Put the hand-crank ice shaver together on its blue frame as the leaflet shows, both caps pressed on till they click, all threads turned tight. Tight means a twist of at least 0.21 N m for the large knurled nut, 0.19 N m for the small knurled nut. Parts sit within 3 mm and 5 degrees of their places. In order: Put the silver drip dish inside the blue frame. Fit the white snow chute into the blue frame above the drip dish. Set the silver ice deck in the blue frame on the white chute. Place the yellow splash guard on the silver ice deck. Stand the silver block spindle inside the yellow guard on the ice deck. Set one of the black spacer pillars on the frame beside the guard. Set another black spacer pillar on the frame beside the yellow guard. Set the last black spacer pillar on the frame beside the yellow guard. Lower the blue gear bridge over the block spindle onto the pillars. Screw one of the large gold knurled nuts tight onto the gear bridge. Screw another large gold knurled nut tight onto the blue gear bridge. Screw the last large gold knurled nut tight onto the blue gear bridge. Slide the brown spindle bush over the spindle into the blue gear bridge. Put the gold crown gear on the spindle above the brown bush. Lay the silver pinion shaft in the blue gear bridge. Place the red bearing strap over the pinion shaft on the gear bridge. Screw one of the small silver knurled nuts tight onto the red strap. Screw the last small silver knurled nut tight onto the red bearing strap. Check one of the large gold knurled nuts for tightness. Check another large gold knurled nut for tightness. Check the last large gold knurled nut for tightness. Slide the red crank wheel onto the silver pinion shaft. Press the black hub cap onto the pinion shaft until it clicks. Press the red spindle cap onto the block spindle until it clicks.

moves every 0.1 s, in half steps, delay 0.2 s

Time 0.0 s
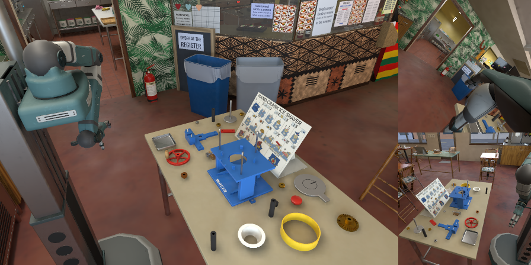C534 R372686518497588548502452588096t515488623i521606624m504606625e376589529

hold
R496502507496498499500
R492504519490496498500
R482508535484492496500
R475510548479488495500
R468512558473486492500
R463510563469484491500
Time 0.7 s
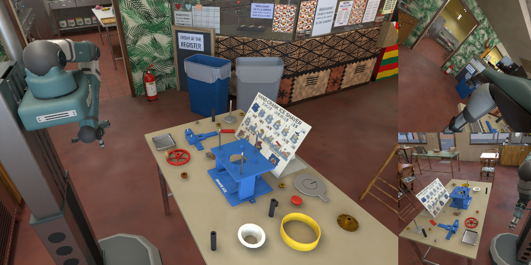C534 R369688523496591541498459591096t515488623i521606624m504606625e374583530

R459506564469484491500
R457502564469484491500
R459500560469486491500
R461498555473486492500
R470498542479490493500
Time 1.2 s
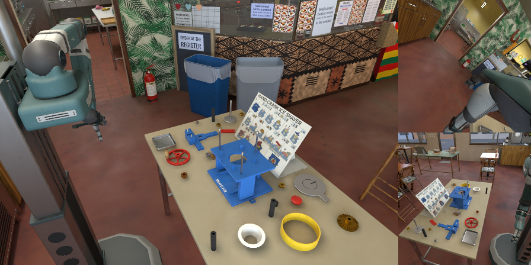C534 R360690538500599515482485597096t515488623i521606624m504606625e365561532

R477498528485492494500
R486500515490496498500
hold
hold
hold
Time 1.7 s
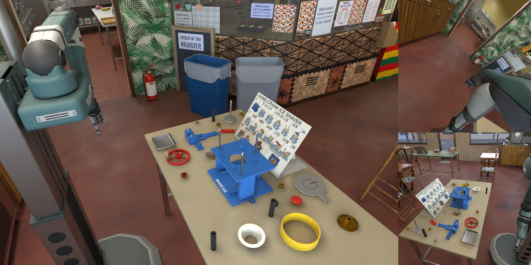C534 R354690546504600501475500597096t515488623i521606624m504606625e361550530

hold
Ri501500500
Ri502500500m501500500
Ri502500500m502500500
Rm502500500
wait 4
B503500496
B512500487
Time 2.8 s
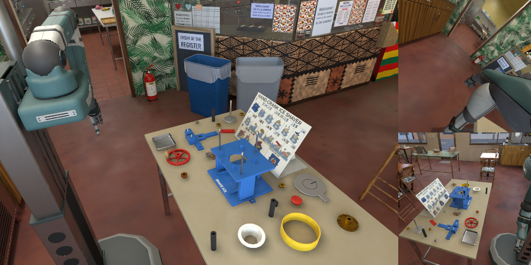C534 R354690546504600501475500597096t515488623i523606624m506606625e360550530

B525499473
R508500502 B538499459
B549498447
B558497439
B564496431
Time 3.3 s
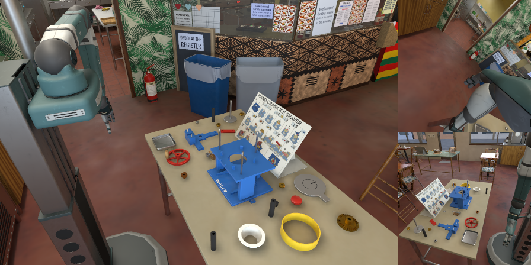C534 R374690550504600500484500599096t515488623i523606624m506606625e375550533

R502498498 B567496429
B567495428
B566496430
B562496435
B555497442
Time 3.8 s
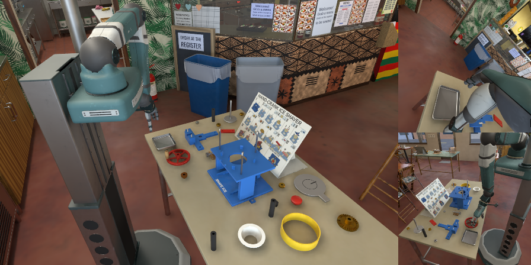C534 R434690552504600499509500600096t515488623i523606624m506606625e428549535

B545497451
B535498464
B523499478
R496500501
B504499505
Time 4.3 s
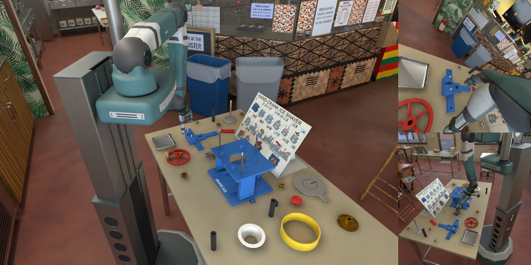C534 R476690544504600499527500596096t515488623i523606624m506606625e471549527

B507499518
B514500533
R504500499 B520500548
B526501559
B530501569
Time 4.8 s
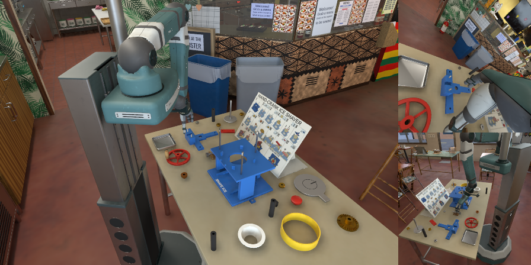C534 R475690546504600499521500598096t515488623i523606624m506606625e473550528

R498500500 B532502577
B533502582
B534502583
B534502581
B532502578
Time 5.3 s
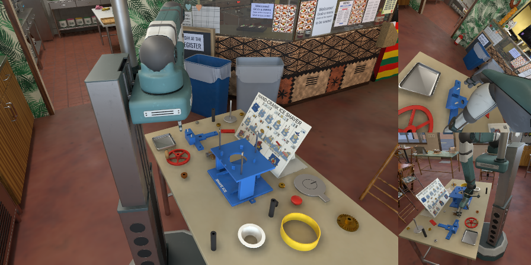C534 R465690552504600500497500600096t515488623i523606624m506606625e469550534

B529502571
B525502561
B520501549
B514501535
R500500500 B508501520
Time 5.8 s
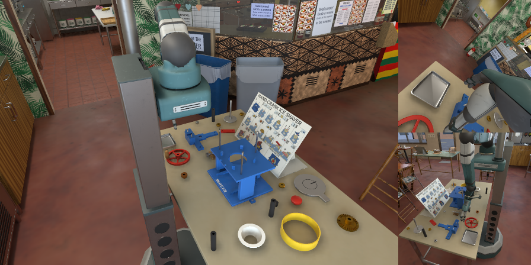C534 R454690556504600501472500596096t515488623i523606624m506606625e462550540

hold
R502498500
hold
hold
hold
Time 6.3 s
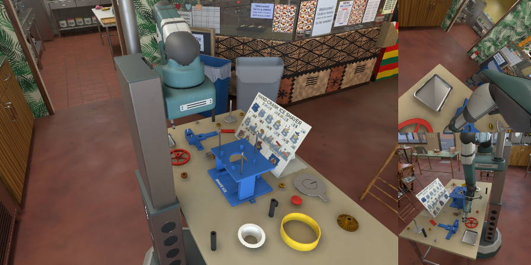C534 R452690557504600501468500595096t515488623i523606624m506606625e459550541

hold
hold
R500502500 B500500500
R500512500e500514500
R500528500e500528500
R500544500e500544500
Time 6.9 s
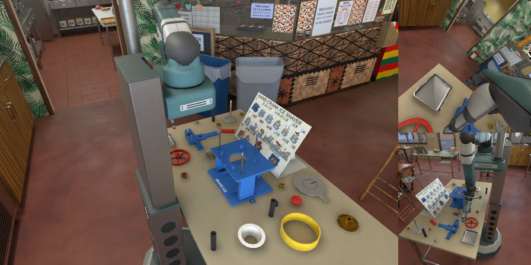C534 R452690557504600501468500595096t515488623i523606624m506606625e460550541

R500554500e500554502
R500550498e500550502
R500540500e500540500
R500538500e500540500
R500538500e500538500
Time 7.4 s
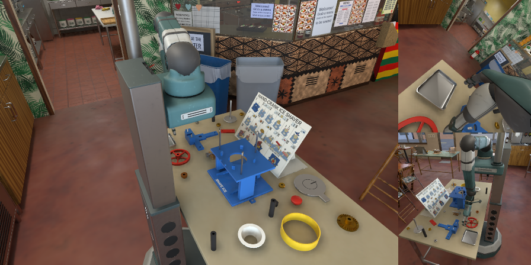C534 R452701557504600501468500595096t515488623i523606624m506606625e459561541

R500536500e500536500
R500536498e500536500
R502534498e500534500
R502532500e500534500
R500530500e500530500
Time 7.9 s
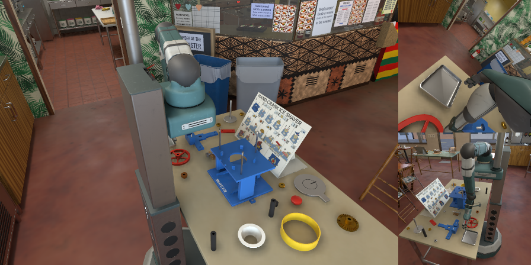C534 R452711557504600501468500595096t515488623i523606624m506606625e459570541

R500524500e500524498
hold
hold
hold
hold
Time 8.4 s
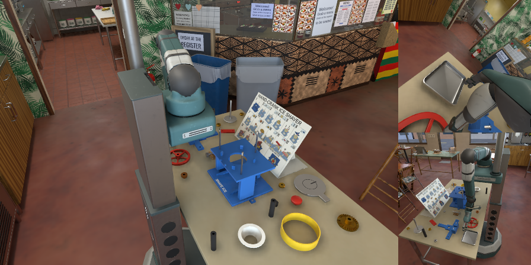C534 R452717557504600501468500595096t515488623i523606624m506606625e460577541

hold
R487506495500496500500t500506501i500491501m500493500
R474510488500494500500t500511501i500485501m500488500
R460512485500490502500t500514501i501487500m500488500
R457512484500490502500t500513500i501489500m500488500
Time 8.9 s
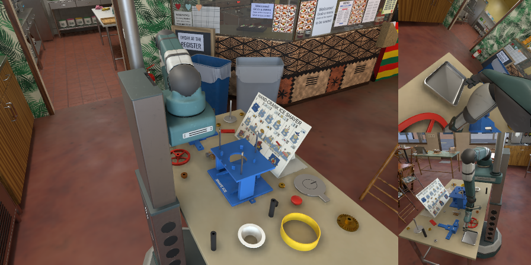C534 R450718556504600501466500594094t515492624i523599625m506602625e459577541

R462512485500490502500t500512500i500488500m500488500
R474510488t500512500i500487500m500488500
R485504493500496500500t500512500i500488500m500488500
Rt500511500i500489500m500488500
R498500500t500510500i500495500m500489500
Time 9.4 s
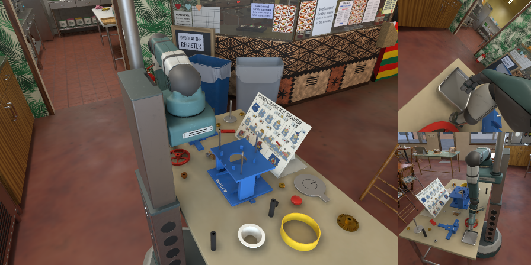C534 R442721553503600501460500591054t515512625i524578625m506582625e451580539

Rt500504500i500496500m500495500
Rt500503500m500497500
hold
Rt500508498i499495499m500495498
Rt500503500i500499500m500498500
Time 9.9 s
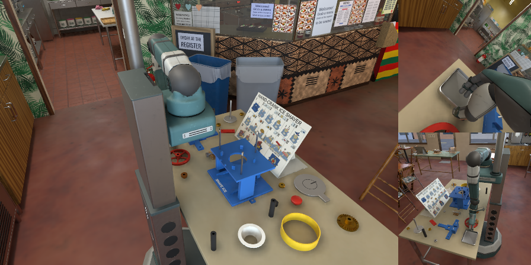C534 R441721553503600501459500591033t515522625i524569625m506570625e451580538

Rt500500501i500501500m500501500
Rt500498501m500502501
R500502500
R502514500
R505526503
R505534503
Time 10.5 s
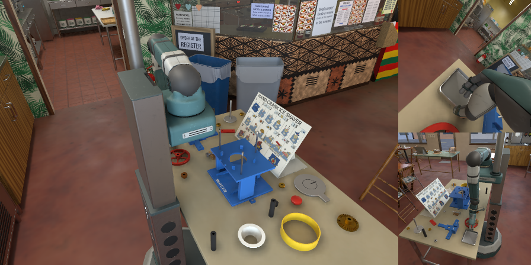C534 R441721553503600501459500591029t515525625i524569625m506569625e451581538

R503536503
R500534498
R500526498
R500514500
hold
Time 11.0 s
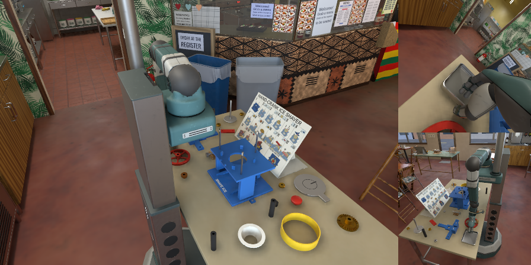C534 R442729553503600501459500591030t515525625i524569625m506570625e451589539

hold
Rt500506500i500495500m500495500
hold
Rt500506500i500495500m500495500
Rt500505500i500495500m500495500
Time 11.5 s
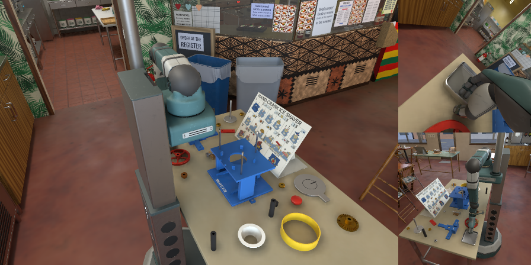C534 R442731553503600501459500591024t515528625i524566625m506567625e451590539

Rt500505500i500495500m500495500
Rt500505500i500495500m500495500
Rt500505500i500495500m500495500
Rt500505500i500495500m500495500
Rt500505500i500495500m500494500
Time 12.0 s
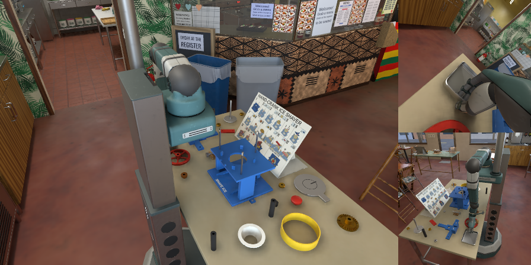C534 R442731553503600501459500591009t515536625i524559625m506559626e451590539

Rt500505500i500494500m500494500
Rt500504499i500498499m500499499
Rt501510496i499497498m500497497
Rt501516493i498495497m500495496
Rt501517493i498493497m499493496
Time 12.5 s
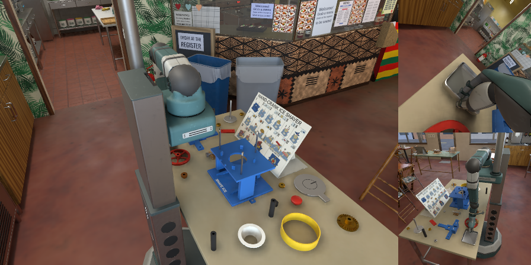C534 R442731553503600501459500591000t515539625i524554626m506554626e451590539

Rt501515494i498492497
R500496500
R500484500m500493497
R500468500
R500454498
R502444500
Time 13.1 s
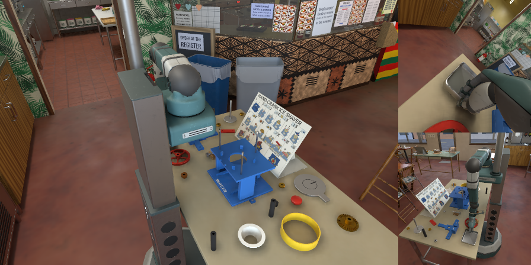C534 R442729553503600501459500591000t515541624i524554625m506554625e451589539

R502440500
R500444500
R500456500
R500468500
R500482500m499491495
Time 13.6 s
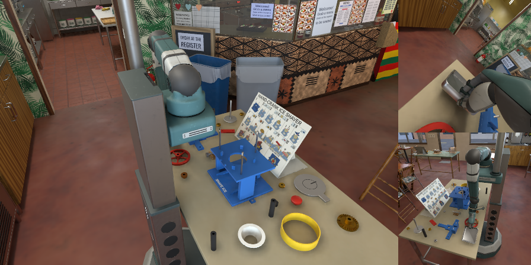C534 R442716553503600501459500591000t515542624i524555626m507556626e452576538

hold
hold
hold
hold
hold
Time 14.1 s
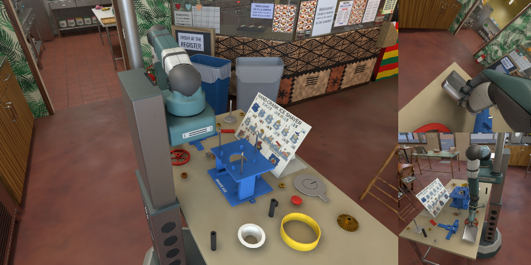C534 R442712553503600501459500591000t515542624i524555626m506556626e452571537

Rt502513495
hold
hold
R511492517502506500500
R522486538502510500500
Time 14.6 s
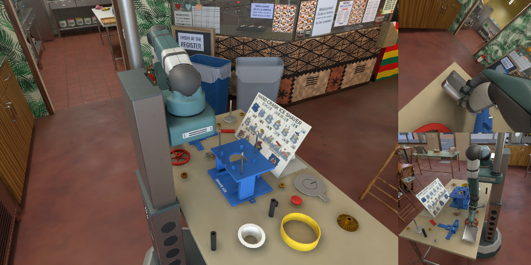C534 R442712553503600501459500591000t515542624i524555626m506556626e452571537

R538478560502516500500
R551472573500518500500
R564468578500522500500
R578468573500524500500
R589470561502524500500
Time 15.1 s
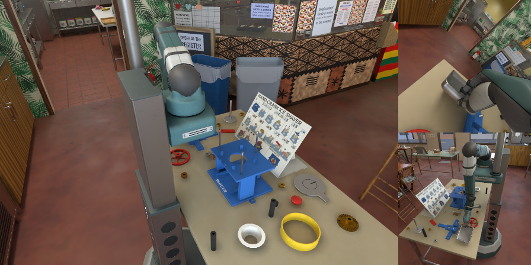C534 R449708564503600501468500595000t515542624i524555626m506556626e460567539

R597470551502524500500
R605474536500526500500
R612478524500526500500
R615482508500526500500
R613482497502526498500
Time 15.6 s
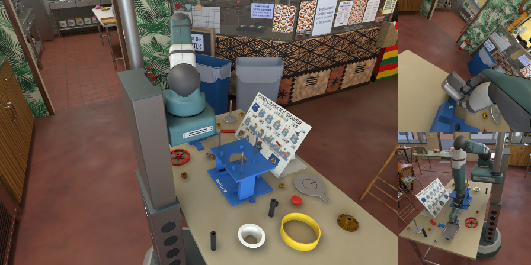C534 R471701579503600500490500599000t515542624i524555626m506556626e477560540

R613482483500526500500
R611482472500526500500
R606482457500526500500t503512496i498491497m499490495
R599482443500526498500
R588480430500524498500
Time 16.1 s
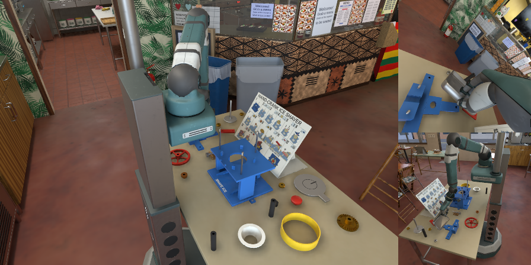C534 R499696577503600499513500599000t515542624i524555626m506556626e496556537

R578480421500524498500
R564482416500522500500
R553484422500520500500
R537488439500516500500
R524492458500510500500
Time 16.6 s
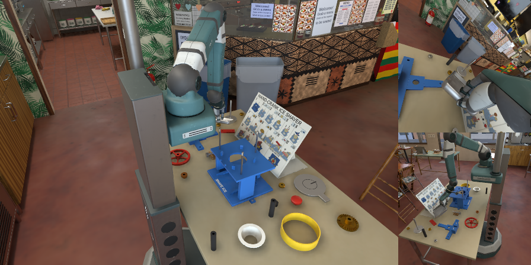C534 R520692560503600499535500594000t516542624i524555626m506555626e511551530

R513496478
R506498491
R503498497500500500500
hold
R500500500t502513495i498490496
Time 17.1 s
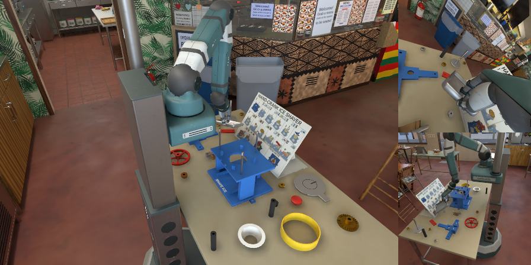C534 R525690550503600499542500591000t516541624i524555626m506555626e517549526

hold
B498500500
B490500500
B479500500
B468500500
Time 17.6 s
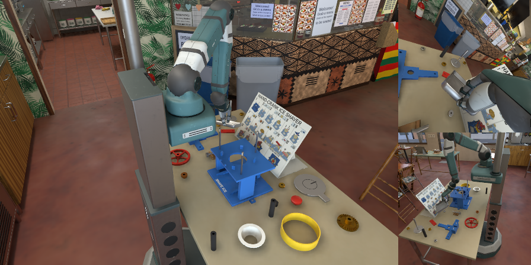C534 R525690550502600498542500591000t516541624i524555626m506555626e517549526

B458500501
B449500501
B442500500
B436500500
B432500500
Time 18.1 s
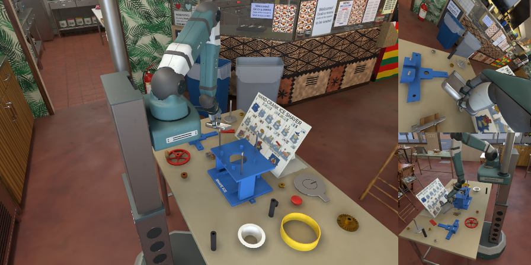C534 R510690543502600498542501591000t516541624i524555626m506555626e501549519

B430500500
B429500500
B430500500
B434500500
B440500500
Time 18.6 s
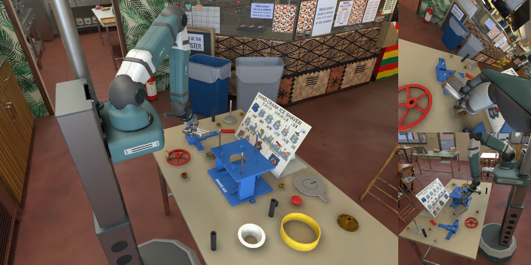C534 R478690528502600498542500591000t516541624i524555626m506555626e469549504

B446500500
B454500500
B464500500
B475500501
B486500500
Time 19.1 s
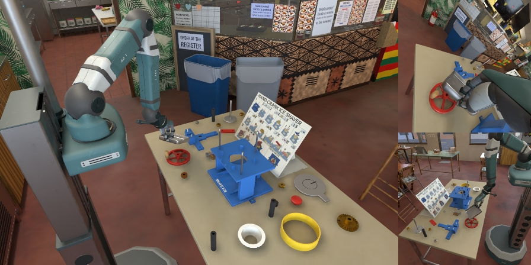C534 R450690515503600498542500591000t516541624i524555626m506555626e442549491

hold
hold
hold
hold
hold
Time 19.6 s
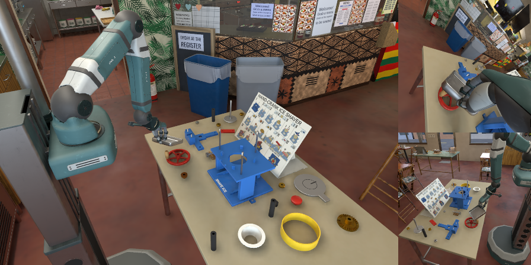C534 R444690512503600498542500591000t516541624i524555626m506555626e436549488

R510508484504504499500
R524520467507510495500
R539532447512518494500
R548540433514522491500
R552546424517526489500t502512496i497490496
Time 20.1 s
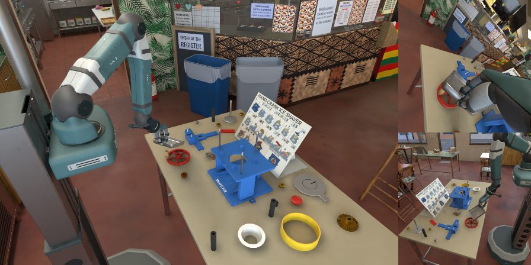C534 R446692509504600501545498589000t515541624i524554626m506555626e439552489

R555550420517528488500
R558550417515530487500
R560550417516532485500
R558550417514532485500
R558552417514532483500
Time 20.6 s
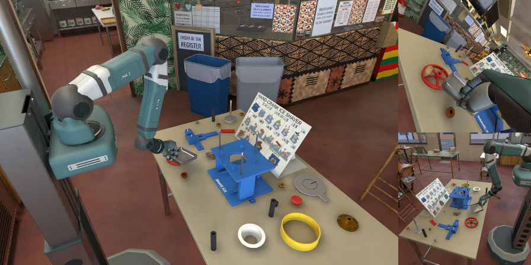C534 R460704491514598512563482575000t515541624i524554626m506555626e458574484

R558552419512532482500
R558550419510532482500
R554546426510530484500
R546542435507526485500
R534532450505520487500
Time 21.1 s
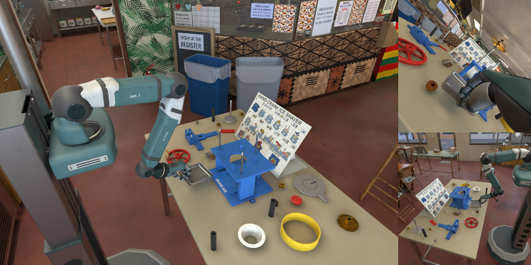C534 R475717471532593516578464552000t515541624i524554626m506555625e474600466

R525520465502512490500
R512508482501506496500
R506502493
hold
R500500498500500498500
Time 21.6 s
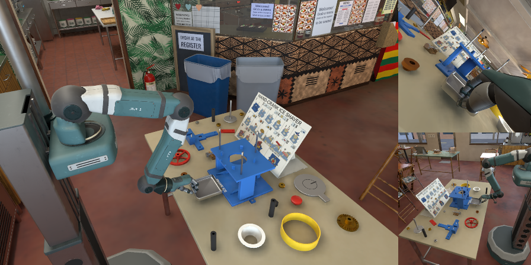C534 R483724460542589515581455538000t515541624i523554626m506554625e478611454

hold
hold
R500498500
hold
hold
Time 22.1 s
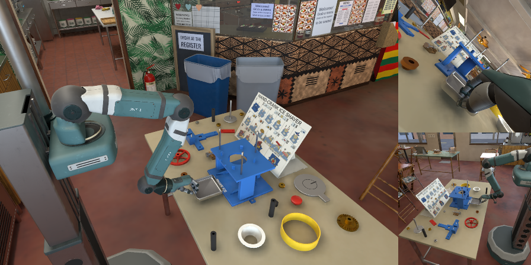C534 R483724459543589515581455538000t515541624i523554626m506554625e478612454

hold
R508506508498498500500
R519514515498496500500
R527514518498496500500
R527512518
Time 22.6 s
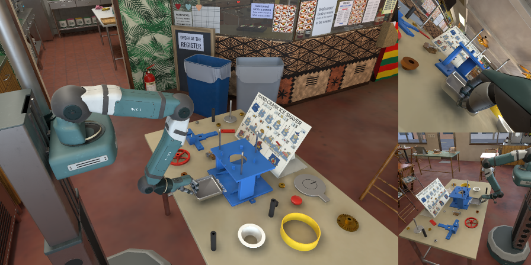C534 R484724460543589514581455538000t515541624i523554626m506554625e478611454

R530506519
R533502518
R539500517
R541500518
R546500521
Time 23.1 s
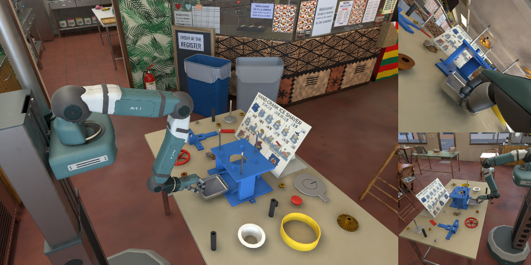C534 R491727465542590514580456540000t515541624i523554626m506554625e477610455

R548500523
R550500524
R552498524
R552498524
R550498524
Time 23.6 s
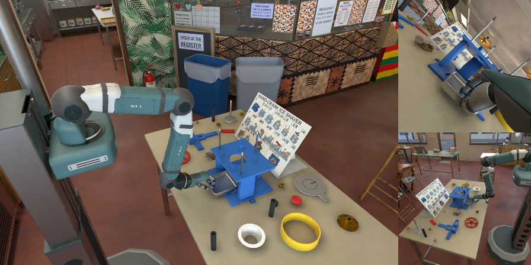C534 R503728470542590514580456540000t515541624i523554626m506554625e478607456

R546500521500500500500
R543500520
R535498516
R527498515
R522500511
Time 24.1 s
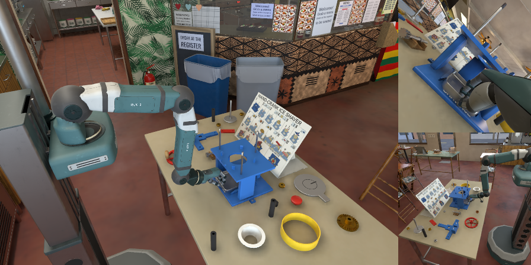C534 R516728476542590515580456540000t515541624i523554626m506554625e478605456

R521500509t501510497i498492497m500493497
R513500505t500503499i499497499m500498499
Rt500499500i500501500m500501500
Rt500497500i500504500m500504500
Rt500496500i500505500m500505500
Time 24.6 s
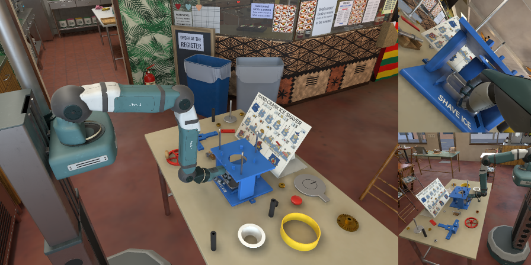C534 R521728478542590515580456540000t515540625i523554626m506554626e478605456

Rt500491500i500508500m500508500
Rt500491500
Rt500490500m500503500
Rt500491500
R498502500
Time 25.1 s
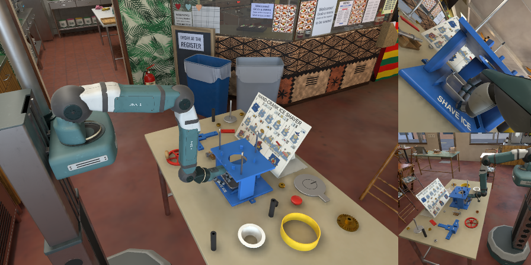C534 R522728478542589515580456540013t515534624i523562626m506563626e478605456

Rt500493501
hold
Rt501494502
hold
Rt501494502
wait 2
R496502499503500495500
R494500499507500485500
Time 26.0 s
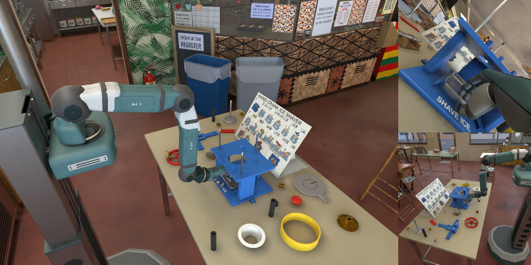C534 R522727478542589515580456540018t515530624i523564626m506563626e478604456

R493498496509500478500t501494502
R489496495510500474500
R483494492510500476500t500496501
R476490488508500481500t500498501
R461482481504500493500t500501500
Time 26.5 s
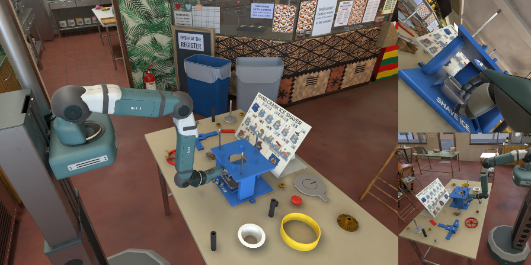C534 R521726478556581521572441537023t516526626i523564626m506563626e477611455

R446470475499500504500t500504499
R439452472495500513500t500505499
R443434472492500517500
R461420481495500513500t499502499
R480414489
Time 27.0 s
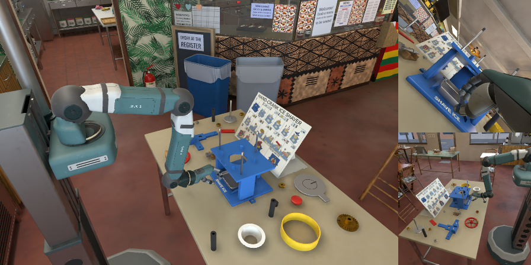C534 R509718473555581521572441537020t516529625i523564626m506563626e478607456

R495430497500500502500
R500452500
R500476500
hold
hold
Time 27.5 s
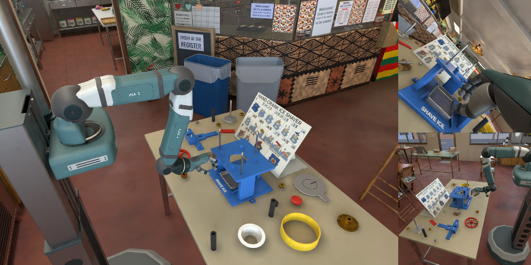C534 R504701471552584519575445538018t515530624i523564626m506563626e480588456

R502500500
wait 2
Rt500498501i501503500m501501500
Rt500483503i502521501m501512501
Rt500460499i500540496m500534499
Rt500446487i499553486m498553490
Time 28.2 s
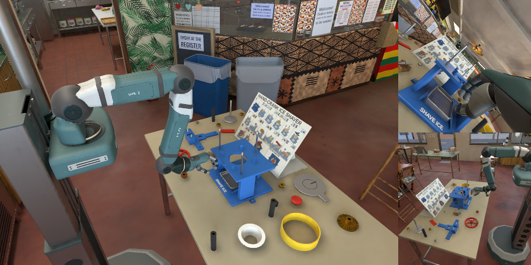C534 R505700471552583519575445538022t515528625i524566626m506564626e480586456

Rt498454482i497543482m497551483
Rt498472484i497525486
Rt501487490i498511492m499515490
Rt502495495
Rm500502498
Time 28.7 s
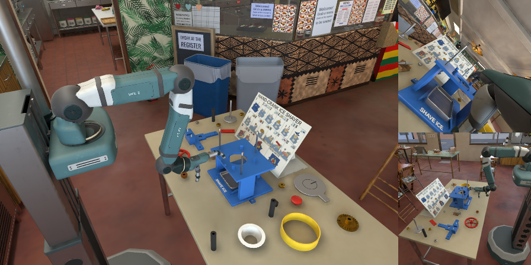C534 R505700471552583519575445538096t513467610i522627609m504627611e480587456

R500498490500502502500t501507507i500488510m500488510
R503494470498508508500t500512510
R506490446497514514500t500512509i500486510m500487510
R509488426494520519500t500509505m500494504
R514488411495524523500i500496502m500496502
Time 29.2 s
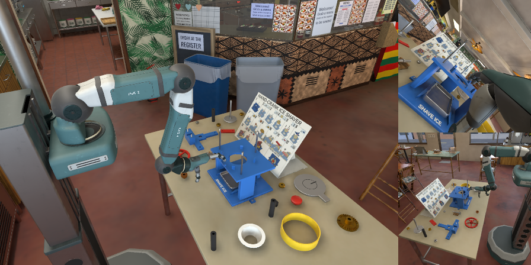C534 R505700467549585516578448535096t515472615i521619616m504620618e480585454

R520492404495526523500t500499500
R531500402497528524500t500497497i500495502m500496501
R539506400496528526500t500497498i500501500m500499500
R550514401498528526500t500503501i500501499
R559520405499526522500t500507503i500499500m500499500
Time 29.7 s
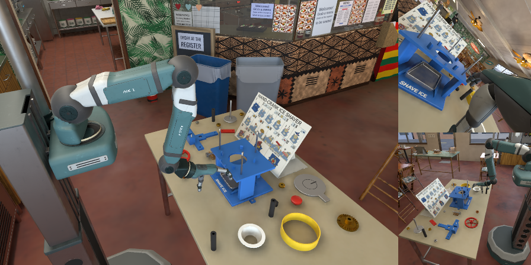C534 R509699444533594504593467518096t516476617i521611620m504613621e484573438

R566528410499524520500t500501501i500501500m500501500
R570534418499520520500t500501500i500501500m500500501
R571536422500518518500t500506502i500496502m500498501
R575538423502518517500t499500500i500501500m500501500
R572538428503516515500t500498499i500501499
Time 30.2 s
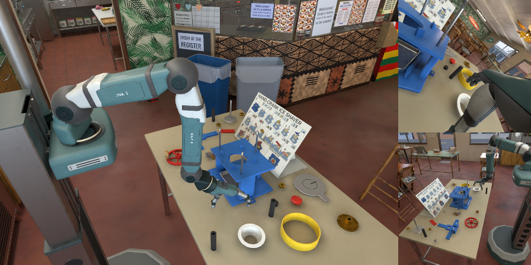C534 R525706421514599499599486498096t515480619i521613620m504614621e484569420

R566536435501512515500t500497499m500502499
R553528447502510511500
R538520461501508506500i500501500
R522512476501504504500
hold
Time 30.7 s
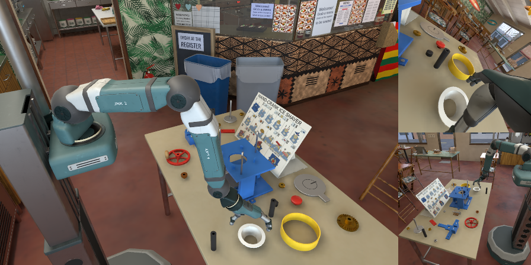C534 R541715405501600500599499485096t515480619i521613619m504615621e485578410

hold
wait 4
R500500500
hold
hold
R498516500
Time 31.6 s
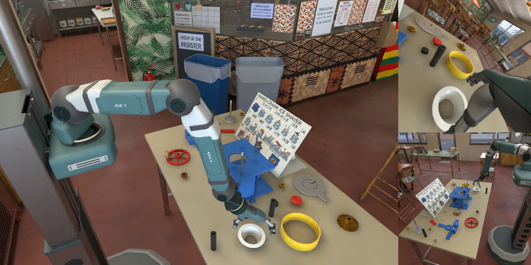C534 R542716403500600500599500484096t515480619i521614620m504615621e485580409

R498534502
R498542502
R498542500
R500536500
R500530500
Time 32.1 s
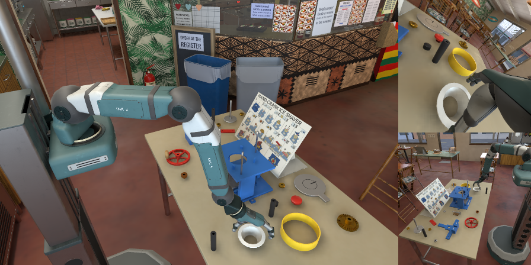C534 R542722403500600500599500484096t515480619i521614620m504615621e486585409

R500516500
hold
hold
Rt500505503i500494503m500495503
R500500500
Rt500505503i500495503m500495503
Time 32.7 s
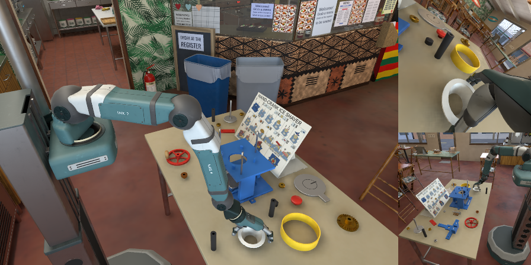C534 R542727403500600500599500484096t515480619i521614620m504614621e486591409

Rt500504502i500496502m500495502
Rt500504502i500496502m500495502
Rt500505502i500496502m500495501
Rt500501500i500501499m500496500
Rm500495500
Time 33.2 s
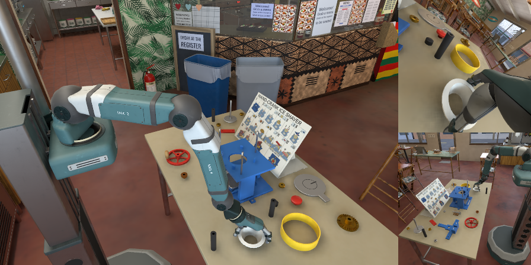C534 R542727403500600500599500484096t515486622i521607624m504606625e486591409

Rm500495500
Rt500501500m500494500
Rm500495500
Rm500495500
Ri500498501m500499501
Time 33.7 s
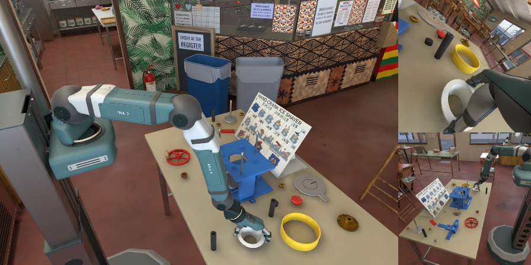C534 R542727403500600500599500484096t515486622i521606624m504598625e486591409

Rt500505502i500495502
Rt500507502m500499500
hold
Rm500498500
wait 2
R500480500
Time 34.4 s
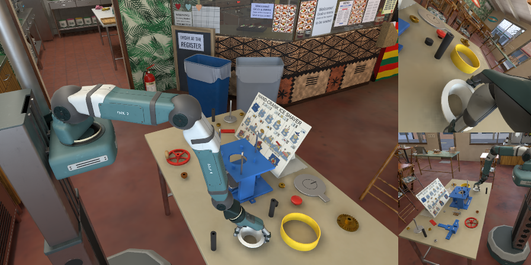C534 R542727403500600500599500484096t515487622i521605624m504596625e486591409

R500458500
R497438505
R487432513500498500500
R470430532500494500500
R455434551500490500500
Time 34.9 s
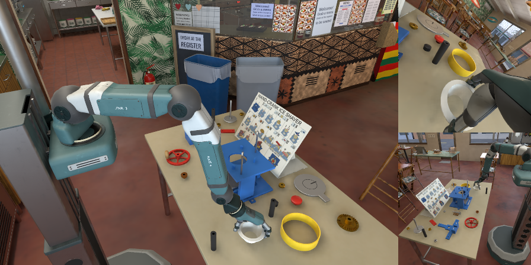C534 R541718404500600500599500484096t515487622i521605625m504596626e486584409

R444438563500488500500
R441440569500486502500
R439440570500486502500
R439438570500484502500
R439438570500484500500
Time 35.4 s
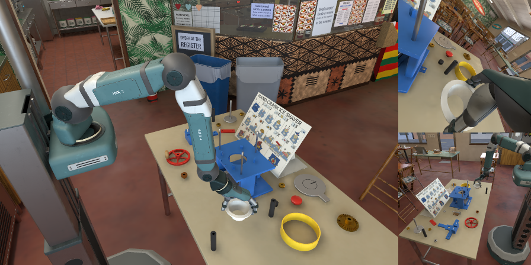C534 R529701418500600500600500494096t515487622i521605625m504596626e483564416

R440440572502484500500
R442440575502482502500
R447442578500480502500
R458446587500478502500
R474452595502476500500
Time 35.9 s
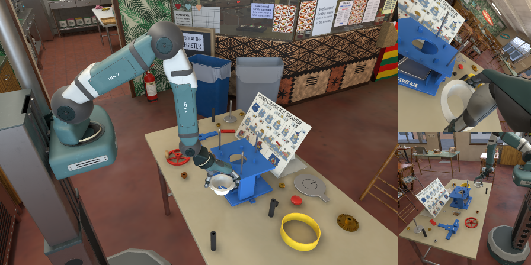C534 R513685436500600500600500509096t515487622i521605625m504596626e475547427

R499464602502476500500
R519478605500476502500
R545494601500480500500
R559506593500484500500
R571516586502488500500
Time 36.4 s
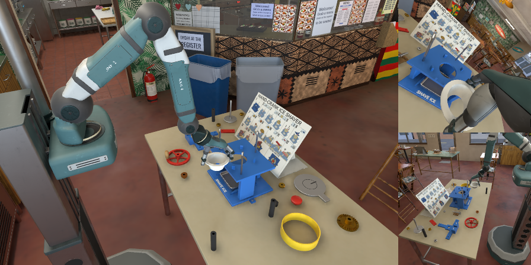C534 R512676460500600499595500530096t515487622i521605625m504596626e466538441

R574520579502492500500
R572520570502494500500
R564518560500494498500
R547512544500494498500
R532508530
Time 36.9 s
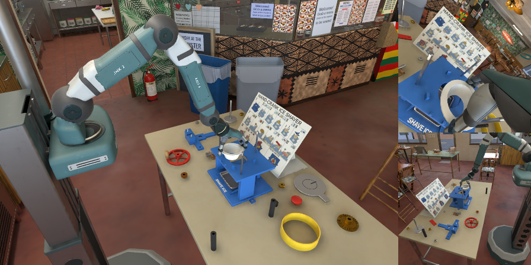C534 R530680480499600500592501538096t515487622i521605625m504596626e470547450

R517504516
R505502505
hold
hold
hold
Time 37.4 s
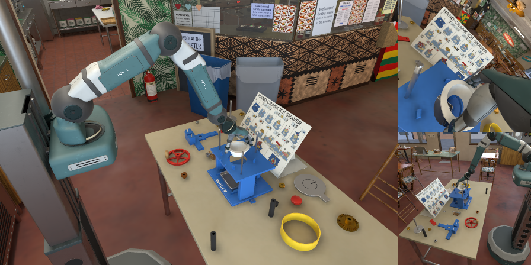C534 R536682485500600500592500540096t515487622i521605625m504596626e472553453

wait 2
R502516500
R502530500
R502538500
R504534501
R500532500
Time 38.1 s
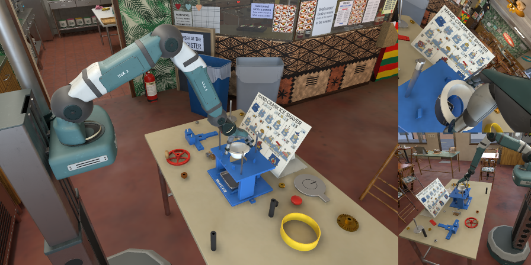C534 R536685485500600500592500540096t515487622i521605625m504596626e473555453

R500526500
R500522500
R500518500t499504501i499497501m501498500
R500512500t500501500i500499500m500499500
Rt500499500i500501500m500501500
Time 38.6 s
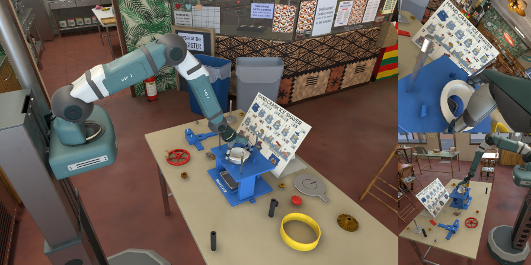C534 R536693485500600500592500540096t515487622i521605625m504596626e475562454

Rt500497499i500503498m500504500
Rt500496499i500509496m500506500
Rt500492496i500514492m500515496
Rt500496497i500514492
Rt500500499i500506497m500508497
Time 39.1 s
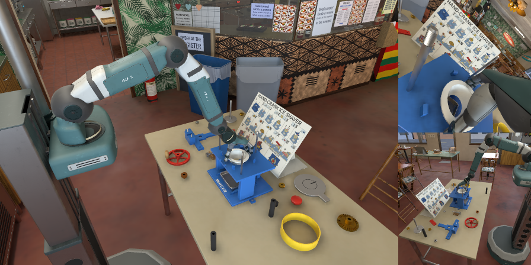C534 R536694485500600500592500540096t515483621i521606624m504600626e476563455

Rt501503501i500501499
hold
Ri500502499
Rt500501500
hold
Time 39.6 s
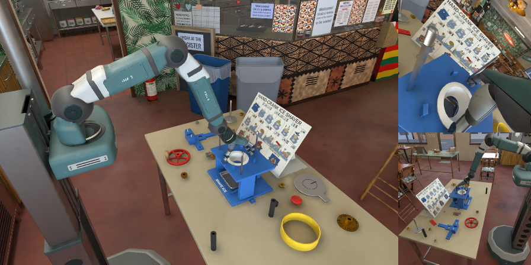C534 R536694485500600500592500540096t516481620i521611622m504612622e476563455

Ri500502498
hold
hold
R500476500
R496452499
R481428502498494498500
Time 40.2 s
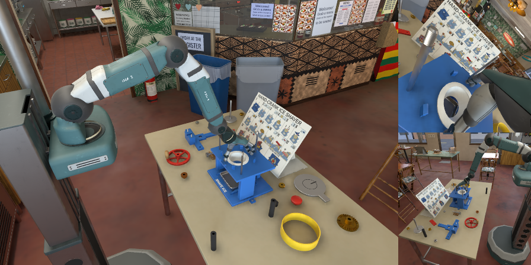C534 R536694485500600500592500540096t516482620i521610622m504612622e476563455

R458420503495488497500
R435418508493480496500
R419424514489474495500
R425422530487468493500
R448418548488466491500
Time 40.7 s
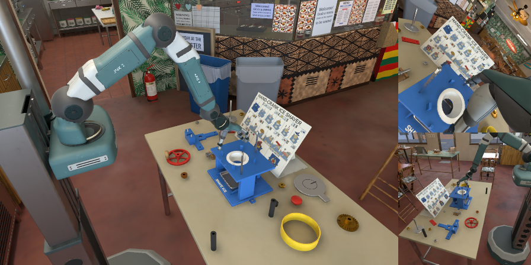C534 R527675486503600496587499549096t516482620i521610622m504612622e468546453

R486422569488468491500
R518430582489470493500
R536438584491474494500
R537446578493478494500
R530460558495484495500
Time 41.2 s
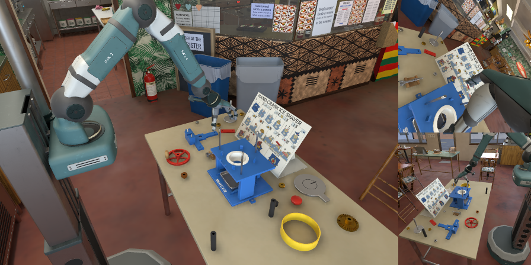C534 R522656501513598488570499572096t516482620i521610622m504612622e455532455

R520474539497490497500
R510486521
hold
R500500502
hold
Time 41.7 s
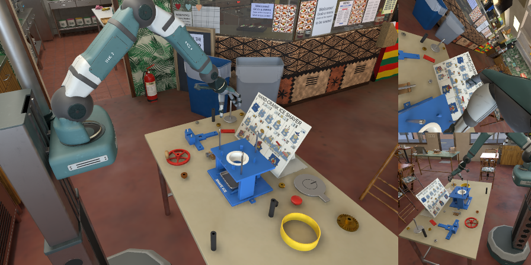C534 R528648512517598486562501578096t516482620i521610622m504612622e453533459

Ri501502499
Ri500501499m500493501
Rt500502502i498499500m500467498
Rt500504502i496498500m501444479
Rt500506503i495499500m502445457
Rm501468462
hold
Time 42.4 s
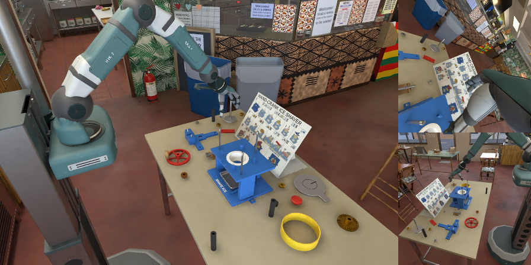C534 R528648512517598486562500578092t515484621i519605624m505576617e453533459

Rm501498493
Rm501499494
B501500499
Rm500499497 B507500493
B518500480
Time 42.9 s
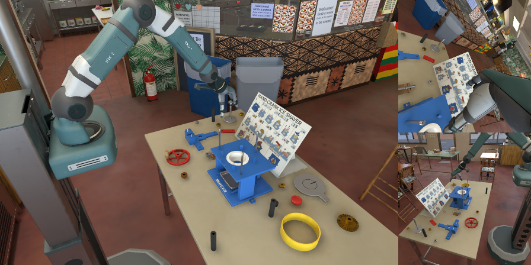C534 R528648512517598486562500578072t516488623i515606624m506544577e453533459

R504502499 B532499464
R508504500500500500500 B544498450
R508504500 B554497439
B561496433
R500500498 B565496428
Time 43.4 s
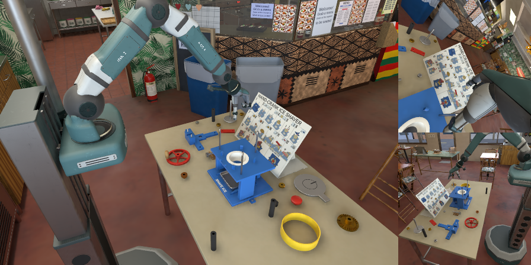C534 R546648503516597485569500572072t516488623i515606624m506543574e468533457

B566496428
B564496429
R500498498 B559496434
B551497443
B541498456
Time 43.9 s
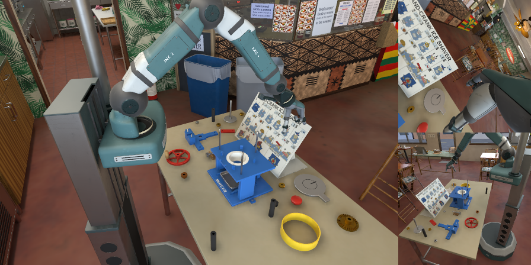C534 R595648470512597481585500553072t516488623i515606624m506543574e507533446

B529499469
R494496501 B515499483
R493496503 B505499489
B500499480
R498498500 B499499462
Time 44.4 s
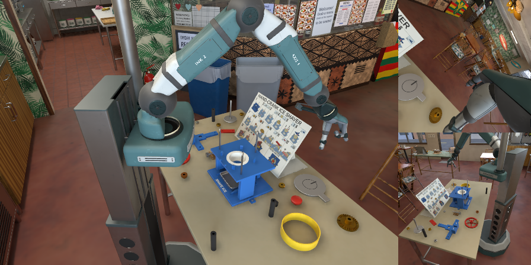C534 R619649446508598480592500540072t516488623i515606624m506543574e528533435

B499499452
B500499456
B500499472
hold
R499500504
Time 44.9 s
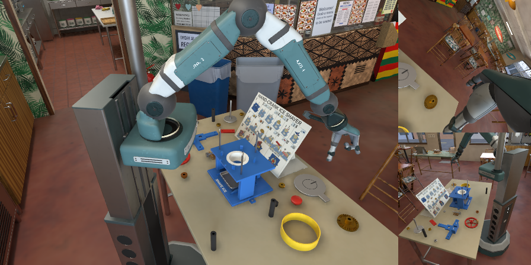C534 R619648426506598479596500529072t516488623i515606624m506543574e528533425

hold
hold
hold
hold
B500500500
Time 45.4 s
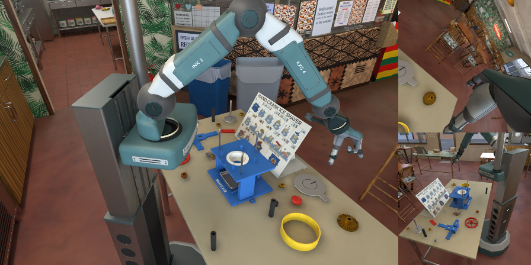C534 R619648423506598479596500527072t516488623i515606624m506543574e528533424

R500506500e500506500
R500518500e500518500
R500532500e500532500
R500542500e500542500
R500552500e504548501
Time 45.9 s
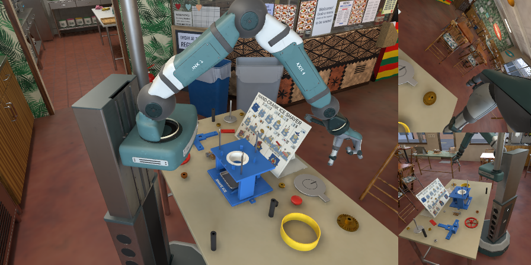C534 R619650424506598479596500527072t516488623i515606624m506543574e528534424

R500552500e504548499
R500546500e502544500
R500542500e500542500
R500542500e500542500
R500540500e500542500
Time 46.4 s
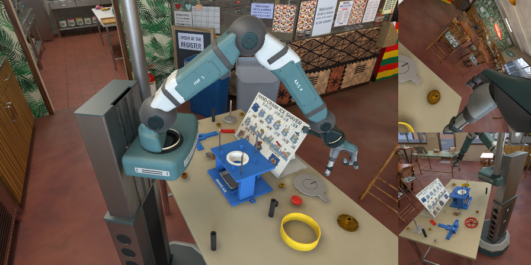C534 R619662424506598479596500527072t516488623i515606624m506543574e529546424

R500540500e498542500
R500544500e500544500
R500546500e500544500
R500542500e500542500
R500540500e498542500
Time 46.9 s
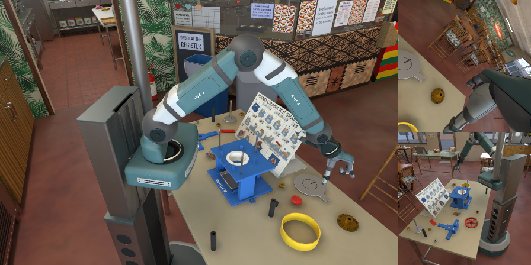C534 R619673424506598479596500527072t516488623i515606624m506543574e528557424

R498542500e498544500
R500544500e500546500
R500540500e498542500
R500530500e494536501
R500516500e496522499
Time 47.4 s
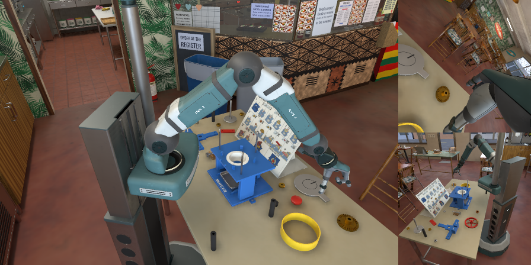C534 R619685424506598479596500527072t516488623i515606624m506543574e528569424

hold
hold
hold
hold
hold
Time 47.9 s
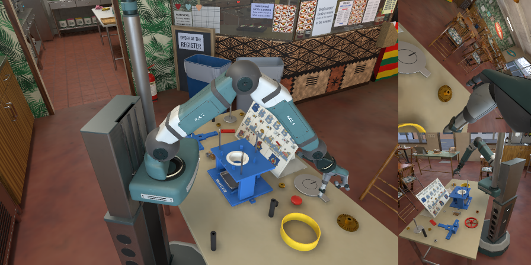C534 R619689424506598479596500527072t516488623i515606624m506543574e528573424

R506516512500498500500t500511501i500489502
R511534525500496500500
R519554543500492500500t500512500i500487500
R524566555500490500500t500510496i500489493
R526576564500488500500t500511489i500489487
R528580566500488500500t500512484i501489484
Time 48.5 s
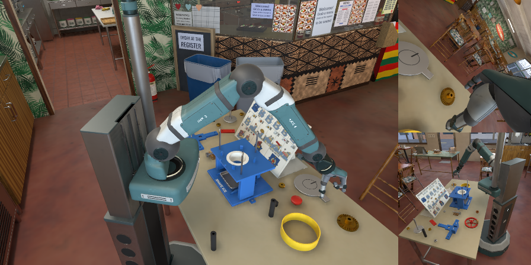C534 R621695428506598479595500530054t516500624i515593626m506543574e531578426

R529582568500488498500t500510486i501490489
R529580568500490498500t499502497i499500498
R526574564500490498500t499502500i500499500m500500498
R522564554500492500500t500503498i500498499m500501500
R517550543500494498500t501502497i501497498m500500501
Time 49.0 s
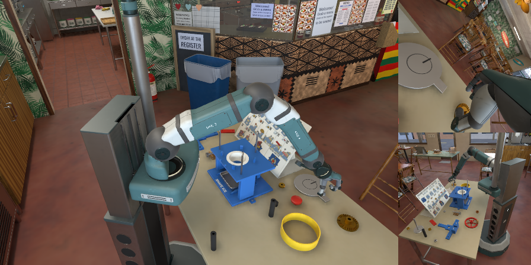C534 R629715445508598479592500539029t516516608i516576609m506543574e542596434

R512532529500496498500t501502498m500500501
R505516515i500499499
Rt500503499i500497499m500500498
R500500502t500502500i500499500m500500499
Rt500501500i500498500
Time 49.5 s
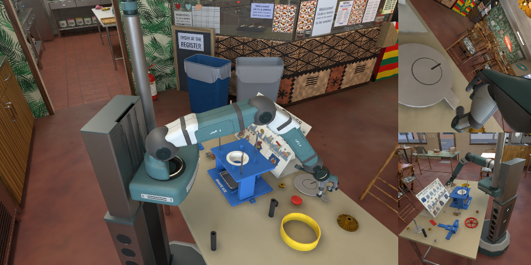C534 R633726454510598480590500544026t516519607i516574608m506544574e546609439

Ri500501500m500500501
hold
Ri500501500
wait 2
R500514500
R500528500
R500536500
R502536500
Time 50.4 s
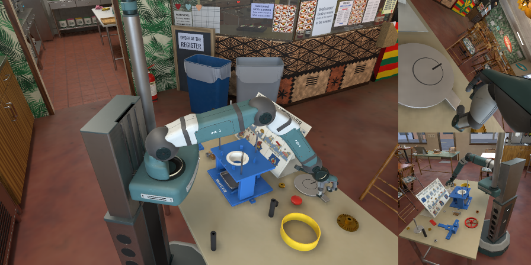C534 R633728454510598480590500544023t516520607i517574607m506544574e546609439

R500532500
R500524500
R500514500
hold
hold
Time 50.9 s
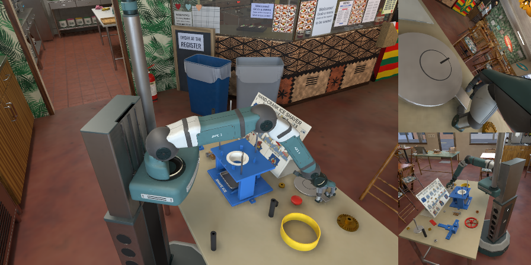C534 R633736454510598480590500544023t516520607i517574607m506544574e547617439

Rt501505500i500495501
hold
Ri501495500
Ri501495500
Rt500497500i501495500
Rt500498500i500499500
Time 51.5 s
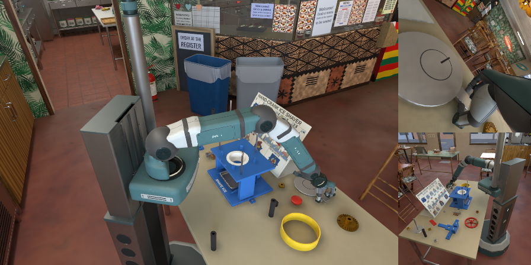C534 R633736454510598480590500544017t517524607i517569608m506544574e547617439

Rt500506498i501494497m500500498
Rt501515495i502489494m500500497
Rt502518493i503484491m500500497
Rm500500497
Rt502519492i503482491m500500497
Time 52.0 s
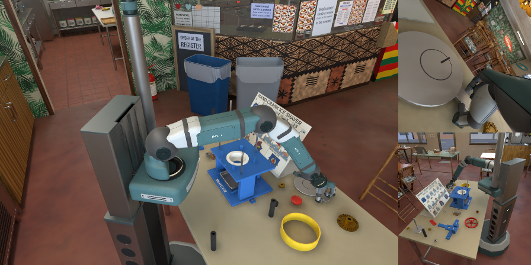C534 R633736454510598480590500544015t517525606i518566607m506544572e547617439

Rm500500497
R500500500500500500500m500500497
R500498498
R500488498m500500497
R502476498
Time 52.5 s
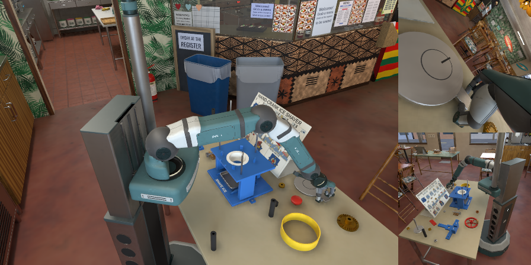C534 R633736454510598480590500544015t517526607i517566608m506544567e547617439

R502464500m500500497
R499458504
R496454507500498500500
R495444513m500501499
R489436520500496500500
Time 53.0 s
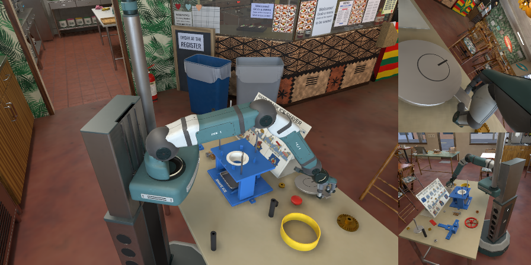C534 R633729455510598480590500544015t517525607i517566608m506544563e546612439

R485428529500494500500
R480424541500492502500
R476422550500492502500
R470428561500490500500
R466432568500488500500
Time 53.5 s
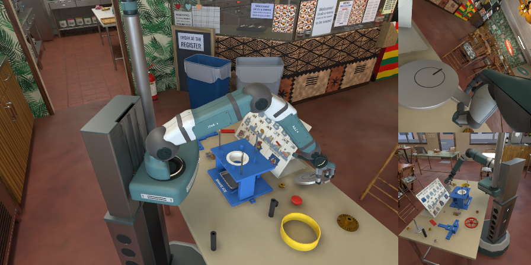C534 R630712462511597480587500549015t518526607i517566608m506545563e541598441

R463444573500486502500
R462452577500486502500
R463460573500486500500
R468462567502488500500
R478462542
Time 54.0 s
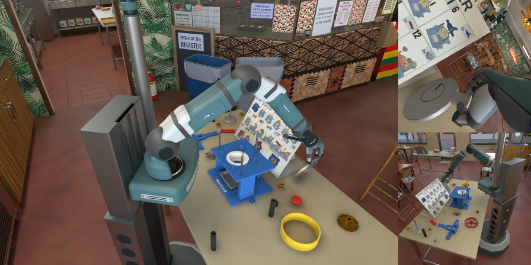C534 R621697479513597481581500558015t518526607i518566608m506545563e533585448

R492464519
R497476505
hold
hold
hold
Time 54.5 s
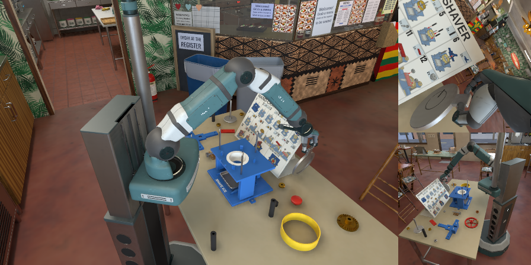C534 R618690486513598483579500562015t518526607i518566608m506545563e528580450

R500476500
R500450500t499518491
R500420500
R498402502
R498388502
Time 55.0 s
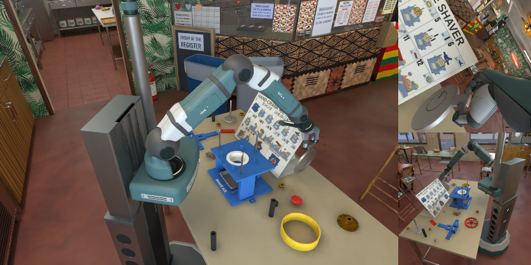C534 R618683486513598483579500561015t518526607i518566608m506545563e526577450

R498384500
R500384500
R500384500
R500384500
R500384500502504500500
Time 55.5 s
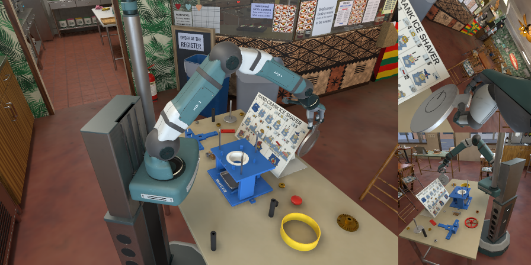C534 R618655487514598483579500561015t516526607i518566609m506545563e517566446

R500388498510512500500
R501400496516520500500
R501426494522526501500
R502454492524528501500
R502476492527530500500
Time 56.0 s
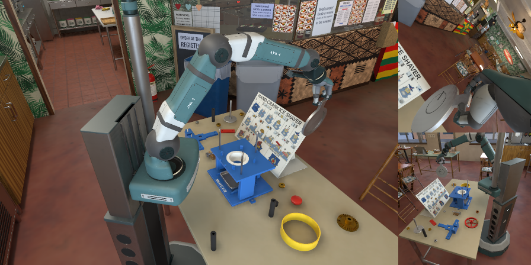C534 R618628486512599489585495553015t516526607i518566609m506545563e508560442

R502488492527530500500
R500494492527528500500
R500498492527528500500t503517492i504481489
R500500492529528500500
R500500492529528500500
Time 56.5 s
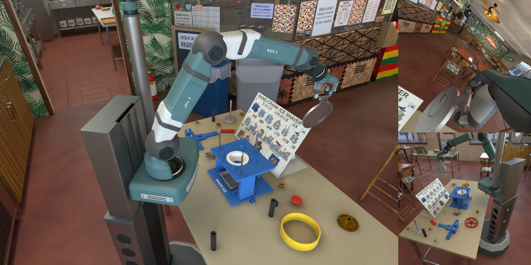C534 R618623485512599509595486527015t516526607i519566609m506545563e505557440

R500502492529528500500t505519491i492483489
R499510494529526500500t502510497i496496501
R501512494529526500500i498495500
R499508494524520501500t500496504i499501505m500499512
R499504494512512501500t500497503i499500504
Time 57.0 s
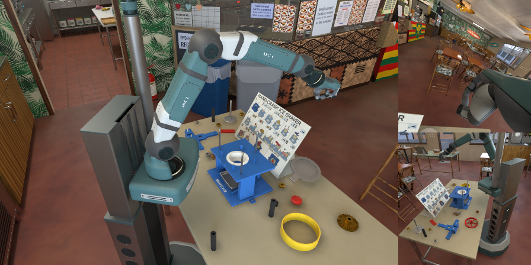C534 R619624484516594531599483499000t517540603i520552603m506545563e502555438

Rt501500503i500499503
R502500500500500500500t500504501
R500500500t500505501
Rt501504497i501495497m500500499
Rt501503498i501496498m500500497
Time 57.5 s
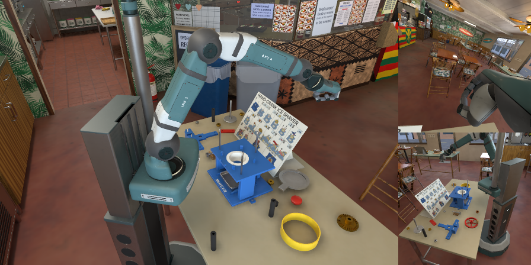C534 R619625484519591538598484490000t517540607i519552608m506544574e501554437

Rt500502498i500497498
Rt500502499m500500497
Rm500500497
Ri501498499m500500497
Rt501501499
R500504500i500499499
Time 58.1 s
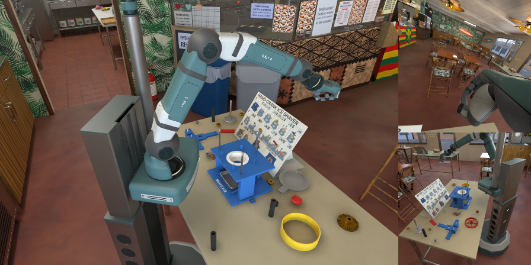C534 R619625484519591538598484490000t517540606i519551608m506544570e501554437

R500524498502502502500t500495501i499505500m500500501
R502548498503504503500t499487501i498516501m500500504
R503576497503504505500t499483500i498517500m500500502
R503598497503506507500t499487500i498516499m500500502
R503608495505506507500t500492501i499509499m500500503
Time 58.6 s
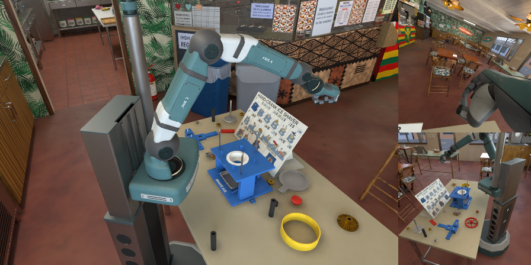C534 R619630483518591538598485489001t517535607i519557608m507544570e503555438

R503614495505508507500t500497500i499504500
R503614495505508507500
R503614495505508507500
R503614495505508507500
R503614495505508507500
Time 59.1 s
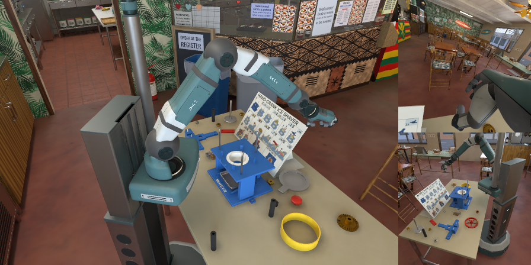C534 R619657483514590541598492483022t517521607i516573608m506544574e514563441

R503614495505508507500
R503614495505508507500
R506614493505508507500
R506614493505508505500
R504614493505508505500
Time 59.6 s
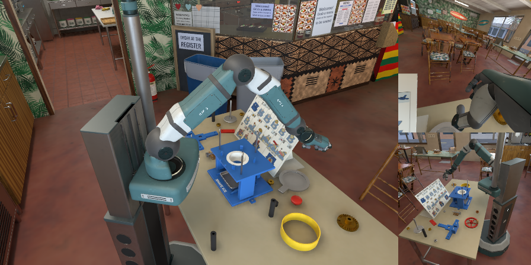C534 R620687482511589544597500476022t517521607i516573608m506544574e528577445

R503612495505508507500
R503602495503506507500
R503590495503506505500
R501568494
R501546496502504502500
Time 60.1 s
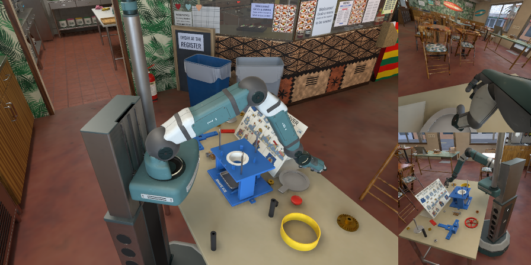C534 R621716481508588546595507470022t517521607i516573608m506544574e539597448

R501520496
hold
R500498498
hold
hold
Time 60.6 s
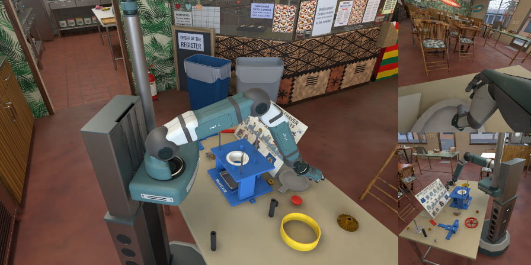C534 R621726480508588547594509468022t517521607i516573608m506544574e542606448

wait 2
R500514500
R500528500
R500534500
R500532500500500498500
R500526500
R500520500
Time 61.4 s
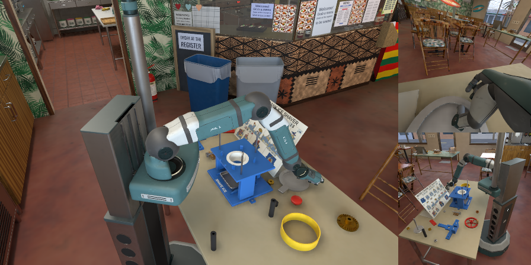C534 R622731480508588547594509468022t517521607i516573608m506544574e543609448

R498512498
hold
R500500500
Rt501505500i501495500
R500500500
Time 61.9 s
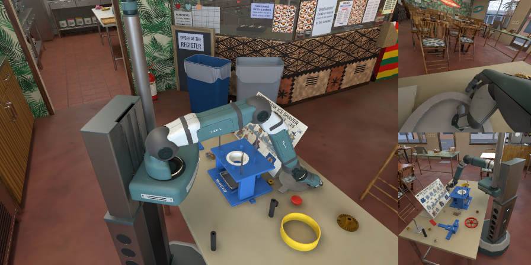C534 R621735480509588548594508468022t517521607i516573608m506544574e544613449

Rt500504500i500495500
Rt500502500i501495500
Ri501495500
Rt500502500i501495500
Rt500503500i500495500
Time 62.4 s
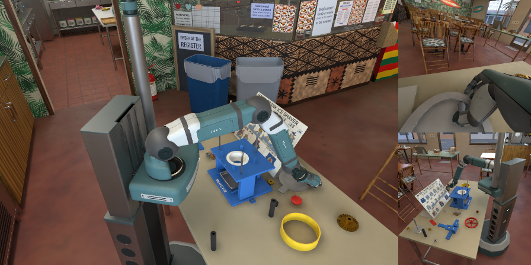C534 R621735480509588548594508468014t517526607i518566608m507544574e544613449

Rt500504500i500495500
Rt500504500i499500500
Rt500504500i500501500
Rt500503500
Rt500503500
Rt500503500
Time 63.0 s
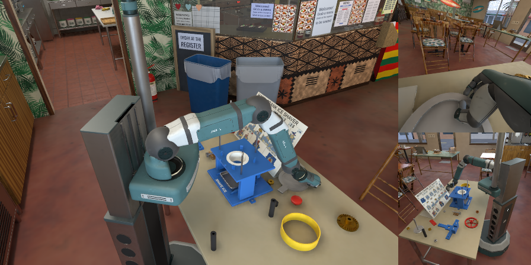C534 R621735480508588548594508468006t518532607i518562608m507544574e544613449

Rt500503500
Rt500501499i500497499
Rt501506496i502491496m500500498
Rt502511493i503486493m500500497
Rt501510494i502490494m500500497
Rt501507496i501492495m500500497
Rt501508495i501490494m500500497
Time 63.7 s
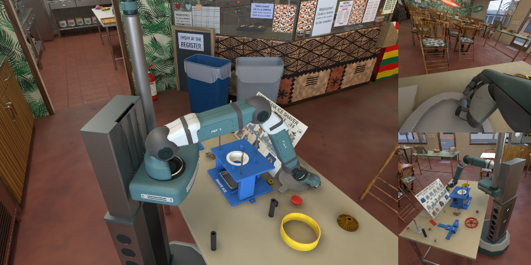C534 R621735480508588547594508468002t518535606i519560608m507544572e544613449

Rt501510495i501489494m500500497
Rt501512494i502488493m500500497
Rt502513493i503487492m500500497
Rm500500497
Rt500511495i500488494m500500497
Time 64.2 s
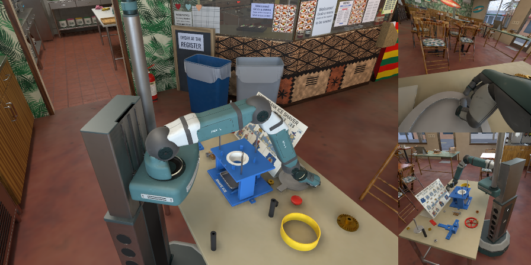C534 R621735480508588548594508468002t518535606i519560608m507544567e544613449

R500498498t500508496i496491495m500500497
R500498498t501507497i497493496m500501498
R500500498t503508496i500491495
Rt503510494i502490494
Rt503512493i502488493
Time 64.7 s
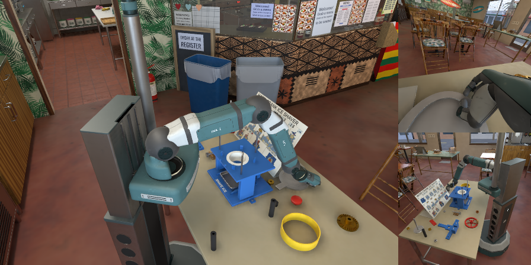C534 R621735480509588547594508468002t517535606i519559608m507544563e544613449

Rt503513492i502487492
R504500499498498502500t504515492i503486492
R509500498491492504500
R515500497487488505500
R519500496485484505500t503515491
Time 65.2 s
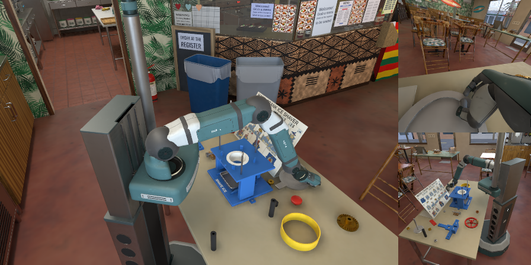C534 R622735480507588546595508469002t517535606i518559608m507545563e544613448

R521500497483482504500t502514492i502488493
R523500497483480504500t501510494i502491495
R523500497483478502500t500507496i501495497m500501499
R525500498481478502500m500501500
R525500498481476502500
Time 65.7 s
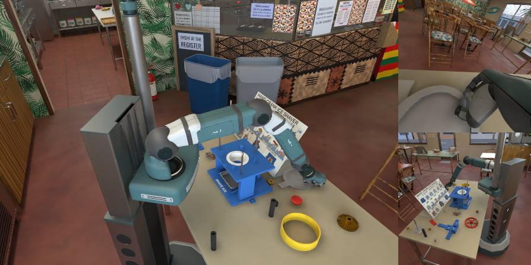C534 R627735479497594533598509483002t519534607i518559608m507545563e545616448

R525500500481474502500t500508496i501494497
R524500501482474500500t500510495i502492496
R522500501482472498500t500508495i501494497
R522500501482472498500t499510495i501493497
R520502501482472498500t499512494i501491496
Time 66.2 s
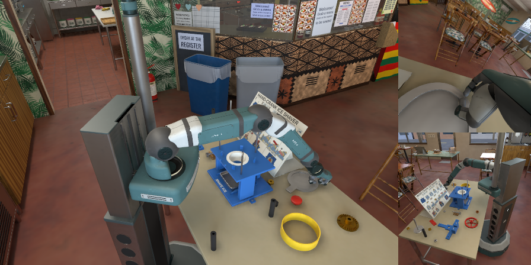C534 R633735478491598516600509504003t520534607i519559607m507546562e546621448

R520502503482472498500t499510495i501493497
R518502504482472496500t500512493i502491496
R516502504485472494500t500514492i502490495
R511502505485472494500t500515491i502489494
R509502504485472494500t500517490i502487493
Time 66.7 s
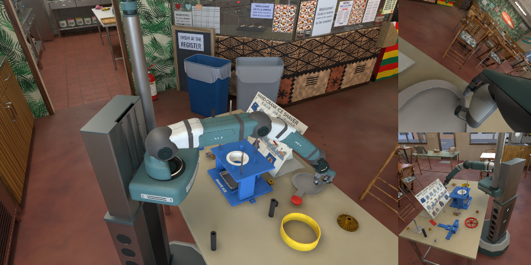C534 R638735477492600498596508527003t520534607i519558607m507546562e546628448

R509502506485472494500
R507504506485474493500t499516490
R505504507485474493500
R501504506487476493500
R499504506487478493500
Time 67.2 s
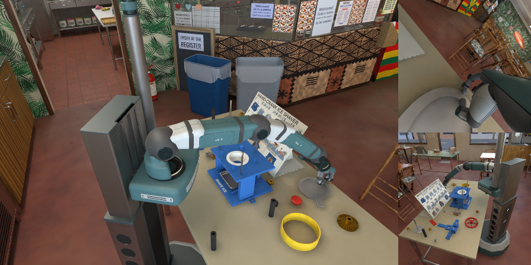C534 R641735478500599483587508548002t518535607i525558608m507546562e546632449

R499504506489480493500t503516490
R499504506489482493500
R497506505491482494500
R495506505491484494500
R495506503495490495500
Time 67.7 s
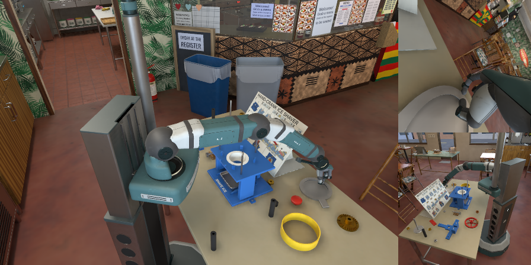C534 R641734479510596474578508562003t518534607i525558608m507546562e546632450

hold
R496506499498498500500
hold
Rt504517490i496487492
R498506500
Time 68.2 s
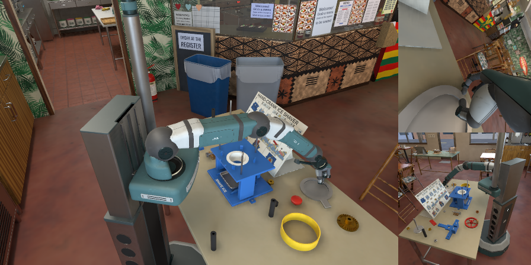C534 R641734480515595472574508567003t518534607i525558607m507546562e546630451

hold
hold
hold
hold
hold
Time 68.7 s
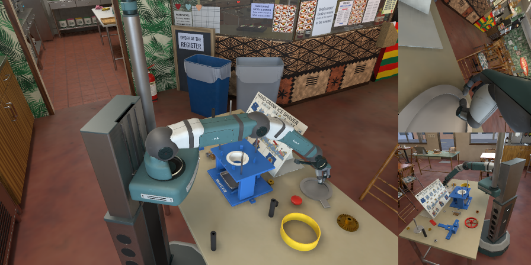C534 R641734480515595472573508567002t517535607i522558608m507546562e545630451

hold
hold
Rt503509495i499492496
Rt500501500i500499500
Rt500498500i501502500
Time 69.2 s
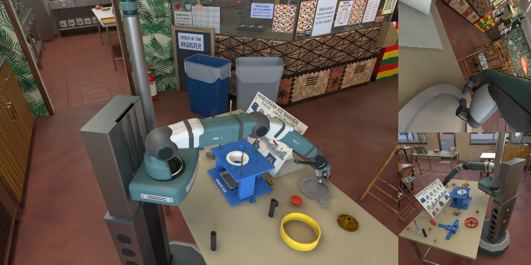C534 R641734480515595472573508567002t517535607i522558608m507546562e545630451

Rt500496501i501504500
Rt500491500i500510500m500499502
Rt499487501i498517501m500499505
Rt499491499i496513500m500500506
Rt499494499i497505500m500500506
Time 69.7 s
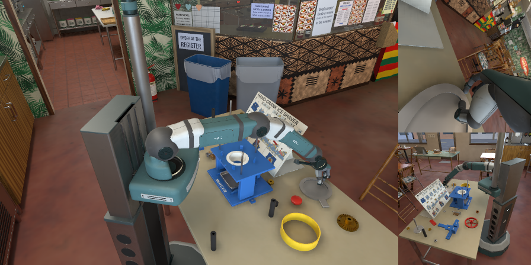C534 R641735480515595472574509567012t517528607i522565607m507545564e546630451

Ri497500500m500500505
Rt500499500m500499505
R498490500
R499470496502504500500
R496460483506510501500
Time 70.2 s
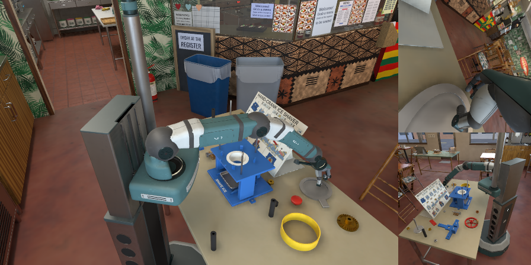C534 R641735479515595472574509567024t516520606i517574608m507544573e545630451

R490468463510520502500
R483482447514528503500
R483492439518534504500
R482494436518534504500
R482496436518534504500
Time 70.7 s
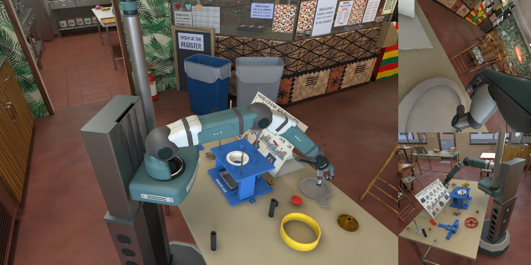C534 R638728472509597478583505555023t517521606i517574608m507544574e546619448

R482496436518534504500
R480498434518536504500
R482496436518534504500
R482498443516532504500
R485498451512526501500
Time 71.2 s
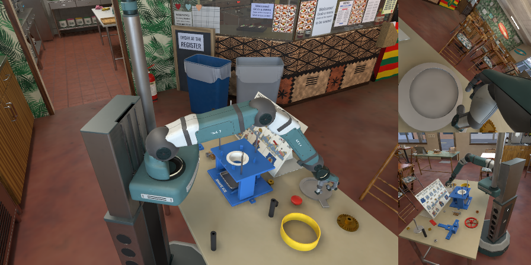C534 R633728456501600492596501527023t517521606i517574608m507544574e546611440

R490498465510518500500
R495498476506512501500
hold
hold
hold
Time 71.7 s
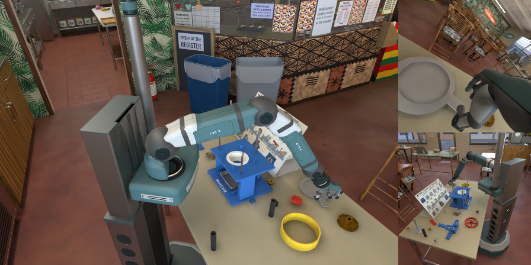C534 R630727447500600501600500509023t517521606i517574608m507544574e546606434

hold
hold
hold
R498500500
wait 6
R500502500
hold
hold
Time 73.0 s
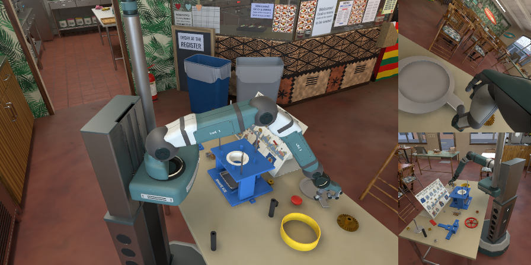C534 R629727447500600501600500509023t517521606i517574608m507544574e546606434

hold
R500512502
R498524502502502498500
R498534502
R500534500
R500530500
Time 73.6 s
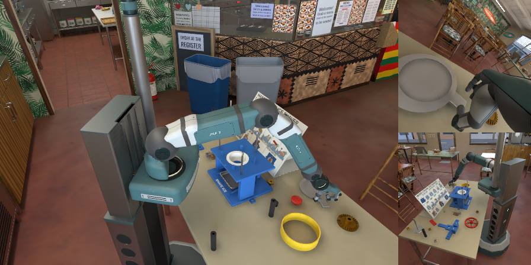C534 R629731447500600502600500508023t517521606i517574608m507544574e546609434

R500524500
hold
hold
hold
Rt500505500i500495500
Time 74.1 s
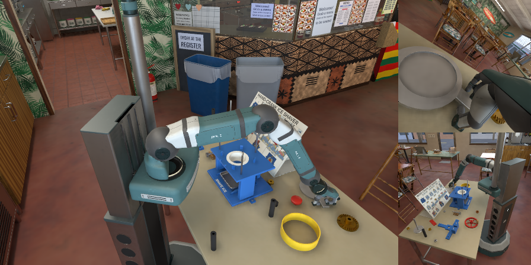C534 R629736448500600502600500508023t517521606i517574608m507544574e547614434

hold
Ri500495500
Rt501502500i501495500
Rt500499500i500495500
Rt500500499i500497499
Rt500508497i501492496m500500498
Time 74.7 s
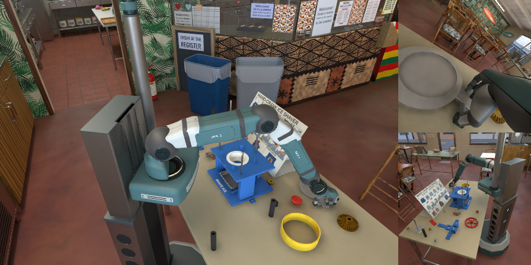C534 R629736448500600502600500508016t517525606i517568608m507544574e547614434

Rt502516494i503487492m500500497
Rt502517494i503485492m500500497
R500500500t502519493i503482491m500500497
Rm500500497
Rm500500497
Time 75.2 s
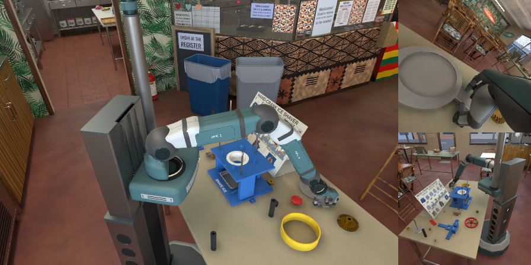C534 R629736448500600502600500508015t517526606i518566608m507544571e547614434

Rm500500497
R500494500
R500482502m500500497
R501468504
R501456506500498500500
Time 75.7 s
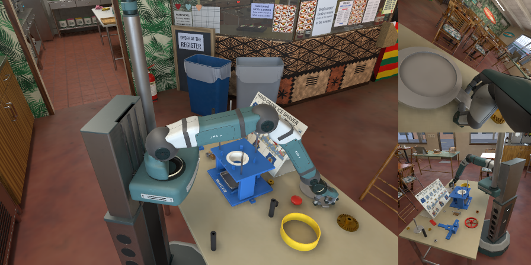C534 R629736448500600502600500508014t517526607i517566608m507544566e547614434

R499448512t502519491m500501498
R498438518500496500500
R498432528500496500500
R495426538500494500500
R495426548500492500500
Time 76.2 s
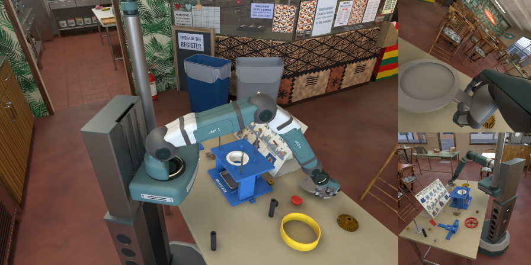C534 R629723450500600502599500510015t517526607i517566608m507545563e545605435

R495428556500490500500
R495434565500490500500
R495442569500488500500
R494454570500488502500
R494466570500490500500
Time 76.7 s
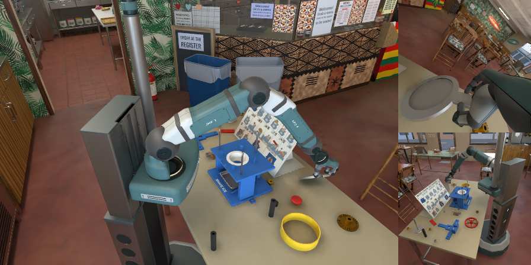C534 R628706464500600502598499518015t518526607i517566608m507545563e539592440

R494474562502492500500
R494482552500492500500
R496490536500494500500
hold
hold
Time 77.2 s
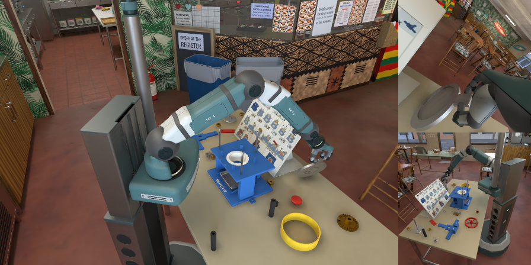C534 R627698479500600502596500527015t518526607i517566608m507545563e536589446

hold
R498498502
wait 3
R501478496
R502454492500502500500
R501434486
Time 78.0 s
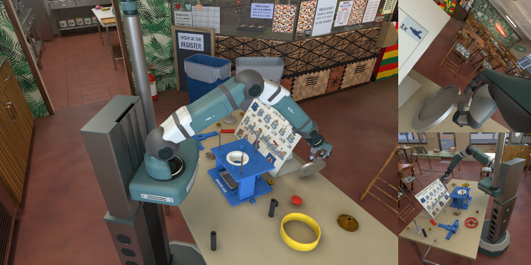C534 R627698480500600502596500527015t518526607i517566608m507545563e535589447

R500428482
R500428475497498497500
R497428469493494494500
R492428455490490490500
R490428446485484486500
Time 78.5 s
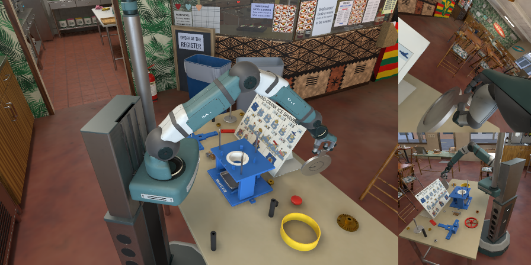C534 R627684476501600501596499527015t518526607i517566608m507545563e530580444

R489428440481482483500
R488430438479482483500t500519491
R488432436479482483500
R488434436477482484500
R488434436477484484500
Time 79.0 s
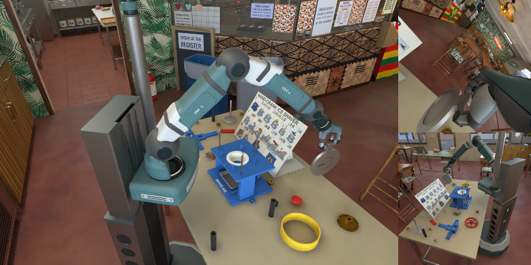C534 R625666462514598488591492540015t518526607i517566608m507545563e520567437

R488434438477484484500
R488432438475484484500
R488434436475486486500
R490434436475486486500
R490436436473486485500
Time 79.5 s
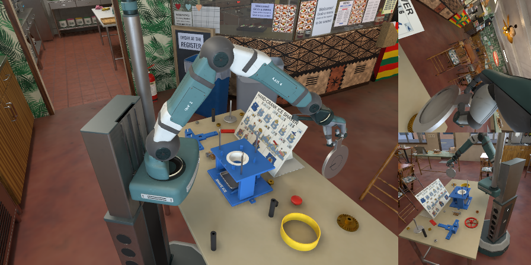C534 R622649445531591471583489555015t517526607i518566609m507545563e509558431

R488436436473488485500
R488436436472490487500
R488438438472490487500
R491442442474490488500
R492454453479494491500
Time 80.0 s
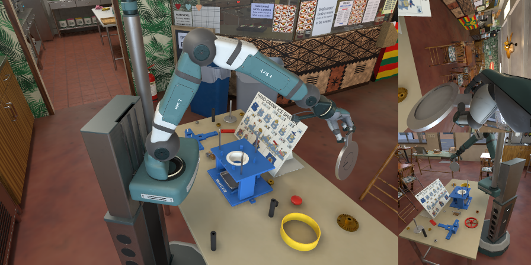C534 R620632429546577456575494566015t517526607i518566609m507545563e497552427

R495468466485496494500
R497484479490498498500
hold
hold
hold
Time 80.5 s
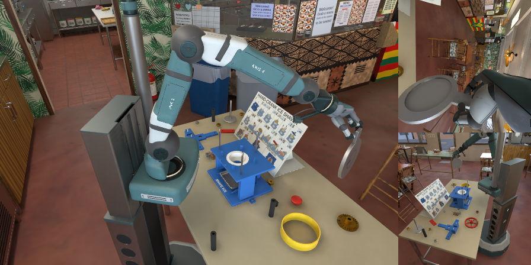C534 R619621418553565446571500571015t517526607i518566609m507545563e491549425

hold
hold
hold
hold
hold
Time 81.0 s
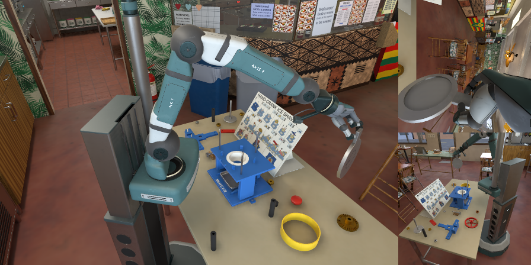C534 R619621418553565446571501571015t517526607i518566609m507545563e491549425

hold
B500500502
B500500508
B500500517
B500500527
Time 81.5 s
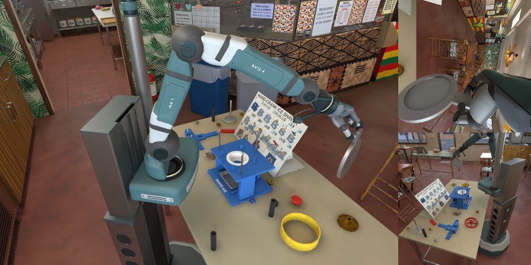C534 R619621418553565446571501571015t517526607i518566609m507545563e491549425

R499496504 B500500537
B500500546
B500500555
R498498502 B500500562
B500500568
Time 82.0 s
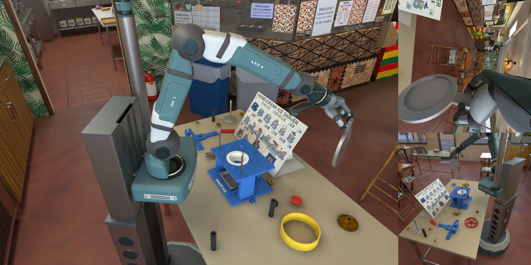C534 R619621436559565452563501578015t517526607i518566609m507545563e491549429

R498498502500500500500 B500500573
B500500578
B500500582
R500498502 B500500584
B500500586
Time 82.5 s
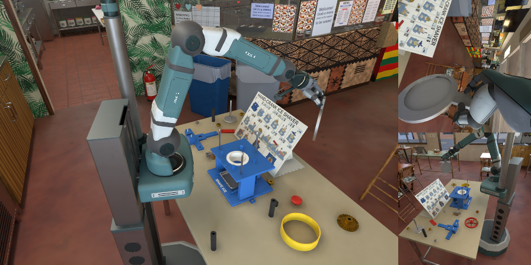C534 R611621478569565468542501591015t517526607i518566609m507545563e489549439

B500500586
B500500585
B500500582
B500500578
B500500574
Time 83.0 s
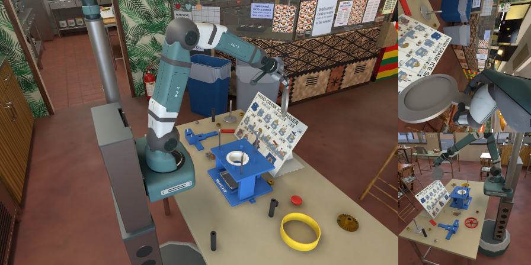C534 R589621525575565490512501599015t517526607i518566609m507545563e484549451

R498498498 B500500568
B500500562
B500500554
R500498500 B500500545
B500500537
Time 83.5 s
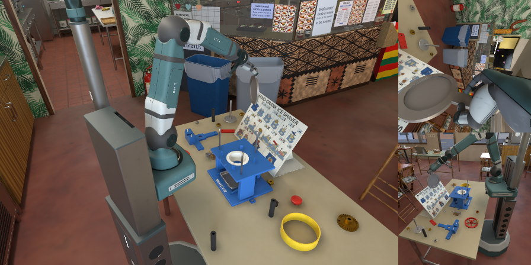C534 R559621557575565510486501599015t517526607i518566609m507545563e477549459

R500498498 B500500528
R500498498 B500500518
R503498497 B500500508
R502498498 B498500505
B493500509
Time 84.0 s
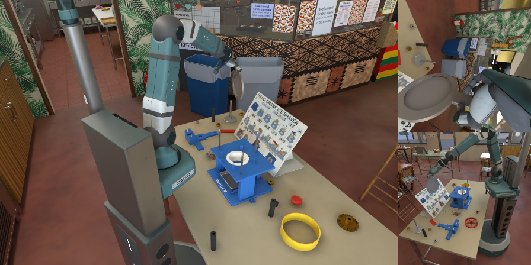C534 R542621569573565519474501597015t517526607i518566609m507545563e473549462

B486500517
B480500526
R495496497 B475499534
B470499542
R498498500 B464498548
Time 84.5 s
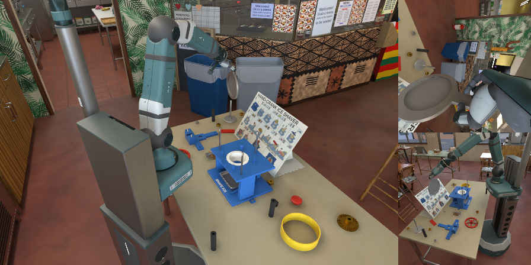C534 R533621570572565522470501595015t517526607i518566609m507545563e468549459

B459498554
R497496497 B455497561
B451497566
R498498500 B447497571
B444496574
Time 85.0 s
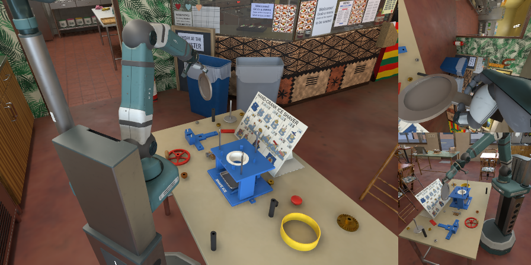C534 R494621567567565535453501588015t517526607i518566609m507545563e451549447

B441496580
B439495583
B437495584
B436495586
B435494586
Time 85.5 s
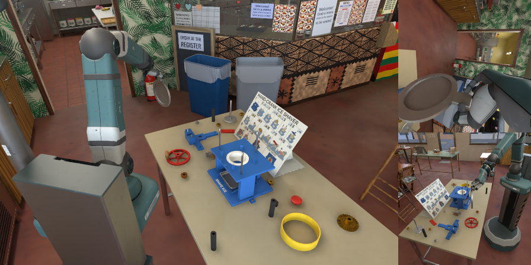C534 R438621550555565552431501572015t517526607i518566609m507545563e429549422

B435494588
R498498498 B436494586
B436495583
B438495582
B440495579
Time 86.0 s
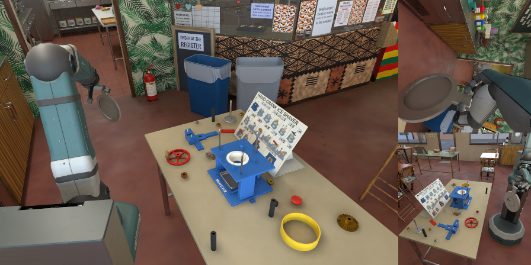C534 R382621512536565567412501547015t517526607i518566609m507545563e414549388

B443495578
B446495572
R502498500 B449496567
B453496560
B457497555
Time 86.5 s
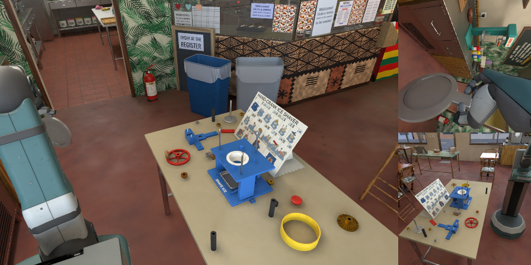C534 R344621463515565574402501519015t517526607i518566609m507545563e411549354

B462497549
R502498502 B467498541
B473498534
B478498526
B484499519
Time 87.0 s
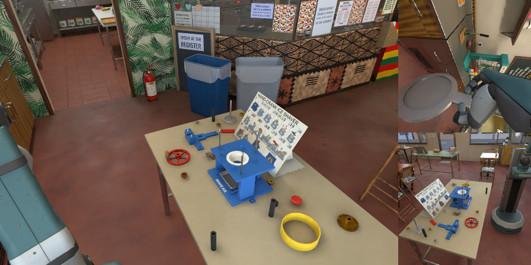C534 R327621423500565576400501499015t517526607i518566609m507545563e414549329

R500500502 B490499511
R502500502
B499499497
B500499488
B500499477
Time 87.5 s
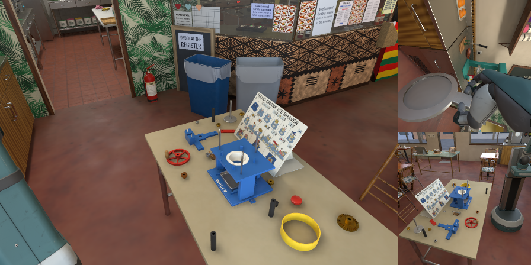C534 R325621410495565576400501493015t517526607i518566609m507545563e417549322

R504496499 B500499464
R503498503 B500499454
B500499444
B500499436
R502498500 B500499428
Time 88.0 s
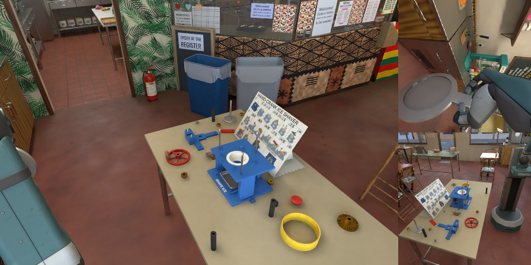C534 R337621422503565576400501503015t517526607i518566609m507545563e420549324

B500499423
B499499420
R502498500500500500500 B499499418
B499499416
B499499417
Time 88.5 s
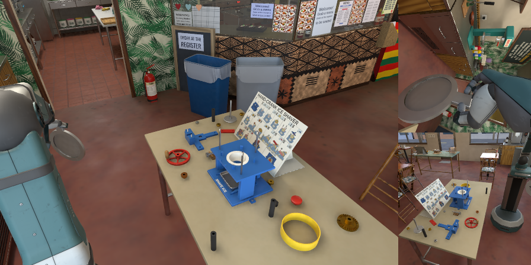C534 R374621446522565573404501529015t517526607i518566609m507545563e429549330

B499499421
B499499425
B499499431
B499499438
R498498498 B499499446
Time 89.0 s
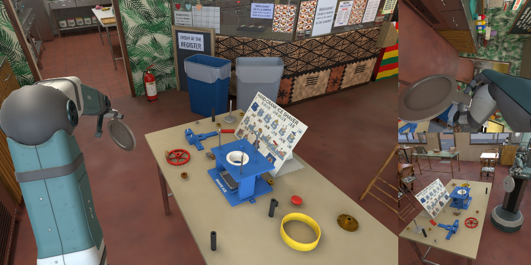C534 R421621460542565563416501555015t517526607i518566609m507545563e440549334

B499499456
B499499467
R498498500 B499499478
B500499490
R498498500
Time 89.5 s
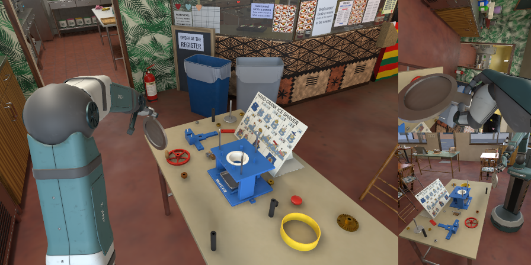C534 R452621462553565554428501569015t517526607i518566609m507545563e448549334

hold
hold
hold
hold
R519502504500504500500 B500500500
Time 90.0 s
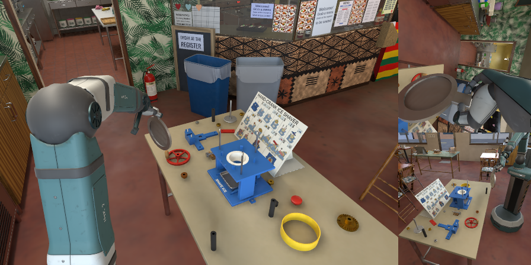C534 R454621462554565554429501570015t517526607i518566609m507545563e449549334

R540506511500508500500t502519491
R567510520500512500500
R584512526500516500500
R596514528500518500500
R602516530500518500500
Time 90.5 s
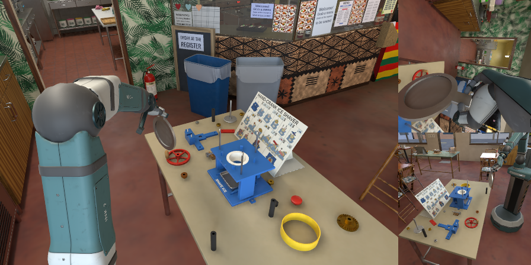C534 R462623464556565551432501574015t518526607i518566609m507545563e450550337

R604520530500518500500
R602528528500516500500
R599536523500516500500
R596544520500514498500
R593554517500514498500
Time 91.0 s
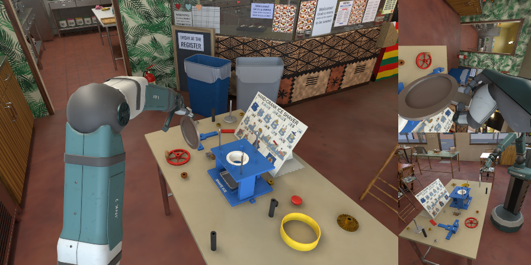C534 R487628472563566541444501583015t518526607i518566609m507545563e457556348

R587562516500514500500
R575562511502512500500
R562558506502510500500
R543546502
R529532500500504500500
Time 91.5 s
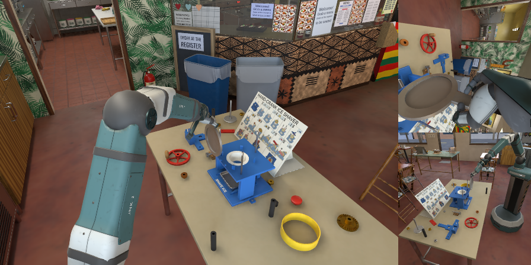C534 R510643476567566534455501589015t518526607i518566609m507545563e466565359

R512514501
hold
hold
hold
hold
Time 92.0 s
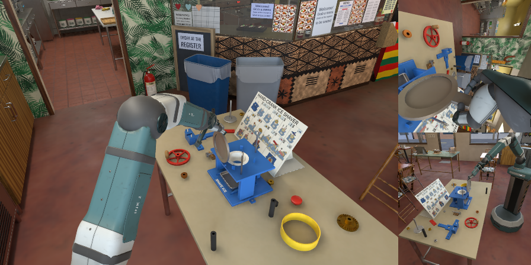C534 R517650477568566531458500591015t518526607i518566609m507545563e469569363

hold
hold
R521498509500502500500
R543498520500504500500
R561500528500508500500
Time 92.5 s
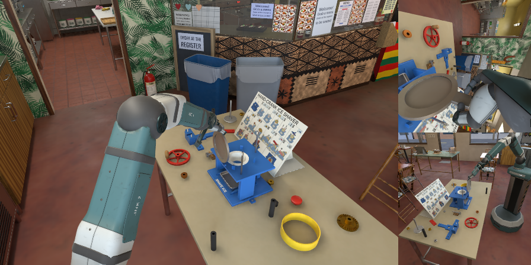C534 R517650476568566531458500591015t518526607i518566609m507545563e469569363

R569500532500508500500
R572500533500508500500
R574500533502508498500
R572500535502508498500
R569498532502508500500
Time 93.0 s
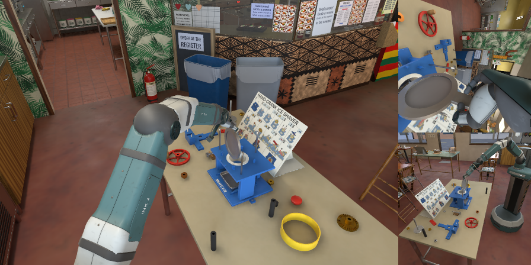C534 R532651483570566527464501593015t518526607i518566609m507545563e475578369

R556498525500506500500
R541498518
R522498509
R507496504
hold
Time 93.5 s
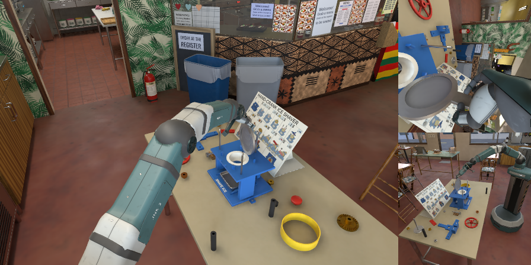C534 R548651490571566523469501595015t518526607i518566609m507545563e483592375

R498496500502500500500
hold
hold
hold
hold
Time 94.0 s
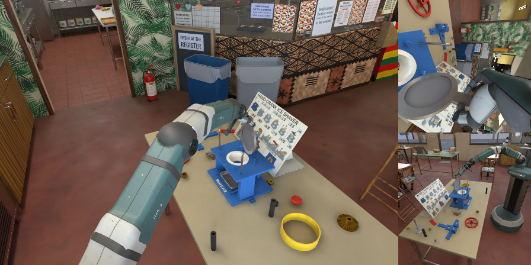C534 R549651491572566523469500595015t518526607i518566609m507545563e483593376

hold
R509510504
R519520506500502500500
R517528506
R507526504
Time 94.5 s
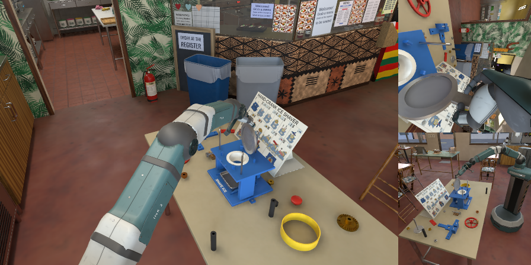C534 R549652491572566523469500595015t518526607i518566609m507545563e484594376

R489520493
R475514486500498500500
R457512480500496500500
R450518476498496502500
R446524475498494502500
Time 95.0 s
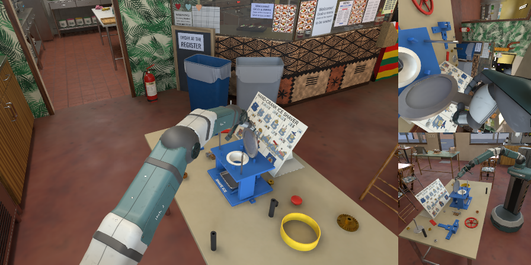C534 R549657491572566523470500595015t518526607i518566608m507545563e484596377

R445532473498494502500
R443542472498494502500
R441552472498494502500
R445562473498494502500
R448564476498494502500t500519490
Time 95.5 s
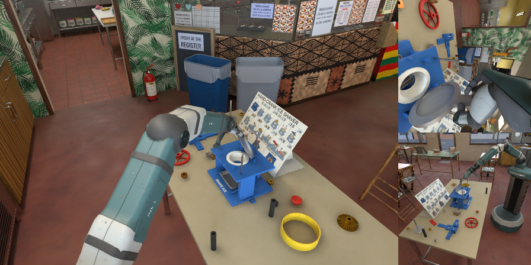C534 R535661485571566527465499594015t517526607i517566608m507545562e478585373

R456570478498494502500
R463574481498496502500
R471578485498496502500
R481578492t503520491i501493499
R493572494t501515494i500496502
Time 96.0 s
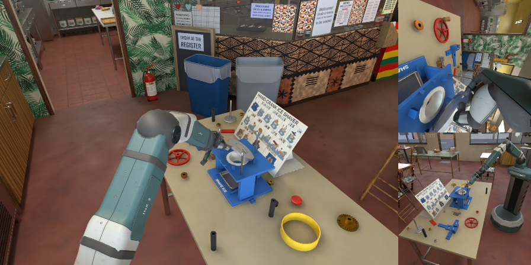C534 R521675478569565531460500592006t517529606i520552601m507547563e474583374

R503568495i501495501
R509558496497502503500t501511494i502491496
R516542500t501512493i502489494
R508494502500500500500t501514492i503488494 B500500500
Ri503488493
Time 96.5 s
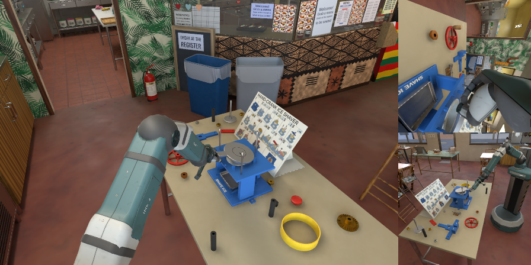C534 R515690477569565533457500590000t519540604i520551604m506546562e474589378

R509492504499502504500t501515491i503487492
hold
Rt501514490i503488491
R506508501t501511492i503491493m500500498
R506516501t500507495i501495496m500501498
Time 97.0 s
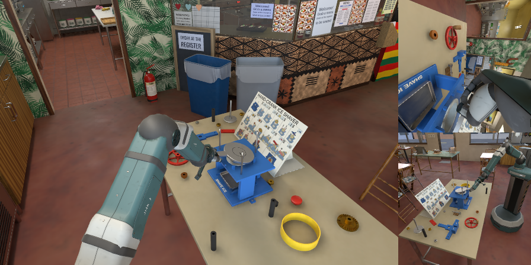C534 R515689477569564533457500590000t519540605i520550605m507546562e474588377

R508526502t499502498i501499499m500501498
R510530500t499498500i500503502m500501498
R511530498t499497500i499504502m500498501
R513528499t499498500m500497504
R513524499t500504498i500497498m500497506
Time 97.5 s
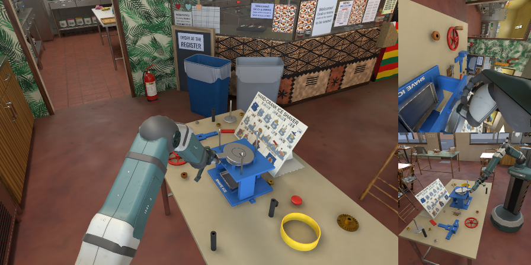C534 R514692477569564534456500590000t519539605i521551606m506547560e474590378

R515522497t501512494i502489494
R515522499t502517490i503485490m500500502
R514522501t501514491i503488492m500500499
R514518501t500510494i502492495m500501497
R512516501t500505496i502496497
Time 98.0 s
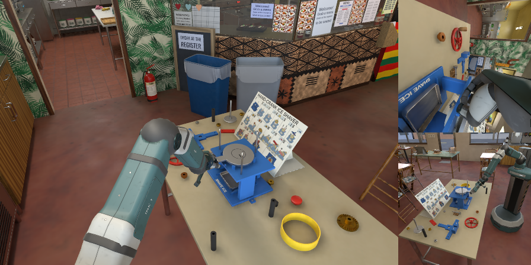C534 R514697475569564534456500590000t519540604i520550605m506545565e474593380

R512516501t499501499i501500500m501501498
R510516502t499497500i499503501m501500498
R502516502i498503502m500498501
R500514502t500499500i499501500m500497504
R498514502t501508496i501493496m500498505
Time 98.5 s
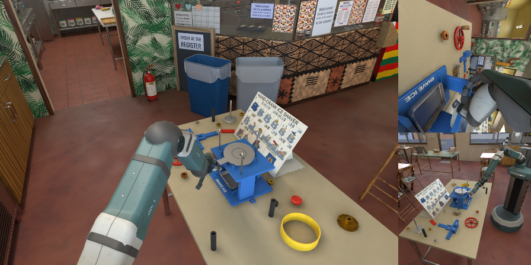C534 R515701475569564533457500590000t518539604i521552606m506547562e475595381

R496508501t502515492i503487491m500499502
R498504502t502515491i502487491m500500499
Rt501510494i501490494m500500497
Rt501506497i502495498
Rt500501499i500499500m500500497
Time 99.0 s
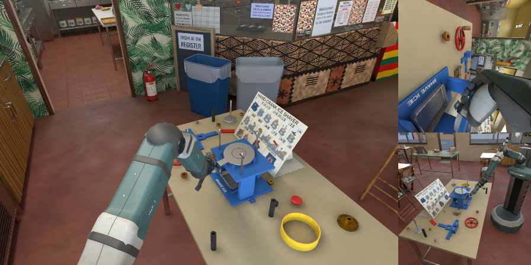C534 R515703475568565533457500590000t518540604i520551605m506544565e475597381

R502500498t500498501i499503502m500501498
Rt500497501m500501501
Rm500500503
Rt500504498i500496498m500499505
Rt502512494i502489493
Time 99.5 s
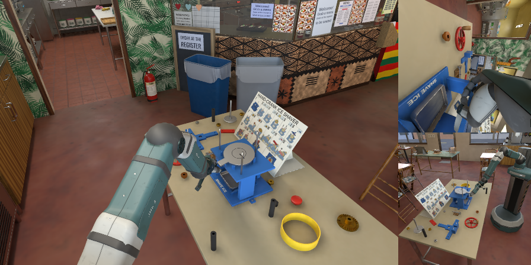C534 R515703475568565533457500590000t518538605i520553607m506545562e475597381

Rt502512493i502489492
Rt501502499i501501498m500500502
Rt499488502i498517501m500500505
Rt498480502i497523502
Rt499481503i497521502m500500506
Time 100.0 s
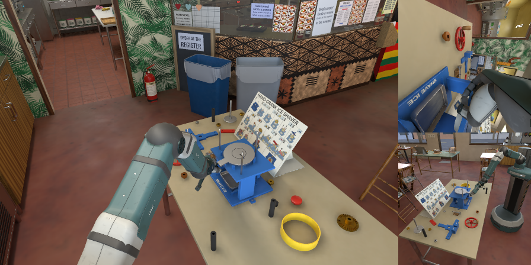C534 R515703475568565533457500590000t518540604i520551606m506544567e475597381

Rt499488501
Rm500500502
Rm500500501
R502496500
R502488502
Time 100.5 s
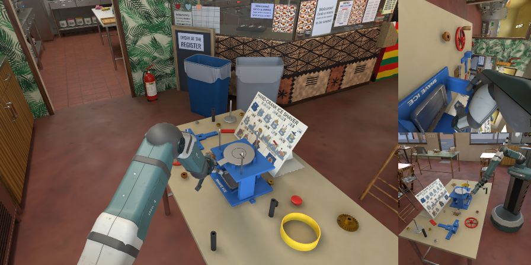C534 R515703475569565533457500590027t516518607i517576608m506544574e475597381

R503478503500502502500i500499500
R507472504499502504500
R511474507m499500501
R513486507498502502500
R513496507
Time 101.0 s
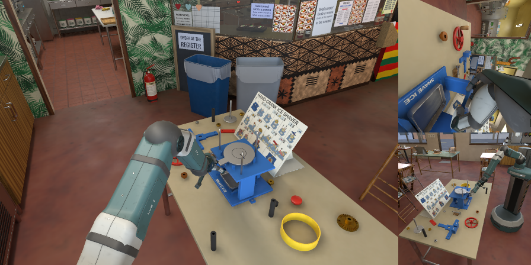C534 R515699475568566532458500591027t516518607i517576608m506543574e475594380

Rm500500499
Rm501500499
Rt500502500i500497500
Rt501505500i500495500
Ri501495500
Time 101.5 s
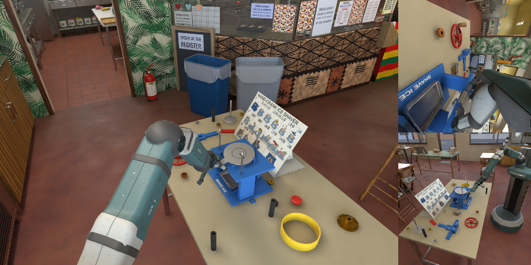C534 R518698477568566531459500591027t516518607i517576608m506543574e475594380

Ri501495500
Ri500495500
Ri500495500
Rt500503499i500495500
Rt500502499i500499499
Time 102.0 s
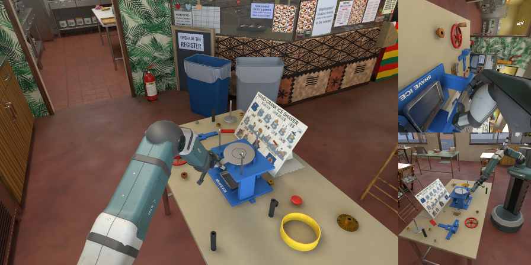C534 R517698476568566531459500591018t517523607i517568608m506543574e475594380

Rt500507497i501493496m500500498
Rt501514495i503486493m500500497
Rt502517493i504482490m500500497
Ri503482491m500500497
Rt501518493i502481490m500500497
Rm500500497
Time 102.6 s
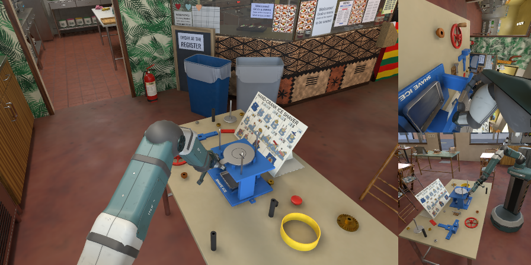C534 R517698477568566531459500591015t518525606i520566608m507543571e475594380

Rm500500497
hold
Rm500500497
hold
hold
Rm500501498
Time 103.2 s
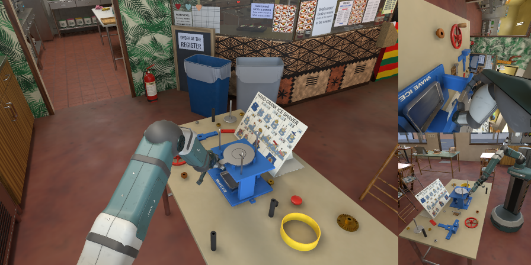C534 R517697476568566531458500591014t518526607i519566608m507544565e475594380

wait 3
R502496498
R500494498
R498492498
R497494497
R495498497
R495500495500500500500
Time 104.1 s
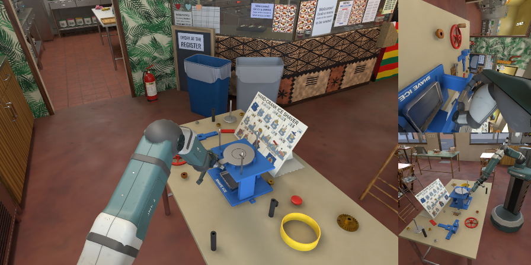C534 R517697476568566531458500591015t519526607i519566608m507545563e475593380

R497500495
R497500497
R498502500
R500506502
hold
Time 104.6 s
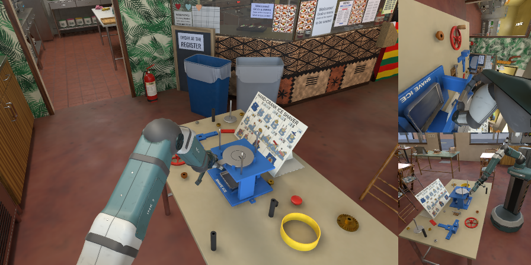C534 R515697475568567531458500591015t519526607i519566609m507545563e474592379

R502502502i502480487
hold
hold
hold
hold
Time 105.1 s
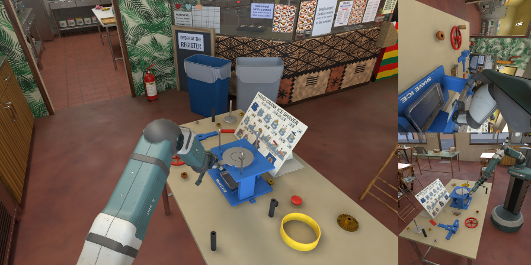C534 R516697475568567531458499591014t519526606i522566609m507545563e475593379

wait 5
Rt500513495i498481488
Rt500505499i498493497
Rt500499500i500501500
Rt500497500i501503500
Rt500494501i501505500
Rt498491501i498510500m500499504
Rt498494500i497507499m500499507
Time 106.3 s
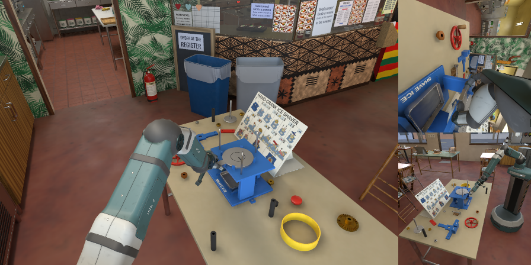C534 R516697475568567531458500591018t519524606i523568609m507545563e475593380

Rt498498499i497504499m500499507
Ri496500499m500500506
Rm500500504
hold
Rm500500502
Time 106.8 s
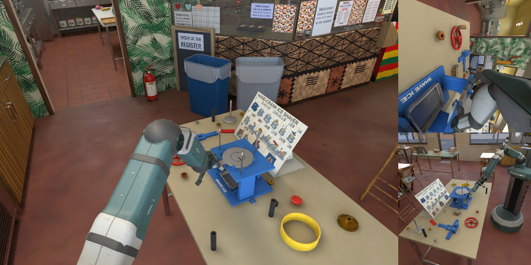C534 R515698476568567531458500591027t517518606i518576608m507543572e475593380

Ri499500500
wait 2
R485486493500498500500
R471470483
R465458472496496501500
R472458463487496501500
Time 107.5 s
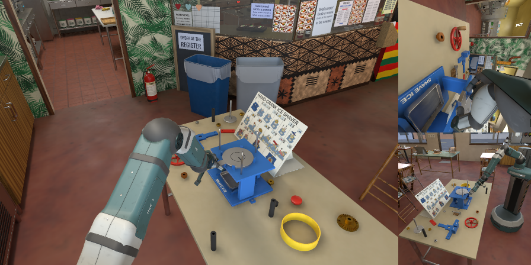C534 R514696475567567532457500590027t517518606i516576608m507543574e474592379

R490464453478494499500
R507474444468494497500
R516478440462492497500
R520478439462492497500
R521476437461490499500
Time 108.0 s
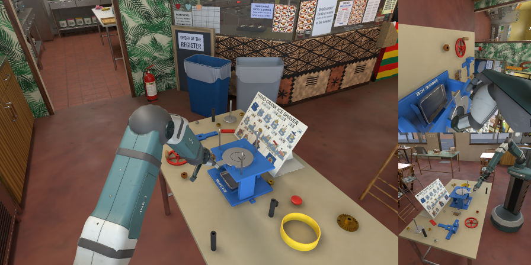C534 R510687463567571523453516587027t517518606i516576608m507543574e471579372

R521476435461490499500
R521476435461490501500
R521478437462488504500
R523476437462488506500
R523476436461488508500
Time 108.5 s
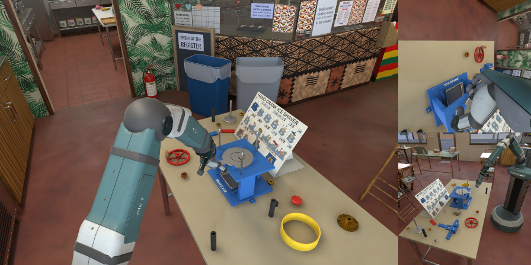C534 R514681446566575505445543572027t517518606i516576608m507543574e472571364

R523476434463488508500
R523476434465488510500
R523476434464488512500
R523476434464488514500
R523478434465488517500
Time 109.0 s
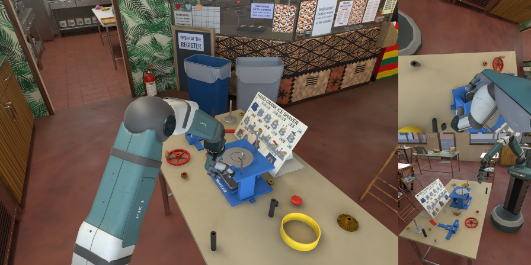C534 R519675429561578488435558549027t517518606i516576608m507543574e474567359

R523478434467488517500
R521478437469488518500
R519480445473490518500
R513486460480494516500
R508492473485498511500
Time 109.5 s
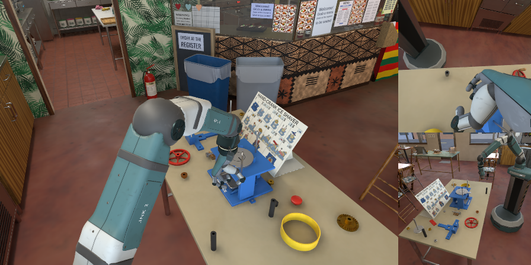C534 R524669411552581472422558524027t517518606i516576608m507543574e479568357

R503496486
R501498496498500502500
hold
hold
hold
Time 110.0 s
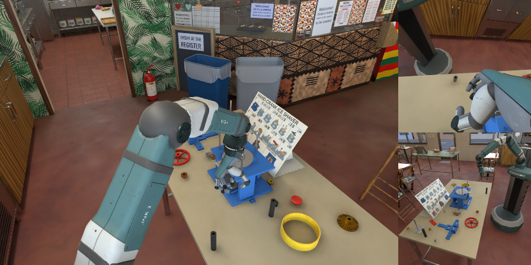C534 R525668406547581466418555517027t517518606i516576608m507543574e481569357

Rt500499504i500503506m499500504
Rt502492512i501512514m499502520
Rt499482516i505523515m498523541
Rt497474512i507523509m500555544
Rt499480505i505512503m501553527
Rt500488500i503503501m502536509
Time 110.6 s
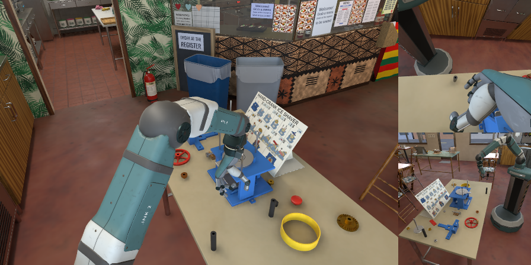C534 R525668406547581466418555517056t517505621i519596624m505555609e481569357

Rt500496499i502502500m501517500
hold
hold
B500500507
B500500521
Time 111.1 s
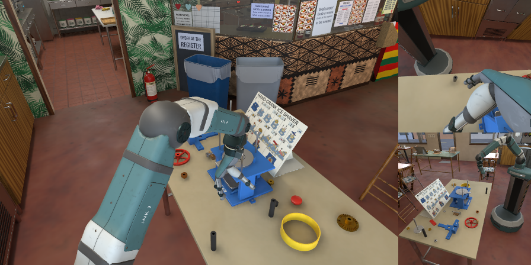C534 R525668406547581466418555517096t516488623i524605624m506605626e481569357

B500500537
R496500501 B500500551
B500500562
R498500502 B500500570
B500500575
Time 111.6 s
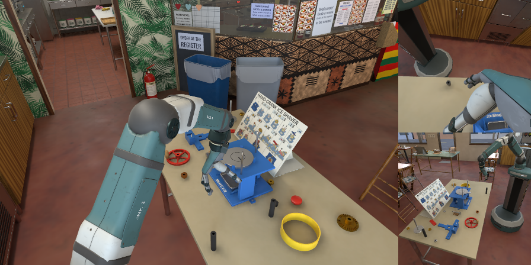C534 R512668414551581471417555508096t516488623i524605624m506606626e476569360

R498500500500498500500 B500500576
B500500575
B500500569
B500500561
R502500500 B500500549
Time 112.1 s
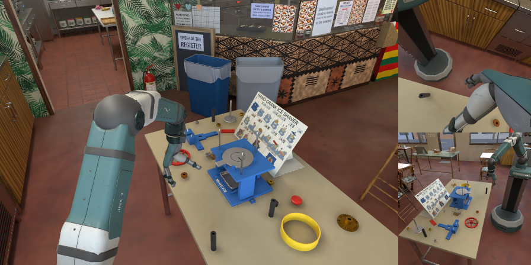C534 R477668427557581486418555485096t515488623i524605624m506606626e457569365

B500500535
R504500501 B500500520
R504500501500502500500 B501500506
R504500499 B506500498
B513500493
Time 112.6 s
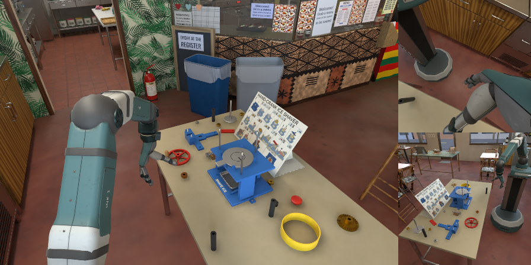C534 R458668430558581494421555474096t515488623i524605624m506606626e445569366

B520500491
B527500488
R500500502 B534499486
B541499482
B547499481
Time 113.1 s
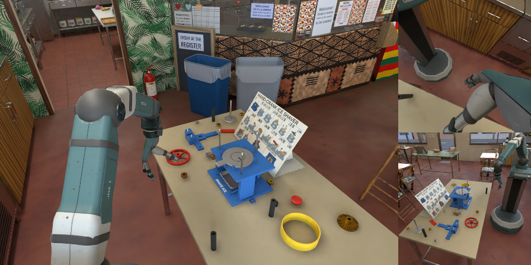C534 R460668438558581492420555477096t515488623i524605624m506606626e444569373

B553499480
R502500500 B558499477
B562499474
B566498472
B570498470
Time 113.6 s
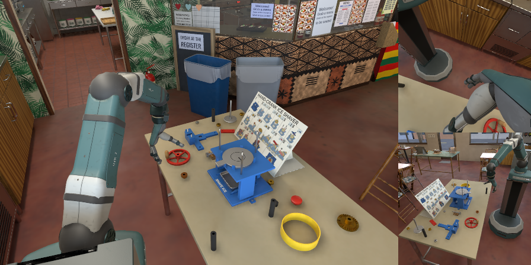C534 R463668462557581488418555483096t515488623i524605624m506606626e443569397

B573498470
B575498470
B575498469
B576498469
B576498469
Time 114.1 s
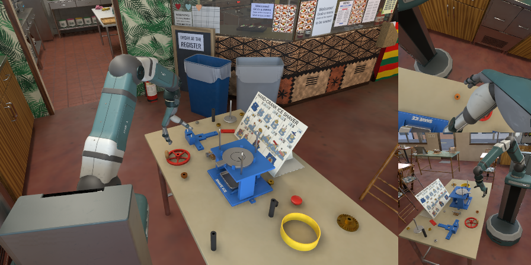C534 R471668495555581481417555492096t515488623i524605624m506606626e444569431

B576498469
B574498469
B571498470
B568498471
B565498474
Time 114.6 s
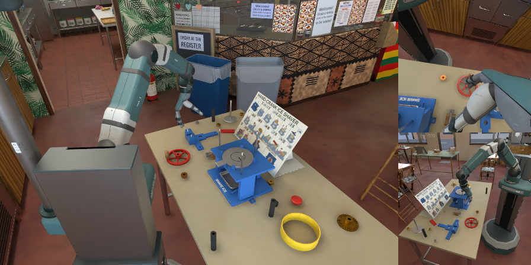C534 R483668528553581475416555501096t515488623i524605624m506606626e449569468

B561498476
B556498478
B550499480
B544499483
R498498500 B538499485
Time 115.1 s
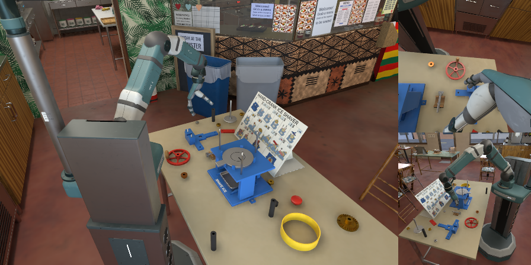C534 R496668554550581470417555509096t515488623i524605624m506606626e456569499

B532499487
B525499491
B518499494
B510499496
B504499497
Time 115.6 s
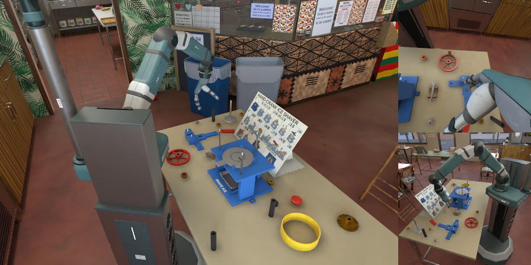C534 R503668568549581468418555513096t515488623i524605624m506606626e462569516

B501499492
B503499482
B506499471
R502502500 B508499462
R502502498 B510499454
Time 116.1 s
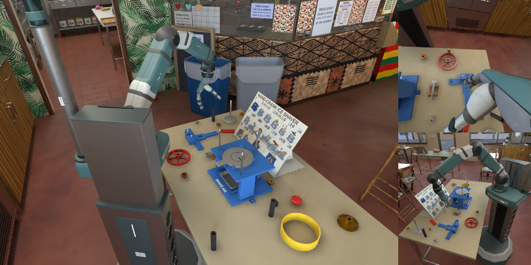C534 R507667568548581467418555516096t515488623i524605624m506606626e464569518

B511499446
B513499440
R502500500 B515499434
B516498427
B517498423
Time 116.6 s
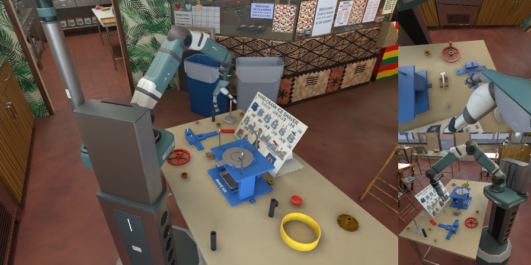C534 R529668557541581458423555531096t515488623i524605624m506606626e476569516

B517498420
R500500498 B518498419
B518498416
B518498416
B517498418
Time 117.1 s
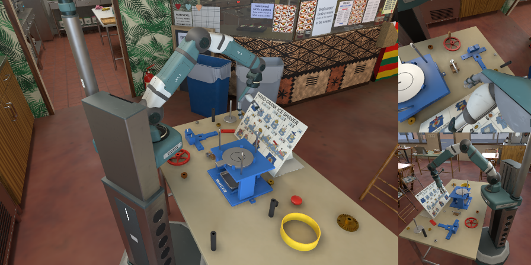C534 R558668532527581448435555552096t515488623i524605624m506606626e494569509

B516498421
B515498425
B515498430
B514498435
B512498443
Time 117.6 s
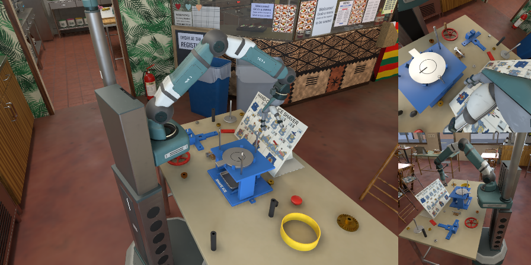C534 R578668501511581443452555569096t515488623i524605624m506606626e511569497

R500500502 B510498451
B508498459
B506498469
R500500502 B504499479
R499498504 B502499488
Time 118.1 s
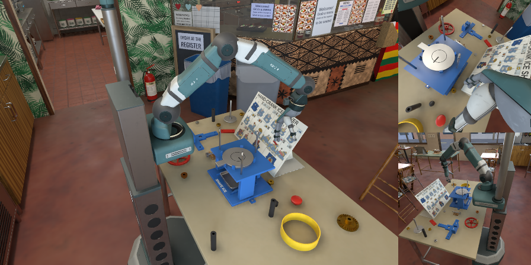C534 R585668479500581442465555576096t515488623i524605624m506606626e519569486

hold
hold
hold
hold
hold
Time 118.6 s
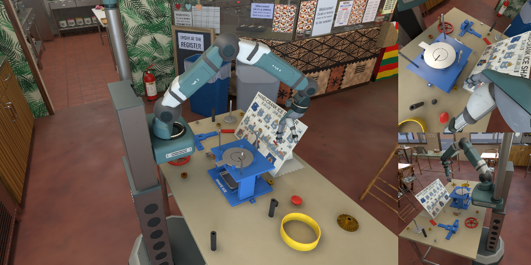C534 R586668476499581442467555577096t515488623i524605624m506606626e521569484

hold
hold
B500500500
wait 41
R491518502
R483538504500498500500
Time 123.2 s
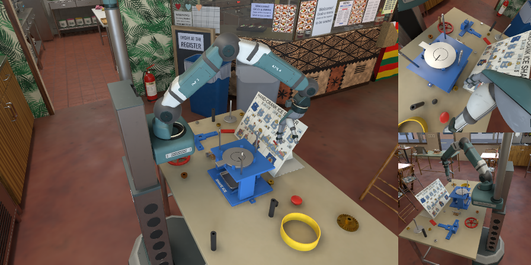C534 R586668476499581442468555577096t515488623i524605624m506606626e521569484

R474556506
R472560506500498500500
R474552504
R483538502500498500500
R491520502
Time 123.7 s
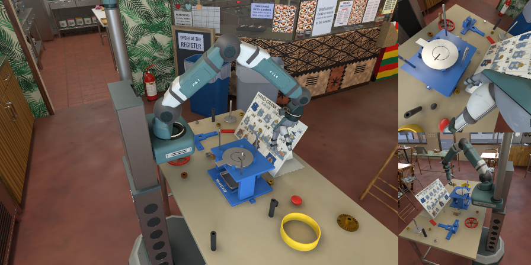C534 R581679477499581442467555577096t515488623i524605624m506606626e522570485

hold
hold
hold
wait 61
R498522500500500498500
R498546500501498494500
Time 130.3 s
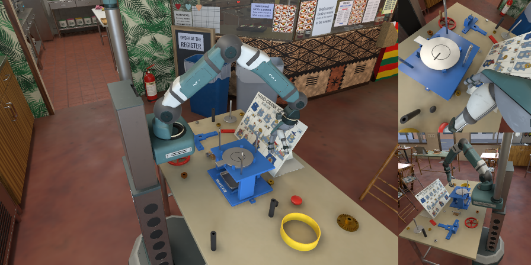C534 R579683478500581442466555576096t515488623i524605624m506606626e522571485

R498566500500498492500
R496572499500498492500
R496574499501498494500
R498572500501498496500
R500570500
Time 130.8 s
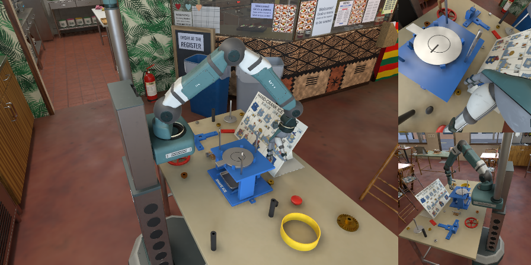C534 R579694478504581442468556576096t515488623i524605624m506606626e526575485

R500568500
R500566500
R500560500
R500548500
R498536500
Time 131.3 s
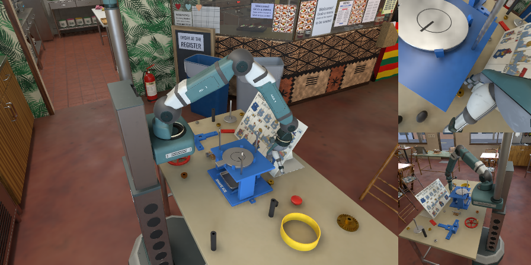C534 R579713478506581442468557576096t515488623i524605624m506606626e534585486

R500528498
R501524496
R506516493
R507508487
R509502486500496500500
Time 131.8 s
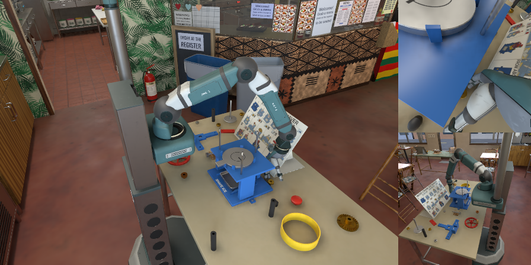C534 R579722478506581442468557576096t515488623i524605624m506606626e537592486

R509500486502494500500
R509500490502490500500
R509500490502488498500
R508500492502488498500
R508500492502486500500
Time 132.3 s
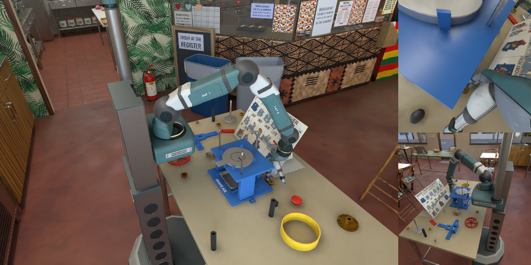C534 R581723474508582443465556575096t515488623i524606624m506606626e538594484

R508500492502484500500
R510500492502482498500
R510500492504480499500
R512502492504476501500
R512502492504474501500
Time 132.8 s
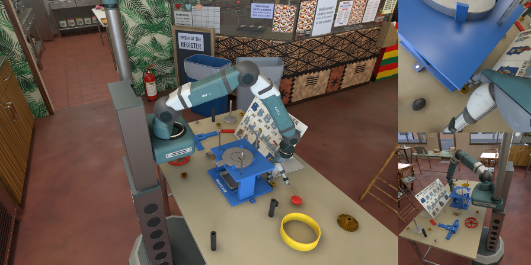C534 R584724472516583447456554571096t515488623i524606624m506606626e539594482

R512500492504476499500
R512500492504474499500
R514500493504474499500
R513502495504472501500
R515500495504472501500
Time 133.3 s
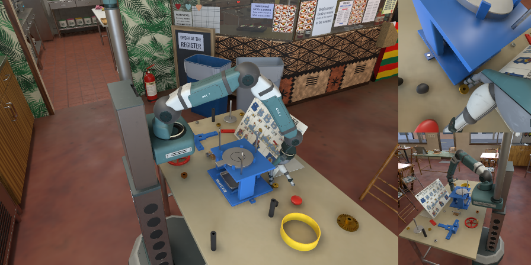C534 R587724470527585454441552561096t515488623i524606624m506606626e539595481

R515500495504472499500
R516500493505470497500
R517500496505468495500
R517500496503468495500
R517500498503472495500
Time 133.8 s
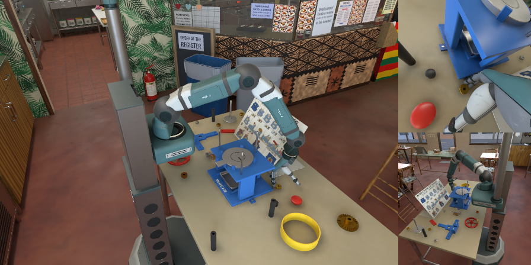C534 R592724469538586466427550546096t515488623i524606624m506606626e539596480

R517498496501478494500
R524498493502486492500
R535496490501492488500
R540498487499496487500
R542498485499498487500
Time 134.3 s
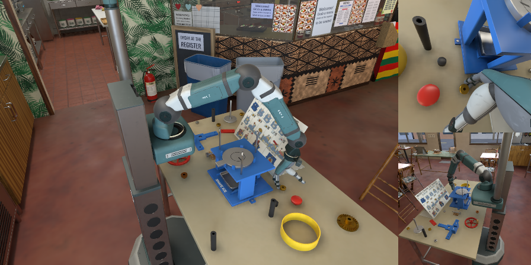C534 R597724468549585478421553530096t515488623i524606624m506606626e539596478

R542498485499500487500
R542496485498500489500
R540498487499500494500
R540500487
R540500487
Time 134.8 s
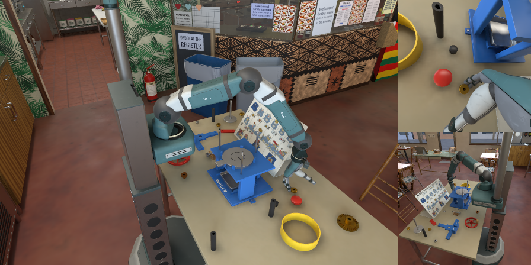C534 R608723465558579478427562529096t515488623i524606624m506606626e540599477

R538500488
R533500489
R525500491
R520500494
R513498497
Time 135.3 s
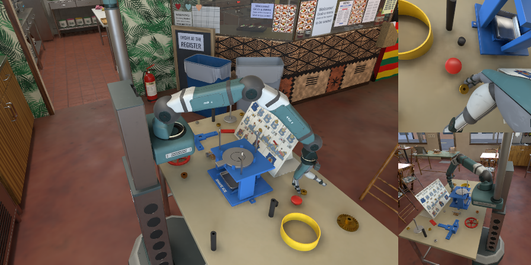C534 R618723462558578478427562529096t515488623i524606624m506606626e543606475

R500494500
R489486502
R487468505
R488454506
R491452504
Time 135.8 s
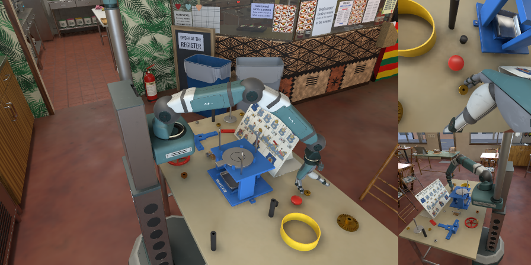C534 R620722461558578478427562529096t515488623i524606624m506606626e543607475

R492460500
R496478501
R498492500
hold
hold
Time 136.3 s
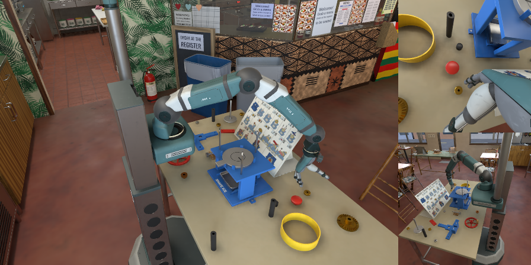C534 R617712462559578478427562529096t515488623i524606624m506606626e540598475

hold
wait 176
R499500496500506498500t500504501i500497501m500498500
R498502491501516496500t500516501i500484501m500488499
R497502485501526494500t500516501i500485501m500489500
R496502483501532494500t499512500i500489500m500488500
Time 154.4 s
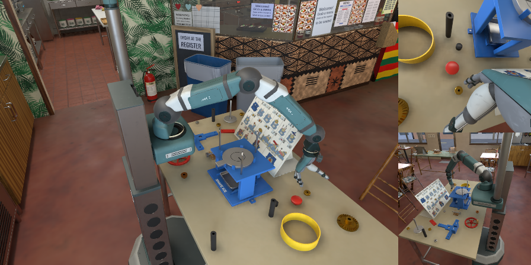C534 R617712461558578476429563531096t516491624i524603625m506604626e540598475

R497502479502536492500t499512500i500489500m500488500
R497504479502536492500t500513500i500489500m500488500
R497504479502538492500t500513500i500489500m500488500
R497504477504538493500t500510500i500488500m500488500
R495502476504538493500t500509500i500488500m500488500
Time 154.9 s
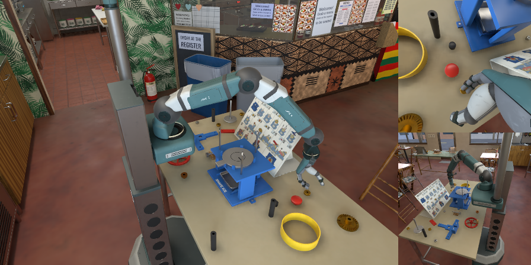C534 R616712456554574460445567550054t515514625i524581626m506584625e539597473

R497502477504538493500t500509500i500494500m500488500
R497502479504538493500t500503500i500494500m500495500
R497502477504538491500t500504500m500495500
R497502477504538491500t500503499i500497499m500498499
R497502477504538491500t501510497i499494498m500494498
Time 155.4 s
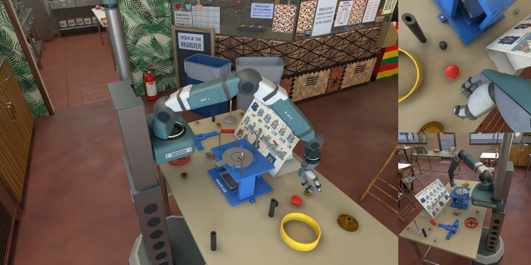C534 R615713449542573446470568567028t515525625i524567626m506568625e539597471

R497504477506538493500t500503499i500498499m500499499
R499502477506538491500t501506499i500497500m500497500
R500502475506538491500t501509498i499496499m500496499
R498502475506538491500t501508498i499496499
R497502477506538491500t499493502i500504501m500503501
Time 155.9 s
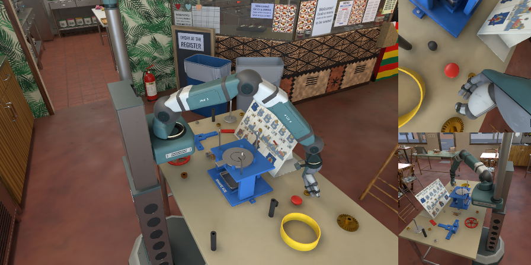C534 R614714443528573437501565576014t516533623i524562625m506563624e538597468

R497502477506538491500
R498502475506536491500
R498502475508536492500
R500500475509538490500
R500500475509538490500
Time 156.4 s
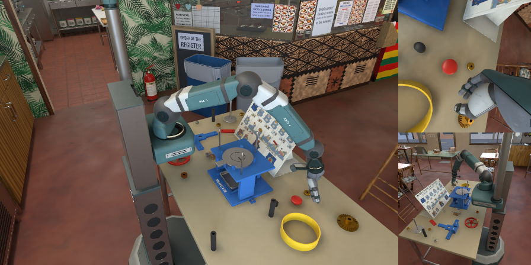C534 R613714436512575435531559574021t515529624i523565625m506565625e538597464

R498502475509536490500
R498502475509536490500
R498502475509536490500
R498500475509536490500
R496500474509536490500
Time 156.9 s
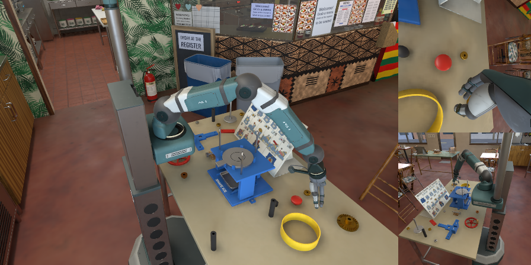C534 R612715430497580440559550563022t515529624i523565625m506565625e537597461

R496500472509536490500
R498502473511536488500
R498502475511536488500
R496500474511536488500
R496500472511536488500
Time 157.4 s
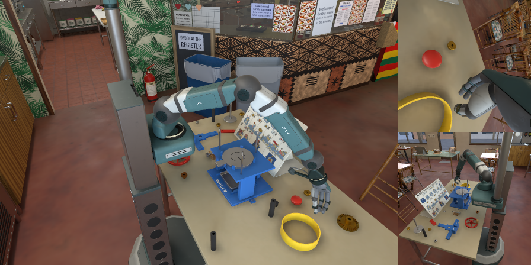C534 R611715424487585450581538544022t515529624i523565625m506565625e536598457

R496500472511536488500
R496502472511534488500
R496502472511534488500
R494502474511536486500
R494502472511536486500
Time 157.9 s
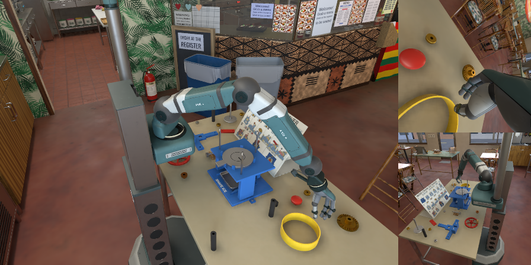C534 R609716417482591463595526518022t515529624i523565625m506565625e534598453

R494500472511534486500
R496500472511534486500
R494502472511534486500
R492502472513534487500
R494502474514534485500
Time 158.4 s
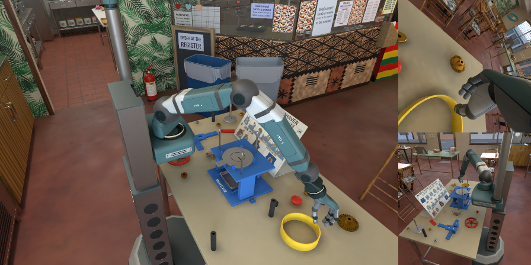C534 R608716411485597479599513489022t515529624i523565625m506565625e532598449

R494502474512534484500
R492502473512532484500
R494502474511530486500
R493502476511528488500
R496502483509522490500
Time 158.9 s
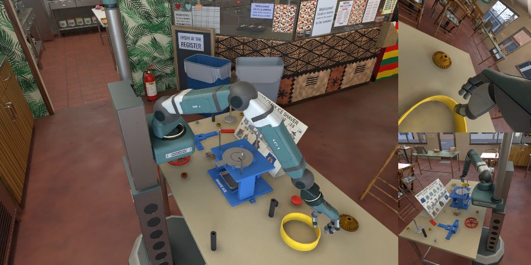C534 R607717405494600494592503461022t515529624i523565625m506565625e531598445

R496500489506514493500
R497500493503506497500
hold
R498500500500500500500
R500500500
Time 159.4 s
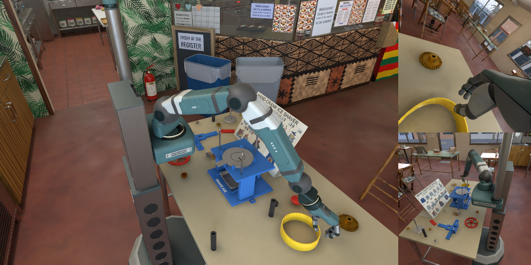C534 R606717401500600500586500449022t515529624i523565625m506565625e530598443

R500500500
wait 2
R498516500
R498532500
R498544500
R498540500
R498536500
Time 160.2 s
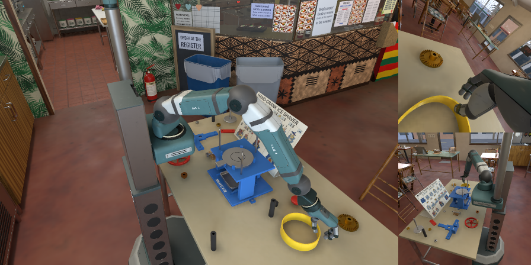C534 R606721401500600500586500449022t515529624i523565625m506565625e530601442

R498530500
R500518500
hold
hold
Rt500506500i500495500m500496500
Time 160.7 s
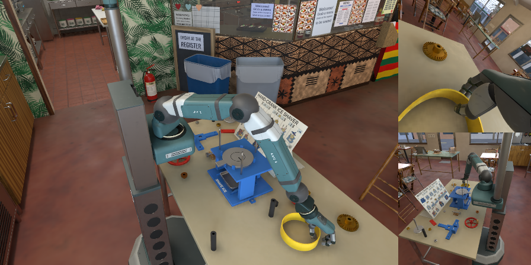C534 R606729401500600500586500449022t515529624i523565625m506565625e532607441

hold
Ri500495500m500496500
Rt500505500i500495500m500496500
Rt500504500i500495500m500496500
Rt500504500i500495500m500496500
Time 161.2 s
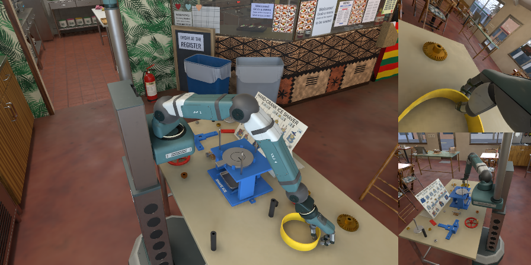C534 R606729401500600500586500449011t515534624i523559625m506561625e532607441

Rt500505500i500494500m500495500
Ri500495500m500496500
Rt500502500i500499499m500495500
R500500500t500503499i500497499m501500500
Rt501510497i499494498m500498498
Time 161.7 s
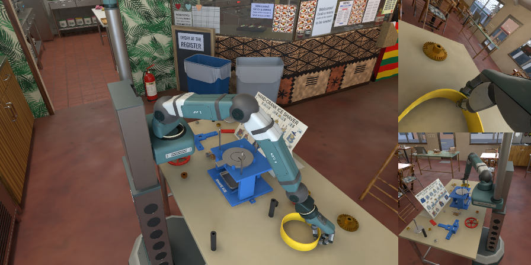C534 R606729401500600500586500449000t515539625i524553626m506554625e532607441

Rt502516494i498491497m500495497
Rt502520492i497489496m499492496
R500496500
R500476500
R500454500
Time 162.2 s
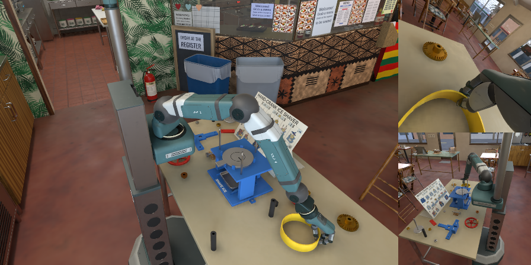C534 R606729401500600500586500449000t515541624i525552626m506553625e532607441

R498434500
R496422501
R490410506
R481402510
R474394515
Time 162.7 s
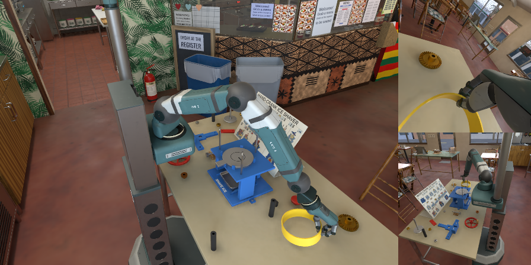C534 R605714401500600500586499449000t515541624i524552626m506553625e529598443

R472390516
R472394516
R474406515
R481430510
R488452508
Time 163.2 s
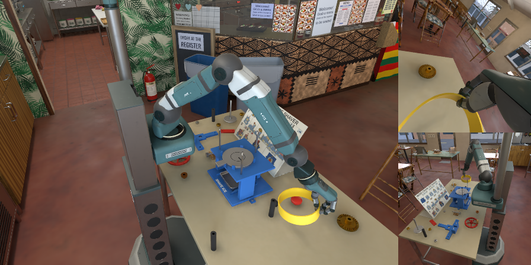C534 R599688405501600499586499449000t515541624i524552626m506553625e518576449

R495476503
R498492502
hold
hold
B496500501
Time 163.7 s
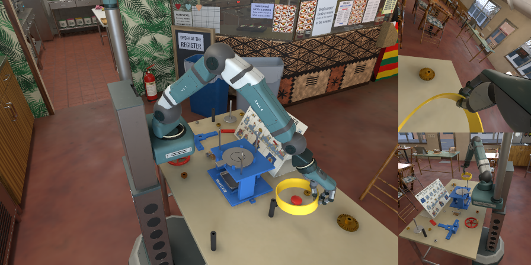C534 R596679407500600500586500449000t515541624i524552626m506553625e512569453

B484500503
B467500505
B453500507
B447500508
B449500508
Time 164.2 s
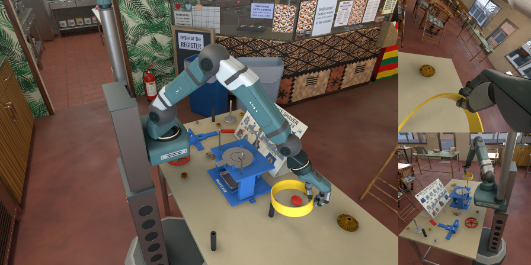C534 R589679404500600500586500450000t515541624i524552626m506553625e507569451

B457500507
B472500505
B488500505
Rt504519492i497490496 B499500513
B502500529
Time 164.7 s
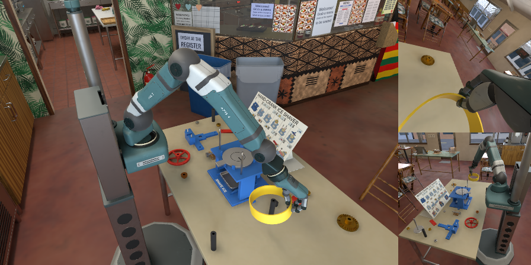C534 R571679398500600500587499452000t515541624i524552626m506553625e486569442

B501500547
R498498502 B500500560
R500498502 B500500566
B500500565
B500500556
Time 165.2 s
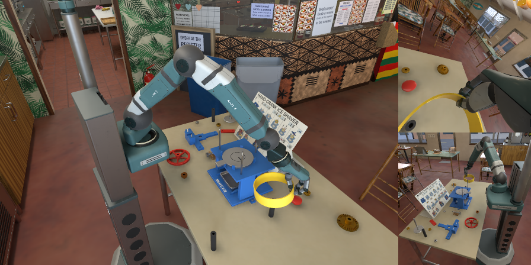C534 R580679421500600500594500465000t515540624i524551626m506553625e489569450

B499500542
B500500524
R500500498
R500500498
hold
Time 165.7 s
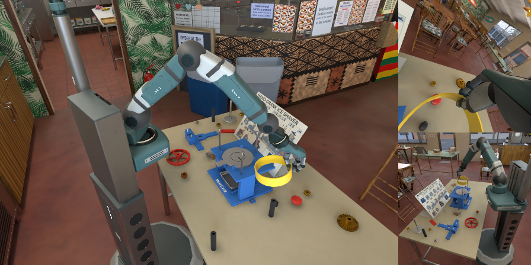C534 R584679446500600500598500480000t515540624i524551626m506553625e490569462

hold
hold
hold
R497480505
R491458510500498500500
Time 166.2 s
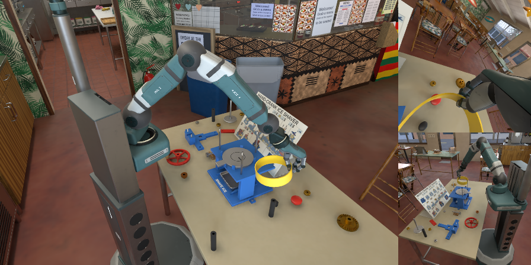C534 R584679446500600500598500479000t515540624i524551626m506553625e490569462

R486432517
R483414521500496500500
R482402525
R480398526500496502500
R476398532500494502500
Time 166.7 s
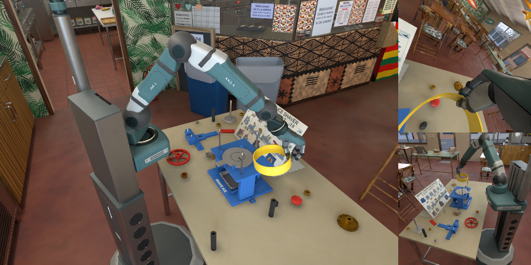C534 R582664449501600499598499481000t515540624i524551626m506553625e483562465

R471404538500494502500
R459424554500492500500
R447446570500488500500
R440478581500486502500
R438506582502484502500
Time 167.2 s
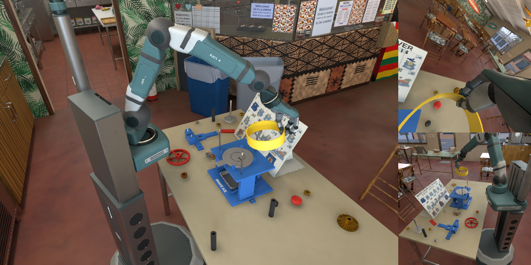C534 R573641460501600500599499487000t515540624i524551626m506553625e466552470

R446542576502486502500t504520492m500494497
R455568563500486502500
R466590548500490502500
R476600533502494500500
R481604529502494500500
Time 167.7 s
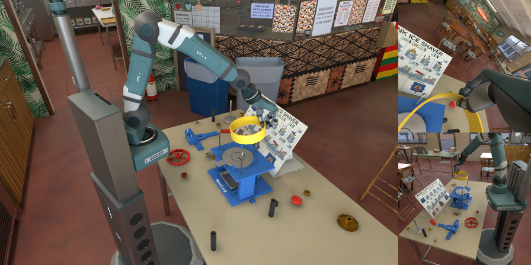C534 R560649478500600499600500500000t516540624i525551626m507553625e456549474

R482602527500494500500
R482594525500494500500
R485582521500496500500
R488562516
R491542510500498500500
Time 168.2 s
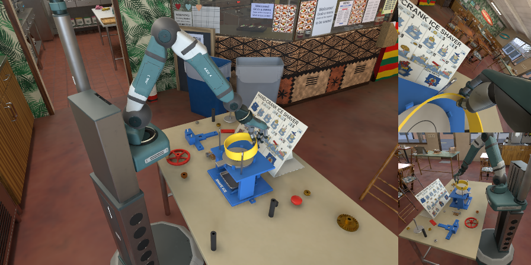C534 R555675484500600500600500505000t516540624i525551626m507553625e469553476

R494520507
hold
R500500500
hold
R500500500
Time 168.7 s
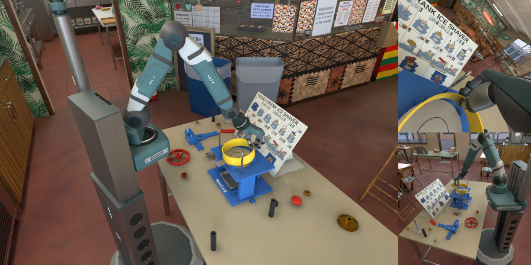C534 R553682486500600500600500507000t516540624i525551626m507553625e475557477

hold
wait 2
R502504502500500508500
R503510507500500516500
R506518510499500522500
R506522510499498522500
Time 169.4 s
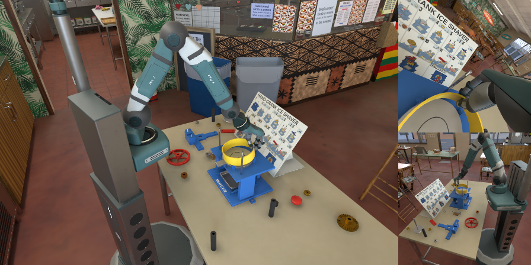C534 R553683486498600500600502506000t516540624i525551626m507553625e476557478

R503526505499500514500
R500524502t503515494i497492497m499495498
R498516500t501505498i499497499m500498499
Rt500499500i500501500m500501500
Rt500497500i501504500m500503500
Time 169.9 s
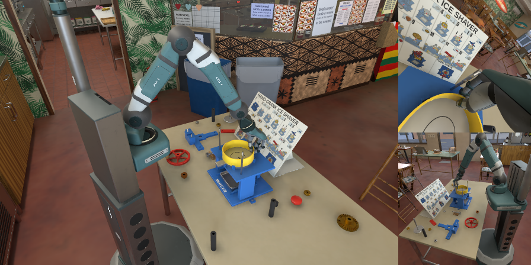C534 R554688488485599499599515507000t516540624i524552626m507553625e481561479

Rt500496500i501508501m500506500
Rt500488499i500516500m500513500
Rt500491500i499511500m500509501
Ri499505499
Rt500499500
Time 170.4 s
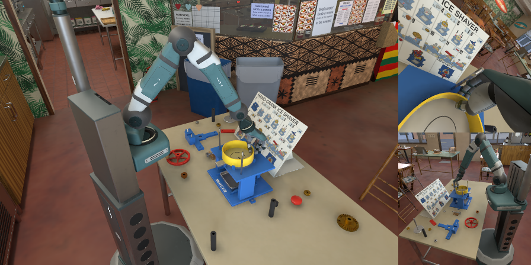C534 R554689488485599500599515507012t515534625i525560626m507560625e482561479

Rm499500500
hold
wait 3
R500478500
R498452500t500495500i500505500m500505500
R488428499
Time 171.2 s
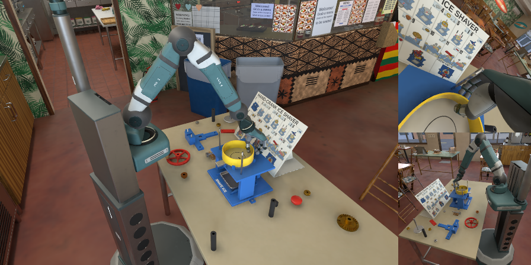C534 R553689488485599500599515507022t515528624i524565625m506566625e482561479

R472418498
R448414494
R427418496
R421424513500494500500
R431432540500488500500
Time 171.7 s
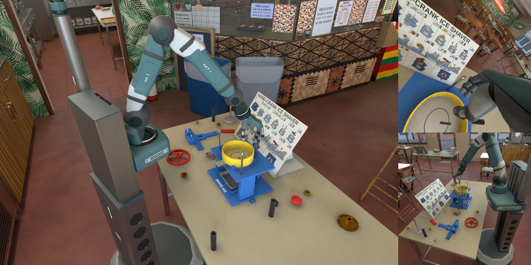C534 R546670487485599499599515507032t515524624i524570625m506570625e466552477

R467454574500480500500
R499476602500474498500
R521492616500472498500
R528500621501472496500
R527502623501474496500
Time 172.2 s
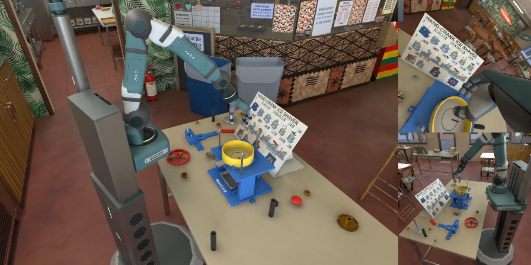C534 R536657502487599497597513522032t515524624i524570625m506570625e448547478

R525506625503476497500
R523510624503476497500
R519514623503478495500
R513516624503478495500
R509522623503478497500
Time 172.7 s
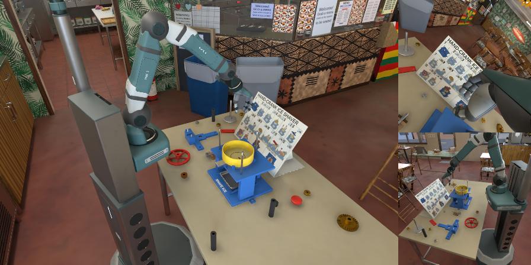C534 R543658532491599495590510543032t515524624i524570625m506570625e459550487

R505528622503480497500
R501532621503480497500
R495534620503482497500
R492538617503482497500
R490542617503482497500
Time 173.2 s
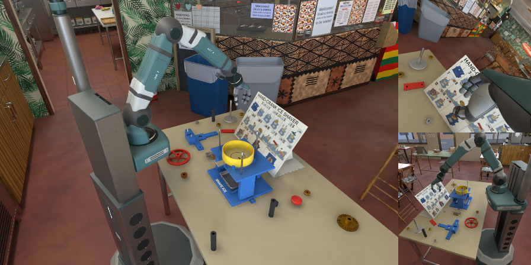C534 R546664561494600496581507559032t515524624i524570625m506570625e468558500

R488544616503482497500
R488542616505484497500
R488542616505486497500
R488544616505486497500
R488544614503486497500
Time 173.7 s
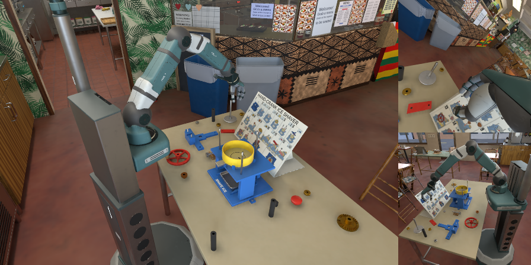C534 R544674590497600497571504570032t515524624i524570625m506570625e475569516

R488544614502486498500
R487544612502486498500
R488542606505488497500
R490538596505490497500
R491528574
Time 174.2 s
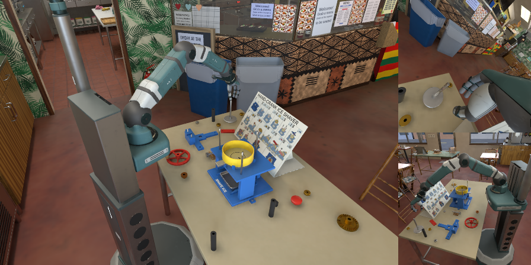C534 R541685618498600498562503578032t515524624i524570625m506570625e478587532

R493520550502496498500
R496510526
hold
hold
hold
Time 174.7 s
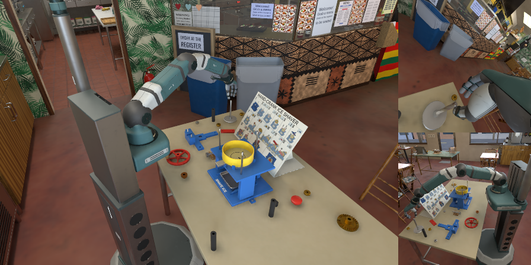C534 R540690632500600499558501581032t515524624i524570625m506570625e479603540

hold
hold
R500500500
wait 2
R500516498
R503532495
R503544495
R501544496
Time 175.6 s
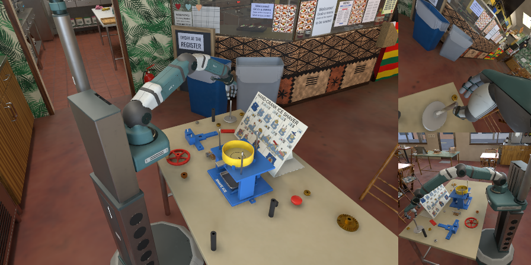C534 R540692632500600500558500581032t515524624i524570625m506570625e479603541

R500536498
R500530500
R500516500
hold
hold
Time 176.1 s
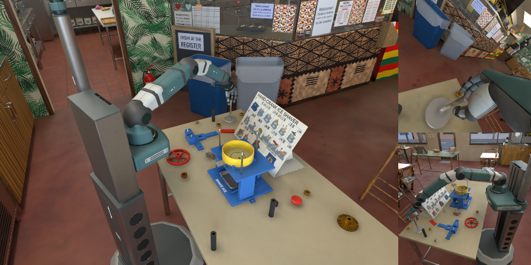C534 R540701631500600500559500581032t515524624i524570625m506570625e480609542

R500500500t500506500i500495500m500495500
hold
Ri500494500m500495500
Rt500504500i500494500m500495500
Rt500504500i500494500m500495500
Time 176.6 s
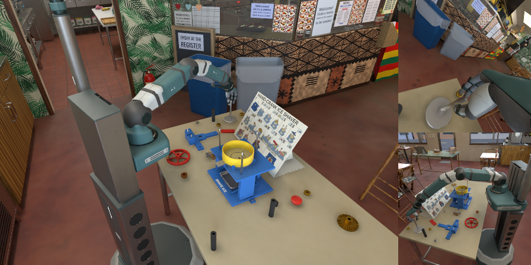C534 R540702631500600500559500581023t515528624i524566626m506566625e480609542

Ri500494500m500495500
Rt500504500i500494500m500495500
Rt500504500i500494500m500495500
Rt500504500i500494500m500494500
Ri499494500m500494500
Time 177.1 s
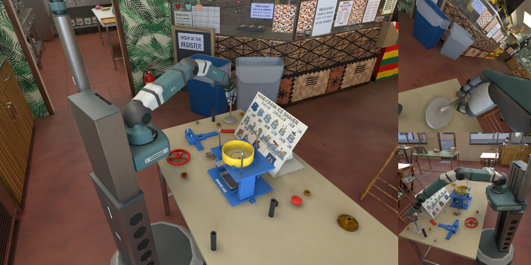C534 R540702631500600500559500581009t515534624i524557626m506559626e480609542

Rt500499500i499498499m500497500
Rt500505498i499496498m500498498
Rt501511497i499495498m500497498
Rt501514496i498494498m500496497
Rm500495497
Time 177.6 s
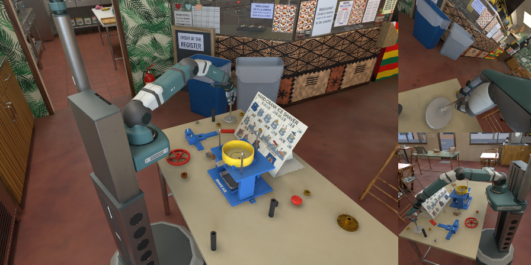C534 R540702631500600500559500581004t515535624i524553626m506554626e480609542

Ri498493497m500494497
hold
hold
R500478500
R500456498
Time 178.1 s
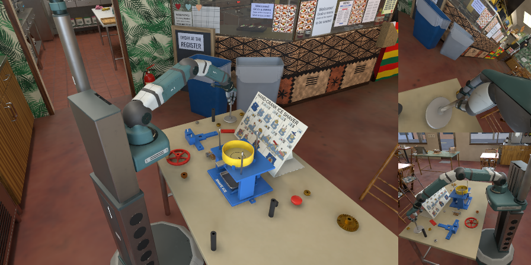C534 R540702631500600500559500581003t515536624i524553626m507555625e480609542

R500434490
R500428475500502500500
R498434446500504500500
R496446417500508500500
R498452401500510500500
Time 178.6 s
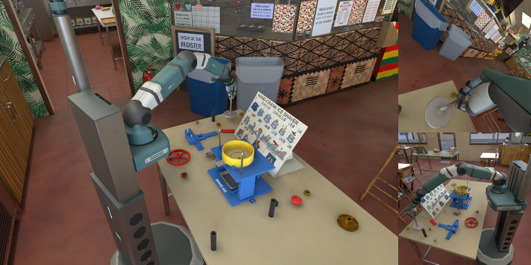C534 R540689628500600500559500580003t515536624i524553626m507555625e479600539

R499456395498510502500
R499458395498510502500
R497456395498512500500
R498456393500512500500
R500456393498512502500
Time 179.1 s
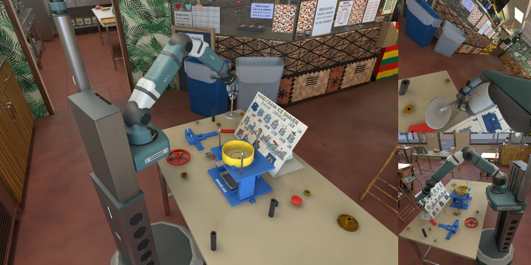C534 R540678603500600500566500575003t515536624i524553626m507555625e475577525

R502458394498514502500
R501456396500514502500
R500456393500514500500
R500456393498514500500
R500458393498516502500
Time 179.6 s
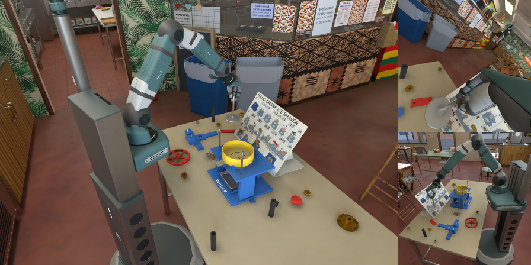C534 R539667576500600501575500567003t515536624i524553626m507555625e469561509

R502458394498518502500
R502456392500518502500
R500458391500520500500
R501460389498520500500
R503464390498520502500
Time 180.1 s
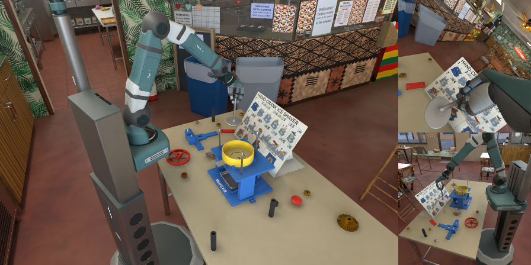C534 R538656549500600500584500555003t515536624i524553626m507555625e458551493

R503470388498522502500t502512496i498494498m499493497
R502474385500524502500
R502478384500526500500
R502484384498526500500
R503490382498528500500
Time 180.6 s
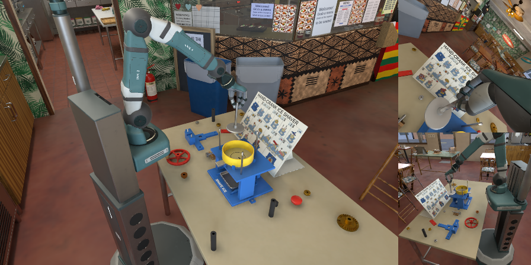C534 R537649522500600500593500537003t516536624i524554626m507554625e445546481

R503494382498528502500
R501498389498528502500
R502500402498524500500
R501502422498520500500
R502500445498514500500
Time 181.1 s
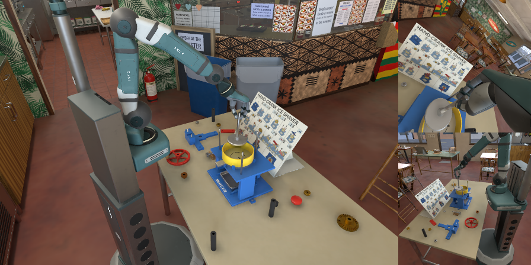C534 R536647494500600500599500514003t516536624i524554626m507554625e437545475

R503498468
hold
hold
hold
hold
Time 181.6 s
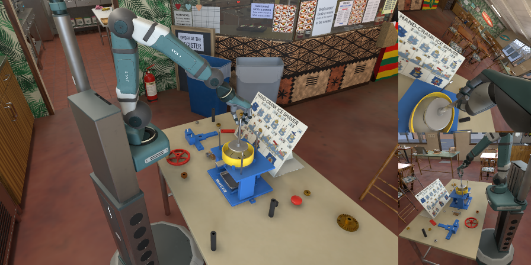C534 R536648485500600500600500506003t516536624i524554626m507554625e435545475

hold
hold
R498510502500500498500
R495522503499498496500t500512496m499494497
R496536501
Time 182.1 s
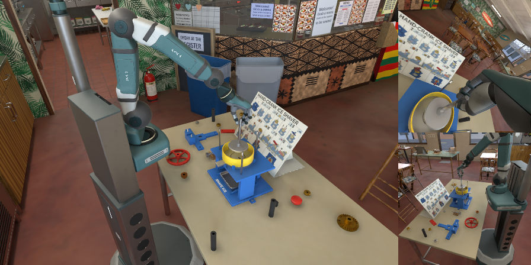C534 R537648485500600500600500506003t516536624i524554626m507554625e435545475

R498542500
R500546500
R500540500
R500528500
R498520500t500509498i499495499m500496498
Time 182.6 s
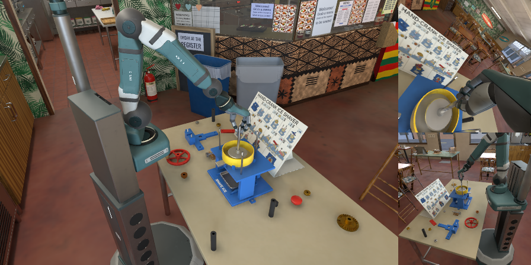C534 R536658485502600499600498507002t516537624i524553626m506554625e441546475

Rt500503499i500498499m500499499
R500502500t500499500i500501500m500501500
Rt500497499i500505500m500503500
Rt500495500i500506500m500505500
Rt500488500i499515500m500514500
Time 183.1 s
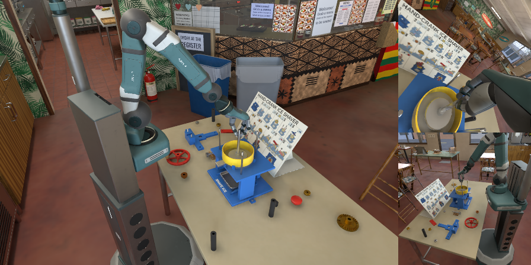C534 R536662485502600499600498507005t516535624i525554626m506555625e445546476

Ri499511499m500511500
Rt500496500m500506500
hold
hold
Rt499501500
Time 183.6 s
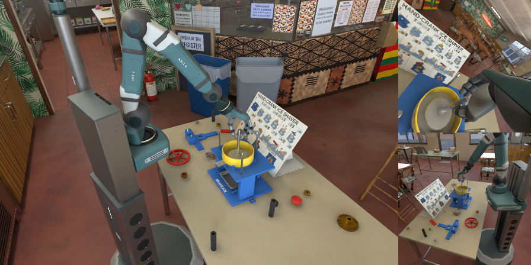C534 R536662485502600499600498507028t516525624i523568625m506568625e445546476

hold
Rm501500500
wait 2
R498500498
R497498495500502500500t500505500i500496500m500495500
hold
Rt500505500m500495500
Rt500504500i500496500m500495500
Rt500504500m500495500
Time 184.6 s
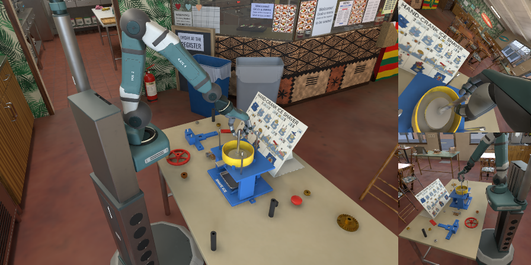C534 R535661484502600500600498506020t515529624i523565625m507564625e445546475

Rt500504500i500496500m500494500
Rt500504500i500496500m500494500
Rt500504500i500496500m500494500
Rt500501500i500496500m500499499
Rt500499500i500496500
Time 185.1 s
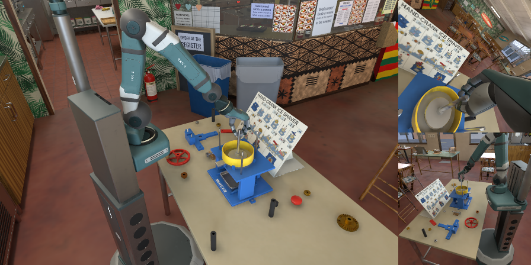C534 R536661484502600499600498506008t515535624i523560625m507556626e445546475

Rt500502499i500499500m499498499
Rt500507498i500499499m499495499
Rt501511497i499498499m499494498
Ri499497499
hold
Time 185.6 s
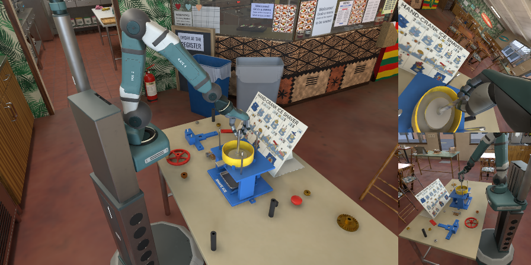C534 R536661484502600499600498506005t515536624i524557625m506554626e445546475

Rt500508498i499495499
Ri499495498
hold
hold
hold
R500494500
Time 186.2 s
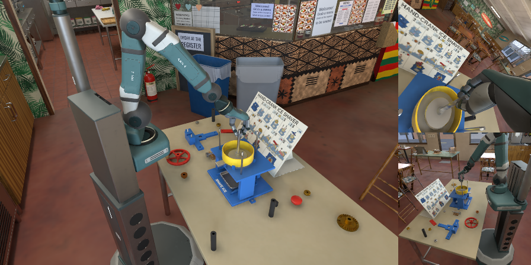C534 R535661484502600499600498506003t515537624i523557625m506553625e445546475

R500488500
R502488500
Rt500509497i499494498
Rt500510496m500496498
R500496500t500511496
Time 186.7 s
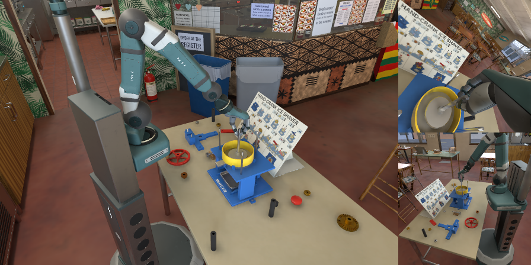C534 R536660484502600499600498506003t515537624i524557625m506553625e444546475

Ri499493497m500495498
hold
hold
R497502503498498498500
R497504505499496496500
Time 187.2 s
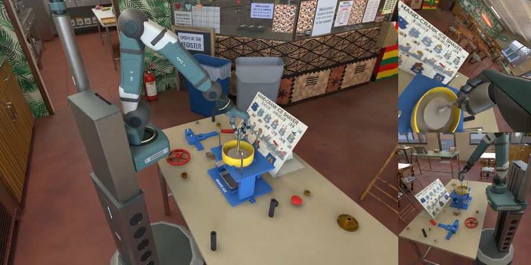C534 R536660484502600499600498506002t515538624i524557625m506553625e443546475

R497508503499498496500
R500512502t500508498i498495499m500497499
Rt500503499i499498499m500499499
Rt500499500i500501500m500501500
Rt500497500i501503500m500503500
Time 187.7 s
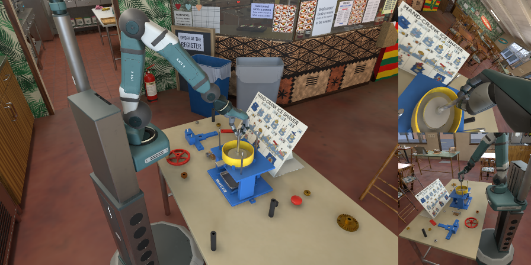C534 R535661485504600499600496508002t515538624i524557625m506552625e444546475

Rt500495500i500505500m500505500
Rt500488500i501511500m500515500
Rt500491500i499509500m500512500
Rt500495500i499504500
Ri499499500
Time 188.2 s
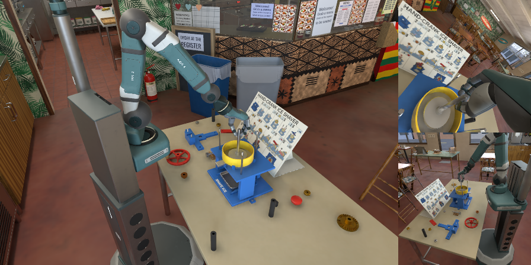C534 R535662485504600499600496508015t515531624i525564625m506560625e445546476

hold
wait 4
R502500502500498500500
R503498505t500505500i500496500m500495500
hold
R500500502t500505500i500496500m500495500
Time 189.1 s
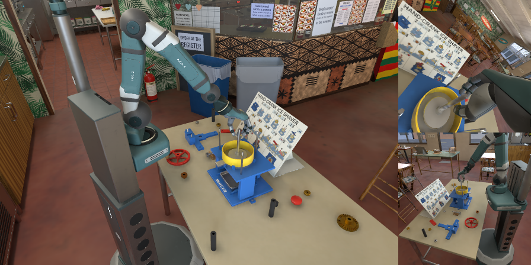C534 R535662485504600499600496508026t515526624i524567625m506567625e445546476

Rt500504500i500496500m500495500
Rt500504500i500496500m500495500
Rt500504500i500495500m500495500
Rt500504500i500495500m500495500
Rt500504500i500495500m500495500
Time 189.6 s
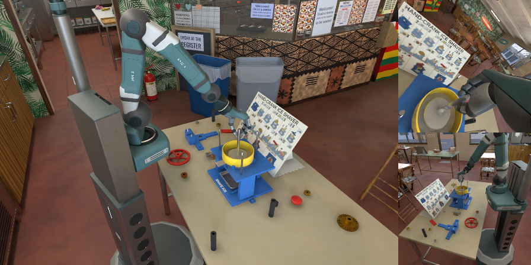C534 R536662486504600499600496509012t515533624i524561625m506559625e445546476

Rt500499500i500495500m500495500
Rt500503499i499499499m500499499
Rt501508497i499498498m500498498
Rt501513496i499496498m500497497
Rt501513496m500495497
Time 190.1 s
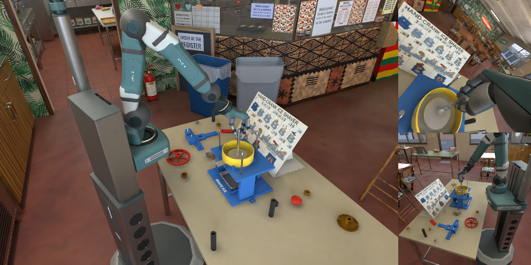C534 R536662486504600499600496509005t515535625i524555626m506554626e445546476

Rt501511497i499494498
hold
hold
Ri498494498
hold
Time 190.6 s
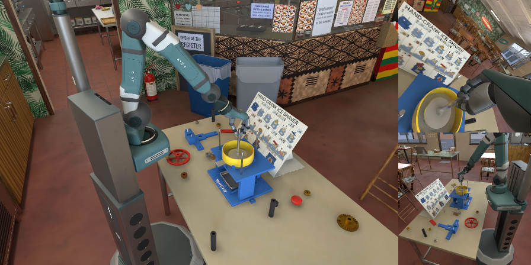C534 R536662486504600499600496509003t516538624i525556625m507554624e445546476

hold
R500492500
R500486500
hold
hold
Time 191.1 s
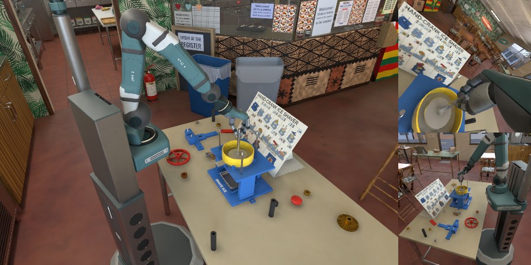C534 R536661486504600499600496509003t516538624i524557625m507554624e444546476

R502496500
hold
hold
hold
Rm499497499
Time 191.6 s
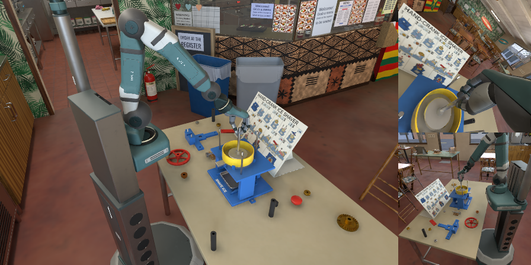C534 R536660486504600499600496509003t516538624i524557625m507554624e443546476

hold
hold
R497500495500502498500i498492497m500496498
R498502491500504498500
R497506493
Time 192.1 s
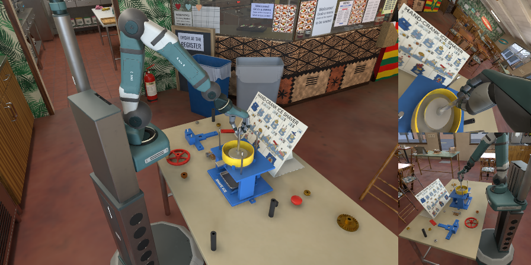C534 R536660486504600499600496509002t515538624i524557625m506554625e443546476

R498512498t501508497i499494498m500497499
Rt500503499i500498499m500499499
R500502500t500499500i500501500m500501500
Rt500497500i500504500m500504500
R500502500t500495500i500505500m500506500
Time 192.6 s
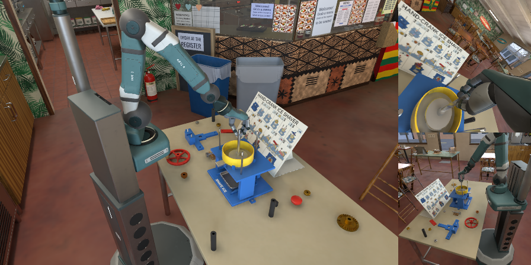C534 R535662485505600499600495507003t515538624i524557625m506554625e444546475

Rt500489500i499511500m500514501
Rt500491500i499508500m500514500
Ri500504500m500509500
Rm500501500
hold
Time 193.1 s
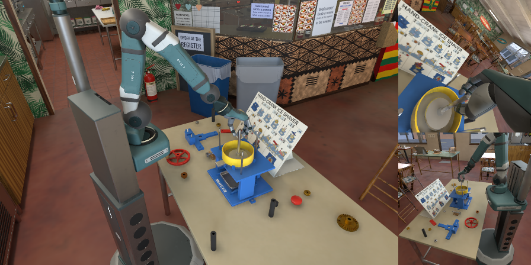C534 R535662485505600499600495507024t515528624i524567625m506567625e445546475

Rm500498500
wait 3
R500502500506506501500t500496500i500504500m500503500
R500506498510514502500
R503510497516522504500
R503514495519526506500
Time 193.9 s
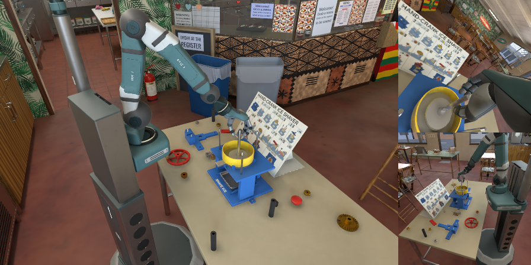C534 R535662485505600500600495506029t515525624i524568625m506569625e445546475

R501516494521530507500
R501516494521530507500
R501518494519528504500
R501520496518526504500
R499526496514520501500
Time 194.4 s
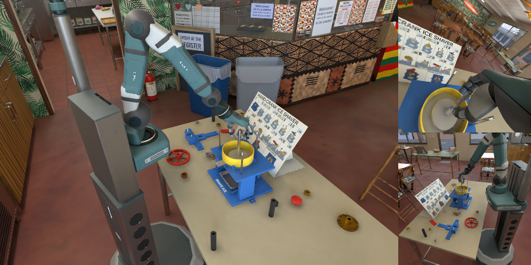C534 R536665484502599516598501482034t515522624i524571625m506571625e449547475

R498532498512516501500
R500536498511514498500
R500538498511514498500
R498536498509512498500
R498530498507510497500
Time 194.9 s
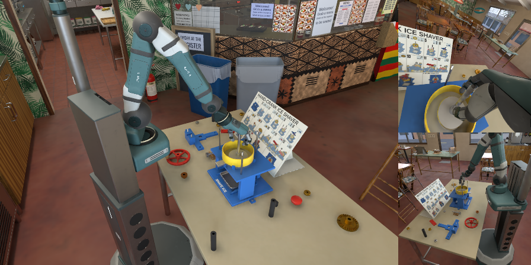C534 R536672484505596528593506465034t515522624i524571625m506571625e456548475

R498516498504506499500
hold
hold
Rt500505500i500495500m500496500
hold
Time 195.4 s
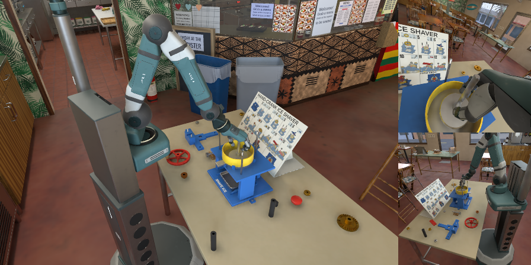C534 R536678484508594533591507458034t515522624i524571625m506571625e462551475

Rt500505500i500495500m500496500
R500500500t500504500i500495500m500496500
Rt500503500i500495500m500496500
Rt500503500i500495500m500496500
Rt500504500i500494500m500496500
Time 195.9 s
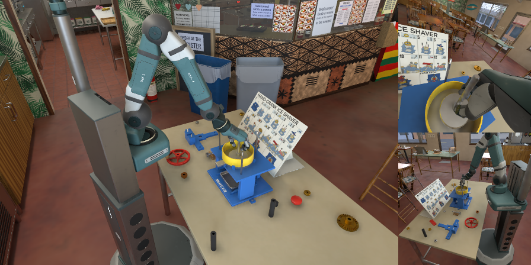C534 R536678484508594532591507458023t515528624i524565625m506566625e462551475

Ri500494500m501496500
Rt500504500i499494500m501496500
Rt500504500i499494500m500496500
Rt500504500i500499499m500495500
Rt500504500i500500499m500495500
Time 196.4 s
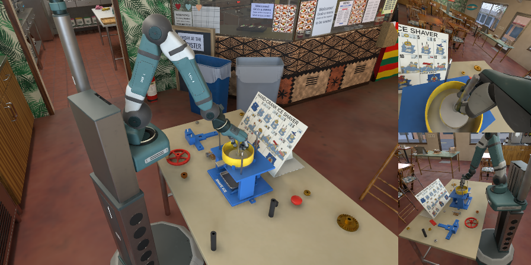C534 R536678484508594532591507458011t515533624i524557626m507560625e462551475

Rt500501500i500497499m500500499
Rt500505498i499494499m499499498
Rt500507497m499498498
hold
Rt501507498i499496499m500497500
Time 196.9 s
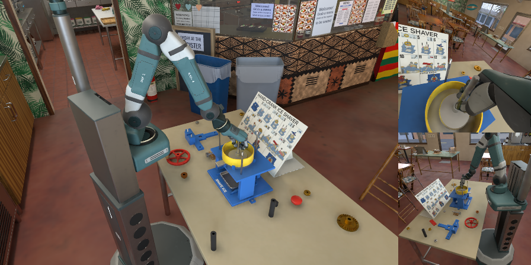C534 R536678484508594532591507458006t515535625i524554626m506557625e462551475

Rm500497499
hold
hold
hold
hold
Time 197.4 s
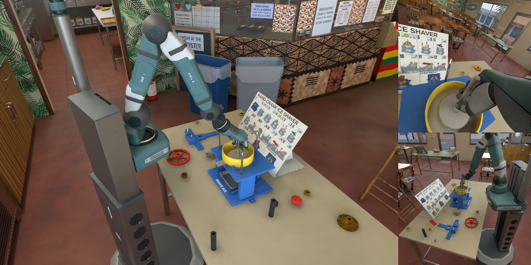C534 R536678484508594532591507458004t515535624i524553626m506556625e462551475

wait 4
R502500502
R503500505
hold
R501500504
R501500504500498500500
hold
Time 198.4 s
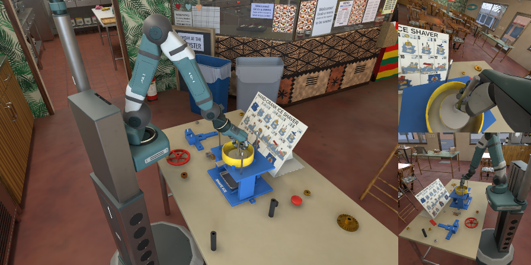C534 R536678484508594533591507459004t515535624i524552626m506556625e462551475

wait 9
Rt501504499i499498499m500499500
Rt500501500i500499500m500499500
Rt500498500i500502500m500502500
Rt500496500i500504500m500504500
Rt500491500i500513500m500510500
Rt500486500i500519499m500514500
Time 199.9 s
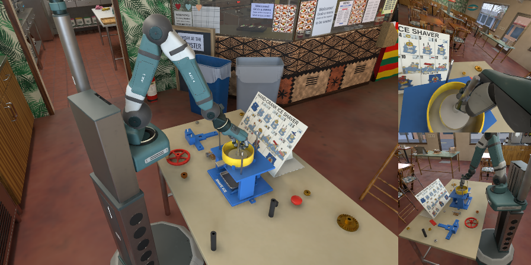C534 R536678485508594533591507459006t515534624i524553626m506557625e462551475

Rt500491500
Ri500508500
Ri500502500
hold
hold
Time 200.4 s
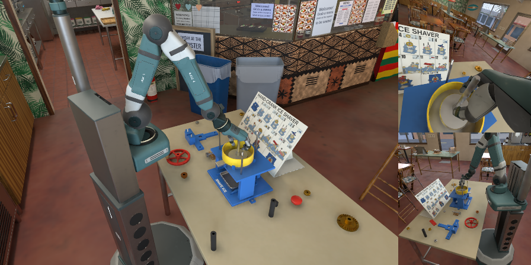C534 R536678485507594533591507459036t515522624i524573625m506572625e462551475

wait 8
R497480493498500500500
R497460485
R495436478496500499500
R494426472496502501500t501498500i500502500m500502500
R494424455494504501500
R495430439492506500500
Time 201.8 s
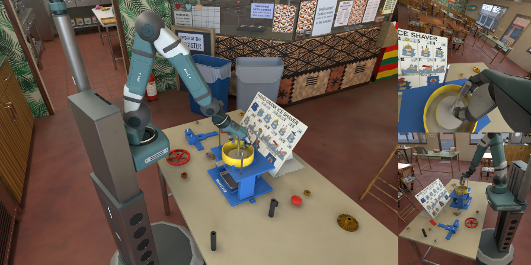C534 R536671482508595531591506459036t515521624i524573625m506572625e454548475

R498440421491510502500t500499500
R497452407491512502500
R490474399489514502500
R481498395489514504500
R472528399489514504500
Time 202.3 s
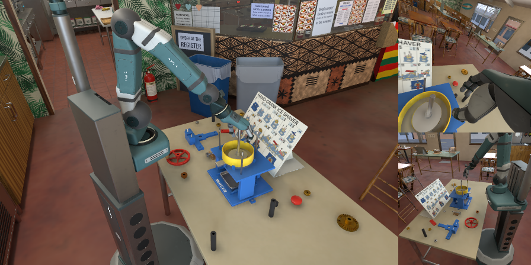C534 R535654466509597524588504453040t515520624i524574625m506574625e437545474

R466552408491514504500
R462568413491514504500
R462570415491512504500
R460572417491512504500
R459572419491514504500
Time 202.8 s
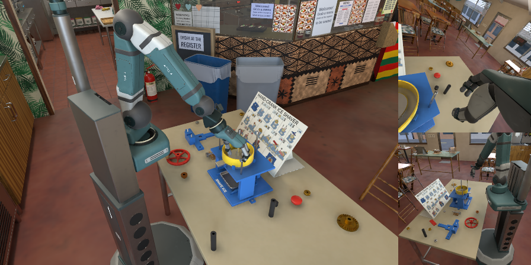C534 R528662443508598516581502442040t515520624i524574625m506574625e442546471

R459572419491514504500
R459572419491512504500
R459572419493512505500
R460572417493512505500
R459572419492512506500
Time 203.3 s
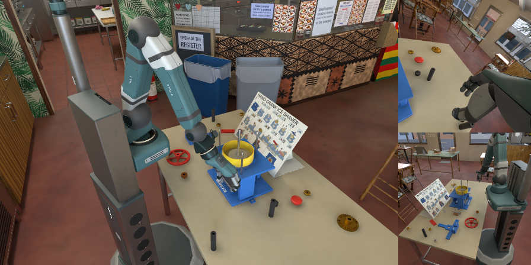C534 R518679423506599508575501433040t515520624i524574625m506574625e456550459

R461570421492512506500
R464564426493510505500
R466558435495508505500
R472544451495506503500
R481530465497504503500
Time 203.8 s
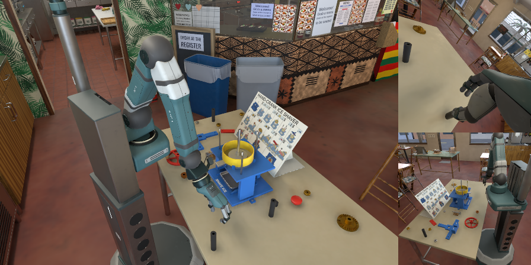C534 R509697403502600502567500426040t515520624i524574625m506574625e466560440

R490514481498502502500
hold
hold
R498500500
hold
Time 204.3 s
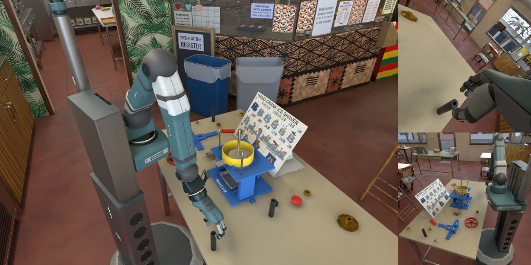C534 R505704395500600500565500424040t515520624i524574625m506574625e468566432

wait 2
R500514502
R500530502
R500540502
R500540502
R500534502
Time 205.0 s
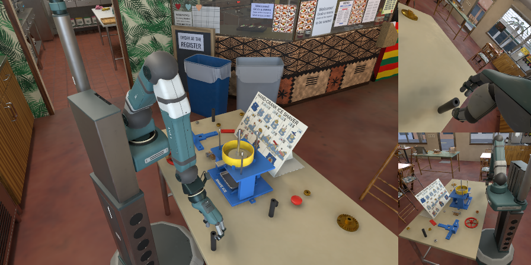C534 R505707395500600500565500424040t515520624i524574625m506574625e470568430

R500526500
R500514500
hold
hold
Rt500505500i500496500m500496500
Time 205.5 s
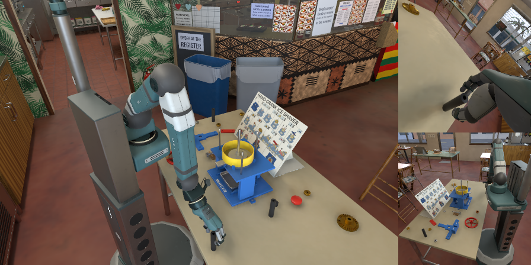C534 R505714396500600500565500424040t515520624i524574625m506574625e474575426

hold
Ri500496500m500496500
Rt500503500i500496500m500496500
Rt500503500i500496500m500496500
Rt500503500i500496500m500496500
Rt500504500i500496500m500496500
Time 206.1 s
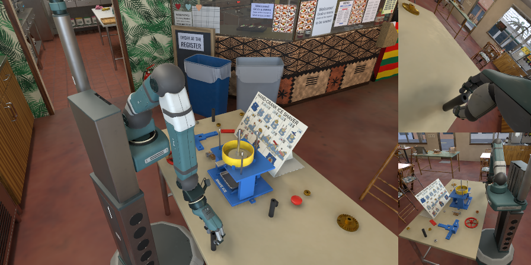C534 R505714396500600500565500424030t515525624i524569625m506569625e474575426

Ri500496500m500496500
Rt499504500i500496500m500496500
Rt499504500i500496500m500496500
Rt500504500i500496500m500496500
Rt500499500i500501500m500496500
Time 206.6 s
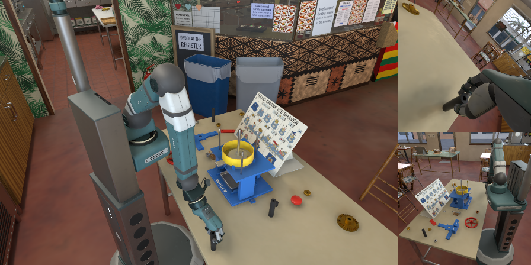C534 R505714396500600500565500424019t515529624i524563625m506563625e474575426

Rt500501500i499499500m501500500
Rt501510498i499496499m500498499
Rt502517495i499492498m500495497
Rt501513496i499494498
Rt501513495i498492497
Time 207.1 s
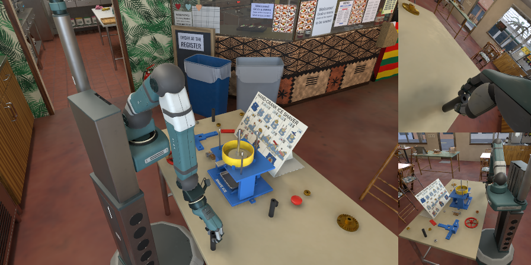C534 R505714396500600500565500424015t515531625i524562626m506560625e474575426

Rt501513496m500494498
hold
Rt501514496
R500500500t501515495m499494497
R500496500t502516495i499492498
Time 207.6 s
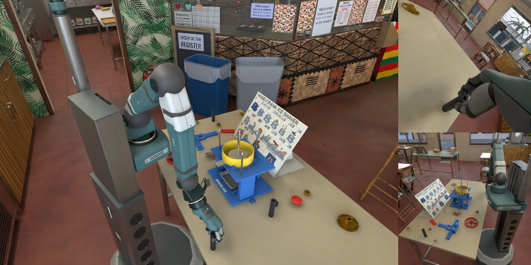C534 R505714396500600500565500424013t515532624i524562625m507560625e474575426

R500478500
R500456500i499491497m500493497
R503438505
R508428510500496500500t501516495
R520426529500490500500t502519493i498490496m500492496
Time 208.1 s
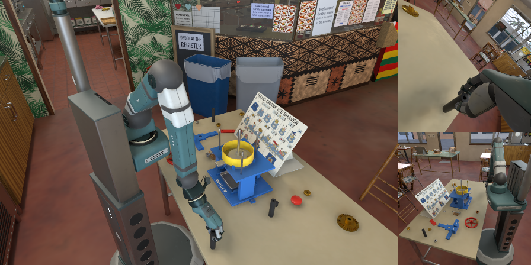C534 R505710396500600500565500424013t515533624i524562625m506560625e472571428

R534430549500484500500
R548436567502478500500i498490497
R555438574502476500500
R558438579502474500500
R559438581500474500500
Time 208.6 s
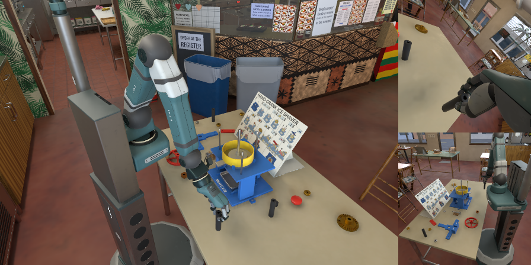C534 R511692405500600500573500431012t515533624i525561625m507560625e464558444

R559438583500474500500
R559438583500474500500
R561438582500474500500
R561438584502474498500
R561438584502476500500
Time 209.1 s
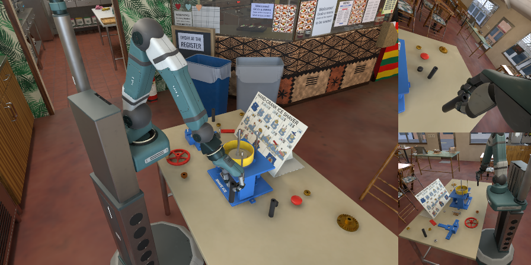C534 R525676424500600499587500450012t515534624i525561625m507560625e456550460

R561436584502476498500
R558438585500476498500
R558440587500476500500
R555444591502476500500
R552448596502476500500
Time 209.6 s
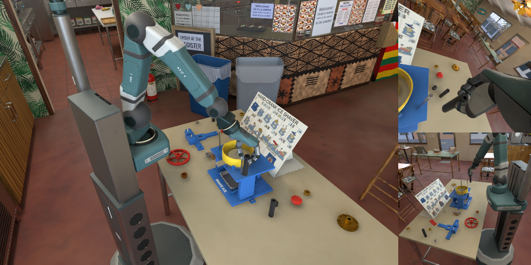C534 R540660444500600500595500470012t515534624i525561625m507560625e450547469

R547456601500476498500
R541462606500474498500
R536468611500474500500
R531474614502476500500
R524482608502478500500
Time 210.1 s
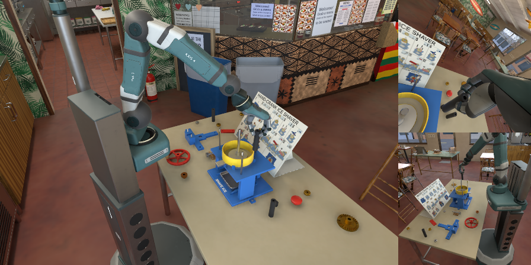C534 R552647467500600499600500492012t515534624i525561625m507560625e449547473

R518490599500480500500
R513494579500484498500
R506498555500488498500
R502500529
hold
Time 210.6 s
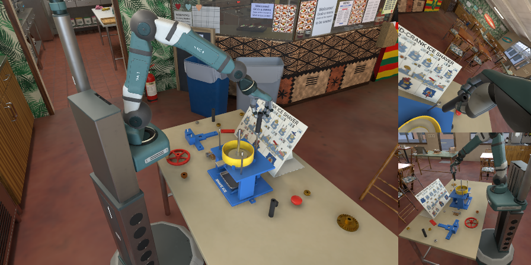C534 R558643491500600500599500511012t515534624i525561625m507560625e452548477

R501500504
Rt502517494i497489496m499491496
hold
hold
hold
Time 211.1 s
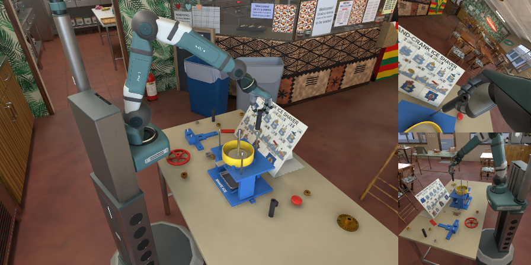C534 R558643495500600500599500513012t515534624i525561625m506560625e453548478

R498508500500502498500
R498516500503502495500
R498518500
R500514500
R500510500500500498500
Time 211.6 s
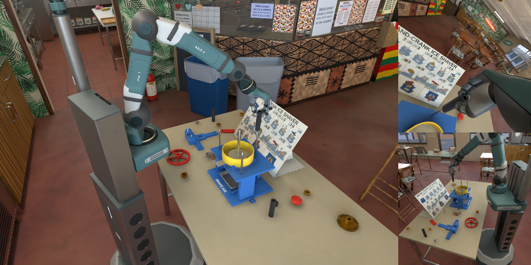C534 R558645495502600501599498513012t515534624i524561625m506560625e453548478

R500508500
hold
hold
hold
R500518500
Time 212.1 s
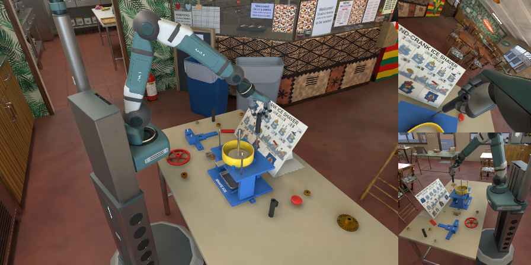C534 R558647495504600501599496512012t515534624i524561625m506560625e454548478

R500540500t501517494
R500564500
R500576500
R500580500
R500578500
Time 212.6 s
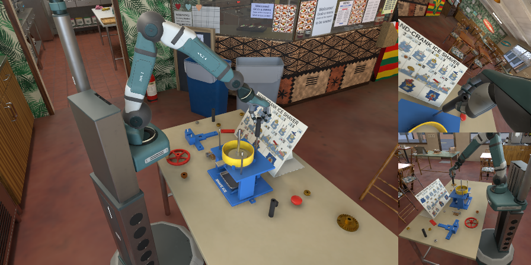C534 R558655495503600501599496512012t515534624i524561625m506560625e458549478

R500570500
R498558500
R498540500
R498528500t500513496i499492497m500494497
R500514500t500504499i500497499m500498499
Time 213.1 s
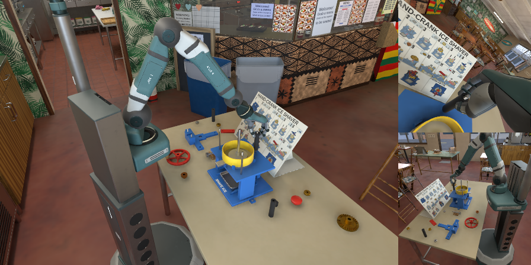C534 R558673495503600501599496512012t515534624i524561625m506560625e471555480

Rt500499500i500501500m500501500
Rt500497500i499503500m500503500
Rt500495500i500505500m500505500
Rt501489500i500511500m500512500
Rt500491500i500509500m500510500
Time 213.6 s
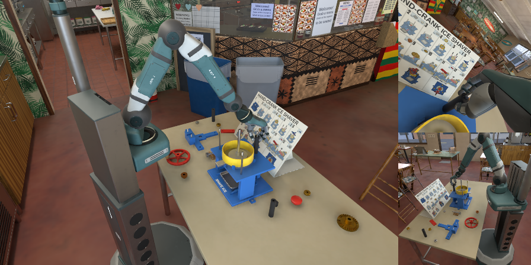C534 R558677495504600501599496512016t515531624i524563625m506562625e474556480

Ri499504500m501506500
hold
R500500500
hold
hold
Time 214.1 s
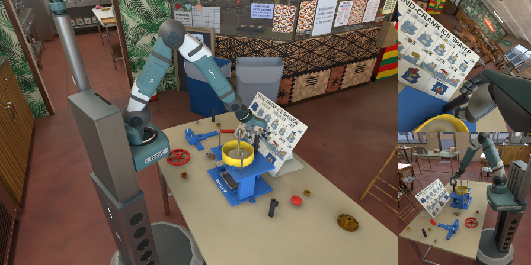C534 R558677495504600501599496512037t515521624i523572625m507573625e474556480

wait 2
R500478500
R500454498t500498500i500502500m500502500
R500434490500502500500
R503434478500506502500
R510476449500512502500
R514526421500516502500
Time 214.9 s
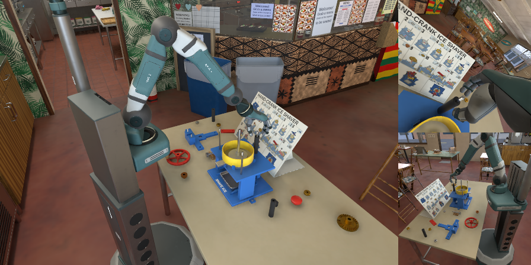C534 R558667494504600501599496511040t515520624i523574625m507574625e468553479

R517560407500520502500
R518564404500520502500
R514564403500520502500
R514564403500520500500
R515566401500520500500
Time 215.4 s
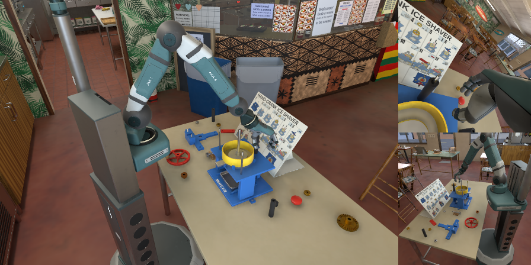C534 R561676474502600501600499496040t515519624i523574625m507574625e473556474

R515566401500520502500
R515564401498518502500
R514564403498518500500
R513560409498516500500
R511552418500514502500
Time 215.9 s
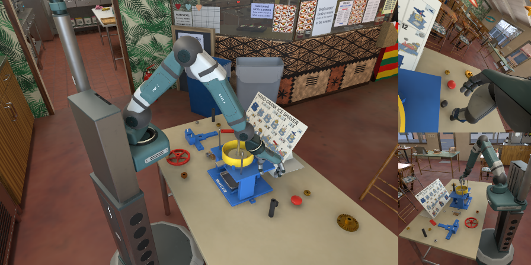C534 R565693450500600500598500478040t515519624i523574625m507575625e487566464

R508538438500510500500
R506526458500508500500
R503514478
R500504490
hold
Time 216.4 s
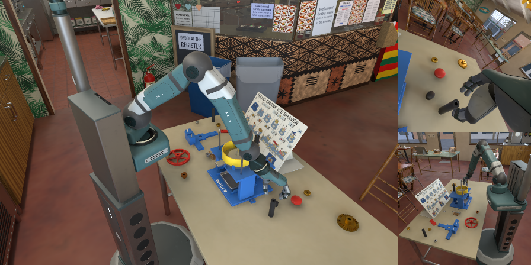C534 R568703434499600500595501468040t515519624i523574625m507575625e494576454

hold
hold
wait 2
R500516502
R500530502500500498500
R500540502
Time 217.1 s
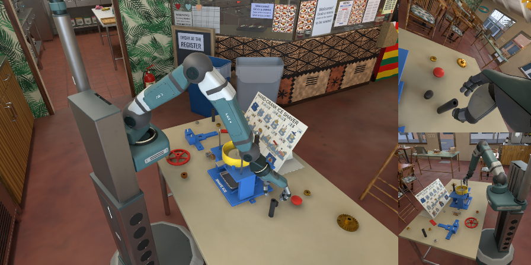C534 R568704433499600500595501468040t515519624i523574625m507575625e495576454

R500540500
R500534500
R500526500
R500516500
hold
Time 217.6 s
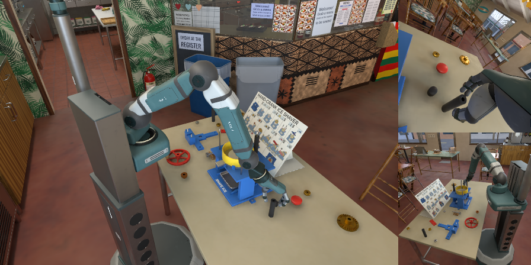C534 R568713433500600500595500468040t515519624i523574625m507575625e499582452

hold
Rt500505500i500495500m500496500
hold
Ri500495500m500496500
Rt500504500i500495500m500496500
Ri500495500m500496500
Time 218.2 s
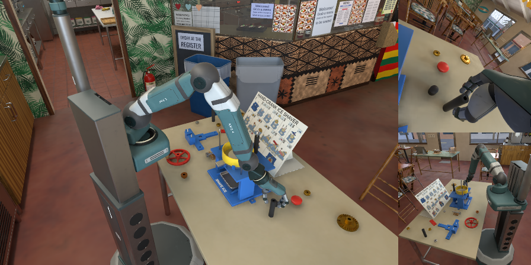C534 R568715433500600500595500468034t515523624i523570625m507572625e500584452

Rt500503500i500495500m500496500
Rt500503500i500495500m500496500
Rt500503500i500495500m500496500
Rt500503500i500495500m500496500
Rt500504500i500495500m500496500
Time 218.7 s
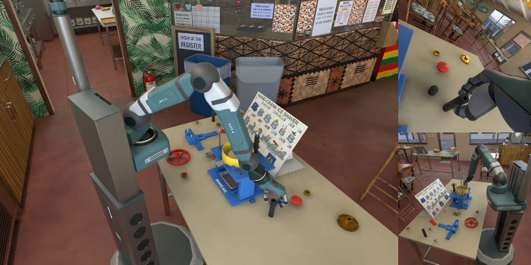C534 R568714433500600500595500468022t515527624i523563625m507566625e500584452

Rt500499501i500500499m500496501
Rt500499500i500501499m500496500
Rt501502500i500498500m499500500
Rt501511497i499494499m499498498
Rt502519495i499490498m499495497
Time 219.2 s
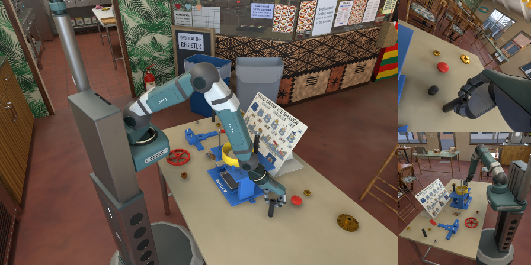C534 R568714433500600500595500468018t515527625i524560625m507560626e500584452

Rt502522493i498489496m500491496
hold
Ri497489496m500490496
Ri498489496
hold
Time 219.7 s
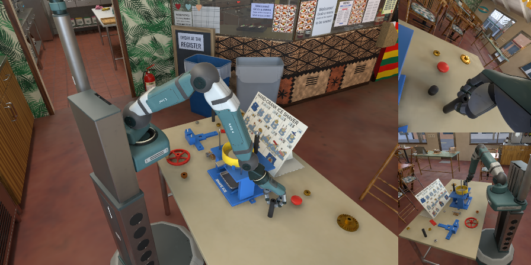C534 R568714433500600500595500468013t515531624i524558625m506560625e500584452

hold
R500478500
R498452500
R496430501
R493422505
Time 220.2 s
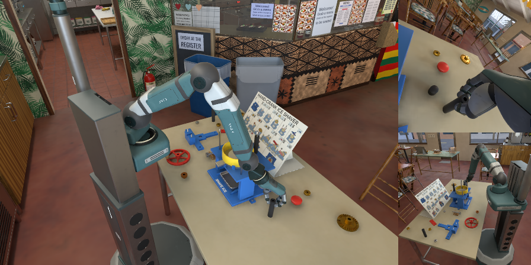C534 R568713433500600500595500468013t515531624i524557625m507560625e499583452

R481414510500498500500
R466408515
R454402520
R448400523
R445400524
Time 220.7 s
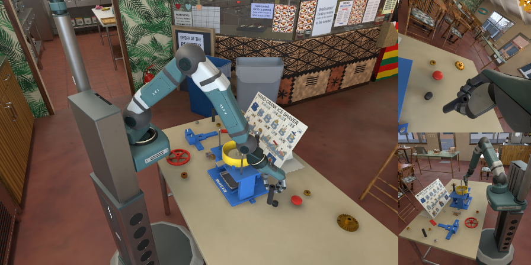C534 R564693435501600500595499469013t515531624i524557625m507560625e487568457

R445400524500498502500
R448398523
R447398525500498502500
R446400529500498500500
R447404535500496500500
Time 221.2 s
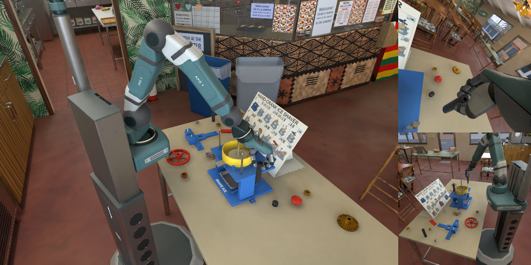C534 R550667441501600500595499470013t515531624i524557625m507560625e462551465

R455420551500490502500
R467442564502486502500
R480468561502486502500
R489486547502488502500
R496496528
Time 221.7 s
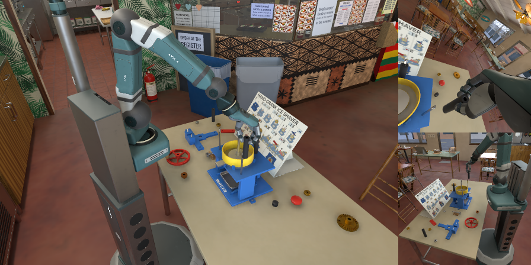C534 R538645452501600499597499476013t515531624i524557625m507560625e436545474

hold
hold
hold
hold
hold
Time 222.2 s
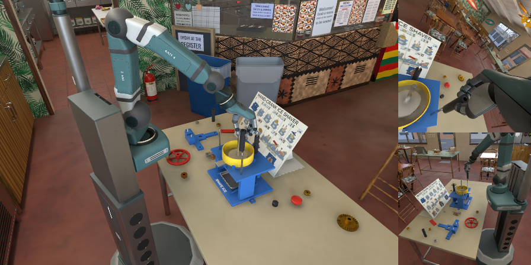C534 R536643458500600500598500481013t515531624i524557625m507560625e433545474

hold
R504508501500500498500
R505516503501502496500
R505516503501502496500
R502512500
R500510500
R500508500
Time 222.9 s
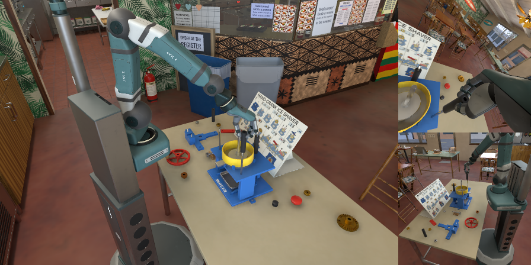C534 R537646459502600500598498481013t515531624i524557625m507560625e435545474

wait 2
R500500500
hold
R500504500
R500518500
R500538500
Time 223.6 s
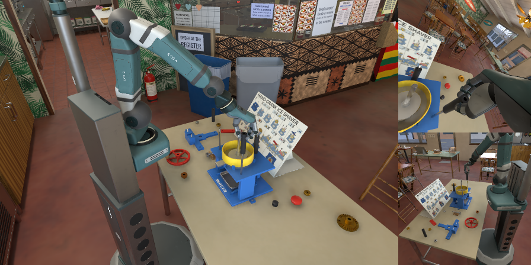C534 R537647459502600500598498481013t515531624i524557625m507560625e436545474

R500560500t503521493i497488495m499491496
R500574500
R500580500
R500580500
R500570500
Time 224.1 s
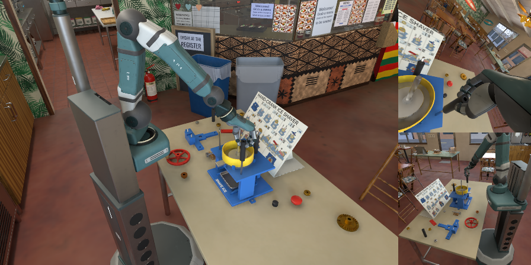C534 R537659459502600500598498481013t515531624i524557625m506560625e444546472

R500558500
R500540500
R500528500t503516495i498492497m500493497
R500514500t501505499i499497499m500498499
Rt500499500i500501500m500501500
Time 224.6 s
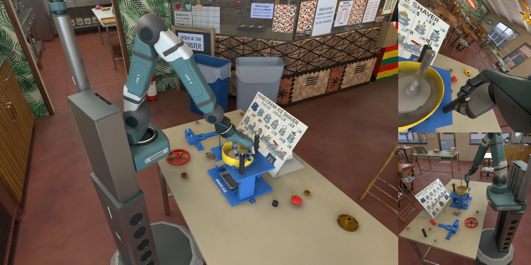C534 R537675459502600500598498481013t514531624i524557625m506560625e459550470

Rt500497500i500503500m500503500
Rt500495500i500505500m500505500
Rt501489500i500513500m500512500
Rt501493500i500513500m500509500
Ri500508500
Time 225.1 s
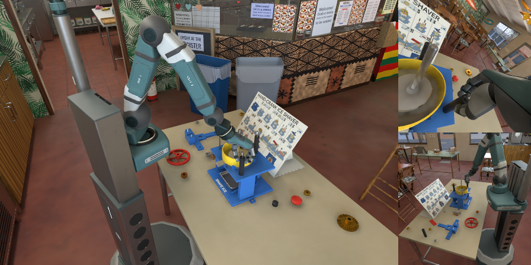C534 R537677459502600500598498480020t514527624i524560625m506563625e461550469

Rt500501500
Rt500501500
hold
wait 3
R500478500
R500454500
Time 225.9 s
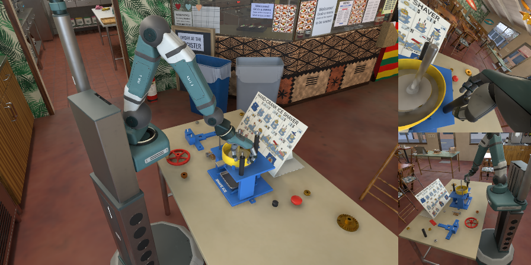C534 R537677459502600500598498480036t515521624i524572625m506572625e461550469

R499430504
R497418514500496500500t500498500i500502500m500502500
R494420542500488500500
R490430570500482500500
R487440591500476502500
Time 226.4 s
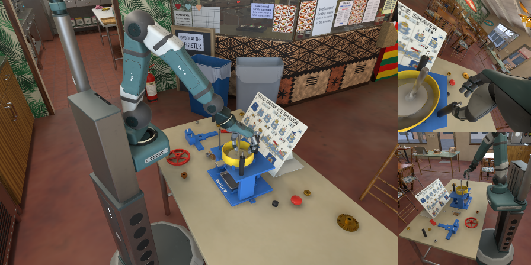C534 R537662461502600500598498482038t515521624i524573625m506573625e449547472

R485446599500472502500
R484450605500472502500
R485454609502470500500
R484466615502470500500
R483480619502468500500
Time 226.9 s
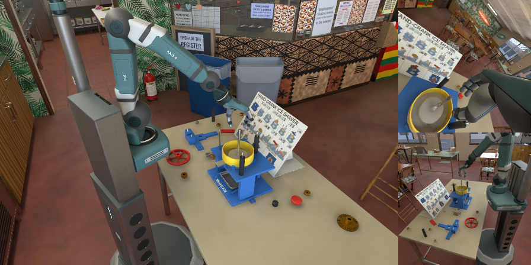C534 R533647483502600500600498505040t515520624i524574625m506574625e433545475

R482496621502468500500
R482510621502468500500
R481526619502468502500
R481538617500470502500
R482548615502472500500
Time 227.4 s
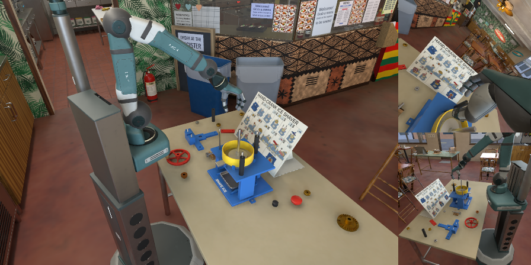C534 R530645512501600500595498532040t515520624i524574625m506574625e431545474

R480554612502474500500
R481556611502474500500
R481554611502476500500
R481554611502476500500
R479556608502478500500
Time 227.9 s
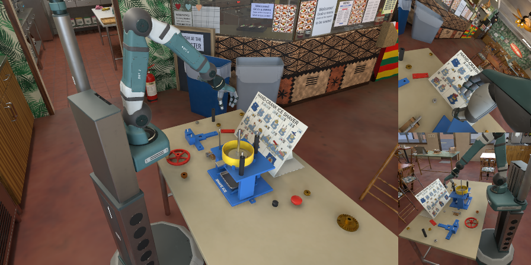C534 R526657538501600500584499554040t515520624i524574625m506574625e445546483

R480556606502478500500
R480556606500478500500
R481556609500480500500
R481556609502482500500
R480556606502482500500
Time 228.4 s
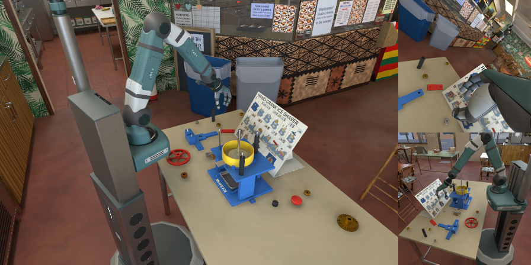C534 R522670565500600500572500569040t515520624i524574625m506574625e458553499

R480554604502484498500
R480554604502484500500
R482556605502484500500
R482556605500486500500
R482556605502486500500
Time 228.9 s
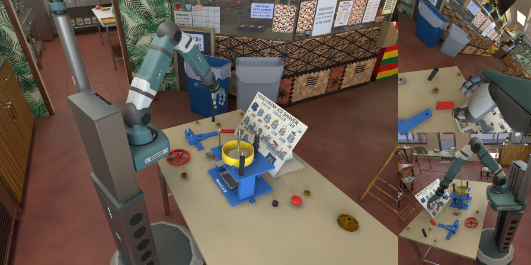C534 R518683591500600500561500579040t515520624i524574625m506574625e466565517

R480556604502486498500
R481556602502488498500
R482552594500490500500
R485546585500492500500
R487536565502492500500
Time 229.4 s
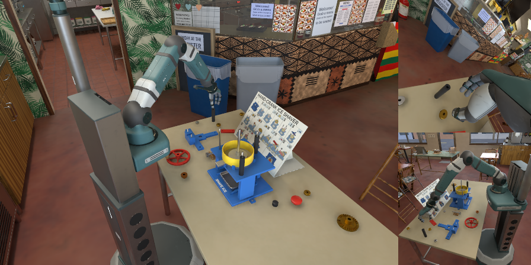C534 R514697617500600500552500586040t515520624i524574625m506574625e469582534

R492524543
R495512523
hold
R500502500
hold
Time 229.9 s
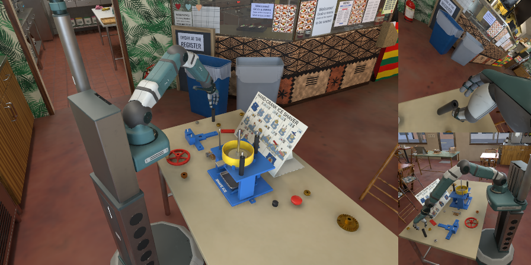C534 R511703630500600500548500588040t515520624i524574625m506574625e469594543

hold
hold
R500500500
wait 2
R500516498
R501530496500498498500
R503540497
R503540497500500500500
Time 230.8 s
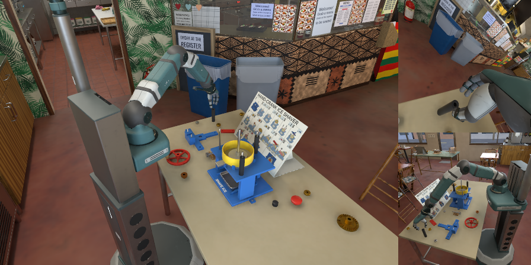C534 R511705630500600500548500588040t515520624i524574625m506574625e469595543

R500536498
R498528500
R500514500
hold
R500500498
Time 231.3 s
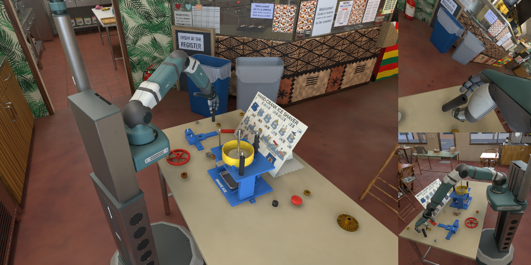C534 R512714629500600500548500588040t515520624i524574625m506574625e470601545

Rt500506500i499495500m500496500
hold
R500500500t500506500i500495500m500496500
Rt500505500i500495500m500496500
Rt500504500i500495500m500496500
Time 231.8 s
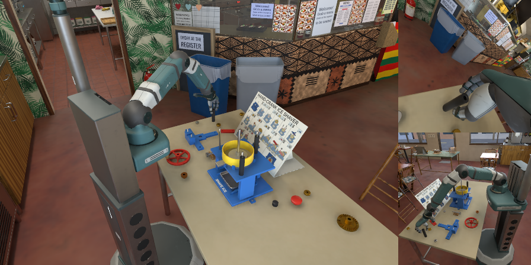C534 R512714629500600500548500588032t515524625i524570625m506571625e470602545

Rt500504500i500495500m500496500
Rt500504500i500495500m500496500
Rt500504500i500495500m500496500
Rt500505500i500497500m500496500
Rt500500499i500500499m500496501
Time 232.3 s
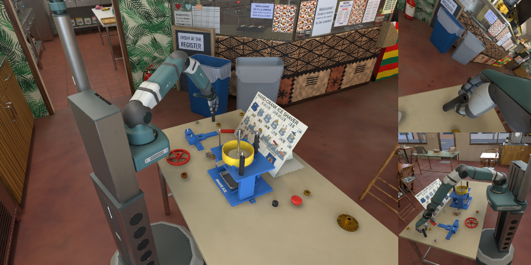C534 R512715629500600500548500588019t515530625i524563626m506565625e470602545

Rt500499499m500496500
Rt501506498i499496499m500499499
Rt501515497i499492499m500497498
Rt502519495i499491498m500496497
Rt501516495m500495497
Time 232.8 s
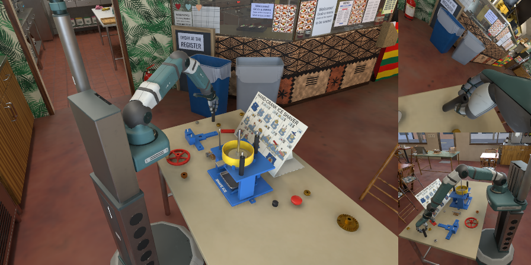C534 R512715629500600500548500588016t515530624i524562625m506561625e470602545

Ri498490497
Rt502514496m500494498
hold
hold
R500478500
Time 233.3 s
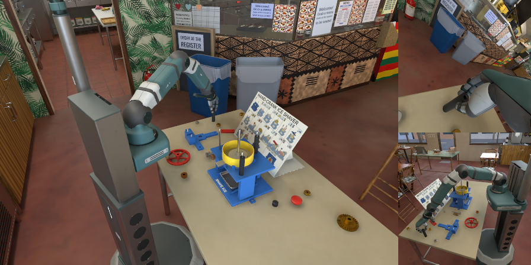C534 R512714629500600500548500588013t514533624i524562626m506561625e470602545

R500454500
R503434497t503516495i498490497
R505428487t503515496
R515430462500504500500
R523438437500508500500
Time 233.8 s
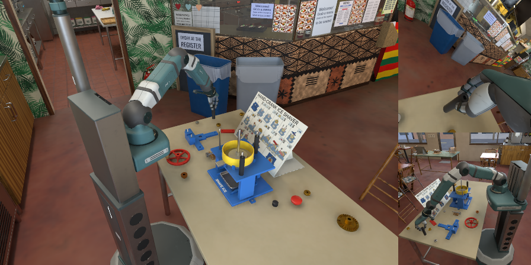C534 R512707629500600500548500588013t515533624i524562626m507561625e469596543

R529446416500512502500
R536450406500514502500t502517494i498489496
R537452402498514500500t502519493i498488495m499493497
R537452402498514500500t502521492i498487495
R537452402498516502500
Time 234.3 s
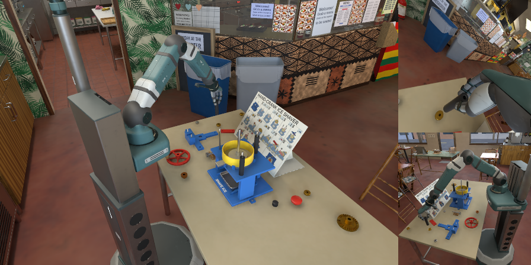C534 R517691613500600500555499584013t515533625i524562626m507561625e469579532

R539452400500518502500t503520493m500492497
R539452400500518500500
R539452400500518500500
R539452400498518500500
R540452398498518500500
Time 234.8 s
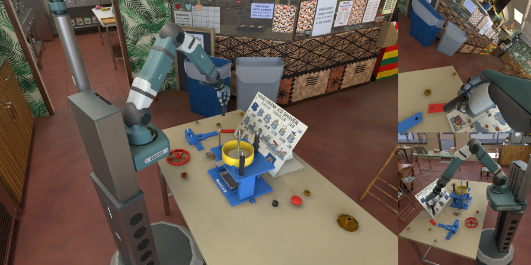C534 R526679588500600501566499575013t514534624i524562626m506561625e468565516

R540452398498520500500
R540452398500520502500
R539454400500522502500
R539454400498522500500
R538452398498522500500
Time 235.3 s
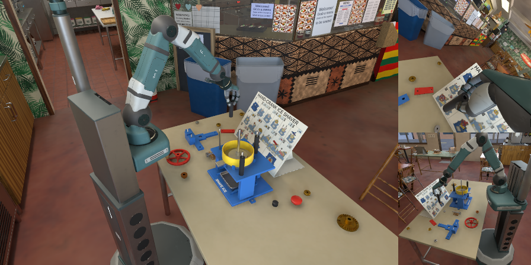C534 R535667562501600500578499563013t515534624i524562626m506561625e464555500

R538452398498522500500
R536454395498522500500
R534460395498524500500
R531464392500524500500
R526468387500526500500t504520493i497486495
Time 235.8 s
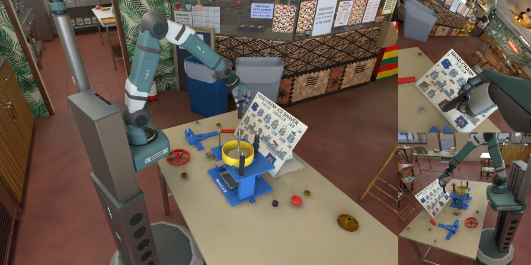C534 R544655537500600500589500546013t515534624i524562626m506561625e457550488

R521474384498526500500
R517480383498526500500
R513488382498526500500
R509494379498526500500
R503500378498526502500
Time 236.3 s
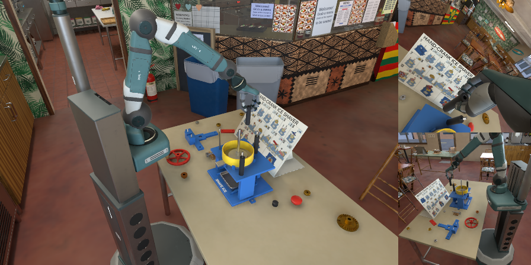C534 R549647510501600500597499525013t515534624i524562626m506560625e450547480

R499502379500528500500
R495508380500528500500
R493508379498528500500
R493508377498528500500
R493510377498528500500
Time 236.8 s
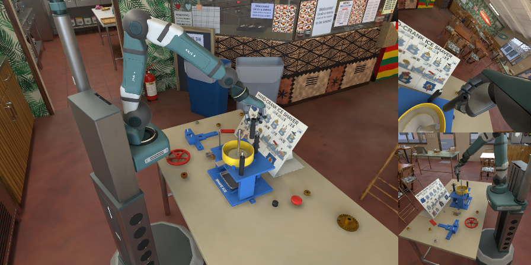C534 R549647481500600500600500501013t515534624i524562626m506560625e447546475

R493510377498528500500
R493508377498528502500
R493508377500528502500
R493510379498526500500
R493510388498524500500
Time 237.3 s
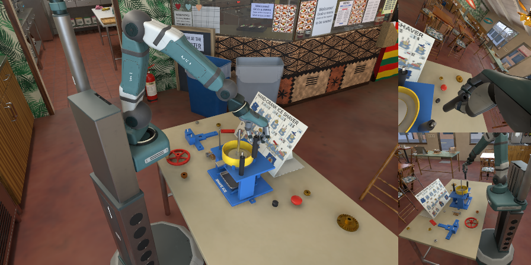C534 R547649451500600500597500477013t515534624i524562626m506560625e448547471

R494508400498522500500
R496506421498516500500
R496504444498510500500
R497502470
R499500487500502500500t502513496i498488496m500496498
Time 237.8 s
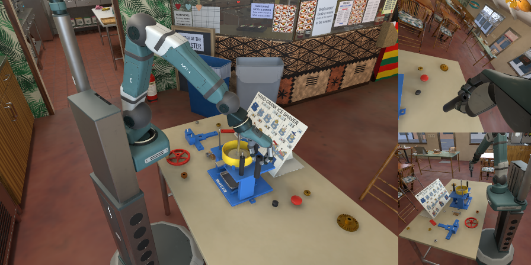C534 R546651426500600500591500458013t515534624i524562626m506560625e452548465

hold
hold
B499500501
B493500507
B482500519
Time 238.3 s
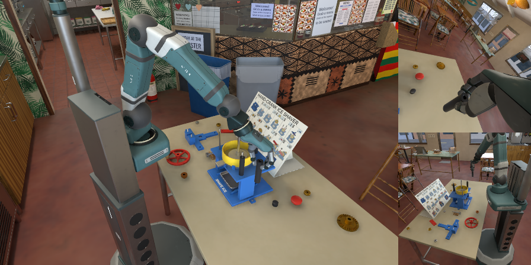C534 R546652422500600500590500456013t515533625i524561625m506560625e453548464

R496498499 B468499533
B455498546
R498498500 B445497555
B438497562
R500500500 B435496565
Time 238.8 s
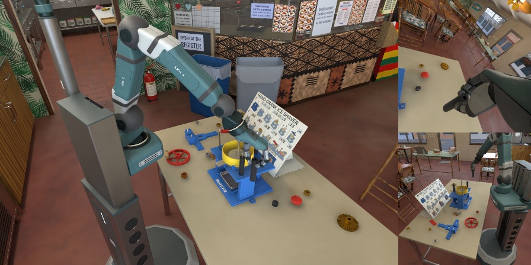C534 R541652425500600500593500463013t515533625i524561625m506560625e445548459

B435496566
B438496563
B443497556
B452498548
B463498537
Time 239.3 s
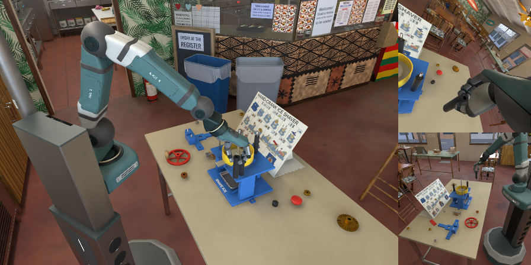C534 R525651429500600500599500486013t515533625i524561625m506560625e424548439

B476499525
R503500503 B489499511
R502500500 B498499509
B502499521
R500500502 B501499538
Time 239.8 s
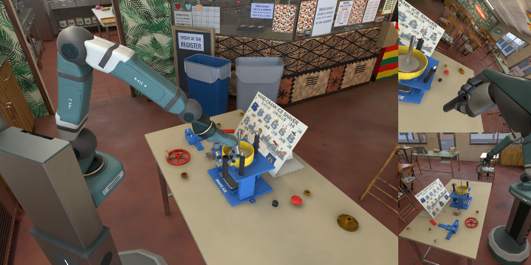C534 R517651428500600500600500498013t515533625i524561625m506560625e416548427

B500499553
R500500500 B500499563
B500499571
R500500502 B500499575
B500499576
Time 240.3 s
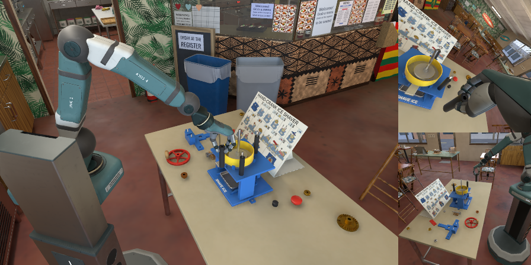C534 R514651447500600500599500511013t515533625i524561625m506560625e414548432

B500499573
B500499567
B501499557
B501499545
B501499530
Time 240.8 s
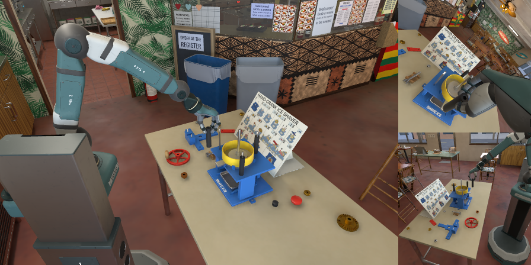C534 R501652479500600500593500537013t515533625i524561625m506560625e408548438

R500500500 B500499515
R502500498
hold
hold
hold
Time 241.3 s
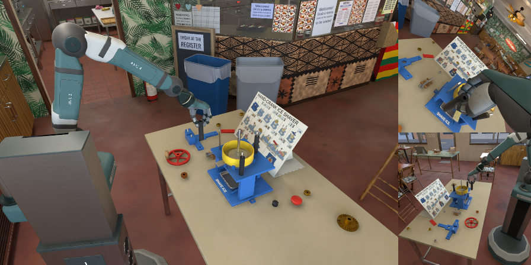C534 R494652489500600500589500546013t515533625i524561625m506560625e406548440

R514490509 B500500500
R532480520
R552468532
R565462540500498500500m500497499
R570466543
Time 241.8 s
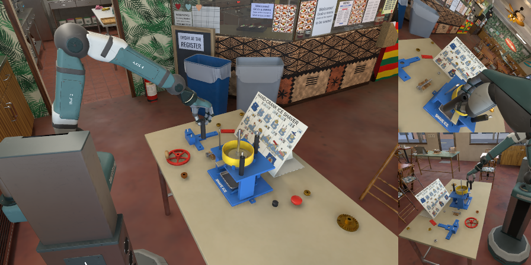C534 R498650491500600500589500546013t515533625i524561625m506560625e408549441

R566476542
R552490532t503515496
R536498523t503517495i498487496m499495498
R518502512t503519494i497486495m499494498
Rt503520493m500494497
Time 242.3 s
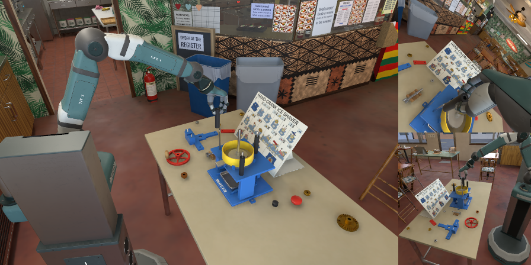C534 R514643501500600500589500546013t515533625i524561625m507561625e419554447

hold
Rt503513496i498488496m500497499
hold
hold
Rt502514496i499489496m500497499
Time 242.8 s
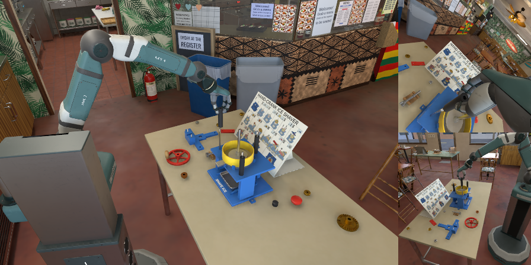C534 R516643503500600500589500547013t515533625i523561626m506560625e421555448

hold
hold
R500506498502502500500
R500514498504506501500
R500516498
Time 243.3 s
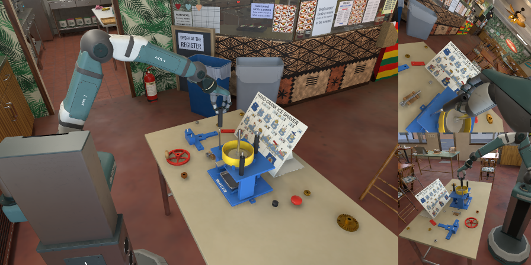C534 R516643503500600500589500547013t515532625i525561625m506560625e421555448

R500514500
R498510500
R498508500
R500506500
hold
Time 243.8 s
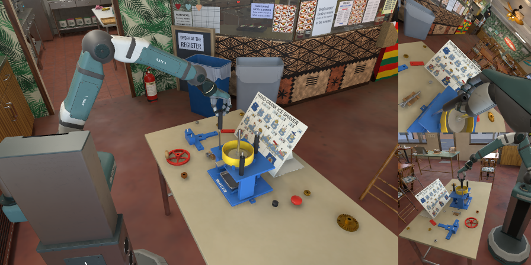C534 R516647502500600502590499544013t515532625i525561625m506560625e422556448

hold
hold
R498518500
R500540500
R500562500
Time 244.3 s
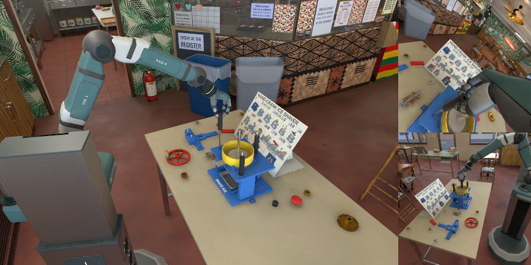C534 R516647502500600502590499544013t515532625i525561625m506560625e422556449

R500574500
R500580500
R500578500
R498570500
R498558500
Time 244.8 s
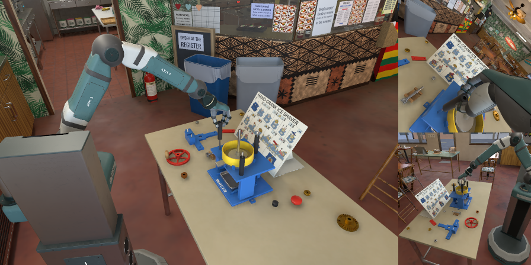C534 R516663502500600502590499544013t515532625i525561625m506560625e428560452

R500540500
R500526500t503511497i498492497m500498499
R500514500t501504499i499497499m500499500
Rt500499500i500501500m500501500
Rt500497500i500503500m500503500
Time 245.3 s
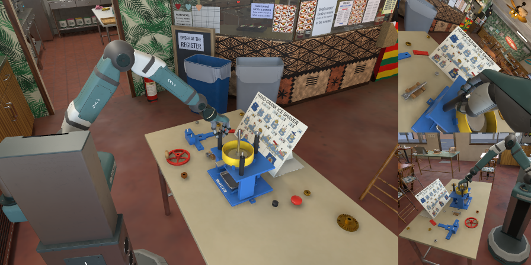C534 R516676502500600502590499544014t515532625i525561625m506561625e434565455

Rt500495500i500505500m500505500
Rt500488500i500512500m500512500
Rt500491500i499508500m500509500
hold
Rt500499499
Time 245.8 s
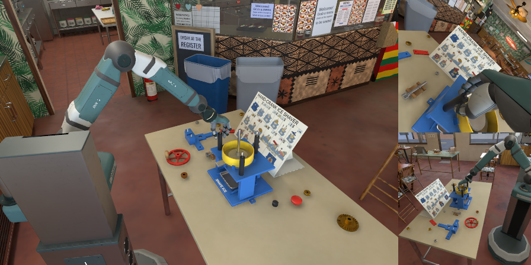C534 R516677502500600502590499544027t515526625i525568626m506567625e434566455

hold
Rt500501500
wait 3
R500478500
R500456500t500494500i500505500m500505500
R497434505502502500500t500493500i500507500m500507500
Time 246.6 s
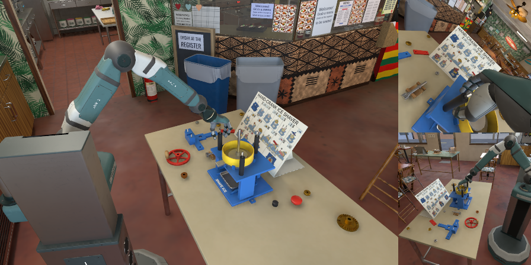C534 R516677502500600502590499544036t515522625i524572626m506573625e434566455

R491430514
R476468542507500504500
R460518567512500503500
R453550580514502503500
R451556581515502506500
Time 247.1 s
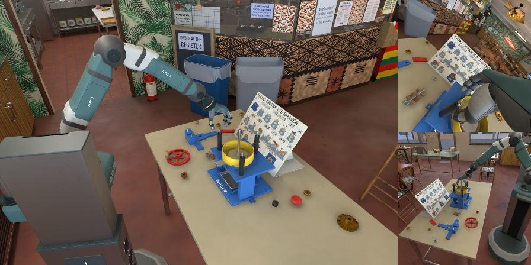C534 R514664506499600505590499544049t515515625i524579626m506579625e428561453

R448558583515502506500
R448558584515500506500
R450558585515500506500
R450558583515502506500
R450558583517502506500
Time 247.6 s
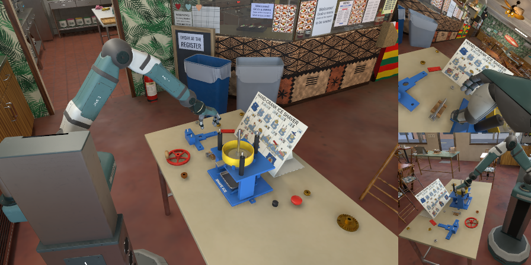C534 R502678527495598517591497542050t515515625i524579626m506579625e430566464

R450556583515502507500
R450556583515502507500
R450558583515502507500
R450558583515502507500
R451556581514502509500
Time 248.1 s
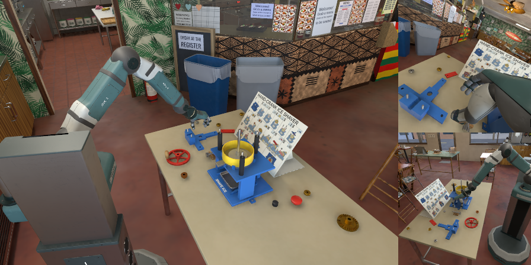C534 R489693549489595530591497541050t515515625i524579626m506579625e431577477

R454552574514502509500
R460548567513502507500
R470536551509502506500
R478524534507500504500
R490510516
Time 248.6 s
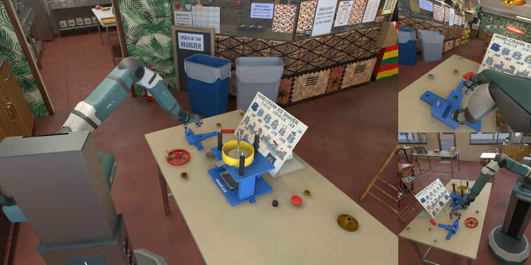C534 R478707569483589541592500539050t515515625i524579626m506579625e430591490

R495504505502500500500
hold
hold
R500498500
hold
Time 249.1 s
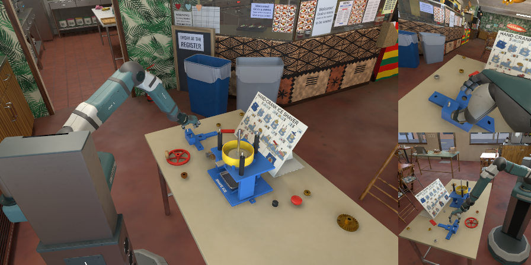C534 R475710574481588544592500539050t515515625i524579626m506579625e429595493

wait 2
R500518498
R503536497498500500500
R503548497
R503548497
R500546498
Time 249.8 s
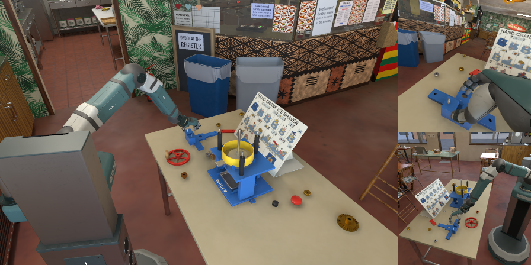C534 R475715573481588543592501539050t515515625i524579626m506579625e430597494

R500544498
R500540500
R500532500
R500516500
hold
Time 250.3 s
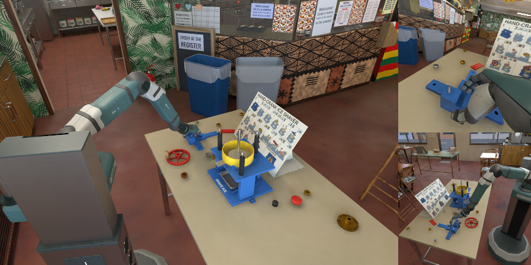C534 R475726573481588543592500539050t515515625i524579626m506579625e432606496

hold
Rt500507500i500495500m500495500
hold
Rt500507500i500495500m500495500
Rt500505500i500494500m500495500
Rt500504500i500494500m500495500
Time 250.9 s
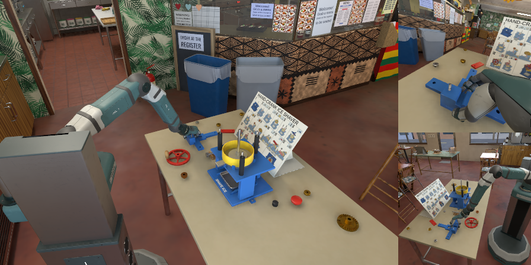C534 R475727573481588543592500539040t515521625i524575626m506575625e432608497

Rt500499500i500494500m500495500
Rt500502500i500498500m500499500
Rt501515496i499493498m500495498
Rt503528492i498488497m500489496
Rt504535487i498483495m499485494
R500500500
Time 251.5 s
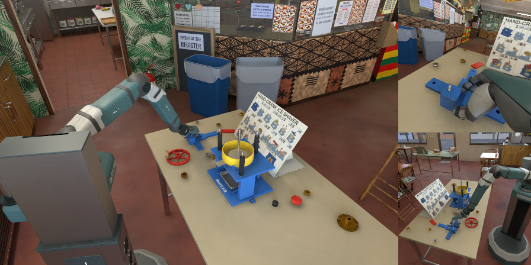C534 R475727573481588543592500539032t515524625i524570626m506570625e432608497

Ri498482494m499484494
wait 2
R500484500
R500468500
R502448502
R500436500
R502442498
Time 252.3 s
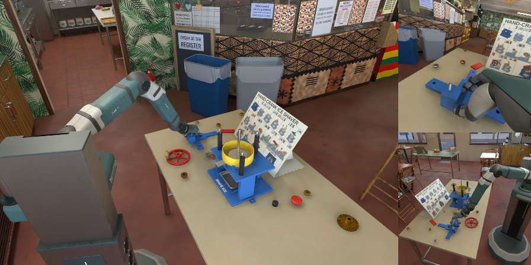C534 R475724573481588543592501539030t515525624i524570625m506570625e432606496

R501460496
R502478498
hold
hold
hold
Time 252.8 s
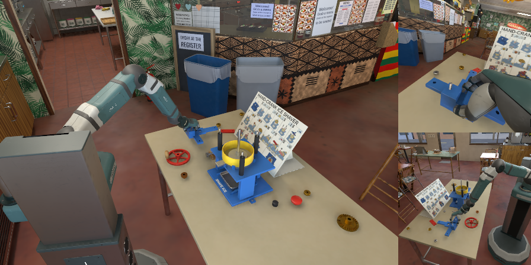C534 R475715573481588543592501539030t516525624i524570625m506570625e430598494

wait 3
R501494496501500496500
R501490496t502533488
R500476498501498496500
R502458498501498494500
R500438498503498495500
R499426496501498494500
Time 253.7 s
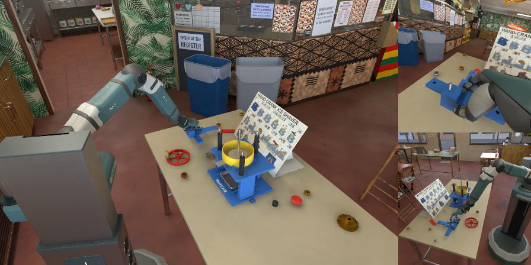C534 R475714573481588543592500539030t515525624i524570625m506570625e430597494

R500420498502496492500
R499426496502496492500
R500442498
R500460498501498496500
R500478498
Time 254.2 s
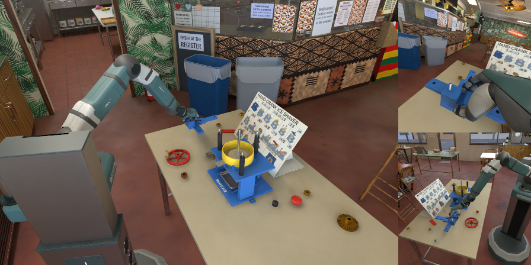C534 R475697573484589543591496542030t515525624i524570625m506570625e426585489

hold
hold
hold
B499500501
B490500507
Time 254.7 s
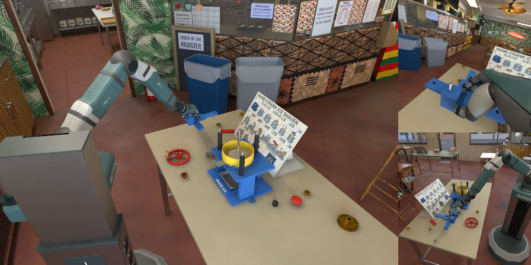C534 R475692573485589543590495543030t515525624i524570625m506570625e425582487

B475500516
B462499526
R500488492 B457499529
B463499525
B478500514
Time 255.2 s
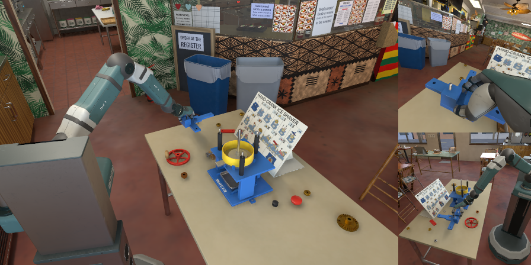C534 R468692566482589542588495548030t515525624i524570625m506570625e423582480

R504498499 B490500505
B491500502
B482500505
B471500510
B461499513
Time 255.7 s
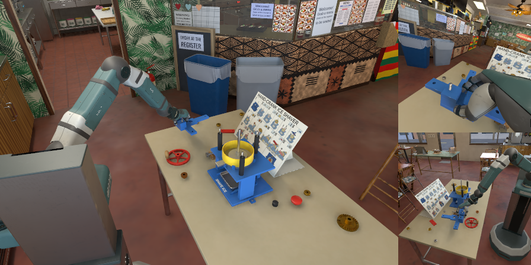C534 R463693560481589541586495551030t515525624i524570625m506570625e422582470

R501492496 B453499516
B446499518
B440499519
B435499521
R500494498 B430499522
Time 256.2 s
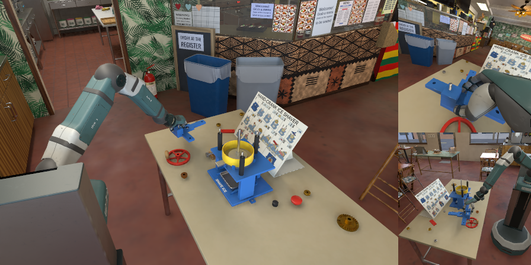C534 R459693541478589540583495556030t515525624i524570625m506570625e422582452

B428498524
B427498525
B428498523
B429499521
B433499521
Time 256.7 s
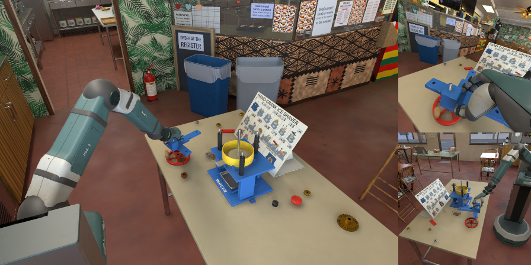C534 R455692511475589539578495563030t515525624i524570625m506570625e426582420

Rt503532488m500483493 B438499521
B443499520
B450499517
R505494497 B458499513
B467499510
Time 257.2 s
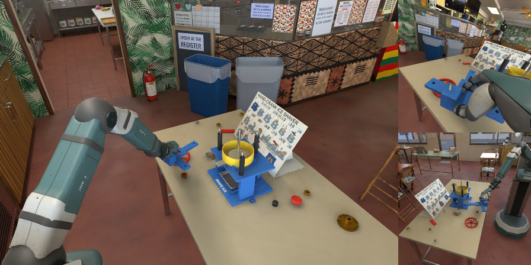C534 R455692484472589537573495568030t515525624i524570625m507570625e432582390

B476500507
B486500504
hold
hold
hold
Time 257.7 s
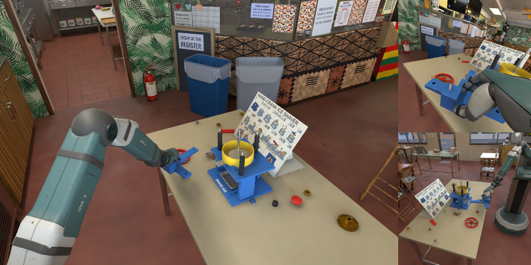C534 R456692472471589536571495570030t515525624i524570625m507570625e436582376

hold
hold
hold
hold
R511478505502502498500
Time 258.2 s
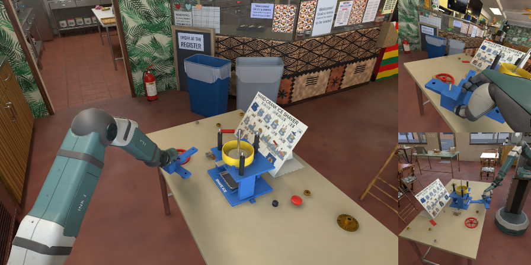C534 R455692473471589536571495570030t515525624i524570625m507570625e436582376

R525460514
R542438524502506498500
R551426530500506500500
R557414536502508498500
R561412537502508498500
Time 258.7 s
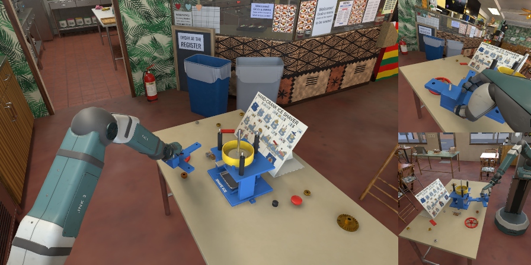C534 R461685477472589537573495568030t515525624i524570625m507570625e437581374

R563412537502508498500
R564410535502508498500
R564410535502508498500
R566410534502508498500
R574416527502508498500
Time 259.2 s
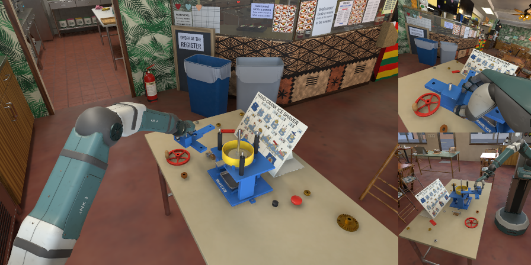C534 R476664487474589538577495563030t515525624i524570625m507570625e441580372

R580422516502510498500
R590432500502512498500
R596444483502514498500
R600464466502516498500
R597480453502516498500
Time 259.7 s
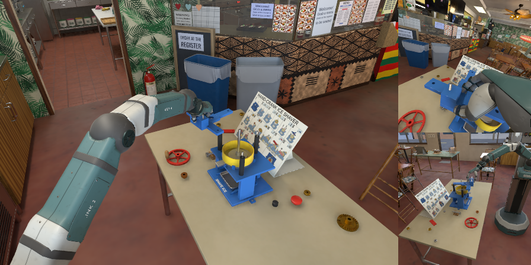C534 R496645491477589540582496556030t515525624i524570625m507570625e447584373

R586496446502514498500t504532488m499482492
R572502447502512498500
R553506455502510498500
R538500468502508498500
R519496482
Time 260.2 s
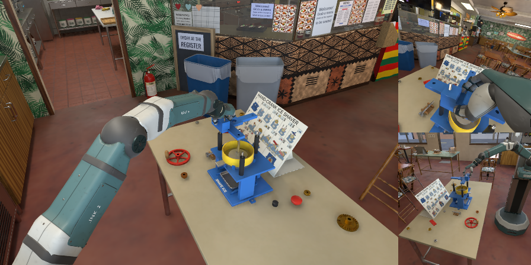C534 R517644480482588543589496545030t515525624i524570625m507570625e455584368

hold
hold
hold
hold
R503494497500500498500
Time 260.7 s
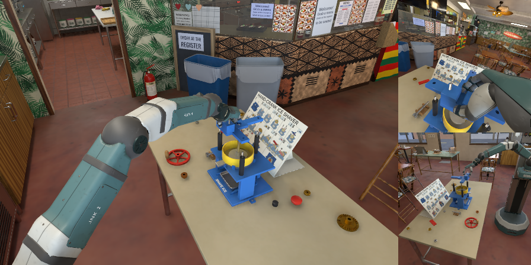C534 R520645477483588544590495543030t515525624i524570625m507570625e457583367

hold
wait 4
R501492496
R501490494500500498500
hold
hold
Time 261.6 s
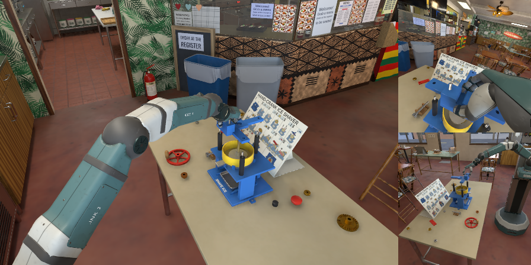C534 R521645477483588544590495543030t515525624i524570625m507570625e457583367

hold
R501510496502502498500
R501526494504502499500
R501538494504502499500
R503538495
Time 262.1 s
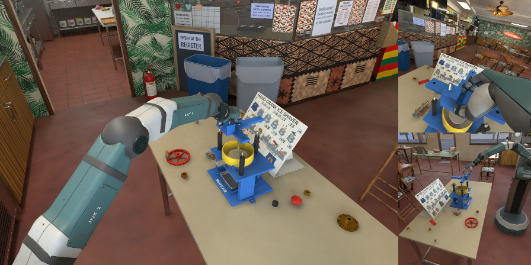C534 R521645477483588544590495543030t515525624i524570625m507570625e457583367

R503534497
R501528496
R501514496
hold
hold
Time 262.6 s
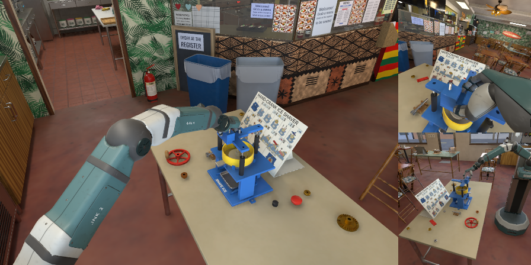C534 R521656477484588546591495542030t515525624i524570625m507570625e458586368

hold
hold
R500494498
hold
hold
hold
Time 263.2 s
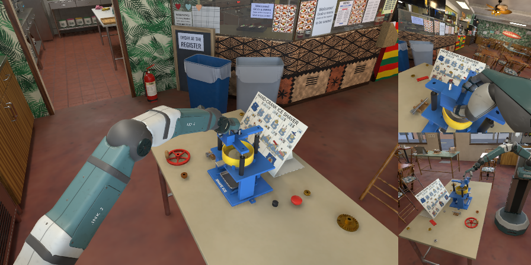C534 R521657477484588546591495542030t516525624i524570625m507570625e458586368

R503500497
R502506498503500497500
R502506498
R500504498
R501504496
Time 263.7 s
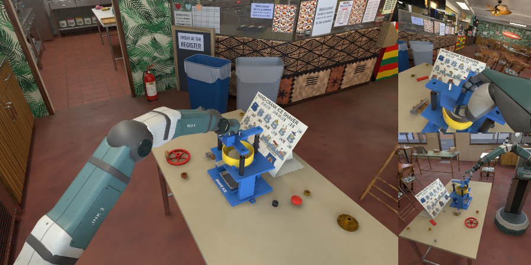C534 R521658477484587546591494542030t516525624i524570625m507570625e458586368

R501504496
hold
hold
hold
hold
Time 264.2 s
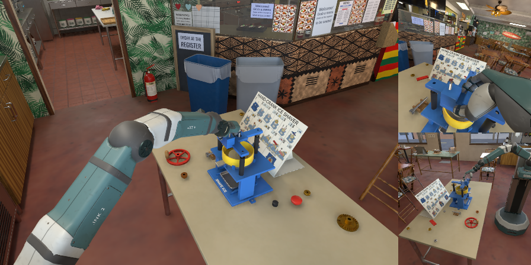C534 R521660477484587546590494542030t516525624i524570625m507570625e458587369

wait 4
R501504496
R501516496
R501522496
R500522498500500502500t501525493i499486497m499486495
R500512498t500509498i500495499m499495498
Rt500499500i500501500m500501500
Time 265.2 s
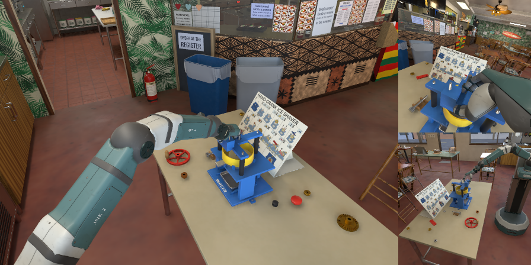C534 R521665477484587546591494542030t516525624i524570625m507570625e459589369

Rt500497500i500503500m500503500
R501500496t500496500i500505500m501505500
Rt500492500i500507500m500507500
R500502498500500500500t500494500i500503500m500503500
Rt500497500
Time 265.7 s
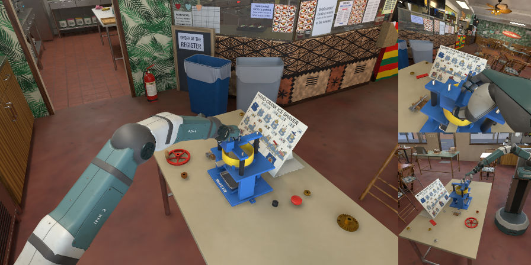C534 R521665477484587546591495542039t515521625i524575626m507574625e459590370

Rt500501500
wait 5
R500502502
hold
hold
hold
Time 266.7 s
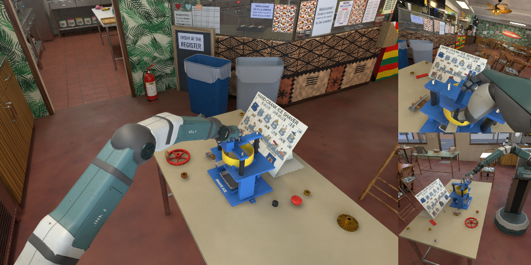C534 R521666477484587546591495542044t515517625i524577626m507576625e459590370

R498476500
R498450502
R489428502500498500500
R477422501500496500500
R442444503500492500500
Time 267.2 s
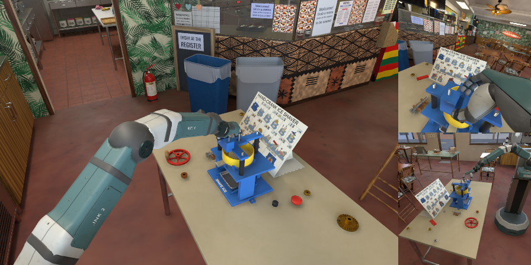C534 R521660477484587546591495542044t515517625i524577626m507576625e459588369

R406472505500488500500
R386492507500486500500
R383498508500484500500
R381500508500484500500
R383500510500482500500
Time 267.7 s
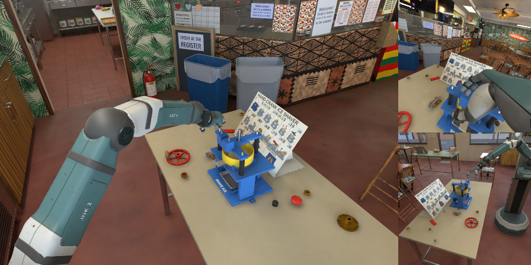C534 R501650478480587545586494550044t515517625i524577626m507576625e450577365

R387500509498484502500
R398502507498486502500
R421500506500488500500
R446500504500492500500
R472498504
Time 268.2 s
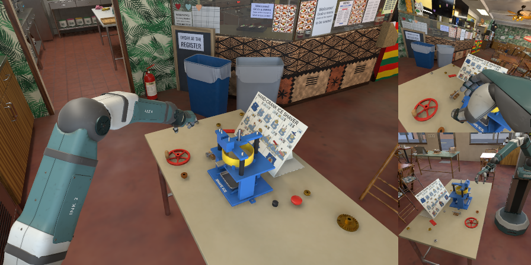C534 R474650480474587541579495561044t515517625i524577626m507576625e439570363

hold
hold
R498500500500500500500
hold
R500500500t500497501i499504501m499496498
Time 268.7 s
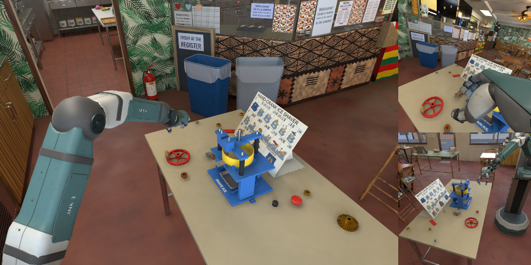C534 R469650480473587540577495564044t515517625i524577626m507576625e437569363

Rt500488501i497514501m498480487
Rt500478500i494521500m499473471
Rt500476498i493520498m500475459
Rt500482497i494515497m502488466
Rm501496480
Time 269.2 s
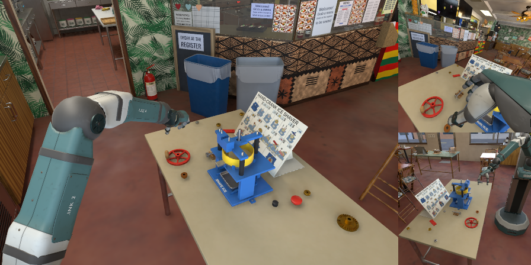C534 R469650480473587541577495564058t515501626i520595627m505551603e437569363

Rm500499492
hold
hold
B506500496
B516500489
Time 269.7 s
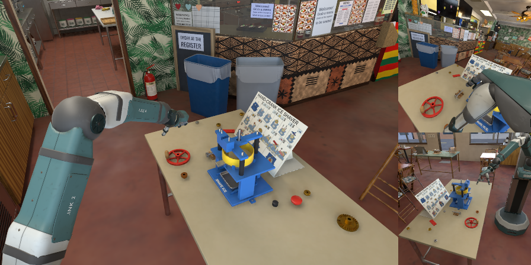C534 R469650480473587541577495564071t515488623i515604624m506543575e437569363

B529499481
B540499473
R502502502 B550499467
B557498463
B563497457
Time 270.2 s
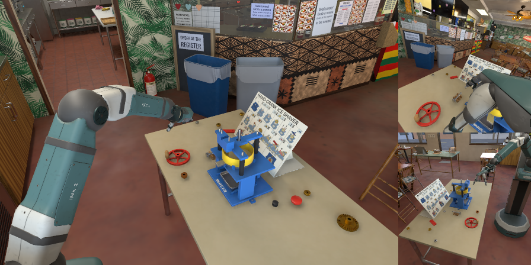C534 R474650489475587542581495559071t515488623i515604624m506543575e436569372

B567497456
B569497456
B569497457
B566497458
B561498462
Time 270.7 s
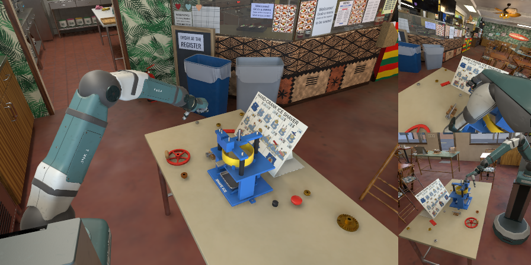C534 R491650510482587545589495546071t515488623i515604624m506543575e435569400

B554498466
B545499471
B534499477
B523499485
R498498498 B511499492
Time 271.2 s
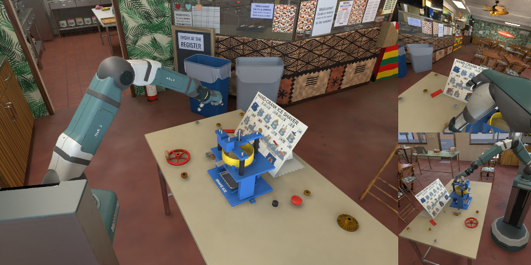C534 R507650526488587547594495534071t515488623i515604624m506543575e438569425

B507499495
B512499487
B525499473
R501504504 B538498462
R501504504 B548498453
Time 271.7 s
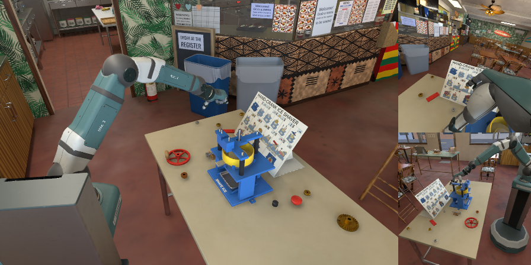C534 R514649528490587548595494530071t515488623i515604624m506543575e440569431

R502500500 B556497444
B562496437
B567496432
R502502500 B569496431
B569495430
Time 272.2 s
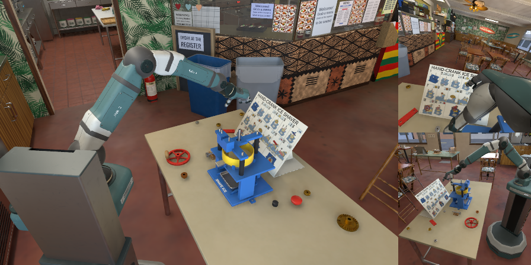C534 R544650530500587549599494510071t515488623i515604624m506543575e451569448

B567495430
B562496436
B555497445
B547497452
R500498498 B538498461
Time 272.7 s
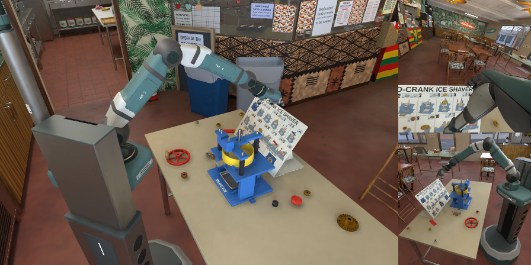C534 R580650526512587547599495486071t515488623i515604624m506543575e470569469

R500500500 B527499474
B514499487
R496498501
R497496497
hold
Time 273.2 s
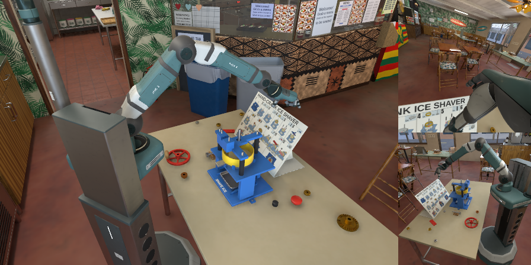C534 R595650522516587546597495476071t515488623i515604624m506543575e482569478

hold
hold
hold
hold
hold
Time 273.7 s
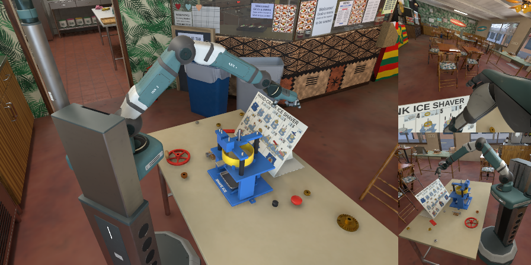C534 R594650521516587546597495476071t515488623i515604624m506543575e481569478

hold
R488512516498494500500t500512501i500487501
R474524533494488501500
R459540552492482500500t500514501i500488500
R450548565490478500500t500512500i500490500
R442556575488474499500t500513500i500488500
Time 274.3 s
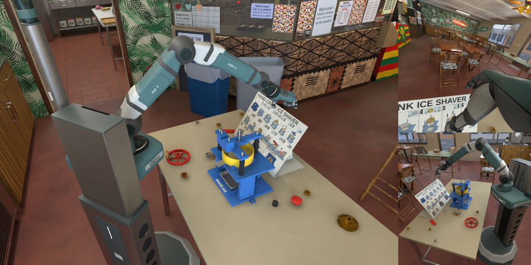C534 R592652524515588545598494479056t515497624i515593626m506543575e481569479

R438558580487472501500t500512500i500488500
R438560582487472501500t500501500i500499500
R438560580488472499500t500509499i500492499m500500498
R437560580488470497500t500502500i500497500m500500499
R436560582488470497500t500503500
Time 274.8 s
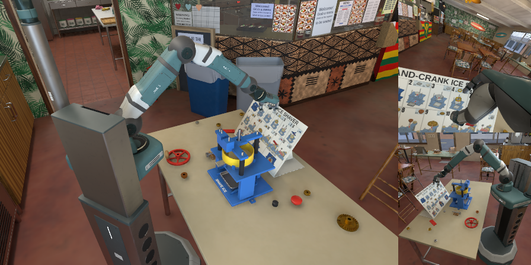C534 R578667542505593537600493502033t515513625i515578626m506543575e481571487

R436560582488470499500t500505499i500494499
R436560582488470499500t501516497i502483496m500500498
R436558582488470497500t500501500i500501500m500500501
R436558582488470497500
R436560582488470497500i499510502
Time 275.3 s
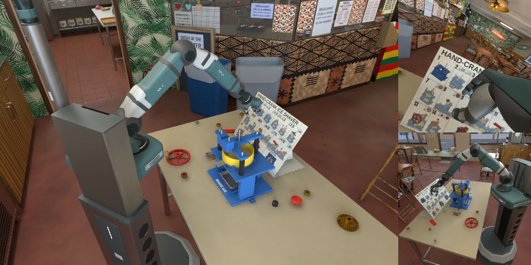C534 R561683562499596527595493529018t515522623i516568624m506543573e480578498

R437560580489470495500
R437560580491470496500
R435560579491470496500
R434560581489470495500
R434560581491470496500
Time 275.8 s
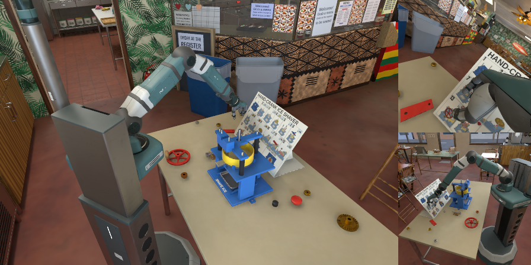C534 R546698582496599516584495554026t515519624i515575626m506543574e479588511

R434560581491470496500
R435558579491472496500
R440554574491472494500
R446550566493476494500
R458538550495482497500
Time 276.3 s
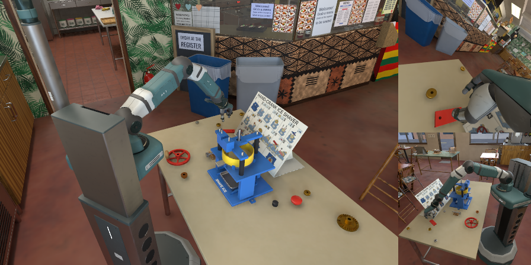C534 R529714602497600505566498575026t515519624i515575626m506543574e474603524

R470526534497488497500
R485512519
hold
hold
R498498500500500500500
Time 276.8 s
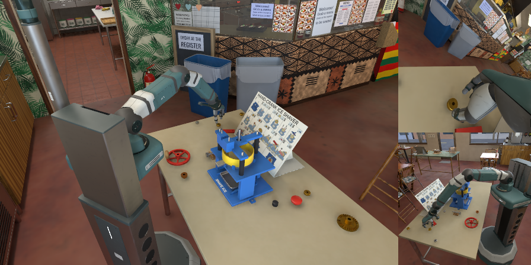C534 R520723614500600500554500584026t515519624i515575626m506543574e471614530

hold
R500500500
hold
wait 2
R500518498
R501538496
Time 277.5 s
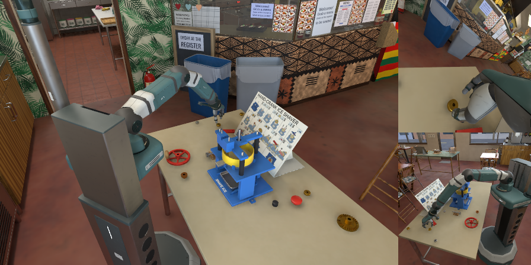C534 R520722614500600500554500584026t515519624i515575626m506543574e471614531

R501546496
R500538500
R500522500
R500508500
hold
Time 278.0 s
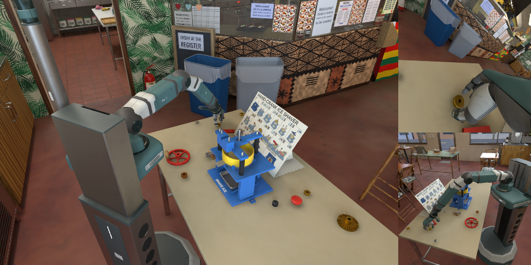C534 R520730613500600500554500584026t515519624i515575626m506543574e471620531

Rt500505500i500495500
hold
Rt500505500i500494500
Rt500504500i500494500
Rt500503500i500494500
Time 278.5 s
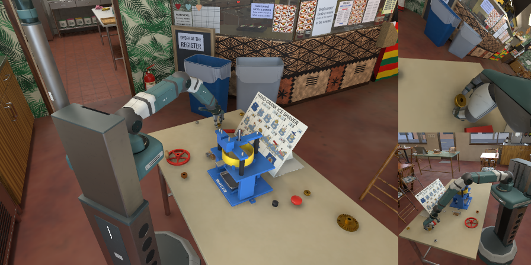C534 R520731613500600500554500584020t515523624i515571626m506543574e471621531

Rt500503500i500494500
Rt500503500i500496500
Ri500496499
Rt500510497i501489496m500500497
Rt501517495i502482494
Rt502519494i503482493m500500497
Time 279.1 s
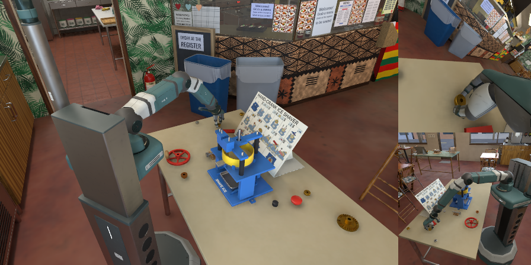C534 R520731613500600500554500584014t515525624i515565626m506543574e471621531

Rt502520495i503482494m500500497
Rm500500497
Rm500500497
Rm500500497
R500496500
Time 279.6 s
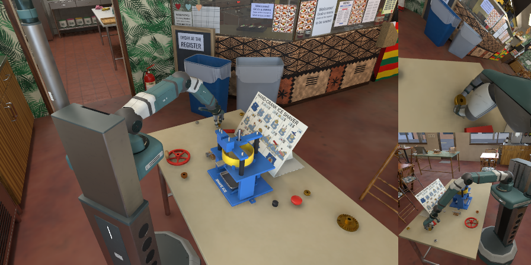C534 R520731613500600500554500584012t515527624i515564625m506544569e471621531

R500478500m500500497
R500456498
R502436490500502500500m500500497
R505428477
R514428450500506500500
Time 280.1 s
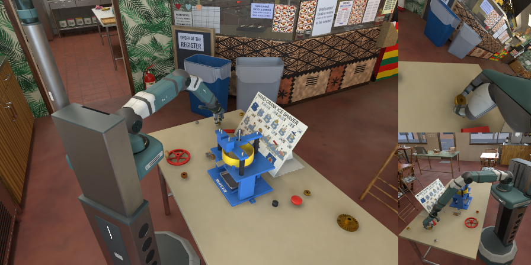C534 R520727613500600500554500584012t515527624i515564625m506544565e471617531

R519434424500510500500t501519494m500501499
R523438409500512502500
R524440405498512502500
R524442405498514502500
R524442403500514500500
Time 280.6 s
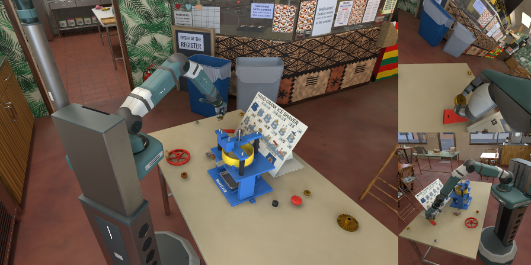C534 R524710599500600501560499580012t515527624i515564625m506544563e472596523

R526440403500514500500
R527440401498514500500
R529440402498516502500
R527440401498516502500
R526440403498516502500
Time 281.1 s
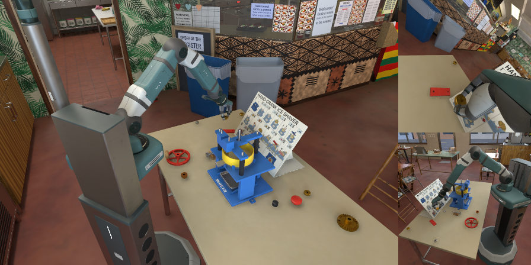C534 R529694575501600501569499572012t515527624i515564625m506545563e471577508

R526440403500518500500
R529440402500518500500
R529442402498518500500
R527440401498518502500
R527440401498520502500
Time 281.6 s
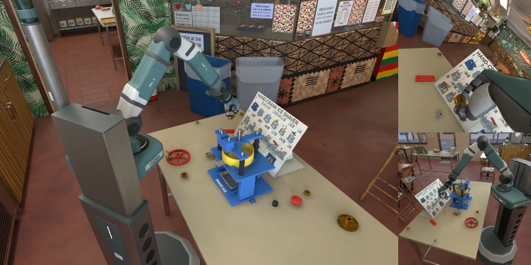C534 R535679550500600501579499561012t515527624i515564625m506545563e466563492

R527440401498520502500
R529440400498520500500
R529440400500520500500
R527442400500522500500
R524446397500522500500
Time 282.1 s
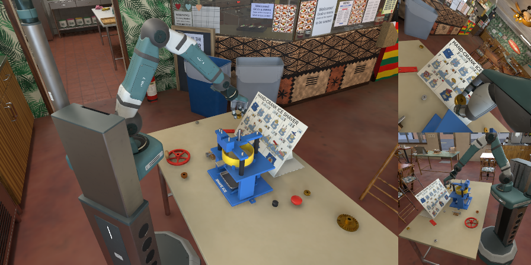C534 R541664526500600500588500547012t515527624i515564625m506545563e458554478

R520452394498522500500
R513464388498522502500
R506476382498524502500
R496492382500526500500
R488506382500526500500
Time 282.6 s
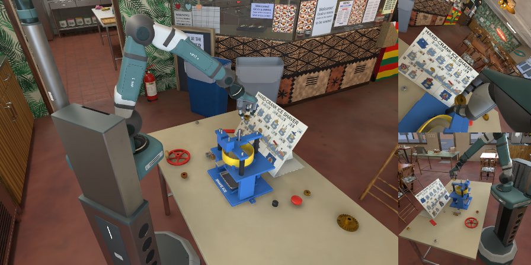C534 R546651500500600500596500528012t515527624i515564625m506545563e449549467

R479524384498524500500
R474536389498524500500
R471542401498522500500
R473542414500520502500
R478536433500516502500
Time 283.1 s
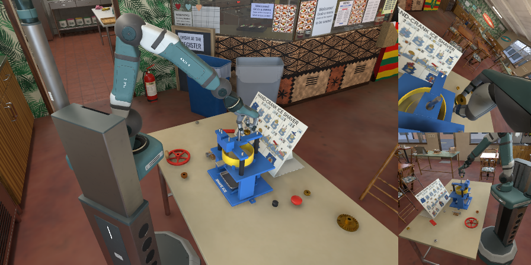C534 R542654472500600500600500507012t515527624i515564625m506545563e444547461

R486526454498510500500
R491512475498504500500
hold
hold
R500500498
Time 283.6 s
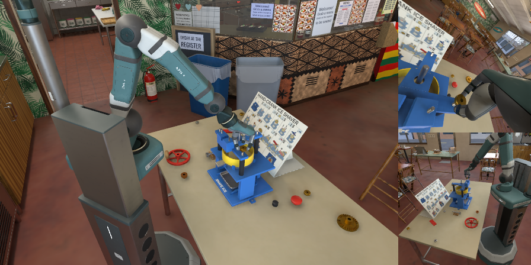C534 R537662458500600500600500495012t515527624i515564625m506545563e445547459

hold
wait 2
R502504500502504500500
R503508503504506499500
R502508502
R500508502
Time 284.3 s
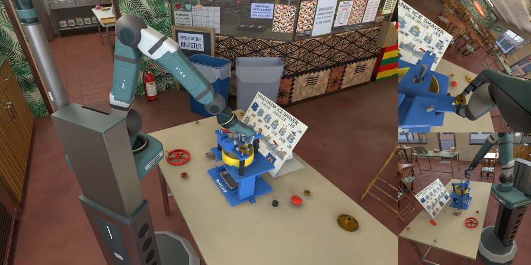C534 R537662458500600501600500493012t515527624i515564625m506545563e445547459

R500508500
R500508500
hold
hold
hold
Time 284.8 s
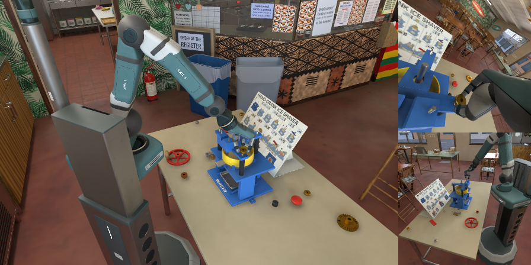C534 R537664458500600502600500492012t515527624i515564625m506545563e447548459

R500504500t503528490i505473489
R500508500t503531487i506469486
R500510500t503533487i506468486
R500508500t502525491i504475490
Rt500509498i501491498
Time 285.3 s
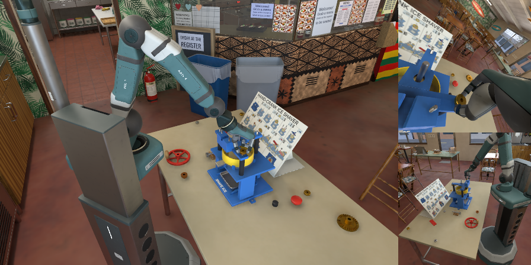C534 R537665458500600502600500492011t515528624i515564625m506545563e448548459

Rt500499500i500501500
Rt500497500i500503500
Rt500495500i500505500
Rt500493500i500508500m500499505
Rt500495500i500506500m500498507
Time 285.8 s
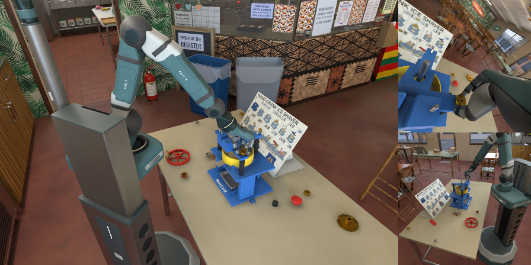C534 R537666458500600502600500492016t515525624i515567625m506545563e449548459

Rt500498500m500498507
R502500500t500501500m500500506
R513500507496492501500t500501500m500501505
R522500513490482500500
R521502517488478499500
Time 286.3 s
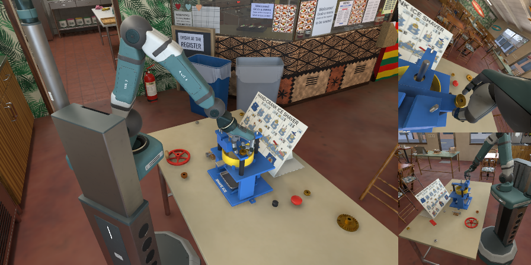C534 R538666458500600502600500493023t515520624i515573625m506543572e449548459

R514500518488478499500
R511500517488478499500t502507500
R513502515488480499500t502509500
R514502511492488498500t502511499
R517500508t501514499
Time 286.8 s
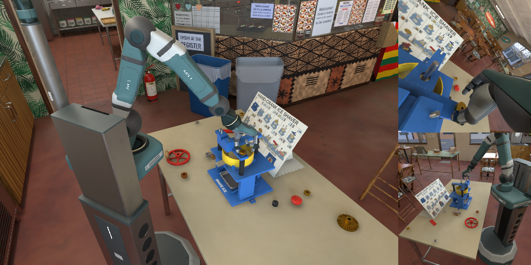C534 R541666461501600491599500511031t514513625i515574625m506543574e452549460

R518500504t500516499
R518500502t497517498
R518500500t494515498
R517500498t492511498
R513500495t491505498
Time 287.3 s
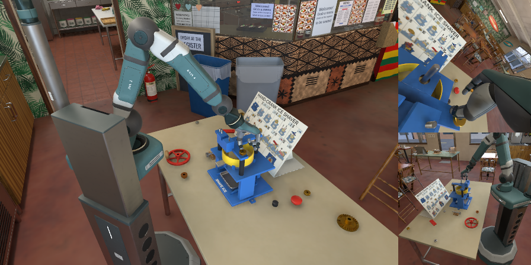C534 R544666463501599489599500515021t522523625i515574625m506543574e454550460

R512500492t493500499
R510500490498498500500t495496500
R509500490t500492502
R505500489498500500500t502492502
R501500486498500500500t503493501
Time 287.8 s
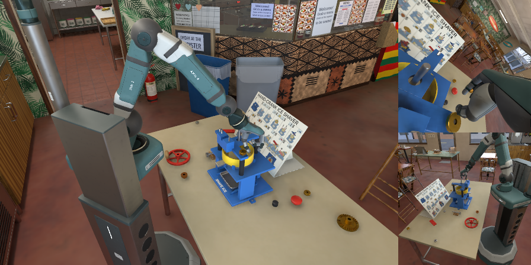C534 R548666461502599488599500515015t512529623i515574625m506543574e456551460

R495502485498500500500t501493501
R493502486498500500500t500493501
R489502487498500500500t499492501
R486502489t499490501
R483504492498500500500t499489501
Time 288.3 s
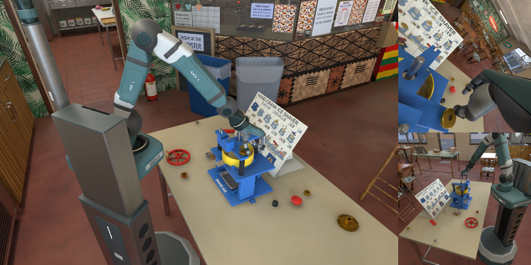C534 R548666458502599486599500515018t516526624i515574625m506543574e456551459

R483504494t500488501
R482502496t502487501
R482502498
R484502500t505491501
R485502501
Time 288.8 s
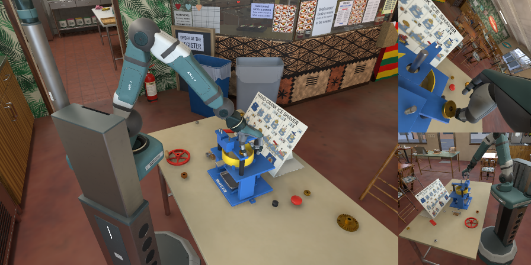C534 R545666456503599485599500515025t511519624i515574625m506543574e455550459

R487500503t506498501
R488500506t506501500
R490500508t505503500
R492500508502500500500t504506500
R494500509t502507500
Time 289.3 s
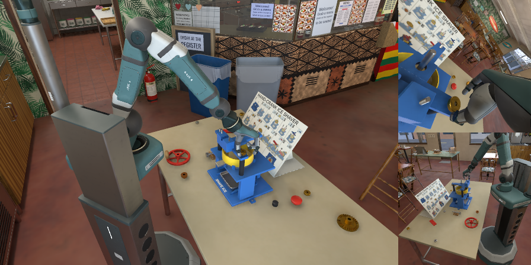C534 R542666456503599485599500516032t516512625i515574625m506543574e452550459

R496500509t502508500
R498500510502500500500t502508499
R500500510t503509499
R504500511502500500500t503510499
R506498512t503510499
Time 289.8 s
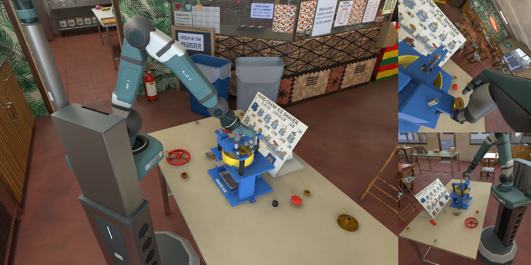C534 R540667459502599486599500516028t515515625i515574625m506543574e451549459

R508498512502502500500t503511499
R509500512t502512498
R512500511502500500500t501513498
R512500509t499514498
R515500506
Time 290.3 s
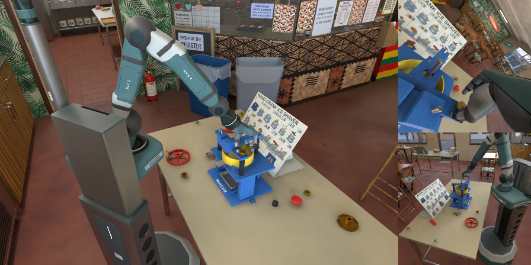C534 R540667462502599488599500516027t519517625i515574625m506543574e452549460

R518498504t496512498
R518498502500500498500t494510498
R516500500t492507498
R515500499t491504499
R513500497t490500500
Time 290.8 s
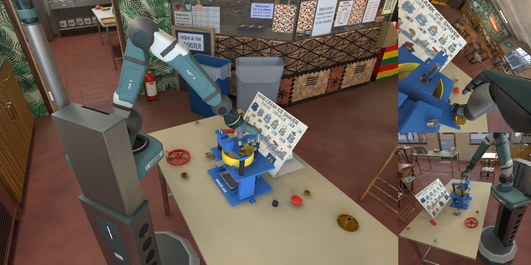C534 R544666463502599489599500516017t521527623i515574625m506543574e454550460

R513500495t492496501
R512500492t493494501
R510500490498500500500t495492501
R509502490t496492501
R509502490t498491501
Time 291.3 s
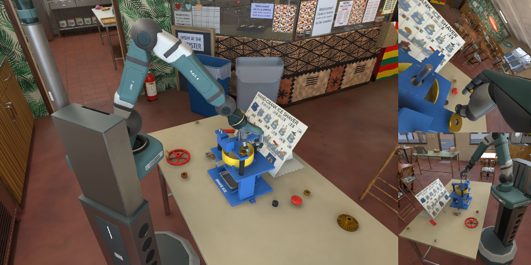C534 R547666462502599488599500515015t513529623i515574625m506543574e456551460

R508502492t500491501
R507500495t501493501
R503500497t502494501
Rt502496500
R498500500t503497500
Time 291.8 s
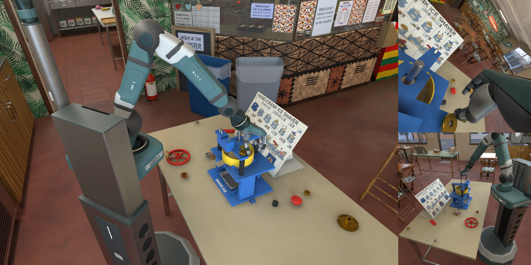C534 R549666460502599487599500515024t511520624i515574625m506543574e458552460

R498500500500500500500
R493500494498498500500t503497500
R488502491
R484502488498500500500t502496501
R482502488498500500500t501493501
R482502490
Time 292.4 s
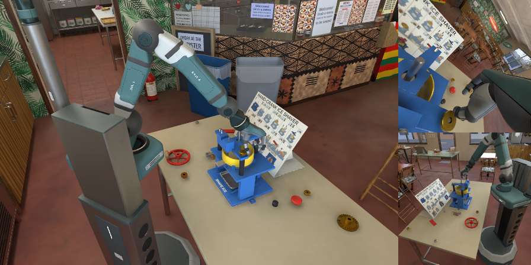C534 R548666458503599486599500516020t516524623i515574625m506543574e457551459

R481504492t501489502
R481504494498500502500t501487502
R481504496t502485502
R480504497t504486501
R482502500t506488501
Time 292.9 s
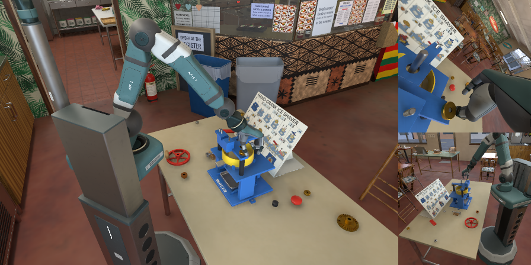C534 R545666456503599484599500516020t513524624i515574625m506543574e455550459

R485500503t507494500
R489500504t506499500
R491500504t504503500
R492500506502500500500t502505500
R492500508t500506500
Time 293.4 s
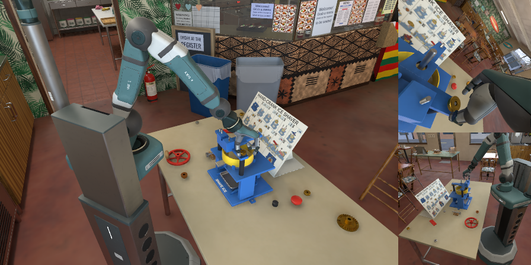C534 R542667456502599484599500516033t518511625i515574625m506543574e453550459

R494500509t500507500
R496500509502500500500t500507500
R498500510t501507499
R501500513502500500500t501507499
R503500513t502508499
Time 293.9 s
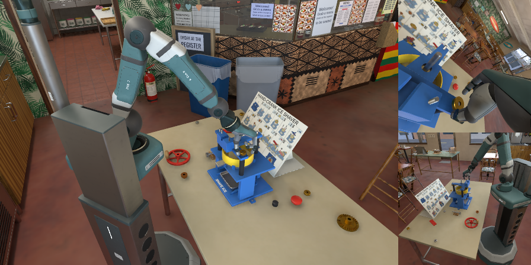C534 R540667458502599486599500516028t515516625i515574625m506543574e452549459

R506500512502502498500t502509499
R506498512502502498500t502510499
R510498510502500500500t502511499
R512500509t502511498
R515500507t501512498
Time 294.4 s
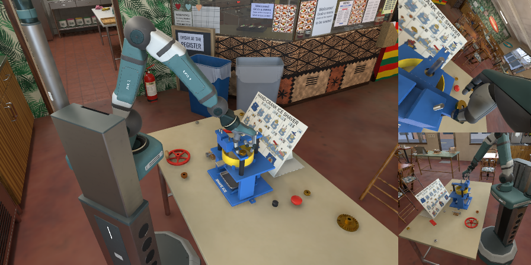C534 R540667461502599488599500516027t515516625i515574625m506543574e452549460

R515500506t499513498
R518500504t497512498
R518500502t495511498
R518500500500500500500t493509499
R516500500t491506499
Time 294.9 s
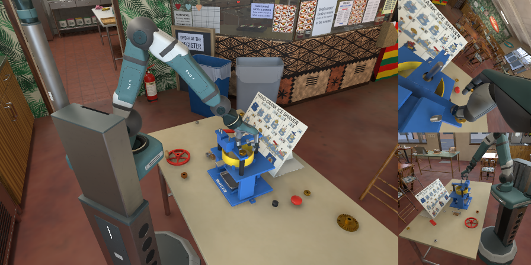C534 R543667463502599488599500516021t521523624i515574625m506543574e453550460

R515500497t490503500
R513500495t491498500
R510500492t492495500
R509500490498500500500t494493501
R507500487t495491501
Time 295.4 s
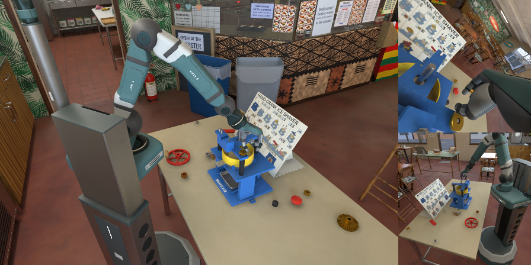C534 R546667462501599488599501516013t515531623i515574625m506543574e456551460

R505502487498500500500t497490501
R499502485498500500500t498490501
R495502485496500499500t499490501
R491502486t500490501
R488502489t501490501
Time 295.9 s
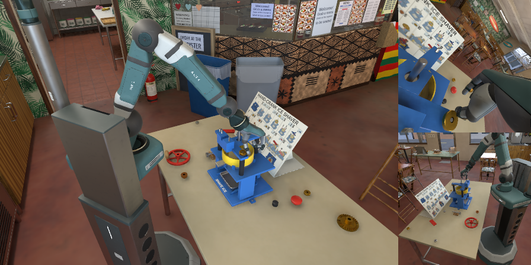C534 R548667459502599486599500516019t511525624i515574625m506543574e457551459

R486502491498500500500t502490501
R485502493t504490501
R483502492t505490501
R485504494t506491501
R484502496t507493501
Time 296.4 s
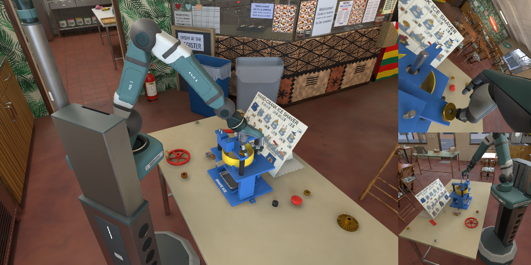C534 R546667456503599485599500516023t510521624i515574625m506543574e456551459

R484502498t508495501
R485502501500500500500t508498500
R487502503t507501500
R490500506t506503500
R492500506t505504500
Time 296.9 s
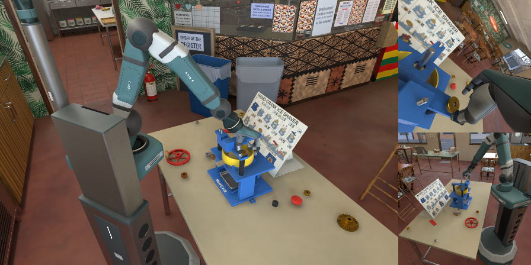C534 R542667456503599484599500516030t515513625i515574625m506543574e453550459

R492500508502500500500t504506500
R494500509t504507500
R496500509t504508500
R498500510502500500500t503508499
R502500511t503508499
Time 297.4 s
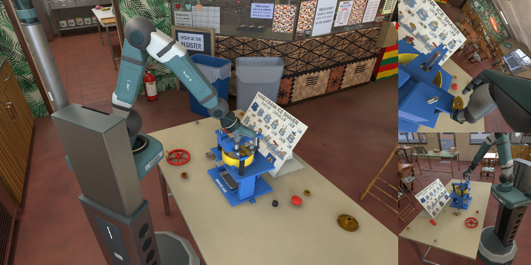C534 R540667458503599485599500516028t516515625i515574625m506543574e452549459

R504500511502500500500t503509499
R506500512502502500500t502510499
R505500513504502501500
R502500517t501511498
R498500518502500500500t500511498
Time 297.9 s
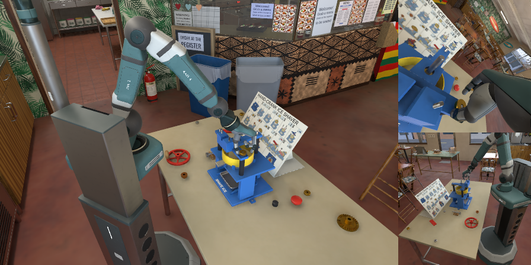C534 R540667461502599487599500516027t517517625i515574625m506543574e452549460

R497498512
Rt498506499
R502500502500500500500t498502500
Rt498500500
R502500500t497498501
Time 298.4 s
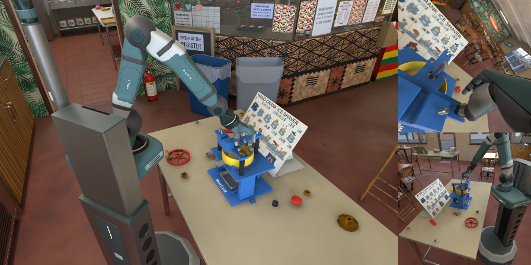C534 R539667463501599489599500516017t518527623i515574625m506543574e451549460

R511500498t497497501
R519500498500500498500t497496501
R521500497t497497500
R519500496
R517500498500500500500t494501499
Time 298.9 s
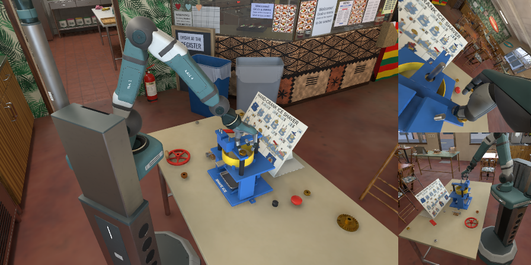C534 R542667463502599489599500516023t518521625i515574625m506543574e453550460

R515502499t492503499
R517502498t491505499
R517500496t490507499
R516500493t488509499
R516500491498498498500t486510498
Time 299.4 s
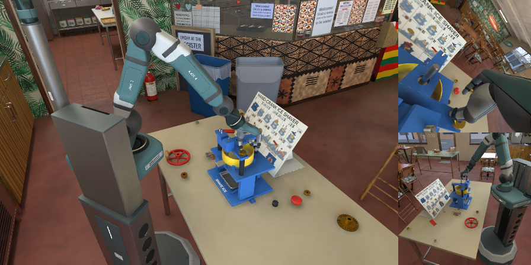C534 R545667463501599489599500515029t522515625i515574625m506543574e455551460

R515500487t484511498
R511502486496498499500t483507498
R503502488t488500499
R498500491496498499500t498496501
R496500489t506494502
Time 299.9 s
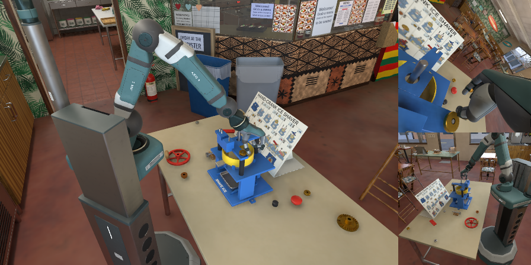C534 R548667460502599488599500515016t509527623i515574625m506543574e457551460

R494500488t508495502
R492500490498500500500t507496501
R488502491t505495501
R485502493t505493501
R483502494t505491501
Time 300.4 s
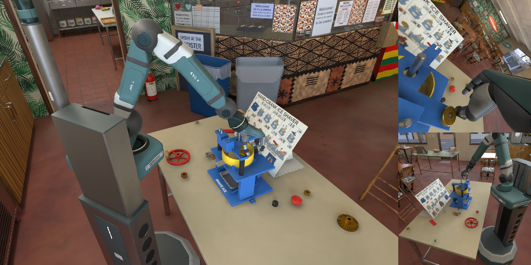C534 R547667457503599485599499516017t513526624i515574625m506543574e457551459

R483502494t505489501
R480502497t506488501
R480502499500500500500t507487501
R481502502t508488501
R485502505t510490501
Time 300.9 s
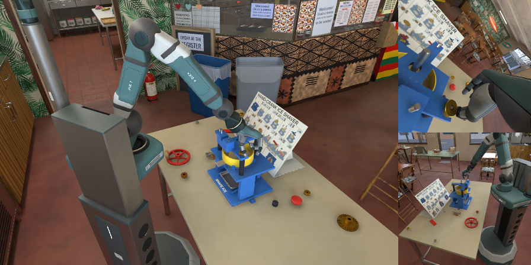C534 R544667456503599485599499515020t511524624i515574625m506543574e455550459

R488500508t510495501
R492500506t508501501
R494500507502502500500t505504500
R494500509t503507500
R496500509502500500500t502508500
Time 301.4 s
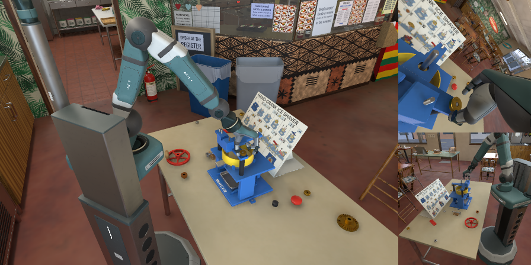C534 R541667457503599485599499516033t518511625i515574625m506543574e453550459

R498500510502500500500t501509499
R502498511t500510499
R504498511502500500500t500510499
R506498512502500500500t500510499
R508498512t499511499
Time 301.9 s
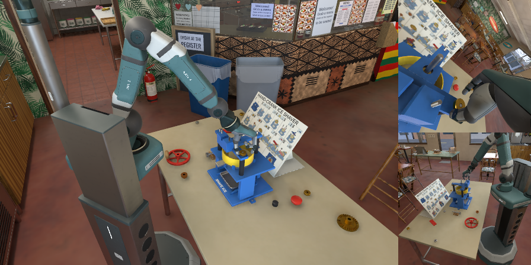C534 R540667460502599487599500516029t518515625i515574625m506543574e452549460

R510498510502502500500t499512498
R512498509t498513498
R515498507502500500500t498513498
R517498506t497513498
R518498504t495513498
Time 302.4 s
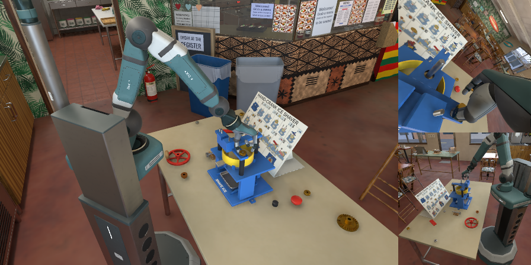C534 R541667462502599488599500516026t519518625i515574625m506543574e453550460

R517498508502500498500
R513500513t492507499
R509500512t492502499
Rt494499500
Rt500493501
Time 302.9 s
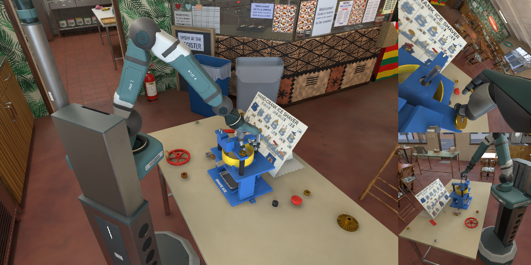C534 R544667464502599490599500515014t515530623i515574625m506543574e455550461

Rt503492502
Rt503491501
Rt502492501
Rt501494501
hold
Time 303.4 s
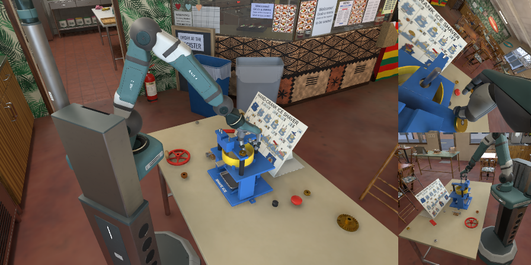C534 R545667465502599490599500516021t515522624i515574625m506543574e455551461

Rt500498500
hold
hold
Rt499501500
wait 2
R503500495t499501500
R507500487t499502500
R509500486498500502500t498502499
R511500486
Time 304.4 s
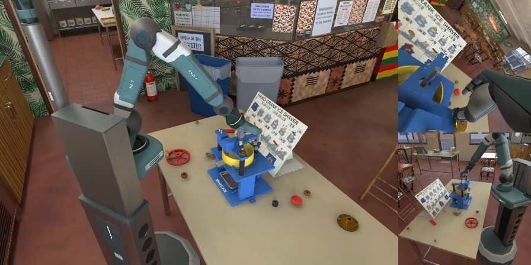C534 R545667464502599490599500515025t517519625i515574625m506543574e455551461

R511500486498500500500t492502499
R509500486t489501500
R505500487496498499500t488499500
R501502486t490496500
R499502487t493494500
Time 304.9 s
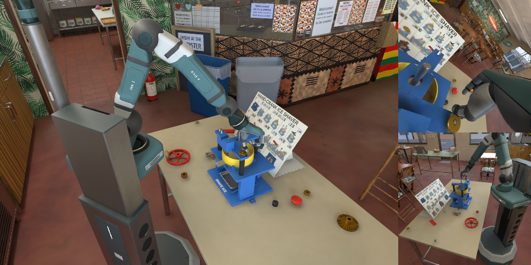C534 R548667461502599488599500515018t517526624i515574625m506543574e457551460

R495502487498500500500t496493501
R492502488t498492501
R490502490498500500500t501492501
R488502491t503494501
R487502493498500500500t504494501
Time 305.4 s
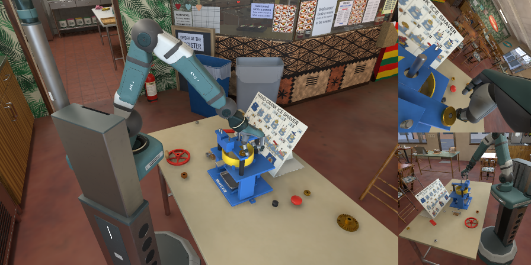C534 R547667457502599486599500515022t509522624i515574625m506543574e457551459

R485502494t505494501
R484500496t506495501
R486502499t507496501
R485502501498498500500t507496501
R485500505494492499500t508497501
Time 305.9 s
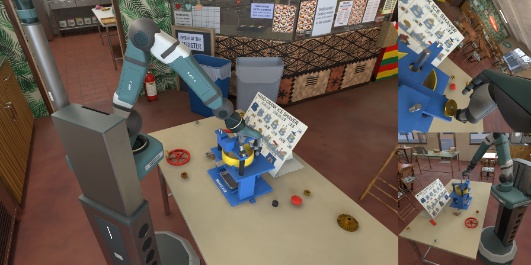C534 R544667456502599485599500515024t510519624i515574625m506543574e455550459

R485500511490484498500t508499500
R489500514486480497500t508501500
R490502516486478497500t507503500
R490500516486478497500
R490500518487478495500t506506500
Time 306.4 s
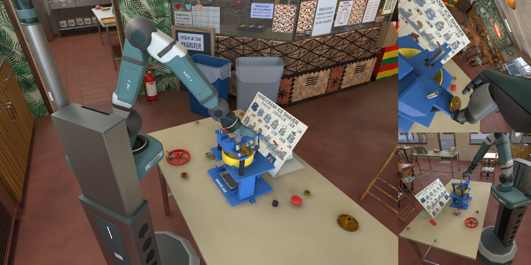C534 R541667457506597478596500527029t514515625i515574625m506543574e452550459

R492500519487478493500t506507499
R494502519485478493500t504508499
R496500519485478493500t503508499
R496500519487478493500t502509499
R492500519491486496500t501510499
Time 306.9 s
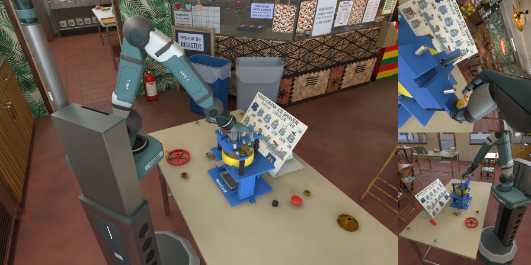C534 R539667461516593468589500545028t518516625i515574625m506543574e450549461

R486500515497492497500
R483500504t498507499
R484500490498500498500t497500500
R493500476495500497500t496496500
R507500469493500496500
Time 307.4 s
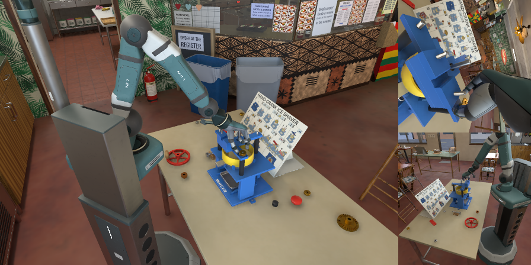C534 R536667464522591465585500553018t518526624i515574625m506543574e448548461

R509500478
Rt499498501
R500500498
Rt500499500
hold
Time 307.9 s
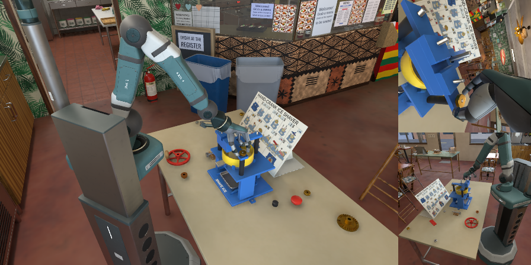C534 R537667459524589462585500553023t515521624i515574625m506543574e448548460

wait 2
R500502500t500505500i500494500
hold
Ri500494500
Rt500504500i500494500
Rt500504500i500494500
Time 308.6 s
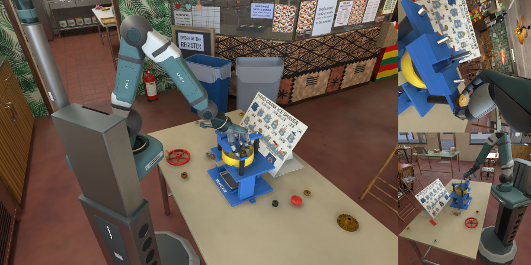C534 R537668459524589462585500552017t515524624i515569626m506543574e449548460

Rt500501500i500499499
Rt501511497i502487496m500500499
Rt502523493i504475491m500500497
Rt503532487i506467485
R502498498507508504500i506468486m500500497
R502498498517518508500i506468486m500500497
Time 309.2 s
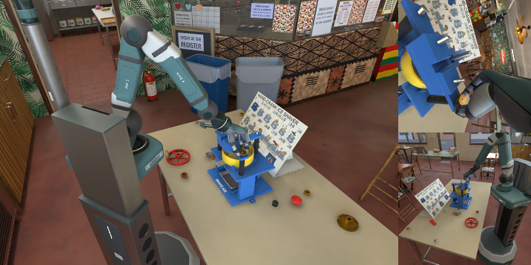C534 R537668459524589462585500552012t515528624i515565625m507544572e449548460

R503498497520524511500m500500497
R503498497521526509500m500500497
R503498497519526508500
R503498497519524506500t505532487m500500497
R503498495517524506500
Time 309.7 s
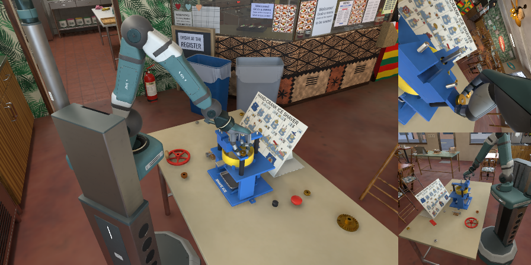C534 R537668459512595472593499537011t513528624i516564625m507544568e449548460

R501498494518524504500t507532487m500500497
R501498494518526504500
R501498494518526504500
R501498494518524502500t508532487m500501499
R501498494516524502500
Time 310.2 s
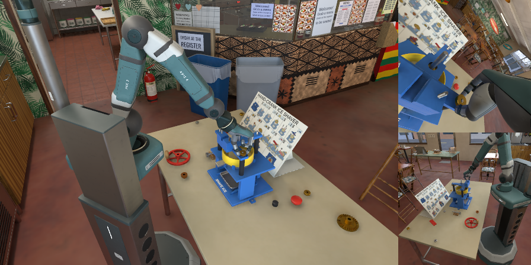C534 R537667459503599486599499515011t512528624i516563625m507544564e450549460

R499498494516524502500
R499500494516526500500
R499500496517526498500
R499500496517526498500
R499500496517524498500
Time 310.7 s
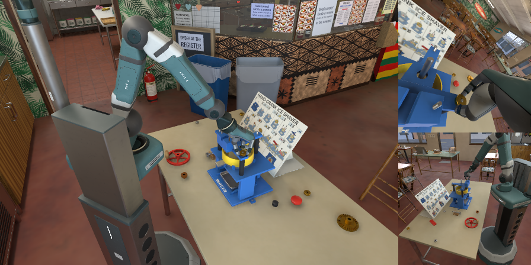C534 R537667458501600501600499493012t513528624i516563625m507545563e450549459

R499500496517524498500t510533487i505470487
R499500496511516498500
hold
hold
hold
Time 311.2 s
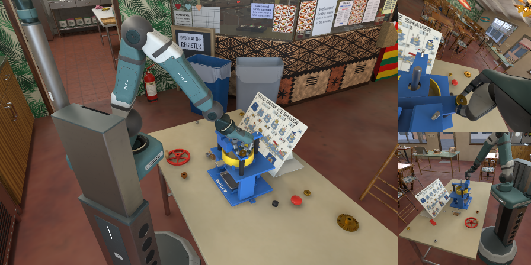C534 R537667458504599513597499476012t512528624i515564625m507545563e450549459

hold
hold
R499500496
hold
hold
hold
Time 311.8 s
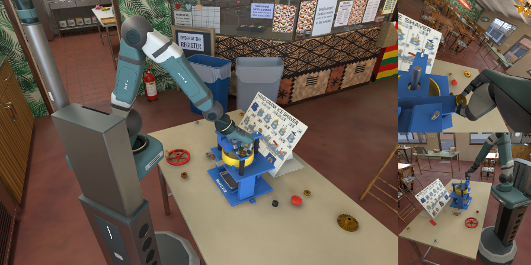C534 R537667458504599513597499476012t514528624i515563625m507545563e449549459

R499500496506508499500
R499500496511516498500t510533486
R497500495513520495500
R497500495515520495500
R497500495515520495500
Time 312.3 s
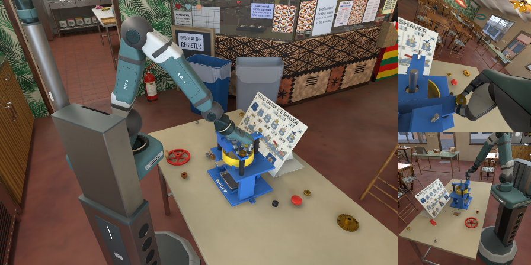C534 R537667458506598517595500469012t514528624i515563625m507545563e449549458

R497500495516520493500
R497500495516520493500
R497500495514520493500
R499500496509512496500
hold
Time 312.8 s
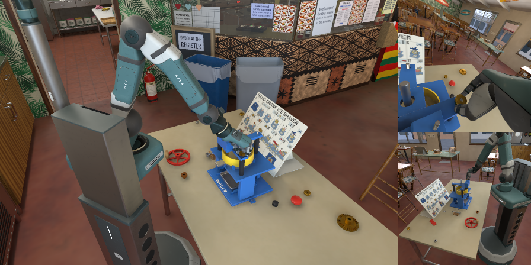C534 R537667458515595528588499453012t515528624i515564625m507545563e449548458

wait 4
R501500496
hold
hold
R499500496507510495500
R497500495514520491500
R497502493519524488500
R497502493517522488500
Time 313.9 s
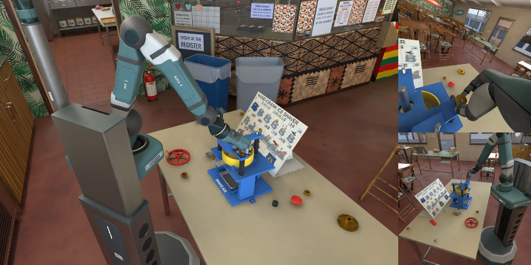C534 R537667458521592532585499447012t514528624i515564625m507545563e449548458

R497502495512514492500
hold
R501500496
hold
hold
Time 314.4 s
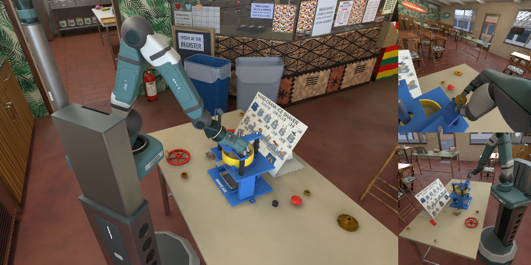C534 R537667458531587538578500438011t513528624i515564625m507545563e450549458

hold
Rt506517495i502484495
Rt500501500i500499500
Rt500498500i500502500
Rt501496500i500504500
Rt501493500i500508500m500500502
Rt502493500m500500506
Rt502496500
Rt501500500m500500506
Rm499499505
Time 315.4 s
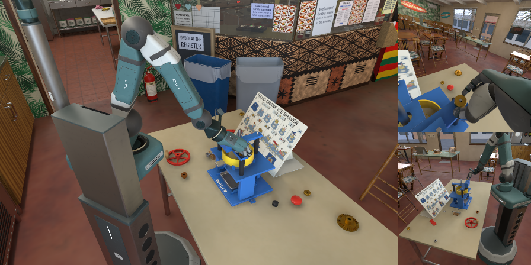C534 R537667457531587538578500437023t514520624i515572626m507544566e450549458

R500498500m499499504
Rm500500502
R500498500m500500502
hold
Rm500500501
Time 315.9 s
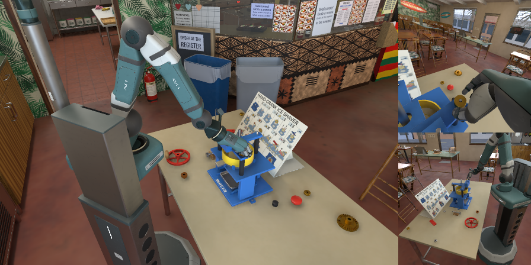C534 R537667457531587538578500437024t515520624i515574626m506544573e449549458

hold
hold
hold
R498500502
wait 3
R504500501490490506500
R505500503483480512500
R505498503478474514500
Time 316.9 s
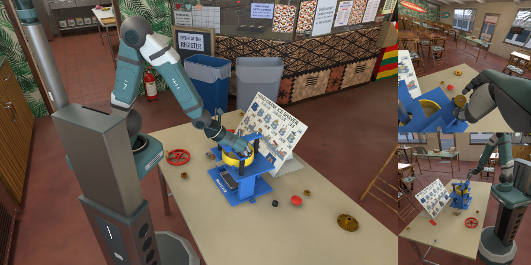C534 R537667457531587538578500437024t515520624i515574626m506543574e449549458

R503498505478474514500
R503498503479474512500
R503498503481474510500
R503498505482474508500
R503498505482474508500
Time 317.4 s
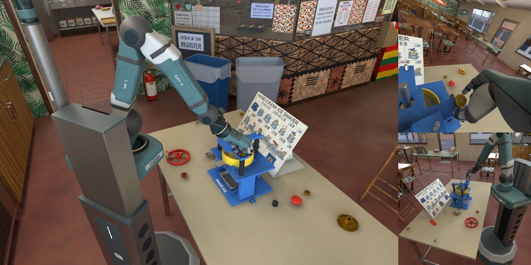C534 R537667458514595527589499455024t515520624i515574626m506543574e449548458

R503498505482474506500
R501500504483474504500
R501500504483474504500
R502500502483474504500
R502500502483476502500
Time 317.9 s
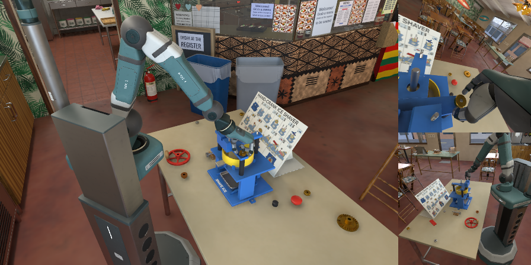C534 R537667458504599512597499477024t515520624i515574626m506543574e449549459

R501500504484476500500
R499498506484474500500
R499498506482474500500
R499500504482474500500
R501502504482474498500
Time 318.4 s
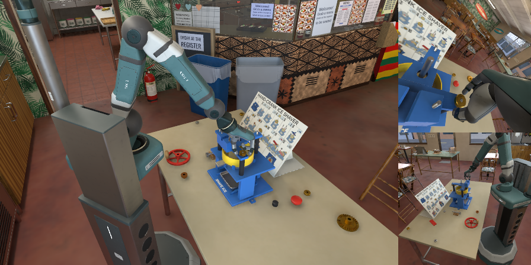C534 R537667458500600497600500499024t515520624i515574626m506543574e450549459

R499500504482476498500
R499500504484478496500
R500500502490486498500
R500500502496494499500
hold
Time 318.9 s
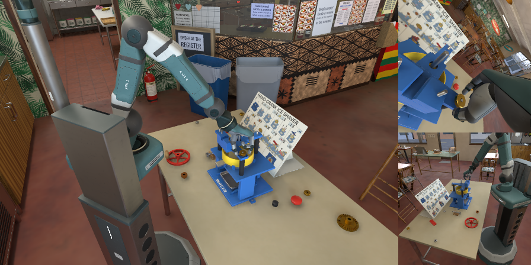C534 R537667458504598482598500522024t515520624i515574626m506543574e449549460

hold
hold
R500502500
R498504500t500504500i500493499
hold
Ri500494500
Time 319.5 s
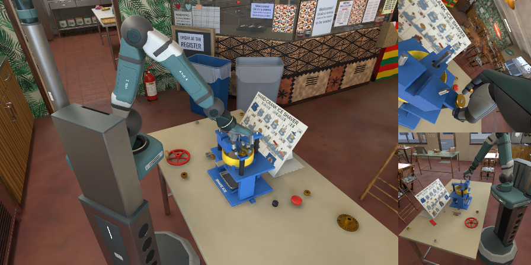C534 R537667459505598480597500524024t515520624i515574626m506543574e449549460

Rt500503500i500496500
Rt500503500i500496500
Rt500503500i500499500
Rt500503500
Rt500504499i501493498
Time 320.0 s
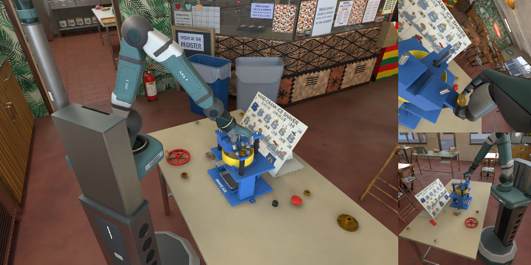C534 R537667459505598480597500524015t515525624i515567626m506543574e449549460

Rt502516496i503481494m500500497
Rt503527490i505470488
Rt503531488i505468486m500500497
R500500500506508501500m500500497
R500500498514518503500i505469486m500500497
R501500496516524504500m500500497
R501500496516524504500m500500497
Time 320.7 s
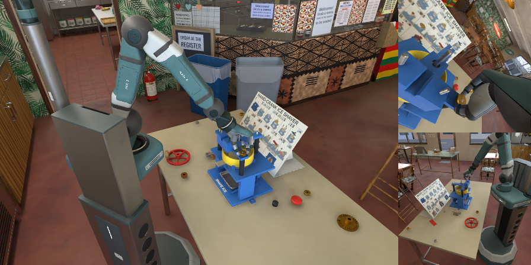C534 R537668459505598481597500522011t515528624i517564625m506544570e450549460

R501500496516524502500
R499500496516524502500t507531488m500500497
R499500494516524500500
R499500494515524499500
R499500494515524499500t511531487m500501498
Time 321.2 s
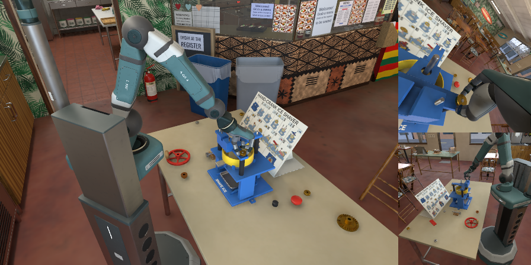C534 R537668459500600496600500502011t511528624i517564625m506544566e450549459

R499500494515524499500
R497500493517524498500
R497500493515522497500t514531488
R497500493509514498500
Rt517531488
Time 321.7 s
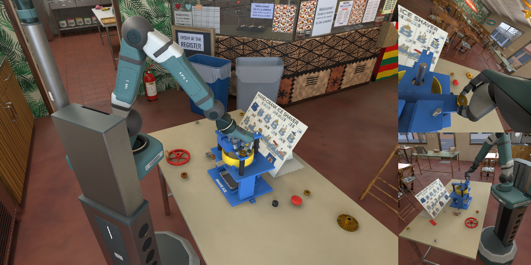C534 R537668459502600510598500481010t508529623i518564625m506545563e450549459

hold
R499500494500502500500
R499500494502504500500t518531487
R497500493506510499500
R497500493511518496500
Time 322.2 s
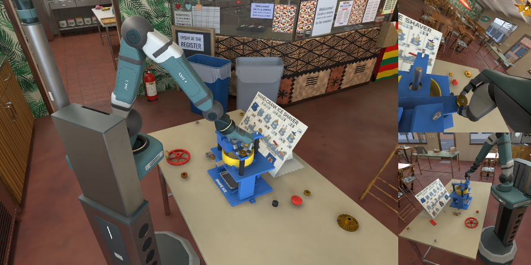C534 R537668459504599513597500476011t508529623i518564625m506545563e450549459

R497500493515522495500t519531486
R497500493515522495500
R497500493509516496500
Rt520531487
hold
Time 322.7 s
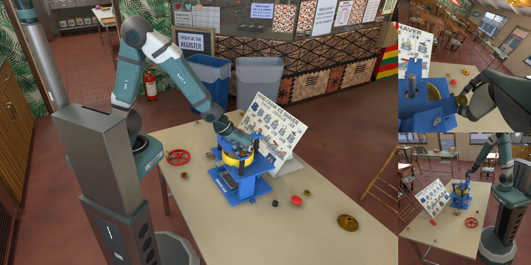C534 R537668458508597522593500463011t509529623i518564625m506545563e449549458

hold
Rt511517495i500483494
Rt499500500i500499500
Rt499498500i500502500
Rt501496500i501504500
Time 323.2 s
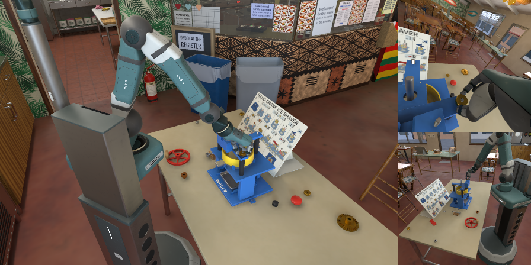C534 R537668458510597523592500461012t510528623i517565625m506545563e449549458

Rt503493500i500507500m500499503
Rt505493501i498507500m500500506
R500500498500500500500t504496501i497504500m500500506
Rt503499501i498500500m500500506
Rm500499505
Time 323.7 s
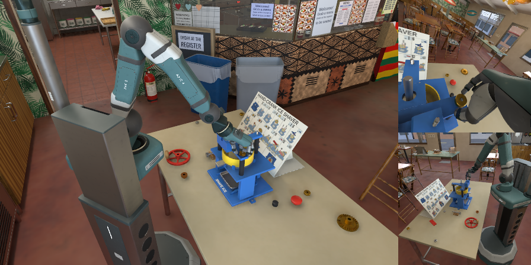C534 R537668458510597523592500461023t512521624i517573626m506544567e449548458

R500498500
Rt501500500m500500502
hold
hold
R500478500m500500501
R499454504t500498500i499503500
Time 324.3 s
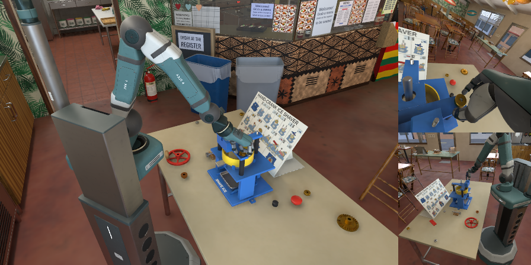C534 R537667458510597523592500461023t515520624i516573626m506543574e449548458

R491432514500496500500
R479424530498490502500
R468424548496482501500
R459428564494476501500
R452436577494470501500
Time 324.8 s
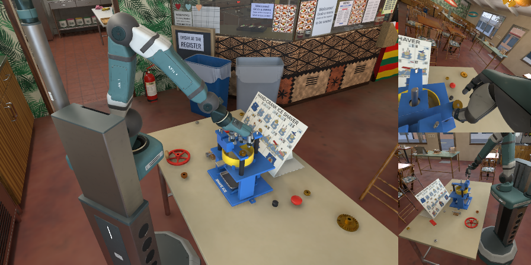C534 R535655460509597523593500463026t515519624i515575626m506543574e437546459

R448444584493468503500
R447460588493466503500
R444478592494462501500
R444496592494462501500
R444510590494462501500
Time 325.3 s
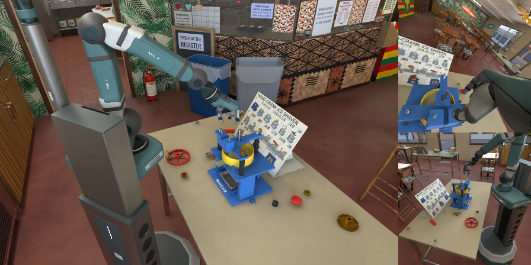C534 R523640478503598518599499488026t515519624i515576626m506543574e416546459

R446520590494462501500
R446526590494462499500
R445526588494462499500
R445526586494462499500
R445526586494462499500
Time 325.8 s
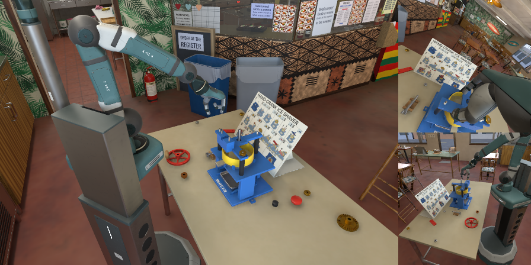C534 R509642499499599512598498522026t515519624i515576626m506543574e411546455

R445528586494462499500
R445528586496462499500
R443526586497462497500
R443526586497462497500
R441526585497462497500
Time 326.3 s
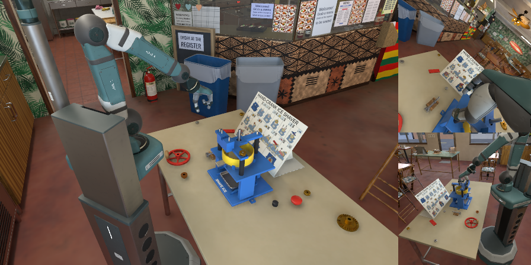C534 R496648519497600506585499553026t515519624i515576626m506543574e417546454

R444526582497464497500
R450522573497468497500
R460518557498476498500
R470514540500484498500
R482508523500492500500
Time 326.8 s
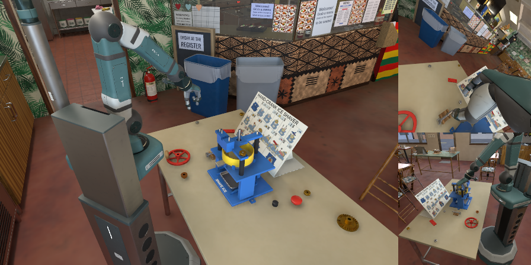C534 R484654538499600501564500577026t515519624i515576626m506543574e426545461

hold
hold
R498500502
hold
hold
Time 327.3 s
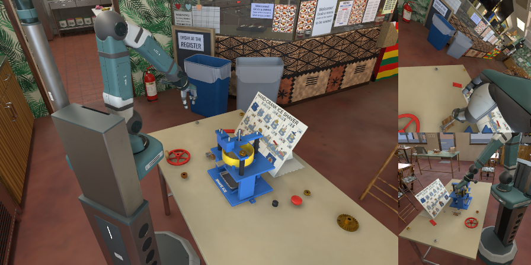C534 R480656544500600500558500581026t515519624i515576626m506543574e428545464

B500500496
B500500486
B500500476
B499500477
B501500486
B506500488
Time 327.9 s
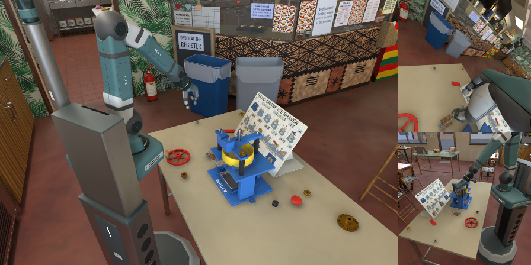C534 R483656542500600500561500579026t515519624i515576626m506543574e429545464

B514500478
B522499467
R504502501 B529499456
B535499449
B540499440
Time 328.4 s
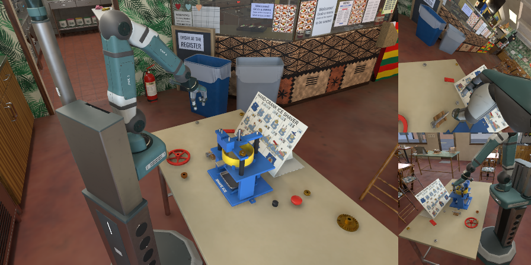C534 R495656539500600500568500573026t515519624i515576626m506543574e433545467

R502500500 B544498432
B545498427
R502500498 B545498427
B543498430
B540498434
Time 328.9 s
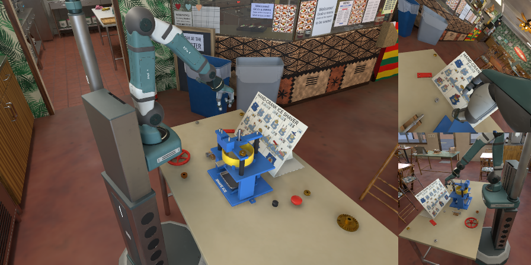C534 R528656534500600500584500554026t515519624i515576626m506543574e450545479

B535499442
B528499453
B521500464
R498498500 B513500477
hold
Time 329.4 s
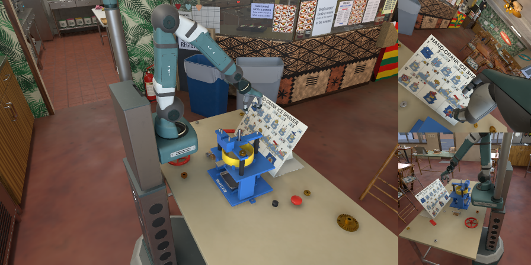C534 R557656523500600500594500534026t515519624i515576626m506543574e469545486

hold
R496498499
hold
hold
hold
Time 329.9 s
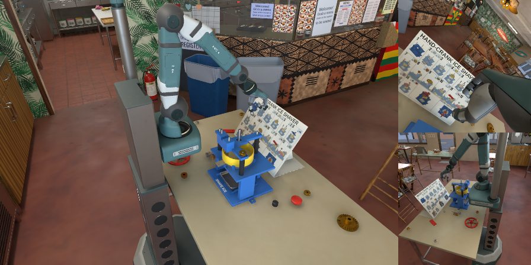C534 R561656520500600500595500531026t515519624i515576626m506543574e472545487

R500500500
hold
hold
hold
R500502502
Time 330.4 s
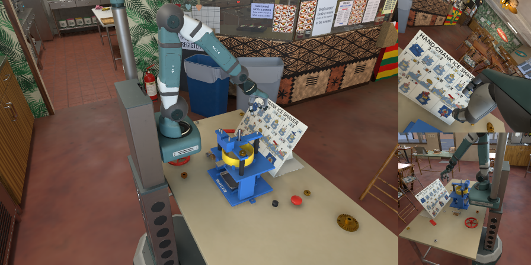C534 R562656520500600500595500530026t515519624i515576626m506543574e472545487

R494510517500494500500
R490522537500488500500
R482536560500482500500
R478546579500478500500
R473552590500474500500
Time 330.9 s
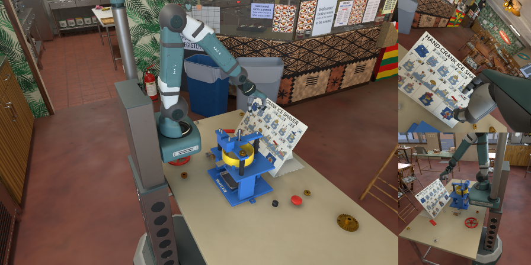C534 R560659525500600500593500536026t515519624i515576626m506543574e474545488

R472554596500474500500
R469556600502474500500
R469556600502474500500
R471556600502476500500
R473556600502476500500
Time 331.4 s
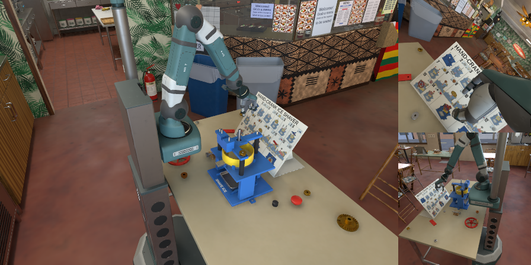C534 R554673547500600499583501556026t515519624i515576626m506543574e488548498

R478554604502478500500
R484552605502480500500
R488554604502482500500
R492552605502482498500
R499552604502484498500
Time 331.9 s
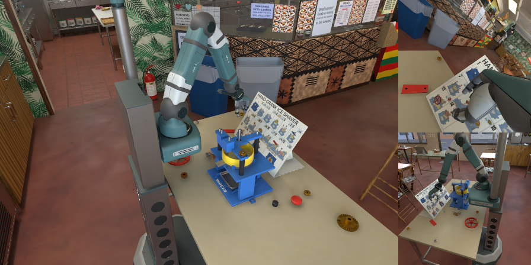C534 R549687572499600499571501571026t515519624i515576626m506543574e499557516

R505550604502486500500
R511550605502488500500
R515546604502490500500
R519546603502492500500
R522546601502492498500
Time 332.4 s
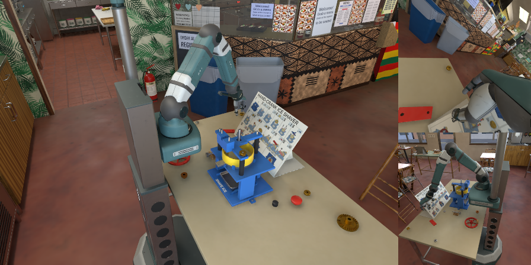C534 R551700598500600499561501579026t515519624i515576626m506543574e506572534

R524546602502492498500
R524546602502494498500
R524544602502494500500
R522544601502494500500
R522542593502494498500
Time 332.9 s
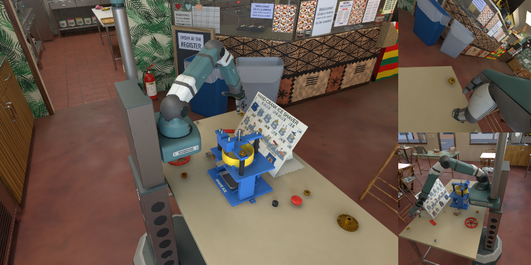C534 R556713624500600499556501583026t515519624i515576626m506543574e511592549

R522538583502496498500
R516526563
R511516543502498500500
R507508522
hold
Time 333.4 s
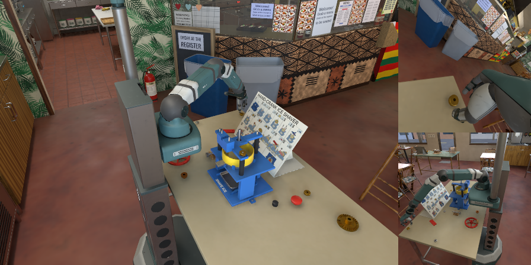C534 R561722645499600499552501585026t515518624i515576626m506543574e512616557

hold
hold
hold
R500498500500500500500
hold
hold
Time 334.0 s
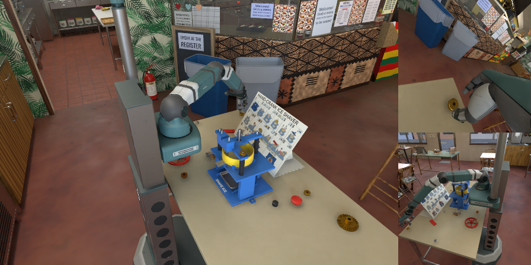C534 R562723647500600500552500585026t515518624i515576626m506543574e512620558

hold
hold
hold
R502500500
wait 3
R500520498
R500538498
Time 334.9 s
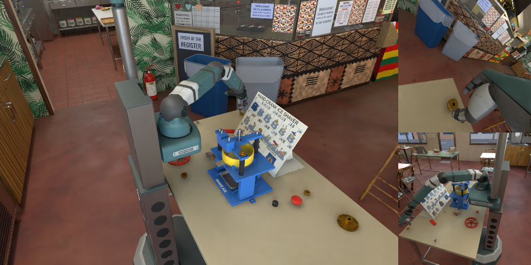C534 R562722647500600500552500585026t515518624i515576626m506543574e512620558

R500546500
R500538500
R498522500
hold
R500500500
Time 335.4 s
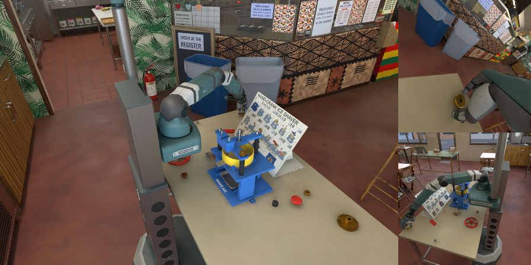C534 R562731647500600500552501585026t515518624i515576626m506543574e512627559

Rt500505500i500493500
hold
Rt500505500i500493499
Rt500504500i500493499
Rt500504500i500494500
Rt500504500i500498500
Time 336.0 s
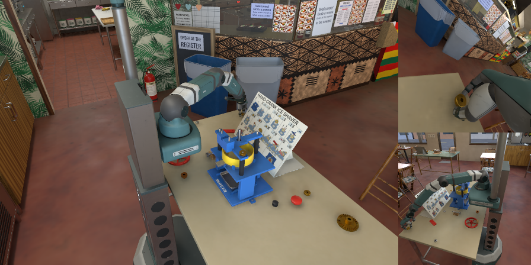C534 R562731647500600500552500585018t515523624i515569626m506543574e512628559

Rt501506499i501495499m500500499
Rt501513497i502488496m500500497
Rt502519494i503481493
Ri503482494m500500497
Rt502519494i503482494m500500497
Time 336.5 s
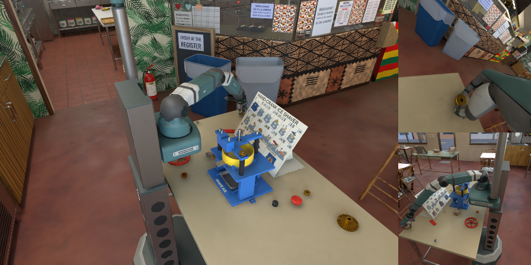C534 R562731647500600500552500585014t515526624i515565625m507544573e512628559

Rm500500497
Rt502519495m500500497
R500496500
R500484500m500500497
R500468500
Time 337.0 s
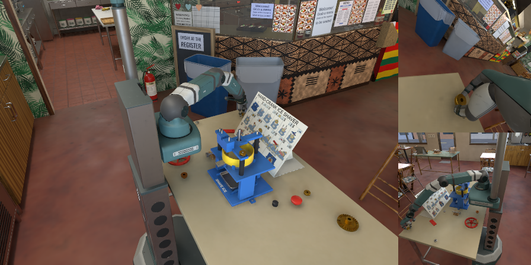C534 R562732647500600500552500585012t515527624i516564625m507544568e512628559

R500454500m500500497
R500448498t503516496i502485496m500500497
R500454498t502510498i501490498m500501498
R500466500t502508498i501492498m500501498
R500482500t502509498i501490497
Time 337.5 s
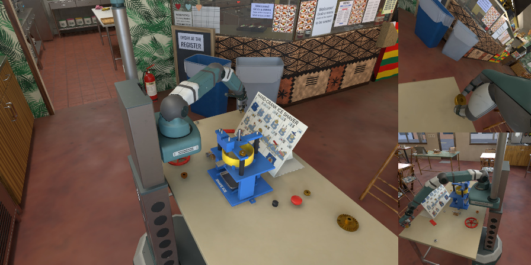C534 R562723647500600500552500585013t515527624i516565625m507544564e512620558

Rt502511498i502488497
Rt502514496i502487496
Rt501515496i502486496
hold
B497500506
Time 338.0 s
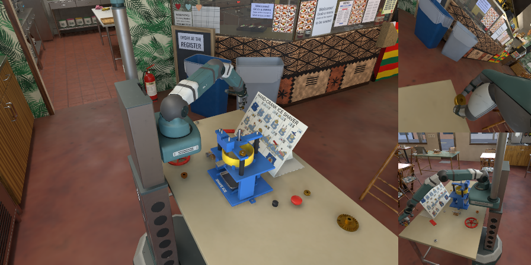C534 R562719647500600500552500585014t516526624i516565625m507545562e512617558

B493500516
B487500530
R496498501 B482499543
R496498501500498498500 B477499555
B473498564
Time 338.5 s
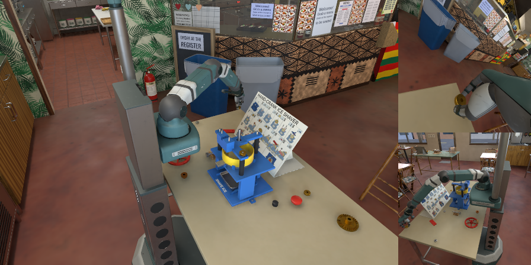C534 R553719649500600500549500587013t515527624i515565625m507545562e507617559

R498498500 B469498571
B466497577
B464497581
B463497584
B463497584
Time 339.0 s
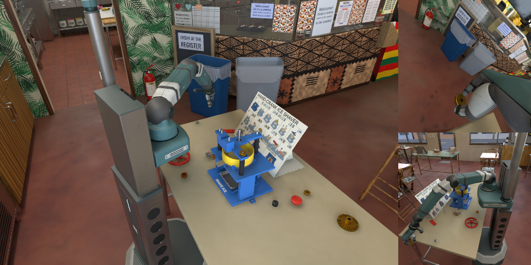C534 R500719660500600500528500596013t515527624i515565625m507545562e475617561

B464497583
B465497580
B468497574
B471497566
B474498556
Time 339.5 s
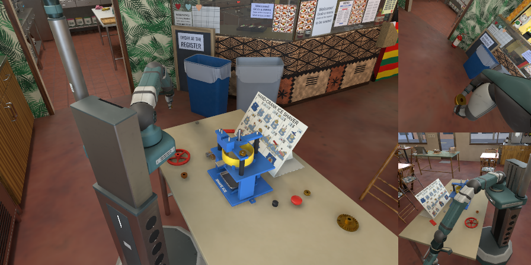C534 R430719655500600500498500600013t515527624i515565625m507545562e435617553

R502500500 B478498545
B483499535
R502500500 B489499524
R502502500500502502500 B495499512
R504500501 B499499507
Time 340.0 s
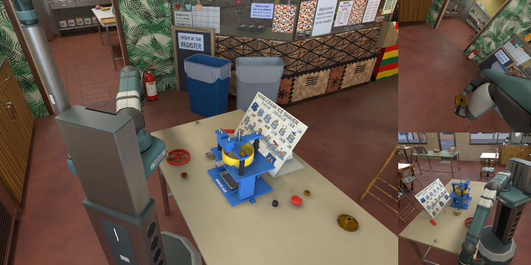C534 R386719640500600500479500598013t515527624i515565625m507545562e410617542

B500499513
B500499525
R496498499 B500499538
R496500499 B500499549
B500499559
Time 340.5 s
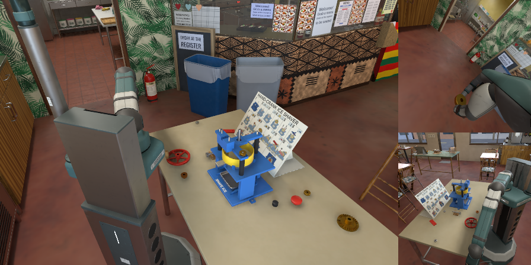C534 R375719637500600500475500597013t515527624i515565625m507545562e405616539

B500499567
R498498498 B500499573
B500499577
B501499581
R500500500 B501499582
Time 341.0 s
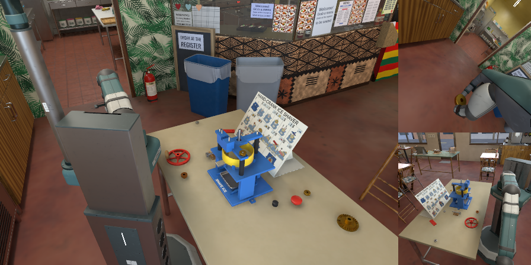C534 R335719622500600500455500589013t515527624i515565625m507545562e385617533

R500500500500498500500 B501499583
B500499580
B500499575
R500498500500500500500 B500499568
B501499561
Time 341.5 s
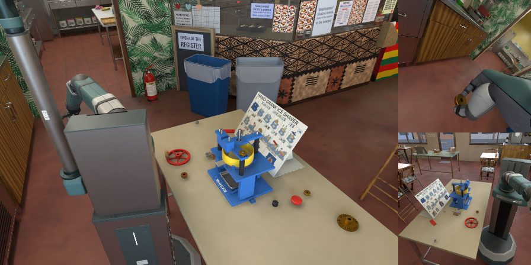C534 R287719590500600500430500572013t515527624i515565625m507545562e360617519

R502500502 B501499552
B501499542
B500499531
R502498500 B500499519
B499499507
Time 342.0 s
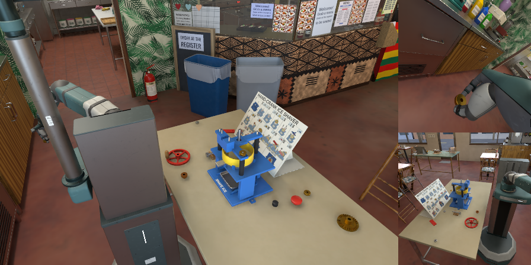C534 R259719559500600500417500556013t515527624i515565625m507545562e346617505

R502500502 B493499500
B481499498
B467499496
B455499490
B446500489
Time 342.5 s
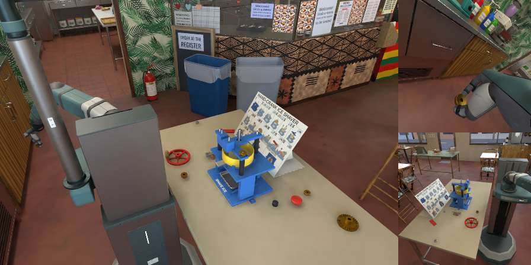C534 R255720548500600500414500552013t515527624i515565625m507545562e344617498

R502498500 B439501488
B435501489
B433501491
B433502493
B437502493
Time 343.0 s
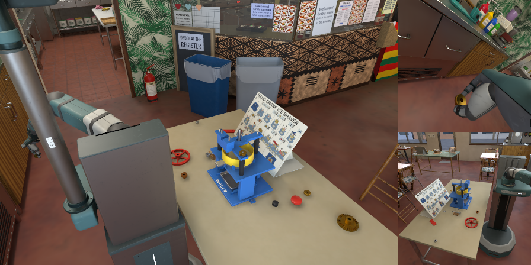C534 R268719523500600500415500552013t515527624i515565625m507545562e357617473

B443502495
B451502497
B462502498
B474502499
B487502501
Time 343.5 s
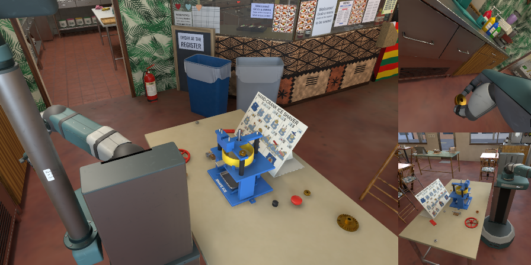C534 R282719496500600501415500553013t515527624i515565625m507545562e370617445

B496502499
B501502492
B501502480
R502500502 B500502467
B499502457
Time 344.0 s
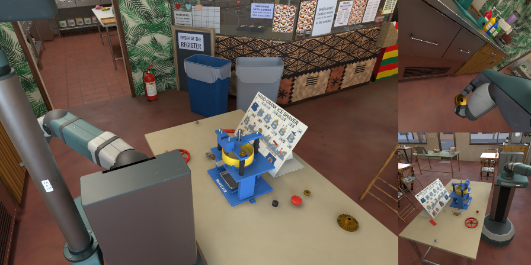C534 R287719492500600500416500554013t515527624i515565625m507545562e374617440

B500502448
R502498500 B500502440
R502498502500502502500 B500502433
Rt503514497 B500502427
R502500500500500500500 B500502422
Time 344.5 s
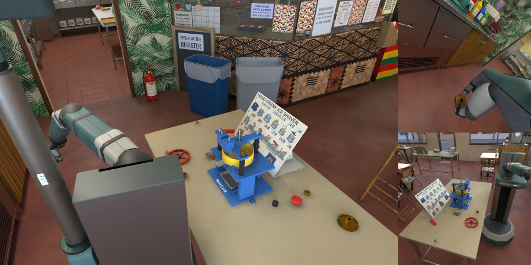C534 R307719517500600500425500567013t515527624i515565625m507545562e385617452

B500502418
B501502416
B501502416
B501502416
B500502419
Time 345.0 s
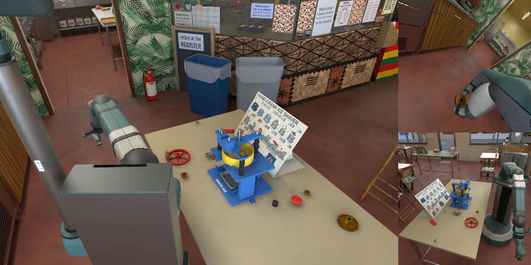C534 R351719552500600500447500585013t516526624i515565625m507545562e407617467

B501502423
B501502428
B501502434
B501502441
R500498498t500514496 B501502450
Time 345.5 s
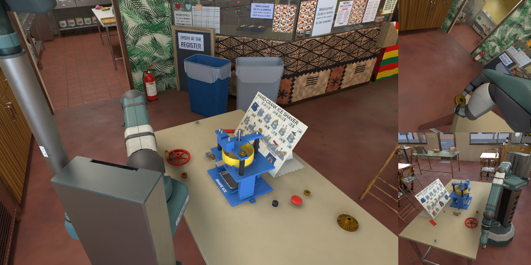C534 R403719573500600500474500596013t516526624i515565625m507545562e433617476

R498498500 B501502459
B501502469
R498498500 B501502480
B501502490
R498500500
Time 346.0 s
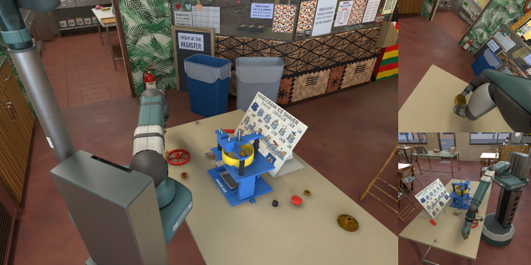C534 R437719578500600500491500600013t515527624i515565625m507545562e450617477

hold
hold
hold
R513486487500502500500 B500500500
R527472471500504500500
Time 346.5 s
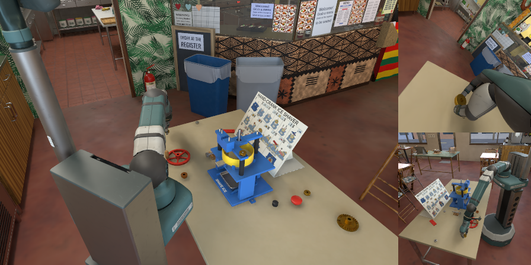C534 R440719579500600500492500600013t515527624i515565625m507545562e452617477

R543454456500506500500
R556446445500508500500t502511498i501489497
R563440439500510500500t502509498i501491497
R566436435498510500500t502511497i502489497
R567434433498512500500t502514496i502487496
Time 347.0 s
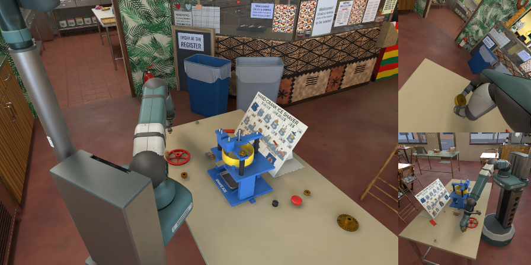C534 R448711570500600501496499600013t515526624i515565625m507545562e455602474

R569436434498512500500t502516496i502485496
R571436434498512500500t502517495i503483494
R571434434498512500500t502519495i503481494
R571434434498514500500
R569434434498514500500
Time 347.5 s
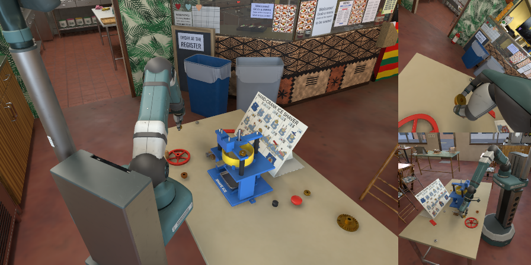C534 R465695554500600501506499600013t515527624i515564625m507545562e462580462

R569436434498514500500
R571436434498516500500
R573438433498516500500
R573442431498516500500
R576446429498518500500
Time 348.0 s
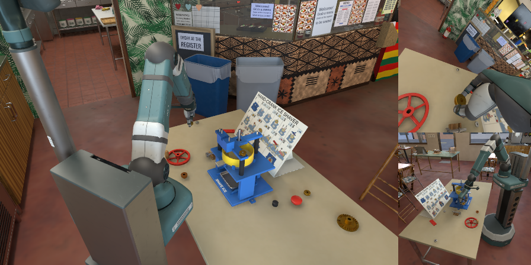C534 R481678537500600501519499598013t515527624i515564625m507545562e468564446

R579452426498520500500
R581460424500522500500
R581466424500522500500
R578474428498520500500
R571482434498518500500
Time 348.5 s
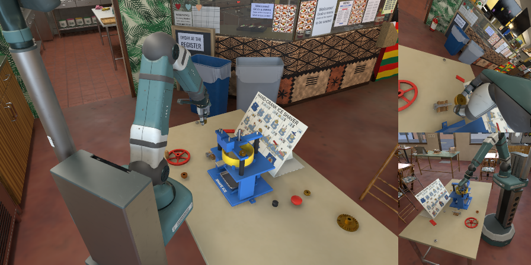C534 R500666518500600501535500594013t515527624i515564625m507545562e471554428

R557488449498516500500
R541494464498512500500
R522496483
hold
hold
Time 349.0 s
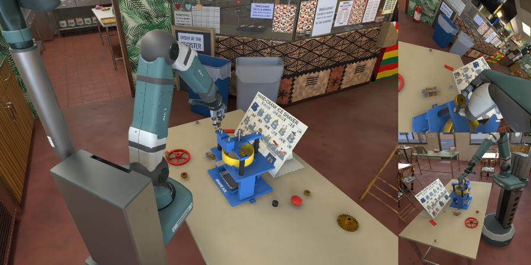C534 R515661504500600500549500587013t515527624i515564625m507545562e472550419

R502500498
hold
hold
hold
R504508501502502500500
R507514504
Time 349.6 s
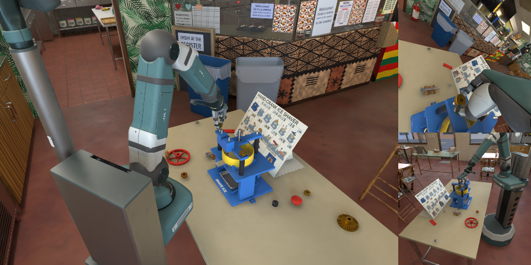C534 R516661503500600500549500587013t515527624i515564625m507545562e472550418

R505516503
R504512501
R500508498
Rt501516496i503484495
R500500500t501510497i502490497
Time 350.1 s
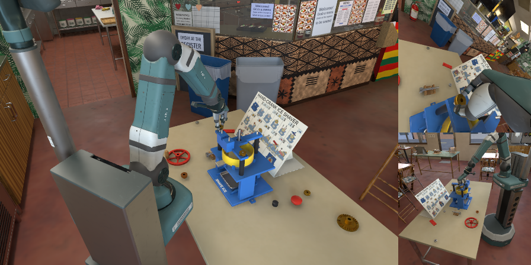C534 R517664503500600500550500587013t515527624i515564625m507545562e474551420

hold
Rt501513497i501488496
R500504500t501518495i502483494m500500501
R500508500t502519495
R500510500
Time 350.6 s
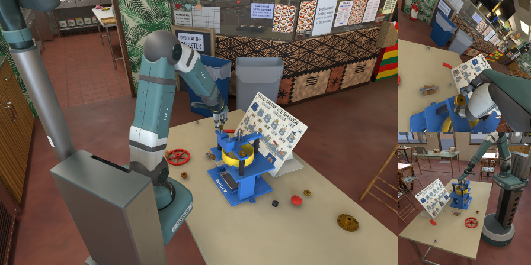C534 R517664503500600500550500587014t515526624i515564625m507545562e474551421

R500508500t501514496i502487496
Rt500505499i500495499
Rt500499500i500501500
Rt500497500i500503500
Rt500495500i500505500
Rt500494500i500507500m500499505
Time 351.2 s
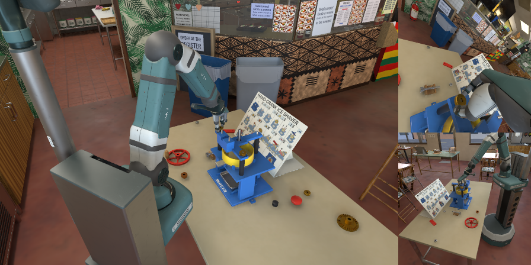C534 R517666503500600500550500587015t515525624i515565625m507545563e474552422

Rt500497500m500498507
Ri500503500m500499507
Rt500501500m499500506
R499500512499492496500
R497500524496484491500m500500502
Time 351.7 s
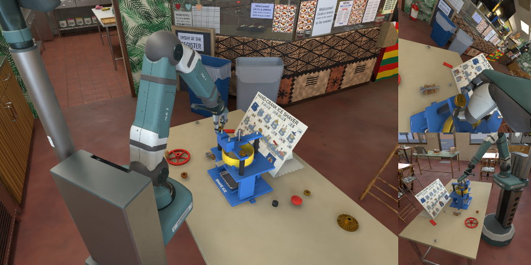C534 R517666503500600500550500587023t515520624i515573625m507543570e474552422

R494500525494480488500m500500501
R491500521494478488500
R490500518496480489500t502505500
R492500519498484491500t502508500
R496500518499490496500t502510499m500501501
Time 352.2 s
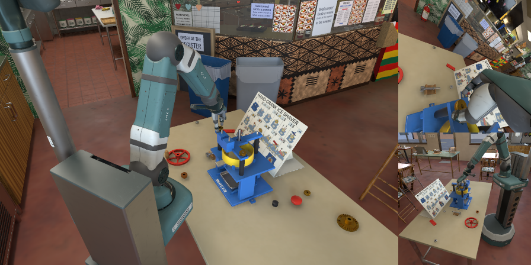C534 R516666507507600497538500592028t514515625i515573625m506543573e475553424

R500500516t501512499
R504500517t500514498
R507500516t498515498
R509500516t495514498
R511500515t493511498
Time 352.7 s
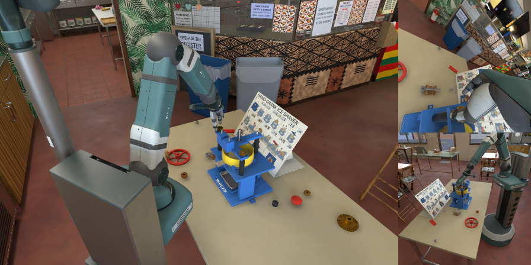C534 R515666510511599496531500595029t520515625i515573625m506544574e475553426

R512500511t491507499
R513500507500500498500t491502500
R511500505t493497500
R512500503t495494501
R513500499500500498500t497493501
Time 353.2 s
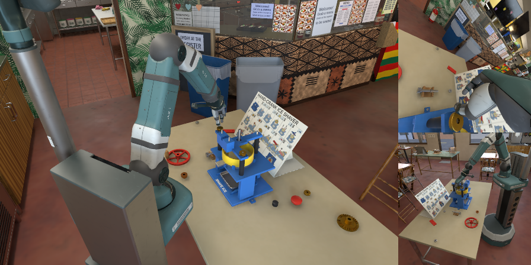C534 R517666513511599496531500595013t516531623i515573625m506544574e476555428

R513500497t499493501
R512500492498500498500t500492501
R511500488t501492501
R509502486498500498500t501491501
R506502485t501490501
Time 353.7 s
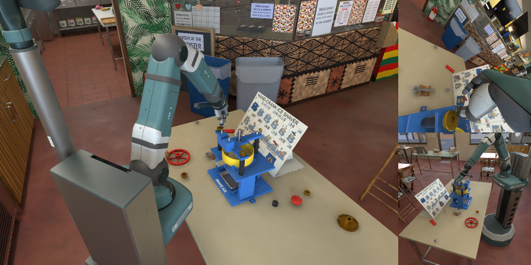C534 R521666513513599496531500595017t512527623i515573625m506544574e477555428

R502502484t502489501
R498502483500500498500t502489501
R496502483t503489501
R494502482t504490501
R493502484t506492501
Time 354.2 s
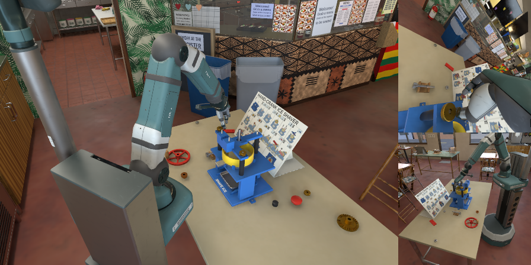C534 R522666510515599496531499595021t512523624i515573625m506544574e477554427

R492500488t507495501
R492500490t507498501
R492500492t507501501
R489500493500500502500t506503500
R489500495t505505500
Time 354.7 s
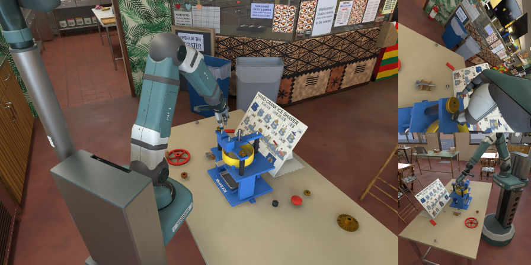C534 R521666507515599496531499595031t514513625i515573625m506544574e476553425

R488500497t504506500
R489500502t504506500
R489500504502500502500t503507499
R489500504t503508499
R490500506t503509499
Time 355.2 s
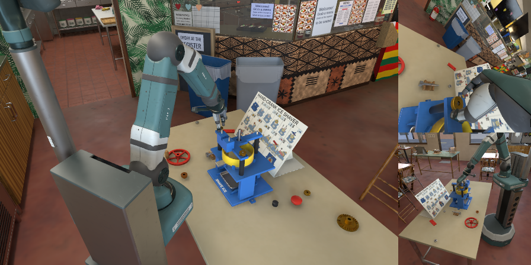C534 R518666506514599496531500595029t516515625i515573625m506544574e475553424

R492500508502502502500t502509499
R493500511t502510499
R493500513500500502500t501511498
R495498513t501512498
R496498516502500500500t500512498
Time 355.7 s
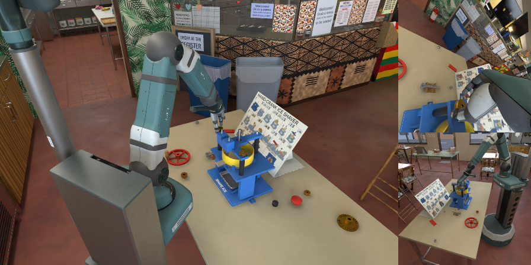C534 R516667507512599496531500595028t517516625i515573625m506544574e474553424

R500498516t498512498
R502500517
R504500517t495510499
R507500516500500500500t493508499
R509498514t492505499
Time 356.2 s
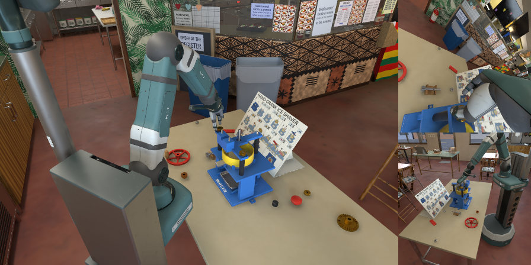C534 R515667509511599497531500595021t521522624i515573625m506544574e475553426

R509498512t491502499
R510500509t491498500
R511502507t492495501
R513502505t493493501
R514502503498500498500t495492501
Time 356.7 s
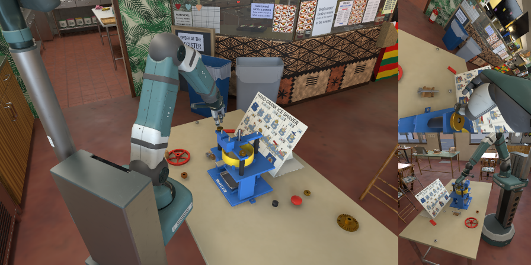C534 R517666513511599497531500595013t516530623i515573625m506544574e476554428

R514500503t497491501
R511500505t498490501
R507500504t499491501
Rt500492500
R500502500t501493500
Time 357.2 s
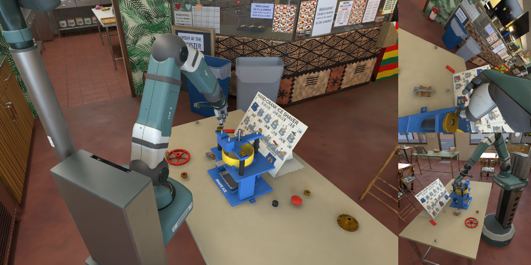C534 R520666514512599496531500595020t512524624i515573625m506544574e477555429

hold
R499502496t502494501
R502502490
R504502482498500498500t503494501
R505504479
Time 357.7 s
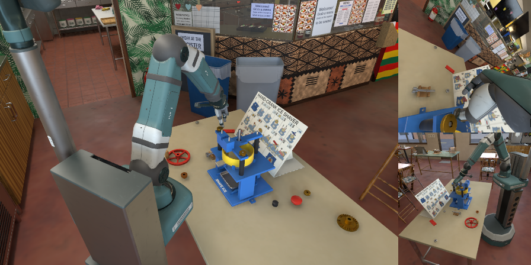C534 R521666515513599496531500595023t512521624i515573625m506544574e477556430

R503504476t502491501
R501504478
R498504481500500498500t504489501
R496504483t505488501
R494504482t506488501
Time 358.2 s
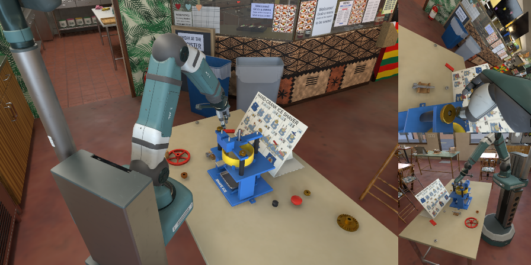C534 R522666511514599496531500595020t512524624i515573625m506544574e477555428

R494502482t507489501
R491502484t508492501
R492500488t509496501
R492500490t507501500
R492500492t506504500
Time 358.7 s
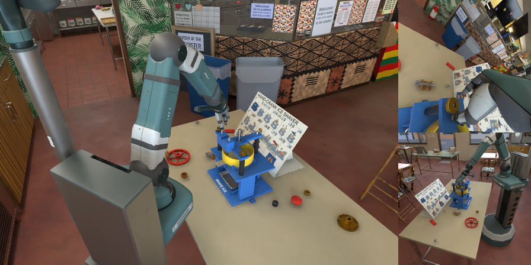C534 R521667507515599496531499595032t514512625i515573625m506544574e476554426

R489500493500500502500t504506500
R490500498t503507500
R490500500t501508500
R490500500t500508499
R489500502502500502500t499509499
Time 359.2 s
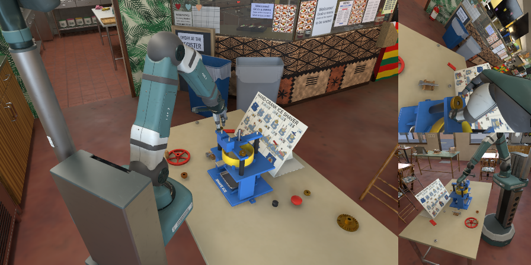C534 R519667506514599496531500595030t519514625i515573625m506544574e475553424

R491500504t499509499
R492500508
R492498508502500502500t501509499
R491498510
R495498513t501510499
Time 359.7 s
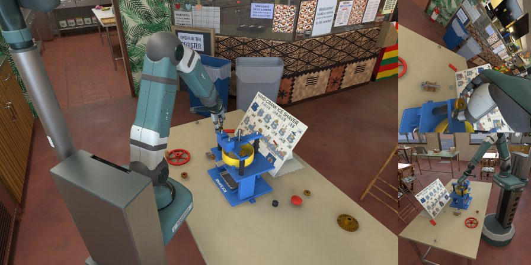C534 R516667506513599496530500595027t515517625i515573625m506544574e475553424

R497500514500500502500t501511498
R498500516
R500500516t499512498
R504498517502500500500t498512498
R507500516t496511498
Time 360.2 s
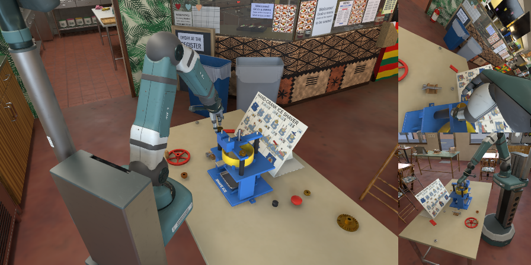C534 R514667508511599496531500595025t519519624i515573625m506544574e474553425

R507500516t494509498
R509500514t492506499
R511498513t491503500
R512500509t491500500
R511502507500500500500t492496500
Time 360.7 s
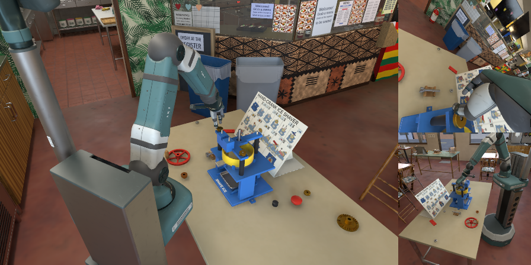C534 R516667512511599497531500595014t519529623i515573625m506544574e475554427

R513502505t493493501
R514502501500500498500t494492501
R515500497t496491501
R514500493498500498500t497490501
R510502490t499489501
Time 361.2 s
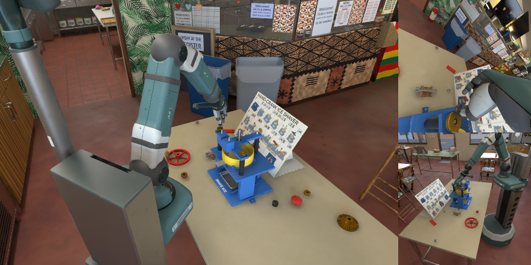C534 R519667513512599496531500595016t512528623i515573625m506544574e477555429

R509502488498500498500t499489501
R507502485t501488501
R504502482t502488501
R500502482500500498500t503488501
R498502481t504489501
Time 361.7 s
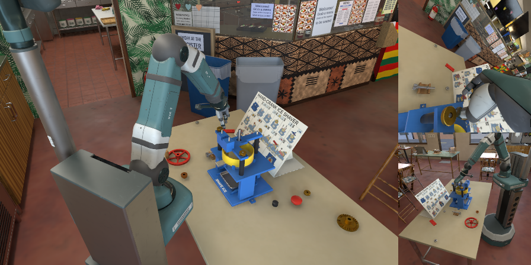C534 R522667512514599496531500595020t511524623i515573625m506544574e477555428

R496502483t506490501
R495502485498500500500t507493501
R495502487t508496501
R494502488t508499501
R492500490t507502501
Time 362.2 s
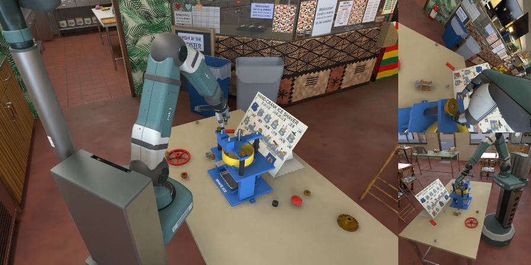C534 R521667508515599495531500595030t512513624i515573625m506544574e477554426

R492500492t506504500
R489500493t504506500
R488500497502500502500t503506500
R488500499t503507500
R489500502t503507499
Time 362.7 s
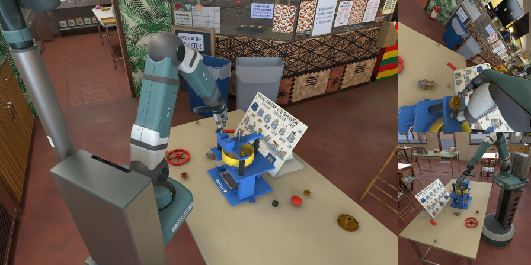C534 R519667506514599495531500595029t516515625i515573625m506544574e476553425

R491500502t503508499
R491500504500502502500t502508499
R490500506502502502500t502508499
R492500508t502509499
R491500510502500502500t501509499
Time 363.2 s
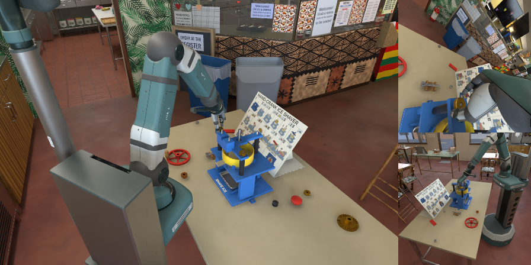C534 R516667506513599496531500595027t516517625i515573625m506544574e475553424

R488498508t501510498
R483498504502500502500
R487500503t500509498
Rt499506499
Rt498497501
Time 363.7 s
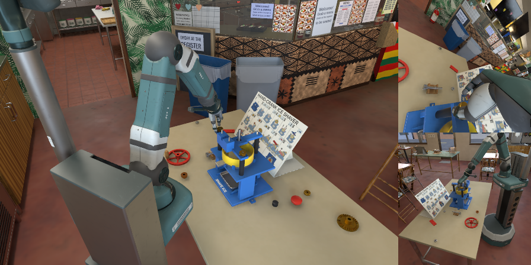C534 R513667507511599497531499595019t518524624i515573625m506544574e474553424

R500498500t498494501
R500498500t498493501
R505498507t498495501
R511498515498500502500t499498500
R513498515t499500500
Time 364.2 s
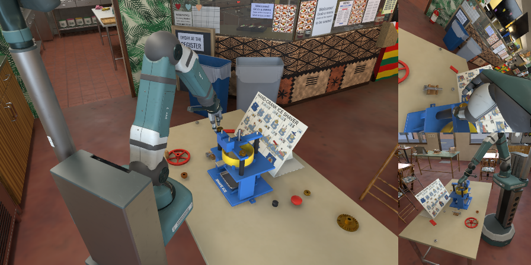C534 R513667507511599497531499595023t516521624i515573625m506544574e474552424

R511500515500500500500
R509500512t497506499
R509500514t495508499
R509500514t494510499
R511500515t492512499
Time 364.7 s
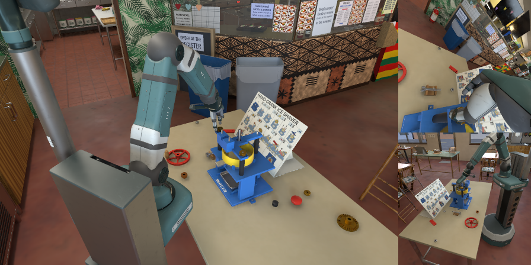C534 R515667510511599496531501595030t520514625i515573625m506544574e475554427

R513500513500498498500t490512498
R516500510t488510498
R517500506t486506498
R514500501498498498500t487500499
R511500498t492497500
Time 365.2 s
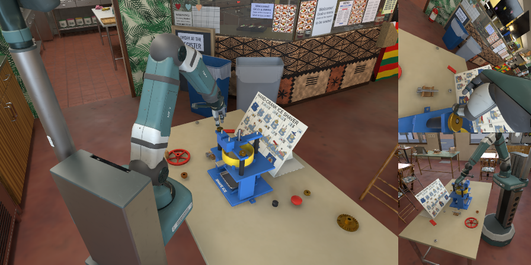C534 R518667513511599496532500595015t517528623i515573625m506544574e476555428

R511500496t500494501
R510500492500500498500t506494502
R509500488500500498500
R507500487t505495501
R504502484498500498500t504493501
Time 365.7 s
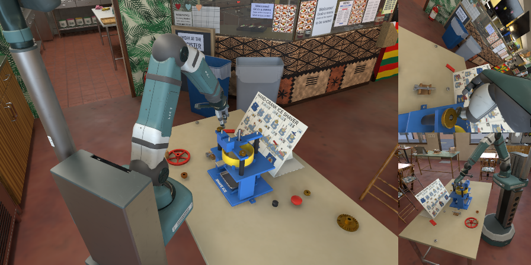C534 R521667512513599495531500595018t511526623i515573625m506544574e477555429

R500502484t503491501
R498502483t503490501
R496502483t504488502
R494502482t504487502
R491502484t505488502
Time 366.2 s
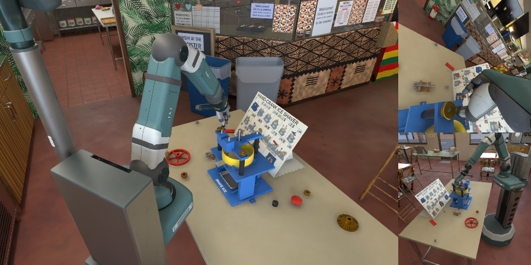C534 R522667509515599495531500595018t513526623i515573625m506544574e477554427

R489502485t507490501
R488502489
R489500493t506499500
R491500496t505502500
R490500498502500502500t503504500
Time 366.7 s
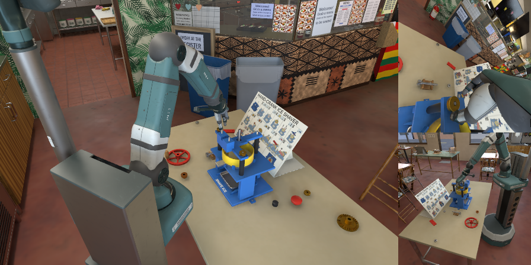C534 R520667506514599495531500595032t516512625i515573625m506544574e476553425

R490500500t501506499
R489500502t500506499
R489500502t499507499
R491500504500500502500t499508499
R490498506
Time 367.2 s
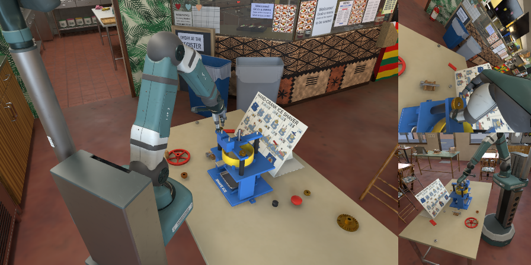C534 R517667506513599496531500595029t517515625i515573625m506544574e475553424

R492498508502502502500t501509500
R493498511t501509500
R495498513t501510499
R497500514500500502500t501511499
R498500516t500512498
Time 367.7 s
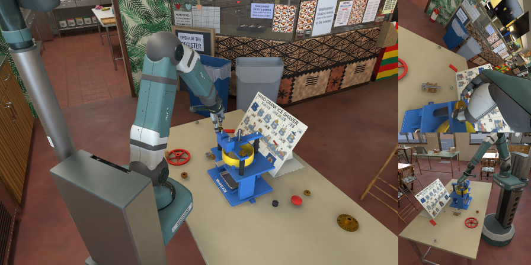C534 R515667507512599496531500595028t516516625i515573625m506544574e474553425

R500500516t499512498
R502500517502500500500t498513498
R500500518t496512498
R496498519502500502500
R493498513t494505499
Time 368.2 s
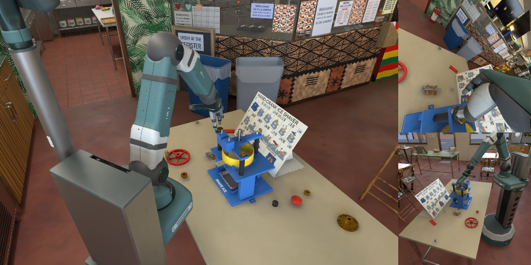C534 R514667510511599496531500595021t520523624i515573625m506544574e475554426

Rt496500500
Rt499494501
R500500500t501492501
Rt501492501
Rt501494501
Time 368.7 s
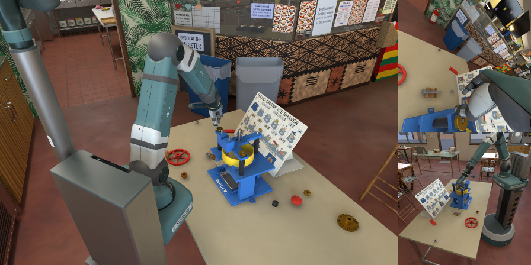C534 R514667512510599496531500595017t514527623i515573625m506544574e475554427

Rt500495501
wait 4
Rt499500500
hold
hold
R508502502500500498500
R516502504t499501499
R518502504498498498500
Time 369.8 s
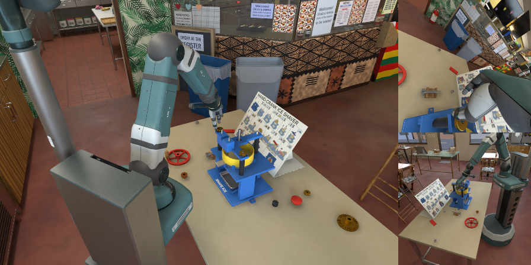C534 R514667512510599496531500595024t515519625i515573625m506544574e475554427

R517502506498498498500
R517502506t493502499
R518502504500500498500t490503500
R518502500t488501500
R515502497501498496500t488498500
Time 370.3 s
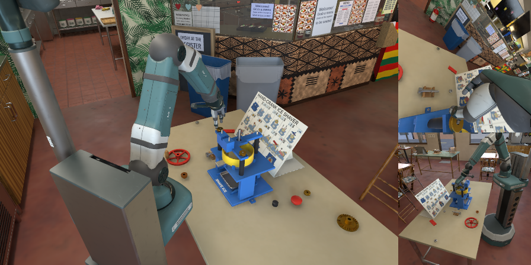C534 R517667513511599496531501595023t523521624i515573625m506544574e476555429

R512502494t491495500
R510502490498498498500t494493501
R509500488t497492501
R505500487500500498500t500493501
R503500486500500498500t503495501
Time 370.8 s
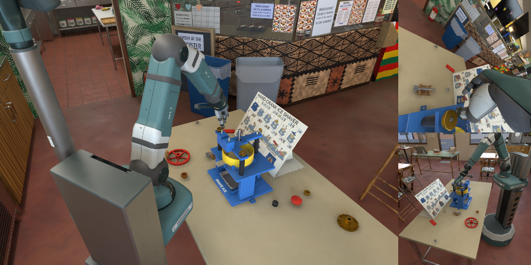C534 R521667513513599496531500595019t509525623i515573625m506544574e477555429

R501500486t504495501
R507502485498500498500t505495501
R511502486498498498500t506494501
R509500488497492493500t506495501
R502500490497484487500
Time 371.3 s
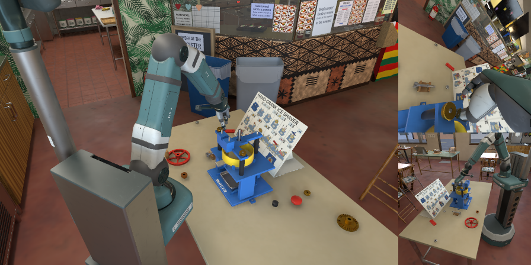C534 R523667510515599495531500595023t510521624i515573625m506544574e477555427

R491500496497480485500t501502500
R479502501497478487500t499504499
R477500503497478487500
R478500497497478485500
R481500494500478484500t503503500
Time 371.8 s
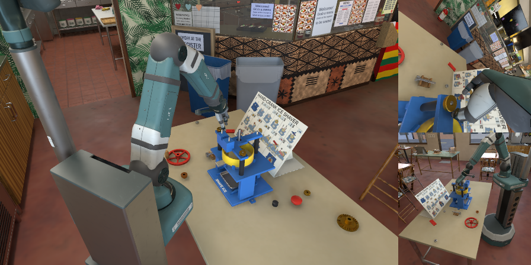C534 R522667508525597495518500598026t515518625i515573625m506544574e476554426

R481500492500478484500
R481502492500478482500t506503500
R481500494500480482500t507503500
R483500494501486488500t508504500
R484500496t509506500
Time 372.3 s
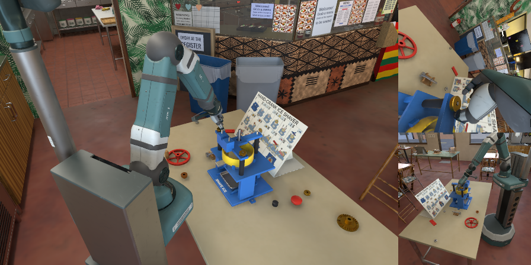C534 R518667507540592501498500600025t510518624i515573625m506544574e474553425

R485500501500498500500t509507500
R485500503500500502500t509509499
R487500505499500504500t508510499
R488500506499502504500t507512499
R487500503499502504500t503512498
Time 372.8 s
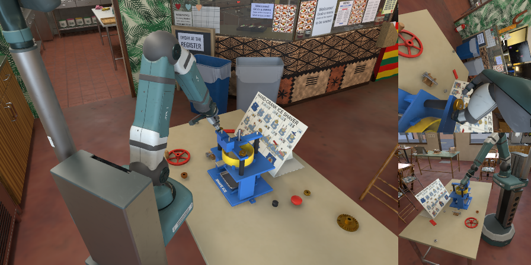C534 R514667506544590504491500600029t515515625i515573625m506544574e472552423

R484500496t500510498
R491500486t498508499
R501500480500500498500t496500500
R518500484501500494500t495494501
R530500493502500492500t496493501
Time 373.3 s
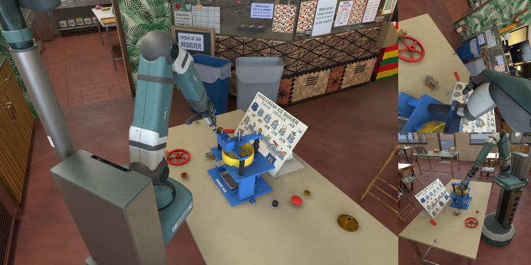C534 R511667505542591503491500600016t520527623i515573625m506544574e471551422

R525500498
hold
hold
hold
R502500500
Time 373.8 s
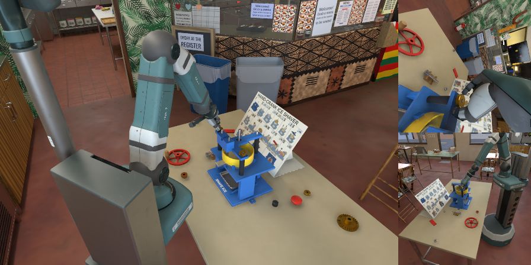C534 R515667503546589504491500600023t516521624i515573625m506544574e472551422

hold
hold
R500502500
Rt500505500i500496500
R500502500
Rt500505500i500496500
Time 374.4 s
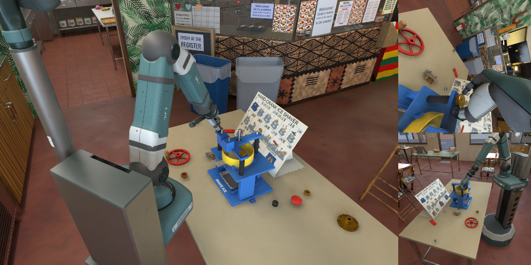C534 R516668503546589504491500600023t515521624i515573625m506544574e472551422

Rt500504500i500496500
Rt500504500i500496500
Rt500499500i500496500
Ri500495500
Rt501511497i501491497m500500499
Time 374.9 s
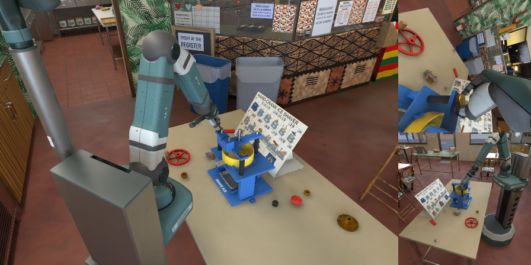C534 R516668503546589504491500600015t515526625i515567626m506544574e472551422

Rt502524493i503480493m500500497
hold
R500500500500502502500t501515496i502487496m500500497
R502498500500510508500m500500497
R504498501500518518500t502515496m500500497
R506498501499524522500m500500497
R506498501499524522500t503517495i502485495m500500497
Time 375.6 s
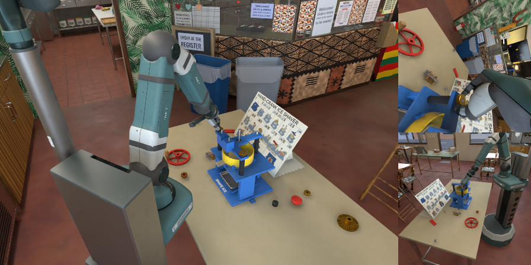C534 R516668503544590503494500600012t515528624i516565625m506544570e473551422

R506498501501524521500t503520494i502482494m500500497
R506498501504526519500t504524492i503479492m500500497
R506498499504526519500t506527490i504477491m500500497
R506498499504526519500t507530489i504474490
R506498499504524517500t508533487i503471488m500501498
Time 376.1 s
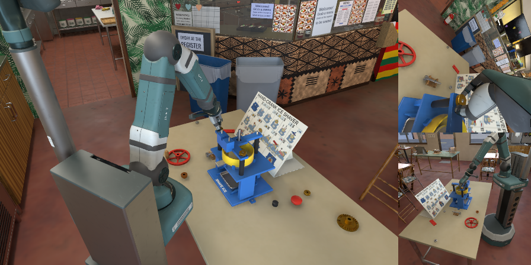C534 R516668503526597496515500599012t512527624i516564625m506544565e473552423

R506498499504524517500t509533487
R507498497504526517500
R507498497507526516500t511534486
R505500497507526516500
R505500497507526516500
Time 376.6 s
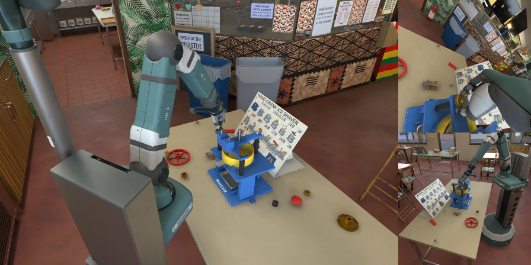C534 R516668503509600496536500593012t511528624i519563625m506545563e474552423

R505500497507526514500t512533486
R505500497509524514500
R505500497509526514500t514533486i502472487
R505500497509524514500
R505500497506516510500
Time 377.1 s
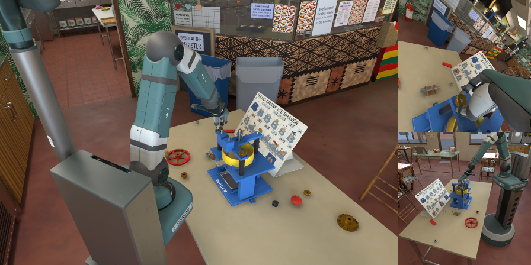C534 R516668503496600503556500583011t510529624i519564625m506545563e475552422

R505500497503508503500i505473488
hold
hold
R502500498503508505500t512533486i503471487
R502500498508516508500
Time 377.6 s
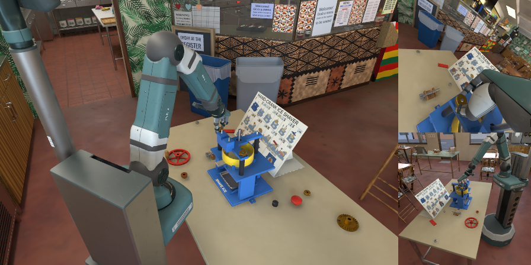C534 R516668503490599509565500576012t513528624i518564625m506545562e475552422

R502500498510520510500
R505500497512522511500t513534486i504473488
R505500495512522511500
R505500495512522511500
R502500498512520511500t514533486i502471487
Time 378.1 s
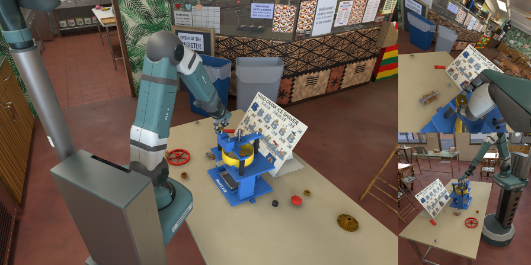C534 R516668503485597517574500568012t513528624i517564625m506545562e475552422

R502500498512518509500i501470486
R505500497509514506500i502471487
Rt515533486i505473489
Ri504472488
Rt515533486i503470487
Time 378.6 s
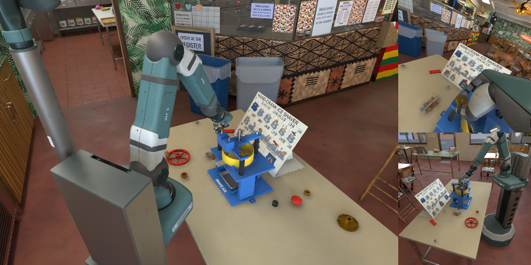C534 R516668503481594529583500556012t512528624i516565625m506545562e475552421

R504500499502502500500i503471488
R505500497509512504500i505473489
R505500495514518509500
R504500499513516507500i503470487
R504500499505508503500
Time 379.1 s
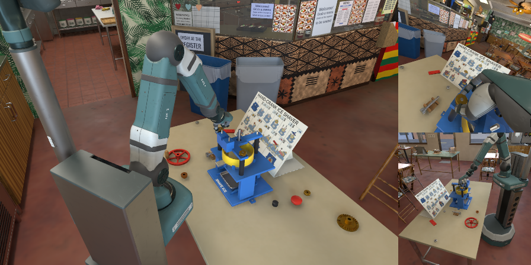C534 R516668502480593532585500553012t514529624i518565625m506545562e475552421

Ri503471487
Rt503528487i505473488
R506498493502504502500
R503498495507510504500t499528488i502472487
R504500493513514507500
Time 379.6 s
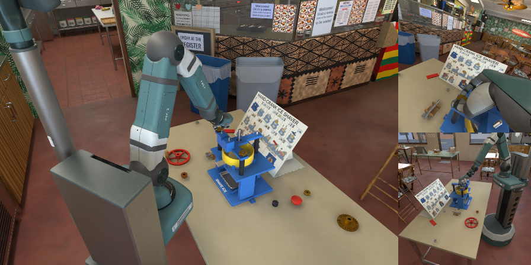C534 R516668503480590538588500548008t526531624i518564625m506545562e475552421

R506500493511512507500
R506498493
Rt499528488
hold
Rt499522492i502478491
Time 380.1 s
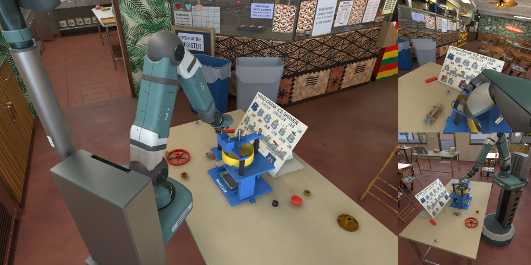C534 R516668503479587545591500542008t525531624i518564625m506545562e476552421

Rt500508498i500492498
Rt501499500i500501500
Rt501498500i500503500
Rt500497499i500505500
Rt495492500i499508500m500499505
Rt491491500i498508500m500498507
Rt492495500i498503500m500499508
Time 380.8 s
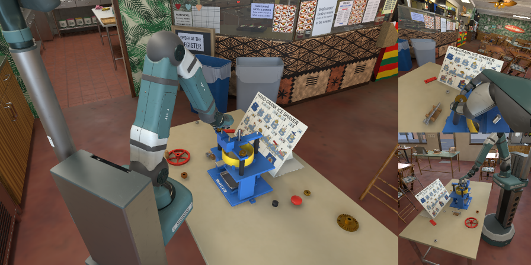C534 R517668502479587545591500541015t525527624i518568625m506545562e476552421

Rt495499500m500500506
Rm500500504
R500498500m500500503
hold
hold
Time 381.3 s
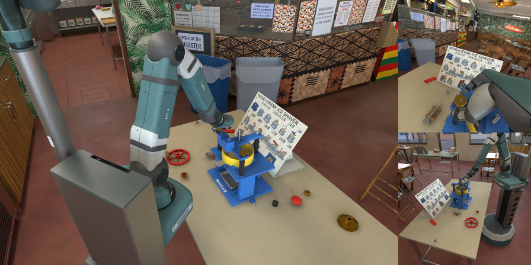C534 R517668502479587545591500541024t516520624i516573625m506543572e476552421

hold
R500478500
R504458499498500500500t499498500i499502500
R526446494497500497500
R555452492493502494500
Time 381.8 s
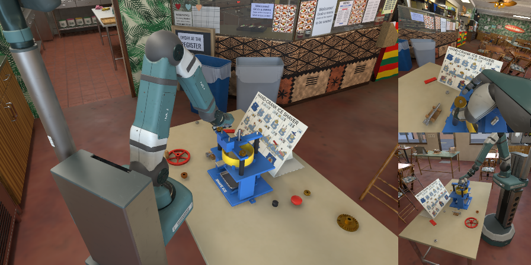C534 R517665503479587545591500541024t516520624i516573625m506543574e475551420

R583470488490504491500i500501500
R600488486488504491500
R609498482486504491500
R611500480486502491500
R612508478486502491500
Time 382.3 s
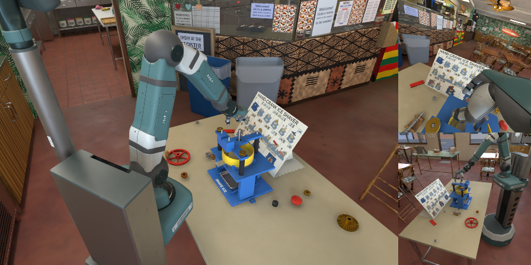C534 R535657500486591538592498539026t515518624i515575625m506543574e475550415

R608516476486500491500
R605528473486500491500
R602538468487500493500
R594550464487502493500
R587560462489502493500
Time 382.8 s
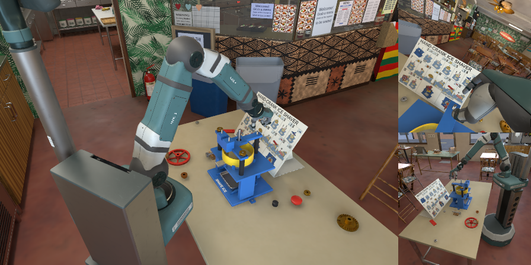C534 R562661494493596526592496538026t515518624i515575625m506543574e488555420

R578570463489500495500
R573576461491500496500
R567580460491502496500
R563582457491502496500
R563582459491500496500
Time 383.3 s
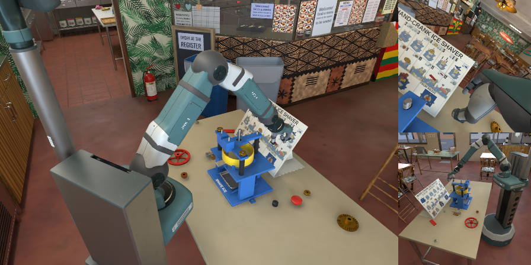C534 R583678484497599516592497538026t515518624i515575625m506543574e504566425

R563584459490500498500
R563584459492500498500
R562582461493500496500
R562582461493500496500
R562582461492500498500
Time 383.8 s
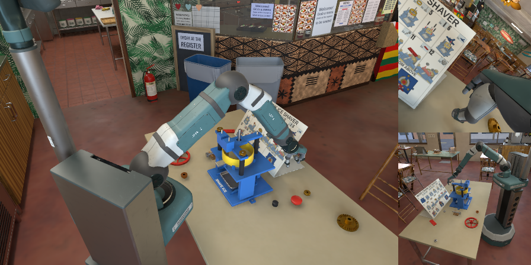C534 R599700474499600508593498538026t515518624i515575625m506543574e520582427

R558576462492500498500
R551566467492498498500
R536548476
R526532483496500499500
R514516491
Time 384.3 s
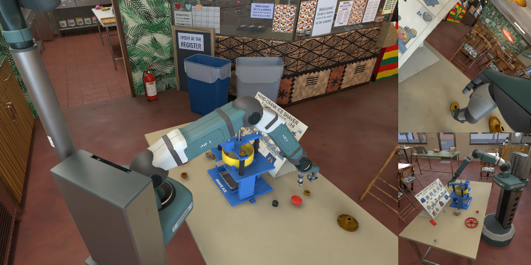C534 R613719465499600501592500539026t515518624i515575625m506543574e532601426

hold
R500500498500500498500
hold
hold
hold
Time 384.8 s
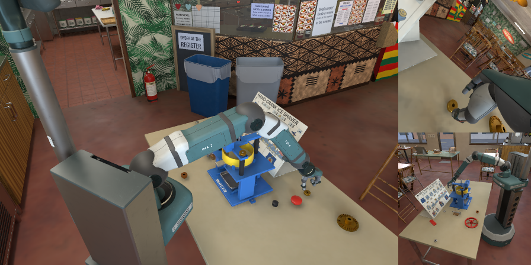C534 R616722463500600500592500539026t515518624i515575625m506543574e534607425

hold
R498514500
R497526497
R497536497
R498534500
R498530500
R500522500
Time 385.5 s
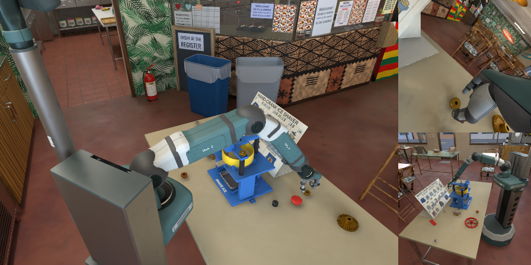C534 R616726463500600500592500539026t515518624i515575625m506543574e535610425

R500514500
hold
hold
Rt500505500i500495500
hold
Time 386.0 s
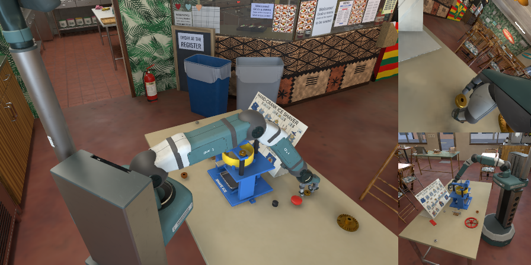C534 R615732463500600500592500539026t515518624i515575625m506543574e535614426

Rt500505500i500495500
Rt500504500i500495500
Rt500503500i500495500
Rt500503500i500495500
Rt500504500i500499500
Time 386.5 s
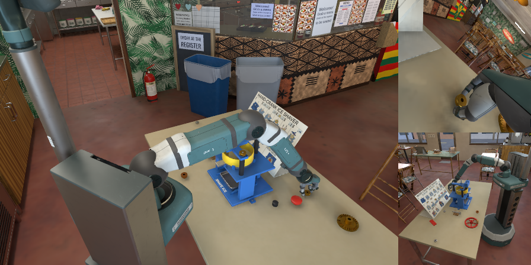C534 R615732463500600500592500539017t515524624i515569625m506543574e535614426

Rt501506499i501494499m500500499
Rt501513497i502486496m500500497
Rt502518494i503480493
Rt501518495m500500497
Rt501519495i503481494m500500497
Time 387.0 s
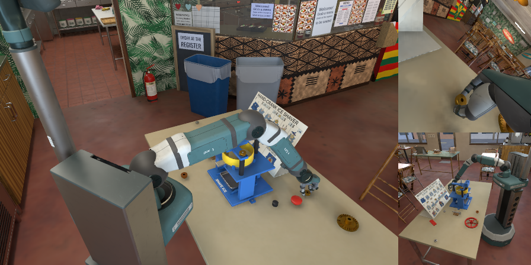C534 R615732463500600500592500539013t516527624i515566625m507543572e535614426

Rm500500497
Rt501519494m500500497
hold
R500496500m500500497
R500476500
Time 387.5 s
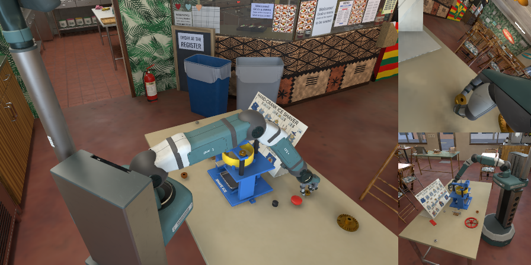C534 R615732463500600500592500539012t516527624i516566625m507544568e535614426

R500454500m500500497
R493432505
R483422511500498502500
R466416523500494502500t501518495m500501499
R449414533500492502500
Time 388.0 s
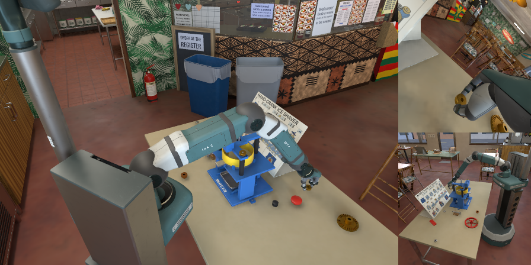C534 R615721463500600500592499539012t516528624i516566625m507544564e534607425

R437414541500490500500
R432414544500488500500
R432414544500488502500
R432412546500488502500
R432412546500486502500
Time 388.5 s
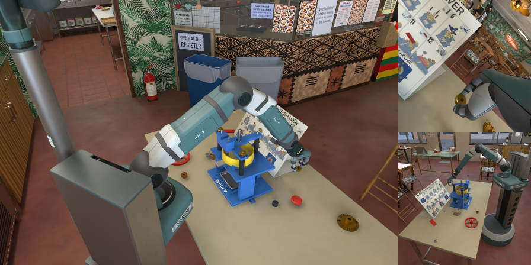C534 R601699472500600500588499547013t516527624i516565625m507545563e523586427

R432412546500486500500
R432414546500486500500
R430414547500486502500
R426420547500486502500
R419428547500484502500
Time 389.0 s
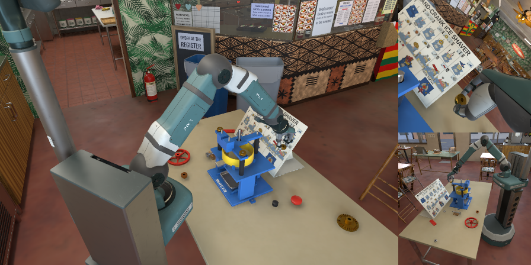C534 R584677484501600500582499557013t516527624i516565625m507545563e507569426

R414444544500484502500
R417460538500484500500
R434476530500488500500
R452486522500492502500
R475494513500496502500
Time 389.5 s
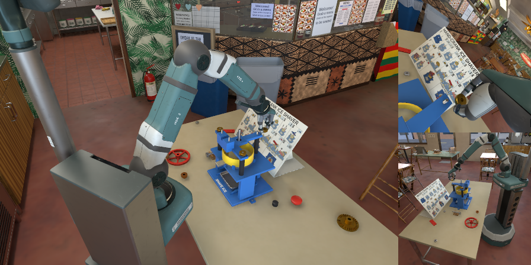C534 R563662494501600500574499568013t516527624i516565625m507545563e492558424

R490498506
hold
hold
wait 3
R498508498500498498500
R497514497501496496500
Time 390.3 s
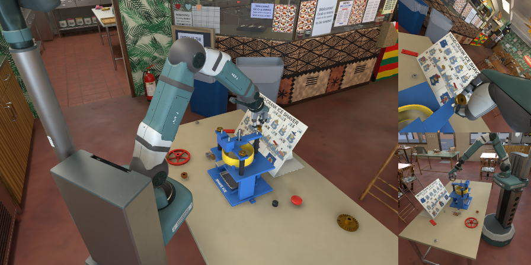C534 R559661496500600500572500569013t516527624i516565625m507545563e489557423

R497516497
R500510500
R500508500
R500506500
R500504500
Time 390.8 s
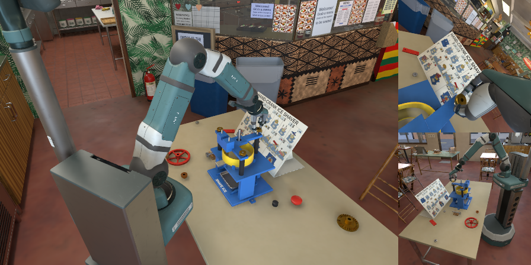C534 R558664496502600500571499571013t516527624i516565625m507545563e490557424

hold
hold
hold
R500504500t503527490i504473489
R500508500t503531488i504469487
R500510500t504532488i500469486
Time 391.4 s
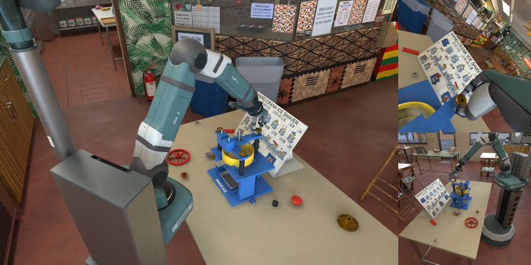C534 R558665496501600500571499571013t516527624i516565625m507545563e490558424

R500508500t506523492i494473487
R503508497500500500500t502508498i501491497
Rt499499499i508501500
Rt498498499i505503500
Rt498497500i504504501
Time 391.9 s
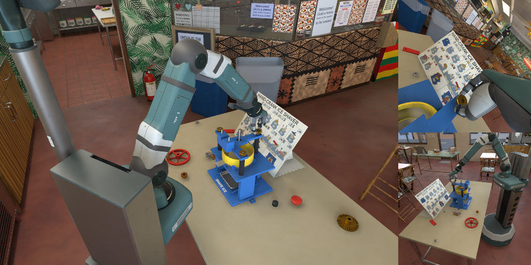C534 R558666496502600500571499571012t515527624i521563625m507545563e491558425

Ri502503500
R502500502500498500500t500497500i498502500m500499503
R503498515497492497500t501497500i495503500m500499506
R504498526491484494500i494504500m500500506
R500500527490478491500i494504500m500500506
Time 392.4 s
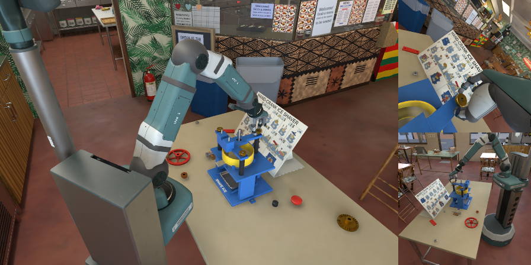C534 R559667496502600500571499571018t513523624i526568625m507544564e491558425

R497500524492478490500
R496500519494484492500t502506500
R498500518497490495500t502508500i499500500
R502500517498494498500t502511500
R505498515t501513499
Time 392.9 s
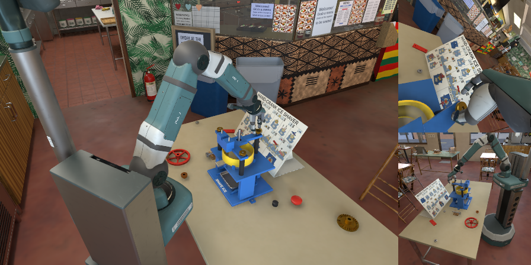C534 R558667500509599494559500581030t514513624i518572626m507543572e492560428

R507500514t500514499
R511500513t497514498
R514500511t495512498
R512500509t493508498
R513500507t492504499
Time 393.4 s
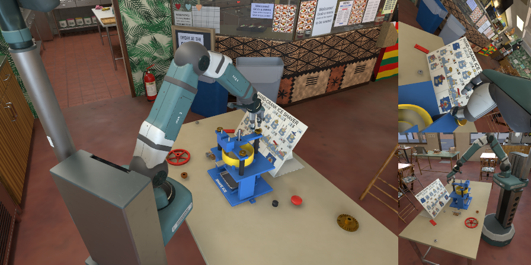C534 R559666504510599493556500583022t520521625i517572626m507543572e492561430

R513500505t492500500
R514500503500500498500t493497500
R513500499t495494501
R513500495498500498500t498493501
R512500492t500493501
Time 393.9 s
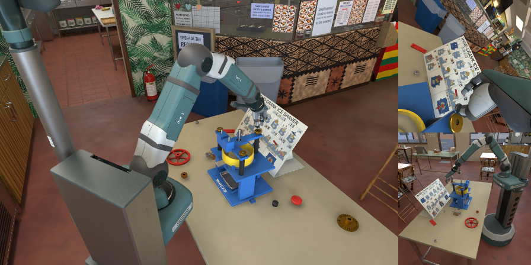C534 R563666505510599493557500582014t513529623i517572626m507543572e494563431

R509502490t501493501
R507502487498500498500t501492501
R504502484t501491501
R500502484
R496502483t501490501
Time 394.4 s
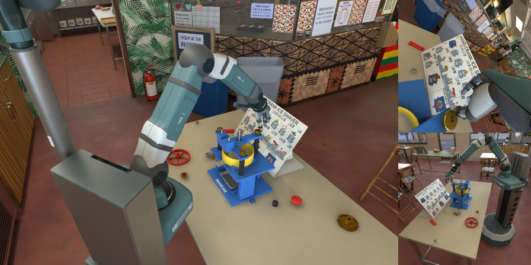C534 R566666504512599492556500583017t513526624i517572626m507543572e495563431

R494502482t502489501
R491502484t503487501
R489502485500500500500t504487501
R489502487t505489501
R488502489t507492501
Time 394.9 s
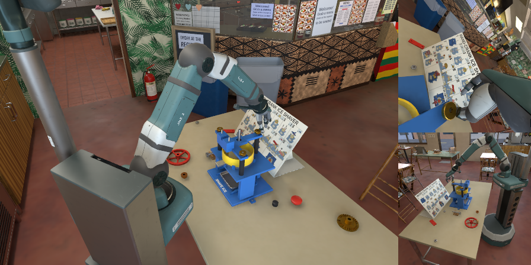C534 R566666500512599492557500582020t511523624i517572626m507543572e495562429

R489500493t507497501
R489500495t507500501
R488500497t506503500
R488500499t505505500
R489498502t504507500
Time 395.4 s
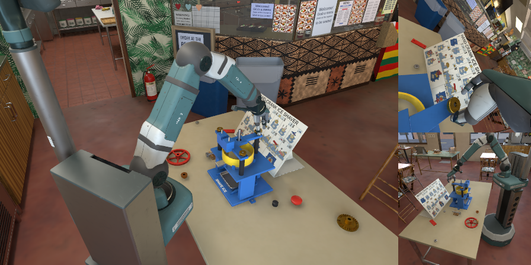C534 R563667498513599492556500583031t514512625i517572626m507543572e493561428

R489498504502500500500t503508500
R488500506t503509499
R490500508502500502500t503509499
R494500509t503510499
R495498511t502510499
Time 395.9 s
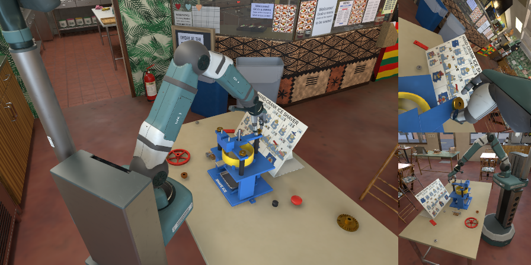C534 R560667498512599492556499583028t516515625i517572626m507543572e492560427

R495498513t502511499
R497498514t501512498
R499500514502502502500t500513498
R503500515t499513498
R505498515502500500500t497512498
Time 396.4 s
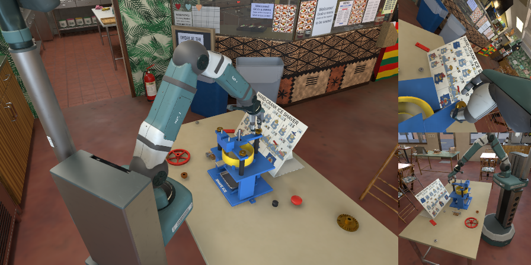C534 R558667500511599493556500583026t518517625i517572626m507543572e491560428

R507498516t496511498
R509498514t494509498
R509500512t493506499
R510500510t492503499
R512500509t491500500
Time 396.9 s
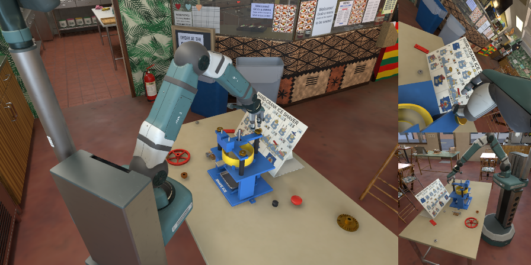C534 R559667503510599493557500582017t520526623i517572626m507543572e492561429

R513500507t492497500
R513500505t492495501
R512500501t494493501
R513500499498500498500t495492501
R514500501t496491501
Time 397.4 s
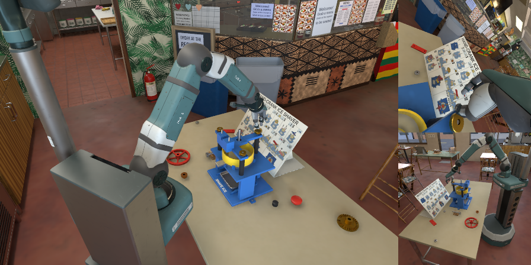C534 R562667505510599493557500582014t514529623i517572626m507543572e494563431

R514500503t497491501
R508502502t499492501
Rt500493500
Rt501494500
Rt502494500
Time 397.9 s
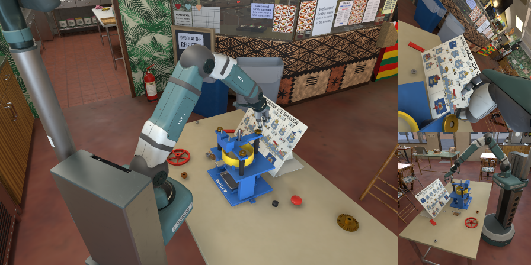C534 R565667506511599493557500582021t511522624i517572626m507543572e496564432

R498500498t502494501
R500500490t503494501
R502500484498500498500t503494501
R501502480t503493501
R497502479
R495502478t502490501
R492502482498500500500t503489501
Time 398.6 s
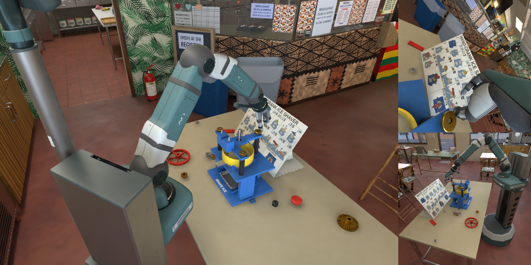C534 R566666504512599492556499583019t514524624i517572626m507543572e495563431

R491502484t504487501
R489502485
R489502485t506488501
R489502487t508490501
R488500489t509494501
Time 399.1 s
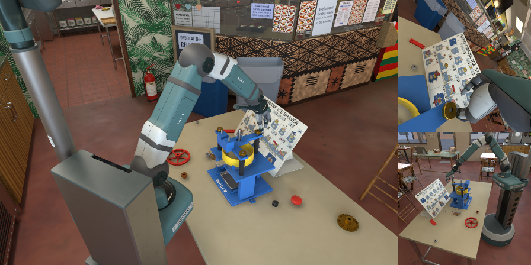C534 R566667500513599491556500583022t511521624i517572626m507543572e495562429

R488500491t508499501
R489500495t507502500
R488500497t505505500
R490500500t503507500
R489498502502500500500t501508500
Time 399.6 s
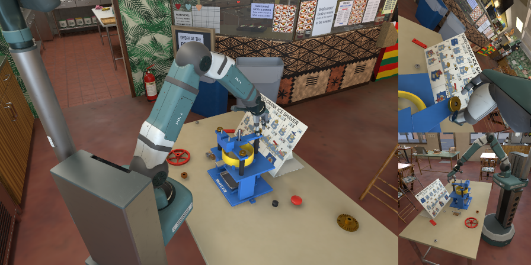C534 R563667498513599491556500583032t517511625i517572626m507543572e493561427

R491500504t500508499
R490500506502500502500t500509499
R492500508t500509499
R494500509t500510499
R493500511t500510499
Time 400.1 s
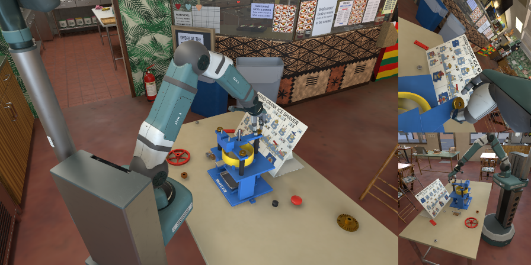C534 R560667498512599492556500583028t517515625i517572626m507543572e492560427

R495500511502500502500t501511499
R499498514t501512498
R501498515t501512498
R503500515502500500500t500513498
R505500515t498513498
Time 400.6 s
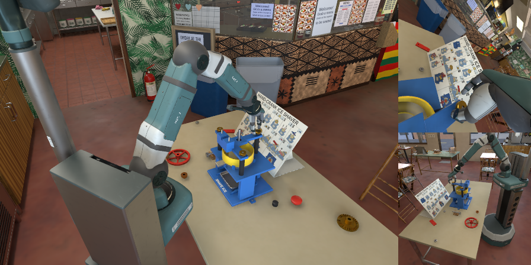C534 R558667500510599493556500583026t516517625i517572626m507543572e492560428

R507498516
R509500514t495511498
R512500511t494507498
R512500509t493504499
R512500509t492500500
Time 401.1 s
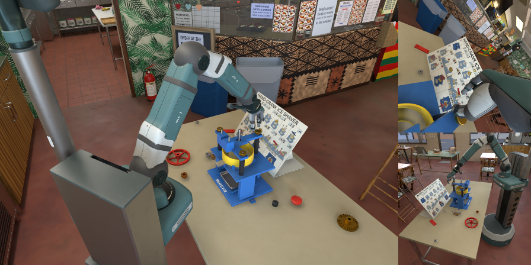C534 R559667503510599493556500583017t520526624i517572626m507543572e492561430

R513500507t492497501
R513500505t493494501
R514500501t494493501
R513502497498500500500t496492501
R514502493t497492501
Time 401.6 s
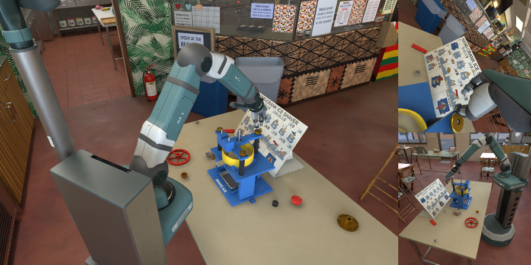C534 R562667505510599493556500583014t514529623i517572626m507543572e494563431

R512502491498500498500t498491501
R509502488t498491500
R506502485t499490500
R502502482498500498500t500490501
R498502481t501489501
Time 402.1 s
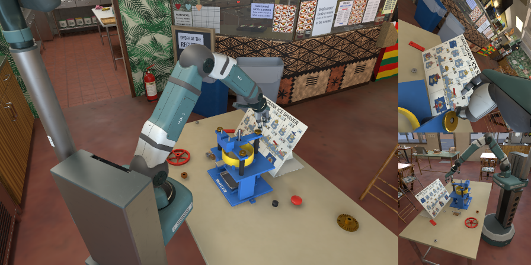C534 R565667504511599492556500583018t512525624i517572626m507543572e495563431

R496502483t502489501
R493504484t503489501
R491504486t504490501
R491502486t506491501
R491502488t507494501
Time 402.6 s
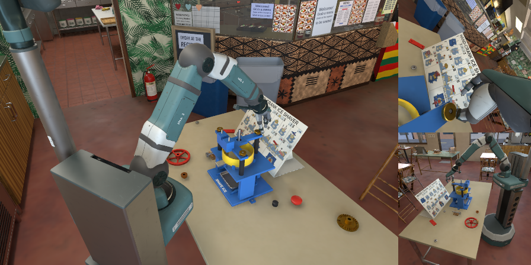C534 R566667501513599492556500583022t510521623i517572626m507543572e495562429

R490502490t508497501
R490500491t508500501
R489500495t507503501
R488500497t506505500
R488500499t505506500
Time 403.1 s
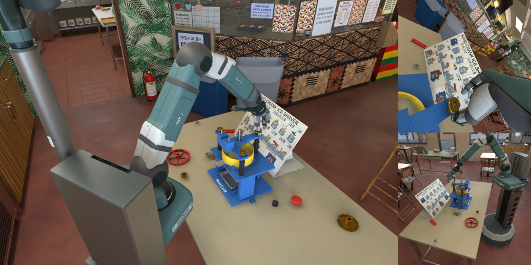C534 R564667498513599492556500583030t514513625i517572626m507543572e493561428

R489500502t504507500
R491500504502500502500t504507499
R490500506t503508499
R490500508t503509499
R492500508t502509499
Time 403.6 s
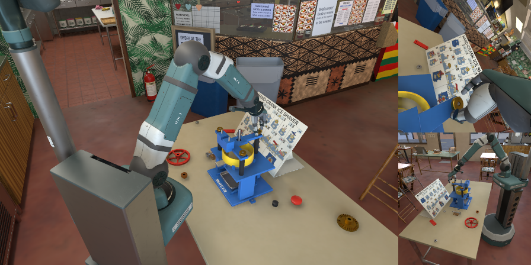C534 R561667498512599492556500583028t516515625i517572626m507543572e492560427

R495500511t502510499
R495500511502502502500t501510499
R489500512t501511499
R486500509502500502500t500511498
R488500506
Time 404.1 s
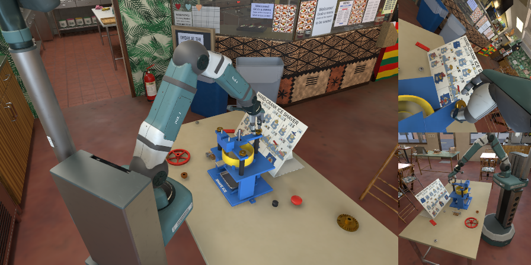C534 R558667499511599493556500583026t517517625i517572626m507543572e491560428

Rt498506499
Rt498500500
Rt498495501
R502500502t498494501
R506500508t497494501
R514500511t497495500
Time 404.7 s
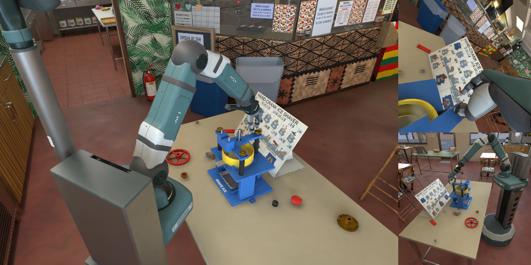C534 R556667501510599493556500583017t517526624i517572626m507543572e491560428

R516500512
R514500511
R512500509t496503500
R512500511t495506500
R514500511t494508499
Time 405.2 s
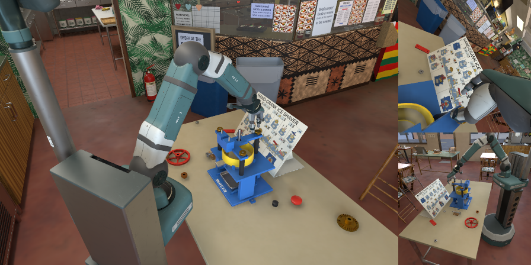C534 R558667503509599493557500583028t518515625i517572626m507543572e492561429

R514502511t492512499
R515502507500500498500t491512498
R517500506t489514498
R519500504t487514498
R520502501t485513498
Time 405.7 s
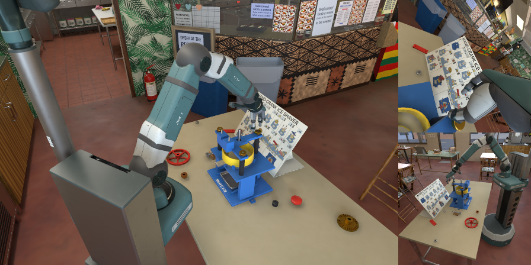C534 R561667505509599493557500582029t522514625i517572626m507543572e494563431

R516502493498498498500t484505498
R508500492498498498500t493499499
R506498491498498498500t504494501i499501500m500500501
R507500489t507492502i498501500m500500502
R503500486500500498500t507494502
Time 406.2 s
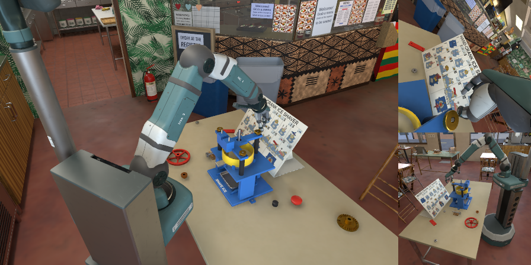C534 R565667504511599493557500582014t507529622i517572626m507543572e495564431

R499502485t504494501
R495502485498500500500t504492501
R493502484t504490502
R491502486t504489502
R489502485500500500500t505487502
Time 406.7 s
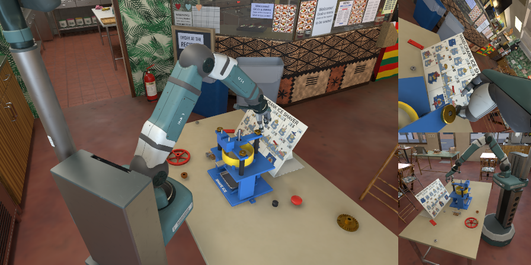C534 R566667501512599492557500582016t513528623i516573626m507543574e495563430

R487502487t506487502
R486502489t507488501
R485502493t509491501
R486502497t509496500
R488500497t508501500
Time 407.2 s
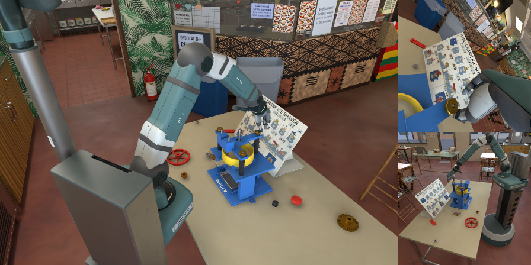C534 R564667498513599492557500582027t512516625i516573626m507543574e494561428

R488500499t506504500
R489498504502500500500t504507499
R491500504t501508499
R493500505t499508499
R492500506502500502500t498509499
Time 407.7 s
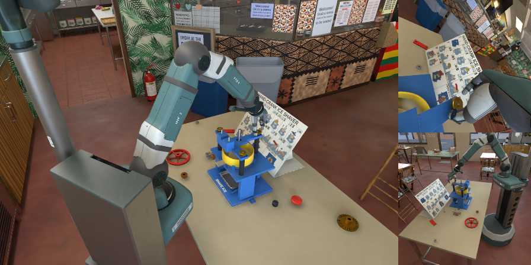C534 R561667498512599492556500583031t520513625i516573626m507543574e492560427

R491500510t498509499
R493500511t499510499
R497500512t500511499
R499498512502500502500t500511499
R501498515t499512499
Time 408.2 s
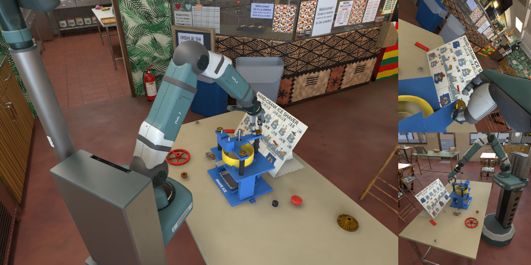C534 R559667499511599493556499583028t516516624i516573626m507543574e492560428

R503500515t499512499
R507500516t498512499
R509498516t496512498
R504498517502500502500
R498500518t493507498
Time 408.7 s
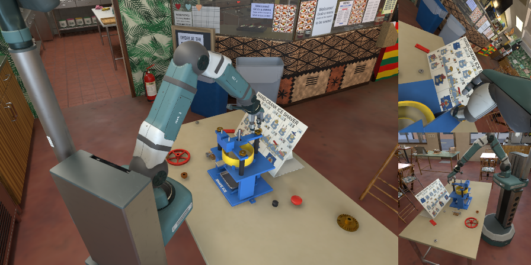C534 R558667502510599493556500583023t519520625i516573626m507543574e492561429

R497500514t494503499
Rt497498500
R498500502t501493501
Rt502492502
Rt502493501
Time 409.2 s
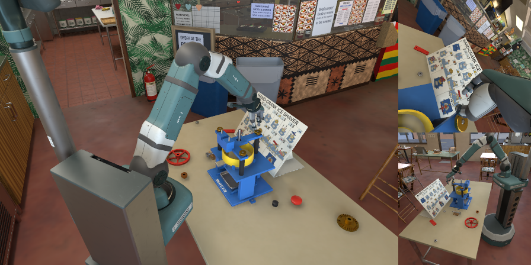C534 R558667506509599494557500582014t513529623i516573626m507543574e492562431

hold
hold
hold
hold
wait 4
R509500498
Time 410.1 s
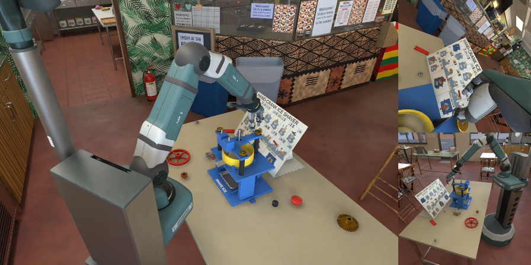C534 R558667506509599494557500583023t515520624i516573626m507543574e492562431

R517500496498500498500
R521500499
R518500500t497501500
R518502500t494502500
R517502498t491502500
R515502495498498498500t489500500
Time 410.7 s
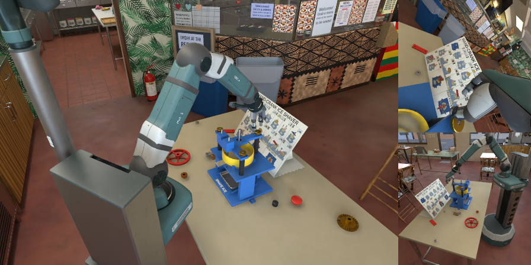C534 R561667505510599493557500582024t522519624i516573626m507543574e494563431

R512502492t490497500
R509502490t492495500
R507502487498500500500t494494500
R504502484t497493501
R502502484498500498500t499492501
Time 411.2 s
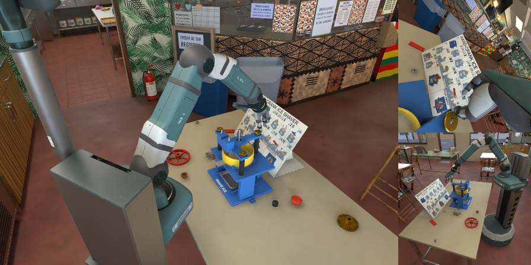C534 R565667504511599493557500582018t513525624i516573626m507543574e495564431

R497500485t501492501
R497500487t503494501
R503502486t504495501
R508502483498498498500t505495501
R506500485495492493500t506496500
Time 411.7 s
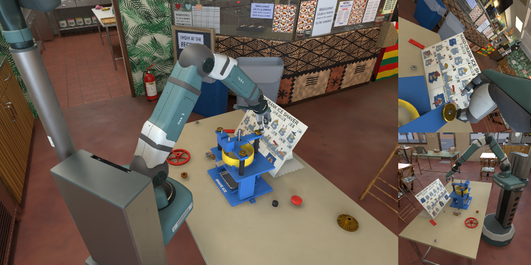C534 R566667501512599492557500582023t509521624i516573626m507543574e495563429

R498498489492484488500t504499500
R488500499493478486500t501503500
R479502510493478486500t500504500
R477502509493478486500
R479502503493478486500
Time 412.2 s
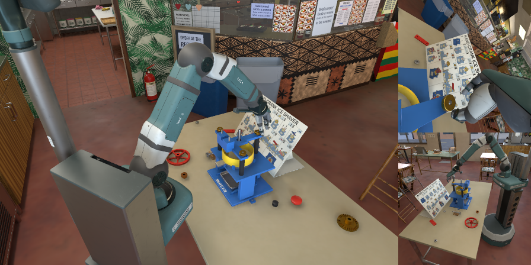C534 R566667498521597489548500588026t516517625i516573626m507543574e494561428

R480500499493478484500
R480500497493478484500t505502500
R478500497496480483500
R478502497496480483500t507503499
R482502500496486489500t508504499
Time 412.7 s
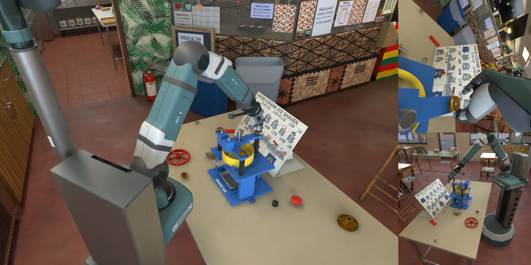C534 R562667499536593489530500595024t510519625i516573626m507543574e491560428

R485500503t509505499
R488498506t508507499
R488498506502500502500t507509499
R490500508t506511499
R490500510502500502500t505512499
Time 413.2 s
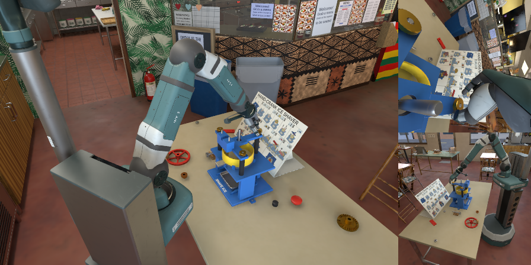C534 R558667499544589491520500598028t515515624i516573626m507543574e489558427

R486500507501500504500t503512499
R482500500t500511499
R486502489t499508499
R498500481500500498500t498504499
R517500479499500496500t498500500
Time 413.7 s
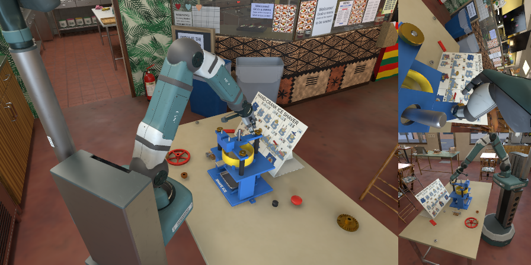C534 R554667500542590491519500598019t520525624i516573626m507543574e487558427

R526500483499500494500t497495501
R522502493t497493501
Rt497494501
R502500498
R500498498500500500500
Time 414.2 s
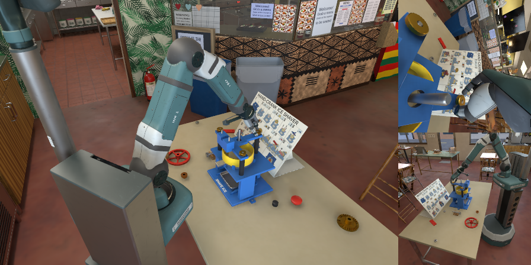C534 R557667496546589491520500598019t517524624i516573626m507543574e488557426

hold
R500500500
hold
R500502500
R500504500t500506500i500495500
hold
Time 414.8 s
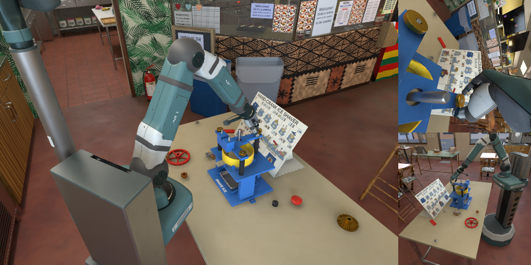C534 R558667496546589491520500598023t515521625i516573626m507543574e488557425

Rt500506500i500495500
Rt500505500i500495500
Rt500500499i500495500
Rt500501500i500499500
Rt501514496i501488496m500500499
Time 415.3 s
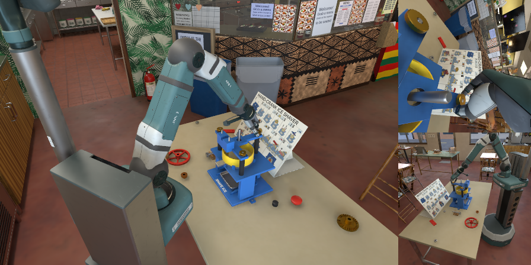C534 R558668496546589491520500598014t515526625i515567626m507543574e489558426

Rt502527491i503477491m500500497
R500500500500502502500t503535486i505468486
R502498500502510511500i506470486m500500497
R504498501504520519500m500500497
R504498501505524522500t504533486m500500497
R504496499508524520500t506534486i506471487m500500497
R505496497508526520500
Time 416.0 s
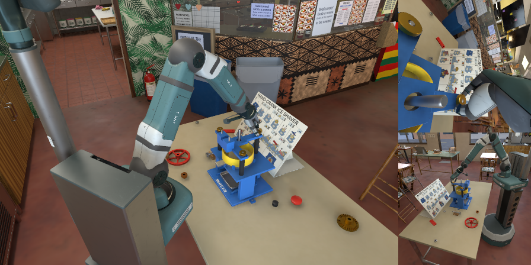C534 R558668496539592489526500596011t514528624i515564625m507544570e489558426

R507496497508526520500m500500497
R507498497508526518500
R505498497509524516500m500500497
R505498495509524514500
R507498495509526514500t510534486m500501498
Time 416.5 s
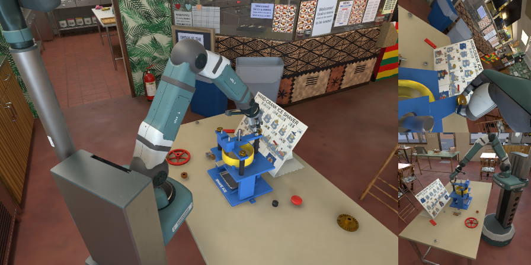C534 R558668496519598490547500588011t511528624i515563625m507544565e490559426

R507498495511526515500
R505498495511526515500
R505498495511526513500
R505498495511526513500
R506498493512526511500t512534486i505472488
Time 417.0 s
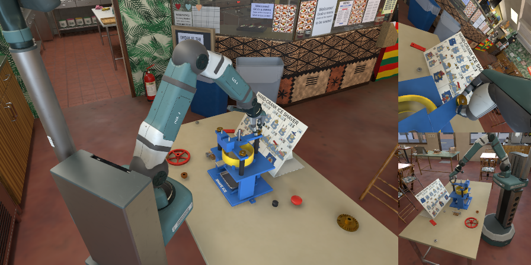C534 R558668496505600496565500576012t510528624i515564625m507545563e491559426

R506498493514526511500
R503498495514526511500
R503498495514524511500
R503498497509516506500t513534486i503471487
hold
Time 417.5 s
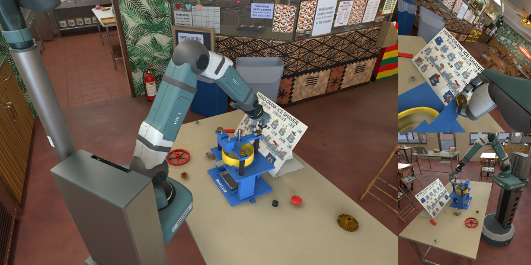C534 R558668496494600508580500560011t511529624i518564625m507545563e492559425

hold
hold
R503500497505510503500
R503500495513520507500t513534485i505471488
R504500493516524510500
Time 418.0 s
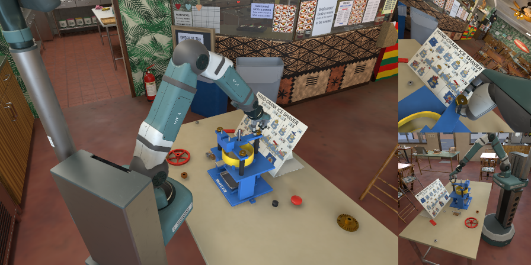C534 R558668496492599512584500554012t512528624i515564625m507545563e491559425

R504500493517524508500
R503500497519524508500t513534485i503470486
R503500497519524508500
R503500497511516505500
Rt518533486i505470487
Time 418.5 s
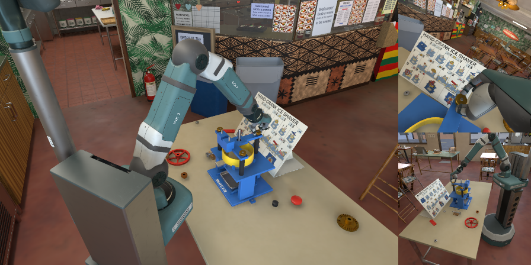C534 R558668495490596526593500538011t511529624i518565625m507545563e491558424

hold
hold
hold
hold
R506502493
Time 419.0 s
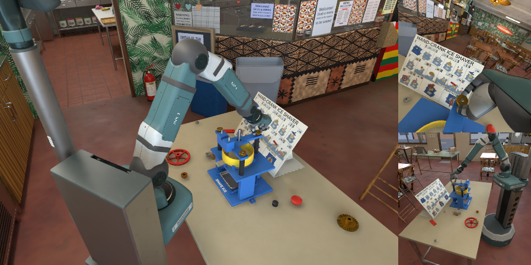C534 R558667496489594531595500532011t510529624i515565625m507545563e491558424

R506502491t518534485i506471487
hold
hold
hold
Rt508518495i502484496
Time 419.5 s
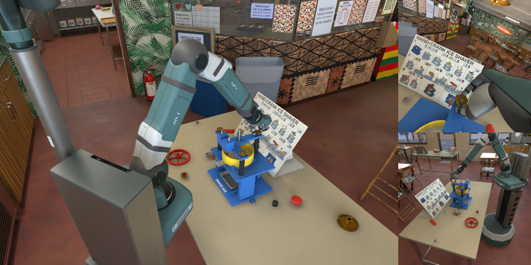C534 R558668495489594531595500532011t512529624i515566625m507545563e491558423

Rt499500500i500500501
Rt499498500i500502500
Rt500496500i500504500
Rt501491500i500507499m500499503
Rt501491500i500507500m500499506
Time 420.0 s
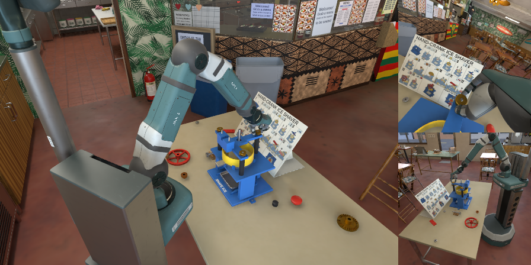C534 R558667495490594532595500532014t513527624i515568626m507545563e491558423

Rt501492500i500502500
Rt501495500m499500506
Rt501498500m499500506
R502498500t501499500
Rt501500501
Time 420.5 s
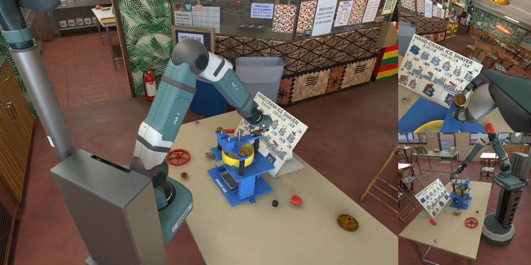C534 R559668494490594532595500531026t515518624i515573626m507544569e491558423

Rt500502501
R500498500t500503500m500500501
hold
hold
hold
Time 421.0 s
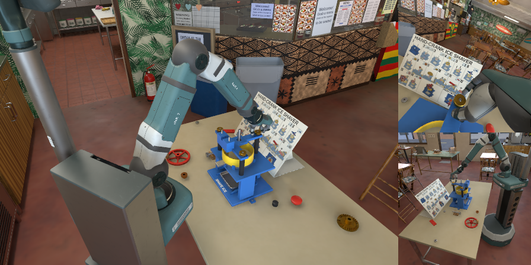C534 R559667495490594532595500531024t515519625i515573626m506543574e491558423

hold
R498500502
R497498503
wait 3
R500488500
R500474500
R500460500
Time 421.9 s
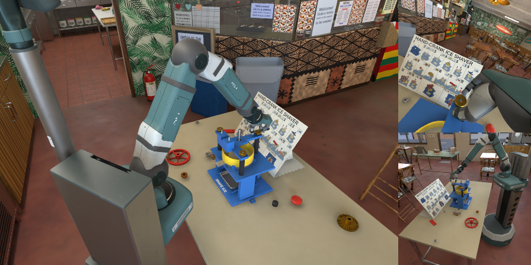C534 R559667495489594532595500531023t516520624i515573626m506543574e491558423

R498458500
R500462500
R500474500
R500486500
hold
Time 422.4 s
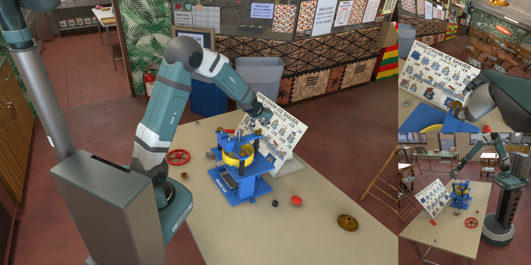C534 R559658495490594532595500531023t516520624i515573626m506543574e487555420

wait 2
Rt499499500i500502500m500500501
Rt499493501i501510501m500501509
Rt499481501i503520501m499514534
Rt500473499i507525499m499537546
Rt501477498i504520498m500557537
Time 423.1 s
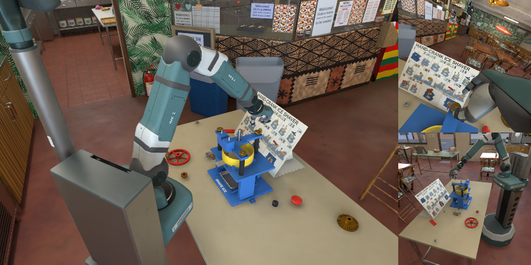C534 R559657495489594532595500531027t515518625i515577626m506543577e486554419

Rt501485497i506512497m501548516
Rm501527502
Rt500497499m501511499
Rt500499500
Ri500501500
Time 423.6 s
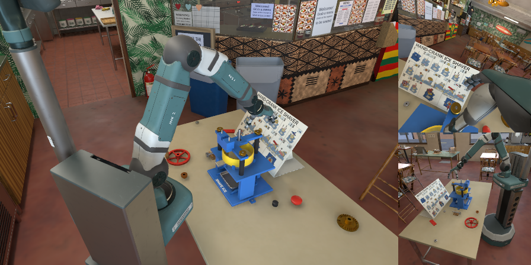C534 R559657495489594532595500531096t515489623i523604624m506602626e486554419

hold
hold
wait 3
R479494503498494500500t500512501i500490501m500492500
R453486510497486497500t500517501i500483501m500487500
R425476516493478494500t500515501i500485501m500487500
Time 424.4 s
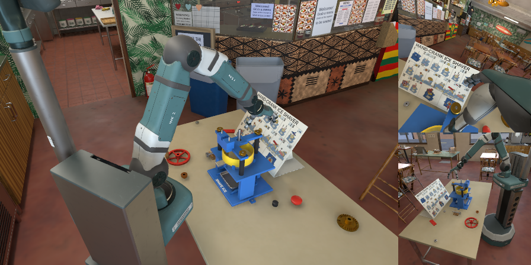C534 R558657495489594532595500532096t515488623i524606624m506606625e486554419

R406472517491472494500t500513500i500486500m500487500
R393470521491468494500t500513500i500487500m500488500
R386474523491464494500t500506500i500494500m500488500
R382488520489462493500t500504500i500495500m500495500
R383504518489462493500t500503500m500495500
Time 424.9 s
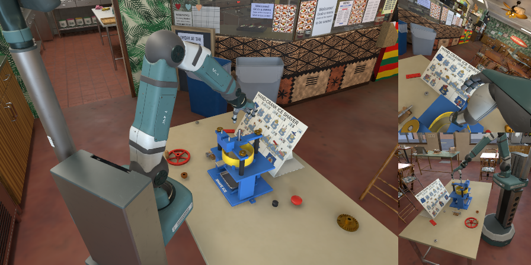C534 R537650498488597523585498552056t515512624i524581625m506585625e476550414

R386526515492462492500t500499500i499500500m500499500
R389546511494462492500t500507500i499497500m500496500
R398566505494466492500t500502500i500499500m500498500
R412582500493470494500t500508499i500496500m500496499
R425594495495474495500t500499500i501500500m500499500
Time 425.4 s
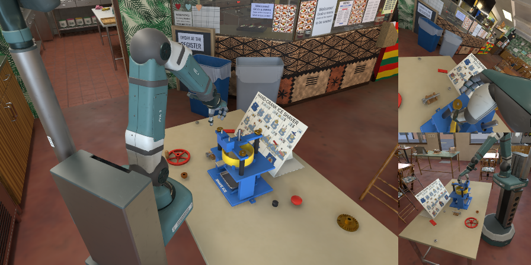C534 R509656501490599511563497578046t515517624i523577625m506578625e468548411

R434600493495478495500
R437604490497480495500
R439604490497480495500i500501500m500501500
R441604490497478495500
R441604489497478495500
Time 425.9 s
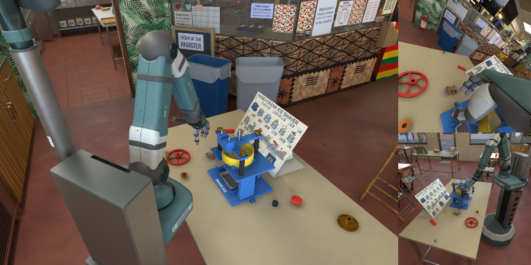C534 R492681499493600505545498589045t515517624i524577625m506577625e470552425

R441602489497478495500
R443600489497478495500
R447596490497478495500
R451586491499482496500
R461566493498486498500
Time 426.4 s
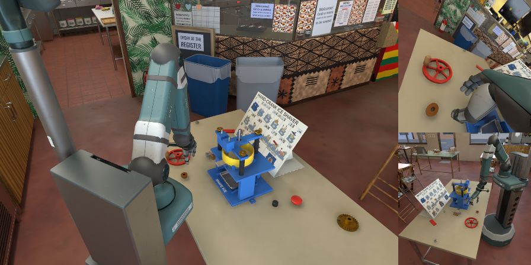C534 R478707496498600501526500597046t515517624i524577625m506578625e472566448

R473544494498490498500
R486522497
hold
hold
hold
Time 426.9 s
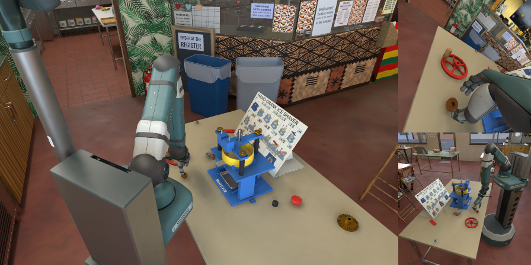C534 R471720494500600500516500599046t515517624i524577625m506578625e469579461

R500500500500500500500
R500500500
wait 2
R498512498
R498526498
R500534498
R500534500
R500530500
R500524500
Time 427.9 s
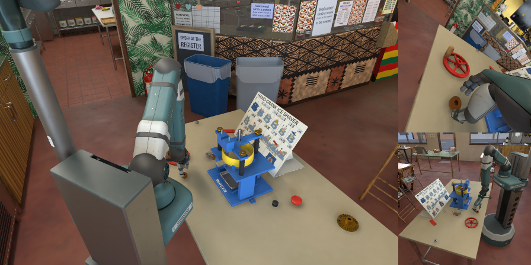C534 R471725494500600500516500599046t515517624i524577625m506578625e469584464

R500514500
hold
hold
Rt500505500i500495500m500496500
hold
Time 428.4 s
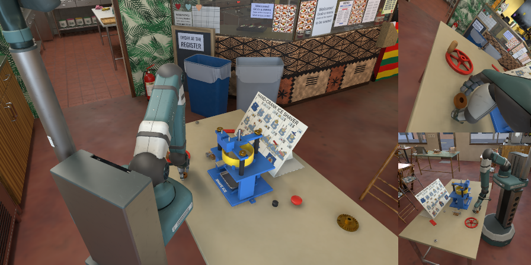C534 R471730494500600500516500599046t515517624i524577625m506578625e470589467

Rt500505500i500495500m500496500
Rt500504500i500495500m500496500
Rt500504500i500495500m500496500
Rt500504500i500495500m500496500
Rt500504500i500495500m500496500
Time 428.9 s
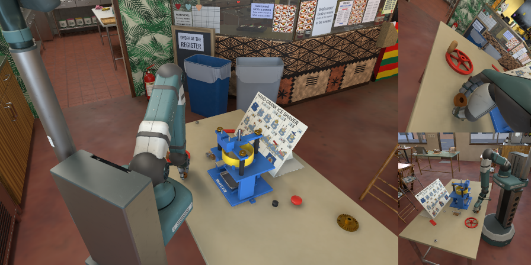C534 R471730494500600500516500599033t516523624i524570625m506572625e470589467

Rt499500500i499500500m500496500
Ri500501500m500496500
Rt500506499i499497500m500499500
Rt501514497i499493499m500497499
hold
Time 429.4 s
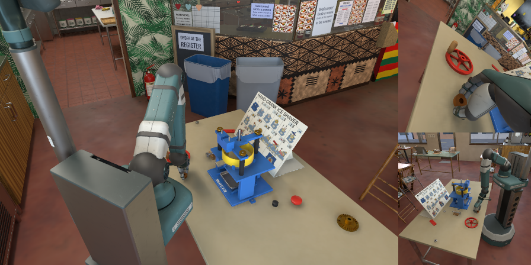C534 R471730494500600500516500599029t515523625i524568626m506567625e470589467

Rt502514497i499493498m500495498
Ri499492498
Rt502514497m500494498
Rt502515496
Ri499491498
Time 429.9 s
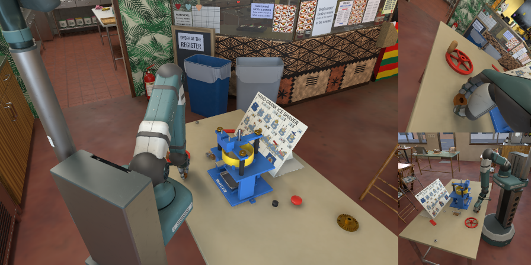C534 R471730494500600500516500599026t515526624i524567626m506567625e470589467

R500496500m500494498
R500478500t502515496
R500456498i499491497
R504436499
R509422498500502500500
R521410497500506500500t502518495i498489497m500493497
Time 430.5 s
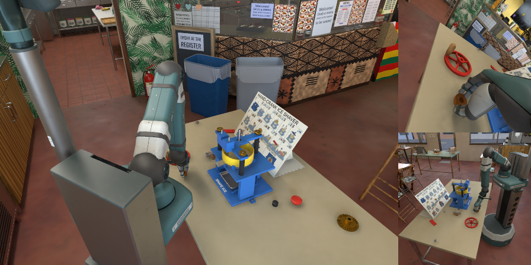C534 R471725494500600500516500599026t515527624i524567626m506567625e470584464

R532402495500508500500t503519494m500492497
R540398495500510500500
R544396496500512500500
R546396494500512500500
R546396494500512500500
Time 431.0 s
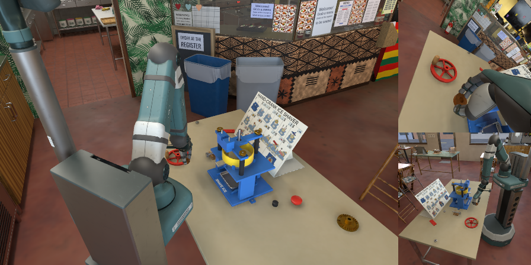C534 R476702493500600500522500598025t516527624i524567626m507567625e470564445

R545396494500512500500
R546396494500512500500
R548394495500512500500
R551396493500514500500
R557402493500516500500
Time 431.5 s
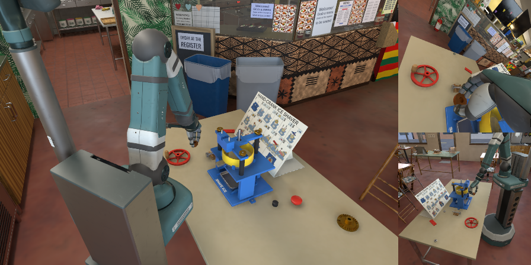C534 R488675492500600501532499595025t516527624i524567626m507567625e466549417

R568410491498518500500
R583424488498520500500
R597440487500522500500
R608464486500524500500
R612484485500526500500
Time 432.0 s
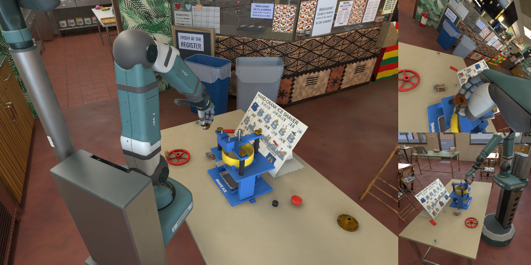C534 R503651490500600500546500589025t516527624i524567626m507567625e461545400

R608504486500524500500
R598514486500520498500
R574518488500514498500
R551514491500510498500
R528510494
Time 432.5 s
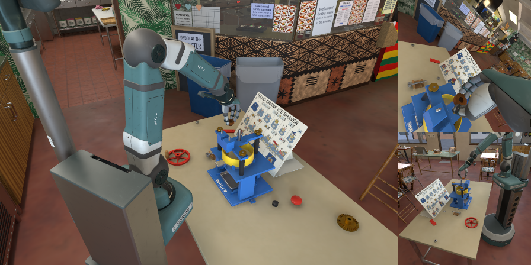C534 R529647487499600500564500577025t516527624i524567626m507567625e467546404

hold
hold
hold
hold
hold
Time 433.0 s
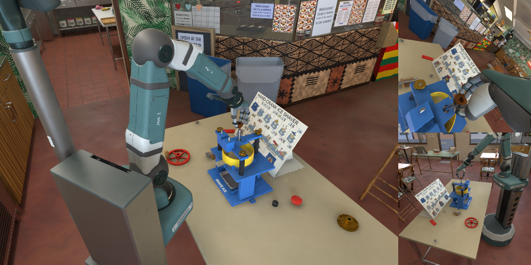C534 R535649485500600501567499574025t516527624i524567626m507567625e470547407

hold
R502506498500504502500
R507512497501506504500
R507514497502506502500
R502510498
R500510498
R500510500
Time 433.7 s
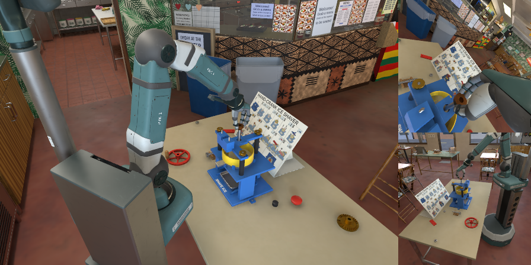C534 R536652485498600501569500572025t516527624i524567626m507567625e472547408

hold
hold
hold
R500520500
R500540500
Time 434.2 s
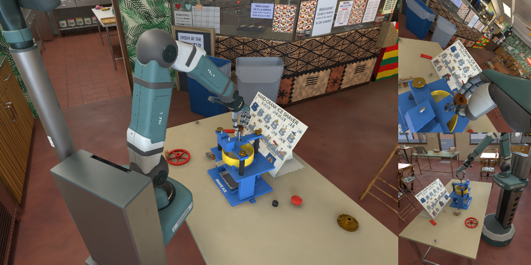C534 R536653485499600501569500572025t516527624i524567626m507567625e472548409

R500552500
R498548498
R498538498
R500528500
R500522500
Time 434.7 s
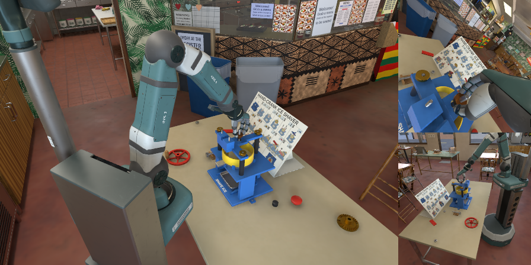C534 R536663485499600501569500572025t516527624i524567626m507567625e476549413

R500518500t501514497i499491498m499494498
R500510500t500505499i500497499m500498499
Rt500499500i500501500m500501500
Rt500497500i500504500m501503500
Rt500495500i500505500m500505500
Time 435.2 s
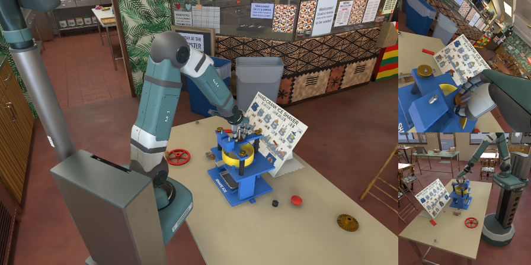C534 R536668485499600502569500572026t516526624i524567626m506567625e479551416

Rt500492500i499508500m500508500
Rt500492500i499508500m500505500
Rt500493500
R500500500t500498500i500504500
R500494500t500501500i500502500m500501501
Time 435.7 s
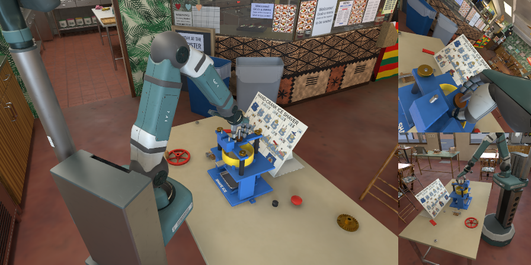C534 R536668485499600502569500572043t515518624i523576626m507575625e479551416

R500490500t500502500i500500499
Ri500497500
R500496500
hold
hold
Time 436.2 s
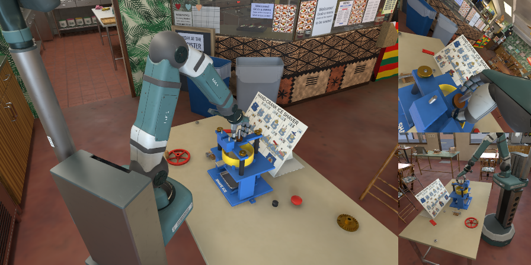C534 R536667485499600501569500572044t515518624i523577625m507576626e478551416

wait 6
R500478500
R502454500
R505430497
R512428492500504500500m500499499
R538462478500510500500t500505500i500497500m500497499
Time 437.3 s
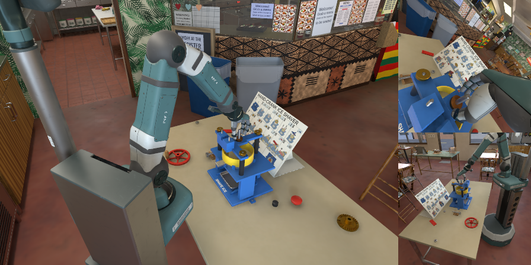C534 R536662485499600502569500572043t515518624i523576625m507576626e476549413

R566508462500516500500t499500500i500499500m500499500
R584542454498520500500t500504500i500498500m500498500
R590554449498522500500t500499500i501500500m500501500
R588556446500522500500
R588556446500520500500i500501500m500501500
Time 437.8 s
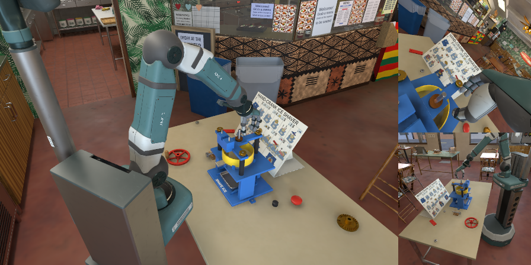C534 R548657478499600501576500565039t515520624i523574625m507574625e477549410

R588556446498518498500
R590556447498518498500
R588554446500518498500
R588556446500518498500
R588556446500516498500
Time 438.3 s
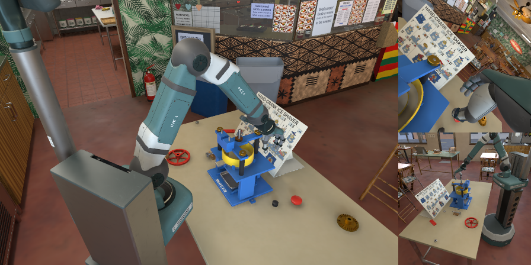C534 R570671466499600501586501550041t515519624i524575625m507575625e494556415

R588556446500516500500
R588556446500516500500
R586556446500514498500
R586554446498514498500
R586554448498512498500
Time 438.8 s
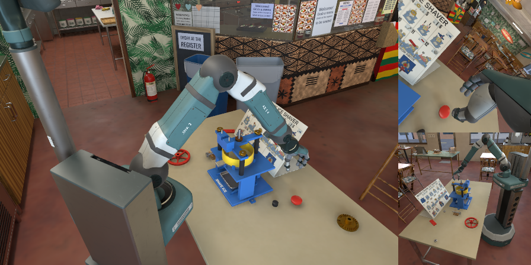C534 R592685453499600501593501537041t515519624i524575625m507575625e512568415

R588554448500512498500
R588556448500512498500
R586556448500512498500
R586556448500510498500
R586554448498510498500
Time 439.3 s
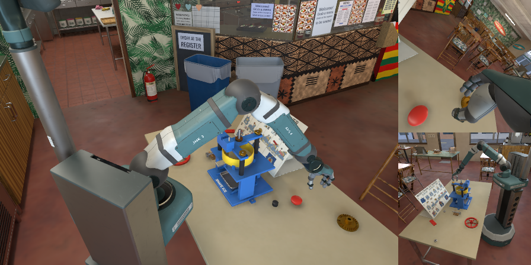C534 R614700440499600500597501525041t515519624i524575625m507575625e527584412

R585554450500510498500
R578550454500508498500
R571546459500508498500
R555534467
R536522477500504498500
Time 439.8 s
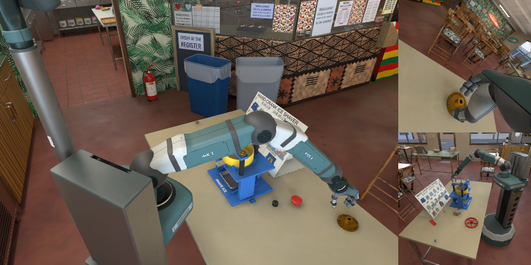C534 R636714427499600500599501516041t515519624i524575625m507575625e539607407

R517510489
R505504495
hold
hold
hold
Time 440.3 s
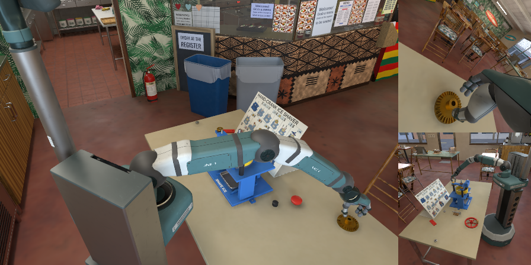C534 R644719422500600500599500513041t515519624i524575625m507575625e542619405

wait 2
R500512502
R499526504500498502500
R499536504
R502536502
R500532502
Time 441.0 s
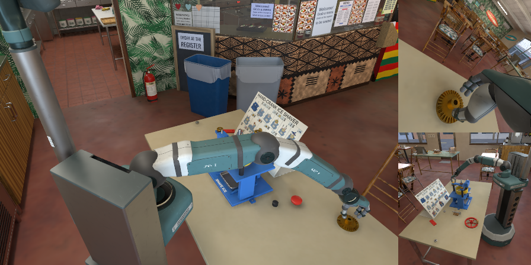C534 R644722422499600500599501514041t515519624i524575625m507575625e542621405

R500524502
R500512500
hold
hold
Rt500505500i500495500m500495500
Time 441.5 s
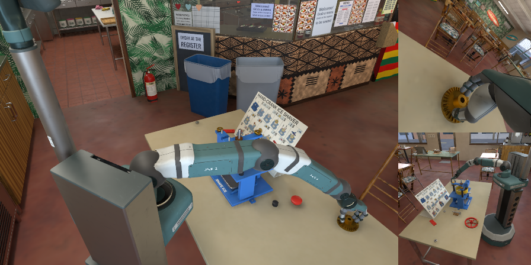C534 R644728423499600500599501514041t515519624i524575625m507575625e543628405

hold
Rt500505500i500495500m500495500
Rt500504500i500495500m500495500
Rt500504500i500495500m500495500
Rt500504500i500494500m500495500
Rt500504500i500494500m500495500
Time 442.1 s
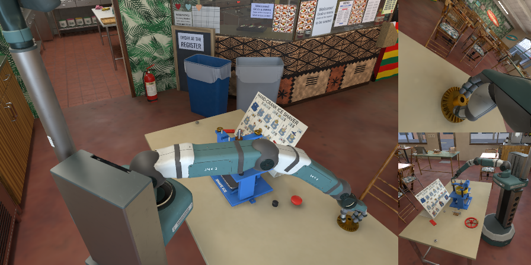C534 R644728423499600500599501514029t515525624i524568626m507568625e543628405

Rt500504500i500494500m500495500
Rt500501500i500499500m500499500
Rt500509497i499496498m500497498
R498502500t501518494i498492496m499493496
Rt502522492i498489496m499490495
R500500500
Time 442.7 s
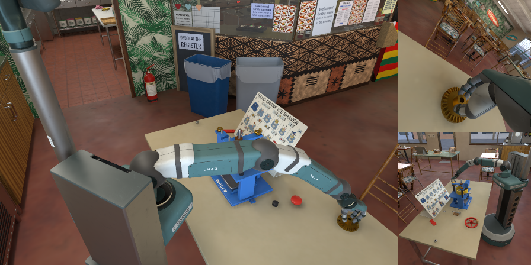C534 R644728423499600500599501514020t515528625i524563626m507563625e543628405

hold
hold
R500476500t501517495i499490497m500492497
R498452502t500513497i499492498m500493498
R495428505t501515496
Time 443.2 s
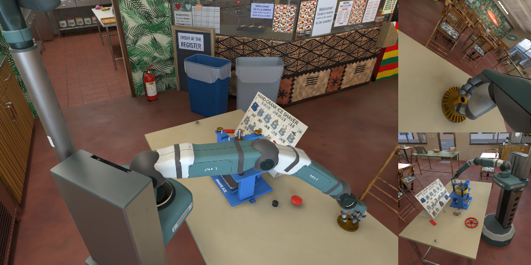C534 R644729423499600500599501514017t516530624i524562625m506563625e543628405

R483418511500498500500t501517494i498491497m500491496
R464410521500496500500t502520494i498490497m499490496
R445410533500494500500t502521493
R431410540500492500500m499490495
R429412541500490500500t502520493i498489496
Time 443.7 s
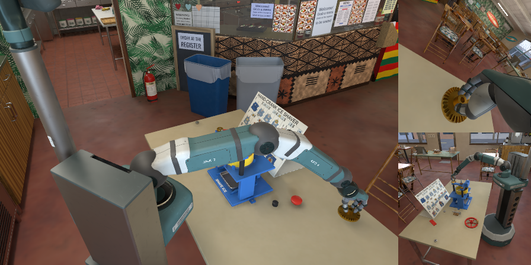C534 R640712425500600500599500515017t515530624i524562625m506563625e540610406

R429412541500490502500
R429412543500490502500
R429412543500490502500
R429412543500490502500
R429412543500490502500
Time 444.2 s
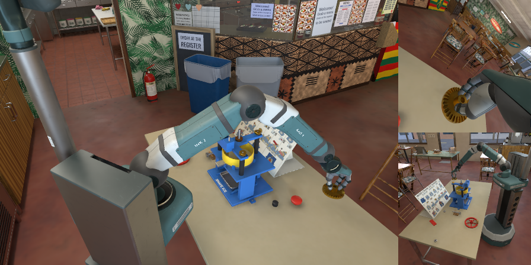C534 R623690435500600500597500523017t515530624i524561625m506563625e527583409

R429412543500490502500
R426414547500488500500
R423420548500488500500
R419428551500486502500
R414434552500486502500
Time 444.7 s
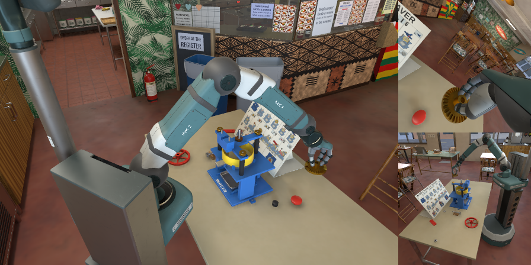C534 R604668445500600500595500532017t515530624i524561625m506563625e510565410

R407444555500484502500
R405454558500482502500
R402466562500480502500
R399474563500480500500
R397482563500478500500
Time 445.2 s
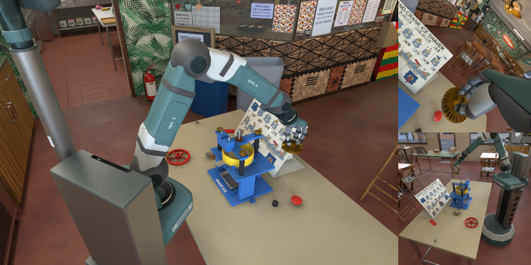C534 R582653458500600499589500545017t515530624i524561625m506562625e491553409

R395488562500476502500
R395494564500476502500
R397496565500476502500
R402496562500476500500
R411496556500478500500
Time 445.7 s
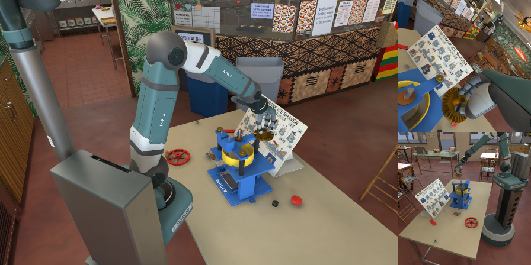C534 R556649473500600499579500562017t515530624i524561625m506562625e477548408

R430496544502482500500
R452498532502488502500
R473498518
R490498510500498502500
hold
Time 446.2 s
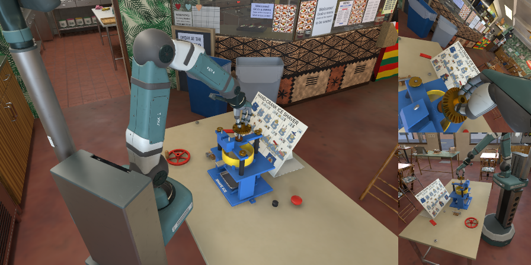C534 R537649484500600499567500574017t515530624i524561625m506562625e471547407

hold
hold
hold
hold
R500502498502502500500
R500506498
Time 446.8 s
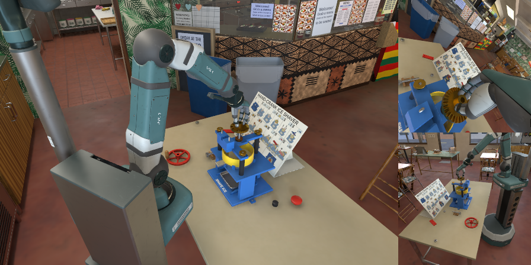C534 R536649486500600499567501575017t515530624i524561625m506562625e471547407

R500508498502502500500
R500508500
R500506500
R500506500
hold
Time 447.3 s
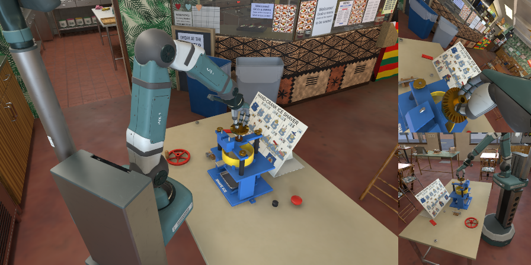C534 R536651486499600500568500574017t515530624i524561625m506562625e471547408

hold
hold
R498512500
R498528500
R500534500
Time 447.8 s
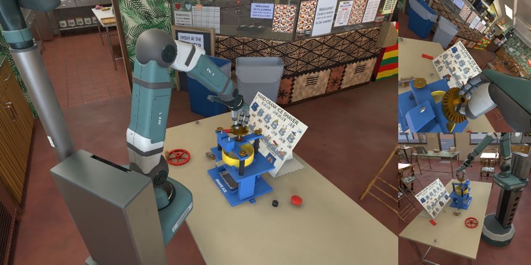C534 R536652486499600500568500574017t515530624i524561625m506562625e472548408

R500526500
R500518498
R498516498
R500514500
R500516500t501515495i499492497m500493497
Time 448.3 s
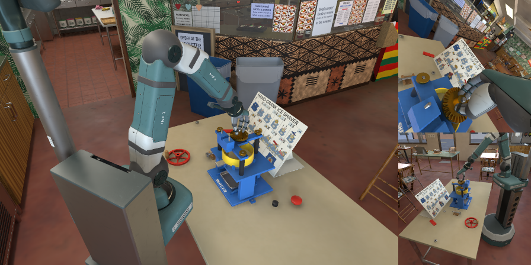C534 R536659485499600500568500574017t515530624i524561625m506563625e475549412

Rt500505499i500497499m500497499
Rt500499500i500501500m500501500
Rt500497500i500503500m500503500
Rt500496500i500505500m500505500
Rt501493500i500510500m500508500
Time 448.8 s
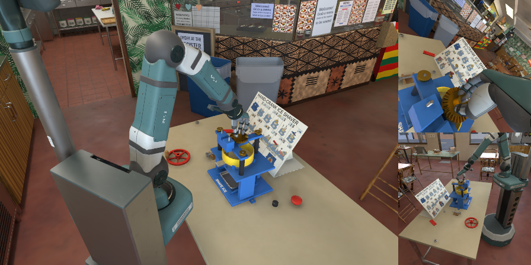C534 R536662485499600500568500574020t515528624i524562625m506564625e476549413

Rt501495500i500507500m500505500
hold
hold
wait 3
R500480500
R500456500
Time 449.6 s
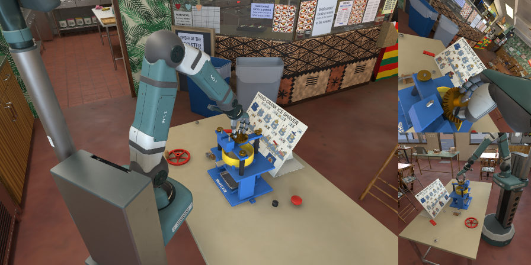C534 R536662485499600500568500574034t515522624i524571625m506571625e476549413

R491434502500498500500
R479428510500496500500
R451446526500488500500
R423474542500480500500
R404494552500474500500
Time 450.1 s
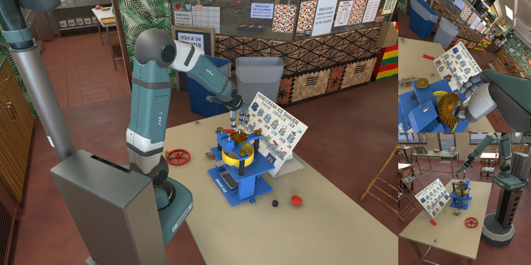C534 R534650486499600501567500575034t515522624i524571625m506571625e471547407

R399500555500472500500
R399500557500472500500
R399500557500474502500
R404500552500476502500
R414502546500478500500
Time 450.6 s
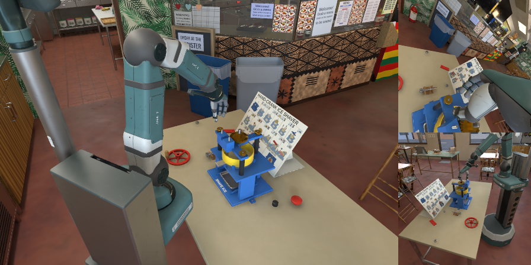C534 R512647498500600500549500587034t515522624i524571625m506571625e465546406

R432502536502482500500
R451502526502488500500
R472500514
hold
hold
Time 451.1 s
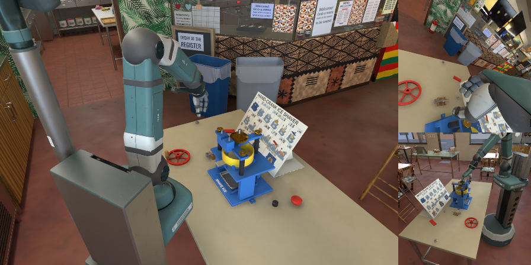C534 R494647508500600500533500594034t515522624i524571625m506571625e464547409

hold
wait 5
Ri500502501
Rt499492502i498510502m500492496
Rt499480502i496522502m499476477
Rt500473500i494526499m500476462
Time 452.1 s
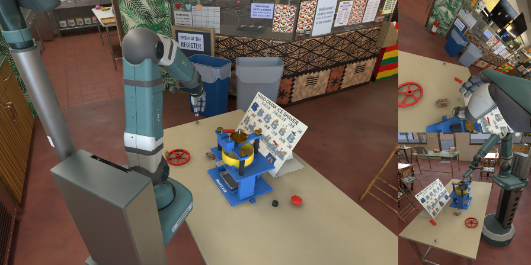C534 R492647509499600501533500595036t515521624i524573626m506570625e464547410

Rt501475497i495522496m499486462
Rm501495475
Ri497506498m501499489
Rm501499494
hold
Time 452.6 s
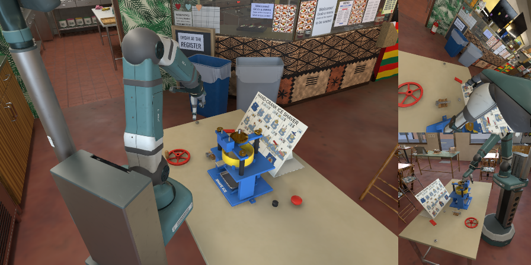C534 R492647509499600501533500595070t515489624i517604624m506544578e464547410

B500500497
B500500490
B500500485
R500500500 B500500487
B503500490
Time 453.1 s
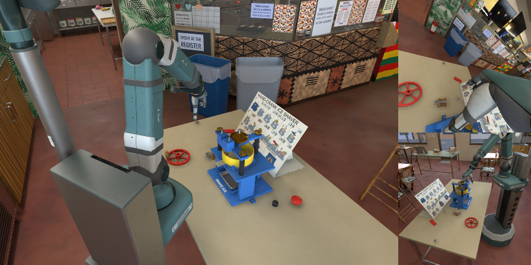C534 R494647508499600501534500594072t515488623i516606624m506543574e464547410

B509500484
B517500471
B524499456
R504502501 B531498444
B536498434
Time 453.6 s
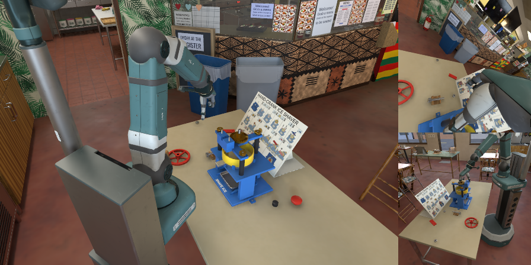C534 R506647509500600501541499591072t515488623i516606624m506543574e467547411

B540497429
R502500500 B542497424
B544497422
B544497423
B542497425
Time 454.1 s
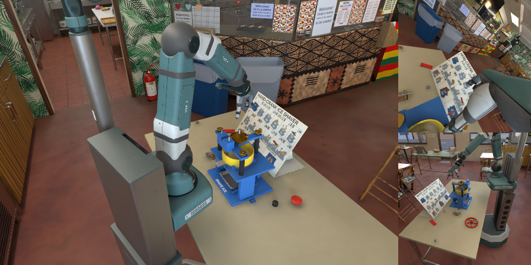C534 R548647506500600501562500578072t515488623i516606624m506543574e486547422

B538497431
B533498440
B527498451
B521499463
B514499477
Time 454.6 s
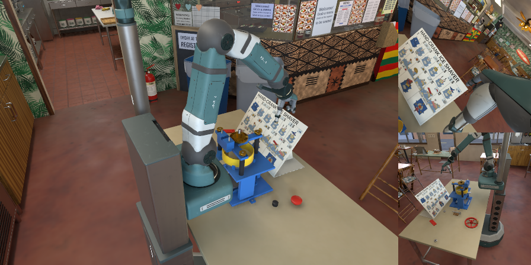C534 R589647494500600501580500561072t515488623i516606624m506543574e508547428

R498498500 B506499490
R496498501
R496498501500500500500
hold
hold
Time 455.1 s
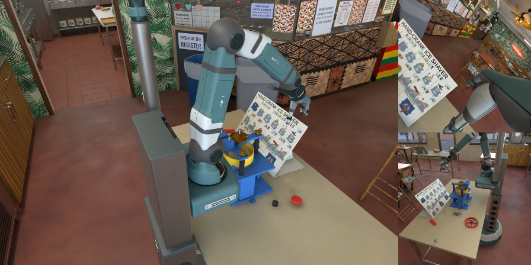C534 R597647490500600501583500556072t515488623i516606624m506543574e515547428

hold
hold
R496506507501504506500t500505501i500494501 B500500500
R494514517504510511500t500511502i500488502
R491524531506516518500t500515501i500487501
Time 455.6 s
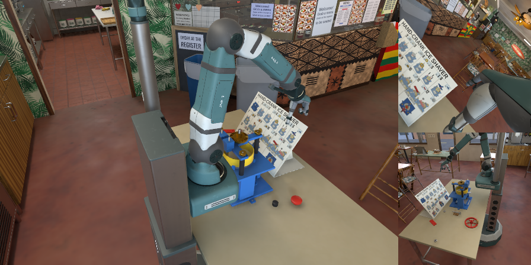C534 R597647490499600501583500556072t515488623i516605624m506543574e515547428

R487530538507522524500t500512500i500487500
R486534544506524528500t500510500i500488500
R485536546504526528500t499511500i499488500
R485536546504528526500t500512500i500488500
R483534547502528525500t500510500i500495500
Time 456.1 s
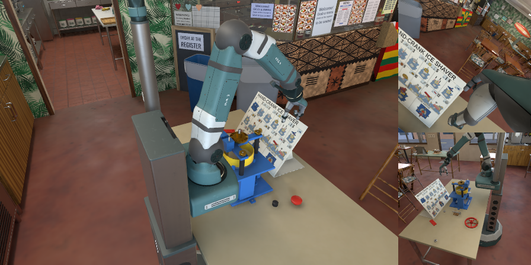C534 R594654499481598507590514541042t515507625i516584625m506543574e521549434

R483536547502530525500t500508500i500495500
R483536547500530525500t500502499i500494499
R481538547499530524500t500501500i500497500
R481536549497530524500t500505499i500494499
R481538549495532521500t501513498i501488498m500500497
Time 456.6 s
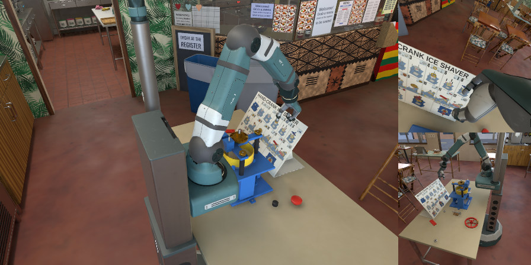C534 R589663512462591516592535517024t515519624i515572625m506543574e529554444

R481538547493532521500t500501500i500502500m499500500
R481538547494532519500t500496501m500500501
R481536547492532519500
R477536546490534518500
R476534544488534516500
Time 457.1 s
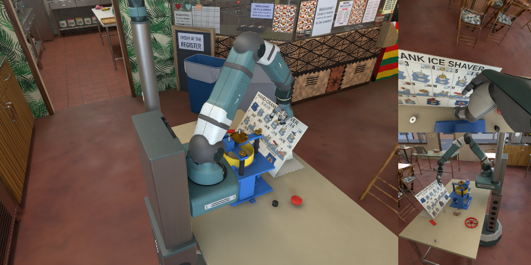C534 R584673524451584524584552489021t515522624i515572625m506543574e535562456

R472534541489532514500
R469532538487532513500
R465532535485534513500
R462532532483534511500
R458530529482534508500
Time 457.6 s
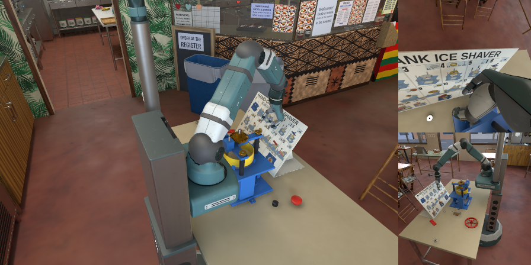C534 R576682535448580530569560460023t515521625i515573625m507543574e538572468

R457528527480532508500
R453528524480532506500
R450528521479532503500
R448526521477532501500
R448526521478530499500
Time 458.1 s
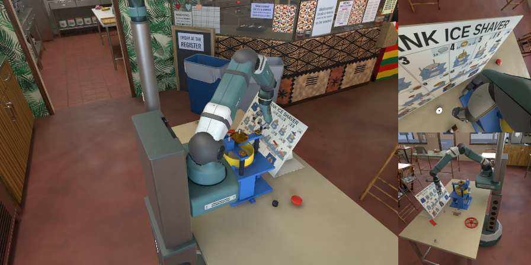C534 R565690543452582531548555432023t515521625i515573625m507543574e536581478

R448526521476530497500
R450526519474528496500
R450526521475528494500
R450526521475528492500
R448526521476526488500
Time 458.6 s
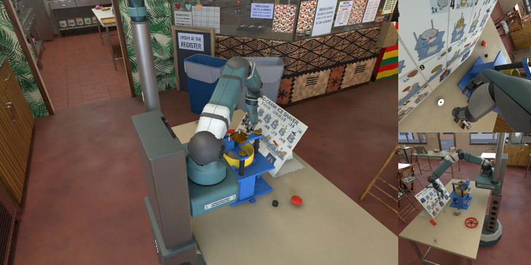C534 R552696548461589525528537411023t515520625i515573625m507543574e531592488

R448526519474526488500
R447530515475526486500
R448534504475524484500
R446542477477520484500
R448550451481518485500
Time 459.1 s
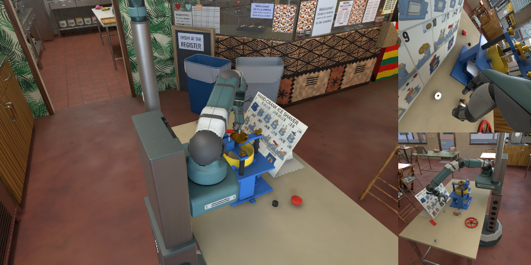C534 R538704553476597511508513401023t515520625i515573625m507543574e524608497

R458550431488512489500
R471542428493506494500
R483528439
R489518457
R497508479
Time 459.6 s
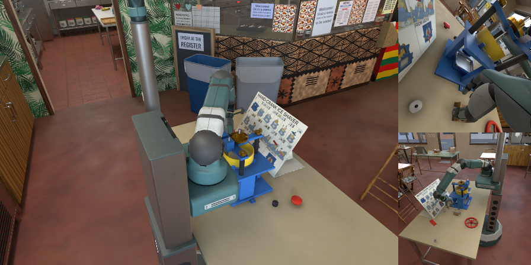C534 R527716538487599501497500400023t515520625i515573625m507543574e517609499

hold
hold
R500500500
hold
hold
hold
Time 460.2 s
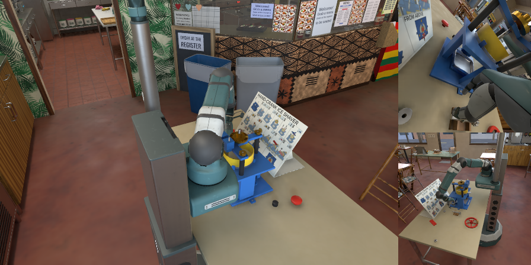C534 R527718535486599501497500400023t515520625i515573625m507543574e517606498

R500500502499494504500
R501502506498488510500
R500502510496482516500
R499504512495478521500
R501504515495476523500
R501506515494474525500
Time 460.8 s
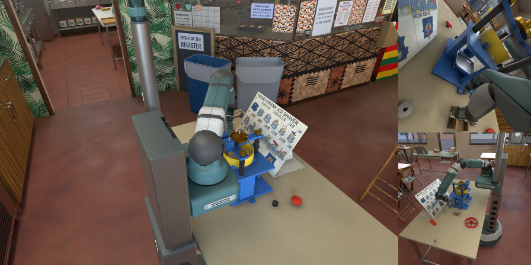C534 R526718536480598498505499400023t515520625i515573625m507543574e517608499

R500506516494474527500
R498506516496474528500
R499506514496478526500
R499510512497480522500
R500524508498486516500
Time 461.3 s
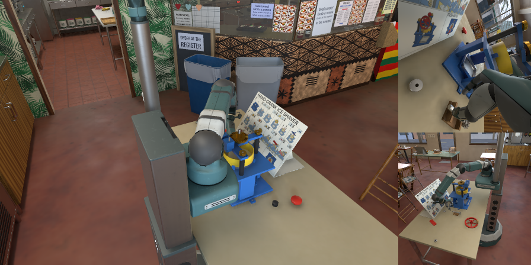C534 R525719539460591486528498404023t515520625i515573625m507543574e519620501

R501536504
R502540502499498504500
R502536500
R500522500
R500508500
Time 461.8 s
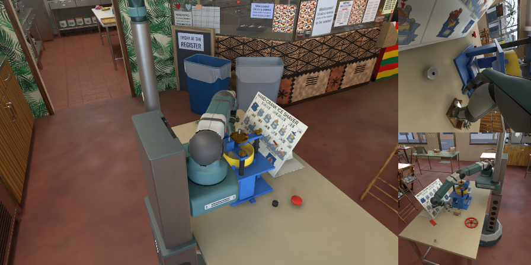C534 R525725541451585480538500407023t515520625i515573625m507543574e519634502

hold
Rt500507500i500496501
hold
Rt500507500i500495500
Rt500505500i500493500
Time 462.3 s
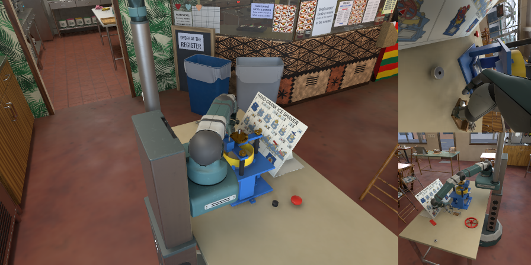C534 R525728541451585480538500407019t515524625i515572626m507543574e519638501

Rt500505500i500493500
Rt500505500i500494500
Rt499505500i500493500
Rt500505500i501493500
Rt500505500i501493500
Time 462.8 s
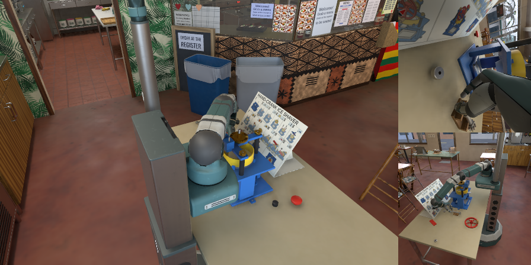C534 R525728541451585480538500407006t515532625i515563626m507543574e519638501

Rt500505500i501493500
Rt500505499i501494499
Rt500506500
Rt500504499i500495499
Rt501510496i502489496m500500498
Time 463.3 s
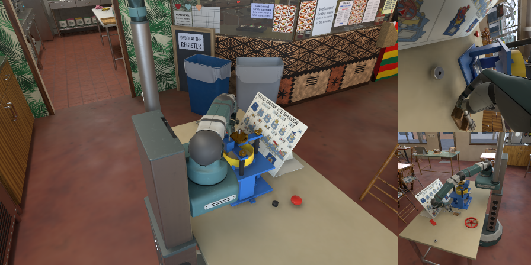C534 R525728541451585480538500407000t515539624i517552626m507543574e519638501

Rt500504498i501494498m500500497
Rm500500497
Rm500500497
Rt500503499i500496499m500500497
Rt500497500i499503501m500500499
Rt500484501i499517502m500500503
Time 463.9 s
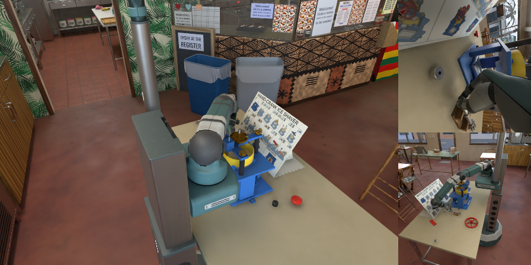C534 R525728541451585480538500407000t515540624i517551625m507543570e519638501

Rt500477500i499525500m500500505
Ri499522499
hold
Ri499505499
Ri500501499
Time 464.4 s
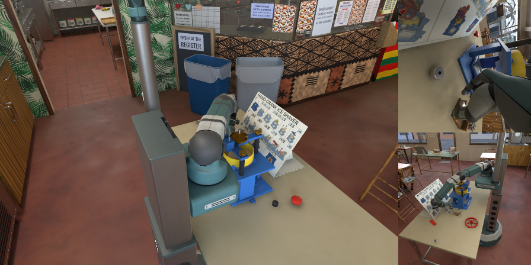C534 R525728541451585480538500407026t515519625i515575626m507543574e519638501

hold
hold
R500496500
R500476498
R500456498
R500450500
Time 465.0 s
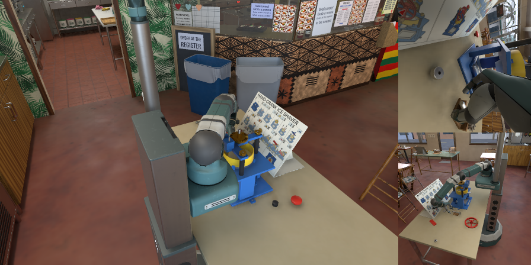C534 R525727541451585480538500407029t515516624i515577625m507543574e519637501

R500458500500500498500
R500476500
R500490500500500500500
hold
hold
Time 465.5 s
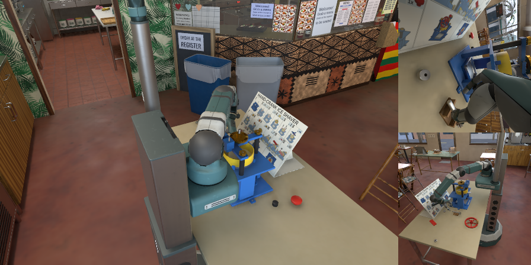C534 R525718541451585480537500407029t515516624i515577625m507543574e519626501

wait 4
R481500492501500494500t500504500i500496500
R459498482505500489500t500506500i500495500
R434496473506500483500t500503500i500497500
R421496468507500479500t501507499i501494499m500500499
R418498465509500479500t501500500i500500501m499500500
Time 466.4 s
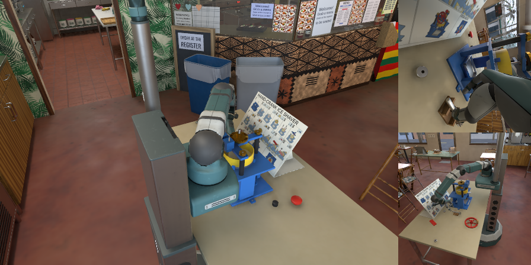C534 R521718540454587481537500407025t515519624i515574625m507543574e517621502

R423498468508500481500t500499500i500501500m500500501
R442498474507500485500m500500501
R463498483504500491500
R484498490
hold
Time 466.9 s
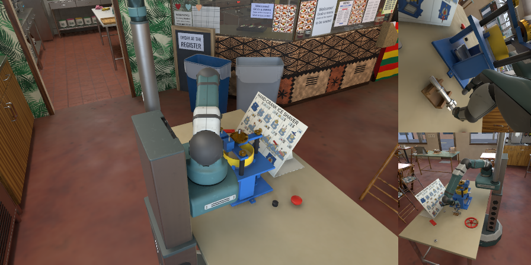C534 R503718532470595488537500407022t515521624i516573625m506543574e503605500

hold
R502500500
hold
R500500500
hold
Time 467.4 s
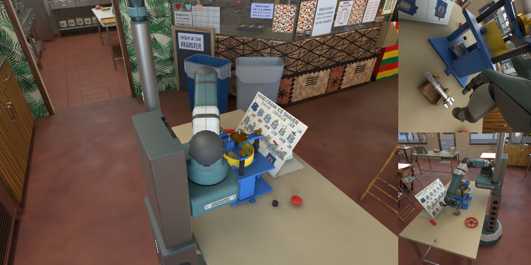C534 R500718531471595488537500407023t515521624i516573625m506543574e501604499

hold
R500514500
R500528500
R500538500
R500536502
R500532500
R500524500
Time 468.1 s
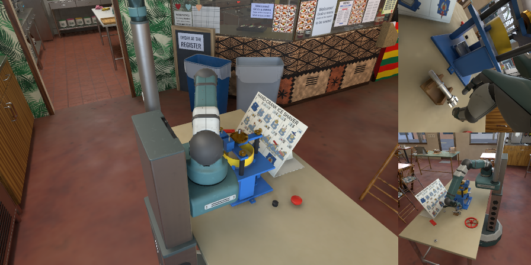C534 R500722531471595488538500407023t515521624i516573625m506543574e501608501

R500514500
hold
hold
Rt500505500i500497500
hold
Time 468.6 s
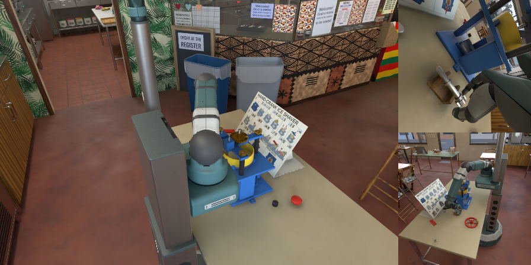C534 R500728531471595488538500407023t515521624i516573625m506543574e501612502

Rt500505500
Rt500504500i500497500
Rt500503500
Rt500503500i500497500
Rt499503500i499497500
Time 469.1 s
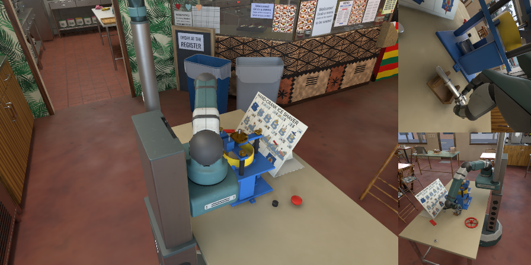C534 R500728531471595488538500407015t515527624i516569625m506543574e501612502

Rt499504500
Rt500504500i500497500
Rt500504500i500496500
Rt500501500i501500500
Rt501508498i501493498m500500498
Rt502516494i502485495m500500497
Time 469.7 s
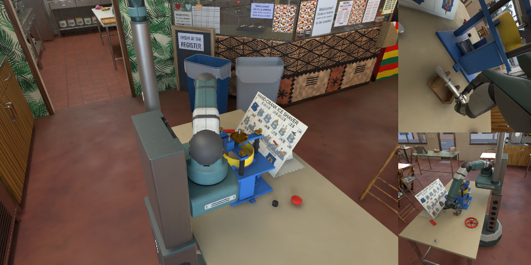C534 R500728531471595488538500407009t515531625i515566625m506543574e501612502

Rt502521492i503480493m500500497
Rm500500497
Ri503480493m500500497
Rm500500497
Rm500500497
hold
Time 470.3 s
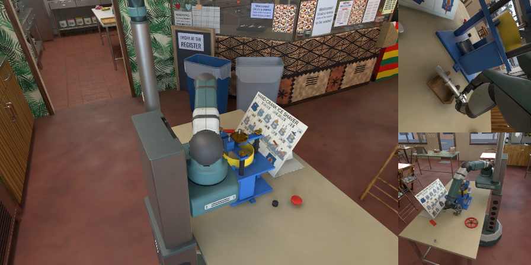C534 R500728531471595488538500407006t515533624i516565625m506544569e501612502

Rm500500497
hold
Rm500500497
R500498498
hold
Rm500501499
hold
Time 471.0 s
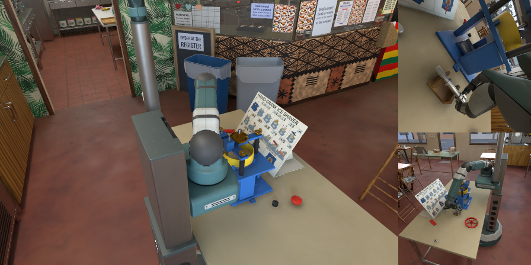C534 R500728531471595488538500407006t515533624i516565625m507544564e501612502

hold
R500478500
R500452500
R500426500
R500412498
R502404500500498502500
R504406499501498504500
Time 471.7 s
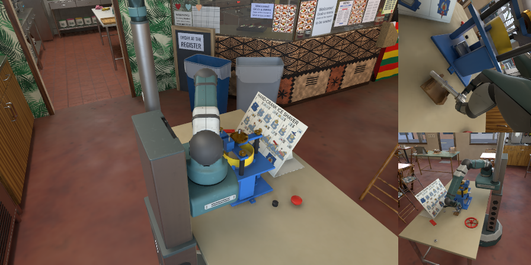C534 R500719531471595489538500407007t515533624i516565625m507545563e501605500

R520414494506494512500
R538424488510488519500
R553436485515482526500
R557444484517480526500
R557448484519478525500
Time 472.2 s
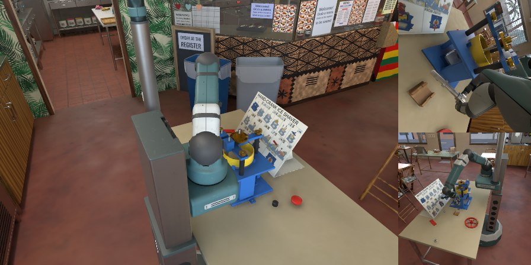C534 R504697530465593491542507409007t515533624i516565625m507545563e504587491

R557446484521476525500
R557446484521474523500
R556446486522474521500
R556446486523474518500
R556444486523472516500
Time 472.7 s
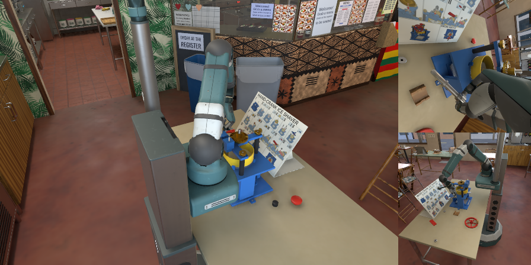C534 R519682526445584497554533423007t515533624i516565625m507545563e514572479

R555444484521472515500
R555444486522470513500
R556444488522470509500
R556444488523468507500
R555446486521466507500
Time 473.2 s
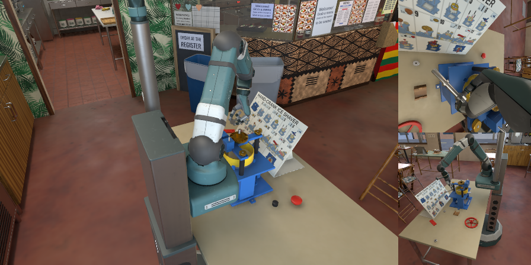C534 R534668522434575498564555447007t515534624i515565625m507545563e520563466

R555446486521466505500
R555448486522466503500
R551452483520466501500
R548456480519466498500
R546460478517464498500
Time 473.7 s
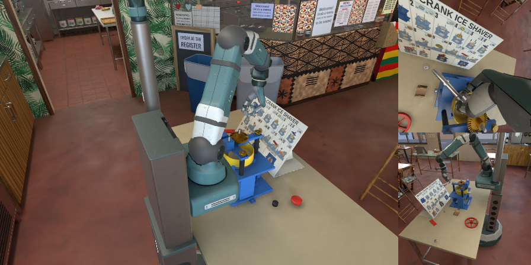C534 R549654518432573492572566479007t515534624i515565625m507545563e523557456

R545466473517464496500
R546468471516464493500
R542472469514464493500
R538476468514464491500
R537480465512464491500
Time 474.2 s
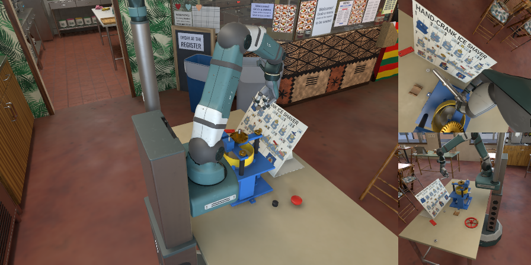C534 R561644512438576483575564513007t515534624i515565625m507545563e522553447

R537480463511464488500
R537480463511464488500
R535482463509464486500
R535482463507462485500
R535482463506464485500
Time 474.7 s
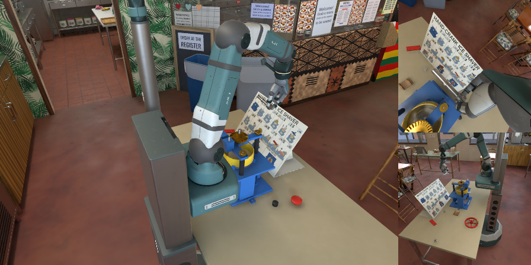C534 R572639502452584473571554544007t515534624i515565625m507545563e520550439

R535482463504464484500
R533482462504464482500
R533482462502464482500
R533482462502466482500
R533484462501466480500
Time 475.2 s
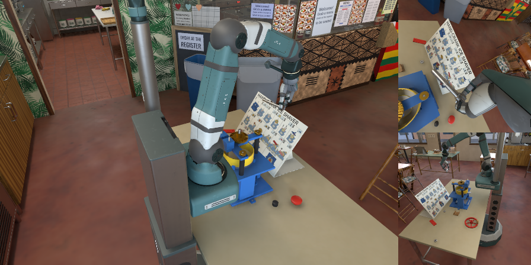C534 R582635492475591466560542568007t515534624i515565625m507545563e517548433

R533482462499466479500
R533482462497466479500
R533484464495468478500
R530486466494470480500
R526488467494474482500
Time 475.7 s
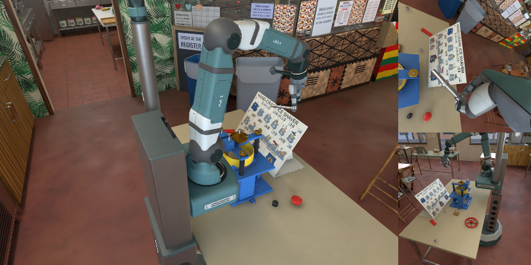C534 R591631483503592462543533584007t515533624i515565625m507545563e512546427

R520490476495480487500
R514492483496486491500
R508496492
R503498497498498498500
hold
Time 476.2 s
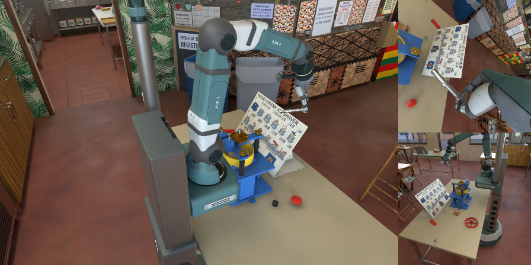C534 R598628476524589461529532590007t515533624i515565625m507545563e509546424

hold
B499500501
B490500506
R500498500500500500500 B476500515
R494496499 B464499523
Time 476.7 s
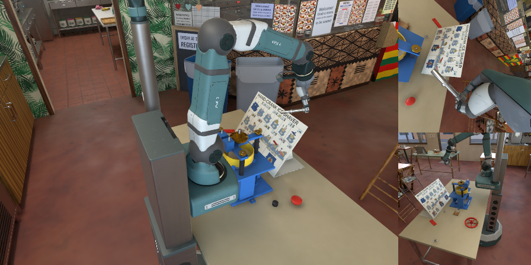C534 R598628475525589461528532591007t515533624i515565625m507545563e509546424

B464499524
B475500516
B488500506
B490500505
B482500509
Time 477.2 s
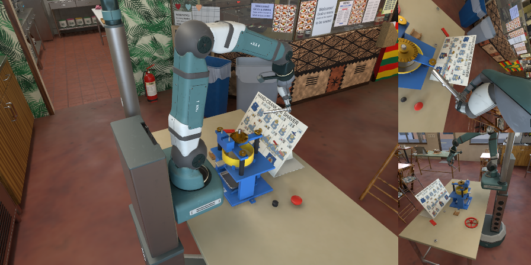C534 R580627476528588463522532592007t515533624i515565625m507545563e495546419

Rt502518494i503479493 B469499515
B457499521
R496498499 B447499524
B440499527
B435498531
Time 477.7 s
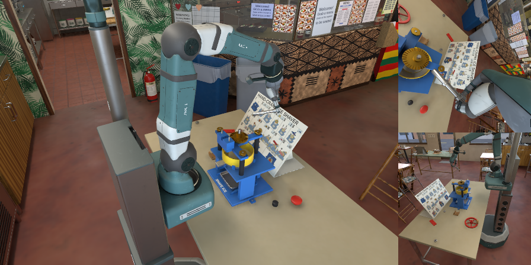C534 R568628475529589464518532593007t516533624i515565625m507545563e484546414

B432498533
B430498533
B431498532
B434498532
R500500502 B439498529
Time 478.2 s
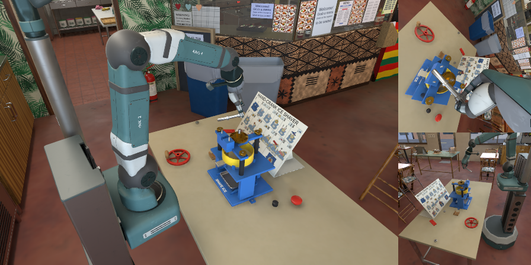C534 R531628467533589467508532594007t516533624i515564625m507545563e454546398

B445498526
B453499521
B463499516
B474499511
R503500503 B486500507
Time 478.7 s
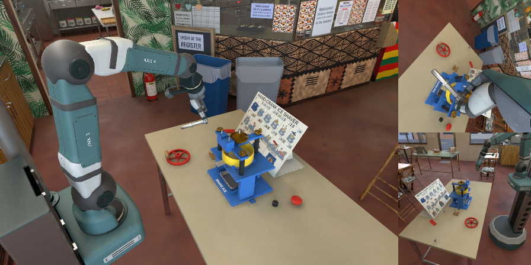C534 R498627457536589471498532595007t516533624i515564625m507545563e429546380

hold
Rt501519493
hold
hold
hold
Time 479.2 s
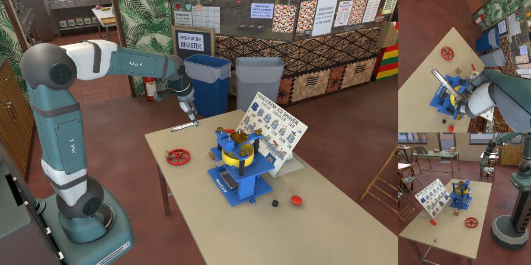C534 R491628454537589471496532595007t516533624i515564625m507545563e423546376

hold
hold
R508510510
R518522521
R531536534
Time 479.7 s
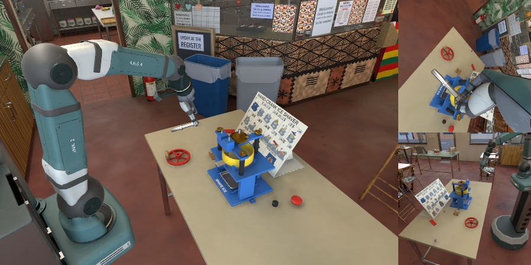C534 R491628454537589471496532595007t516533624i515564625m507545563e423546376

R538544541500502500500
R542550549
R546554552502502500500
R542550549
R536542541
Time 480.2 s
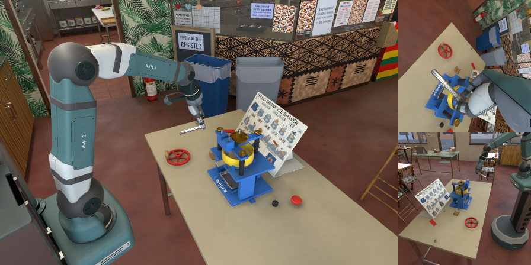C534 R499637463536589471497532595007t516533624i515564625m507545563e432549387

R524530528t500519493i504479492
R516520520502500498500
R508510510
hold
hold
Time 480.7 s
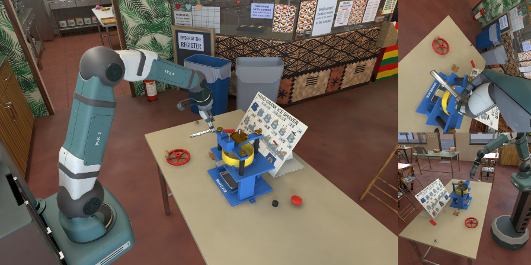C534 R507647472536589471498532595007t515533624i516564625m507545563e441554398

hold
hold
hold
hold
R516506510493496503500
R535512518487492505500
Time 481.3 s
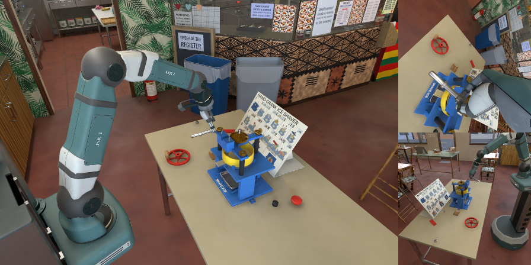C534 R508647473536589471498531595007t514533624i516564625m507545563e442554398

R549520526482490506500
R555520527482488508500
R556520525482486508500
R554520525484486507500t503519493
R543522520488490506500
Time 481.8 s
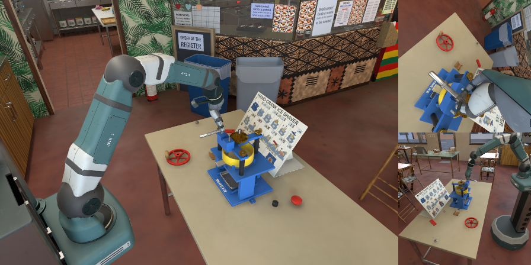C534 R518651478535586463489543590007t514533624i516564625m507545563e450562407

R528524513493494505500
R517524506495496503500
R511522505495494503500
R507518504493492505500
R505512503493492505500
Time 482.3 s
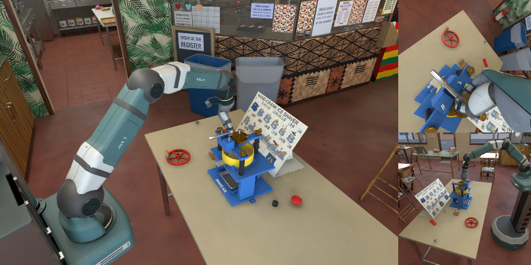C534 R526657481534584458481550584007t516533624i516564625m507545563e460574416

R502506502495496503500
R500502500498498502500
hold
hold
hold
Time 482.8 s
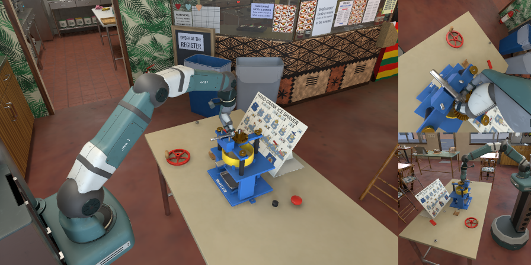C534 R527660482534583456475553581007t515532624i516564625m507545563e463579419

hold
hold
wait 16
Rt503520493i502480493
hold
hold
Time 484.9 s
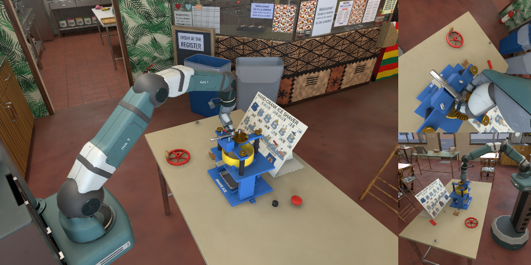C534 R527660482534583456475553581007t515532624i516564625m507545563e463579419

hold
hold
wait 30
R502502502500498500500
R503504503498498502500
hold
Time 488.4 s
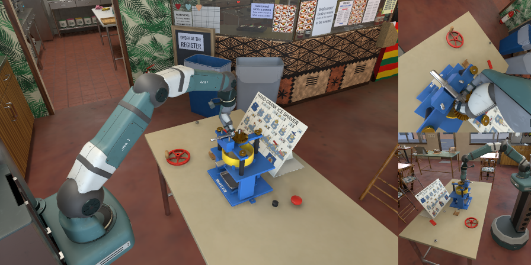C534 R527660482534583456475553581007t515532624i515564625m507545563e463579419

Rt502516495i503485495
Rt501506499i501495499
R500498502t500499500i500501500
Rt500497500i499503500
R500496500t500495500i499505500
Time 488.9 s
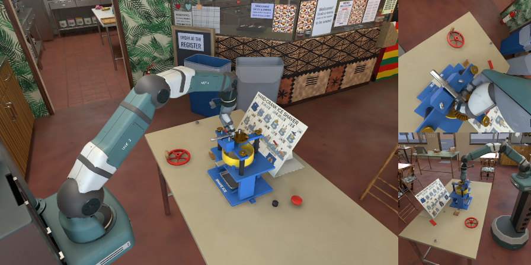C534 R528660482533583455474554580008t515531624i516564625m507545563e463580419

Rt500492500i500506500m500499505
Rt500494500i500506500m500498507
Rt500497500i500502500m500499507
Ri500499500m500500506
hold
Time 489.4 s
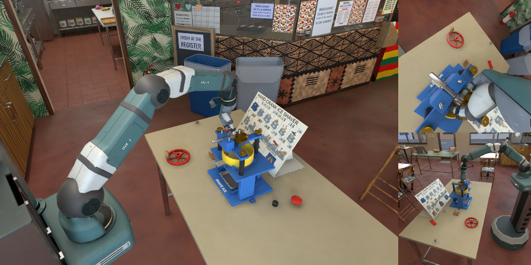C534 R528659482533583455474554580019t515523624i515571625m507543567e463580419

hold
Rm500501502
hold
hold
R494484507
R488468516
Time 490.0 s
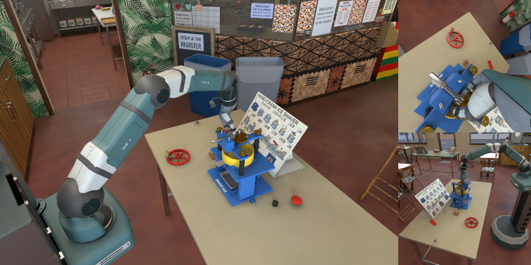C534 R528659482533583455474554580020t515523624i515571625m507544574e463580419

R482454523
R482446523500500500500
R488440516
R494440509500500500500
R497450503
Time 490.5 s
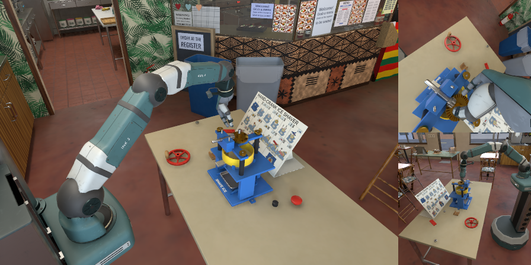C534 R524649486533583455474554580020t515523624i515571625m507544574e461579420

R498464502
R500482500
hold
hold
R500500500
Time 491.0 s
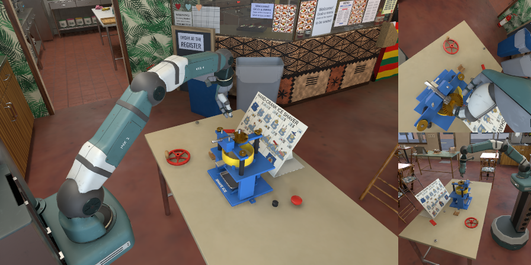C534 R524640487533583456474553580020t515523624i515571625m507544574e460578420

hold
Rt500496501i500505502
Rt500486502i500516502
Rt500474500i500525500
Rt500472498i500526498
Rt500479497i500519497
hold
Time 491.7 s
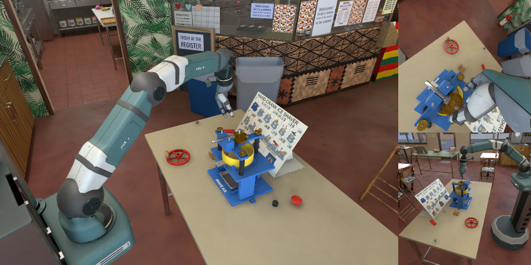C534 R524640487533583455474553580050t515503626i515592627m507544574e460579420

hold
hold
B500500501
B500500510
B500500528
R498500502 B500500547
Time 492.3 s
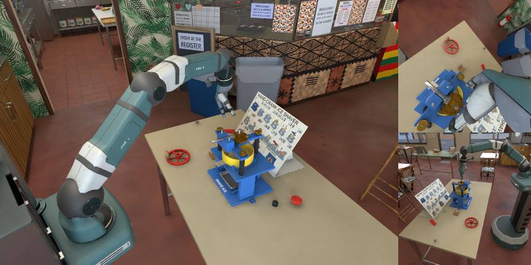C534 R524640487533583455474553580071t515488623i515604624m507544574e460579420

B500500558
R498500502 B500500558
B500500550
B500500534
B501500516
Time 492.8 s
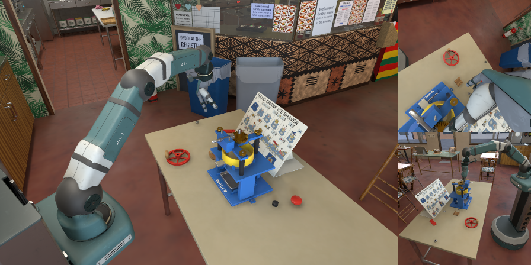C534 R502640504540583461462553575071t515488623i515604624m507544574e450579428

R502500498 B507500509
R505500497 B519500515
R502500502 B533501527
B545501538
R499504506 B554502546
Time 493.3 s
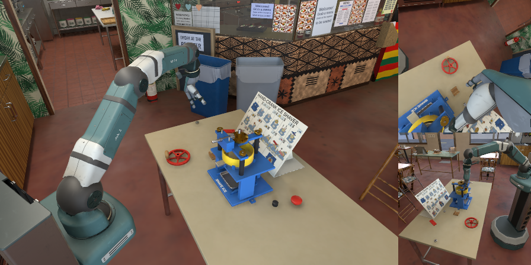C534 R491640513543583465455553572071t515488623i515604624m507544574e446578434

B561503552
B566503557
B567503557
R500500502 B565503557
B561503554
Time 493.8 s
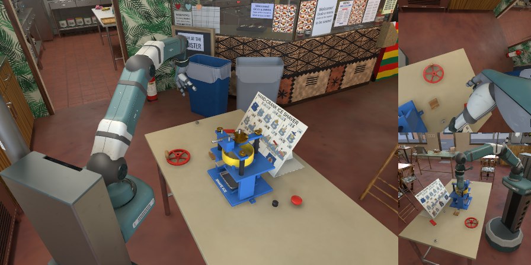C534 R477640551548583472444553563071t515488623i515604624m507544574e446578464

B554503547
B545502539
B533501528
R501498494 B520501516
R503498495
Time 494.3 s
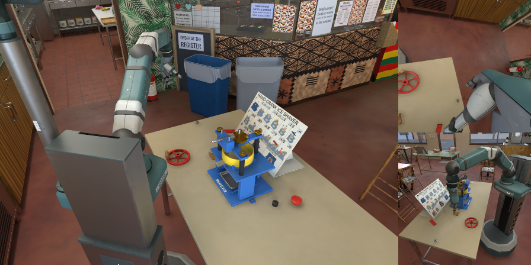C534 R455640587552583481433554552071t515488623i515604624m507544574e440579496

hold
hold
hold
hold
hold
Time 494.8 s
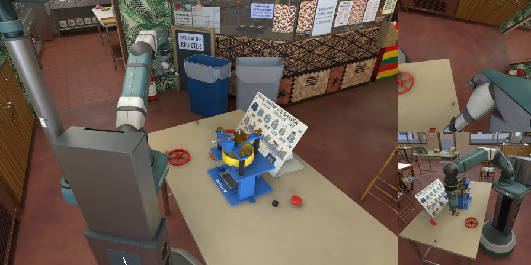C534 R452640592553583483432553550071t515488623i515604624m507544574e440578501

hold
hold
hold
hold
hold
hold
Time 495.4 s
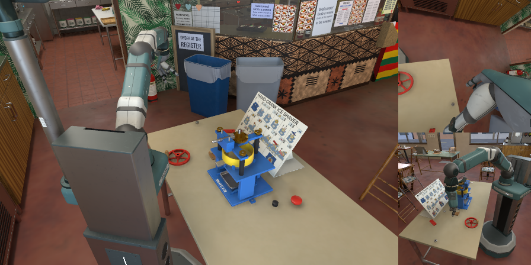C534 R452640592553583483432553550071t515488623i515604624m507544574e439578501

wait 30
R502502500t500502501i500498501
R514514501502504500500t500515501i500487501
R531532501506510499500t500513501
R551550501510518500500t500511500i500489496
R565564503514522501500t500507495i500489487
R571574504514524501500t500510489i501488483
R575578505516524500500t501511484i501494489
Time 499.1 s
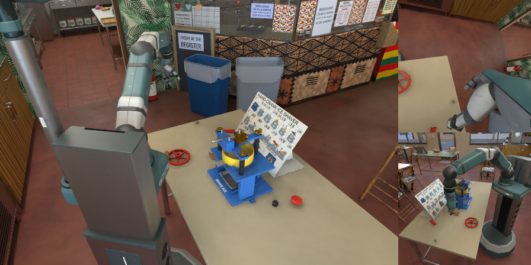C534 R458646592551584483435551557050t515502624i515590625m507544574e442578500

R577578503516524500500t500504491i501498494
R577578503516524500500t500504493
R577578503516524500500t499503499i500498499m500500499
R577580503518524500500t500502497i500499500m499500500
R577578503518524500500t500503500i500496499m500500499
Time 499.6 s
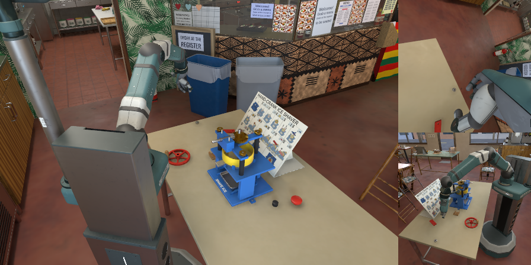C534 R476666593547587483450542576032t516514610i516578608m507544574e450580501

R577578503516524500500t501500498i500501500m500499500
R579578504516524500500
R579580504518522500500t500499499
R577580503519522498500
R577578503519522498500
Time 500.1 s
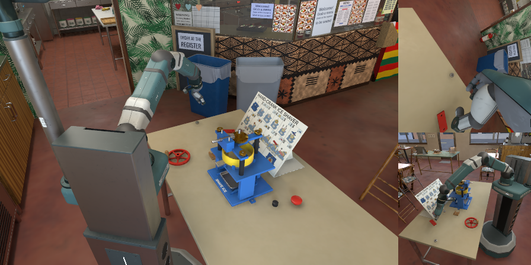C534 R496686594543589486468530590029t516517607i516577607m506543574e459589504

R577578503518522500500
R577580503516522500500
R577580503517520498500
R575578503519518498500
R571572502517518498500
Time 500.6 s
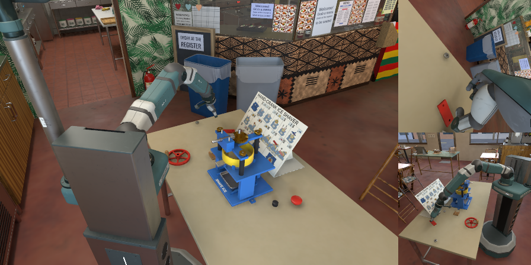C534 R516707595541591491487515598029t516516607i516578608m506543574e470604507

R561564504515516499500
R547548502513512499500
R533534501509508498500
R516516502
R506506501
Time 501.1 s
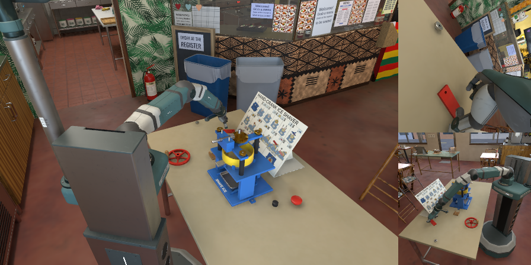C534 R532724596541591497502502600029t516516607i516578608m506543574e477623507

hold
hold
hold
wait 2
R500512500
R500526498502502500500
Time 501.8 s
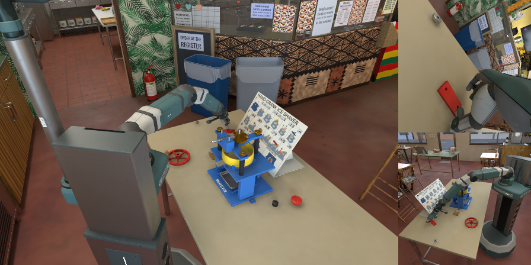C534 R535727596541591498504500600029t516516607i516578608m506543574e478626507

R500536498
R500536498
R500530500
R500524500
R500514500
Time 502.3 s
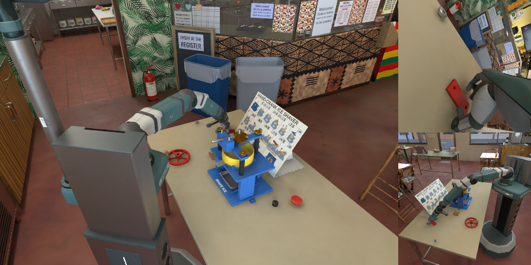C534 R535734596541591499504500600029t516516607i516578608m506543574e478632507

hold
hold
Rt501505499i501495500
hold
Ri501495500
Rt500503500i500495500
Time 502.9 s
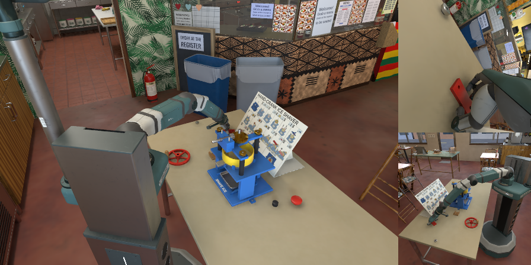C534 R535736596541591499504499600026t516519606i517575607m506543574e478635506

Ri500495500
Ri500495500
Rt500503500i500498500
Rt500501500
Rt501505498i501495498m500500498
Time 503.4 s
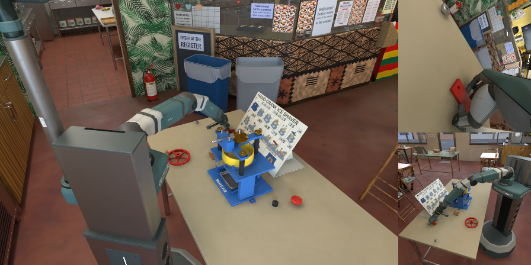C534 R535736596541591499504499600019t516522606i517569607m506543574e478635506

Rt501509497i502491496m500500497
Rt501509497i502491496m500500497
Rt500507499i501492498m500500497
Rt500504499i500495499m500500497
Rm500500497
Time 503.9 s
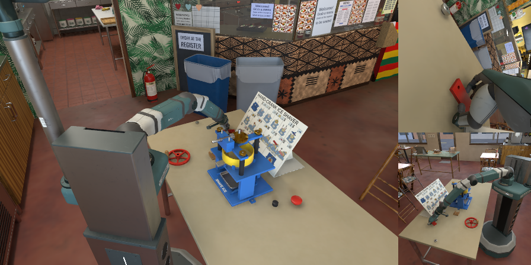C534 R535736596541591499504499600017t517524606i518569607m506543571e478635506

Rt501505498i501493498m500500497
R500500500t501507498i501492497m500500497
R500486500t501508497i502491496m500500497
R500468500t500507498i501492497m500500497
R500450502t500504498i501495498m500501498
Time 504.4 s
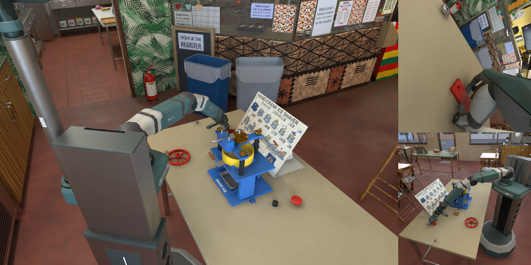C534 R535736596541591499504500600017t517524607i517569608m506543566e478635506

R498446500m500501498
R500454500t500505498i501494498m500501499
R500466500t500506498i501492498m500501499
R500482500t500507497i501491497
Rt500509497i501490496
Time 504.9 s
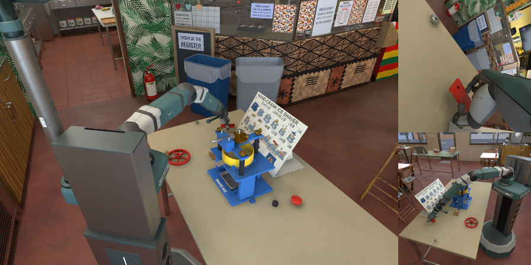C534 R535725596541591499504499600018t517524607i517569608m506544563e478625506

Rt500510496i502489495
hold
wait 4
R500488482500502500500
R501472459
R502454437500506500500
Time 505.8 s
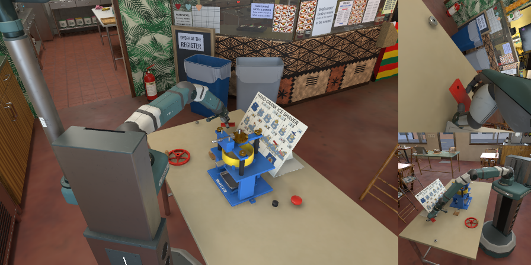C534 R535723596541591499504499600018t517524607i517568608m506545562e478623506

R504444421500508500500
R505438409500508502500
R503434404498508502500
R504434402498510502500
R506434401498510502500
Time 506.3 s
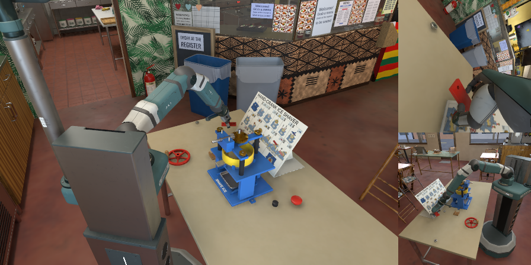C534 R535712580541591497509499600018t517524607i517568608m506545562e479601500

R506434401500512500500
R506434403500512500500
R506434401498512502500
R506434401498512502500
R508434401498512500500
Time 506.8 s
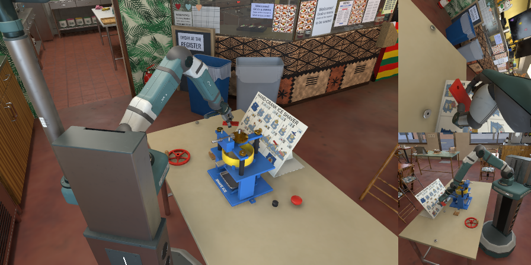C534 R535695555541591494518499598018t517524607i517568608m506545562e477578486

R508432401498514500500
R506434401498514502500
R506434401500516502500
R508434401500516500500
R508434401498516500500
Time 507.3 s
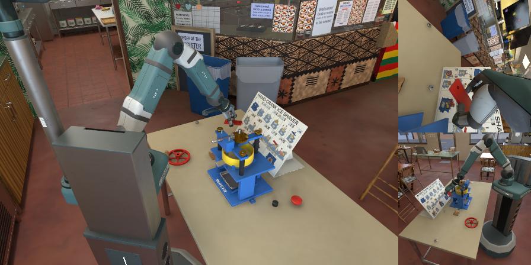C534 R536678531540591489529499596018t517524607i517568608m506545562e470561468

R508434401498518502500
R509432399498518502500
R509432399500520500500
R507432399500520500500
R507432399498520500500
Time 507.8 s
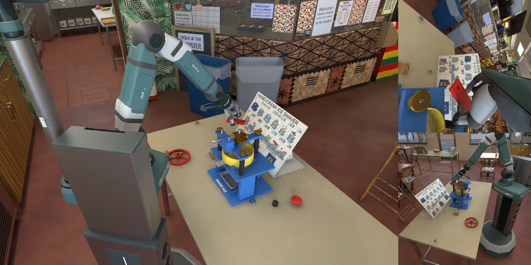C534 R536661506537591483543499590018t517524607i517568608m506545562e457550450

R508434401498520502500
R509438406498522502500
R509444416500520500500
R507456434498516500500
R504470454498510500500
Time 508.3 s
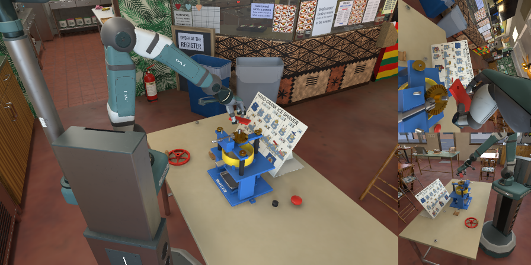C534 R537645482534591477558499582018t517524607i517568608m506545562e441545436

R504484472
hold
R503498497500502502500
hold
hold
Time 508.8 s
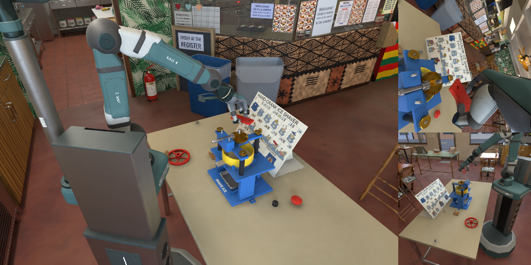C534 R537638472532591474564499577018t517524607i517568608m506545562e434545433

hold
hold
R500500500 B500500503
B500500512
B500500526
B500500541
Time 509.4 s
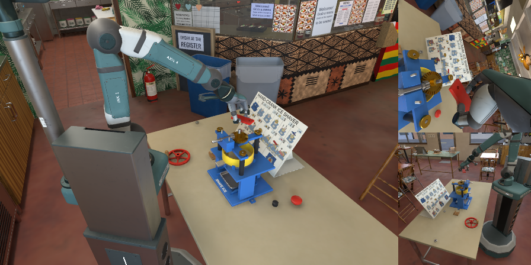C534 R538638472531591474564500576018t517524607i517568608m506545562e434545433

B500500553
R500500502 B499500563
B499500570
B499500576
R498498500500498498500 B500500579
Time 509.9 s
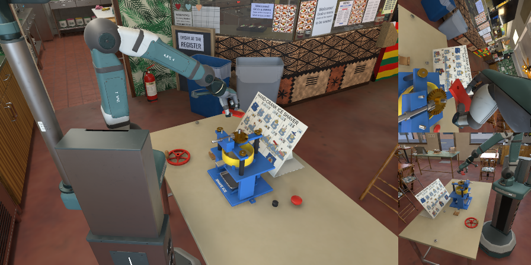C534 R528638487535591479552500585018t517524607i517568608m506545562e432545433

B499500579
R498500500500500500500 B499500576
R500500500 B499500570
B499500562
B499500551
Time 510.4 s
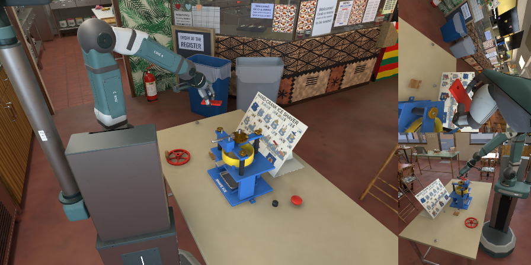C534 R506638511540591490526500596018t517524607i517568608m506545562e428545433

R500500500 B499500539
B499500526
R502500500 B500500512
B506501502
B519500498
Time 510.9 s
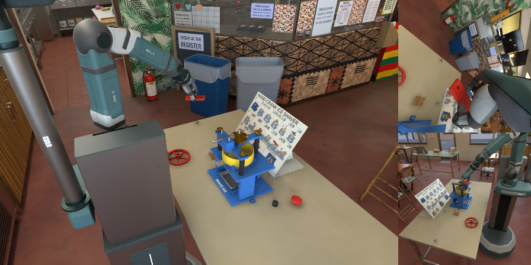C534 R489638522541591496510500600018t517524607i517568608m506545562e425545432

B535500495
B548500491
B557499491
B561499491
B561499492
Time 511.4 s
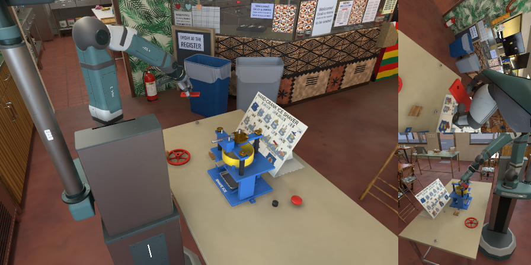C534 R482638535541591497508500600018t517524607i517568608m506545562e420545443

R500500500 B556499494
B546498493
B533498495
B518498497
B505499495
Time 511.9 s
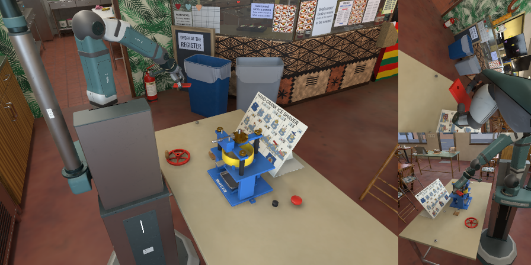C534 R471638561541591496509500600018t517524607i517568608m506545562e408545470

B499499482
B499499464
R502500500 B500499447
B500499437
B500499435
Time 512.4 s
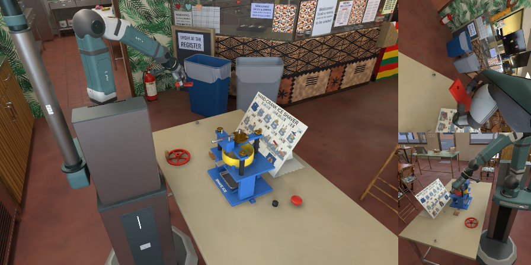C534 R476638561541591494515500599018t517524607i517568608m506545562e407545474

B501499441
B501499453
B500499470
hold
R498498500
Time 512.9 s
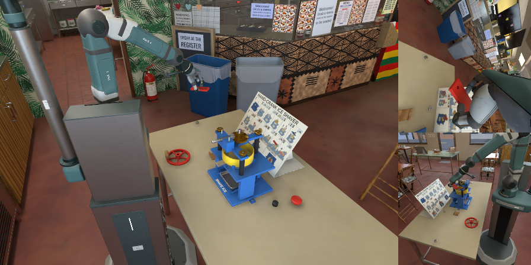C534 R496638546539591485536500593018t517524607i517568608m506545562e410545475

hold
hold
hold
R500500498
Rt499510496
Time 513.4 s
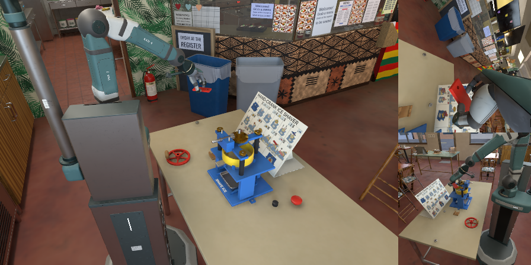C534 R497638544538591485537500593018t517524607i517568608m506545562e410545475

hold
hold
R506504481500506500500 B500500500
R515510460500512500500
R523514436502520502500
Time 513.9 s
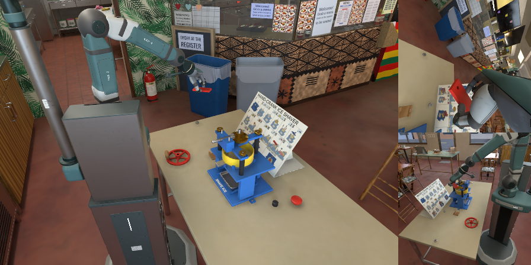C534 R497638544538591485537500593018t516524607i517569608m506545562e410545475

R531518419502524502500
R536520406500528502500
R539522400500530502500
R540524396502532500500
R541524394502532500500
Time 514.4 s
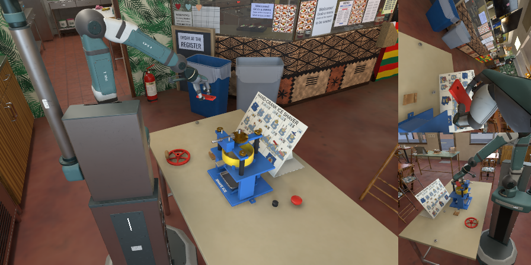C534 R503642528534592479553500585018t516524607i517569608m506545562e409545474

R541524394500532502500
R541524392500532502500
R539524392500532500500
R539522394502532500500
R535520401502530502500
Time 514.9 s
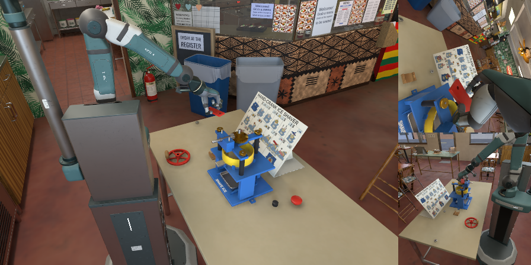C534 R512649502525593472574500567018t516524607i517569608m506545562e412545476

R533518411500526500500
R524514430500518500500
R516510450500512500500
R508504473
R503500488498502500500
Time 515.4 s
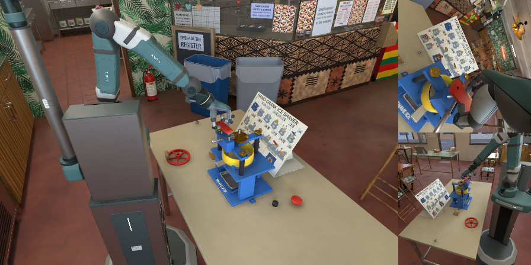C534 R520654480517593469588499547018t516524607i517569608m506545562e420546476

hold
R500500498
hold
hold
hold
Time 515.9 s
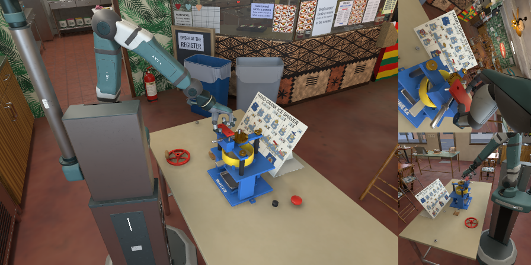C534 R521654477517593468589500545018t516524607i517569608m506545562e422546476

R500504500502504500500
R502508498506508499500
R502512498506508499500
R502512500506506499500
R500512500
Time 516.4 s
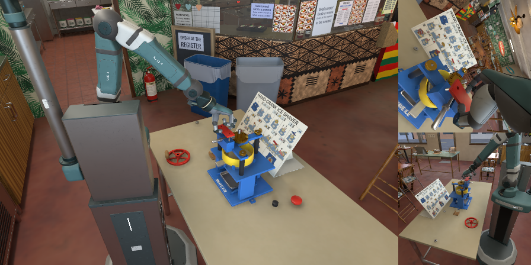C534 R521655477516594470591498542018t516524607i517569608m506545562e423546476

R500510500502502500500
R500510500
R500508500
R500506500
hold
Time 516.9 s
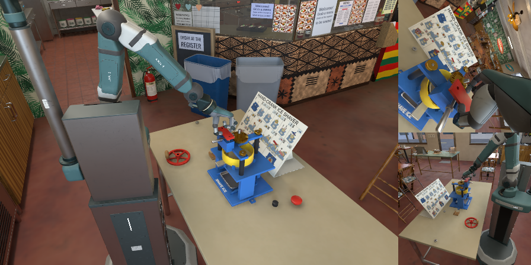C534 R521658477515595472592498540018t516524607i517569608m506545562e425546476

hold
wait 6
R500506500
R500512500500500502500
R500514500499498504500
R500512500t501508497i502491497
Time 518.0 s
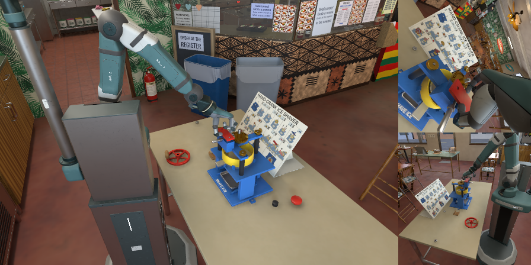C534 R521660477515595472592498540018t516524607i517569608m506545562e426546476

R500508500t500503499i500497499
Rt500499500i500501500
Rt499496501i499503500
Rt499495500i499505500
hold
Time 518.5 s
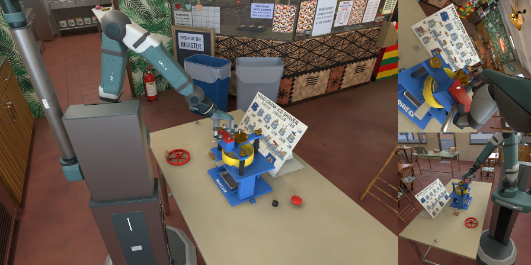C534 R521662477514595471591499540019t516523607i517570608m506545562e429547476

Rt500499499
hold
Ri500504500
R502494500
R502490500i500505500
R500492500i499502500m500499502
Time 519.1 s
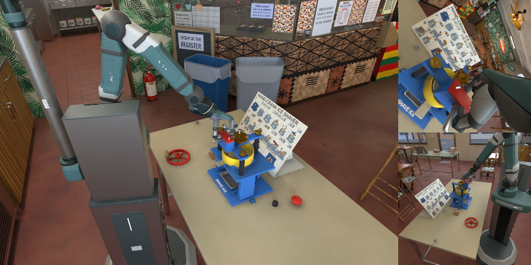C534 R521662477513595471592499540024t516520606i517572607m506545562e429547476

Ri500499500m500499507
Rt501500500m500498507
Ri500499500m500499507
Rm500500505
hold
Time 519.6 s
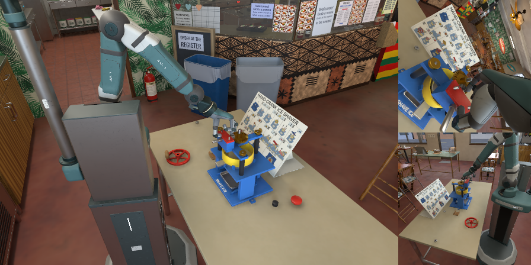C534 R521661477514595471592499540024t516520606i517574607m506543569e428547476

Rm500501502
hold
Rm500500501
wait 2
R500478500
R500456500
R498448500
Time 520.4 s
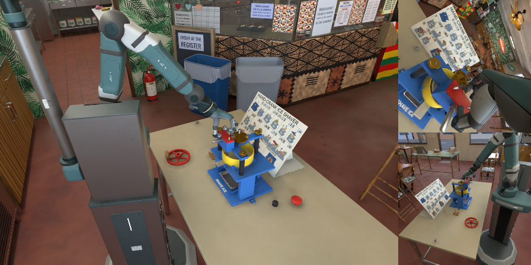C534 R521661477514595471592499540025t516520606i516574607m506544574e428547476

R500458500
R502476500
hold
R500498500
hold
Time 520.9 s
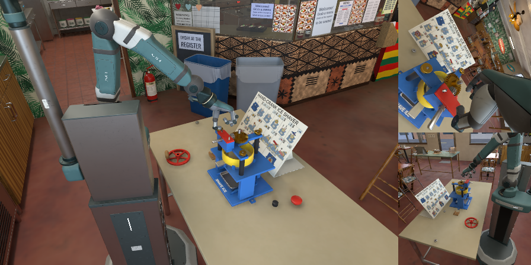C534 R521651477514595471592499540025t516520606i516574607m506544574e420546476

hold
Rt500499504i499503506
Rt502491513i498513515
Rt501480517i498524516
Rt497473511i500525508
Rt500479504
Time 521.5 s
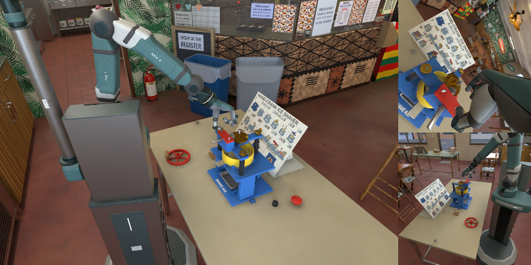C534 R521651477514595471592499540030t517517612i515580616m506544574e420546476

Rt499489500i501506499
Rt499495499
hold
R500500502t499505501i500495502
R492504519502498500500t500511501i500488501
R481508539504494501500t500515501i500488501
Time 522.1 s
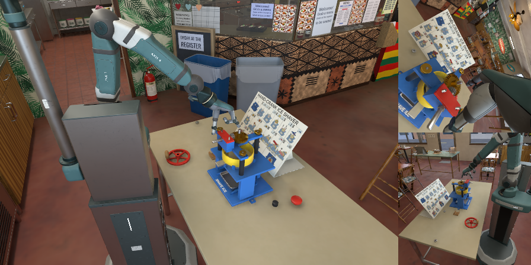C534 R521651477514595471592499540072t515488623i515605624m506544574e420546476

R469514563506490501500t500512500i500488500
R463520582505486503500t500511500i500488500
R460526593507482504500t500512500i500488500
R461530600507482504500t500513500i500488500
R462536602507482504500t500511500i500494500
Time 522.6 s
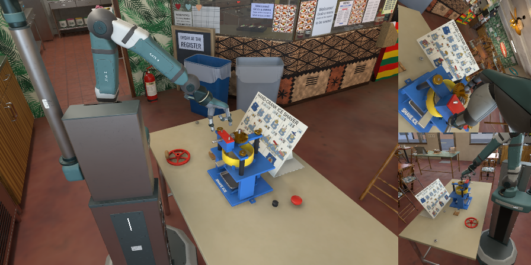C534 R516653488514596475589499546045t515506624i515587625m506544574e418545477

R466538605507480504500t500503500i500495500
R468542605507480504500t500502500i500496500
R470546606507480504500t500498500i500499500
R472550604507482504500t500505499i501494499m500500499
R476552605505482503500t500503500i500499500m499500500
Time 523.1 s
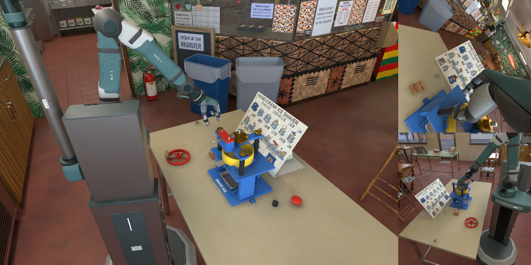C534 R507662513515597483580498561026t515518625i515575625m506544574e423546480

R476552603505482505500t500506499i500494499m500500499
R476552603505482505500t499500500i500501500m500500501
R476554603505484503500t500499500
R478554604505484503500m500500501
R478554604505486505500
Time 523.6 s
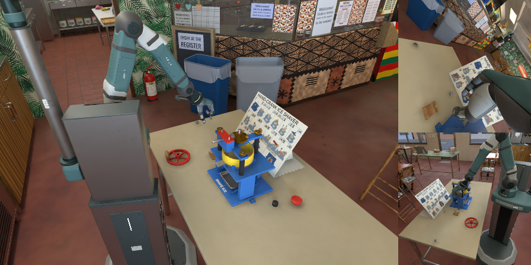C534 R502676538513599489569499572019t515523624i515570625m506543574e436551493

R477554601505488505500
R477554601505488505500
R479554602505488503500
R479554602505490505500
R477554599503490505500
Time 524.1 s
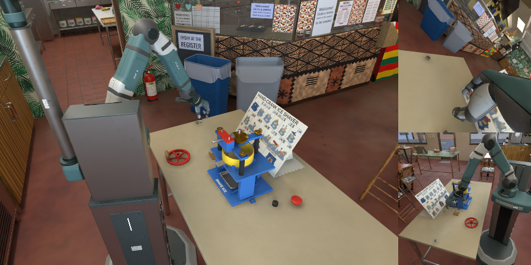C534 R497689564510599494560499580022t515521624i516572625m506543574e446561510

R477554599503490505500
R477554599503492505500
R479554600505494505500
R480554598505494505500
R480552598503494505500
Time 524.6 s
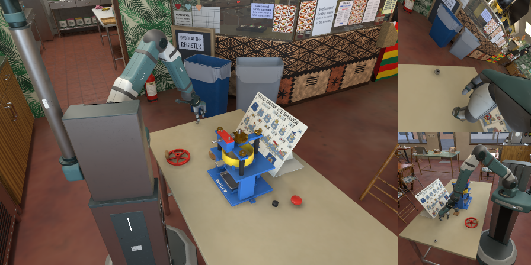C534 R492703589506600497552500585022t515521624i516572625m506543574e450575528

R478552597503494505500
R479550592503496505500
R484544580503496503500
R489532559
R491522541502498502500
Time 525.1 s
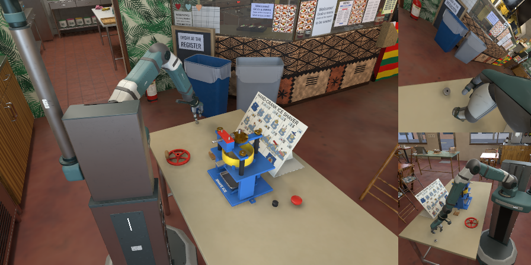C534 R486717613501600499548500588022t515521624i516572625m506543574e449593542

R495510521
hold
hold
hold
hold
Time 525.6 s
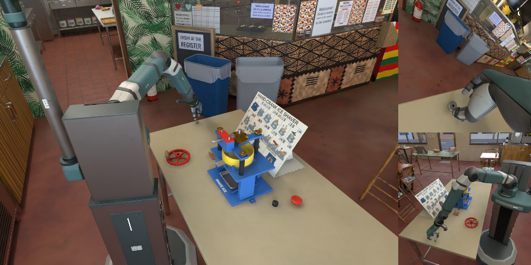C534 R485722623500600500547500588022t515521624i516572625m506543574e448601547

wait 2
R500514498
R499528496
R499536496
R500534498502500498500
R500532498
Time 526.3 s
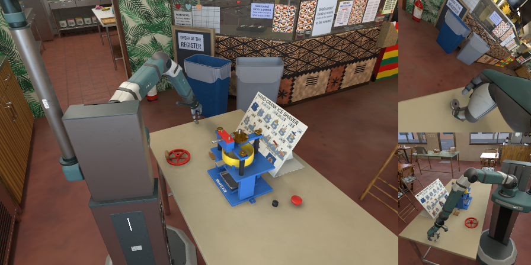C534 R484726622500600500547500588022t515521624i516572625m506543574e449603547

R500524500
R500514500
hold
hold
Rt500505500i500497500
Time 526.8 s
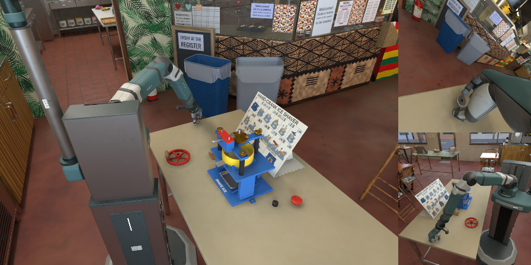C534 R485732622500600501547499588022t515521624i516572625m506543574e450608549

hold
Ri500497500
Rt500504500i500497500
Ri500497500
Rt500503500i500496500
Rt499504500i499497500
Ri499496500
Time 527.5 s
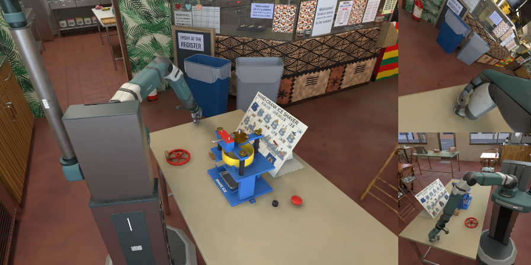C534 R485732622500600501547499588013t515527624i516568625m506543574e450608549

Rt500499500i500498500
Rt501505498i501494498m500500499
Rt502514496i502487496m500500497
Rt502520494i502483494
Rm500500497
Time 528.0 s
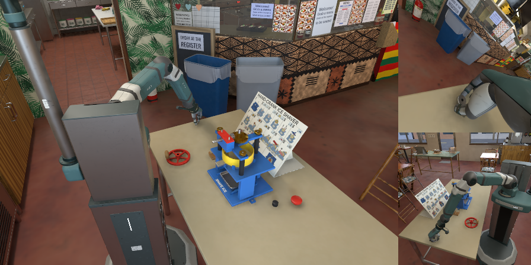C534 R485732622500600501547499588010t515529624i515565625m506543574e450608549

Ri503483494m500500497
Rm500500497
Rm500500497
Rm500500497
R500496500
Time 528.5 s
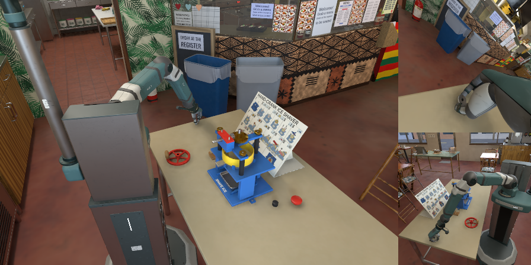C534 R485732622500600501547499588008t515531624i515564625m506544569e450608549

R500478500m500500497
R500456498
R502438490500502500500
R507430477m500501498
R514432450500506500500
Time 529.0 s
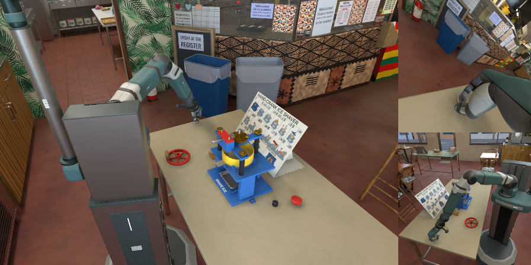C534 R485727622500600501547499588008t515531624i516564625m507544565e449605548

R520440422500510502500
R521446406500512502500
R524448403498514502500
R525448401498514500500
R525446401500514500500
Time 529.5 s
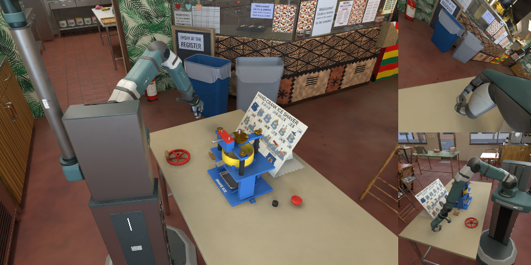C534 R488711608500600501553499585008t515531624i516564625m507545563e449586538

R527448400500516500500
R527448400498518502500
R527448400498518502500
R527446400498518500500
R528448398498518500500
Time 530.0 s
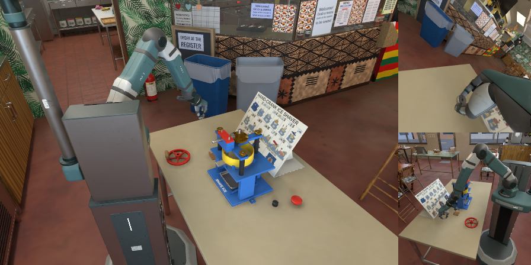C534 R494698583500600501564499577008t515531624i516564625m507545563e449570522

R528448398498520500500
R527448400500522500500
R527448400500522500500
R530448398498522502500
R530448396498524502500
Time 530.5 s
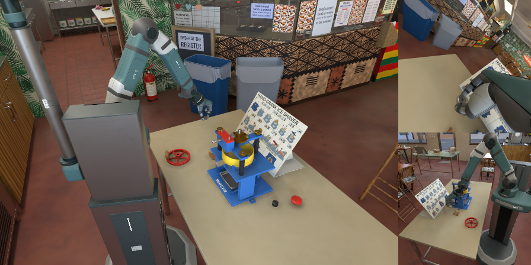C534 R500684557501600501576499565008t515531624i516564625m507545563e444557505

R530448396498524500500
R528450396498526500500
R528450396498526500500
R529452394498528500500
R529454392498528500500
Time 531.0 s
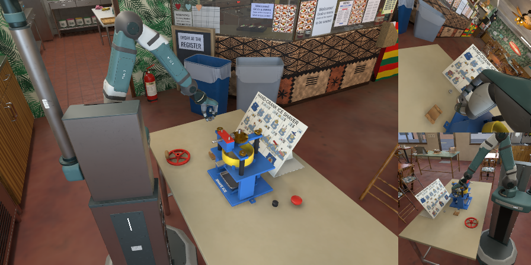C534 R506671532500600501588499547008t515531624i516564625m507545563e434549488

R529454392498528502500
R529456392498528500500
R529456392498528500500
R528460396498528500500
R526466405498524500500
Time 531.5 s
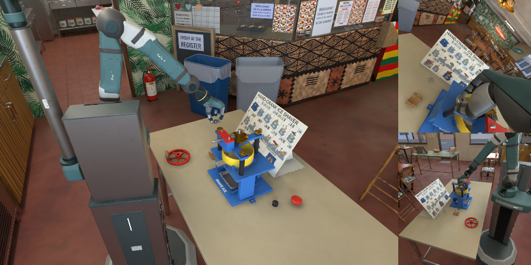C534 R512659506500600501597499525008t515531624i516564625m507545563e423546479

R521476427498518500500
R514482448500512500500
R509490471500508500500
R503496486
Rt503518494i502484495
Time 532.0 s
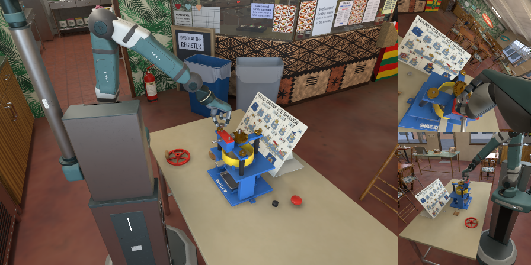C534 R517651487501600500600499506008t515531624i516564625m507545563e418545476

hold
hold
hold
hold
R498508500
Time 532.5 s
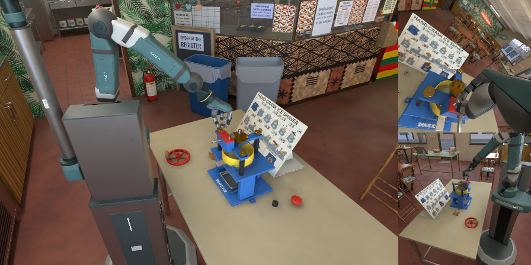C534 R517651485501600500600499505008t515532624i515564625m507545563e418545476

R498516500
R498518500
R500514500
hold
hold
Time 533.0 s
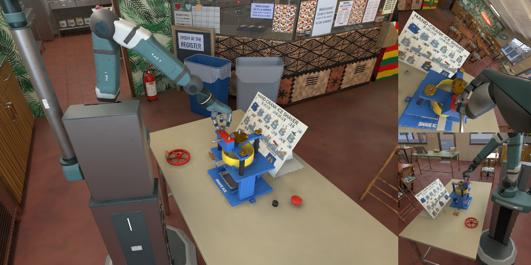C534 R517654485501600500600499505008t515532624i515564625m507545563e420546476

hold
R500504500t503526490i504474490
R500508500t503522492i504478492
R500508500t501508498i501493498
Rt500499500i500502500
Rt500497500i500504500
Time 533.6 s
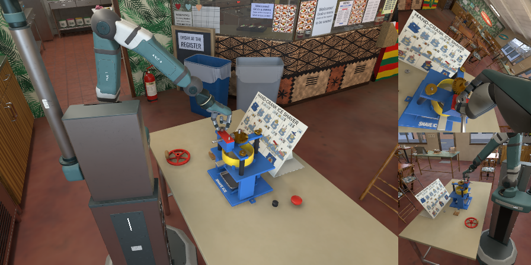C534 R517655485501600500600499505008t515532624i515564625m507545563e421546476

Rt500495500i500505500
hold
Rt500496500i500501500m500500502
Ri500501500m500499506
R502500500498498500500t500498500m500500506
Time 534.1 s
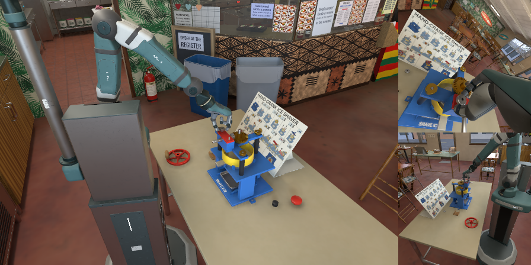C534 R517656485501600500600499505016t515527624i515569625m507545563e421546476

R513498507494490501500m500500506
R522498513489484502500t500499500m500500505
R521498517488480499500m500499504
R512498517488478497500m500500502
R509500516488478497500m500500501
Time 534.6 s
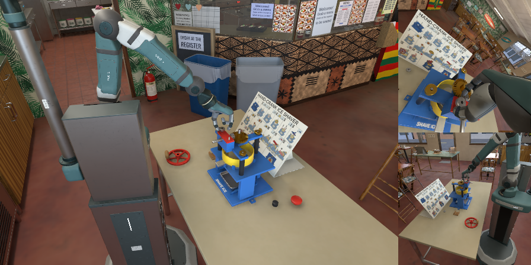C534 R519655486500600497599500511020t515522624i515570625m507544571e424546477

R509502516486478497500t502508500
R509500514487478495500t502510499
R509500512487478495500t501513499
R511500513487478495500t500515498
R514500511487480495500t498516498
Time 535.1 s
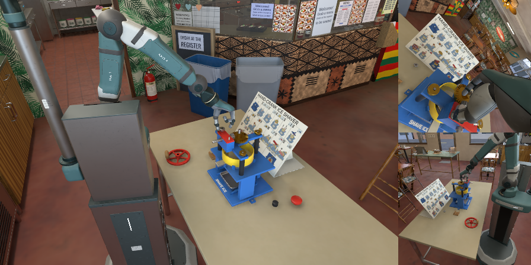C534 R521655489504599486595501530027t516515625i515570625m507543573e425546477

R517500508493486494500t496517498
R516500502497494497500t493515498
R515500497t490511498
R513500495t489505498
R510500494498500498500t492499499
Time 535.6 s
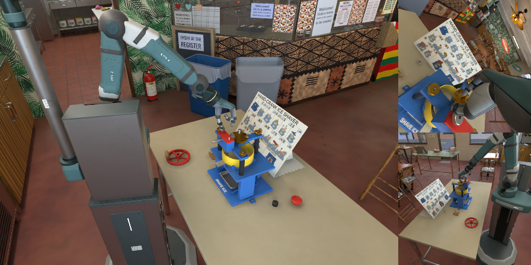C534 R524655491510597478591501542014t522529624i515570625m507543573e427547478

R508500494t499493501
R504500491498500500500t503491502
R503500488498500500500t504492502m500500501
R497502487498500500500t502492501
R492502488498500500500t500491501
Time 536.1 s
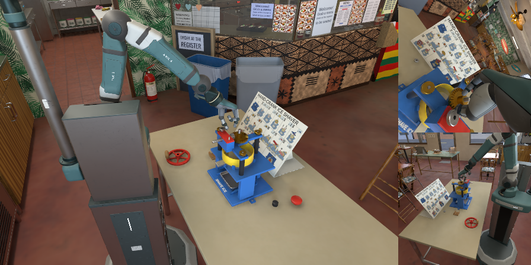C534 R526655489510597477591500542012t513530623i515570625m507543573e429547478

R491502488498500500500t500490501
R488502489t500488502
R486502491498500500500t501486502
R485502494t502485502
R484502496t504486502
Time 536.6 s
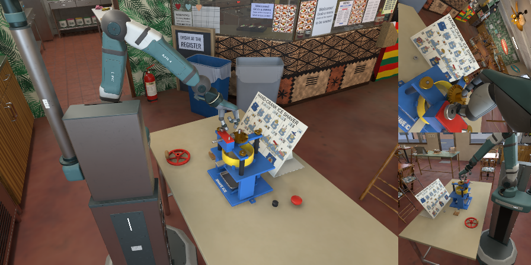C534 R526655486511596475591500542012t514530623i515570625m507543574e428547477

R484504496t505488502
R484502498t507492501
R488502499t507497500
R489500502t506502500
R491500502t503505500
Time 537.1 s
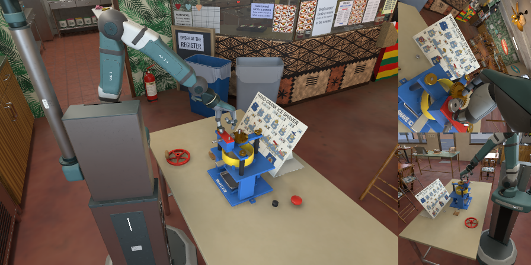C534 R523655485511596475590501543028t513514625i515570625m507543574e426546477

R493500505t501507500
R493500505502500500500t500507499
R494500507t500508499
R496500509t501508499
R498500510502500500500t501508499
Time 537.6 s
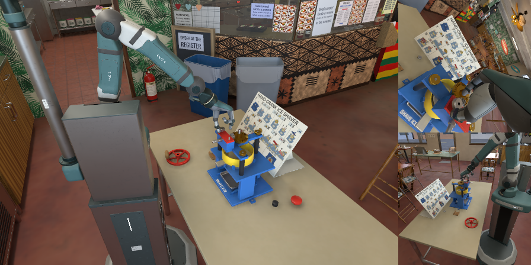C534 R521656486511596475590500543025t517517625i515570625m507543574e424546477

R500498508t502509499
R502498509502500500500t502510499
R502498511t502511499
R504500511502500500500t502512498
R508500510t501513498
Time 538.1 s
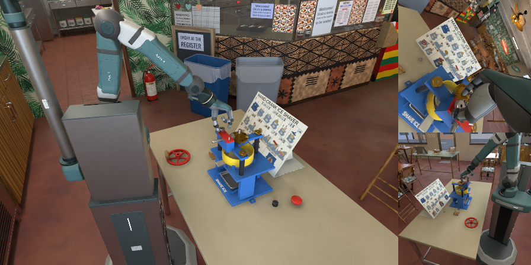C534 R520656488511597477590500543024t515518625i515570625m507543574e423546477

R510500509502500500500t501513498
R512500509502500500500t499513498
R514500509t498514498
R515500507t496513497
R516500504t494510498
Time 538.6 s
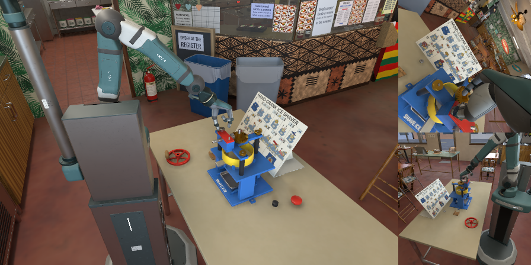C534 R520656490510597478591501543021t519521625i515570625m507543574e424546477

R516498502t493507498
R516498502500500500500t491505498
R516498500t490501499
R513498497t491498500
R512500494t494494501
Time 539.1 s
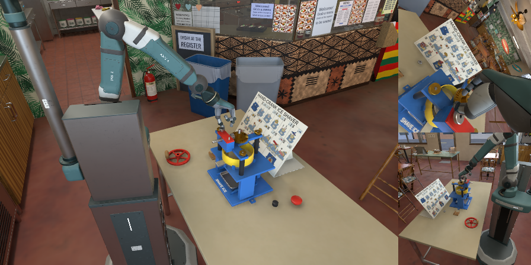C534 R523656491510597478591500542010t519532623i515570625m507543574e427547478

R510500494498500498500t497493501
R508500492t499493501
R503502488498500500500t501492502
R501502488498500500500t502492502
R505502489498500500500t503492502
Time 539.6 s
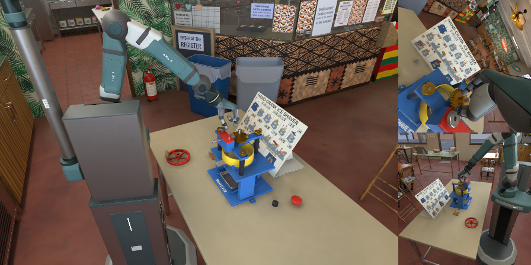C534 R526655490510597477591500542013t511529623i515570625m507543574e429547478

R507502489498500500500t503492501
Rt503492501
R501502496t502493501
Rt502494501
hold
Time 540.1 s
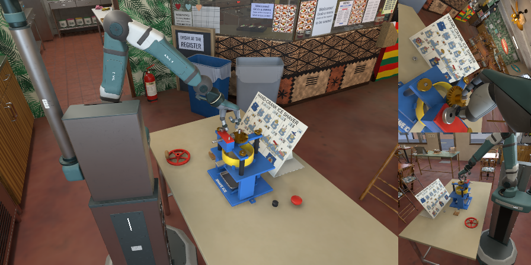C534 R528656487511596476591501542018t514524624i515570625m507543574e430547478

hold
Rt502495500
R496502499
R488502497498500498500
R481502494t503495501
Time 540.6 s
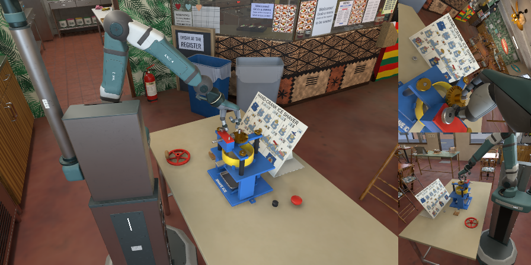C534 R528655487511596476591501542019t514523624i515570625m507543574e430547478

R477502493
R479502495
R481504496t505490501
R482504496498500500500t506490501
R482502496t508490501
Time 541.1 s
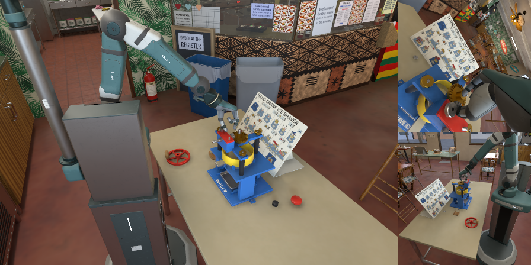C534 R525655486512596475591500542016t512526624i515570625m507543574e427547477

R484500498t510493501
R487500501
R491500502t507501500
R493500505502500500500t505504500
R493500505t502506500
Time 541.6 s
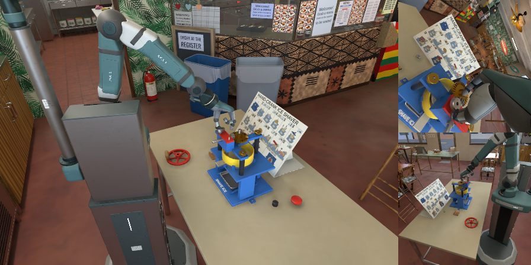C534 R522656485512596475590500543027t517515625i515570625m507543574e425546477

R495500505t499507500
R494500507502500500500t498507500
R496500507t498508499
R498500508502500500500t499508499
R500500508t500508499
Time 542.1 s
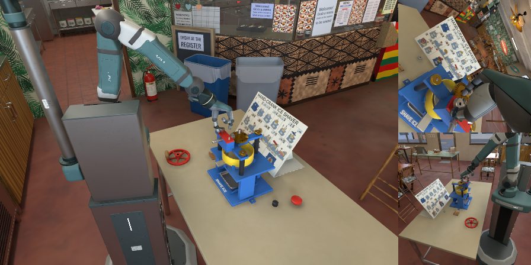C534 R520656486512596476590500543024t518518625i515570625m507543574e423546477

R502498511502500500500t500508499
R504498511t501509499
R504498511502500500500t501510498
R506500510t501511498
R510500509502500500500t500511498
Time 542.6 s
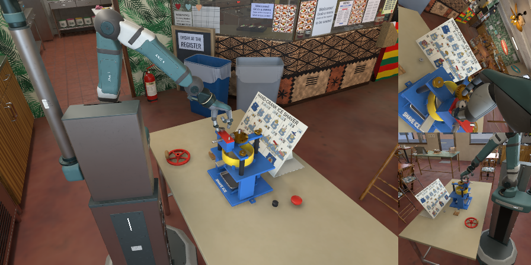C534 R519656488511597477590500543023t515519625i515570625m507543574e423546477

R512498509t499511498
R515498507502500500500
R515500506t497512498
R516500504t495511498
R516500504t493509498
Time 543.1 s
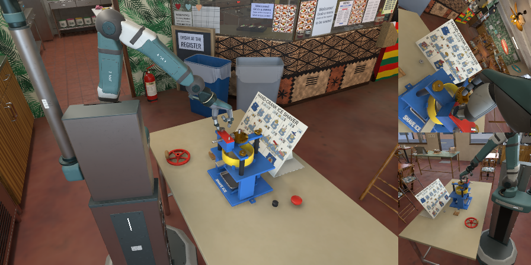C534 R520656490510597478591500543021t519521625i515570625m507543574e425546478

R516498502t492508498
R518500500t490507498
R519500496t488506498
R514498493498498500500t487501499
R508498492t491496500
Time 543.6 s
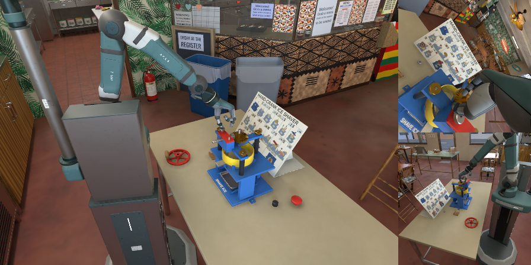C534 R523656491510597478591500542012t521530623i515570625m507543574e427547478

R506500491498500500500t495493501
R504500491498500498500t498492502
R500500490t501492502
R496500489498500500500t502492502
R494502488498500500500t504491502
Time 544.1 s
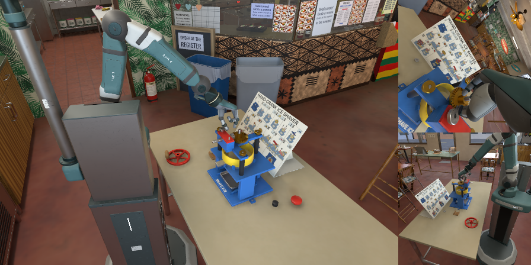C534 R526656489511597477591500542012t509530623i515570625m507543574e429547478

R492502488498500500500t504490502
R488502489498500500500t505490501
R486502491t506490501
R485502493t507490501
R487502495t508491501
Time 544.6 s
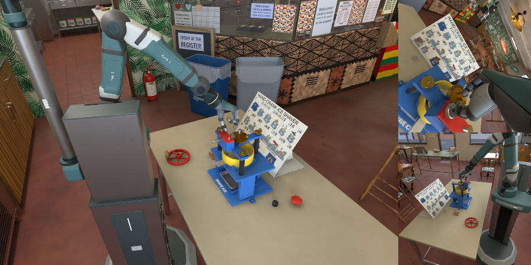C534 R525656486512596475591500542016t510526624i515570625m507543574e428547477

R486502497500500500500t509493501
R488502499t509497501
R489502502t508501501
R491500502t506504500
R491500502t504505500
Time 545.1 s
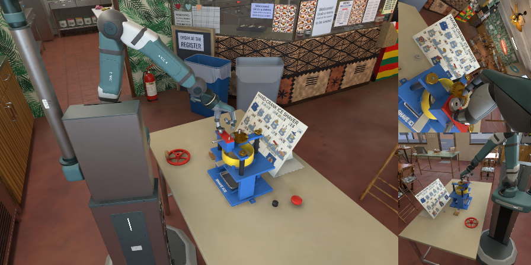C534 R522656485512596475590500543027t515515625i515570625m507543574e426546477

R493500505t503506499
R492500506502500500500t502507499
R494500509t502508499
R496500509t501508499
R498498508502500502500t501508499
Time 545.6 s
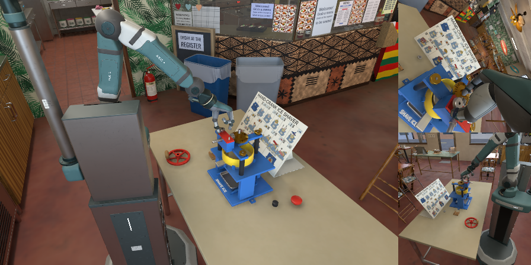C534 R520656486512596475590500543024t518518625i515570625m507543574e424546477

R500498508t501508499
R502498511502502500500t501508499
R504500511t500509499
R504500511502500500500t500510499
R506498510502500500500
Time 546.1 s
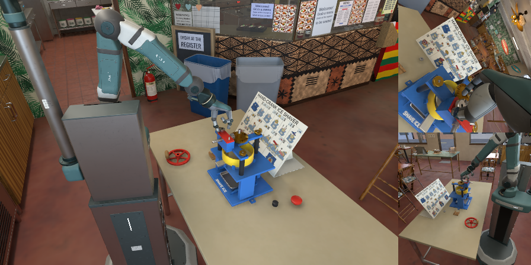C534 R519656488511597477590500543022t517520625i515570625m507543574e423546477

R508498510t499510498
R507500516502500500500t499510498
R504500519504500501500t498511498
R503500515t497509498
R501500506t497505499
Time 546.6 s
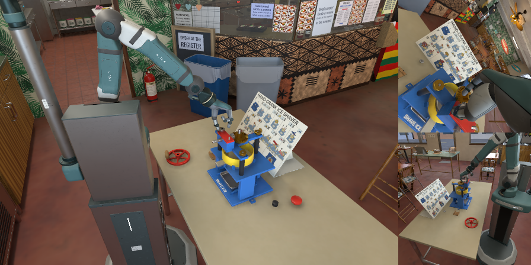C534 R520656490510597478591500543019t518523624i515570625m507543574e424546477

Rt499496501
Rt500493501
Rt500493501
Rt500495501
R504498499t499496501
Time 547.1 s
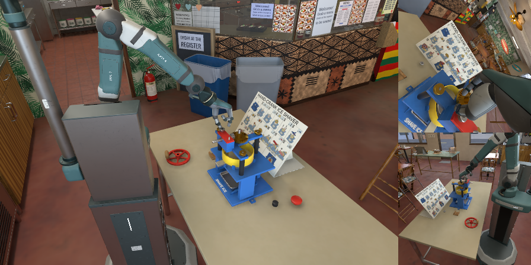C534 R520656492510597479591500542014t515528624i515570625m507543574e424546478

R511498496
R518498494498500500500t499498500
R518498494
R515500495
R515500497t493503499
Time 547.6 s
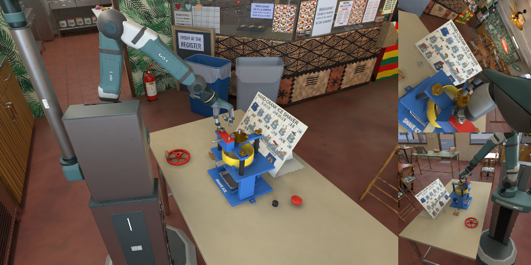C534 R522656492510597479591500542022t519520625i515570625m507543574e426546478

R515500495t490504499
R516500493t489505499
R514502491498498500500
R512502491t486504499
R507500489498498498500t484499500
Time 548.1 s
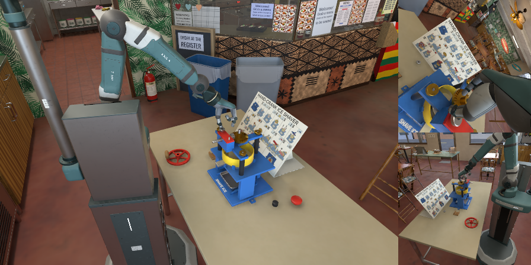C534 R524656491510597478591500541021t525521624i515570625m507543574e428547478

R498500489497498497500t486495500
R496502491t491494500
R496502491t496493501
R496500491498500500500t503496501
R492500490t507498501
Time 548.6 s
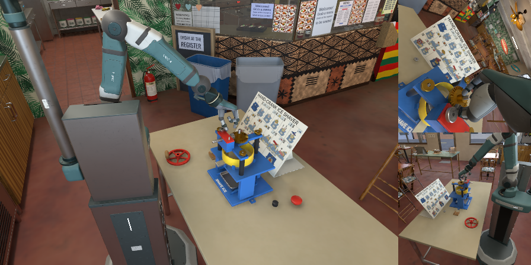C534 R526656488511597476591500542016t507526623i515570625m507543574e429547478

R490500491t509499501
R489500493498500500500t509498501
R489500495t509496501
R486502497t509495501
R486502499t510495501
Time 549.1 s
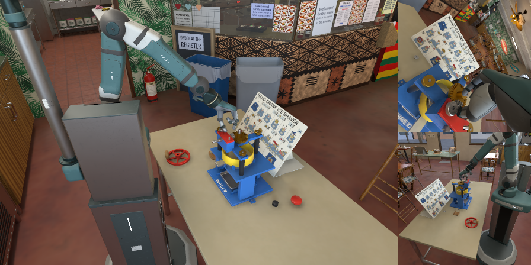C534 R525656485512596475591500542016t510526624i515570625m507543574e427547477

R485502501t510495501
R487502503t511497501
R488502506t511500501
R492500506502502500500t509503500
R494500507t507506499
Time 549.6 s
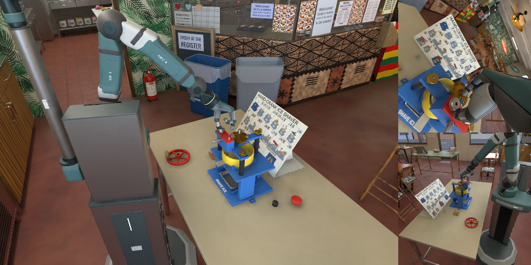C534 R522656485512596475590500543024t514518625i515570625m507543574e425546477

R494500507502500500500t505507499
R496500507t502508499
R498500508502500500500t500509499
R500500508t499509499
R502500511502500500500t499509499
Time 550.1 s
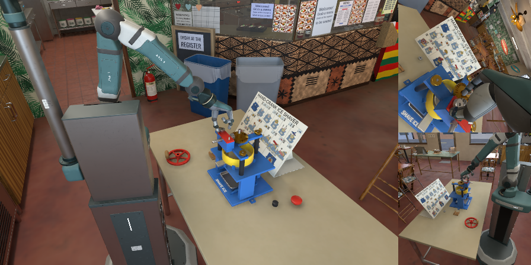C534 R520656487511596476590500543024t521518625i515570625m507543574e424546477

R502500511t498510499
R504498511502500500500t498510498
R506498510t497510498
R510500510502500500500t497510498
R512500509t496510498
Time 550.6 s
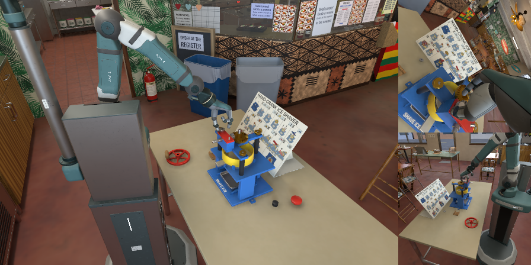C534 R519656489511597477590500543021t519521625i515570625m507543574e424546477

R512498509502500500500t495510498
R515498507t494510498
R515498506t493510498
R516498504t492508498
R518498502t491507498
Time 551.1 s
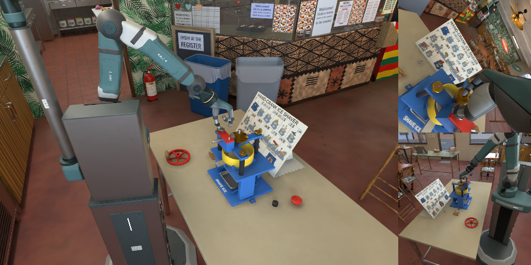C534 R521656491510597478591500542018t520524624i515570625m507543574e425546478

R518500500t489505498
R516500500t488502499
R514500501t491497500
R511500505t496495501
Rt504493502
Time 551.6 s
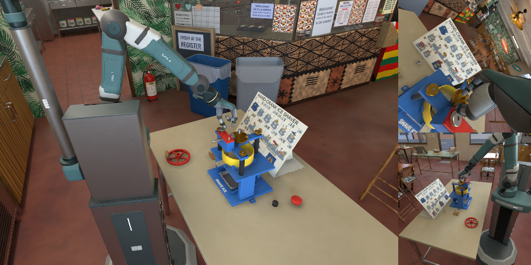C534 R525656491510597478591500542010t512532622i515570625m507543574e428547478

Rt506494502
hold
Rt504497501
Rt503496500
hold
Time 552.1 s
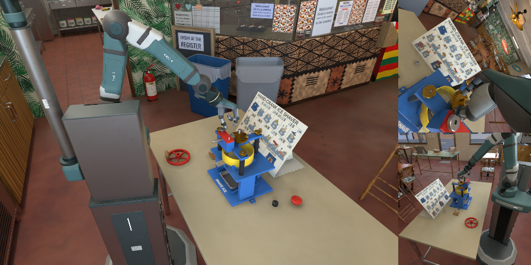C534 R526656491510597478591500542016t513526624i515570625m507543574e429547478

Rt501496500
hold
R500500500t500496501
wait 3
Rt499496501
R499500496
R500500490
R499502485498500500500
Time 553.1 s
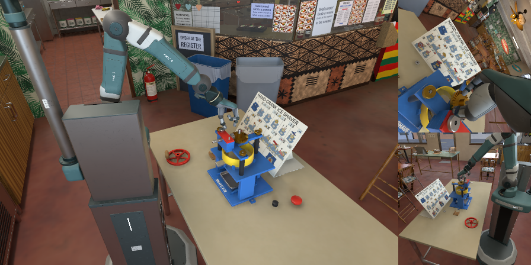C534 R526656492510597478591500542018t516524625i515570625m507543574e429547478

R498502483498500500500t496494500
R495502485498500500500
R493502486498500500500t495490500
R491502486t495488501
R491502488498498500500t495486501
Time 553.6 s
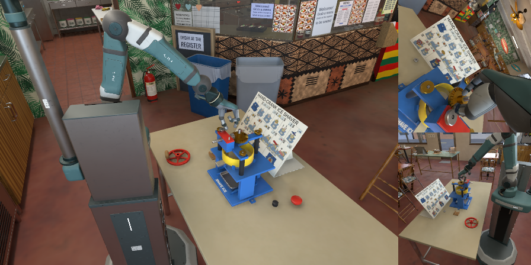C534 R526656488510597477591500542013t517529623i515570625m507543574e429547478

R488502491498498498500t497484502
R485502493t499484502
R485502493498500500500t502485502
R485502494t505487502
R488502497t507492501
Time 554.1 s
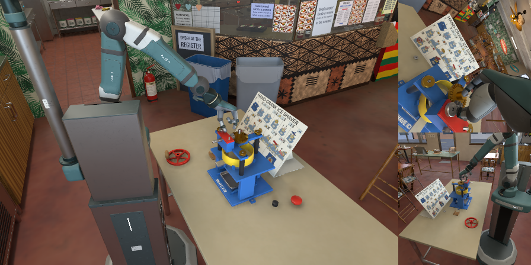C534 R525656486512596475591500542019t509523624i515570625m507543574e427547477

R490500500t506499500
R492500500t503504500
R492500500t500509499
R491500502t499509499
R493498505502500500500t500509499
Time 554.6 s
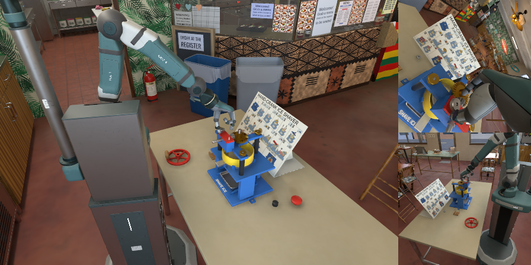C534 R522656485511596475591500542028t516514625i515570625m507543574e425546477

R494498507t501508499
R496500509t502508499
R496500509502500500500
R498498510t505508499
R496498509t507509499
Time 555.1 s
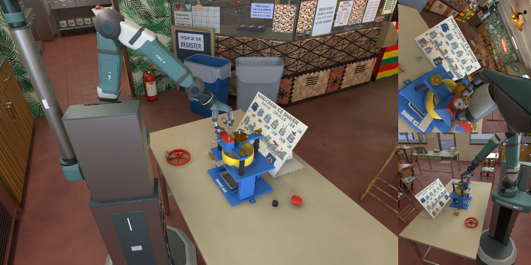C534 R520656486511596476591500542023t511519624i515570625m507543574e424546477

R488498509502500502500t508510499
R483498502498498500500t509511499
R487500485489488493500t506509499
R498502473480482489500
R516502473478478487500t499498500
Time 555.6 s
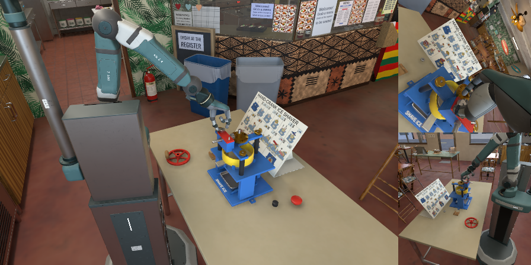C534 R517656488512596476590500544015t518527624i515570625m507543574e422546477

R530502486480478487500t496495501
R536502502482480490500t495494501
R528502513489484493500t496496501
R510500519497492497500t499498500
R494498515
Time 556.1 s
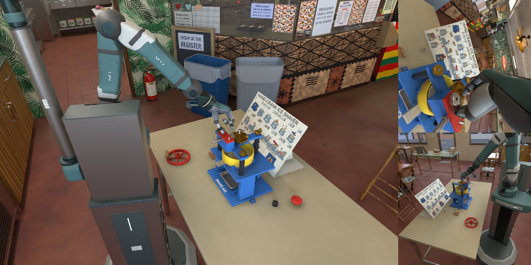C534 R523656484527589463580500560018t516524624i515570625m507543574e424546477

R488498509502500500500
R484500507
R485500505t504503500
R487500503t506503500
R487500503502502502500t508504500
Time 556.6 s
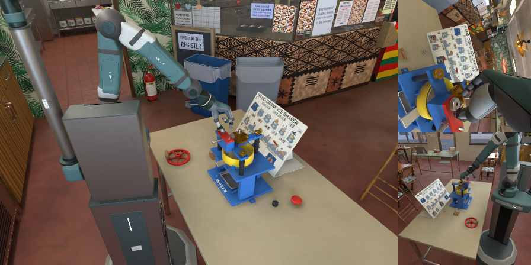C534 R522656486528589464579500562021t510521624i515570625m507543574e424546477

R488500506t509504500
R488500508502502502500t511504500
R488500509t513505500
R490500510502502502500t514506499
R491502510503502503500t516508499
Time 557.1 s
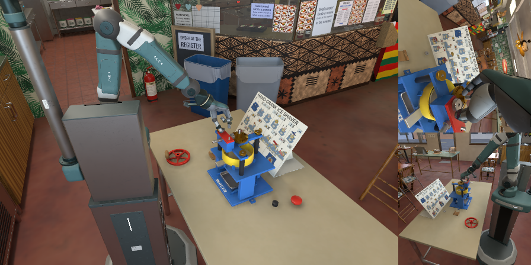C534 R520656487527590465579500562023t508519624i515570625m507543574e422546477

R495502511t516511499
R495502511t508512498
R490500510503500503500
R482500506t501505499
R481500494500500500500t493497501
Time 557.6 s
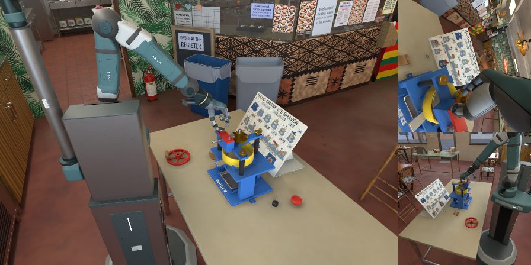C534 R518656490526591467579500562016t524526624i515570625m507543574e421546477

R490500481497500497500t491495501
R504502474495500495500t492495501
R511500478
R507500485497500497500
R501500494498500500500
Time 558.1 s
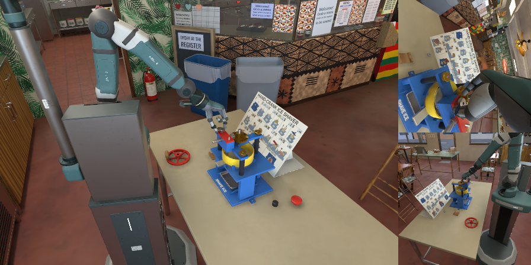C534 R516656487528589465579500562018t516524624i515570625m507543574e419545477

hold
hold
R502500500
R504502501t500505500i500497500
hold
Rt500505500i500497500
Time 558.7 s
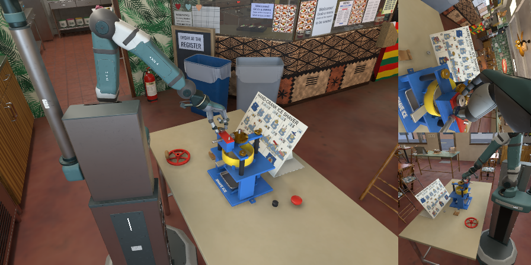C534 R517656486528589464579500562019t515523624i515570625m507543574e419545477

Rt500504500i500497500
Rt500499500i500497500
R500500500t500499500i500496501
hold
Ri500495500
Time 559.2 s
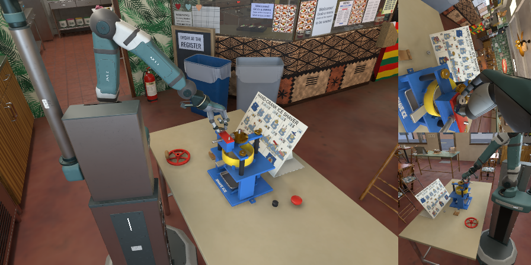C534 R517656486528589464579500562012t515528625i515566625m507543574e420546477

Rt500501500
Rt501513497i502486496m500500499
Rt502525492i504475490m500500497
Rt503533486i506467484
R500500500502502500500m500500497
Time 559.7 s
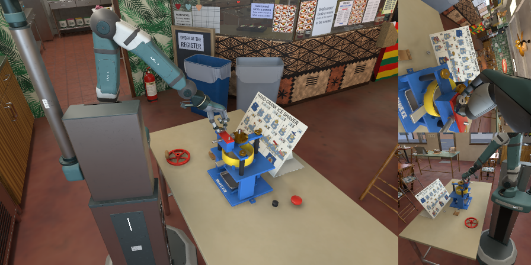C534 R517656486528589464579500562008t515529624i515562626m507543573e420546477

R500498498509510506500t504532486i507467483m500500497
R502498498514518509500t503532486m500500497
R502498498518524512500m500500497
R503498497518526512500
R503498497518526510500t506533486i507468484m500500497
R503498495519526508500
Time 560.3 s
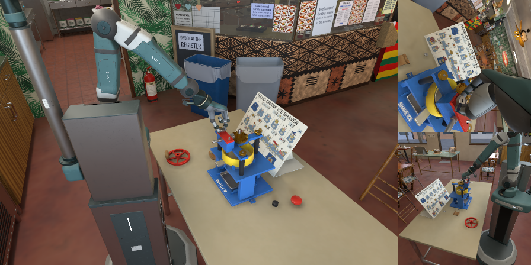C534 R517656486519593469585500553008t514530624i515561625m507544568e421546477

R501498494517526508500m500500497
R501498494517524508500
R501498494517524506500
R502498492518526504500t511533486i506469485m500501498
R502498492518526504500
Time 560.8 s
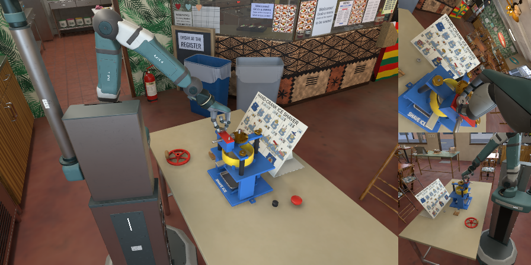C534 R517656486506598482595500532008t510530624i515561625m507544564e422546477

R500498492516526504500t514533486
R500498492516526504500
R500498492516526504500
R500498492516526502500t515533486
R500498492516526500500
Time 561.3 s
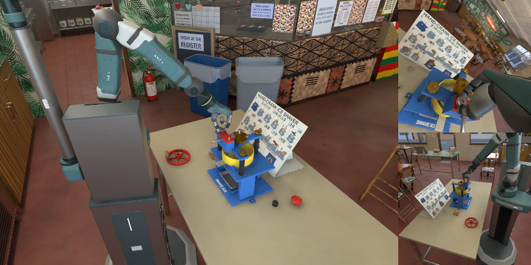C534 R518656486501600497599500511008t509530624i517560625m507545562e422546476

R498498491516526500500t516534485
R497500493516524500500
R497500493510516500500
Rt518534485i505469485
hold
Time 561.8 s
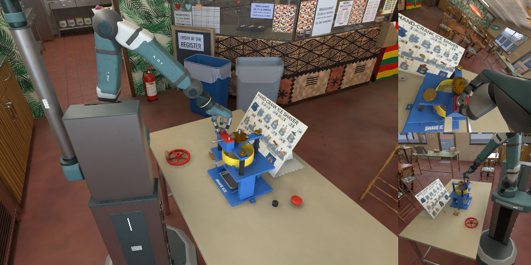C534 R518656485501599512599500489008t508530624i517560625m507545562e422546476

hold
R499500496506510499500
R497500493513518499500
R497500493515522497500t518534484i506469485
R497500493517524496500
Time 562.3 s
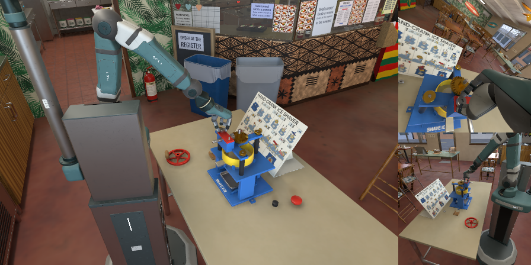C534 R518656485502599515599500484008t510530624i516561626m507545562e422546476

R495500493517524496500
R495500493515522495500
R497500493511514496500
Rt519534484i506469485
hold
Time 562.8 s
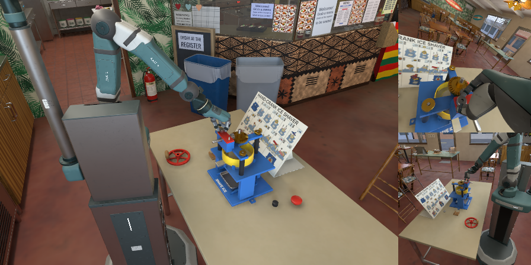C534 R518656485510596527594500466008t510530624i516562626m507545562e421546476

hold
Rt511518495i502483494
Rt499500500i500499500
Rt500498500i500502500
Rt501496500i500503500
Rt503492500i500508499m500499503
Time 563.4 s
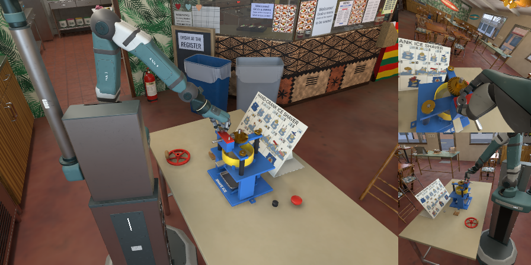C534 R517656485511595529593500464010t509529624i516563626m507545562e420546476

Rt504493500i499508499m500499507
Rt503497500i499505499m500498507
Rt503500500i500501500m499500506
Ri500499500m499500505
R500498500500500500500
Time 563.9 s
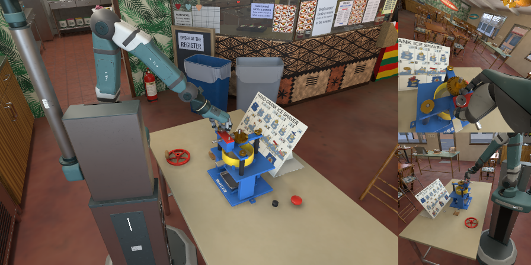C534 R517656485511595529593500463021t513522624i515572625m507543569e420546476

Ri500499500
R500498500m500501501
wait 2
Rm500500501
R500488500
R500466500
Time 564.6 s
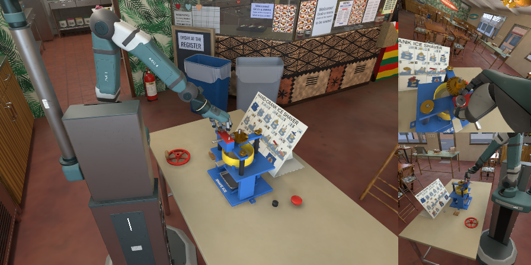C534 R517656484511595529593500463020t515523624i515571625m506544574e420546476

R507462516498494500500t501498500i500502500
R517478543494482501500
R529508570491472502500
R536536586489466502500
R536556592487464501500
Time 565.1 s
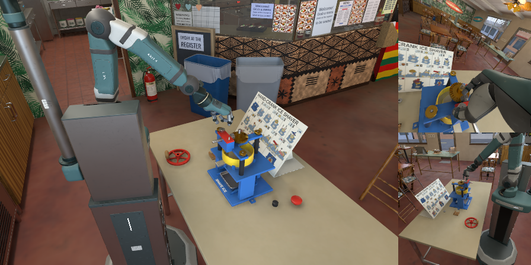C534 R519650490509596527596499471022t515521624i515573625m506544574e417545476

R535564596488464499500
R534570594488464499500
R532576592490468500500
R530582585490470498500
R527586580492472498500
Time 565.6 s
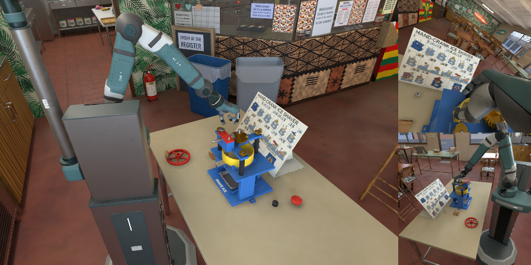C534 R528665512500598518600499502023t515521624i515573625m506544574e438550482

R526590576492476498500
R523594571493478496500
R522596567493478496500
R522598565493478496500
R523598563492480498500
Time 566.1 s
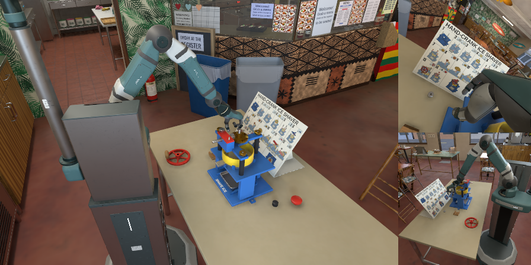C534 R536688530499600510597499525023t515521624i515573625m506544574e460563494

R521598562492480498500
R522594558495482497500
R518588555495484497500
R516572547497486497500
R511552533497490497500
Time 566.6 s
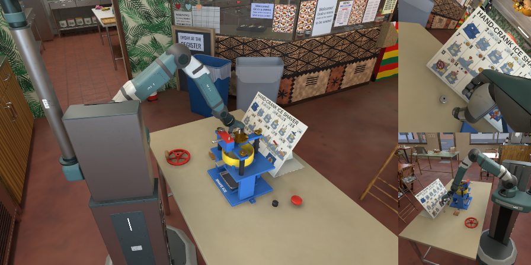C534 R542713545499600502591500541023t515521624i515573625m506544574e475583507

R506530520498494498500
R502514509
R500504502
hold
hold
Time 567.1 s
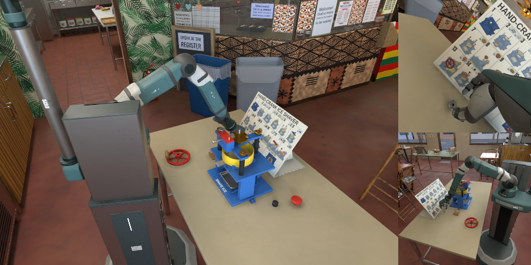C534 R544723551500600500588500547023t515521624i515573625m506544574e479595513

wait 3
R498518500
R496538501
R496546501
R498538500
R498522500
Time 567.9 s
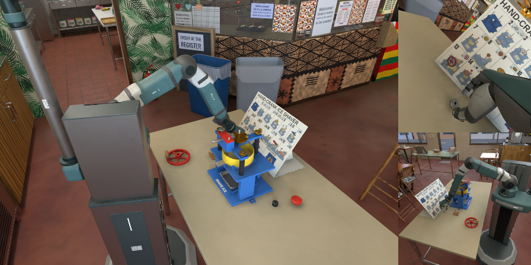C534 R543726551500600500588500547023t515521624i515573625m506544574e480598513

R500508500500500500500
hold
Rt500504500i500496500
hold
Ri500496500
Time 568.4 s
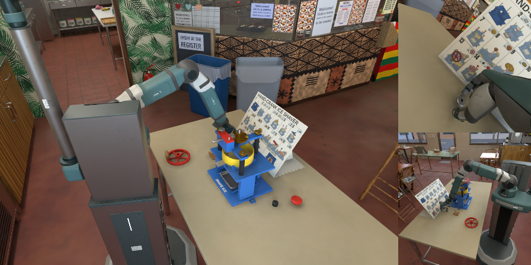C534 R543731551500600500588500547023t515521624i515573625m506544574e482602514

Rt500503500i500495500
hold
Rt499503501i499495500
Ri500495500
Rt500504500i500495500
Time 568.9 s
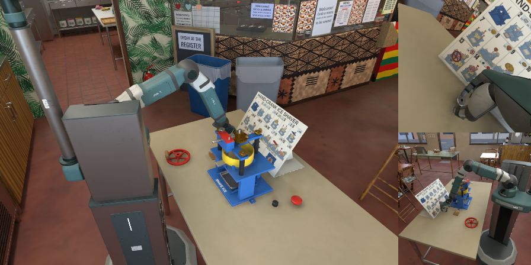C534 R543731551500600500588500547015t516525624i516567625m506544574e482602514

Rt500506500
Rt501506499i501495499m500500499
Rt501512497i502488496m500500497
Rt502519494i503481493
Rt502519493i503481492m500500497
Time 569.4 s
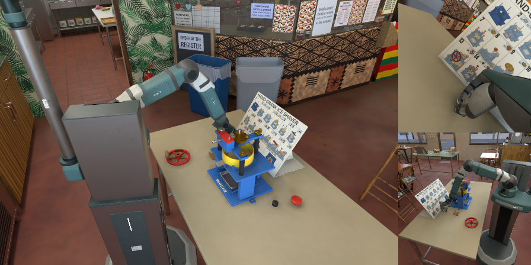C534 R543731551500600500588500547010t515528625i515563626m506544574e482602514

Rt502521493i503480492m500500497
Ri503480493m500500497
Rm500500497
Rm500500497
R500496500
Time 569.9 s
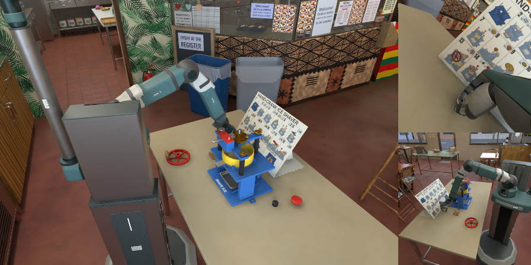C534 R543731551500600500588500547009t515529624i515561625m506544569e482602514

R500478500m500500497
R500456500
R499438496m500500497
R495428487500502500500
R493420468500504500500
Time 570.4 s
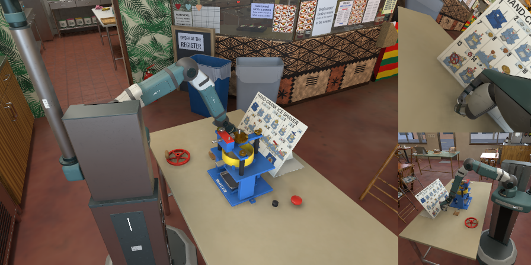C534 R543727551500600500588500547009t515529624i515561625m506544565e480598513

R489416450500508500500
R486416437500510502500
R484414435500510502500
R485414433500510502500
R485414431500512500500
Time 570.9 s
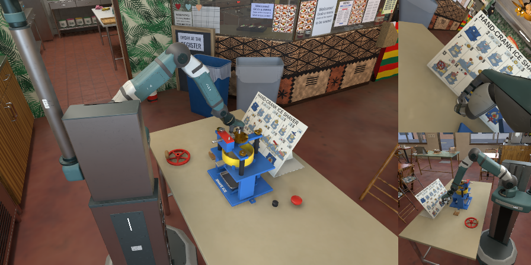C534 R541707542500600501590499543009t515529624i515561625m506544563e473580506

R486414429500512502500
R487414429500512502500
R487414431498512502500
R485412431500512500500
R486412429500512500500
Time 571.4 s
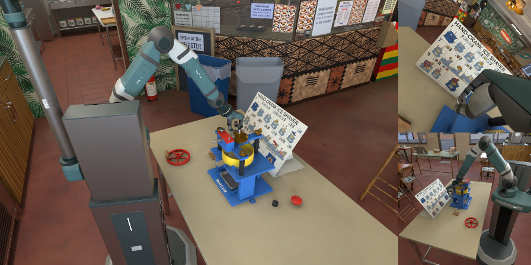C534 R537685525500600501594500533009t515529624i515561625m506544563e460563493

R486414429500514502500
R487414429500514502500
R486414427500514502500
R483420422500516500500
R483430414500518500500
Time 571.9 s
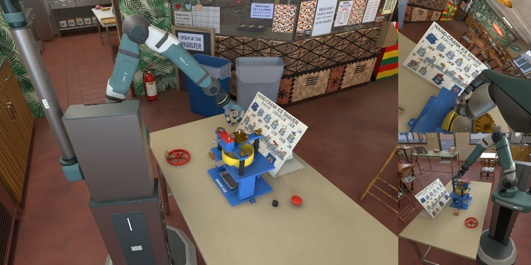C534 R533662508500600501598500522009t515529624i515561625m506544563e441551483

R481452403500520500500
R481474397500524502500
R480496399500524502500
R482512410498520500500
R487518431498516500500
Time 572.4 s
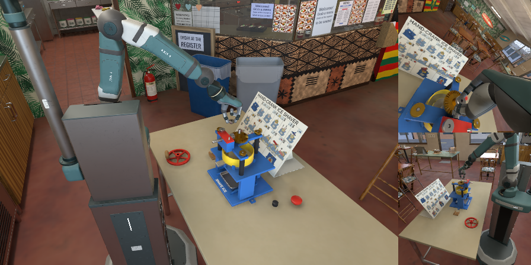C534 R527647486500600501600500505009t515529624i515561625m506544563e425546477

R491518451500510502500
R496510472500506502500
hold
R501500496498500500500
R500500498
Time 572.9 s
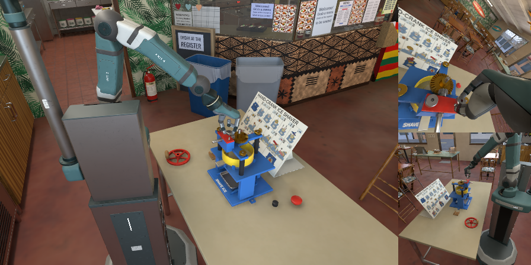C534 R524651471500600501600500492009t515529624i515561625m506544563e424546475

hold
hold
hold
R500506500502502498500
R502514498502504498500
R502514498
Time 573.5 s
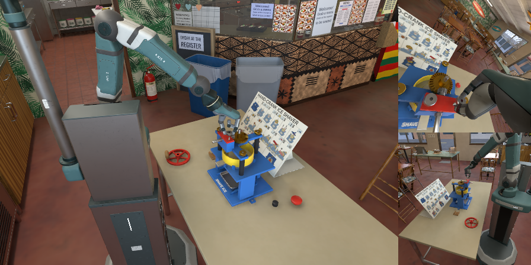C534 R524651471500600500600500492009t515529624i515561625m506544563e424546475

R502510498
R500508500
R498506500
R500504500
hold
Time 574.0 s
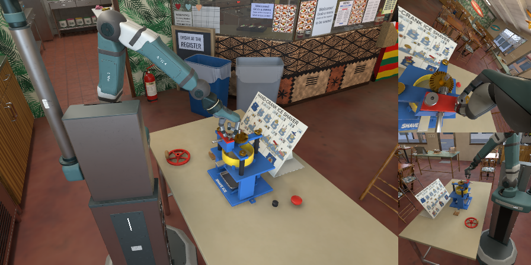C534 R524654471500600501600500490009t515529624i515561625m506544563e426546475

Rt504521494m500501499
hold
Rt504524492i504477491m500501500
R500504500t504532486i506469485
R500508500t503525491i505476490
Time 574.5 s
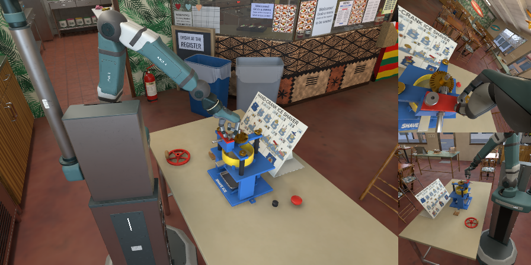C534 R524654471501600501600500490009t516529625i515561625m506545563e426547475

Rt501509498i502491498
Rt500498500i500501500
Rt500497500i500503500
Rt500495500i499505500
Rt500493500i500508500m500499504
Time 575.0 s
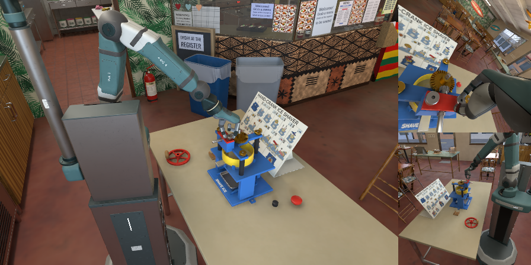C534 R524655471501600501600499490012t516528625i515563626m506545563e427547474

Rt500496500m500500505
Ri500503500m500499504
Rt500501500m500500506
hold
R502500502t499501500m500500502
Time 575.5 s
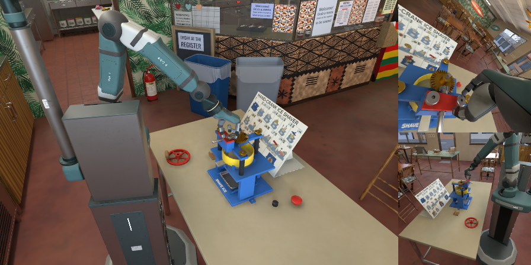C534 R524655471501600501600500490021t516522625i515571626m506544568e427547474

R511500507496492501500m500500502
R520500511489484502500
R520500513487478501500
R513500513488478499500m500500502
R511500515488480497500t501505499
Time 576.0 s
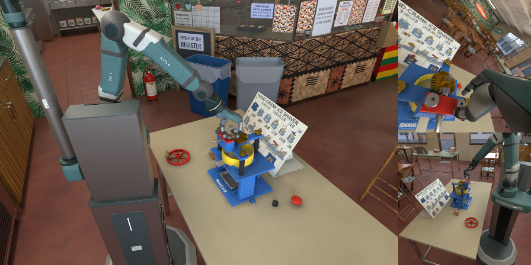C534 R527655472500600497600500498023t514520625i515571626m507544573e429547475

R511502513488482497500t502507499
R512502511492488498500t502510499
R513500507t501512499
R514500503t500514498
R516500502t499515498
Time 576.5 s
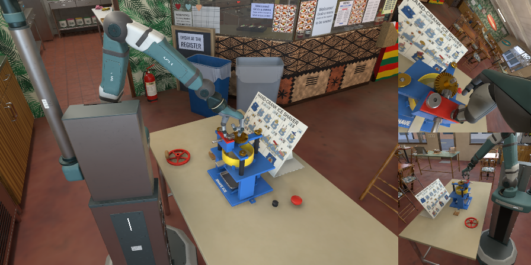C534 R529655474501599488599500513027t516516625i515571626m507544574e431547475

R516500500t497515497
R517500498t494512498
R513500495t492509498
R512500492t491504499
R510500492t493499500
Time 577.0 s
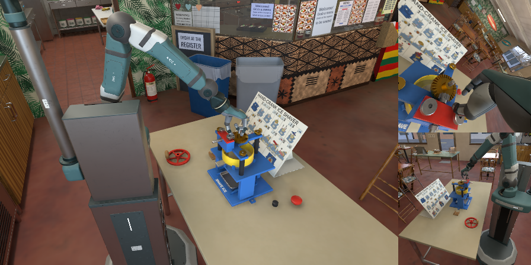C534 R532655474502599488599500512013t520530623i515571626m507544574e433548475

R506500491498500500500t495496501
R502500490t500493502
R501500488498500500500t503492502
R497500487498500500500t503492501
R492502488t501491501
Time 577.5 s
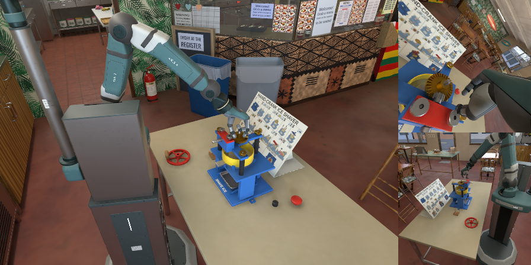C534 R534655472502599487599500512013t513530623i515571626m507544574e435548475

R488502489498500500500t500490501
R485502493t499488502
R485502494t499486502
R484504496t500485502
R482504498t502483502
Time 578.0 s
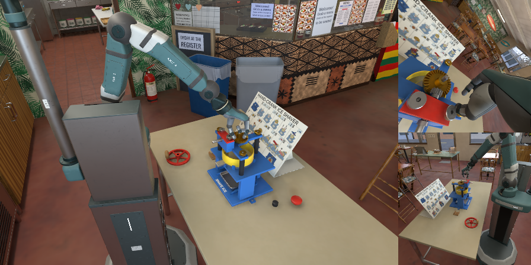C534 R533655469502599486599499512012t514530623i515571626m507544574e434548474

R482502500t503484502
R484502500t505486501
R487502503500500500500t507492501
R491500504t507498500
R491500504t504504500
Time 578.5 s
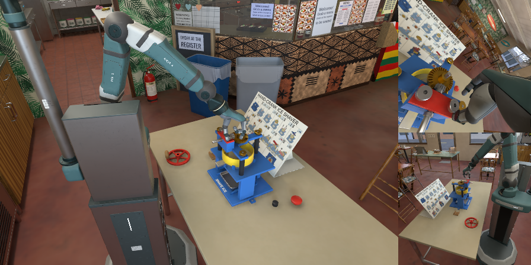C534 R529655469502599485599500512030t513513625i515571626m507544574e432548474

R493500505t499509499
R494500507t498510499
R496500507502500500500t498509499
R498498508t499509499
R500498508t501509499
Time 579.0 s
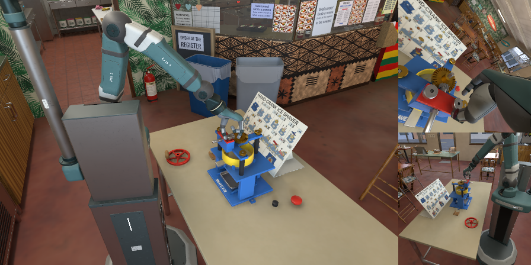C534 R527656470502599486599500513025t515517625i515571626m507544574e430547475

R502498511502500500500t502509499
R504498511t503510499
R506498510t504511499
R506500508502500500500t504512499
R508500508t504513499
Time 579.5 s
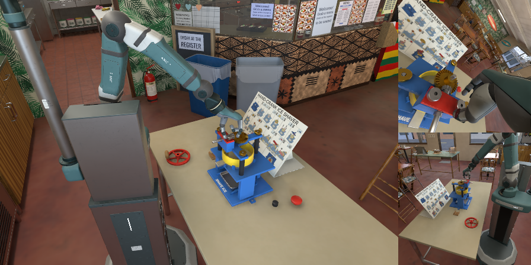C534 R527656472502599487599500513024t513519625i515571626m507544574e430547475

R512498509t503513498
R515498507t502513498
R515500506t500513497
R514500503t497512498
R514500501t495508498
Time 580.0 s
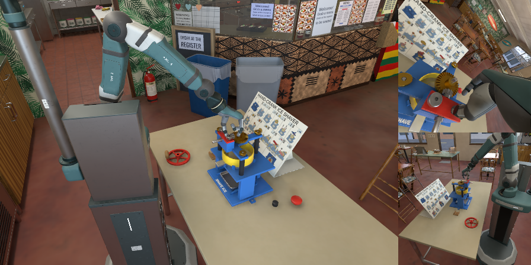C534 R528655474501599488599500513019t520524625i515571626m507544574e431547475

R513500499t494504499
R513500499t493501499
R513500497t492498500
R512500494t492496500
R510500492t493494501
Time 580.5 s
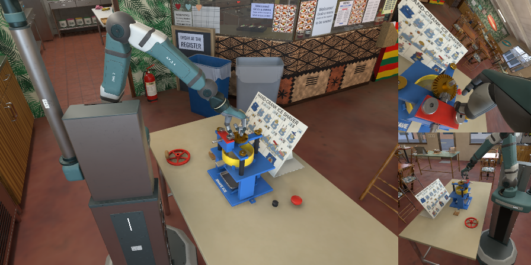C534 R531656474501599488599500513010t518532623i515571626m507544574e433548475

R508500492t494492501
R507500489498500500500t495491501
R503502488t496490501
R499502487498500500500t496490501
R501502488498500500500t497490502
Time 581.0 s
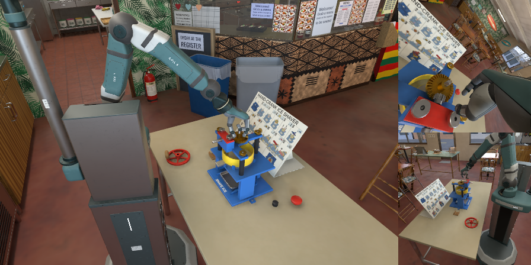C534 R534655472502599487599500512014t514529623i515571626m507544574e435548475

R503502486t498489502
Rt500490501
R501502496t501492501
Rt502493501
Rt503494501
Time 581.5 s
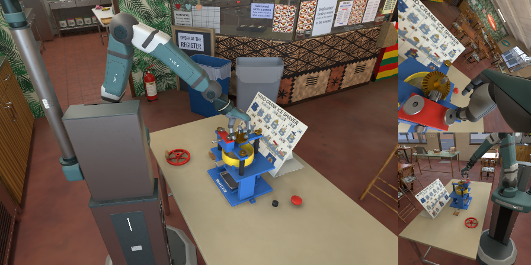C534 R535655470502599486599500512021t511522624i515571626m507544574e436549474

R496502499t504495500
R488502497498500500500t504496500
R481504496498498500500t505496500
R479504495
R478504497t506493501
R480504497t507491502
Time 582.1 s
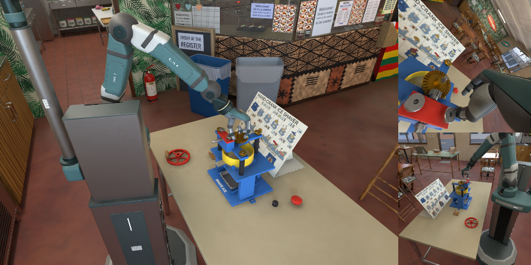C534 R534655469503599485599499513018t512525624i515571626m507544574e435548474

R482502498
R484502500t508491502
R484502500t510492501
R487502501t511496500
R491502502t509501500
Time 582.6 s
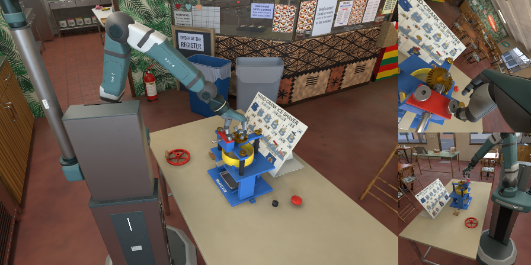C534 R530656468502599485599500513023t511520625i515571626m507544574e432548474

R493502505t506504500
R492500506t504506500
R494500507t502507499
R496500507502500500500t501507499
R498500508t500507499
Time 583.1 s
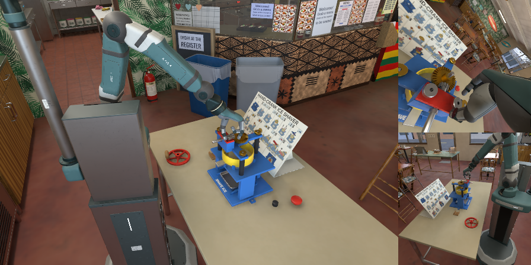C534 R527656470502599485599500513027t519516625i515571626m507544574e430547474

R500498508502502500500t500507499
R502498509t500508499
R502500509502500500500t500508499
R504500509t500509499
R506500508502500500500t500509499
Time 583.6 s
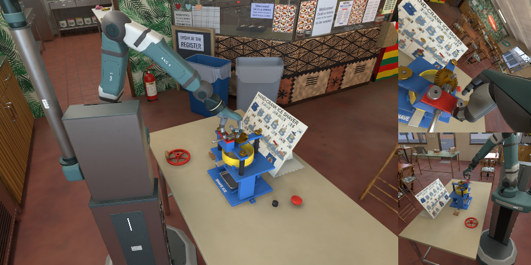C534 R527656472502599486599500513023t517519625i515571626m507544574e430547475

R508498508t500509499
R510498509t500510499
R513500507t499510498
R513500505
R516500502t497510498
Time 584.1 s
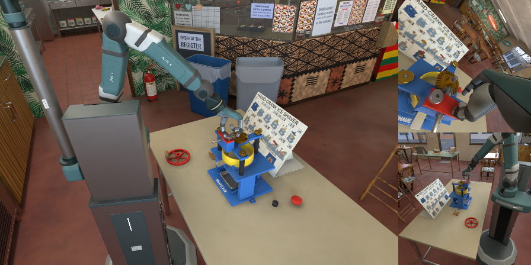C534 R527656474501599487599500513022t517521625i515571626m507544574e430547475

R516500502t496510498
R515500499t494509498
R513500497500500500500t493506499
R515498495t491505499
R516500493t489504499
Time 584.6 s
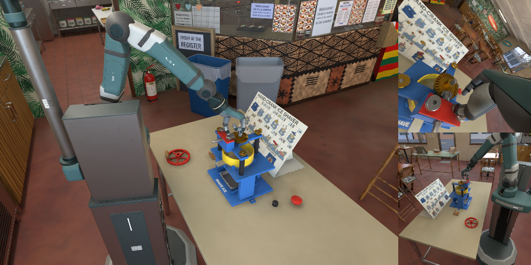C534 R530656474501599488599500513016t521526624i515571626m507544574e433548475

R514500491t488502499
R509500490498500500500t489497500
R504500491t492494500
R502502490498500500500t495492501
R499502487t498491501
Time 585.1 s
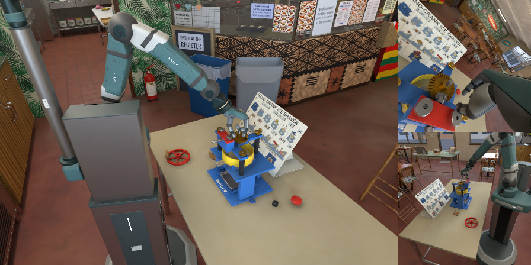C534 R533656473501599487599500513010t513533623i515571626m507544574e435548475

R495502487498500500500t500490501
R492500490498500500500t503491501
R490502491498500500500t504491502
R487502493t505491502
R487502493498500500500t506490502
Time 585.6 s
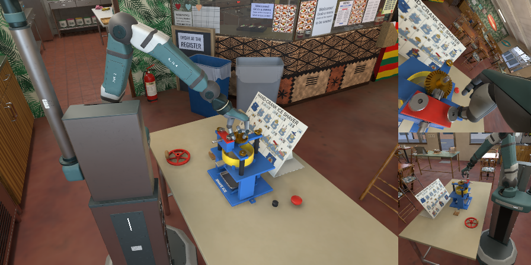C534 R533656470502599486599500513015t509527623i515571626m507544574e435548474

R487502495t507491502
R486502497t508491502
R485502501t508493501
R487502501t509496501
R489500502t508499500
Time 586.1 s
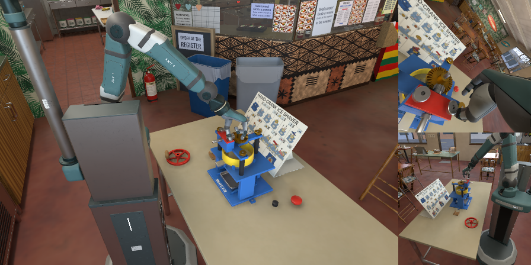C534 R531656468502599485599500513022t511520625i515571626m507544574e433548474

R491500504t507502500
R492500506t505504500
R492500506t504506499
R494500507502500500500t503507499
R498500508t503507499
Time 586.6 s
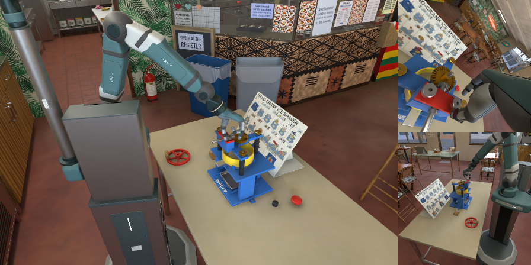C534 R528656469502599485599500513027t517516625i515571626m507544574e431547474

R500498508t502507499
R500498508502500500500
R502498509t501508499
R504498509t501508499
R504500509502500500500t500509499
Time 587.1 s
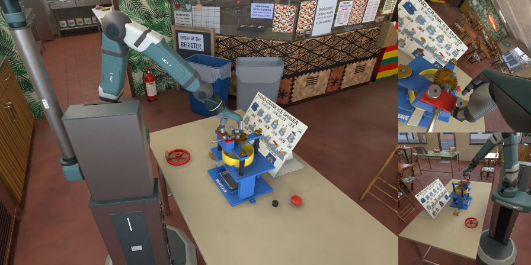C534 R527656471502599486599500513023t517519625i515571626m507544574e430547475

R506500510
R508498510t500509499
R510498509502500498500t500509499
R509498514t499510498
R506498518504500499500
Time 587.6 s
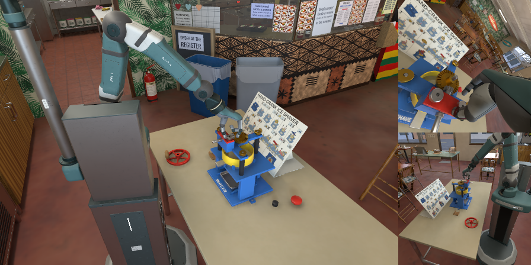C534 R527656473501599487599501513022t517521625i515571626m507544574e430547475

R505500513t498509498
hold
R500500502t499498501
Rt499494501
Rt499493501
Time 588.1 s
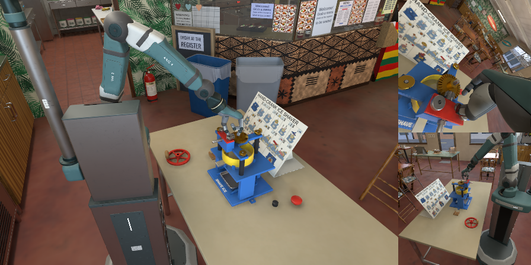C534 R528656476502599489599500513012t516530623i515571626m507544574e431547475

hold
R505498497t500496501
R512498492500500502500
R517498489
R516500491
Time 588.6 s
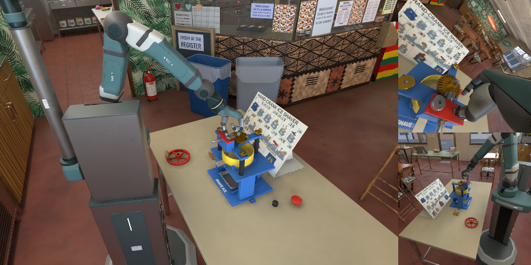C534 R528656476502599489599500513019t515523624i515571626m507544574e431547475

R514500493t496502500
R512500492498500498500t493503499
R512500492t492505499
R514500493t489506499
R512500491t488506499
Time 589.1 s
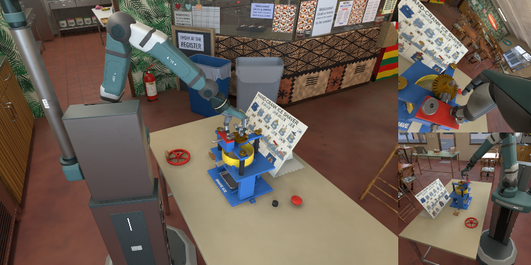C534 R531656474501599488599501512024t522519625i515571626m507544574e434548475

R511500488498498500500t486505499
R505500487t484501499
R498500489498498502500t488497499
R496502491t492495500
R496500491498500500500t501495501
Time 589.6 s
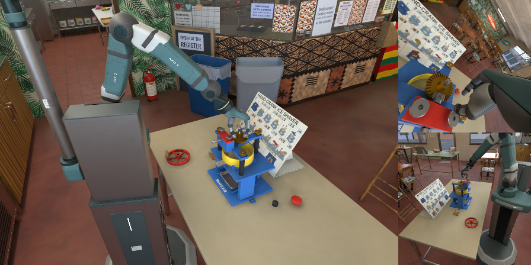C534 R534656471501599487599500512013t513529623i515571626m507544574e435549475

R494500490t506497501
R490500491498500500500t508498501
R487502495t507497501
R486502497t507495501
R486502499t507493501
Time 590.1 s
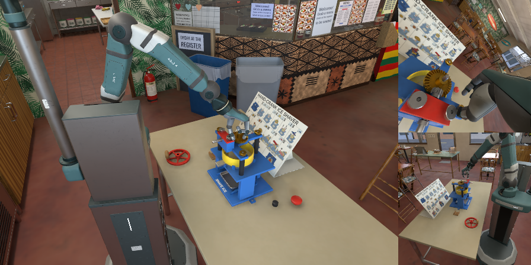C534 R533656469501599486599500512016t511527623i515571626m507544574e434548474

R486502499t508492502
R485502501t509491502
R487502503500500500500t509493501
R488502506t510494501
R490500508t510497500
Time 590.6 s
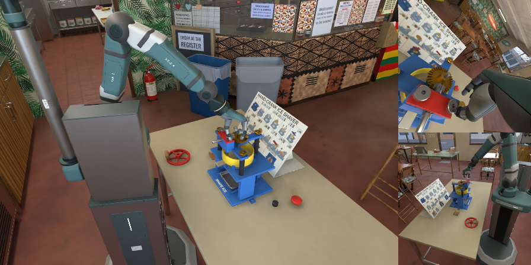C534 R530655468501599485599500512019t512524624i515571626m507544574e432548474

R492500508t509501500
R494500507t507504500
R496500507502500500500t505506500
R498500510t503507499
R500500510t502508499
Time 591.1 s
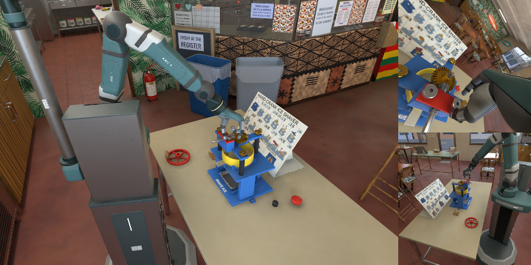C534 R528656470501599485599500513027t519516625i515571626m507544574e431547475

R500500508t500509499
R502500509502502498500t499509499
R504498509t499509499
R506498510502500500500t499509499
R508498508t499510498
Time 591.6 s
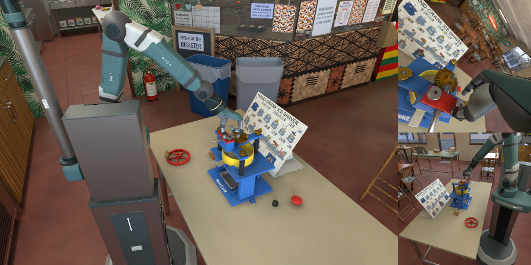C534 R527656472501599487599500513023t519519625i515571626m507544574e430547475

R510500509t498510498
R513498507t498510498
R515498506502500498500t497511498
R516498504t496511498
R516498502t495512498
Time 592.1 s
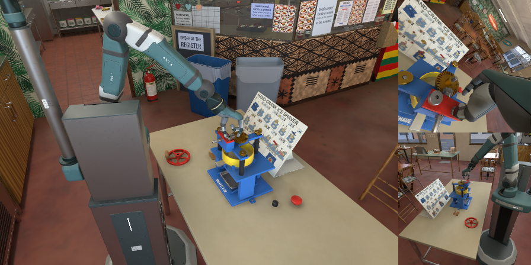C534 R528656474501599488599501513022t519520625i515571626m507544574e431547475

R516498500t493511498
R516500500t492509498
R515500497t490507498
R515498497t489504498
R516498500t490499499
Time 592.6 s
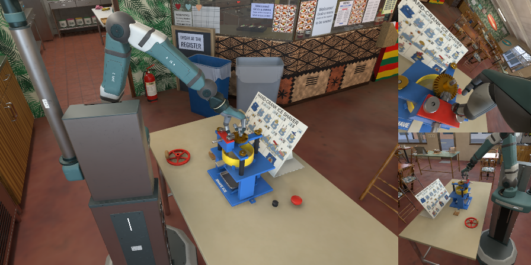C534 R531656474501599488599500512014t521528624i515571626m507544574e433548475

R514500503t493496500
Rt501493502
R502500502500500500500t505493502
R500498500t505494502
Rt504496501
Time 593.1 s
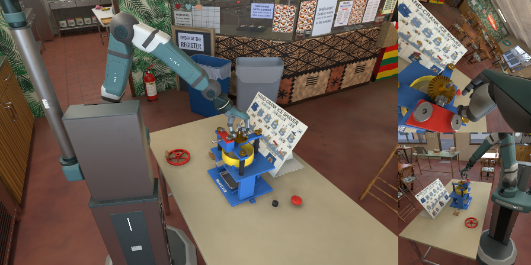C534 R534656474501599488599500513014t510529623i515571626m507544574e436549475

Rt502496501
Rt502496501
Rt501496500
hold
Rt500496500
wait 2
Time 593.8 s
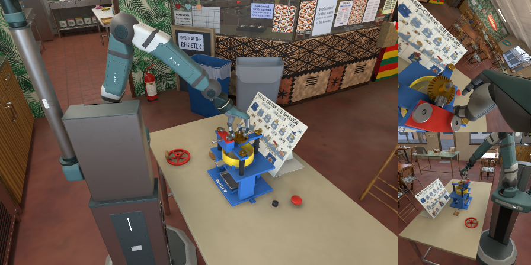C534 R534656474501599488599500513019t516524624i515571626m507544574e436549475

hold
Rt499496501
R498500498t499495501
R497500493498500500500
R495500487
R493502484498500500500
R493502484498500500500t496493501
R493502486t495491501
R491502488498498500500t494489501
R486502489498498500500t493488501
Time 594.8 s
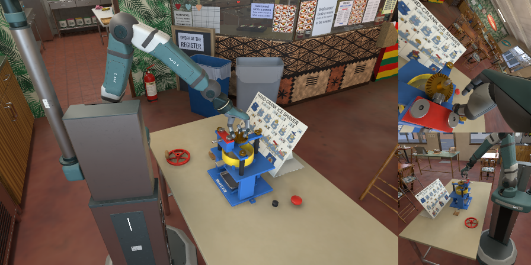C534 R534656472502599487599500512015t519528624i515571626m507544574e435549475

R484502490t493486501
R483504492498500502500t494484501
R483504494t496482501
R482504498t498481502
R485502501496496499500t502486501
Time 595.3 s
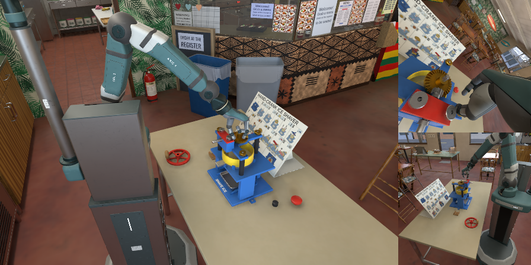C534 R532655469502599485599500512013t513530623i515571626m507544574e434548474

R487500505492488498500t504490501
R488500508486482497500t504502500
R490500510484478496500t503510500
R489500512484478496500t502511500
R491500512484478496500t502508499
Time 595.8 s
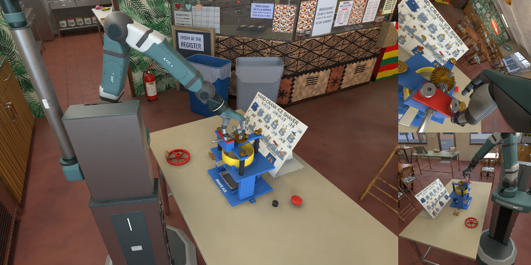C534 R529656469504598480598500520031t513512625i515571626m507544574e431548475

R493500515485478494500t503508499
R493502515485478494500t503508499
R493500515485478494500t503508499
R494500515485478493500t504509499
R496500516487482493500t504509499
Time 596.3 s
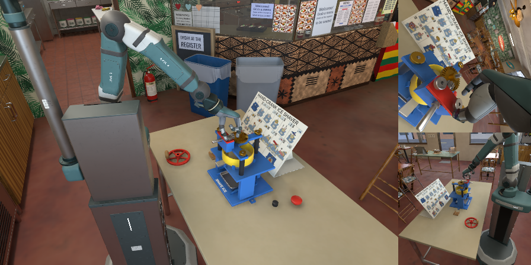C534 R527656472513594469592500539024t513519625i515571626m507544574e428547475

R498500516t504510499
R498500516500496500500t505511498
R494500517t505512498
R488500509t503512498
R482500496
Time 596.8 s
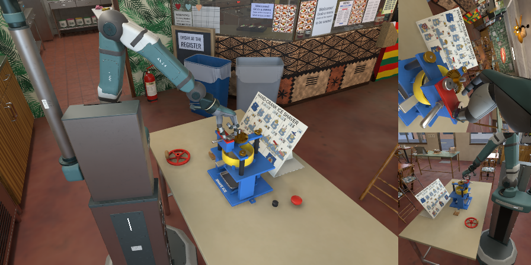C534 R525656475521591463586501550023t515519625i515571626m507544574e427547476

R487500485497500497500t498498501
R500500475495500497500t497494501
R508500475495500497500t497493501
R508500483
R501500494
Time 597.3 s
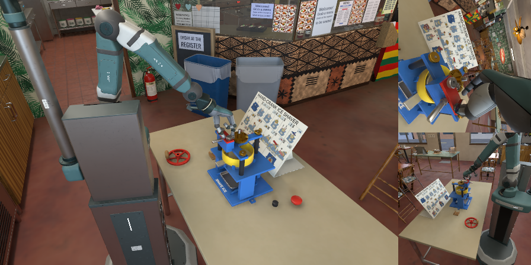C534 R523656473522590462586500551015t517528624i515571626m507544574e424546476

hold
hold
hold
R502502498
R502504498t500505500i500493499
hold
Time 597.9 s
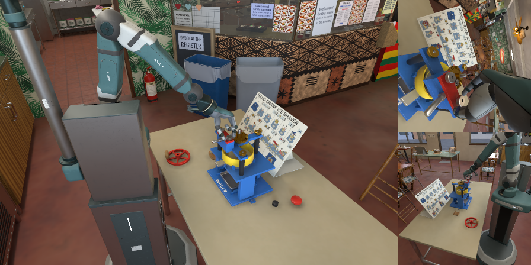C534 R523656471523589460586500551019t515523624i515571626m507544574e425546476

Rt500505500i500494500
Rt500504500i500496500
Rt500504500i500496500
Rt500505499i501494499
Rt501517495i503482494m500500497
Rt503529488i505472487
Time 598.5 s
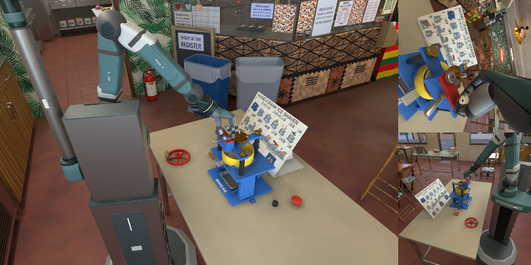C534 R524656471523589460586500550010t515529625i515564626m507544574e425546475

R500500500502502500500t504531487i506469485m500500497
R500498500509510504500t503532486i505468485m500500497
R502498498516518510500m500500497
R502498498520524511500t504532486m500500497
R502498498521526509500m500500497
R503498497519524508500
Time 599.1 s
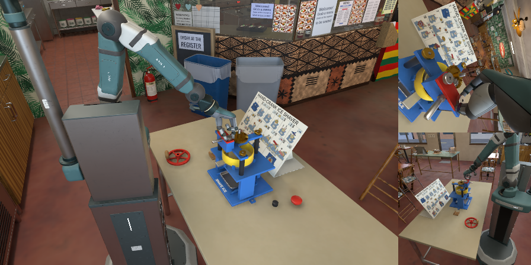C534 R524656471516592466590500543008t514531624i517562625m507544569e426546475

R503498497519524506500t507532486m500500497
R503498497519526506500
R501498494518526504500t509533486i504470485m500500497
R501498494518524504500
R501498494518524504500
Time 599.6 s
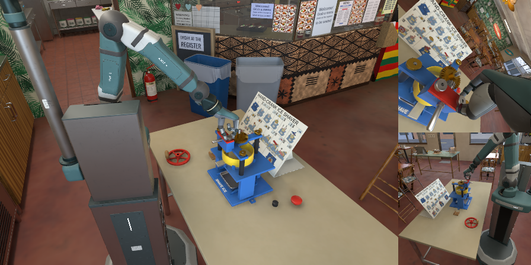C534 R524656471504598480598500521008t511530624i517561625m507544565e427547475

R499498494518526502500
R499498494516526500500t512533486m500501499
R499498494516526500500
R499498494516524500500
R499498494516524500500t514533486
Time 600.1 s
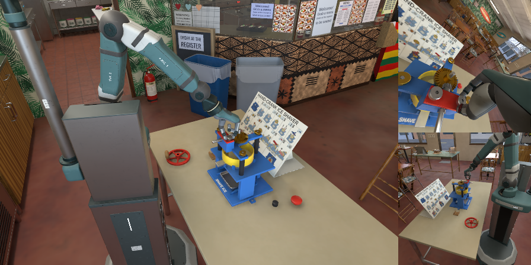C534 R524656471500600495600500499008t510530624i517561625m507545563e428547475

R497498493516526500500
R497500493517526498500
R497500495515524497500
R497500495511516498500t515533485i504471486
hold
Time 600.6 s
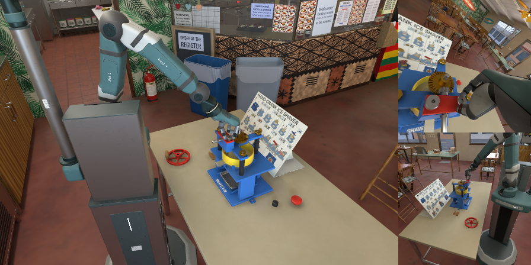C534 R524656471502599510598500478008t510530624i517561625m507545562e428547474

Rt516533485
hold
R499498496500502500500
R499500496504508499500t517533485
R497500495509514498500
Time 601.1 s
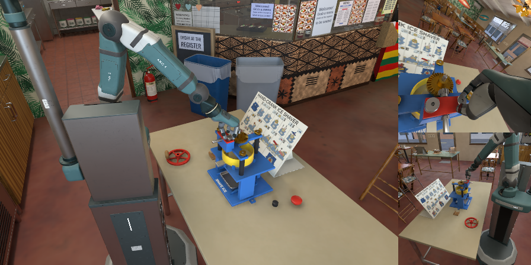C534 R524656471503599513596500474008t511531624i516561625m507545562e427547474

R497500495511516496500
R497500495511516496500
hold
R499500496502506498500
Rt517534484i505471486
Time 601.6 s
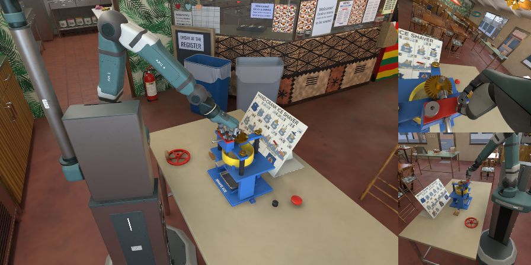C534 R524656470507598519593500464008t512530624i516562625m507545562e427547474

hold
Rt512526491i503477491
Rt505509498i501492498
Rt500499500i501501500
Rt500497500i501503500
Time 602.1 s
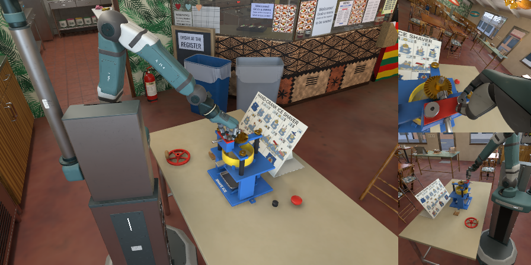C534 R524656470508598520593500463009t512530624i515562625m507545562e427547474

Rt500495500i500504500
Rt502492500i499508500m500499505
Rt503495500i499506500m500498507
R500500500500500500500t503498500m500499508
Rt502501500i500500499m499500506
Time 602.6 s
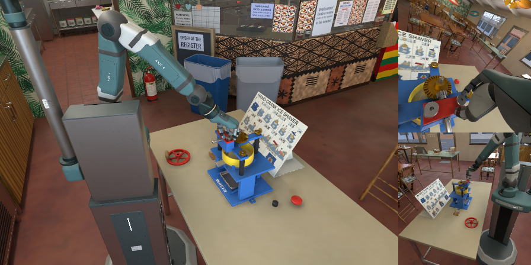C534 R524656470508598520593500462019t512523624i516569626m507544565e427547474

R500498500i500499500m499500504
R500496500
Rm500500502
hold
hold
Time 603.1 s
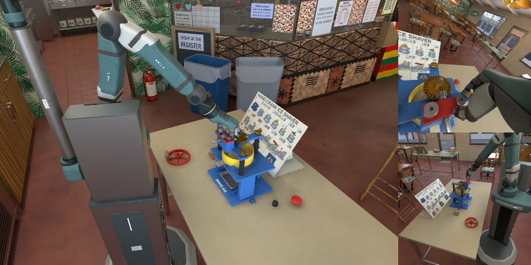C534 R524656470508598520593500462019t515523624i515571626m506543573e426547474

R500478500
R502456502500498500500t500497500i500503500
R516448512494488501500
R530460523487476501500t500498500
R542480530484470500500
R547498535482466500500
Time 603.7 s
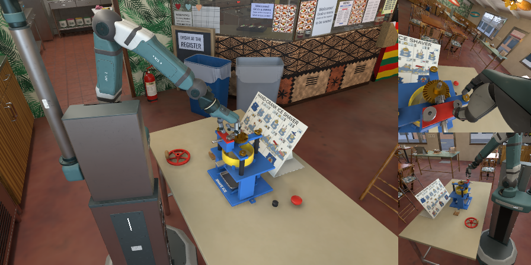C534 R525649471507598519594499465022t515521624i515573626m506543574e423546475

R547506537480464499500
R547508537480464499500
R549508538480466497500
R548510540480466497500
R546510539480466497500
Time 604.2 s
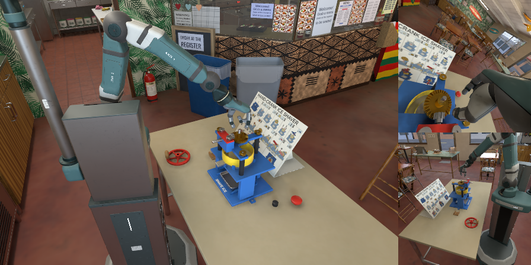C534 R536647478503600503600497495023t515520624i515574626m506543574e432548476

R546512539480466497500
R546518541480466497500
R544528543481466496500
R542538542481466496500
R538544541481468496500
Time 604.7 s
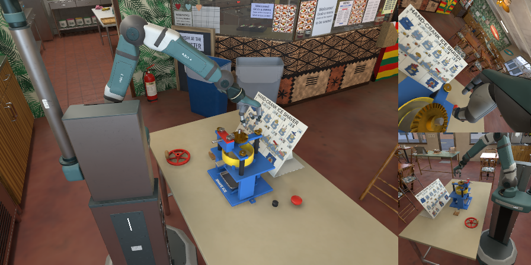C534 R549651487506599486596497526023t515520624i515574626m506543574e444552478

R530548531486476497500
R519550523492486498500
R508546512497492497500
R501538504
R498522502500500500500
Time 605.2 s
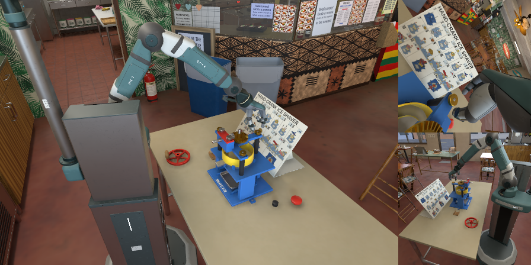C534 R558662495513596474588501548023t515520624i515574626m506543574e456559482

hold
R500500500
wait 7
R500500500500500498500
R500502500t501505500i500494500
hold
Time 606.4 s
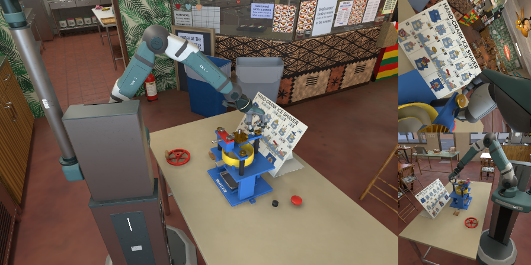C534 R558667496514596474587500549023t515520624i515574626m506543574e459560483

Rt500505500i499494500
Rt500504500i500494500
Rt500504500i500494500
Rt500504499i501493498
Rt501517495i503481493m500500498
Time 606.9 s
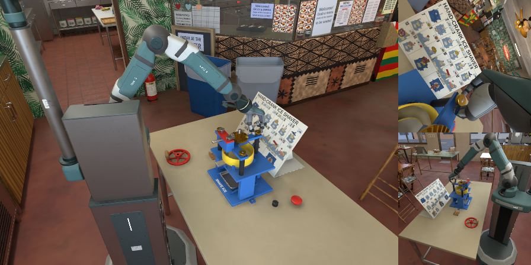C534 R558668496515595474587500549015t515525624i515567626m506543574e459560483

Rt503528490i505471488m500500497
R498498500502502500500t504532487i506469486m500500497
R500498498507510504500t504533487i506468486m500500497
R501498496513518507500m500500497
R503498497517524508500m500500497
R501498494517524508500m500500497
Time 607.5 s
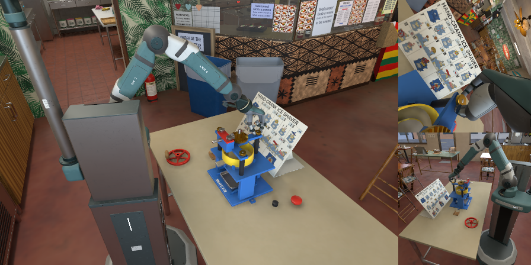C534 R558668496513596476588500547012t514528624i515564625m506544571e459561483

R501498494517524506500
R501498494517526506500t509533487m500500497
R502498492518526504500
R502498492518524504500t512533487i505469486m500500497
R500498492516524504500
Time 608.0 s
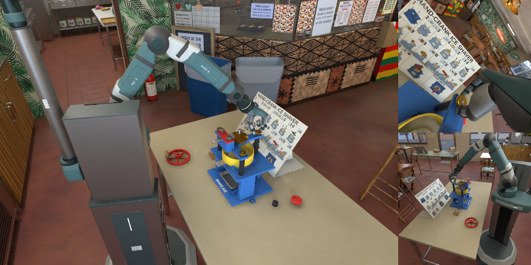C534 R558668496504599489596499528012t510527624i516564625m506544566e460561482

R500498490518526504500
R500498490518526502500t516533487m500501499
R498498489518526502500
R498498489516526500500
R498500489516524500500t518533486
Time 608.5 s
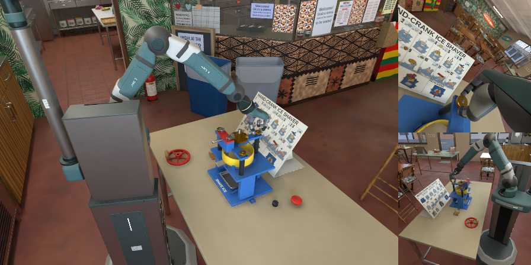C534 R558668496500600504600499506011t506528623i517564625m506544563e460561481

R498498489510516500500
R499500487504508501500
Rt508530487
hold
hold
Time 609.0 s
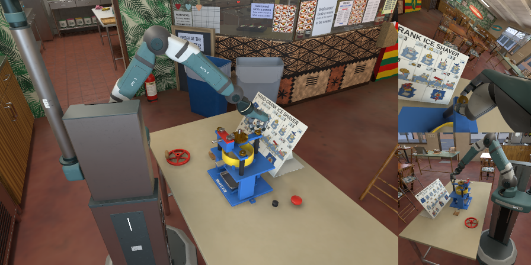C534 R558668497502599514600500491010t517529624i517563625m506545563e460561481

R499498487506510499500
R499498485513518499500
hold
Rt500529488i505469485
Rt494522491
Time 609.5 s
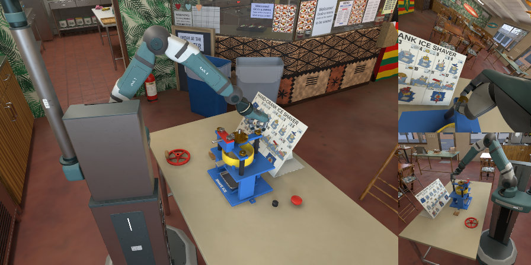C534 R559667497504598519599499484003t524535622i517561625m506545563e460561481

R489500485t492509496i504475487
Rt495502499
Rt493494503i502485493m500500502
Rt491481507i499502499m500500504
Rt490469509i498514501m500499509
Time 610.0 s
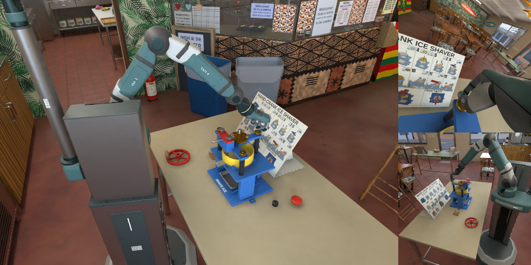C534 R560668496504598520599499483000t526553615i518557624m506545563e460561480

Rt489466509i499516501m500499508
R487506493500500502500t487463509i499513502
Rt487464506i500505501m500500502
Rt487464504m500500502
R490518500t487463503i500499500
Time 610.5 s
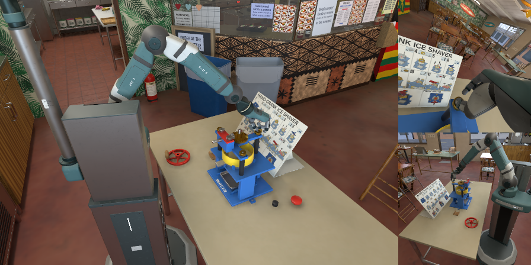C534 R559665495505598520598498482006t521538620i515574625m506543573e459560480

Rt487462502
Rt487461502
R484518496t487461501i500499500
Rt487461501
R484518498t487461500
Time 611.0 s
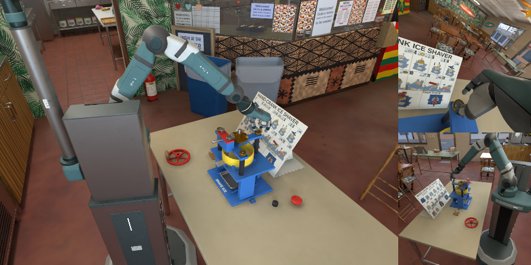C534 R561665495506598520598498482011t518533621i515574626m506543574e459560480

R500508502t500496500
Rt508519502
Rt509523502
hold
Rt502507500
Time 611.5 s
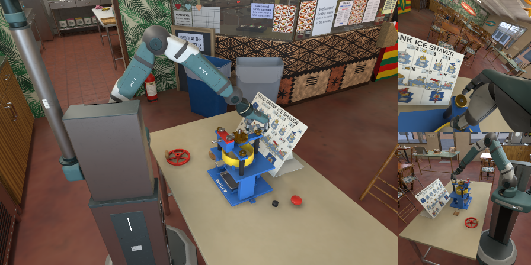C534 R558667495504598520599500483034t512509625i515573626m506543574e459560480

hold
R500488500
R500468500
R489454502496496499500
R472452506492486500500
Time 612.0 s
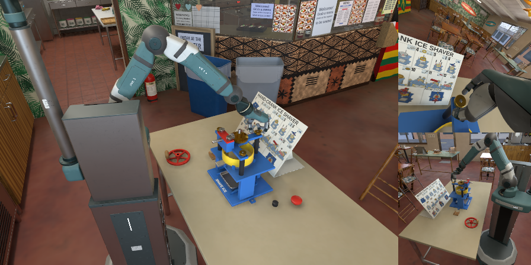C534 R558665495504598520599500483024t515520625i515573626m506543574e459560480

R457464511486478499500
R445484514482472498500
R441498515481470496500
R439504515480468497500
R439504515480468497500
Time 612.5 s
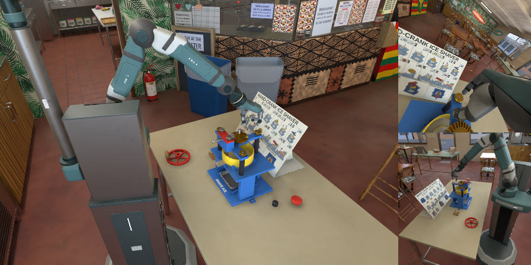C534 R549657497503600509600497500023t515520625i515573626m506543574e449554480

R441506515480468497500
R441506515481468496500
R441506517481468496500
R441504515481468496500
R441504515481468496500
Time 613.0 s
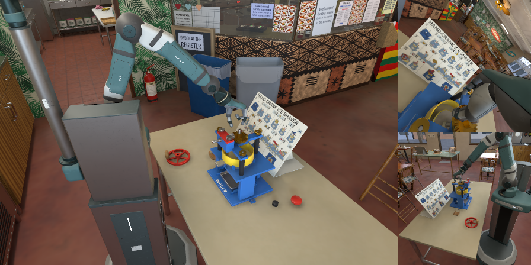C534 R534658500507599492596495528023t515520625i515573626m506543574e439550480

R441504515482470496500
R445506514482470496500
R454512512484474496500
R468524507490482500500
R482534506494490501500
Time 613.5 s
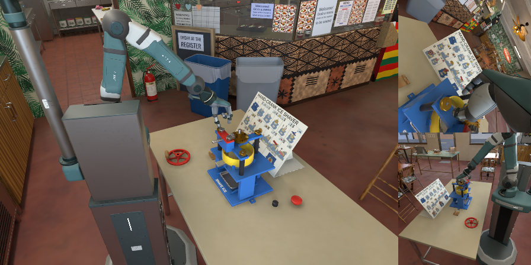C534 R519660502516596479584498554023t515520625i515573626m506543574e428547480

R493538505
R498528502
R500512500
hold
hold
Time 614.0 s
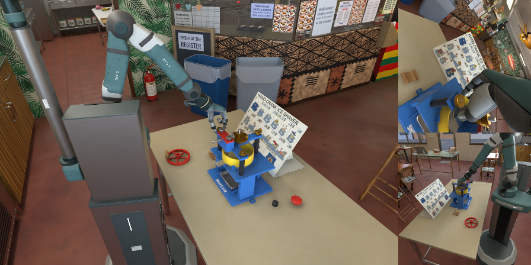C534 R516667503517595476580501560023t515520625i515573626m506543574e431548481

hold
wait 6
R500502500500500498500
R500504500t501505500i500495500
hold
Rt500506500i500494500
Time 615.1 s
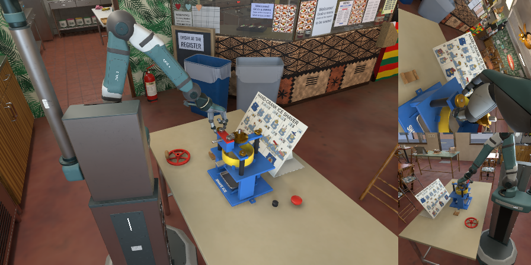C534 R516667503518595476580500559023t515520625i515573626m506543574e432548481

Rt500506500i500494500
Rt500501500i500494500
Rt500507498i500494498
Rt501520494i502482494m500500497
Rt503532488i505472488
R500500500502502500500t503534486i506469486m500500497
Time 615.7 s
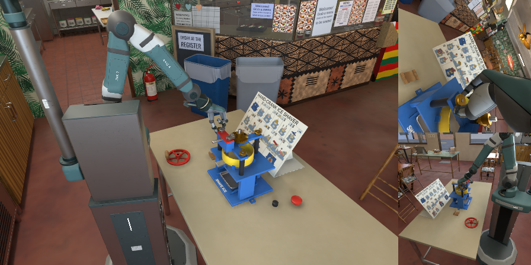C534 R516667503518595476580500559015t515525625i515566626m506543574e432548481

R500500500507510504500i506468486m500500497
R502498500512518509500m500500497
R502498500514522509500m500500497
R502498498514524509500m500500497
R502498498517524508500
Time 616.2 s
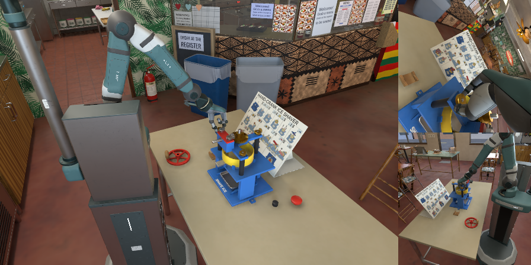C534 R516668503514597479584500554011t515528624i515565625m507544569e432548481

R502498498515524507500m500500497
R503498497515524506500
R503498497515524506500t508533487m500500497
R501498494515524506500
R501498494515524506500
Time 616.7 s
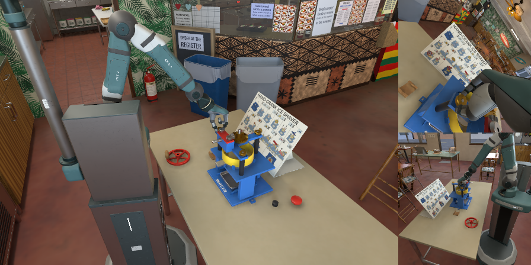C534 R516668503504600492594499535011t511528624i516564625m507544565e433548481

R501498494516526504500t511533486m500501499
R499500494518526502500
R499500494516526502500
R499500494516522502500t514533487
R499500494510514502500
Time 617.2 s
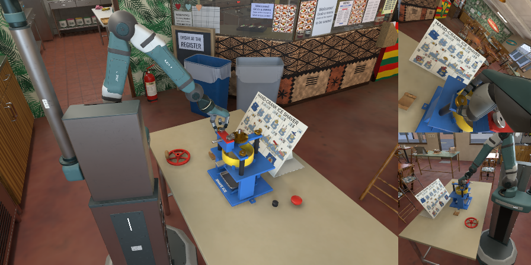C534 R516668503500600506599499513011t508529624i517563625m507545563e433548480

R501498494504506501500t517533487i504470486
R501500496
hold
R499500496502502500500t518533486
R499500494506510501500
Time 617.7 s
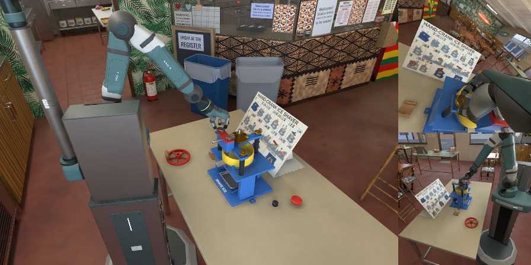C534 R516668503500599513600499503010t507529623i517564625m507545562e433548480

R499500494510516500500
R499500494515520499500t519533486
R500500492515522499500
R500500492515522499500
R498500491515522497500t520534485
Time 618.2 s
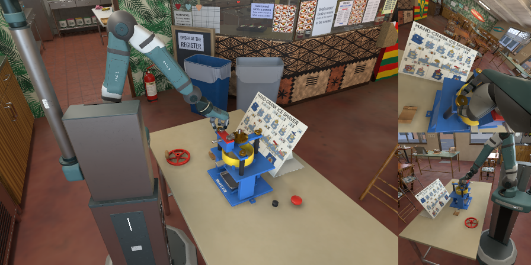C534 R516667503502598521600499493010t508529623i517564625m507545562e432548480

R498500491517522498500
R498500491515520497500
R499500494511514498500t521533485
R499500494504506499500
hold
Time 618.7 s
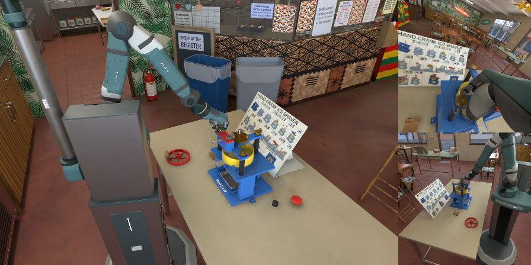C534 R516667503508594533597500477010t509529623i517564625m507545562e432548480

R501500494
Rt513526491i502475490
Rt506509498i500491498
Rt500499500i501501500
Rt501497500i502503500
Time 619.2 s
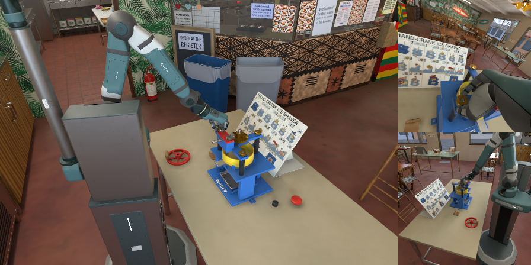C534 R516667503509594533597499476011t509529623i515565625m507545562e432548480

Rt501496500i501505500
Rt504491500i500508499m500499505
Rt505493501i499506500m500499506
Rt504497501i498502500m500500507
Rm500500506
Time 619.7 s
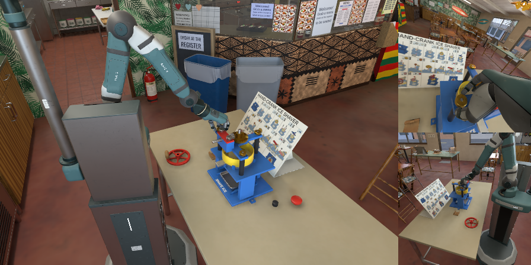C534 R516668502509594533597500475022t511521624i517573625m507544565e432548480

R500498500t501501500m499500505
hold
R500498500m500500502
hold
hold
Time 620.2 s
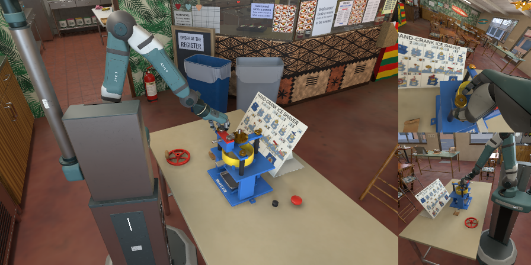C534 R516667502509594533597500475023t515520624i515573626m506543574e432548480

hold
R500482500
R500462500
R500442500
R500428500
R500416500
R498410500
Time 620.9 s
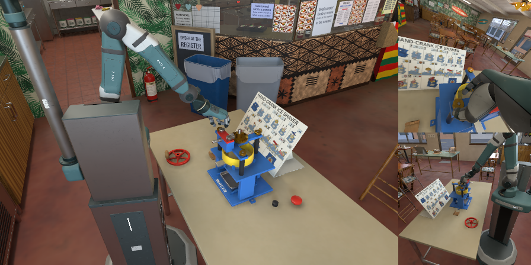C534 R516660502509594533597500475023t515520624i515573626m506544574e425546478

R500414500
R500426502
R502446502
R500464500
R500482500
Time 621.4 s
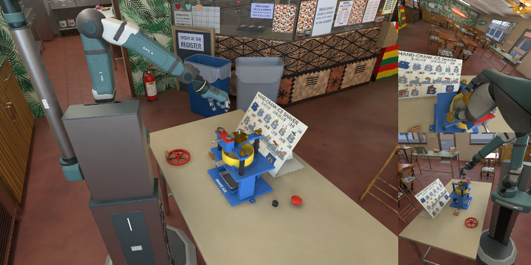C534 R516639502509594533597500475023t515520624i515573626m506544574e409545475

hold
hold
hold
hold
hold
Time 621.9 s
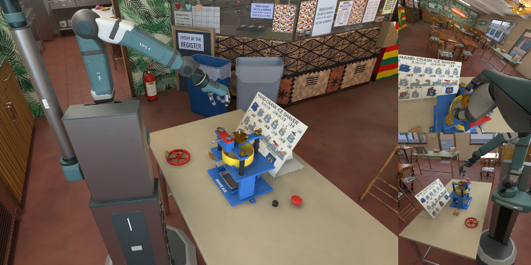C534 R516634502509594533597500475023t515520624i515573626m506544574e406545475

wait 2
B495500498
B483500493
R500500498 B467500487
B457501483
B458501483
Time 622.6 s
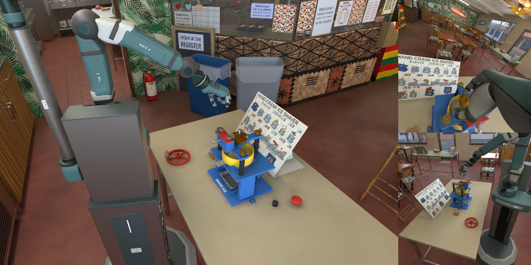C534 R517634498509594533597500474023t515520624i515573626m506544574e406545472

B469500488
B485500496
B492500499
B488500501
B477500502
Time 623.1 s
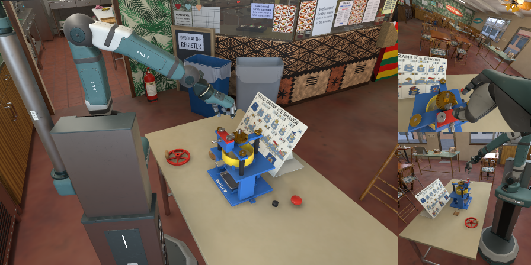C534 R520634477511594533595500470023t515520624i515573626m506544574e408545455

B466500503
B456500503
B448500504
B442500504
B437500505
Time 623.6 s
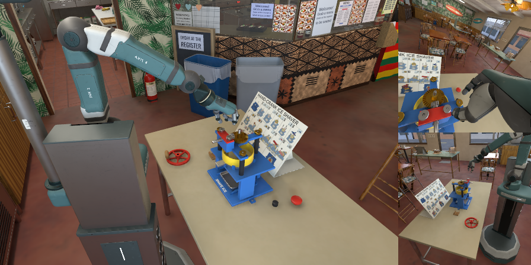C534 R521634462511594533596500471023t515520624i515573626m506544574e409545442

B433500505
B429500505
B427500505
B427500506
B428499506
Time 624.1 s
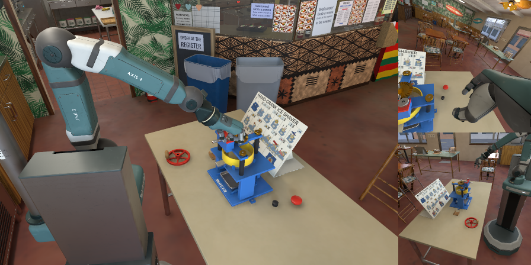C534 R523634430510594533596500472023t515520624i515573626m506544574e412545410

B431499505
B435500503
B441500502
B447500504
B454500504
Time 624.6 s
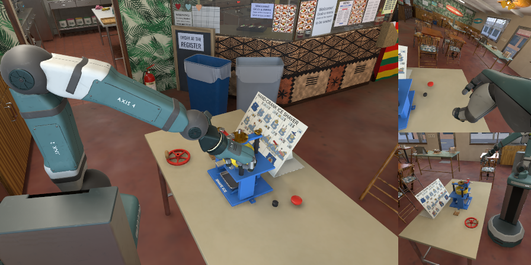C534 R527634396509594534596500474023t515520624i515573626m506544574e415545373

B463500503
B473500502
B482500502
hold
hold
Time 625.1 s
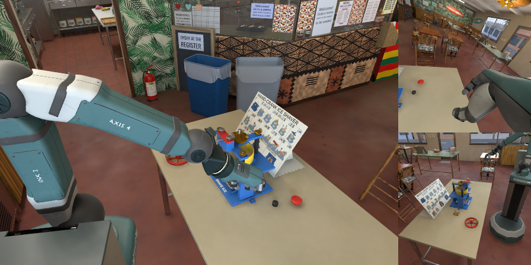C534 R528634377509594534597500475023t515520624i515573626m506544574e418545351

hold
hold
hold
hold
hold
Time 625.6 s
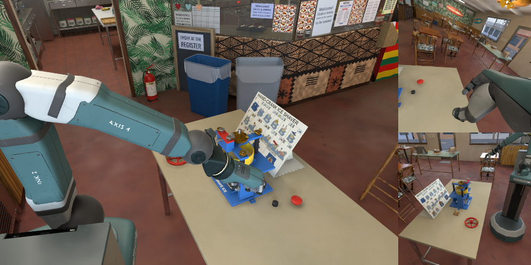C534 R528634377509594534597500475023t515520624i515573626m506544574e418545349

R501504515496492499500
R504508528494484499500
R506514546490476498500
R507516559486470497500
R507518569484466496500
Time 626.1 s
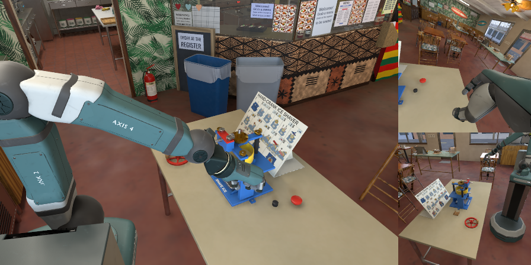C534 R529635380507595531598498482023t515520624i515573626m506544574e420545349

R508520574484464496500
R507522577485464494500
R507520577485464494500
R505520577485464494500
R504522579485464494500
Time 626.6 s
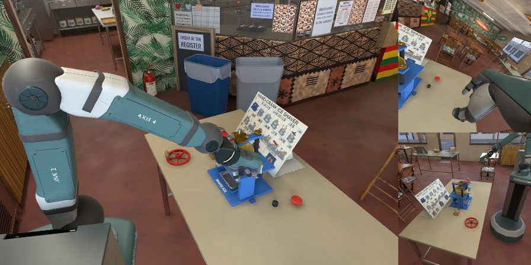C534 R531641397503598519599495513023t515520624i515573626m506544574e430545352

R504522581485464493500
R504522581485464493500
R504522579486464491500
R504522581486464491500
R504522581486464491500
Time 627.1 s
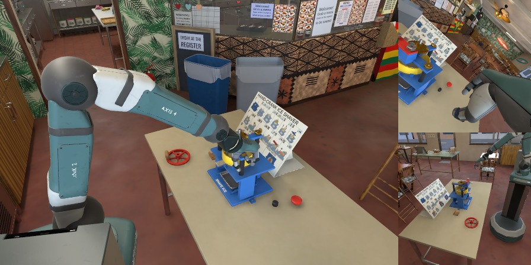C534 R533647416504600506589494545023t515520624i515573626m506544574e441547360

R504522583486464491500
R504524583486466491500
R504524583486466489500
R503526585486464489500
R503524585486464489500
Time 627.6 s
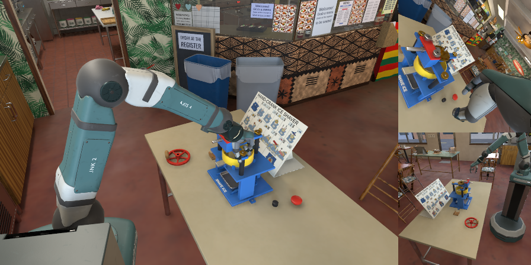C534 R535652436513599494570495572023t515520624i515573626m506544574e451552370

R502524579488468489500
R502520570490472490500
R500516555492478492500
R500510537495484495500
R497506520499492496500
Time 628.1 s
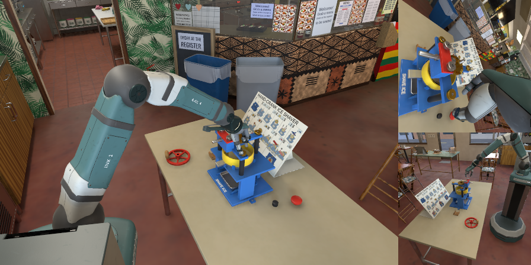C534 R537658455524596488546499589023t515520624i515573626m506544574e458560382

hold
R498500502500500500500
R500498500
hold
hold
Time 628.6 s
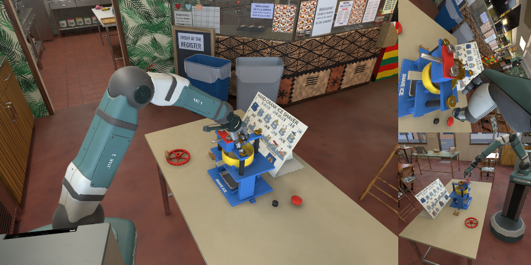C534 R537659459527595488541500591023t515520624i515573626m506544574e460562385

hold
R500516500
R500532500
R500540500
R500534500
R500520500
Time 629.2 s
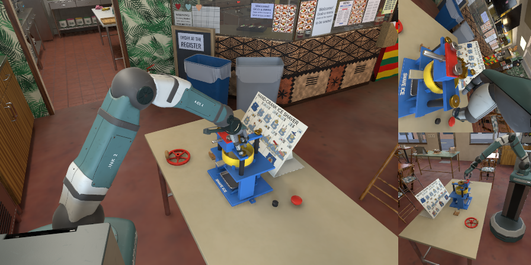C534 R537663459527595487541500591023t515520624i515573626m506544574e461563386

hold
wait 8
R498502502
Rt501505500i500495500
hold
Ri500494500
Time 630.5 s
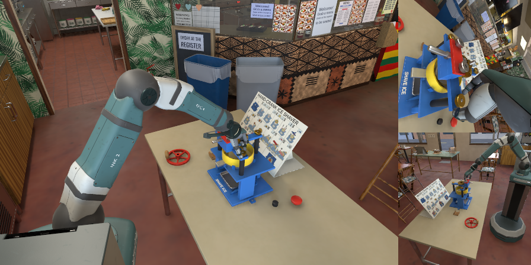C534 R537667459527595488541500591023t515520624i515573626m506544574e462564388

Rt500504500i500494500
Rt500504500i500494500
Rt500504500i500499500
Rt500506499i501492498
Rt502518494i503480493m500500497
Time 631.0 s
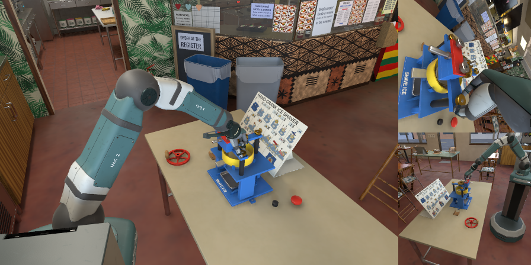C534 R537667459527595488541500591013t515527625i515565626m506544574e462564388

Rt503529489i505469487
Rt503531487i506468485m500500497
R500500500502502500500t503532487i505467485m500500497
R500500500505510507500m500500497
R502498498507518514500i506468485m500500497
R502500498509522516500m500500497
R502500498509524516500
R505498497511524515500t506532487m500500497
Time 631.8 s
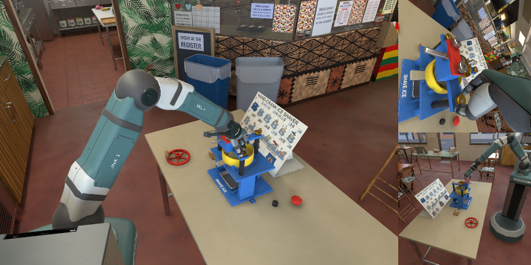C534 R537667459522597489547499588011t514528624i516564625m507544568e463565388

R505498497511524515500
R505498495511524515500
R505498495511526513500t510532487m500501498
R506498493511526513500
R506498493511526513500t513532487i506469486
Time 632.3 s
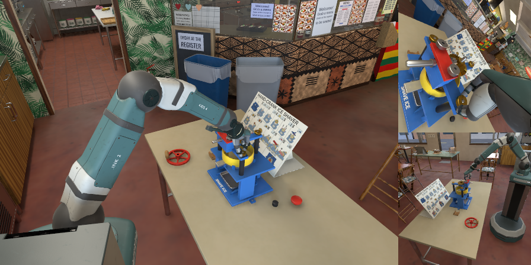C534 R536667459507600495565500576011t509528624i515564625m507544565e464565388

R506500493512524511500
R506500493514524511500
R506500491514526511500t515533487
R504500491514524509500
R504500493509516506500
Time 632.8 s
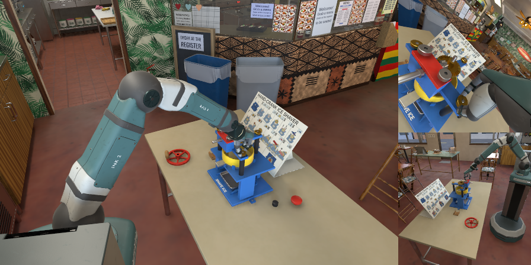C534 R537667459496600505580500561011t508528623i516564625m507545563e464565387

R504500493
Rt517533486
hold
R504500493502504500500
R504500493507512504500
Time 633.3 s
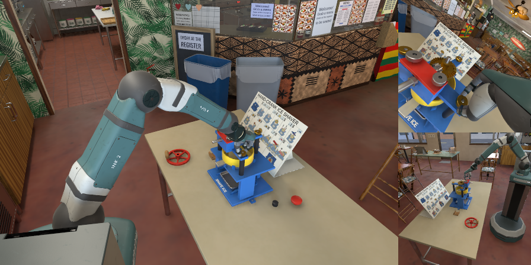C534 R537667459493599512586500552011t508528623i516564625m507545563e464565387

R504500493511518507500t518533486
R504500493509514506500
hold
hold
Rt514526491i504476491
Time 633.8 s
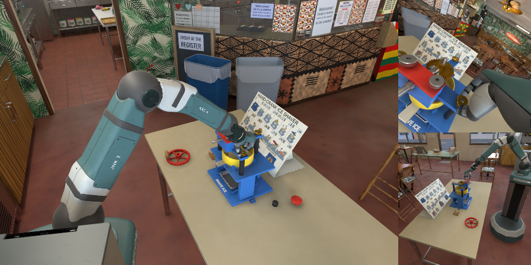C534 R537667459491598518590500545011t509528623i516564625m507545563e464565386

Rt506509498i501492498
Rt500499500i499501500
Rt499496500i498503500
Rt500495500i499504500
Rt504492500i499508499m500499505
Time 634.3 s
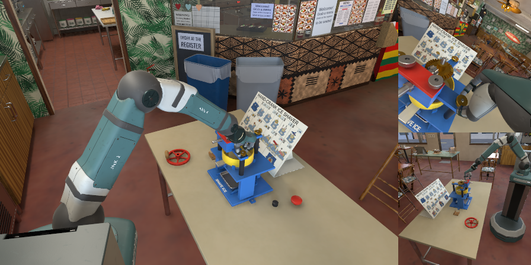C534 R537667459491598519590500544014t508527624i517566626m507545563e464564386

R500500498t505494500i499508499m500498507
Rt505497501i499503500m500498507
Rt503500501m499500506
R500498500
Rt501501500m500501503
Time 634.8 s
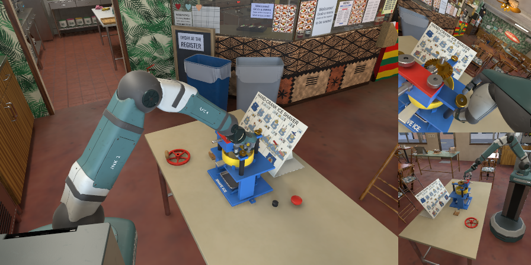C534 R537667458491598519590500543024t513519624i515574625m507543570e464564386

R500498500
hold
hold
R500486500
R500472500
R500460500
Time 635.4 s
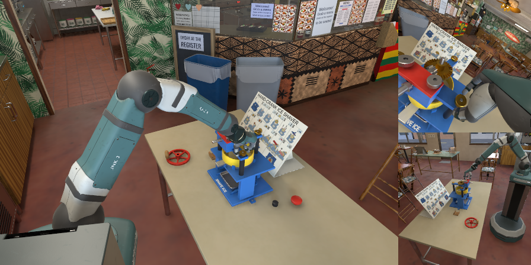C534 R537667458491598519590500543023t515521624i515573626m506544574e464564386

R500456500
R500464500500500500500
R500474500
R500486500
hold
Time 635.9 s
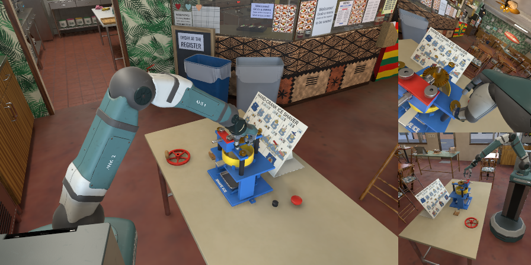C534 R537658458491598519590500543023t515521624i515573626m506544574e461561383

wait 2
Rt500499500i500501500m500500501
Rt500492501i501509501m499501509
Rt500481501i502520501m498514534
Rt501473499i505524500m497543547
Rt501477498i504520498m499557537
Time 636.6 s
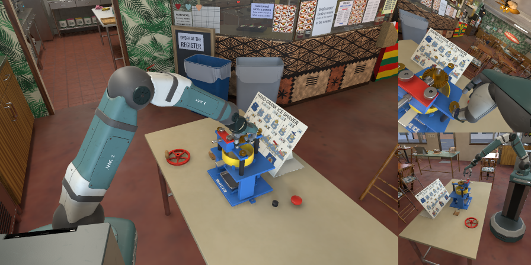C534 R537656458491598519590500543031t514516625i516580626m506544581e460561383

Rt501485497i506513497m502542515
Rm503523501
Rt500497499i503503499m502510499
hold
Rm500503500
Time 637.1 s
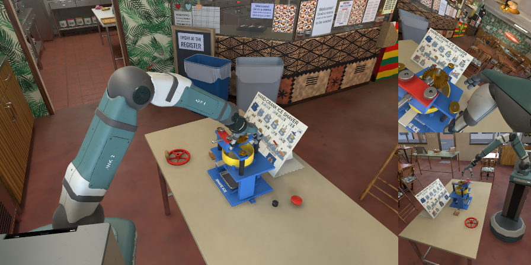C534 R537656458491598519590500543096t516488623i523605624m506602625e460561383

hold
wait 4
R497478505500498500500t500515502i500487502m500491501
R489458514500496500500t500518502i500484502m500487501
R470458540498488498500t500516501i500486500m500488500
R449476568497478497500t500512500i500490500m500489500
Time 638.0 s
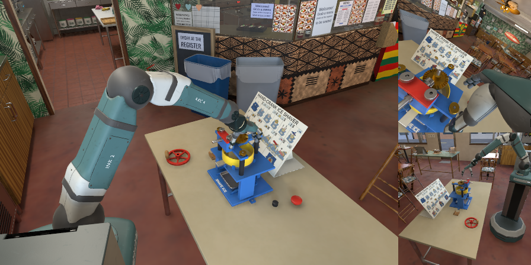C534 R537654459491598519590500544090t515495624i524598626m506601626e460560382

R436490590495472497500t500513500i500490500m500489500
R431498597495470497500t500512500i500488500m500488500
R427502596495470495500t500504500i500491500m500488500
R425508596497470495500t500502500m500495500
R423518593497472495500t500498500i500499500
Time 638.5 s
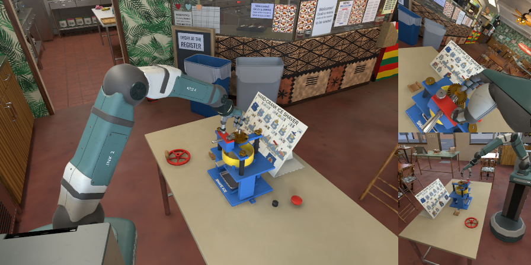C534 R523649478491599513579499562050t515516625i524579626m506582626e456561388

R424530591497472495500t500506499i500496499m500497499
R423542583497474495500t500502500i500499500m500497500
R423554577497476495500t500507499i500496499m500496499
R425564567497478497500t500499500i500501500m500499500
R429574560498480498500
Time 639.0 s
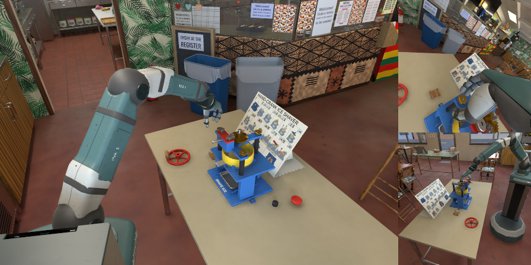C534 R505656500493600507561499579041t515519624i524574625m506576625e453568400

R431582552499480496500
R433586548499482496500
R434588546498482498500
R434588546498482498500
R434588544499482496500
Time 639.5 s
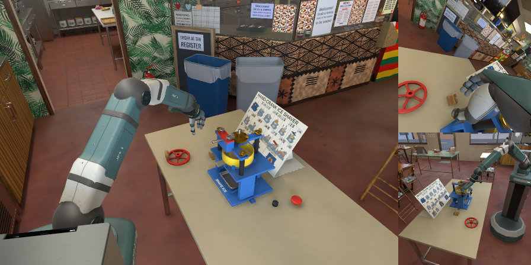C534 R487677514495600503546500589042t515518624i524575625m506575625e450580413

R435590542499482496500
R434590544501484496500
R434588544500484498500
R439582541498484498500
R444572536499486496500
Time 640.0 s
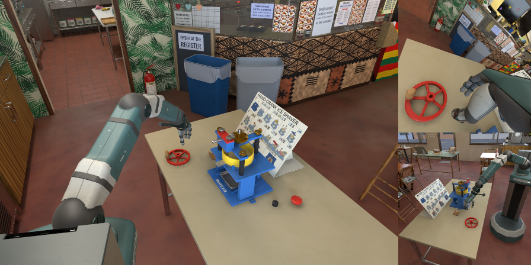C534 R471700526498600501531500595042t515518624i524575625m506575625e446597425

R456556529500490498500
R471538518502494498500
R486518509
R495506503500498500500
hold
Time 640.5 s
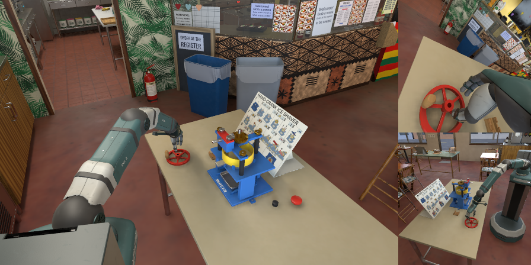C534 R460715533500600500522500598042t515518624i524575625m506575625e442613432

R500500500500500500500
hold
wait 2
R500520498
R499540496
R498550498
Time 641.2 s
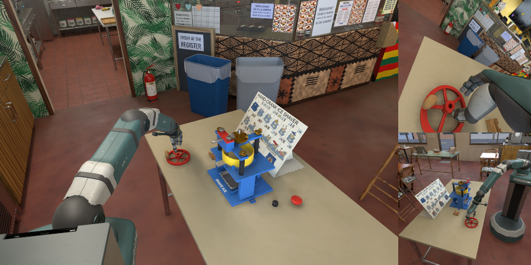C534 R460715533500600500522500598042t515518624i524575625m506575625e441614432

R500548500
R500542500
R500536498
R500522500
hold
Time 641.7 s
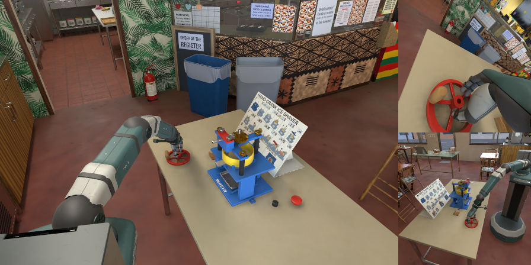C534 R460726533500600500522500598042t515518624i524575625m506575625e441623433

R500500500
Rt500504500i500496500m500495500
hold
Rt500504500i500496500m500495500
Rt500504500i500496500m500495500
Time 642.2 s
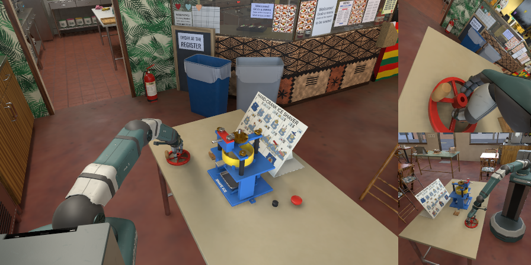C534 R460729533500600500522500598040t515519624i524574625m506574625e441626433

Ri500496500m500495500
Rt500504500i500496500m500495500
Rt500504500i500496500m501500500
Rt500504500i500495500m500501500
Rt500504500i500501500
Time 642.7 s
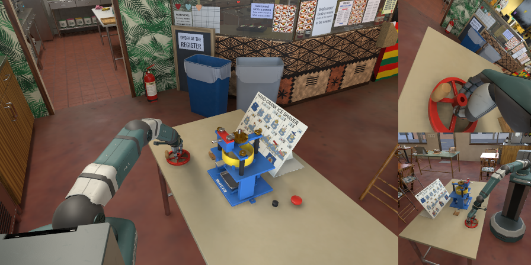C534 R460729533500600500522500598028t516525624i524567625m506566625e442626433

Rt500504499i500497499m500497499
Rt501516495i499490497m500490497
Rt502527490i498484495m499485494
Rt503527489i498484495m499486494
Rt502520493i498488496m499490496
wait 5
R498498500
hold
hold
hold
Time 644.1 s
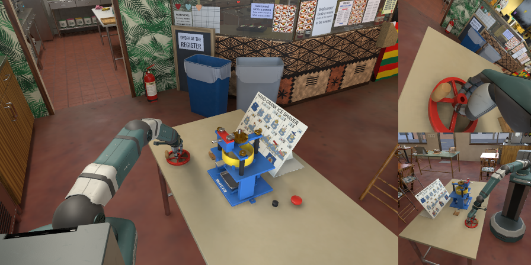C534 R460729533500600500522500598021t515529624i524566625m506564625e442626433

R500476500
R500450498
R502426490502500498500t503522492i498487496
R503416476505498497500t503525490i498485495m500489495
R507414452510494492500t503528489i497483495m500487495
R510416428513492487500t503529488i497483494m500487494
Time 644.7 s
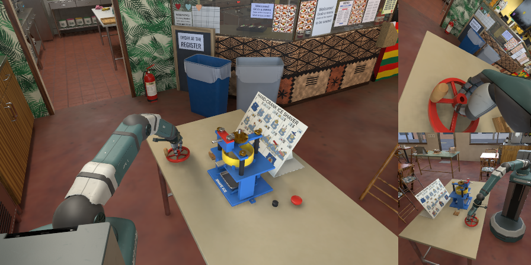C534 R460721532500600501521499598021t515529624i524566625m506564625e441617432

R512418412516492483500i497482494
R513420409517492481500
R515422409517492479500
R519426410519492478500
R522430413520492474500
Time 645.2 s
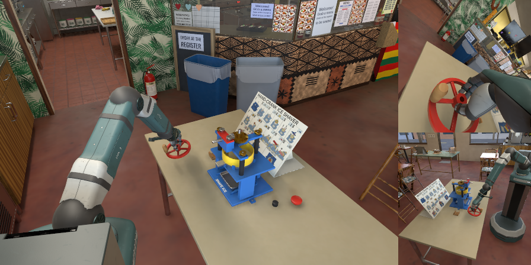C534 R463701515512598514514484598020t515530624i524565625m506564625e441587422

R527438420521492470500
R528448431522492468500
R530456441522494466500
R532464450522496466500
R531470456520498466500
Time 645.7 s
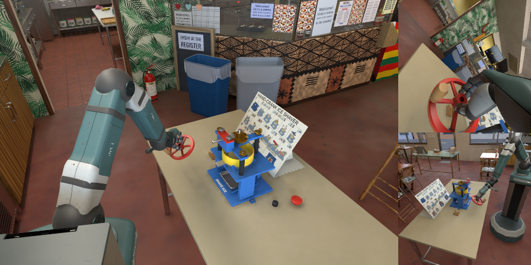C534 R469684494533588534501464593020t515530624i524565625m506564625e442570408

R532478460518498465500
R531480464518500465500
R533480464518502465500
R533480464519504463500
R532482466519504463500
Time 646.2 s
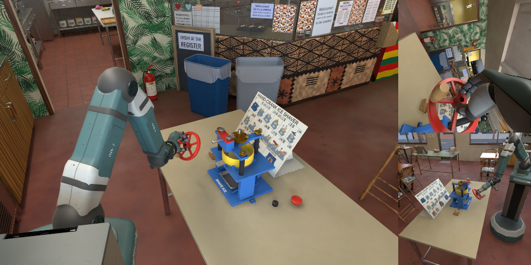C534 R478676484556567549485450585020t515530624i524565625m506564624e445570406

R532482468517506463500
R532482468517508463500
R532482468516508465500
R532482468516510465500
R531482470514512464500
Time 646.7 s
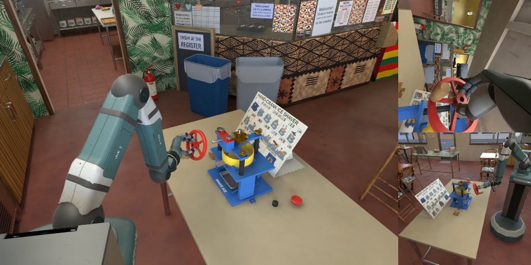C534 R486670476575537555471444578020t516530624i524565625m506563624e451576410

R529482470514512466500
R526484475513512470500
R521488480509510478500
R515492487506508485500m500489496
R508494494504504491500
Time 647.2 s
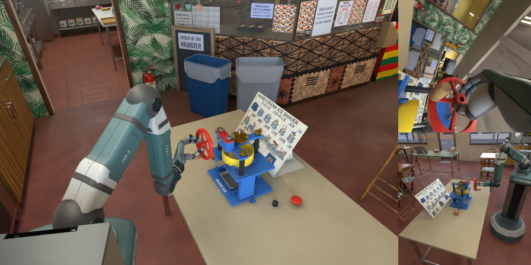C534 R494665468587506549461445574020t516530624i524565625m506563624e458585414

hold
hold
hold
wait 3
R506496501498502498500
R511496505495504495500
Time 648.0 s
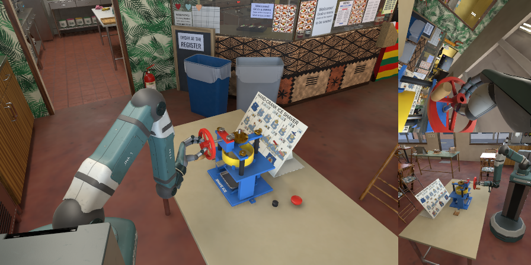C534 R496664466589498546460446574020t516530624i524565625m506563625e460588415

R513498507495504493500
R511498507495504495500
hold
R502496500
R500498498500500498500
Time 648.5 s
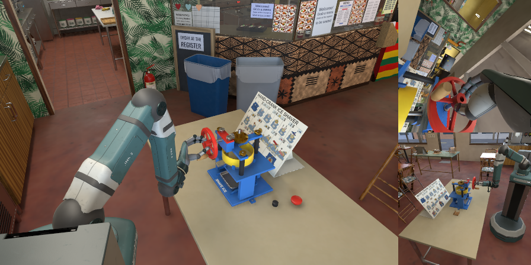C534 R499664468590496544460450577020t516530624i524565625m506563625e460588414

R500498500
hold
hold
hold
R506498501502500500500
R511498505504500501500
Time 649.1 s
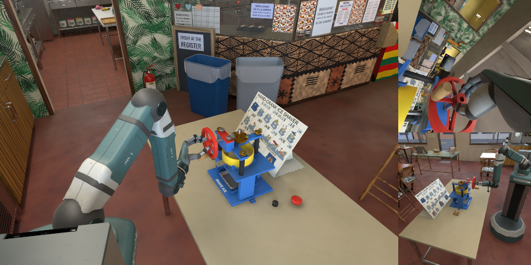C534 R499664468590496544460451577020t516530624i524565625m506563625e460588414

R511498507504500501500
R509498504504500501500
R507498504504500501500
R507498504504500501500
Ri497481493
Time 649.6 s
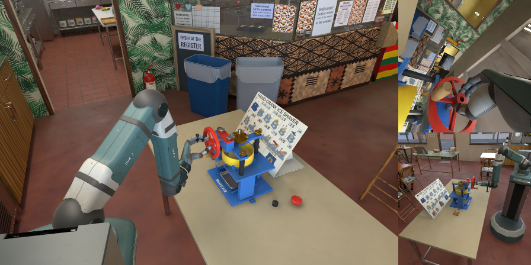C534 R502664469590495543461448576020t516530624i524565625m506563625e461589414

R502498500
hold
hold
hold
hold
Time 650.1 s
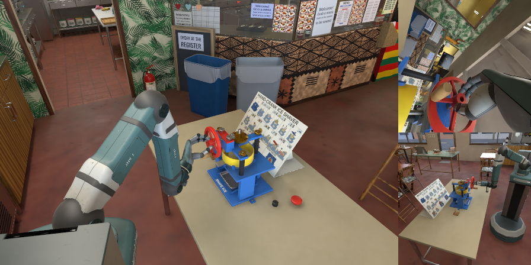C534 R502664469590495543461447575020t516530624i525565625m507563625e462590414

hold
R510498502506500501500
R519498506509500504500
R524498510509500504500
R522498509507500504500
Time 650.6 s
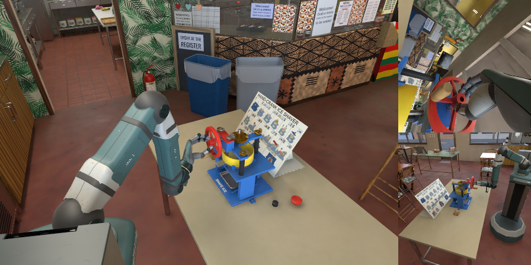C534 R504664470590495543461445574020t516530624i525565625m507563625e462590414

R521498509508500502500
R517500508505500503500t502523492i497486495m500491496
Rt501508498i499495499m500497499
R502498500502500500500t500499500i500501500m500501500
R500498500t500497500i500503500m500503500
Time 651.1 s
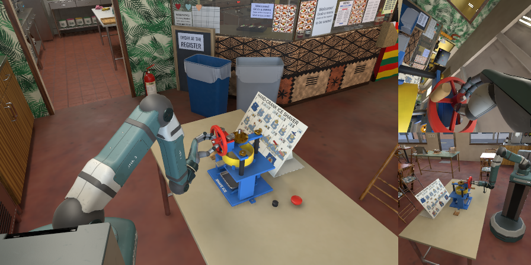C534 R509664472590495543463439571020t516529624i525565625m507564625e465593414

Rt500496500i500505500m500505500
Rt499493500i499508500m500509500
Ri499505500m500507500
hold
Rt500499500
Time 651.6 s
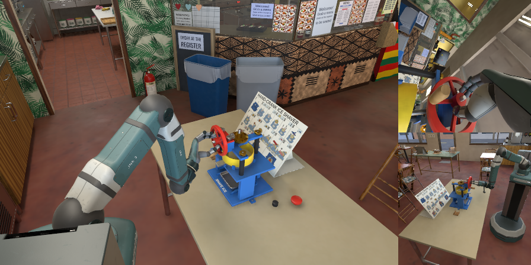C534 R509664472590495543463439570035t516522624i525572625m507571625e465593414

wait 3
R482502488496498501500
R463502475493498503500
R446502467487496503500
R440496468485494505500
R439472482487492503500
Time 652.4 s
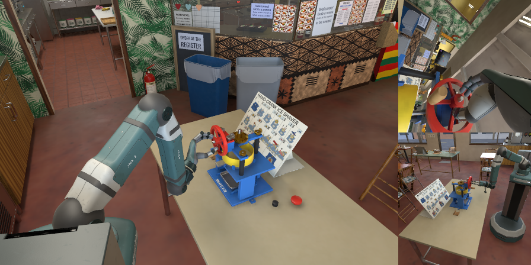C534 R506664470590497544463440571038t515520624i524573625m507574625e464591414

R440446501491490502500
R443424518496488501500
R443410526498486500500
R444406528500486500500
R444406528500486500500
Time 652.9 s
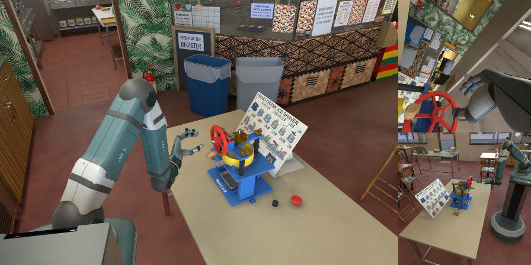C534 R490655467586504551459446574038t515520624i524573625m507574625e454577409

R440418529500486500500
R438432529500486500500
R448456523500488500500
R461474516502490500500
R477490509
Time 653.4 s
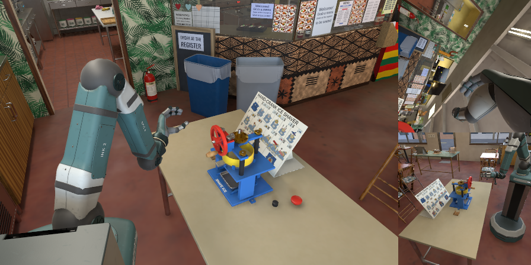C534 R475633475579504561450447568038t515520624i524573625m507574625e439559394

hold
hold
hold
hold
B500500495
B500500486
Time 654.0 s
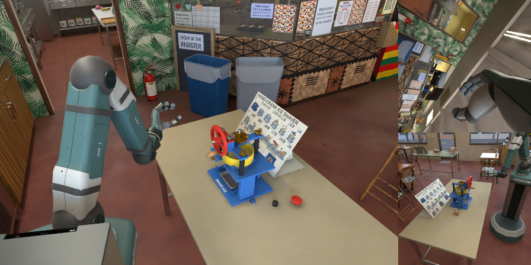C534 R470630477576503564447446566038t515520624i524573625m507574625e437557392

B500500474
R502500500 B500500463
B500500453
B500500444
R502500498 B500500436
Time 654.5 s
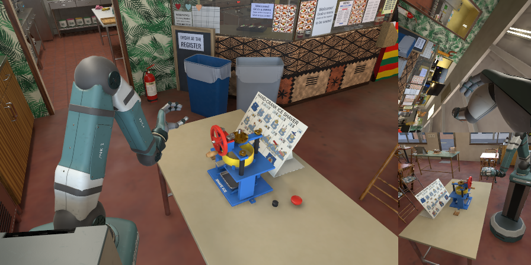C534 R479630474580503559451446569038t515520624i524573625m507574625e440557391

B500500430
B500500424
B500500420
B500500417
B500500416
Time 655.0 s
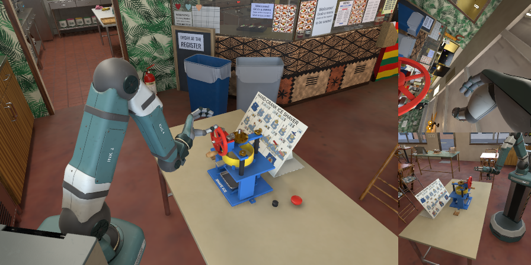C534 R510630458592503539469446578038t515520624i524573625m507574625e453557386

B500500417
B500500418
B500500421
B500500426
B500500432
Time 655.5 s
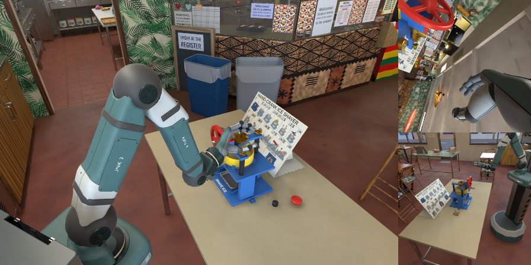C534 R542630427599503510493446584038t515520624i524573625m507574625e467557376

B500500439
B500500447
R500500500 B500500457
B500500467
R500500502 B500500477
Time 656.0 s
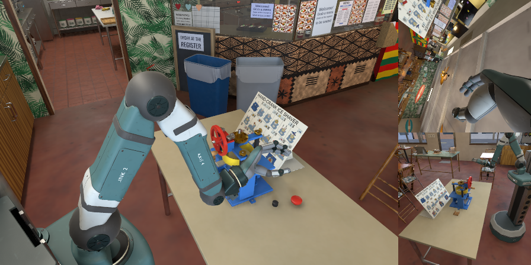C534 R561630397599503487513446583038t515520624i524573625m507574625e475557365

B500500488
R500500502 B500500491
B498500482
R500500498 B495500465
B493501448
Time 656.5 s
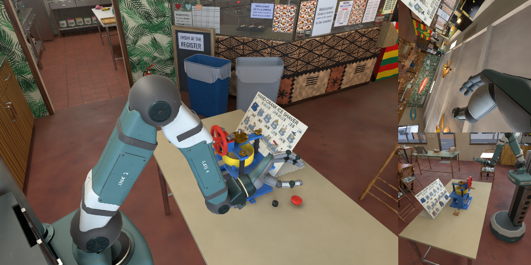C534 R565630387598503479519446582038t515520624i524573625m507574625e477558361

R499498496 B491501437
B491501432
B491501433
B492501439
B493501450
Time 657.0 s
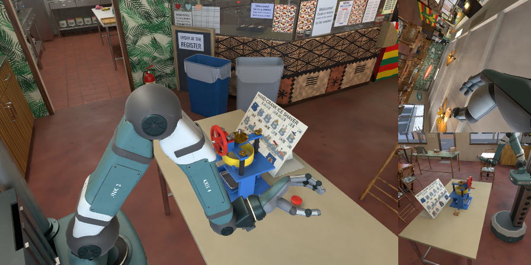C534 R569630358592503461534446577038t515520624i524573625m507574625e478557349

B495500467
R500500502 B498500485
R501500504
hold
hold
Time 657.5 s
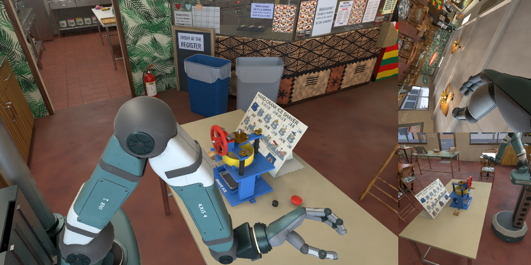C534 R568630333585503448545446571038t515520624i524573625m507574625e477557338

R498500498
hold
hold
R501512515503496505500
R501524531508492510500
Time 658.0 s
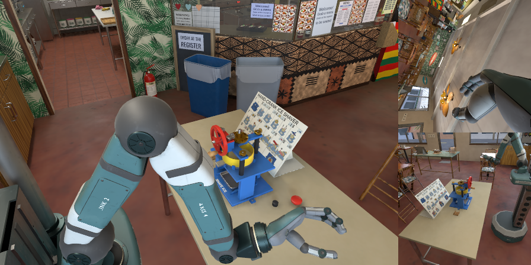C534 R569630334585503448545446571038t515520624i524573625m507574625e477557339

R502540552514486518500
R503550566517482522500
R503558575518482527500
R504562579518482529500
R504564583520482531500
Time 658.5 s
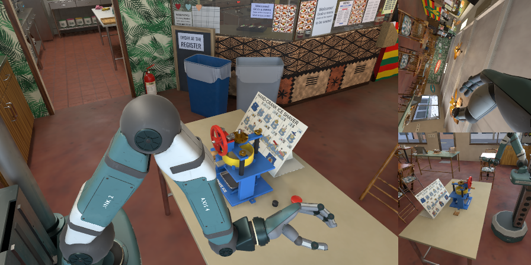C534 R569639346589520458545445570038t516520624i524573625m507574625e479558341

R505564585520482531500
R505564587518484531500
R506566590517484533500
R506566590517486535500
R506566590517488535500
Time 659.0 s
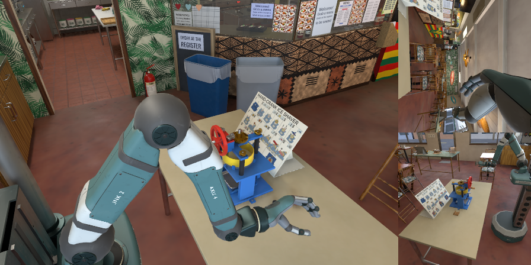C534 R571657367585548477549446568038t516520624i524573625m507574625e482561349

R506566590515490534500
R506566590513490534500
R506566590513492534500
R506568590512494536500
R508568590510496535500
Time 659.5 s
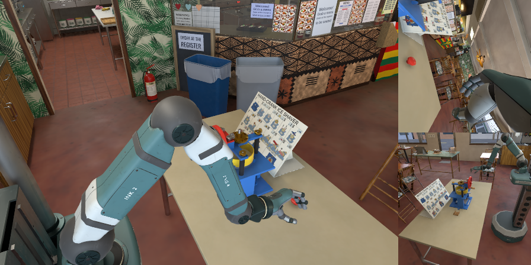C534 R572676390567574492558454567038t516520624i524573625m507574625e487567358

R508568592508496535500
R508568592506498534500
R508568592506500534500
R508568590505502534500
R508570590503502531500
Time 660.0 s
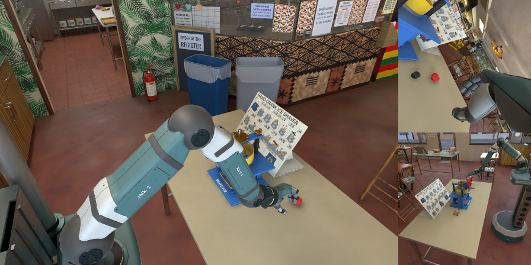C534 R574694413541591500569469565038t516520624i524573625m507574625e493578369

R508570590503504531500
R508570590501506531500
R507564584499506531500
R505558575498506526500
R504542556500506518500
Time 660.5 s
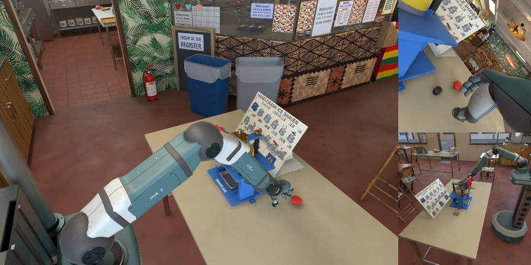C534 R576713436513599501578489562038t516520624i524573625m507574625e499596380

R501528539499504512500
R501512521
hold
R500500500
hold
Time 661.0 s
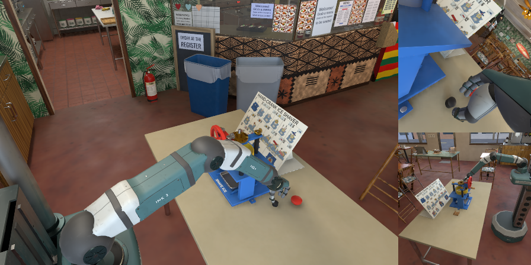C534 R576721447500600500581501559038t516520624i524573625m507574625e501612387

hold
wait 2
R499512506
R495524511502500500500
R496536509
R499536504
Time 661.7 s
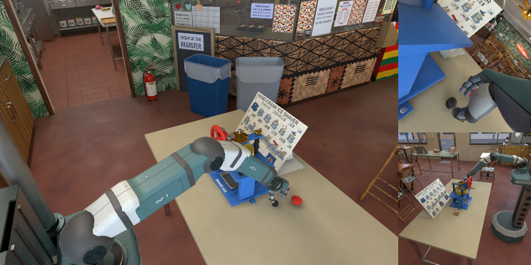C534 R576723447500600500581500559038t516520624i524573625m507574625e501612387

R500532500
R500526500
R500514500
hold
hold
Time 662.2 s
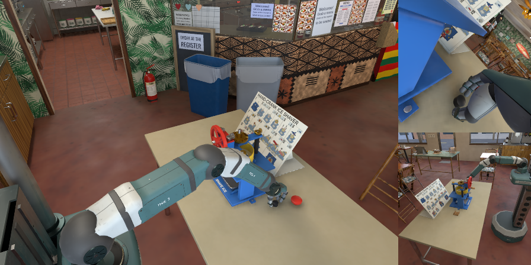C534 R575731448500600500581500559038t516520624i524573625m507574625e501620388

Rt500504500i500495500m500495500
hold
Rt500504500i500495500m500495500
Rt499503500i500495500m500495500
Rt499503500i500495500m500495500
Rt500503500i500495500m500495500
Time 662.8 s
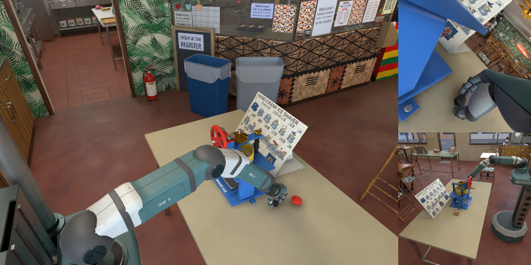C534 R575731448500600500581500559029t516524624i524568625m507568625e501620388

Rt500503500i500495500m500495500
Rt500504500i500494500m500495500
Rt500502500i499498500m499499500
Rt501510498i499496498m499497498
Rt502517495i498494497m499494497
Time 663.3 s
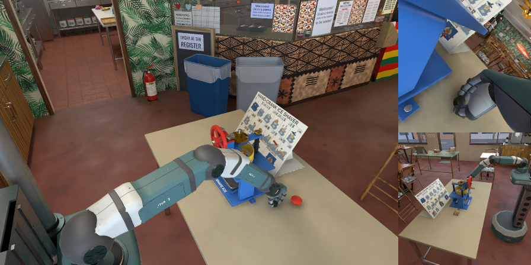C534 R575731448500600500581500559021t515526625i525561626m507562626e501620388

Rt502519494i498492497m500493496
Rt502519495i498490497m500491497
Rt501517495
hold
Rt501518495
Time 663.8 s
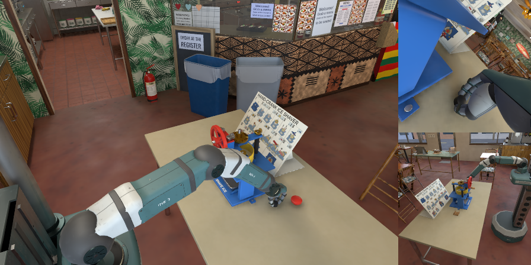C534 R575731448500600500581500559018t515529624i524562625m506562625e501620388

hold
R500498500
R500482500
R498462498
R492444492
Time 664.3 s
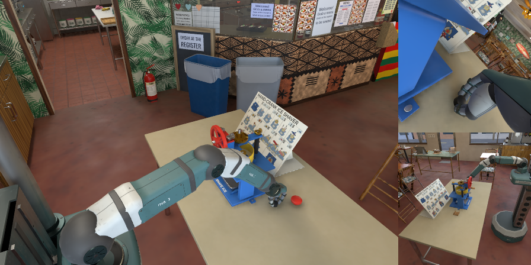C534 R575731448500600500581500559018t515528624i524561625m506561625e501620388

R481440485
R456458467
R435478450
R429494443
R436498448
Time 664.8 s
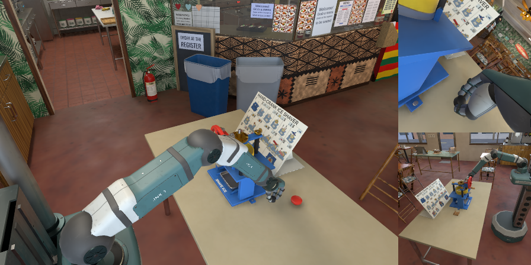C534 R569719443500600501581499559018t515528624i524561625m506561625e499606387

R451502462
R467500474
R483500486
hold
hold
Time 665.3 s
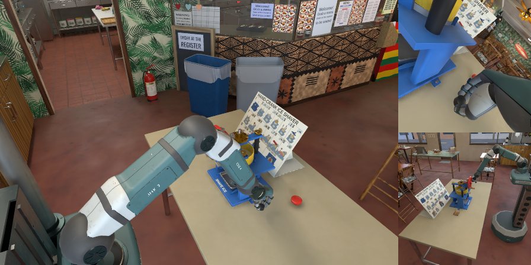C534 R556718433500600501581499559018t515528624i524561625m506561625e495593384

hold
B496500500
B484500500
B468500501
R496496499500500500500 B454500501
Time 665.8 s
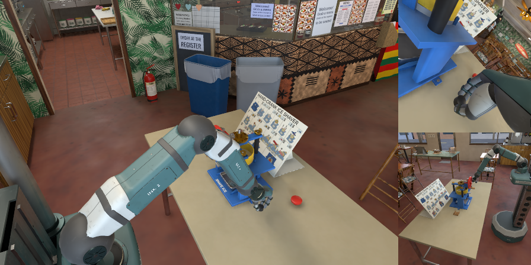C534 R555719432500600500581500559018t515528624i524561625m506561625e495593383

B447500501
B447500501
B454500501
B467500500
B484500500
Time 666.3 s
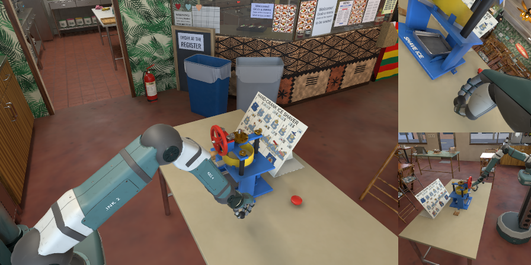C534 R533719422500600500581500559018t515528624i524561625m506561625e475593374

R504502501
hold
hold
hold
hold
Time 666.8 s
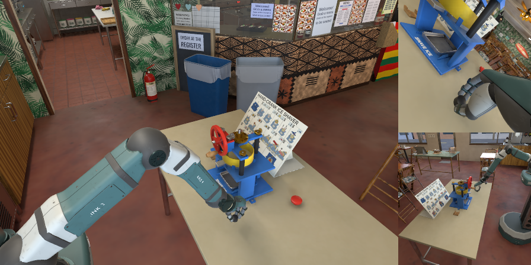C534 R528719420500600500581500559018t515528624i524561625m506561625e467593370

hold
R494488507501494494500
R489474514503490488500
R483458521503484480500
R480450526503478476500
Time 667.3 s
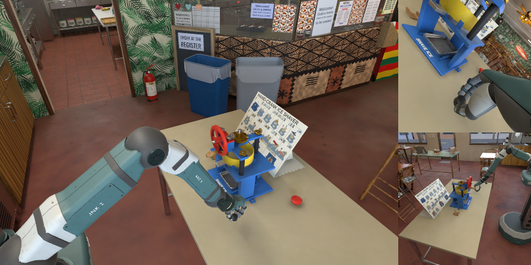C534 R527717421502600501579498561018t515528624i524561625m506561625e466592370

R476440532504476472500
R474438535505476470500
R474438535505476468500
R474440535503476468500
R474440533503478468500
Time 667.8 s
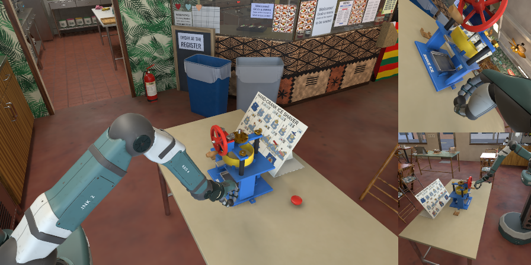C534 R522703428525597507563479575018t515528624i524561625m506561625e459583371

R474440535503478468500
R474444535505480468500
R474448535506480466500
R475452535506482466500
R475458535506482464500
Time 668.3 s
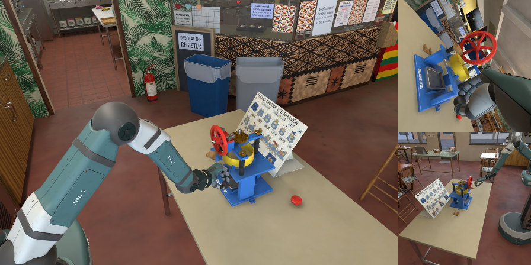C534 R517687437550585517539461583018t515528624i524561625m506561625e452576371

R475462535506484464500
R473466537506484464500
R473470537506486464500
R473474537507486463500
R475478535507488463500t500518495i499491498m499491496
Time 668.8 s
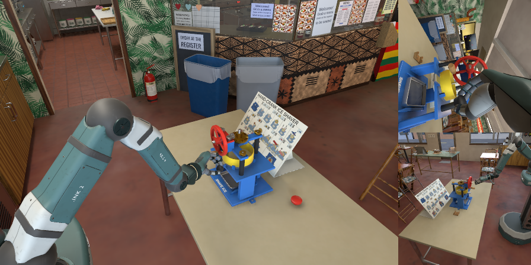C534 R511676447570565529511449585018t515528624i524561625m506561625e448575374

R475480537509490463500
R475482537509490463500
R475486537509492461500
R475488537511494461500
R475488539510494463500
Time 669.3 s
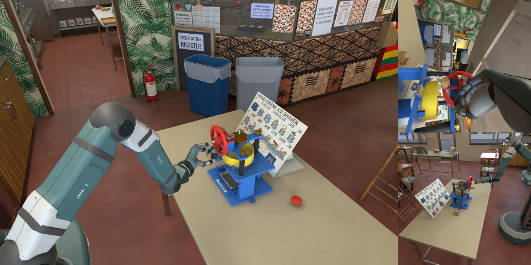C534 R505669457584536540485444582018t514528624i524561626m506562625e446581381

R475488537510496465500
R478490534512498468500
R484492525510500476500
R488494518506500485500
R492496508502500492500
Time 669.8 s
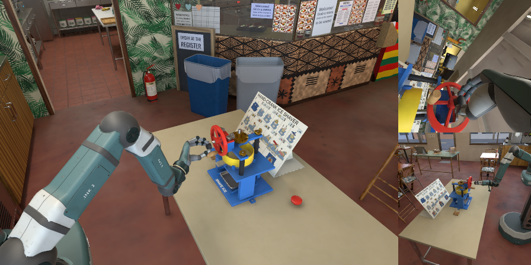C534 R500665466589505545465445576018t513528624i524561626m506562625e446592389

Rt503518495i498492497
hold
hold
hold
hold
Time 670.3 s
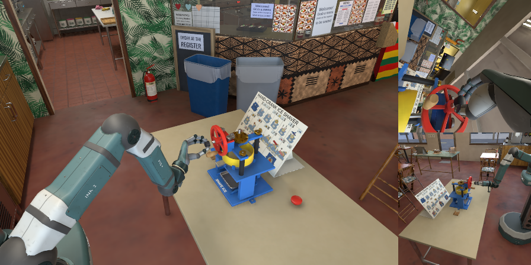C534 R499664468589500545463446575018t514528624i524561626m506561625e445595391

hold
R509500504496502499500
R516500510492502498500
R518500510494502499500
R515500507498502500500
R513500505
R509500504502500502500
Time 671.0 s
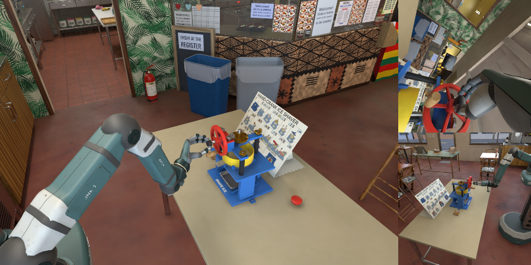C534 R501664469590501543463448577018t514528624i524561626m506561625e446595390

hold
hold
hold
R505498503502500500500t502527490i498486495m500487494
R511498505504500501500t503532487i497484493m500485492
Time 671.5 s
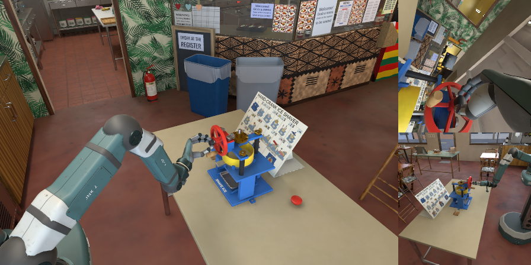C534 R503664470590501543464448577018t514528624i524561626m506561625e446595390

R513498505505500503500t504533486i497482493m499483492
R511498505505500503500t504533486m499483492
R513498505
R517500508504500501500
R519500508506500501500
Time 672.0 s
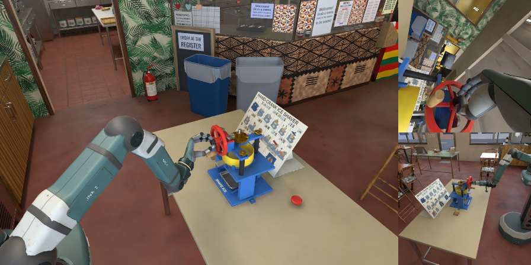C534 R505664471590501543465445575016t514529624i525560625m506561625e447597391

R521500509
R521500509502500502500
hold
hold
R511500505
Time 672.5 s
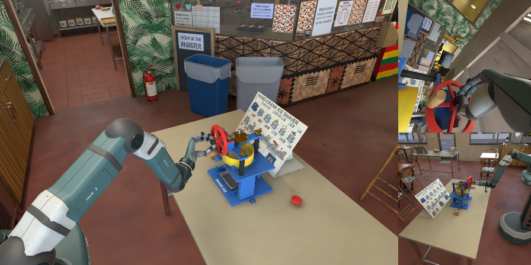C534 R506664472590501544465442574016t514529624i525558625m507561624e448598391

R504500499
R497500497500500500500
R491500496
R493500496500500500500
hold
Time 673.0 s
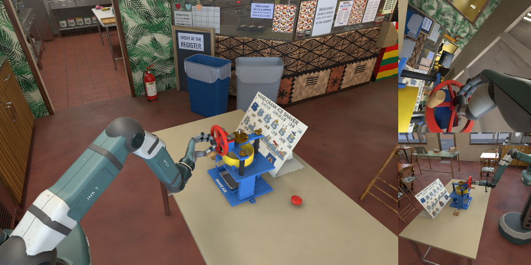C534 R506664471590501544465442574016t514529624i525558625m507561625e448598391

R496500499
R494500499500500500500
hold
R496498499
R500498502
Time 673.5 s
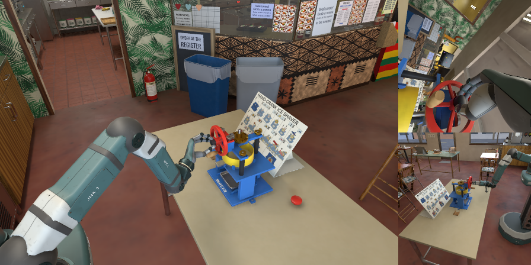C534 R505664471590501544465442574016t514529624i525559625m507561625e448597391

R505498503t504526491i496488495m498487494
R506500501t501509498i499496499m499496499
R504500501t500499500i501501500m501501500
Rt500497500i501503500m501504500
R502500500500500500500t500496500i500505500m501505500
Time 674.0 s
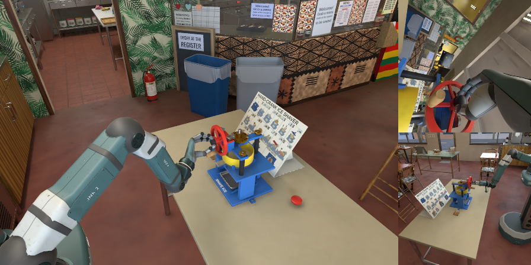C534 R505664471590501544465442574017t514528624i525559625m506561625e448598391

Rt501491499i500514499m500511500
Rt501494500i499511500m499508500
Rt501498500
Ri499501500
Ri499500500
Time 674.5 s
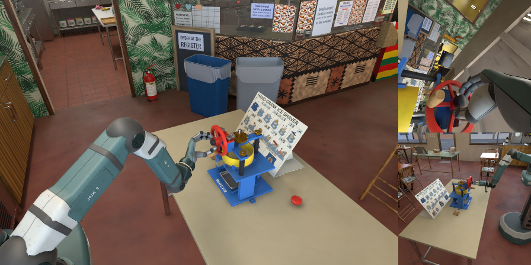C534 R506664471590501544465442574037t514520624i525571625m507572625e448598391

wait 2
R479500491500498500500
R460498478498496498500t500494500i500507500m500507500
R453492465t500489500i500512500m500512500
R462484452498500498500i500510500
R493466439500506498500
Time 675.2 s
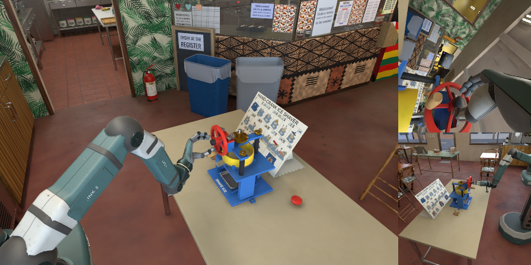C534 R502664469589501545464442573040t515520624i524574625m506574625e446596391

R525448428500510498500
R545438420500514500500
R552436417500516500500
R548440423500516500500
R543446430500514500500
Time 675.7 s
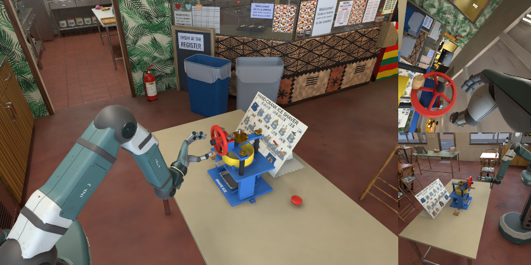C534 R502654453592500540467443576060t515510624i524584625m506584625e446584383

R535460446500512500500
R525474463500508498500
R515486481
hold
hold
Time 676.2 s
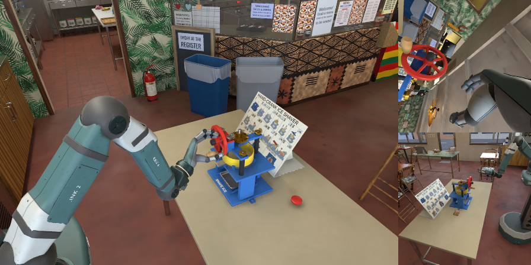C534 R511642438596500530476444579060t515510624i524584625m506584625e446573372

hold
hold
hold
R500502498500500500500
hold
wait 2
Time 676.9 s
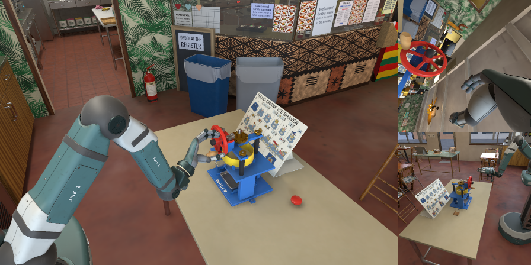C534 R512642437596500529476443579060t515510624i524584625m506584625e447573371

B503500500
B513500500
B528500499
B542500499
B553500499
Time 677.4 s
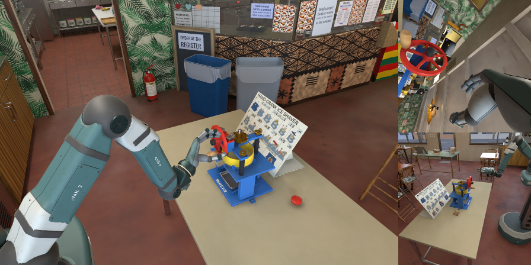C534 R514641437596499529476443579060t515510624i524584625m506584625e448573372

B560500499
B563500498
R502500500 B563500498
B558500498
B549500499
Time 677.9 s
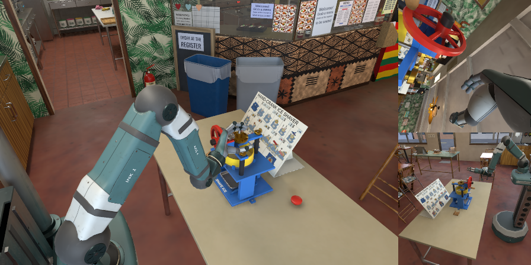C534 R541642450596500528477443579060t515510624i524584625m506584625e473573384

B537500499
B523500499
hold
hold
hold
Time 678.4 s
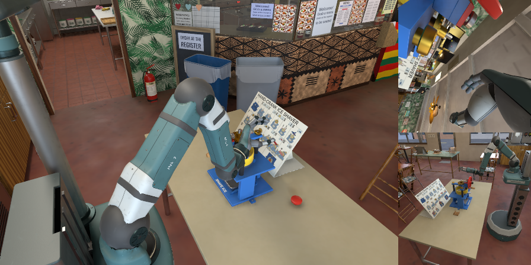C534 R560642458596500528477443579060t515510624i524584625m506584625e494573393

hold
hold
hold
hold
R507510497498500508500
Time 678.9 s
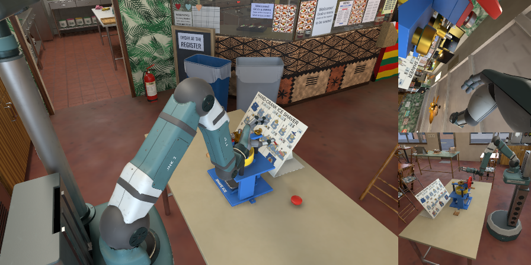C534 R560642458596500528477443579060t515510624i524584625m506584625e494573393

R513524497498500516500
R520536494497500524500
R526546494495500530500
R530552493496502536500
R532554493495502538500
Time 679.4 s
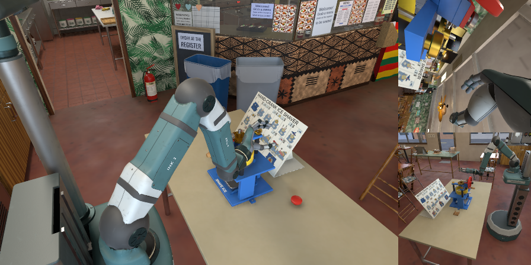C534 R562648457595512528484442580060t515510624i524584625m506584625e495573393

R532554493495504538500
R532556493497504538500
R532554495497506538500
R532554493497506538500
R532554493497508538500
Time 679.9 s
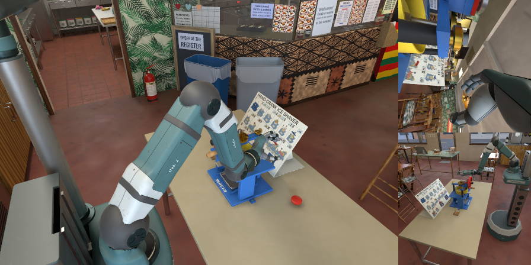C534 R570663455587543525505443582060t515510624i524584625m506584625e498574391

R532554493497510538500
R532554493500510537500
R532554495500512537500
R532554495498512536500
R532554493498514536500
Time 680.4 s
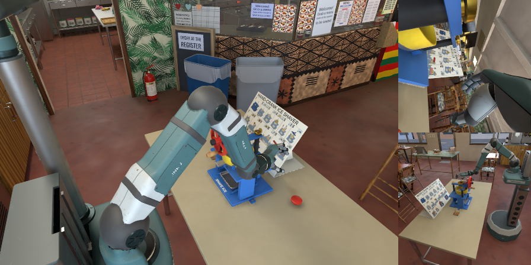C534 R578679454569570518530450581060t515510624i524584625m506584625e502577390

R532554493498514534500
R534556495498516534500
R534554495498516534500
R534554494498518534500
R532554493499518533500
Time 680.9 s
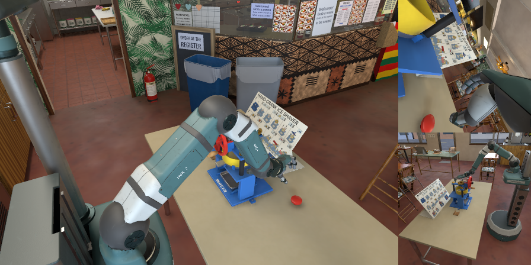C534 R586694452545589509554465576060t515510624i524584625m506584625e508584391

R534556494499520533500
R534556494499520533500
R534554495499520531500
R530550495498520528500
R526546494499518524500
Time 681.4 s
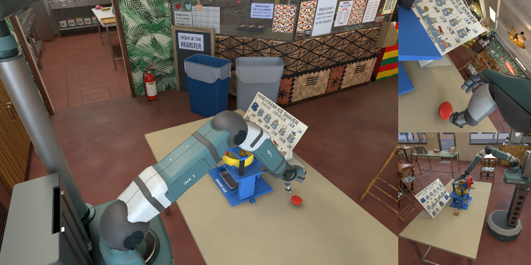C534 R594709450517598503574485565060t515510624i524584625m506584625e515595392

R522534495498514518500
R515522497499508512500
R507510497499504506500
hold
hold
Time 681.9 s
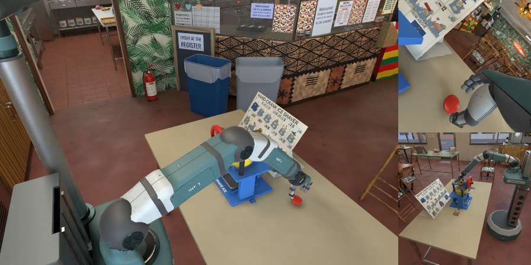C534 R598718449500600500583500556060t515510624i524584625m506584625e520608393

hold
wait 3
R501514504
R503530505
R501540504
R502538502
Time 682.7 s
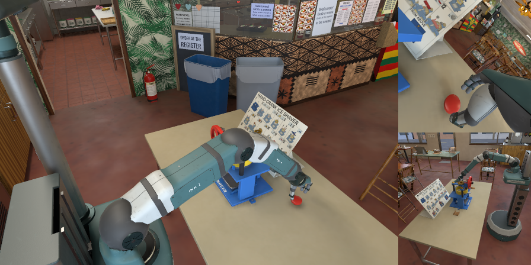C534 R599720449500600500583500556060t515510624i524584625m506584625e521609393

R500532502
R500526500
R500514500
R500506500
hold
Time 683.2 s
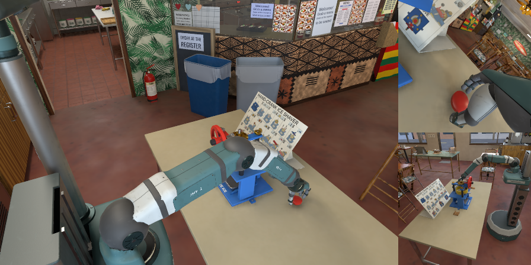C534 R599728450500600500583500556060t515510624i524584625m506584625e522617394

Rt500506500i500495500m500495500
hold
Ri500495500m500495500
Rt500504500i500495500m500495500
Rt500504500i500495500m500496500
Ri500495500m500496500
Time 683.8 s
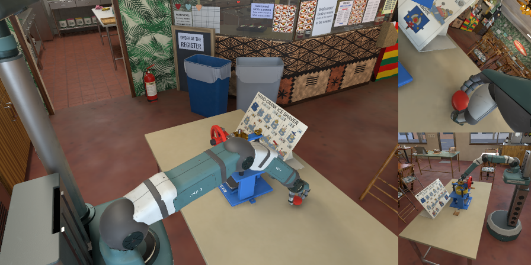C534 R599729450500600500583500556050t515515624i524579625m506580625e522618394

Rt500499500i500495500m500496500
Rt500503500i500498500m500499500
Rt501512498i499496499m500497499
Rt502520497i499494499m500494499
Ri499492499m500493498
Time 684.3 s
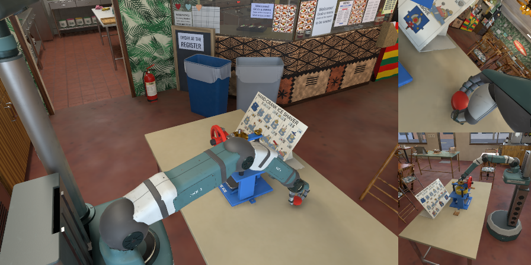C534 R599729450500600500583500556044t515515624i524574626m506575625e522618394

Rt501518497i499490498m500490498
Ri499489498
hold
Rt501519496
R500496500
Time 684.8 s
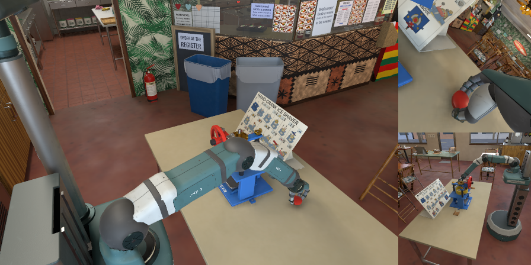C534 R599729450500600500583500556041t515519624i524574625m506575625e522618394

R500478500
R500456500
R494436501
R487424505500498500500
R472416516500496500500
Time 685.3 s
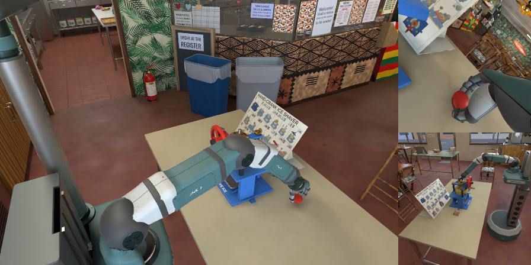C534 R599724450500600500583500556041t515519624i524574625m507575625e521614394

R457412525500492500500
R448408529500490500500
R444406530500490500500
R441406532500490502500
R441408534500490502500
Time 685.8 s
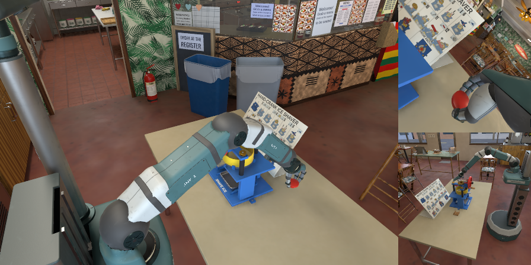C534 R591703454501600500580499560041t515519624i524574625m507575625e514595393

R441408534500490502500
R441408534500490502500
R441406532500490502500
R441406532500490500500
R441408534500488500500
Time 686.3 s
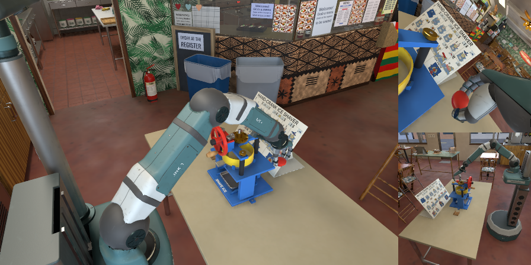C534 R576679462500600500575500566041t515519624i524574625m507575625e502578391

R441408534500488500500
R439410535500488502500
R436414537500488502500
R425432542500486502500
R413454548500484500500
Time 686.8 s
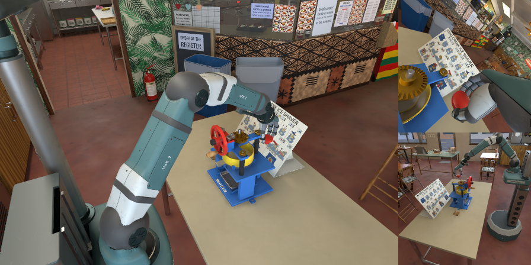C534 R561655471500600500568499574041t515519624i524574625m507575625e490566388

R413484550500482500500
R420508545500484500500
R439520535500488502500
R460518524500492502500
R479510512
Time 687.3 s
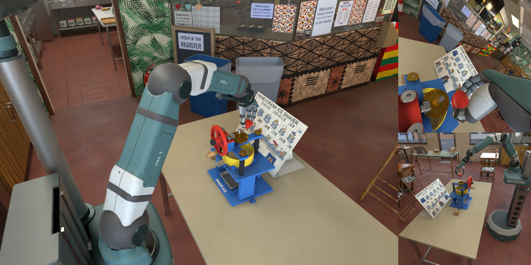C534 R541646482500600500557500582041t515519624i524574625m507575625e481562388

R491504504
hold
hold
hold
hold
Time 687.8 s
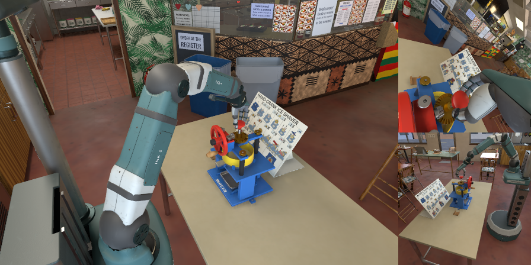C534 R535648485500600500554500584041t515519624i524574625m507575625e479562390

hold
R502506500500498498500
R504512501498496498500
R504514501
R502512500
R500510500t503519496m499490497
R500508500
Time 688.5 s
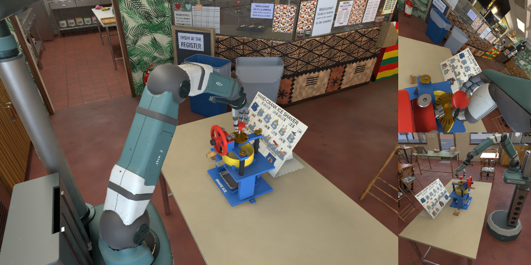C534 R536651485501600499552500585041t515519624i524574625m507575625e480563391

R500506500
hold
hold
hold
Rt500519496m500491497
R500500500t501523495i499489498m500489497
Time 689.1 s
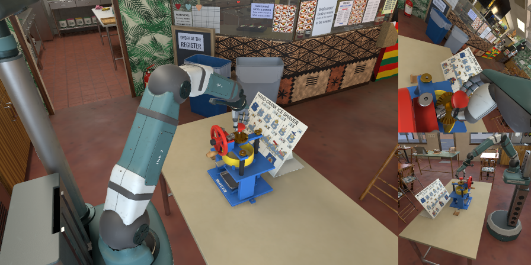C534 R536652485501600499552500585041t516518624i524574625m506574625e480563391

R500506500t502532490i498484496m500485495
R500512500t502534490i498483496m500484495
R500514500t502534489i498482495m500483494
R500514500t502534489
R500516498
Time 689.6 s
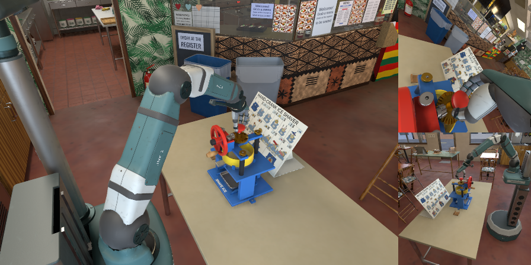C534 R536654486501600499552500585040t516519624i524573625m506574625e481564392

R500520498
R500526498
R500530498
hold
R500528500
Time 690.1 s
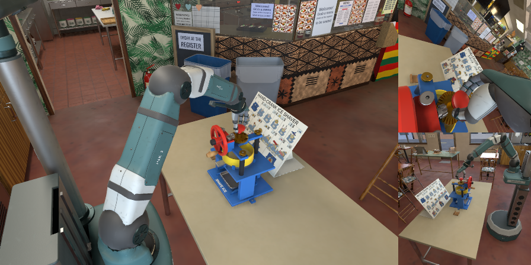C534 R536654485501600500552499585040t515519624i524573625m507574624e481564392

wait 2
R500520498
R500514498
R500508500500500500500
R500500500
R500494500
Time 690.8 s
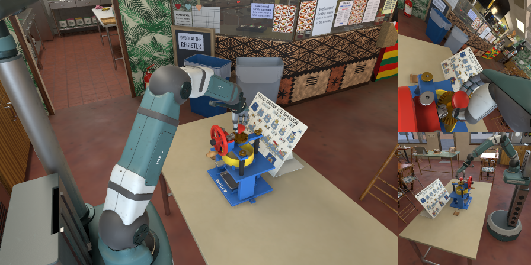C534 R536654486501600500552500585040t515519624i524573625m507574624e481564392

R500490500
R500490500
hold
hold
hold
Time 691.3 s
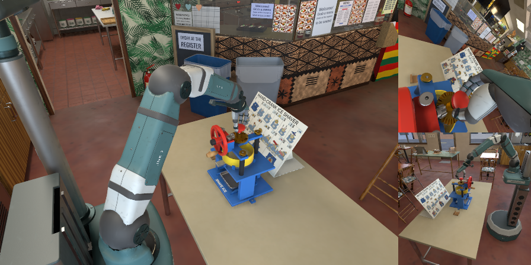C534 R536653485501600500552500585040t515519624i524573625m507574625e480564391

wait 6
R500500500
R500504500
R500506498
R500506498t503527493i498487497m499488496
R500504498t501509498i499496499m500496499
R500504500t500499500i500501500m500501500
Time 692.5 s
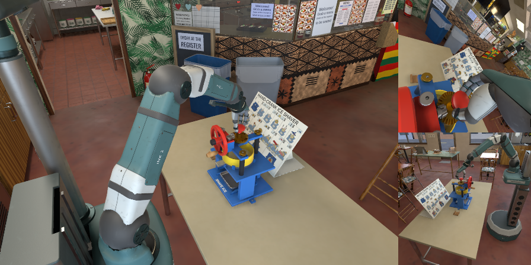C534 R536654486501600500552500585040t515519624i524573625m507574625e481564392

Rt500497500i500503500m500503500
Rt500495500i500505500m500505500
Rt500491500i500510500m500510500
Rt500494500i500507500m500506500
hold
Rt501500500
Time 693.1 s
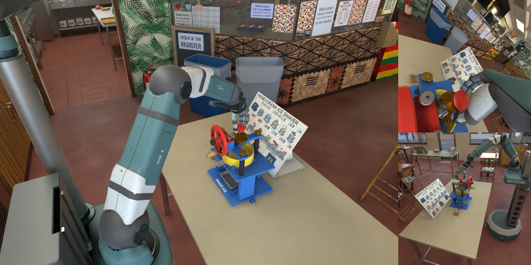C534 R536655486501600500552499585053t515512624i524579625m507581625e481564392

Rt501501500
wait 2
R500480500
R500460498
R499440496
R494430490t500495500i499506500m500505500
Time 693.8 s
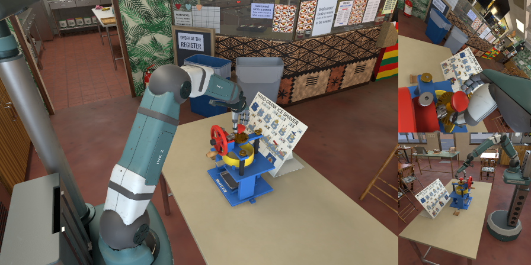C534 R536652486501600500552499585059t515510624i524583625m507584625e480564391

R482430471t500487500i499513500m500513500
R470438450i500512500
R460450431500500500500t500492500i500507500
R455456426
R456464430
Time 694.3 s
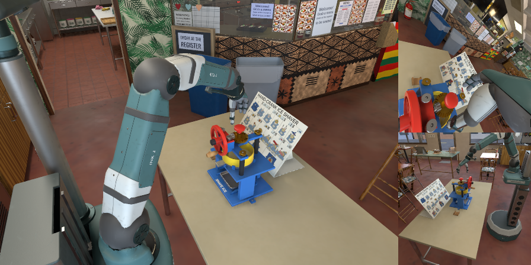C534 R532636478502600500553499585082t515499624i524596625m507595625e475556383

R462468440
R473478455
R482484469
R491494486
hold
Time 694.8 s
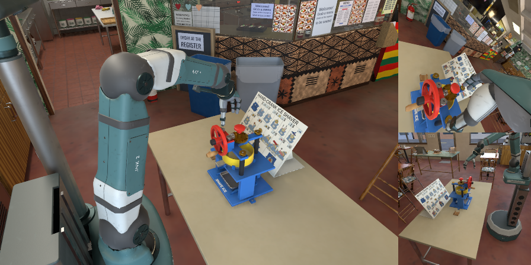C534 R522628463502600501553499585085t515497624i524597625m507596625e465548366

R500500500
hold
hold
hold
hold
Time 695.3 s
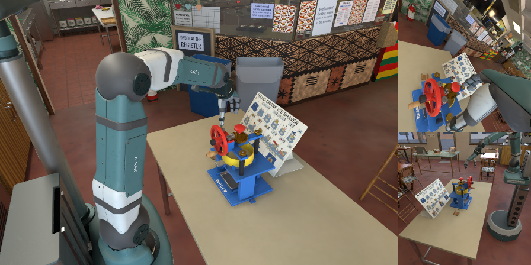C534 R522627462502600500553499585085t515497624i524597625m507596625e463548364

hold
hold
hold
hold
hold
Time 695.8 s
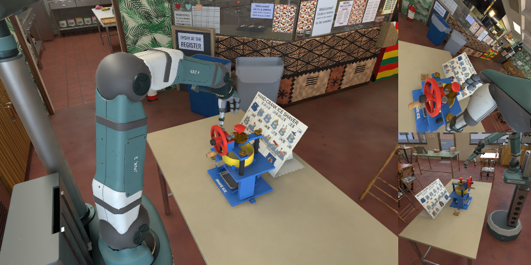C534 R522627462502600500553499585085t515497624i524597625m507596625e463548364

hold
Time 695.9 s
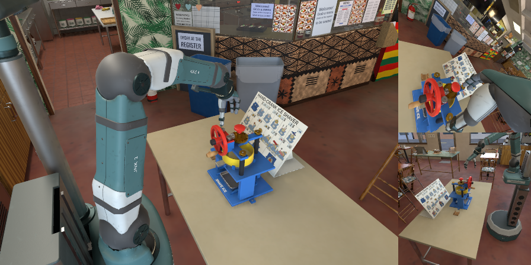C534 R522627462502600500553499585085t515497624i524597625m507596625e463548364

hold
hold
hold
hold
hold
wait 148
done
